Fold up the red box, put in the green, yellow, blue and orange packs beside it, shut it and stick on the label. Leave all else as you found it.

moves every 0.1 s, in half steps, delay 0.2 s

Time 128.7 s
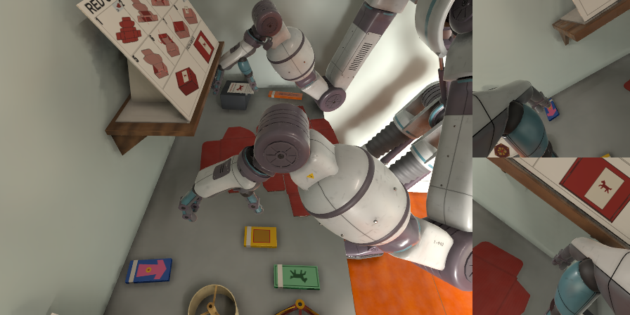C546 R486633464500600500400500502119t521486652i530630654m506630655e580665492 L483627333501600500600499497119t521513652i530370654m506370654e595642311

hold
B499501500
B495504499
B490508499
B485513498
B480517498
B475522497
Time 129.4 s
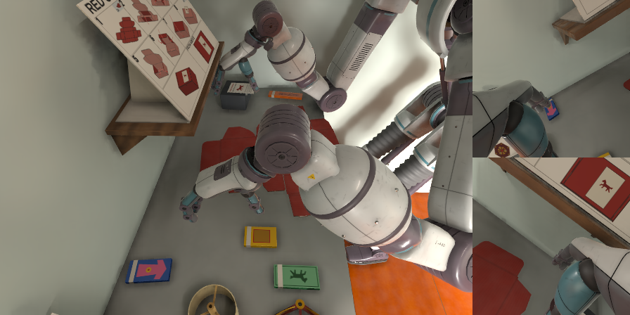C546 R488633463500600500400500503119t521486652i530630654m506630655e582665491 L484627332501600500600499497119t521513652i530370654m506370654e597642309

B471525496
B467529495
B463531495
B460534495
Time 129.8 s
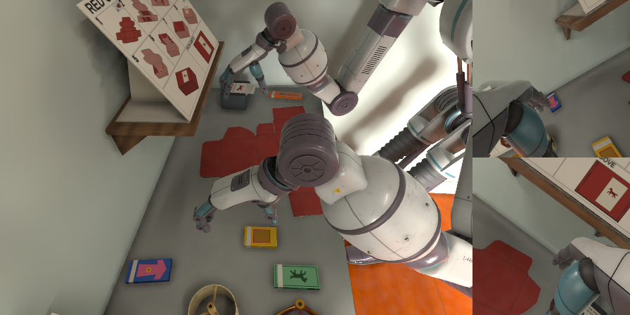C546 R499633454500600500400500504119t521486652i530630654m506630655e595665480 L494627323501600500600499496119t521513652i530370654m506370654e608642299

B457537494
B455539494
B453540494
B452541494
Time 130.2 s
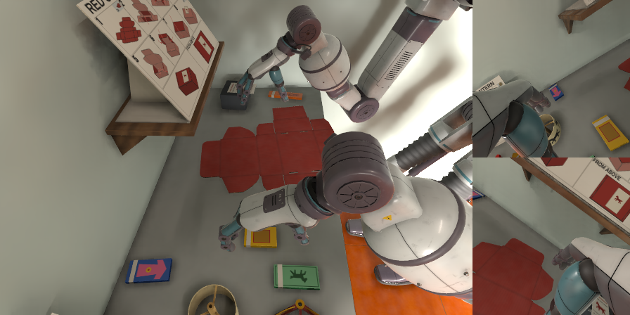C546 R515633442500600500400500505119t521486652i530630654m506630655e612665466 L508627311501600500600499494119t521513652i530370654m506370654e622642284

B452542493
B452542493
B452541494
B453540494
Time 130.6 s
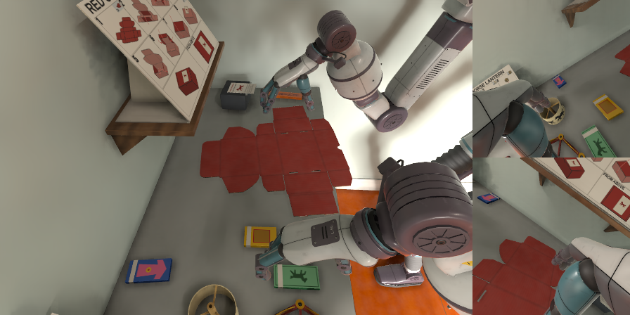C546 R534633427500600500400500507119t521486652i530630654m506630655e631665449 L525627296501600500600499493119t521513652i530370654m506370654e638642267

B454539494
B457537494
B459535495
B463532495
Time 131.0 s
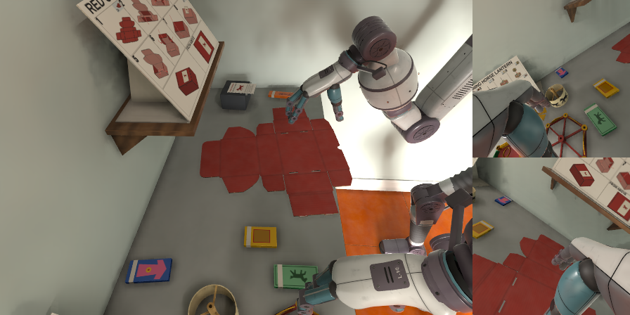C546 R550633413500600500400500508119t521486652i530630654m506630655e645665437 L539627283501600500600499491119t521513652i530370654m506370654e650642254

B466529495
B470525496
B474522497
B479518497
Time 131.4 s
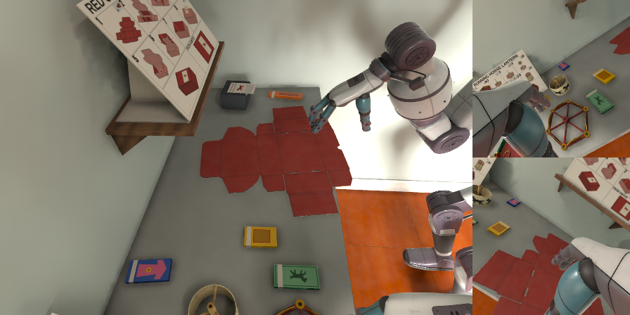C546 R565632401500600500400500510119t521486652i530630654m506630655e660665423 L552627271500600500599500490119t521513652i530370654m506370654e662642241

B484514498
B489509499
hold
hold
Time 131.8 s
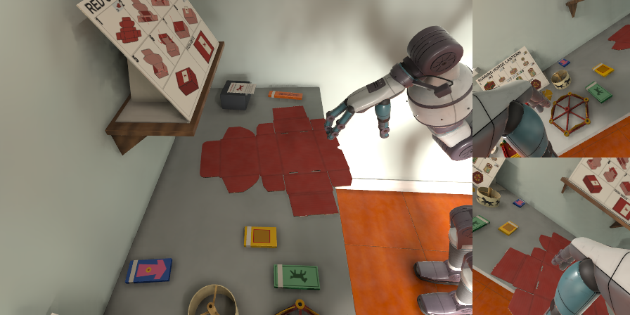C546 R573632393500600500401500511119t521486652i530630654m506630655e669665415 L559627264500600500599500489119t521513652i530370654m506370654e669642233

hold
hold
hold
hold
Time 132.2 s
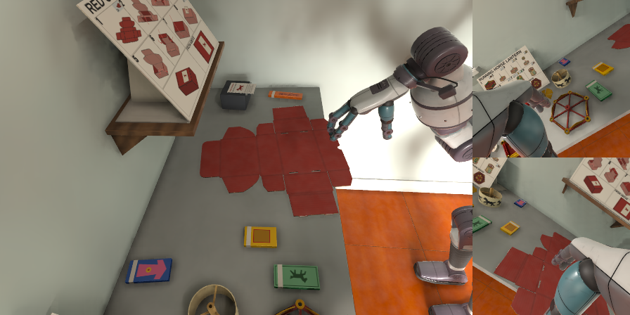C546 R574633393500600500401500511119t521486652i530630654m506630655e670665414 L560627263501600500599499489119t521513652i530370654m506370654e670642232

hold
hold
hold
R500492500e499494496 L500492500e503486489
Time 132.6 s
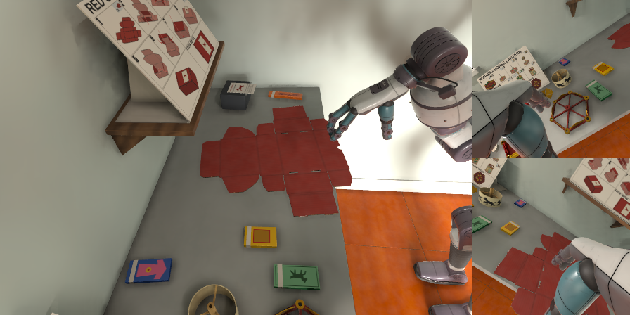C546 R574633393500600500401500511119t521486652i530630654m506630655e670665414 L560627263501600500599499489119t521513652i530370654m506370654e670642231

R499472499e500478489 L499472499500500503500e509456472
R497450500500500503500e501456484 L497450500e511426460
R497436500e503444486 L499436499e513410459
R500438503501500501500e504440487 L501436501501500501500e511410463
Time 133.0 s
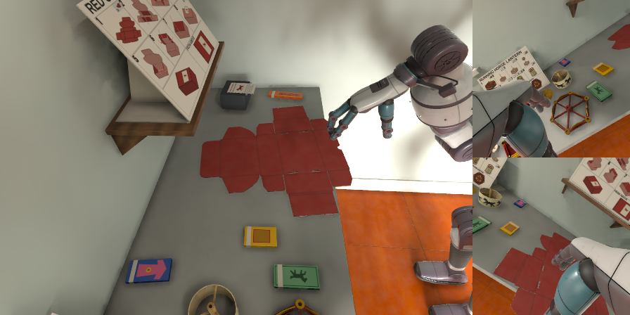C546 R574630393500600500401500511119t521486652i530630654m506630655e669664413 L560625263500600500599500489119t521513652i530370654m506370654e671638229

R500446500e509444489 L500444500e516418470
R501460499e520448489 L501460501e518424476
R503478500499500499500e531452492 L501478499500500497500e523430480
R503498500500500497500e535468493 L503498500e523444480
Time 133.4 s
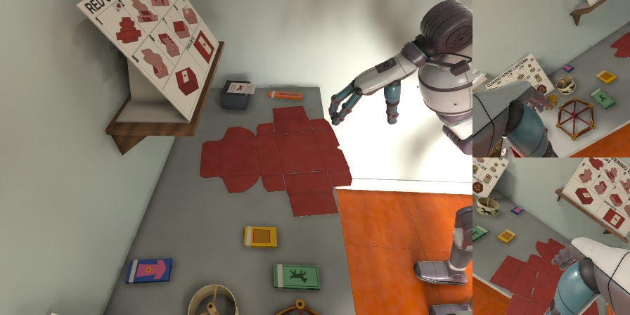C546 R574617393498600500401498511119t521486652i530630654m506630655e671649409 L559611263499600500599501489119t521514652i530370654m506370654e674617220

R503512500500500497500 L503512500500500497500e517472486
R503512500
hold
hold
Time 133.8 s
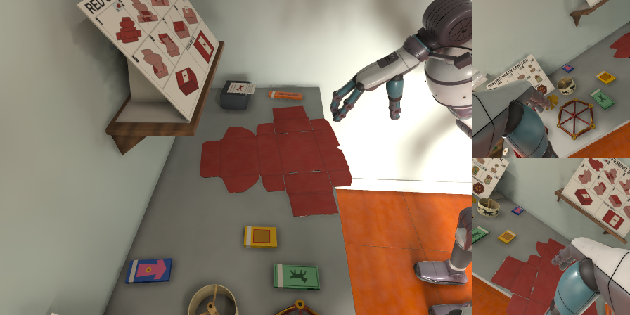C546 R574617393500600500401500511119t521486652i530630654m506630655e676646408 L560611263501600500599499489119t521514652i530370654m506370654e677610218

hold
Lt503499501i500498499
Lt534478503i501492497m500492499
Lt566442491i504473486m500476495
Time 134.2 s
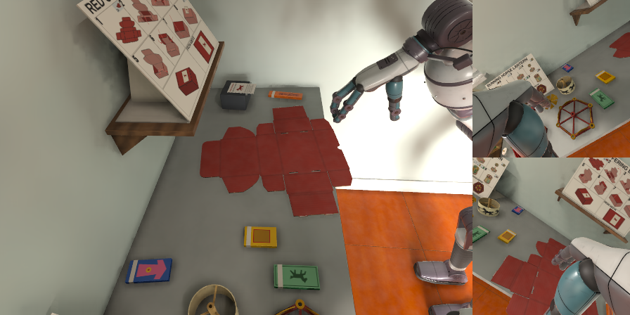C546 R574616393500600500401500511119t521486652i530630654m506630655e675646408 L560611263501600500599499489119t521514652i530370654m506370654e677609217

Lt569408467i506464477m500455483
Lt530394445i506467474m501459480
Lt488415450m501470480
Lt474452471m500485487
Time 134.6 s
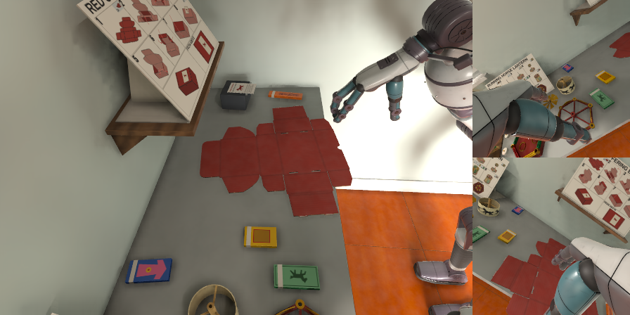C546 R574616393500600500401500511119t521486652i530630654m506630655e675646408 L560610263501600500599499489095t589460643i534346641m506343649e677609218

Lt488486491i501495495m500493493
Lt493501505i502500500m500519515
Lt491511515i503516513m500586527
Lt480518520i503527520m501629487
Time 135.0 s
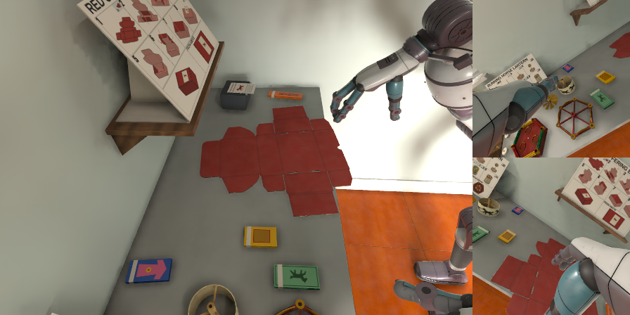C546 R574616393500600500401500511119t521486652i530630654m506630655e675646408 L560610263501600500599499489035t579376594i537329627m506312628e677609218

Lt471520515i502529518m501605438
Lt475515509i500519510m501548429
Lt487508502i500510504
Lt495504499
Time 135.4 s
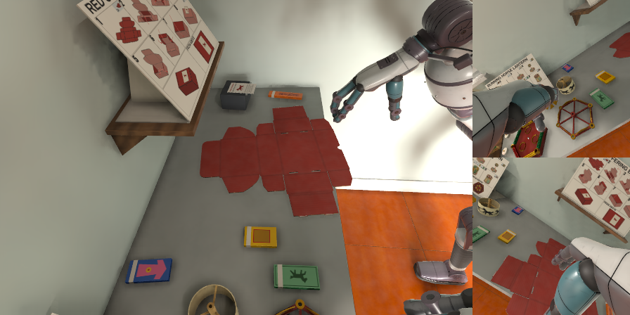C546 R574616393500600500401500511119t521486652i530630654m506630655e675646408 L560610263501600500599499489000t553396616i541358647m507448603e677609217

Lt499504501m500500496
Rt503501501i500502499 Lt500503501
Rt534522503i501508497m500508499 Lt500502501
Rt567558491i504527486m500524495
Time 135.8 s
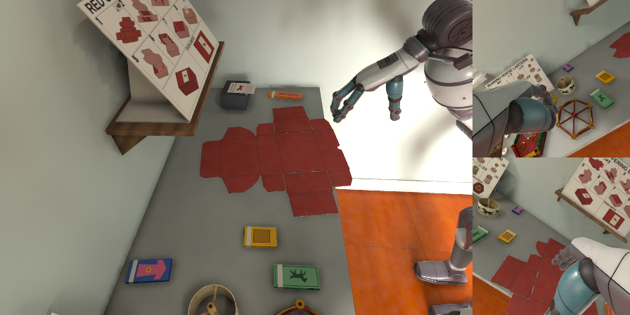C546 R574616393500600500401500511119t521486652i530630654m506630655e675646408 L560610263500600500599500489000t544402616i540364649m507450581e677609217

Rt569592467i506536477m500545483
Rt530606445i506533474m501541480
Rt488585450m501526483
Rt475548471m500515487
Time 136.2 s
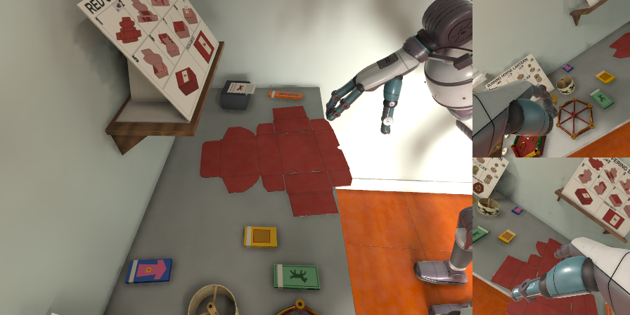C546 R574616393500600500401500511095t589540643i534654641m506657649e675646408 L560610263500600500599499489000t544404617i540364649m507450580e677609218

Rt487515491i501505495m500508492
Rt493499505i502500500m500484512
Rt490489515i503484513m500421528
Rt481482519i503473520m501373491
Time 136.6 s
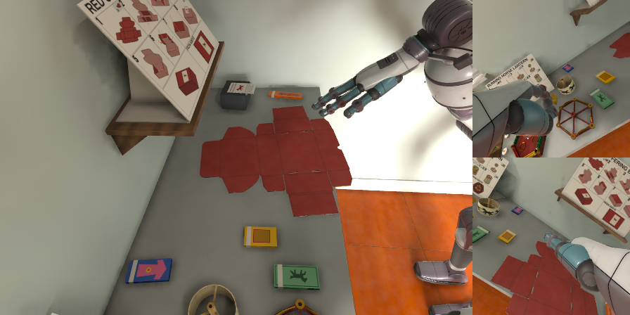C546 R574616393500600500401500511036t580623594i537672626m506687628e675646408 L560610263500600500599500489000t544404617i540364649m507450580e677609218

Rt472480515i502471518m501391438
Rt475484508i500481510m501446432
Rt485490504i500490504
Rt495496500
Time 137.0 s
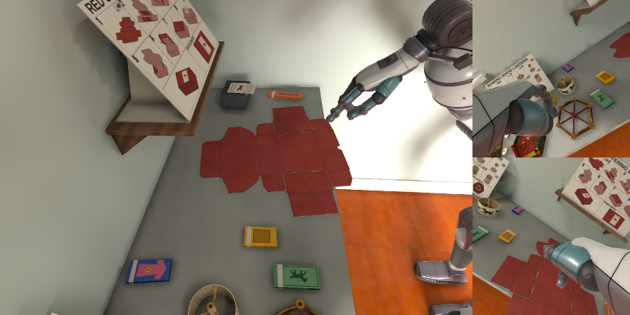C546 R574616393500600500401500511000t559606614i540646645m507559622e675646408 L560610263501600500599499489000t544404617i540364649m507450580e677609218

Rt500497502m500501493
R493508513t500498500e503500525 L497508517
R477528548500496503500e511500593 L489530559501500504500
R465546583500492506500e521494657 L480550602501500507500
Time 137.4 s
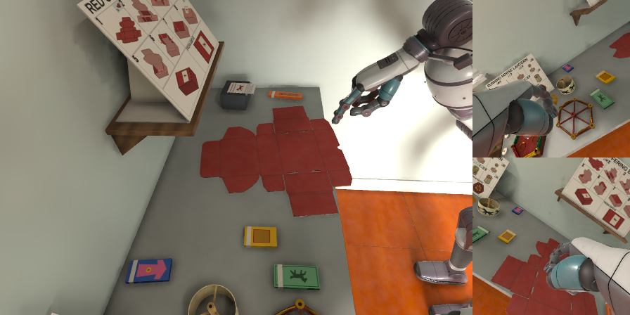C546 R574616393500600500401500511000t545597617i540636649m507550582e675646410 L560610263500600500599500489000t544404617i540364649m507450580e677610218

R457556605499490507500e531490670 L476562623500500508500
R456554606497492508500e537490627 L474558624500500508500
R456554600496492510500 L476560620500502508500
R459554595499492510500 L476560615500502508500
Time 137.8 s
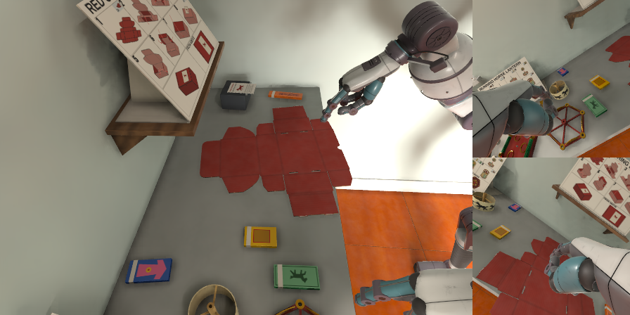C546 R567625409497600501400497506000t544596617i540636649m507550580e680644439 L556620282496600501599504489000t544404617i540364649m507450580e672619229

R459554598499490510500 L476560615501500510500
R457556602499490510500 L477562619501500510500
R457556605499492510500 L477562622501500510500
R457556602499492510500 L476560620501500510500
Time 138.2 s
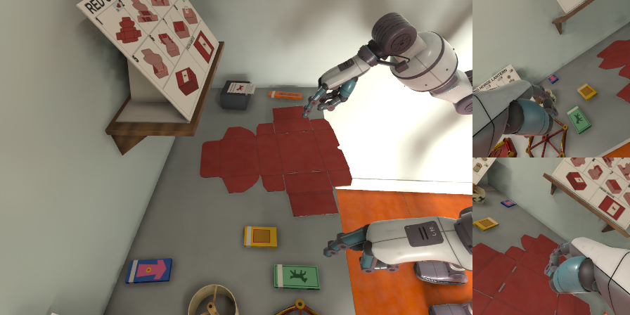C546 R558635428491600499400491499000t544596617i540636649m507550580e686642450 L551632306491600501599509489000t544404617i540364649m507450580e667629245

R457556599500492511500 L476562617501500507500
R456556600500492511500 L476560617500502508500
R457556602500492508500 L477560619501502510500
R456554603500492508500e496482535 L477562619501500510500
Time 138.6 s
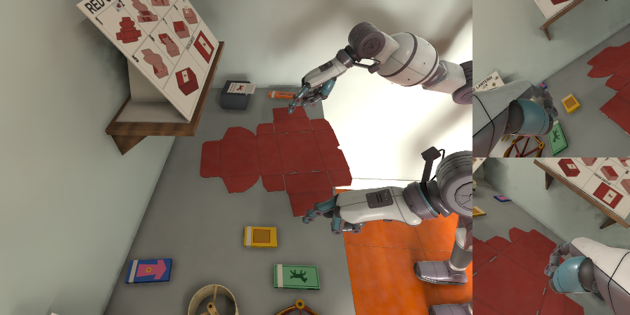C546 R550645446487599498401487494000t544596617i540636649m507550580e688640457 L546643327487599502598514489000t544404617i540364649m507450580e665635258

R457556602499492510500e491482531 L477564619501500510500
R457556602500492511500e486478531 L476562617501500510500
R457554602500492511500e477474534 L476562617501500510500
R465546586500492508500 L479552600501500507500e482504561
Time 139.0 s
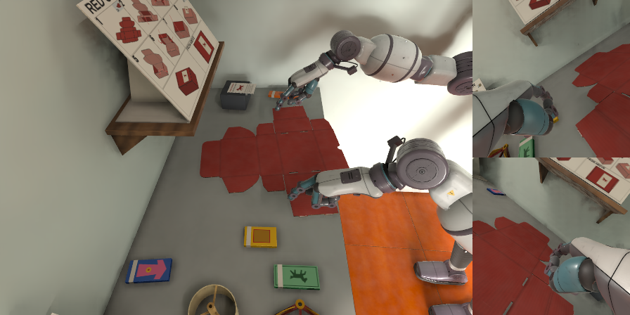C546 R541656465482598497402481489000t544596617i540636649m507550580e687636465 L541655351481598502598519489000t544404617i540364649m507450580e662641277

R480530551 L490534558501500504500e484498524
L496510516
R500498497
hold
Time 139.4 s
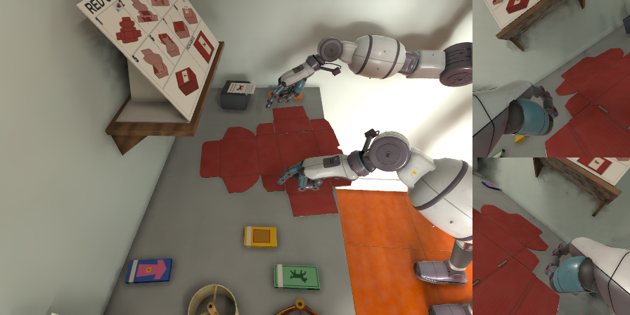C546 R534665482477597495404477484000t544596617i540636649m507550580e682631471 L537665371477597502597523489000t544404617i540364649m507450580e659642290

hold
hold
R497502503 L497502500
L497500500
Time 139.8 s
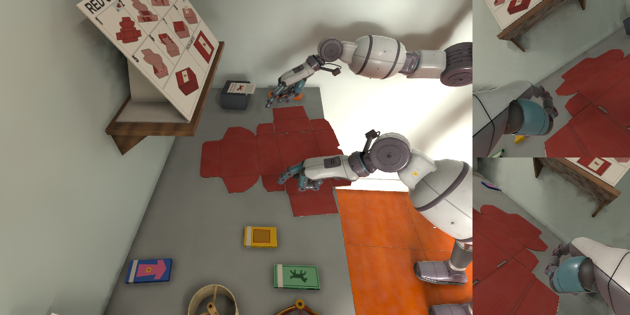C546 R534665481477597496404476484000t544596617i540636649m507550580e683631470 L538665370476597503596524489000t544404617i540364649m507450580e659643289

R497500500 L497500500
hold
hold
hold
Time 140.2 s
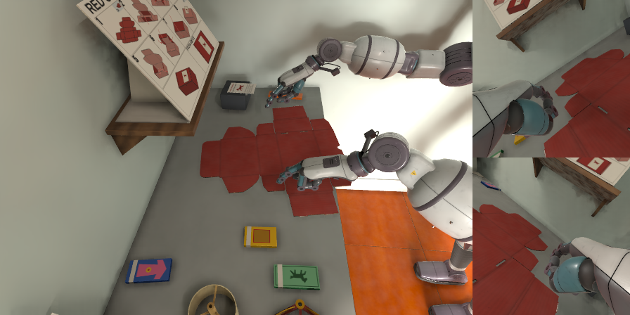C546 R534665482477597496404476484000t544596617i540636649m507550580e682631470 L537665370476597503596524489000t544404617i540364649m507450580e659642290

hold
Re507492518
Re513478541
Re514468557
R500498500e513462558
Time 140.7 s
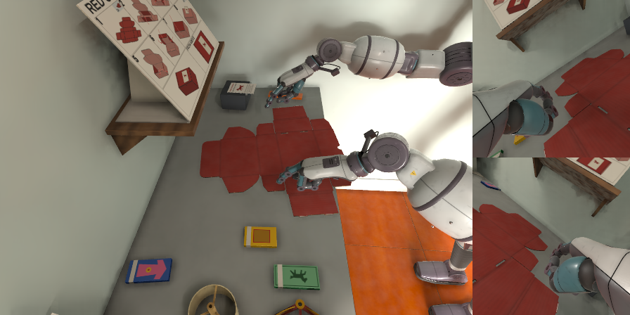C546 R534665482477597496404476484000t544596617i540636649m507550580e683629474 L537665370476597503596524489000t544404617i540364649m507450580e659643290

Re511460557
R500500497e508458554
Re507464544
hold
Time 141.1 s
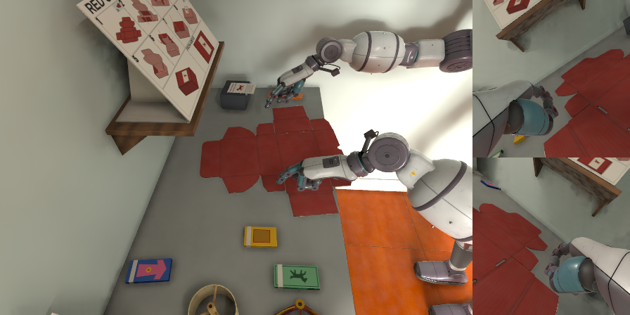C546 R534665482477597496404477484000t544596617i540636649m507550580e685624483 L537665371476597503596524489000t544404617i540364649m507450580e659643290

hold
hold
R500526500 L501526501
R503552500 L503552503
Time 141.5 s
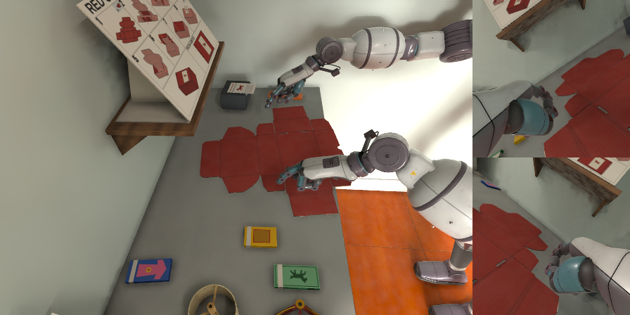C546 R534665482477597496404476484000t544596617i540636649m507550580e685619488 L537665371476597503596524489000t544404617i540364649m507450580e659643290

R504572499 L504572504
R501564499 L500562503
R501548499 L501548501
R501534499 L503534500
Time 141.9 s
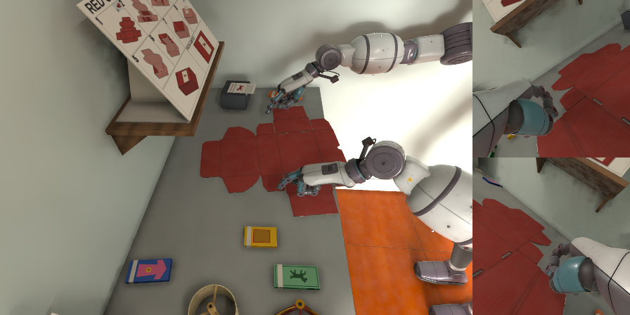C546 R534674482477597496404476484000t544596617i540636649m507550580e685621486 L537673371477597503597524489000t544404617i540364649m507450580e662644291

R503520500 L501522501
R503520500 L501520501
R503518500 L501514501
Ri499497501
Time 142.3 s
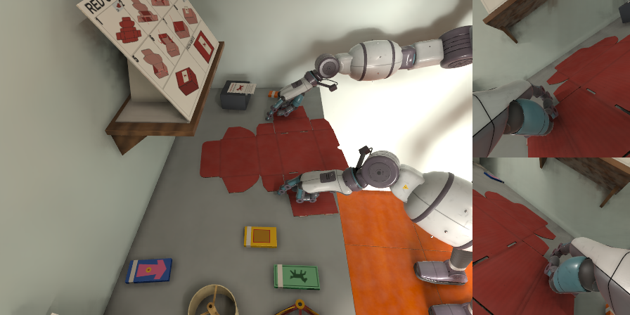C546 R534681482476597496404476484000t544596617i540637649m507550580e685623484 L538681371476597503597524489000t544404617i540364649m507450580e664645292

Ri499496502
Li500502501
hold
R504508493i499494503 L503502508e490496490
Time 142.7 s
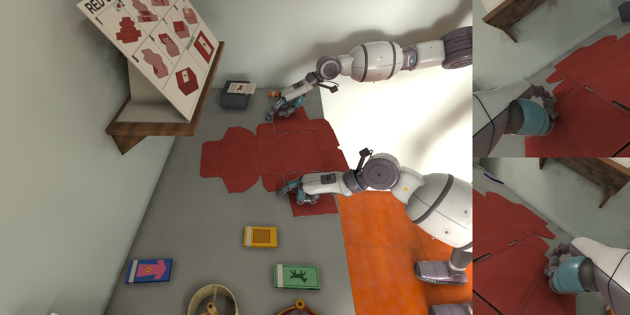C546 R535682482474597495405474484000t544596617i540639648m507550580e686623484 L538682371476597503596524489000t544404617i540362649m507450580e664645292

R511502483i499493503 L510502518i499503501e489494491
R526500469 L516500510499502499500e496496484
R538502459501504496500i501493503 L518500484499506499500i500504502
R548504452501506496500i501493502 L520500460499508499500
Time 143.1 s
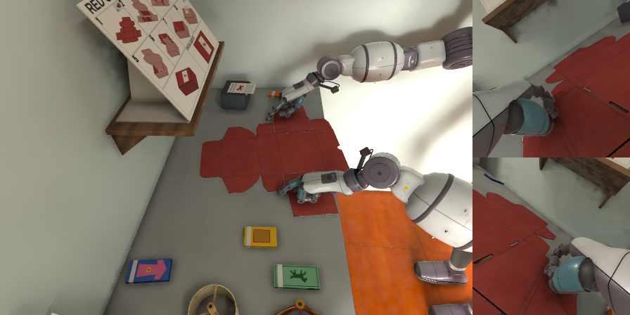C546 R536682480475597495405474485000t544596617i539640649m507550580e687624484 L539683373476597503596525489000t544404617i540362649m507450580e663644291

R551504446501508496500i502493502 L518500451501508499500i500504502
R551504446503508497500 L517502449501508499500
R550506448503508497500i502495502 L517504449499510499500i500503501
R551506449501506496500 L516502451499510499500
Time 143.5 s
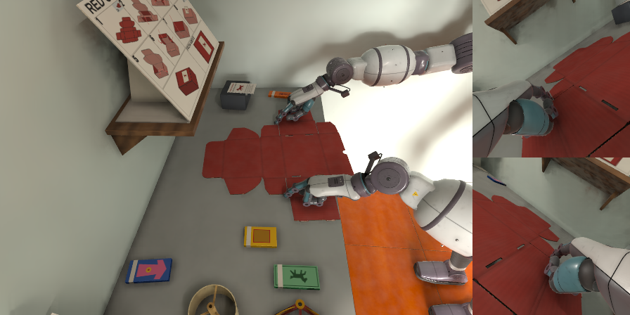C546 R544681472475597496404475489000t544596617i539636650m507550580e696628481 L543682368475597504596525485000t544404617i540364650m507450580e666644283

R550504448500506497500 L517502449499508499500
R550506448500508497500 L518502451500508497500i499503501
R551506446501508496500 L518502451500508497500e509480438
R540494458501506496500 L513492459500506497500
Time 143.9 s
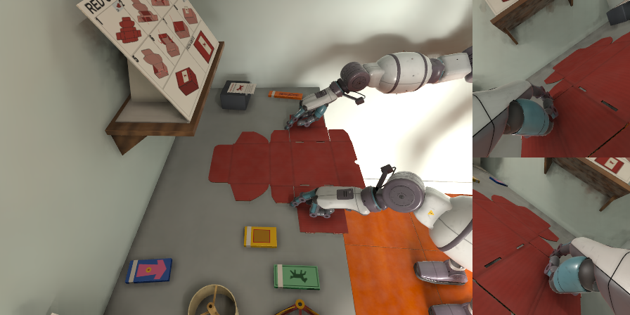C546 R555681461474597498404474495000t544596617i540635650m507550580e709636473 L547682357475597506594525478000t544404617i541364650m507450580e670642268

R520478480i500496501 L504478473
R504464501 L497462489i499502500
R497456511i500502499 L493454493i500498499
R500466508i500504499 L497464494
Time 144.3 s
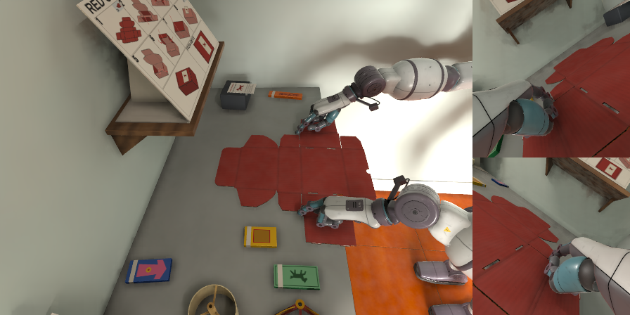C546 R561679454475597499403475498000t544596617i541631651m507550580e714638470 L549679350476597507594525475000t544404617i540367651m507450580e670639260

R500482503i499504499
hold
hold
hold
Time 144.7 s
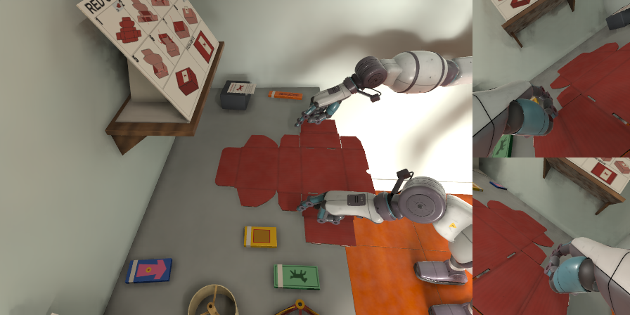C546 R561673456476597499403476498000t544596617i541635650m507550580e713637472 L548674349477597506594524475000t544404617i540365650m507450580e669638259

hold
L500500500
R501500499
R503500497 L501498499
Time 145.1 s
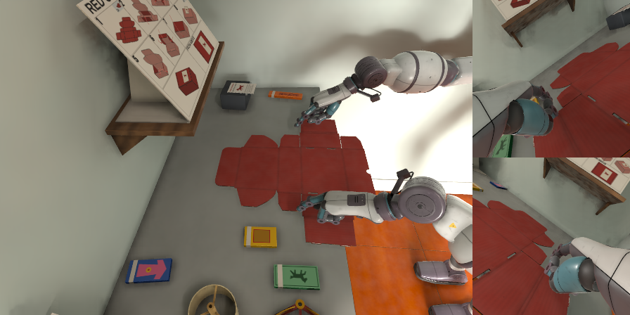C546 R561673456476597499403476498000t544596617i540636650m507550580e713637472 L548674349477597506594524475000t544404617i540365650m507450580e669638259

hold
hold
hold
R517490494500498506500 L486496497501520499500
R533482490500496511500 L472488494503538494500
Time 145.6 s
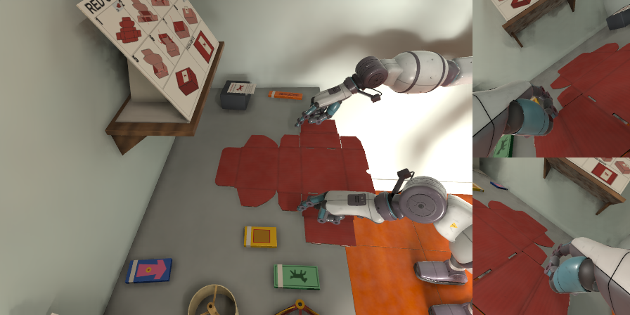C546 R561673455476597499403476498000t544596617i540636650m507550580e713637472 L548673349477597506594524475000t544404617i540365650m507450580e669637259

R544476487499494513500 L460480489503548494500
R545476486499494513500 L463482491506548492500
R548480483499496513500 L463484497506548492500
R554488477500496514500 L462486504507546493500
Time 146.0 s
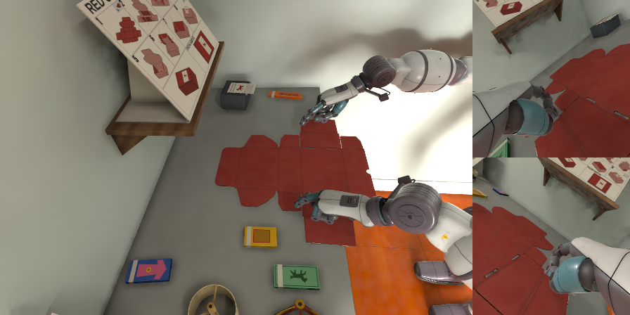C546 R566670454470595499405470496000t544596617i540636650m507550580e721636473 L544671349481597511587522457000t544404617i540365650m507450580e659629250

R562498466499496516500 L465492516504546493500
R572504456499496518500 L467496524504544493500
R581512445497496520500 L472498537503542492500
R586518442497496520500 L473504544503540492500
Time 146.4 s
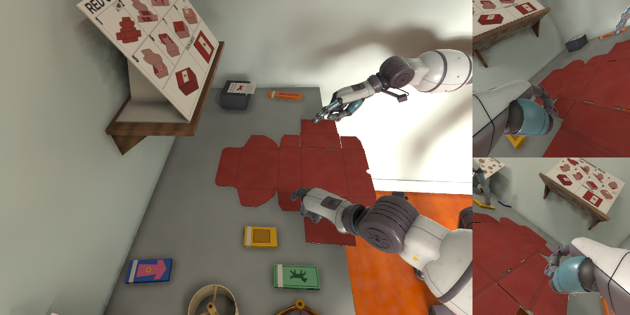C546 R576667449461592498408461493000t544596617i540636650m507550580e735636471 L538669350490598518570520431000t544404617i540365650m507450580e643614243

R588520441497494520500 L473504549501540493500
R586522439497496520500 L473504549500540494500
R582526441497496520500 L474506548500538494500
R576534441499496518500 L476510549501538493500
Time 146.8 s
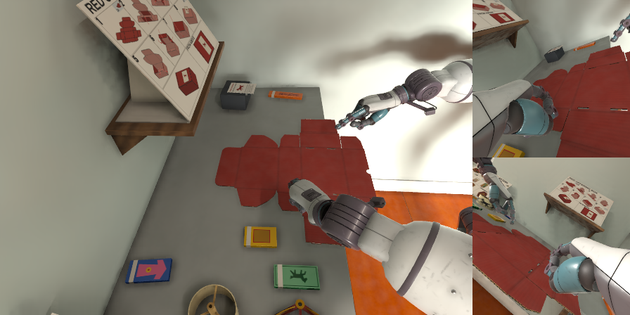C546 R593669438449586495414449491000t544596617i540636650m507550580e756636462 L533670358500598521549518415000t544404617i540365650m507450580e630609253

R565542444497496517500 L479516549500536494500
R552552448497498517500 L480518554500534494500
R541562451496500516500 L482524552499532496500
R535566451497500514500 L482524552500532494500
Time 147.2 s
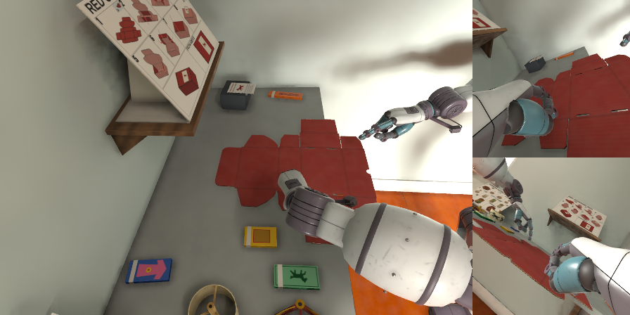C546 R609676425437578492423437490000t544596617i540636650m507550580e776632448 L528672369510597520522518404000t544404617i540365650m507450580e616606276

R527566456497500514500 L483526548499530496500
R521562462499500513500 L487526544499524496500
R509556472499500510500 L491530531497518497500
R494548477 L494530520499512499500
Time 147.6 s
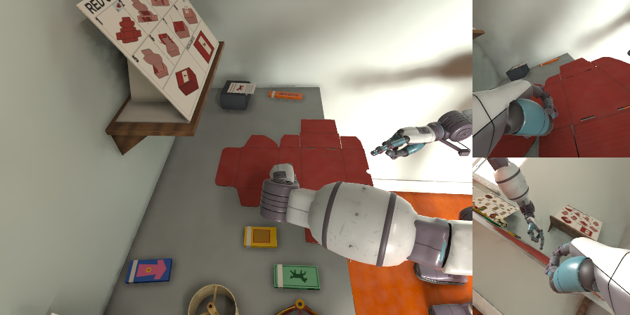C546 R614687416430571492429430491000t544596617i540636650m507550580e779633440 L525676378517597519504518402000t544404617i540365650m507450580e609602295

R482540484500498503500 L497530508
R475534489500498503500 L500528503
R469522497 L501524499
R463504503
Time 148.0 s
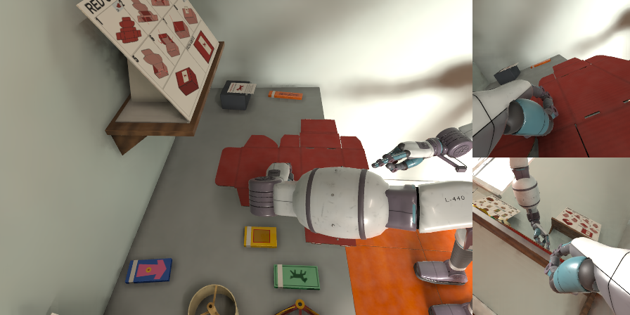C546 R614697411427567491433426492000t544596617i540636650m507550580e775636436 L524681383520596518495519402000t544404617i540364649m507450580e604595313

R459492507
R462490507 L500516503
R475494506 Li499505502
hold
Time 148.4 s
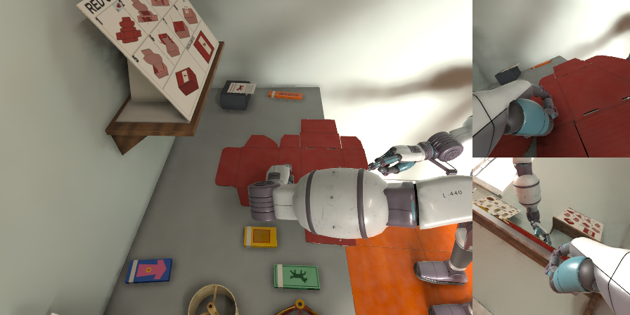C546 R606698411426567491434426491000t544596617i540636650m507550580e767640437 L524682382521596520495521402000t544404617i541361648m507450580e604594316

R496500501 Li499506503
hold
Li499507503
hold
Ri501501499 Li498508503
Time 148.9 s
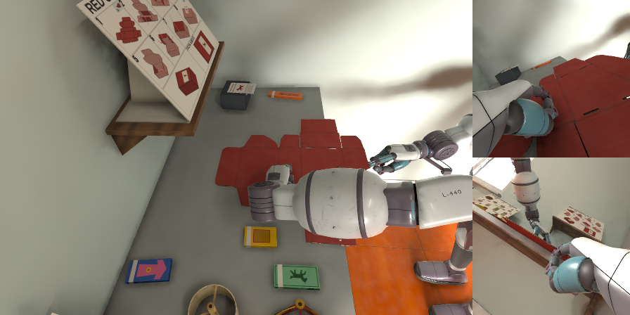C546 R604698412426567491434426491000t544596617i540636650m507550580e766641437 L524682382521596520495522403000t544404617i541362649m507450580e604594316

R496498501
Li498508503
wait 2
R497474500 Li498508504
R496448501 Li498509504
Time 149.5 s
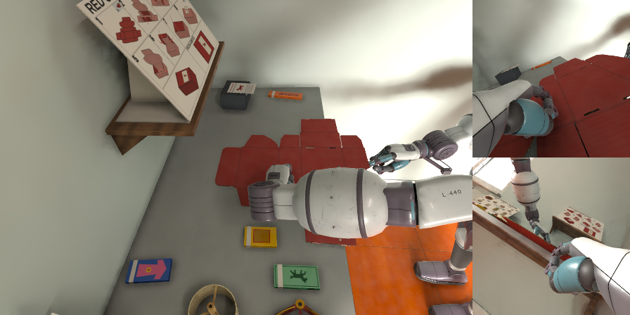C546 R604698412426567491434426491000t544596617i541636649m507550580e766641437 L524682383521596520495522403000t544404617i541362649m507450580e604594316

R496432501
R496432501i499501500 Li498507503
R484416501
R472400503 Li498507502
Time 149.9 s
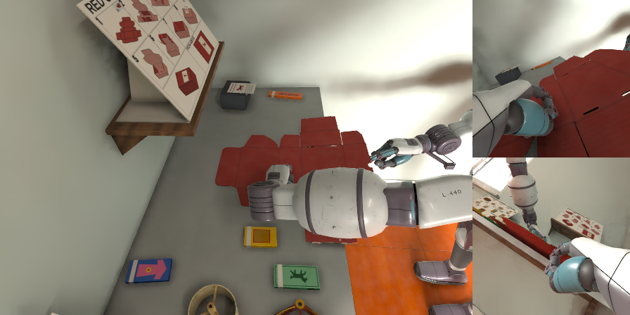C546 R603688412426567491433426491000t544596617i541636649m507550580e769639437 L524682383521596521495522403000t544404617i540363650m507450580e604594316

R459392507499500499500 Li498506502
R449396508499500496500 Li498507502
R439402510500500494500 Li498509503
R429408511501500493500
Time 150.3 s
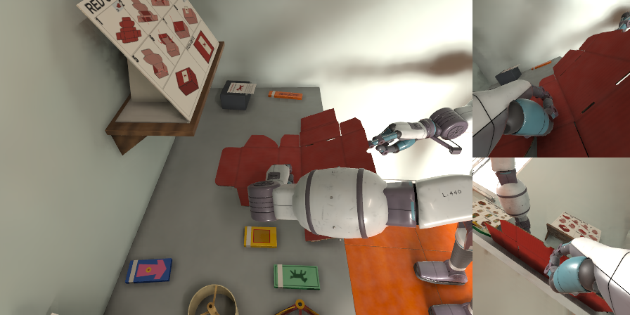C546 R599671412427568491433426491000t544596617i540635650m507550580e768639438 L524682383521596521495522403000t544404617i540363649m507450580e604594316

R419416513501502487500 Li498509503
R412424514501502482500i501503499e387532508 Li498509503
R407434514503500477500e370528514
R408442515503500477500e363520521 Li498509503
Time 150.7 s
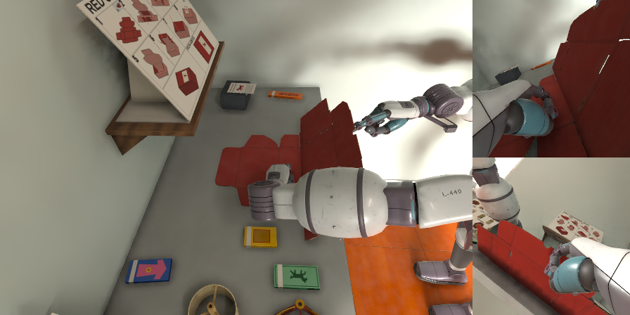C546 R584650415432573491427432491000t544596617i540635650m507550580e748646441 L524682383521596520495522403000t544404617i540363649m507450580e604594316

R429462511501500484500i500502499e395512517
R465486507e449504508
R521516496500500506500
R568538492497500517500 Li497510503
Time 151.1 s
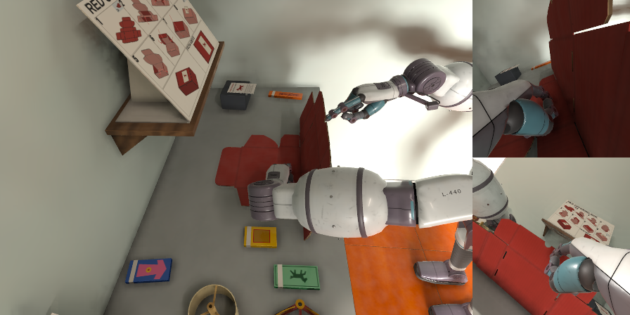C546 R569641417442581493420441490000t544596617i541637650m507550580e729648444 L524682383521596520495522403000t544404617i541364649m507450580e604594316

R593560486497500523500
R592570487497500523500i500499500
R582578486499500518500
R575586487499500516500 L499514499i498510504
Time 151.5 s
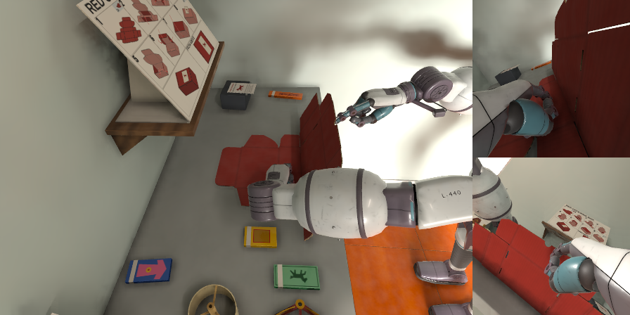C546 R579647416436576492425435490000t544596617i540638649m507550580e744647442 L524682383521596521495522403000t544404617i540364649m507450580e604594316

R568592489497500511500 L501492496490500504500
R559592492499500507500 L507466496492498506500e514528410
R542578494 L523454497493498510500i499507502
R525562494 L542456503496500513500i501499499
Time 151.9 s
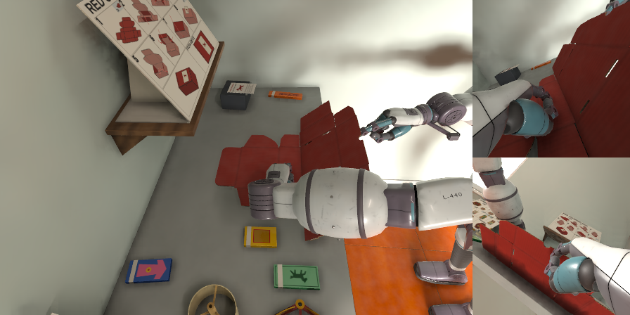C546 R594663413428568491432427491000t544596617i540636649m507550580e764641439 L524681383521596519495521402000t544404617i539366650m507450580e605596313

R518554496500500500500 L558468504496500516500i502492497
R517556497 L565480506497500514500i502492497
R516564499 L571492509499500516500i501494498
R514572500 L572514507500502514500
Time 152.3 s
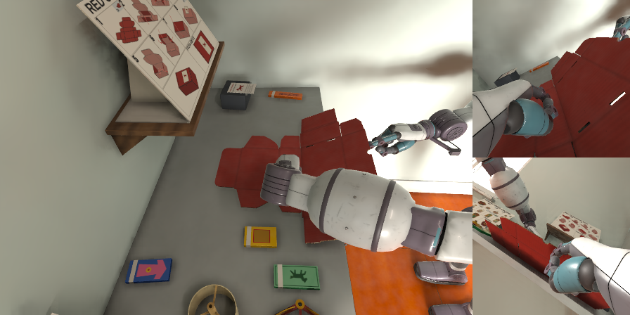C546 R601676412426567491434426491000t544596617i540637649m507550580e769639438 L531673383512598515494516402000t544404617i539370651m507450580e610603291

R511574500 L561532504500502511500e534528452
R507564499500502497500 L540546500
R501554499501504493500 L520558500
R499536499500504492500 L508552500
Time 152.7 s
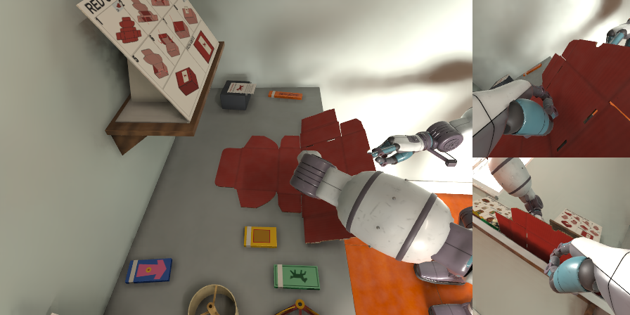C546 R603689412426567491434425491000t544596617i540637649m507550580e769639437 L543674384502599514491514401000t544404617i540364649m507450580e618609277

L503532500500500500500
Ri500501500
hold
Li501504502
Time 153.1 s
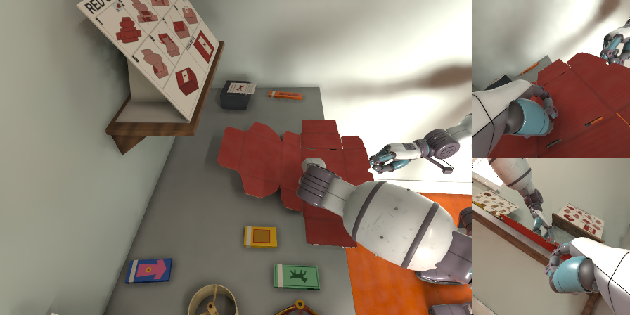C546 R604697412428569492431428493000t544596617i540635650m507550580e767641434 L545681384501599517491517402000t544404617i540360648m507450580e621612278

hold
R500496500 Li501505503
R506474494501500499500 Li501506503
R509448489501500496500i500502499 Li501507503
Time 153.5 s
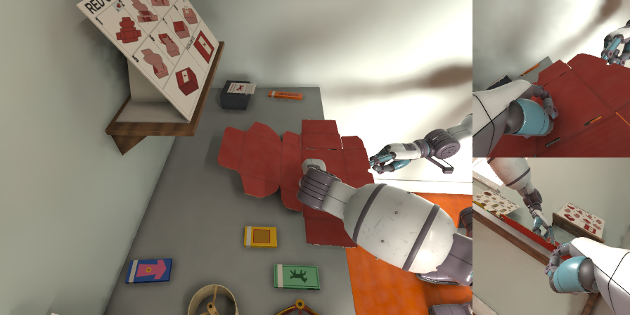C546 R604697412429570492431428493000t544596617i540635650m507550580e767641434 L545681384502598518492518402000t544404617i540360648m507450580e621613278

R499428493500500492500
R482422501501500487500 L504518501i500507503
R465426507501500482500i500505498 Li500508503
R452434508503500477500
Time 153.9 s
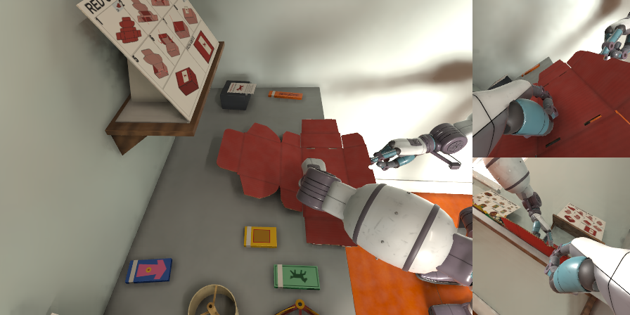C546 R605689410431572493428431492000t544596617i540633651m507550580e771640432 L545680384502598519492519402000t544404617i540361649m507450580e621613278

R442446510503502472500i501506498 Li501509503
R434456513503502469500 Li501509503
R434474513501500467500i501508497
R438490511503500469500i501509497 Li501509503
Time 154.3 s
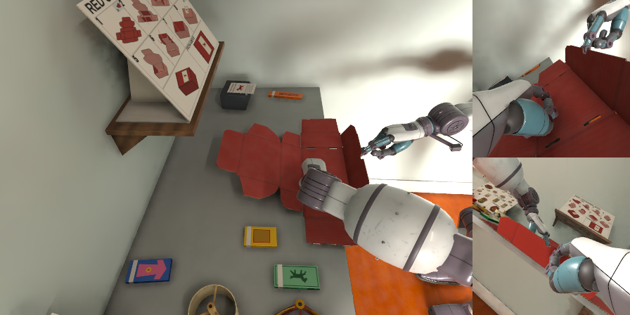C546 R598676411443582494419442491000t544596617i539632651m507550580e764643432 L546680385502598519492519402000t544404617i540362649m507450580e621613277

R448510510501500476500i500508497
R455520508501502484500 Li501510504
R472520506i500505498
R489508503i499503498
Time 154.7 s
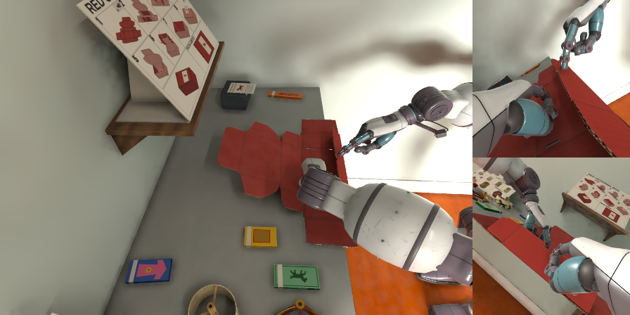C546 R587673413459591495409459490000t544596617i541639649m507550580e746648435 L546681385502598518492518402000t544404617i540363649m507450580e621613278

R517496500500500503500 Li502511504
R540482494500500511500i499502499
R564484490499502516500i499500500
R576494489497502517500i499499501
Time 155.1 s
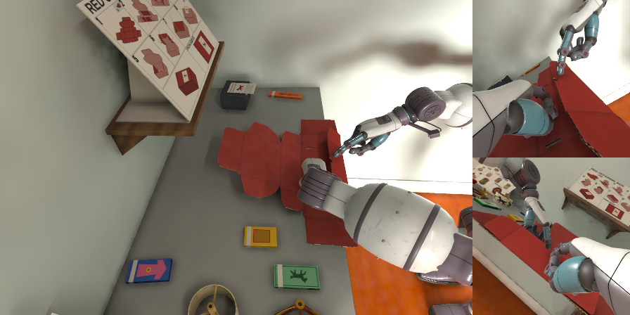C546 R586674414460592495409460490000t544596617i541641647m507550580e744648435 L545681385502598518492518402000t544404617i540362649m507450580e621613278

R585496489499500507500i499497501
R583492490501500499500i499496502e585468483
R555492493i500496501e554480483 Li502511503
R523498497500500497500e521492490
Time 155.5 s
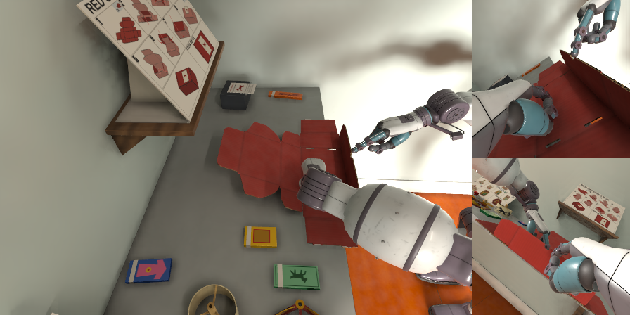C546 R600671412451587495413451491000t544596617i540640648m507550580e762643433 L545681385502598518492519402000t544404617i540363649m507450580e621613277

R500502500 Li502511503
hold
Li501512504
hold
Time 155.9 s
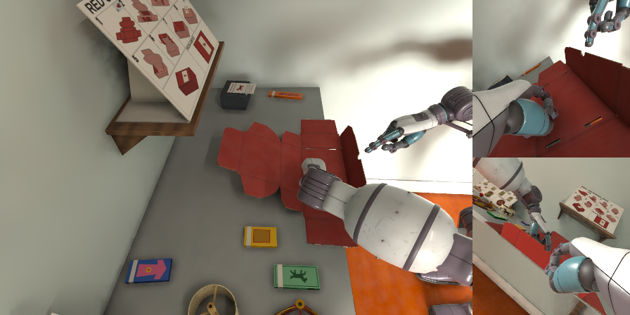C546 R607670411453588495412453491000t544596617i540636649m507550580e769641431 L545681385502598518493518402000t544404617i541363649m507450580e621613277

hold
R500502500 Li501512504
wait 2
Li501513504
hold
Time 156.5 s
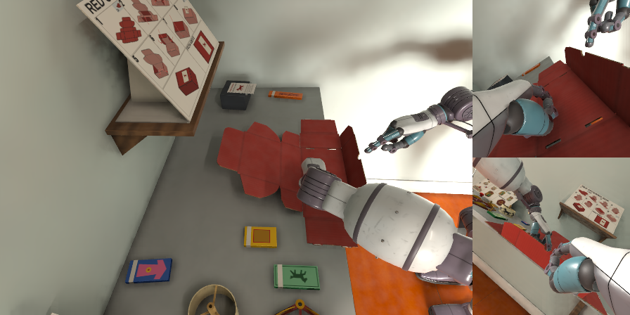C546 R607671411453588495412453491000t544596617i540636649m507550580e769641431 L545681385502598518493518402000t544404617i540363649m507450580e621613277

hold
Rt500498503i500500501m500500501
Rt498481518i497498502m500498514
Rt492446537i494496504m500513549
Rt485415534i492494503m499552568 Li501513505
Rt484419517i493495502m499578554
Rt484441498m499565523
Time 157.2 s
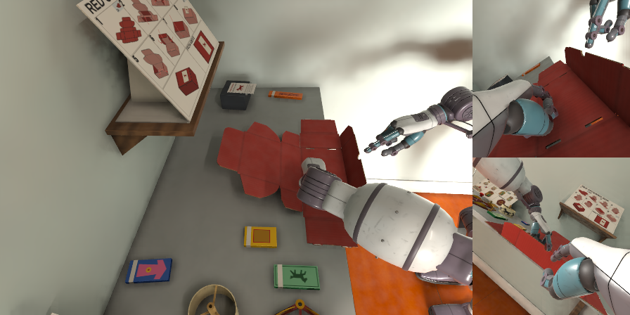C546 R607671411453588495412453491032t537546653i534633652m507563631e769641431 L545680385502598518493518402000t544404617i540363649m507450580e621613278

Rm499532503
Rm500511499 Li501512504
Rt499495499
hold
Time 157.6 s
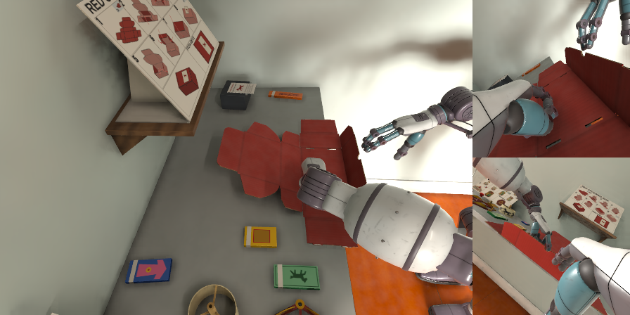C546 R607671411453588495412453491119t522489652i530630653m506627655e769641431 L545680385502598518492518402000t544404617i540364650m507450580e621613277

Rm500501500 Li501511503
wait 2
Li501512504
Li501513504
hold
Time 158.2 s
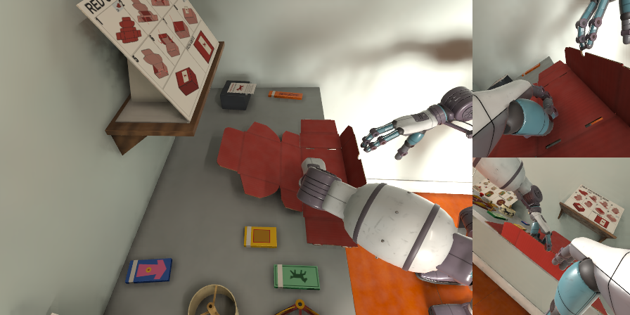C546 R607671411453588495412453491119t522486652i530630653m506630654e769641431 L545680385502598518492518402000t544404617i540364649m507450580e621613277

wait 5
R501468518t500508502i500491502m500496500
R500436540500502497500t500512501i500488501m500493500
R479422566501508484500t500514501i500487501m500490500
R456436581500514469500t499512500i500489500m500490500
R439446589500516463500t499510500i500490500m500489500 Li501513504
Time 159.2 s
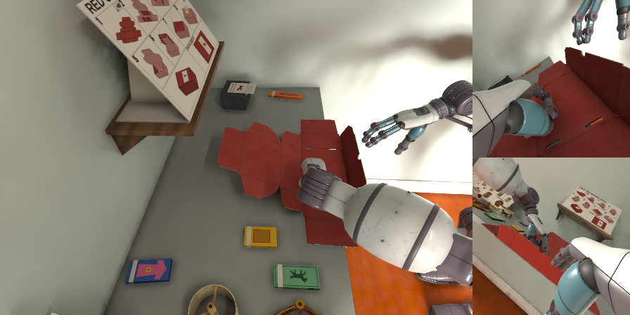C546 R608664414453588496412453491111t522493653i530622655m506626654e769640434 L545680385502598518492518402000t544404617i540364649m507450580e621613278

R435460588500514463500t500510500i500489500m500489500
R431478583497512469500t500511500i500489500m500489500
R426494576496510476500t500511500i500489500m500489500
R424510571493508482500t500510500i500489500m500489500
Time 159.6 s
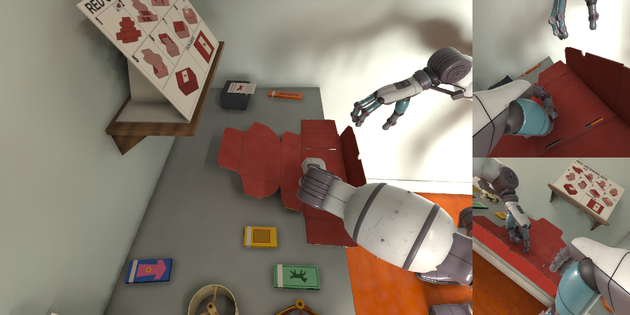C546 R599654431473596499404473500083t521507653i530608654m506612654e746646443 L545680385502598518492518402000t544404617i540364650m507450580e621613278

R422520566492504486500t500509500i500490500m500489500
R421530562490504487500t500509500i500489500m500489500 L503516497
R421536556492504489500t500509500i500490500m499489500 L503512497
R421546542492504489500t500509500i500495500m499490500 L503504497
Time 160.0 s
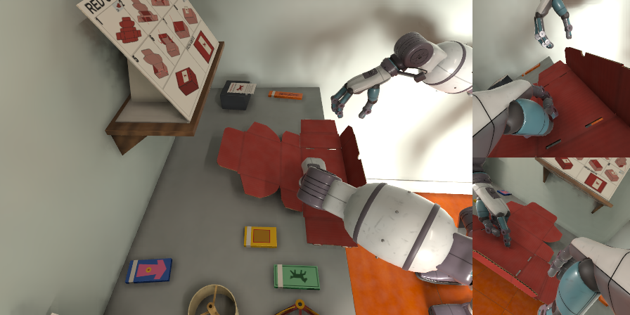C546 R585654445487599495401487506056t521520653i530593655m506598654e724646453 L545680385502598518493518402000t544404617i540364650m507450580e621613278

R421556528493504490500t500503500i500497500m500495500 L504496496
R421564517494502492500t500503500m500495500 L503486497i500511503
R426566508496502493500i500498500m500499500 L500476494493500501500
R453554504t501511497i500492498m500496499 L497462486496492501500i499506501
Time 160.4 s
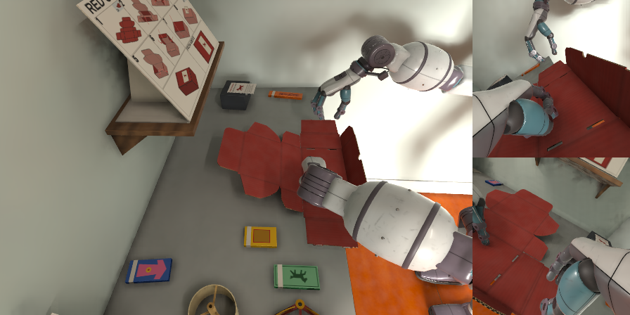C546 R567665455497599488400498509035t521529653i529584655m506586654e703644456 L546679385502599516492516402000t544404617i541370652m507450580e620612276

R483540500t500502500i500499500m500499500 L496454479497482500500i500494498
R501528499t500506499i500497500m500498500e507506484 L494450477499472499500i500489497e507482451
R506524497t499497501i500504501m500501501 L489446486499468499500i500489497e504480456
R506528497 L477444503499460499500e497480472
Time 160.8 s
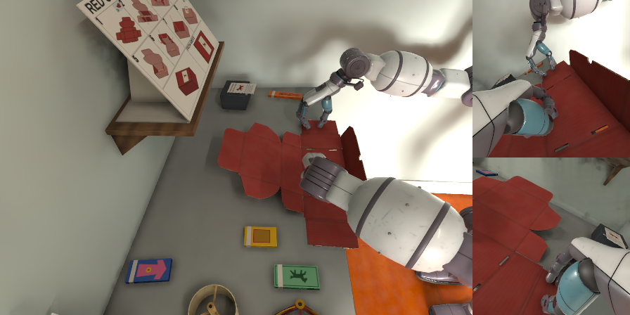C546 R558673456499599486400501509024t522536652i529579654m506582653e697643455 L545673382500599514498514401000t544404617i540375653m507450580e620610272

R504528499m500502502 L466444520497454497500
R504528499t500497501 L458440537496448499500i500499500
Rt500496501m500503503 L450436544494444497500
L449434548494442497500
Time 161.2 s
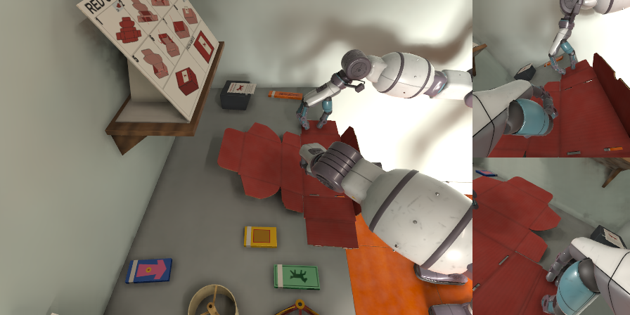C546 R558673456497599487400499509027t521535653i529583655m506582653e698643454 L540659382498599512529512405000t544404617i540365650m507450580e619605267

R504528499497500497500 L446432548494442497500
Rt500495501m500504504 L445436547494442500500
L441444545494444500500
Rt499495501m500505504 L435458539496446501500
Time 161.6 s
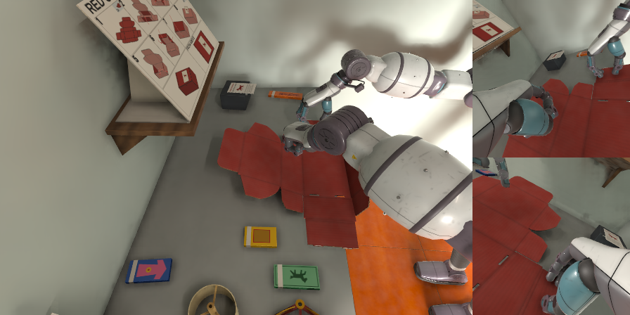C546 R558673456498599487400499509027t522535653i529583655m506581653e697643454 L530646391497600507564507423000t544404617i540364650m507450580e614603277

Rt499495501m499506504 L431472532497448500500
Rt499494501m499507504 L425484527497450500500
L421488523497452500500
Rm499508504 L421494523497454503500e476474583
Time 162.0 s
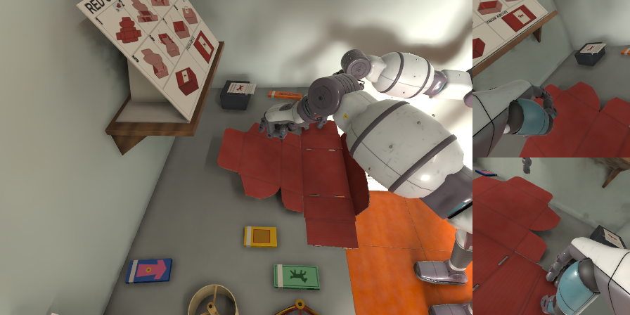C546 R558673456497599487400498509027t522534653i529583655m506581653e697644454 L520639397496600504585505448000t544404617i540364650m507450580e610602289

R507530499m499509505 L425494521497456503500e477470579
Rt499493501 L450496515497472503500
Rm499510505
hold
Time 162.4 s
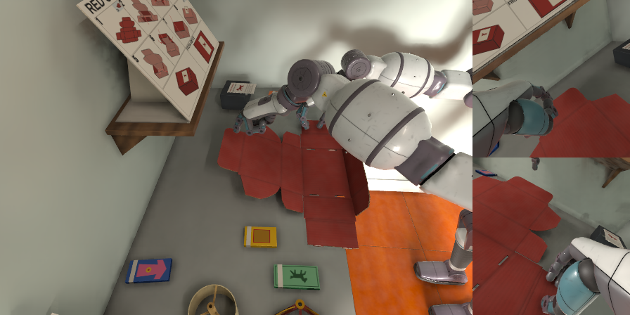C546 R558673456497599488400498509027t522534653i529583655m506581653e698644454 L503636401496600502598505481000t544404617i540364650m507450580e604596308

Rm499511505
Rt499493501
Rm500511505
Rt499494502m500512506 L496504504
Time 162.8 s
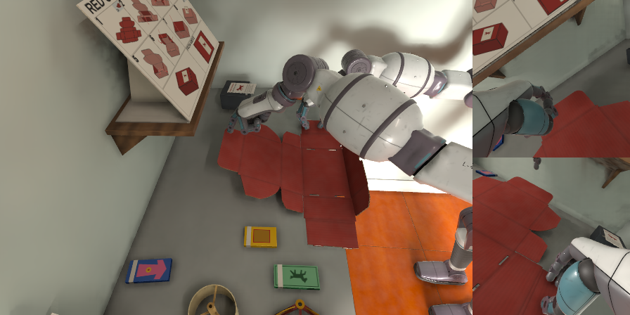C546 R558673455497599488400498509029t521533653i529583655m506581654e698644454 L502636401495600501598505483000t544404617i540364650m507450580e604596308

L493506504
Rm499513506 L492508506
hold
Rm499513505
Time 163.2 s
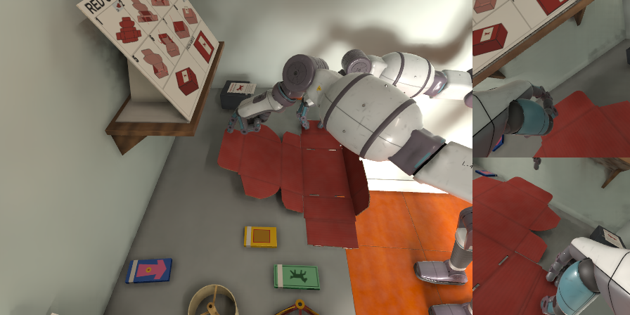C546 R559673456497599488400498510029t521533654i529583655m506582654e698644454 L502636402495600501598506483000t544404617i540364650m507450580e604596309

Rt499494500m499514505
hold
hold
Rt500496500m499514505 Lt504498500i500495498m500501504
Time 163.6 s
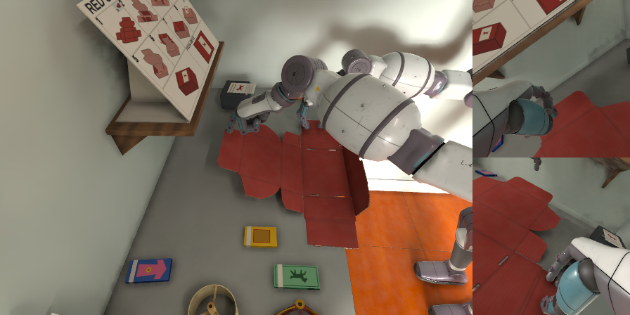C546 R559673456497599488400498510030t521532654i529583655m506582654e698644454 L501637402495600501598506483000t544404617i540364650m507450580e604596309

Rm499515505 Lt516490496i499482490m500499532
Rt500497500 Lt524482490i498474484m499457571
Rt500498500 Lt522476481i498467474m499385557
Rm499515505 Lt509475476i498477480m499366509
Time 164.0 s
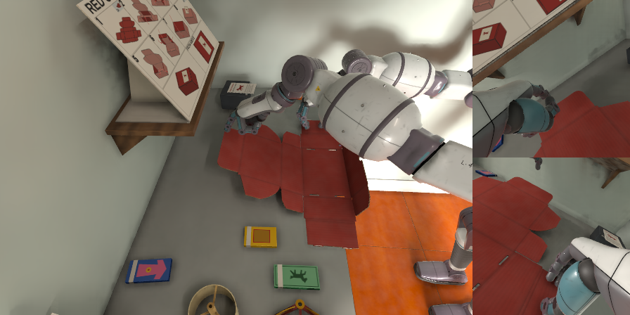C546 R559673456497599488400498510032t521530653i529583655m506582654e698644454 L502637402495600501598506483000t555399616i540352644m507453601e604596309

Rt501499500m499516505 Lt504485481
Rt501500501 Lt500492489i499496495m500476486
Rm499516506 Lt502499498i499505504m500501500
Rt501500501 Lt504503503i498529517m500520512
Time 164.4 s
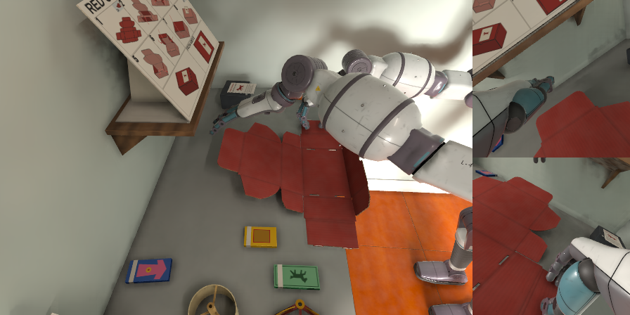C546 R559673456497599488400498509032t521531653i529583655m506583654e698644454 L502637402494600501598506483031t573372590i537324621m506317632e604596309

Rt501500500 Lt502504504i497556516m501546513
Lt504506505i497556504m501558505
Rt501500500 Lt507506503i498542493m500553492
Rt501501500 Lt508506502m500529490
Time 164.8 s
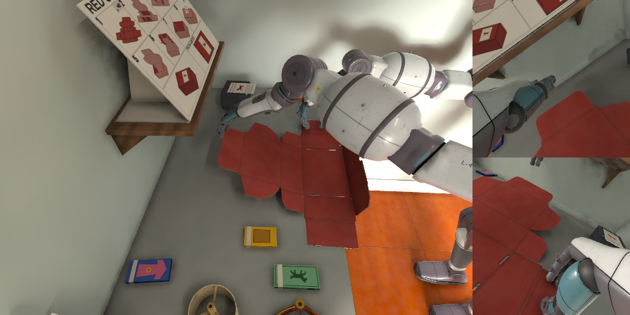C546 R559673456497599488400498509032t521531654i529583655m506583654e698644454 L502637402495600501598506483000t575374593i535369639m507354648e604596309

Lt505505503i500509496
hold
Lt505505502
Rt502502500m499516506 Lt509504494
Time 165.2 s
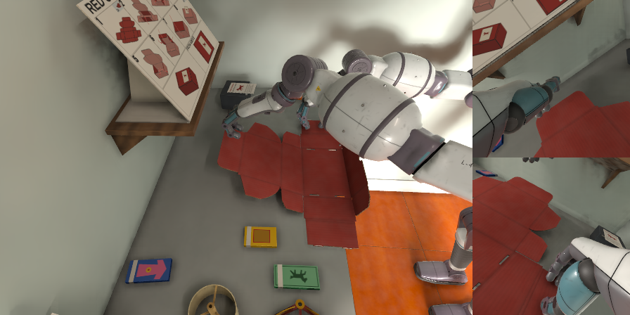C546 R559673456497599488400498509032t521531654i529583655m506583654e698644454 L502637402494600501598506483000t583382598i533399630m507395638e604596309

Lt507503493
Lt519510493
Lt532522493
Rt501502499 Lt531523493
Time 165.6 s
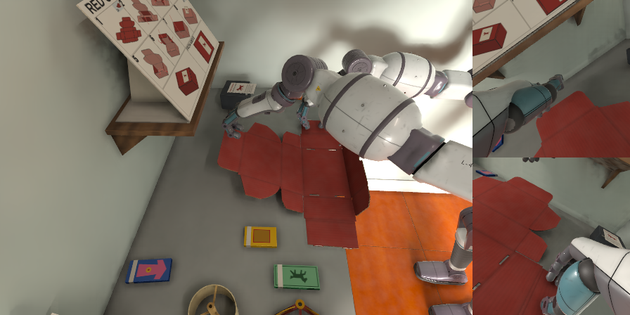C546 R559673456497599488400498509031t521532654i529583655m506583654e698644454 L502637402494600501598506483000t591386592i533399629m507395638e604596309

Lt528526489
Lt522523487
Lt518522487
Rt499499501 Lt514522488
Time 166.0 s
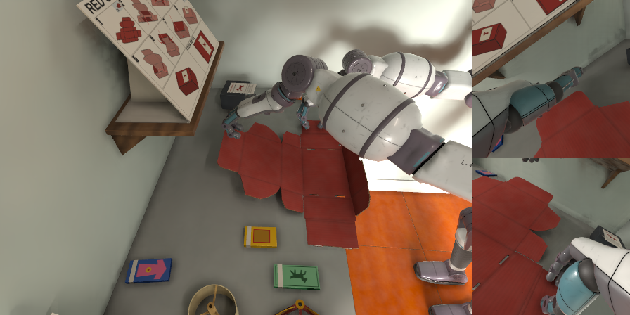C546 R559673456497599488400498510029t522534653i529583655m506583654e698644454 L502637402494600501598506483000t629414582i533399629m507395638e604596309

Lt511522490
Rm499517507 Lt509522490
Lt508523490
Rt499499500 Lt506523489
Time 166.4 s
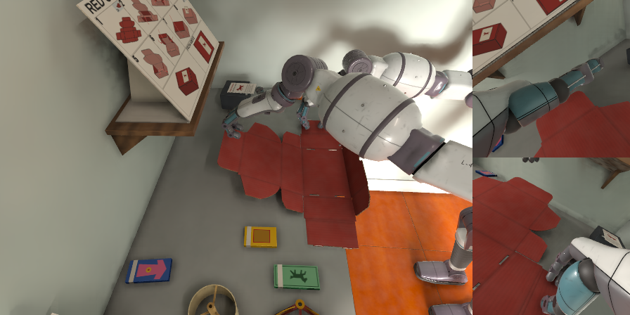C546 R559673455496599488400498510029t522534653i529583655m506583654e698644454 L502637402494600501598506483024t647442567i533399629m507395638e604596309

Lt505524489
Rm499518506
Le508514511
Le520530525
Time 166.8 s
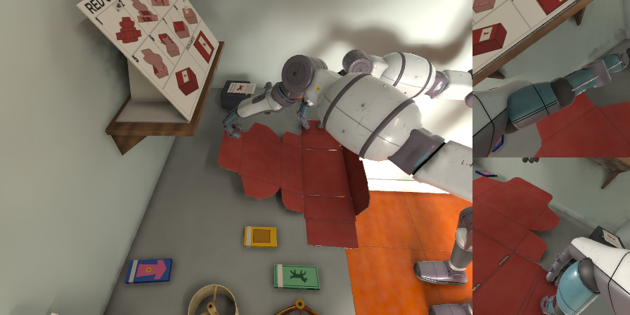C546 R559673456496599488400497510030t521533653i529583655m506583654e698644454 L502637402494600501598506483056t655473553i533399629m507395638e604596309

Le528540534
Le530540538
Rm499519506 Le530538541
Le531534542
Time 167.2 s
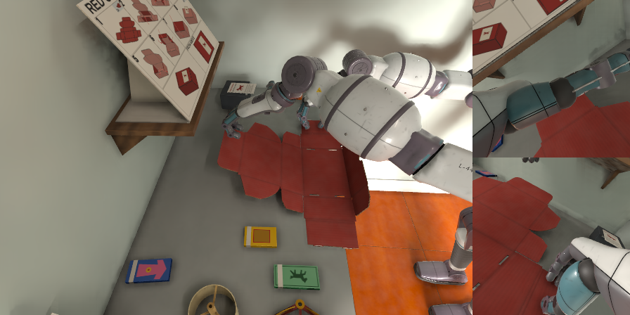C546 R559673456496599488400497510030t521533653i529583655m506583654e698644454 L502636402495600501598505483058t656476552i533399629m507395638e608600313

hold
hold
hold
hold
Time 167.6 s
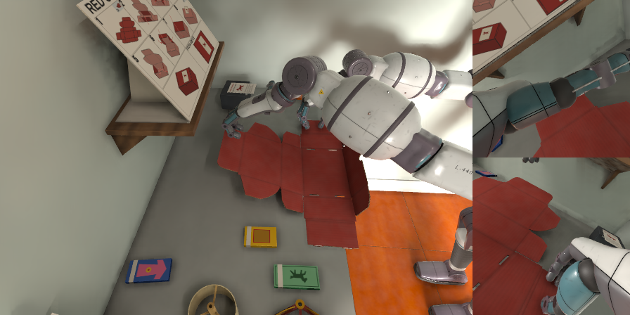C546 R559673456496599488400497510030t521533653i529583655m506583654e698644454 L502636402495600501598505483058t656476552i533399629m507395638e613607320

hold
Rm499520506 L492508503
L466522506
L438536511
Rm498519506 L424546514e467444538
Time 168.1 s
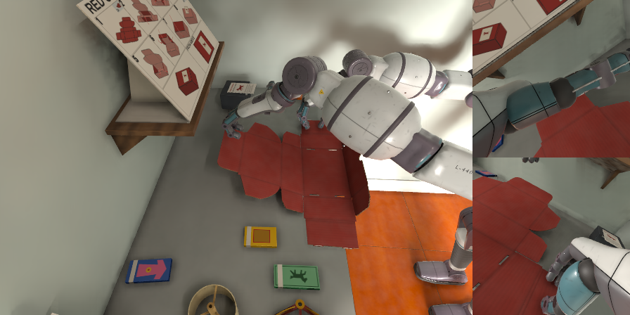C546 R559673456496599488401497510030t521533653i529583655m506583654e698644454 L501637402494600501598506483058t656476552i533399629m507395638e613606320

L422550515e459428532
L429550511e458422531
L438550511e466424540
L452550508e477436545
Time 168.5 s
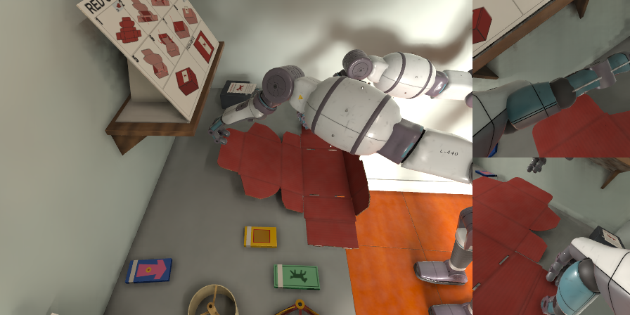C546 R559673455496599488401497510030t521533653i529583655m506583654e698644454 L489644404495600500598505483058t656476552i533399629m507395638e607596327

Rm499520506 L462550507e489446554
L472550506e497452562
L482548504e504452572
L493540501e504484530
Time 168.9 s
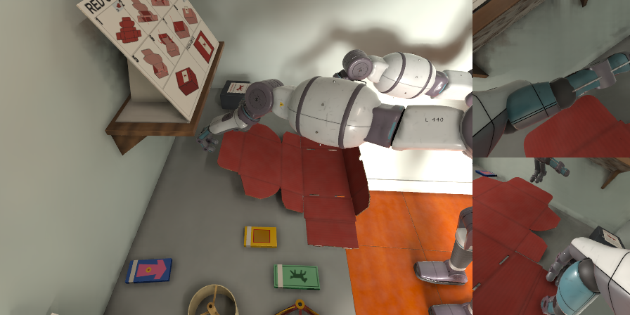C546 R559673455496599488400497510030t521533653i529583655m505583654e698644454 L479653405495600500598505483058t656476552i533399629m507395638e602581337

L506530500501498501500e499520473
L527530496e493554414
L537522494e493554397
L530516496e494534426
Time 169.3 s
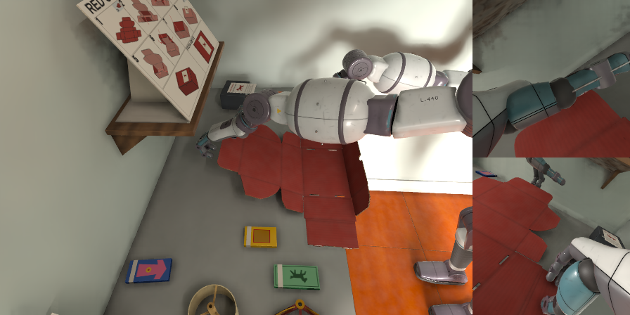C546 R559673456496599488400497510030t521533653i529583655m506583654e698644454 L478660405495600501598506483058t656476552i533399629m507395638e602577344

L513510501
hold
Rm500520505
hold
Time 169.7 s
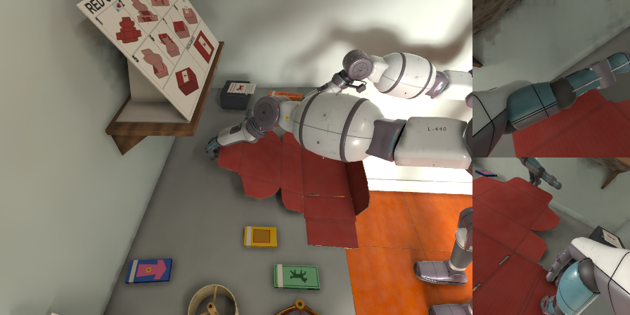C546 R559673455496599488401497510030t521533653i529583655m505583655e699644454 L484662404494600501598506484058t656476552i533399629m507395638e601585329

hold
hold
Rt500499500m499519506 L496506501
hold
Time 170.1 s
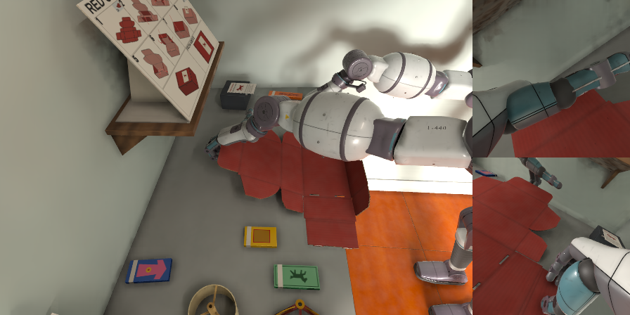C546 R559673456497599488401498510030t521533653i529583655m506584654e698644454 L484662404494600501598506483058t656476552i533399629m507395638e601585329

L497508500
hold
hold
hold
L507478501499496496500
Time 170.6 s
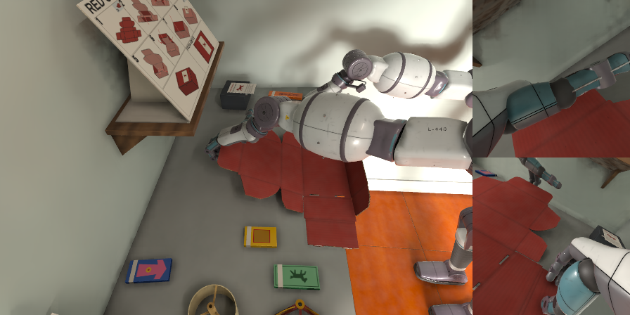C546 R559673456497599488401498510030t521533653i529583655m506584654e698644454 L485662404494600501598506483058t656476552i533399629m507395638e601585329

Rt501499500m498519507 L521448501497494494500
L538414499499494493500
L557402494499498490500
L572400490e487492408
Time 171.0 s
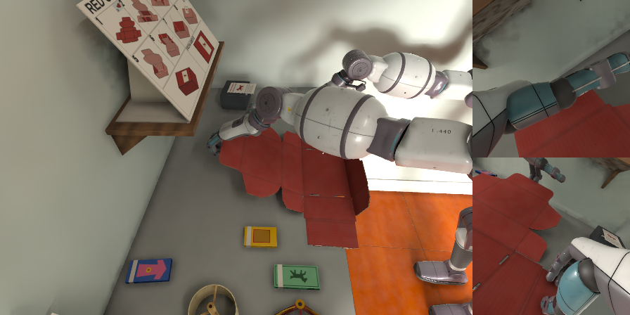C546 R559673456497599488400498510030t521533653i529583655m506583654e698644454 L488655404496600500599504486058t656476552i533399629m507395638e600585324

L583408490e493492411
Rt499501500 L591422489e499496419
L593426489e502500431
L599436489e503500438
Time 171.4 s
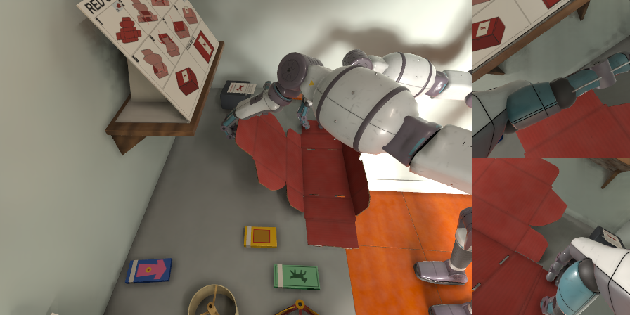C546 R559673455496599488400497510031t522532653i529583655m505583654e698644454 L503635402498600501599502486059t656476552i533399629m507395638e598584306

Rm499520506 L602442489e504502445
L606450487e507502451
L609460487e510506453
L615472487e513510459
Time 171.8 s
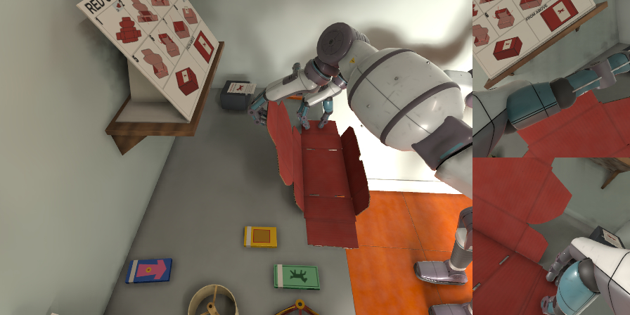C546 R559673455496599488400497510030t521533653i529583655m506583654e698644454 L524622399498600501599502486059t656476552i534399630m507395638e599585293

L619484486e516518462
L624504486499500504500e523528460
Rm499520507 L630524486500500511500e530540459
L630544486501500516500e537548460
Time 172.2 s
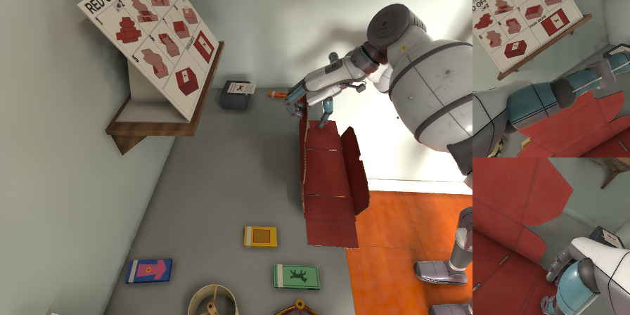C546 R559673455496599488401497510030t521533653i529583655m506583654e699644454 L548616396498600501599502486059t656476552i534399630m507395638e602587283

L624558486501500516500e542552466
L616570486500500517500e545554472
L609580487500500517500e548556477
L602594489500500517500e551558480
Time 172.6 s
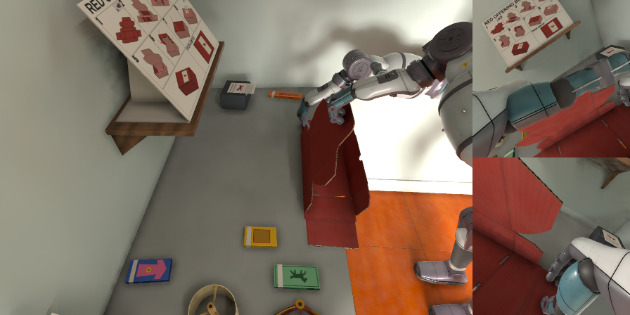C546 R559673455496599488401497510030t521533653i529583655m506584655e699644454 L573624392485599503598515487059t656476552i534399629m507395638e609596275

L593600492501500516500e554558483
Rm499520506 L578602493500500514500e551554486
L561596493499500510500e545546489
L538574496499500504500e533532493
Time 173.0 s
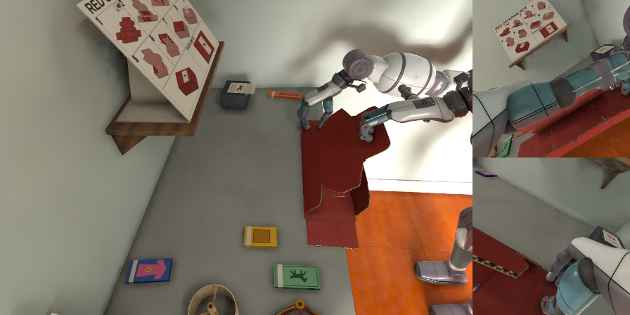C546 R559673456496599488401497510030t521533653i529583655m506583655e698644454 L593641390473596504595528487059t656476552i533399629m507395638e619608270

L520548500500500500500e521518496
L504524501
hold
hold
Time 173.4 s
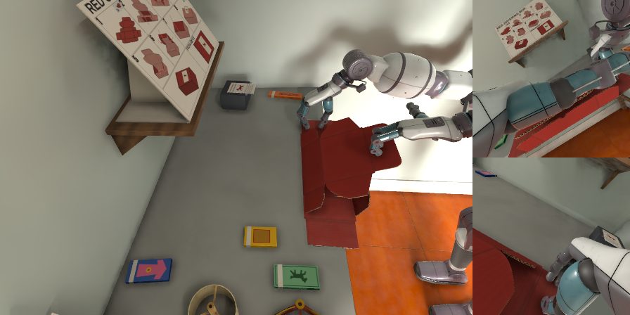C546 R559673456496599488401497510030t521533653i529583655m506583655e698644454 L600653389469595504594532487059t656476552i533399629m507394637e627615268

L497506503
hold
Rm499520505 L482480504500500497500
L459438507499500493500e467470507
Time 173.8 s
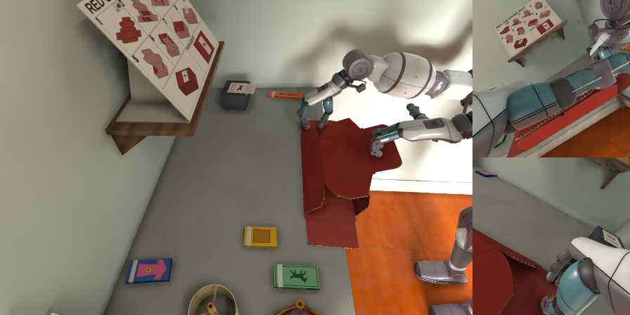C546 R559673456496599488401497510030t521533653i529583655m506583655e698644454 L601653389469595504594531487059t656476552i533399629m507394637e627615268

L432402511497500489500e449452514
L418394514497500483500e442442518
L407402514497500480500e443442520
Rm499519506 L397410515499500479500e446440523
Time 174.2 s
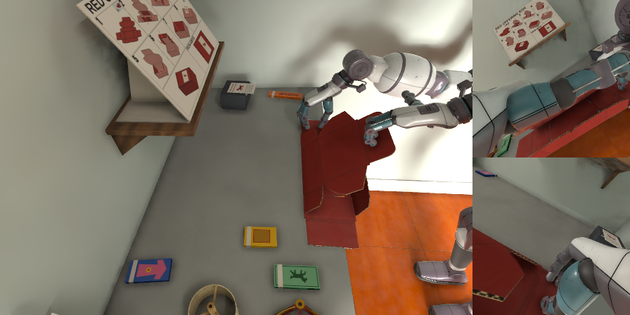C546 R559673455496599488401497510030t521533653i529583655m506584654e699644454 L592640390474596503596526487059t656476552i533399629m507394638e622610270

L385420518499500479500e450442527
L376430520497500480500e452442531
L368446518497500480500e456446535
Rt501499500 L363462518499500482500e460450540
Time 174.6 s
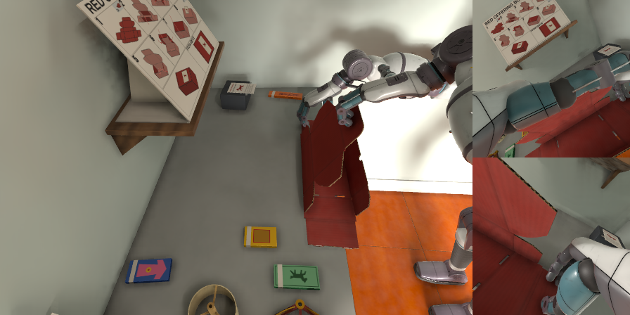C546 R559673456496599488401498510030t521533653i529583655m506584654e698644454 L570620393490599501599510486059t656476552i533399629m507395638e608595276

L360478518500498486500e466458542
L361496520e473466541
L380510515500500500500
L407516511
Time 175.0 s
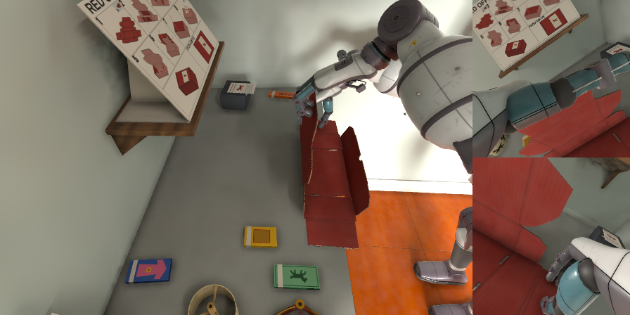C546 R559673456496599488401498510031t521533653i529583655m506584654e698644454 L547614396501600500599499487059t656476552i533399629m507395638e602587282

Rm499519507 L426516506
L434516504
L434516496
L435516486e494490500
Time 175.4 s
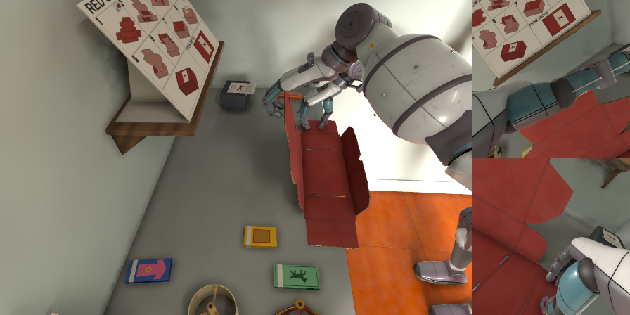C546 R559673456496599488401498510031t522532653i529583655m506584654e698644454 L529616398501600500599499486059t656476552i533399629m507395638e599584289

Rt499500500 L439512473e496488490
L446506466
L458496460
L472486455
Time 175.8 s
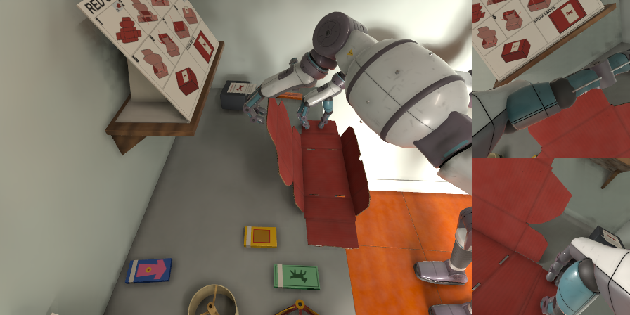C546 R559673456496599488401497510031t522532653i529583655m506583654e698644454 L518617394500600500599500487059t656476552i533399629m507395638e598581290

L486476446
L497468441
L500474452
L500490477
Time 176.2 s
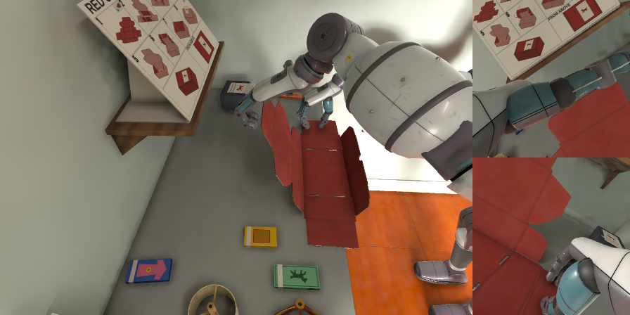C546 R559673456496599488401497510031t521532653i529583655m506583654e698644454 L514612382499600500599501487059t656476552i533399629m507395638e599579281

hold
L493506504
Le496492499
R501532499
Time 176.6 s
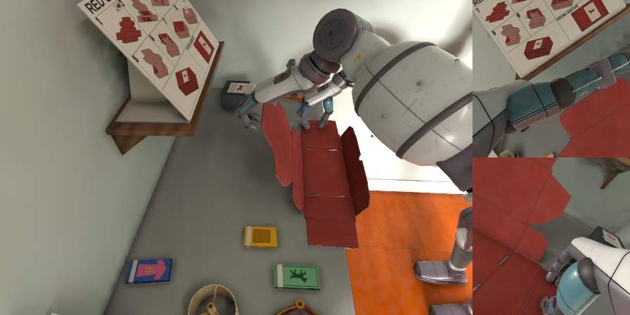C546 R559673456496599488401497510031t521532653i529583655m506583655e699644454 L514610379499600500599501487059t656476552i533399629m507395638e599579278

hold
Li500500501
Lt496509517i499497508m500499501
Lt476525553i498488520m500496505
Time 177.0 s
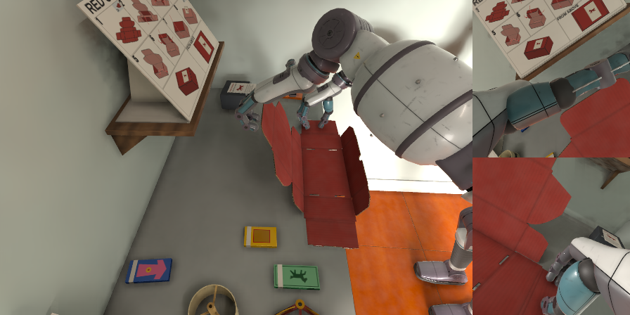C546 R559673456496599488401497510031t521532653i529583655m506583655e699644454 L514610379500600500599500487059t656476552i533399629m507395638e599578278

Lt445534575i497477521m499485513
Rm498519506 Lt411529574i498474512m499482514
Lt395513548i498487504m499483510
hold
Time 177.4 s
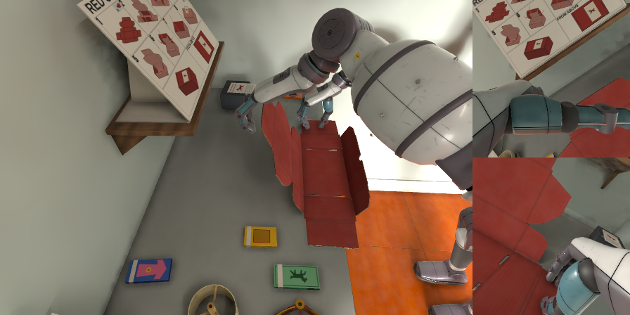C546 R559673456496599488401497510031t521532653i529583655m506583655e698644454 L514610379499600500599501487115t601512631i531373653m506380651e599578278

Lm500495501
Lt487499500
R501530499m499519505 L496506499501500499500t493498500i500501500m500502500
R501524499 L499512476507500499500t495495501i500504501m500506500
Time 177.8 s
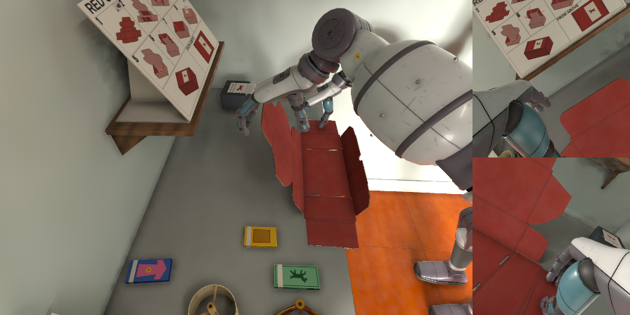C546 R559673455496599488400497510031t521532653i529583655m505583655e698644454 L514610379500600500599500487119t526514652i530371654m506370654e599578278

R500518500 L500518452511500497500t498492501i500507501m500509500
R500510500 L503522435517500497500t499490501i500509500m500510500
R499502499 L502518434518500496500t500489500i500510500m500511500
R499498499m500514504 L504520434518500496500t500490500i500510500m500511500
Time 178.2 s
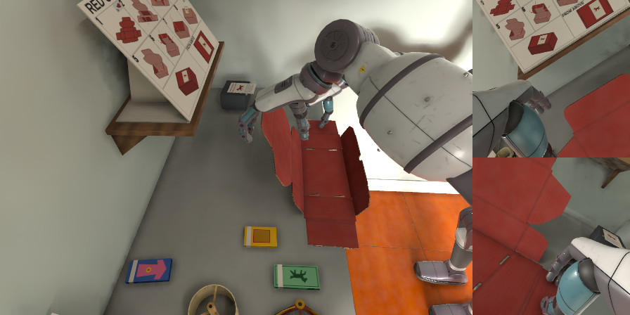C546 R559673456497599487400498510033t521532653i529583655m505587656e698644454 L515612371500600507599501486106t521505653i530379655m506379654e603581269

R500494497m500508502 L504520436517500497500t500490500i500510500m500511500e540514429
R503492492m501501501 L506522438517500497500t500490500i500511500m500511500e543512432
R503488480m501492498 L507526442518500496500t500489500i500511500m500511500e543516441
R504490465503498500500m501486496 L509530452520500494500t500489500i500511500m500511500e542522452
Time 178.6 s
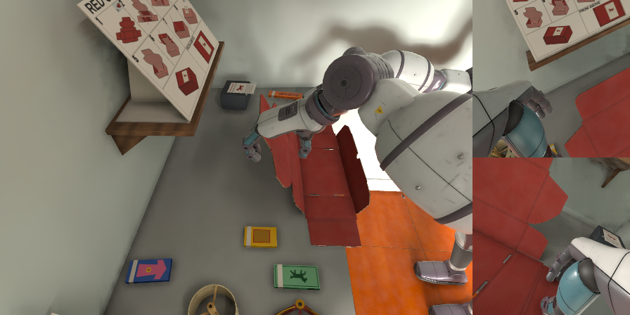C546 R559671455498599486400500510039t521532653i529583655m505600659e697644454 L515615360502598518599500486083t521494653i530391655m506392654e609584258

R504496451504496499500m500487496 L511542463520498494500t500490500i500511500m500511500e540526460
R504498436506496497500m500492497 L509544475520498494500t500490500i500511500m500511500
R503498429507496499500 L509546480521500493500t500491500i500510500m500510500
R503500424507494499500 L509548483523500494500t500491500m500505500
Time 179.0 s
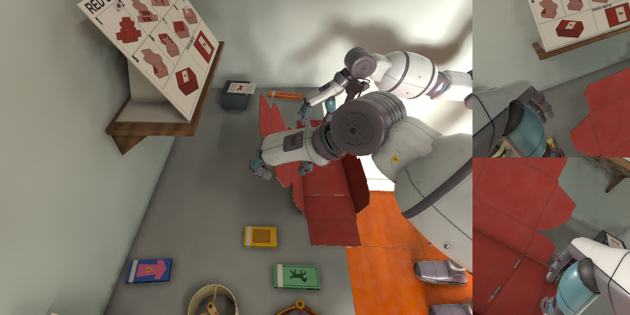C546 R559669448499599488400500508032t521532653i529583655m506586655e697644452 L517620352505595531599499487055t521481653i529405655m506406654e617588248

R503498424507494499500m500499500 L511548480523498494500t500491500i500505500m500505500
R504496425506494500500 L511548480521498493500t500499500m500501500
R504496425506494500500 L510546482521500493500t501489498i500511498m500507499
R506500424507494499500 L509548483521500493500t500499500i500502500m500502500
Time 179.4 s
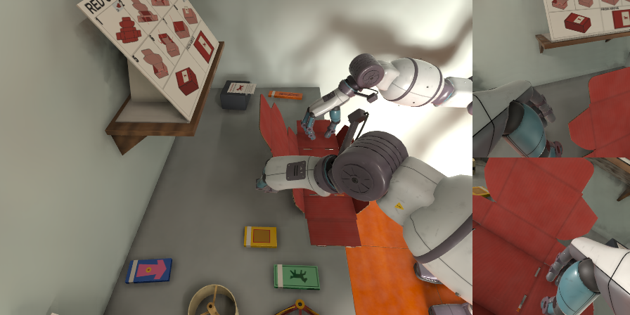C546 R560668433500600493400500505031t521532653i529583655m506584654e696646446 L519629349509589545599497487036t521470653i529414655m506414654e624593243

R503500426507496499500 L509548483523498494500t500498500i500502500m500501500
R503500432506496500500 L510548484523498494500t501488497i500507498m500504499
R503504441504496499500e493502490 L510550487521498496500t500500501i500498500m500499500
R503510458e494496511 L506548494521500499500t499503501
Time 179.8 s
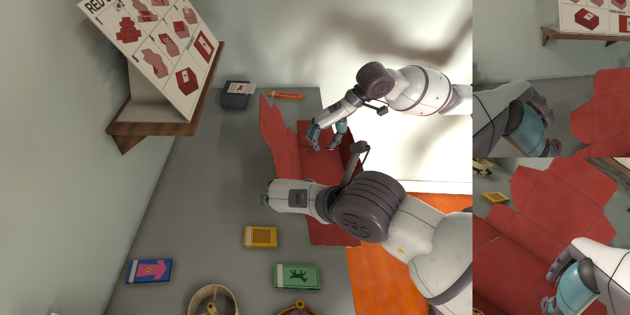C546 R561667418500600498400500501031t521532653i529583655m506583655e695648440 L521637346512581557599494487028t522467653i529419654m506417654e630598240

R503518475501498499500e497494520 L504552501521500499500
R501524490e504498513 L504554507523500500500
R500528497 L503556508524498501500t500501500
R500528500 L503556508524498501500
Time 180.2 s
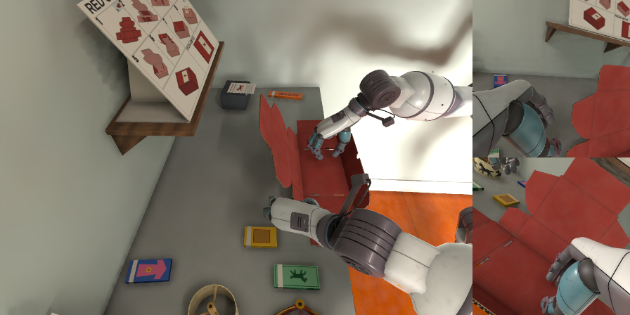C546 R561670411500600500400500499031t521532653i529583655m506583655e694647440 L523648346514570570599495486030t521467653i529417654m506417654e637606241

R501526499 L504556510524498501500e524542527
R501528499 L503554508523498503500
R503528500 L503554508521498501500
R503530500t501501500 L501538507514498500500
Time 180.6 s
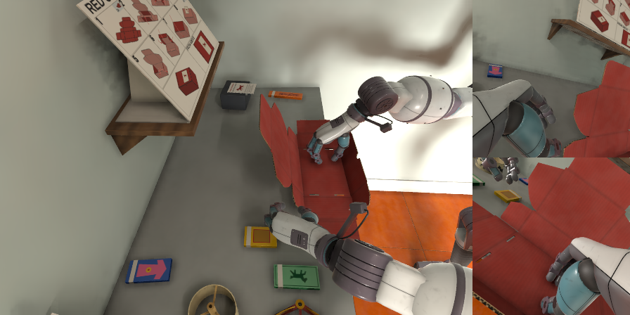C546 R561673410500600500400500499031t521532653i529582654m506583655e695647440 L523657348512558580599499486030t521467653i529417654m506417654e642614246

Ri501501500
hold
Rt501501501 L496502501500500500500
Rt501502500i500499500m500499500
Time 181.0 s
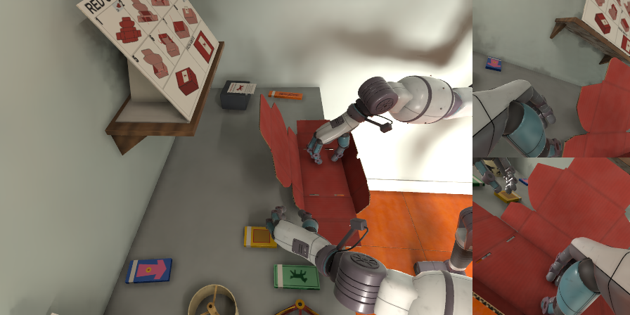C546 R561673410500600500400500499031t521532653i530583654m506583654e695647440 L524662349511553584599500487030t521467653i529417654m506417654e644619250

Rt501506499i500497500m500498500
Rt501510498i500494499m500497499
hold
Rt501509498i500495499 L494498500
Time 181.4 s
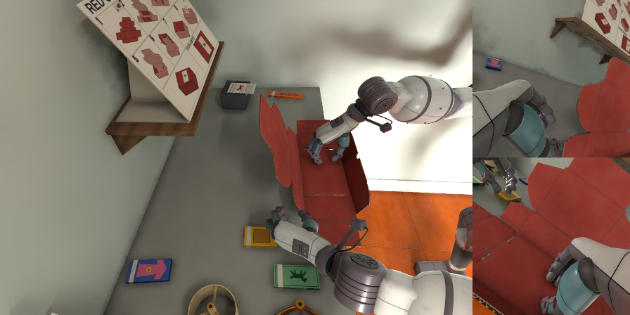C546 R561673410500600499400500499030t521532653i530583654m506581654e695647440 L524662349511553584599500487030t521467653i529417654m506417654e644619250

Rt501507499i500497500 L494496500
Rt502505499i500499500m500501500 L494496500
Rt502504499
Rt501504500i500501501
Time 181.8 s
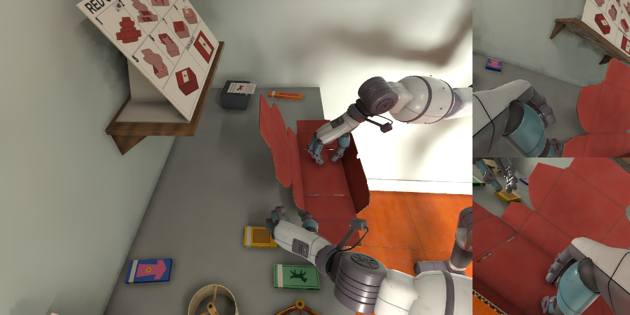C546 R561673410501600499400501499027t520533652i530580654m506580653e695648440 L524661349511553584599500487030t521467653i529417654m506417654e644619249

Rt501503500
Rt502506500i500500501
Rt502505500i500501500 L492504503500500497500
Rt501504500i500502500m500501501 L477518508504496487500
Rt501503500 L465532516510494476500
Rt501502500 L462540524511492472500
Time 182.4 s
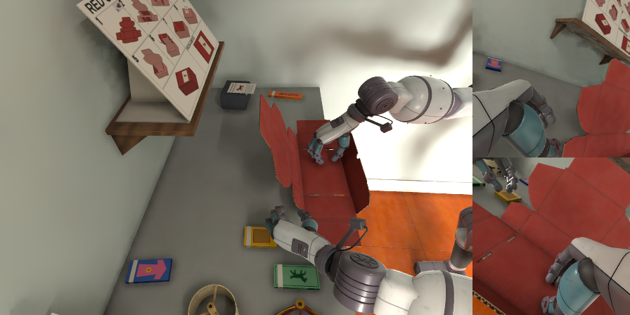C546 R561673410501600499400501499027t520533653i530580654m506581654e695648440 L523661349512552584599499487030t521467653i529417654m506417654e644619250

Rt501501500i500502501 L466534528507494476500
Rm500501500 L476524535504494484500
Rt501501500 L489518542503496489500
L503512545
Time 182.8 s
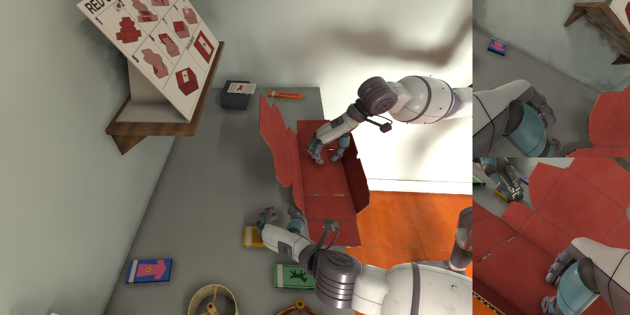C546 R561673410501600500400501499027t520533653i530580654m506581654e694647440 L517667354516544588598483490030t521467653i529417654m506417654e638620259

L513506541e499500501
L527506530
L538504518
L547504507
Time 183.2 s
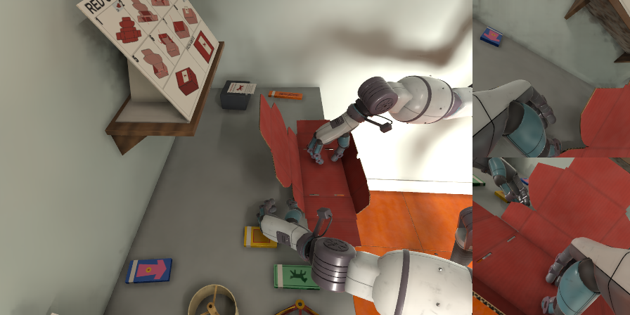C546 R561673410501600499400501499028t520533653i529579654m506582654e695647440 L519669363517542589597479492030t521467653i529417654m506417654e636620263

L549502504
L548502506
L542498509
L540498511t500501500
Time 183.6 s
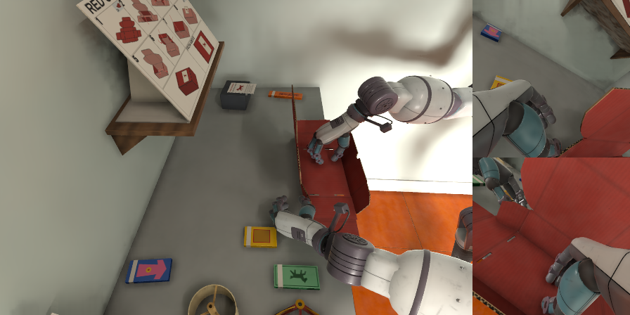C546 R561673410501600499400501499028t520533653i529579654m506582654e695647440 L529669364516543589598479492030t521467653i529417654m506417654e642621255

L531498514
L510502527
L487502538t501504500
L479504547t501503500e473500532
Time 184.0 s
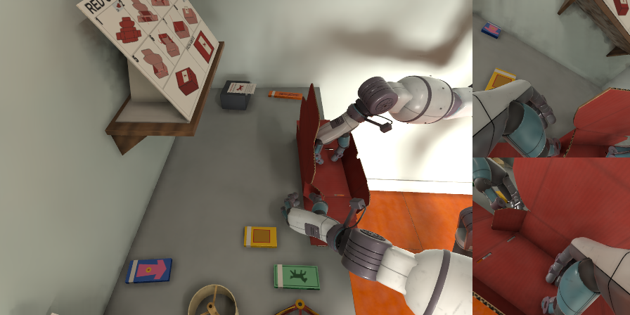C546 R561673410501600499400501499028t520533653i529579654m506582654e695647440 L536668366516543589598480492028t521465653i529417654m506417654e646622252

L484506549t501502500
Rt501502500 L490508549t501501501
L496506547
L497504531
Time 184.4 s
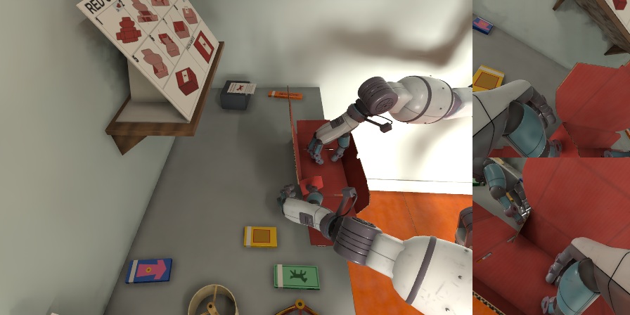C546 R561673410501600499400501499028t520533653i529579654m506582654e695648440 L533668375517543589597479491031t521469653i529417654m506417654e642622257

Lt500499500
hold
Rt501503500
Lt500498500
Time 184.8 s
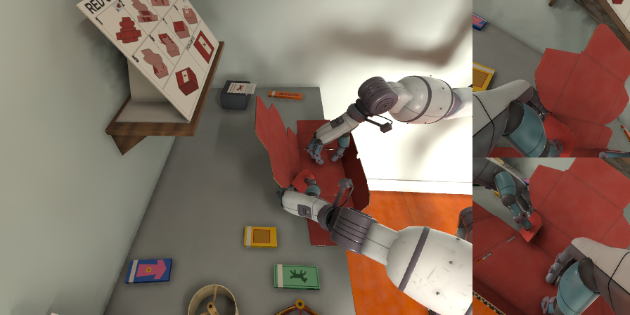C546 R561673410501600499400501499028t520533653i529579654m506582654e695648440 L533668380517543589597479492032t522469654i529416654m506417654e640623261

hold
L496506501t500498500
L497508503t500498500
Rt501502500 L497508503i500501500
hold
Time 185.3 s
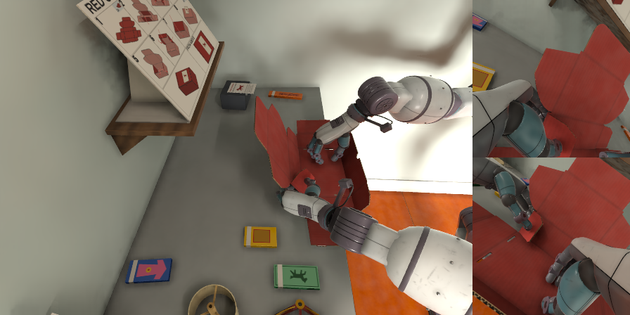C546 R561673410501600499400501499028t520533653i529579654m506582654e695648440 L533668380517543589597479492031t522468654i529416654m506417654e640623261

L497506500
Lt499499499
hold
Li500503500m500503500
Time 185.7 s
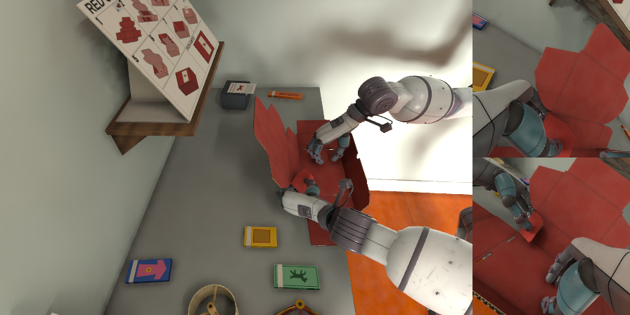C546 R561673410501600499400501499028t520533653i529579654m506582654e695648440 L534669380517543589597479492030t522467654i529417654m506417654e640623262

Lt499500500i501500500m500504500
Li500499500m500504500
Li500499500m500504500
Lm500504500
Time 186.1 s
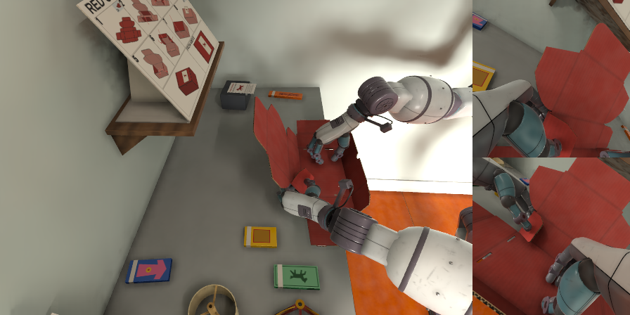C546 R561673410501600499400501499028t520533653i529579654m506582654e695648440 L534669380517543589597479492029t521468653i530417655m506420654e640623262

Lt501494499i500504499m500501500
hold
Lt500493499i500505499
Li500505499m500500499
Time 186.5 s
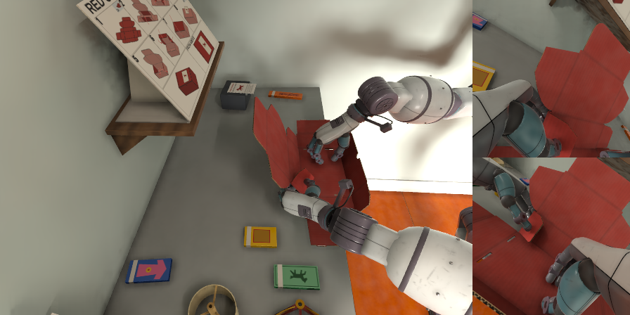C546 R561673410501600499400501499028t520533653i529579654m506582654e695648440 L534669380517543589597479492024t522465653i530417654m506423654e640623262

Lt500495499i500505499m500501499
Lt500494499i500505499m500502500
Lt501494499i500505499m500502500
Lt501494499i500506499m500502500
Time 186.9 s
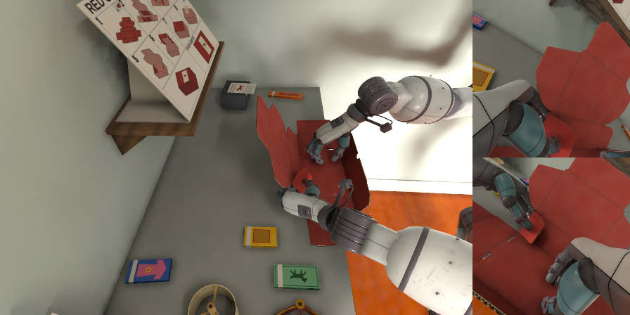C546 R561673410501600499400501499028t520533653i529579654m506582654e695648440 L534669380517543589597479492020t521462652i530420654m506423653e640623262

Lt501493498i500507498m500503499
Lt500493498i500507498
Lt500493498i500507498m500503499
Lt500493498
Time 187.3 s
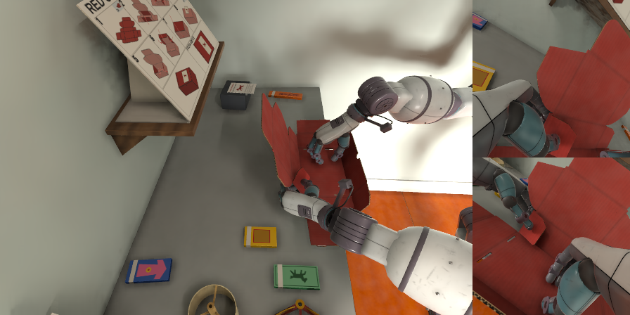C546 R561673410501600499400501499028t520533653i529579654m506582654e695648440 L534669380517543589597479492012t522457652i530424653m506426653e640623262

Lt500493498i500506499m500502500
Lt500493498i499506499m500502500
Lt500493498i499507498m500502500
Lt500496500i500505499
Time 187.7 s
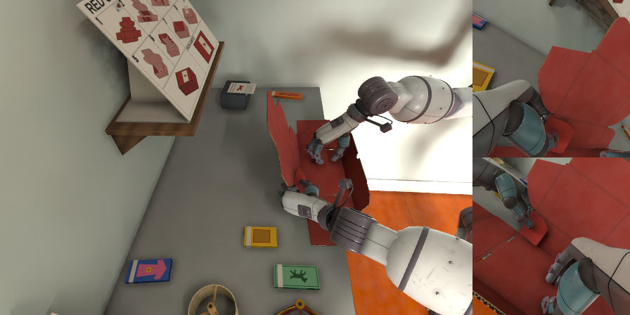C546 R561673410501600499400501499028t520533653i529579654m506582654e695648440 L534669380517543589597479492005t522453651i530427653m506429653e640623262

Lt500501501i500503500m500500501
Lt500502501i500502500
Lt499502501i500501500
Lt499502501
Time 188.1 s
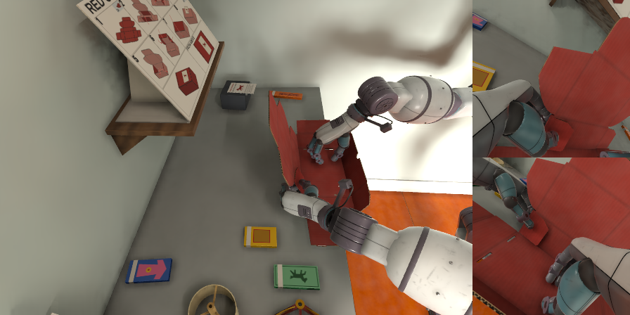C546 R561673410501600499400501499028t520533653i529579654m506582654e695648440 L533669380516543589598479492004t522453652i530428654m506430653e640623261

Li500500501
Li500501500
hold
hold
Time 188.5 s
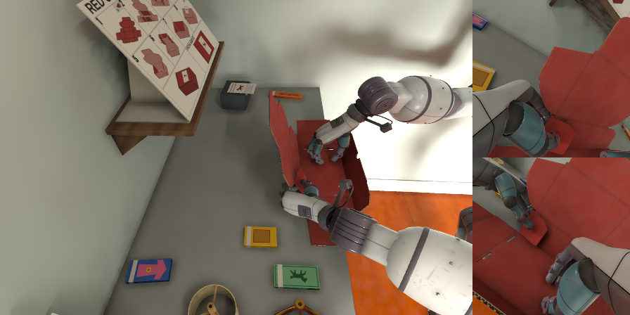C546 R561673410501600499400501499028t520533653i529579654m506582654e695648440 L534669380516543589597479492007t521456653i530427655m506430654e640623261

Lt499500500i500501500
Lm500500501e514520517
Lt500501500e530538535
Le538546547
Li500501500e537544551
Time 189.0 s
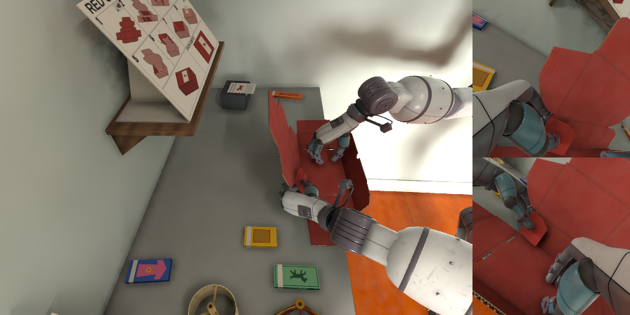C546 R561673410501600499400501499028t520533653i529579654m506582654e695648440 L533669380517543589597479492008t521457653i530426655m506429654e643627264

Le538542555
Le537542559
L496504501i500501499e535538564
Le532536567
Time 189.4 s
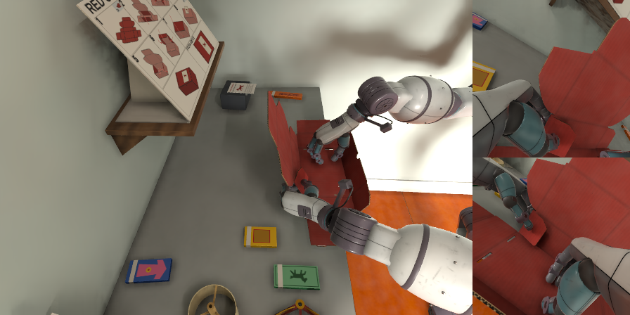C546 R561673410501600499400501499028t520533653i529579654m506582654e695647440 L534669380517543589597479492010t521458653i530426655m506430655e651635275

Le530532569
Le530528572
Le521520558
hold
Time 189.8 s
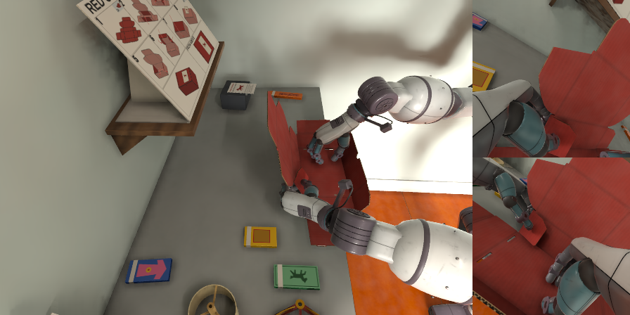C546 R561673410501600499400501499028t520533653i529579654m506582654e695648440 L533669380517542589597479491010t521458653i530426654m506430655e655640285

L497506500
hold
hold
hold
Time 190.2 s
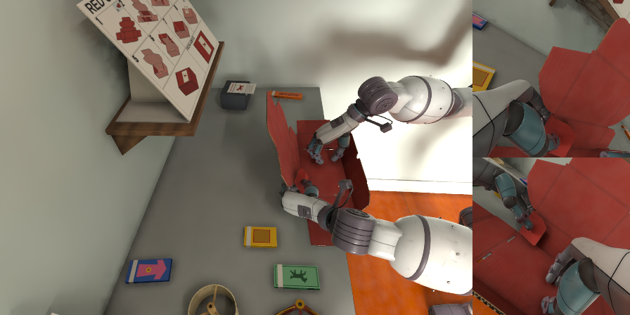C546 R561673410501600499400501499028t520533653i529579654m506582654e695648440 L533669380517543589598479492010t521458653i530426654m506430655e658642292

Li500501500
Lt499500500i500501500
Lt500501500i500499500m500499500
hold
Lt500502500i500498500m500498500
Lt500502500m500498500
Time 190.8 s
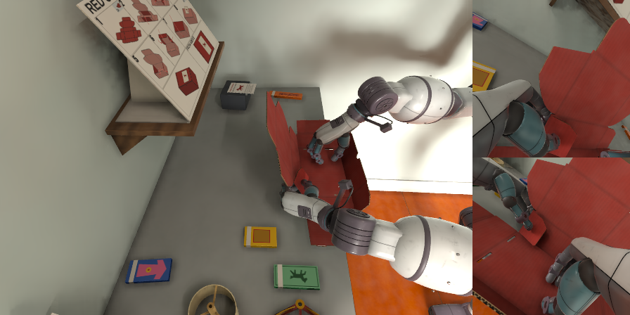C546 R561673410501600499400501499028t520533653i529579654m506582654e695648440 L533669380517543589598479492011t521459653i530426655m506429655e658642292

Lt500506500i500495500m500494500
Lt500509500i500491500m500489500
Lt500510500
Lt500507500i500497500
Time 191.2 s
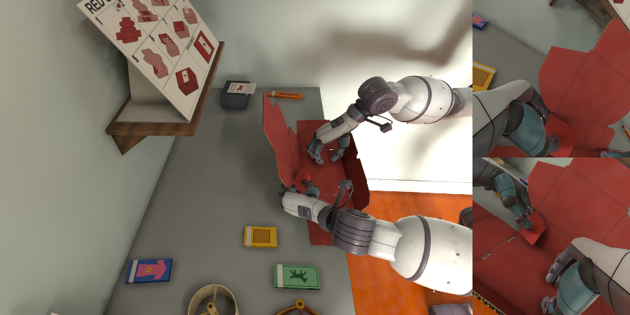C546 R561673410501600499400501499028t520533653i529579654m506582654e695648440 L533669380517543589598479492020t521463653i530421655m506425654e658643292

Lt500504500i500501500
hold
L497502492t501500500
L499502476t501499500e496492462
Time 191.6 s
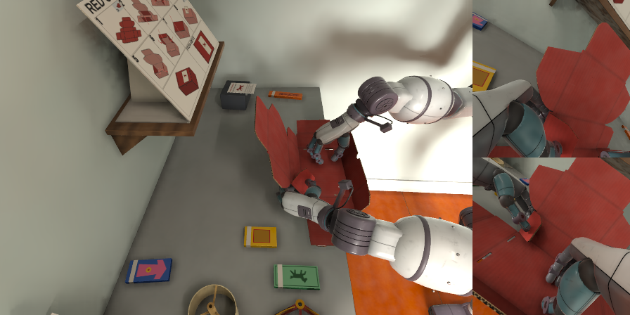C546 R561673410501600499400501499028t520533653i529579654m506582654e695648440 L533669380517543589598479492035t521472653i530416655m506417655e658643292

L497502458t501498500e496488445
L496500448t500497500e499490448
L496500439t500496499i500503499m500502499
L493500428t500490498i500507498m500503499
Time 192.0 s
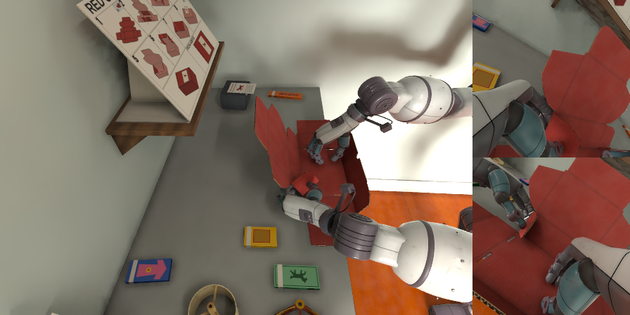C546 R561673410501600499400501499028t520533653i530579654m506582654e695648440 L533669374516543589598479492034t522471653i530416655m506417655e658641284

L497498421t501485497i500510498m500505499
L507498422500500503500t500502501i500497501m500498501
L530500434500500506500t499506502m500497501
L554502452501500510500
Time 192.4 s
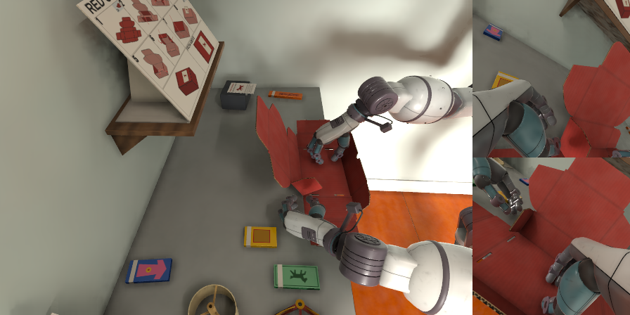C546 R561673410501600499400501499028t520533653i530579654m506582654e695648440 L533668362516543589598480492019t522461651i530423653m506420654e659640277

L579504469503502514500
L598508485501502518500
L606508490501500518500
L612508493503500520500
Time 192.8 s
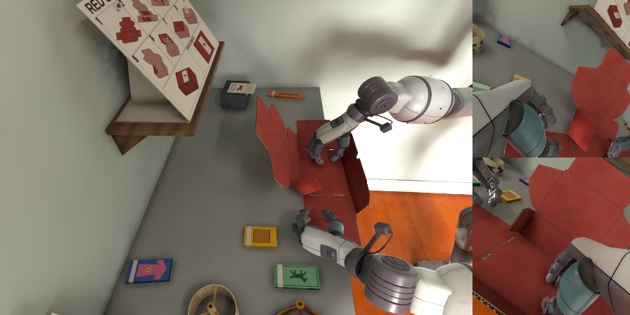C546 R561673410501600499400501499028t520533653i529579654m506582654e695648440 L546667350513544589599488492029t521467653i530417655m506417655e677643267

L612508493504502518500
L610508495504502518500
L602508497503502517500
L593508503503502517500
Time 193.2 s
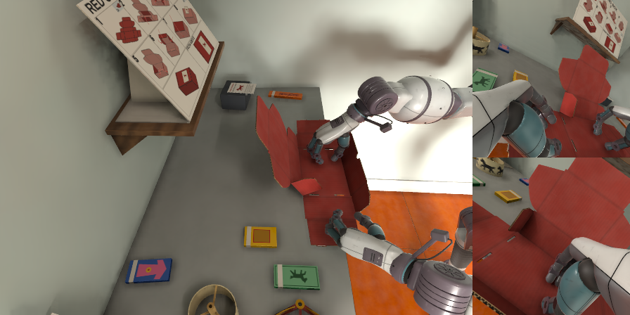C546 R561673410501600499400501499028t520533653i529579654m506582654e695648440 L568668348506544589600502492030t521467653i530417655m506417655e702645262

L574508514503502514500
L552508530503500508500
L525506542
L501508547
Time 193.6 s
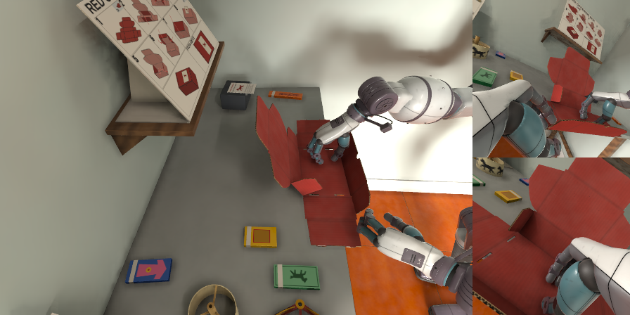C546 R561673410500600499400500499028t520533653i529579654m506582654e695648440 L584669348502544590599513492030t521467653i530417655m506417655e716645262

L480504540
L466504531500502500500
L455504523
L445502518e450510524
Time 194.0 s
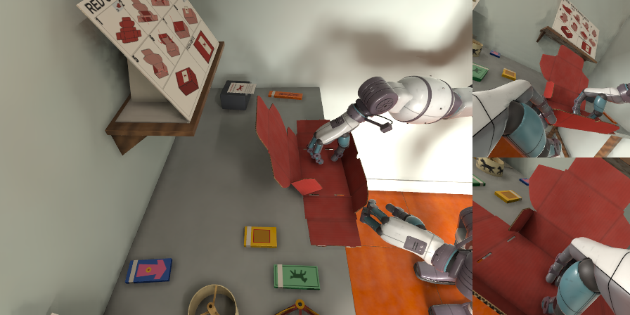C546 R561673410500600499400500499028t520533653i529579654m506582654e695648440 L586669357501543590599514492030t521467653i530417655m506417655e716647267

L441500517
L441496523
L458496528m500499500
L487498535
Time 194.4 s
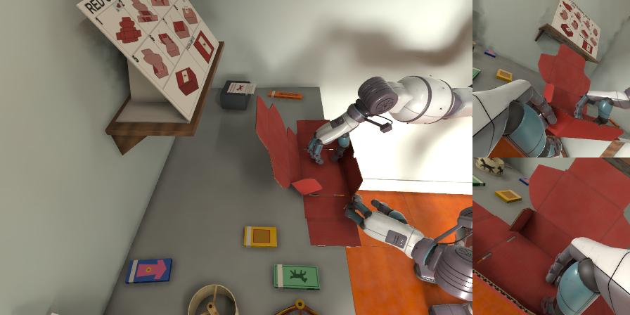C546 R561673410500600499400500499028t520533653i529579654m506582654e695648440 L577669361502543590599515491029t521467653i530417655m506417654e708649271

L510504538
L515506544i500498500
L510506547
L506506551
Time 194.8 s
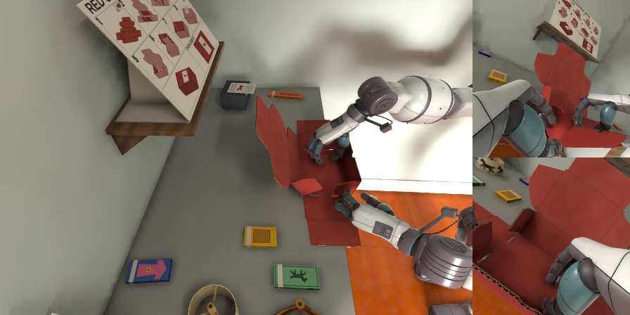C546 R561673410501600499400501499028t520533653i529579654m506582654e695648440 L574669368502543590599515491030t521467653i530417654m506417654e704650276

L504506541
L500504523i500499501
Li500500501
hold
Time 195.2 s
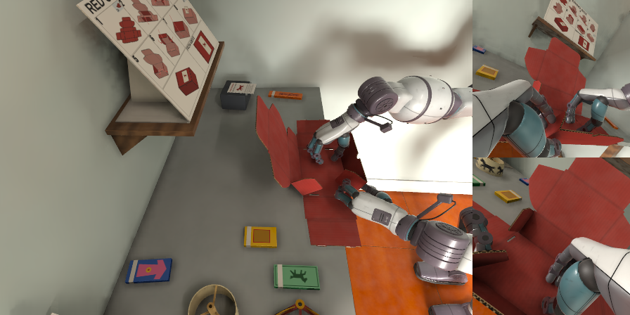C546 R561673410501600499400501499028t520533653i530579654m506582654e695648440 L575669376501543590599515492031t521467653i530416654m506416654e705651281

Li500501500
Lt500498500i500502499m500502500
Lt500495500m500505500
Lt500495500i500502500m500505500
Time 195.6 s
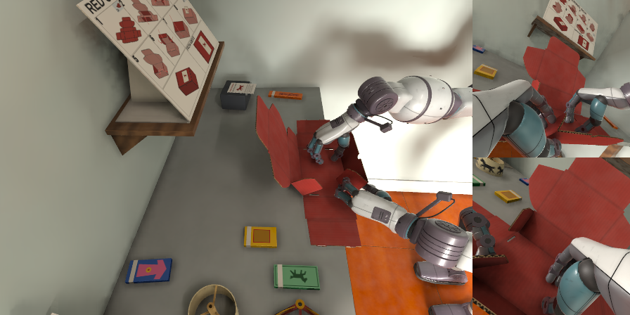C546 R561673410500600499400500499028t520533653i529579654m506582654e695648440 L575669376501543590599515492031t521467653i530416655m506416654e705651281

Lt500499500i500501500m500500499
Lt501494498i500504499m500501499
Lt501491498i500506499m500503499
Lt501491498i500506499
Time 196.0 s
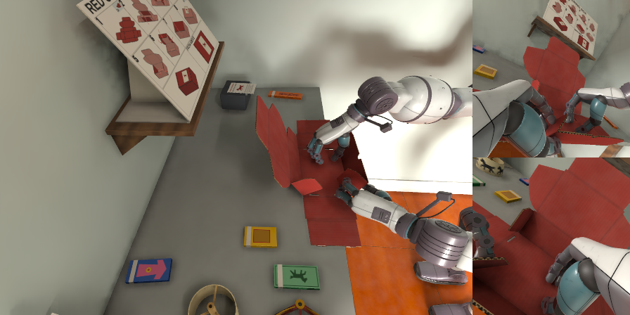C546 R561673410500600499400500499028t520533653i529579654m506582654e695648440 L575669376501543590599515491026t521465654i530418655m506419654e705651281

Lt500492498i500506499m500503499
Lt500493498i500505498m500502499
Lt500493498i500505498m500502499
Lt500492498i500505499m500502500
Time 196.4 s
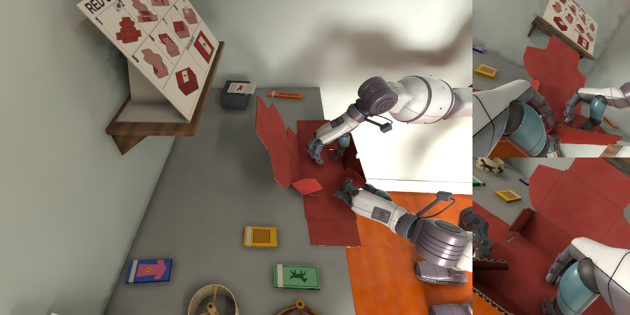C546 R561673410500600499400500499028t520533653i529579654m506582654e695648440 L576669376501543590599515491016t522459652i530422654m506422654e705651281

Lt500492498
Lt499492498i500505499m500502500
Lt499491497i500506498m500503499
Lt499491497i500507498
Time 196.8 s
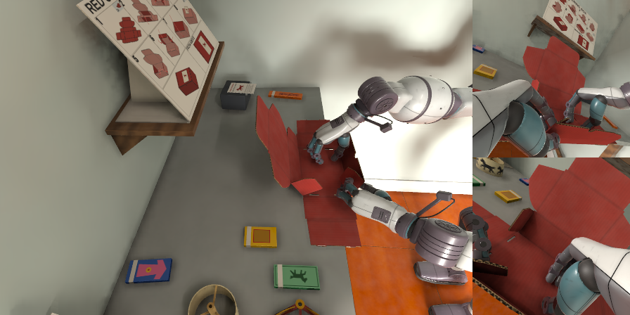C546 R561673410500600499400500499028t520533653i529579654m506582654e695648440 L576669377501543590599515491010t523455652i530426653m506425653e705651281

Lt500490497m500503499
Li500506498m500502500
Lt500491497m500502500
Lt500490497i499507498m500503500
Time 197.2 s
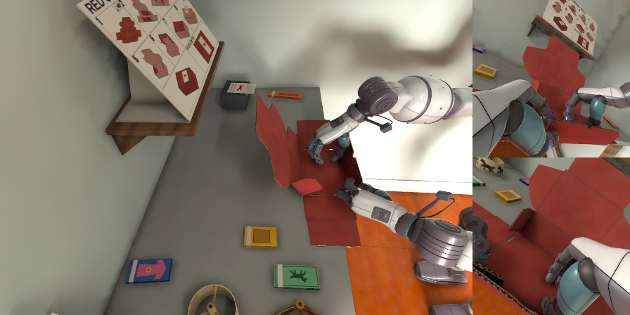C546 R561673410500600499400500499028t520533653i529579654m506582654e695648440 L576669377501543590599515491003t522452651i530429652m506428652e705651281

Lt500494498i499504499m500501500
Lt499496499i500502500
Lt499500500i501500500m500499500
Lt499502501i500499501
Lt499503501i500498501m500499501
Lm500499501
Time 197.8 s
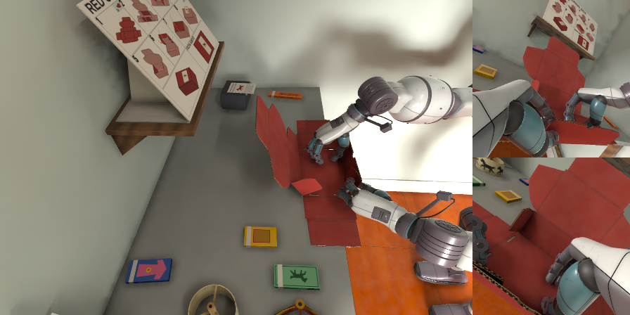C546 R561673410500600499400500499028t520533653i529579654m506582654e695648440 L575669376501543590599515491004t522452651i530429653m506428653e705651281

hold
Lt499501500
hold
Lt500501500i500499500
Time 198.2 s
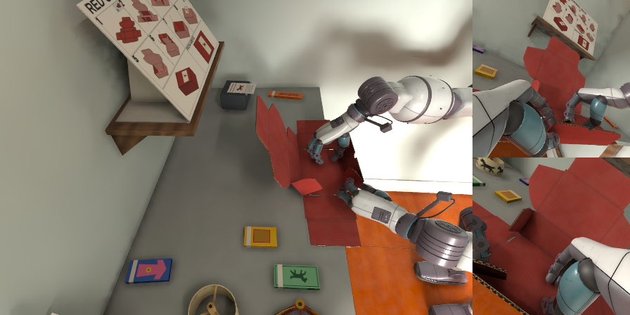C546 R561673410500600499400500499028t520533653i529579654m506582654e695648440 L575669376501543590599515491009t521456652i530427654m506427654e705651281

hold
hold
hold
hold
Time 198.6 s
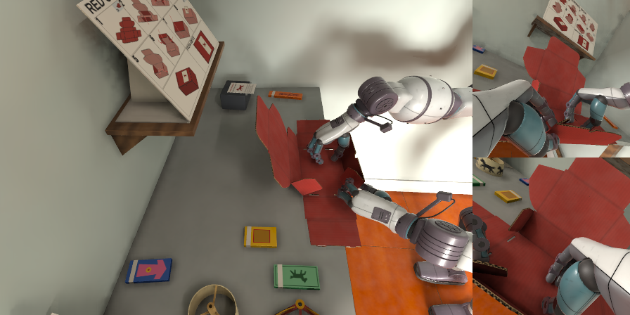C546 R561673410500600499400500499028t520533653i529579654m506582654e695648440 L575669376501543590599515491011t521458653i530426654m506427654e705651281

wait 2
Lt500501500i500499500m500499500
hold
Lt500502500i500498500m500498500
Lt500503500i500497500m500497500
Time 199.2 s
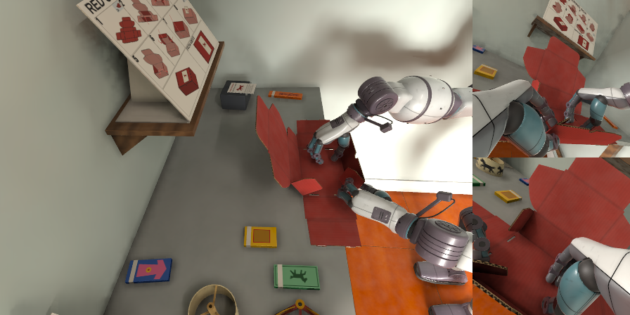C546 R561673410500600499400500499028t520533653i529579654m506582654e695648440 L575669376501543590599515491012t521458653i530425654m506427654e705651281

Lt500507500i500493500m500493500
Lt501510500i500488500m500490500
Lt501511501i500485500m500488501
Lt501511501i500483500m500488501
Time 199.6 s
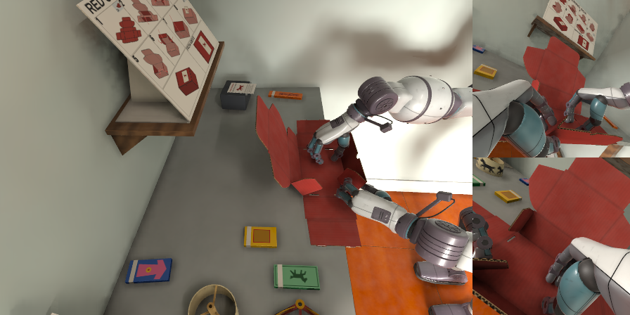C546 R561673410500600499400500499028t520533653i529579654m506582654e695648440 L575669376501543590599515491027t521466653i530417654m506419654e705651281

Lt500511500m500489500
Lt500511500i500493500m500487500
Lm500489500
Li500500501m500495500
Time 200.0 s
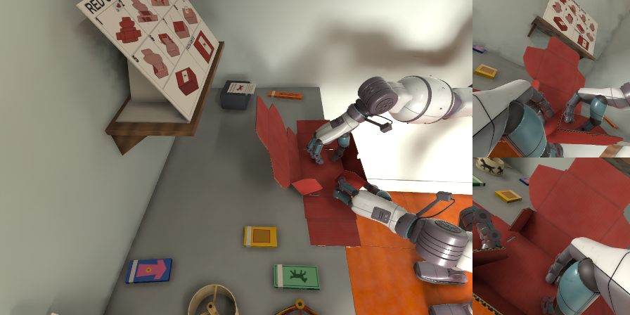C546 R561673410500600499400500499028t520533653i529579654m506582654e695648440 L575669376501543590599515491053t521477653i530401654m506406654e705651281

Lm500501500
Li500501500m500502500
L494502489
L492502472
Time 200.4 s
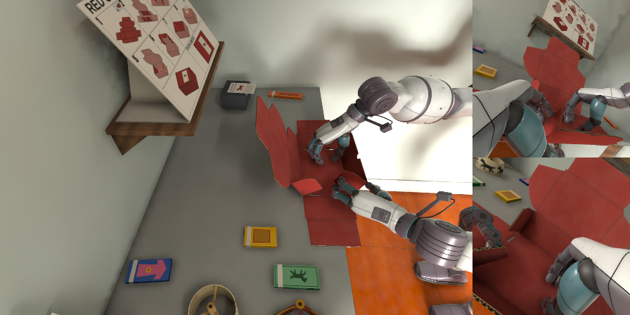C546 R561673410500600499400500499028t520533653i529579654m506582654e695648440 L575669376501543590599515491063t521483653i530400655m506400654e705651281

L489500455
L489500446
L487498436
L489498426e504490462
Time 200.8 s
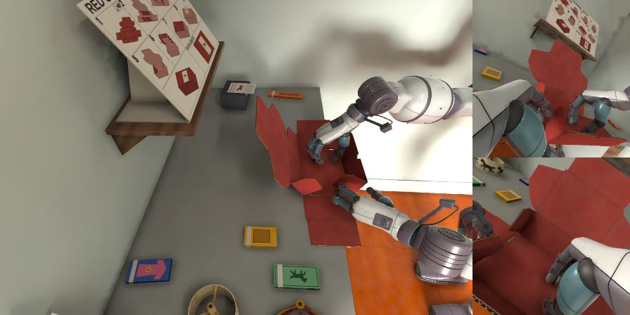C546 R561673410500600499400500499028t520533653i529579654m506582654e695648440 L574669370501543590599515492063t521484653i530401654m506400654e704650277

L493496422497500500500e509488458
L499496422492500503500
L510494436483500506500
L523494452472502508500
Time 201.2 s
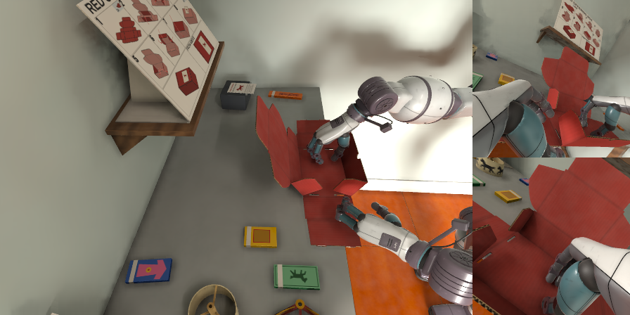C546 R561673410501600499400500499028t520533653i530579654m506582654e695648440 L573668355501545589599515491063t521484653i530401654m506400654e705648269

L537494472460502511500
L545494483453504515500
L550496490450504515500
L548500489449502517500e547496501
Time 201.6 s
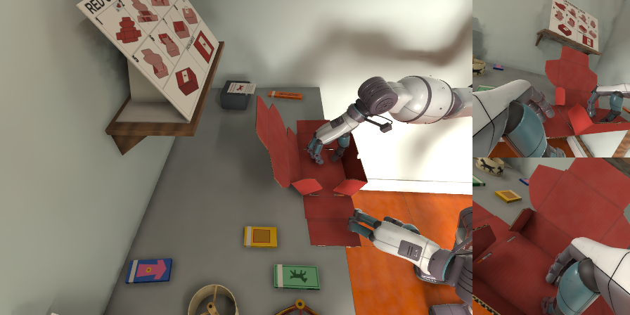C546 R561673410501600499400501499028t520533653i529579654m506582654e695648440 L579667346498563578597520487063t521484653i530401654m506400654e709644258

L547508487449502517500e552502516
L547514487450502515500e555502521
L548522486450500515500e557502526
L547526487450500515500e561502530
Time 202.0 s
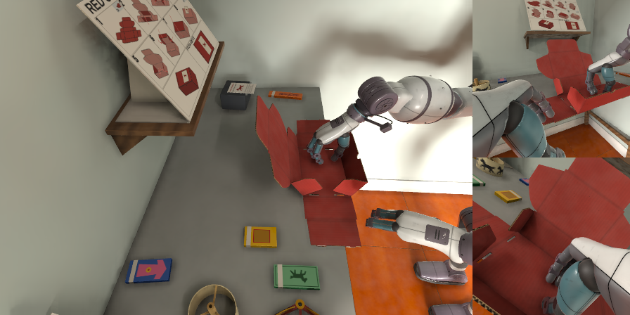C546 R561673410500600499400500499028t520533653i529579654m506582654e695647440 L589668342490585552594525477063t521484653i530401654m506400654e719643257

L548532486450500515500
L545530486450500515500
L533524490463500511500
L514512497482500504500
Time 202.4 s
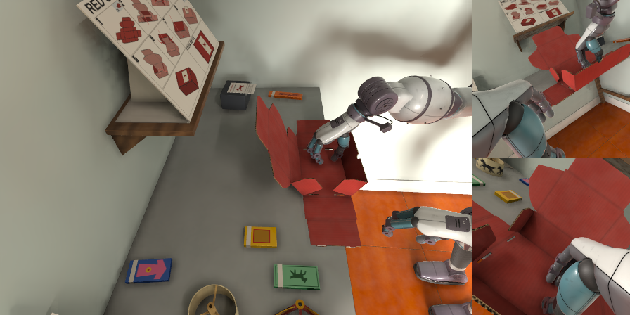C546 R561673410501600499400501499028t520533653i529579654m506582654e695647440 L600674336478596517591527468063t521484653i530401654m506400654e735643265

hold
hold
hold
Li500486500m500501500
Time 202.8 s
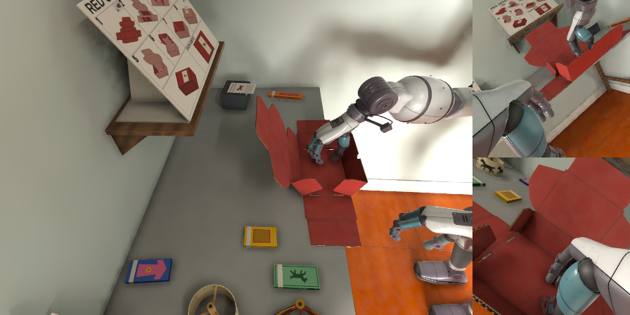C546 R561673410501600499400501499028t520533653i529579654m506582654e695647440 L601675335475596509590526466063t521484653i530401654m506400654e738643267

Li499491501
Li501481498
Li503481497
Li504481496
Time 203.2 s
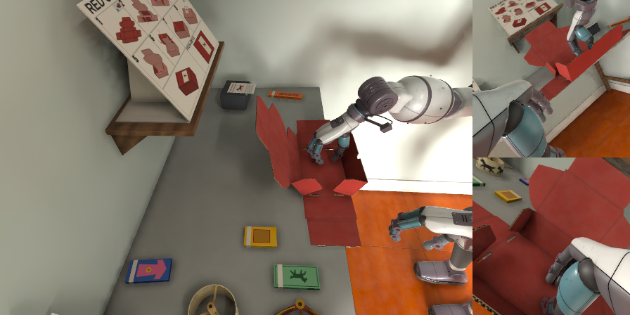C546 R561673410500600499400500499028t520533653i529579654m506582654e695647440 L602675336476597509590526466069t521484653i530388655m506401654e738643267

Li503481495
Li502482493
Li502482492
Li502482491
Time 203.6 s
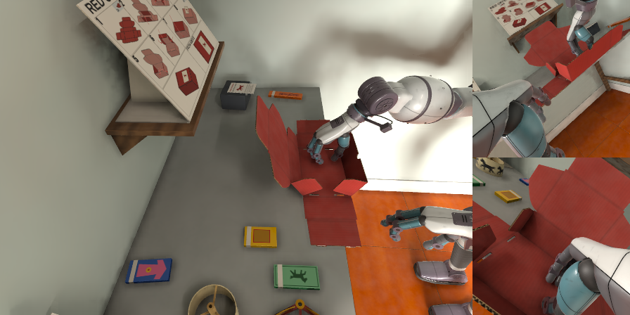C546 R561673410500600499400500499028t520533653i529579654m506582654e695647440 L602675336476597509590526466080t521484653i534364650m506401654e738643267

Li501483490
Li501486490
Li501490492
Li501491491
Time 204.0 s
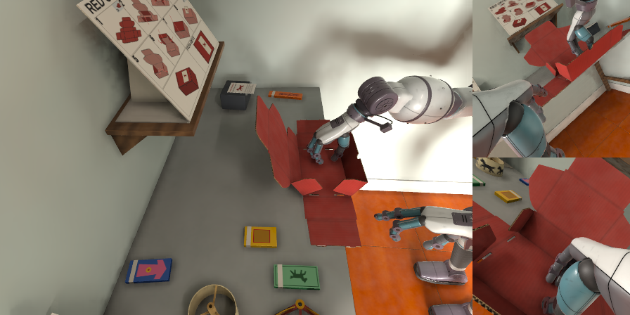C546 R561673410500600499400500499028t520533653i529579654m506582654e695647440 L602675336476597509590526466093t521484653i536339636m506401654e738643267

Li501491491
Li501491490
Li501492491
hold
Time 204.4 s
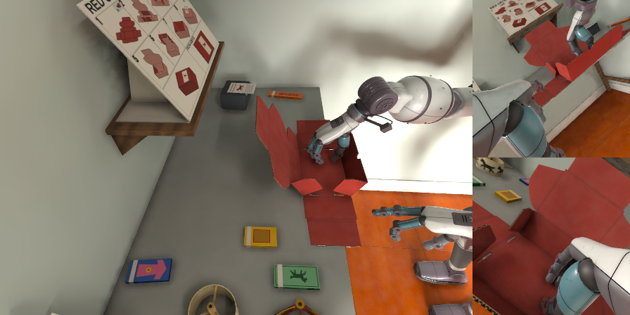C546 R561673410500600499400500499028t520533653i529579654m506582654e695647440 L602675336476597509590526466098t521483654i537329626m506401654e738643267

hold
hold
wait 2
L497534506501500504500
L497568508503500508500
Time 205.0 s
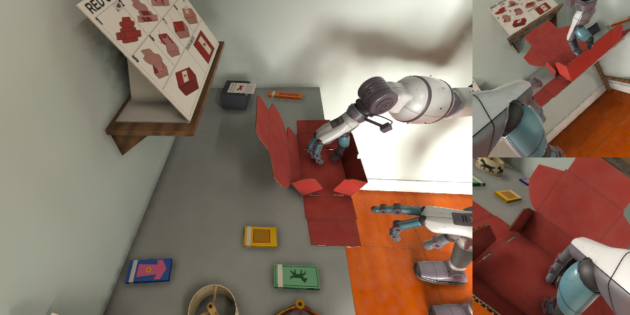C546 R561673410500600499400500499028t520533653i529579654m506582654e695647440 L602675336476597509590526466101t521483654i538323619m506401654e738643267

L497590511504500513500
L496586510504500513500
L494582511506500511500
L489572511504500510500
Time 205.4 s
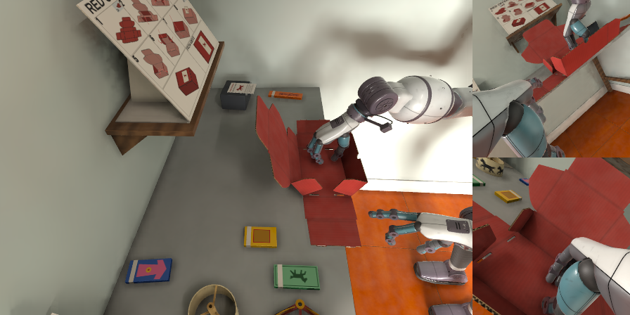C546 R561673410500600499400500499028t520533653i529579654m506582654e695647440 L601685337471595511589531466101t521483654i538323619m506401654e741643269

L482556513503500508500
L477538514
L473524516
L467514516
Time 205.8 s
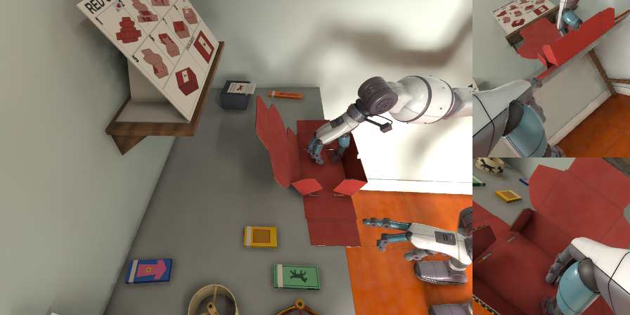C546 R561673410500600499400500499028t520533653i529579654m506582654e695647440 L599699339464592514586538467101t521483654i538323619m506401654e742644273

L463508514
L460504514
L460504514
L462500513
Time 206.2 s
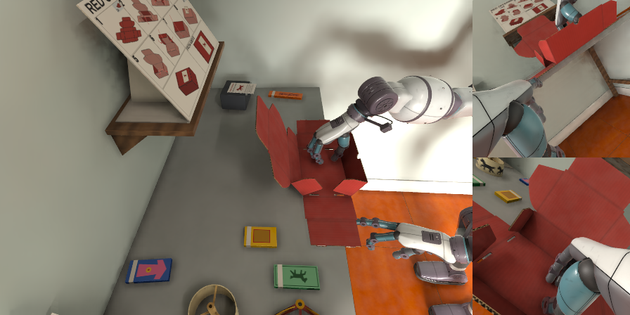C546 R561673410500600499400500499028t520533653i529579654m506582654e695647440 L592702342463592514586539467101t521483654i538323619m506401654e735647277

L475500508
Li500500501
L496502501
hold
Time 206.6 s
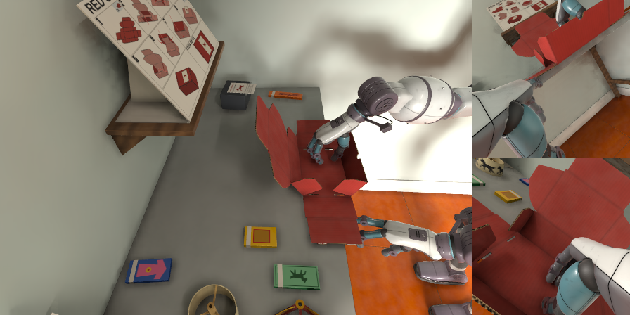C546 R561673410501600499400501499028t520533653i529579654m506582654e695647440 L587702344464592514586539467101t521483654i538323619m506401654e730648279

hold
Li500500499
L499484501
L499452504
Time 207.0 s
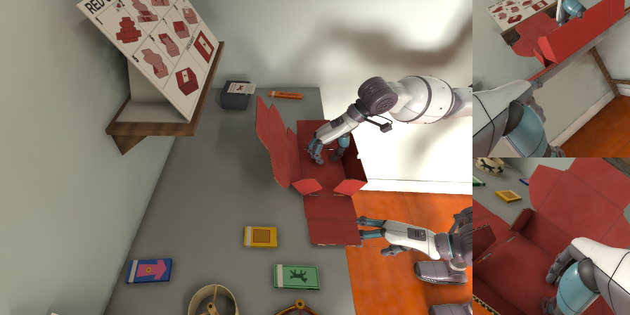C546 R561673410500600499400500499028t520533653i529579654m506582654e695647440 L586702344463592514586539467101t521483654i538323621m506401654e730648279

L499426513i500498497
L499420524i500497496
L501430538i500496495e494506514
L501444549e486506508
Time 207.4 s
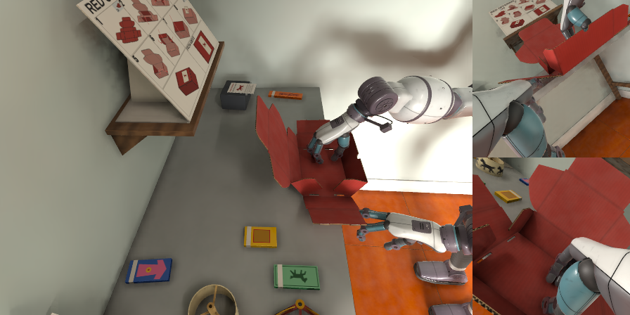C546 R561673410500600499400500499028t520533653i529579654m506582654e695647440 L587692346464592514586539467101t521483653i538324620m506401654e731648279

L501464552i500499500e483506508
L500478554i501502504e480504508
L501494544i502504505e484504504
Li504505506
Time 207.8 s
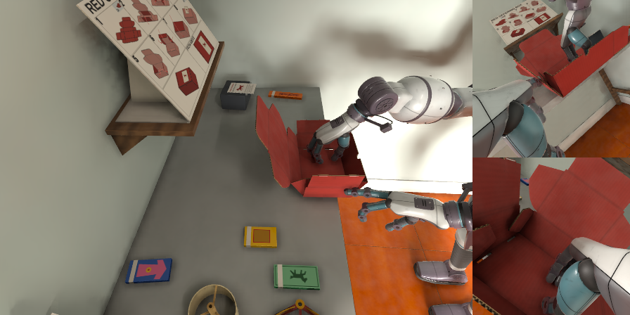C546 R561673410500600499400500499028t520533653i529579654m506582654e695647440 L588681356464592514586539468102t521483654i536321618m506401654e728649282

L497510489i505502501
L493520450i507498496
L500530426i505495493
L514534421i502494491
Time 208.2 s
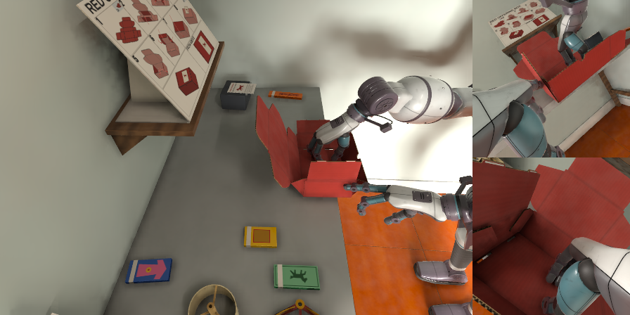C546 R561673410500600499400500499028t520533653i530579654m506582654e695648440 L588682355463592514586539468100t521483653i540325621m506401654e727649279

L531528432i496495494
L541516448i495500500
L545502460i496503505
L548490472
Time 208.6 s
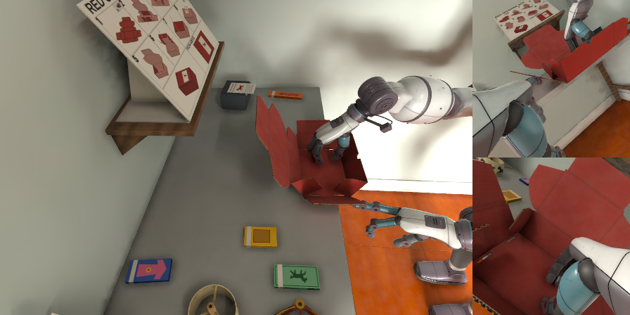C546 R561673410500600499400500499028t520533653i529579654m506582654e695648440 L592687342464592514586539467103t521484653i540318613m506401654e731645268

L540490480i500503504
L520494492
hold
hold
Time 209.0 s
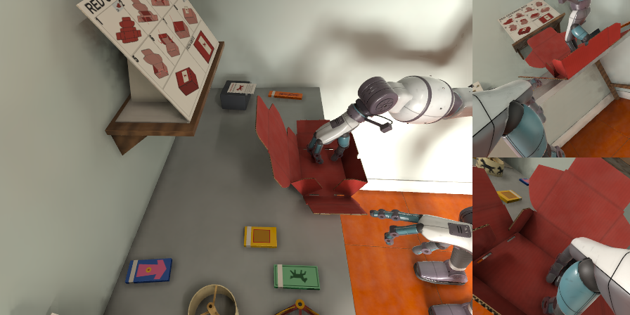C546 R561673410500600499400500499028t520533653i529580654m506582654e695648440 L601685337463592514586539467101t521483653i538322619m506401654e740640262

hold
R501518501 L483462523499496496500t500489500i497518517m500502500
R501510501 L469422545497492492500i492560535m500505500
R499500501 L459392558497490489500i493560530m500508500
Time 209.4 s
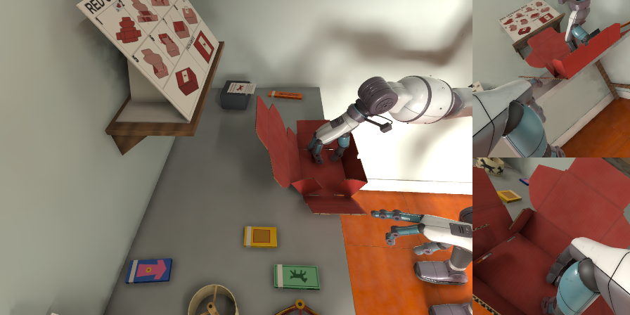C546 R561673410500600499400500499028t520533653i529580654m506582654e695648440 L601685337464592514586539467100t521483654i538324620m506401654e741640262

R500490503 L462396558496490487500i496544515m500505500e425540575
R500480511499500501500t501500500 L463402559496490487500i499520503m500505500e409536573
R503476525494502500500t501498500i500502500m500501500 L460412562496492487500i500512501m500504500e383528555
R503478548489502500500t500498501 L457430565496494484500i500511500m500503500e361518534
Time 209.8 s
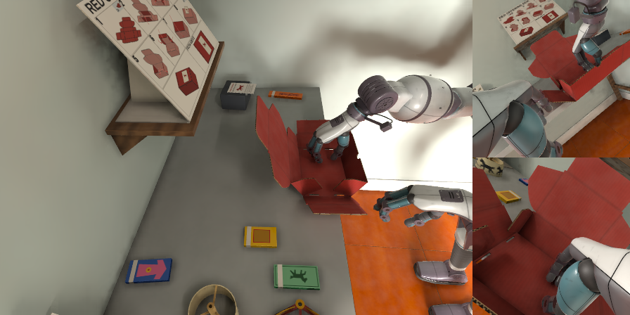C546 R561672411500600500400500499027t521535653i530582655m506582654e695648440 L594664348470595510591532473054t521473653i530387654m506408654e731647274

R503490542i500501500 L469462545i500511500e398508514
Li500511500e456502504
R503504500499500499500 L503504503i500511500
L504500496t500499500i500501500m500501500
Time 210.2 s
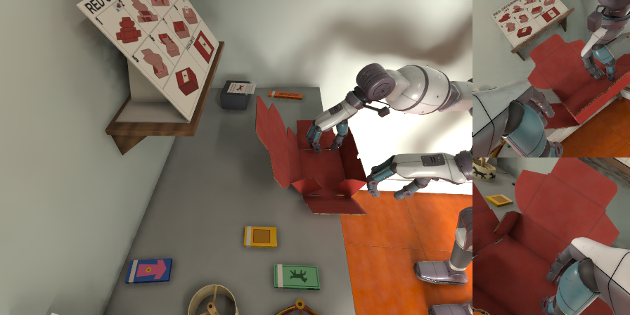C546 R561668418500600494400500500031t521532654i530583655m506583654e696646445 L587653358477597506594524475045t521472654i530402655m506412654e707651283

Lt500492498i500502499m500503499
Lt500500499i500504500m500500501
Lt500502500i500505500m500499500
hold
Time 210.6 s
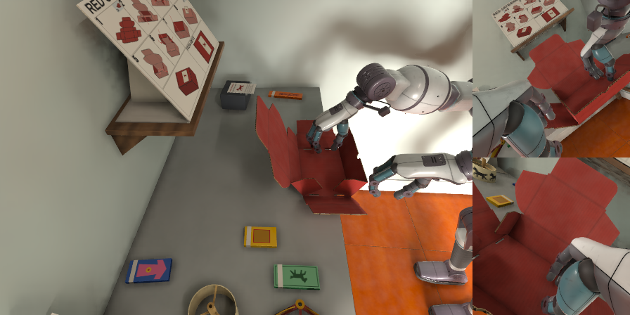C546 R561668418500600494400500500031t521532654i530583655m506583654e695646445 L587652358477597506594524475036t522468652i530409654m506413654e707651282

hold
R501496516497500500500 L493490513499498496500
R503490537492502500500 L480480531499498493500e438502520
R503486574484504501500 L463472557499496487500e377492510
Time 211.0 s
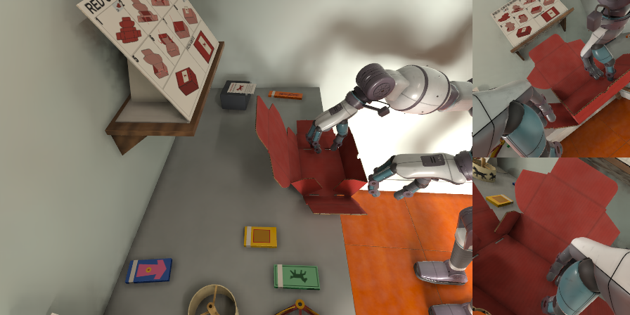C546 R561668418500600494400500500031t521532654i530583655m506583654e695646445 L587652358478597506594523476040t521472653i530412655m506412654e706652284

R504486598476506501500 L450474569494496483500e349484515
R507484609472506500500 L443472576496498482500e340474529
R513484603469504500500 L445478575496498482500e351466529
R522486588466504500500 L445490566497498486500e363458513
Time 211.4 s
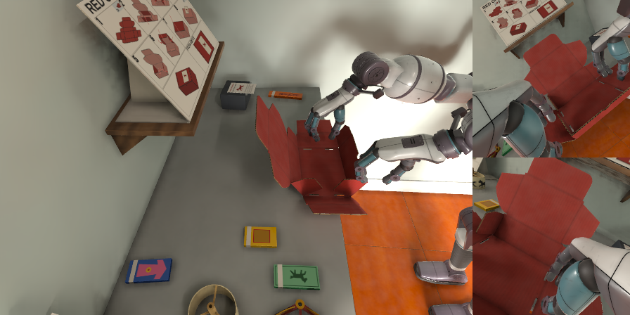C546 R562665432499598482400499503031t521532654i530583655m506583654e698645451 L580647369485599503596515477040t521472653i530412655m506412654e687650286

R531488571463504503500 L443500556497500489500e380456507
R541494555460504503500 L442512549499500490500e404460508
R544496550458504503500 L443518545500500492500e418462508
R542498542456504501500 L448528544e441470514
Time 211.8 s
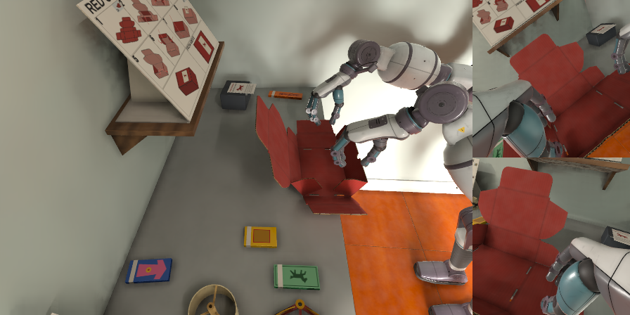C546 R567662448497591459400500505031t521532654i530583655m506583654e703642459 L569646382495600500597505478040t521472653i530412655m506412654e659643290

R540502537456504501500 L455540537501500496500e453474507
R537504526458502503500 L467560527e469480494
R534504517458500503500 L480574514501502499500e492492489
R531508509459500501500 L492594506e518510493
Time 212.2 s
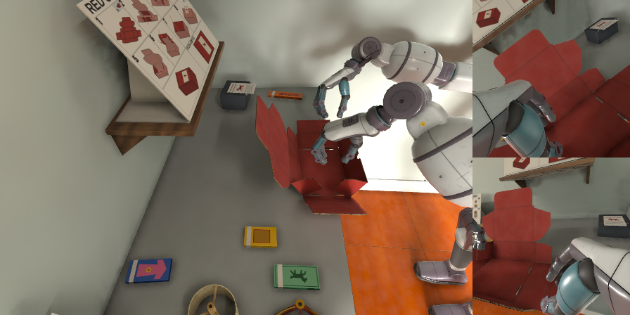C546 R575660455494575434400500508031t521532654i530583655m506583654e711643460 L559652390499600500598500478040t521472653i530412655m506412654e646636293

R524506504462500501500 L500598503e530518496
R516504501476500501500 L503580500
L503554500
L501538499
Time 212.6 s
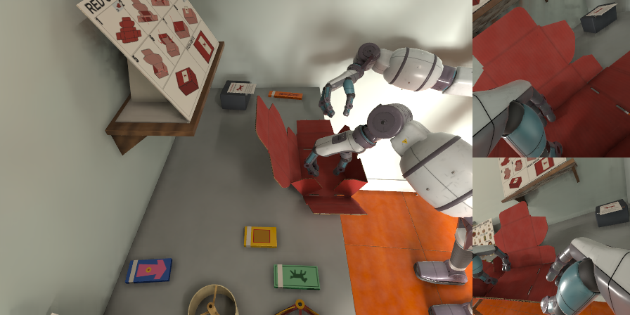C546 R581660456493554416400500508031t521532654i530583655m506583654e714645456 L557670391500600499597500478040t521472653i530412655m506412654e646636292

L501534499
L501526499
hold
L501526499
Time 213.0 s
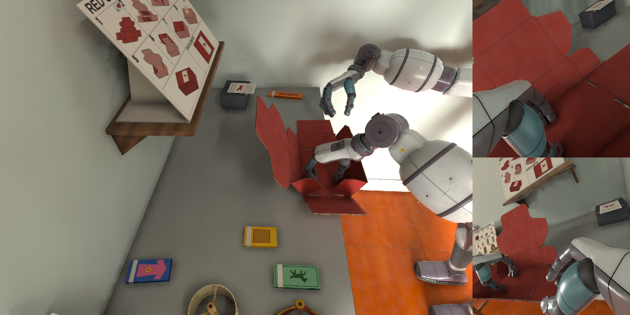C546 R581660456493553416400500508031t521532654i530583655m506583654e714645455 L557674392500600501597500478040t521472653i530412655m506412654e648637292

hold
hold
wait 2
R493500501 Lt501500501
hold
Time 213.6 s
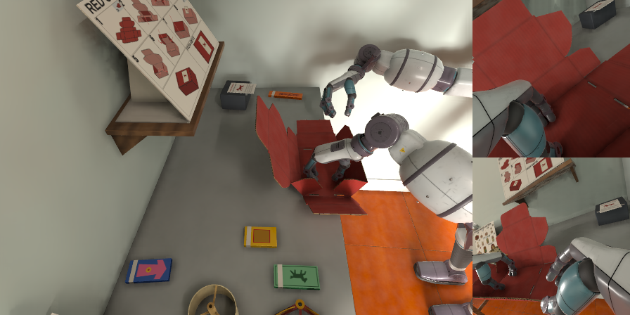C546 R581660455493553416400500508031t521532654i530583655m506583654e714645455 L557674392500600501597500478040t521472653i530412655m506412654e648637292

R493500501
hold
hold
hold
R527514490494500508500
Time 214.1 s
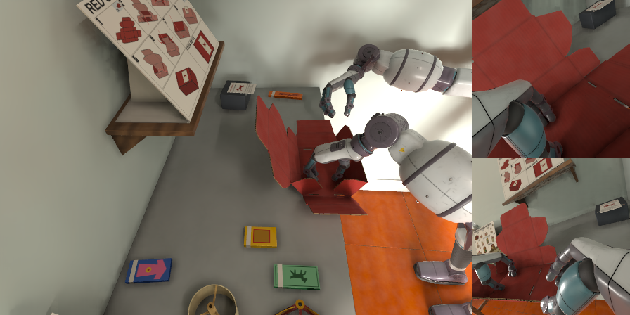C546 R581660456493553416400500508031t521532654i530583655m506583654e714645455 L557674392501600501597500478040t521472653i530412655m506412654e648637292

R555530479489500517500
R571540469489498520500 Li500499500
R558532468490498518500e550518439
R538524462491498514500
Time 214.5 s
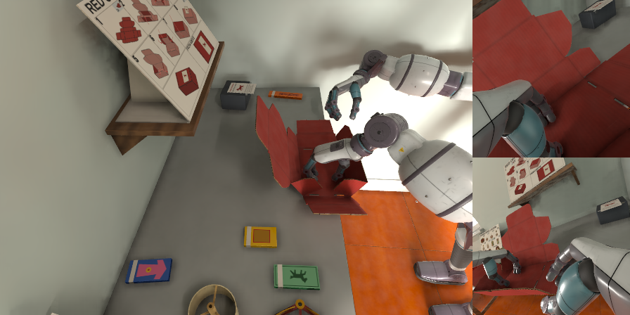C546 R588664453489549413401493508031t521533654i530583655m506583654e719647451 L557674392501600501597499478040t521472653i530412655m506412654e648637292

R517520455
R497510455497498503500e517502486
R483506458e513496510
R470506470e496496516
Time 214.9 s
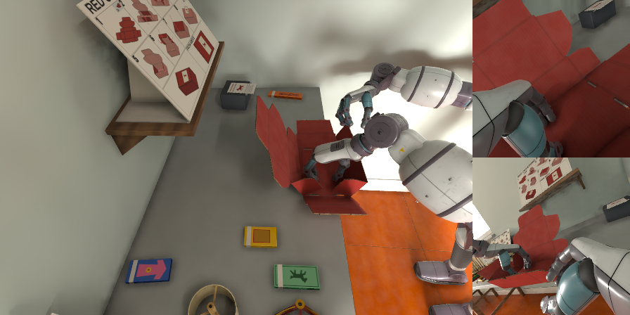C546 R595668443486544411402484508031t521533654i530583655m506583654e728650439 L557674392501600501597499478040t521472653i530412654m506412654e648637292

R459506482e476500507
R445502490 Lt501501500
R438498494m500500501
R435496491500502500500 Lt502502501
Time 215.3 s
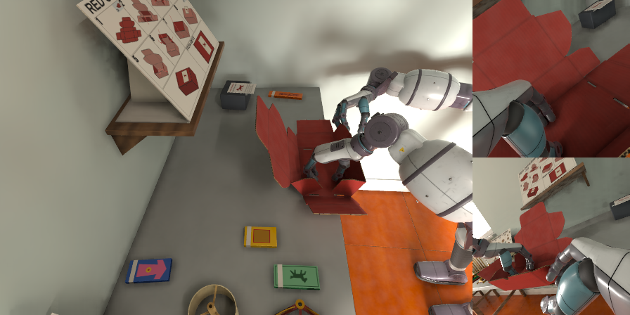C546 R589668439487544411401484507030t521533654i530583655m506583654e726650441 L557674392501600501597499478040t521472653i530411654m506412654e648637292

R441496486m500501501
R468498473 Li500500501
R496500465
R511504458
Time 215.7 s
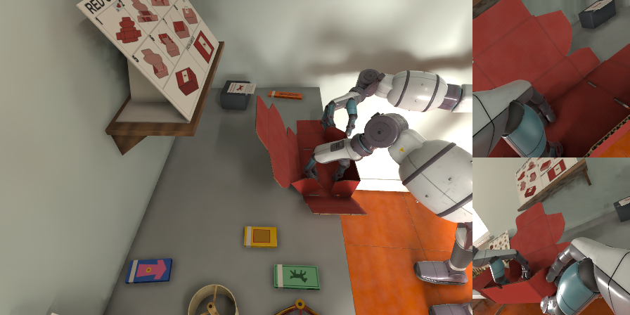C546 R577667436486543411402484508030t521532654i529582654m506583655e716650442 L557674392501600501597499477040t521472653i530412654m506412654e648637292

R507504453e525502492
R501506451i501501501e524498507 Li500499500
R497506455e517498506 Lt502501500
R497504469i501501500
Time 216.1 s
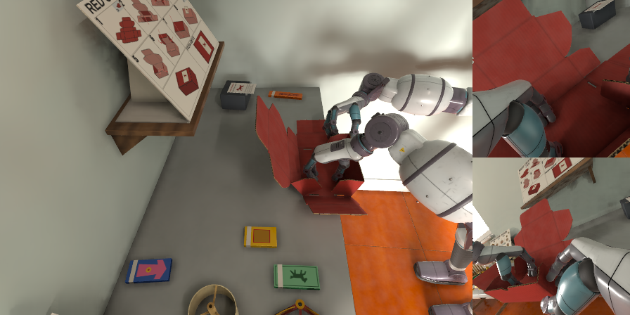C546 R579667428486544411402484508030t521532654i530583654m506583655e719650439 L557674392500600501597500477040t521472654i530412655m506412654e648637292

R497502486 Li500499500
Ri500500499
Ri499499500
Rm500500499
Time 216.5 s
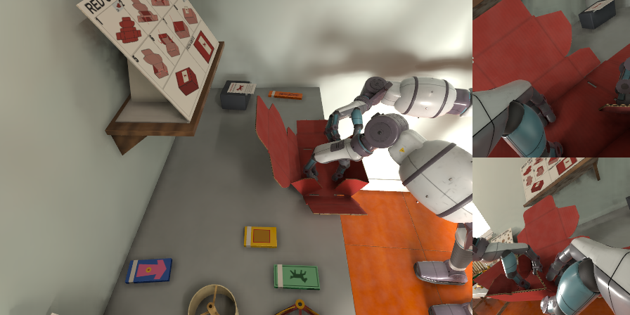C546 R579667423486544411402484508031t521532654i531584655m506584655e721650439 L557674392500600501597500477040t521473653i530412655m506412654e648637292

Li500499500
hold
R499506501 Li500498500
L501526499499498501500
Lt502501501
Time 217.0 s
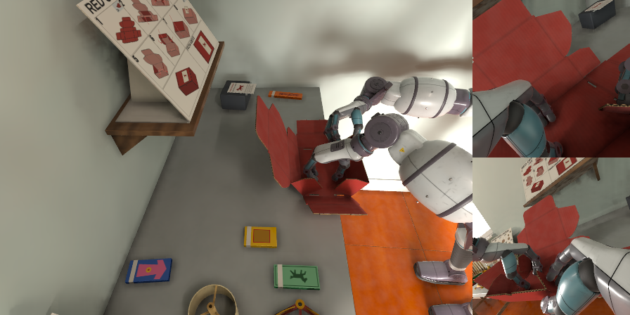C546 R579667423486544411402484508031t521532654i530584655m506583654e721650439 L557674392500600501597500477040t521472653i530412654m506412654e648637292

Ri500499500
Ri500499499
hold
Rt500505500i500499500m500497501 Li500499501
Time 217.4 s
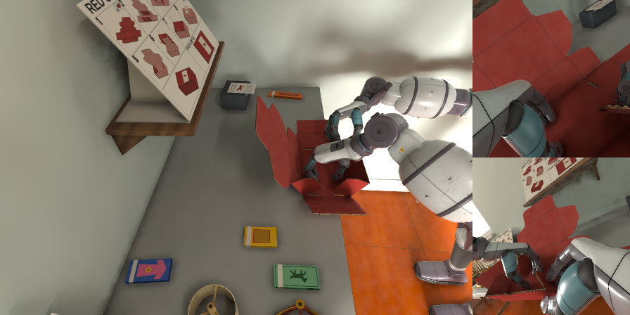C546 R579668423486544411402484508031t521532654i530584655m506583654e721650439 L557674392501600501598499478040t521472653i530412654m506412654e648637292

Rt500507499i500501500m500496500
Rm500501500
Rt501506498i500497499m500498499
Rt501506498i500495499m500497499
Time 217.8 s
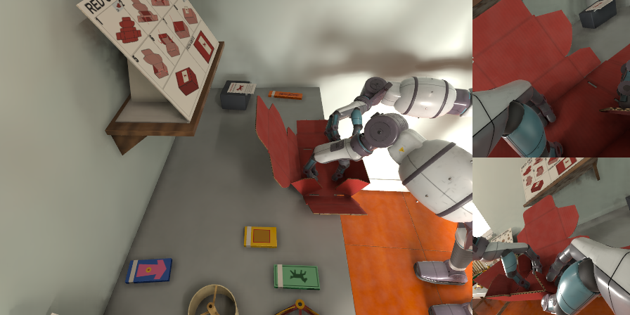C546 R579668423486544411402484508026t521537653i530584654m506582655e721650439 L557674392501600501598500478040t521473653i530412655m506412654e648637292

Rt501506498 Li500498500
Rt500506499i500496500m500497499
hold
Rt500506499i500496499m500498499
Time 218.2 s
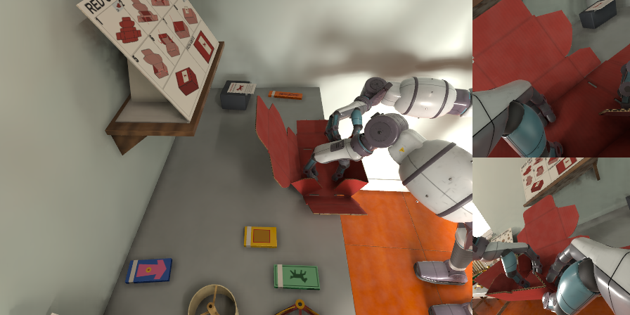C546 R579668423486544411402484508019t522541652i530580654m506580654e721650439 L557674392501600501598500478040t521472653i530412655m506412654e648637292

Rt500507498i500495498m500497499 Li500498501
Rt500508498i500494499m500497500
Rt500508498i500495499
Rt500508498i500495499m500498500
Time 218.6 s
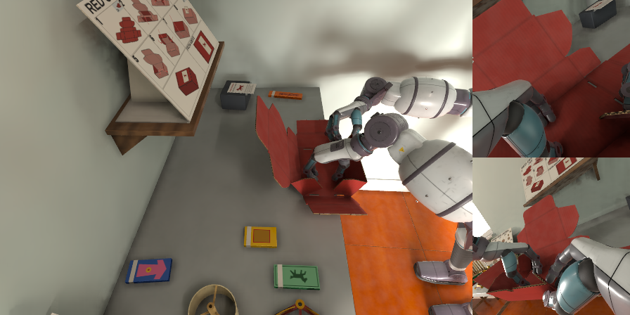C546 R579668423486544411402484508013t522544652i530577653m506578653e721650439 L557674392501600501598499478040t521472653i530412655m506412654e648637292

Rt500508497i500494498m500497499
Rt500509497i500493498m500496499 Li500497500
hold
Rt499508498i500495499m500497499 Lt503500500
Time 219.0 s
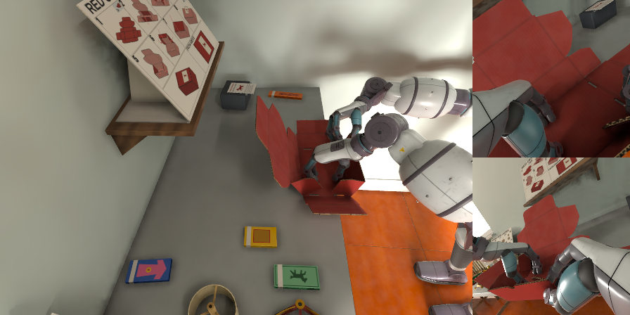C546 R579668423486544411402484508006t523548651i530574653m506575653e721650439 L557674392500600501598500478040t521472653i530412655m506412654e648637292

Rt499509498i500495499m500496499 Li499497500
Rt499510497i500494498
Rt499508498
Rt499504499i500497499m500497499
Rt498500500i500499500m500498500 Lt502501501i500497501
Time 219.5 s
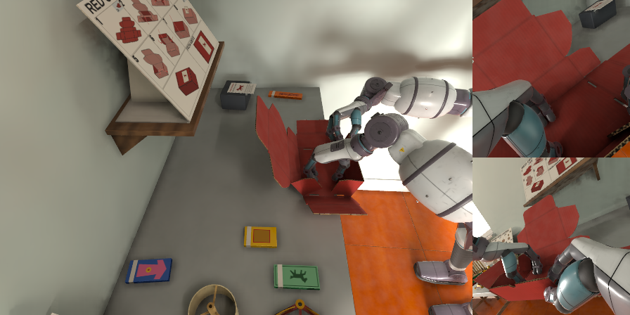C546 R579668423486544411402484508002t522550651i530572653m506573653e721650439 L557674392501600501597500478040t521472653i529411654m506412654e648637292

Rt498496501i500502501m500499500 Lt501497500i500501500m500501500
Rt498496501i500503501m501500500 Lt501493499i500504500m500502500
Ri500502501m500499500 Lt501491498i500505499m500503499
Rm500499500 Lt501492499m500502500
Rm500500501 Lt501493499i500504499
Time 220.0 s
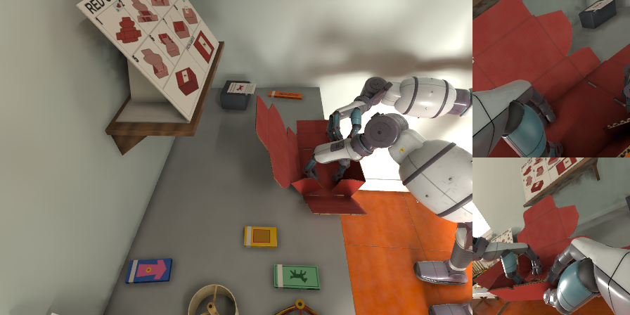C546 R579668423486544411402484508008t521545653i530574654m506574654e721650439 L557674392500600501598500478039t521472653i530412654m506413654e648637292

Rt501500500 L501526499t501495500i500501500m500499500
Lt501498500i500499500
Rt501500500m500500499 Li500498501
Rt499500500 Lt501499501m500499501
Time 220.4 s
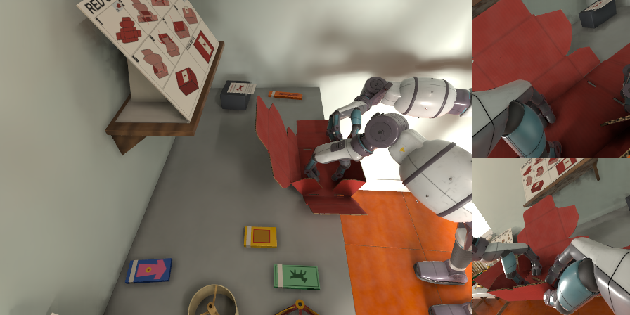C546 R579668423486544411402484508010t521545653i530575654m506574655e721650439 L557675392501600501598499478035t521470652i529415654m506414654e648637292

Ri500501500 Lt501500501
Rt500499500i500502500m500501500 Li500497501
Rt500499500 Lm500499500
R497504500t500497500i500503500m500503500
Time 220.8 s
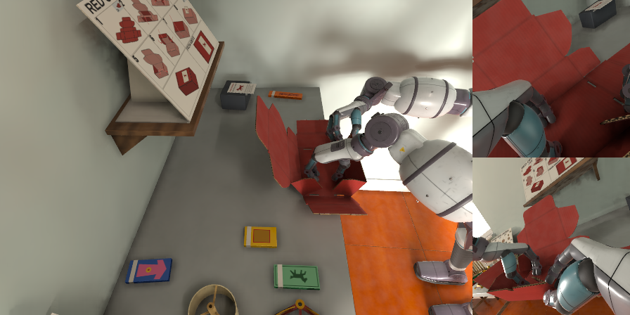C546 R579668423486544411402484508011t520544653i530575654m506575654e721650439 L557674392501600501598499478036t521471653i529415654m506413654e648637292

Rt500491500i500506500m500507500
Rt501490500i500509500m500510500 Lt501501500
Rt501493500i500508500
Ri500506500m500502500
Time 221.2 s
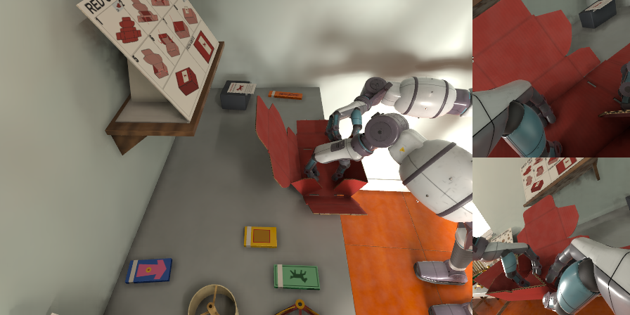C546 R579668423486544411402484508022t520538653i530580654m506580654e721650439 L557674392501600501598499478036t521471653i529415654m506413654e648637292

hold
Ri499502501m500498501
R497502514i500499501
R496502533i500497500m500498500
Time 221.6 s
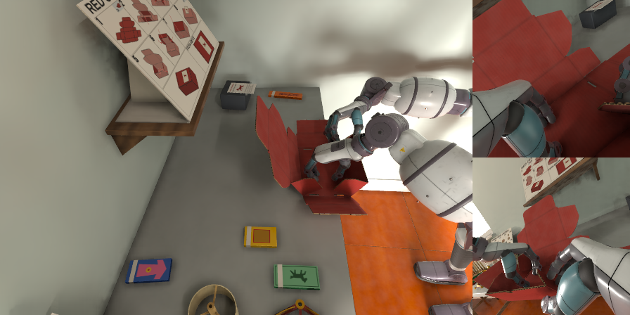C546 R579668423486544411402484508033t521533653i530588654m506585654e721650439 L557675392500600501598500478036t521471652i529416654m506413654e648637292

R496500549i500495500
R497500557
R500498565i500498500
R500496576
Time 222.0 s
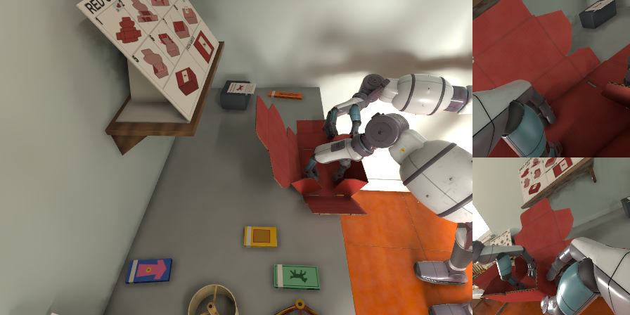C546 R579667431486544411402484508030t521533653i530584655m506583654e720649443 L557675392500600501598500478036t521471652i529416654m506413654e648637292

R493496581500500497500m500501500
R481498578499498496500
R456500561500500492500
R431504544500500486500
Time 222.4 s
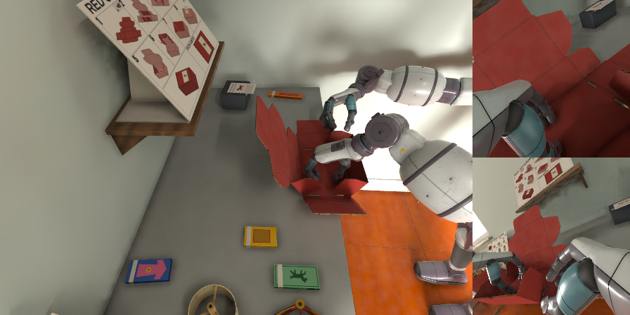C546 R579666444486543411401485508030t521533653i530583655m506583654e718647449 L557675392500600501598500478036t521471652i529416654m506413654e648637292

R405506527499500482500
R390506517499500479500
R383506510500500477500
R381508508501502479500
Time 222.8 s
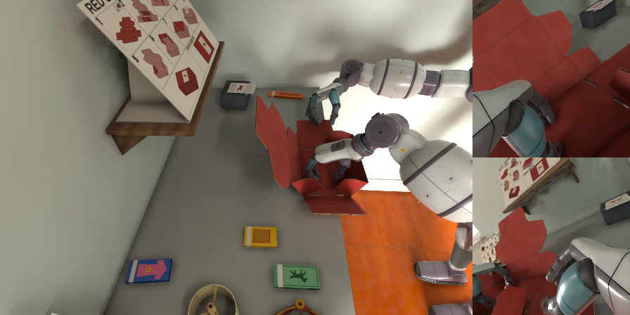C546 R565666452491543410400495507030t521533653i530583655m506584654e703643458 L557675392500600501598500478036t521471652i529416654m506413654e648637292

R383508510501502479500
R383508510501502479500
R390506505501502479500
R402508498501502482500
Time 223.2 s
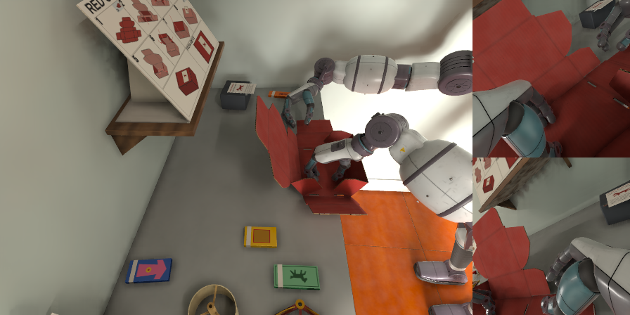C546 R542667454498542409401510507030t521533653i530583655m506584654e678634462 L557675392500600501598500478037t521471652i529416654m506413654e648637292

R426510483503502486500
R452508469503502492500
R479508459
R499506459
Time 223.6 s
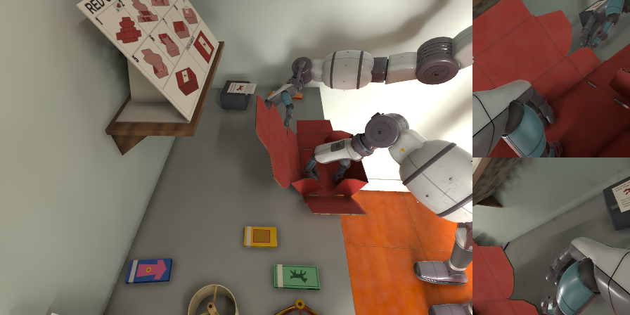C546 R525667452503542409402521507030t521533653i530583655m506584654e654621462 L557675392500600501598500478037t521471652i529416654m506413654e648637292

R518506465
R534506472
R544504482
R548502486
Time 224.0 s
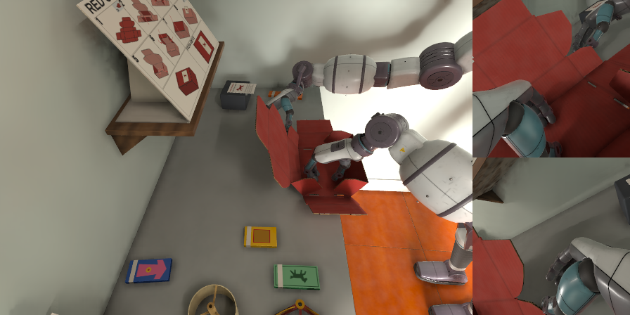C546 R526668445503543410403522508030t521533653i530583655m506584654e656624458 L557675392500600501598500478037t521471652i529416654m506413654e648637292

R547500487t500499501
R544500487
R541498485
R537498483t501497500
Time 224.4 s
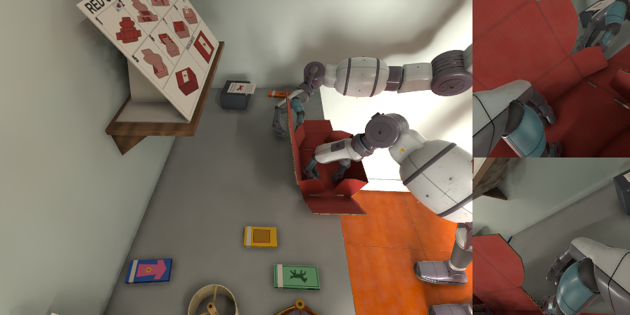C546 R536668442502543410403521508029t521534653i530583655m506584654e668632458 L557675392500600501598500478037t521471652i529416654m506413654e648637292

R513500476
R486504469t501496500
R472506460
R473508456
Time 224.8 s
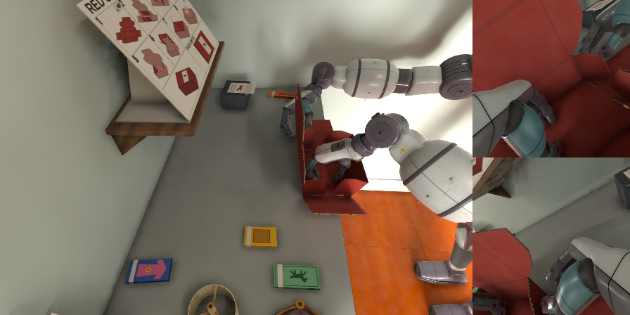C546 R541667438502543410403521508030t521533653i530583655m506584654e677636458 L557675392500600501598500478037t521471652i529415654m506412654e648637292

R482508453
R489506455
R493506467t500501500
R496504484
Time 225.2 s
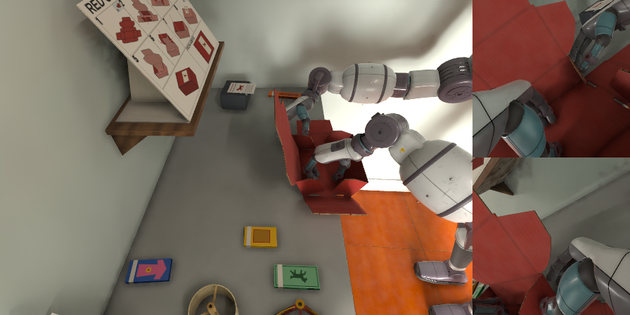C546 R537668428503543410403522507032t522531653i530583655m506584654e673636453 L557675392500600501598500478037t521471652i529416654m506413654e648637292

R497504497
hold
R497504500t499501500
Rt499500500i500497500m500498500
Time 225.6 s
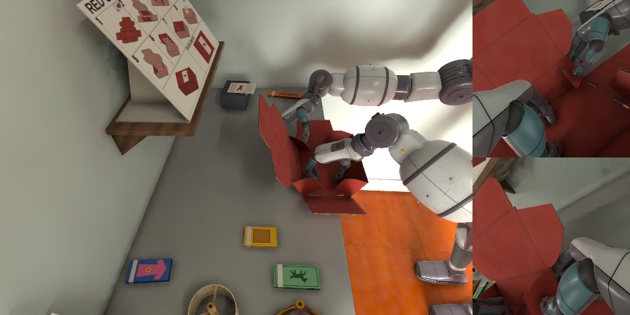C546 R537668426503543410403522508031t522532653i530583655m506584654e673637452 L557675392500600501598500478037t521471652i529416654m506413654e648637292

Ri500494500m500495500
hold
Ri500500499m500495500
Rt500504499i500496499m500499500
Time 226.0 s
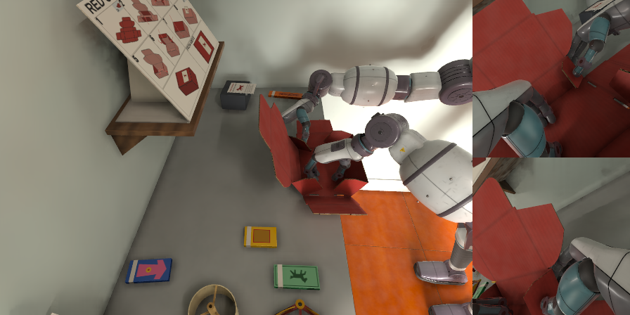C546 R536668426502543410403522508029t521531653i530581655m506580654e673637452 L557675392500600501598500478037t521471652i529416654m506413654e648637292

Rt502518495i500487496m500496498
Rt501516496i500488497
Rt501513497i500490497
Ri499492498m500498500
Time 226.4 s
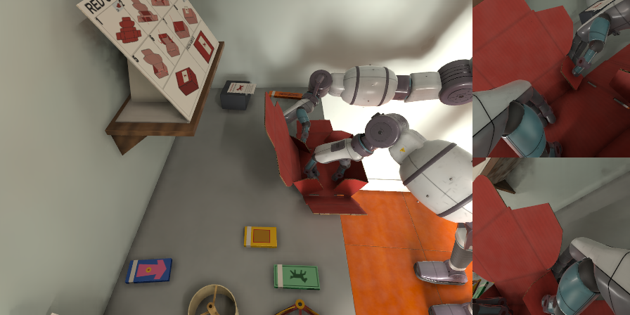C546 R536668426503543410403522508016t522539651i530575654m506576653e673637452 L557675392500600501598500478037t521471652i529416654m506413654e648637292

Rt501506499i499492498m500498500
Rt501507499i499491498m500497500
Rt501509498i500491498m500497500
Rt501510497i500490497m500496499
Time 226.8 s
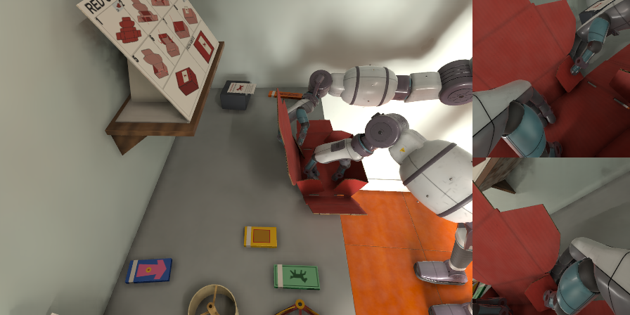C546 R536668426502543410403522508007t522545651i529570653m506573653e673637452 L557675392500600501598500478037t521471652i529416654m506413654e648637292

Rt500510497m500496499
Rt500505499i500495498m500499500
Rt499502500i500497499
Rt500501500i500498500
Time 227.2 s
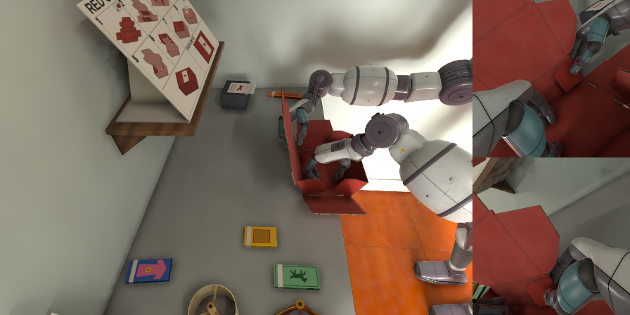C546 R536668426502543410403522508002t522547651i530568653m506569652e673637452 L557675392500600501598500478037t521471652i529416654m506413654e648637292

Rt500500499i500499500
Ri500500499m500501500
Rt500500499i500501499
Rt500499500m500502500
Rt500498500i500501500m500503500
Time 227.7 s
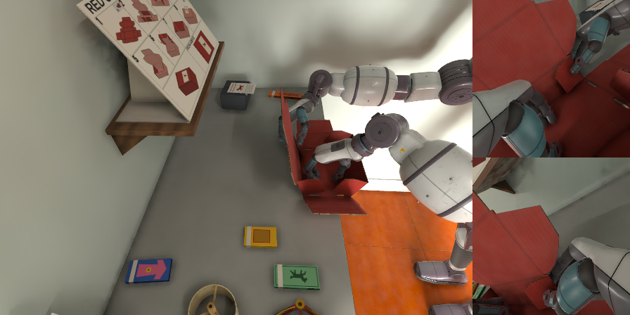C546 R536668426502543410403522508005t522544651i530570653m506570652e673637452 L557675392500600501598500478037t521471652i529416654m506413654e648637292

Rt500493501i500507501m500508501
Rt499485502i500515501m500512502
Rt499480501i499520500m500515501
Rt499477501i500515500m500514501
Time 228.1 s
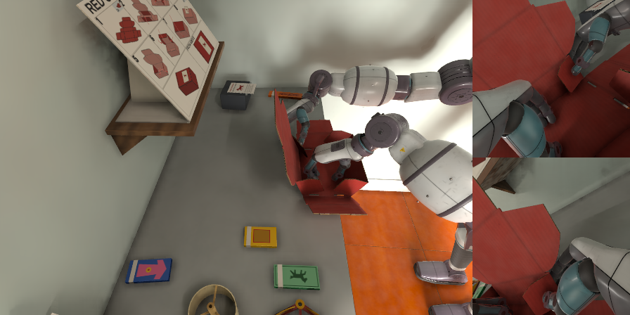C546 R537668426502543410403522508016t522540651i530576654m506576653e673637452 L557675392500600501598500478037t521471652i529416654m506413654e648637292

Rt500477499i500511500m500513500
Rt500488500i500509500m500512500
Rt500495500i500510500m500511500
Rt500497501i500510501m500511501
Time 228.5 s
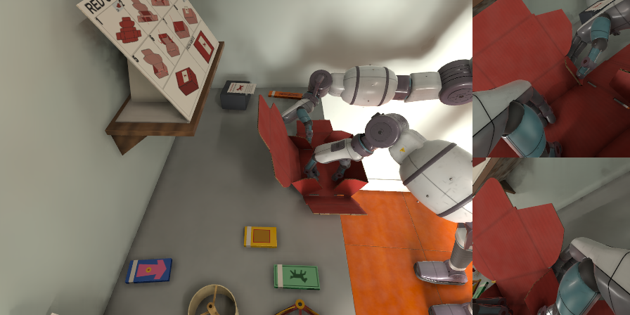C546 R536668426502543410403522508062t521512652i530595654m506594654e673637452 L557675392500600501598500478037t521471652i529416654m506413654e648637292

Rt500496501i500508501m500509501
Ri500505500
hold
hold
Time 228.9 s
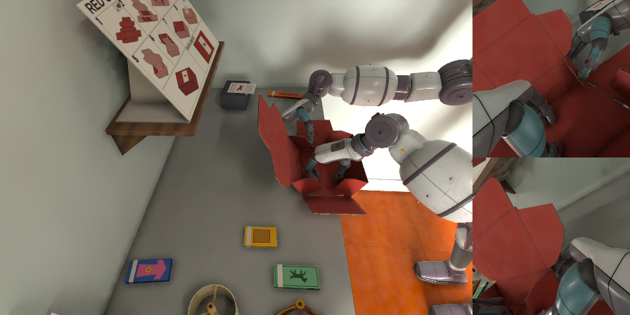C546 R536668426502543410403522508079t521507653i530607655m506607655e673637452 L557675392500600501598500478037t521471652i529416654m506413654e648637292

R500504514
R503502531
R506500548
R507500555
R506500568t500501500
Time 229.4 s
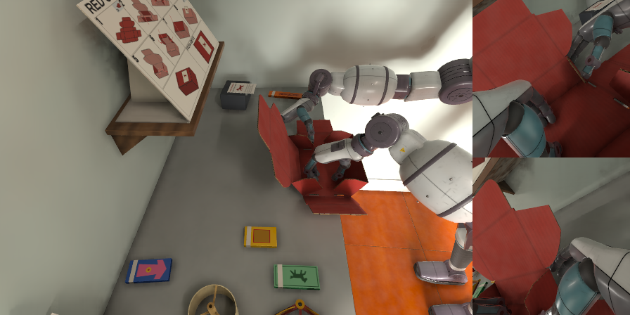C546 R537668429502543410403522508082t521506653i530608655m506608655e673636453 L557675392500600501598500478037t521471652i529416654m506413654e648637292

R504498578
R510496578501500501500
R520500574501500504500
R537502557500500511500
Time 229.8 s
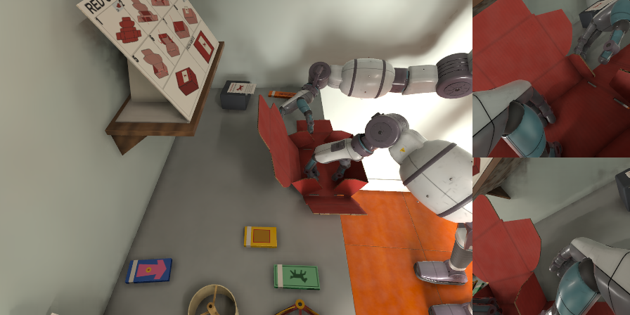C546 R539667443502543410403521508081t521507653i530608655m506608655e673633461 L557675392500600501598500478037t521471652i529416654m506413654e648637292

R554504537501500518500
R571508514501500524500
R578510499503498528500
R558510493501498521500
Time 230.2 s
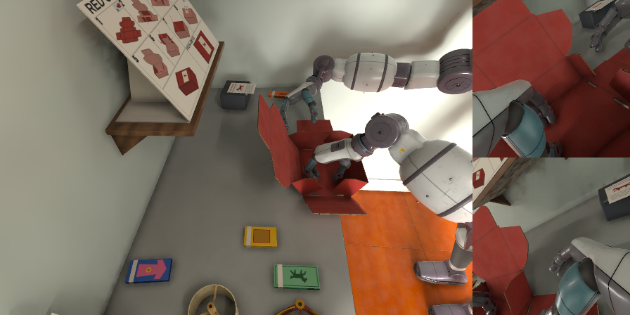C546 R546666453499544410401514508081t521507653i530608654m506608655e679634463 L557675392500600501598500478037t521471652i529416654m506413654e648637292

R525506497499500510500
hold
hold
hold
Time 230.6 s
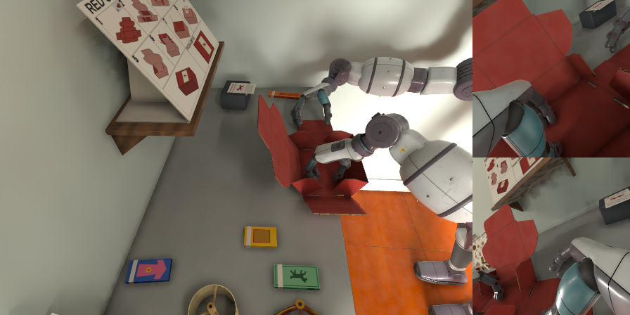C546 R557667453492544411400499508081t521507653i530608654m506608655e693640460 L557675392500600501598500478037t521471652i529415654m506412654e648637292

hold
hold
Rt500497500i500506499m500502499
Rt500481498i500522494m500514497
Rt500463490i500537486m500529491
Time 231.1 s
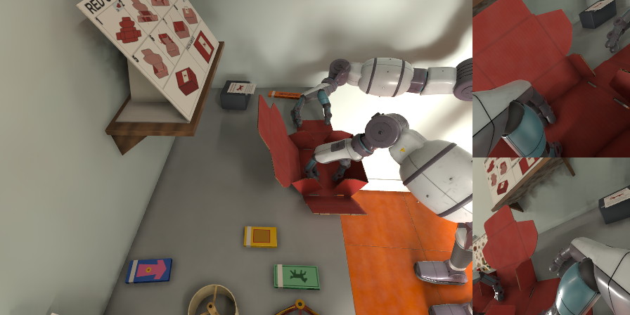C546 R557667453493544410400500508081t521507653i530608654m506608655e693640460 L557675392500600501598500478037t521471652i529416654m506413654e648637292

Rt499459483i500536483m500538485
Rt500469480i500529483m500533483
Ri500516488
Rt501494493m500512491
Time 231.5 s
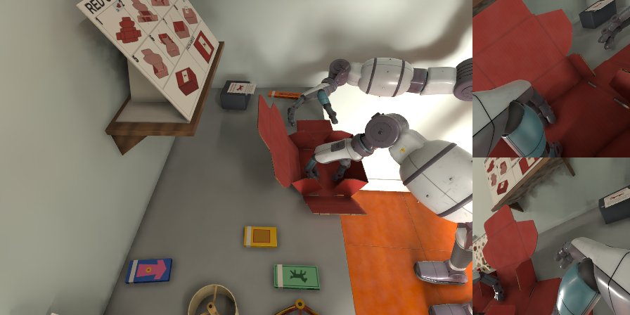C546 R557667453493544410400500508119t521472645i530644642m506637646e693640460 L557675392500600501598500478037t521471652i529416654m506413654e648637292

Rt501498497
R497504497
R493508479497492500500
R486514452494484500500
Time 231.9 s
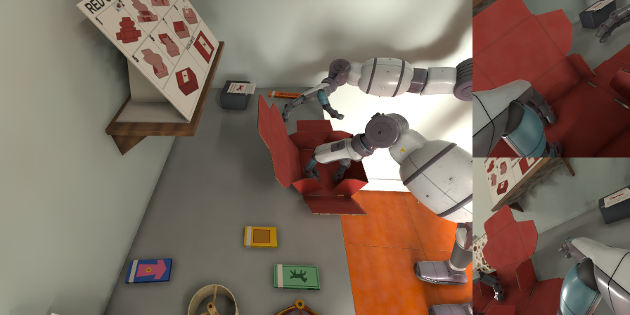C546 R557667453493544410400500508119t522456631i530660630m506660632e693640460 L557675392500600501598500478037t521471652i529416654m506413654e648637292

R480516438493480499500
R482518434494480497500
R486512438496480499500
R492510438497482500500
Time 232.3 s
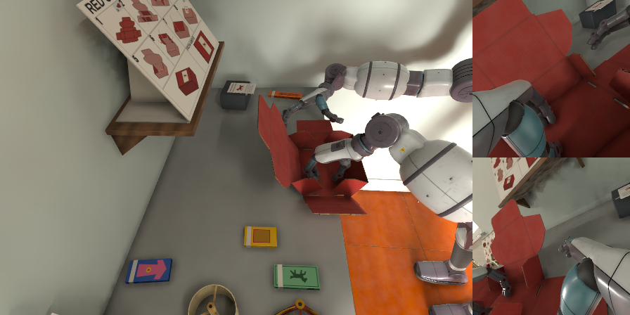C546 R555669445500541409400500499119t522456630i530660630m506660631e687640458 L557675392500600501598500478037t521471652i529416654m506412654e648637292

R494508441499486501500
R496508442500488500500
R511500458
R531494475500502500500
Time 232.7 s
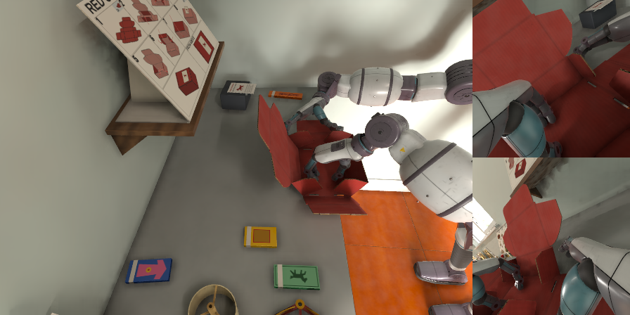C546 R554671432512539409401500487119t522456630i530660630m506660631e681639454 L557675392500600501598500478037t521471652i529416654m506413654e648637292

R544492487500510500500
R540492489500510500500i500499501
R524494493499506499500
Lt501500501
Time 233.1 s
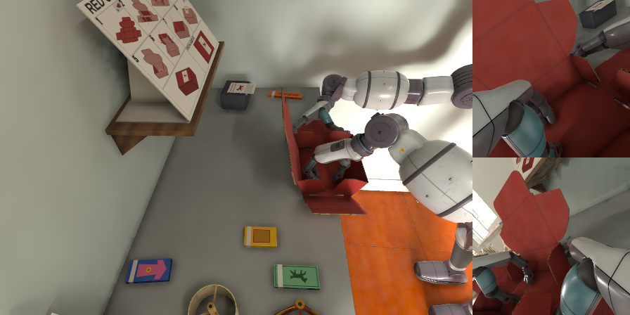C546 R560669426512540409401500487119t522456630i530661629m506660631e688642452 L557675392500600501598500478037t521471652i529416654m506413654e648637292

Ri501498502
hold
Ri502498502
Rt506505508
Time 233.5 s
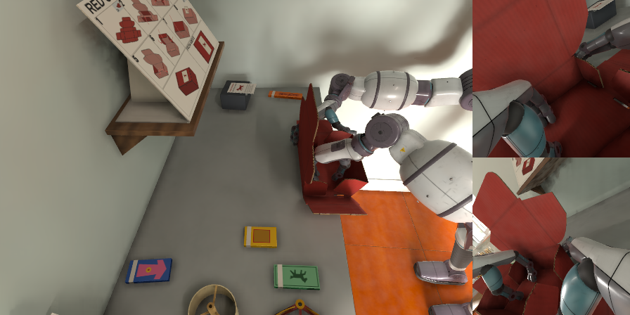C546 R563668425509539408400500490119t522456630i529661630m506660631e693644451 L557674392500600501598500478036t521471653i529415654m506413654e648637292

Rt507515514
Rt507525517
Rt496518511
Rt493515507
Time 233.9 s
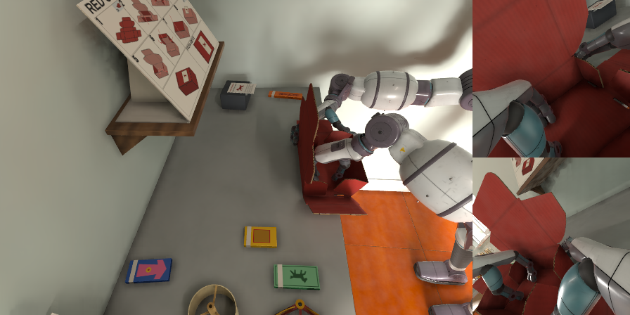C546 R563668425509539408400500490119t528465641i530661630m506660631e693644451 L557674392500600501598500478036t521471653i529415654m506413654e648637292

Rt495508504
Rt500506503
Rt504504502
Rt505505501
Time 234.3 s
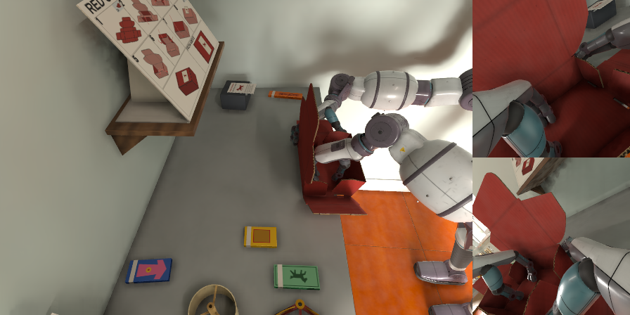C546 R563668425510539408401500490119t523482650i530661630m506660631e693644451 L557674392500600501598500478036t521471653i529415654m506413654e648637292

Rt502506501
Rt502504501
hold
hold
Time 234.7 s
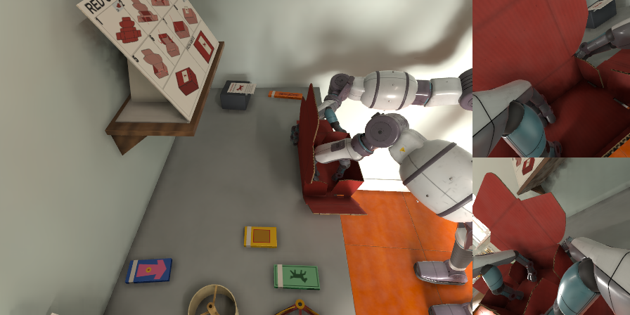C546 R563668425510539408401500490119t524485651i530661630m506660631e693644451 L557674392500600501598500478036t521471653i529415654m506413654e648637292

hold
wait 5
L503520497
L506514497
L507506499
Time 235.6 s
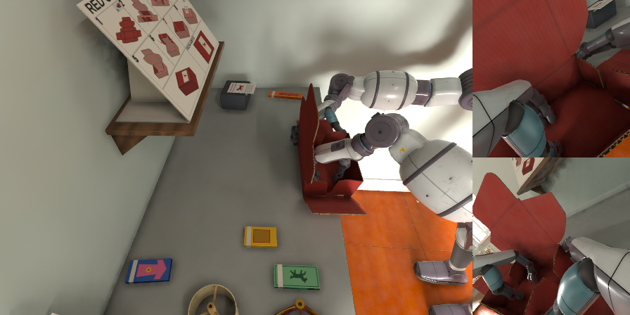C546 R563668425510539408401500490119t525486651i530661630m506660631e693644451 L557674392500600501598500478036t521471653i529415654m506413654e648637292

Rt513501500 L507502499
Rt517501500
Rt514500500 L504502499
R501502499500502500500t504500500
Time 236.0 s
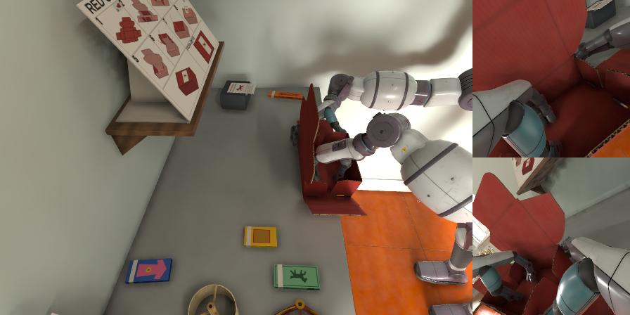C546 R562668425510539408401500490119t535485651i531660631m506660631e693644451 L558674391500600500598500478037t521470653i529413655m506413654e649638291

Rt490500501i501499501
Rt483501500i502500500
Lt500502500i500499500m500499500
Rt492500500
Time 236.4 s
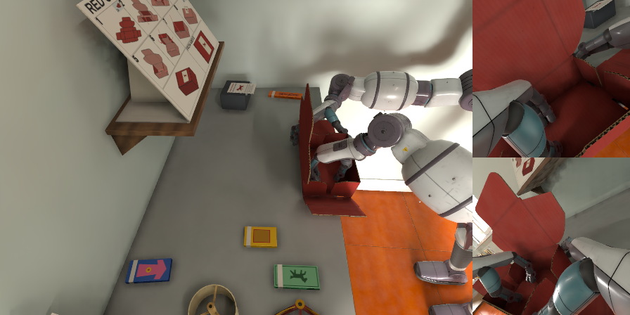C546 R562668425509539408400500490119t533484651i531659631m506660631e694644451 L558674391500600500598500478037t521471653i529413655m506413654e649638291

Rt495499500
Rt495499499
R500500500t494499499 L500500500
hold
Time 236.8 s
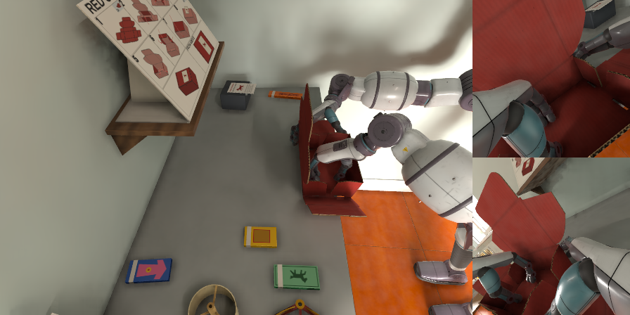C546 R562668425509539408400500490119t521483651i533660631m506660631e694644451 L558674391500600500598500478040t521472653i529412655m506412654e649638291

hold
hold
hold
hold
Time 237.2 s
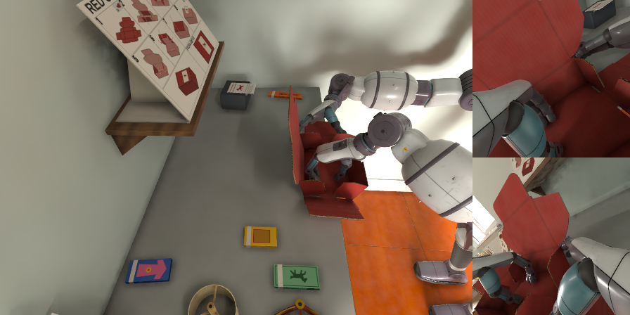C546 R562668425509539408400500491119t516483650i533660631m506660631e694644451 L558674391500600500598500478040t521472653i529412655m506412654e649638291

hold
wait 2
R503504500 L500504500
hold
hold
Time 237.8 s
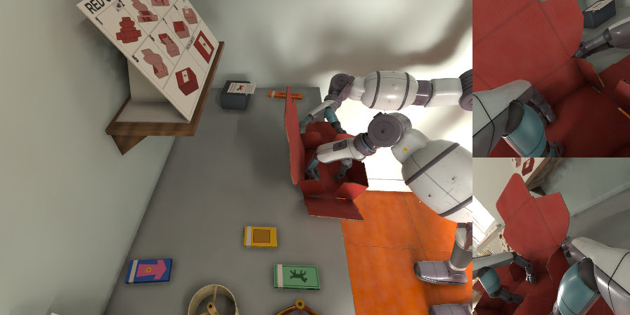C546 R562668425509539408400500491119t516483650i533660631m506660631e694644451 L558674391500600500598500478040t521472653i529412655m506412654e649638291

hold
R500500500 L500500500
hold
R500502500 L500502500
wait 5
R500498500
hold
hold
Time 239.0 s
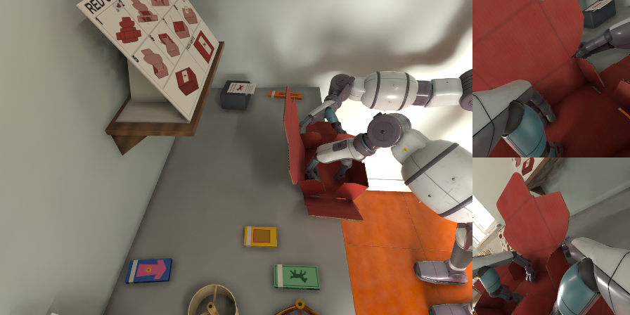C546 R563669425509539408400500491119t516483650i533660631m506660631e694644451 L558674391500600500598500478040t521472653i529412655m506412654e649638291

hold
R493500501 L500498500t500497500i500504500m500503500
R487500501 L503494500500502500500t500495500i500505500m500504500
L504496499500506500500i500505500m500504500
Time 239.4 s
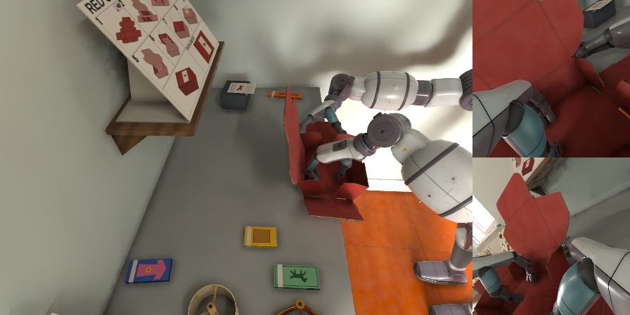C546 R562668425509539408400500491119t516483650i533660631m506660631e694644451 L558674391500600500598500478040t521472653i529412655m506412654e649638291

R497502500 L507502496500510500500t500496500i500504500m500504500
L508506494500512500500t500496499i500504499m500501500
L508506494500514500500t502482495i500513496m500506498
L504510499t500499500i500501500m500502500
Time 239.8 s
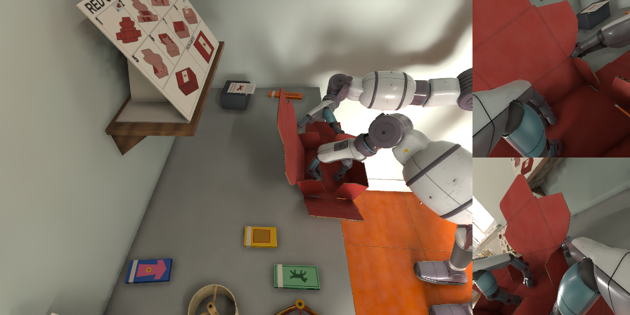C546 R561668425509539408400500490119t516483650i533660631m506660631e692644451 L560674391500600500596500473028t521466653i529419654m506417654e649638289

L501514499t500496500i500502500m500502500
L501518501t501489497i500507498m500505499
L501524499t502485495i500510497m500506498
L501526499t501491498i500505499m500504499
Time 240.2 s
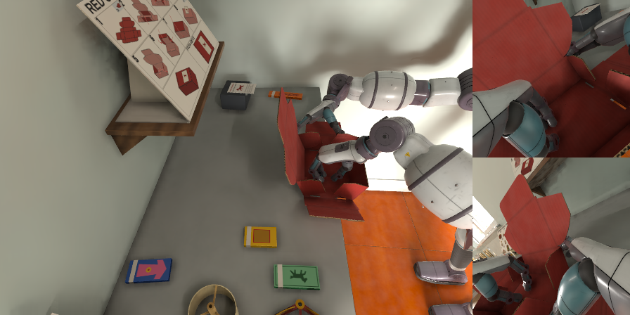C546 R561668425509539408400500491119t516483650i533660631m506660631e692643451 L560675391500600500595500469013t522457651i529426653m506421653e649637287

Lt501498500i500496501m500500501
Lt500507503i500492503m500497502
Lt500509503i500491503m500496502
Lt499510503i500491503m500495502
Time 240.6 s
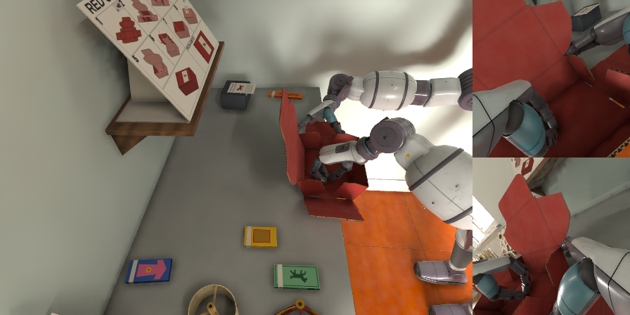C546 R561668425509539408400500491119t516483650i533660631m506660631e692644451 L560675391500600501595501469000t522449649i529432651m506426652e650637287

L499522499t499511504
Lt499512504i500490503m500495502
R493500501 Lt499513504m500495502
Li500491503
R493498501 Lt499513504
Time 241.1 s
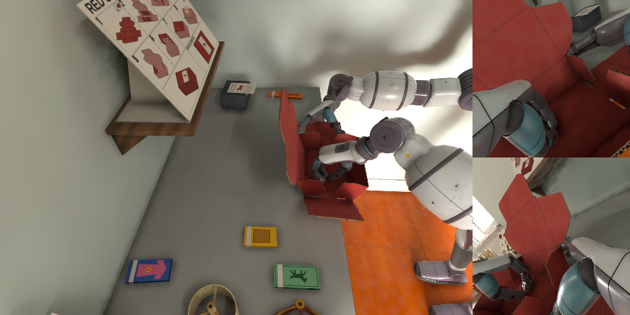C546 R561668425509539408400500490119t516483650i533660631m506660631e692644451 L560675391499600501595501469003t522450649i529429652m506424652e650637287

hold
Lm500496502
hold
R493500501 L497524497
R489500503 L489522500
R483500503 L479522501
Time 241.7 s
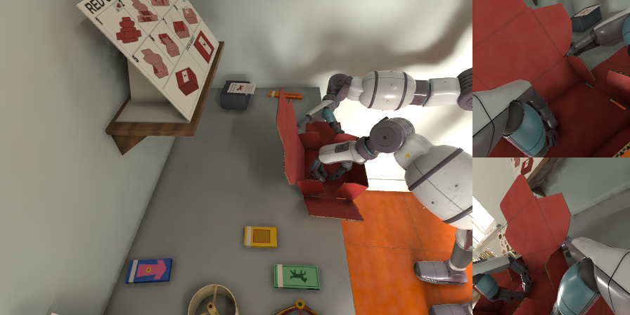C546 R561668425509539408400500490119t516483650i533659631m506660631e692643451 L560675391499600501595501469005t522451650i529428652m506423653e650637287

R480502503 L473522501
R483502503 L477522500i500496501
L484524499
L496526496
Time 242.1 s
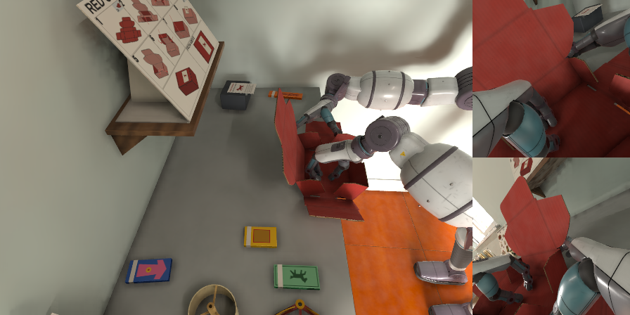C546 R558668426509539408400500491119t516483650i532659631m506660631e688643451 L556674392500600501595500469022t523463653i529422654m506420654e647636290

L510528493
L516528490
L513528493t499499500
hold
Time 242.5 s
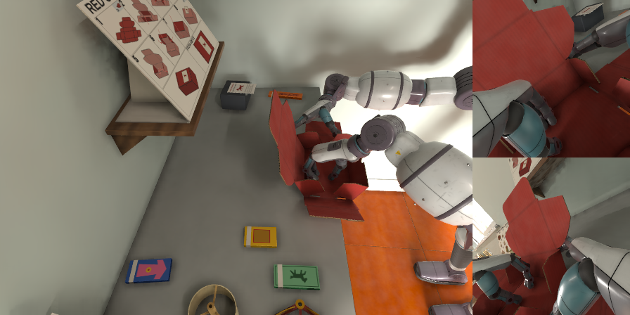C546 R558668426509539408400500491119t516483650i532659631m506660631e688642451 L556674392501600501595500469024t522464653i529418655m506420654e647636289

hold
hold
Rt504489494i497484512m500488511
Rt503483490i497492508m500493507
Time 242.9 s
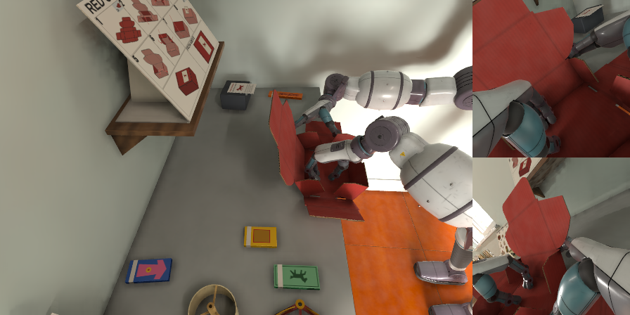C546 R558668426509539408400500491119t516483650i532659631m506660631e688642451 L557674392499600501595501469023t522462653i529416655m506420654e648637289

Rt503482487i497495505m500498503
R497502500t502486488i498502498m500506494
Rt503489491i500506494m500507493
Rt502493494i501507493
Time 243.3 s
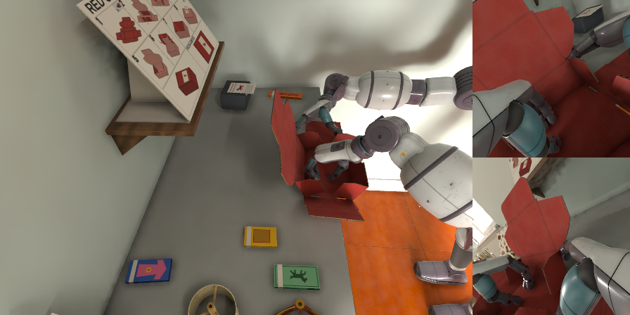C546 R557668426509539408400500491119t519467641i529651639m506653638e688642451 L557674392499600501595501469023t522462653i529416655m506420654e648637289

Rt501496496i501507494
Ri501504496
hold
R496502501i501501499 L503526494
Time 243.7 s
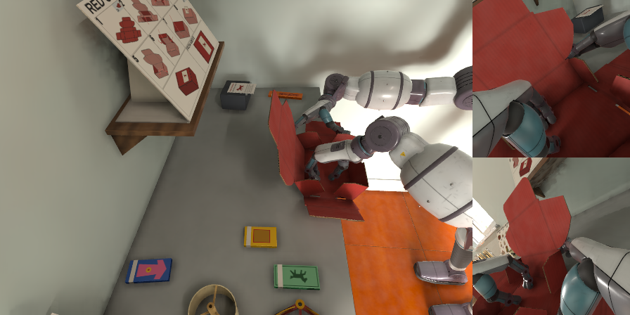C546 R557668426509539408400500490119t522456631i529658632m506660632e688642451 L557674392499600501595501469023t522462653i529416655m506420654e648637289

R493502501i501501499 L501520496
R492502500 L499512496
R492500500 L499506496
R493500501i500500501 L504502496
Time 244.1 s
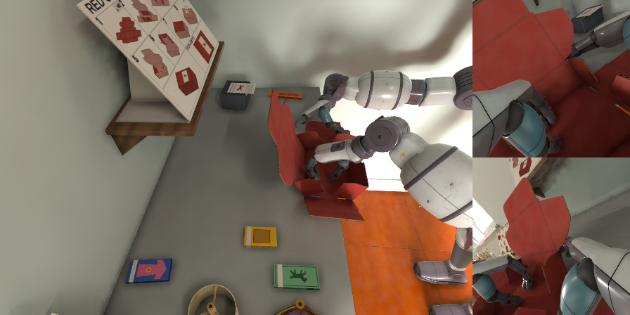C546 R557668426509539408400500491119t522456630i530660630m506660631e688642451 L557674392499600501595501469023t522462653i529416655m506420654e648637289

L517502494e504500490
L521504496t499503500i501500500e509500489
L516512496t499503500e508502494
L506516500i500499500e507502499
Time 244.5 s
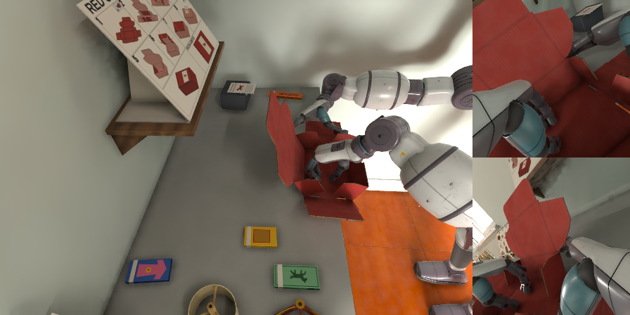C546 R555668426509539408400500490119t522456630i530660630m506660631e686642451 L558674391500600500595500469022t522463653i529420655m506420654e648637288

hold
R497500500 L500500500500500500500t499503501
Ri500499499
Lt500503501
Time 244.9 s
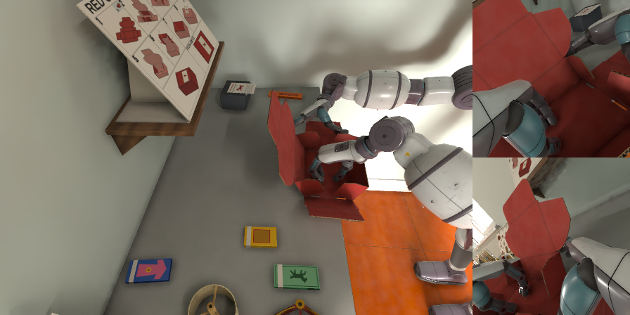C546 R556668426509539408400500490119t522456630i530660631m506660631e687642451 L560674391500600500595500469023t521463653i530420654m506420654e649637287

Lt501500500
R503502500i500501500 L500502500t501499500
R503504500 L500506500
R506506500 L500518500
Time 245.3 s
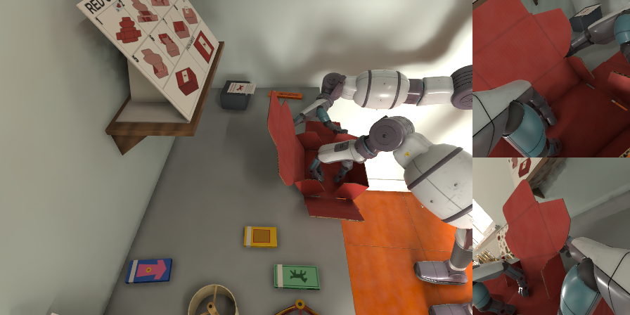C546 R555667426509539408400500490119t522456630i530659630m506660631e686642451 L559674391499600500595501469026t521466654i530419654m506420654e649637287

R507508499 L503530500
R507508499 L504532499499498499500
Lt501498500
hold
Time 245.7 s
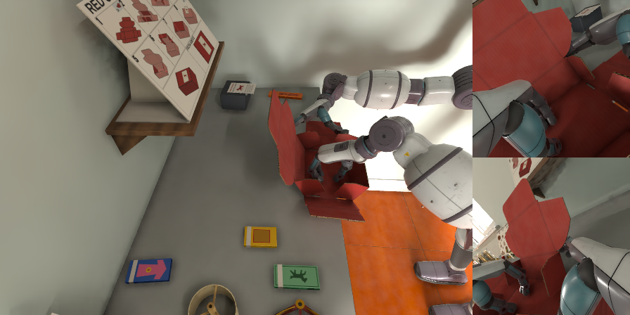C546 R556668426509539408400500490119t522456630i530660630m506660631e687642451 L559674391499600501595501469026t521466653i530419654m506420654e649637288

Li500502500
hold
Lt502500500
R506502497500502500500 Li501502500
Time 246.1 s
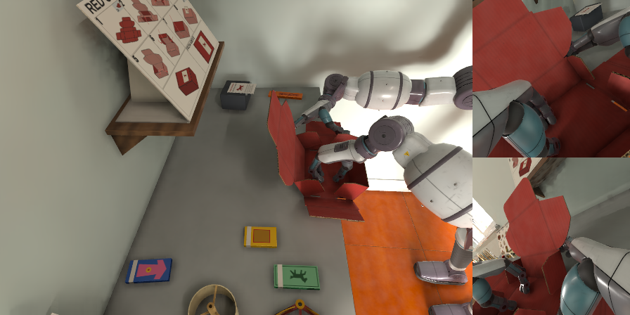C546 R557668426509539408400500490119t522456630i530660630m506660631e688642451 L560674391500600500595500470025t520465653i530418655m506420654e649637288

R521504490500506500500
R535506484500508500500
R537504483500510500500 Lt502499501
R530504482500512500500
R521504479500514500500i500499501 Lt502499501i500502500
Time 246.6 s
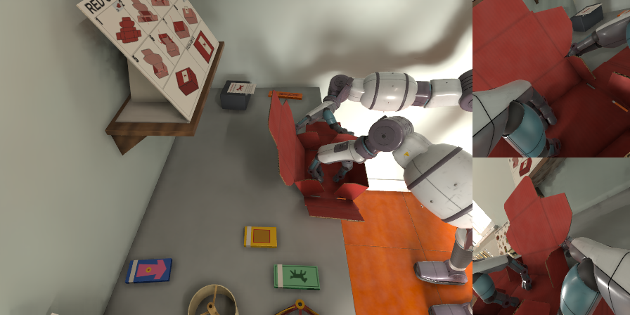C546 R562669424505539408400500495119t522456630i530660630m506660631e697645449 L559674391500600501595500470026t521465653i530419655m506420654e649637288

R517502477499516501500
R513500476499518501500
R510500482500514500500i500498502
Lt503499500
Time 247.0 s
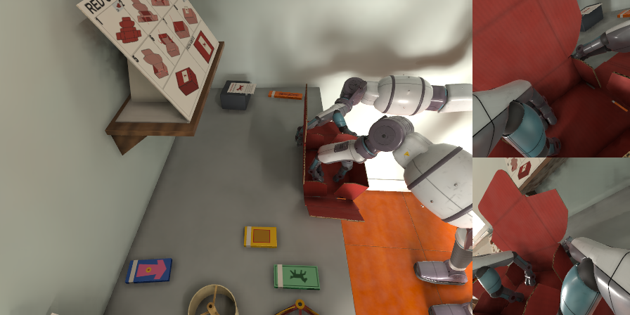C546 R566669421496539408400500504119t522456630i530661629m506660631e705648445 L560674391500600500595500470025t521465653i530419655m506420654e649637288

Ri501497502 Li500502499
hold
R496502499
Rt505503506
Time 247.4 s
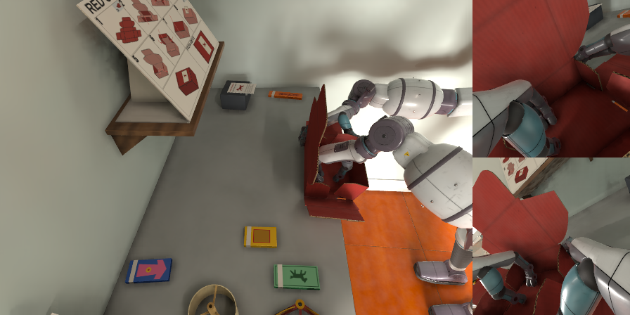C546 R567669418490539409401500511119t522456630i529661630m506660631e710649441 L559674391500600500595500470025t521465653i530419655m506420654e649637288

Rt507514514
Rt507520516
Rt508529517
R496504496500500500500t508535515 Lt504499501i499502500
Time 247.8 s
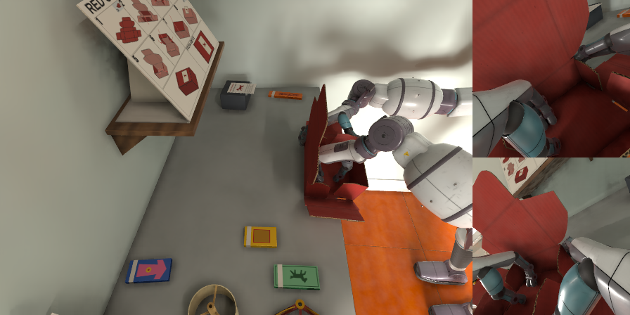C546 R567669419490539409401500510119t525462639i530660630m506660631e710649441 L560674391500600500595500469025t521465653i530419654m506420654e649637288

Rt507534510
Rt499523505
Rt495507501 Li500502500
Rt498492497
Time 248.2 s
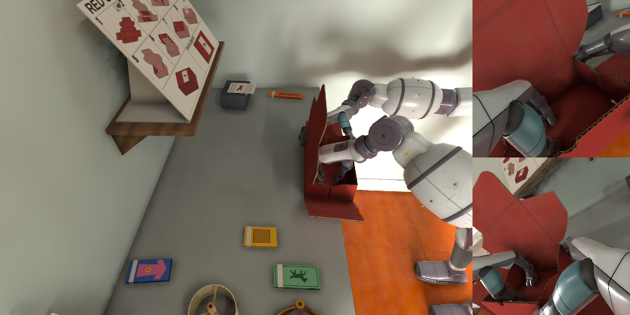C546 R568669419491539408400500510119t533492654i530662629m506661631e710649442 L560674391501600500595499469023t521464653i529420655m506420654e649637288

hold
Rt485483493 Li500501500
Rt488489496
Rt492491496 Lt504500500i501500500
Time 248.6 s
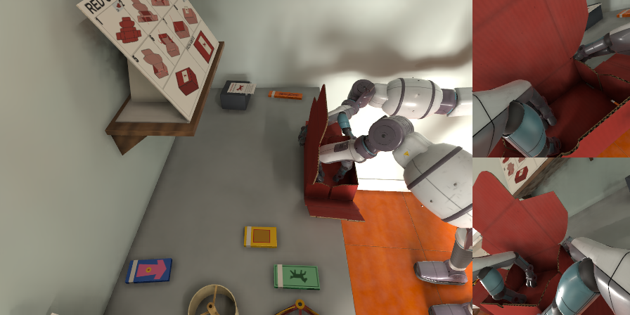C546 R567669418490539408401500511119t527482650i530660630m506661631e710649441 L560674391501600500595500469024t521464654i529421655m506420654e649637288

Lt505501500
Rt500498499
Rt499500500 Li500499500
Rt497500500
hold
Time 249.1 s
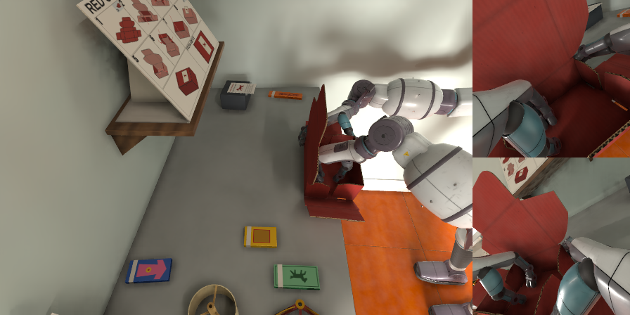C546 R567669418490539409401499511119t519472646i530660630m506661631e710649441 L559674390500600500595500469024t522465653i530421654m506420654e649637288

L503530500
Rt501500500 Li500499500
Rt502500500 Li500498500
Rt502500500
Li500498501
R497504503500494500500 Lt504501501
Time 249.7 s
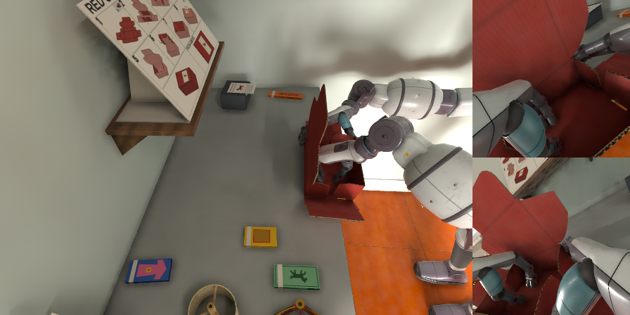C546 R567669418490539409401499511119t518472646i530660630m506661631e710649441 L560674390501600500595500469024t521464653i530420654m506420654e649637288

R496504507500490500500
R494502508500488500500
R494502508500490500500t501500500
hold
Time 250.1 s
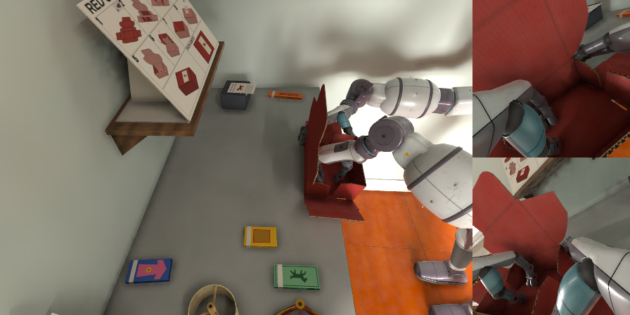C546 R567669419493539408400499507119t518472646i530660630m506660631e709649442 L560674390500600500595500469024t521464653i530420654m506420654e649637288

hold
R497504500501498499500 Li500497501
hold
Lt504502501
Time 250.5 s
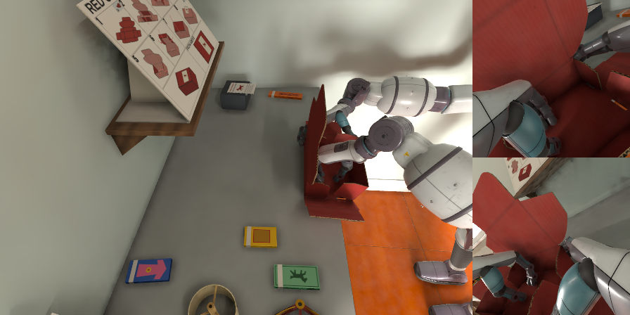C546 R567668420496539408400499504119t519472646i530659631m506660631e706648444 L560674390500600500595500469024t521464653i530420654m506420654e649637288

L497504500500500500500
hold
L496504501t502502501
Lt498500500i499498500
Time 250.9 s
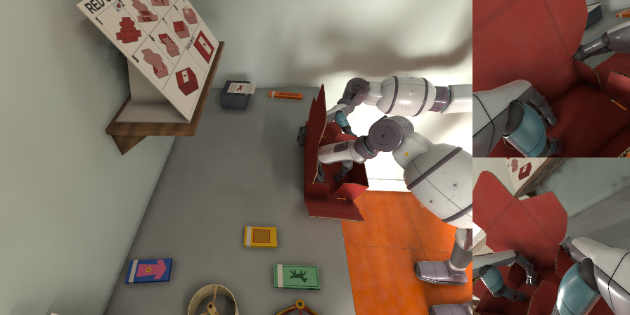C546 R567669420497539408400500503119t519472646i530659631m506660631e706648445 L559674391501600500595499469026t525466654i530419655m506420654e649637288

Lt498498500
L503510500t497498499
L506522500t497498499
R500504500499500499500 L507532499499500501500i501500500
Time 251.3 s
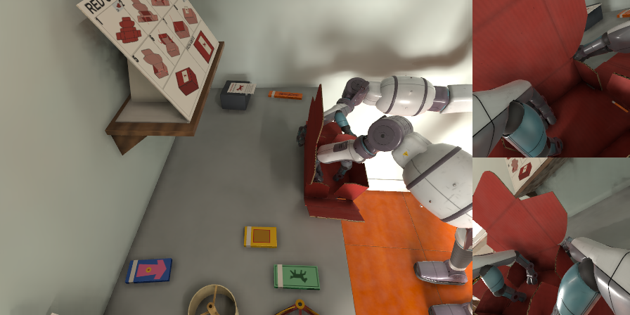C546 R567668420497539408400499503119t519472645i530659631m506660631e706648445 L559674391500600500595500469027t523466654i529417655m506420654e649637288

Lt498498499i501501500
Lt498498500
Li501503500
hold
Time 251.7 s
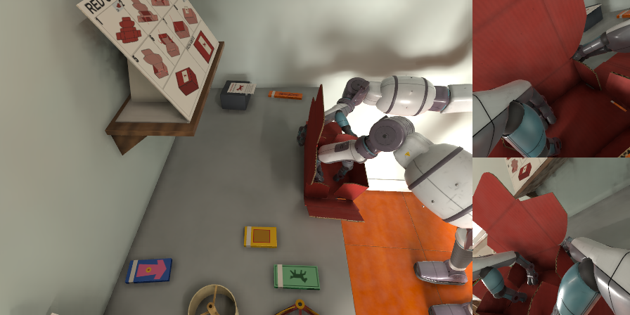C546 R567668420497539408400500503119t519472646i530659631m506660631e706648445 L560674391499600501595501469026t522465653i529416655m506420654e649637288

Lt497499500i501504499
hold
L497502500500500500500i500504499
L494502500i500503500
Lt498500501
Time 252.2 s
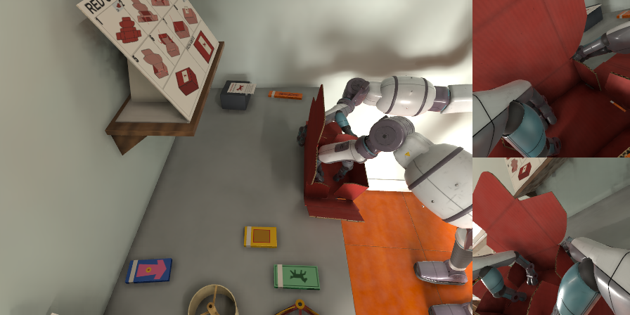C546 R567669420497539408400500503119t519472646i531659631m506660631e706648445 L560674391500600501595500469024t521464653i530419654m506420654e649637288

Lt500500501i500499500
Lt501499500
L504512499
L506524497
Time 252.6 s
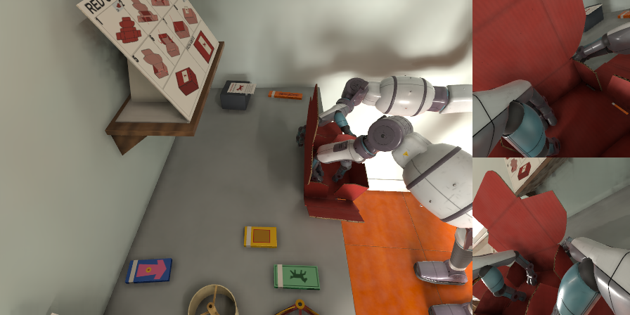C546 R566669420497539408400500503119t519472645i530659631m506660631e706648445 L559674391500600501595500470024t520465654i530421654m506420654e649637288

L507530496497500500500
Lt502501500
L503530497
Lt502503501i499501500
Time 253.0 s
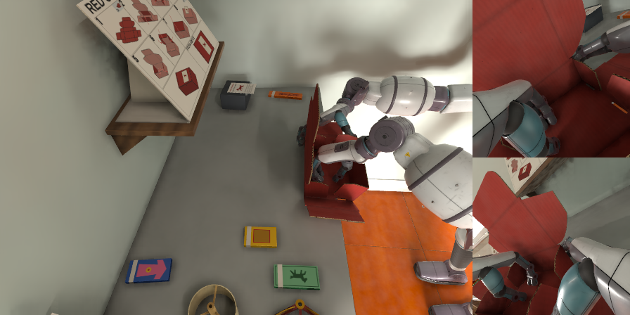C546 R567668420497539408400500503119t519472645i530659631m506660631e706648445 L560674391499600500595501469023t520463653i530419654m506420654e650637288

L503530497t502503501
Lt502504501
hold
L497502500500500500500t503505502i500501501
hold
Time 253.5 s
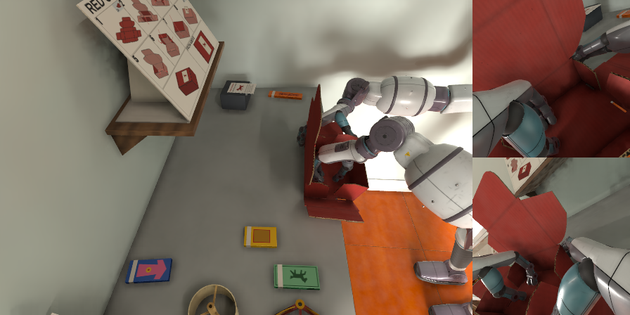C546 R567669420497539408400500503119t519472645i530659631m506660631e706648445 L560674391499600501595501469023t520463652i530419654m506420654e650638288

Lt503504502i500502500
hold
hold
L504520501t501500500i500499500
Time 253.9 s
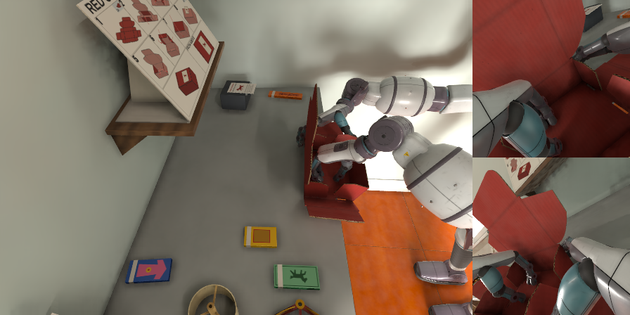C546 R566669420497539408400500503119t519472645i530659631m506660631e706648445 L559674391500600501595500469027t523467654i530420655m506420654e650638288

L506532500499500499500t500500499
L507534499t500499499
Li500499500
R497506500 Lt500499500
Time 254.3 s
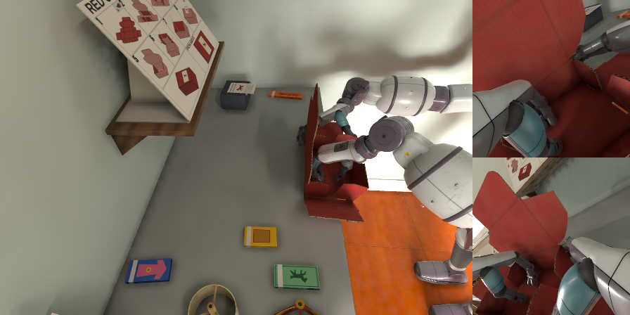C546 R567668420497539408400500503119t519472645i530659631m506660631e706648445 L560674391500600500595500469026t522466653i530419655m506420654e650637289

hold
hold
Lt500499501
L496504501500500500500i501501500
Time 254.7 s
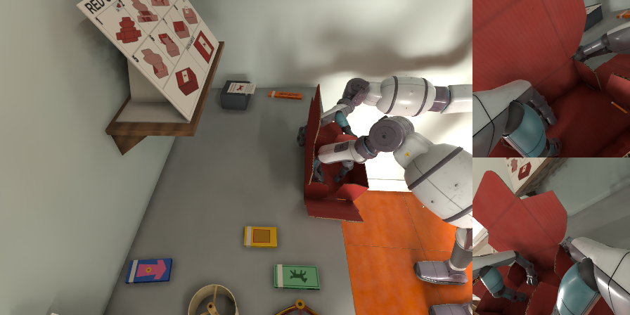C546 R567669420497539408400500503119t519472645i531659631m506660631e706648445 L560674391500600501595500469026t522466653i529418655m506420654e650638289

hold
R496502501 L496504501i501502500
Li500501500
hold
Lt500497499i499500500
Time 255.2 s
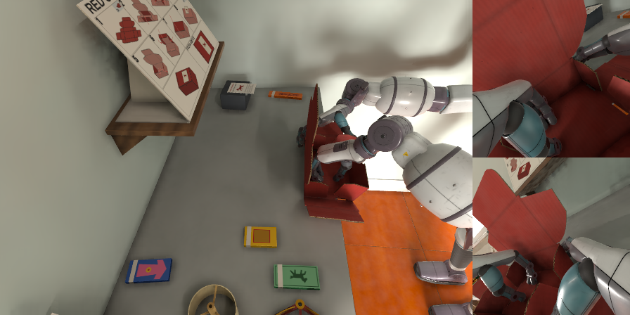C546 R566669420497539408400500503119t519472645i530659631m506660631e706648445 L559674391501600501595499470027t521467654i530420655m506420654e650638289

R501502499 L501516499
R501500499 L504528499499500501500t500497499
L506532497i500499500
L504532496497500500500
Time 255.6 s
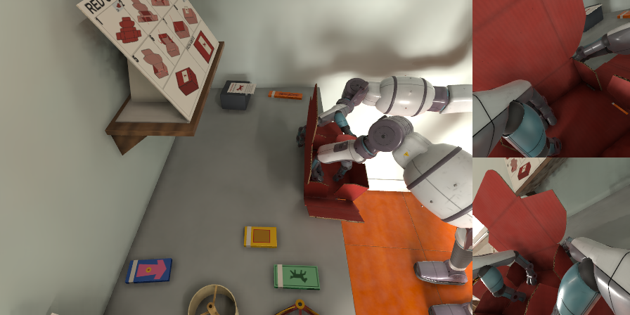C546 R567669420497539408400500503119t519472645i530659631m506660631e706648445 L559674391500600501595500469025t521466653i530420655m506420654e650638289

hold
hold
hold
hold
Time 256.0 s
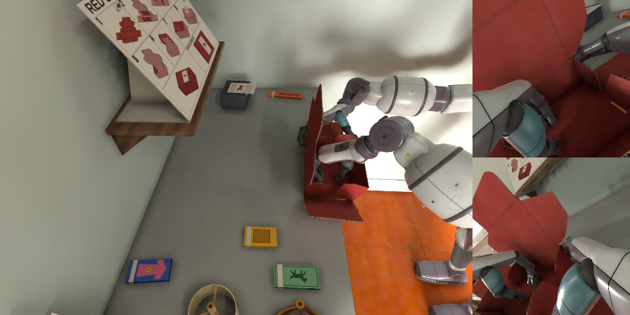C546 R567668420497539408400500503119t519472645i530659631m506660631e706648445 L560674391500600501595500469024t521464653i530418655m506420654e650638289

Li500502500
L496504501500500500500t500500501
hold
R497502500
hold
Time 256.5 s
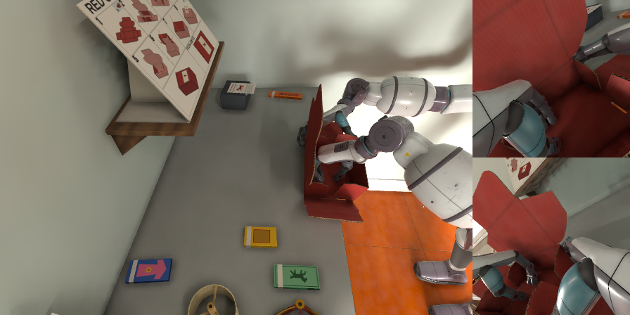C546 R567669420497539408400500503119t519472645i530659631m506660631e706648445 L560674391501600501595500470024t521464653i530419655m506420654e650638289

L501504499
L501506499i500499500
R499502501 L503518497499500501500
L504530496t500499499
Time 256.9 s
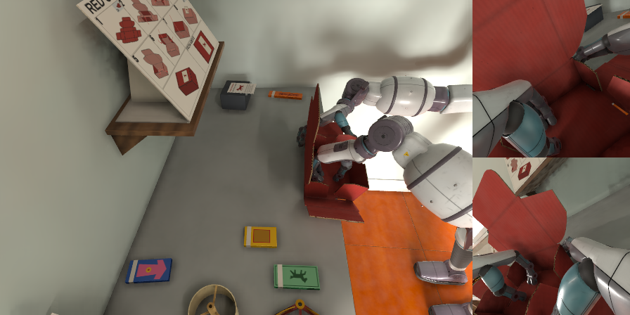C546 R567669420497539408400500503119t519472645i530659631m506660631e706648445 L559674391500600501595500470025t521465654i530420654m506420654e650638289

L504534496497500500500
R499504499
R497504500 L503532497
hold
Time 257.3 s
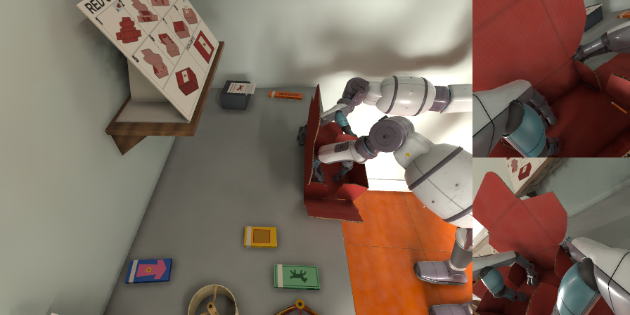C546 R567668420497539408400500503119t519472645i530659631m506660631e706648445 L560674391500600501595500470025t521464653i530418655m506420654e650638289

hold
Lt500500501
R497502500 L497502500500500500500i501502500
hold
L496504501t500502501
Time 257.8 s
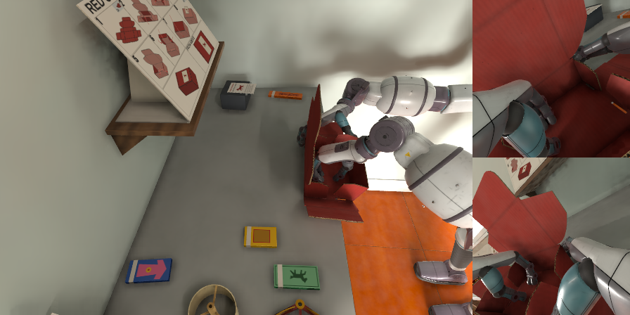C546 R567669420497539408400500503119t519472645i530659631m506660631e706648445 L560674391500600501595500470024t521463653i530418655m506420654e651638289

R499498501
Li499499500
hold
L501514499
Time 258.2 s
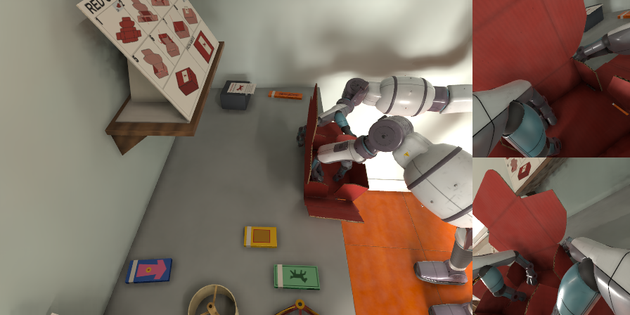C546 R567669420497539408400500503119t519472645i530659631m506660631e706648445 L559674391500600501595500470025t521465654i531420654m506420654e650638289

R499502499 L503528497497500500500
L504532496
L504534496t500500499
hold
hold
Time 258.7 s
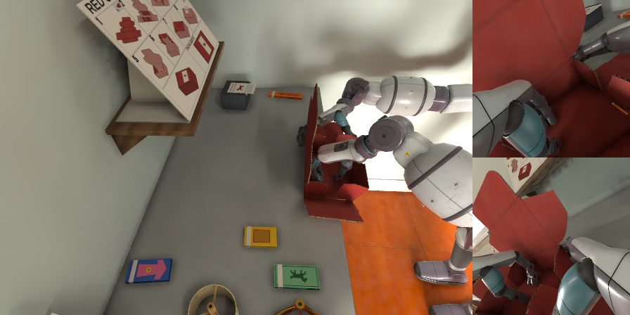C546 R567668420497539408400500503119t519472645i530659631m506660631e705648445 L560674391500600501595500470025t521464653i530419654m506420654e650638290

hold
Lt501500501i501501500
hold
R496504501 L496504501500500500500i501502500
hold
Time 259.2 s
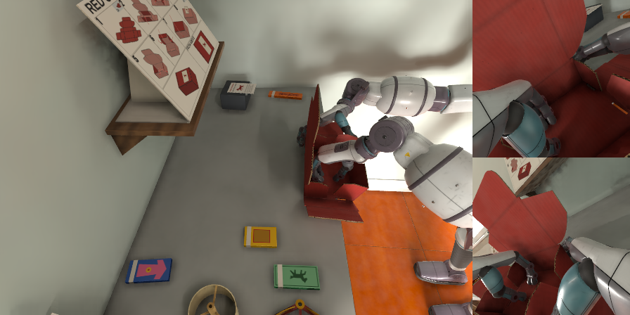C546 R567669420497539408400500503119t519472645i530659631m506660631e706648445 L560674391500600501595500470025t521465652i530418654m506420654e651638289

L497504503t500501501i500503500
R500496500 Li499500500
hold
hold
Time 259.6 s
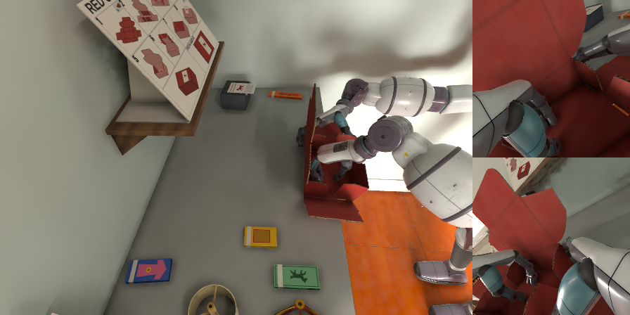C546 R566669420497539408400500503119t519472645i530659631m506660631e706648445 L559674391501600501595500470025t521466653i531420654m506420654e651638289

L501516499t501499500i500499500
R499500499 L504530496497500500500
L506534494
hold
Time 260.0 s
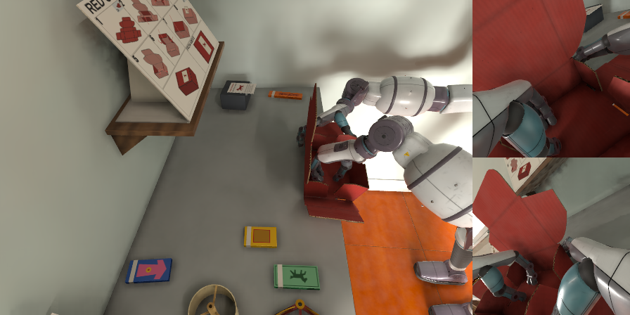C546 R567669420497539408400500503119t519472645i530659631m506660631e706648445 L559674391500600501595501470025t521466654i530420654m506420654e651638290

hold
R497504500 Li500501500
hold
Li500502500
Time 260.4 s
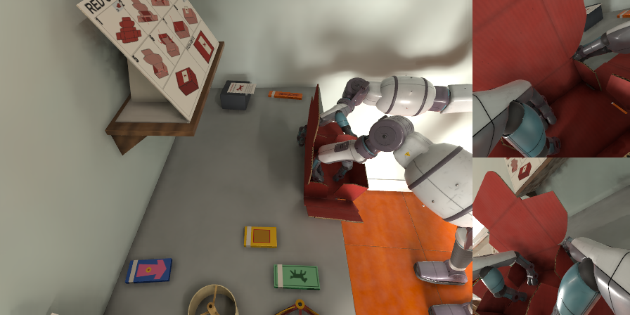C546 R567668420497539408400500503119t519472645i530659631m506660631e706648445 L560674391501600501595500470024t521464653i530418655m506420654e651638290

Lt501502500
hold
R496504501 L497504500500500500500t501502501i500503500
hold
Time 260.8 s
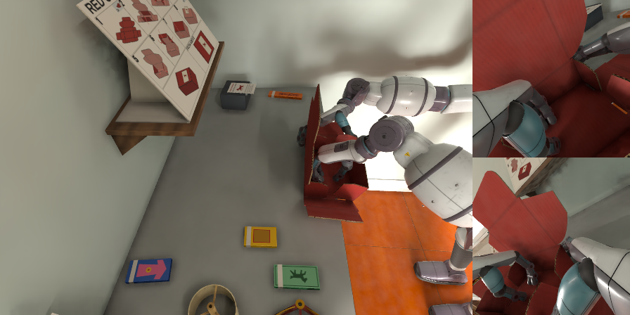C546 R567669420497539408400500503119t519472645i530659631m506660631e706648445 L560674391500600501595500470025t521464653i530418655m506420654e651638290

R497500500
L500504500
Li500499500
L501512499
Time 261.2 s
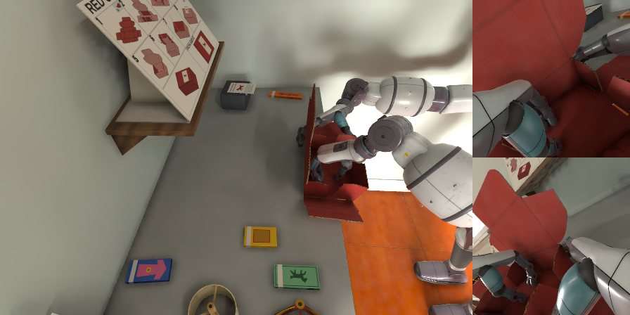C546 R567669420497539408400500503119t519472645i530659631m506660631e706648445 L559674391501600501595500470025t522466654i530421655m506420654e651639290

R500502500 L503526497499500501500
L504532496t501499500i500499500
R500504500 L504532496497500500500
Li500499500
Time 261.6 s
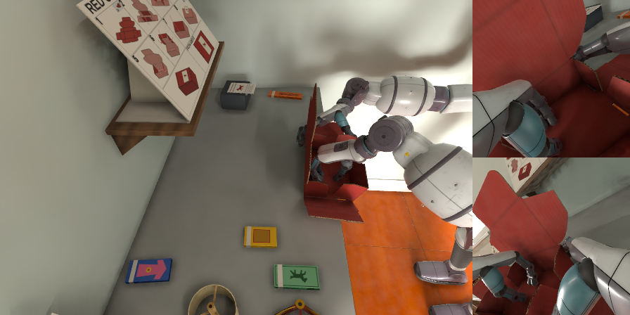C546 R567668420497539408400500503119t519471645i530659631m506660631e706648445 L559674391500600501595500470025t522466654i530420655m506420654e651638290

hold
R497502500
hold
hold
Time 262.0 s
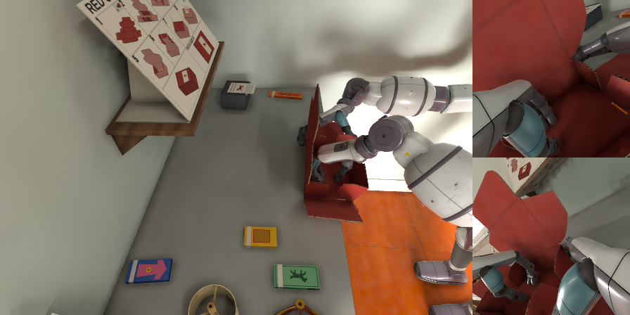C546 R567668420497539408400500503119t519472645i530659631m506660631e706648445 L560674391501600501595499469025t522464653i530419655m506420654e651638290

L497504500500500500500i500501500
Lt500501500
L496504501
hold
hold
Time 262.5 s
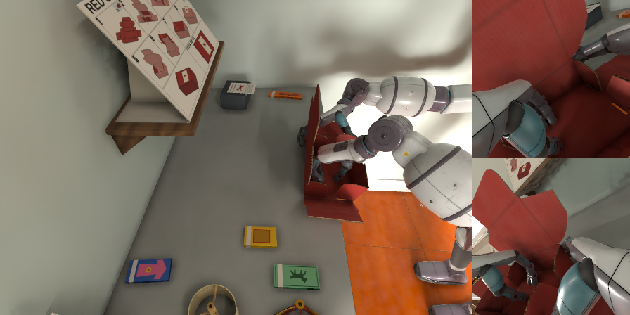C546 R567669420497539408400500503119t519471645i530659631m506660631e706648445 L559674391502600501595499469025t522466654i530420654m506420654e651639290

R500504500 L503516497499500501500t500498499
L503528494499500501500
R500506500 L503530494499500501500
L503530494t499498500
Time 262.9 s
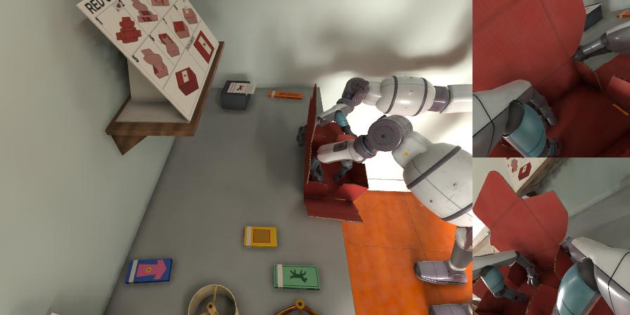C546 R567668420497539408400500503119t519471645i530659631m506660631e706648445 L559674391501600501595499469026t522466653i530420654m506420654e651639290

hold
hold
hold
hold
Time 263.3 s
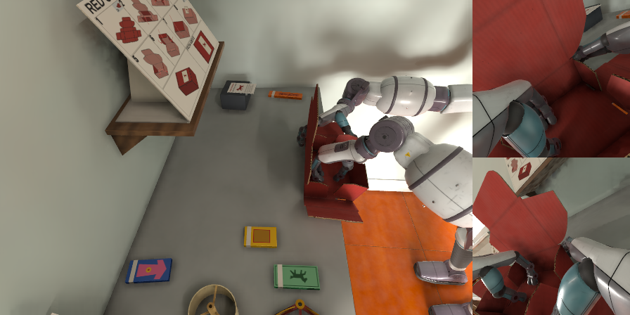C546 R567669420497539408400500503119t519472645i530659631m506660631e706648445 L560674391500600501595500469026t522465653i530419655m506420654e651639290

Lt499498500
L497502500500500500500t499498501
Li500502500
L496504501
Lt499498500
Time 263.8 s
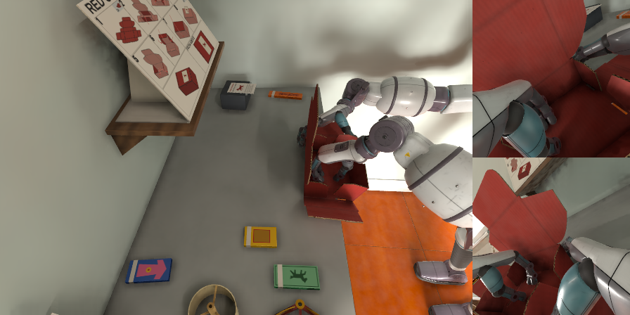C546 R567669420497539408400500503119t519472645i530659631m506660631e706648445 L560674391501600501595500469025t521465654i530419655m506420654e651639290

Li500499500
L500510497
L501522496499500501500
L503532494
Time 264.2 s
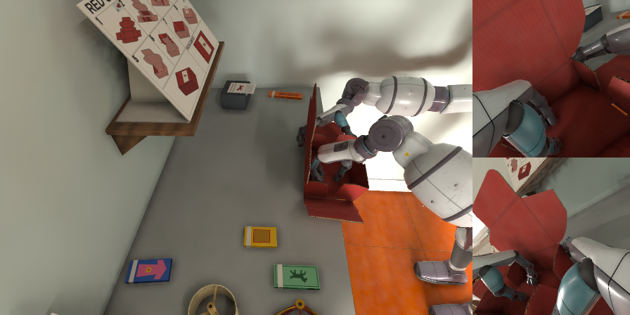C546 R567669420497539408400500503119t519472645i530659631m506660631e706648445 L559674391500600501595500469024t521465654i530420654m506420654e651639290

L503534494497500500500t499498499
hold
hold
hold
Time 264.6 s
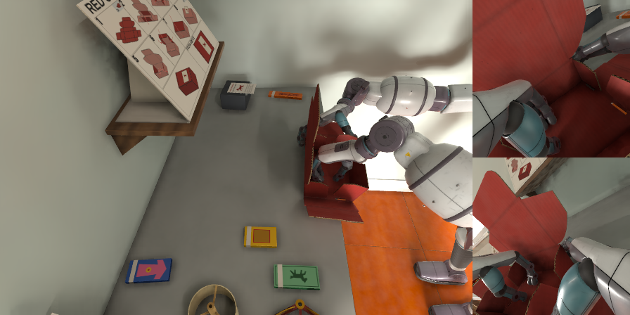C546 R567669420497539408400500503119t519472645i530659631m506660631e706648445 L560674391500600501595500469024t521463653i530418655m506420654e652639290

hold
Lt499500500
Li500501500
R496504501 L496504501500500500500
Li500502500
hold
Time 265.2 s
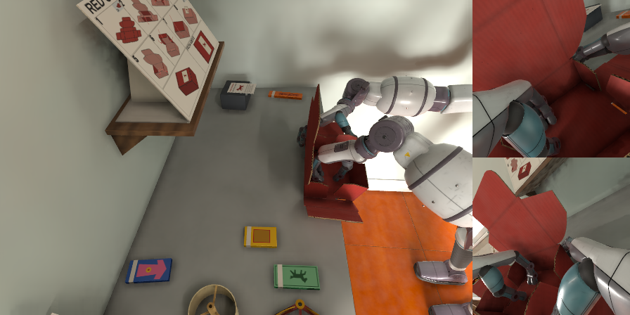C546 R567669420497539408400500503119t519472645i530659631m506660631e706648445 L560674391500600501595500469024t521464653i530418654m506420654e651639290

Lt500500501
R501500499 L501504499
R501500499 L503510497t501499500
R501500499 L504524496499500501500i500499501
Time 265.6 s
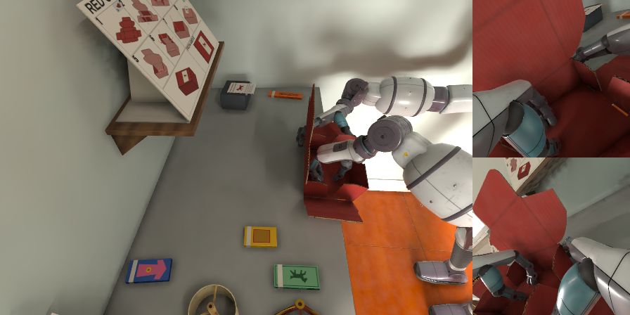C546 R566669420497539408400500503119t519472645i530659631m506660631e706648445 L559674391501600501595500469024t521465653i530421654m506420654e651639290

R501500499 L506530494496500501500t501500500
L506532494
Li499499500
hold
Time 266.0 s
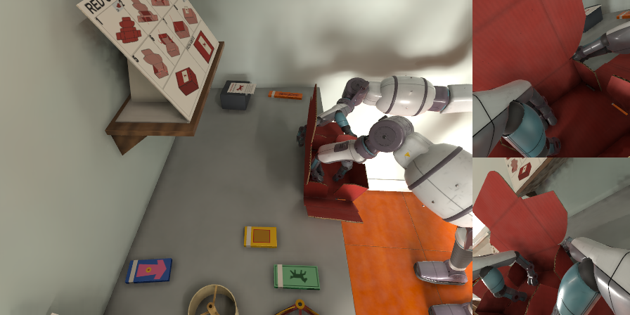C546 R567668420497539408400500503119t519472645i530659631m506660631e706648445 L560674391500600501595501469023t521464653i530420655m506420654e652639290

Lt501502501
hold
Lt501503501
Lt502504501
R496504499
hold
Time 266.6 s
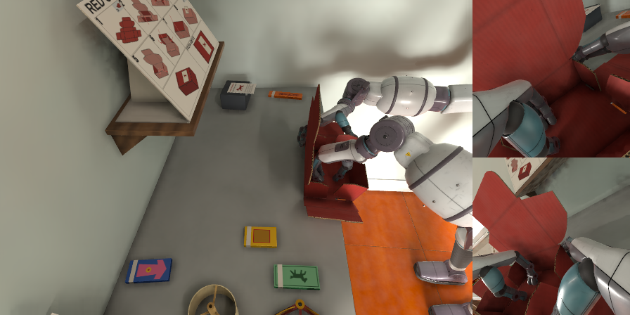C546 R567669420497539408400500503119t519472645i530659631m506660631e706648445 L560674391500600501595500469023t521463653i529419655m506420654e652639290

Lt502505501i500500499
hold
hold
Rt496504502 Li500501500
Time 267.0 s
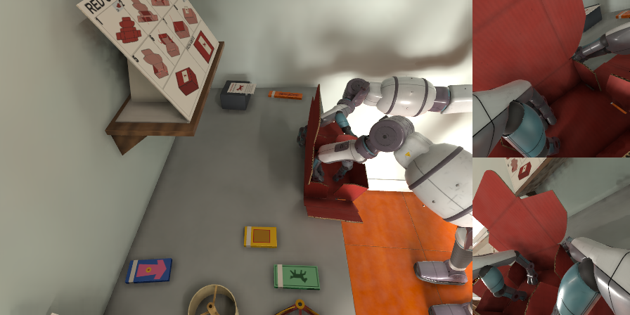C546 R567669420497539408400500503119t519472645i530659631m506660631e706648445 L560674391500600500595500469023t521463653i530419654m506420654e652639290

Rt500510505 Lt502506502
Rt503511505
Rt506513505 Lt501507502i500501501
Rt509517506
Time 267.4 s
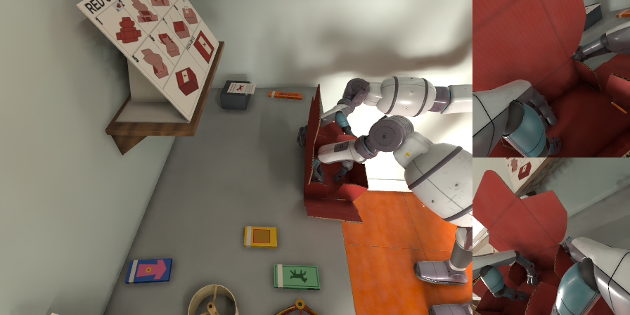C546 R567669420497539408400500503119t517477648i530659631m506660631e706648445 L560674391500600500595500469023t522463653i530419654m506420654e652639290

Rt510519506
R496502499t506518505 Lt501507502
Rt505510503
Rt504502500 Lt501508502i501499500
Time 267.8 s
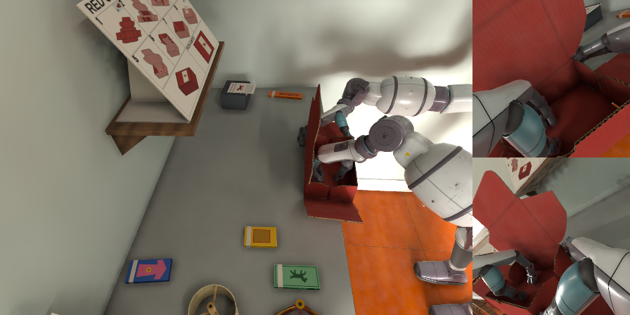C546 R567669420497539408400500503119t525490653i530659631m506660631e706648445 L560674391500600500595500469023t521464653i530420655m506420654e652639290

hold
hold
Rt496488496
Rt501487496 Lt500509502
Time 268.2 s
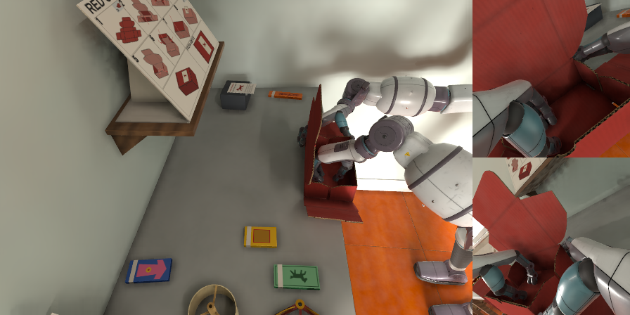C546 R567669420497539408400500503119t527490653i530659631m506660631e706648445 L560674391500600500595500469023t522463653i530420655m506420654e651639290

R496502501t502489497 Li500499500
R499502504t506494498 Li499499500
R499502507t508497499 Lt500510501
Rt502499499
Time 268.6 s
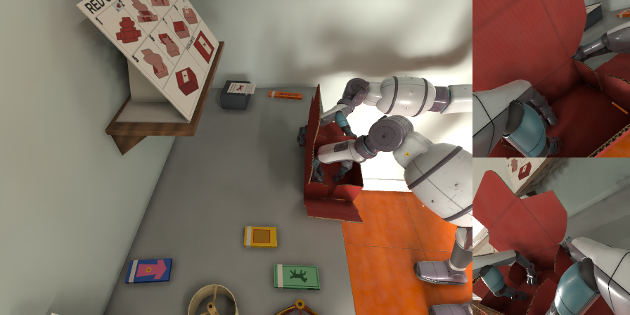C546 R567669420497539408400500503119t527478649i530659631m506660631e706648445 L560674391500600500595500469023t522464653i530420654m506420654e651639290

Rt492501500 Lt500510502
Rt485502500
Rt487502500
Rt492501500 Lt500510502i500498501
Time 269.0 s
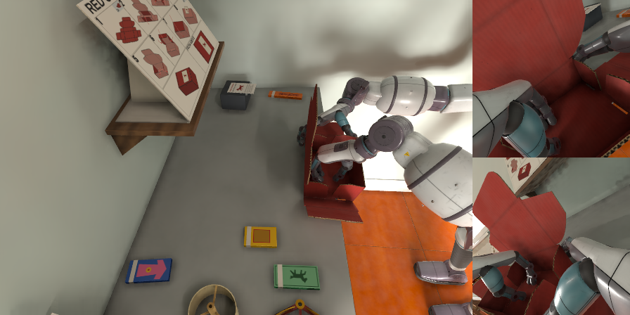C546 R567669421497539408400500503119t526476648i530659631m506660631e706648445 L560674391500600500595500469024t522464653i530420654m506420654e651639290

hold
Lt500511502
L497502500500500500500
hold
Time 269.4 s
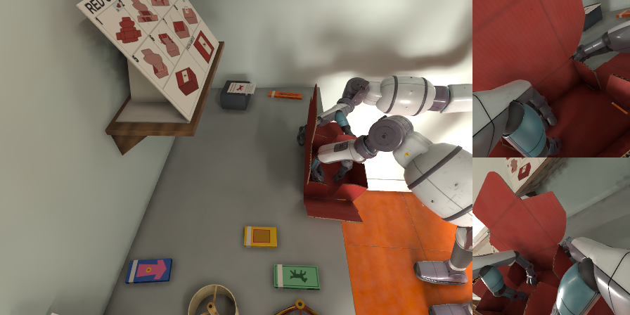C546 R567669421497539408400500503119t515478648i530659631m506660631e706648445 L560674391500600500595500469024t522464653i530420655m506420654e651639290

hold
Rt502500500 Lt499499500
Rt507500500 Lt499497499i500501499
Rt507501501 L504510499t499495499
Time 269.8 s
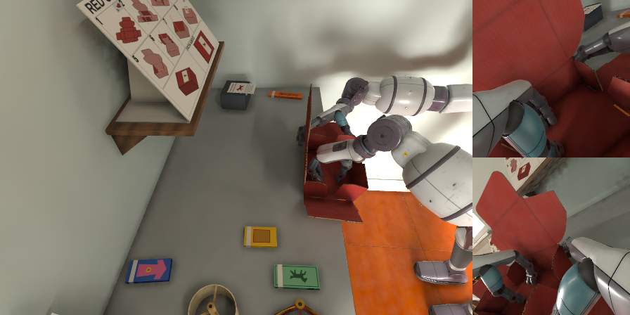C546 R567669421497539408400500503119t515477648i530659631m506660631e706648445 L559674391501600500595499469033t522473655i530418655m506420654e651639291

R500504500t502502501 L506522497t500495499i500501500
L508532497499500501500t500494499
Rt503499500 L506534497t501494499
R500506500 Lt501494499
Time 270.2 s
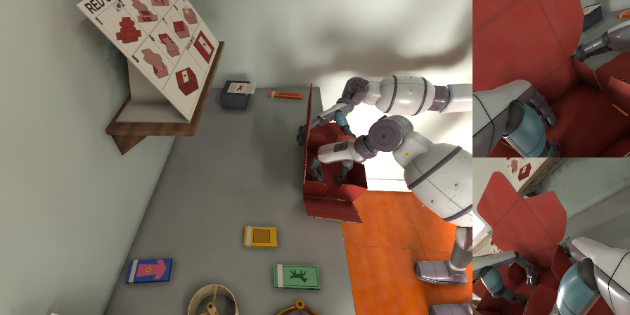C546 R567668421497539408400500503119t519477648i530659631m506660631e706648445 L560674391500600500595500469030t520469654i530419655m506420654e652639290

Rt504498499 Lt501494499
Rt499500499 Lt502493499
Rt494501499 Li500502499
Rt492501500 Lt502492499i500503499
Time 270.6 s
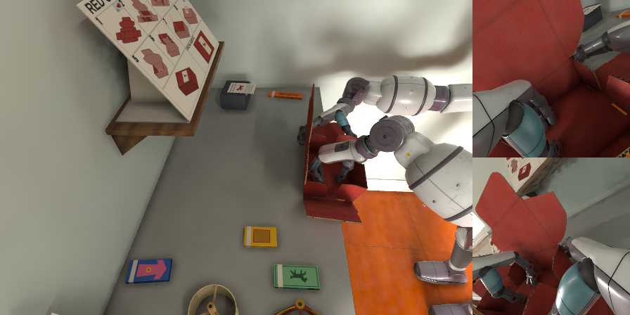C546 R567668421497539408400500503119t523475647i530659631m506660631e706648445 L560674391500600500595500469029t520469653i530418655m506420654e652639290

Lt502491499
hold
L496504501500500500500t503490499i501504499
Li501505499
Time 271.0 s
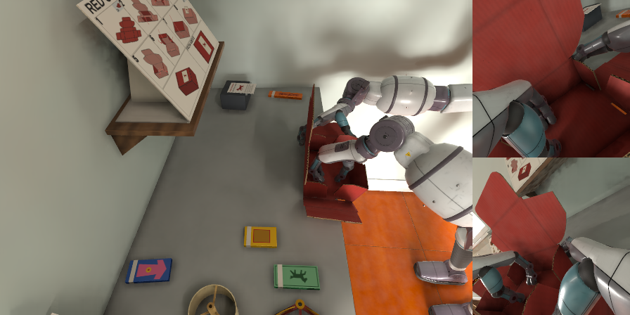C546 R567669421497539408400500503119t515476647i531659631m506660631e706648445 L560674391500600500595500469029t520468653i530417655m506420654e652639290

hold
Lt500501500i500500501
R503502500 Lt500503501i499498501
L504508499t499504501i499497501
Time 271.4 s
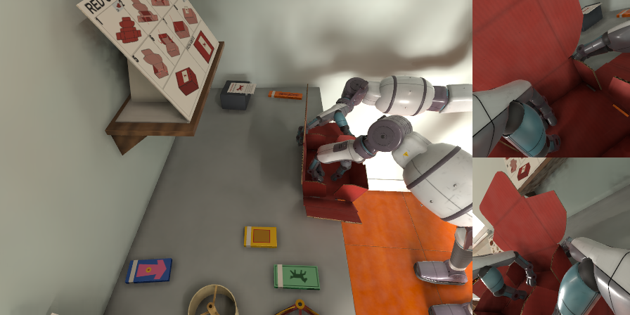C546 R567669421497539408400500503119t514476647i530659631m506660631e706648445 L559674391501600500595499469018t523460652i531422654m506420654e652639291

R501504499 L504522496499500501500t499504501
L504528496i500498500
L504530496t499505501i500498500
Li500498500
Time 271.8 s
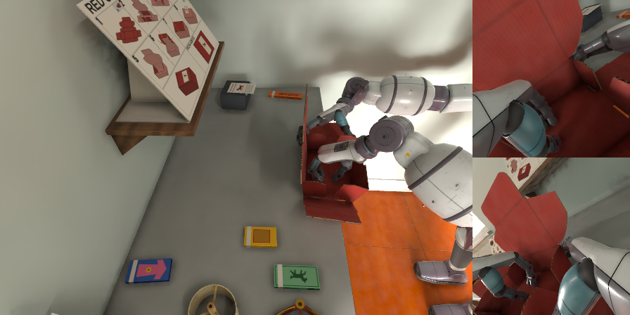C546 R567668421497539408400500503119t514476647i530659631m506660631e706648445 L560674391500600500595501469020t522461653i530420655m506420654e652639290

Lt498507501
Lt498508501
Lt498509502
L504528496t498509502
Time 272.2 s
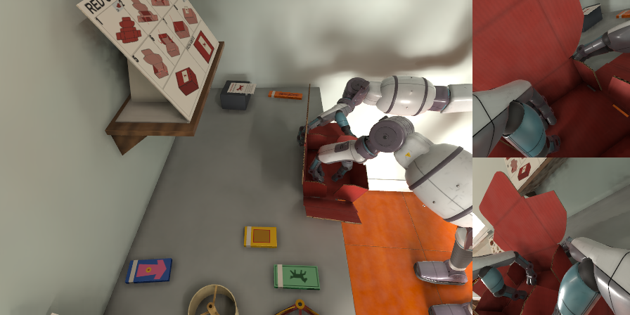C546 R567669421497539408400500503119t514476647i530659631m506660631e706648445 L560675391500600501595500469020t522460652i530419654m506420654e652639291

Lt498510502i500498501
Lt498511502
Lt498512502
Lt498513503
Lt497513503i501498501
Lt497514503
Rt504496498i499487512m500488511 Lt497515503
Rt506489492i500490509m500493507 Lt497516503i500497501
Rt505487489i500494506m500498502 Lt496517502
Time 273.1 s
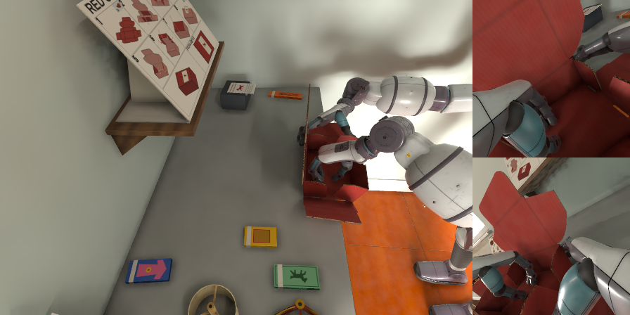C546 R567669421497539408400500503119t514476647i530659631m506660632e706648445 L560674391500600501595501469021t522461653i530420655m506420654e652639290

Rt501488489i500501499m500506494 L504528496
Rt502490491i500509492m500507493 Lt496518502
Rt501493494i500509492 Lt496518503
Rt501496496i500506493 Lt496518503i500496501
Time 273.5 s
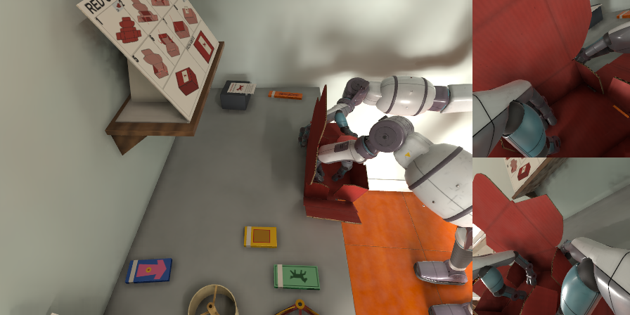C546 R567669421497539408400500503119t520461635i530652638m506657635e706648445 L560674391500600501595501469022t522462653i530420655m506420654e652639291

Ri500502497
Ri500501498 Lt496518502i500496501
Lt496519502
hold
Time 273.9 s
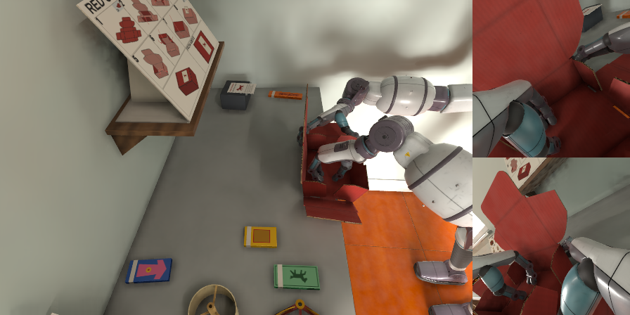C546 R567669421497539408400500503119t521456630i530661629m506661631e706648445 L559674391500600501595500469023t522463653i530419655m506420654e652639291

Ri500499501
R499500499 Lt496520502i500497500
R501498496501504499500
R504498493501506496500i500499501
R507498490501506496500 Lt496520501
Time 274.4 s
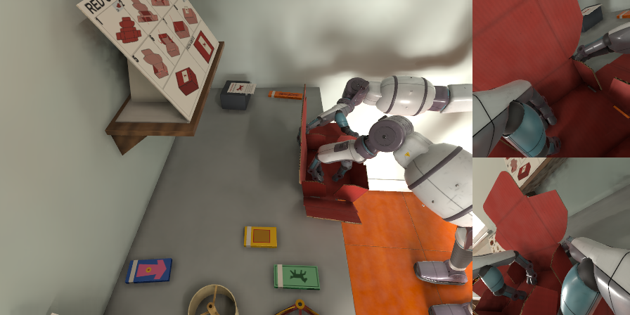C546 R567669421497539408400500503119t521456630i530661629m506661631e707648445 L559674391500600501595500469023t522463653i530419655m506420654e652639291

R504498493500506497500i500498501
R501500496499506499500i500498502 Lt496521501
R500502497 Lt496519502
R499502499500502500500 Lt497517502
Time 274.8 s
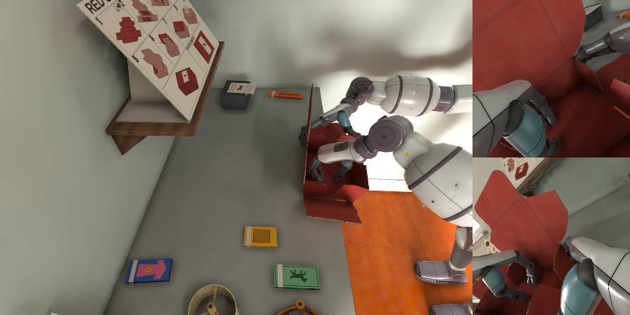C546 R568668419493539408400503508119t521456630i529660630m506661631e710649444 L559674391500600501595500469027t521467653i530418655m506420654e652639291

Lt497516502
Ri500498501 Lt497514502
Li500499501
Lt498512502
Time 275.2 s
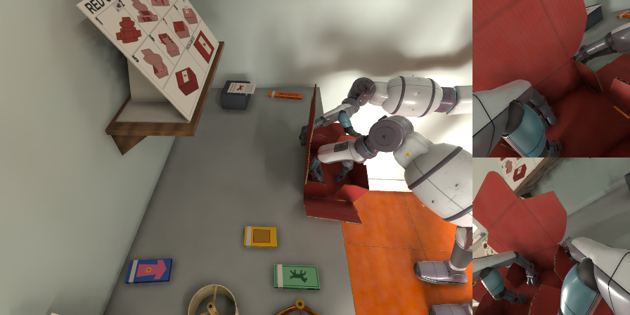C546 R568668419492539408401503510119t521456630i530660631m506661631e711649443 L559674391500600501595500469030t520469653i530418655m506420654e652639291

Lt498510501
R500502500 Lt499509501
Lt499508501
Lt499507501i500500499
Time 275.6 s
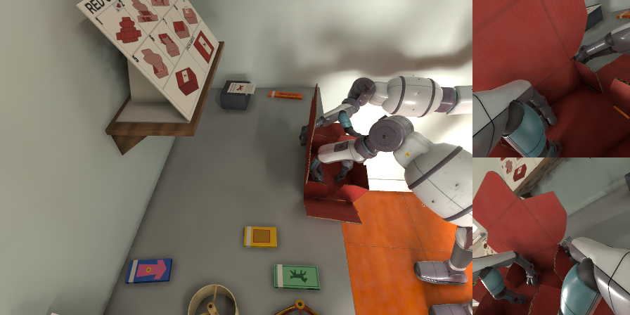C546 R568668419492539408401503510119t521456630i530659631m506661631e711649443 L560674391500600501595500469030t520470654i530418655m506420654e652639291

R499502499i501500500 Lt499506501
Lt499505501i500501500
Lt499504501
Rt503501504 Lt500503501
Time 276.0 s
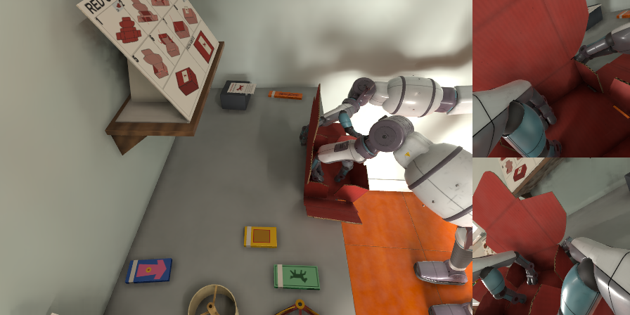C546 R569668419492539408400503510119t521456630i530659631m506661631e711649443 L560674391500600501595500469030t520469654i530418654m506420654e652639291

Rt506511512 Li500502500
Rt508522517i500500501 Lt500502500
Rt501519513 Lt500501500i500503499
Rt497519510
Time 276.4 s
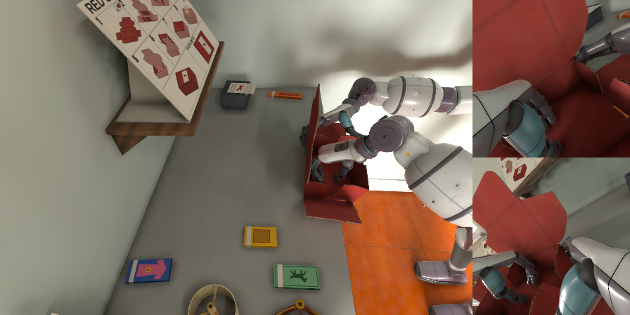C546 R569668419492539408401503510119t524459635i530660630m506661631e711649443 L560674391500600501595500469030t520469654i530418655m506420654e652639291

Rt499517507 Lt500500501i500504499
Rt501515505 Lt501499500
Rt503508502 Lt501498500
Rt502501501i500498501
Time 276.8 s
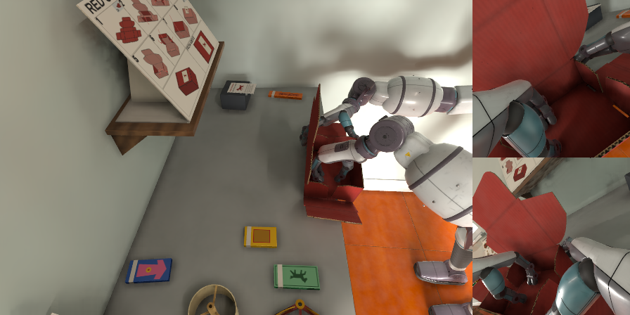C546 R569668419492539408400503509119t524481650i530660631m506661631e711649443 L560674391500600501595500469029t521468654i530418655m506420654e652639291

Rt498499500 Lt501498500
Rt500500501 Lt501497500i499503500
hold
Lt501496500
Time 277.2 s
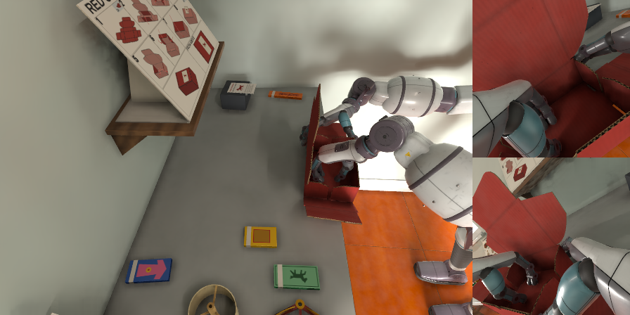C546 R569668419492539408400503509119t525485651i530659631m506661631e711649443 L560674391500600500595500469028t521468653i530419655m506420654e652639291

Lt502496500
Lt502495500
Li500502499
Lt502495499
Lt502494499
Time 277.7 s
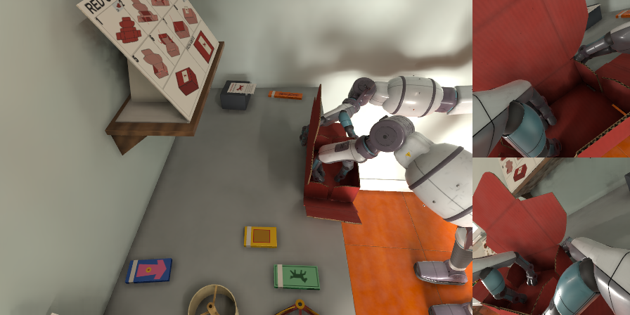C546 R569668419492539408400503510119t525486652i530659631m506661631e711649443 L560674391500600500595500469027t521467654i529420655m506420654e652639291

hold
Li501500500
hold
Lt502494499
R497504503
Lt502493499i500499500
R499504504 L500528500
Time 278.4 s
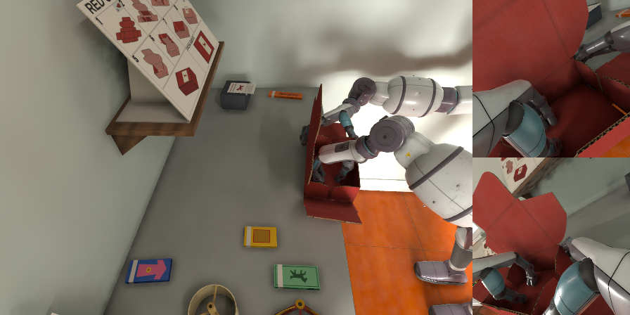C546 R569668419492539408400502510119t525485652i530659631m506661631e711649443 L560674390501600500595499469025t521466653i530420654m506420654e652639290

R499504504 Li500499501
hold
Rt497502501
Rt493504501 Lt502493499
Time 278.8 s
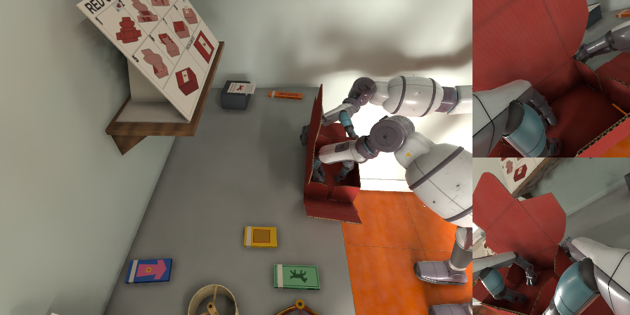C546 R569668419492539408400502509119t526486652i530659631m506661631e711649443 L560674390501600500595499469025t521466653i530420654m506420654e652639290

Rt491504500
Rt492504500 Lt502492499i500498500
hold
R494504503t501503500i499499501 Li500498501
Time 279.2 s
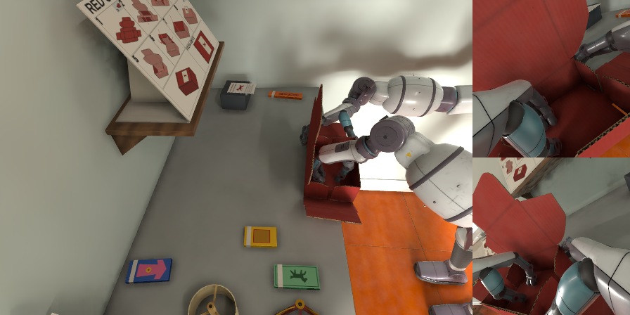C546 R569668419492539408400503509119t518488652i530659631m506661631e711649444 L560674390501600500595500469025t521466653i530420655m506420654e652639290

Li500498501
hold
hold
R497504503 Lt502492499
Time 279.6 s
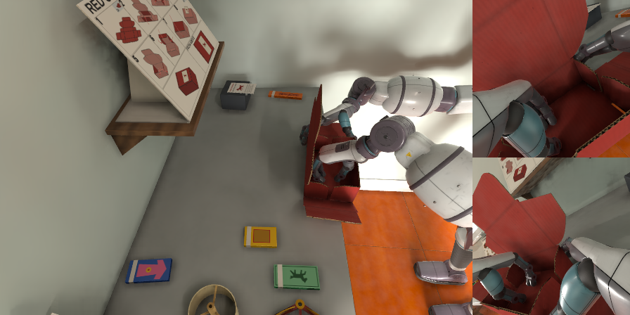C546 R569668420492539408400502509119t517489651i530659632m506661631e711649444 L560674390501600500595499469025t521465653i530420655m506420654e652639290

L497506500500500500500t502495499i500495500m500497500
L497514500499500501500i500494500
L497516500500498503500t500501500
L501510499t499505500i500495501
L503498497t499506501i500496501
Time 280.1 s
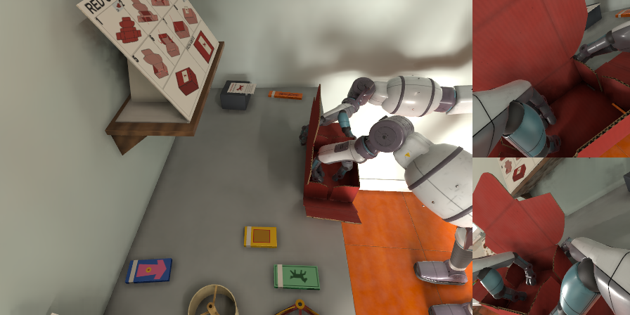C546 R568668420492539408400503510119t517490651i529659632m506661631e711649444 L560674391500600500595500469024t523461652i530417654m506417654e652639290

L501478499499500501500t499508501
L500468500i500499501
L500476500t500501500i500502500
Li500503499
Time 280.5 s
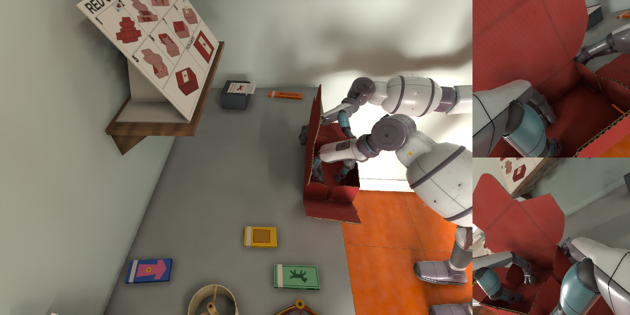C546 R568668420492539408400502510119t517490651i529659632m506661631e711649444 L560671390499600500595501469032t521468653i530413655m506417654e652639290

Li500503499
hold
L501500501
L504480499500502500500
L506454497500504500500
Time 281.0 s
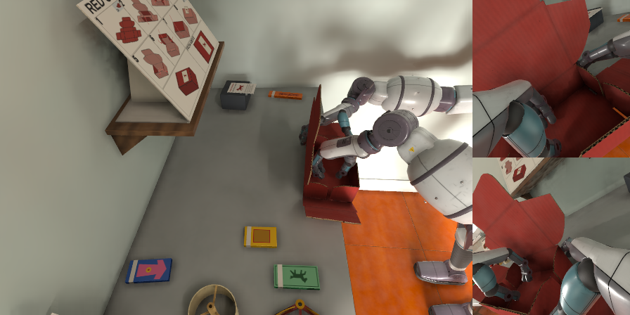C546 R568668420492539408400503510119t517490651i529659632m506661631e711649444 L560669390499600500595501469030t521467653i530417654m506417654e652639290

L507438496
L510438496500504497500e477486491
L516442487500504497500
L523446477500504500500
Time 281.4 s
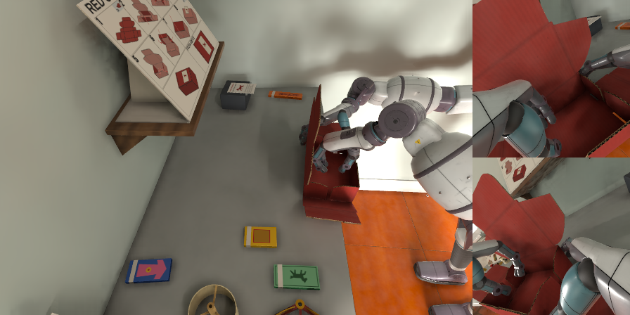C546 R568668420492539408400503510119t518490651i529659632m506661631e711649444 L562659390499600500594501467030t521467653i530417654m506417654e649637289

L538456462501504504500
L554464446501504507500
L568474429503504508500
L574478421504504510500
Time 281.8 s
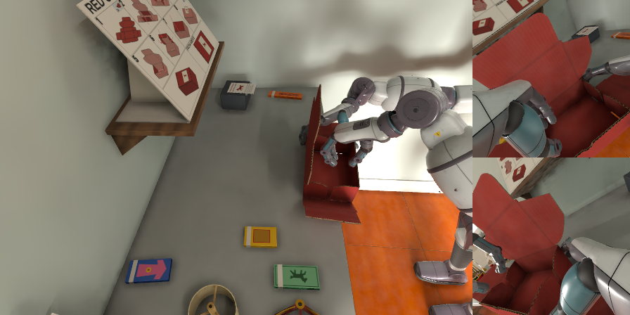C546 R568668420492539408400503510119t518490651i529659632m506661631e711649444 L567650384497600501594503465030t521467653i530417654m506417654e649637285

L574488415506504511500
L568498415506504511500e582490387
L555516417506504514500e588480384
L541532417507506516500
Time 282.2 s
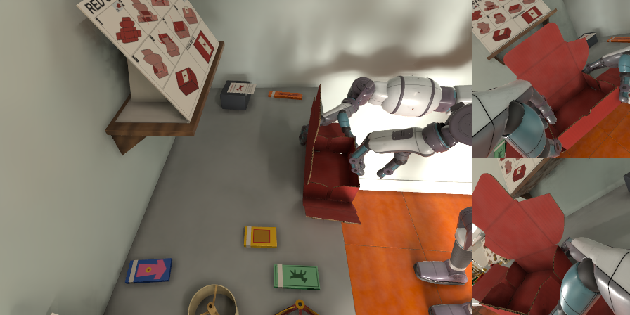C546 R569668420492539408400503510119t518490651i529659632m506661631e711649444 L582646367488599505592513462030t521467653i530417654m506417654e667637261

L531550418507506516500
L524558417507506516500
L521562419507506516500
L520564421507506513500
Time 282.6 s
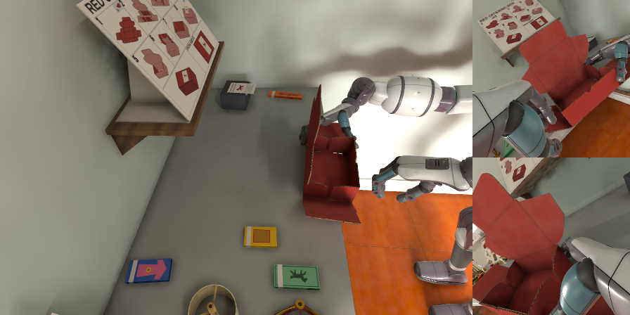C546 R569668420492539408401503510119t518490651i529659632m506661631e711649444 L589653350478597510588525460030t521467653i530417654m506417654e685631239

L520566426503506506500
L520566429500506500500
L518568434497506494500e521452445
L520568441496506490500e510454453
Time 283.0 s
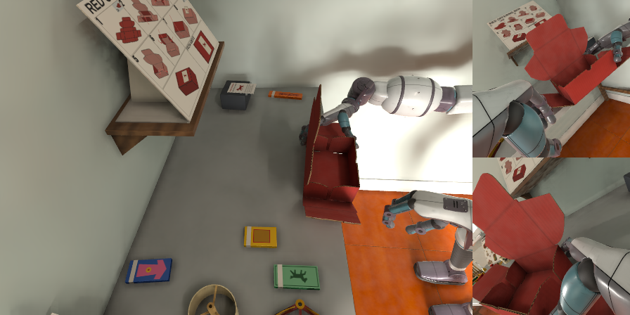C546 R569668420492539408401503510119t518490651i529659632m506661631e711649444 L592664337473595514585531457030t521467653i530417654m506417654e697623227

L511546460e503472472
L506518483e501488490
Le500498497
hold
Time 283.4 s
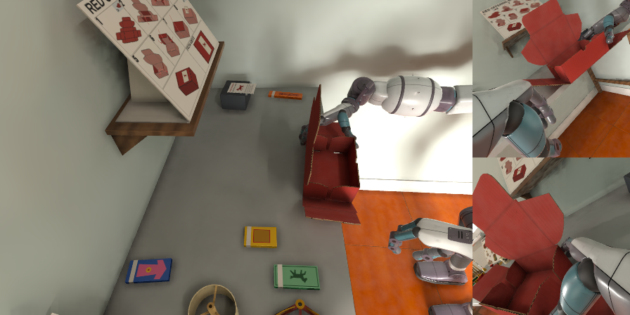C546 R568668420492539408400503510119t518490651i529659632m506661631e711649444 L595675327477597513585526454030t521467653i530417654m506417654e700615218

hold
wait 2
L500498500
hold
hold
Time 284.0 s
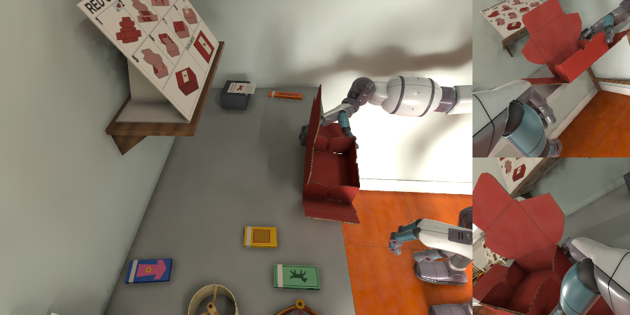C546 R569668420492539408400503510119t518490651i529659632m506661631e711649444 L596675327477597513585526454030t521467653i530417654m506417654e700615218

hold
Lt498516500i500487500m500488500
Li500481502
Li500481501m500487500
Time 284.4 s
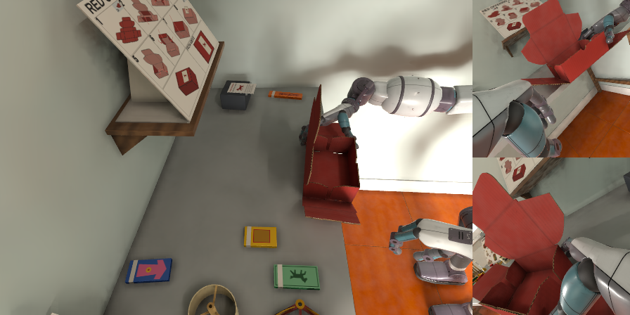C546 R569668420492539408401503510119t518490651i529659632m506661631e711649444 L595675327477597513585526454031t521468653i530417654m506416654e700615217

Li501481500
Li503481498
Li503481497
Li502481496
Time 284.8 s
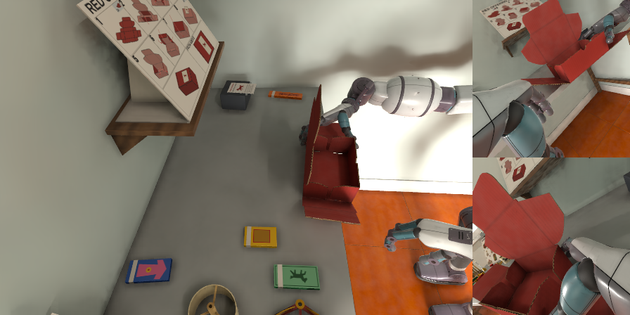C546 R569668420492539408401503510119t518490651i529659632m506661631e711649444 L595675327477597513585526454066t519483653i530391656m506401654e700615217

Li502481495
Li502481494
Li502482492
Li501484491
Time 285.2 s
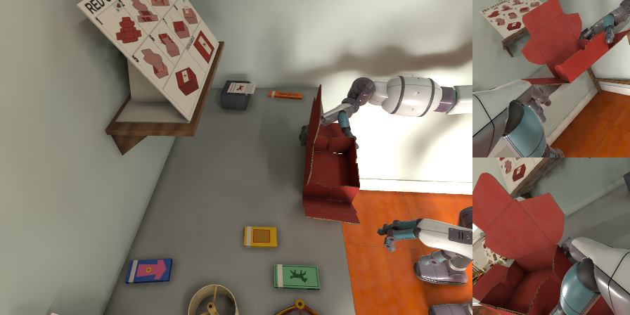C546 R569668420492539408401503510119t518490651i529659632m506661631e711649444 L596675327478597513585526454081t519483653i534362649m506401654e700615217

Li501486492
Li501486490
L494508489500500503500i501488491
L484520470501502504500i501491492
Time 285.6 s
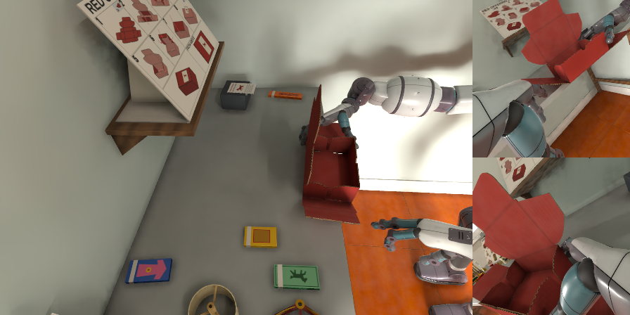C546 R569668420492539408401503510119t518490651i529659632m506661631e711649444 L596675327478597513585526454091t519483653i535344640m506401654e700615217

L477528458504502507500i501490491
L470528456504504507500i501491491
L466522466503504506500i501491491
L456510476501506504500i501494493
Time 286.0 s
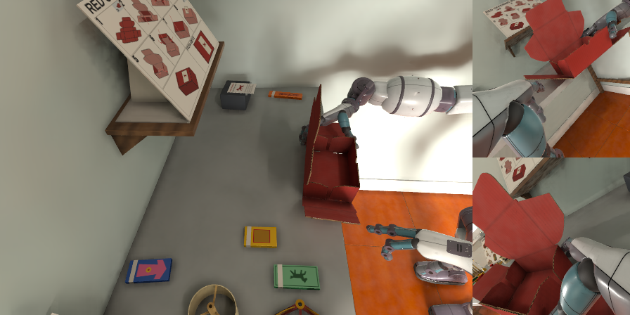C546 R569668420492539408401503510119t518490651i529659632m506661631e711649444 L592679321474596515583529453097t519483653i537330628m506401654e701613216

L452500489500508500500
L448494496499510499500i500499498
L446488500499510496500
L448484504499510496500
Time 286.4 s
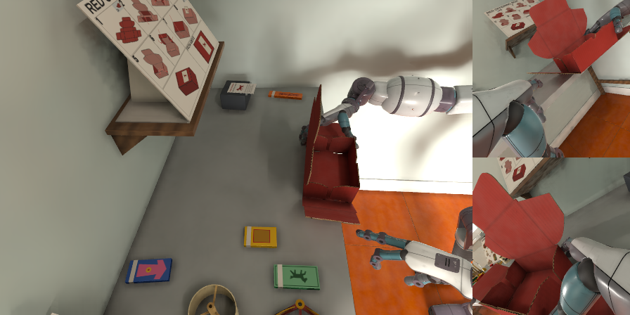C546 R569668420492539408401503510119t518490651i529659632m506661631e711649444 L583680317473595516581531450101t519483653i538323620m506401654e696609213

L450478504497512494500
L456476507496516493500
L458470508496520493500
L462464513496526493500e417442493
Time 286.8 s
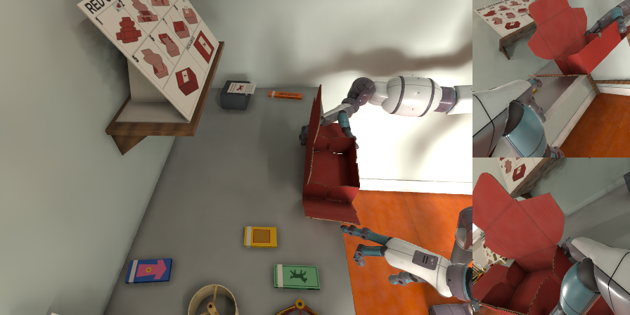C546 R569668420492539408400503510119t518490651i529659632m506661631e711649444 L573677318478596516577528443101t519483653i538323619m506401654e681603211

L465456516494532492500e422446498
L467450518493538493500e428454504
L470448521494540494500e438468511
L473456524494538494500e449488520
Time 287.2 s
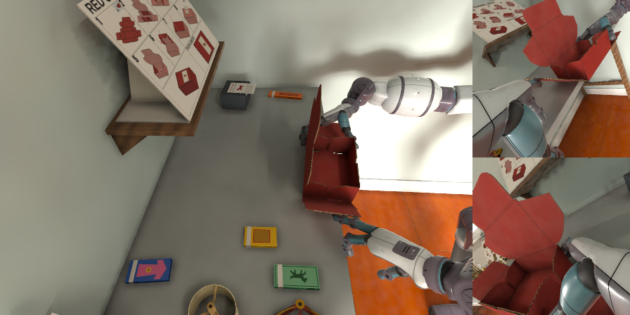C546 R569668420492539408400503510119t518490651i529659632m506661631e711649444 L566670321485598516566521428101t519483653i538323619m506401654e664592210

L476462527496534496500e452498525
L477466528496534496500
L476470527497532497500
L472474528500532497500
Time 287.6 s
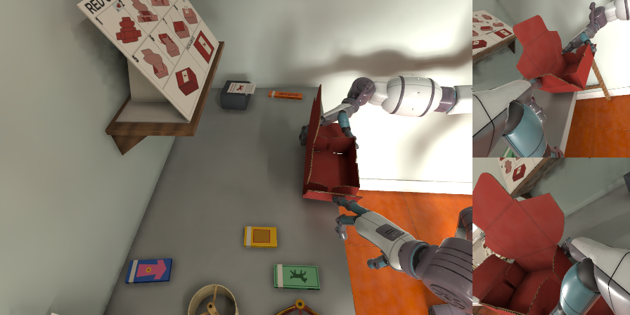C546 R569668420492539408401503510119t518490651i529659631m506661631e711649444 L561662325491599514546517413101t519483653i537323620m506401654e653588213

L472484528500532497500i501499499
L472488528499534499500
L470488532500536500500
L462488541500542500500
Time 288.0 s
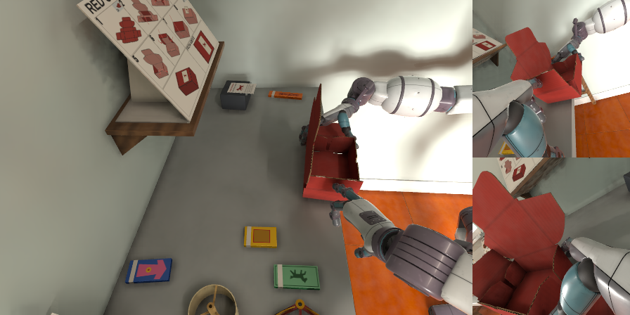C546 R569668420492539408401503510119t518490651i529659632m506661631e711649444 L555657331497599515522515404101t519483653i538322619m506401654e642590223

L459492544500542500500
L472496531499528499500
Li499500500
Li498500500
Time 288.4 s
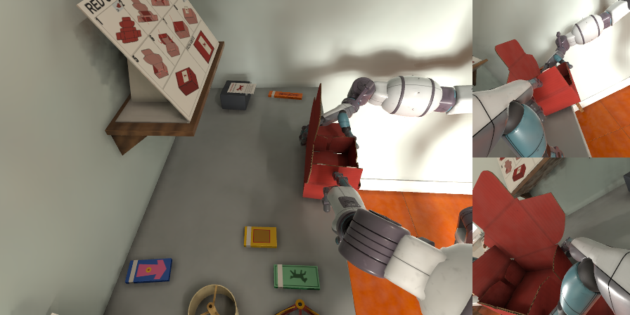C546 R569668420492539408401503510119t518490651i529659631m506661631e711649444 L549655338500599516498516401101t519483653i538322619m506401654e632593233

Li498500501
L500498500500500500500
L499500501i500501500
Li499511511
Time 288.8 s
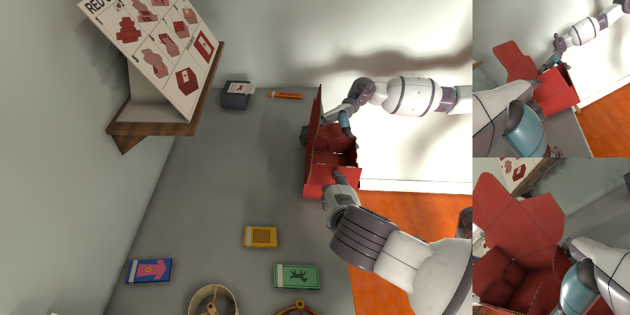C546 R569668420492539408401503510119t518490651i529659631m506661631e711649444 L549655339501599516496516401101t519483653i536322620m506401654e630593236

Li497509509
Li496506507
Li497516512
Li499516512
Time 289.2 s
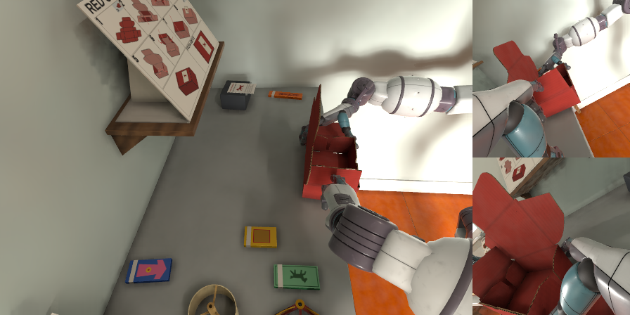C546 R569668420492539408401503510119t518490651i529659631m506661631e711649444 L548655339501599516496516401096t519483653i534332629m506401654e630593236

Li500517511
Li500518509
Li500518508
Li499518507
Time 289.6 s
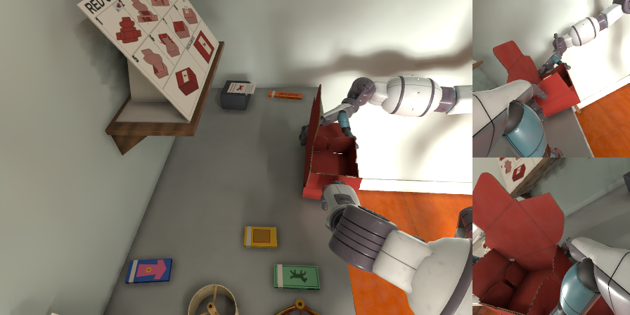C546 R569668420492539408401503510119t518490651i529659631m506661631e711649444 L548655339501599516496516401085t520483653i532354644m506401654e630593236

Li499519505
Li498519504
Li499519503
Li499518502
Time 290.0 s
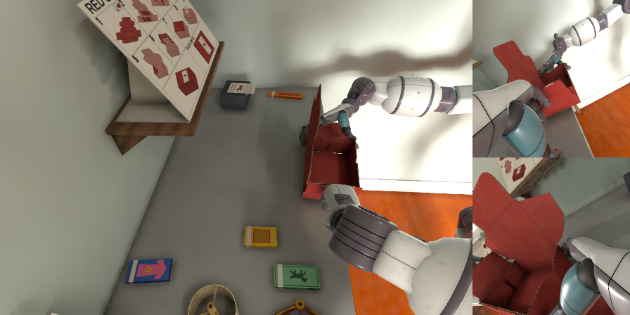C546 R569668420492539408401503510119t518490651i529659631m506661631e711649444 L548655339501599516496516401074t520483653i531376652m506401654e630593236

Lt502502500i500505501
L503496517506504500500t502492500i500506501m500503500
L507490538516510499500t503480498i500511500m500506499
L511486557521516499500t502474496i499516499m500508498
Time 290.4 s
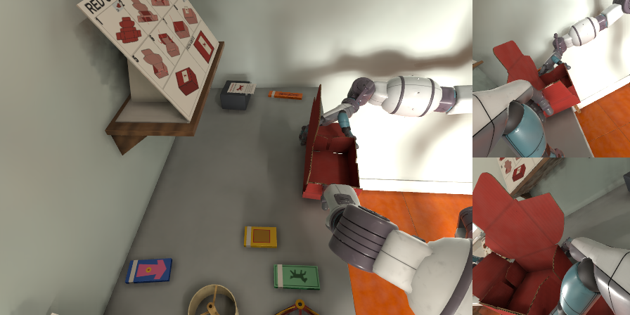C546 R569668420492539408401503510119t518490651i529659631m506661631e711649444 L548655339501599516496516401066t520484653i530393655m506401654e630593236

L510486561523518497500t500508500i500503499m500496500e487522538
L508480562524516496500i500496500m500492501e484520541
L504476561527514496500m500490502
L504476564520512497500
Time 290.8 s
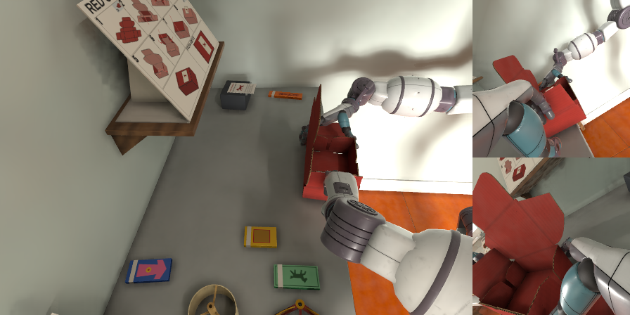C546 R569668420492539408400503510119t518490651i529659631m506661631e711649444 L551652350505595529486530406047t522472652i530404654m506404654e628597242

L506478565510508499500
L507492566504506499500m499498500
L511514562504502499500
L513538552504500499500m500499500e499524533
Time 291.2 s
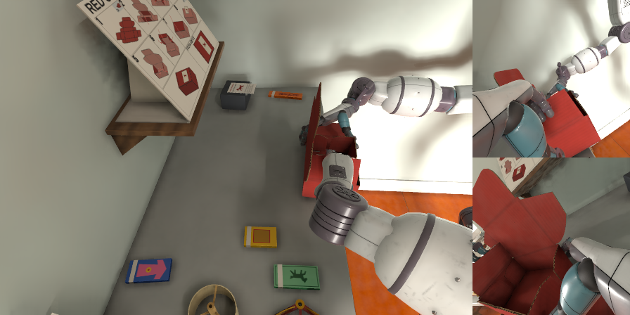C546 R568668420492539408401503510119t518490651i529659631m506661631e711649444 L552647364509591540480541411063t522483653i530400655m506398655e625601250

L513550544507500499500m500499500e506528531
L508556534e507528530
L507556524503500500500m500501500e508526528
R499500499 L503554511e507520521
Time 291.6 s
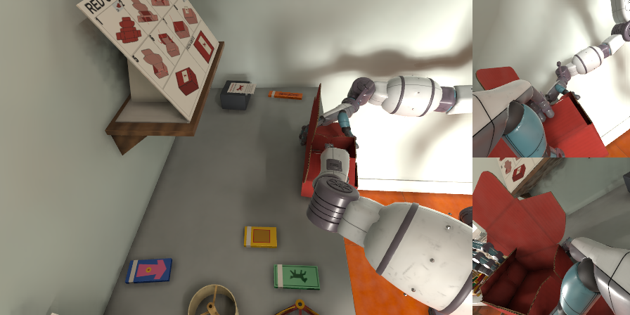C546 R569668420492539408401503510119t517490651i529659631m506661631e711649444 L554656375511589544480545413064t522484653i530400655m505398654e624607259

L501554501e508518517
L499542496e506512511
hold
Lm500501500
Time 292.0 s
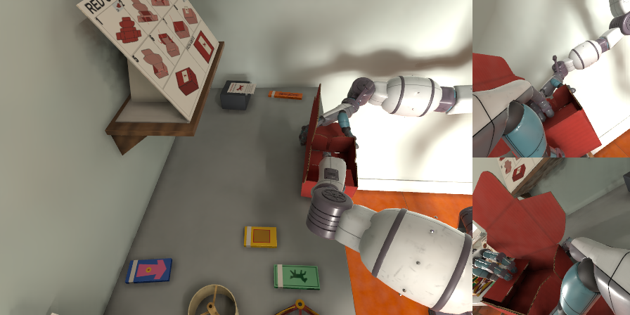C546 R569668420492539408401503510119t518490651i529659631m506661631e711649444 L555665376511589544480545413064t522484653i530400654m505399654e626610263

Li500501500
Lm501502500
Lt500497500m501500500
Rt500501500i500499500 L499504501493500501500t500495500i500500501
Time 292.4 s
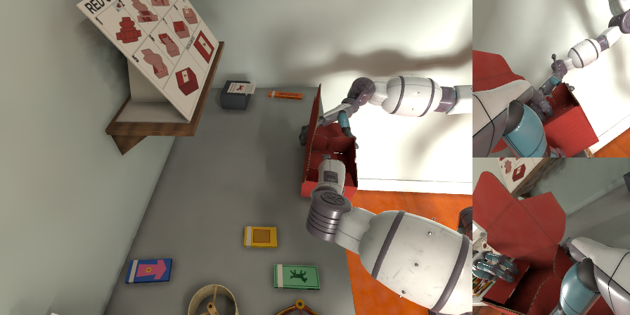C546 R568668420492539408401503510119t518490651i529659631m506661631e711649444 L554666376511589544480545413064t522484653i530400654m506399654e626611263

Rt500499500i500500499 L497506503489500503500i500499500
Rt500498500i500501499 L497506503484502504500t500496500i500501500
Ri500502499 L496508501484502504500t500497500i500500499m499500500
Rt500498499 L496508501484502504500t500497500
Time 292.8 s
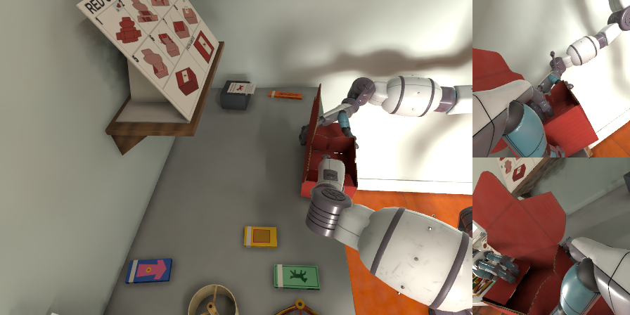C546 R569668420492539408400503510119t517489651i529660630m506661631e711649444 L554667376509592538479540411060t522479653i530399655m506399654e624609263

Rt501497497 L497508500486500503500t500497500
L497504500489500503500
Rt500498498 L500504500490500501500t499498500
Ri500499500 L500504500490500501500t499498500
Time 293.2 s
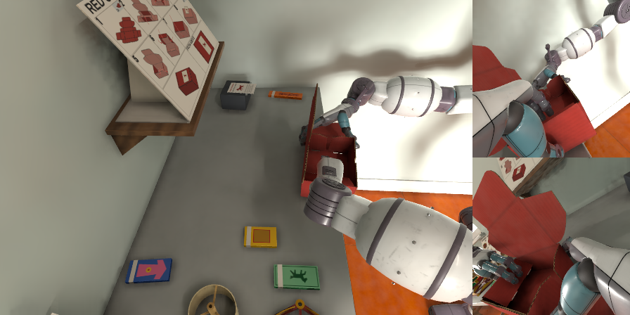C546 R568668420492539408400503510119t518485649i529661630m506661631e711649444 L553668375507595530477531408057t522476653i530399654m506398654e622607264

L500502500493500501500t500498500
L499502499493500501500t500498500
L499504499493500501500t500498500
L500504500492500503500t500498500
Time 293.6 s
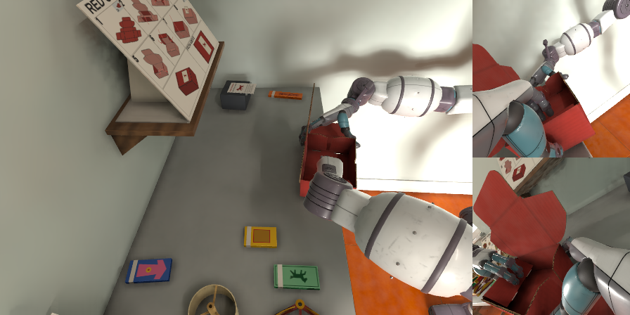C546 R568668420492539408400503510119t518485648i529661630m506661631e711649444 L553669375506597525477526406055t521474653i530399654m505398654e621605264

L500504500492500503500t500498500
L500504500493500501500t500498500
L500502500494500500500
L500504500494500500500t500498500i500500501
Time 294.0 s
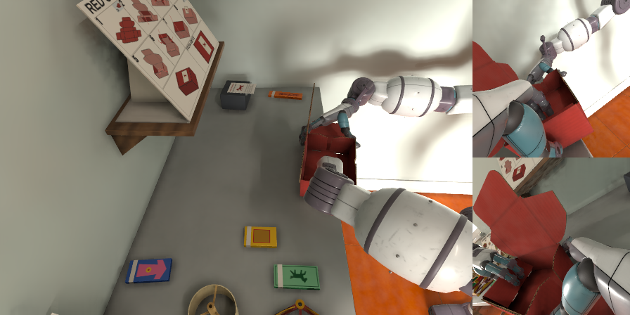C546 R568668420492539408400503510119t518485648i529661629m506661631e711649444 L553669375505598520477521405053t522472653i530399654m505398654e620604264

L499502499496500501500
L500502500496500501500t500498500
L500502500494500503500
L500502500493500501500t500498500i500500499
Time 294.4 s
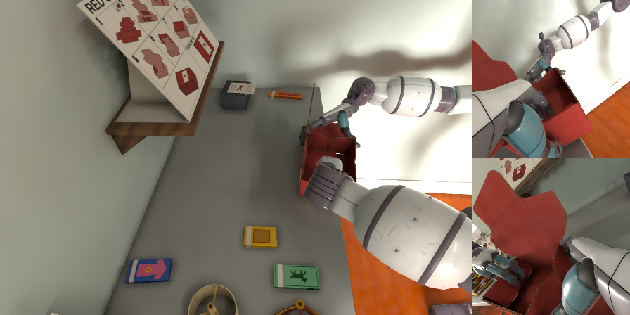C546 R568668420492539408400503510119t518485648i529661629m506661631e711649444 L553669375505598517476518404051t522470653i530398655m505398654e619603264

hold
L499502499497500500500e493492499
Lt499499500
Rt501498499 Li500500501
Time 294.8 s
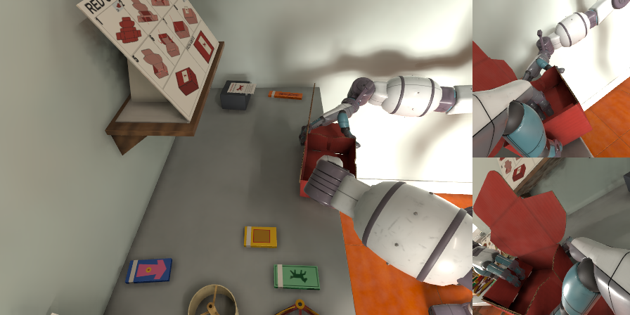C546 R568668420492539408400503510119t518485648i529661630m506661631e711649444 L553670375504599514476515404049t522468653i530398654m505398654e618602264

Lt500499500
Rt501489494 Lt500498500
Rt501480489i501500501
Rt502479487i501499501
R503498500t502484489 Lt500497499i500504500m500502500
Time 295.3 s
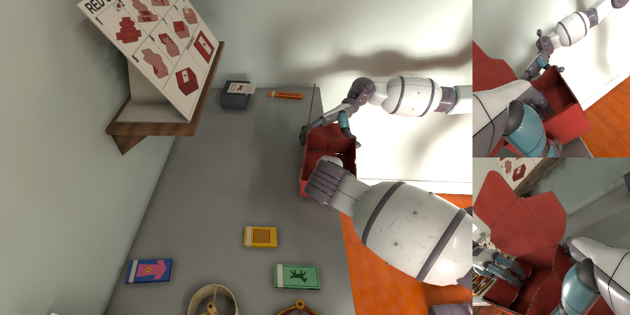C546 R568668420492539408400503510119t519481646i529661630m506661631e711649444 L553670374504599514476514404048t521467653i530398655m505398654e617602264

R504498499
Lm500503500
Lt501496499
Lt501495499i500503500
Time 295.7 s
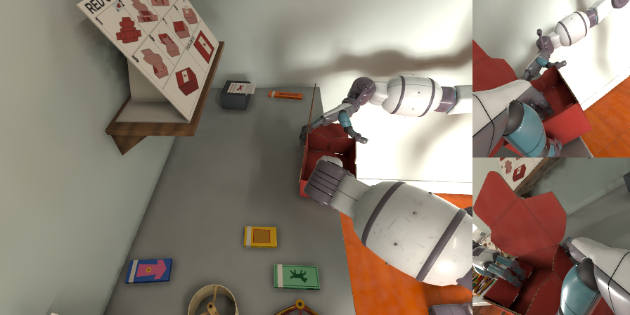C546 R569668420492539408401503510119t521458632i530660630m506661631e711649444 L553670374504599514476514404046t521466653i530400655m505399654e617602264

Lt501494499m500503500
Lt501493498i500504499
Lt501492498i500505499m500504499
Lt501492498i500505499
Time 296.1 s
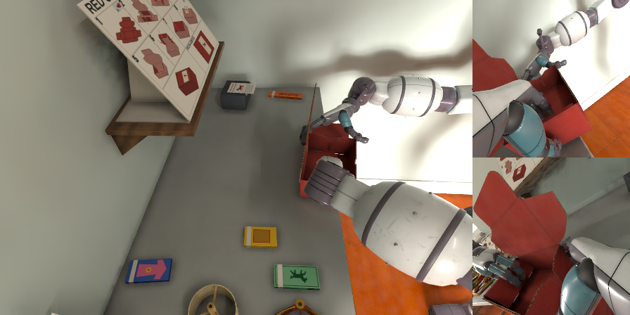C546 R569668420492539408401503510119t521458632i530660630m506661631e711649444 L553670374504599514476514404044t521465653i530401655m506400655e617602264

Lt501492499m500504499
Lt500492499i500505500
Ri501500500 Lt500492498i500506499m500504499
Lt500491498i500507500m500505500
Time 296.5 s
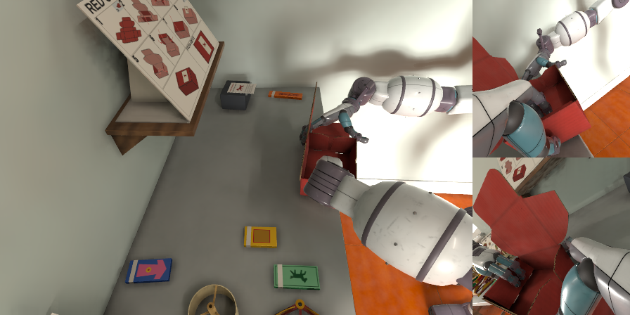C546 R569668420492539408401503510119t521458632i530660630m506661631e711649444 L553670374504599513476514404037t522461652i530404654m506403654e617602264

Lt501491497i500507499m500505499
Lt501491497i500506499m500505499
Lt501491498i500507499m500505499
Lt500492498m500505499
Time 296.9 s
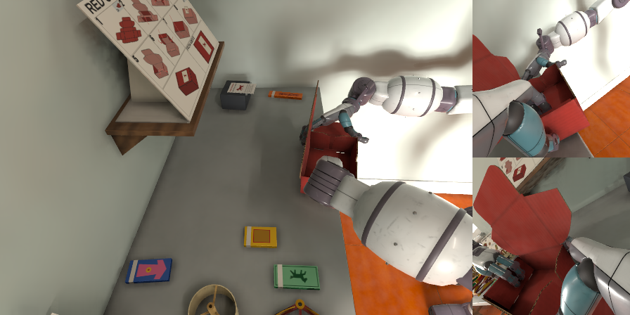C546 R569668420492539408401503510119t521458631i530660630m506661631e711649444 L553670374504599513476514404027t522456651i530409654m506407654e617602264

Ri499500500 L501500501t500492498i499507499
L501500501499500501500t500490497i499508498m501506499
L501500504497500500500t501489497i500508498
L500500503497500500500t501487496i500509498m500506499
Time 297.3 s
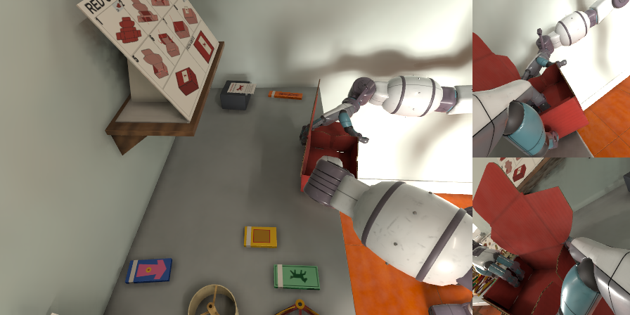C546 R569668420492539408401503510119t521458631i530660630m506661631e711649444 L553670374504599513476514404021t522452650i530412654m506410653e617602264

Ri500499501 L500500503t501486496i500509499m500506499
L501500501499500501500t501485495i500510498m500507499
Ri501499501 L501500504497500500500t501484494i500512497m500508498
L501500504497500500500t501482493i500513497m500509498
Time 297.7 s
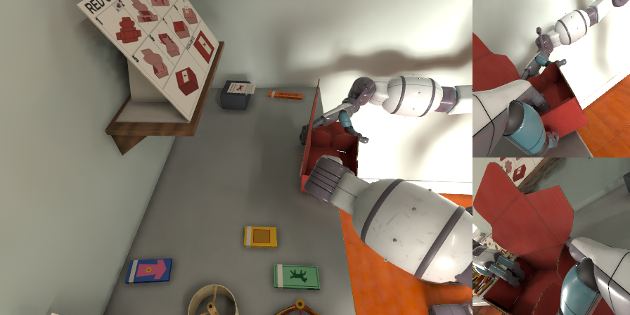C546 R569668420492539408401503510119t521458631i529660630m506661631e711649444 L553670375503599512476512404020t522452651i530413654m506411653e617601264

Lt501481493
Lt502480492
Lt502478492i499513497m501509498
hold
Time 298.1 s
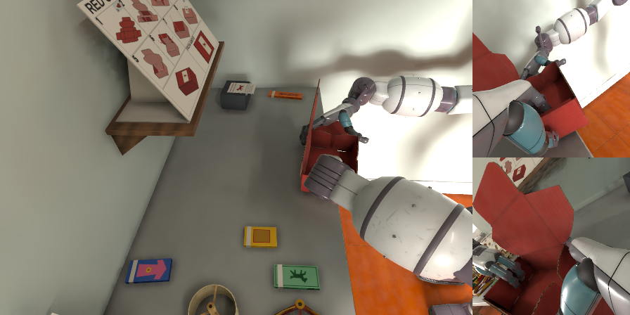C546 R569668420492539408401503510119t521458631i530660631m506661631e711649444 L553670375503599510476511404019t522452651i530414654m506412654e616601265

Lt502477491i500515496m500510497
Lt502475490i500516496m500511497
hold
Ri501500500 Lt502474489i499516496m500510497
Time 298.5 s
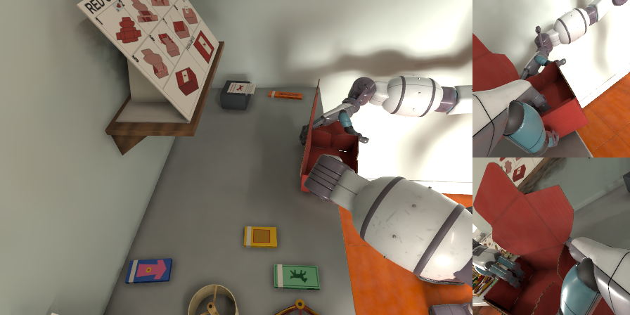C546 R569668420492539408401503510119t521458631i530660631m506661631e711649444 L553670375503599510476511404017t522451652i530415654m506413654e616601265

Lt502474488i499516495m500510497
Lt502473488i500516495m501510497
hold
Ri500499500 Lt502476489i500514496m501508498
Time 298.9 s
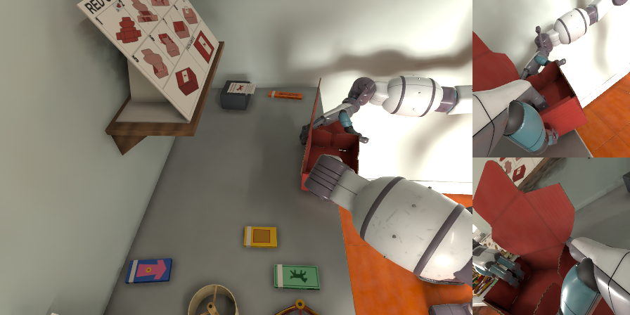C546 R569668420492539408401503510119t521458631i530660630m506661631e711649444 L553670375503599510476511404009t522448651i529420653m505417653e616601265

Lm500509497
L499500499i499516495
L499500496503500500500t502476489m500510497
Ri500500501 L499500493506500500500
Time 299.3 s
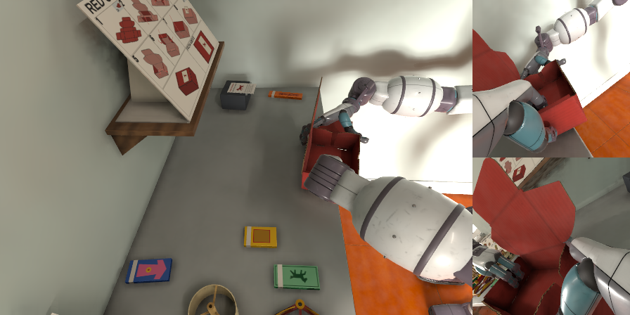C546 R569668420492539408401503510119t521458631i530660630m506661631e711649444 L553670375503599510476511404004t522444650i530421653m506419653e616601265

L499500493
L499500493504500499500
L497500494506500497500t502475488i500517494m500511496
L499502493506500497500
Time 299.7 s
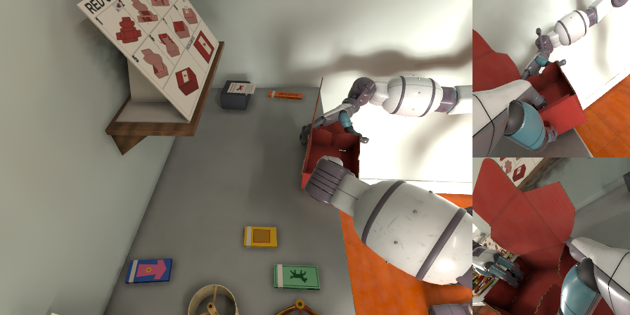C546 R569668420492539408401503510119t521458631i530660630m506661631e711649444 L553670374503599513476513404004t522444650i529421653m506419653e617602264

L499500493504500499500
hold
hold
hold
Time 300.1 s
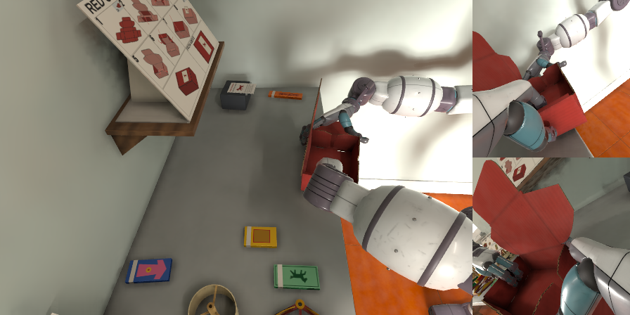C546 R569668420492539408400503510119t521458631i530660631m506661631e711649444 L553670373504599516476517404003t522444650i529421653m505419653e618603263

L500502503493498501500
L501506504486500503500
L501506504482500504500
L501508504482500504500
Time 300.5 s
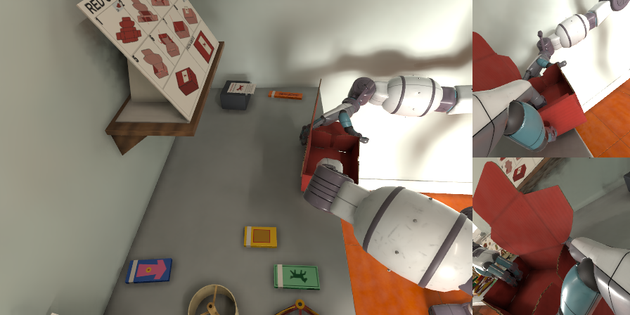C546 R569668420492539408400503510119t521458631i530660631m506661631e711649444 L553670373504599515476515404003t522444650i529421653m505419653e618602263

L500508503483500506500
Ri500500499 L500514503484500504500
L499518501486498503500
R497500500 L499522501486498503500
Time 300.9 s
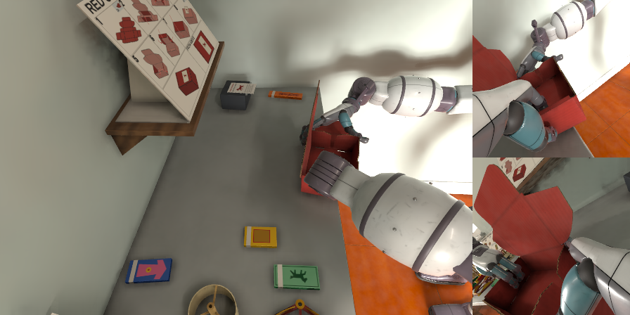C546 R569668420492539408401503510119t521458631i530660631m506661631e711649444 L553671373501600503476503403003t522444651i529421653m505419653e615599265

L500526500486500503500
L500528500486500503500t504472486m501509498e487492513
Ri501500501
L499528499493500501500
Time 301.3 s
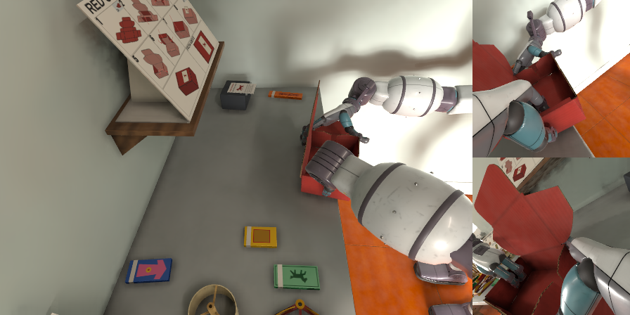C546 R569668420492539408400503510119t521458631i529660630m506661631e711649444 L553671374499600495476494403003t522445651i529422652m505420652e613597267

hold
hold
R497500511 L499520499
R497500523 L499512499
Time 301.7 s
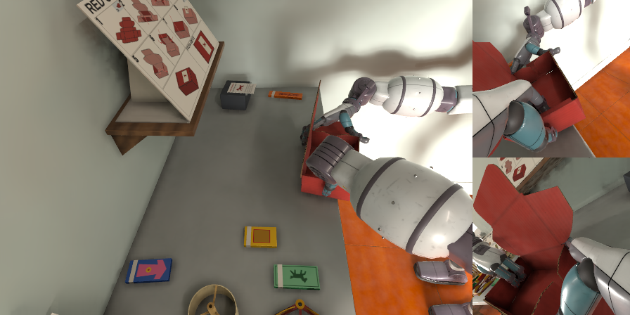C546 R569668420492539408401503510119t521458631i530660630m506661631e711649444 L553671374497600491476491403003t522445651i529422652m506420653e611596268

R497502531 L499504499
R499500533t500499499 L499496501
R508498542 L499496501
R518494552t501498499
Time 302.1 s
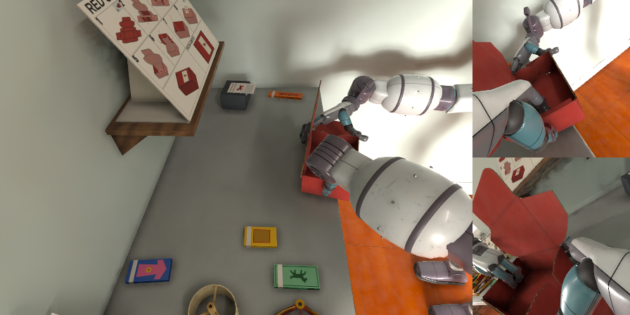C546 R569669424492539408401503510119t521458631i530660631m506661631e711648446 L553671374498600491476490403004t522445651i529422653m506419653e611595268

R524494561
R524496558
R515498538
hold
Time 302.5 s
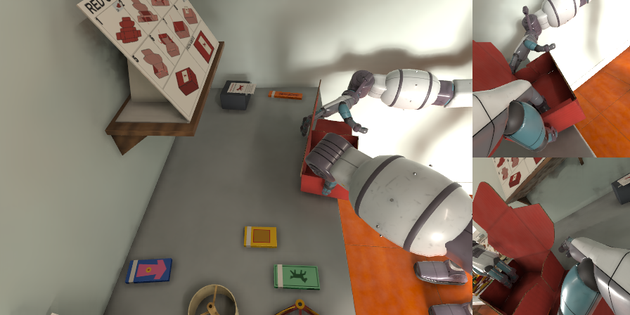C546 R572667433492539408401503510119t521456630i530660631m506661631e713647450 L553670374497599490476490404004t522445651i529422653m506419653e611595268

hold
hold
hold
R499498516506510500500 L501500499499496499500
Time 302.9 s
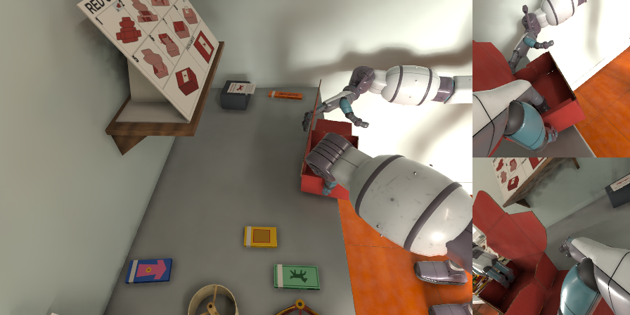C546 R574667438492539408401503510119t522456630i530660631m506661631e714646453 L553670374497599490476490404004t522445651i529422653m506419653e611595268

R497496528511518500500 L501500499499494499500
R497494537514524503500 L503498497500492500500
R496494533514522503500 L503500497500492500500
R494492525514508500500 L501500496500488500500
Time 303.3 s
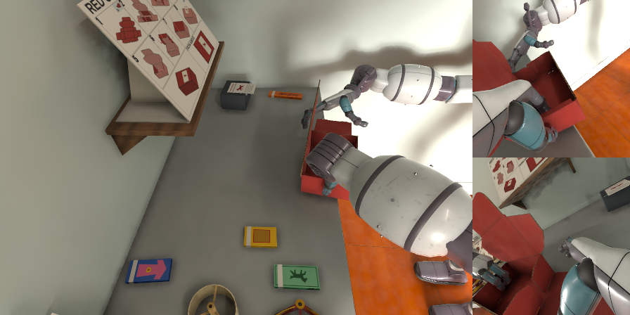C546 R573667441487542410401502516119t522456630i530660631m506661631e716646453 L553670374498599490478490403004t522445651i529422653m506419653e611595267

R493492521514494497500 L500502497500486500500
R490490521516486496500 L501502499500486500500
R491492520516486496500 L504502499499486499500
R487488521517486497500 L504502499499484499500
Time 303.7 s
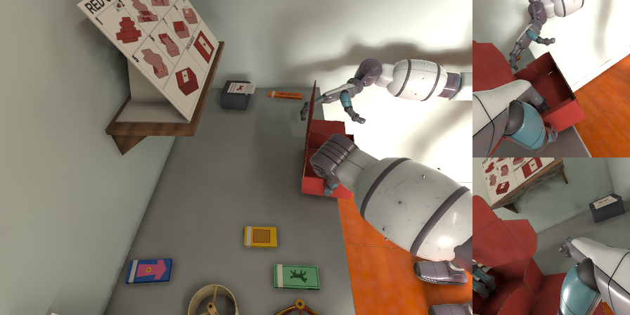C546 R572665447480551416403500522119t522455630i530660631m506661631e718645455 L553669373498600490485490402004t522445651i529422653m506419653e612595265

R489490520516486499500 L503502497500486500500
R493494513510490499500 L503506497500490500500
L500508497
L500508500
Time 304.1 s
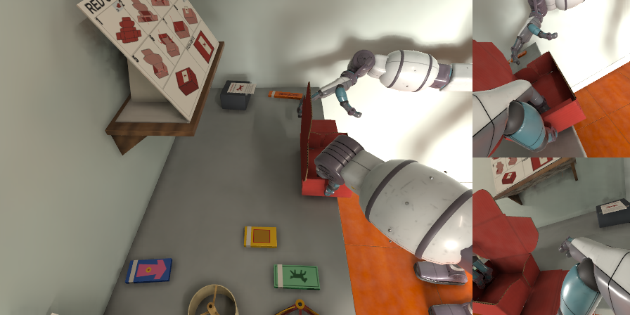C546 R570664451490560421401500513119t522455630i530660631m506661631e712641464 L554670373500599490495490401004t522445651i529422653m506419653e614596263

hold
hold
hold
Lt502485494i500509498m500505499
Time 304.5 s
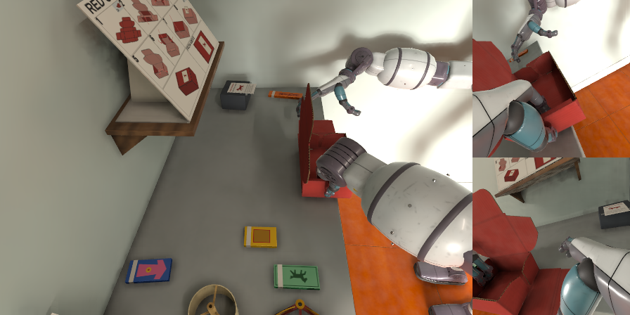C546 R570663452491561422401500511119t522455630i530660631m506661631e711641465 L554671373500600490497490401004t522445651i529422653m506419653e614597262

Lt500499500i500501500m500501500
Lt500501500i500499500m500499500
hold
Lt500500499i500499500m500499500
Li500499500m500499500
Lt500503500i500496500m500496500
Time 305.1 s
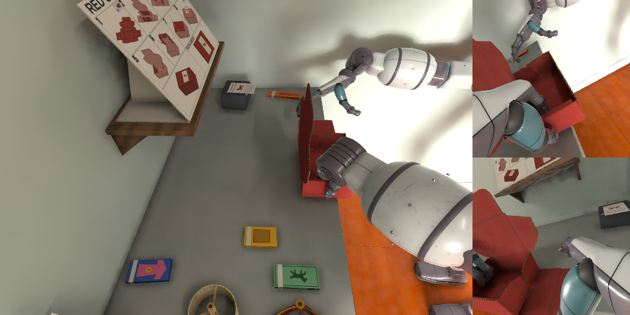C546 R570663452491561422401500511119t522455630i530660631m506661631e711641465 L554671373500599490497490401008t522448652i529420653m506418653e614597263

Lt500503500i500496500m500495500
Lm500497500
Lt500507501i500498501
Lt500512501i500498501m500501500
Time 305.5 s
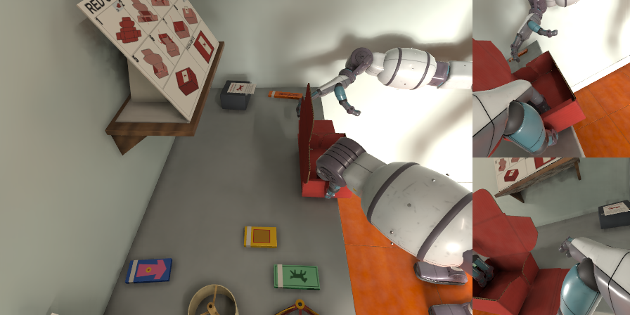C546 R570663452491561422401500511119t522455630i530660631m506661631e711641465 L554671373500599490497490401014t522450651i529417653m506414653e614597263

Lt500512502m500501501
Lt500509501m500502501
Li500501501m500502501
L499490501504504501500m500503500
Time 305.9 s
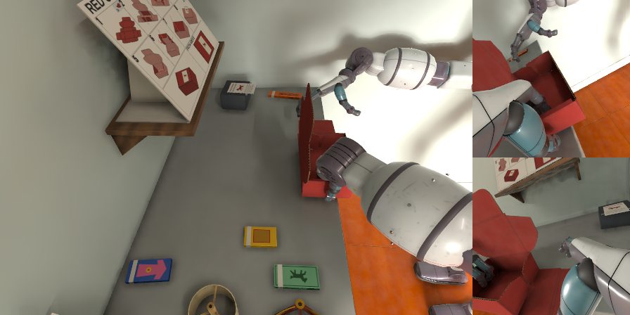C546 R570663452491561422401500511119t522455630i530660631m506661631e711641465 L554671373500599490497490401027t521462653i529414654m506414654e614597263

L500468506511508500500i501503500m500503500
L499450507516508499500e501488484
L499442507514504497500i500503500e500484483
L499440504508494500500m500501500e500482480
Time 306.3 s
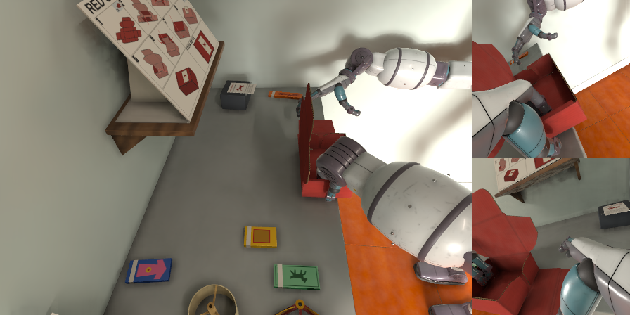C546 R570663452491561422401500511119t522455630i530660631m506661631e711641465 L554667374500600494493494400027t521465653i530416655m506418654e614596261

L501446501504486499500e500484477
L503454500501476499500i500501500
L503468500500466500500
L504480501500454500500
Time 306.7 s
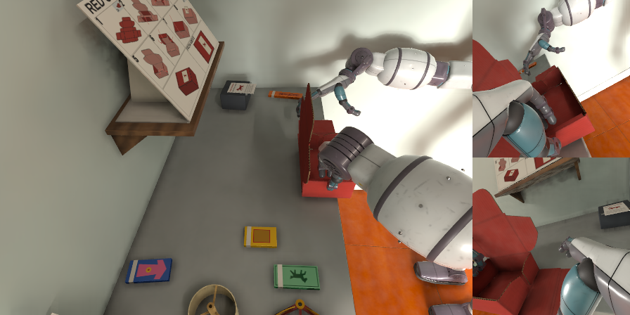C546 R570663452491561422401500511119t522455630i530660631m506661631e711640465 L554657374500600500497500400026t521465653i530418655m506419654e614593258

L504488501500448500500
L504494501501444501500
L503494500501444501500
L506496500500442500500
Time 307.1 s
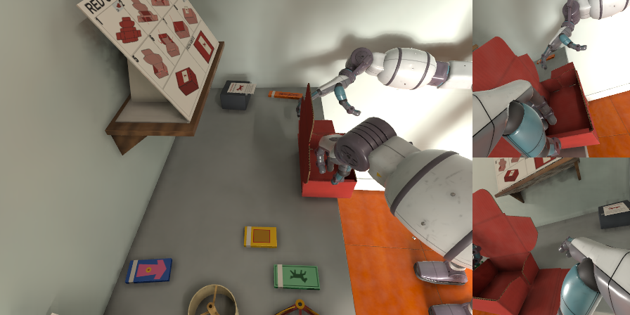C546 R570663452491561422401500511119t522455630i530660631m506661631e711641465 L555652375501600500526499403026t521465653i530419655m506419654e617592253

L507498501500442500500
L504500501499442501500
L501502501499442501500
L501506501499442501500e516538527
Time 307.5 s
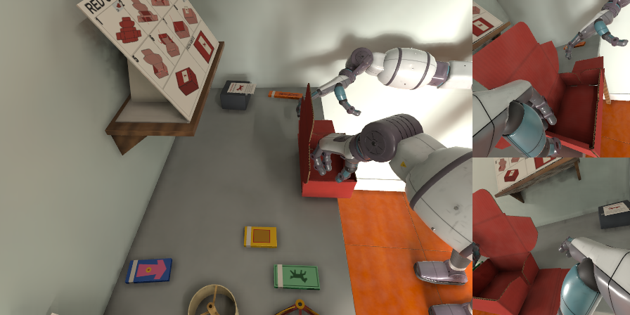C546 R570663452491561422401500511119t522455630i530660631m506661631e711641465 L555651375501600500566499425026t521465653i530419655m506419654e622599252

L501508501499440501500
L501508501499440501500
L501510501499440501500
L501512501499452501500e504530541
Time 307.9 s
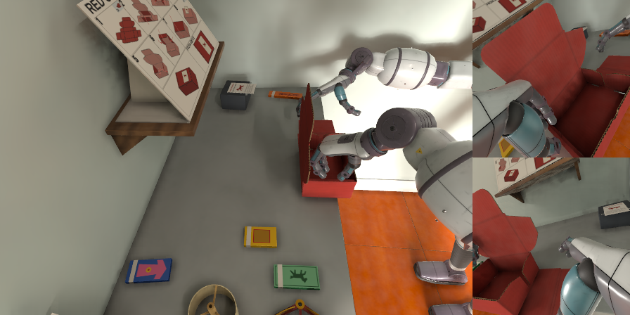C546 R570663452491561422401500511119t522455630i530660631m506661631e711640465 L555651375501600501588500452026t521465653i530419655m506419654e624605256

L501518501497474500500e500516525
L499520499
L500522500
L501518501
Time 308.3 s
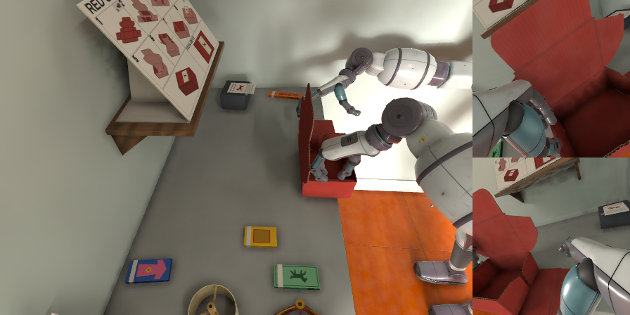C546 R570663452491561422401500511119t522455630i530660631m506661631e711640465 L556653375500600501599500483026t521465653i530419655m506419654e626611263

hold
L501516499
hold
Lt500502501
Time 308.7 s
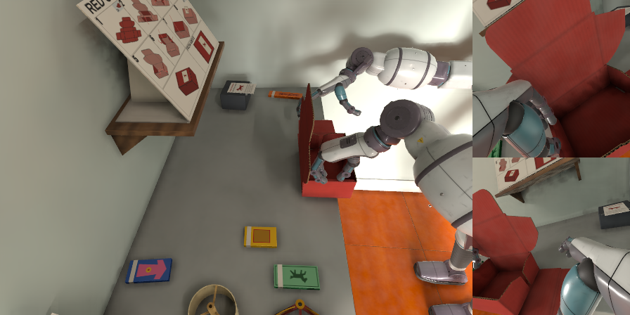C546 R570663452491561422401500511119t522455630i530660631m506661631e711640465 L556655375501600501599499483025t521464653i530419655m506419654e626612264

hold
hold
L499504499t500499501i500503500m500503500
L499494499t500498500m500501500
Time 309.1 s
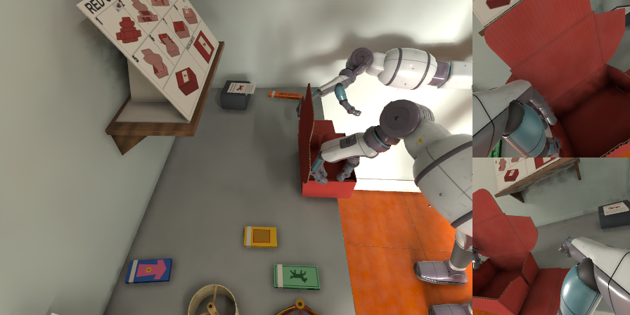C546 R570663452491561422401500511119t522455630i530660631m506661631e711641465 L556655375501600501599499483025t521464653i530419655m506419654e626612263

L500486500t501489497i500509498m500504499
L501478504t500499500i500501500m500501500
L506482528499504501500
L507492555499508501500
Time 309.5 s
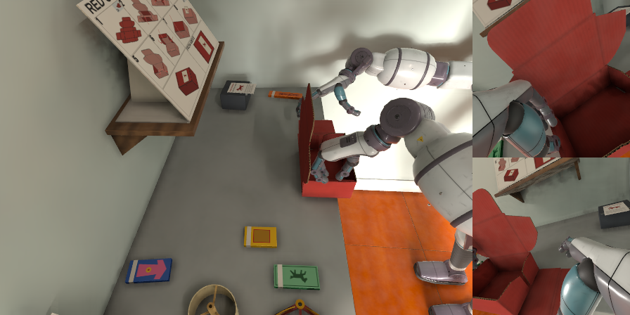C546 R570663452491561422401500511119t522455630i530660631m506661631e711641465 L555653375501600500599499483014t522458652i530425654m506422654e626612263

L508508568500510500500e483504548
L507520561500508500500
L506542542500506500500
L504564530
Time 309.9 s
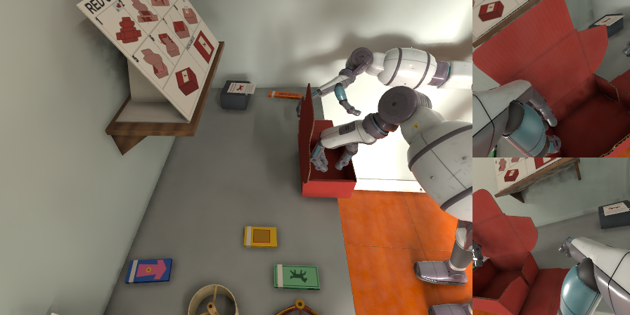C546 R570663452491561422401500511119t522455630i530660631m506661631e711640465 L557653386500600500597500478020t521462653i530422655m506422654e623612272

L500584514
L500590508e520524511
L500574503
L500552500
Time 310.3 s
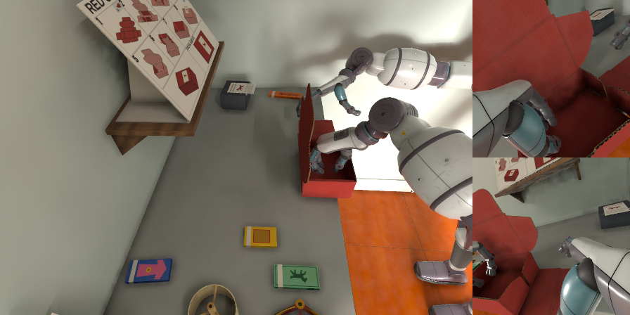C546 R570663452491561422401500511119t522455630i530660631m506661631e711640465 L557666391501600500597499476020t521462653i530422655m506422654e625616276

L499534499
L501532499
L501528499
hold
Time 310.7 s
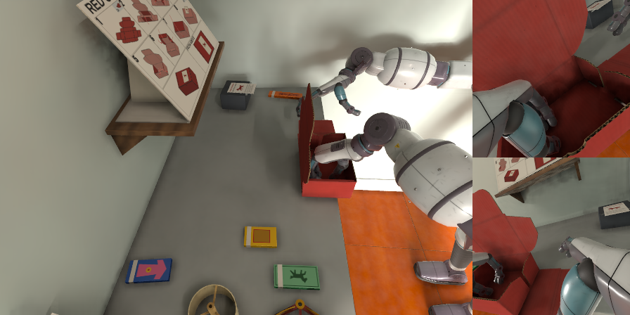C546 R570663452491561422401500511119t522455630i530660631m506661631e711640465 L557674391500600500597500476020t521463653i530422655m506422654e628619277

hold
Lt501500500
hold
Rt500501500i500499501
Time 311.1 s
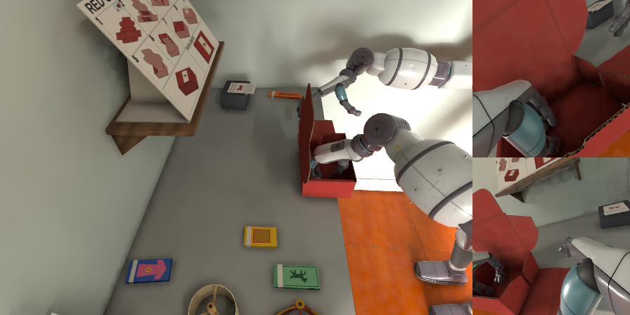C546 R571664451491561422401500511119t522455630i530660631m506661631e712640465 L557674391501600501597500476020t521463653i530422655m506422654e628619277

Rt500506507i499492509m500496505
Rt502514513i500482516m500491510 Li501499500
Rt501523517i500475519m500480517 Lt502499501
Rt501523515m500478517
Rt502516509i500485508m500485511
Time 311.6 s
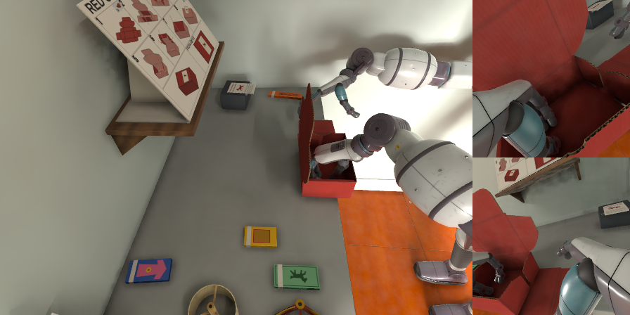C546 R571663451491561422401500511119t523469643i530644646m506651642e712640465 L557674391501600501597500476020t521462653i530422654m506422654e628619277

Rt501508504i500493503m500488506
Rt498503501
hold
R510504501508498503500t498504501i500494501m500495500 Li499500500
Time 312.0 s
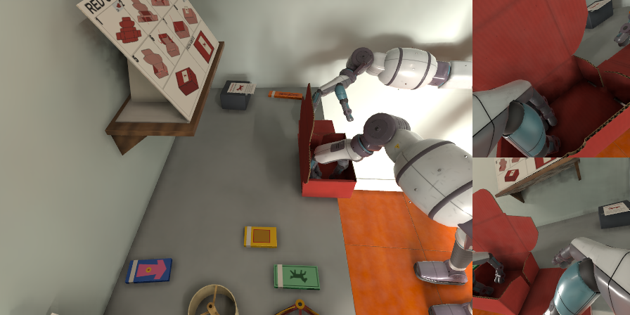C546 R571663452491561422401500511119t524485652i530630653m506633654e712640465 L557674391501600500597499476020t521462653i530422654m506422654e627619277

R537508503524496507500t499507501i500490501m500492500 Lt503500500
R561512504538494510500t500510501i500488500m500490500
R569512504544494513500t500510500i500490500m500490500e586494510 Lt503500500
R568512503542492514500t500510500i500490500m500490500e586492504 Li500499501
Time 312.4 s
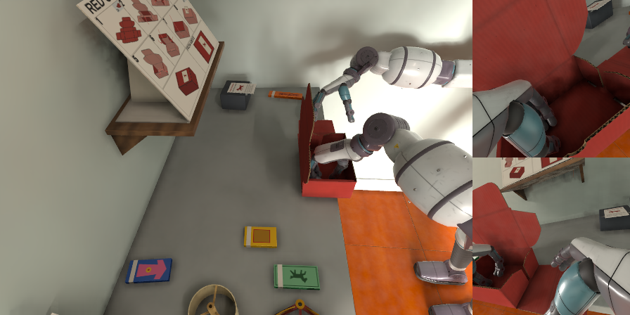C546 R575665452490569428401496509112t522491653i530621655m506625654e715640466 L557674391501600500597499476020t520462653i530422654m506422654e627619277

R566514502541492513500t500510500i500490500m500489500e586490502
R568514503542492511500t500511500i500489500m500489500e585486503 Lt504500501
R569516502542492511500t500511500i500495500m500489500
R569516502542492511500t500505500i500494500m500495500
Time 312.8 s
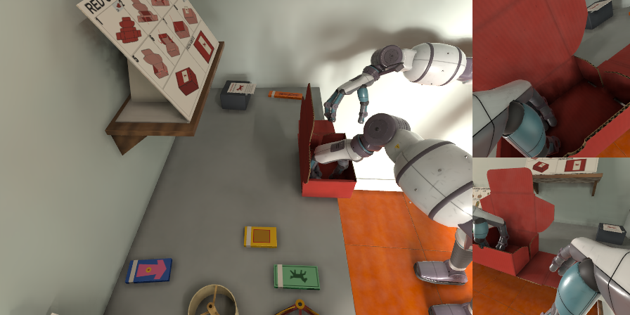C546 R590668454486586452401484502085t522504653i530608654m506611654e733639467 L557674391501600501597500476020t520463653i530423655m506422654e628619277

R568518503541492513500t500504500m500495500
R568520503541492513500t500504500m500496500 Li500498500
R569520502542492511500t500503500i500498500m500499500 Lt504500500
R552514501534494509500t500513500i500491500m500496500
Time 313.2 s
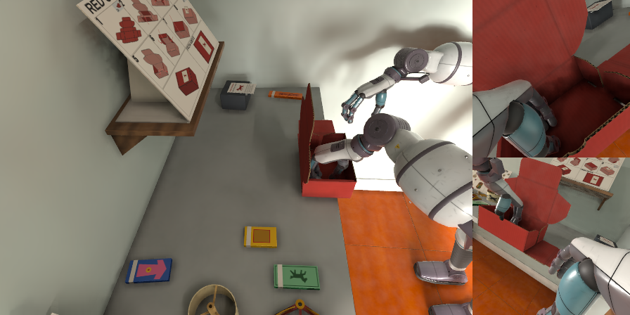C546 R604671456479595478403477491069t522512653i530600654m506603654e751635466 L557674391501600501597499476020t521462653i530422655m506422654e627619277

R527508501t500502500i500499500m500499500 Lt505500500
R503504503504500501500t500507500i500497500m500496500
R496504501t500496500i500505500m500501500
Rm500501500 Lt505500501
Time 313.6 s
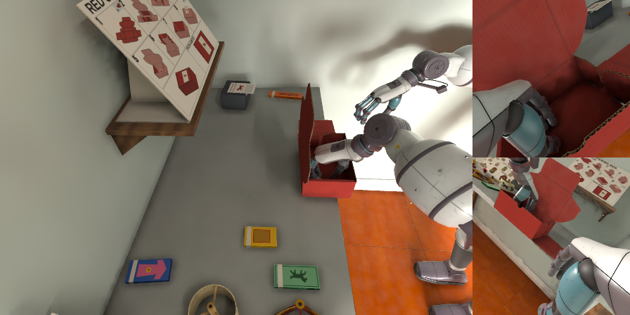C546 R613673456474597496405474483058t522520653i530596654m506600654e765632462 L557674391501600501597500476020t521462653i530422654m506422654e627619277

Ri500509500m500501500
Ri500512500 Li500498501
Ri501519499
Ri502519498
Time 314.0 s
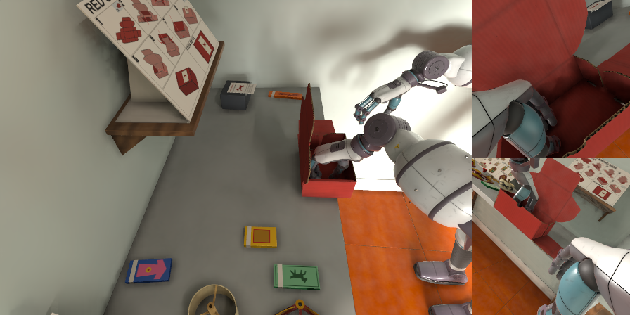C546 R613673456474596496405474484064t522517653i530603655m506600654e765632462 L557674391501600501597499476020t521462653i530422654m506422654e627619277

Ri503519496
Ri503519495
Ri502519494
Ri502518492
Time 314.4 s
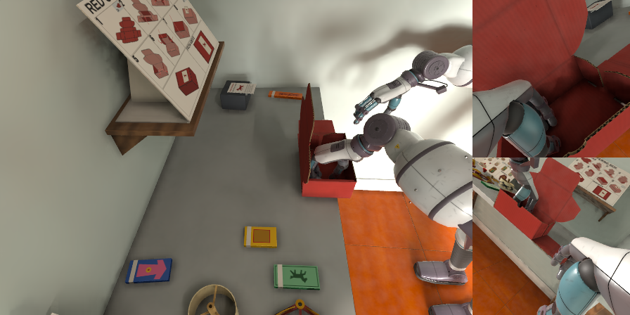C546 R613674456474596496405474484077t522517653i532627652m506600654e765632462 L557674391501600501597499476020t521462653i530422655m506422654e627619277

Ri502518491
Ri502517490
Ri502516489
Ri501513490
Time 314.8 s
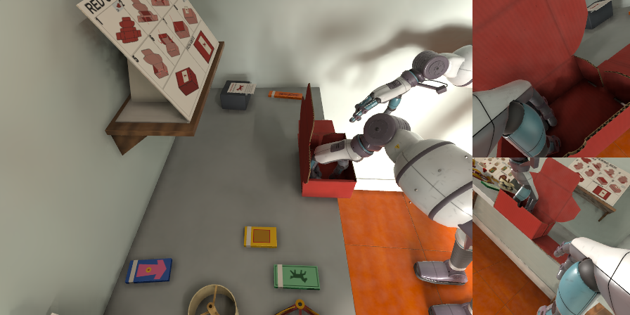C546 R613674456474596496405474484089t522517653i535652642m506600654e765632462 L557674391501600501597499476020t521462653i530422655m506422654e627619277

Ri501512489
Ri501510490 Lt505500501
Ri501509490
Ri501506493
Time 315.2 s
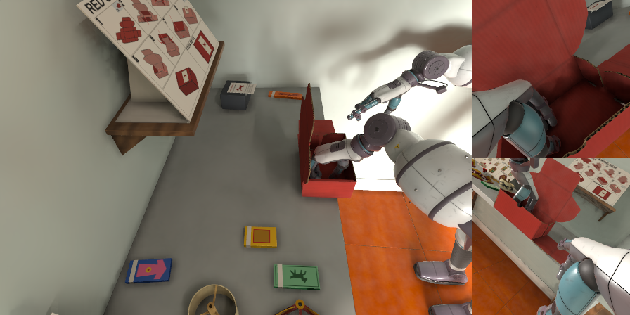C546 R613673456474596496405474484098t522517653i537669628m506600654e765632462 L557674391501600501597499476020t521462653i530422655m506422654e627619277

R494506503 L501528499
hold
Lt505501500i500498500
hold
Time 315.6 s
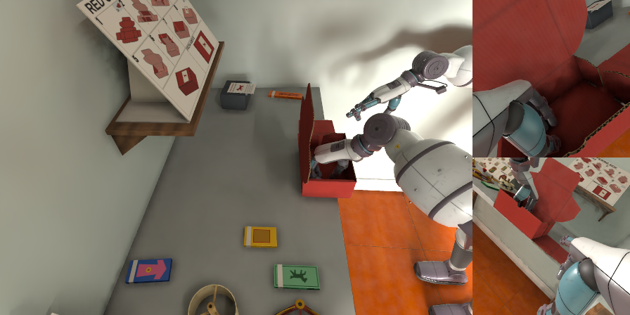C546 R613674457474597496405474484101t522517653i538677620m506600654e765632462 L557674391501600500597499476019t521462654i530422655m506422654e627619277

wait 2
R497536497499500504500e506504486
R496570496499500510500e510506479
R497592494497500511500e513504482 Li499498501
R496588496499500513500e506500494
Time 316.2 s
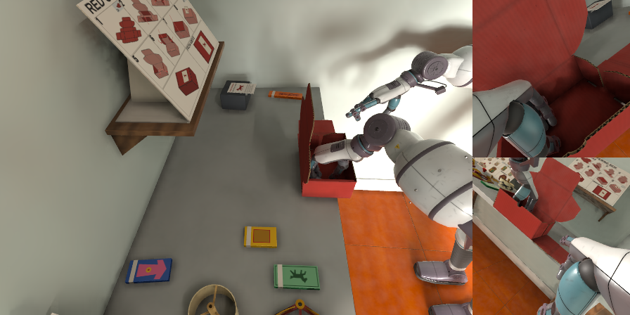C546 R612675457473596496405473484101t522517653i538677619m506600654e765632461 L557674391501600500597499476020t521462653i530422654m506422654e627619277

R493580496499500513500e500498503
R490572493499500510500e493498510
R483554491499500507500e483504508
R477540491499500504500e477510503
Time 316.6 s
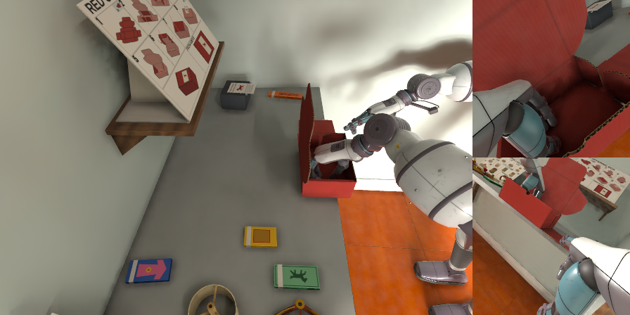C546 R612693455465594495408465484101t522517653i538677619m506600654e766632459 L557674391501600501597500475020t521462653i529422655m506422654e627619277

R472524491e475514494
R467514490e472516489 Li500497501
R465506493e470518487
R469508494e473516487 Li501497501
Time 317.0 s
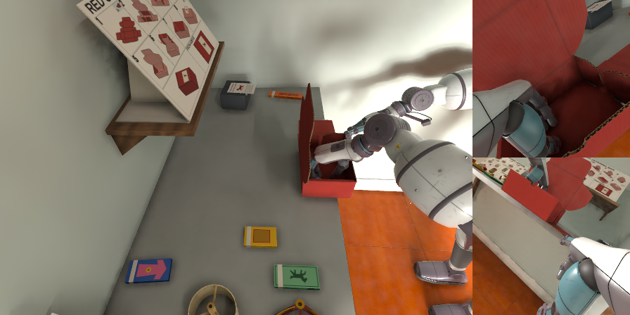C546 R608701453462592494409461484101t522517653i538677619m506600654e762634460 L557674391500600501597500476020t521462653i529422655m506422654e627619277

R467504496 Lt505500501
R467500496
R477502497
hold
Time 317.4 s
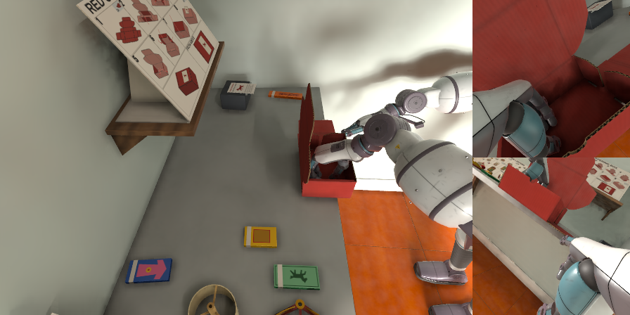C546 R601701452461592494409461484101t522517653i538677619m506600654e756637458 L557674391500600501597500476020t522462653i530422655m506422654e628619277

Ri499500500
hold
Li500497500
Ri500501499e501506487 Lt504501501
Re501514467
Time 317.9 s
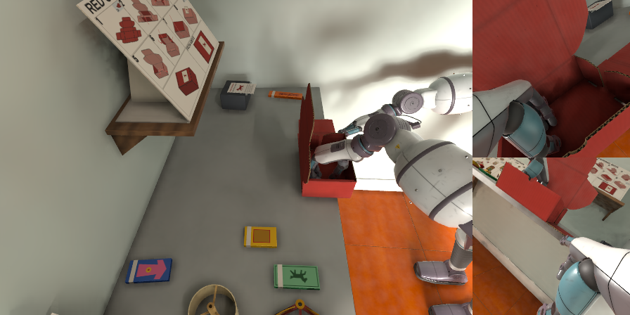C546 R599701451462592494409461484101t522517653i537677620m506600654e754638457 L557674391501600501597499476020t522462653i530422655m506422654e628619277

Ri501501499e500522449
R497502503e497524438 Li499499501
Ri501500500e494524432
Ri500499501e492522435 Li499500500
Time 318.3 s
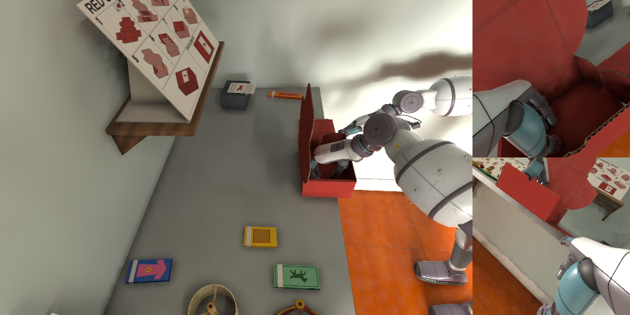C546 R599701451461592494409461484102t522517653i538678619m506600654e754641452 L557674391501600500597499476020t522462654i530420655m506422654e627619277

Ri499499501 Lt504501500
hold
hold
Li501500500
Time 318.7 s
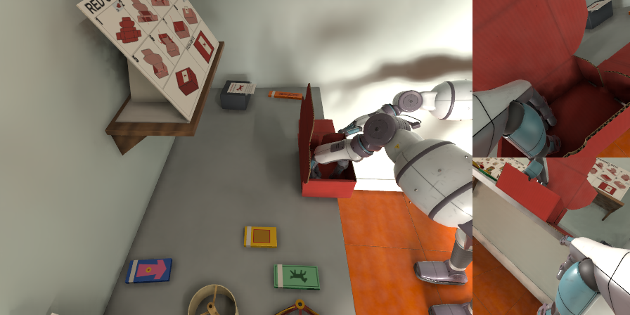C546 R599701451461592493409461484101t522517653i538677620m506600654e753645441 L557674391501600501597499476020t522462653i529421655m506422654e627619277

Ri500501499
Li501500501
R499494501
R499466501i500501499e504502487 Li500501501
R497436503501498499500 Lt503500500
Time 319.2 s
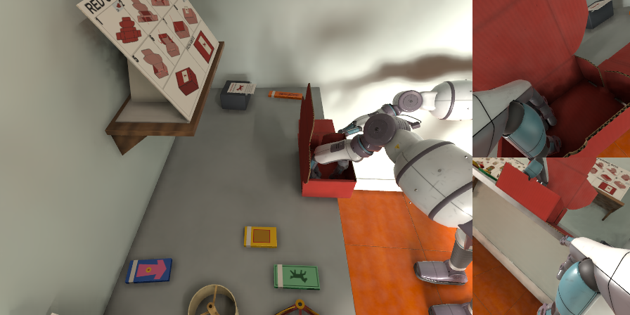C546 R599701451461592494409461484101t522517653i538677619m506600654e753645441 L557674391501600500597499476021t522463653i530421655m506422654e627619277

R496426504503492492500
R494430508504486484500 Lt502499501i500499500
R490434513503482480500i499502497
R489436511503478480500i499502496
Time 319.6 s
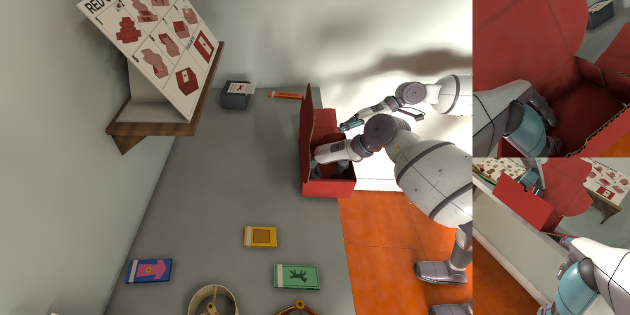C546 R599691451464593494409463482101t522517653i538677620m506600654e753645441 L557674391500600501597500476021t522464653i530423655m506422654e628619277

R480436511503476483500i500503496e448484583
R473438507504476484500i501503496 Lt502500500i500500499
R466442506504476484500i503502498
R466442506504474484500i504500501
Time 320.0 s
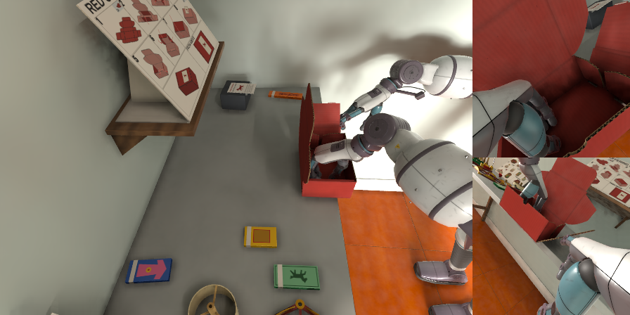C546 R598678454476597493409475468102t522517653i536678618m506600654e746642455 L557674391501600500597500476020t522462654i530422655m506422654e627619277

R465450504501474490500i504498504
R465460501499474496500i502497505
R463466500499474499500i500496504
R460464500499472499500i498504494e435480537
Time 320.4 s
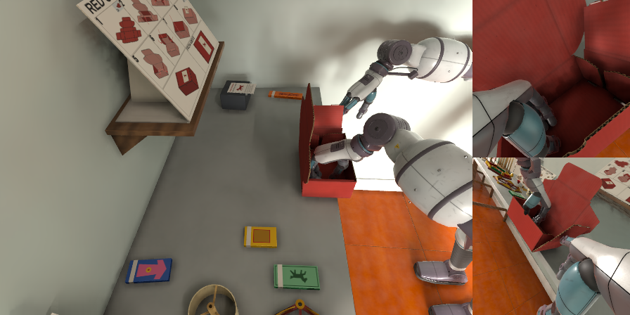C546 R592666455486599494414485452102t522517653i539678619m506600654e732637470 L557674391501600500597499476020t521462653i530422654m506422654e627619277

R449458503499464499500i497505493e415474539
R445458504499460499500i496506492 Li500500501
R460470506500472500500i497504494
Ri500502497 Li500500501
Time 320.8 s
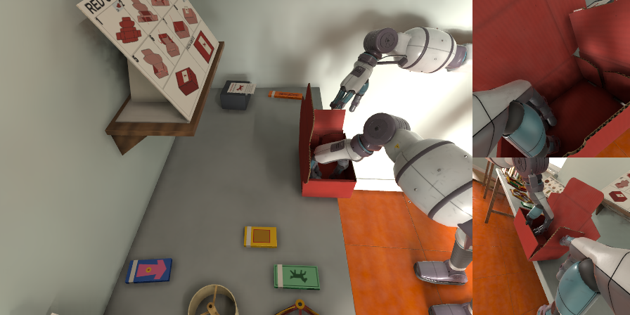C546 R585658454488599491425485436102t522517653i537678618m506600654e718633478 L557674391501600500597499476020t521462653i530421654m506422654e627619277

Ri503499502 Lt503500500
R497502500i506495508
Ri508494508
Ri507492509
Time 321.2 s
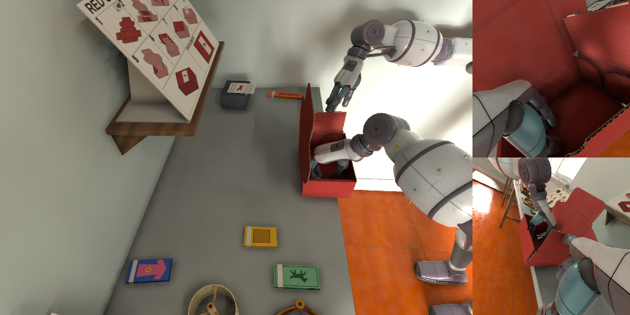C546 R581654455489599489434485427103t522517653i535681615m506600654e710630482 L557674391501600501597499476020t521463653i530423655m506422654e627619277

Ri504494506 Li500498500
Ri498498501
Ri493505493 Lt504500501
Ri488506491
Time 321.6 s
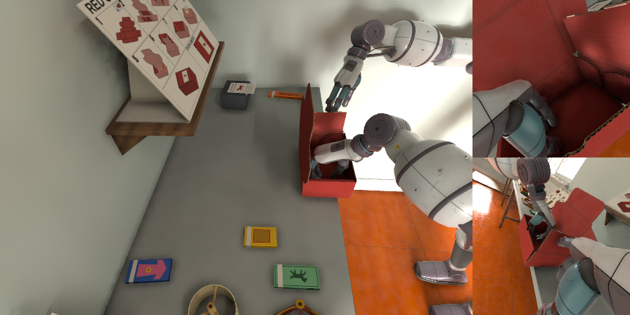C546 R580654455489599489433485427099t522517653i543672625m506600654e710630482 L557674391500600501597500476020t521463653i530423655m506422654e628619277

R494502500i487510486
Ri491508489
Ri500500501
Ri506495508
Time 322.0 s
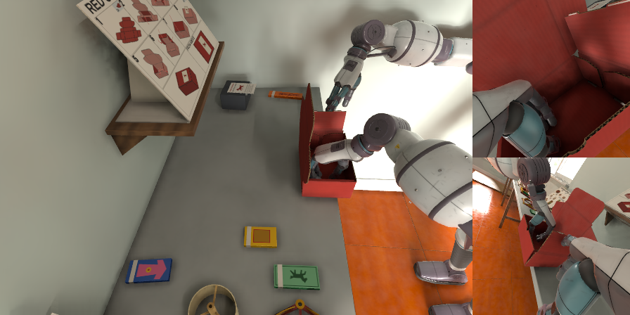C546 R580654455489599489433485427103t522516653i529680614m506600654e710630482 L557674391501600501597499476020t521462653i530422654m506422654e627619277

Ri506495508 Li500498501
hold
hold
hold
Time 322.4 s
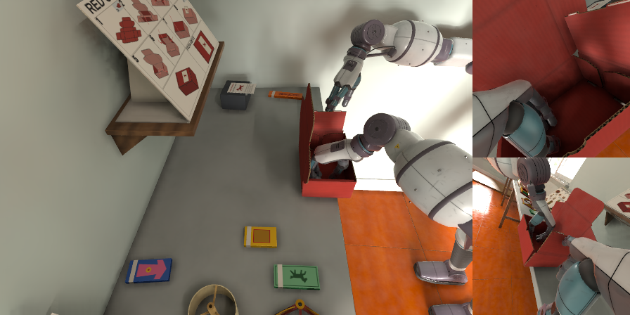C546 R580654455489599489433485427101t522517653i532677619m506600654e710630482 L557674391501600500597499476020t521462653i530422655m506422654e627619277

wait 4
R480502489494484503500i499464527
R463500477490470504500i497405532
R452500472486464506500i497403522
R451500473487464507500i499436499
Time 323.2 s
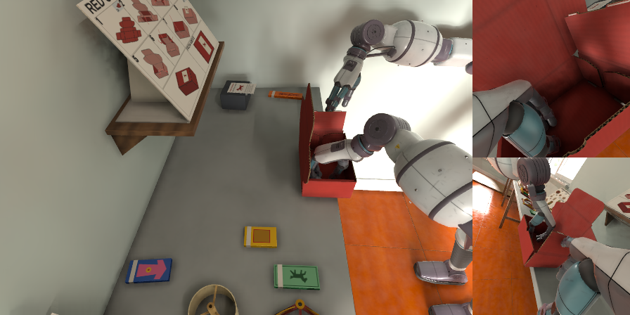C546 R579654454489599488436483425097t522517653i532669628m506600654e708630482 L557674391501600501597500476019t521462653i530422655m506422654e627619277

R452500472487464507500i500478495 Li500497500
R455496472487464507500i500515503
R460490474486466506500i500525506 Lt504502500
R469484480486468503500i500523504
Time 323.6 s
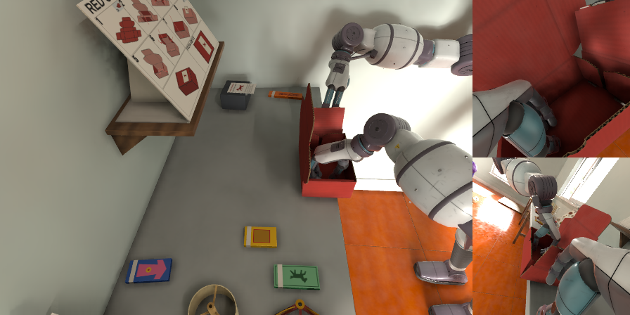C546 R570653448488596476458473413049t522516653i530572649m506599654e693628480 L557674391501600501597500476020t521462653i530422655m506422654e627619277

R472480483486470503500
R473482479487472501500i500504500m500501500 Lt502501501
R475484463492480500500 Lt501495499i500502499m500502499
R477488446496486499500 Lt501490498i500506499m500503499
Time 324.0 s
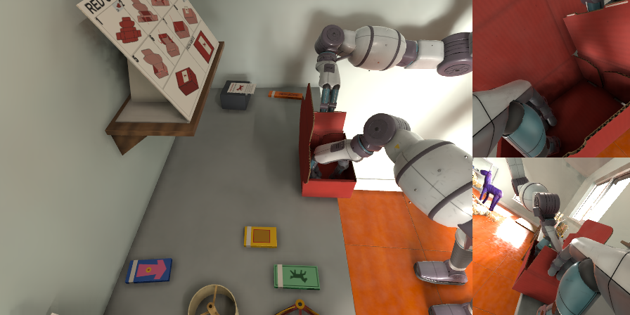C546 R564649442491593464480463409062t522517653i530598654m506599654e679625477 L557675391501600500597499476020t521463653i530422654m506422654e627619277

R483504438 Lt502486497i500508498m500504499
R489524441497498500500 Lt502486497m500503499
R492544449493500501500 Lt502488497
R492556458492500500500i500503500 Lt501504501i500493502m500496501
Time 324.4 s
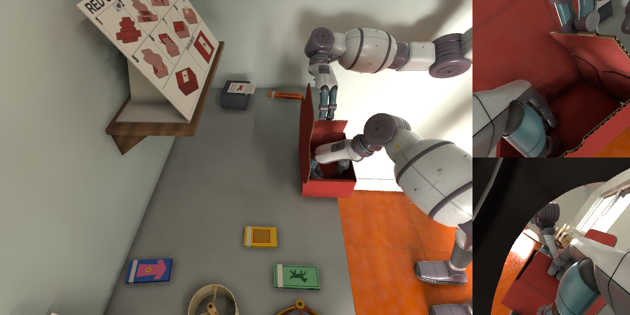C546 R560646433495591460490459409062t522517653i530599654m506599654e670624473 L558675391501600500597499476014t520460652i530427653m506425653e628619277

R493560470494500500500i500504501 Lt501505502
R494562480 Lt502507503
R497560494i500501500 Lt502506502
R497556500i500499500 Li500497501
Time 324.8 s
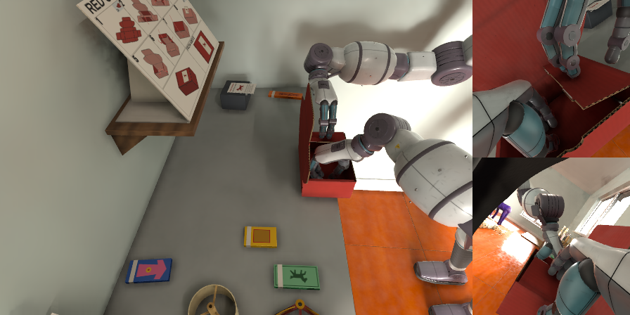C546 R560655424495589455491455411063t522517653i530600654m506599654e670628466 L557675391501600500597499476015t520459652i530425653m506423654e628619277

R499538504m500500501 Lt501506501
Ri500499500
Lt502506502i500497501
hold
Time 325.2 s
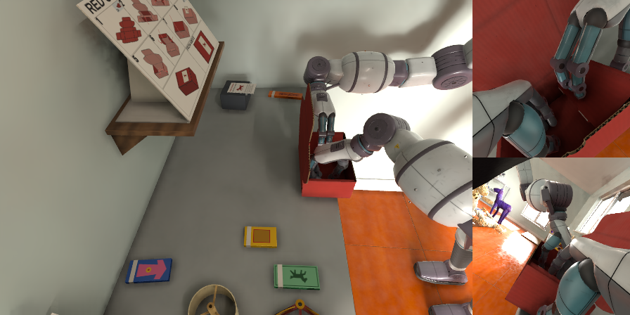C546 R559665423495589455491455411064t522516653i530601655m506601655e671630464 L557675391501600501597499476018t521461653i530423654m506422654e627619277

Rm500499500 Lt502506502
R496506501504500499500t500504500i500500499 Li500497501
R494508500508500497500t500505500i500500499 Lt502507502
R493508501513500499500i500500501 Li500496501
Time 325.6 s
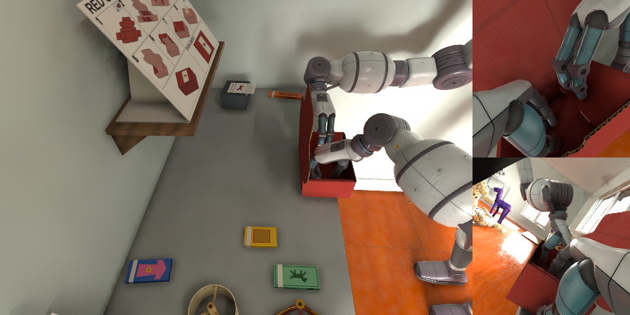C546 R559665423495590456491456411063t522517653i530601655m506600655e671630464 L557674391501600501597499476018t521461653i530423654m506422654e627619277

R493510501516500499500t499504500i500500501 Lt502508502
R493510501516500499500t499503500
R492510500514500497500t500503500
R493508501513500499500t500503500
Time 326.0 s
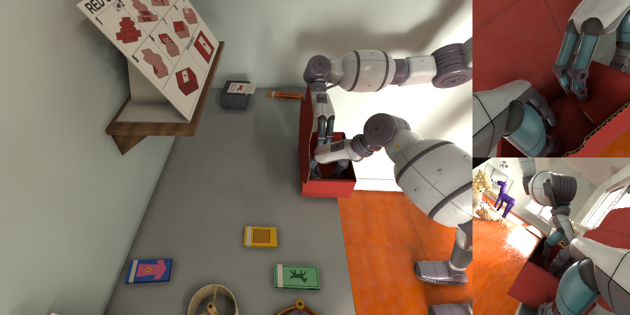C546 R559666424496593464490463407059t521522653i530601655m506601655e670629465 L557674391501600501597499476018t521461653i530422655m506422654e627619277

R496508501511500497500t500503500 Lt502509502
R497508503510502499500
R497506503507502499500t500503500
R497506503507500499500 Lt502509502
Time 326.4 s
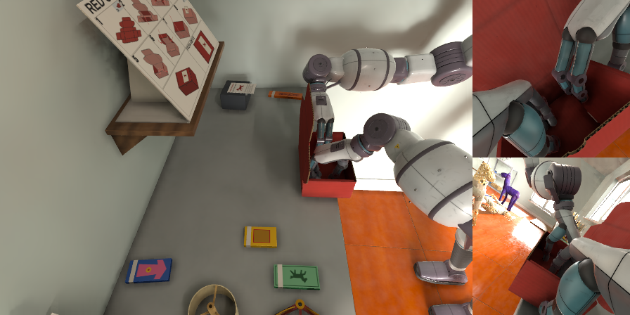C546 R558667424497596471490471405055t521525653i530601655m506600655e669628466 L557674391501600501597499476019t521461653i530422655m506422654e627619277

R496506501507500499500t500502500 Lt502510502
R496508501507500499500t500502500
R499508501507500499500t500502500
R497506503507500499500t500502500 Li500497501
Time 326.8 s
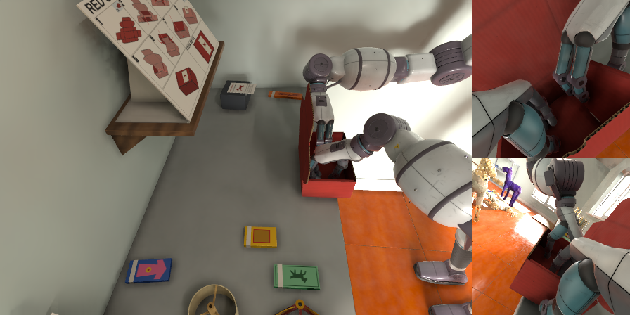C546 R558668424497597476489476404053t522528653i530601655m506600655e669627467 L557674391501600501597500476019t521461653i530422655m506422654e627619277

R497506503507500499500t500502500
R496504501507500499500t500502500 Lt502510502
R497504500t500502500
R497504500506500500500t500502500
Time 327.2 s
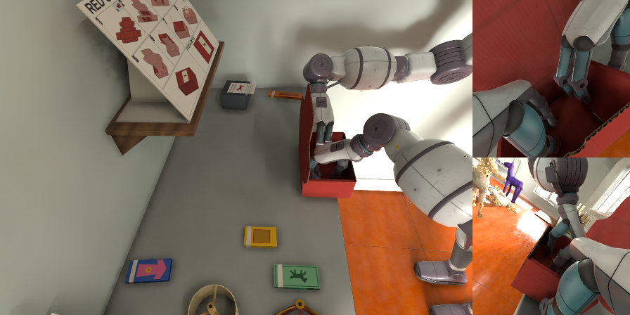C546 R558669425498598481489480403051t522530653i530601655m506600655e669627467 L557674391501600501597500476019t521462653i530422655m506422654e627619277

R499506501506500500500t499502500
R499506501506500497500t499502500
R497506503506500497500t500502500 Lt502510502
Rt500502500 Lt502511502
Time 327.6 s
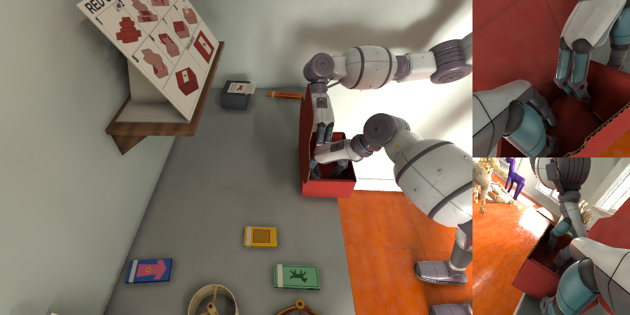C546 R558669425497599484489484402048t521532653i530601655m506600655e669627468 L557674391501600501597500476019t521462653i530422655m506422654e627619277

Rt500502500
Rt500502500
Rt500502500
hold
Rt500501500 Li500496501
Rt500501500
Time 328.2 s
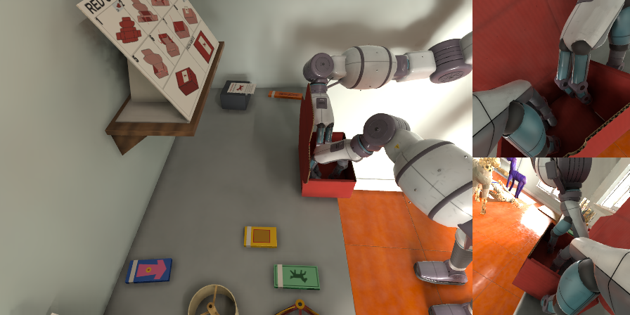C546 R558669425498599486489486402044t522536653i530601655m506600655e668626468 L557674391501600501597500476019t521462653i530422655m506422654e627619277

hold
R497506500t500501500
R497506497503500500500t500502500
Rt500497500 Lt501511502
R497504497504500499500t501510497i500491499m500495499
Rt502524492i500482498m500490498
R497504497t504534487i500476496m500487497
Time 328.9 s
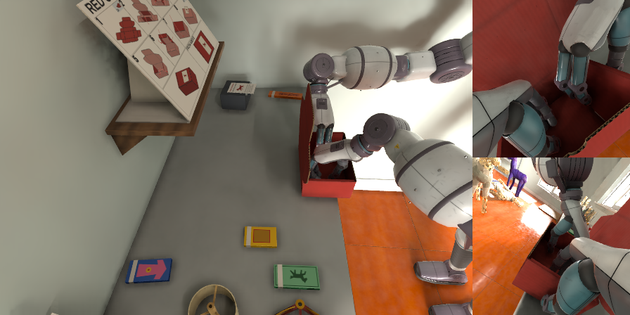C546 R558669425498599488489488401043t522536653i530599655m506599655e668626468 L557674391500600501597500476020t521462653i530422655m506422654e627619277

R497502494503500500500t504532487i500482497
Rt504534486i500486496m500491498
Lt503510502
Ri499488497
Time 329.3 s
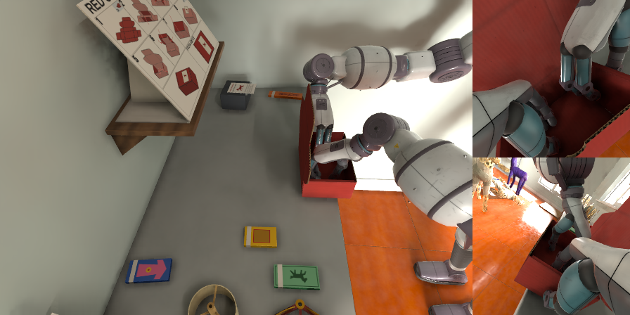C546 R558670426499600490489490401022t522544651i530585653m506587652e668626468 L557674391500600500597500476021t520463653i530422655m506422654e627619277

Lt504509502
Rm500495499 Lt505508502
Ri500487497
R497500492 Lt505507502
R497500494 Lt506507502
Li501497500
R497500497 Lt506507501
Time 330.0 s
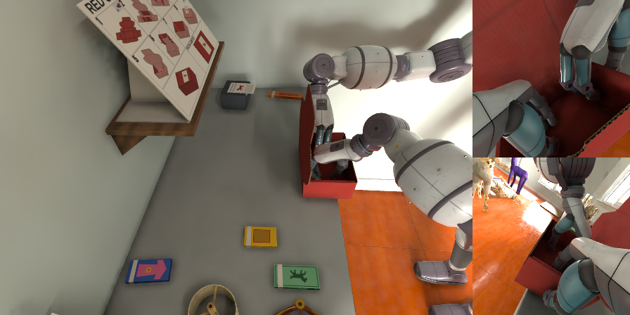C546 R558670426499600490489490401020t522545652i530585653m506586652e668626469 L557674391501600500597499476022t520464654i530421655m506422654e627619277

R496500499 Lt506506501
R497500500
R497500500t504530487 Lt507505502
R499500501t504532487i500484496m500492498 Li500499501
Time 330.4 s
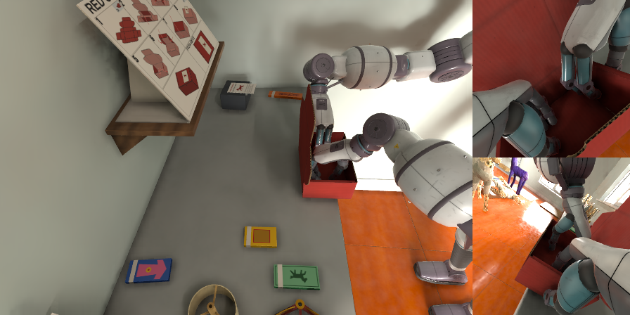C546 R558670426499599490489490401019t522546651i530585653m506586652e668626469 L557674391501600500597499476023t520464653i531420654m506422654e627619277

R497500503
Li499500500
R497502500 Lt507505501i499500500
Rm501491497 Lt507504501i499501500
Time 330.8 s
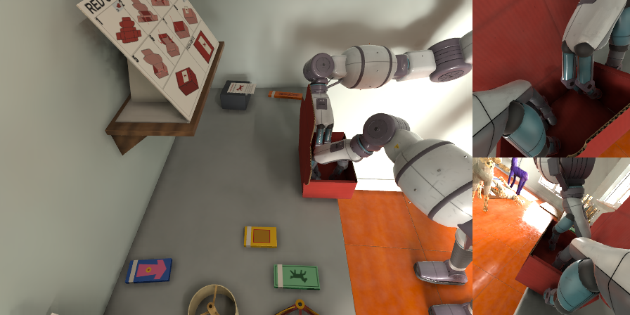C546 R559670427499599490489490401018t522548652i530586654m506587653e668626469 L557674391501600500597499476022t521464654i531420655m506422654e627619277

hold
hold
Lt508503501i500501500
Rt503530486i499484496m500491498
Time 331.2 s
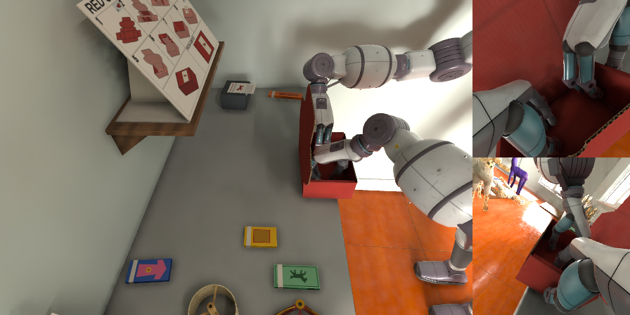C546 R558670427499599490489490401014t522550652i530583653m506584652e668626469 L557674391501600500597500476022t520464653i530421655m506422654e627619277

Lt508502501
hold
Rt504530486m500493498 Li500502500
Rt504530486m500494498 Lt509501501
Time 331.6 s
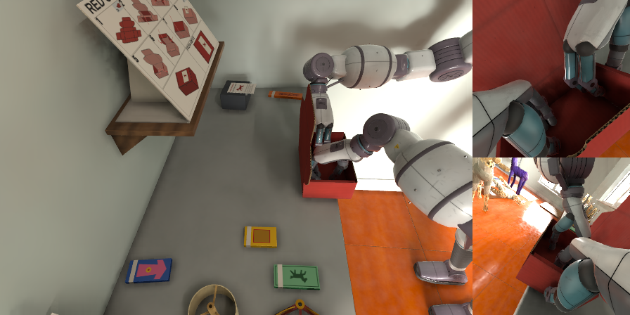C546 R559670427499600490489490401009t522551651i530579653m506581651e668626469 L557674391500600500597500476022t520464653i530421655m506422654e627619277

Ri500490497
Rm500494498 Lt509500501
R496498493497500500500
R496496493494500500500 Lt509500500i500502499
R496494493493500501500 Lt509499500
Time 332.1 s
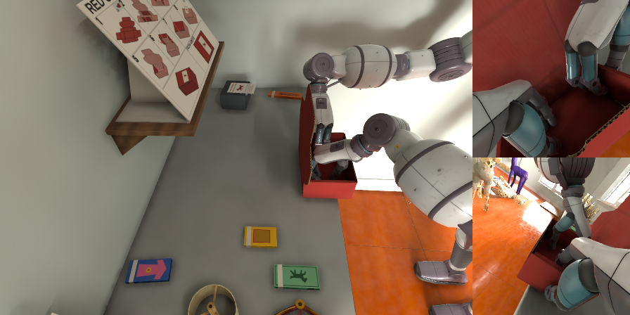C546 R559670428499600490489490401004t522553651i530577653m506578651e668625469 L557674391500600500597500476022t521464654i530421655m506422654e627619277

hold
R499492493494500500500
R499490493493498501500 Lt510499500i499502499
R497490494493498501500
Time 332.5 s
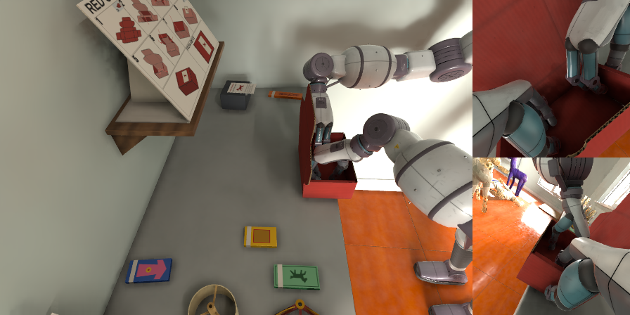C546 R559670428498599488489488401004t522553651i530577653m506578651e669626469 L557674391501600500597499476021t521464653i530422654m506422654e627619277

R496490493493500501500 Lt510498501
Lt510498501
Li500501501
Rm501493497 Lt510498500
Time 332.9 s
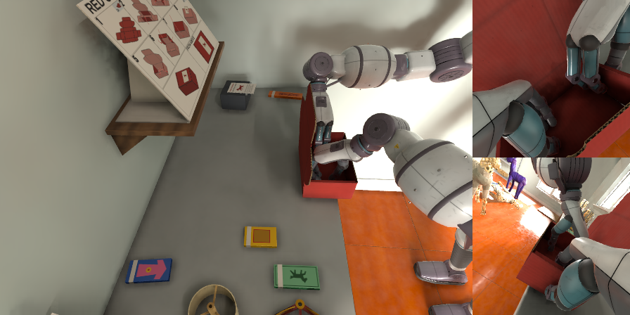C546 R559669428498599485489484402004t521553651i530577653m506578652e669626469 L557674391501600500597499475021t521464653i529423654m506422654e627618277

Li501500501
hold
R497496492503500500500 Lt510497500
R496498490510500499500 Lt510497500i500498501
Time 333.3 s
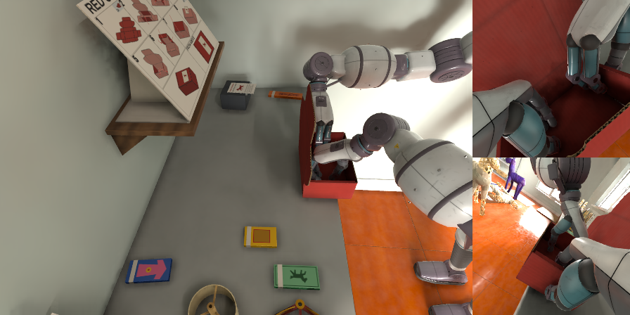C546 R559669428498599484489484402004t522553651i530577653m507578652e669626469 L557674391501600500597499475020t521464654i530424654m506422654e627618277

R494500489516498499500 Li500498500
R494500489518498499500
R497504489518500499500 Lt509497499
R497508489516500499500 Li501498500
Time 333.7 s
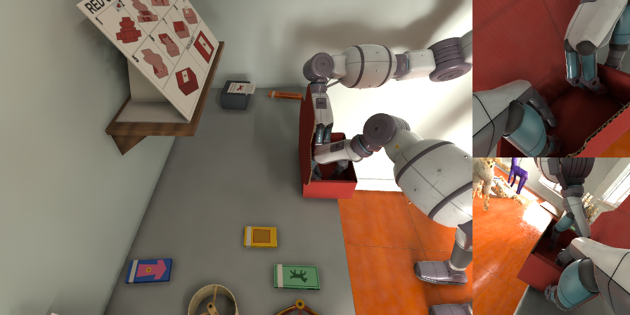C546 R558670428499600494489494401004t522553651i530577653m507578651e668625470 L557674391501600500597499476019t522462653i530423654m506422654e627618277

R499512490513500499500 Lt508498500
R497514492511500497500
R497518492513500499500 Lt505499501i500499501
R497522492514498497500
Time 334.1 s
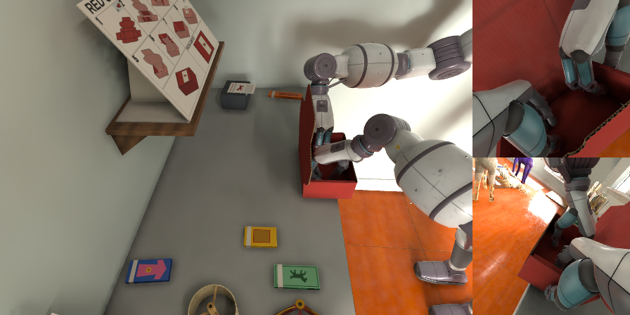C546 R559670427500600503489503401004t522553651i530577652m507578651e667624470 L557675390501600500597500476019t524461653i530422654m506422654e628619277

R497524492i500487496m500496500 Lt504500501
Lt504501500
R497522494501500499500
Lt503502500
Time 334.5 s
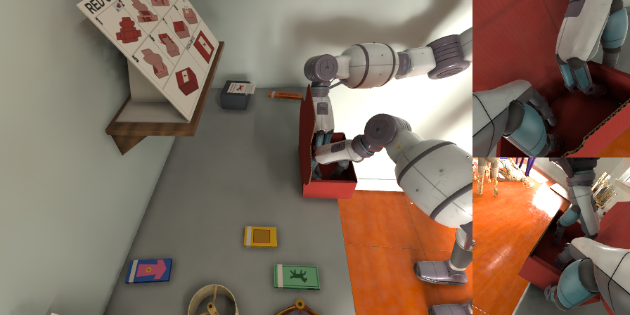C546 R558670427500599510489510401004t522553651i530576652m507578652e665623470 L557674391500600501597500476018t524461653i530422655m506422654e628619277

Lt503502501
Lt502502501
hold
Rt503520491i499492497m500497499 Lt502503501
R499518493t501505499i500498500m500499500 Lt502503501
R497514494t500499500i500501500m500501500 Lt501503501
R497510494 Lt501504501
R496498499t501501499i500502500m500502500
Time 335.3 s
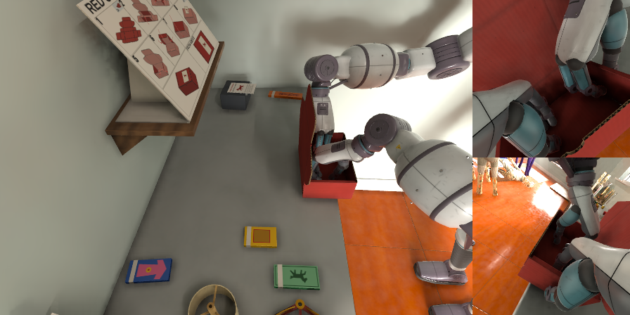C546 R559671427501599511489511401007t521550652i530576652m507577652e665624470 L557674391500600501597500476018t523461653i530422655m506422654e628619277

R496492499i500502500m500502500 Lt501504501
R497486500497500500500t500501498i500504500m500504500 Lt500503501
R497472500489500500500i500502500m500502500
R497458500484502501500i500500501
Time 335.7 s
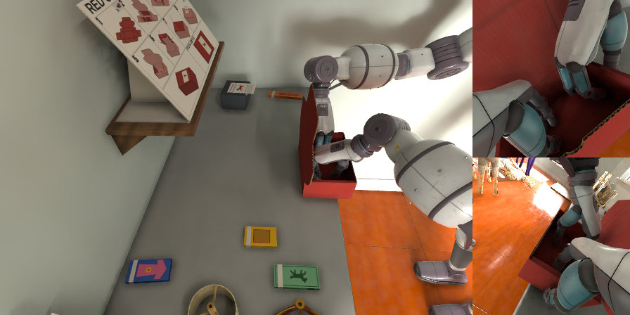C546 R558670426501599511489511401011t522547652i530578652m507580652e665624470 L557674391501600501597500476019t523462653i530423654m506422654e628619277

R497450500484506501500i500498500m500498500
R499448499490508501500t500503499i500497500m500497500 Lt500503502
R499450499496514499500m500497500 Li500497501
R499454499499522499500t500504499i500497500m500497500 Lt500504501
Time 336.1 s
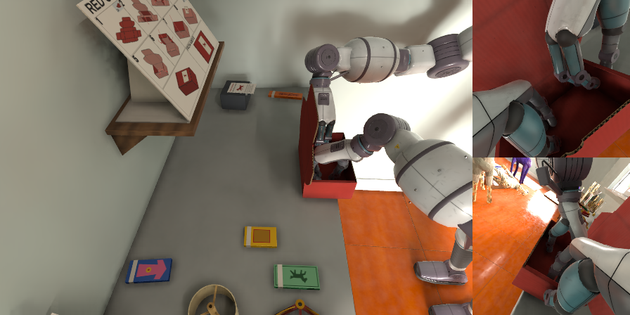C546 R558661426499600502486501401013t521546651i530579653m507580652e666623471 L557674391501600501597500476019t522462653i530423654m506422654e628619277

R500468497499532499500t501504499i500497500m500497500
R501482499500542500500t500496501i500500501m500500501e537522497
R503490500500550500500t500489502i500503501m499502502 Li500498500
R503496500500556500500t500487502i500504501m499504502 Lt500504501
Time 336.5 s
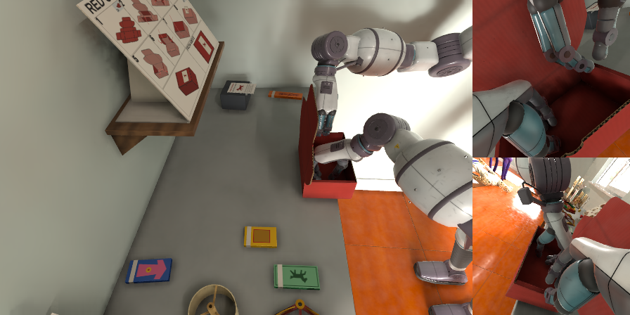C546 R559652425500600500469500405006t522549651i530575653m507577652e668623473 L557674391501600501597500476019t522462653i530422655m506422654e627619277

R501498499500558500500i500504501
R501500499500556500500t500495501m500502501
R501500499500556500500 Lt500505501
R501504499501558501500e538534468
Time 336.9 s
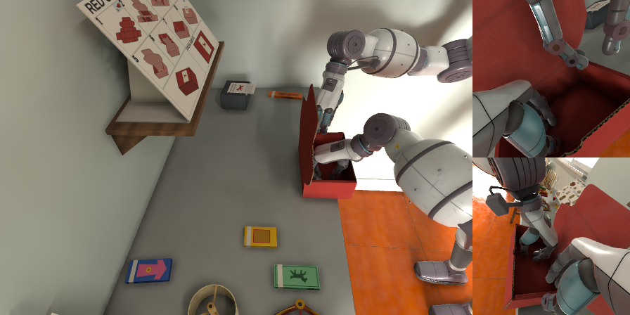C546 R560650425500600500436501423023t522537653i530580654m506580654e677628471 L557674391501600501597500476019t521462653i530421655m506422654e628619277

R499506499501558501500
R499508499501558501500
R497508500501560501500
R499510499501560501500
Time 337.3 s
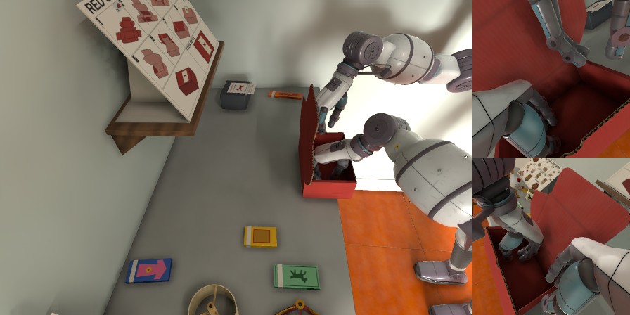C546 R560650425500600500411500455025t521535653i530581654m506581654e684635466 L557674391501600501597500476020t521462653i530421654m506422654e628619277

R497510500503560500500 Lt500505502i500499501
R497514500503552500500
R497518500503532500500
R497524500 Lt500506501i500499500
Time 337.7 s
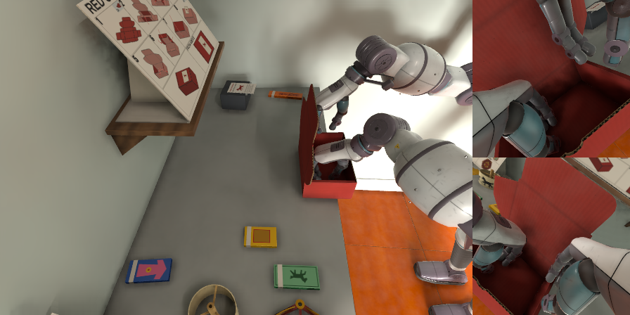C546 R560651425500600499400500495025t521535653i530581654m506581654e688641455 L557674391501600501597500476019t521462653i530422655m506422654e628619277

R499526501
R499524501
R499522501
hold
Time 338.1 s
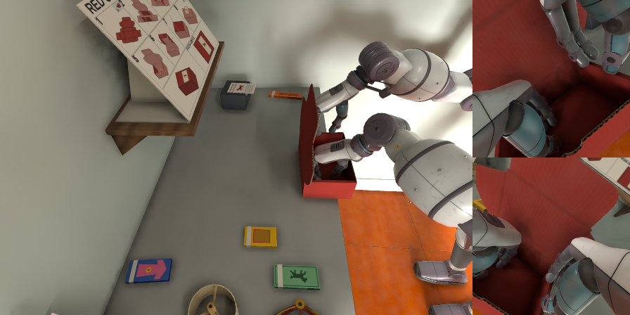C546 R560654425500600500400500504025t522535653i530581654m506581654e690643450 L557674391501600501597500476019t521462653i530422655m506422654e627619277

Rt499499500 Lt500507501
Rt499498500
hold
Rt499498501
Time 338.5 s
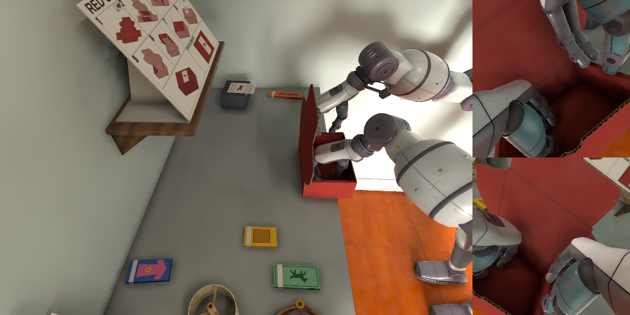C546 R560654425500600500400500504025t522536653i530581654m506581654e689643450 L557674391500600501597500476020t521462653i530421655m506422654e628619277

Rt499497501i500502500m500502500
R497508500t499492501i500506500m500505500
R497494500t499487501i500509500m500509500 Lt500507502i500501500
R497478500t499481500i500510500m500510500
R497466503t500485500i500511500m500511500
R503468517487500501500t501493499i500509500m500509500
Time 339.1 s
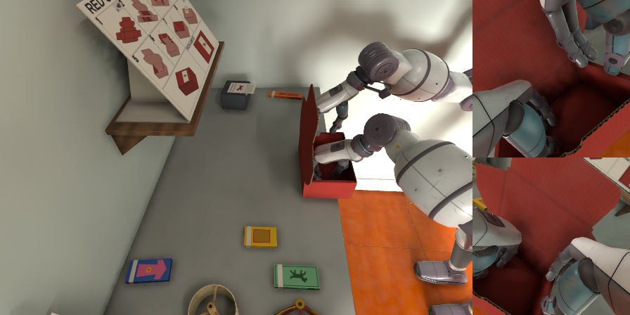C546 R560654425500600501400500504036t521530653i530586654m506586654e689643450 L557674391500600501597500476020t521462653i530422655m506422654e628619277

R513472538469500500500t501499500m500507500 Li500499500
R521476555456500501500m500505500
R523476562453500501500m500501500e534504511
R517482559451500501500m500499500
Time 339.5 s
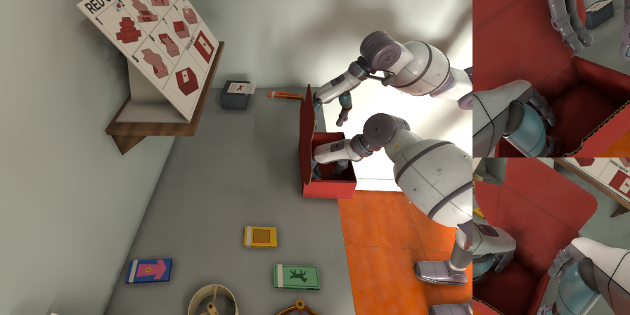C546 R562646429499599488400500504061t522517653i530598654m506599654e691643453 L557674391501600501597499476020t522462653i530422655m506422654e627619277

R507484558449502500500
R491492559448502501500
R474498562445504501500
R459506564441504503500
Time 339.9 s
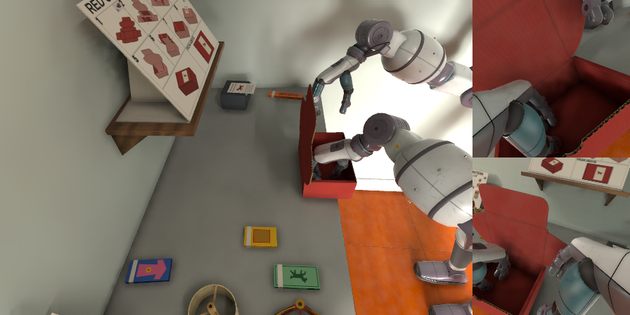C546 R565642438498591459400500504061t522517653i530598654m506599654e695643454 L557674391501600501597499476020t521462653i530422654m506422654e627619277

R448510564439506504500
R439512558443506503500e436490482
R436512549449506503500
R429508537463504503500
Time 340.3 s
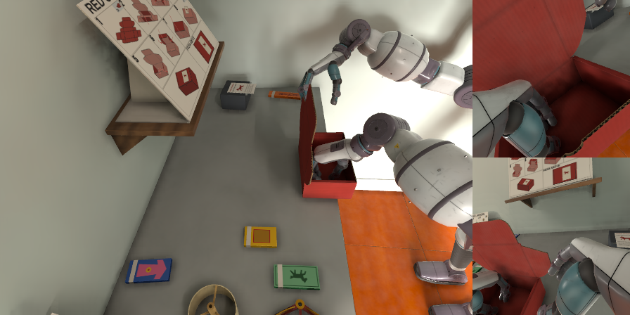C546 R558640449495568427400499506061t522517653i530598654m506599654e689642453 L557674391501600501597499476020t521462653i530422654m506422654e627619277

R425508521476504501500
R418504508489502500500
R418504500
R419502493
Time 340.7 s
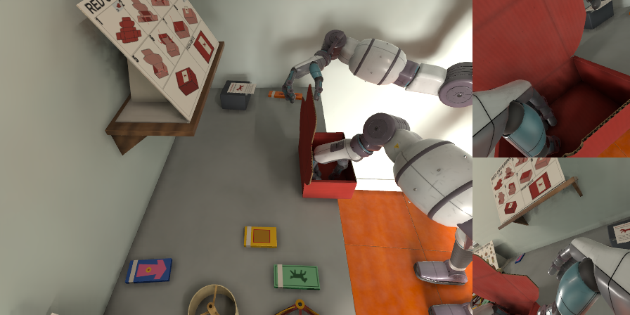C546 R545640456492544411400499509061t522517653i530598654m506599654e674638451 L557674391501600501597499476020t521462653i530422654m506422654e627619277

R426502486
R442502473
R459502459 Li500500501
R480506449
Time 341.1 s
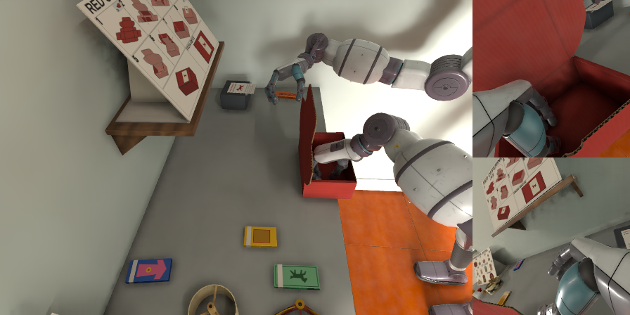C546 R530639454492542409400500508061t522517653i530598654m506599654e660630452 L557674391501600501597499476020t521462653i530422654m506422654e627619277

R497504446
R518504456500502500500
R534502469
R542504483e555526507 Li500498500
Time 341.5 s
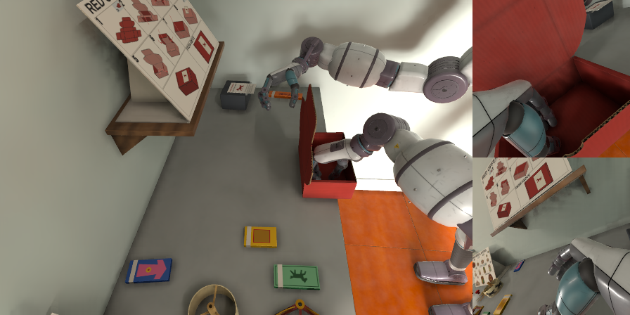C546 R525639445492543410400500509061t522517653i530598654m506599654e658631447 L557674391501600501597500476020t521463653i530423655m506422654e627619277

R541502490e554520520 Lt500506501
R540504497
R540504497 Lt500506501
R544504496
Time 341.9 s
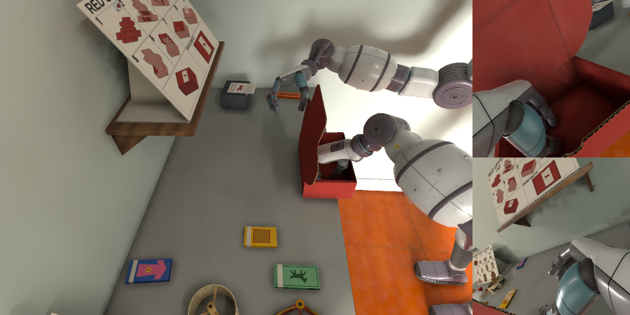C546 R533639441491543410400500510060t522518653i530598654m506599654e668636447 L557674391500600501597500476020t521462653i530422655m506422654e628619277

R547502493t500499500
R544504485 Lt500505501
R537502477t500496500 Li500498500
R520504463
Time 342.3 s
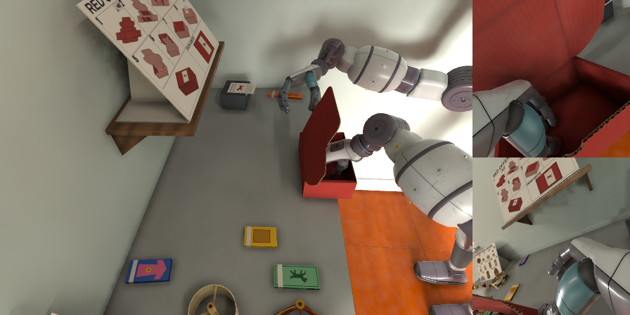C546 R542639440491543410400500510058t522521653i530598654m506599654e677640447 L557674391501600501597500476020t521463653i530423654m506422654e628619277

R506504449t500494500 Lt500504502
R497504455 Li500498501
R496504476t501495500
Rt501496501
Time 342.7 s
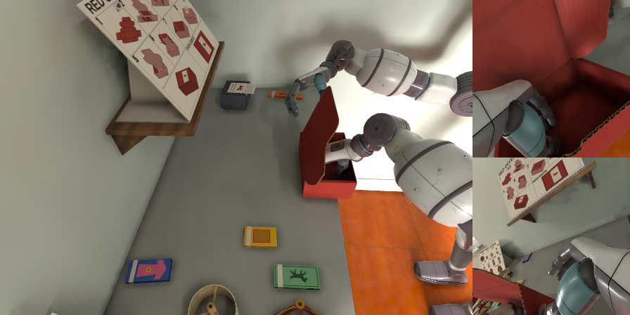C546 R547639433491543410400499510059t521519653i530598654m506599654e683643443 L557674391501600501597500476020t521462653i530422654m506422654e628619277

Lt500505501i501500500
Rt501499501 Li501500500
Lt500505501
R496504496t501502500i500498500m500498500 Li499500500
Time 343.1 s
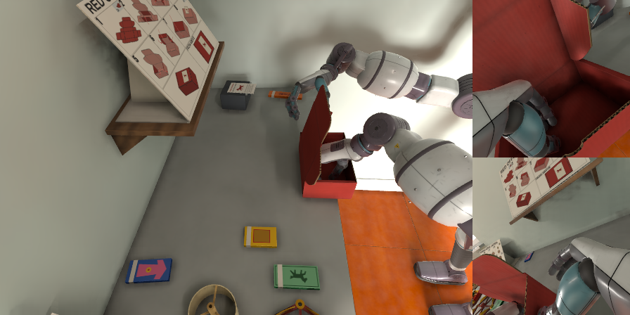C546 R547639430491543410400500509063t521515653i530598654m506599654e683644442 L557674391501600501597499476020t521462654i530421655m506422654e627619277

R492504483t500506499i500494500m500494500e504500510 Lt500505501
R487504470t500509499i500491500m500491500e508498517
R487504465t500511500i500490500m500490500
R486504466t500511500i500489500m500489500 Li500501500
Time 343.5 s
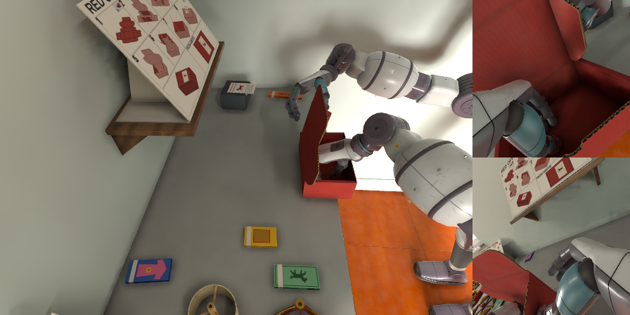C546 R546639427492543410400500509053t521520653i530593654m506593654e683644444 L557674391501600501597499476020t521462653i530421655m506422654e627619277

R486504469t500510500i500489500m500489500
R484504473t500511500i500489500m500489500 Lt501505501
R483504475t500497500i500496500m500495500e496498499
R483504477i500496500m500500499e499496510
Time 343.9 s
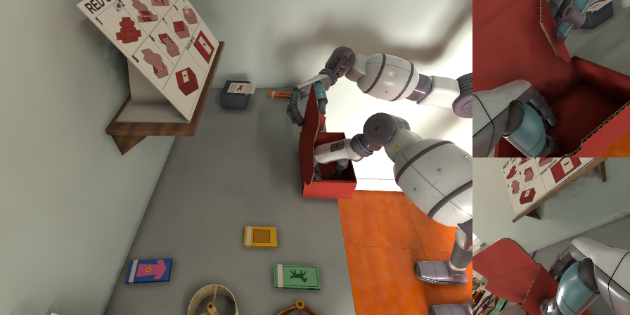C546 R544639422492543410400500509031t521530653i530581654m506581655e683644442 L557674391501600501597499476020t521462653i530422655m506422654e627619277

R487504484t501505499i500498499m500499499e500496517
R490504490e501496516
R492504494e499498510
R492502494t500506499i500498500m500498500
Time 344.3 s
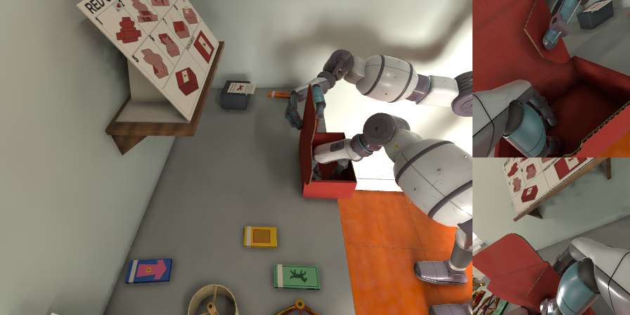C546 R542640418492543410400500509024t521532653i530575654m506577654e682643444 L557674391501600501597499476020t521463653i530422655m506422654e627619277

Rt500505499i500496499m500498500
Rt500506499i500495499m500497500
Rt501506499i500495499 Lt501504501
R497504500t501507498i500495499m500497499
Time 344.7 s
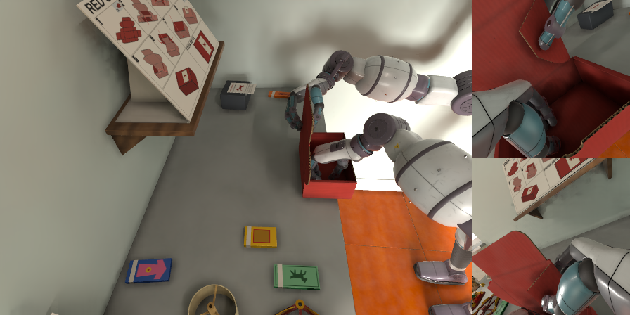C546 R541639417491543410400500509019t521536653i530574653m506575654e682643445 L557674391501600501597500476020t521463653i530422655m506422654e627619277

Rt500508498i500495499m500497499
Rt500508498i500495498m500497499
Rt500507498i500495498m500497499
Rt500507498i499495498m500497499 Lt502504501
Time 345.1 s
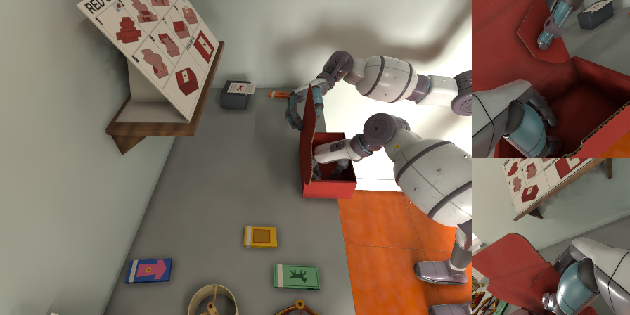C546 R541639417491543410400500510010t522540652i530570653m506572653e682643444 L557674391501600501597500476020t521463653i530422655m506422654e627619277

Rt500507499i499495499
Ri500494499m500497500
Rm500496499
R499502501t500505499i500496499m500497499 Lt502503501
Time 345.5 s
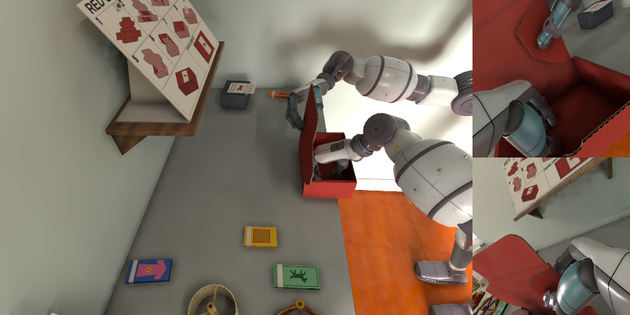C546 R541639417491543410400500510006t521543651i529568653m506570653e682643444 L557674391501600501597500476020t521463653i530422655m506422654e627619277

R499502501t500503500i500498500m500498500
Rt500501500i500500501
Rt500499500i500501500m500499500
Rt500498500i500501500
Rt500501500i500499500m500498499 Li500500499
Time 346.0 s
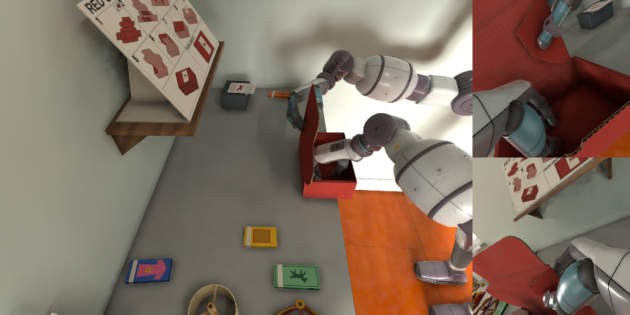C546 R541639417491543410400500510007t521542652i530568654m506570654e682643445 L557674391501600501597500476020t521463653i530422655m506422654e627619277

Rt500501500i500499500
Rm500498500 Lt502503501
Rt500501500i500501500m500499500 Li500500501
Rt500499500m500501500
R499504501
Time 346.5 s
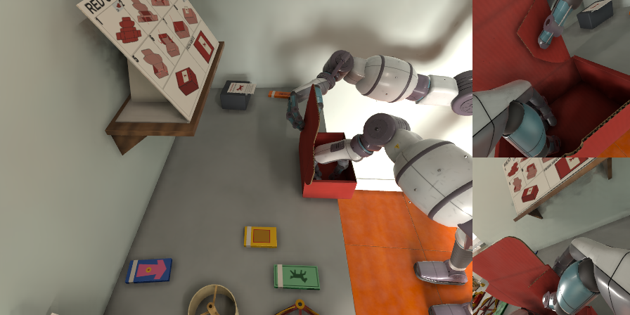C546 R541639417491543410400500510008t521540653i530568654m505570654e682643445 L557674391501600501597499476019t522462653i530422654m506422654e627619277

Rt500499500i500501500m500501500 Li500499500
Rt500499500i500502500m500501500 Lt501503501
Rt500498500i500503500m500502500
Rt501494499i500507500m500507499
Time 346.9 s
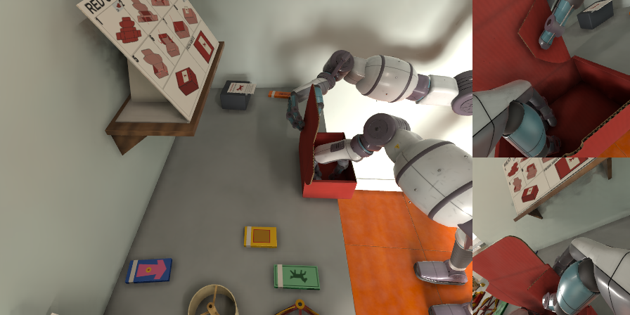C546 R541639417491543410400500510012t520538653i530570654m505572655e682643445 L557674391501600501597499476019t522462653i530422654m506422654e627619277

Rt501490500i500512500m500513499
Rt501486500i500514501m500514500
Rt501484500i500514501m500513501
Rt501483499i500512500m500511500
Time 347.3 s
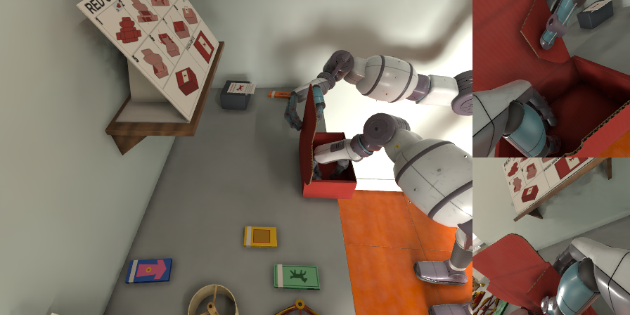C546 R541639417491543410400500510035t521528653i530582654m505584654e682643445 L557674391501600501597499476019t522462653i530422654m506422654e627619277

Rt501483499i500511500m500510500 Li500499501
Rt501487499
Rt501493500
Rt500499500
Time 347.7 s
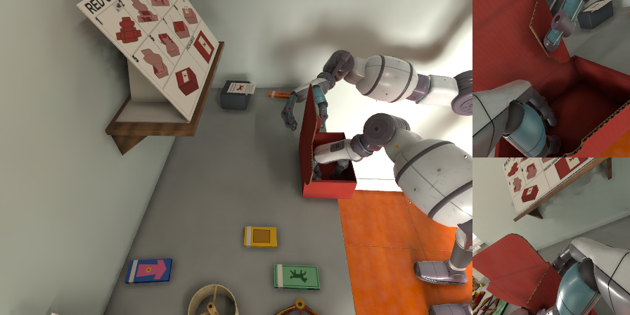C546 R541639417491543410400500510067t522509652i530596655m505596654e682643445 L557674391501600501597499476019t522462653i530423654m506422654e627619277

R496502501t500503501 Li500498500
R497502503t500505501
R500504506t500506501 Lt500503501i500497500
R501504507t500507501
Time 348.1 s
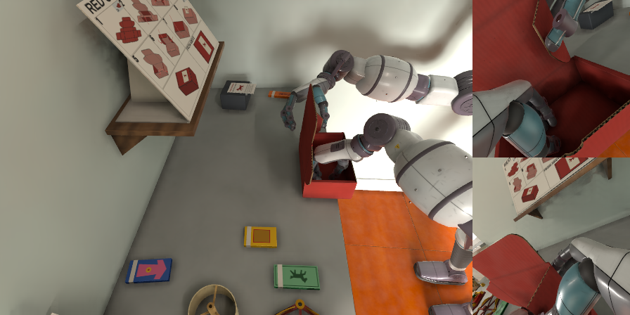C546 R541639417491543410400500509071t522506652i530598655m505598654e682643445 L557674391501600501597500476019t522462653i530422655m506422654e628619277

R501504507t500507501 Li500498501
R504502513t500506500
R508504520t500505500
R508504525
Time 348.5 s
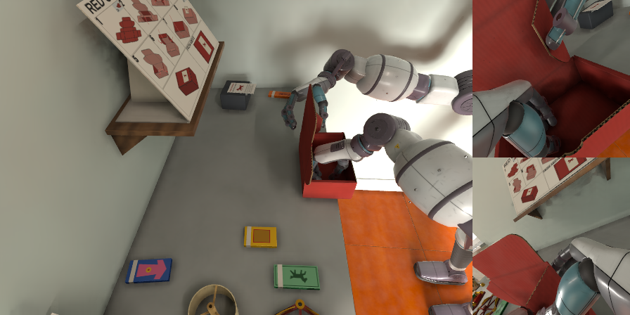C546 R542639418491543410400500510064t522513654i530598655m505598654e683643445 L557674391501600501597499476019t522462653i530422654m506422654e627619277

R510504527
R510504538 Lt500504501
R511504554t500499500
R514502562
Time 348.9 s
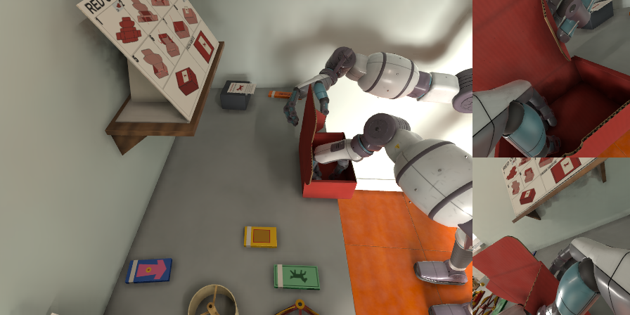C546 R545639424491543410400500510061t522517653i530598655m505598654e685643449 L557674391501600501597500476019t522462653i530422655m506422654e628619277

R517500565
R524496567t500501500
R531490565t500502500
R537486565
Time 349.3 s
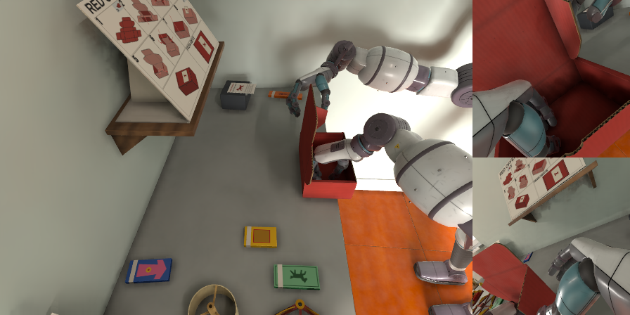C546 R549639437491543410400500510062t522516653i530598655m505598654e688641455 L557674391501600501597500476020t521462653i530422655m506422654e628619277

R538484564
R530490547
R513496521 Li500497500
hold
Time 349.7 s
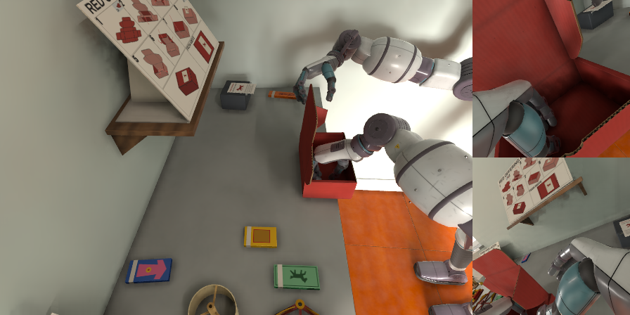C546 R556636449491543410401500510060t522517653i530598655m505598654e692640460 L557674391501600501597500476019t521462653i530422655m506422654e628619277

Li500497501
hold
hold
R542500503524496499500i500499500e538496524 L503516497t500505502i501496501m500499501
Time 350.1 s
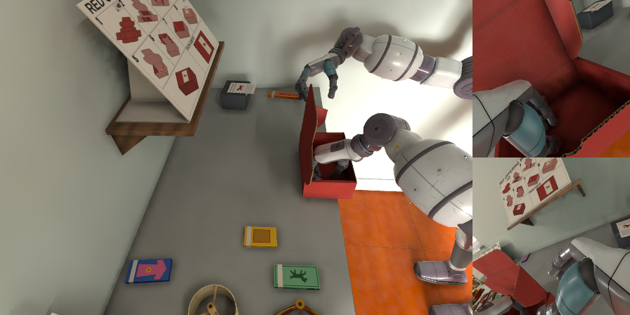C546 R557635450491543410400500510060t522517653i530598655m505598654e694639462 L557674391501600501597499476020t521462653i530421655m506422654e627619277

R589496504548492497500t499504500i500496500m501496500e581488550 L503504497t500509501i501492500m500495500
R617490504562490497500t499508500i500492500m501493500e605478568 L503492497t500514501i501487500m500492500
R617490499564488496500t500510500i500490500m500490500e599472568 L504474499t499519500i500485500m500490500
R593492483561490496500t500511500i500489500m500489501 L506440500500500503500i499490500m500489501
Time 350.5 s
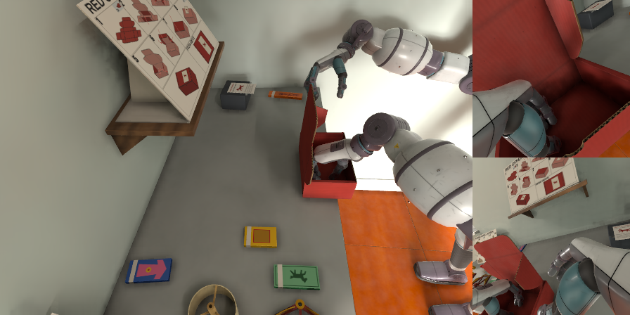C546 R571635451495565424400499506053t521521653i530594655m506594654e707638470 L557674391501600500597499476033t521469654i531414655m506417654e627619277

R565496469559492497500t500511500i500489500m500489500 L510412499501500504500t500507499i499493500m500489500e483476489
R544498456558492499500t500510500i500494500m500495500 L520402492503498503500m500491500e486474480
R535502453555492499500t500504500i500495500m500495500 L530410482504498501500e494480469
R527508451551494500500t500504500 L551428466510496499500e513492448
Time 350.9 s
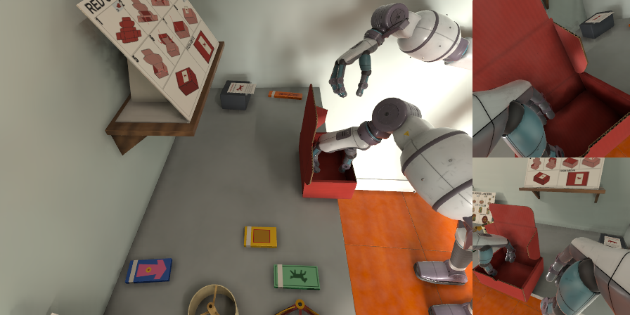C546 R586635448499590457400499501027t521534654i530581655m506582654e718632479 L559658391498600501597503477058t521481653i530403655m506404655e625615274

R516508448545496503500t500505498i500494498m500497499 L565438446517496497500t500501500
R504510442538496504500t500502500i500499500m500499500 L572452428523496494500
R494512435533496504500i500501500 L567466417525496492500
R485516428523496503500 L545478410530496490500
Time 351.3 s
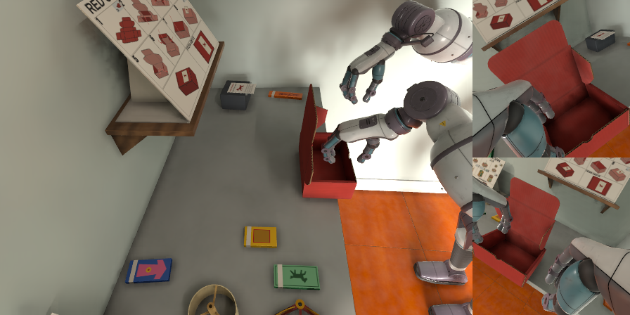C546 R590636440498599485400498498018t521539653i530576654m506578654e717631481 L569645384498599510598504479059t521482653i530402655m506402655e628614265

R476518422516498501500 L523486407535496490500e581474371
R470520417 L502492402540494489500e584460371
R468520414 L487496402544494487500e584452380
R461520418 L475498407545496489500
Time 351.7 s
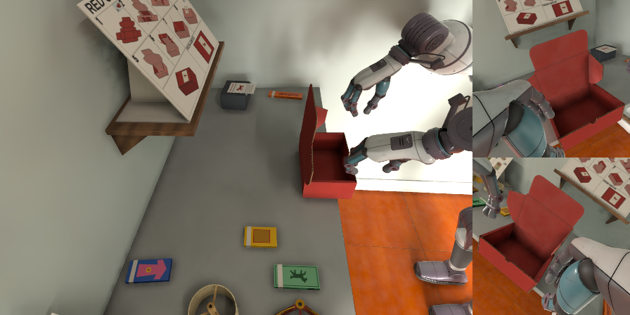C546 R586639426496600500400496496020t521538654i530578654m506579655e709634476 L577640367502595531598504483060t521482653i530402655m506402655e642612242

R452524429 L462502417545496489500
R435526446500500497500 L441502432550494490500
R421532460 L419506448552494490500
R415540474500500497500 L410508463550494493500
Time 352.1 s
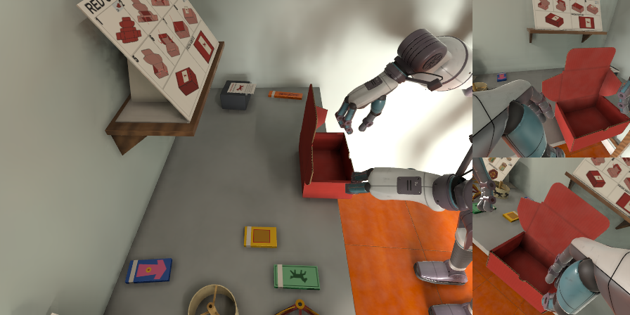C546 R576644410497600501400498496020t521538654i530578654m506579655e694640462 L570638349508579561599500487060t521482653i530402655m506402655e659601219

R422552484500500497500 L411506473545494494500
R442566493 L434506484534496497500
R465580499 L456504487521496499500e482490504
R486594500499500501500 L480502494e490494501
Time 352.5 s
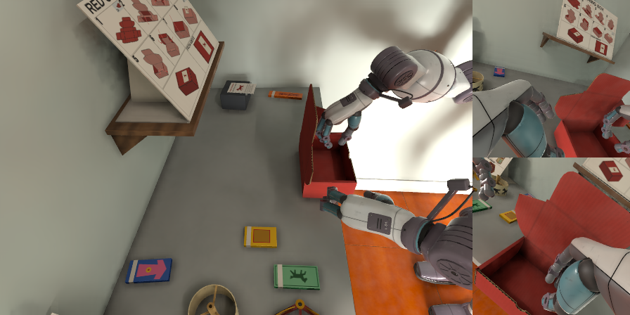C546 R560653406500600501400500496020t521538654i530578654m506579655e683640455 L553639345509557582599499489060t521482653i530402655m506402655e657597217

R499596501
R504580501
R503554503
R501536501
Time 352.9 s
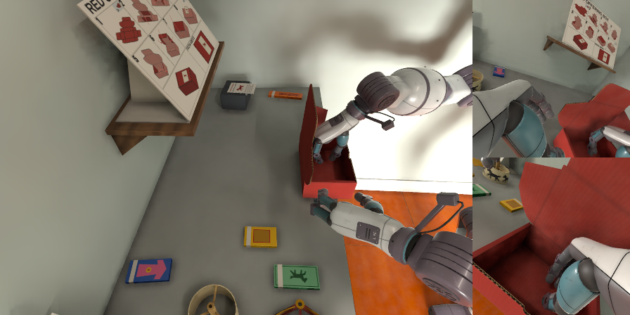C546 R558669405501600501400501496020t521538654i530578654m506579655e686641453 L551639344508554584600500490060t521482653i530402655m506402655e655596217

R503534500 L500504500
R503532500 L500504500501500499500
Rt501500500
R500532503
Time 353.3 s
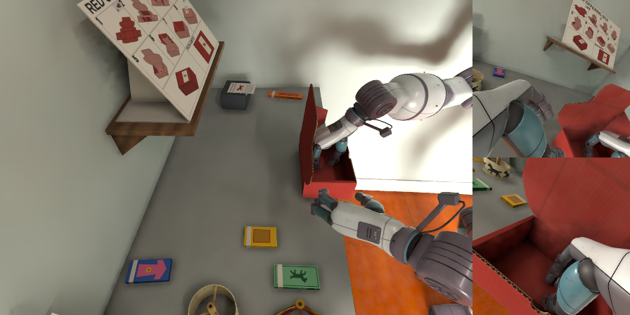C546 R558673405500600500400500496020t520539653i530578654m506579655e688642452 L552638344508553584600500490060t521482653i530402655m506402655e655596218

Rt502499500 L493502501
hold
hold
hold
Rt502502500m500499500 L490498501
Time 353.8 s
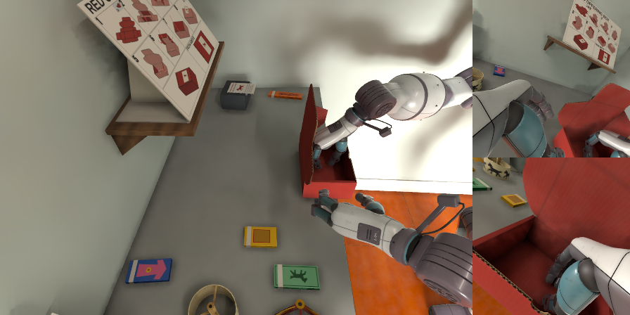C546 R558673405500600500400500496020t520537653i530578654m506578654e688642452 L552639344508553584600499490060t521482653i530402655m506402655e655597218

Rt502506499i500497499m500498499
Rt502510498i500494499m500497499
hold
Rt502510498
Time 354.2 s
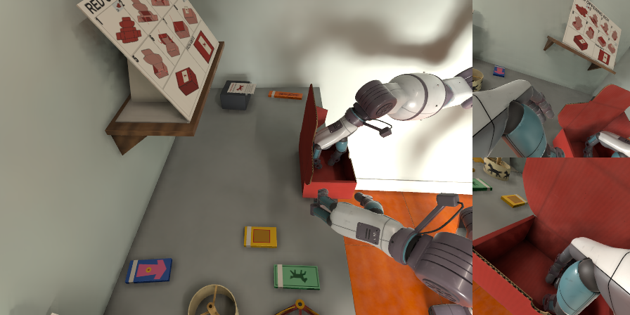C546 R558673405500600500400500496018t520538652i530576654m506576654e688642452 L551638344508553584600499490060t521482653i530402655m506402655e655597218

L493500501
Rt502506499i499500500m500501500 L483504503503500500500
Rt501504500i500501500 L446512508511500500500e484532535
Rt501502500i500502500m500502500 L411520515518500499500e474566571
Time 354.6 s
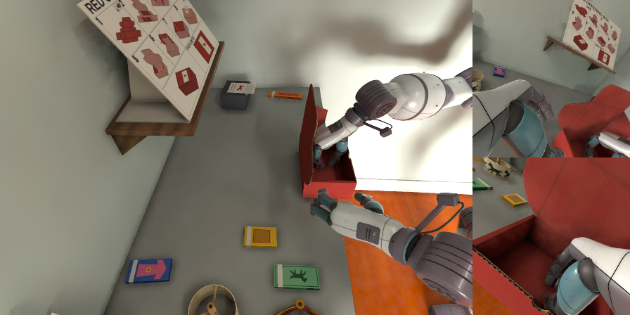C546 R559673405501600500400501496014t520539652i530573653m506575653e688642452 L551638344508553584600500490060t521482653i530402655m506402655e655597218

L395520520517500497500
Rt501500501i500503501m500501501 L400514521511500497500
Rt502502501i500502501 L408504521
Rt502505499i500499500m500499500 L415502522
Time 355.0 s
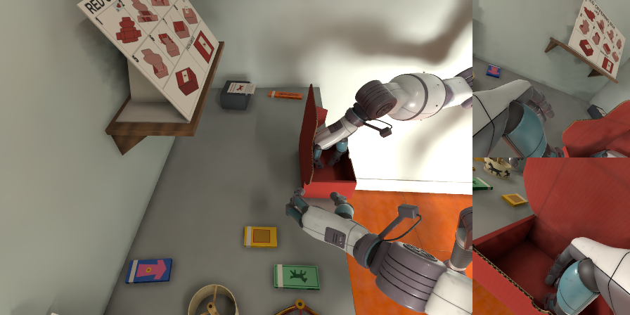C546 R559674405501600500400501496016t520539652i530574653m506577654e688642452 L535641347510544590599499490060t521482653i530402655m506402655e650607229

Ri500499500 L424502525
Rt501503499i500501500 L435502534e452498548
Rt501503500m500501500 L455502542e460496540
L474502551e472496531
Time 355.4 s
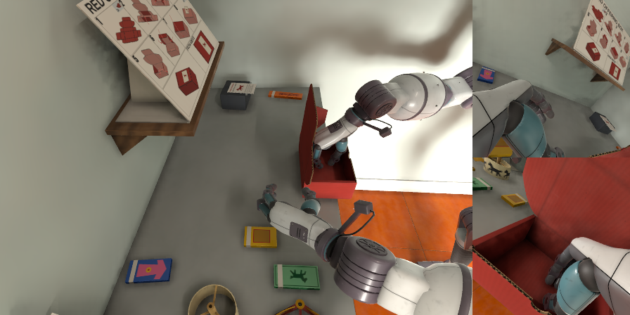C546 R558673405501600500400501496017t520538652i530575654m506576654e688642452 L519640352510542590599499489060t521482653i530402655m506402655e640611243

Rt502505500i500499500m500499500 L496502552e483498520
Rt502507499i500498500 L513502550e494498506
Rt502506499 L531504534e507498487
Rt501505499i500499500m500501500 L541504518e517498475
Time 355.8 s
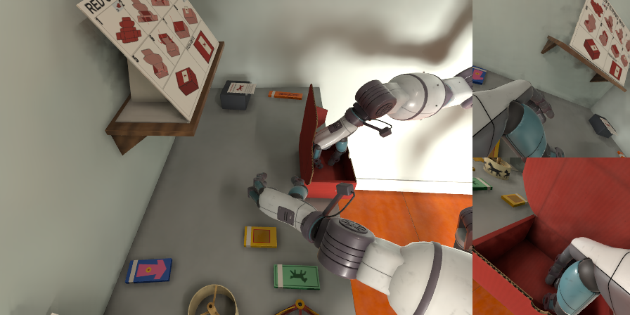C546 R558673405501600500400501496017t520539653i530575654m506576654e688642452 L516640362510542590599499490060t521482653i530402655m506402655e634611250

Rt501503500i500501500 L542504503e521498468
Rt501502500 L540502500e523498469
Ri500502500 L537504497e521496470
Rt501501500m500501500 L537504497e523496472
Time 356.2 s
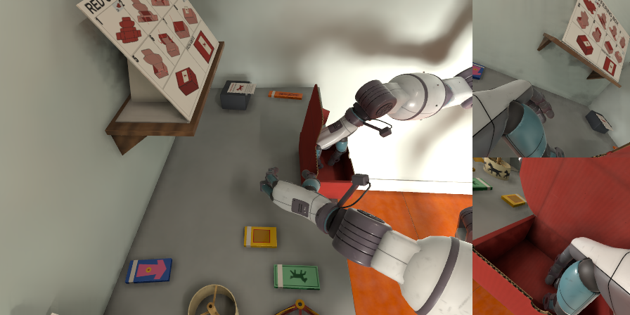C546 R558673405501600500400501496017t520539652i530575654m506577654e688642452 L526640365509543590600500490060t521482653i530402655m506402655e637610245

L542504497e524496470
Rt501504500i500500501m500500501 L547502501e524496470
Rt502507499i500498500m500499500 L544504510e520498477
Rt502509498i500498500m500499500 L534504523t501503500e511502492
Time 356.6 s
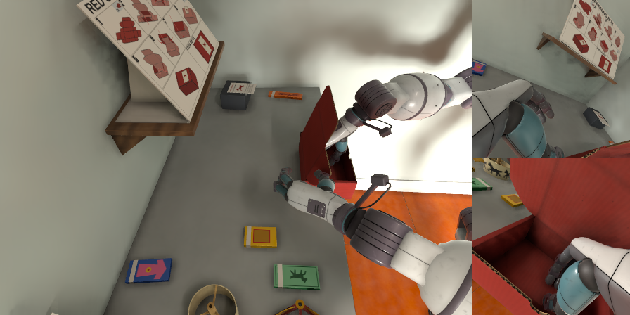C546 R558673405501600500400501495017t520538652i530575653m506577654e688642452 L533640364509543590600500490059t521481653i530402655m506402655e641609240

Rt502508499i500499500 L521502541e501512513
Rt502505499i500501500 L511502554t502505501e494518525
Rt502504499m500501500 L503506542t502506501
Rt502502500i500502501 L499504521t503506501
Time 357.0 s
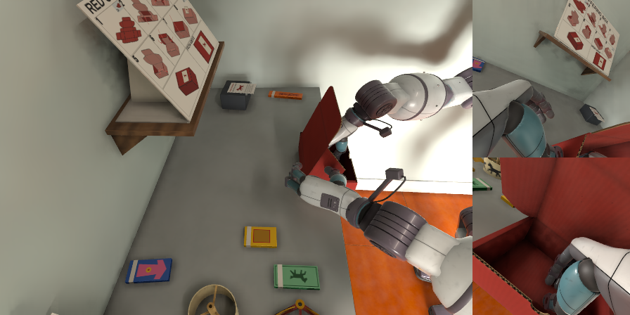C546 R558673405500600500400500496016t520539653i530574653m506576654e688642452 L540640369509543590600500490057t520479653i530402655m506402655e643609238

Ri500502501
Rt501503500i500501500 L496504501t502503500
Rt501503500 Li500501500m500501500
Rt501502500 L494504511t500496500i500504500m500504500
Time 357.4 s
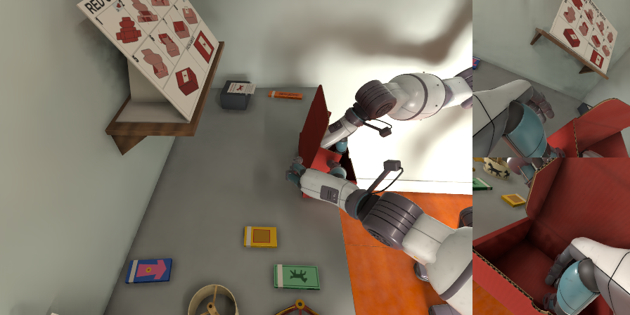C546 R558673405500600500400501495016t520539652i530574653m506577654e688642452 L541640373509543590599500490062t522484654i530402655m506402655e643611241

Ri500501501 L493504524t499491500i500508500m500508500
Rt502503500i500500501 L491504537t499488500i500510500m500510500
Rt502504500 L491506540t500488500i500511500m500511500
Rt502504500 L489506537500500500500t500489500i500511500m500510500
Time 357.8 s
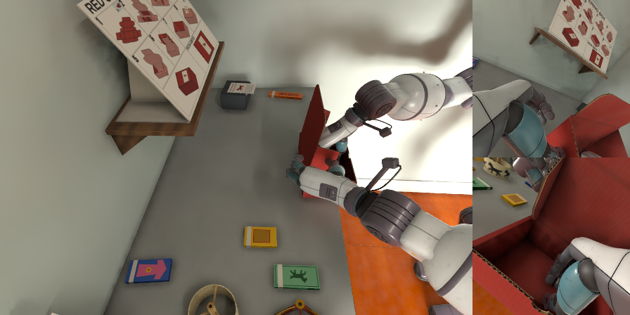C546 R558673405501600500400501496016t520539652i530574654m506577654e688642452 L540640376510542590599499490048t521478654i530410655m506409655e642613244

Rt501502500i500502500 L489506531t500498500i500511500m500511500
L489504528t500504500i500506500m500506500
Rt501501500m500501500 L489504528i500504500m500505500
Ri500502501 L487504524t501492499i500503499m500500499
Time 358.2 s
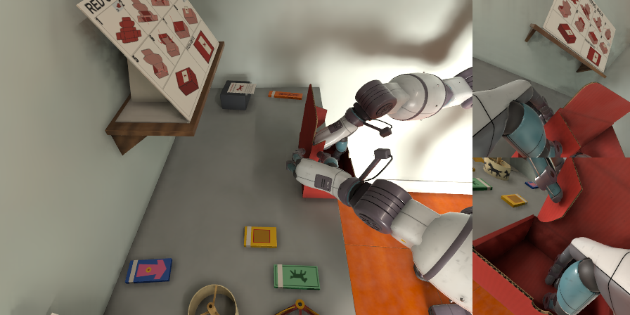C546 R558673405500600500400500496016t520539653i530575654m506577654e688642452 L539640382510542590599500489030t521471654i530422655m506421655e640615248

Rt501500501 L487504516t501488498i500503498m500500499
Rt501501500 L490504510t501488498i500503498m500500499
L492504508i500502500m500501500
L493504507i500502500
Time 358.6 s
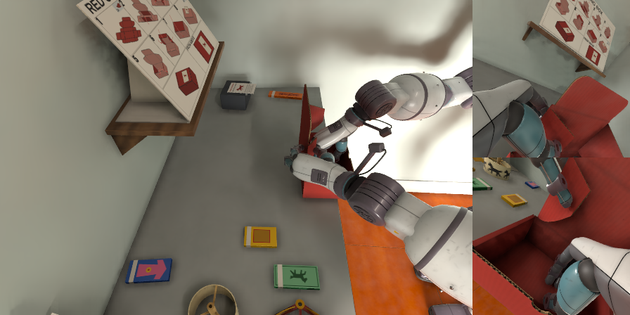C546 R558673405500600500400500495016t520539653i530574654m506578654e688642452 L538640386510542590599500489022t521467653i530426653m506423654e639616252

Rt501500500 Lt501495500i500502500m500501500
Rt501501500 Lt501494499i500503499m500502499
Rt502502500i500502500 Lt501493499i500504499m500503499
Rt502504500i500501500m500499500 Lt501493499i500505499
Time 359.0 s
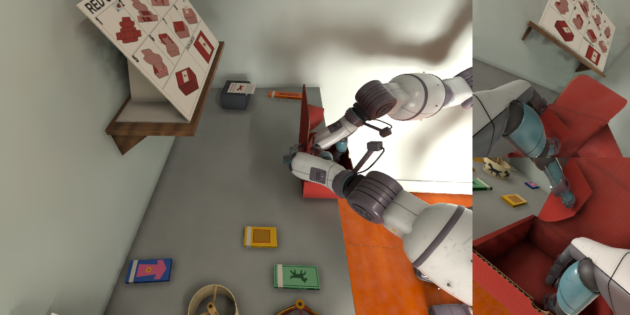C546 R558673405500600500400500495017t520539652i530574654m506578654e688642452 L537640387509543590599500490017t521463652i530428653m506424654e638617253

Rt502505500i500499500 L496504501t501493499i500505499m500503500
Rt502507499m500498500 Lt501493499i500505499m500503500
Rt502506499 L496504501t501493498i500506499m500503500
Rt502504499i500499500 Lt501492498i500507499m500503500
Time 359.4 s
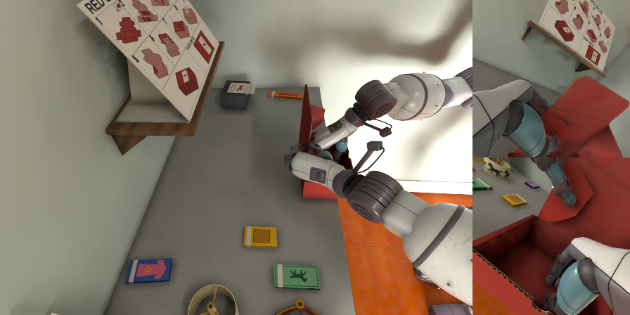C546 R558673405500600500400500495016t520539652i530575654m506577654e688642452 L537640387509542590599500490008t521458652i530431653m506427653e638617253

Rt502503500i500501500m500501500 Lt501490497i500507498m500503499
Rt501502500 Lt501491498m500503500
Rt501501500i500502500 L496508501t500494498i500505498m500501500
Ri500502501m500501501 L497510503t500497500i500502500m500500501
Lt500499500i500501500m500499501
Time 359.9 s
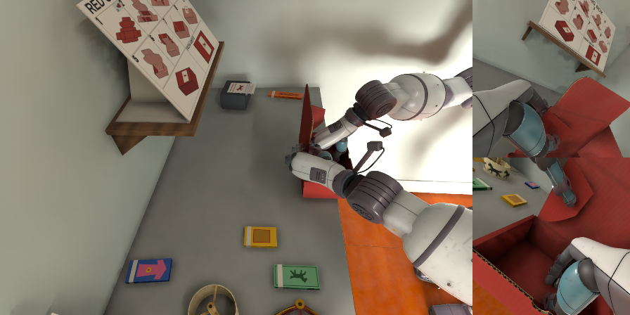C546 R558673405500600500400500496016t520539652i530575654m506576654e688642452 L537640387509542590599500490005t521458652i530433654m506431653e638617253

Rt502502500i500501500 Lt499500500
Lt499500500i500501500m500499500
Rm500501500 Lt499500500i499500500
Lm500499500
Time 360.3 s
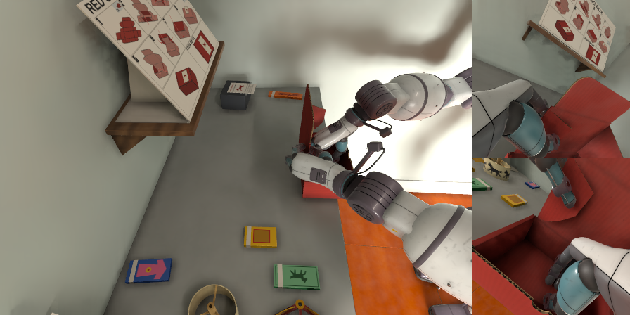C546 R558673405500600500400500496016t520539652i530574654m506577654e688642452 L538640387509542590599500490007t522459653i530432654m506430654e638617253

Rt502504500i500499501m500499500 L494504500i500500499
Rt502506499i500498500 Lt501500500i501500500m500501500
Lm500499500
Rt502505500i500500499 Lt500501500i500499500
Rt501503500i500501500m500501500 Lt500501500i500499500m500498500
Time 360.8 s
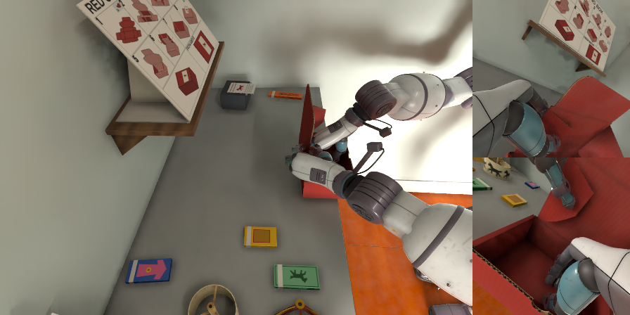C546 R558673405500600500400500495016t520539652i530574654m506576654e688642452 L538640387509542590599500490009t521460653i530432654m506430654e638617253

Rt501502500 Lt500503500i500497500m500497500
Rt501500500i500502501 Lt500506499i500492500m500492500
Rm500501500 Lt500511499i500486500m500488500
Rt501500501i500502501 Lt501514500i500485501m500487501
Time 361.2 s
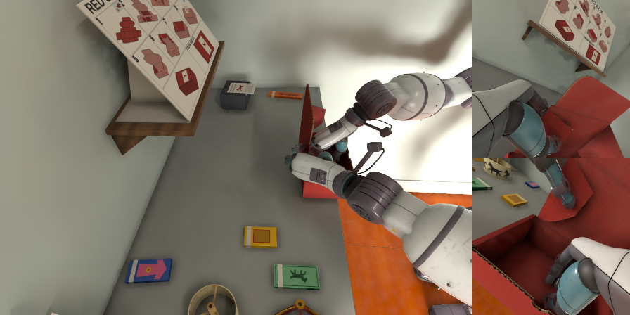C546 R559673405501600500400501495015t520540652i530575653m506576654e688642452 L538640387509542590599500490013t521463653i530430654m506428654e638617253

Lt501517500i500486501m500488501
Rt501502500i500501500 Lt501517499i500488500m500489500
Ri500502500 Lt501517499i500489500m500489500
Rt501501500
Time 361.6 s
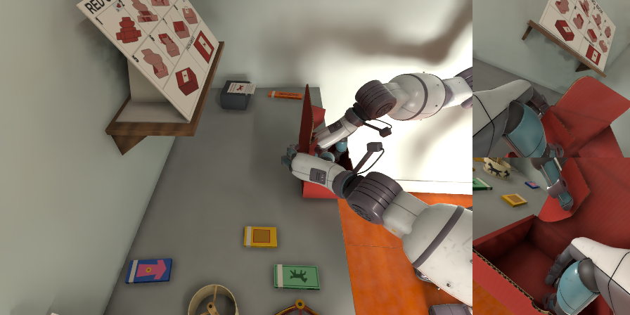C546 R558673405500600500400500495016t520539653i530575654m506577654e688642452 L538640387509542590599500490049t521481653i530411655m506411655e638617253

hold
Rt501503500i500500501m500499500 Lt500501501
Rt502504500 Lt500498501
Ri500499500 L497504497t500495501
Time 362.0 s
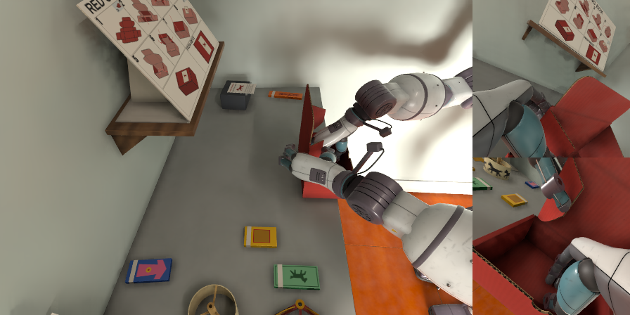C546 R558673405501600500400501495016t520539652i530575653m506577654e688642452 L538640387509542590599500490072t522495652i530403655m506402655e638617253

Rt502503500i500501500 L499504496t500494501
Rt501502500m500501500 L500504494t500493501
Rt501501500i500502500 L500504494t500493501
Rt501500500 L500504486t499494500
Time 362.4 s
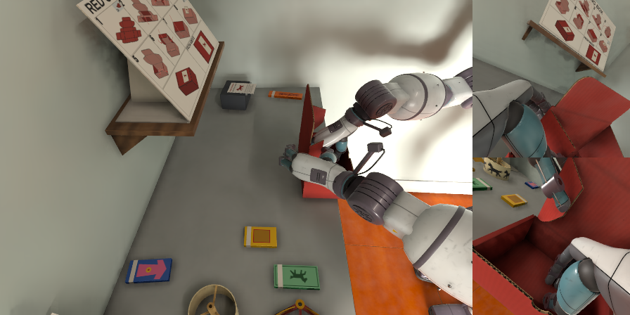C546 R558673405500600500400500496016t520540653i530575654m506576654e688642452 L538640386509542590599500490068t522491653i530403655m506402655e639617252

L501504479t499495500
Rt501501500 L503504472
Rt502504500i500499500m500499500 L504504470
Rt502507499i500498500m500498500 L501504459
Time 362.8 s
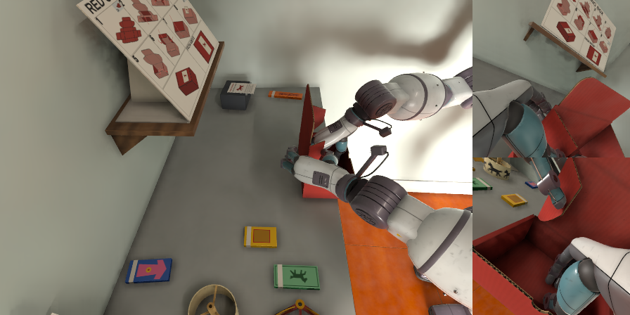C546 R558673405501600500400501495017t520539652i530575653m506577654e688642452 L539640383509543590599500490063t521485654i530403655m506402655e640616250

L500504446t500500499e510472453
Rt502506499 L502504436t500501500e513466445
Rt501504500i500499500m500501500 L506500432e518466445
Rt501502500i500501500 L513496434t501500500e524470445
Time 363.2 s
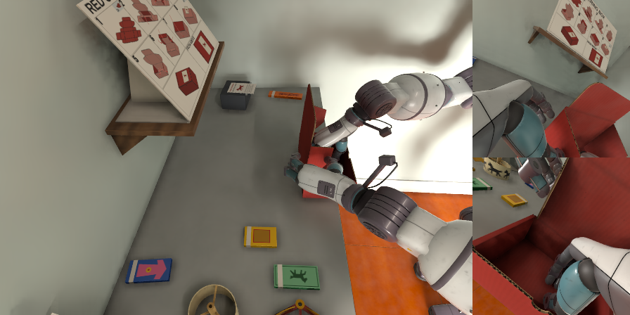C546 R558673405501600500400501495015t520540652i530575654m506576654e688642452 L540640375509543590599500490061t521484653i530403655m506402655e642613243

Rm500502500 L517492432t500498500e530470442
Rt501501500i500502500 L524490431e535470442
Rt501500501i500502501 L526486432t500498500e538470445
L517488455e527478462
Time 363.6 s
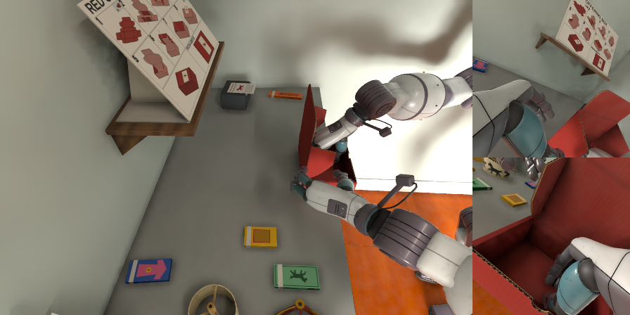C546 R558673405501600500400501496016t520540652i530575653m506577654e688642452 L544639359509543590600500490061t521484653i530403655m506402655e649605229

Rt501502500i500501500
Rt501501500i500501500
hold
hold
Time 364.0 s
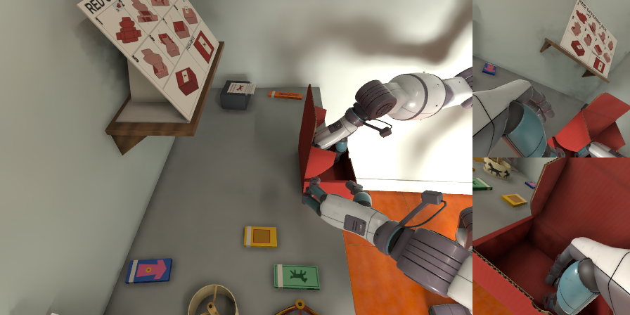C546 R558673405500600500400500496016t520540653i530576654m506577654e688642452 L547636351509543590600500490060t521483653i530403655m506402655e652602224

R501508501t501500500
R500492500t501499501i500502501m500501501
R494488489500506503500t501497501i500503501m500502501
R489490475500514503500t500497501
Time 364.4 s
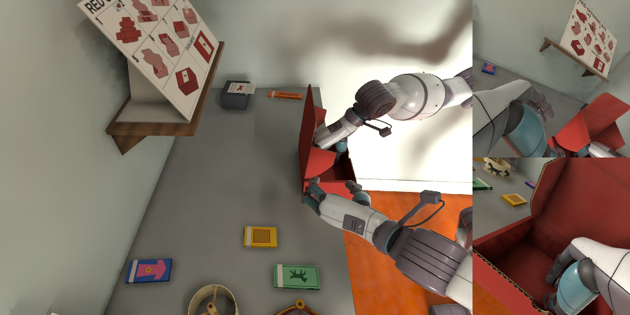C546 R559673405501600500400501496016t520540652i530576654m506577654e688642452 L547637352509542590599500490060t521482653i530403655m506402655e652602224

R492502463500518500500i500502500
R492506463501518499500
R494504477501512499500
R497504492 L500504500
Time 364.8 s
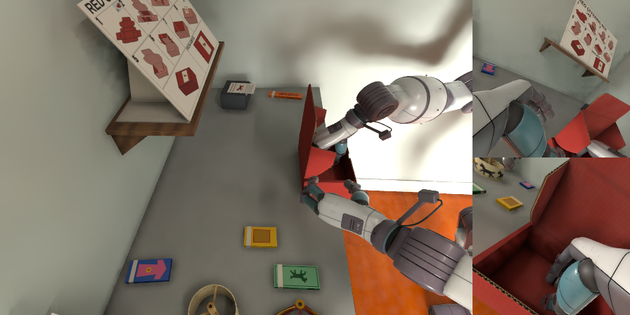C546 R557672401500600500400500503022t521537654i530579655m506579655e686644446 L547636352509542590599500490060t521482653i530403655m506402655e652602224

hold
hold
hold
hold
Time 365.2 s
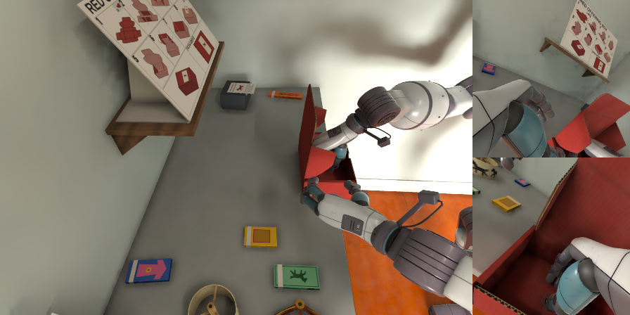C546 R556672398500600500400500508022t521537654i530580654m506579655e685645442 L546636352509542590599500490060t521482653i530403655m506402655e652602224

hold
R504506499
hold
hold
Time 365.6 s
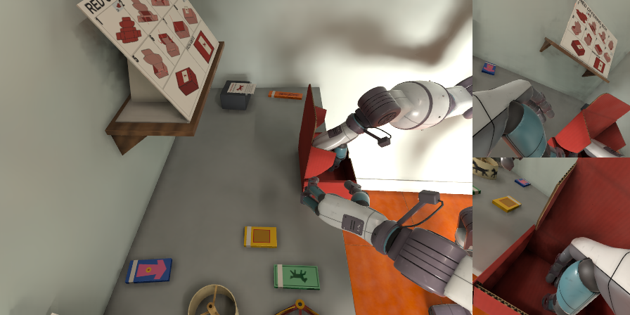C546 R556672398500600501400500508022t521537654i530580654m506579655e685645442 L546636352509542590599500490060t521482653i530403655m506402655e652602224

hold
hold
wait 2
B502500500
B504500500
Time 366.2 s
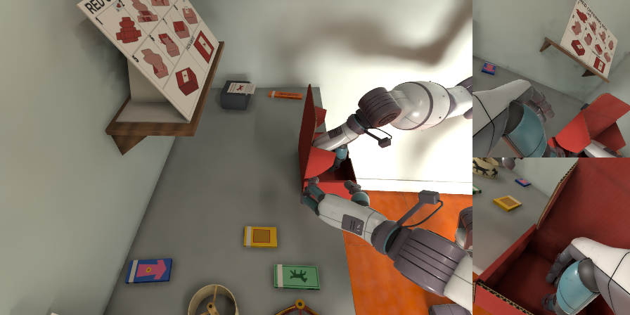C546 R556672398500600501400500508022t521537654i530580654m506579655e686645442 L547637352509542590599500490060t521482653i530403655m506402655e652602224

B506500500
R499504499500500500500 B507500500
R500502500 B508500500
B509500500
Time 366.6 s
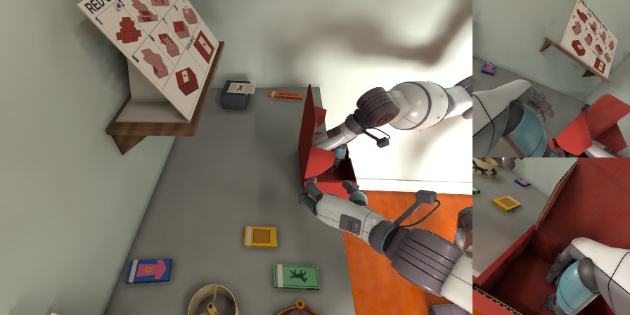C546 R554672398500600501400500508022t521537654i530580654m506579655e684645442 L545637352509542590599500490060t521482653i530403655m506402655e650602224

B510500500
B511500500
Rm500501499 B511500500
B511500500
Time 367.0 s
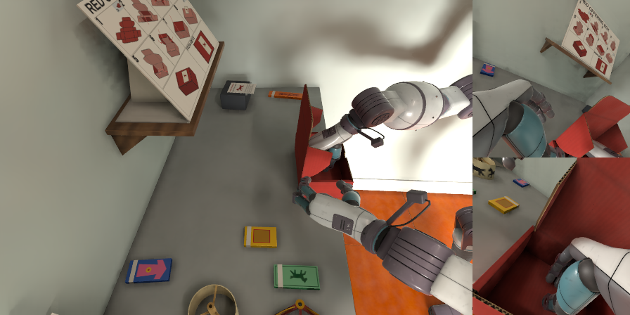C546 R551672399500600501400500508022t521537654i530580654m506579655e681645443 L541637352509542590599500490060t521482653i530403655m506402655e647602224

B511500500
B510500500
B510500500
Rm500501501 B509500500
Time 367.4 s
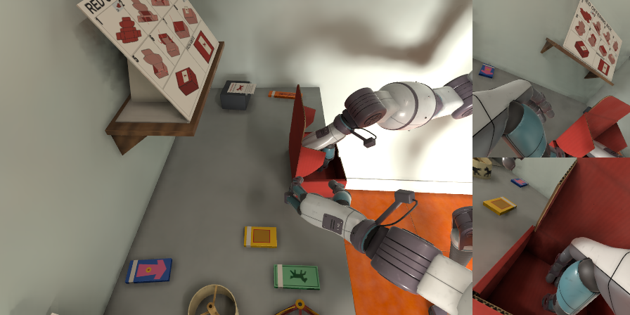C546 R546672399500600501400500508023t521537654i530580654m506580654e677645443 L537637353510542590599500490060t521482653i530403655m506402655e643602225

B508500500
B507500500
B505500500
Rm500499500 B504500500
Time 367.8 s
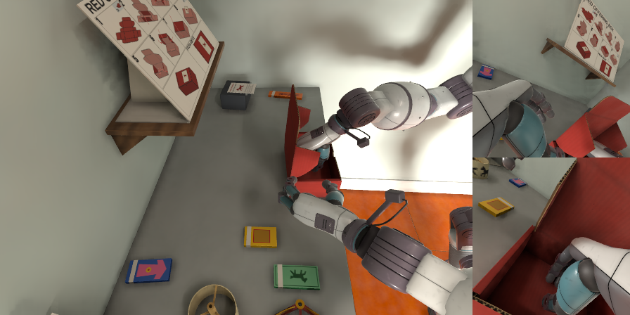C546 R543672400500600501400500508023t521537654i530580654m506581655e672645443 L533637353510542590599499490060t521482653i530403655m506402655e638602225

hold
hold
B501500500
B503500500
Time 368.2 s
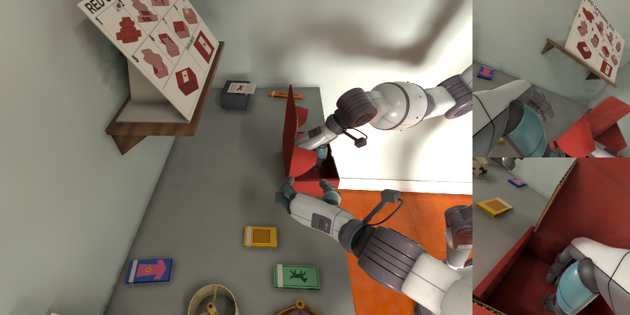C546 R542672400500600501400500508023t521537654i530580654m506580655e671645444 L532637354510542590599499490060t521482653i530403655m506402655e637602226

B505500500
B507500500
B508500500
B509500500
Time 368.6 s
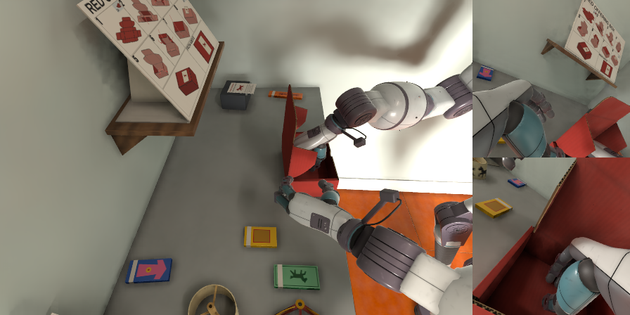C546 R541672400500600501400500508023t521537654i530580654m506579655e670645444 L531637354509542590599500490060t521482653i530403655m506402655e636602226

B510500500
B511500500
B511500500
B511500500
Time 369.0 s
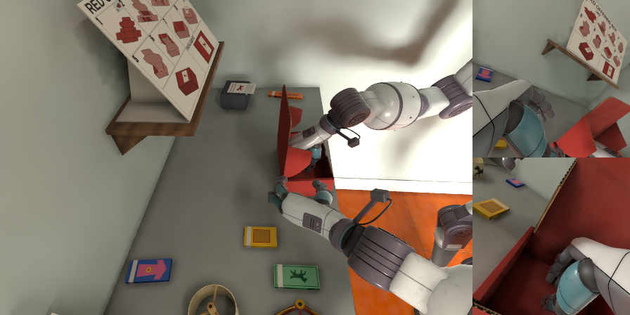C546 R537672400500600501400500508023t521537654i530580654m506579655e667645444 L527637354509542590599500490060t521482653i530403655m506402655e633602226

B511500500
B510500500
B509500500
B508500500
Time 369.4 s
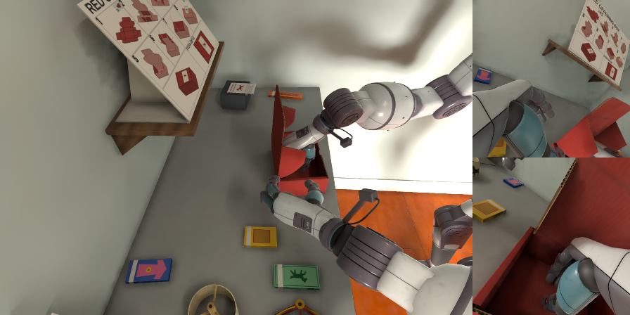C546 R532672401500600501400500508023t521537654i530580654m506579655e662645445 L523637355510542590599499490060t521482653i530403655m506402655e628602227

B507500500
B506500500
hold
B502500500
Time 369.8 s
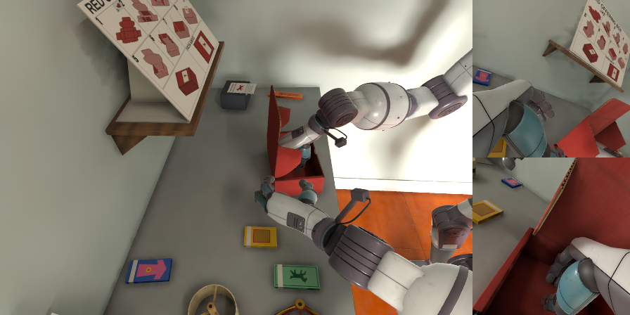C546 R529672401500600501400500508023t521537654i530580654m506579655e658645445 L519637355510542590599499490060t521482653i530403655m506402655e624602227

hold
B502500500
B503500500
B505500500
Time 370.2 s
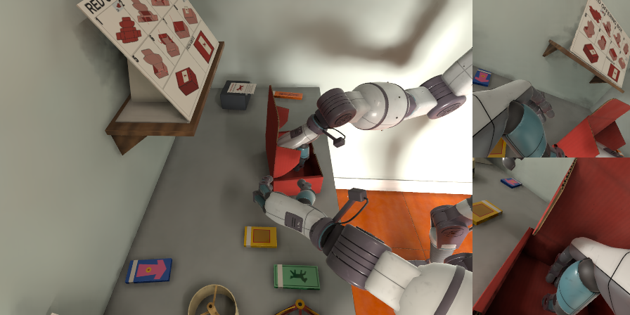C546 R528672401500600501400500508023t521537654i530580654m506579655e658645445 L519637355510542590599500490060t521482653i530403655m506402655e624602227

B507500500
B509500500
B510500500
B510500500
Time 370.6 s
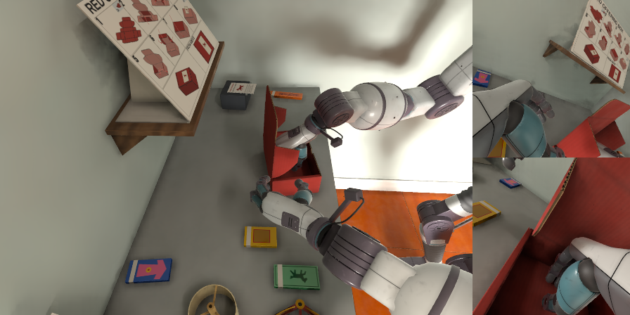C546 R526672402500600501400500508023t521537654i530580654m506579655e655645445 L516637355509542590599500490060t521482653i530403655m506402655e621602227

B510500500
B511500500
L500500500 B511500500
B511500500
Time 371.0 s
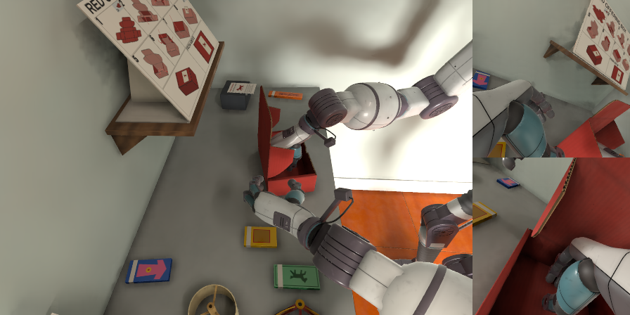C546 R522672402500600501400500508023t521537654i530580654m506579655e651645446 L512637356510542590599499490060t521482653i530403655m506402655e617602228

B510500500
B509500500
B508500500
B507500500
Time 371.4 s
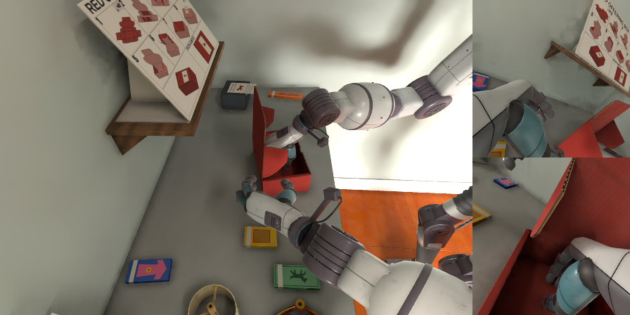C546 R518672402500600501400500508023t521537654i530580654m506579655e648645446 L508637356510542590599499490060t521482653i530403655m506402655e614602228

B505500500
B503500500
Rm500501500
B501500500
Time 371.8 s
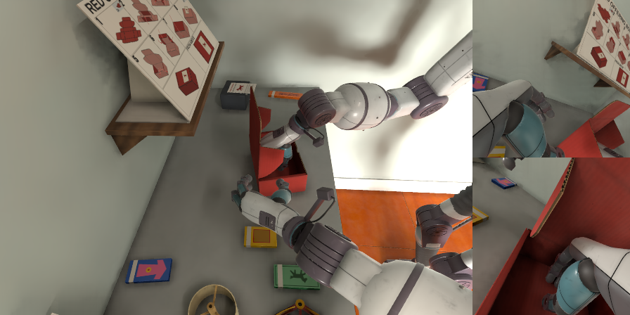C546 R515672403500600501400500508023t521537654i530580654m506579655e645645446 L505637356510542590599499490060t521482653i530403655m506402655e611602229

B503500500
B505500500
B507500500
B509500500
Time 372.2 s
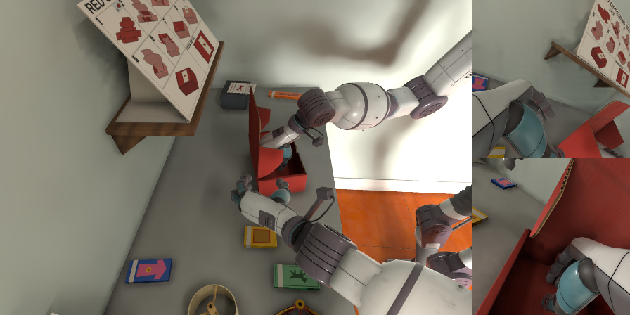C546 R514672403500600501400500508023t521537654i530580654m506580655e644645447 L505637356509542590599500490060t521482653i530403655m506402655e610602229

B510500500
Rm500499500 B510500500
B510500500
B510500500
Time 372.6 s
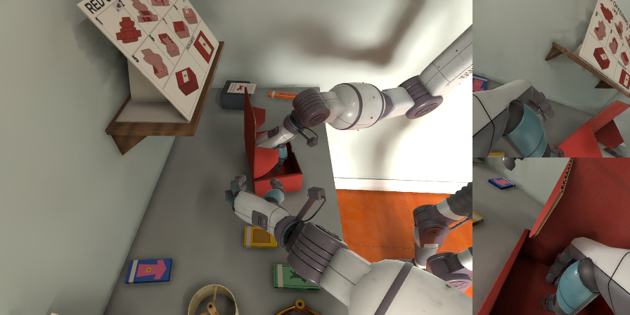C546 R511672403500600501400500508023t521537654i530580654m506580655e641645447 L501637357510542590599499490060t521482653i530403655m506402655e607602229

B509500500
Rm500501500 B508500500
B506500500
hold
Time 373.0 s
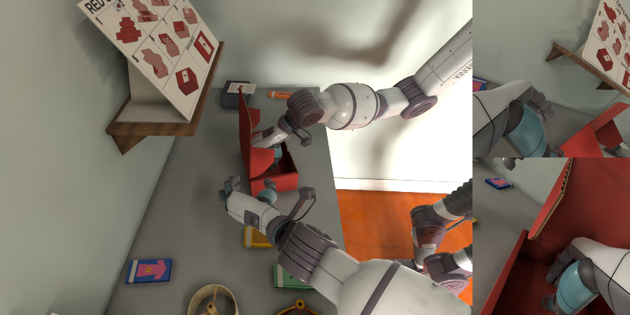C546 R507672404500600501400500508022t521537654i530580654m506579655e637645447 L497637357510542590599499490060t521482653i530403655m506402655e603602229

hold
hold
hold
hold
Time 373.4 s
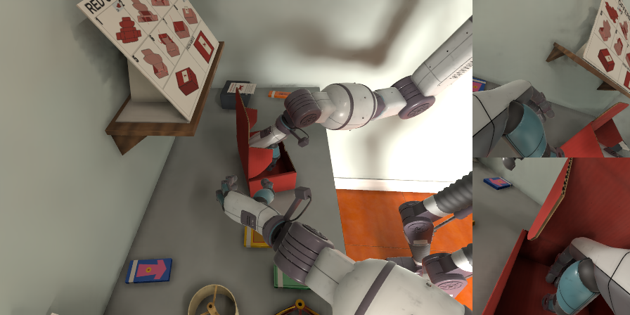C546 R506672404500600501400500508023t521537654i530580654m506580655e636645448 L496637357510542590599499490060t521482653i530403655m506402655e602602230

hold
R504494513500498500500 L520504472482512504500t500503500i500497500m500497500
R510484524500496500500 L540506443463524511500t500506500i500493500m500493500
R514472528499494501500 L551504424452530514500t500506500
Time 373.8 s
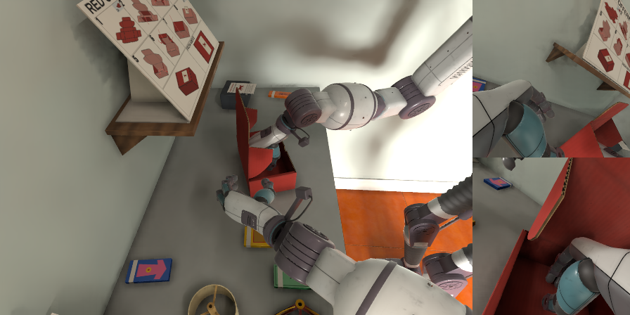C546 R506672404500600501400500508023t521537654i530580654m506580655e636645447 L497637357510543590599499489060t521482653i530402655m506402655e602602230

R516464521499492501500 L555508428452532514500
R513446518500492500500 L551510432453534515500
R511428514500490500500 L547514439456536515500
R518418513499488499500 L540516449465540518500
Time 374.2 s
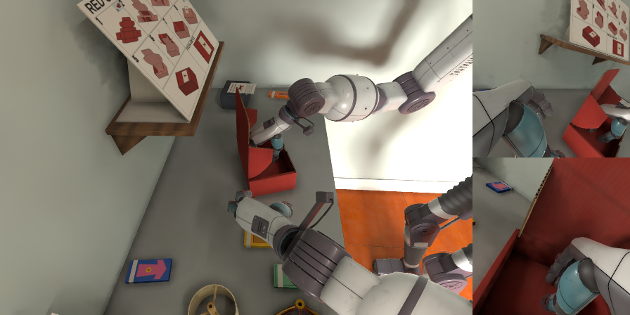C546 R509666409499600500400499504023t521537654i530580654m506580655e638644453 L507640342520570569595503469072t521488653i530396655m506395655e604591220

R531418520500488497500 L535518459473544518500
R552426533500488497500 L530520468479546521500
R572436547500488497500 L525520475483548523500
R583452564499492499500 L525522477486550523500
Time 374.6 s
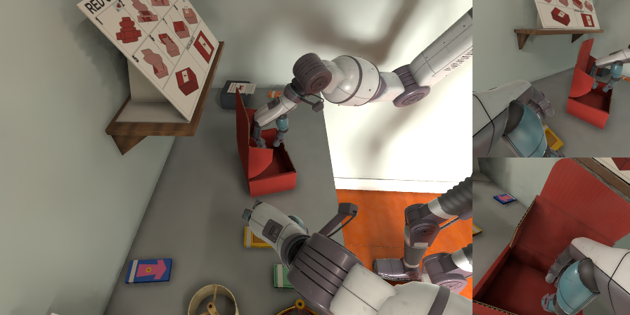C546 R514650412499600500400499496023t521537654i530580654m506580655e636641459 L515644331525586545583505444072t521488653i530396655m506395655e605583215

R582464576 L527524479486550520500e492498503
R569478589500506497500 L525524477484548521500
R551486599500516497500 L524522476486548523500
R534494608500524497500 L524524476486550523500
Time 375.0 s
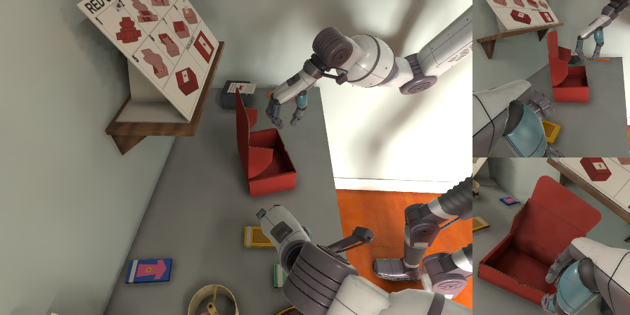C546 R530641425499600500400499492023t521537654i530580654m506580655e647638472 L520649326523593528558510419072t521488653i530396655m506395655e605583215

R525500610501530499500 L527524476486550520500
R522502613501532499500 L527524476484548521500
R520502608501530499500 L527524476484548521500
R514500571501520499500 L528524475486548523500
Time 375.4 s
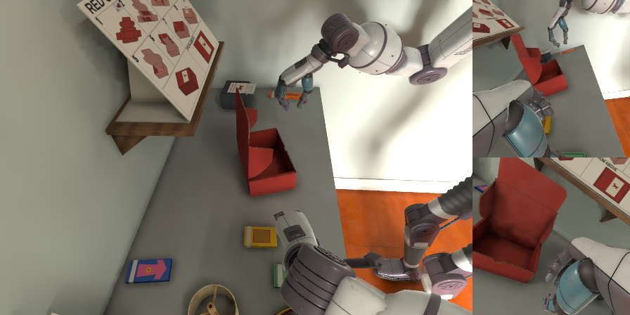C546 R536640447499600500400500509023t521537654i530580654m506580655e660635481 L525654320514598512527508404072t521488653i530396655m506395655e604583215

R506500528 L527524479486546520500
L517516483490530513500
hold
hold
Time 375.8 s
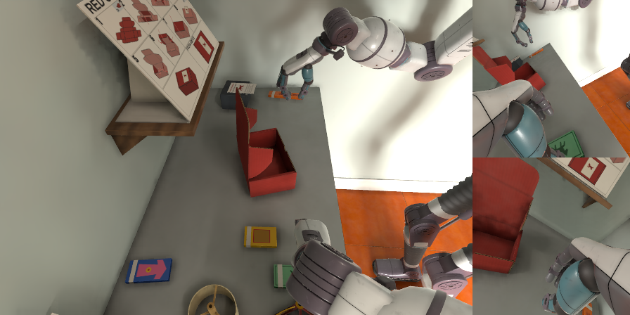C546 R539640459500600499402500520023t521537654i530580654m506580655e666633484 L530658315500600501494501400072t521488653i530396655m506395655e605582215

hold
hold
hold
hold
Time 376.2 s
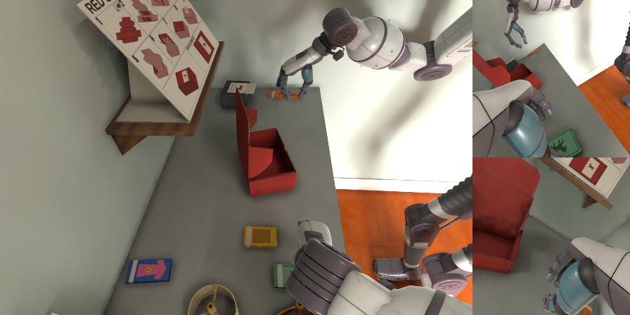C546 R539640459500600500402500520023t521537654i530580654m506580655e665633484 L530659315500600500492500400072t521488653i530396655m506395655e604582215

R499498499 L503500500
L504498499
R499498501 L504498499
hold
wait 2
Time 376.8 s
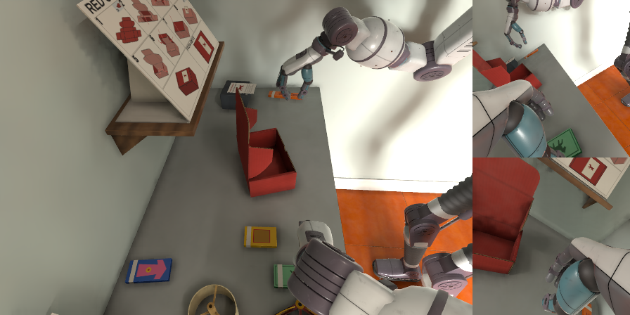C546 R539640459500600500402500520023t521537654i530580654m506580655e665633484 L530658314500600500492500400072t521488653i530396655m506395655e605582214

L500516500
L503534500
L504548499e500512506
L503548500
L500550500
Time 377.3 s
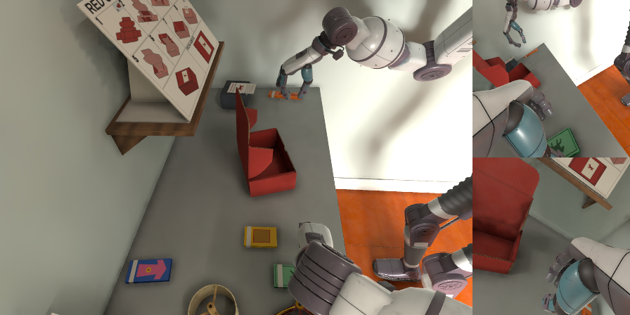C546 R539640459500600500402500520023t521537654i530580654m506580655e665633484 L531661314500600500492500400072t521488653i530396655m506395655e605583215

L503552500
L501544499
L500532500
L499516501
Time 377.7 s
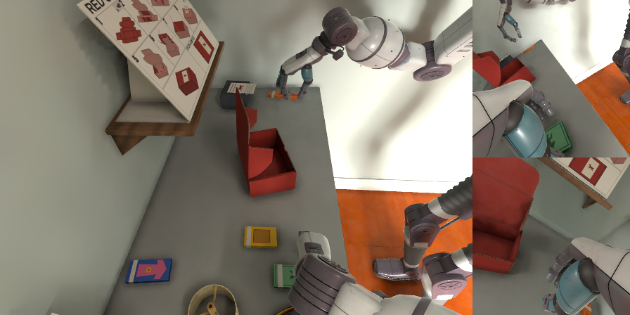C546 R538640459500600500402500520023t521537654i530580654m506580655e665633484 L531672314500600500492500400072t521488653i530396655m506395655e605587217

hold
Li499499500
hold
Li499498500
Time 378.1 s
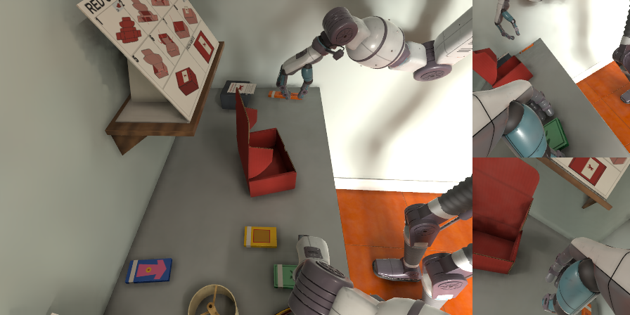C546 R539640459500600500402500520023t521537654i530580654m506580655e665633484 L531675315500600500492500400072t521489653i531396655m506396654e605589218

Lt500495500i499503500m500503500
Li500505500m500505500
hold
L500506497500498500500t500495500m500505500
L500506497i500505500m500505500
Lt500495500i500505500m500505500
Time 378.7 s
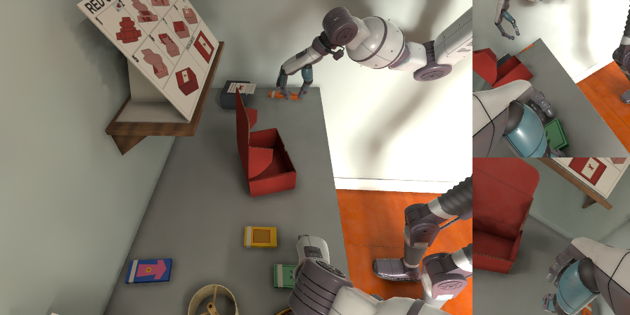C546 R539640459500600500402500520023t521537654i530580654m506580655e665633484 L531675315500600500492500400067t521487653i530398655m506400654e605589218

Li500505500m500505500
Lt500495500m500505500
Li500505500m500505500
Lt500495500i500505500m500505500
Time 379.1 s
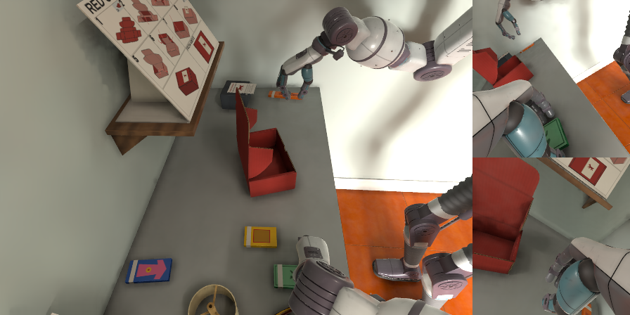C546 R539640459500600500402500520023t521537654i530580654m506580655e665633484 L531675315500600500493500400061t521485653i530401655m506406654e605589218

Lt500495500i500505500m500505500
Lt501499500i500506500m499500500
Lm500499500
Li500506500
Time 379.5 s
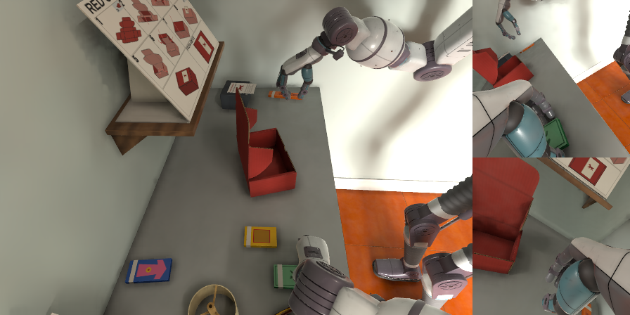C546 R539640459500600500402500520023t521537654i530580654m506580655e665633484 L531675315500600500493500400056t521484653i530403655m506411655e605589218

Li500506500
Li500507500
Lt500499500i500507500
Li500508499
Li500509499
Li500508499
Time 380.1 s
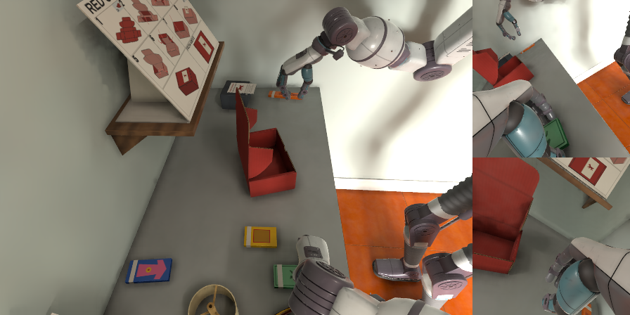C546 R539640459500600500402500520023t521537654i530580654m506580655e665633484 L531675315500600501493501400055t521484653i530408656m506410655e605589218

Lt500494499i500504499m500502499
Lt501487499i500508498m500504499
Lt501480497i499512497m500506498
Lt502480498
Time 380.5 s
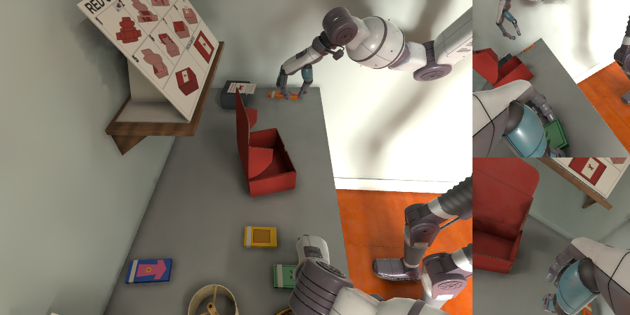C546 R539640459500600500402500520023t521537654i530580654m506580655e665633484 L531675315500600501493501400052t521483653i530411655m506410654e605589218

Li499514497m500506498
Lm500506499
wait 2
L500490497
L500472497
L499446499
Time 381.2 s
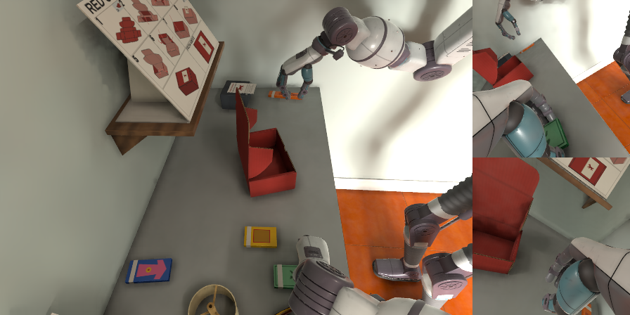C546 R539640459500600500402500520023t521537654i530580654m506580655e665633484 L531675315500600501493501400050t521482653i530412655m506411654e605589218

L500430503
L503424511500494500500
L507430527500486500500
L511442554500474500500e496482493
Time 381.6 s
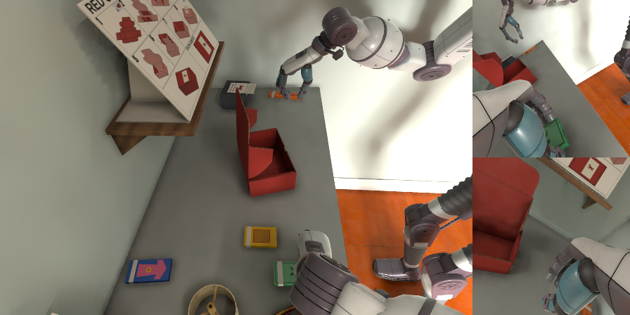C546 R538640459500600500402500520023t521537654i530580654m506580655e665633484 L531666314500600500493500400050t521482653i529412655m506412654e605585215

L517452576500462500500
L521462598501450499500e497530517
L525468610501444499500e510578538
L527472617503440500500e508602557
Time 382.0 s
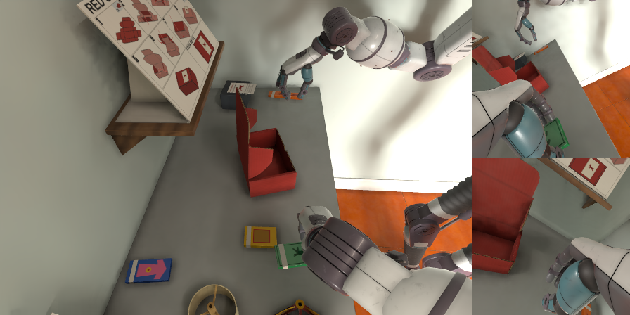C546 R538640459500600500402500520023t521537654i530580654m506580655e665633484 L533654324500600499510499400050t521482653i529412655m506412654e605581214

L527470617501440501500e497600571
L522472619500440503500t501480497
R500500500 L514474622500444503500
L501482620500450503500
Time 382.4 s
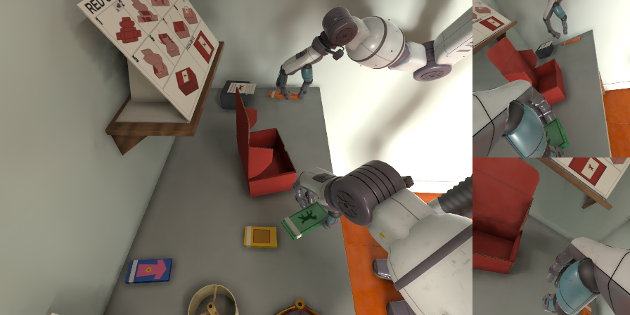C546 R539640459500600500402500520023t521537654i530580654m506580655e665633484 L538648346501600500548500412050t521482653i529412655m506412654e605598224

L489488619499456501500
L476494617499460501500
L470500617499464501500
L469502616499466501500e457546647
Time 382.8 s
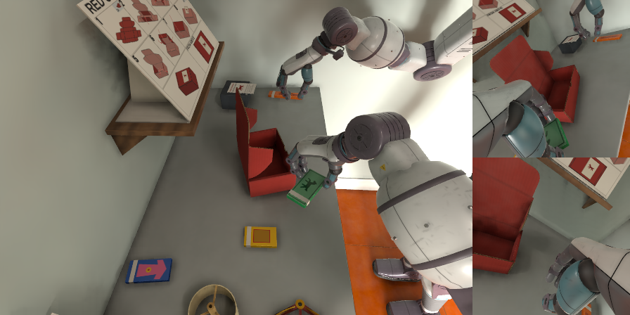C546 R539640459500600500402500520023t521537654i530580654m506580655e665633484 L538643373501600501578500437049t521482653i529412655m506412654e596621255

L467502615499466501500e459534646
L466500616499466501500e464524646
L470502612499468501500e473518643
L480500576499480501500
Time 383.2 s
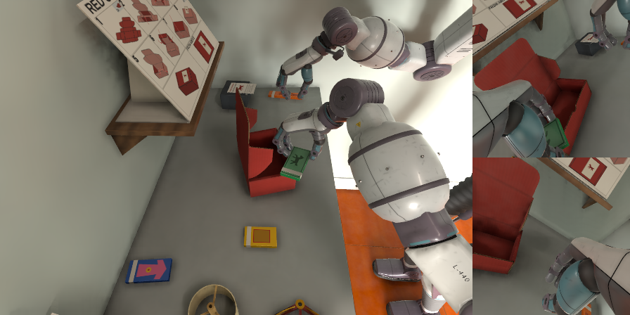C546 R538640459500600500402500520023t521537654i530580654m506580655e665633484 L532643393501600501590500456049t521482653i529412655m506412654e590627277

L493504533499492501500
L497502503
hold
hold
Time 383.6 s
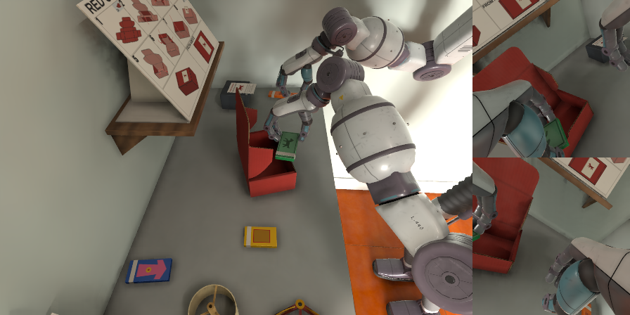C546 R538640459500600500402500520023t521537654i530580654m506580655e665633484 L528643408501600500595499470049t521482653i529412655m506412654e586629297

L470510510499502501500
L442518518499504501500
L429524520500504500500
L439530515501504499500
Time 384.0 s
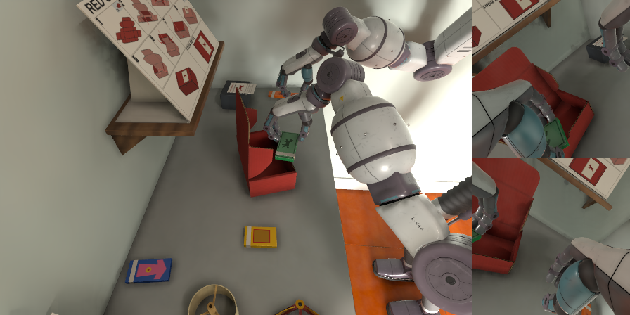C546 R539640459500600500402500520023t521537654i530580654m506580655e665633484 L526644409500600500595500469049t521482653i529412655m506412654e585629297

L453540510
L467550507501502501500e500500500
L482562501
L489568500
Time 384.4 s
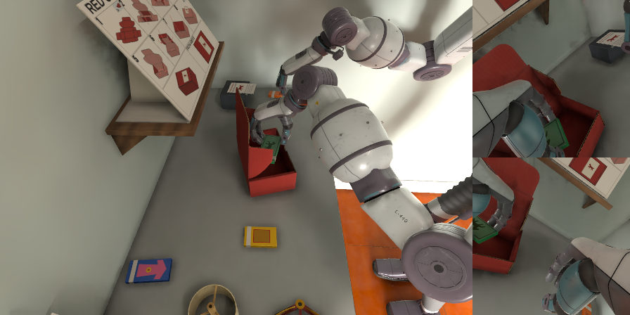C546 R538640459500600500402500520023t521537654i530580654m506580655e665633484 L514649412501600500594499467049t521482653i529412655m506412654e582627301

L493572499i500513498m500506498
L493568499
L496556499
L500546500
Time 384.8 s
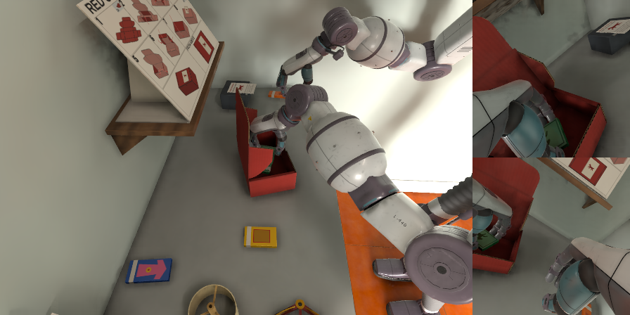C546 R539640459500600500402500520023t521537654i530580654m506580655e665633484 L511663412500600500594500466049t521482653i529412655m506412654e585629300

L500536500e507504496
L501536499
L500522497
hold
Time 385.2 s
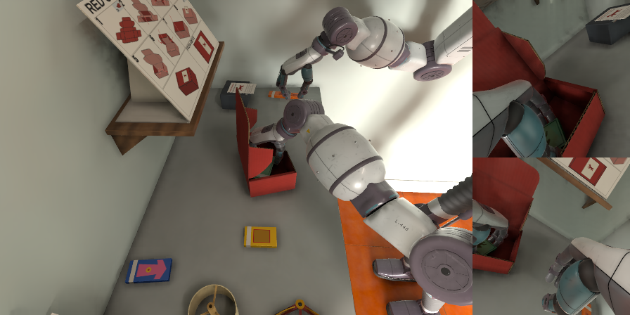C546 R539640459500600500402500520023t521537654i530580654m506580655e665633484 L510673412500600500594500466049t521482653i530412655m505412654e587631300

hold
hold
L499500501500500500500
hold
hold
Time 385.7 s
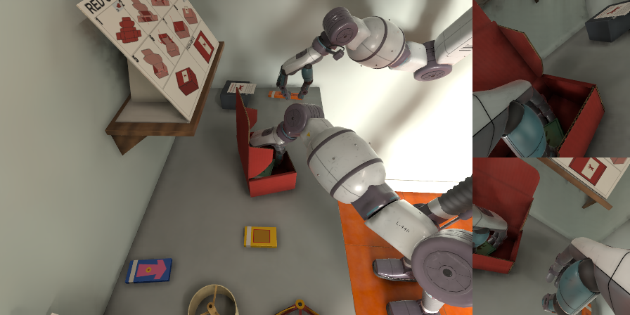C546 R539640459500600500402500520023t521537654i530580654m506580655e665633484 L510674412500600501594501466049t521482653i530412655m505412654e588631300

hold
Lt500483498i500511498
Lt500493499i500505499m500502499
Lt500501500i500499500m500499500
hold
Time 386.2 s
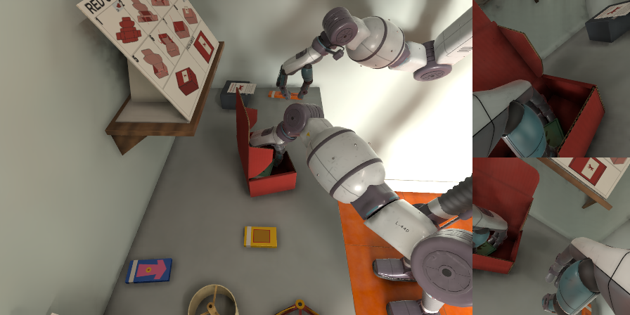C546 R539640459500600500402500520023t521537654i530580654m506580655e665633484 L510674412499600501594501466049t521482653i530412655m505412654e588631300

Li500499500m500499500
Lt501500500i500499500m500499500
Lt500502500i500498500m500498500
Lt500504500i500496500m500496500
Li500496500m500497500
Lt500501500i500498500
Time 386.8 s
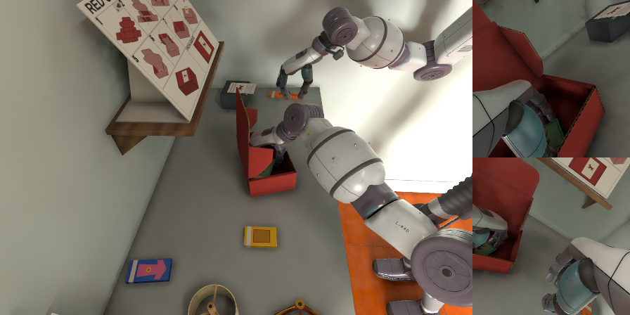C546 R539640459500600500402500520023t521537654i530580654m506580655e665633484 L510674412499600501594501466056t521485653i530409655m505409654e588631300

Lt500499500
Lt500497500
Lt500497500
L503488500499500499500t500497500
L504472499
L504454499t500498500i500499500m500498500
L504446499t500497500i500496499m500497500
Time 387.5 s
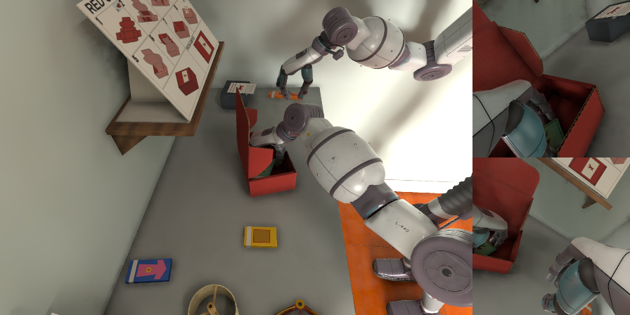C546 R539640459500600500402500520023t521537654i530580654m506580655e665633484 L510673412500600500594500466057t521484653i530406655m505407654e587631300

L504434499i500497499
L506424497e477482497
L514422492500502500500e479480490
L525424483t500499500e483484483
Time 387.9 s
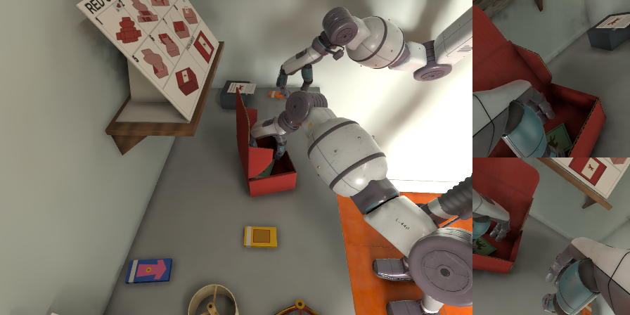C546 R539640459500600500402500520023t521537654i530580654m506580655e665633484 L511663412500600500594500466058t521482653i530404654m505404654e586629300

L547434468499506499500
L565446452499508499500
L576460435499512499500
L578472422499516499500
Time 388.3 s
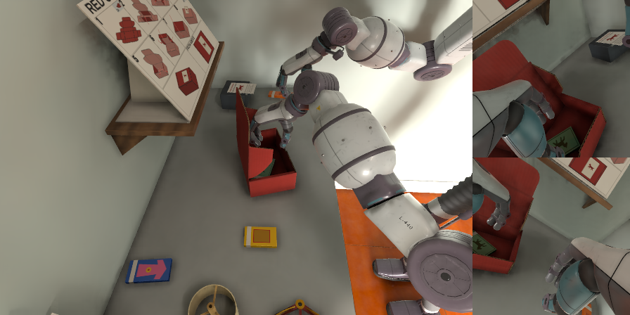C546 R539640459500600500402500520023t521537654i530580654m506580655e665633484 L516648409500600501594501465057t521481653i530403654m505404654e583627296

L561486408499524499500
L540494398499530499500e527470371
L516504388500536497500
L502506383500540497500
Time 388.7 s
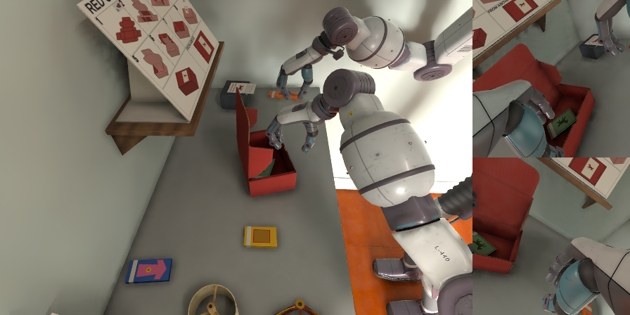C546 R539640459500600500402500520023t521537654i530580654m506580655e665633484 L531642394499600500589501454057t521481653i530403654m505404654e589627279

L490512385500542497500
L482514391500544497500
L466522407500548497500
L449528421500550497500
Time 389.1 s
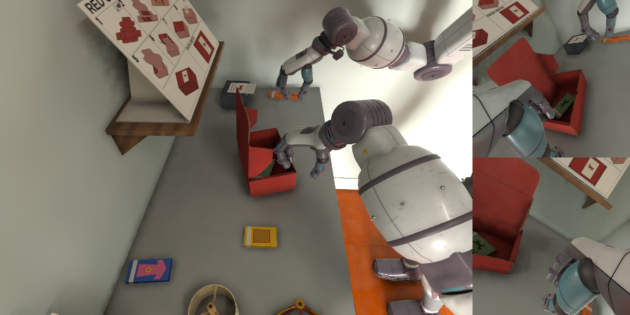C546 R539640459500600500402500520023t521537654i530580654m506580655e665633484 L532643369499600500571501430057t521481653i530403654m505404654e596613245

L434532436501552499500
L422536445501554499500
L419538450501554499500
L418538452501554499500
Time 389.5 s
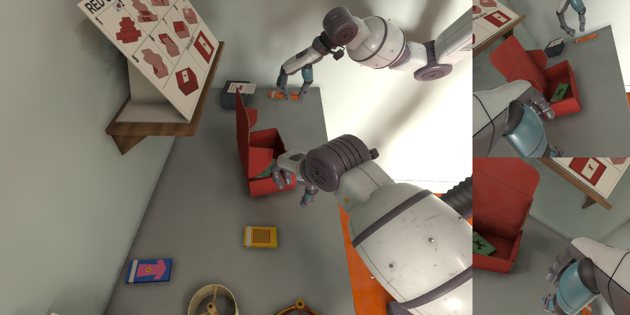C546 R539640459500600500402500520023t521537654i530580654m506580655e665633484 L524647356499600499546500411057t521481653i530403654m505404654e594604237

L421538452500554500500
L422536453500554500500
L446526469500538500500
L475510486
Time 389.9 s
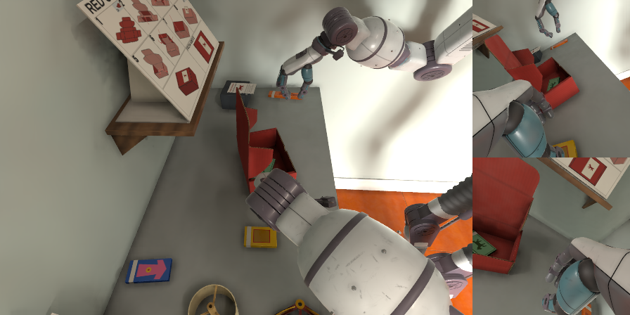C546 R539640459500600500402500520023t521537654i530580654m506580655e665633484 L508655346500600500510500400057t521481653i530403654m505404654e586599240

hold
L503498500499500501500
hold
hold
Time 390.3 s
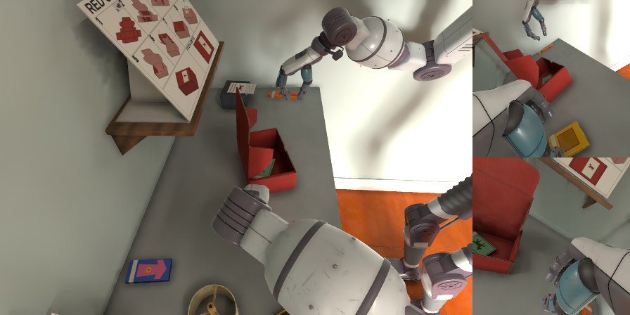C546 R538640459500600500402500520023t521537654i530580654m506580655e665633484 L501658342500600501493501400057t521481653i530403654m505404654e581599245

hold
hold
L499500499
hold
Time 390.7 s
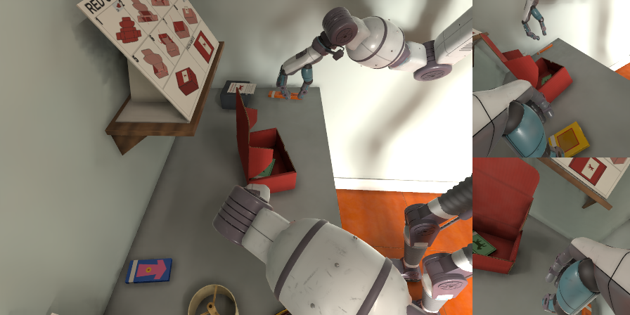C546 R538640459500600500402500520023t521537654i530580654m506580655e665633484 L501658342500600501493501400057t521481653i530403654m505404654e581599245

L497500500
hold
hold
hold
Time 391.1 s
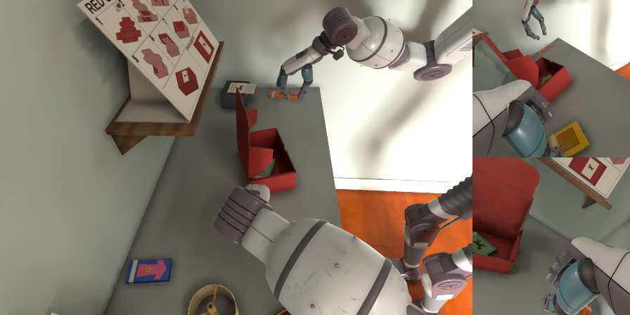C546 R539640459500600500402500520023t521537654i530580654m506580655e665633484 L501658342500600501493501400057t521481653i530403654m505404654e581599245

L503516500t500503500i500497500m500497500
L504534499t500506500i500494500m500493500
L506546497t500509500i500491500m500491500
L503540497t500509500i500491500m500491500
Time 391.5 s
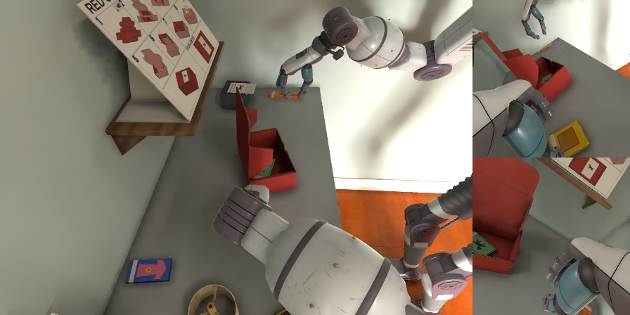C546 R539640459500600500402500520023t521537654i530580654m506580655e665633484 L501660342500600501493501400060t521482653i530402654m505402654e581599245

L503536497
L503536500
L501534499
L500532500
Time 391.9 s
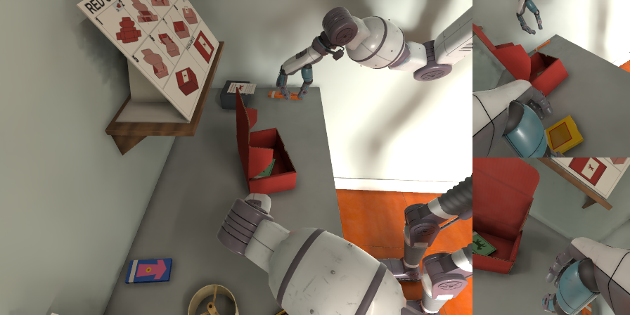C546 R539640459500600500402500520023t521537654i530580654m506580655e665633484 L502669341500600501493501400079t521492653i530392654m505392654e583603247

L500528500
L501526501
L500516500
L500506500
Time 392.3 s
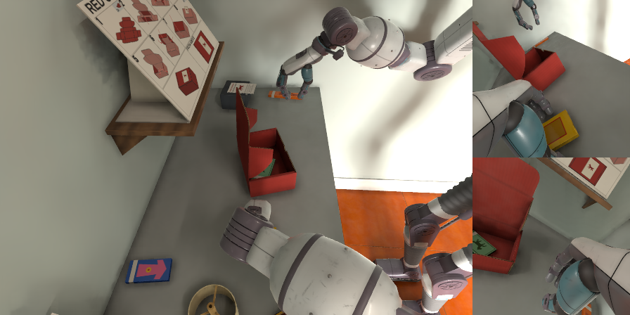C546 R539640459500600500402500520023t521537654i530580654m506580655e665633484 L502675341500600501493501400080t521492653i530392654m505392654e584605248

hold
Lm501500500
hold
Lt500495500i500504500m500503500
Lt500494500i500506500m500505500
Li500506500
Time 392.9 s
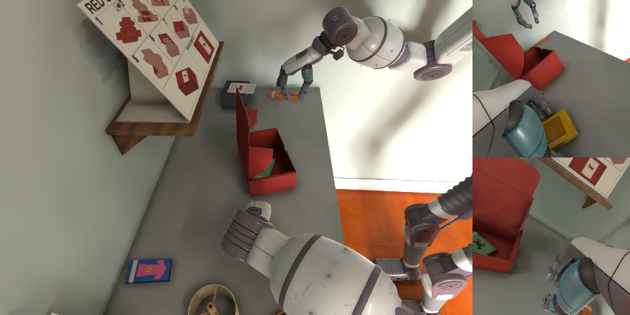C546 R539640459500600500402500520023t521537654i530580654m506580655e665633484 L502675341500600500493500400080t521493653i530392654m506392654e584605249

Li500506500m500505500
Lt500494500i500505500m500505500
Li500505500
L500506500500500500500i500505500m500505500
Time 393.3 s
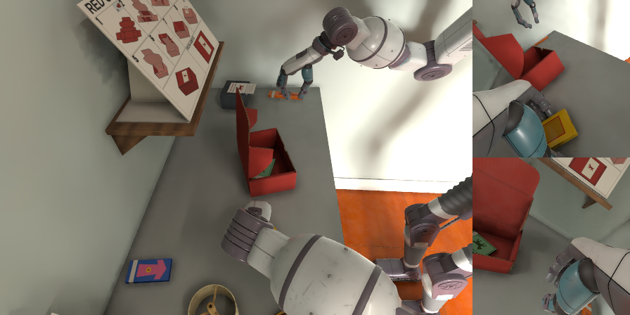C546 R539640459500600500402500520023t521537654i530580654m506580655e665633484 L502675341500600500493500400072t521491653i530400654m506396654e584605249

Lt500494500i500505500m500505500
Lt500494500i500505500
Lt500494500m500504500
Li500505500m500504500
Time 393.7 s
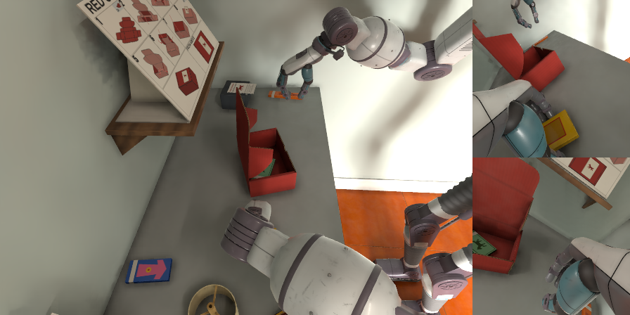C546 R539640459500600500402500520023t521537654i530580654m506580655e665633484 L502675341500600500493500400065t521488653i530403654m506401654e584605249

L501506499t500495500m500504500
Lt500495500i500505500m500504500
Lt501499500i500505500m500499500
Li500505500m500499500
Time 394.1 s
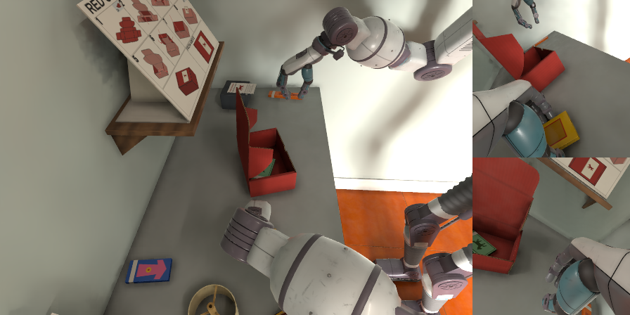C546 R539640459500600500402500520023t521537654i530580654m506580655e665633484 L502675342500600501493501400056t521483653i530407655m506406654e584605249

Li500505500
Lt501493500i500504499m500502500
Lt501485499i500508499m500505500
Lt501480498i500511498m500506499
Li500511498
Lt501481497i500513497m500507498
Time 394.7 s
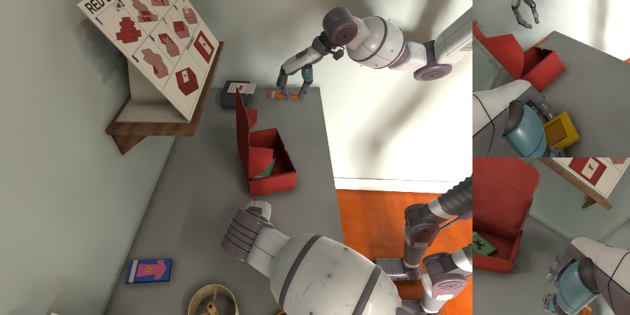C546 R539640459500600500402500520023t521537654i530580654m506580655e665633484 L502675341500600500493500400053t521481653i530408654m506408654e584605249

hold
Li500513498
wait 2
L500490500
L501472499
L513440499
L528420497e504468462
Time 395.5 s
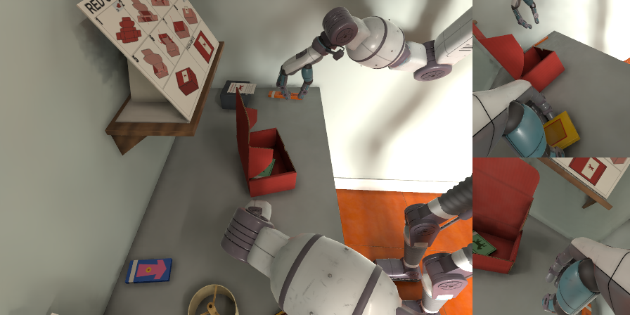C546 R539640459500600500402500520023t521537654i530580654m506580655e665633484 L502674341500600500493500400053t521481653i530409655m506408654e584605248

L541416501500494500500
L544424510501488499500
L547440521501478499500
L549454533500468497500
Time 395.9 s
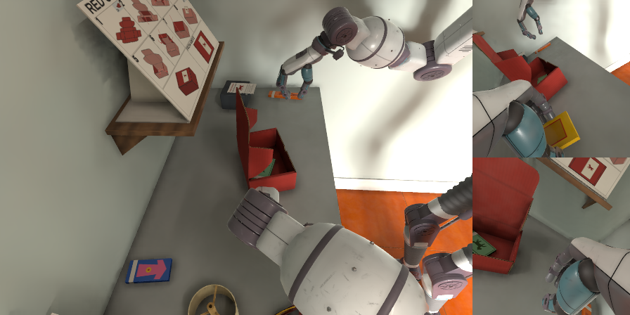C546 R539640459500600500402500520023t521537654i530580654m506580655e665633484 L508659341499600500495500400053t521481653i530409655m506408654e585600242

L555470544500458497500
L558478550501452499500
L561482552501448501500
L561482552501448501500
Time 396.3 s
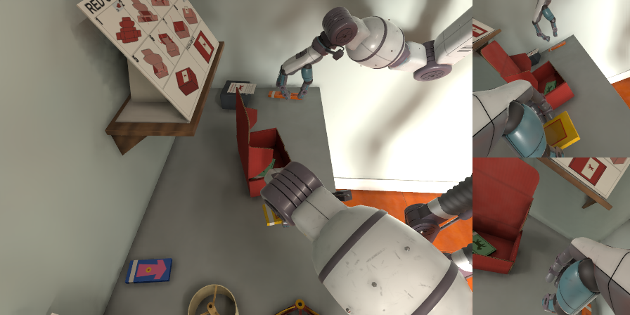C546 R538640459500600500402500520023t521537654i530580654m506580655e665633484 L518650348500600499519499402053t521481653i530409655m506408654e590598236

L559480554500448500500
L555480555501448499500
L548482562501450499500
L537484568500450500500
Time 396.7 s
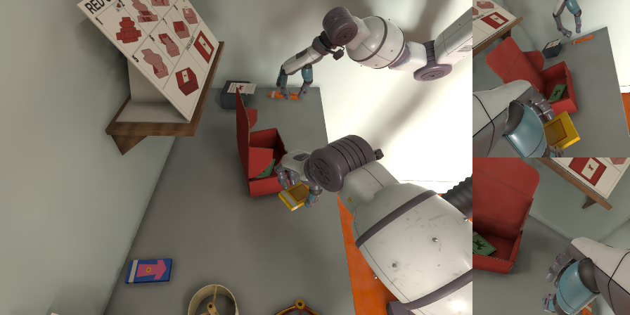C546 R539640459500600500402500520023t521537654i530580654m506580655e665633484 L530646359500600500553499415053t521481653i530409655m506408654e595604236

L517488585499454501500
L497494599499456501500
L479498615499458501500
L470500623499460501500e459548657
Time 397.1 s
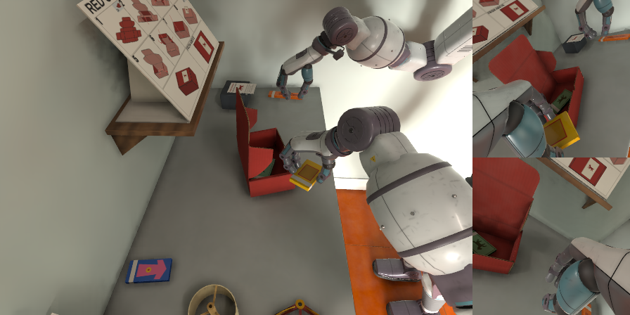C546 R539639458500600500402500520023t521537654i530580654m506580655e665633484 L535643376500600501581500441053t521481653i530409655m506408654e594620256

L466502627499460501500e457536661
L466500619499462501500e464524654
L480502579497476500500
hold
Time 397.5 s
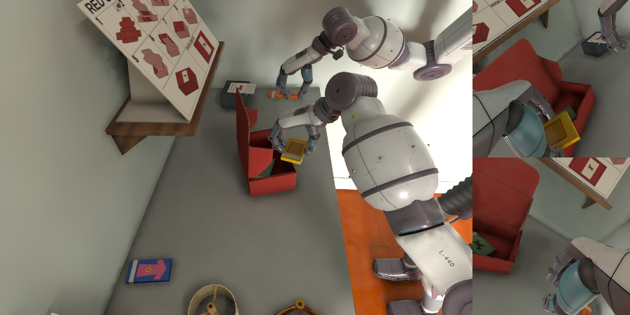C546 R538640459500600500402500520023t521537654i530580654m506580655e665633484 L530643397500600501593500463053t521481653i530409655m506408654e588626279

L499502501
hold
L500500500501500501500
hold
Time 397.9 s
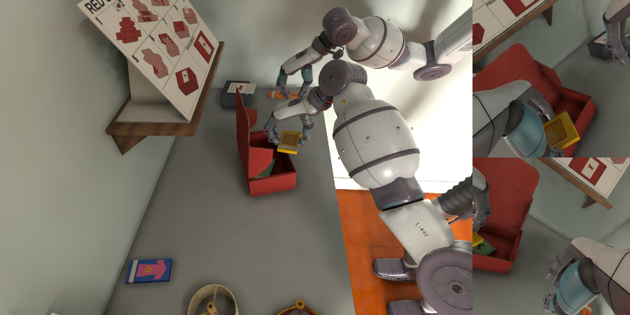C546 R539640459500600500402500520023t521537654i530580654m506580655e665633484 L528643404500600500595500470053t521481653i530409655m506408654e586628292

hold
L470508504500502503500
L442516507501504504500
L429522508503504506500
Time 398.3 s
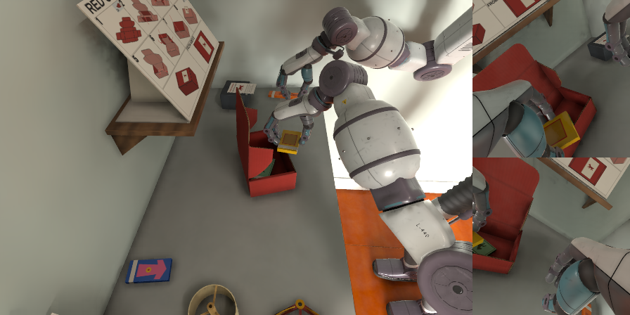C546 R539640459500600500402500520023t521537654i530580654m506580655e665633484 L528643405500600500595501470053t521481653i530409655m506408654e586628292

L438528508503504506500
L453538507e494496497
L469546503501502504500
L482554499
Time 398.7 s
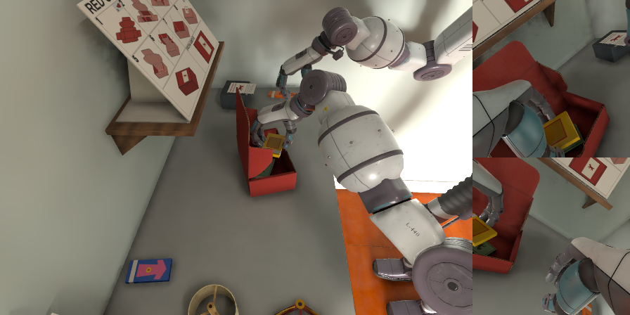C546 R538640459500600500402500520023t521537654i530580654m506580655e665633484 L515648406496600501594504467053t521481653i530409655m506408654e584627293

L489558497
L493560499
L494560500
L496552499
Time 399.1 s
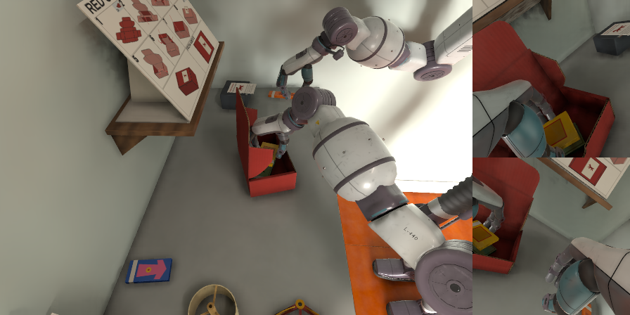C546 R539640459500600500402500520023t521537654i530580654m506580655e665633484 L511659406495600502594505466053t521481653i530409655m506408654e585628293

L499542499e508506497
L500536500e507504496
L500534500
L500524500
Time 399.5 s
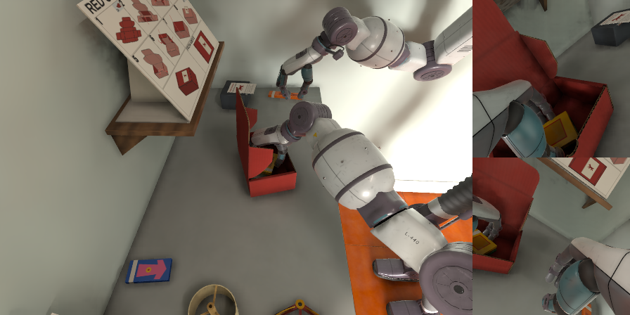C546 R539640459500600500402500520023t521537654i530580654m506580655e665633484 L510669406495600502594505467053t521481653i530409655m506408654e588630293

hold
hold
hold
hold
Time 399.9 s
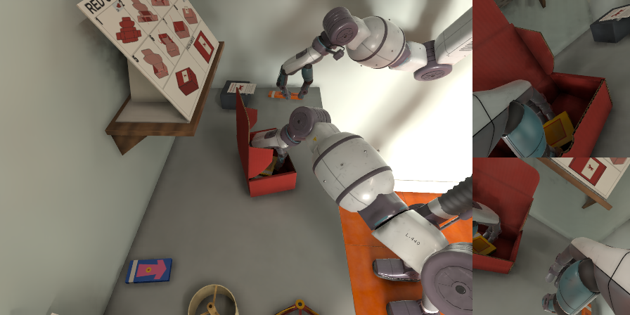C546 R539640459500600500402500520023t521537654i530580654m506580655e665633484 L510672406495600502594505467052t520481653i530409655m506408654e589630293

L500500500
hold
hold
hold
L500500500
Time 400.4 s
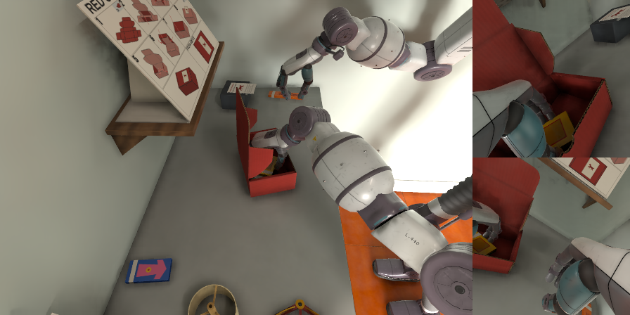C546 R539640459500600500402500520023t521537654i530580654m506580655e665633484 L510671406495600502594505467052t520481653i530409655m506408654e589631293

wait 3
Lt502486498i499509498m500505499
Lt500496500i500503500m500501500
Lt500501500i500499500m500499500
hold
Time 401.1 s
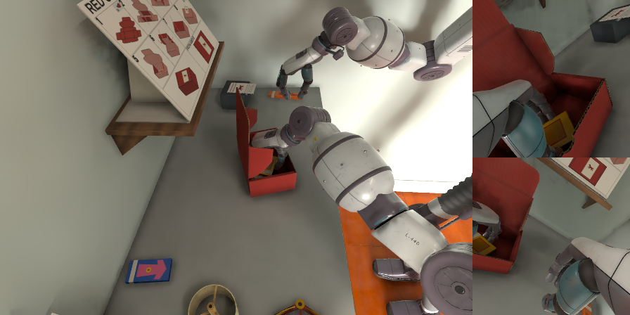C546 R539640459500600500402500520023t521537654i530580654m506580655e665633484 L510671406495600502594505467053t521482653i530408655m506408654e589631293

Li500499500m500499500
Lt500501500i500499500m500499500
Lt500503500i500497500m500496500
Lt500504500i500496500
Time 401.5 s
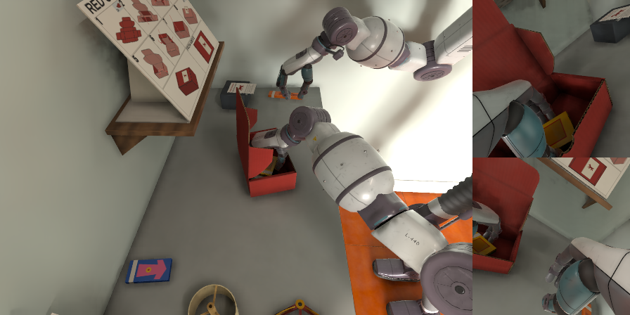C546 R539640459500600500402500520023t521537654i530580654m506580655e665633484 L510671406495600502594505467057t520483653i530406655m506406654e589631293

Lt500502500i500496500m500496500
Lt501500500
Lt500498500m500498500
hold
L500498500t500499500
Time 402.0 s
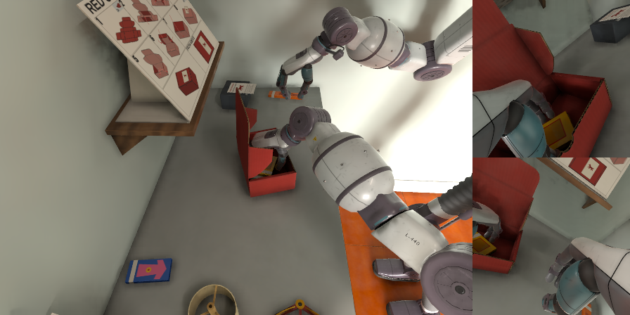C546 R539640459500600500402500520023t521537654i530580654m506580655e665633484 L510671406495600502594506467063t521485653i530402655m506401654e589631293

L500484500499500496500
L501468501499500493500
L501452501499500493500i500499500
L504448499497500494500
L506438497t500499500
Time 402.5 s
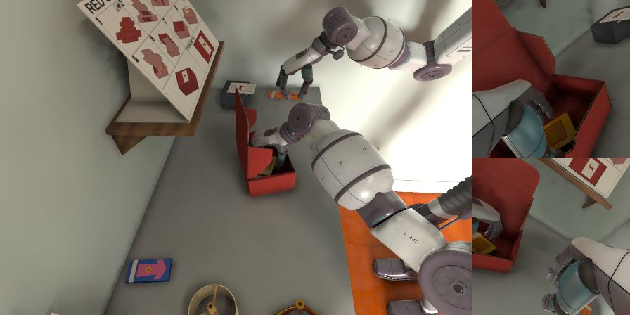C546 R539640459500600500402500520023t521537654i530580654m506580655e665633484 L510668406497600501594503467063t521485653i530402655m506401654e587630293

L507432496e476482499
L517432492499500499500t501499500
L531438486
L552444479
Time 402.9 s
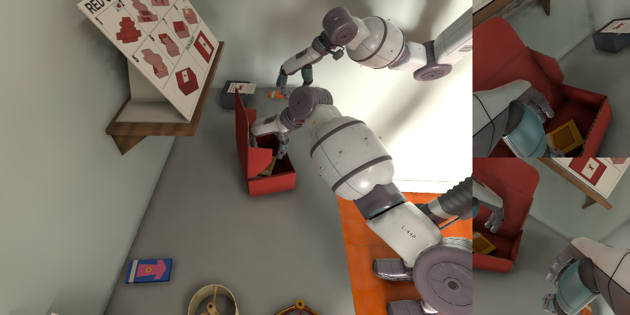C546 R539640459500600500402500520023t521537654i530580654m506580655e665633484 L512656406499600501594501467063t521484653i530401655m506401654e584627294

L569454468
L576466452e524506451
L571476435500502497500e528502432
L551484412500504497500e531494412
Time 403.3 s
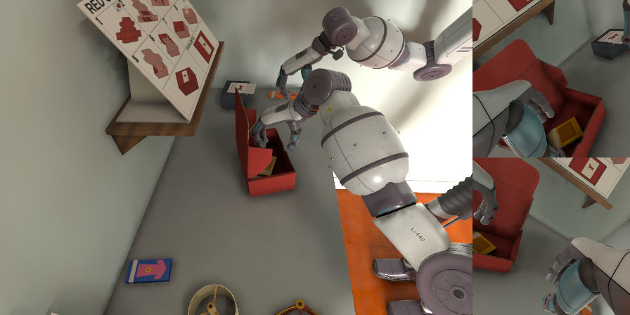C546 R538640459500600500402500520023t521537654i530580654m506580655e665633484 L521645402499600500594501467063t521484653i530401655m506400654e584627289

L528492393499506499500e536486394
L509498376499508499500e538472377
L496500368499508499500e541460369
L482502368500508497500e540450373
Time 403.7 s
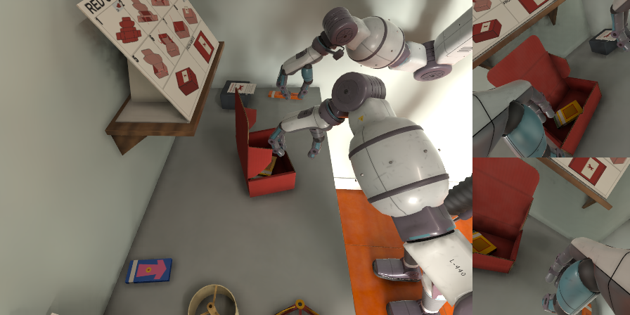C546 R539640459500600500402500520023t521537654i530580654m506580655e665633484 L532641383499600500593501464063t521484653i530401655m506400654e593625266

L466504378500508497500e534446387
L444504395499510499500
L422504411500512500500
L405506425500512500500
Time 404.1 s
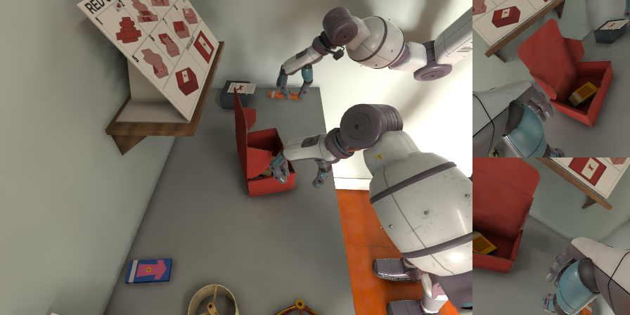C546 R539640459500600500402500520023t521537654i530580654m506580655e665633484 L529641360500600500591500459063t521484653i530401655m506400654e599617247

L397506431500512500500
L393506435500512500500
L390506435500512500500
L390510440499514501500
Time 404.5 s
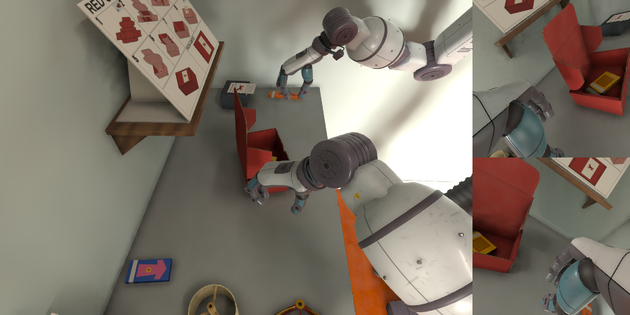C546 R539640459500600500402500520023t521537654i530580654m506580655e665633484 L509642342500600500587500450063t521484653i530401655m506400654e596606237

L387514446499516504500
L381520457497520506500
L378528466494526508500
L374532476491530511500
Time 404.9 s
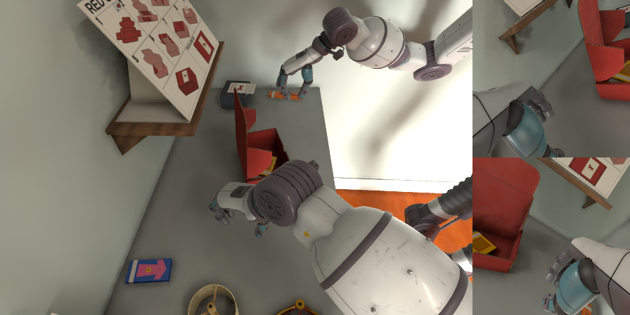C546 R539640459500600500402500520023t521537654i530580654m506580655e665633484 L486644331499600499581500441063t521484653i530401655m506400654e589601239

L373538480490532513500
L371538481489532514500
L374538481489532514500
L381536483490532513500
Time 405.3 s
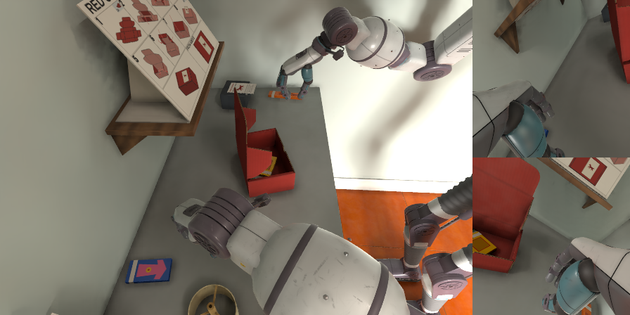C546 R539640459500600500402500520023t521537654i530580654m506580655e665633484 L460651325492600494567501425063t521484653i530401655m506400654e575598252

L390532486490530513500
L424524491492520508500
L465512499
hold
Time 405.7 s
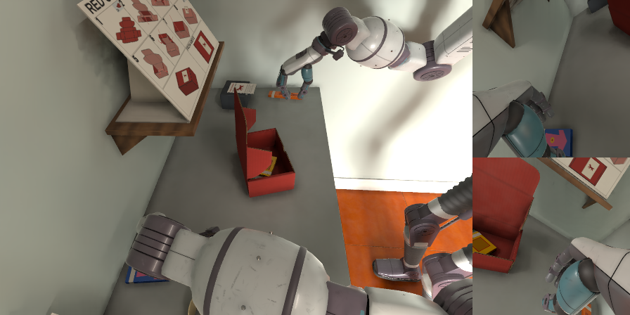C546 R538640459500600500402500520023t521537654i530580654m506580655e665633484 L439657322484598492551501414063t521484653i530401655m506400654e564594266

hold
L501500499
L497504500t500502500i500497500m500498500
L493510501t500506500i500494500m500494500
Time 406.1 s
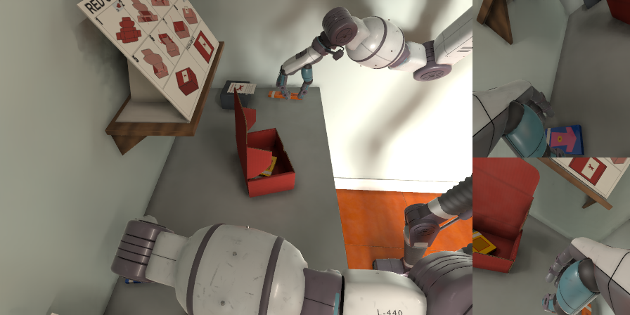C546 R539640459500600500402500520023t521537654i530580654m506580655e665633484 L435658321482598490548500412063t521484653i530401655m506400654e560593271

L489516503500498500500t500509500i500491500m500491500
L489518503t500511500i500490500m500489500
L489520503500498500500t500511500i500489500m500489500
L487518501500496500500
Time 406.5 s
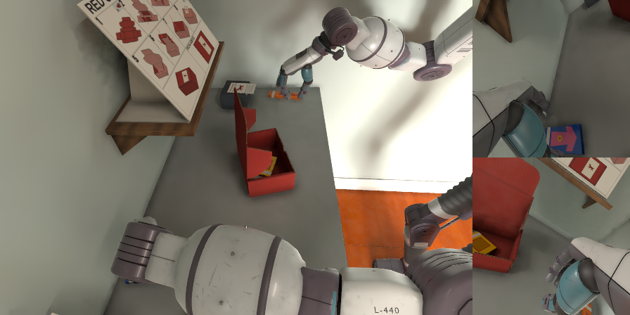C546 R539640459500600500402500520023t521537654i530580654m506580655e665633484 L433661321482598490548500413077t521491653i530393655m506393654e559593274

L486518500
L487520501
L490522501499498501500
L493528501
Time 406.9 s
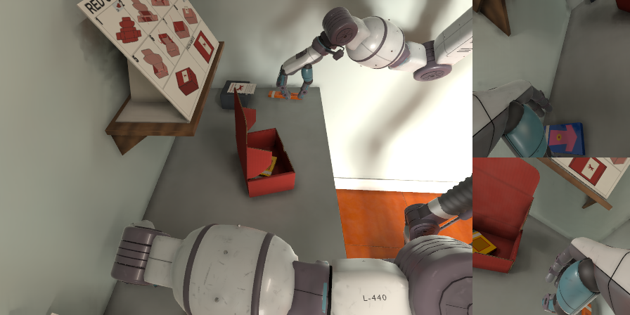C546 R539640459500600500402500520023t521537654i530580654m506580655e665633484 L431664322483598490550500413095t521500653i530384655m506384654e558592278

L496532501
L499536501
L499534499
L500532500
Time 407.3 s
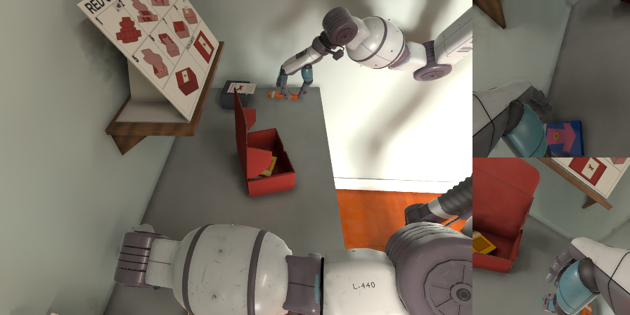C546 R539640459500600500402500520023t521537654i530580654m506580655e665633484 L429670322482598489551500414095t521500653i530384655m506384654e556593283

L500524500
hold
hold
hold
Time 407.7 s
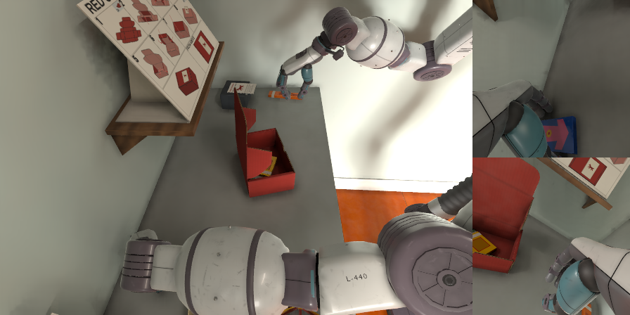C546 R539640459500600500402500520023t521537654i530580654m506580655e665633484 L429675322482598490551500414095t521500653i530384655m506384654e556593286

hold
Lt500496500i500501500m500502500
Lt500493500i500504500m500505500
hold
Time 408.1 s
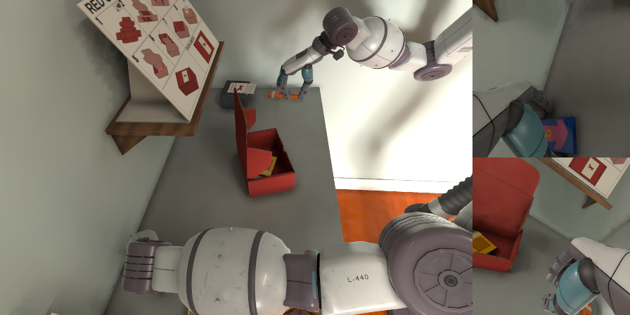C546 R539640459500600500402500520023t521537654i530580654m506580655e665633484 L429675322482598490551501414095t521500653i530384655m506384654e556593286

Lt500494500i500505500m500505500
Lt500494500i501505500m500505500
Lt500495500i501506500m500505500
Lt500495500i501507500m500505500
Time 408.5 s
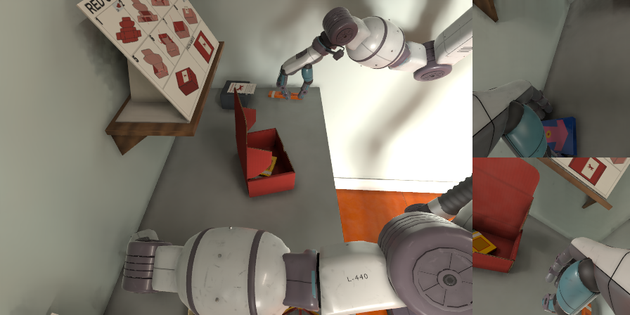C546 R539640459500600500402500520023t521537654i530580654m506580655e665633484 L429675322482598490551501414084t521492653i529385654m506390654e556593286

Lt500495500i500507500m500505500
Li500508501m500505500
Lt500495500i500508501m500505500
Lt500501501m500505500
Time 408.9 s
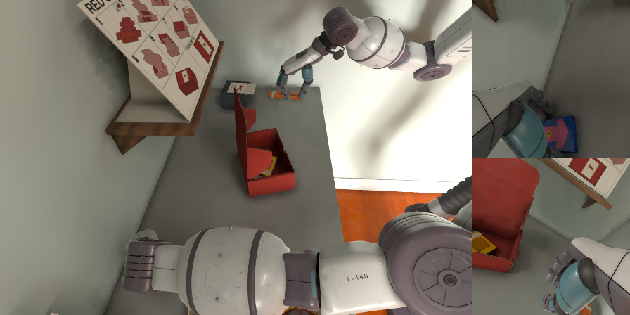C546 R539640459500600500402500520023t521537654i530580654m506580655e665633484 L429675322482598490551501414073t521487653i529389654m506397655e556593286

Lt500502500m500499500
Lm500498500
hold
hold
hold
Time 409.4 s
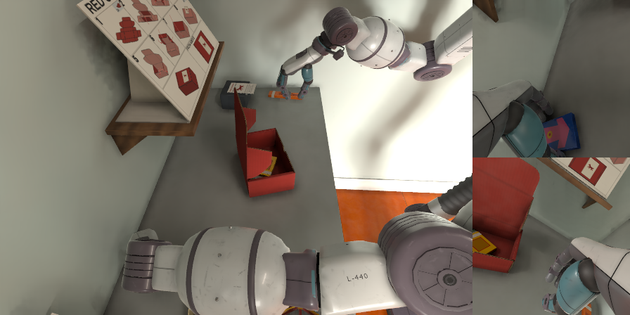C546 R539640459500600500402500520023t521537654i530580654m506580655e665633484 L429675322482598490551501414072t521487653i529392655m506398655e556593286

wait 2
Lt500495500i500502500m500502500
Lt501488499i500507500m500504499
Lt501482499i500512500m500506499
Lt501484499i500513500m500506499
Lt500489499i501512500m500509499
Lt499495500i501505500m500511499
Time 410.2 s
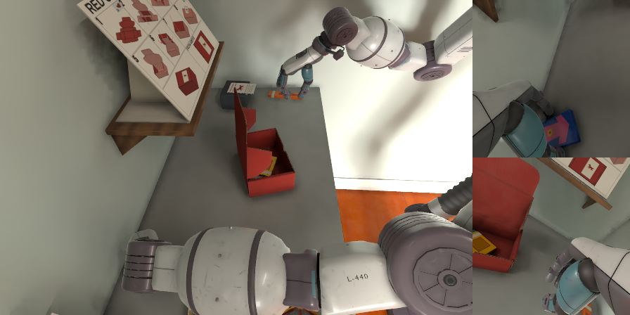C546 R539640459500600500402500520023t521537654i530580654m506580655e665633484 L429675322482598490551501414060t522478653i529395655m506400654e556593286

Lt499500500i501501500m501509499
hold
Li500499500m501506500
hold
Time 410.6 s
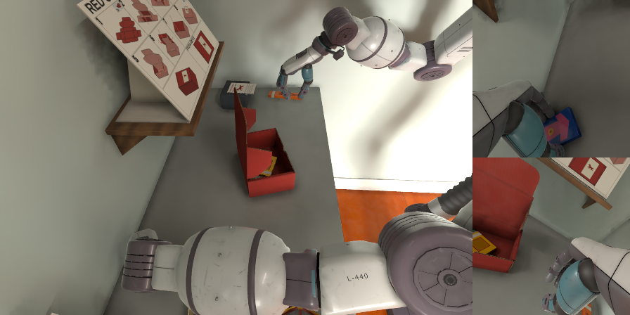C546 R539640459500600500402500520023t521537654i530580654m506580655e665633484 L429675322481598490551501414055t522477653i530401655m506402654e556593286

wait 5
L501506496t499498500m500503500
L500504497t500499500m500501500
L500500497t500501500m500499500
L501498499i500499500
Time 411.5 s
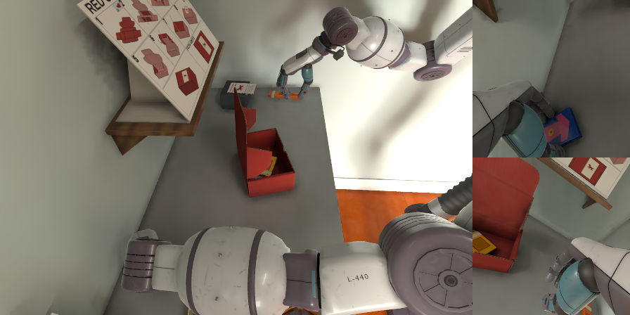C546 R539640459500600500402500520023t521537654i530580654m506580655e665633484 L429675322482598490550500414056t522478653i530400655m506402655e556593286

L501498499t500501500m500499500
L501498499501498499500t500502500i500498500m500499500
L503498503506494492500t500504500i500496500m500496500
L504498507509490486500t500509500i500493500m500493500
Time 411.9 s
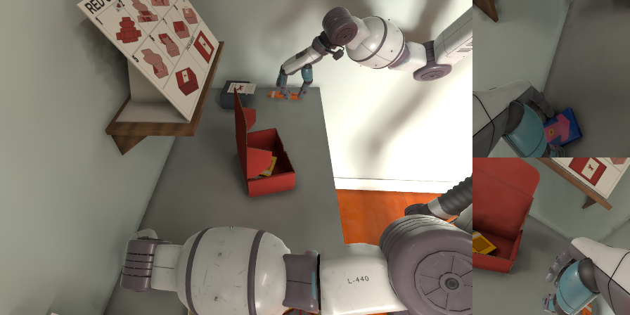C546 R538640459500600500402500520023t521537654i530580654m506580655e665633484 L429674322482598489551500414058t522479653i530400655m506401655e556593285

L506498511513486482500t500511500i500491500m500491500
L507502510511486483500t500509500i500494500m500494500
L506510506507492487500i500498500
L501516501i500501500
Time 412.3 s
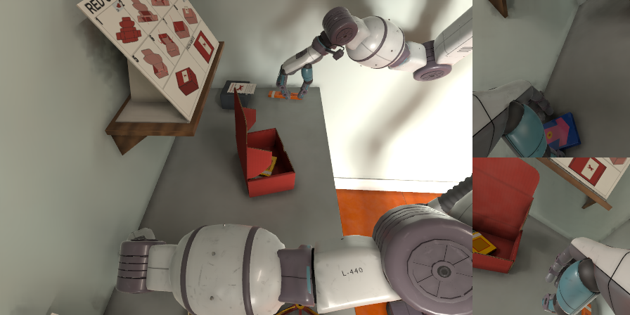C546 R538640459500600500402500520023t521537654i530580654m506580655e665633484 L431674324494600496558500419078t521490653i530390655m506392655e554591289

L501516501t500501500i500502500
hold
hold
hold
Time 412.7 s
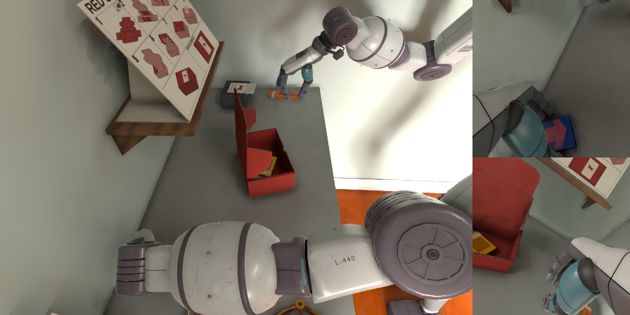C546 R539640459500600500402500520023t521537654i530580654m506580655e665633484 L431675324496600497559500419080t521492653i529392655m506392655e552589293

Lt500498500i501501500m500502500
Lt500495500i501505500m500505500
hold
Lt500495500m500505500
Lt501495500i500505500m500505500
Lt501495500i500505500m500505500
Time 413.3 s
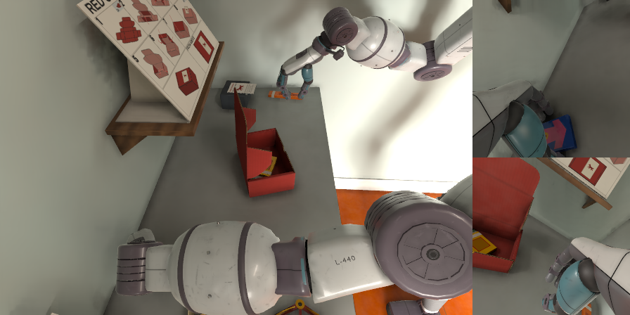C546 R539640459500600500402500520023t521537654i530580654m506580655e665633484 L431675324496600497559500419076t521491653i530393654m506396655e552589293

Lt501495500i500505500m500505500
Lt501495500i500506500m500505500
Lt500495500m500505500
Lt500495500i500506500m500505500
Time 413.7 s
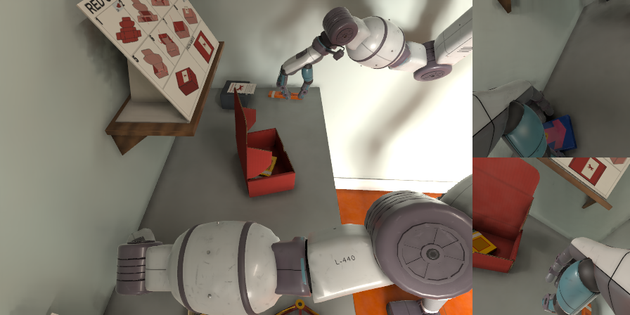C546 R539640459500600500402500520023t521537654i530580654m506580655e665633484 L431675324496600497559500419069t521488653i530395654m506402655e552589293

Lt500499500m500500499
Li500505500
Li500505500
hold
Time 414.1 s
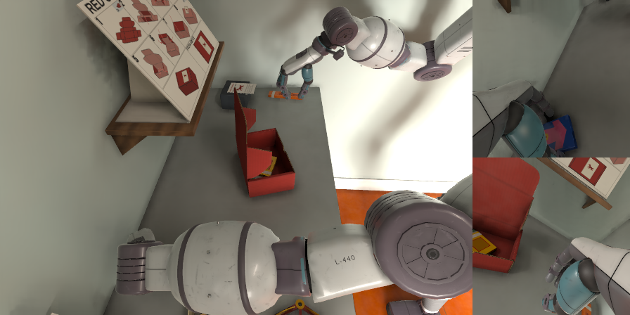C546 R539640459500600500402500520023t521537654i530580654m506580655e665633484 L431675325496600497559500419065t521487653i530398654m506405655e552589293

Li500505500
Li500505500
hold
Li500505500
hold
Li500505500
hold
Li500505500m500499501
hold
Li500505500
hold
Li500505500
hold
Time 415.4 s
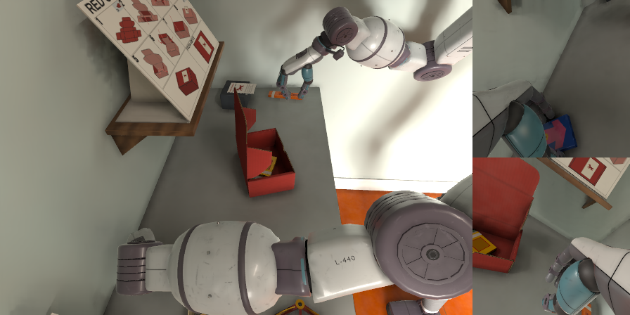C546 R539640459500600500402500520023t521537654i530580654m506580655e665633484 L431675325495600498559501419062t521486653i529404655m506403655e552589293

Li500505500
Li500506500
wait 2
Li500506499
hold
Li501506500
Lt500501500i501504500
Lt500494500i500502500m500502499
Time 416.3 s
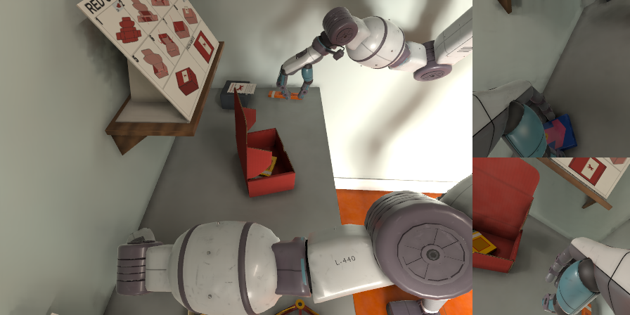C546 R539640459500600500402500520023t521537654i530580654m506580655e665633484 L431675325496600498559501419059t521486653i529409654m506403655e552589292

Lt501487500i500506499m500504499
Lt501480498i500510498m500506499
Li500512498m500507499
Lt501482498i500513498m500508499
Lt501482498i500514498
hold
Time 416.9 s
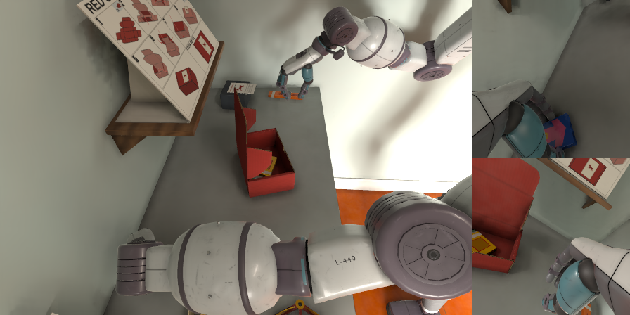C546 R539640459500600500402500520023t521537654i530580654m506580655e665633484 L431675324496600497559500419054t521482653i530409655m505405654e552589292

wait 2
L503502497
L506494497
L507486499
L508478500500496500500e516508459
L520468497501486499500
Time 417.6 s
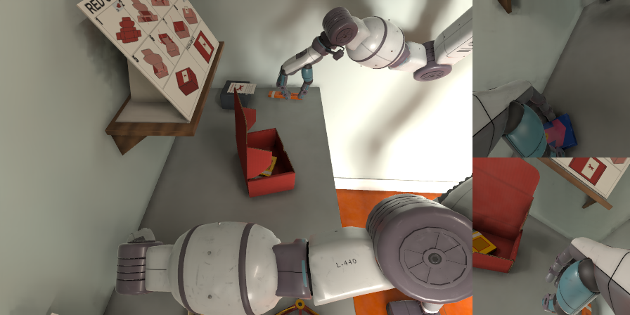C546 R539640459500600500402500520023t521537654i530580654m506580655e665633484 L431675324496600497559500419053t522482653i530410655m505406655e553590291

L531458494503472497500
L541452496506464497500
L544448496506462497500
L549450499506464497500
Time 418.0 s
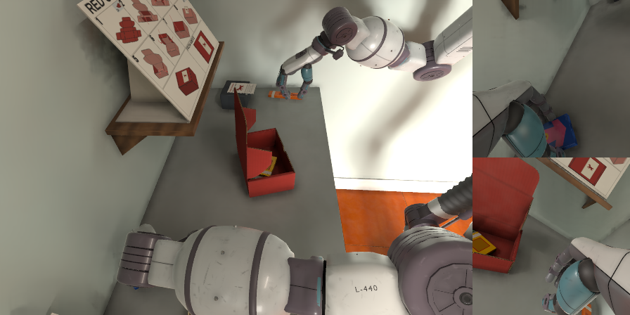C546 R538640459500600500402500520023t521537654i530580654m506580655e665633484 L435668324497600497566499425053t522482653i530411655m505406655e558594278

L554454503504466496500
L566460507503474497500
L578464513503482497500
L592470516501488499500
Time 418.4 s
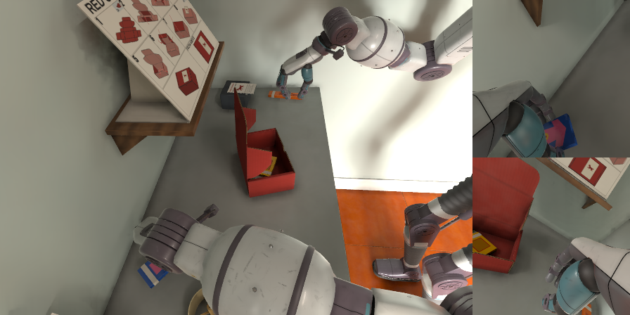C546 R539640459500600500402500520023t521537654i530580654m506580655e665633484 L445658324499600499583500445053t522482653i530411655m505406655e568597261

L599472520501492499500e548506441
L603474521501496499500
L602474523500496497500
L602478526500496497500
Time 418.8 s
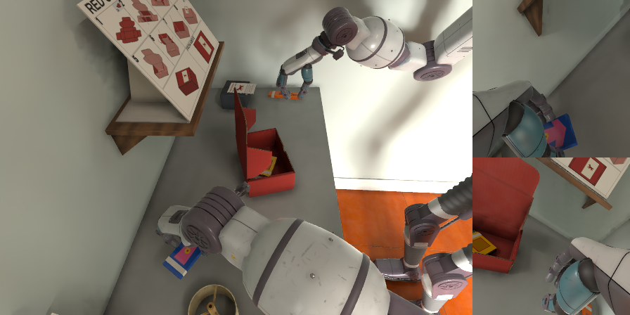C546 R539640459500600500402500520023t521537654i530580654m506580655e665633484 L462651327499600500589501454053t522482653i530411655m505406655e578599248

L603480530500496497500
L605484534500496497500
L603488538500496497500t500481497i500512497m501507498
L600494544500496497500e528512489
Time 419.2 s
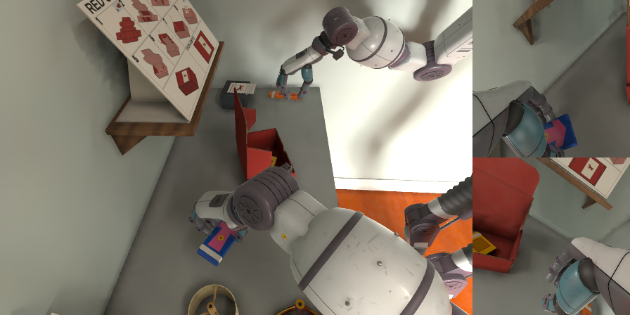C546 R539640459500600500402500520023t521537654i530580654m506580655e665633484 L483646332499600500590501457053t522482653i530411655m505406655e588601239

L602500548500494497500e525516494
L600500550500494497500
L603504550500496497500
L600498550500496497500
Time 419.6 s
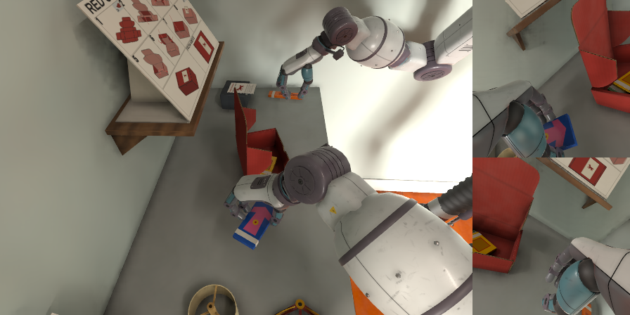C546 R539639459500600500402500520023t521537654i530580654m506580655e665633484 L503644340499600500592501460053t521483653i530411655m506406654e595603236

L600498552500494497500
L592498558499494499500
L579500565499494499500e500538542
L554500579499496499500e482542566
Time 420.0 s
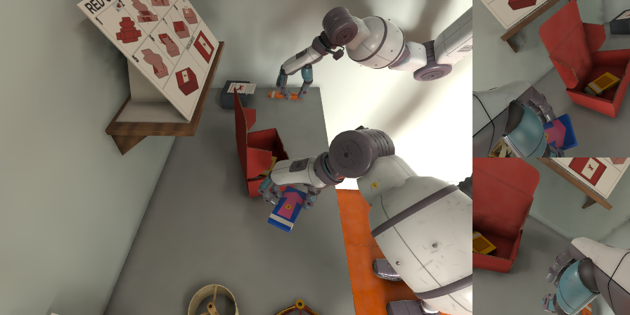C546 R539640459500600500402500520023t521537654i530580654m506580655e665633484 L524644350499600501593501464053t521483653i530411654m506406654e600609238

L530500595499496499500e467546589
L507502612499496499500e455548613
L490500620499496499500e449540624
L483500624500496500500e450532629
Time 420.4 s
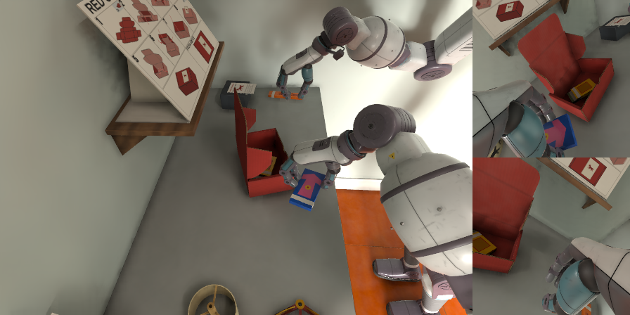C546 R539640458500600500402500520023t521537654i530580654m506580655e665633484 L536643368500600500595500468053t521483653i530411654m506406654e595620256

L483500624500494500500e455524627
L486500624500494500500e460518627
L484498620e466512622
L490498583501498501500e479506583
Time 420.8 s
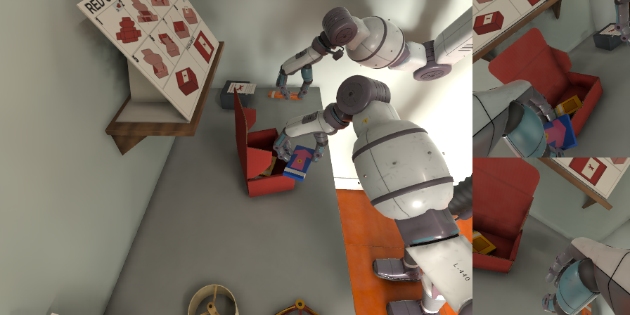C546 R538640459500600500402500520023t521537654i530580654m506580655e665633484 L533643389500600500596500471053t521483653i530411654m506406654e588625275

L496502538
hold
hold
hold
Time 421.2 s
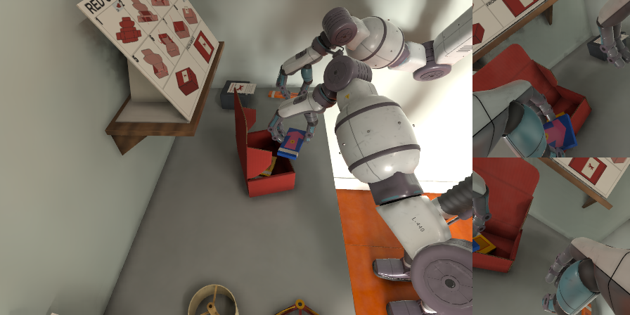C546 R538640459500600500402500520023t521537654i530580654m506580655e665633484 L531643407500600500596500473053t521483653i530411654m506406654e583626293

L500500500
hold
L501500501
hold
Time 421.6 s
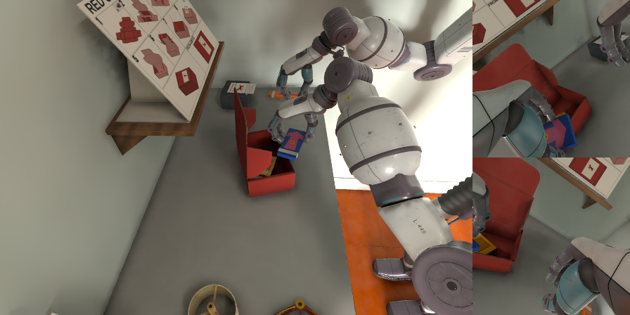C546 R539640459500600500402500520023t521537654i530580654m506580655e665633484 L531643406500600500596500473053t521483653i530411654m506406654e583626292

hold
hold
Lt502480498i499511498m500506499
hold
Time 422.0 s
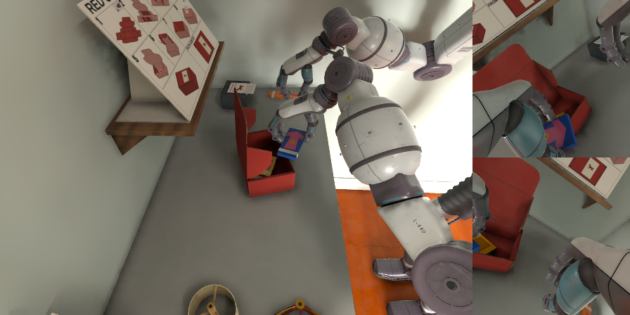C546 R539640459500600500402500520023t521537654i530580654m506580655e665633484 L532643407500600500596500473053t521483653i530411654m506406654e583626293

L486502503
L450508507500500503500
L421516511501502507500
L414526513501502507500e480484506
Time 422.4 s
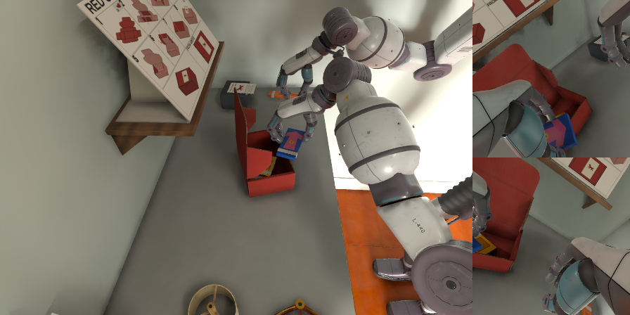C546 R539640459500600500402500520023t521537654i530580654m506580655e665633484 L528644407499600500596501473053t522482654i530410655m506406655e582626293

L426536508503502506500
L446546506501502504500
L465560501
L480568500
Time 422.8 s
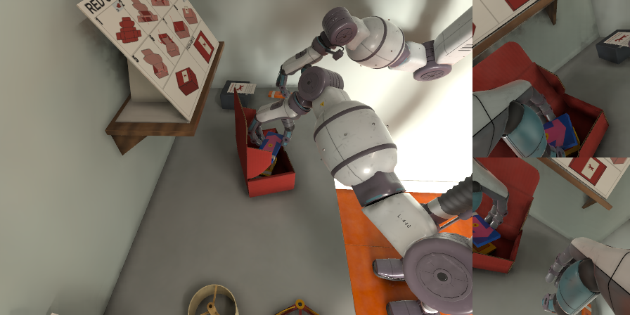C546 R538640459500600500402500520023t521537654i530580654m506580655e665633484 L513651409496600501596504472053t522482654i530410655m506406655e579624295

L487568499e517514494
L496558499e516512493
L499544499e513510493
L501538499501500501500t500481497e513510496
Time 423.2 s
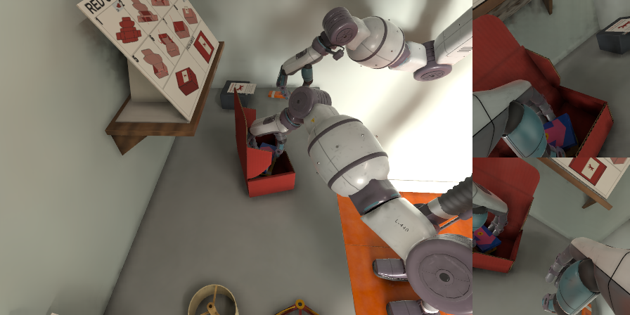C546 R539640459500600500402500520023t521537654i530580654m506580655e665633484 L510662409496600501596504471053t522482654i530410655m506406655e581625295

L501532499
L500518500
hold
L500508500
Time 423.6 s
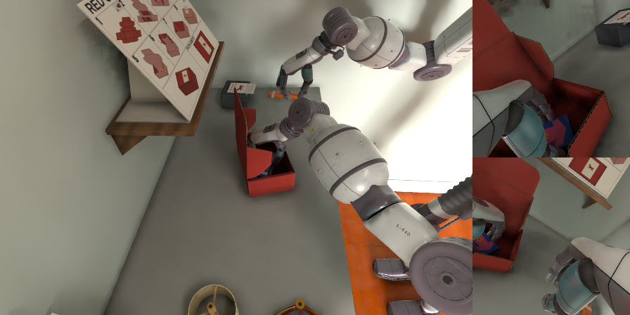C546 R539639459500600500402500520023t521537654i530580654m506580655e665633484 L510668409495600502596505471053t521482653i530410655m506406655e583627295

hold
L500500500
hold
hold
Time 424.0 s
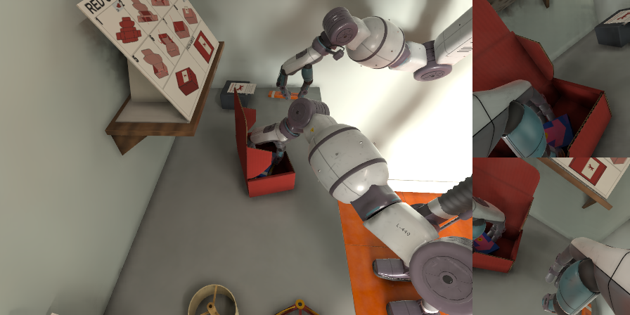C546 R539640459500600500402500520023t521537654i530580654m506580655e665633484 L510668409496600501596505471053t521482653i530410655m506406655e583627295

hold
L500500500
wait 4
Rt501497500i500502500m500502500 Lt501490499i500507499m500504499
Rt501494500i500506500m500506500 Lt500499500i500501500m500501500
Rt500491500i500509500m500509500 Lt500501500i500499500m500499500
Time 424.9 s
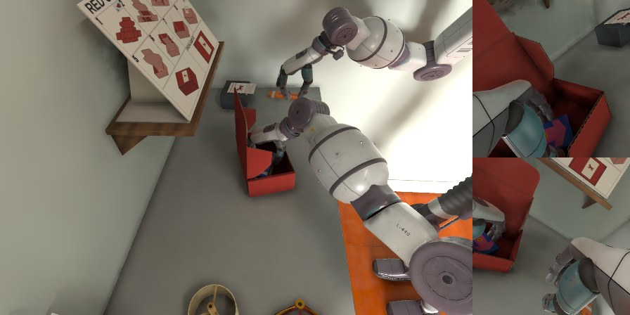C546 R539640459500600500402500520023t521537654i530580654m506580655e665633484 L510668409495600501596505471053t521482653i530410655m506406655e583627295

Rt500490500i500511500m500510500
Rt500491500i500509500m500509500 Lt500500499i500499500m500499500
Lt500501500i500499500m500499500
Lt500503500i500496500m500496500
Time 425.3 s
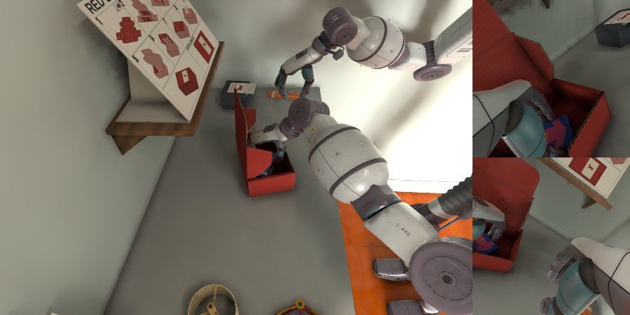C546 R539640459500600500402500520041t521528654i530589654m506589655e665633484 L510668409495600502596505471057t521484653i530408655m506404655e583627295

Lt500504501
Lt500501500i500496500
Lt500498500i500495500
Lt500496500
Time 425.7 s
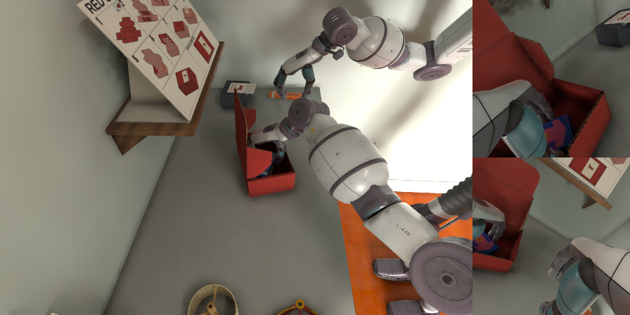C546 R539640459500600500402500520052t521522654i530594654m506594655e665633484 L510668409495600502596505471063t521487653i530405655m506401655e584627295

hold
L500494500499500499500
L500480500499500496500
L500464500499500496500
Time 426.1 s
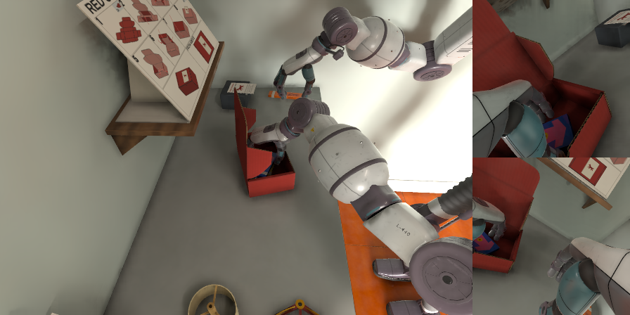C546 R539640459500600500402500520052t521522654i530594654m506595655e665633484 L510668409495600502596505471064t521484653i530400655m506400655e584627295

L503452500500500494500
L504448499499500496500
L506444497499500496500
L510444496e480484497
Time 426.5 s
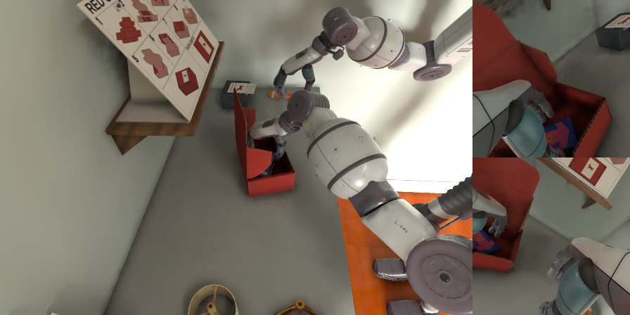C546 R539640459500600500402500520052t521522654i530594654m506595655e665633484 L510662409498600501596502471063t521484653i530400655m506400655e582626295

L518442490i500501500
R501502507499508501500 L535448479499498499500
R504508524500524503500 L558454465
R507514538501536504500 L575462453501496499500
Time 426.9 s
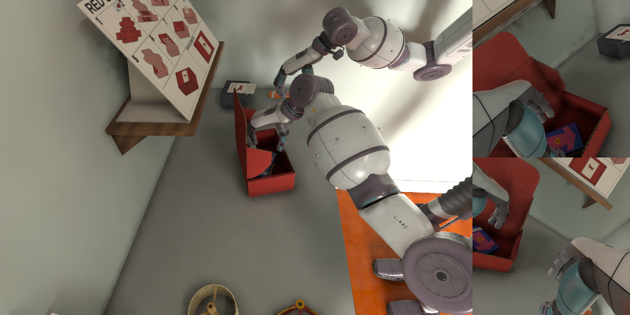C546 R539640459500600500402500520052t521522654i530594654m506595655e665633484 L512651408499600501596501471063t521484653i530400655m506400655e578623295

R507516544501542504500 L582470441504492499500e537514441
R507518544500542506500 L572480425508488497500e547516425
R506518545501544504500 L555488411518482496500e562516407
R506518545501544504500 L537496398525478494500
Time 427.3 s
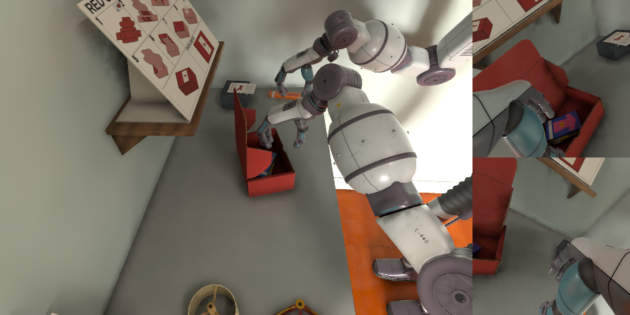C546 R539642465498600500408498540052t521522654i530594654m506595655e668636479 L525643400499600502597501474063t521484653i530401655m506400655e583625286

R506514545501544504500 L523498390531476494500
R507518544501542504500 L513504388534474494500
R508518545503544503500 L506512395538474496500e608494384
R507518547503544503500 L494520412541478499500
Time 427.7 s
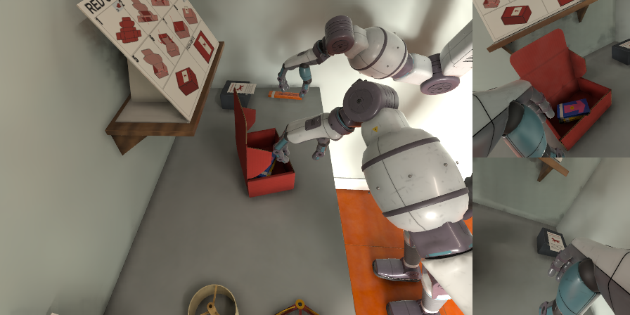C546 R540646475494600500427496568052t521522654i530594654m506595655e669641469 L534640378500598521600502490063t521484653i530401655m506400655e604628260

R506516545501544504500 L480528432542482500500
R506520545501542504500 L469538449547484501500
R506518545503542503500e480510472 L459546465549488504500
R504518547503544503500e476508476 L456552473551490506500m500501500
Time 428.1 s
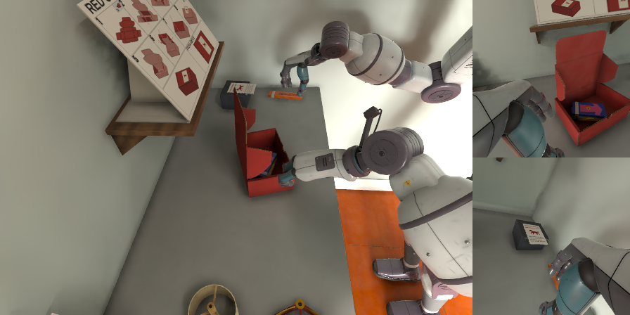C546 R542649484491600502450494587052t521522654i530594654m506595655e666645462 L532644363497588548600501505063t521484653i530401655m506400655e623626243

R503516545501544504500 L453552476551490506500
R506518545501544504500 L455554474551488506500
R506518545501544504500 L455554474552488507500
R506516545503544503500 L463544480544490507500
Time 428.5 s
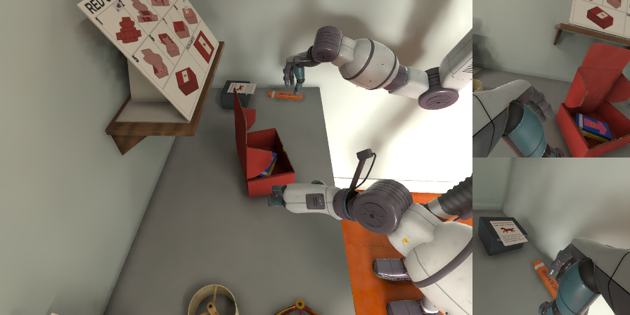C546 R543653493489599504478493597052t521522654i530594654m506595655e661647456 L523653359491567574599500512062t521484653i530401655m506401655e636628240

R506518545503544503500 L477526489
R506516545501544504500e462500484 L493508499508496503500
R506518545501544504500
R504514538500534503500 L501502501
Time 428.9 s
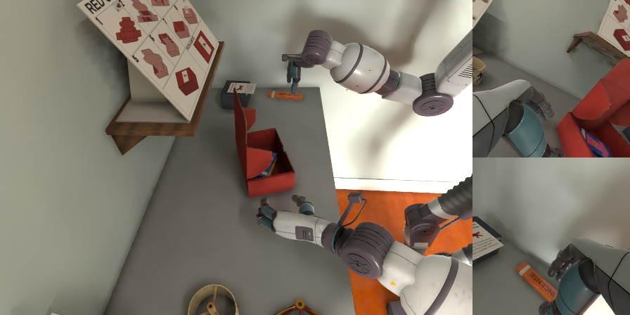C546 R544656501488599508504493600052t521522654i530594654m506595655e656648452 L517658356485547587599500517062t521484653i530401655m506401655e639629241

R503508520501520501500
hold
hold
hold
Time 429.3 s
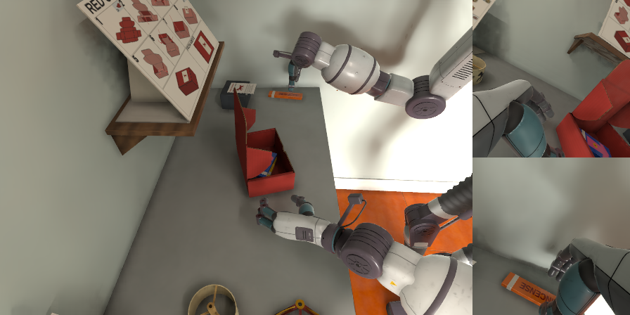C546 R545658508488599510527494596052t521522654i530594654m506595655e650647449 L517659357484547587598500518062t521484653i530401655m506401655e640630242

R503514506499500496500
R504528510497500494500
R504536510494502494500
R504536507496502496500 L500500500
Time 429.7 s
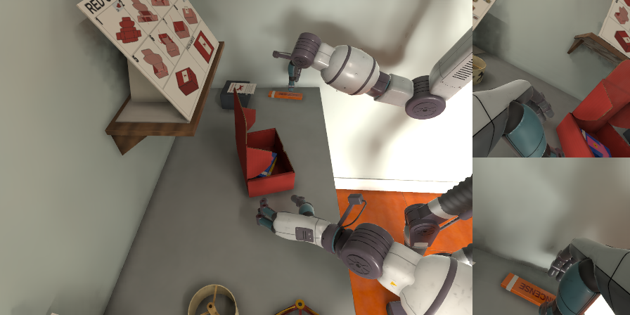C546 R545659508489599511528493596052t521522654i530594654m506595655e649647449 L517659357484547587598500518062t521484653i530401655m506401655e640630242

R503534506
R504532504500500497500
R503530506
R501530504e508502503
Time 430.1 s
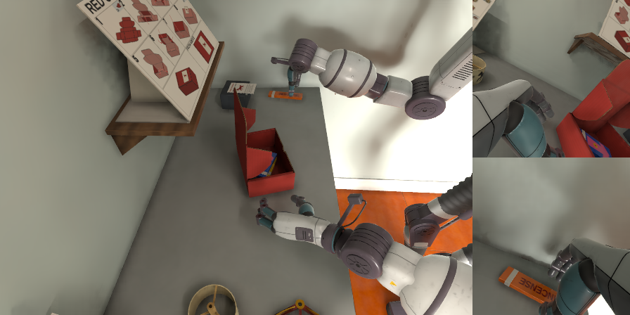C546 R546666510492599508528494596052t521522654i530594654m506595655e650648449 L517659357484547587598500518062t521484653i530401655m506401655e641630242

R500530503
R501526501
R500514500
hold
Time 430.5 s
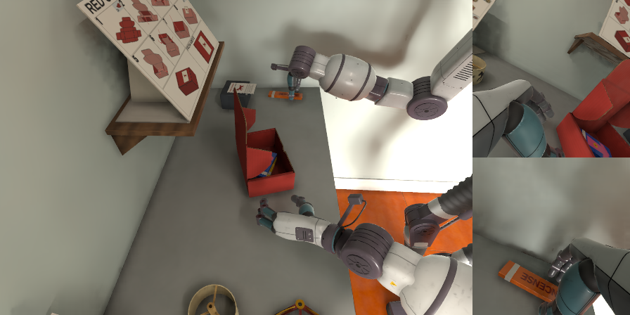C546 R546673511493599508528494596052t521522654i530594654m506595655e651648449 L517659357484547587598500518062t521484653i530401655m506401655e641630242

hold
hold
R500506500500500500500t500499499
Rt500506500i500497500m500496500
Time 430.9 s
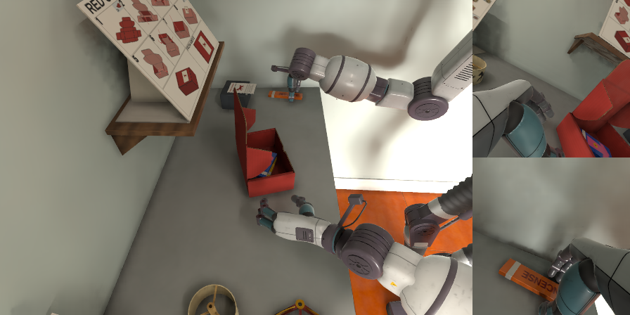C546 R546674511493599508528495596052t521522654i530594654m506595655e651648448 L517659356484547587598500518062t521484653i530401655m506401655e641630242

Rt500506500i500495500m500495500
Rt500505500m500495500
Rt500505500i500495500m500495500
Rt500505500i500495500m500495500
Ri500495500m500495500
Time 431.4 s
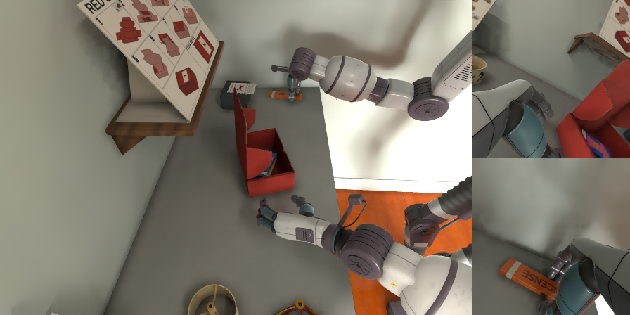C546 R546674510493599507528495596045t521525654i530590654m506590655e651648448 L517659356484547587598500518062t521484653i530401655m506401655e641630242

Rt500506500i500495500m500495500
Rt500507500i500495500m500495500
Rt500507499i500495500m500495500
Rt500508499i500495500m500495500
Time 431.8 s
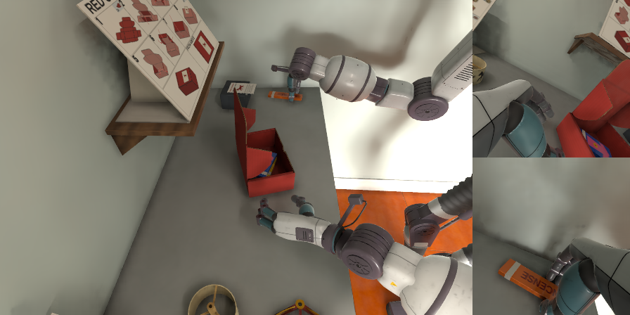C546 R546674510493599507528495596037t521527654i530584655m506584655e651648448 L517659356484547587598500518062t521484653i530401655m506401655e641630242

Rt500506498i500498499m500499499
Rt501513497i500495498m500497498
Rt501520496i500491497m500496498
Rt502520495i500489497m500494498
hold
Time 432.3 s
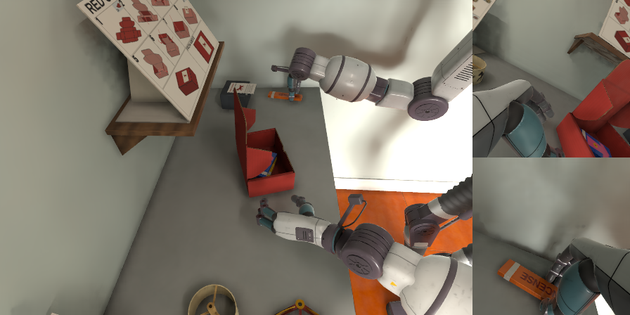C546 R546674511493599507528495596031t521530653i530581654m506581654e651648448 L517659356484547587598500518062t521484653i530401655m506401655e641630242

hold
R500496500t501518496
R501488499
R501482496
R500476492t501517496m500492497
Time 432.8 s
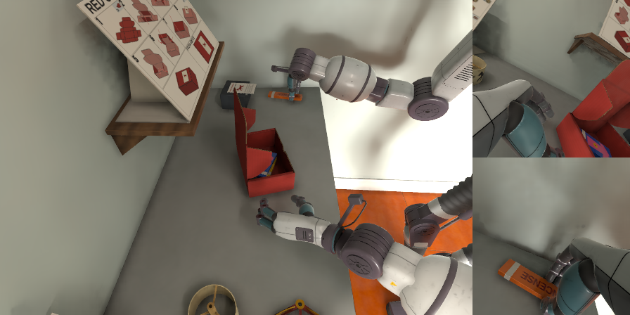C546 R546674511493599508528495596029t521531653i530581654m506581655e651648448 L517659357484547587598500518062t521484653i530401655m506401655e641630242

R497456477497494503500i500491497m500492497
R492430463496488507500e500498503
R490420450496480507500
R489428443496474504500
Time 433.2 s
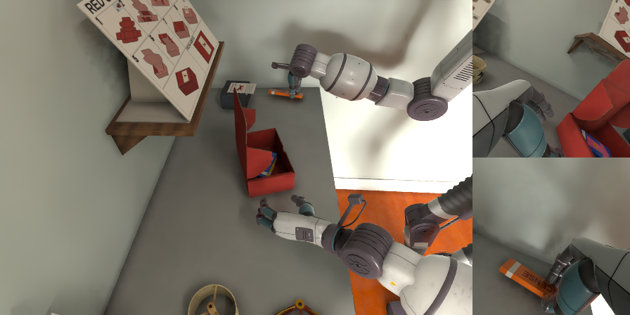C546 R546669508492599507527495596022t521536652i530578654m506580654e651648448 L517659357484547587598500518062t521484653i530401655m506401655e641630242

R486442432496464499500
R480454424497456494500
R478464415500448492500e511496523
R475470409500442492500e511494528
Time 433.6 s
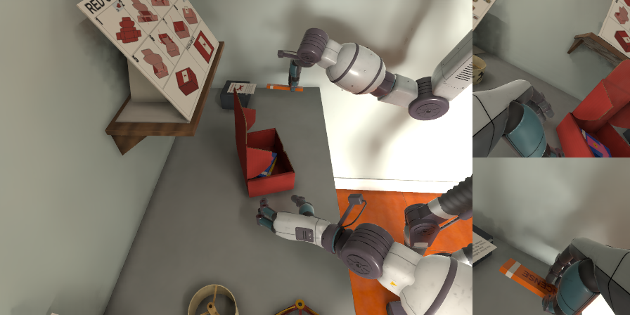C546 R543653495488599502506498600022t521536652i530577654m506580654e652648449 L517659357484547587598500518062t521484653i530401655m506401655e641630242

R476472408501440490500e508492528
R475474407500440489500e499490524
R476476405500440492500e494490523
R476480402499442493500e490494518
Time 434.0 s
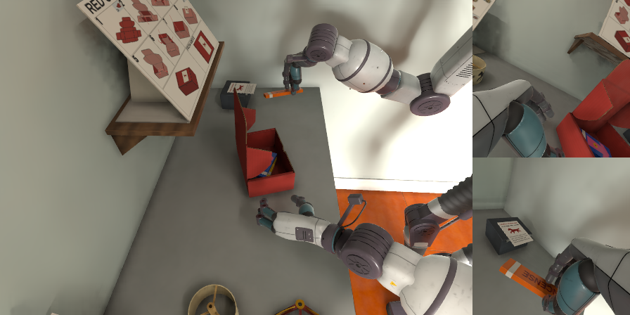C546 R539647479494600501472497596022t521536652i530577654m506580654e654647453 L517659357484547587598500518062t521484653i530401655m506401655e641630242

R478488401499446496500e490496510
R478490398499448496500e487496504
R479496397499452499500e489498500
R480500395497454500500
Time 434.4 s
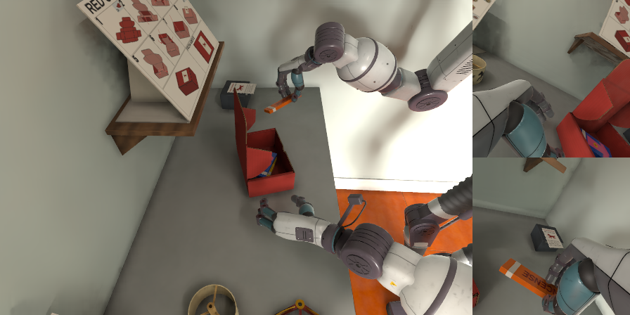C546 R535643460499600501437499578022t521536652i530577654m506580654e652645457 L517659357484547587598500518062t521484653i530401655m506401655e641630242

R480502395497454500500
R479498394497454500500
R479500394497454500500
R482502402497458500500
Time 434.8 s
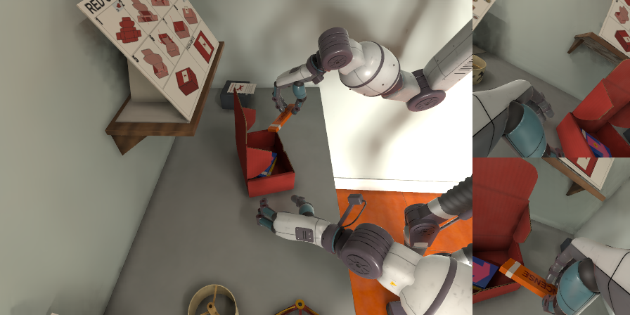C546 R531642439500600501415499553022t521536652i530577654m506580654e649645457 L517659357484547587598500518062t521484653i530401655m506401655e641630242

R487502436497472500500
Rt503514497i499490497m501491497
R499500496
hold
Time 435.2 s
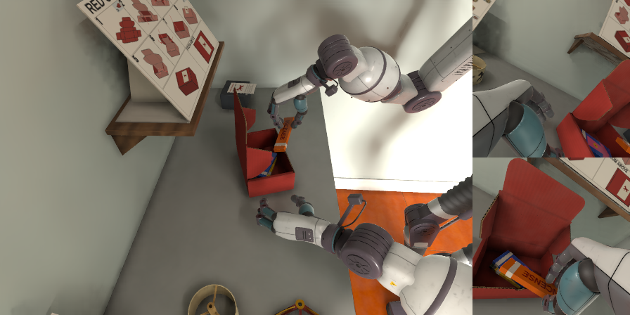C546 R527642421500600501404500528022t521536652i530577654m506580654e644645455 L517659356484547587598500518062t521484653i530401655m506401655e641630242

hold
R469508486496498504500
R439516473493494507500
R428524467492492508500
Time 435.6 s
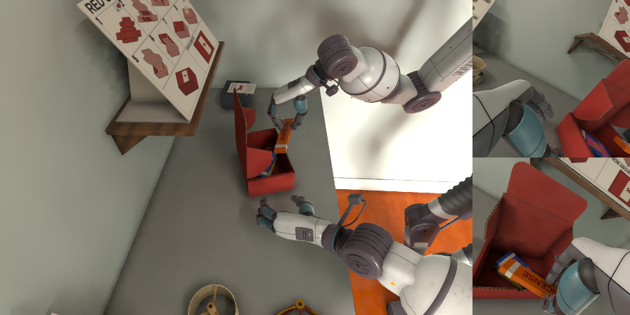C546 R527642421500600500404500527022t522536653i529577654m506579655e644645455 L517659357484547587598500518062t521484653i530401655m506401655e641630242

R435530472494494508500e477498486
R451538479496496507500
R466546486497498506500
R477554491
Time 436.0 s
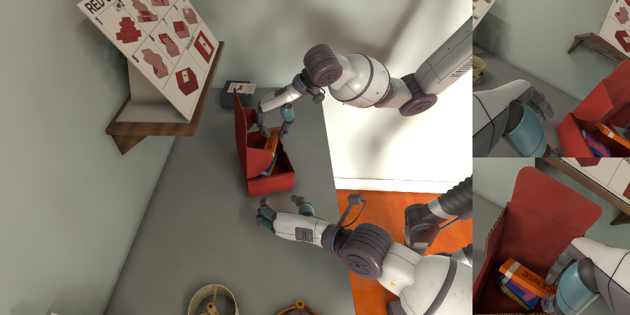C546 R513647414495600496403496523022t522536653i529577654m506579655e638645451 L517659357484547587598500518062t521484653i530401655m506401655e640630242

R484556496
R493550499
R497544500
R500538500
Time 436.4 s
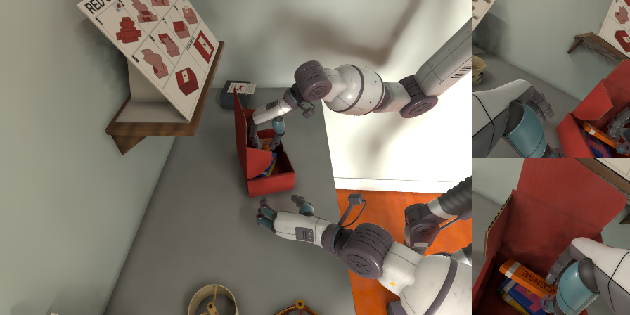C546 R509656413494600495403495522022t522536653i529577654m506579655e639646449 L517659357484547587598500518062t521484653i530401655m506401655e641630242

R500534500
R501524501
R501512501t500515496
hold
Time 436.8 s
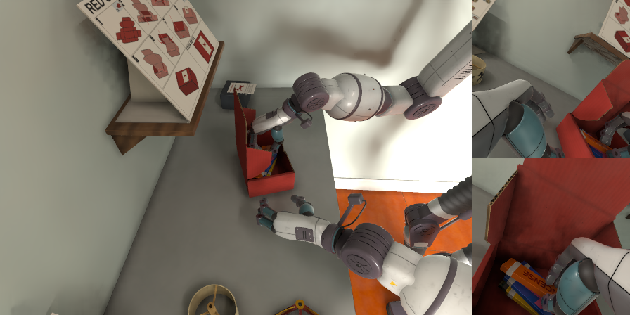C546 R508664412493600495403495522018t523538653i529571652m506580655e642646448 L517659357484547587598500518062t521484653i530401655m506401655e641630242

hold
hold
Lt500502500i500496499m500499499
Lt500516501i500480497m500489499
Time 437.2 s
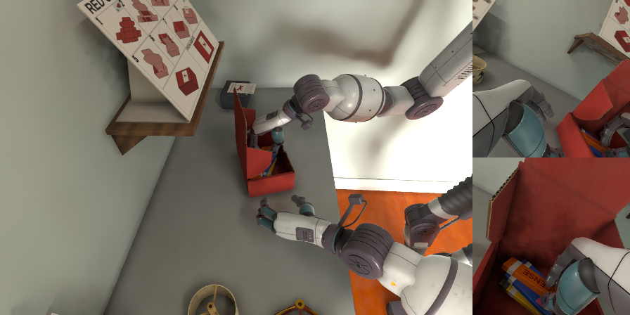C546 R508664412493600494403494522016t523538653i529570651m506581655e643647448 L517659356484547587598500518062t521484653i530401655m506401655e641630242

Lt498536495i500465491m500469494
Rt498514496 Lt498547485i500450479m500451484
Lt501543477i500463482m500455480
Lt499526482i500476485m500474486
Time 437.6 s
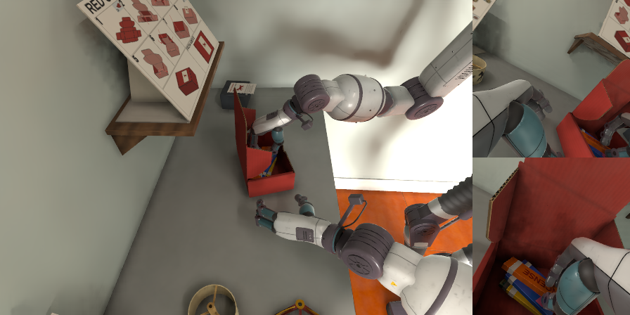C546 R509664412493600494403494522016t523539653i529569651m506581655e643647448 L517659357484547587598500518113t520509652i530373649m506379651e641630242

Rt500514496m500490497 Lt502510490m500487491
Lt501503496m500494496
hold
hold
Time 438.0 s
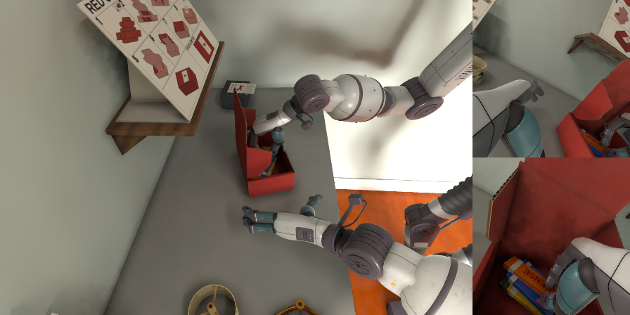C546 R509664412493600495403494522015t523540652i529568651m506581656e643647448 L517659356484547587598500518119t521543632i530341631m506342633e641630242

Le514514517
Rt500510497i500499500 Le527528535
Le535536547
Le535536550
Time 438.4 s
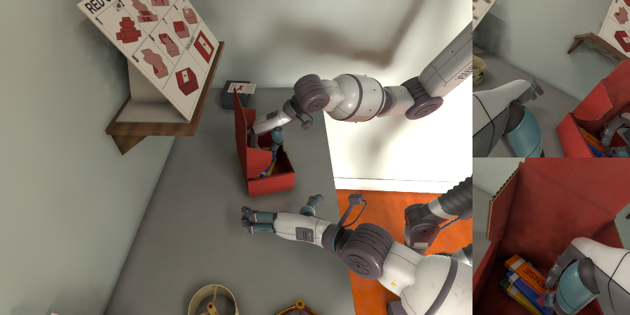C546 R508664412493600495403494522010t523544651i529568651m505580655e642647448 L517659357484547587598500518119t521544630i530340631m506340632e643633245

Le537536557
Le537536562
Le537536568
L497502500e537538574
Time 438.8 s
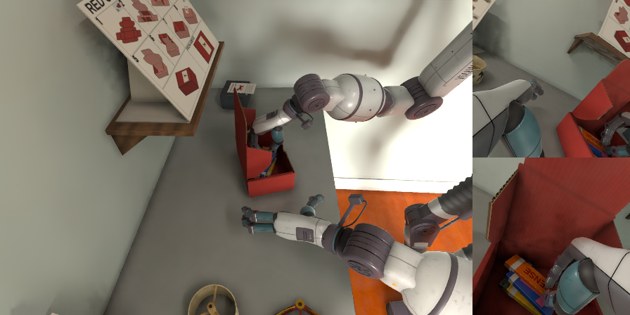C546 R508664413493600495403494522009t523544651i529567651m505581656e642647448 L517659357484547587598500518119t521544630i530340631m506340632e648638252

Le535536581
Le534534588
Le531532593
L499502501e524524575
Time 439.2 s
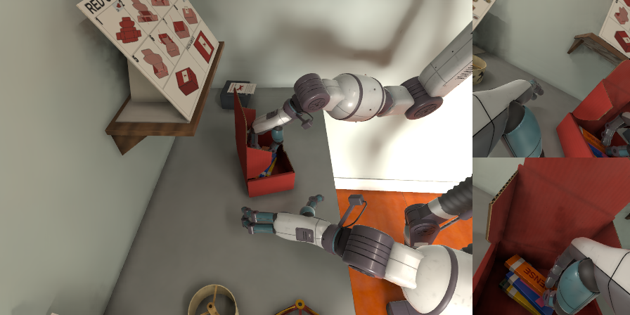C546 R509663413492600495403494522009t523544651i529567651m505581656e642646448 L517659356484547587598500518119t521544630i530340631m506340632e655645266

hold
L497500500
L496502499499500499500
L497502500
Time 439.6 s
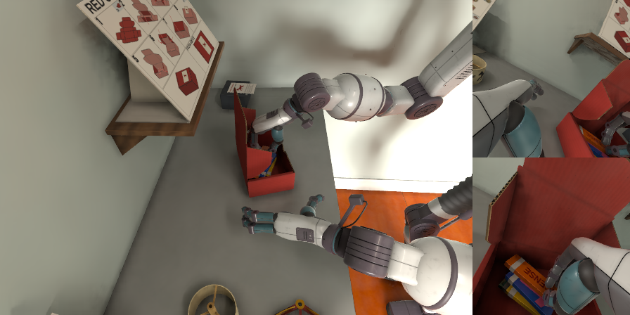C546 R509663413492600495403494522009t523544651i529567651m505581656e642646448 L517658357484546587598500518119t521544630i530340631m506340632e660650280

hold
L496504507
L491520531506508500500
L487534555510514499500
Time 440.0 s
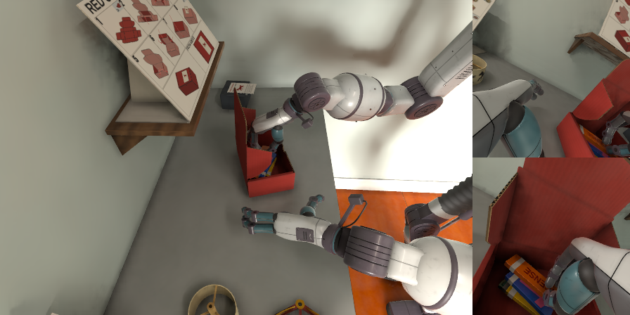C546 R508663413492600495403494522009t523544651i529567651m505581656e642646448 L517659357484547587598500518119t521544630i530340631m506340632e660650280

L484540566511516497500
L484536569511514497500
L487528566507510499500
L489522562504506499500
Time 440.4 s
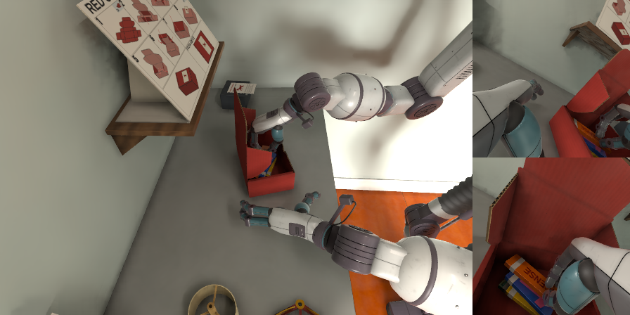C546 R508662413492600495403493522009t523544651i529567651m505581655e642646448 L516664367493542591600498509119t521544630i530340631m506340632e651649280

L489514559
L491512554
L493504535
hold
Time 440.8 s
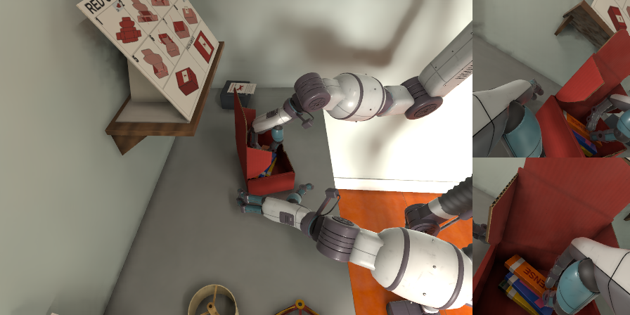C546 R508662413492600495403493522010t523544652i529567651m505580655e642646448 L514668380497539592600497505119t521544630i530340631m506340632e647651287

L497502500
hold
hold
hold
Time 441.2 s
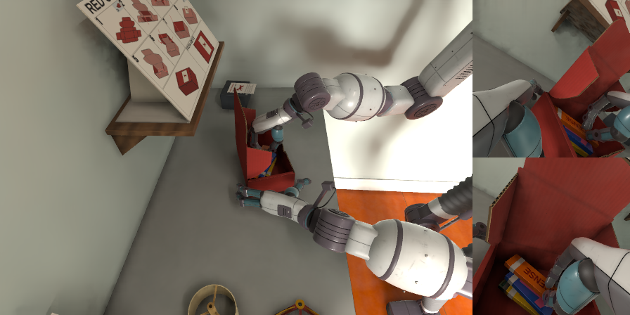C546 R508663412492600495403493522009t523544651i529567651m505580655e642646448 L514669382496539592600497505119t521544630i530340631m506340632e647651288

L496502501
L494504500
hold
hold
hold
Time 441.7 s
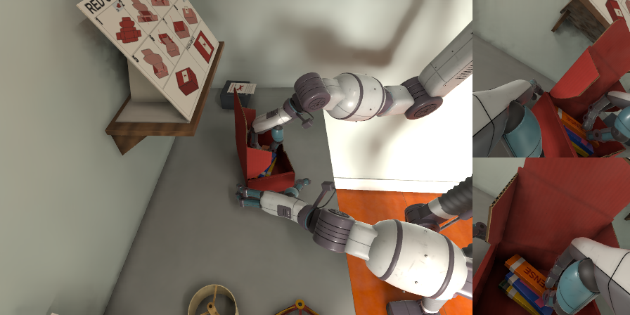C546 R508663412492600495403494522009t523544651i529567651m505580655e642646448 L513669382496539592600498505119t521544630i530340631m506340632e646651288

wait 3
L501502501
L506502503
L508502503
L506502503
L503502503
hold
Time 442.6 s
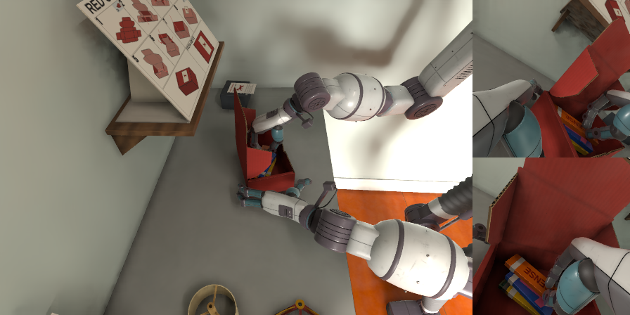C546 R508663412492600495403494522009t523544651i529567651m505580655e642646448 L515669383496539592600497505119t521544630i530340631m506340632e648651288

hold
L497502500
hold
Lt504494507
Lt504488511
Lt504490510
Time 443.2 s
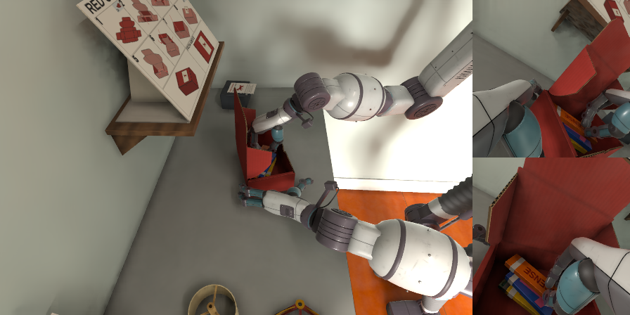C546 R508663413492600495403494522009t523544651i529567651m505581655e642646448 L515669383496539592600497505119t521544631i530340631m506340632e648651288

Lt504493507
Lt503494505
Lt501493505
Lt497492505
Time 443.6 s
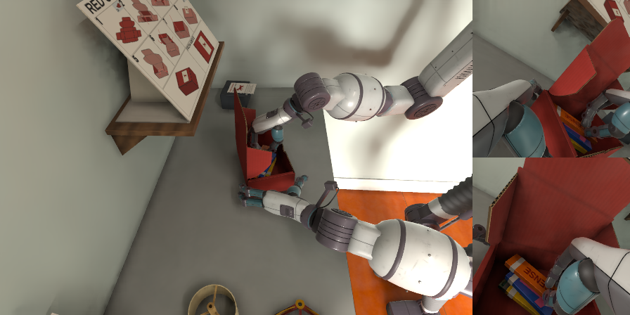C546 R508663413492600495403494522009t523544651i529567651m505581655e642646448 L515669383496539592600497505119t527532643i530340631m506340632e648651288

Lt496493504
Lt493492503
Lt494492503
hold
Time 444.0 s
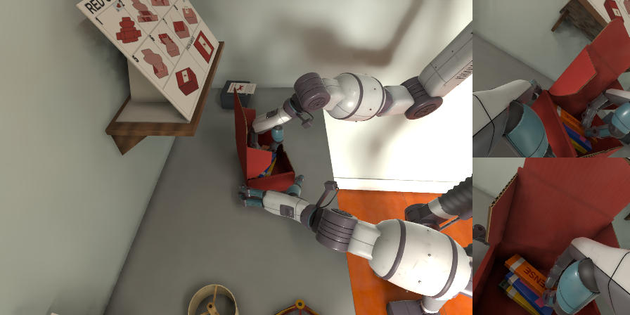C546 R508663413492600495403493522009t523544651i529567651m505581655e642646448 L515669383496539592600497505119t524523648i530340631m506340632e648651288

Lt498498501
Lt500499500
hold
Lt500497501
Lt500499500
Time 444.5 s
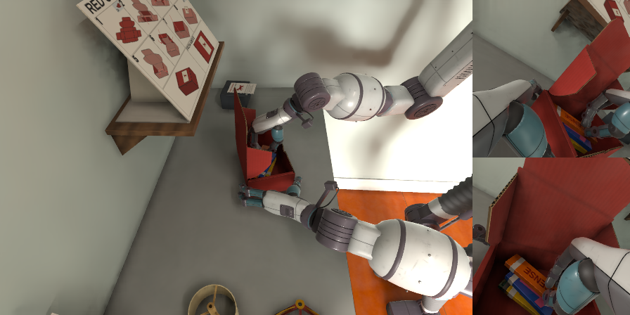C546 R508663413492600495403493522009t523544651i529567651m505581655e642646448 L515669383496539592600497505119t519517651i530340631m506340632e648651288

Lt502503499
Lt502503499
Lt500502500
Lt500501500
L501502501t499500500
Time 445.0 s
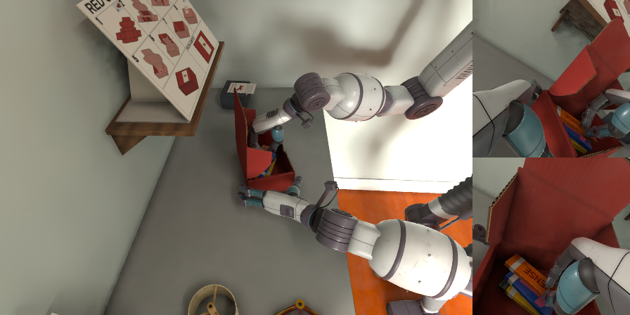C546 R508663413492600495403493522009t523544651i529567651m505581655e642646448 L515669383496539592600497505119t521518650i530340631m506340632e648651288

L504502501t499500500
L506502503
L504502501
hold
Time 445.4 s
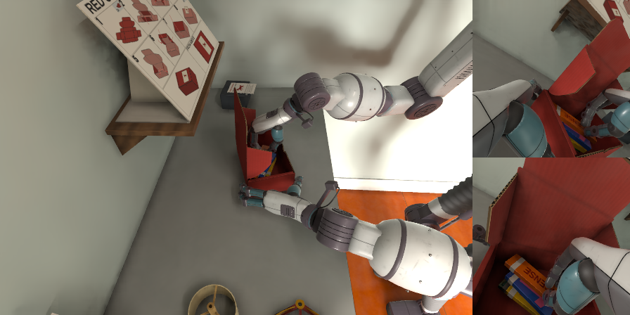C546 R508663413492600495403493522009t523544651i529567651m505581655e642646448 L516669383496539592600498505119t519518650i530340631m506340632e649651288

L500504500
hold
hold
hold
Lt498494502
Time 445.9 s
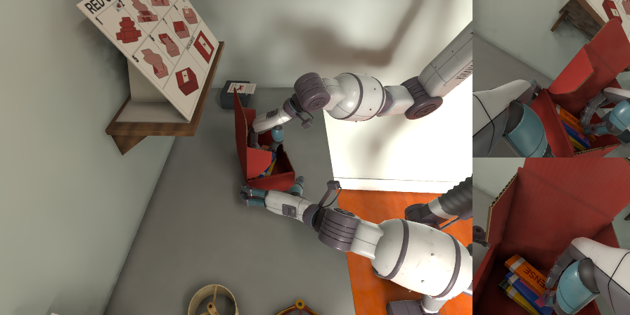C546 R508663413492600495403493522009t523544651i529567651m505581655e642646448 L517669383496539592600498505119t519519650i530340631m506340632e650651288

Lt498497501
Lt499497501
Lt501499500
Lt501499500
hold
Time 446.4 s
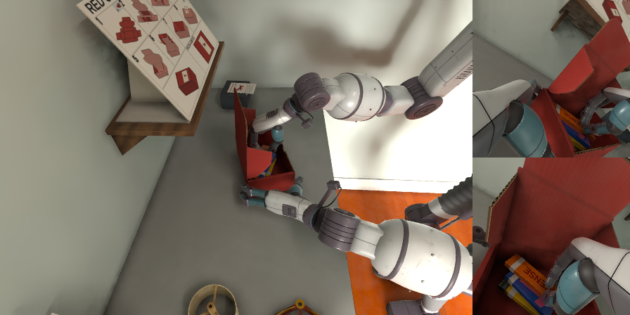C546 R508663413492600495403493522009t523544651i529567651m505581655e642646448 L517669383496539592600497505119t518515651i530340631m506340632e650651288

Lt500502500
Lt502503500
Lt500502499
Lt499500500
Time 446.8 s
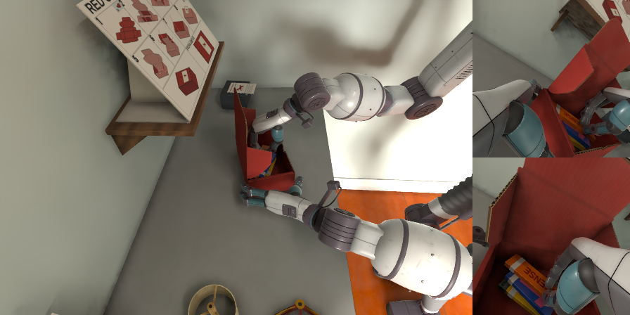C546 R508663413492600495403493522009t523544651i529567651m505581655e642646448 L517669383496539592600497505119t519516651i530340631m506340632e650651288

Lt499497501
Lt500498501
Lt501498501
hold
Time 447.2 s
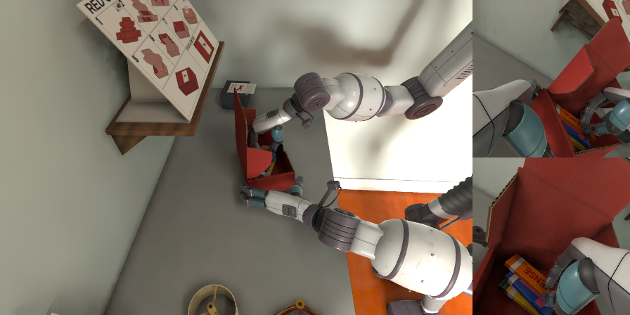C546 R508663413492600495403493522009t523544651i529567651m505581655e642646448 L517669383496539592600497505119t518515651i530340631m506340632e650651288

Lt500499500
Lt500499500
Lt499500500
Lt500502499
Lt500502499i503503504m500503504
Lt498490502
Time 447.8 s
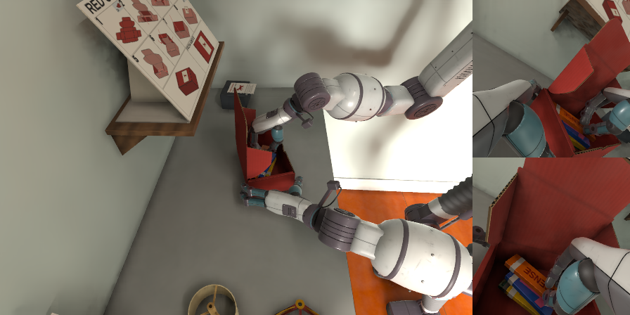C546 R508663413492600495403493522009t523544651i529567651m505581655e642646448 L517669383496539592600497505119t518513652i530340631m506340632e650651288

Lt499491503m500503504
Lt502493502i503503503m500503504
Lt502499501i504503504m500503504
Lt502503499m500503504
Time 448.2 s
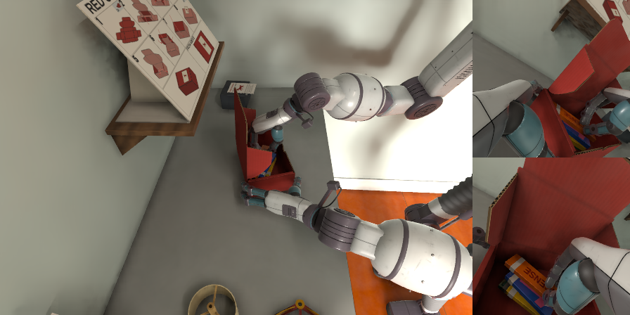C546 R508663412492600495403493522009t523544651i529567651m505581655e642646448 L517669383496539592600497505119t517509653i532342633m506343636e650651288

Lm500503504
Lt501503499i501503503m500503504
Lt500498500i500503503m501503504
Lt498494501i498503503m501503504
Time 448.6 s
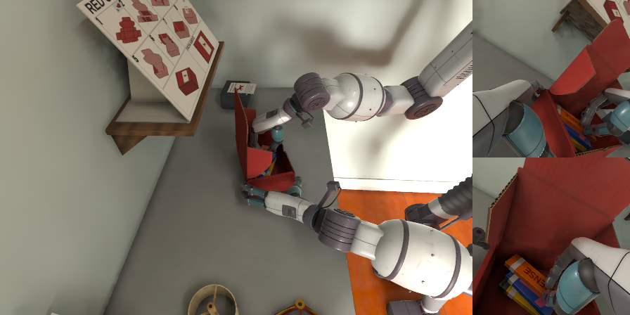C546 R508663412492600495403493522009t523544651i529567651m505581655e642646448 L517669382496539592600497506119t520511652i535342635m506344641e650651288

Lt498493502i497503503m501503504
Lt502497501i497503503
Lt503499500m500503503
Lt506499500i500503503m500503503
Lt503499500i501503503m499503503
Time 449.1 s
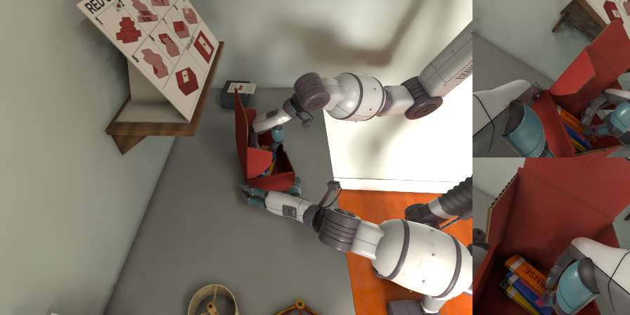C546 R508663412492600495403493522009t523544651i529567651m505581655e642646448 L517668382495539592600498506119t519509653i532340636m506344644e650651288

Lt501499500i503503503m499503503
Li504503503m499503503
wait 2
L499502507499502499500
L499502507499500499500e494498494
L497502506e492496486
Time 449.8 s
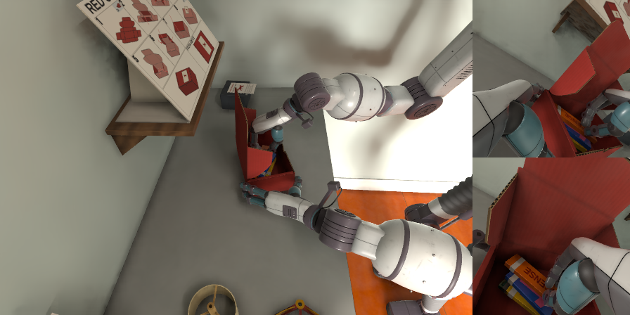C546 R508663412492600495403493522009t523544651i529567651m505581655e642646448 L517669382495539592600498506119t522509652i535337635m506344647e650651288

L497504506500500500500e490496482
L497504506500500500500e492498486
Lt509498501m501504503
Li500504503
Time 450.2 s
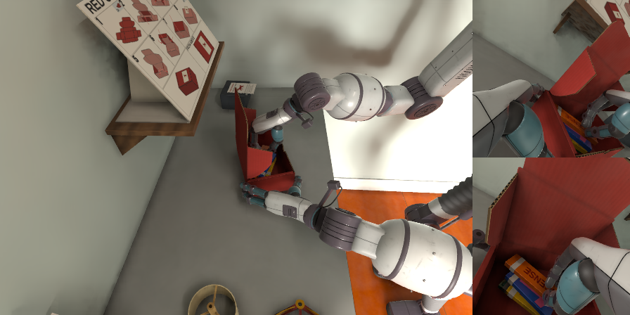C546 R508663412492600495403493522009t523544651i529567651m505581655e642646448 L516669382493539592600498508119t521511651i535339636m505345648e650651287

Lt508498501m501504503
L499502504t506498501m500504503
Lm500504503
L499502501i500503502m500505503
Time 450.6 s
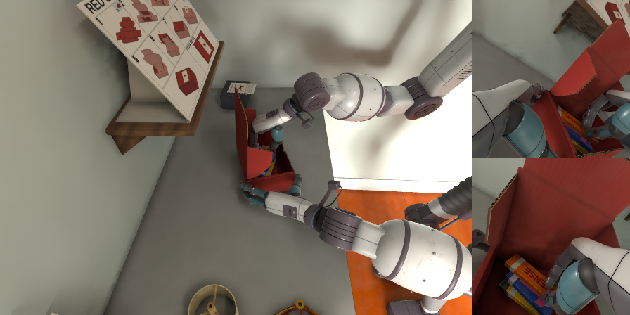C546 R508663412492600495403493522009t523544651i529567651m505581655e642646448 L516669382493539592600498509119t528512652i535339636m506346649e650651286

hold
L497502500
L499502499
Lt495496501m500502500
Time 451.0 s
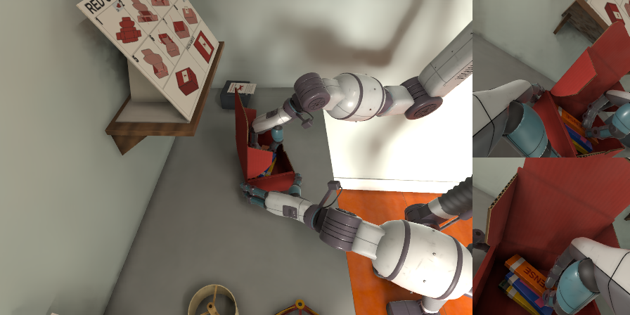C546 R508663412492600495403493522009t523544651i529567651m505581655e642646448 L516669382493539592600498508119t531512652i534340637m506347650e649651286

Lt492496501i500502502m499501499
Lt492496501i499503502m499500499
Lt494497501i499504503m499503500
Rm501490497 L499504501t498497501m499505502
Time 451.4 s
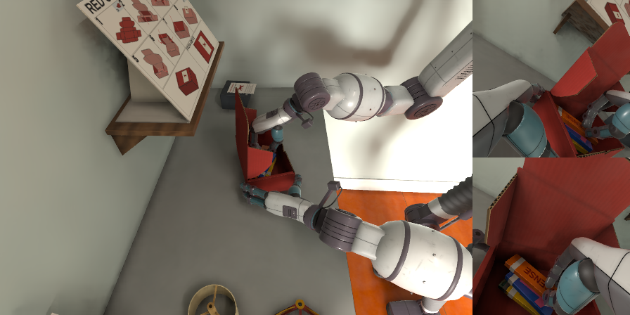C546 R508663413492600495403493522009t523544651i529567651m505581655e642646448 L516668382494539592600498508119t526512652i534340637m506346649e649651285

R501518501t499505498i501503501m501493497 Lt500497501i499503503m500506503
R501512501t499494501i501512503m500500499
R501506501t498485502i501520504m500506500
R501500501t498483503i500521504m500507500
R501496501t498486502i500520503m500507500
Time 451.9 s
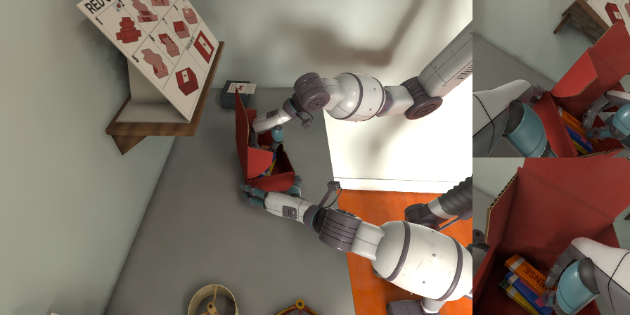C546 R508663413492600495403494522010t523544651i530568651m506581655e642647448 L516668382494539592600498508119t524512652i534340637m506348650e649651285

R499494501t500495500i500515501m500503499
R501474501501498499500i500505501m500501500
R508450500503496500500i500498500
R520432503506490500500i500495500e487486530
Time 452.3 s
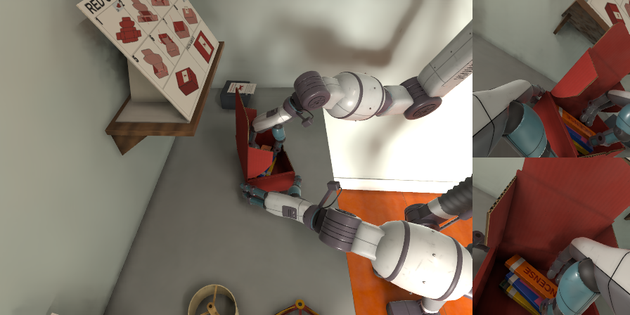C546 R509661413493600495403494522043t521527653i530593655m506589654e641646448 L516668382493539592600498508119t524513652i533341638m506349651e649651285

R531430506508484500500m500499500
R548436517510478504500i500498500
R565446526506472508500
R576452534503470514500
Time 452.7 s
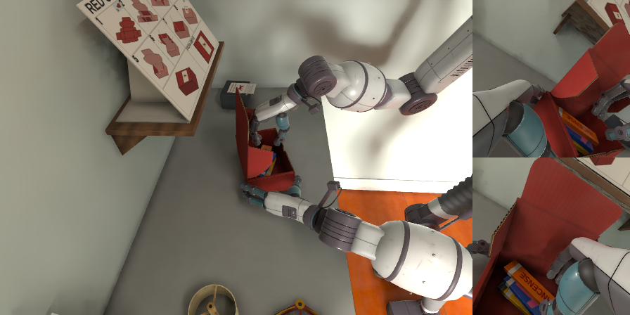C546 R512649413492600498402493516041t522528653i530589655m506589655e639644453 L516668382493539592600498508119t524513652i533341638m506349651e649651285

R578454538500470520500
R571460540497474525500
R559460540494478531500
R548462537493480535500
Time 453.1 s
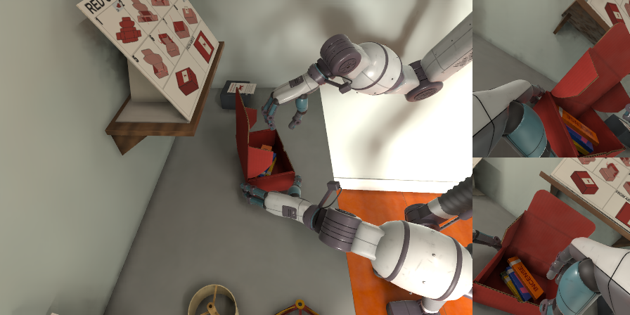C546 R525638419483598500402483496040t522528653i530588655m506588655e653641468 L516668382493539592600498508119t524513652i533341638m506349651e649651285

R541462535491482540500
R530462530490484544500
R517464523490486547500
R494466508490490549500
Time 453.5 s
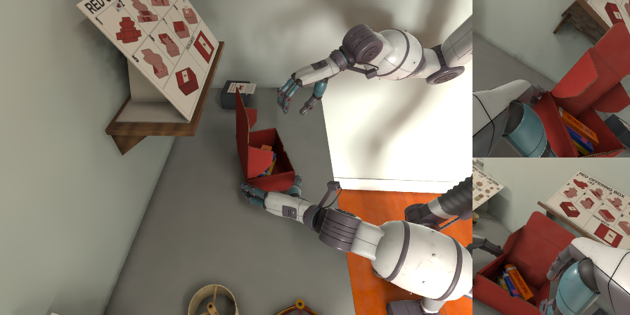C546 R535630427460592492410460484040t522528653i530588655m506588655e676634482 L516669382493539592600498508119t524513652i533341638m506349651e649651285

R473470493487494552500
R452474477486496557500
R442478467484498558500
R455486474489500542500
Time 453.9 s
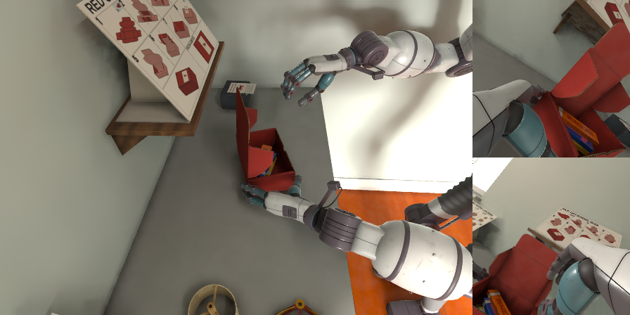C546 R533622428434573483429432482040t522528653i530588655m506588655e691631482 L516669382493539592600498508119t524513652i533341638m506349651e649651285

hold
R496500499
hold
hold
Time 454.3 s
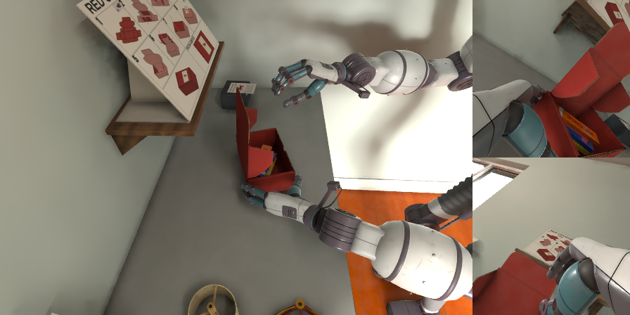C546 R524617423417551478451414486040t522528653i530588655m506588655e689638472 L516669382494539592600498508119t525513652i533342638m506349651e649651285

hold
hold
Rt511506501i501510500m500504501
Rt544526494i502533498m500519504
Rt562551476i505562485m500561498
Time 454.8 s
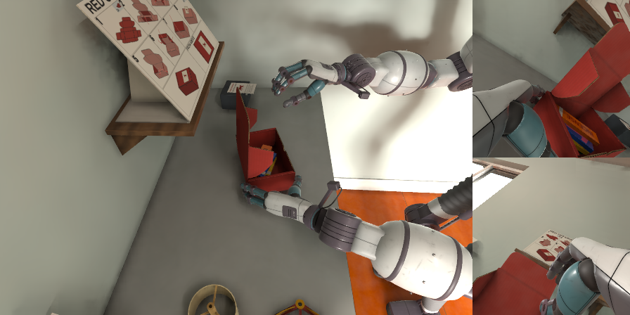C546 R524617423417550478452414487040t522528653i530588655m506588655e689638472 L516669382493539592600498508119t525513652i533342638m506349651e649651285

Rt551570456i506569471m500582482
Rt509575446i505547473m501572470
Rt485554459m501534480
Rt486523483i501510490m501513489
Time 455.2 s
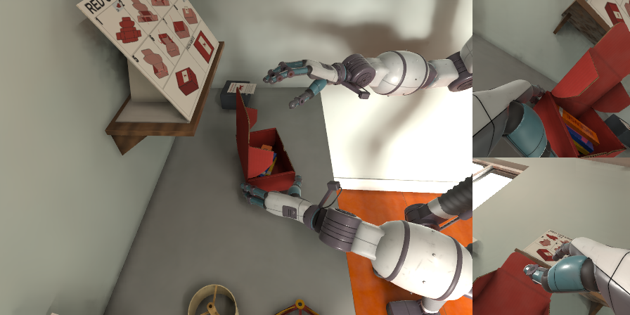C546 R524617423416550478452414487054t587575631i534650642m505648654e689638472 L516669382493539592600498508119t525513652i533342638m506349651e649651285

Rt491505499i501503498m500499500
Rt495493510i502490510m500453523
Rt489485518i503479518m501388508
Rt480477520i502467522m501376453
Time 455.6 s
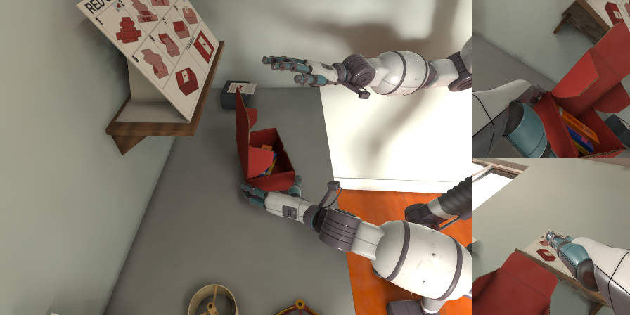C546 R524617423417550478452414487033t577625593i537674623m506684632e689638472 L516669382493539592600498508119t525513652i533342638m506349651e649651285

Rt475480513i501475515m501421430
Rt481487505
Rt490493503i500494503
Rt497496500m500500492
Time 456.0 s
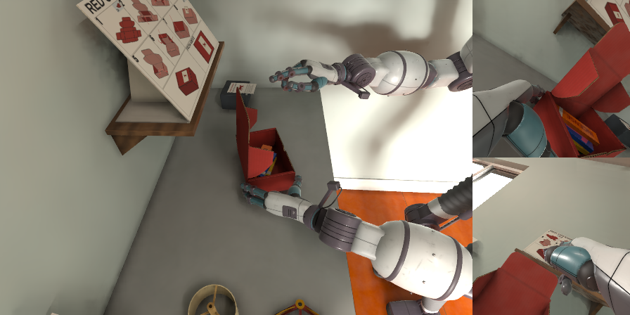C546 R524617423417550478451414487000t554605615i540642647m507550602e689638472 L516669382493539592600498508119t525513652i533342638m506349651e649651285

Rt501497502m500501494
Rt504493507
Rt502492507
Rt497493506
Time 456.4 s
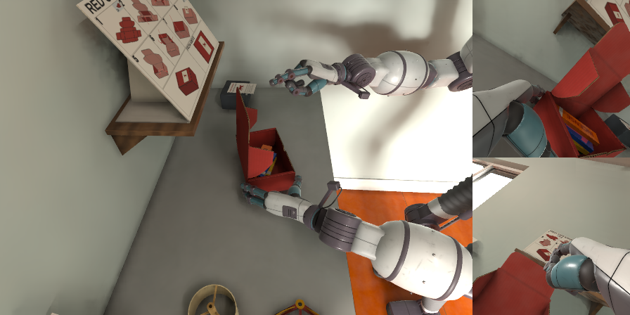C546 R524617423417550478452414487000t546597617i540636650m508549581e689638472 L516669382493539592600498508119t525513652i533342638m506349651e649651285

Rt495494505
Rt495494505
Rt496494505
Rt496495503
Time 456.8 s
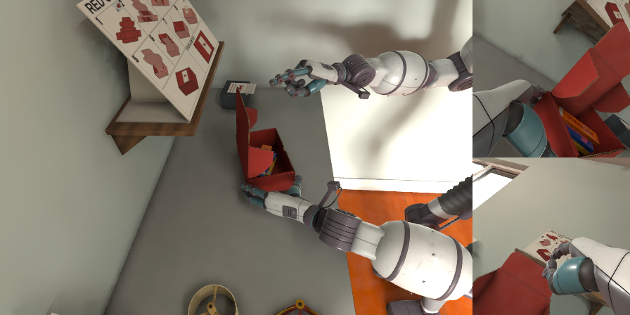C546 R524617423417550478452414487000t544589625i540636650m508549581e689638472 L516669382493539592600498508119t525513652i533342638m506349651e649651285

hold
Rt497499501
Rt498500500
Rt498500500
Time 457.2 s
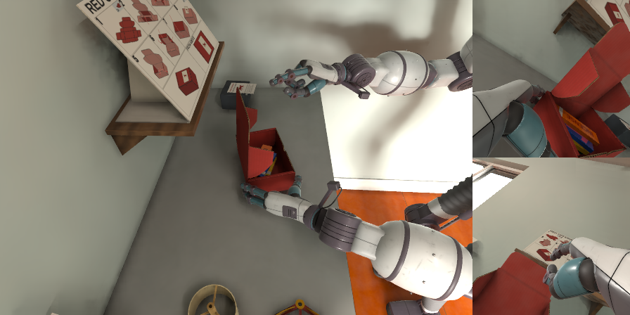C546 R524617423417550478452414487000t539583629i540636650m508549581e689638472 L516669382493539592600498508119t525513652i533342638m506349651e649651285

Rt498500500
hold
R487500496499500504500
R460502486497500511500t499500500
R434504476496500516500
R419506470494500517500
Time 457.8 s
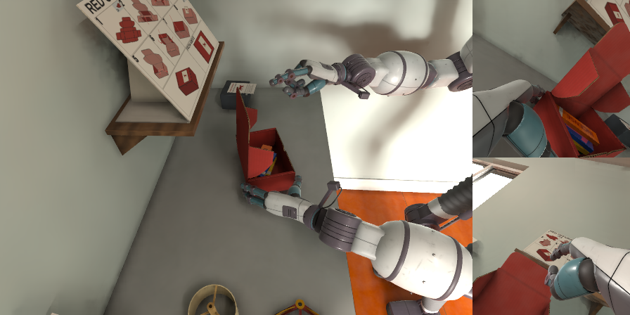C546 R523617423416548477453413487000t536583629i540636650m508549581e686639470 L516669382493539592600498508119t525513652i533342638m506349651e649651285

R419506470496500518500
R425510473496500518500t499500500
R428514476496500516500
R432520480
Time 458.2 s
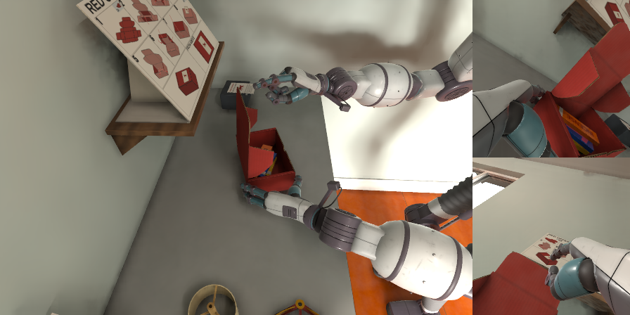C546 R509617418411539476463408490000t535583629i540636650m508549581e675643465 L516669382493539592600498508119t525513652i533342638m506349651e649651285

R448526487499502504500
R479528496
R507524501
R525518506500500500500
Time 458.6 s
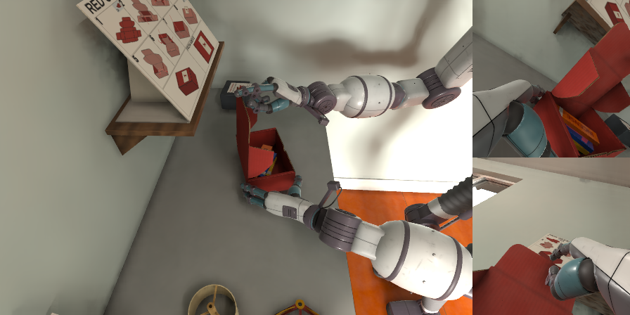C546 R495622413408531476470405492000t535583629i540636650m508549581e662646458 L516669382493539592600498508119t525513652i533342639m506349651e649651285

R528514506
R528516506
R527516504
R521518504
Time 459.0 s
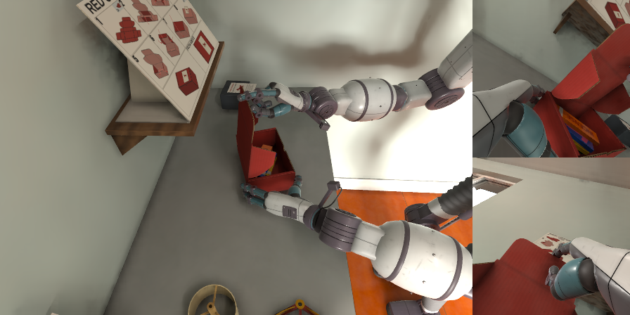C546 R499624414408531476470405492000t535583629i540638649m508549581e666646459 L516669382494539592600498508119t525513652i533342639m506349651e649651285

R516520501
R511522503
R508526503
R504534501i500494503
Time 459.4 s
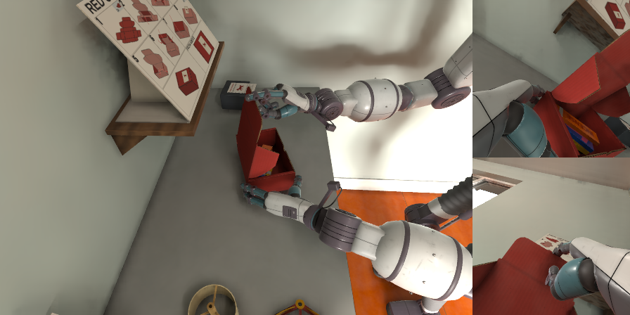C546 R504627415408530475471405492000t535583629i540643647m508549581e671646459 L516669382494539592600498508119t525513652i533342638m506349651e649651285

R503542500
R503546500503500494500
R503544500503500492500i499486507
R501544501504500490500 Lt497496501m500501500
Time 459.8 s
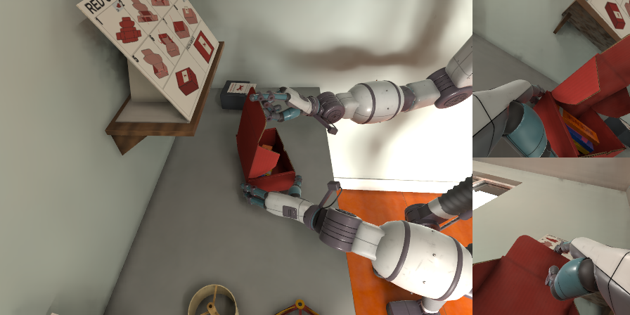C546 R506631415408529475472404493000t535583629i541654641m508549581e673646459 L516669382494539592600498508119t525513652i533342638m506348651e649650285

R504534501504500490500 Lt495495501i499503502
R508528503506500489500 Lt493495501
R511524503506500489500 Lt493495501i499503502m499502501
R513524504506500489500 Lt496495501m499503501
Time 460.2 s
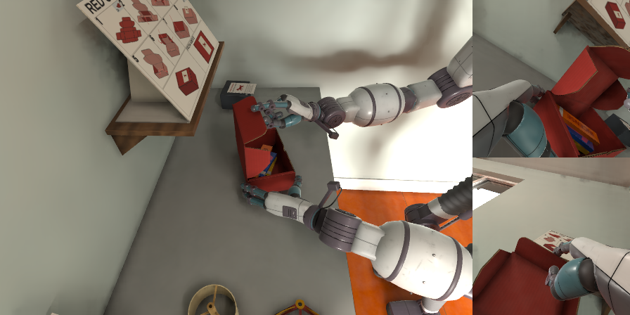C546 R507638415409534475467406492000t535583629i540643647m508549581e675645460 L516669382494539592600498508119t523513652i533342639m506347650e649651285

R511520503504500490500 Lt500495501i499503502m499505502
Ri500495502
hold
hold
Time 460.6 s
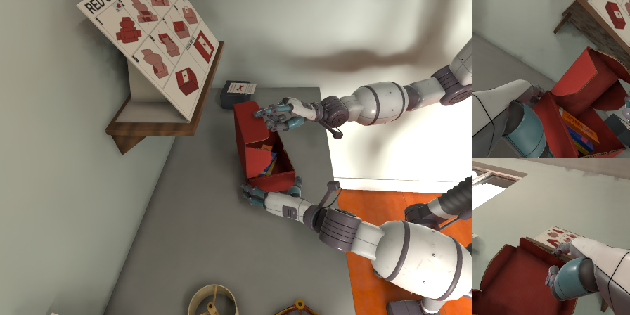C546 R510641416411539476462408490000t535583629i540642647m508549581e678644462 L516669382494539592600498508119t520512652i532343639m506348650e649651285

Ri500495502
R503494500501502496500
R514466503501502490500i500495502
R523440503504502484500
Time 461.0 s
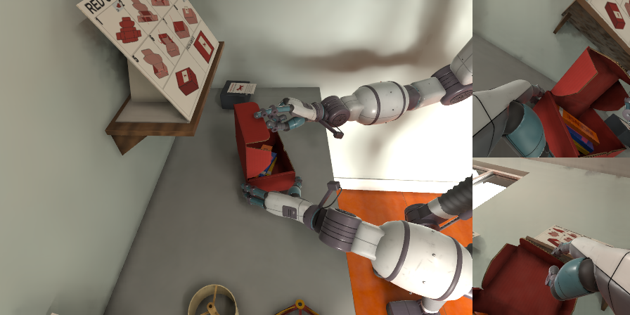C546 R510642416411540476462408489000t535583629i540641647m508549581e678644461 L516669382494539592600498508119t521512651i532343639m505348650e649651285

R525428503506502480500i500496502
R518432499507504473500i500497501
R506438492509506466500i500498501
R493442487510506459500
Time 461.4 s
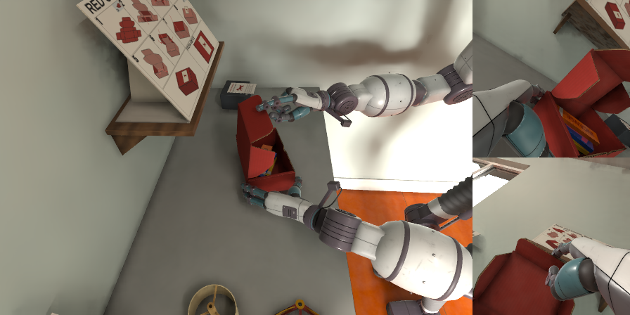C546 R515631417416550479452413488000t535583629i540636649m508549581e681644462 L516669382494539592600498508119t521512651i532343639m505349651e649651285

R484448484510506453500
R479454484511506449500
R477460483511506449500
R475468486509506452500
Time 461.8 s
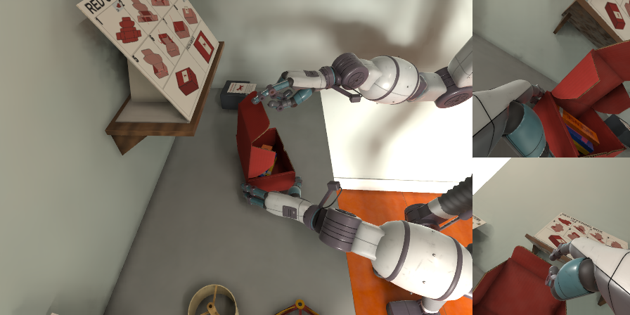C546 R514621415430570485432428485000t535583629i540635650m508549581e672646459 L516669382494539592600498508119t520512651i531343639m505349651e649651285

R473480487507504456500
R470494490509502460500
R470506493507500467500
R473520496506500475500
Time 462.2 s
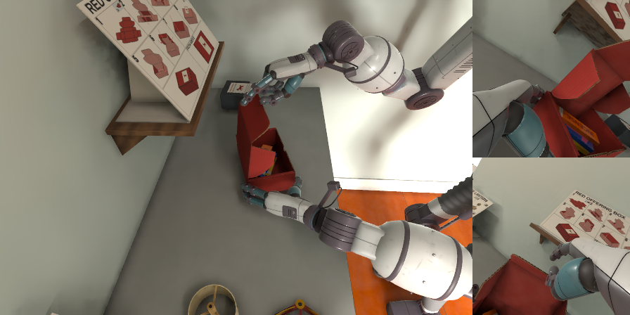C546 R510615412458591492411458484000t535583629i540635650m508549581e640642458 L516669382494539592600498508119t521512651i531343639m505349651e649651285

R482536499503500483500t500501499
R489548500501500490500t500499500
R494558500t500497501
R500558500500500500500t499495502
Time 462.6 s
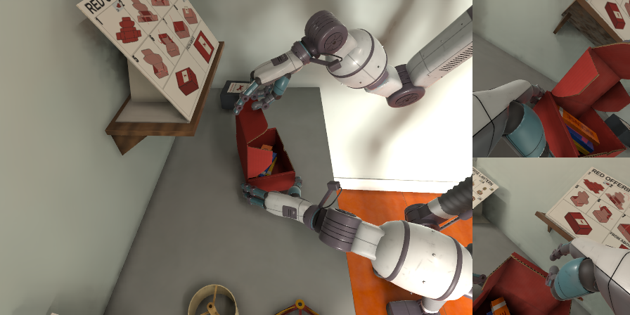C546 R506619411472596496405472483000t535583629i540635650m508549581e631640458 L516669382494539592600498508119t521512651i532343639m505349651e649651285

R516554501500500506500t499495502 Lt503495502m501500500
R527546504499500510500 Lt506496502i499503502m501499500
R534546506499500513500t500500499 Lt507496501
R533546507499500516500t501504497 Lt504496501
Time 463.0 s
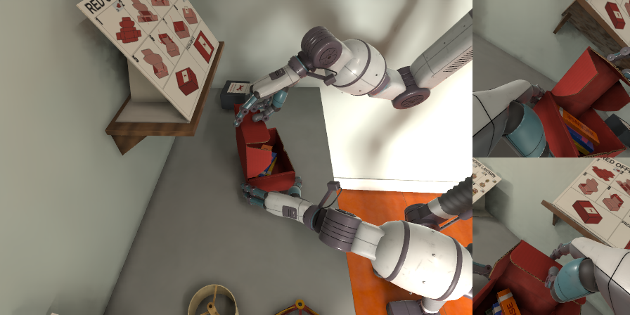C546 R506629411473596495405473483000t534580629i540636650m508549581e637642457 L516669382494539592600498508119t521513651i532343639m506348650e649651285

R531550506497500520500t501507495 Lt499496501m499502501
R531554506496500524500t502509494 Lt496496501i500504503m499504501
R531554506496500527500t501508494i500495502
R531556506497500528500t501504498
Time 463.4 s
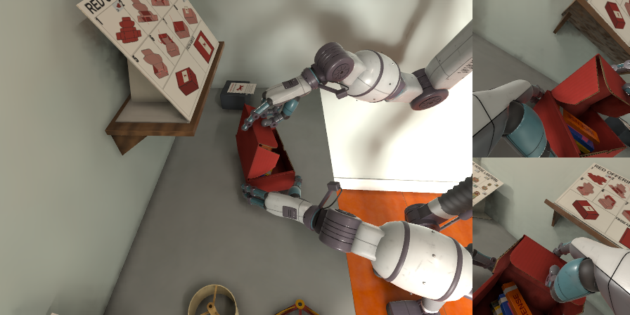C546 R513637412462592493409461484000t535583625i541639648m508549581e654645458 L516669382494539592600498508119t524512652i531343639m506347650e649650285

R525558506497500525500 Lt501496501m500500501
R527564504497500523500t503489511 Lt503495501m500499500
R521560504499500524500t503488512 Lt504495502i499503502
R517552503499500518500t503487513 Lm500501500
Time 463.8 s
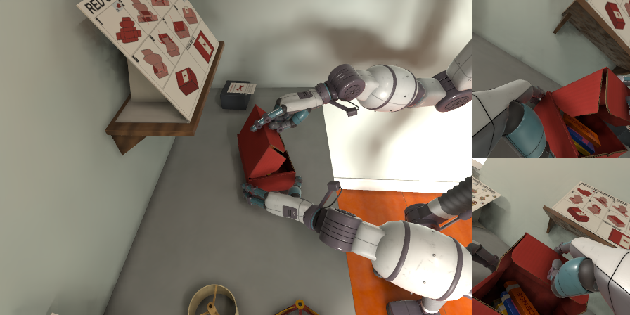C546 R518645413445583490419444486000t536592618i541642647m508549581e675647456 L516669382494539592600498508119t522512651i531344640m506348650e649651285

R507530501500500511500t502488511 Lt502497501m500503501
R500510500t502490508 Lt496498500i500504503m500504501
Rt502495503
Lm501500500
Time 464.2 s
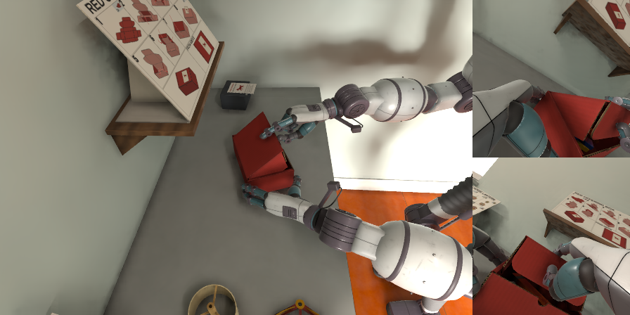C546 R521653414434574488427433487000t539580630i540635650m508549581e686647453 L516669382493539592600498508119t525509653i530344640m506348650e649651285

Rt503510493 Li500503502
R499516504499498507500t503512492 Li499503502m501499500
R500534511497494517500t504512492
R500548517496490524500t503509493 Li499504503m500500501
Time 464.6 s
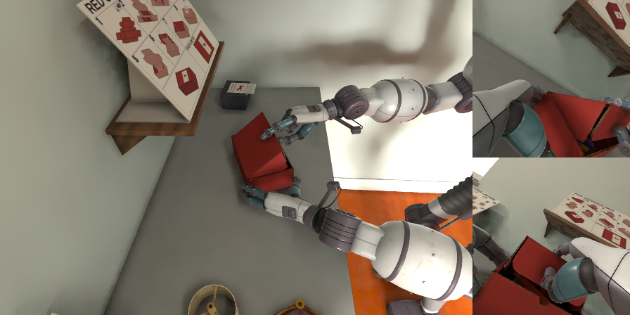C546 R521654414434574488427432487000t542579630i541636649m508549581e687646453 L516669382493539592600498508119t521508653i530345641m506348650e649651285

R499548518494488525500t502503496
R504532516499492510500t501497501 Lm499501500
R510512513504496487500
R514494509507500473500 Li499503502
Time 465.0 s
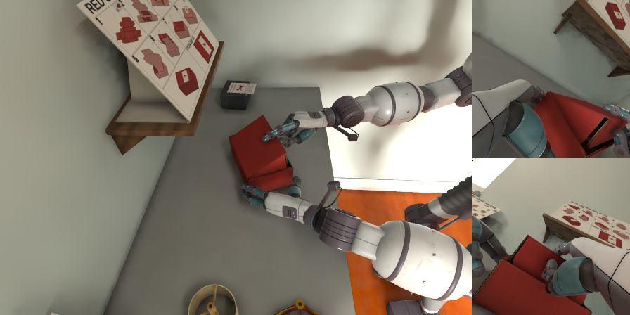C546 R521660416425564482438423485000t545589623i541637649m508549581e688644460 L516669382493539592600498508119t521508653i529347642m506348651e649651285

R517492509507500467500t499495505 Li499503502
R518494510507500467500t499497503 Li499503502
R517492509509500469500
R513496504507500479500t500500501 Li499502501
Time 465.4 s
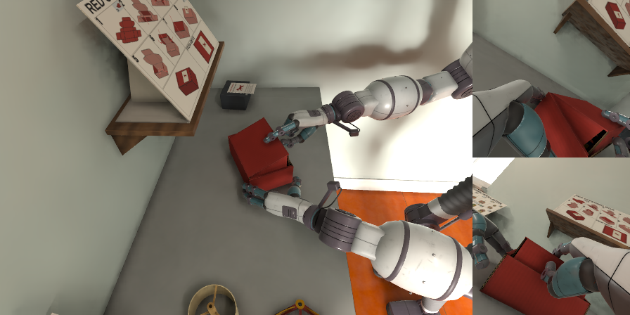C546 R524662418436575484427434482000t545583627i541637649m508549581e687640469 L516669382494539592600498508119t521508653i528349643m506349651e649651285

Li500502501
hold
hold
R507500501503500489500
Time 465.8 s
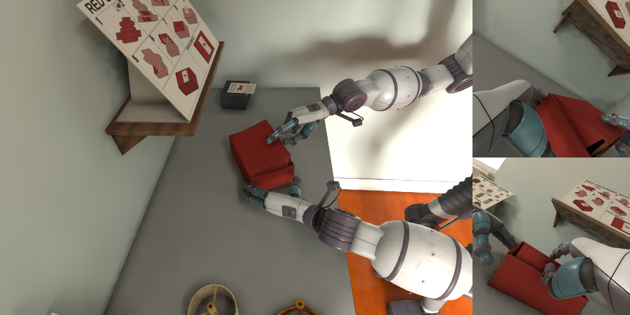C546 R527661419445583487420444480000t545582628i541637649m508549581e685639471 L516669382494539592600498508119t521508653i528352645m506349651e649651285

R514500503506500477500
R514504503506500475500
R511510503506500477500
R511516503504500479500
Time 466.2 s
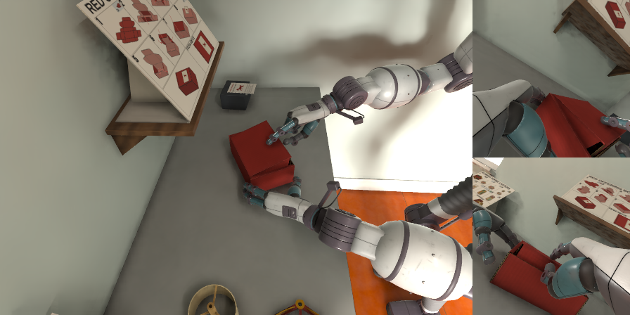C546 R529661420453588489415452479000t545582629i541637649m508549581e682638474 L516669382494539592600498508119t521508653i528352645m506349651e649651285

R508514503506498480500
R506510503503498486500
hold
hold
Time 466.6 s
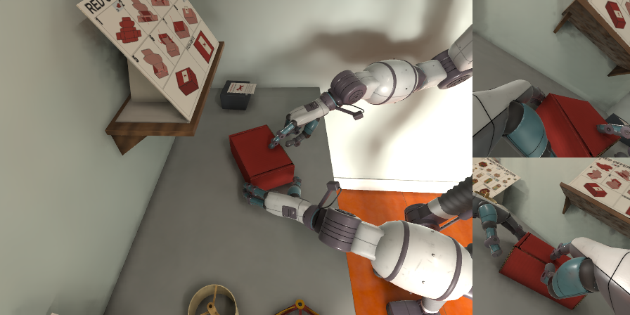C546 R531664420464593491410463478000t545582629i541637649m508549581e679637477 L516669382494539592600498508119t521508653i528352645m506349651e649651285

hold
R500504500
R500508500
hold
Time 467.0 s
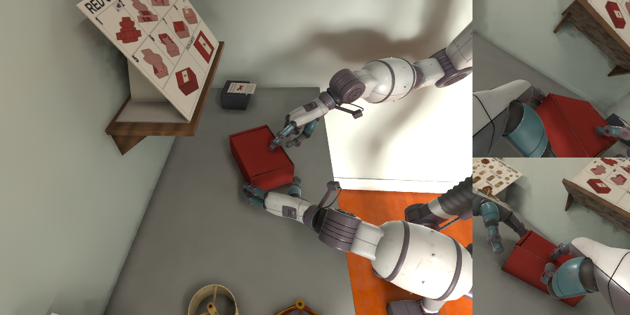C546 R531664421467594491409466477000t545582629i541637649m508549581e678636478 L516669382494539592600498508119t521508653i528352645m506349651e649651285

hold
R500506500i500495502
hold
hold
R500510500
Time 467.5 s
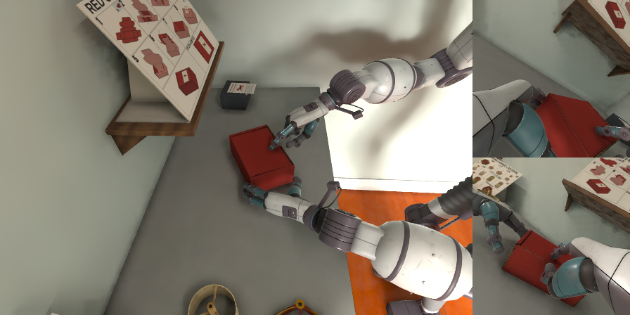C546 R531665421466594491409465477000t545582629i541638649m508549581e679636477 L516669382494539592600498508119t521508653i528352645m506349651e649651285

R500512500
R500512500
hold
hold
Re499510484
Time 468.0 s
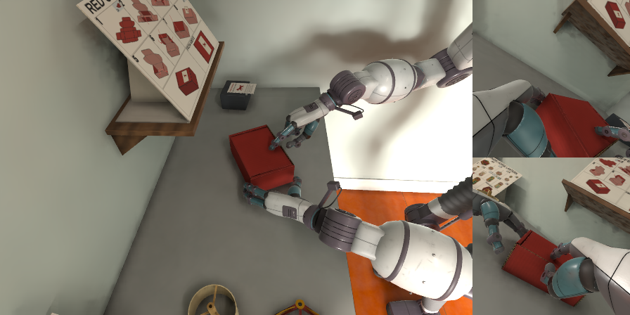C546 R532665421465593490409464477000t545582629i541639648m508549581e679636477 L516669382494539592600498508119t521508653i528352645m506349651e649651285

Re506522458
Re510532436
Re510534428
Re509534424
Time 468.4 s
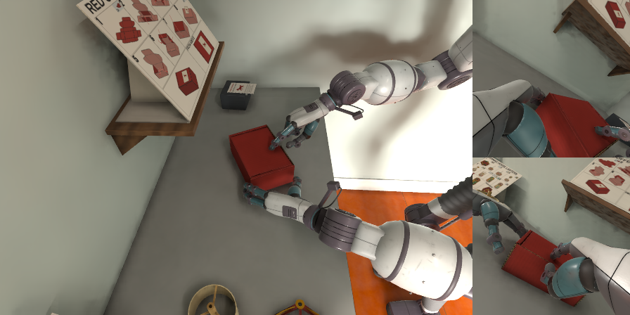C546 R531665421465593490410464477000t545582629i541639648m508549581e680638474 L516669382494539592600497508119t521508653i528352645m506349651e649651285

R499510501504502496500e506534421
Re504532417
Re502530414
Ri499496502e497526412
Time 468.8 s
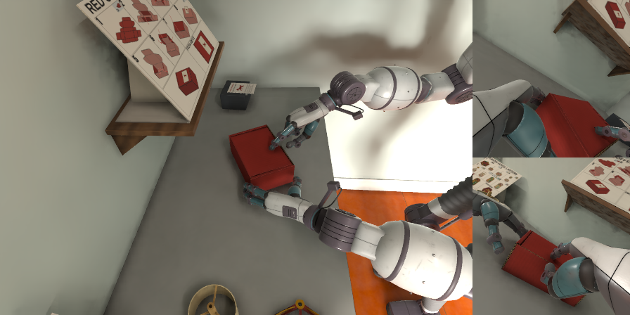C546 R531665420465593490410464477000t545582629i541639648m508549581e683644460 L516669382494539592600498508119t521508653i528352645m506349651e649650285

Re496524411
Re493520408
R499508501e490518405
Re486516404
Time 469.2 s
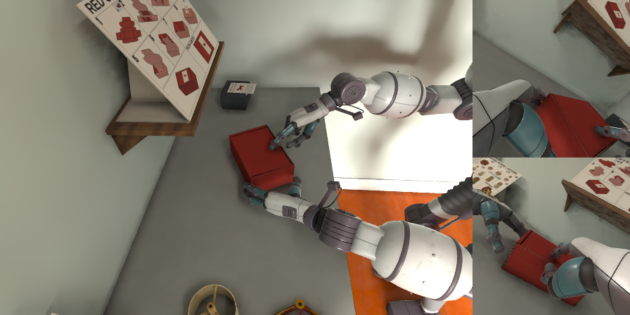C546 R531665420465593490410464477000t545582629i542640648m508549581e684650439 L516669382494539592600498508119t521508653i528352645m506349651e649651285

R500510503e483512404
Re482510402
Re478506409
hold
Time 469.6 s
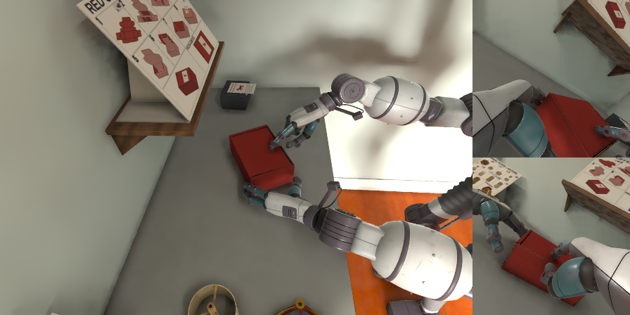C546 R532665420465593490410464477000t545582629i542640648m508549581e683652426 L516669382494539592600497508119t521508653i528352645m506349651e649651285

Ri499495502
hold
hold
hold
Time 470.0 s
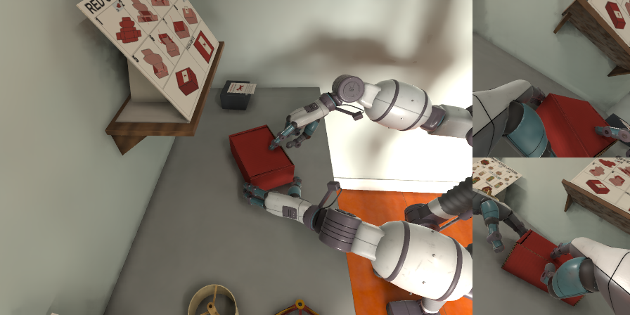C546 R532665420465593490410464477000t545582629i542640648m508549581e681653415 L516669382494539592600498508119t521508653i528352645m506349651e649651285

R503494503e499500516 L499500496t500508498i501510505m500512502
R507480504e503498542 L497500492t500515494i502510504m500508499
R510468507e506496562 L497500489t500517492i502504500m500505496
R513460510e507494578 L500498486t501515492i501492494m500496493
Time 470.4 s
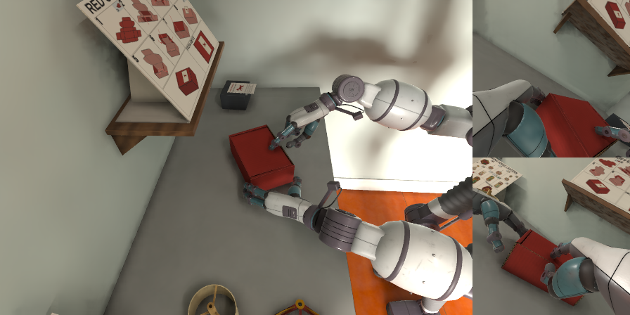C546 R532664420466593491409464477000t545582629i542639649m508549581e682653419 L516669381494539592600497508119t521512652i528357647m506355652e649651284

R518452533e511486613 L509488466t502513493i500490492m500493492
R523444557e513482615 L517478446t498511493i500490491m500490491
R521444578500502503500 L520468441497498500500t499508494
R515452586499506507500 L518466451493498499500
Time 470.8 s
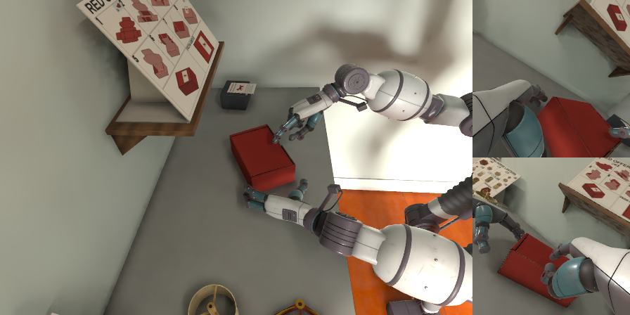C546 R534657423467594492409466477000t545582629i541636650m508549581e683652432 L516668378494539592600497508119t522529643i530354643m506354645e650650282

R504466598500510514500 L510462465486494497500t501501498i500498499
R493476609500516520500e527490521 L501458479480492497500
R486490619500522525500e530494501 L499456493475490494500
R480496624500526531500e525498492 L493454499469488494500
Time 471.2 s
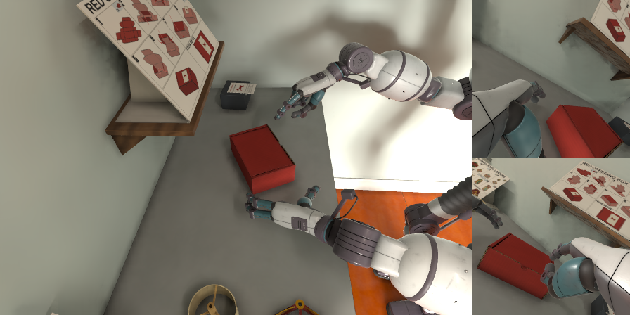C546 R537646443460591494410460482000t545582629i541636650m508549581e688648448 L519660367491545589599497511119t521538637i530347637m506347638e656649278

R479498626500526534500e521498493 L490452501469486494500
R477498627500528534500e511500494 L490452501466484494500e467508538
R476498626501528533500e503498500 L490450501466486494500e450500513
R476502626501528533500e496498507 L490452501466486494500e441498511
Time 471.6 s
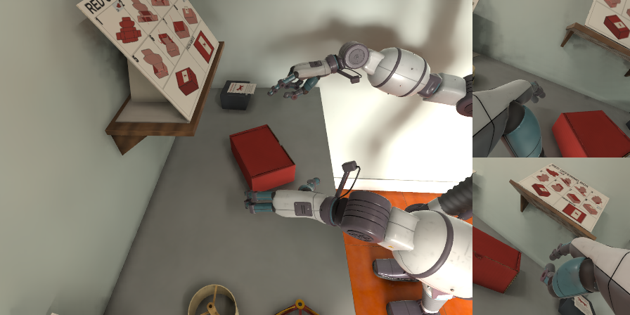C546 R532644468442581501419442497000t545582629i541636650m508549581e692647448 L518652365486562577598497520119t522538637i530347637m506347638e653651288

R476500626503528534500 L489454503466486494500e431496507
R477502619501528533500 L490456504469488494500e424492497
R484502578501518521500 L492470503479492496500e442490490
R493502530 Le472494494
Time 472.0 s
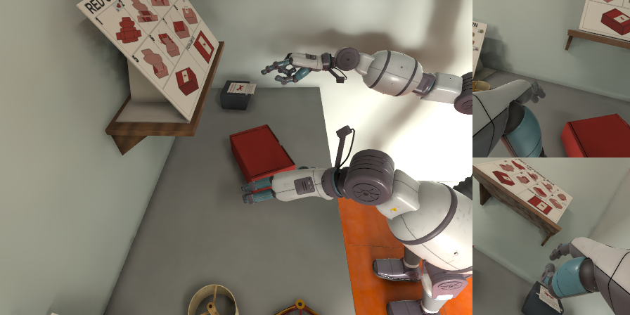C546 R527643494427567513434426511000t545582629i541636650m508549581e691646452 L516643365481578560595499531119t522538637i530347637m506347638e641651289

R499500501
R501502496501502501500
R500498500501502501500
R500502500
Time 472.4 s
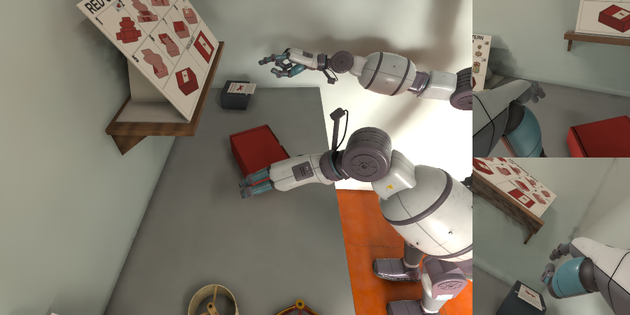C546 R525644501423562517440421514000t545582629i541636650m508549581e690646453 L515641365481582554594500534119t522538637i530347637m506347638e637650288

hold
L501500501
R499502499 L503498500
hold
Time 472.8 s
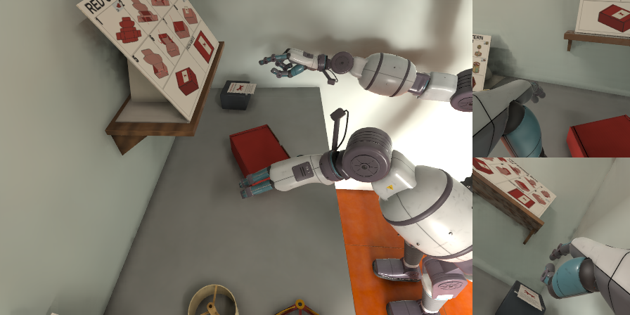C546 R525643501423561518440421514000t545582629i541636650m508549581e690646453 L515640365481582554594500533119t522538637i530347637m506347638e637650288

hold
hold
Rt500498502i499500500
Rt498483513i494499501m500501502
Rt490447527i489497503m501502506
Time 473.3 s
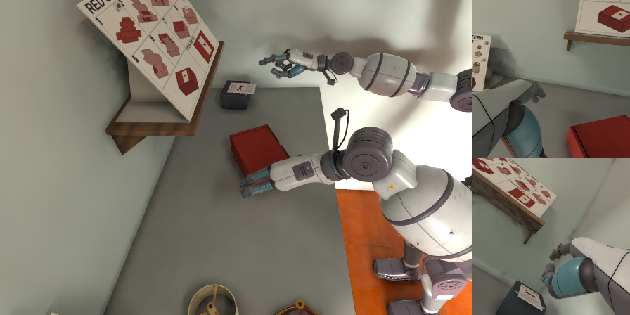C546 R525644501423561518440421514000t545582629i541636650m508549581e690646453 L515640365481582554594500533119t522538637i530347637m506347638e637650288

Rt485422523i488495503m501503509
Rt483430510i488494502m501502507
Rt485452497i492496501m500503506
Ri495498500
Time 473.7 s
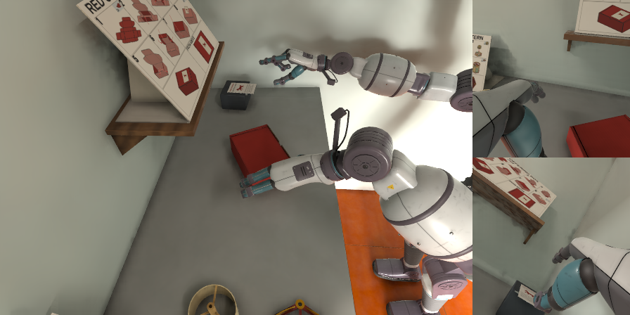C546 R525644501423561518440421514052t534520657i529632652m509552588e690646453 L515640365481582554594500533119t522538637i530347637m506347638e637650288

hold
Rm500501501
Lt500499501i500501501
Lt500495505i500506506m500503503
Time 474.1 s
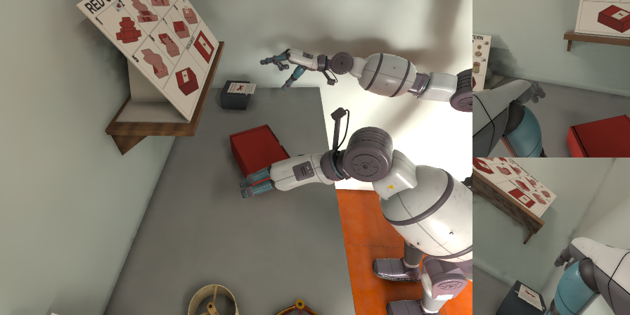C546 R525644501423561518440421514085t522487652i522629653m508554592e690646453 L515640365481582554594500533119t522538637i530347637m506347638e637650288

Lt503488510i500512512m500511509
Lt497481512i500520514m500513511
Lt500482510i500515509m500517511
Lt502488506i500512506m500514508
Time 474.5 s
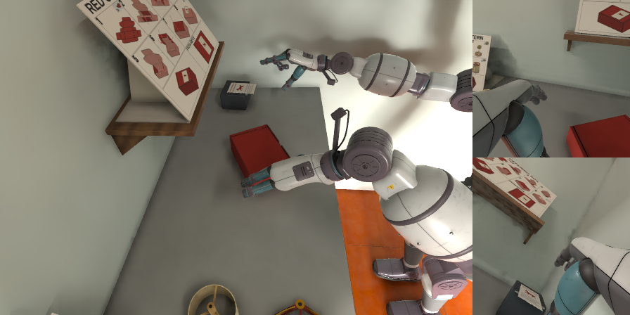C546 R525644501423561518440421514085t522486652i522629653m508555593e690646453 L515640365481582554594500533119t523529644i530354646m506353644e637650288

Lt501495502
hold
hold
hold
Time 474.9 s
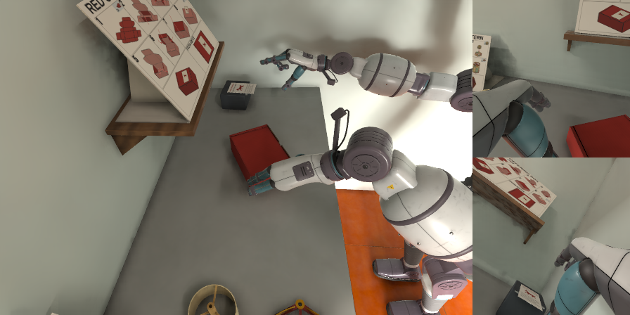C546 R525644501423561518440421514085t522486652i522629653m508555593e690646453 L515640365481582554594500533119t523514652i530372654m506369654e637650288

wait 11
Re493506484
R501500501e483514463
Re475520449
Re469520441
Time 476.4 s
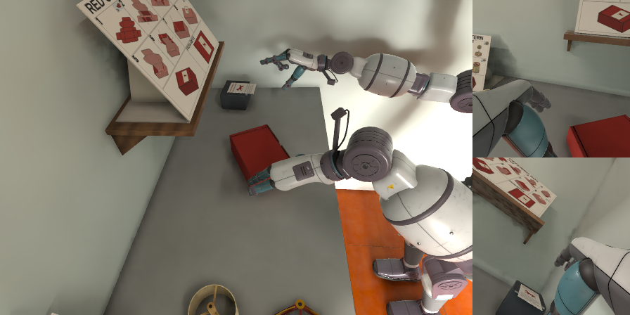C546 R525644501423561518440421514085t522486652i522629653m508555593e690646452 L515640365481582554594500533119t522514652i530373654m506370654e637650288

Re463520435
Re455518429
R500502503e451518425
Re459512442
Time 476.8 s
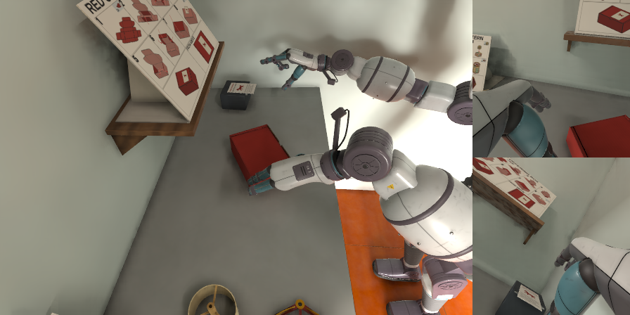C546 R525644501423561517440421514085t522486652i522629653m508555593e682651437 L515640365481582554594500533119t522514652i530373654m506370654e637650288

R500502500
hold
hold
hold
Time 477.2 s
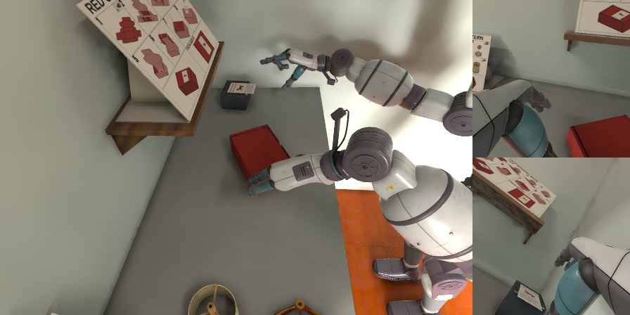C546 R525644501423561517440421514085t522486652i522629653m508555593e677652430 L515640365481582554594500533119t522514652i530373654m506370654e637650288

hold
hold
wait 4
R490512501501500504500t499507502i499491502e520494534 Lt500493502i500501500m500502500
R483526503503500508500t499510502i499488502e534488565 Lt500489502i500504500m500506500
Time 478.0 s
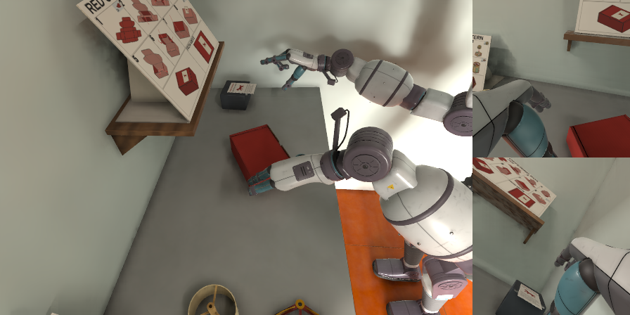C546 R525644501423561518440421514085t522486652i522629653m508555593e677652430 L515640365481582554594500533119t522514652i530373654m506370654e637650288

R480534506503500511500t500513501i500487501e535484575 Lt500487501i500507500m500509500
R482528504503500511500t500511500i500489500e527484567 L501500501t499488500i500506499m500510500
R483528506501500510500t500509499i500490500e507490538 Lt499490499m500510500
R483534506501500510500t500508500i500490500e465510467 Lt500490500i500505499m500511500
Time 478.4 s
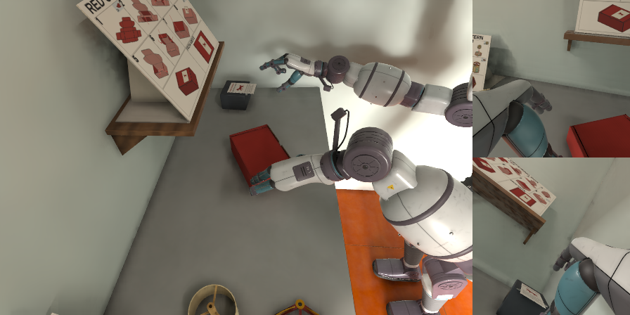C546 R521649502419556519446417512063t521500654i521613655m508555593e683650443 L515640365481582554594500533098t522500653i530383656m506379654e637650288

R482532504501500510500t500509500i500489500e436522419 Lt500490500i500507499m500511500
R487520499501500507500t500511500i500489500e451516433 Lt500490500i500509500m500511500
Rt500510500i500489500e482506476 Lt500489500i500510500m500511500
Rt500510500i501490500 Lt500490500i500510500m500511500
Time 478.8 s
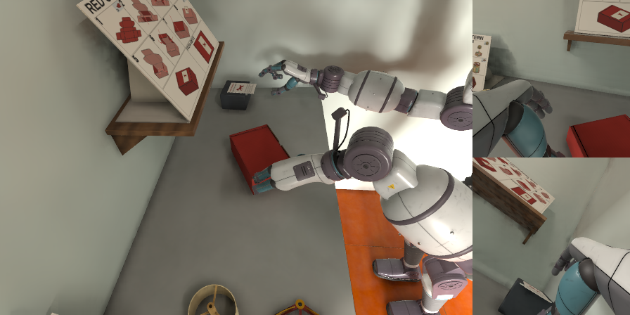C546 R518654503416551519451414512048t521510653i521602655m508555593e677652437 L515640365481582554594500533078t521489653i529390655m506391654e637650288

R503500503t500510500i501489500 Lt500491500i500511500m500511500
Rt500510500i501494500 Lt500492500i500511500m500511500
Rt500510500i500495500 Lt500492500i500511500m500511500
Rt500499500i500499500 Lt500492500i500511500m500511500
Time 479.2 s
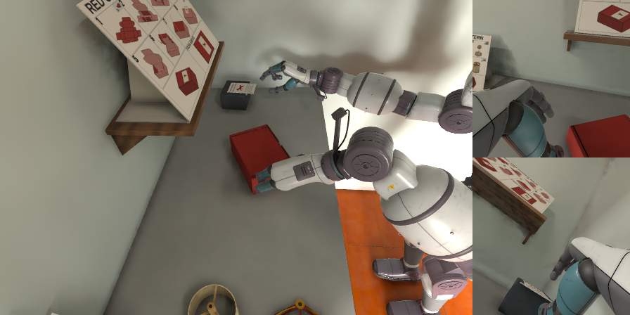C546 R518654503416550519451413511027t521524653i522587655m509555593e674652434 L516640365481582554594500533049t521476653i529405655m506407654e637650288

R500498500t501503499i501492499m500500499 L499500499t500491500i500511500m500510500
Rt500501500i500498500m500499500 Lt500491500i500506500m500505500
Rt500505500i500499500m500500501 Lt500497500i500506500m500505500
Rt500504500m500500501 Lt500497500
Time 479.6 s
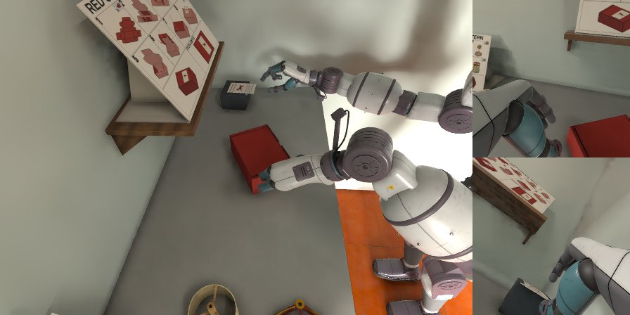C546 R518654503416550519451413511020t522528653i523582654m509554592e674652434 L515640365481582554594500533026t521465653i529418655m506419655e637650288

Rt500504499i500496499m500500499 Lt500498499i500504499
Rt499500500i500500501m500500499 Lt500500499i500501500
R490508501t500501500i500499500 Lt500499500m500499500
R477516506t500508499i501493499m500500498 Lm500499500
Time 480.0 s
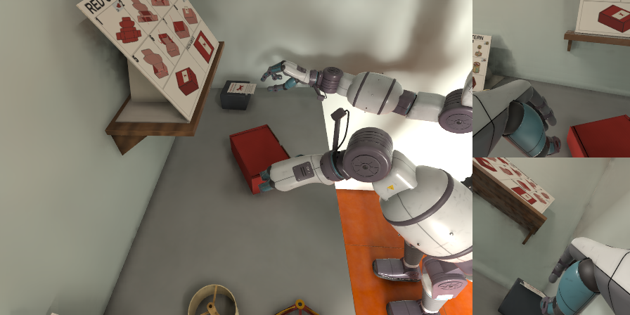C546 R518654503416550519451414511015t522532653i523582654m509554592e674652434 L515640365481582554594500533020t522463653i529422654m506422655e637650288

R467522507t500501500i500501500m500500501
R467522510
R470518507 Lm500501500
R470510507
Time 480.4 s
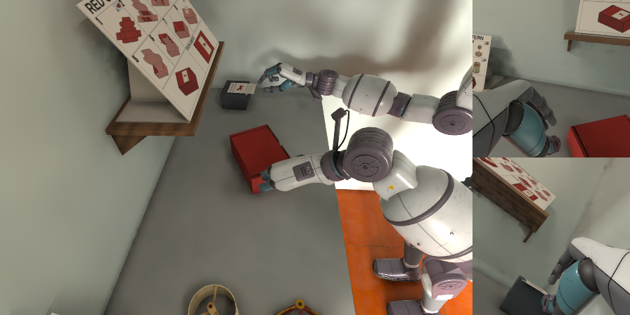C546 R514657504415550519451413511011t521535653i523580655m509554592e669653432 L515640365481582554594500533020t522462653i529421655m506421655e637650288

R473506507e475498508
R475504506e477496511
R476502507e479496510
R475500506e476496507
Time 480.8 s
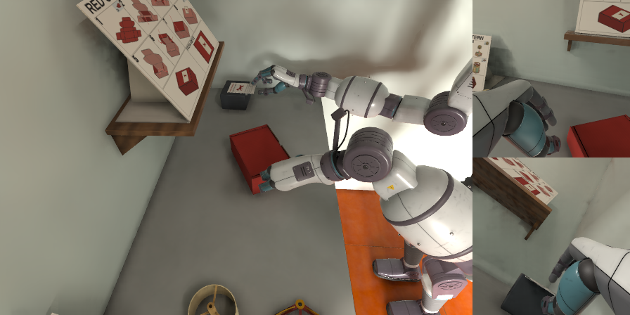C546 R508659505416550519451413511015t521533653i523583655m509554593e662653432 L515640365481582554594500533020t522462653i529421655m506422655e637650288

R482502504e483498506
Re493500504
hold
R500498500
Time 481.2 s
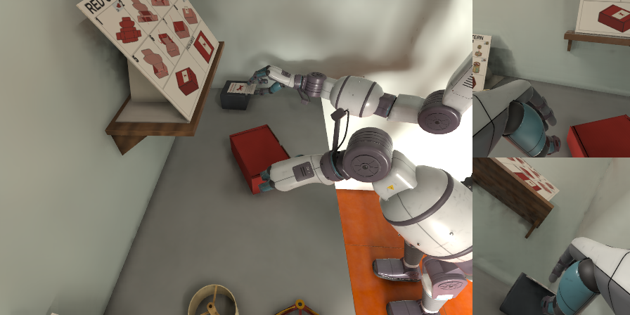C546 R503659506416550519451413511015t521533653i523583655m509554593e657652434 L515640365481582554594500533020t522462653i529421655m506422655e637650288

hold
hold
hold
R501500501
hold
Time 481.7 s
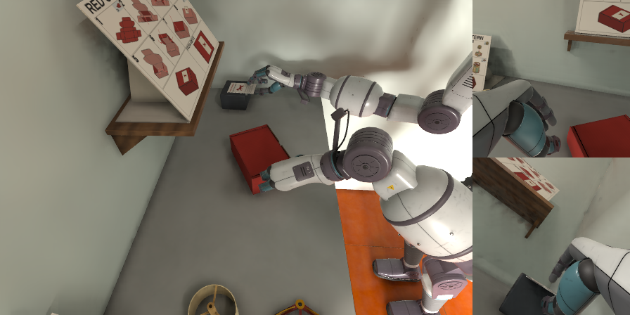C546 R503659506416550519451413511015t521533653i523583655m509554593e657652434 L515640365481582554594500533020t522462653i529421655m506422655e637650288

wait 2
Rt500501500i500497500
Rt500504500i500494500
hold
Rt500504500i501494500
Rt500503500i501494500
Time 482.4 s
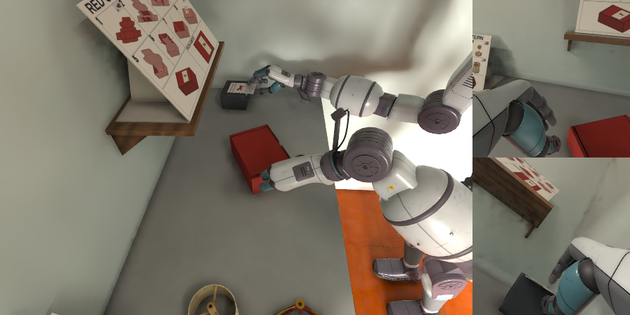C546 R504659506416550519451413511011t521535653i523580655m509554593e657652434 L515640365481582554594500533020t522462653i529421655m506422655e637650288

Rt500503500i501494500
Rt500503500i501494500
Rt500504500i501494500
Rt500504500i501494500
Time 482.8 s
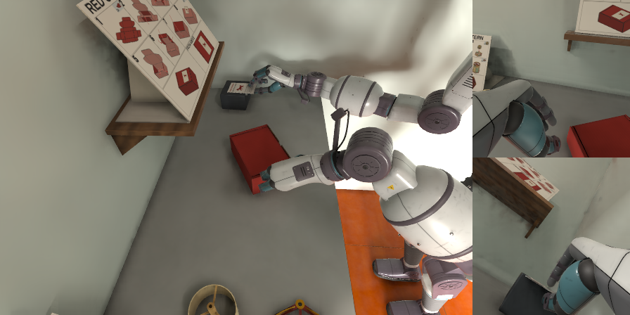C546 R504659506416550519451413511004t522539653i524572655m509554593e657652434 L515640365481582554594500533020t522462653i529421655m506422655e637650288

Rt500504500i500495500
Rt500504500i500499499
R500502500t500504500
Rt500505500
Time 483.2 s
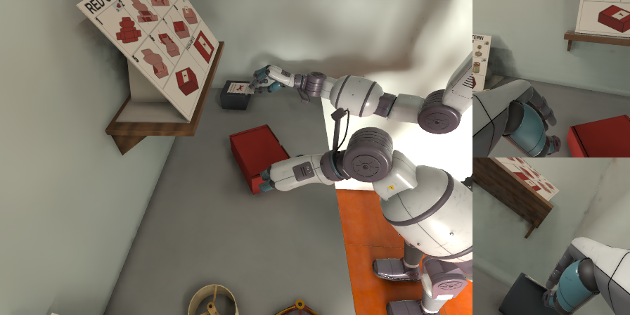C546 R504659506416550519451413511000t522543653i525567656m509554593e658652434 L515640365481582554594500533020t522462653i529421655m506422655e637650288

Rt500501500i500498500
Rt500505498i501492498m500500498
Rt501510496i502486495m500499496
Rt501514495i502485494
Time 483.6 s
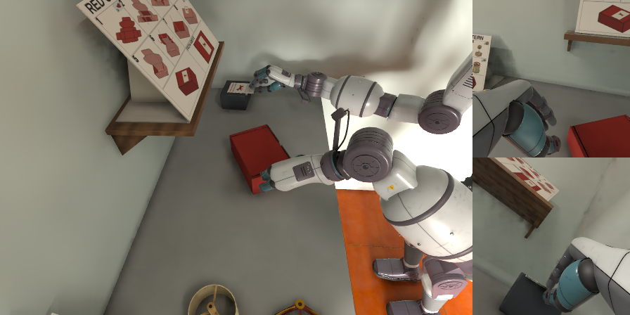C546 R504659506416550519451413511000t522545654i525568655m509554593e658652434 L515640365481582554594500533020t522462653i529421655m506422655e637650288

Rm500500496
Rt501511497m500500496
Ri502487495m500500496
Rm500500496
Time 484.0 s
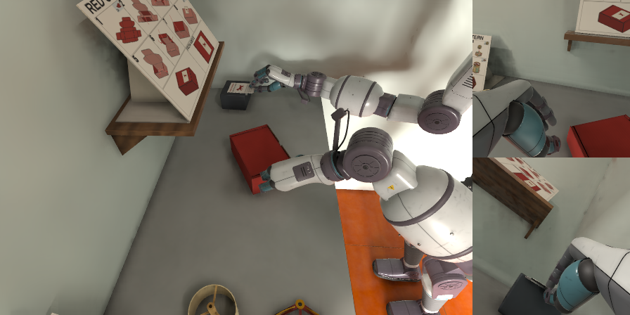C546 R504659506415550519452413511000t522547652i525566655m509554588e657652434 L515640365481582554594500533020t522462653i529421655m506422655e637650288

Rm500500496
R497496500m500500496
R494484500m500500497
R493476501 L500500500
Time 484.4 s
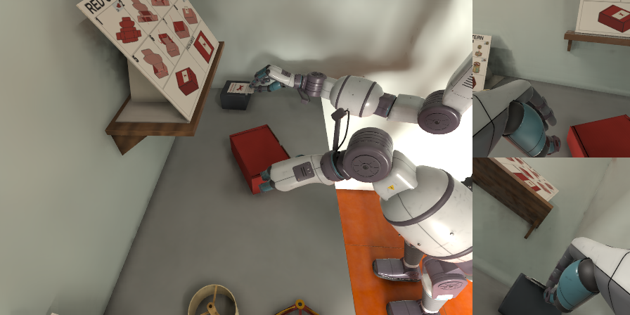C546 R504659506415550519452413511000t522548652i525567655m509554583e657652434 L515640365481582554594500533020t522462653i529421655m506422655e637650288

R493472501i502486495m500501498
R492468500
R489462500e517490548
R487460501m500501499e520488562
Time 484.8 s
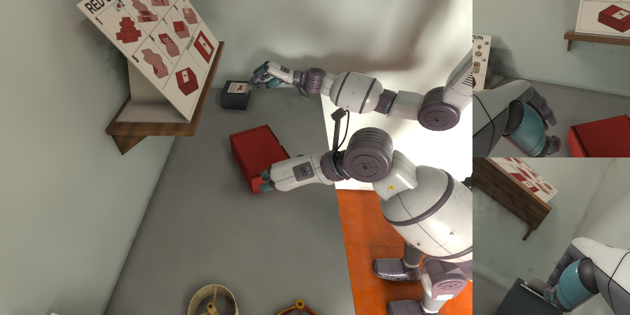C546 R502654507416550519451413512000t522549652i525565654m509554580e659651438 L515640365481582554594500533020t522462653i529421655m506422655e637650288

R487458501e523482574
R490456501e530476586
R496448501e535464603
R500448500e546450629
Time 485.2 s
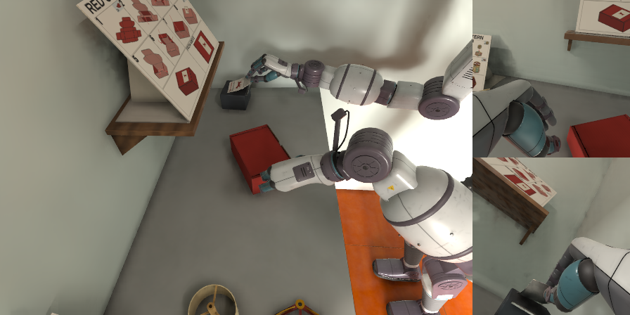C546 R500646507416551519451414512000t521549652i525564654m509555579e663649449 L515640365481582554594500533020t522462653i529421655m506422655e637650288

R503448489500496503500e542440627 L501500501499502501500
R504446476500494503500e532442606 L500496503494504503500
R507462448500490503500e523476542 L501496504490510504500
R510472425500484506500e513516473 L501490504486518506500
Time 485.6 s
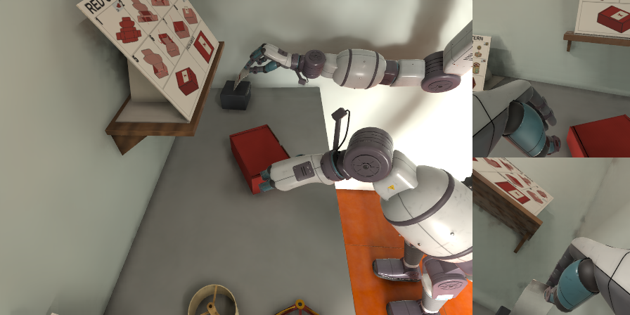C546 R500636506415550519452413511000t521549652i525564654m509556578e671639474 L515640365481582554595500532020t522462653i529421655m506422655e637650288

R513496400499480507500e507554402 L504490507480524506500
R516504388500478508500e497574353 L504484510476526507500
R516506380499476510500e493570340 L504482513476528507500
R517514381500476508500e496552360 L506486511476528507500
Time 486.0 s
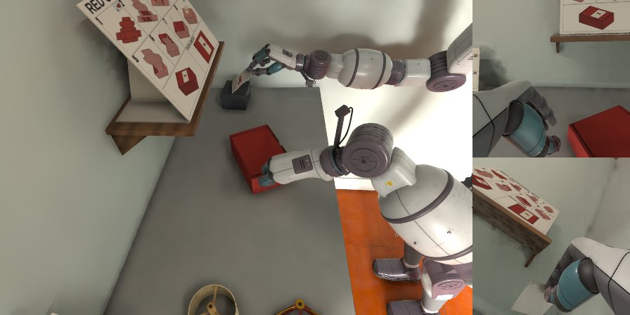C546 R502631490412547509454412506000t521549652i525564654m509556578e675639474 L516639366484587546598507520020t522462653i529421655m506422655e633648283

R517510381500476508500e499536383 L507484513476528507500
R517512381500476508500e503524401 L507486513476528507500
R516512380497476508500e506516421 L506486514476530507500
R514512378497474508500e511508452 L506486511476530507500
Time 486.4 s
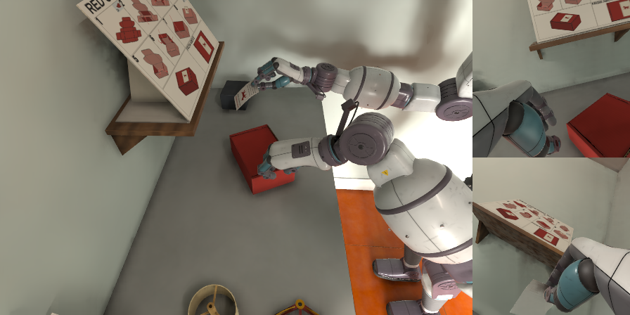C546 R506633465409541495459409499000t521549652i525564654m509556578e675650447 L518636368487594533599514499020t522462653i529421655m506422655e623644276

R514512378499474507500e513506462 L506486511476528507500
R516512380500474508500e513502479 L507486513476528507500
R517514378500476508500e510502479 L507486516476528507500
R516512383500476508500e506502475 L507486513476528507500
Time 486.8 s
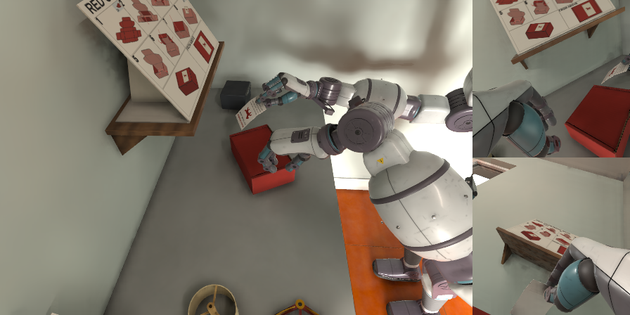C546 R509634440409536480465407493000t521549652i525564654m509556578e676652435 L519633370487597519596518477020t522462653i529421655m506422655e614638271

R510508417499482507500e499504476 L506490508483520506500
R503504460e496502490
Re499500504
hold
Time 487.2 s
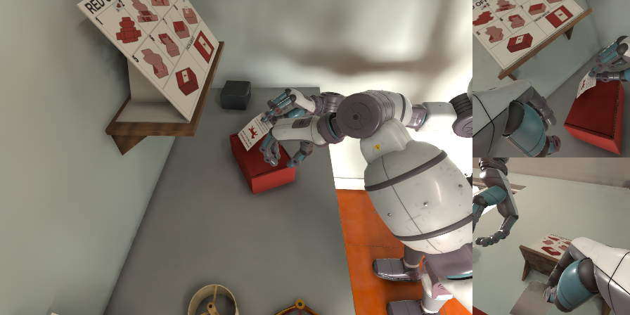C546 R511636420410530468472405489000t521549652i525564654m509556578e678653429 L520631371484598507589518459020t522462653i529421655m506422655e606633268

hold
hold
hold
hold
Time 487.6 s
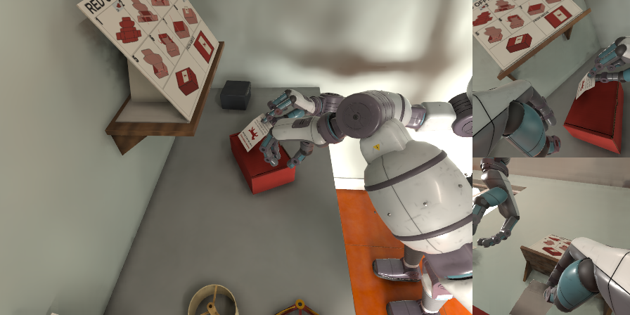C546 R511636420410530467471405489000t521549652i525564654m509556578e678653429 L520631371484598507589517459020t522462653i529421655m506422655e605633268

L501500501
hold
Rt502509497
hold
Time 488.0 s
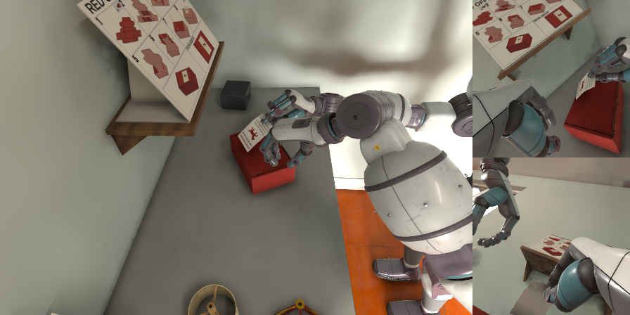C546 R511636420411530467471405489000t521549652i525564654m509556578e678653429 L520631371484598507590518459020t522462653i529421655m506422655e605633268

hold
R499512501490506496500
R497524503479512493500
R496532501475516491500 L500500500
R496528499476516493500
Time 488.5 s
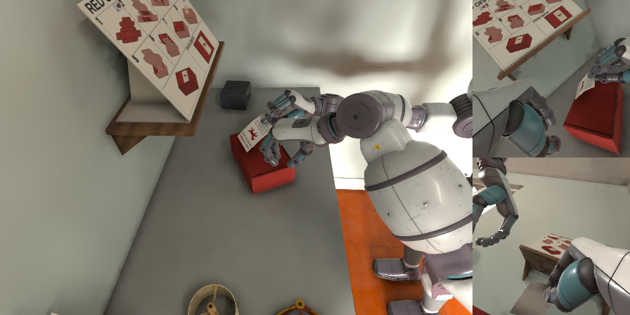C546 R511637420410531468470405494000t522549652i525564654m509556578e678653428 L520631371484598507590518459020t522462653i529421655m506422655e606633268

R497528500
R499526501494506497500 L497500503499502499500
R500518503e500500492 L487504516497506497500
R503510500e504500507 L477508528497512494500
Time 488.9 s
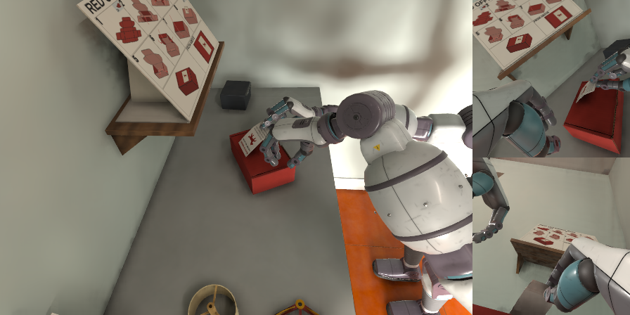C546 R510643420409530471466406509000t522549652i525564654m509556578e679653415 L520631371484598507590517459020t522462653i529421655m506422655e605633268

R504506501e507500516 L470512535497514494500
R503504503e504500516 L469510537497514494500
R501504501e503500511 L472510537497516494500
R503506500 L470510535497516494500
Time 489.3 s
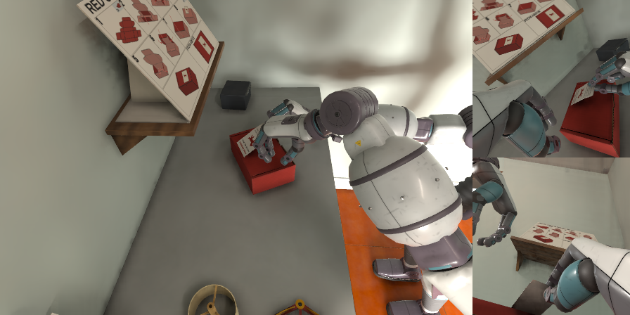C546 R511645421409531472466407510000t522549652i525564654m509556578e679653415 L515633378489599506586513451020t522462653i529421655m506422655e598631273

R503506500 L469510534496514496500
R503504500 L470512535497514494500
R503504503 L472512537497516494500
R504506501 L470510535497516494500
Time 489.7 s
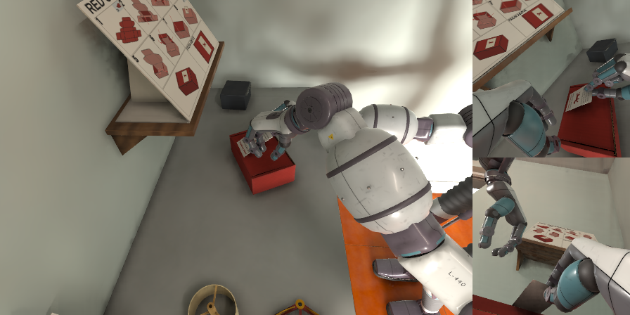C546 R511646421409531472466407510000t522549652i525564654m509556578e680653415 L509635385493600504581508442020t522462653i529421655m506422655e590628278

L470508535496514496500
R503504500 L470510535496514496500
R501506501 L473514535497514494500
R503508503 L474514537499512496500
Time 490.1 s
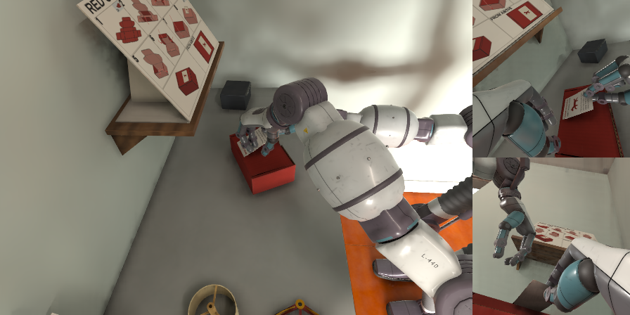C546 R512647421409531472466407510000t522549652i525564654m509556578e680653415 L503637392497600501574503433020t522462653i529421655m506422655e583625285

R503506503 L477516534500508497500
R504506501 L483518534499504499500
R503508500 L487522533
R503508500t503509497 L489522534
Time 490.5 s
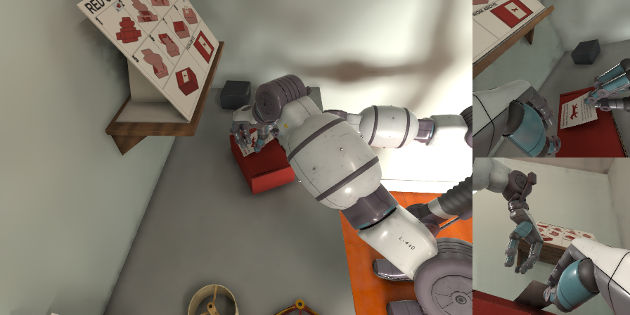C546 R512648421409531472466407510000t522549652i525564654m509556578e681653414 L499640398500600500570500429020t522462653i529421655m506422655e579623290

R503508500 L490526533
R503508500 L490526533
R503510500 L491524534
R503510503 L490524533
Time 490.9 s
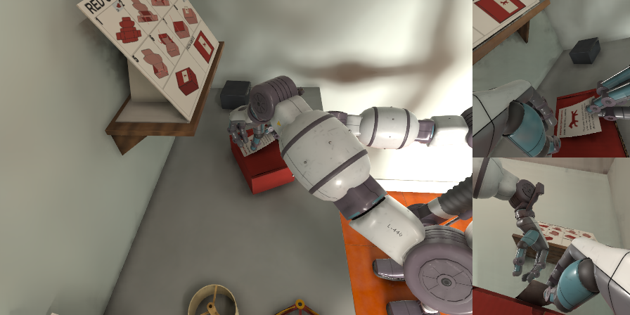C546 R513650421409531472466407510000t522549652i525564654m509556578e681653413 L497646405500600500570499428020t522462653i529421655m506422655e578623298

R503510503e503500508 L490524533
R501508501e504500516 L491526531
L494526520
R501502499 L497524508
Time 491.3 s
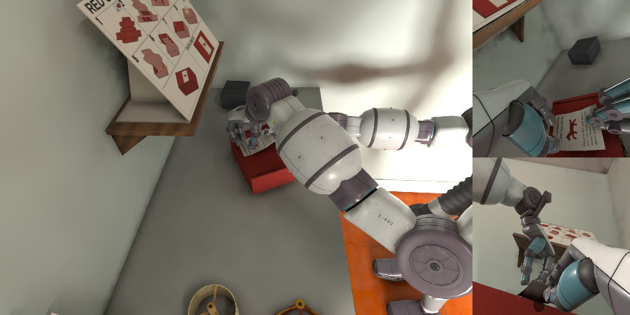C546 R513652422409531472466407510000t522549652i525564654m509556578e681653414 L495651412500600499570499429020t522462653i529421655m506422655e577623303

R501500499 L500524500
L500524497
L500516500
hold
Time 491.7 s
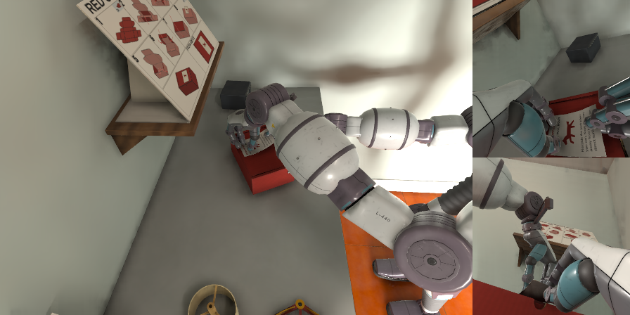C546 R514652421409531472466407510000t522549652i525564654m509556578e681653414 L494655413500600500570500429020t522462653i529422655m506422655e578624305

Li501500500
Lm500499500
hold
R499498501t502505499i501494498 L500512500500502500500
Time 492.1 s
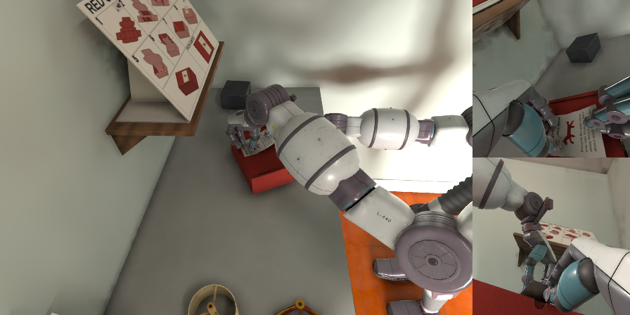C546 R514652421409531472466407510000t522549652i525564654m509556578e681653414 L494655413500600500570500429020t522463653i530422655m506422654e578624305

R499492501t500499500i500499500
R499488501i500501500 Lm499499500
R499488501
R508492503t500500499i500502500
R525494509 L500512497
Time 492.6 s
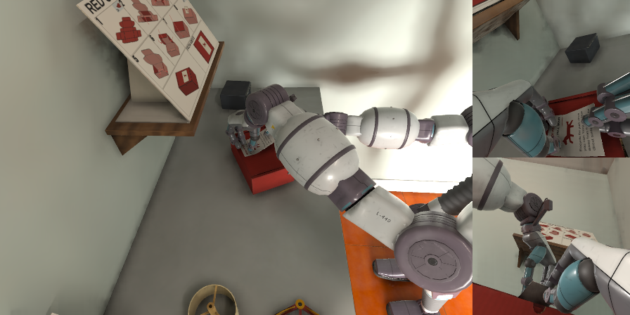C546 R513651421409531472466407510000t521546653i525565654m509556578e682653415 L494655413500600500569500428020t521463653i530422655m505421654e578624305

R540498514500498500500t500497499i499506500m500500501 Lt499499500i499499500m501501500
R545500517504496499500t500494499i498510500m500499507
R548506517510494496500t500493500m500499508e549490550
R548512517517492492500t500495500i499507501m500500504 Lt497500500
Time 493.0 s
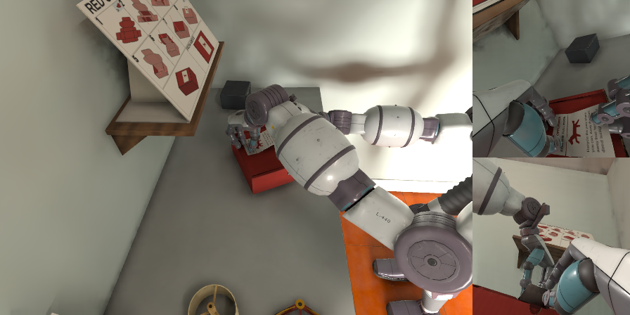C546 R519651423409531472465407508003t522540653i524570654m509555581e687652417 L495655413500600500569500428019t523461653i530422654m506422654e578624304

R547520516523490489500m500498505 Lt497501500
R541526513524488487500t499499500m500498505 Lt498501500
R527534507521488487500
R508534503516490490500t499500500m500500503 Li501499501m499499501
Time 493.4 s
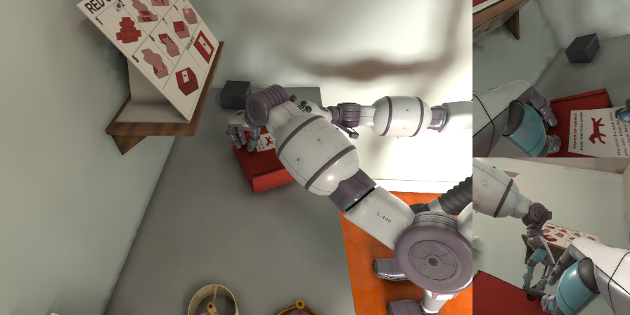C546 R528654426413540472460409495010t522535653i523577655m509553588e695650428 L495655413500600500569500428018t522461653i529422654m506422654e578624304

R494536497510494490500m500501502e496494541 Lt498502501
R484536493504498493500t499501500e484500521
R483530494501500496500m500501501
Rt500502501m500501501 L499512499m500498500
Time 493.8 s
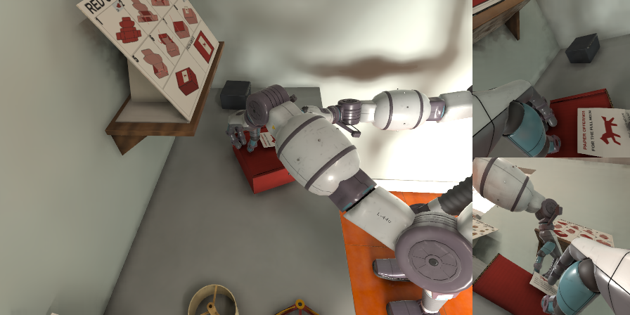C546 R530661426418549471454413484010t521535653i523577655m509553592e698648440 L495655413500600500569500428018t522461653i530423655m505423654e578624304

Rt500499501 Lt498503500i500499500
Rt501504499i501494498m500501499
Rt502509497i502489497m500500496
Rt501506498i501493498 Lt498503500i500498500
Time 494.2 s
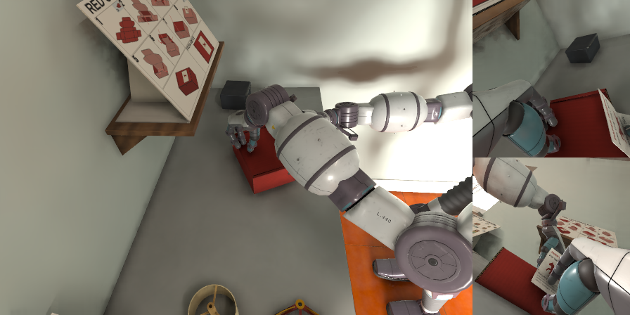C546 R528664425418550472453413484010t521536654i523577655m509554593e696648440 L494655413500600500569500428019t521461653i530423655m505421654e578624304

Rt501503499m500500496 L496508496
Ri500498500m500500496 L493504496m501500500
R496502499t500503500m500500496 L504504499m501500501
Rt500504499i500497499m500500496 L520506506t500498500i500501500
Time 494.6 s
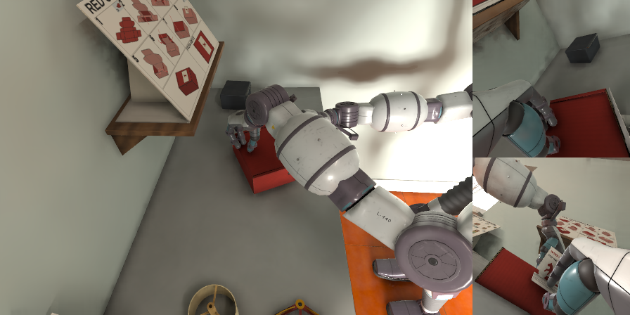C546 R528664426418550472453413484003t522540652i524571653m509554587e696648441 L494655413500600500569500428021t521463653i530422654m506421654e578624304

Rt500505499i500496499m500500496 L534506511t502493499i500504499m500502500
Rt500504500i500498500m500500496 L538508513t503488497i500507498m500503499
Rt501501500i500500501m500501498 L537508511t502491498
Rm500500501 L534506511t500505501i500497501m500498500
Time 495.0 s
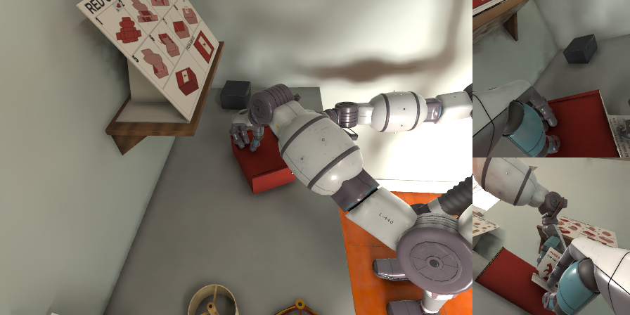C546 R528664425418550472453413484001t521541652i525570654m509555583e696648441 L498655414500600500569500428015t521459652i530424654m506423654e580625304

Ri500501500m500500503 L534506511m500497502
Rt500500501m500500504 L534506511t499509502i500495502m499496502
Ri499502500m500500504 L534508511t500506501i500497501
Rm500500504 L535510513t500504501i500498501
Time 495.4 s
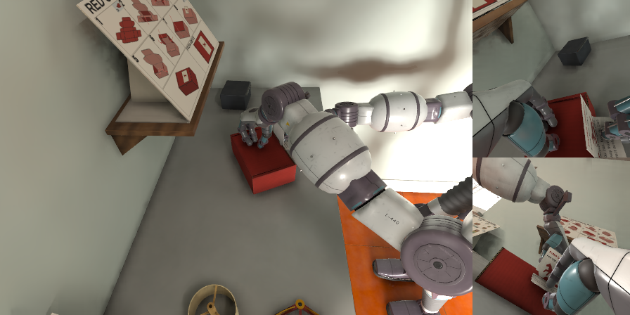C546 R528664425418550472453413484003t521539652i525570654m509555583e696648441 L505656417499600500569501428016t521459652i530423654m506422654e583628304

L535512513
Rt500500499m500500503 L534512511
Ri500501500 L524512507t501501501i500499500
hold
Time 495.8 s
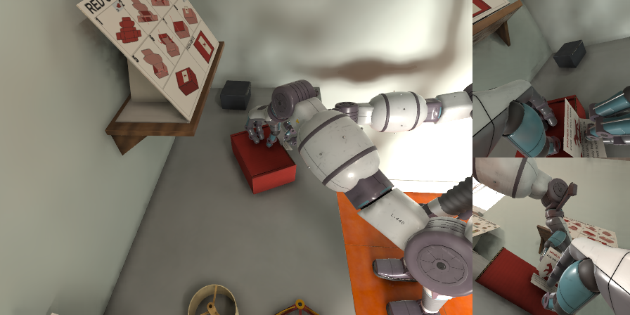C546 R528664425418550472453413484004t521538654i524572654m509555588e696648441 L511656419499600500570501428022t520463653i530421655m505421655e586630305

Rm500500501 Lm501500500
Lt503502500
Rm500500501 Li500501499
L503512500t503501500
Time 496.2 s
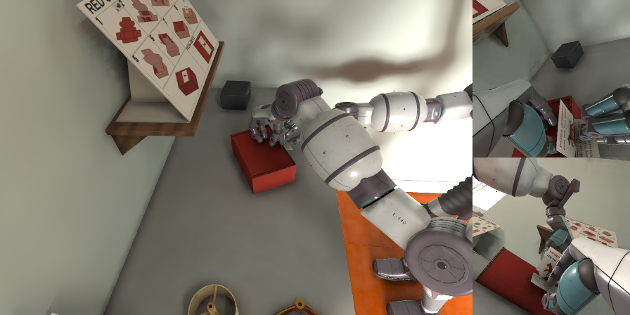C546 R528664425418550472453413484005t521538653i524572654m509555590e696648441 L513656420499600500569500428021t520463654i530421655m506421655e586631305

hold
L501506499
L497498497
L493488496t502501501m500501501
L490478496t501500500m500501500
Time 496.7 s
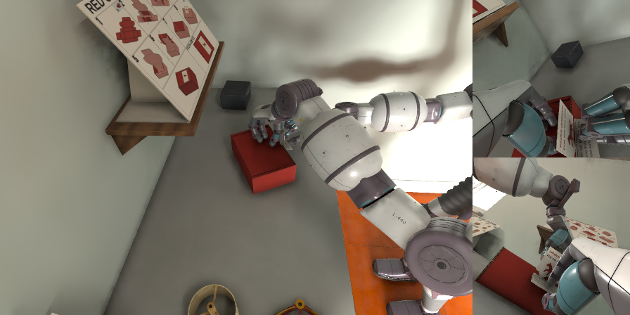C546 R528664425418550472453413484005t521538653i524573654m509555591e696648441 L513656420500600500569500428021t521463653i530422654m506421654e586631305

L490474487500494500500t499499500i500500501
L492480472500482500500e500498486
L492486458500474500500
L489486452500472500500
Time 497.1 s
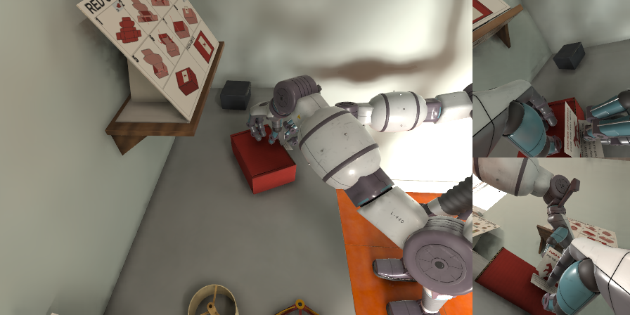C546 R528664425418550472453413484005t521538653i524573654m509555591e696648441 L511652418500600500570500429021t523463654i530421654m506422655e585630305

L492488452500470500500
L494490455500470500500
L499498456499468499500
L500502458499466499500
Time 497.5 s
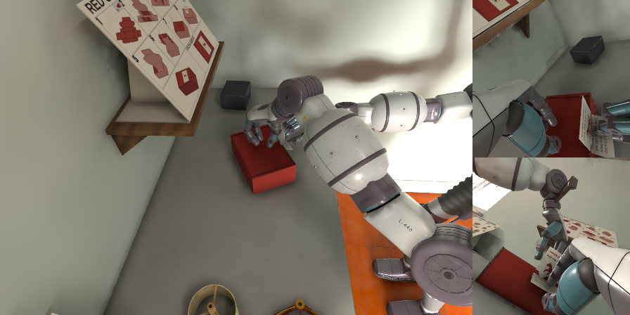C546 R528664425418550472453413484005t521538653i524573654m509555591e696648441 L509649408500600501584500446020t522463654i530422655m506422655e589632300

L506512460499464499500
L506516463499466501500e520512492
L506520472499474501500e510504484
L504524482497482500500e507502487
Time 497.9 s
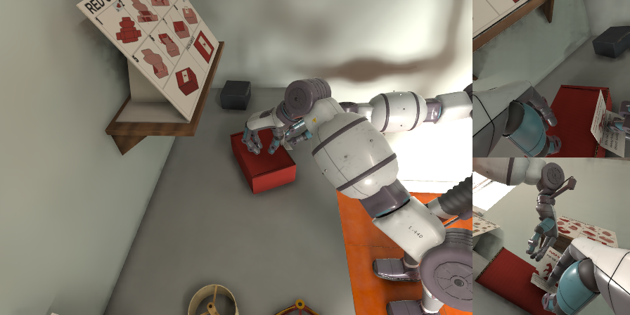C546 R528664425418550472453413484005t521538653i524573654m509555591e696648441 L509649401501600501593500464020t522463654i530422655m506422655e592634300

L503528492499490499500
L501530499
L500524500
hold
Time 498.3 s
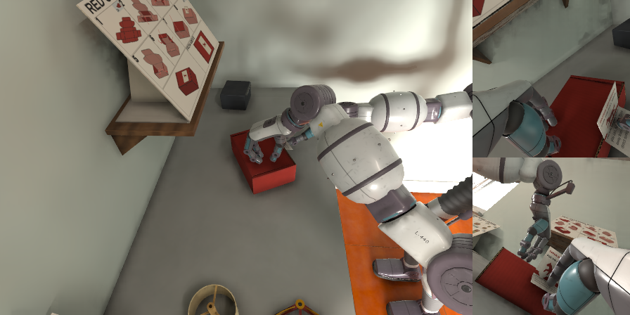C546 R528664425418550472453413484005t521538653i524573654m509555591e696648441 L510654396500600500598500478020t522463654i530422655m506422655e595635298

Li500499500
hold
hold
R501500501t500502500i500499500m500500501
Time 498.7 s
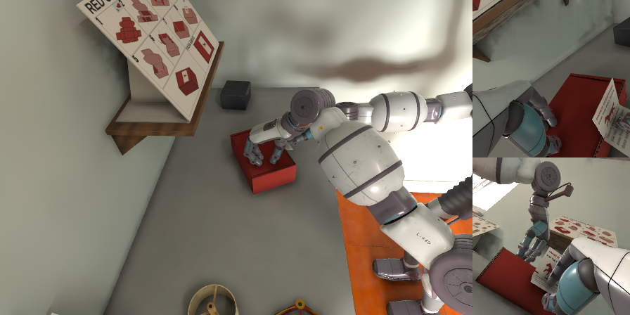C546 R528664425418550472453413484005t521538653i524573654m509555591e696648440 L510655396500600501598500478020t522463654i530422655m506422654e596636298

R506500503t501506499i501495499m500500499
R507500504t501511498i501490497m500500496 Lm499499500
R506500503t501512497i502488496 Lt499499499
R506500503m500500496 Li501499500
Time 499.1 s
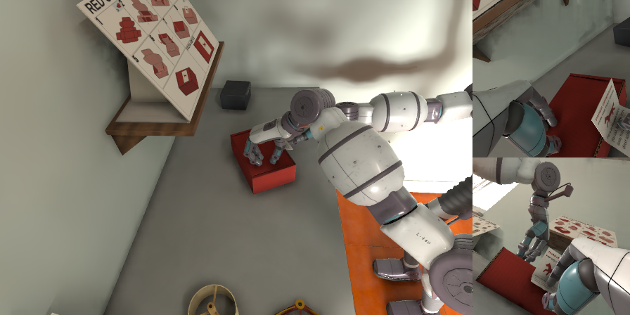C546 R529664426418550472453413484000t522542652i525570654m509555590e697648440 L510655396500600501598500478020t522463654i530422654m506422654e596636298

R506500503m500500496 L501510499499500499500
Rt501505498i501494498m500500496
Rm500500496 Lt500500501
R500500500t501506498m500500496 Li500499501m500500501
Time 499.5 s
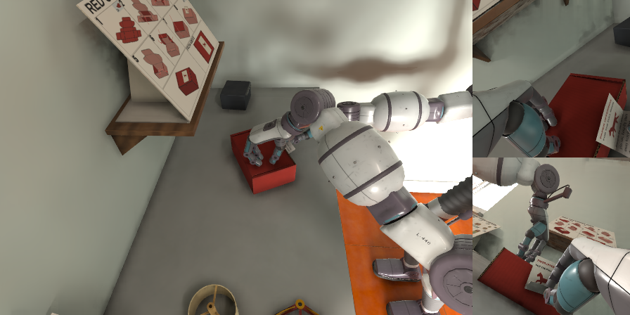C546 R530664426418550472453413484000t522548651i526564652m509555585e698647440 L510655396499600501598501478019t521462653i530422654m505422654e596636297

hold
Rm500501497 L501510501t500501500
Ri501494498 Lm501500501
Lt501501500
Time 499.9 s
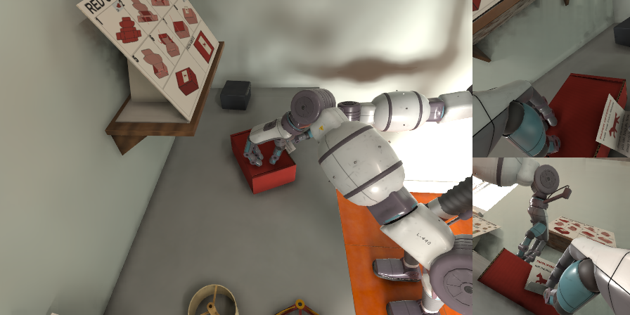C546 R531664426418550472453413484000t522548651i526564652m509555580e698647440 L510655396499600500598501478019t521462653i530422655m505422654e596636298

R501496501 Li499498501
R504488501
R506482503500500503500 Lm500499500
R507480504 Li500497500m500498500
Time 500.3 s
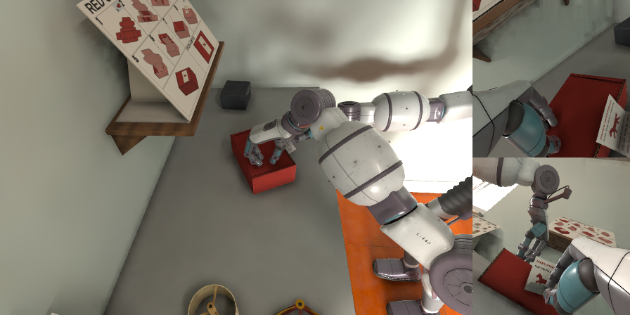C546 R531664426418550472453413484000t522547651i526564652m509556579e698647440 L510655396499600500598501478019t522462653i530423655m506423655e596636298

R507478504499498504500
R506474503497498506500
R504472501496500507500e504500493
R504472501497500508500e506500492 Lt499500500
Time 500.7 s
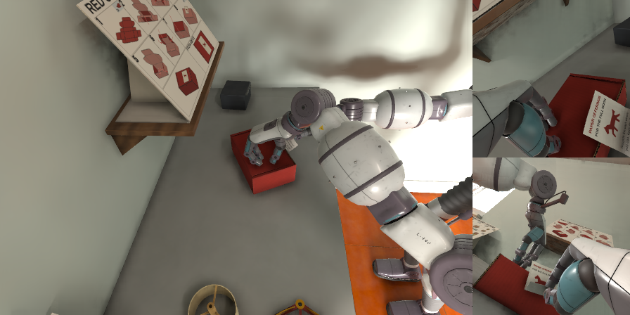C546 R532660427417548471455412484000t522547651i526564652m509556578e700647441 L510655396499600501598501478020t522462653i529422654m506422654e596636298

R503470503497500508500i501494498e503502489
R501468501497500508500e500504483 Lm499499501
R497464500497500508500 Li501498501
R492460497497500508500
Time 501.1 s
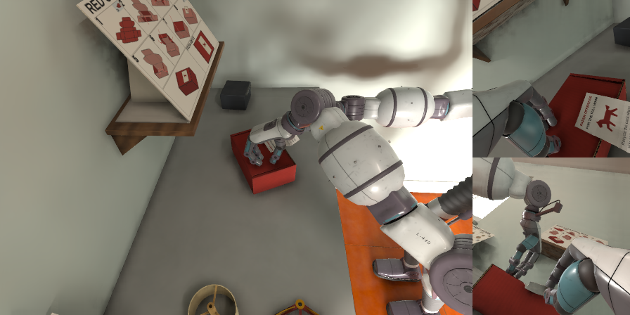C546 R533654427415543470459410486000t522547651i526564652m509556578e701647439 L510655396499600500598501478020t522462653i529422654m506422654e596636298

R487458496497500508500i501493498 L500506500
R483458494497500508500 L500500500
R477460491497500508500t501508498 L500488500
R470464490496500507500 L500472500m500499500
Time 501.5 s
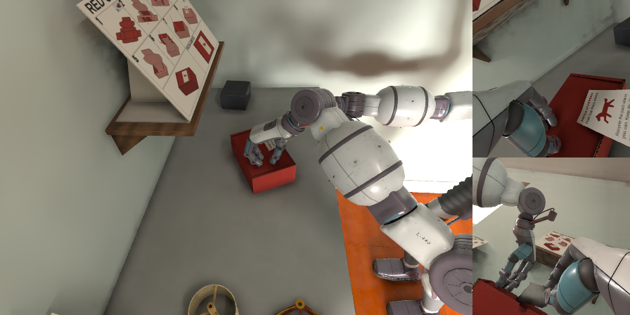C546 R532644427412537469465407488000t522547651i526563653m509556578e699648436 L510655396500600500598500478020t521462653i530422655m505422655e596636298

R466468489497500506500t501509498i501493497e466506500 L503454497500502500500i500501500
R466474489499500504500e465506504 L506446489500504503500m501501500
R466484489i501492497e465506501 L511446472501506504500
R465494487499500501500e466508494 L521450453503512508500m500501500
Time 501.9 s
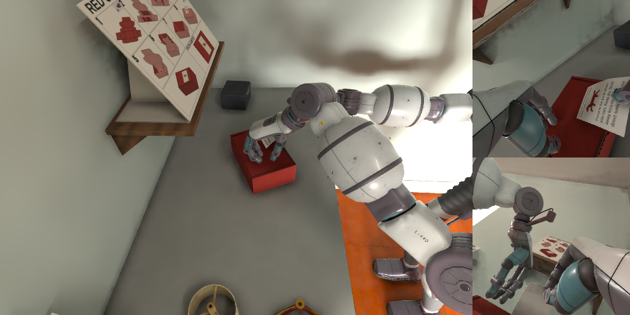C546 R526637425411532468470405489000t522547652i525563653m509556578e692649436 L510649396500600500597500478021t521462653i530421655m505421655e593634297

R465498487e466508494 L528452435504516510500
R466500486e466506494 L534456424504520513500
R467506487e469506494 L535458419506520514500
R466506489e467504493 L535458417506522514500
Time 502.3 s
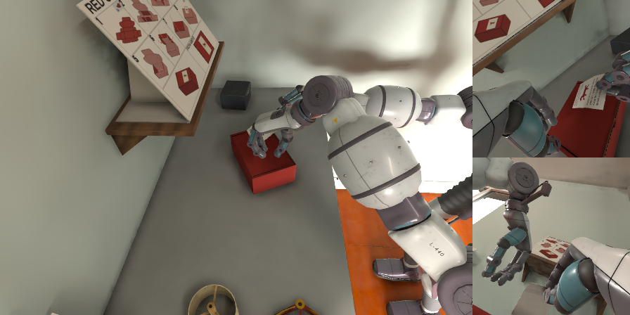C546 R519635423410531468471405490000t522548652i525563653m509556578e687651435 L514639388494600502595506471020t521462653i530421655m506422655e595634288

R473508490e475504494 L530468434504518510500
Re487502496 L514482463503510506500
hold
L499502501
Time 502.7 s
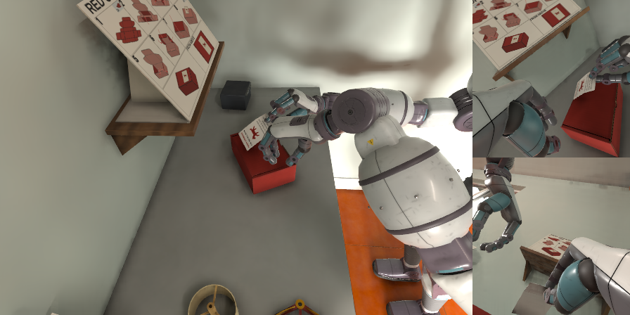C546 R512636420410531468471405490000t522548652i525563653m509556578e680652434 L521630372484598507589517457020t521462653i530421655m506422655e603630265

hold
R500504500
R500514500489504497500
R501524504476506493500
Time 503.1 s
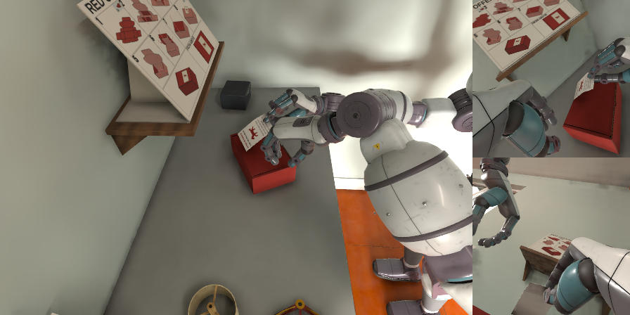C546 R512636420410531468471405490000t522548652i525563653m509556578e680652434 L520631372484598508589518457020t521462653i530421655m506422655e603630265

R501532507469508491500e509504452
R500532508472508491500e506504455
R499526504480506494500e501502465
R500520500
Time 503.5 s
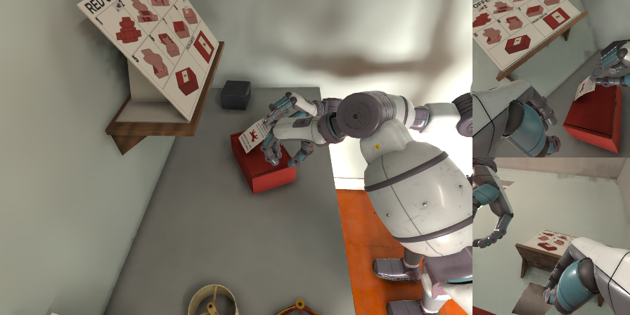C546 R513640421411530467467406503000t522548652i525563653m509556578e681652428 L521631371484598508589517457020t521462653i530421655m506422655e603630265

R500512500
R500514500 L499502501
R501510501t502509498 L490506516497504497500
R501506501 L480508528496510496500
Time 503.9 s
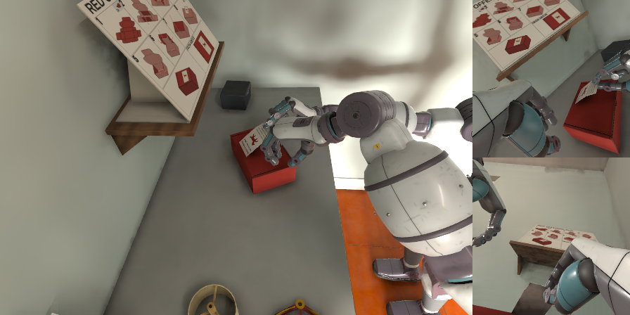C546 R513644421410529466465407513000t522548652i525563653m509556578e681653422 L520631372484598508589517457020t521462653i530421655m506422655e603630265

R501506501 L474512537497514494500
R501506501t502509497i502490497 L473512538497516494500
L476512538496516493500
R503504500 L476510538497514494500
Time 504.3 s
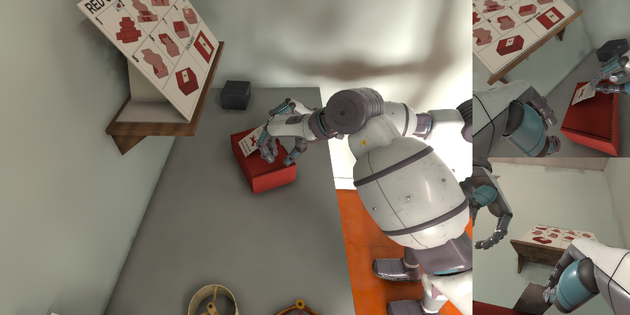C546 R513646421410529467465407512000t522548652i525564653m509556578e681653421 L517632376487599506587514452020t521462653i530421655m506422655e598629268

R501504501t502511497i501489496 L476510538497514494500
R501506501 L476510538497514494500
R501504501 L474510537496514496500
R503504500 L474512537497514494500
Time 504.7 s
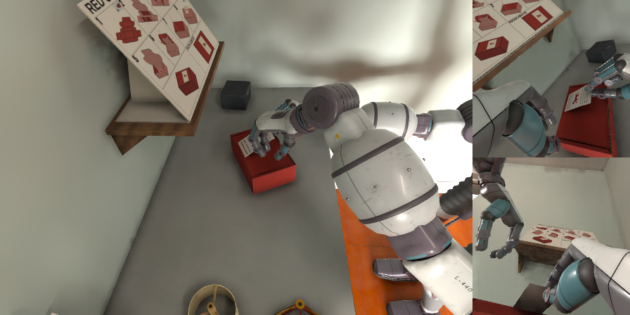C546 R513647421410529467465407512000t522547653i525563654m509556578e681653421 L512635385493600504581508442020t521462653i530421655m506422655e589626276

R503504500 L474512537497514494500
R503502500 L474512537497514494500
R503504500 L477512537496514496500
R503506503 L479514535496512496500
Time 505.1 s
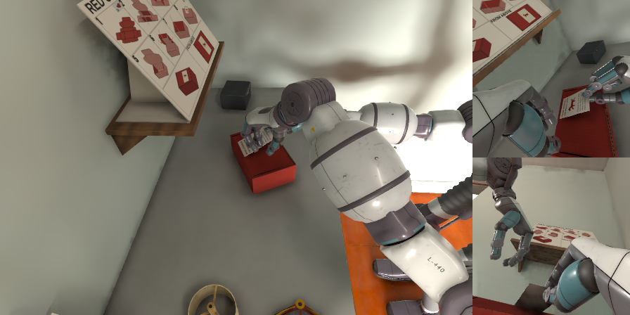C546 R514647422410529467465407512000t522547653i525563654m509556578e682653420 L508637391497600502576504435020t521462653i530421655m506422655e584624281

R501506501 L482516535499508499500
R503508500 L484520535500504497500
R503508500 L489522534
R504508501 L491522534
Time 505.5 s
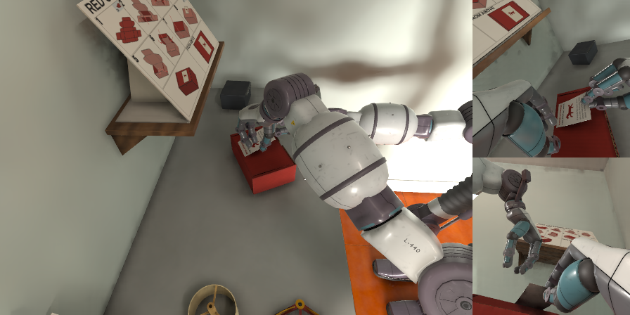C546 R514648422410529467465407512000t522547653i525563654m509556578e682653420 L504640398500600500570500429020t521462653i530421655m506422655e579622288

R503508503 L491526534
R503510500 L491524534
R501510501 L490524533
R503510500 L490526533
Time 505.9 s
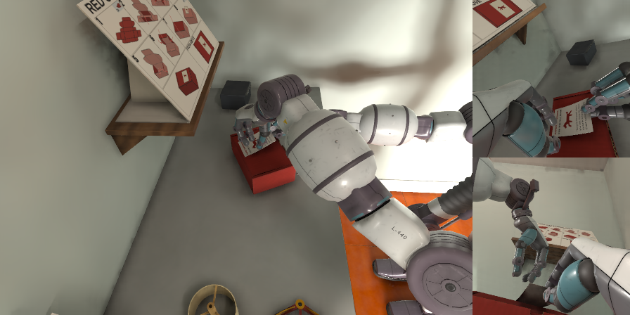C546 R515650422410529467465407512000t522547653i525563654m509556578e682653419 L501644405501600500570499428020t521462653i530421655m506422655e578622294

R503510503 L490524533
R504508501 L491524531
R501504501 L494524520
L497526508
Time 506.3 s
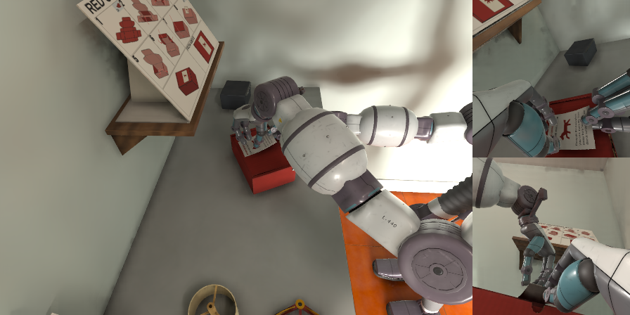C546 R515652422410529466465407512000t522547653i525563654m509556578e682653418 L499649412501600500570499428020t521462653i530421655m506422655e577623300

L500526500
L501524499e504504493
L500514500
Rt503513496i502488496 L500514500t501500500
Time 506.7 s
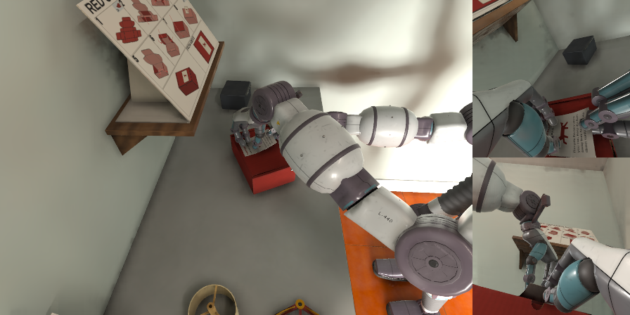C546 R515652422410529467465407512000t522547653i525563654m509556578e682653418 L499654414501600500570499428020t521462653i530421655m506422655e578624303

hold
hold
R500500500
Rt502506498i501494498 Li499500499
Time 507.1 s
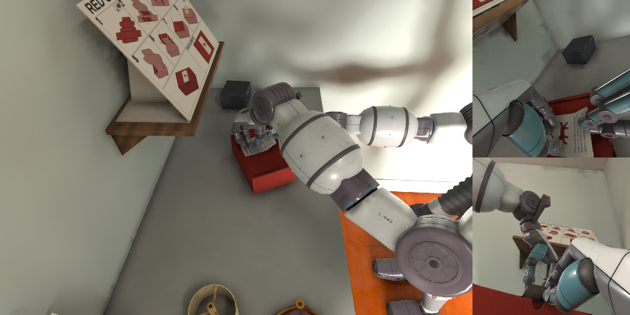C546 R515652422411530467465407512000t522547653i525563654m509556578e682653418 L499655415501600500570499428020t521463653i530422655m506422655e578623302

R499496499t500499500i500499500
R497494500i500501500 Lt502499500
R497494500t500499500
R497494500i500501500
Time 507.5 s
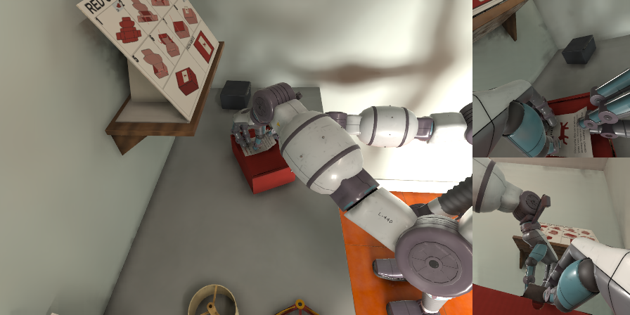C546 R515652422411530467465407512000t521547653i525563655m509556578e682653418 L499655415501600500570499428020t521463653i530422654m506422655e578623302

R496494499t501500500i500502500 Lm500499500
R500494500t501496500i499505500m500500501
R508496503t501492499i498511500m500499506 Lt502498500
R517498506t501491499i498511500m500498509e518498510
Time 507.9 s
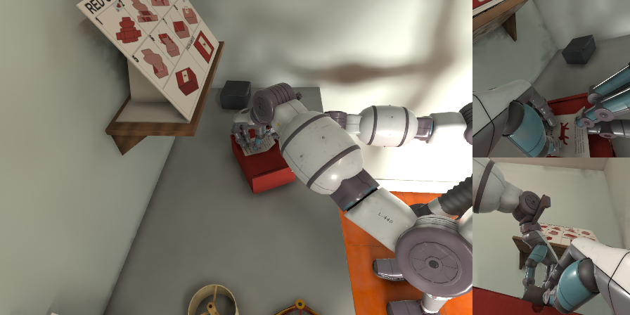C546 R515651422410529467465407512000t521544654i525565655m509556578e682653418 L499655415500600500570500428020t521463653i529422654m506422654e578623302

R518500507m500500506
R523504509t502495499m500500503
R523504509t502495500m500500503
R518504507i500501500m500500503 Lt497499500i501500501
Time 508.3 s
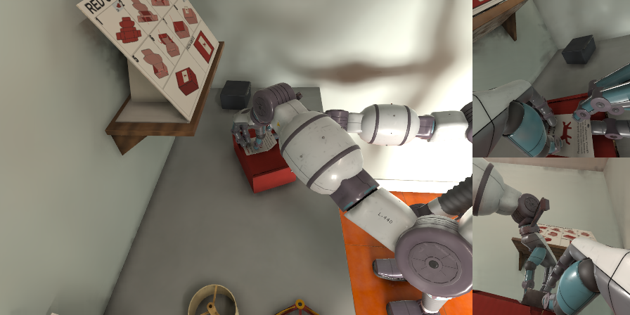C546 R516650422410529467465407512007t521537653i524576654m509554586e684653419 L499655415501600500570499428020t524462653i529422654m506422654e578623303

Lt496500500m500498501
R506506503m499500503 Lm500499501
R506506503m499500503 Lt496500500
Rt499495501 Lt496501500
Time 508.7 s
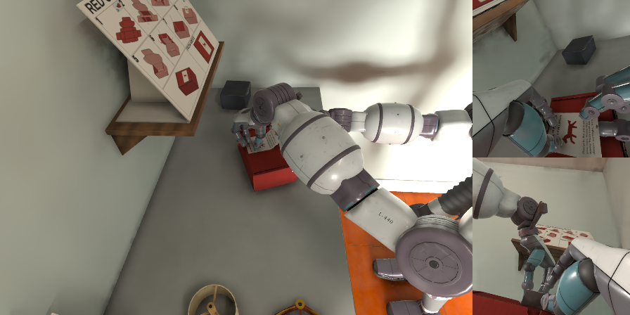C546 R519650423410530467465407512009t523537652i524577655m509555589e686652420 L499655415501600500570500428018t524461653i530423654m506421654e578624302

Rm500500502 Lm500501500
R501506501500500497500 Li500498501
R499502501503500489500t498495501 Lt497502500
R497498500506500480500
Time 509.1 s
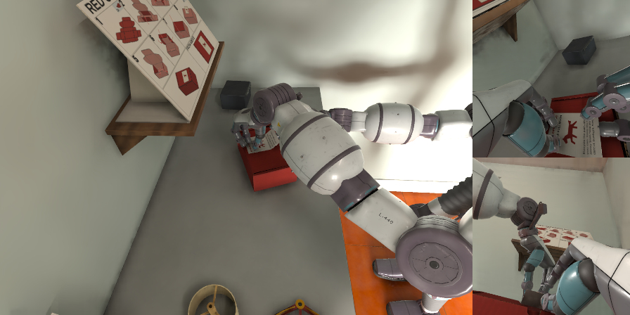C546 R520650424410529467465407512009t523537653i524577655m508554592e687652420 L499655415500600501570500428018t522461653i530423655m506421655e578624302

R496494501507500479500 Lt498502500i499497500
R494490500506500480500 Lt499502500m500499500
R501492501503500486500t499499500 Lt500502500
R508494503501500490500t499501500 Lt501502500
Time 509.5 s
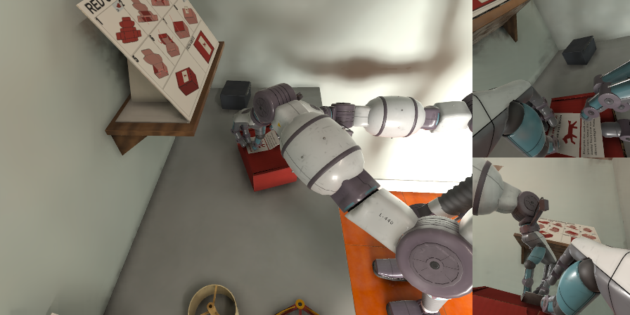C546 R520650424414540468455411510012t521533653i524577655m508554593e690651432 L499655415500600501570500428018t519462653i530423655m506422655e578624302

R516496504t499504499 Li500497501
R520494506t500505499
R523500506t501505500 Lt501501501
R523500506t501504500
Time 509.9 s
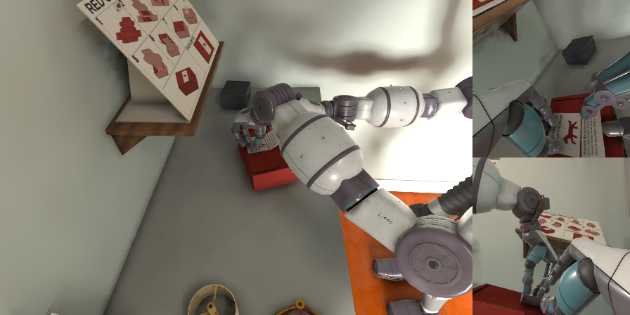C546 R521649424417547469448415508013t521532654i524577655m508554593e692647446 L499655415500600500570500428020t520463653i529422654m506422654e578624302

R523502506t501503500 L500510497t502501501i501497501
R521502507t500502500
R514502506
hold
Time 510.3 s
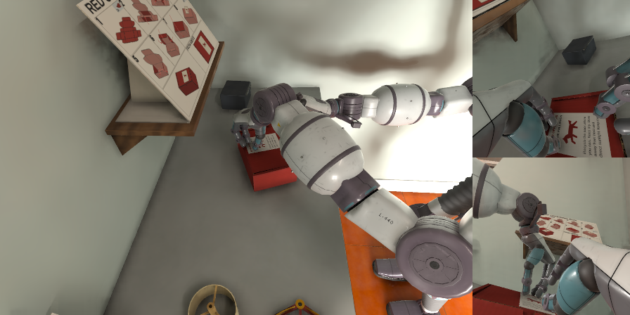C546 R526648425418547469448415508008t521537653i524577655m508554593e697646446 L499655415500600500570500428020t520462653i530422655m506421655e578624302

hold
hold
hold
R518516504513498501500e517496497
R535530507525498503500e534494486
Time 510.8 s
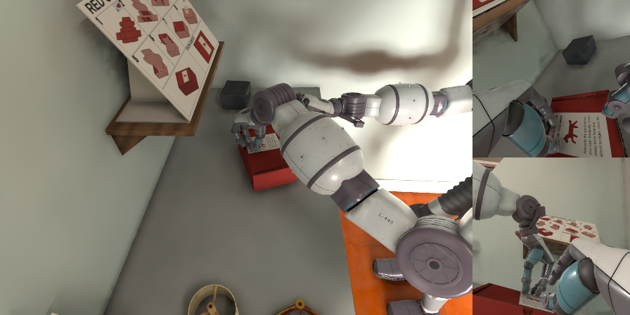C546 R527649426418547468448415508007t521539653i524577655m508554593e699646445 L499655415500600500570500428020t521462653i530422655m506421655e578624302

R541538507530498504500e537496472 Lt502501500i499497500
R531536506525498506500e526500466
R516540504518498504500
R500540500511500503500 Li500498501
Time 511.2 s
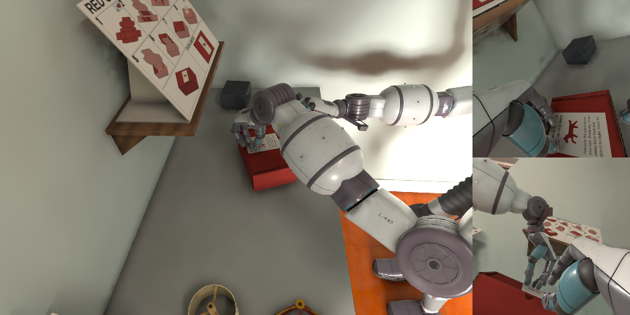C546 R533653427417549474450413496007t521539653i524577655m508554593e704645442 L499655415500600500570500428020t521462653i530422655m506421655e578624302

R486540497506500500500 Li500499501
R482538496
R486526497
hold
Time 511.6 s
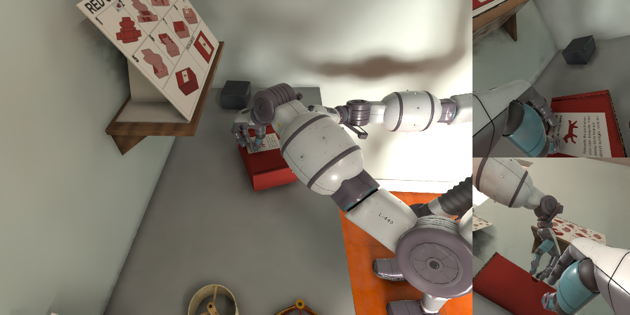C546 R534661427416549479452413488007t521539653i524577655m508554593e704647435 L499655415500600500570500428021t522463653i529421655m506421654e578624302

hold
Lt500500501i501498501
hold
L500512503497502500500
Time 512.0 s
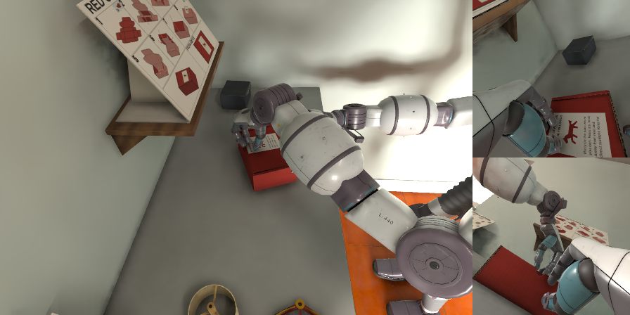C546 R532664427416550479452413487007t521539653i524577655m508554593e702648433 L499655415500600501570500428021t522463653i529422655m506421655e578624302

L499512513499506501500t499501500
L504514518500506500500
L514514514i500499500
R499502501 L525516511t502496499
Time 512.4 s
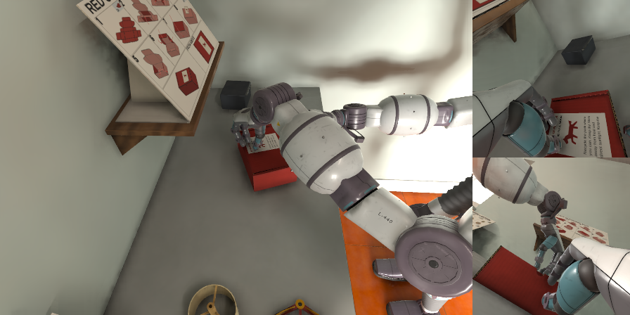C546 R533664427416550479452413487007t521539653i524577655m508554593e702648433 L499655415500600500568500427022t521464654i530422655m506421655e577623303

L530516510
L533516510t502498499
L534516509t501499500i500499500
L534516509
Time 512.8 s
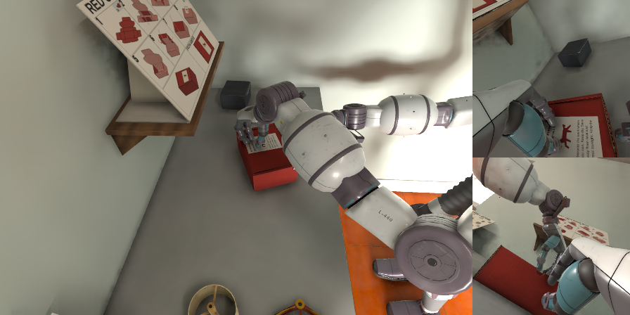C546 R532664427416550479452413487007t521539653i524577655m508554593e702648433 L502655418499600501568501426020t521462653i530422655m506421655e579625303

L537516509t501502501
L538516510
L541518510t502504501
L540518509
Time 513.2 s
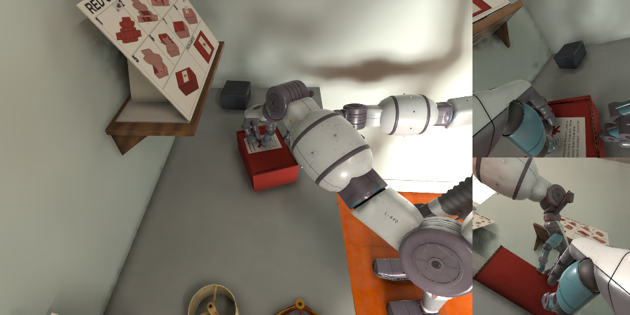C546 R533664427416550479452413487007t521539653i524577655m508554593e702648433 L508655420499600501568501426018t521459653i530421654m506422654e581627303

L540518509t503505501i500501500
L531518509
L518518504t503506502
Lt503506502
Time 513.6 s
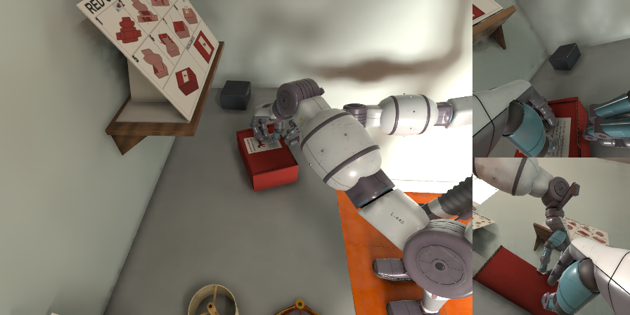C546 R533664427416550479452413487007t521539653i524577655m508554593e702648433 L515656421499600501568501426017t520459652i530421654m506422654e584629303

hold
hold
R517476506t500496500i499504500 L506488500t504511502i501496501m500496501
R535452510t500492500i499508500e542480540 L507460499t504516502i501491501m500491501
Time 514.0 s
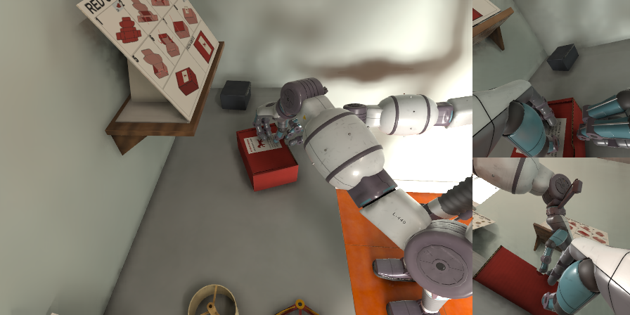C546 R533664427416550479452413487007t521539653i524577655m508554593e702648433 L517656422499600500568501426018t520460653i530422654m506422654e585630303

R547438513t500490500i499510500e552472547 L507434490500496500500t502516500i500488500m500488500
R544440510500500503500t500489500i499511500e547474533 L513430473500492500500t498509499i500489500m500489500
R538446510499500504500t500489500i498511500 L526442446501486501500t497506499i499490500m500490500
R533452507499500507500t500489500i499511500 L535452419501480501500t498506500i500491500m500491500
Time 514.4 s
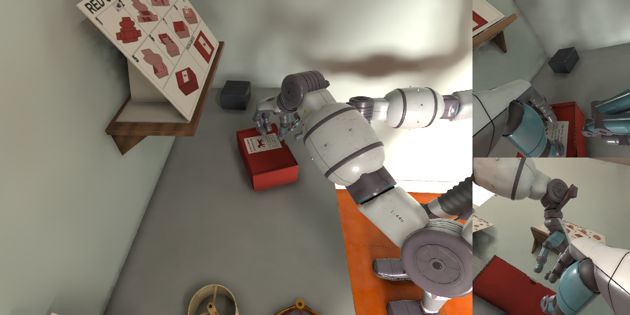C546 R538656429416550479452413487017t521532653i523584655m508554593e708645439 L518649421500600500568500427041t524475655i530414655m506413655e583628303

R527454507497500508500t500489500i499511500 L547458397500474503500t499508499i500490499m500490499
R525456506496500510500t500489500i500511500 L554460384501470504500t499510499i500490499m500490499e544514414
R524456507497500511500t500489500i500510500 L560464378501468504500t500509500i500491500m500491500
R524458507497500511500t500493500i500506500 L558464377501468501500t500506500
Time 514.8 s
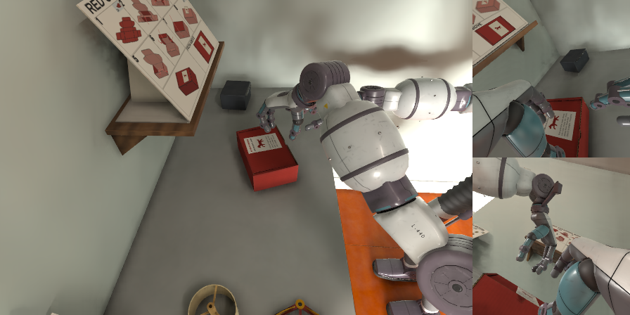C546 R546645431414546478456411489040t521517653i521600655m508554593e717641439 L525637404497600502579503438065t522485653i530399655m506399654e590631288

R523456506499500510500e517496480 L557462378501468501500
R521458507499500510500e517494486 L555464377500468503500
R521458507497500508500 L557464378500468503500
R521460507496500510500 L554466387499470501500
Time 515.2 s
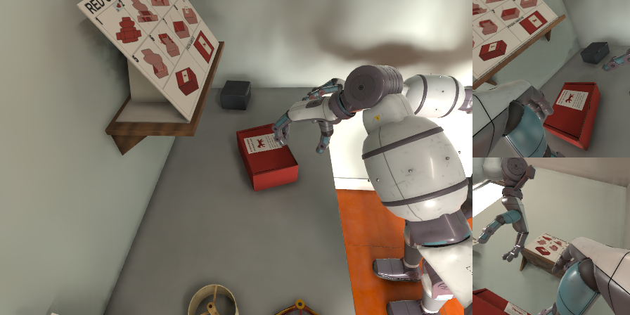C546 R550635432411539477462408490053t521508654i521608655m508554593e720640436 L537629380494600504590507457079t521492653i530392655m506392655e602633271

R514476503 L535480425497480500500
R506490500 L514494469
hold
hold
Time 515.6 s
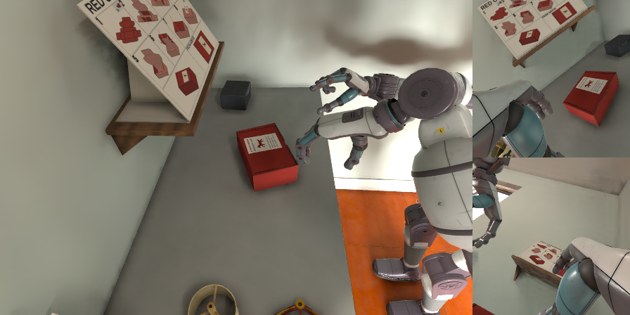C546 R554628433409534476467406491053t521508653i521608655m508554593e722640433 L545623361491600503596510473080t521492653i530392655m506392655e610632261

hold
L500500497500500500500
hold
R501500499
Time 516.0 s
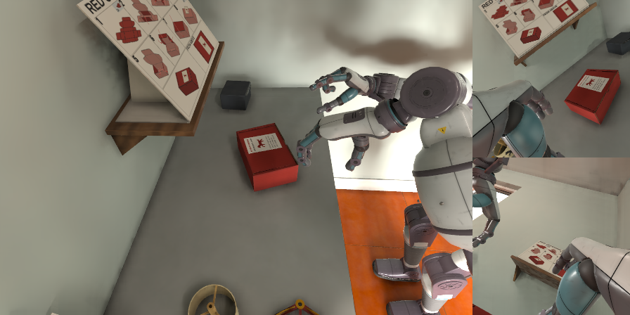C546 R554628433409534477467406492053t521508653i521608655m508554593e722640432 L545623361492600502596509473080t521492653i530392655m506392655e610632261

hold
hold
hold
hold
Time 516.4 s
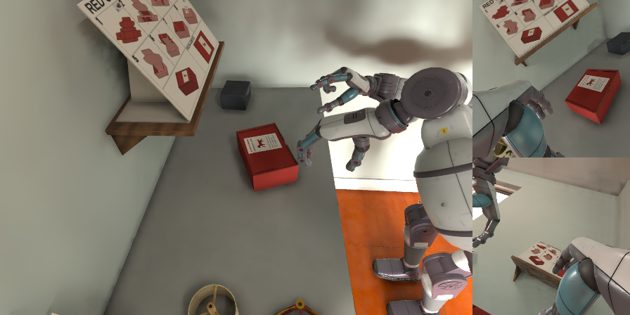C546 R554628433409534477467406492053t521508653i521608655m508554593e722640432 L545623361492600502596509473080t521492653i530392655m506392655e610632261

hold
hold
hold
hold
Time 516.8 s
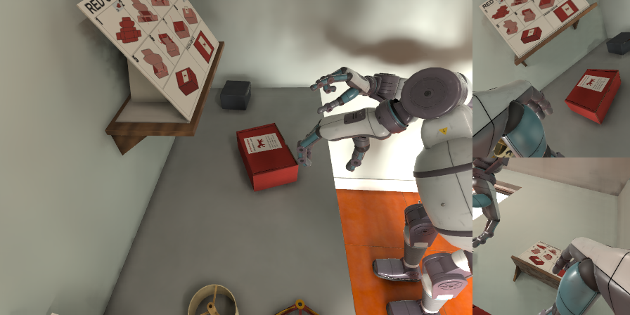C546 R554628433409534477467406492053t521508653i521608655m508554593e722640432 L545623361492600502596509473080t521492653i530392655m506392655e610632261

hold
hold
hold
hold
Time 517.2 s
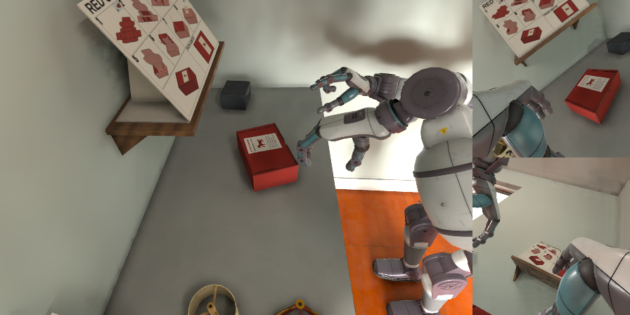C546 R554628433409534477467406492053t521508653i521608655m508554593e722640432 L545623361492600502596509473080t521492653i530392655m506392655e610632261

done
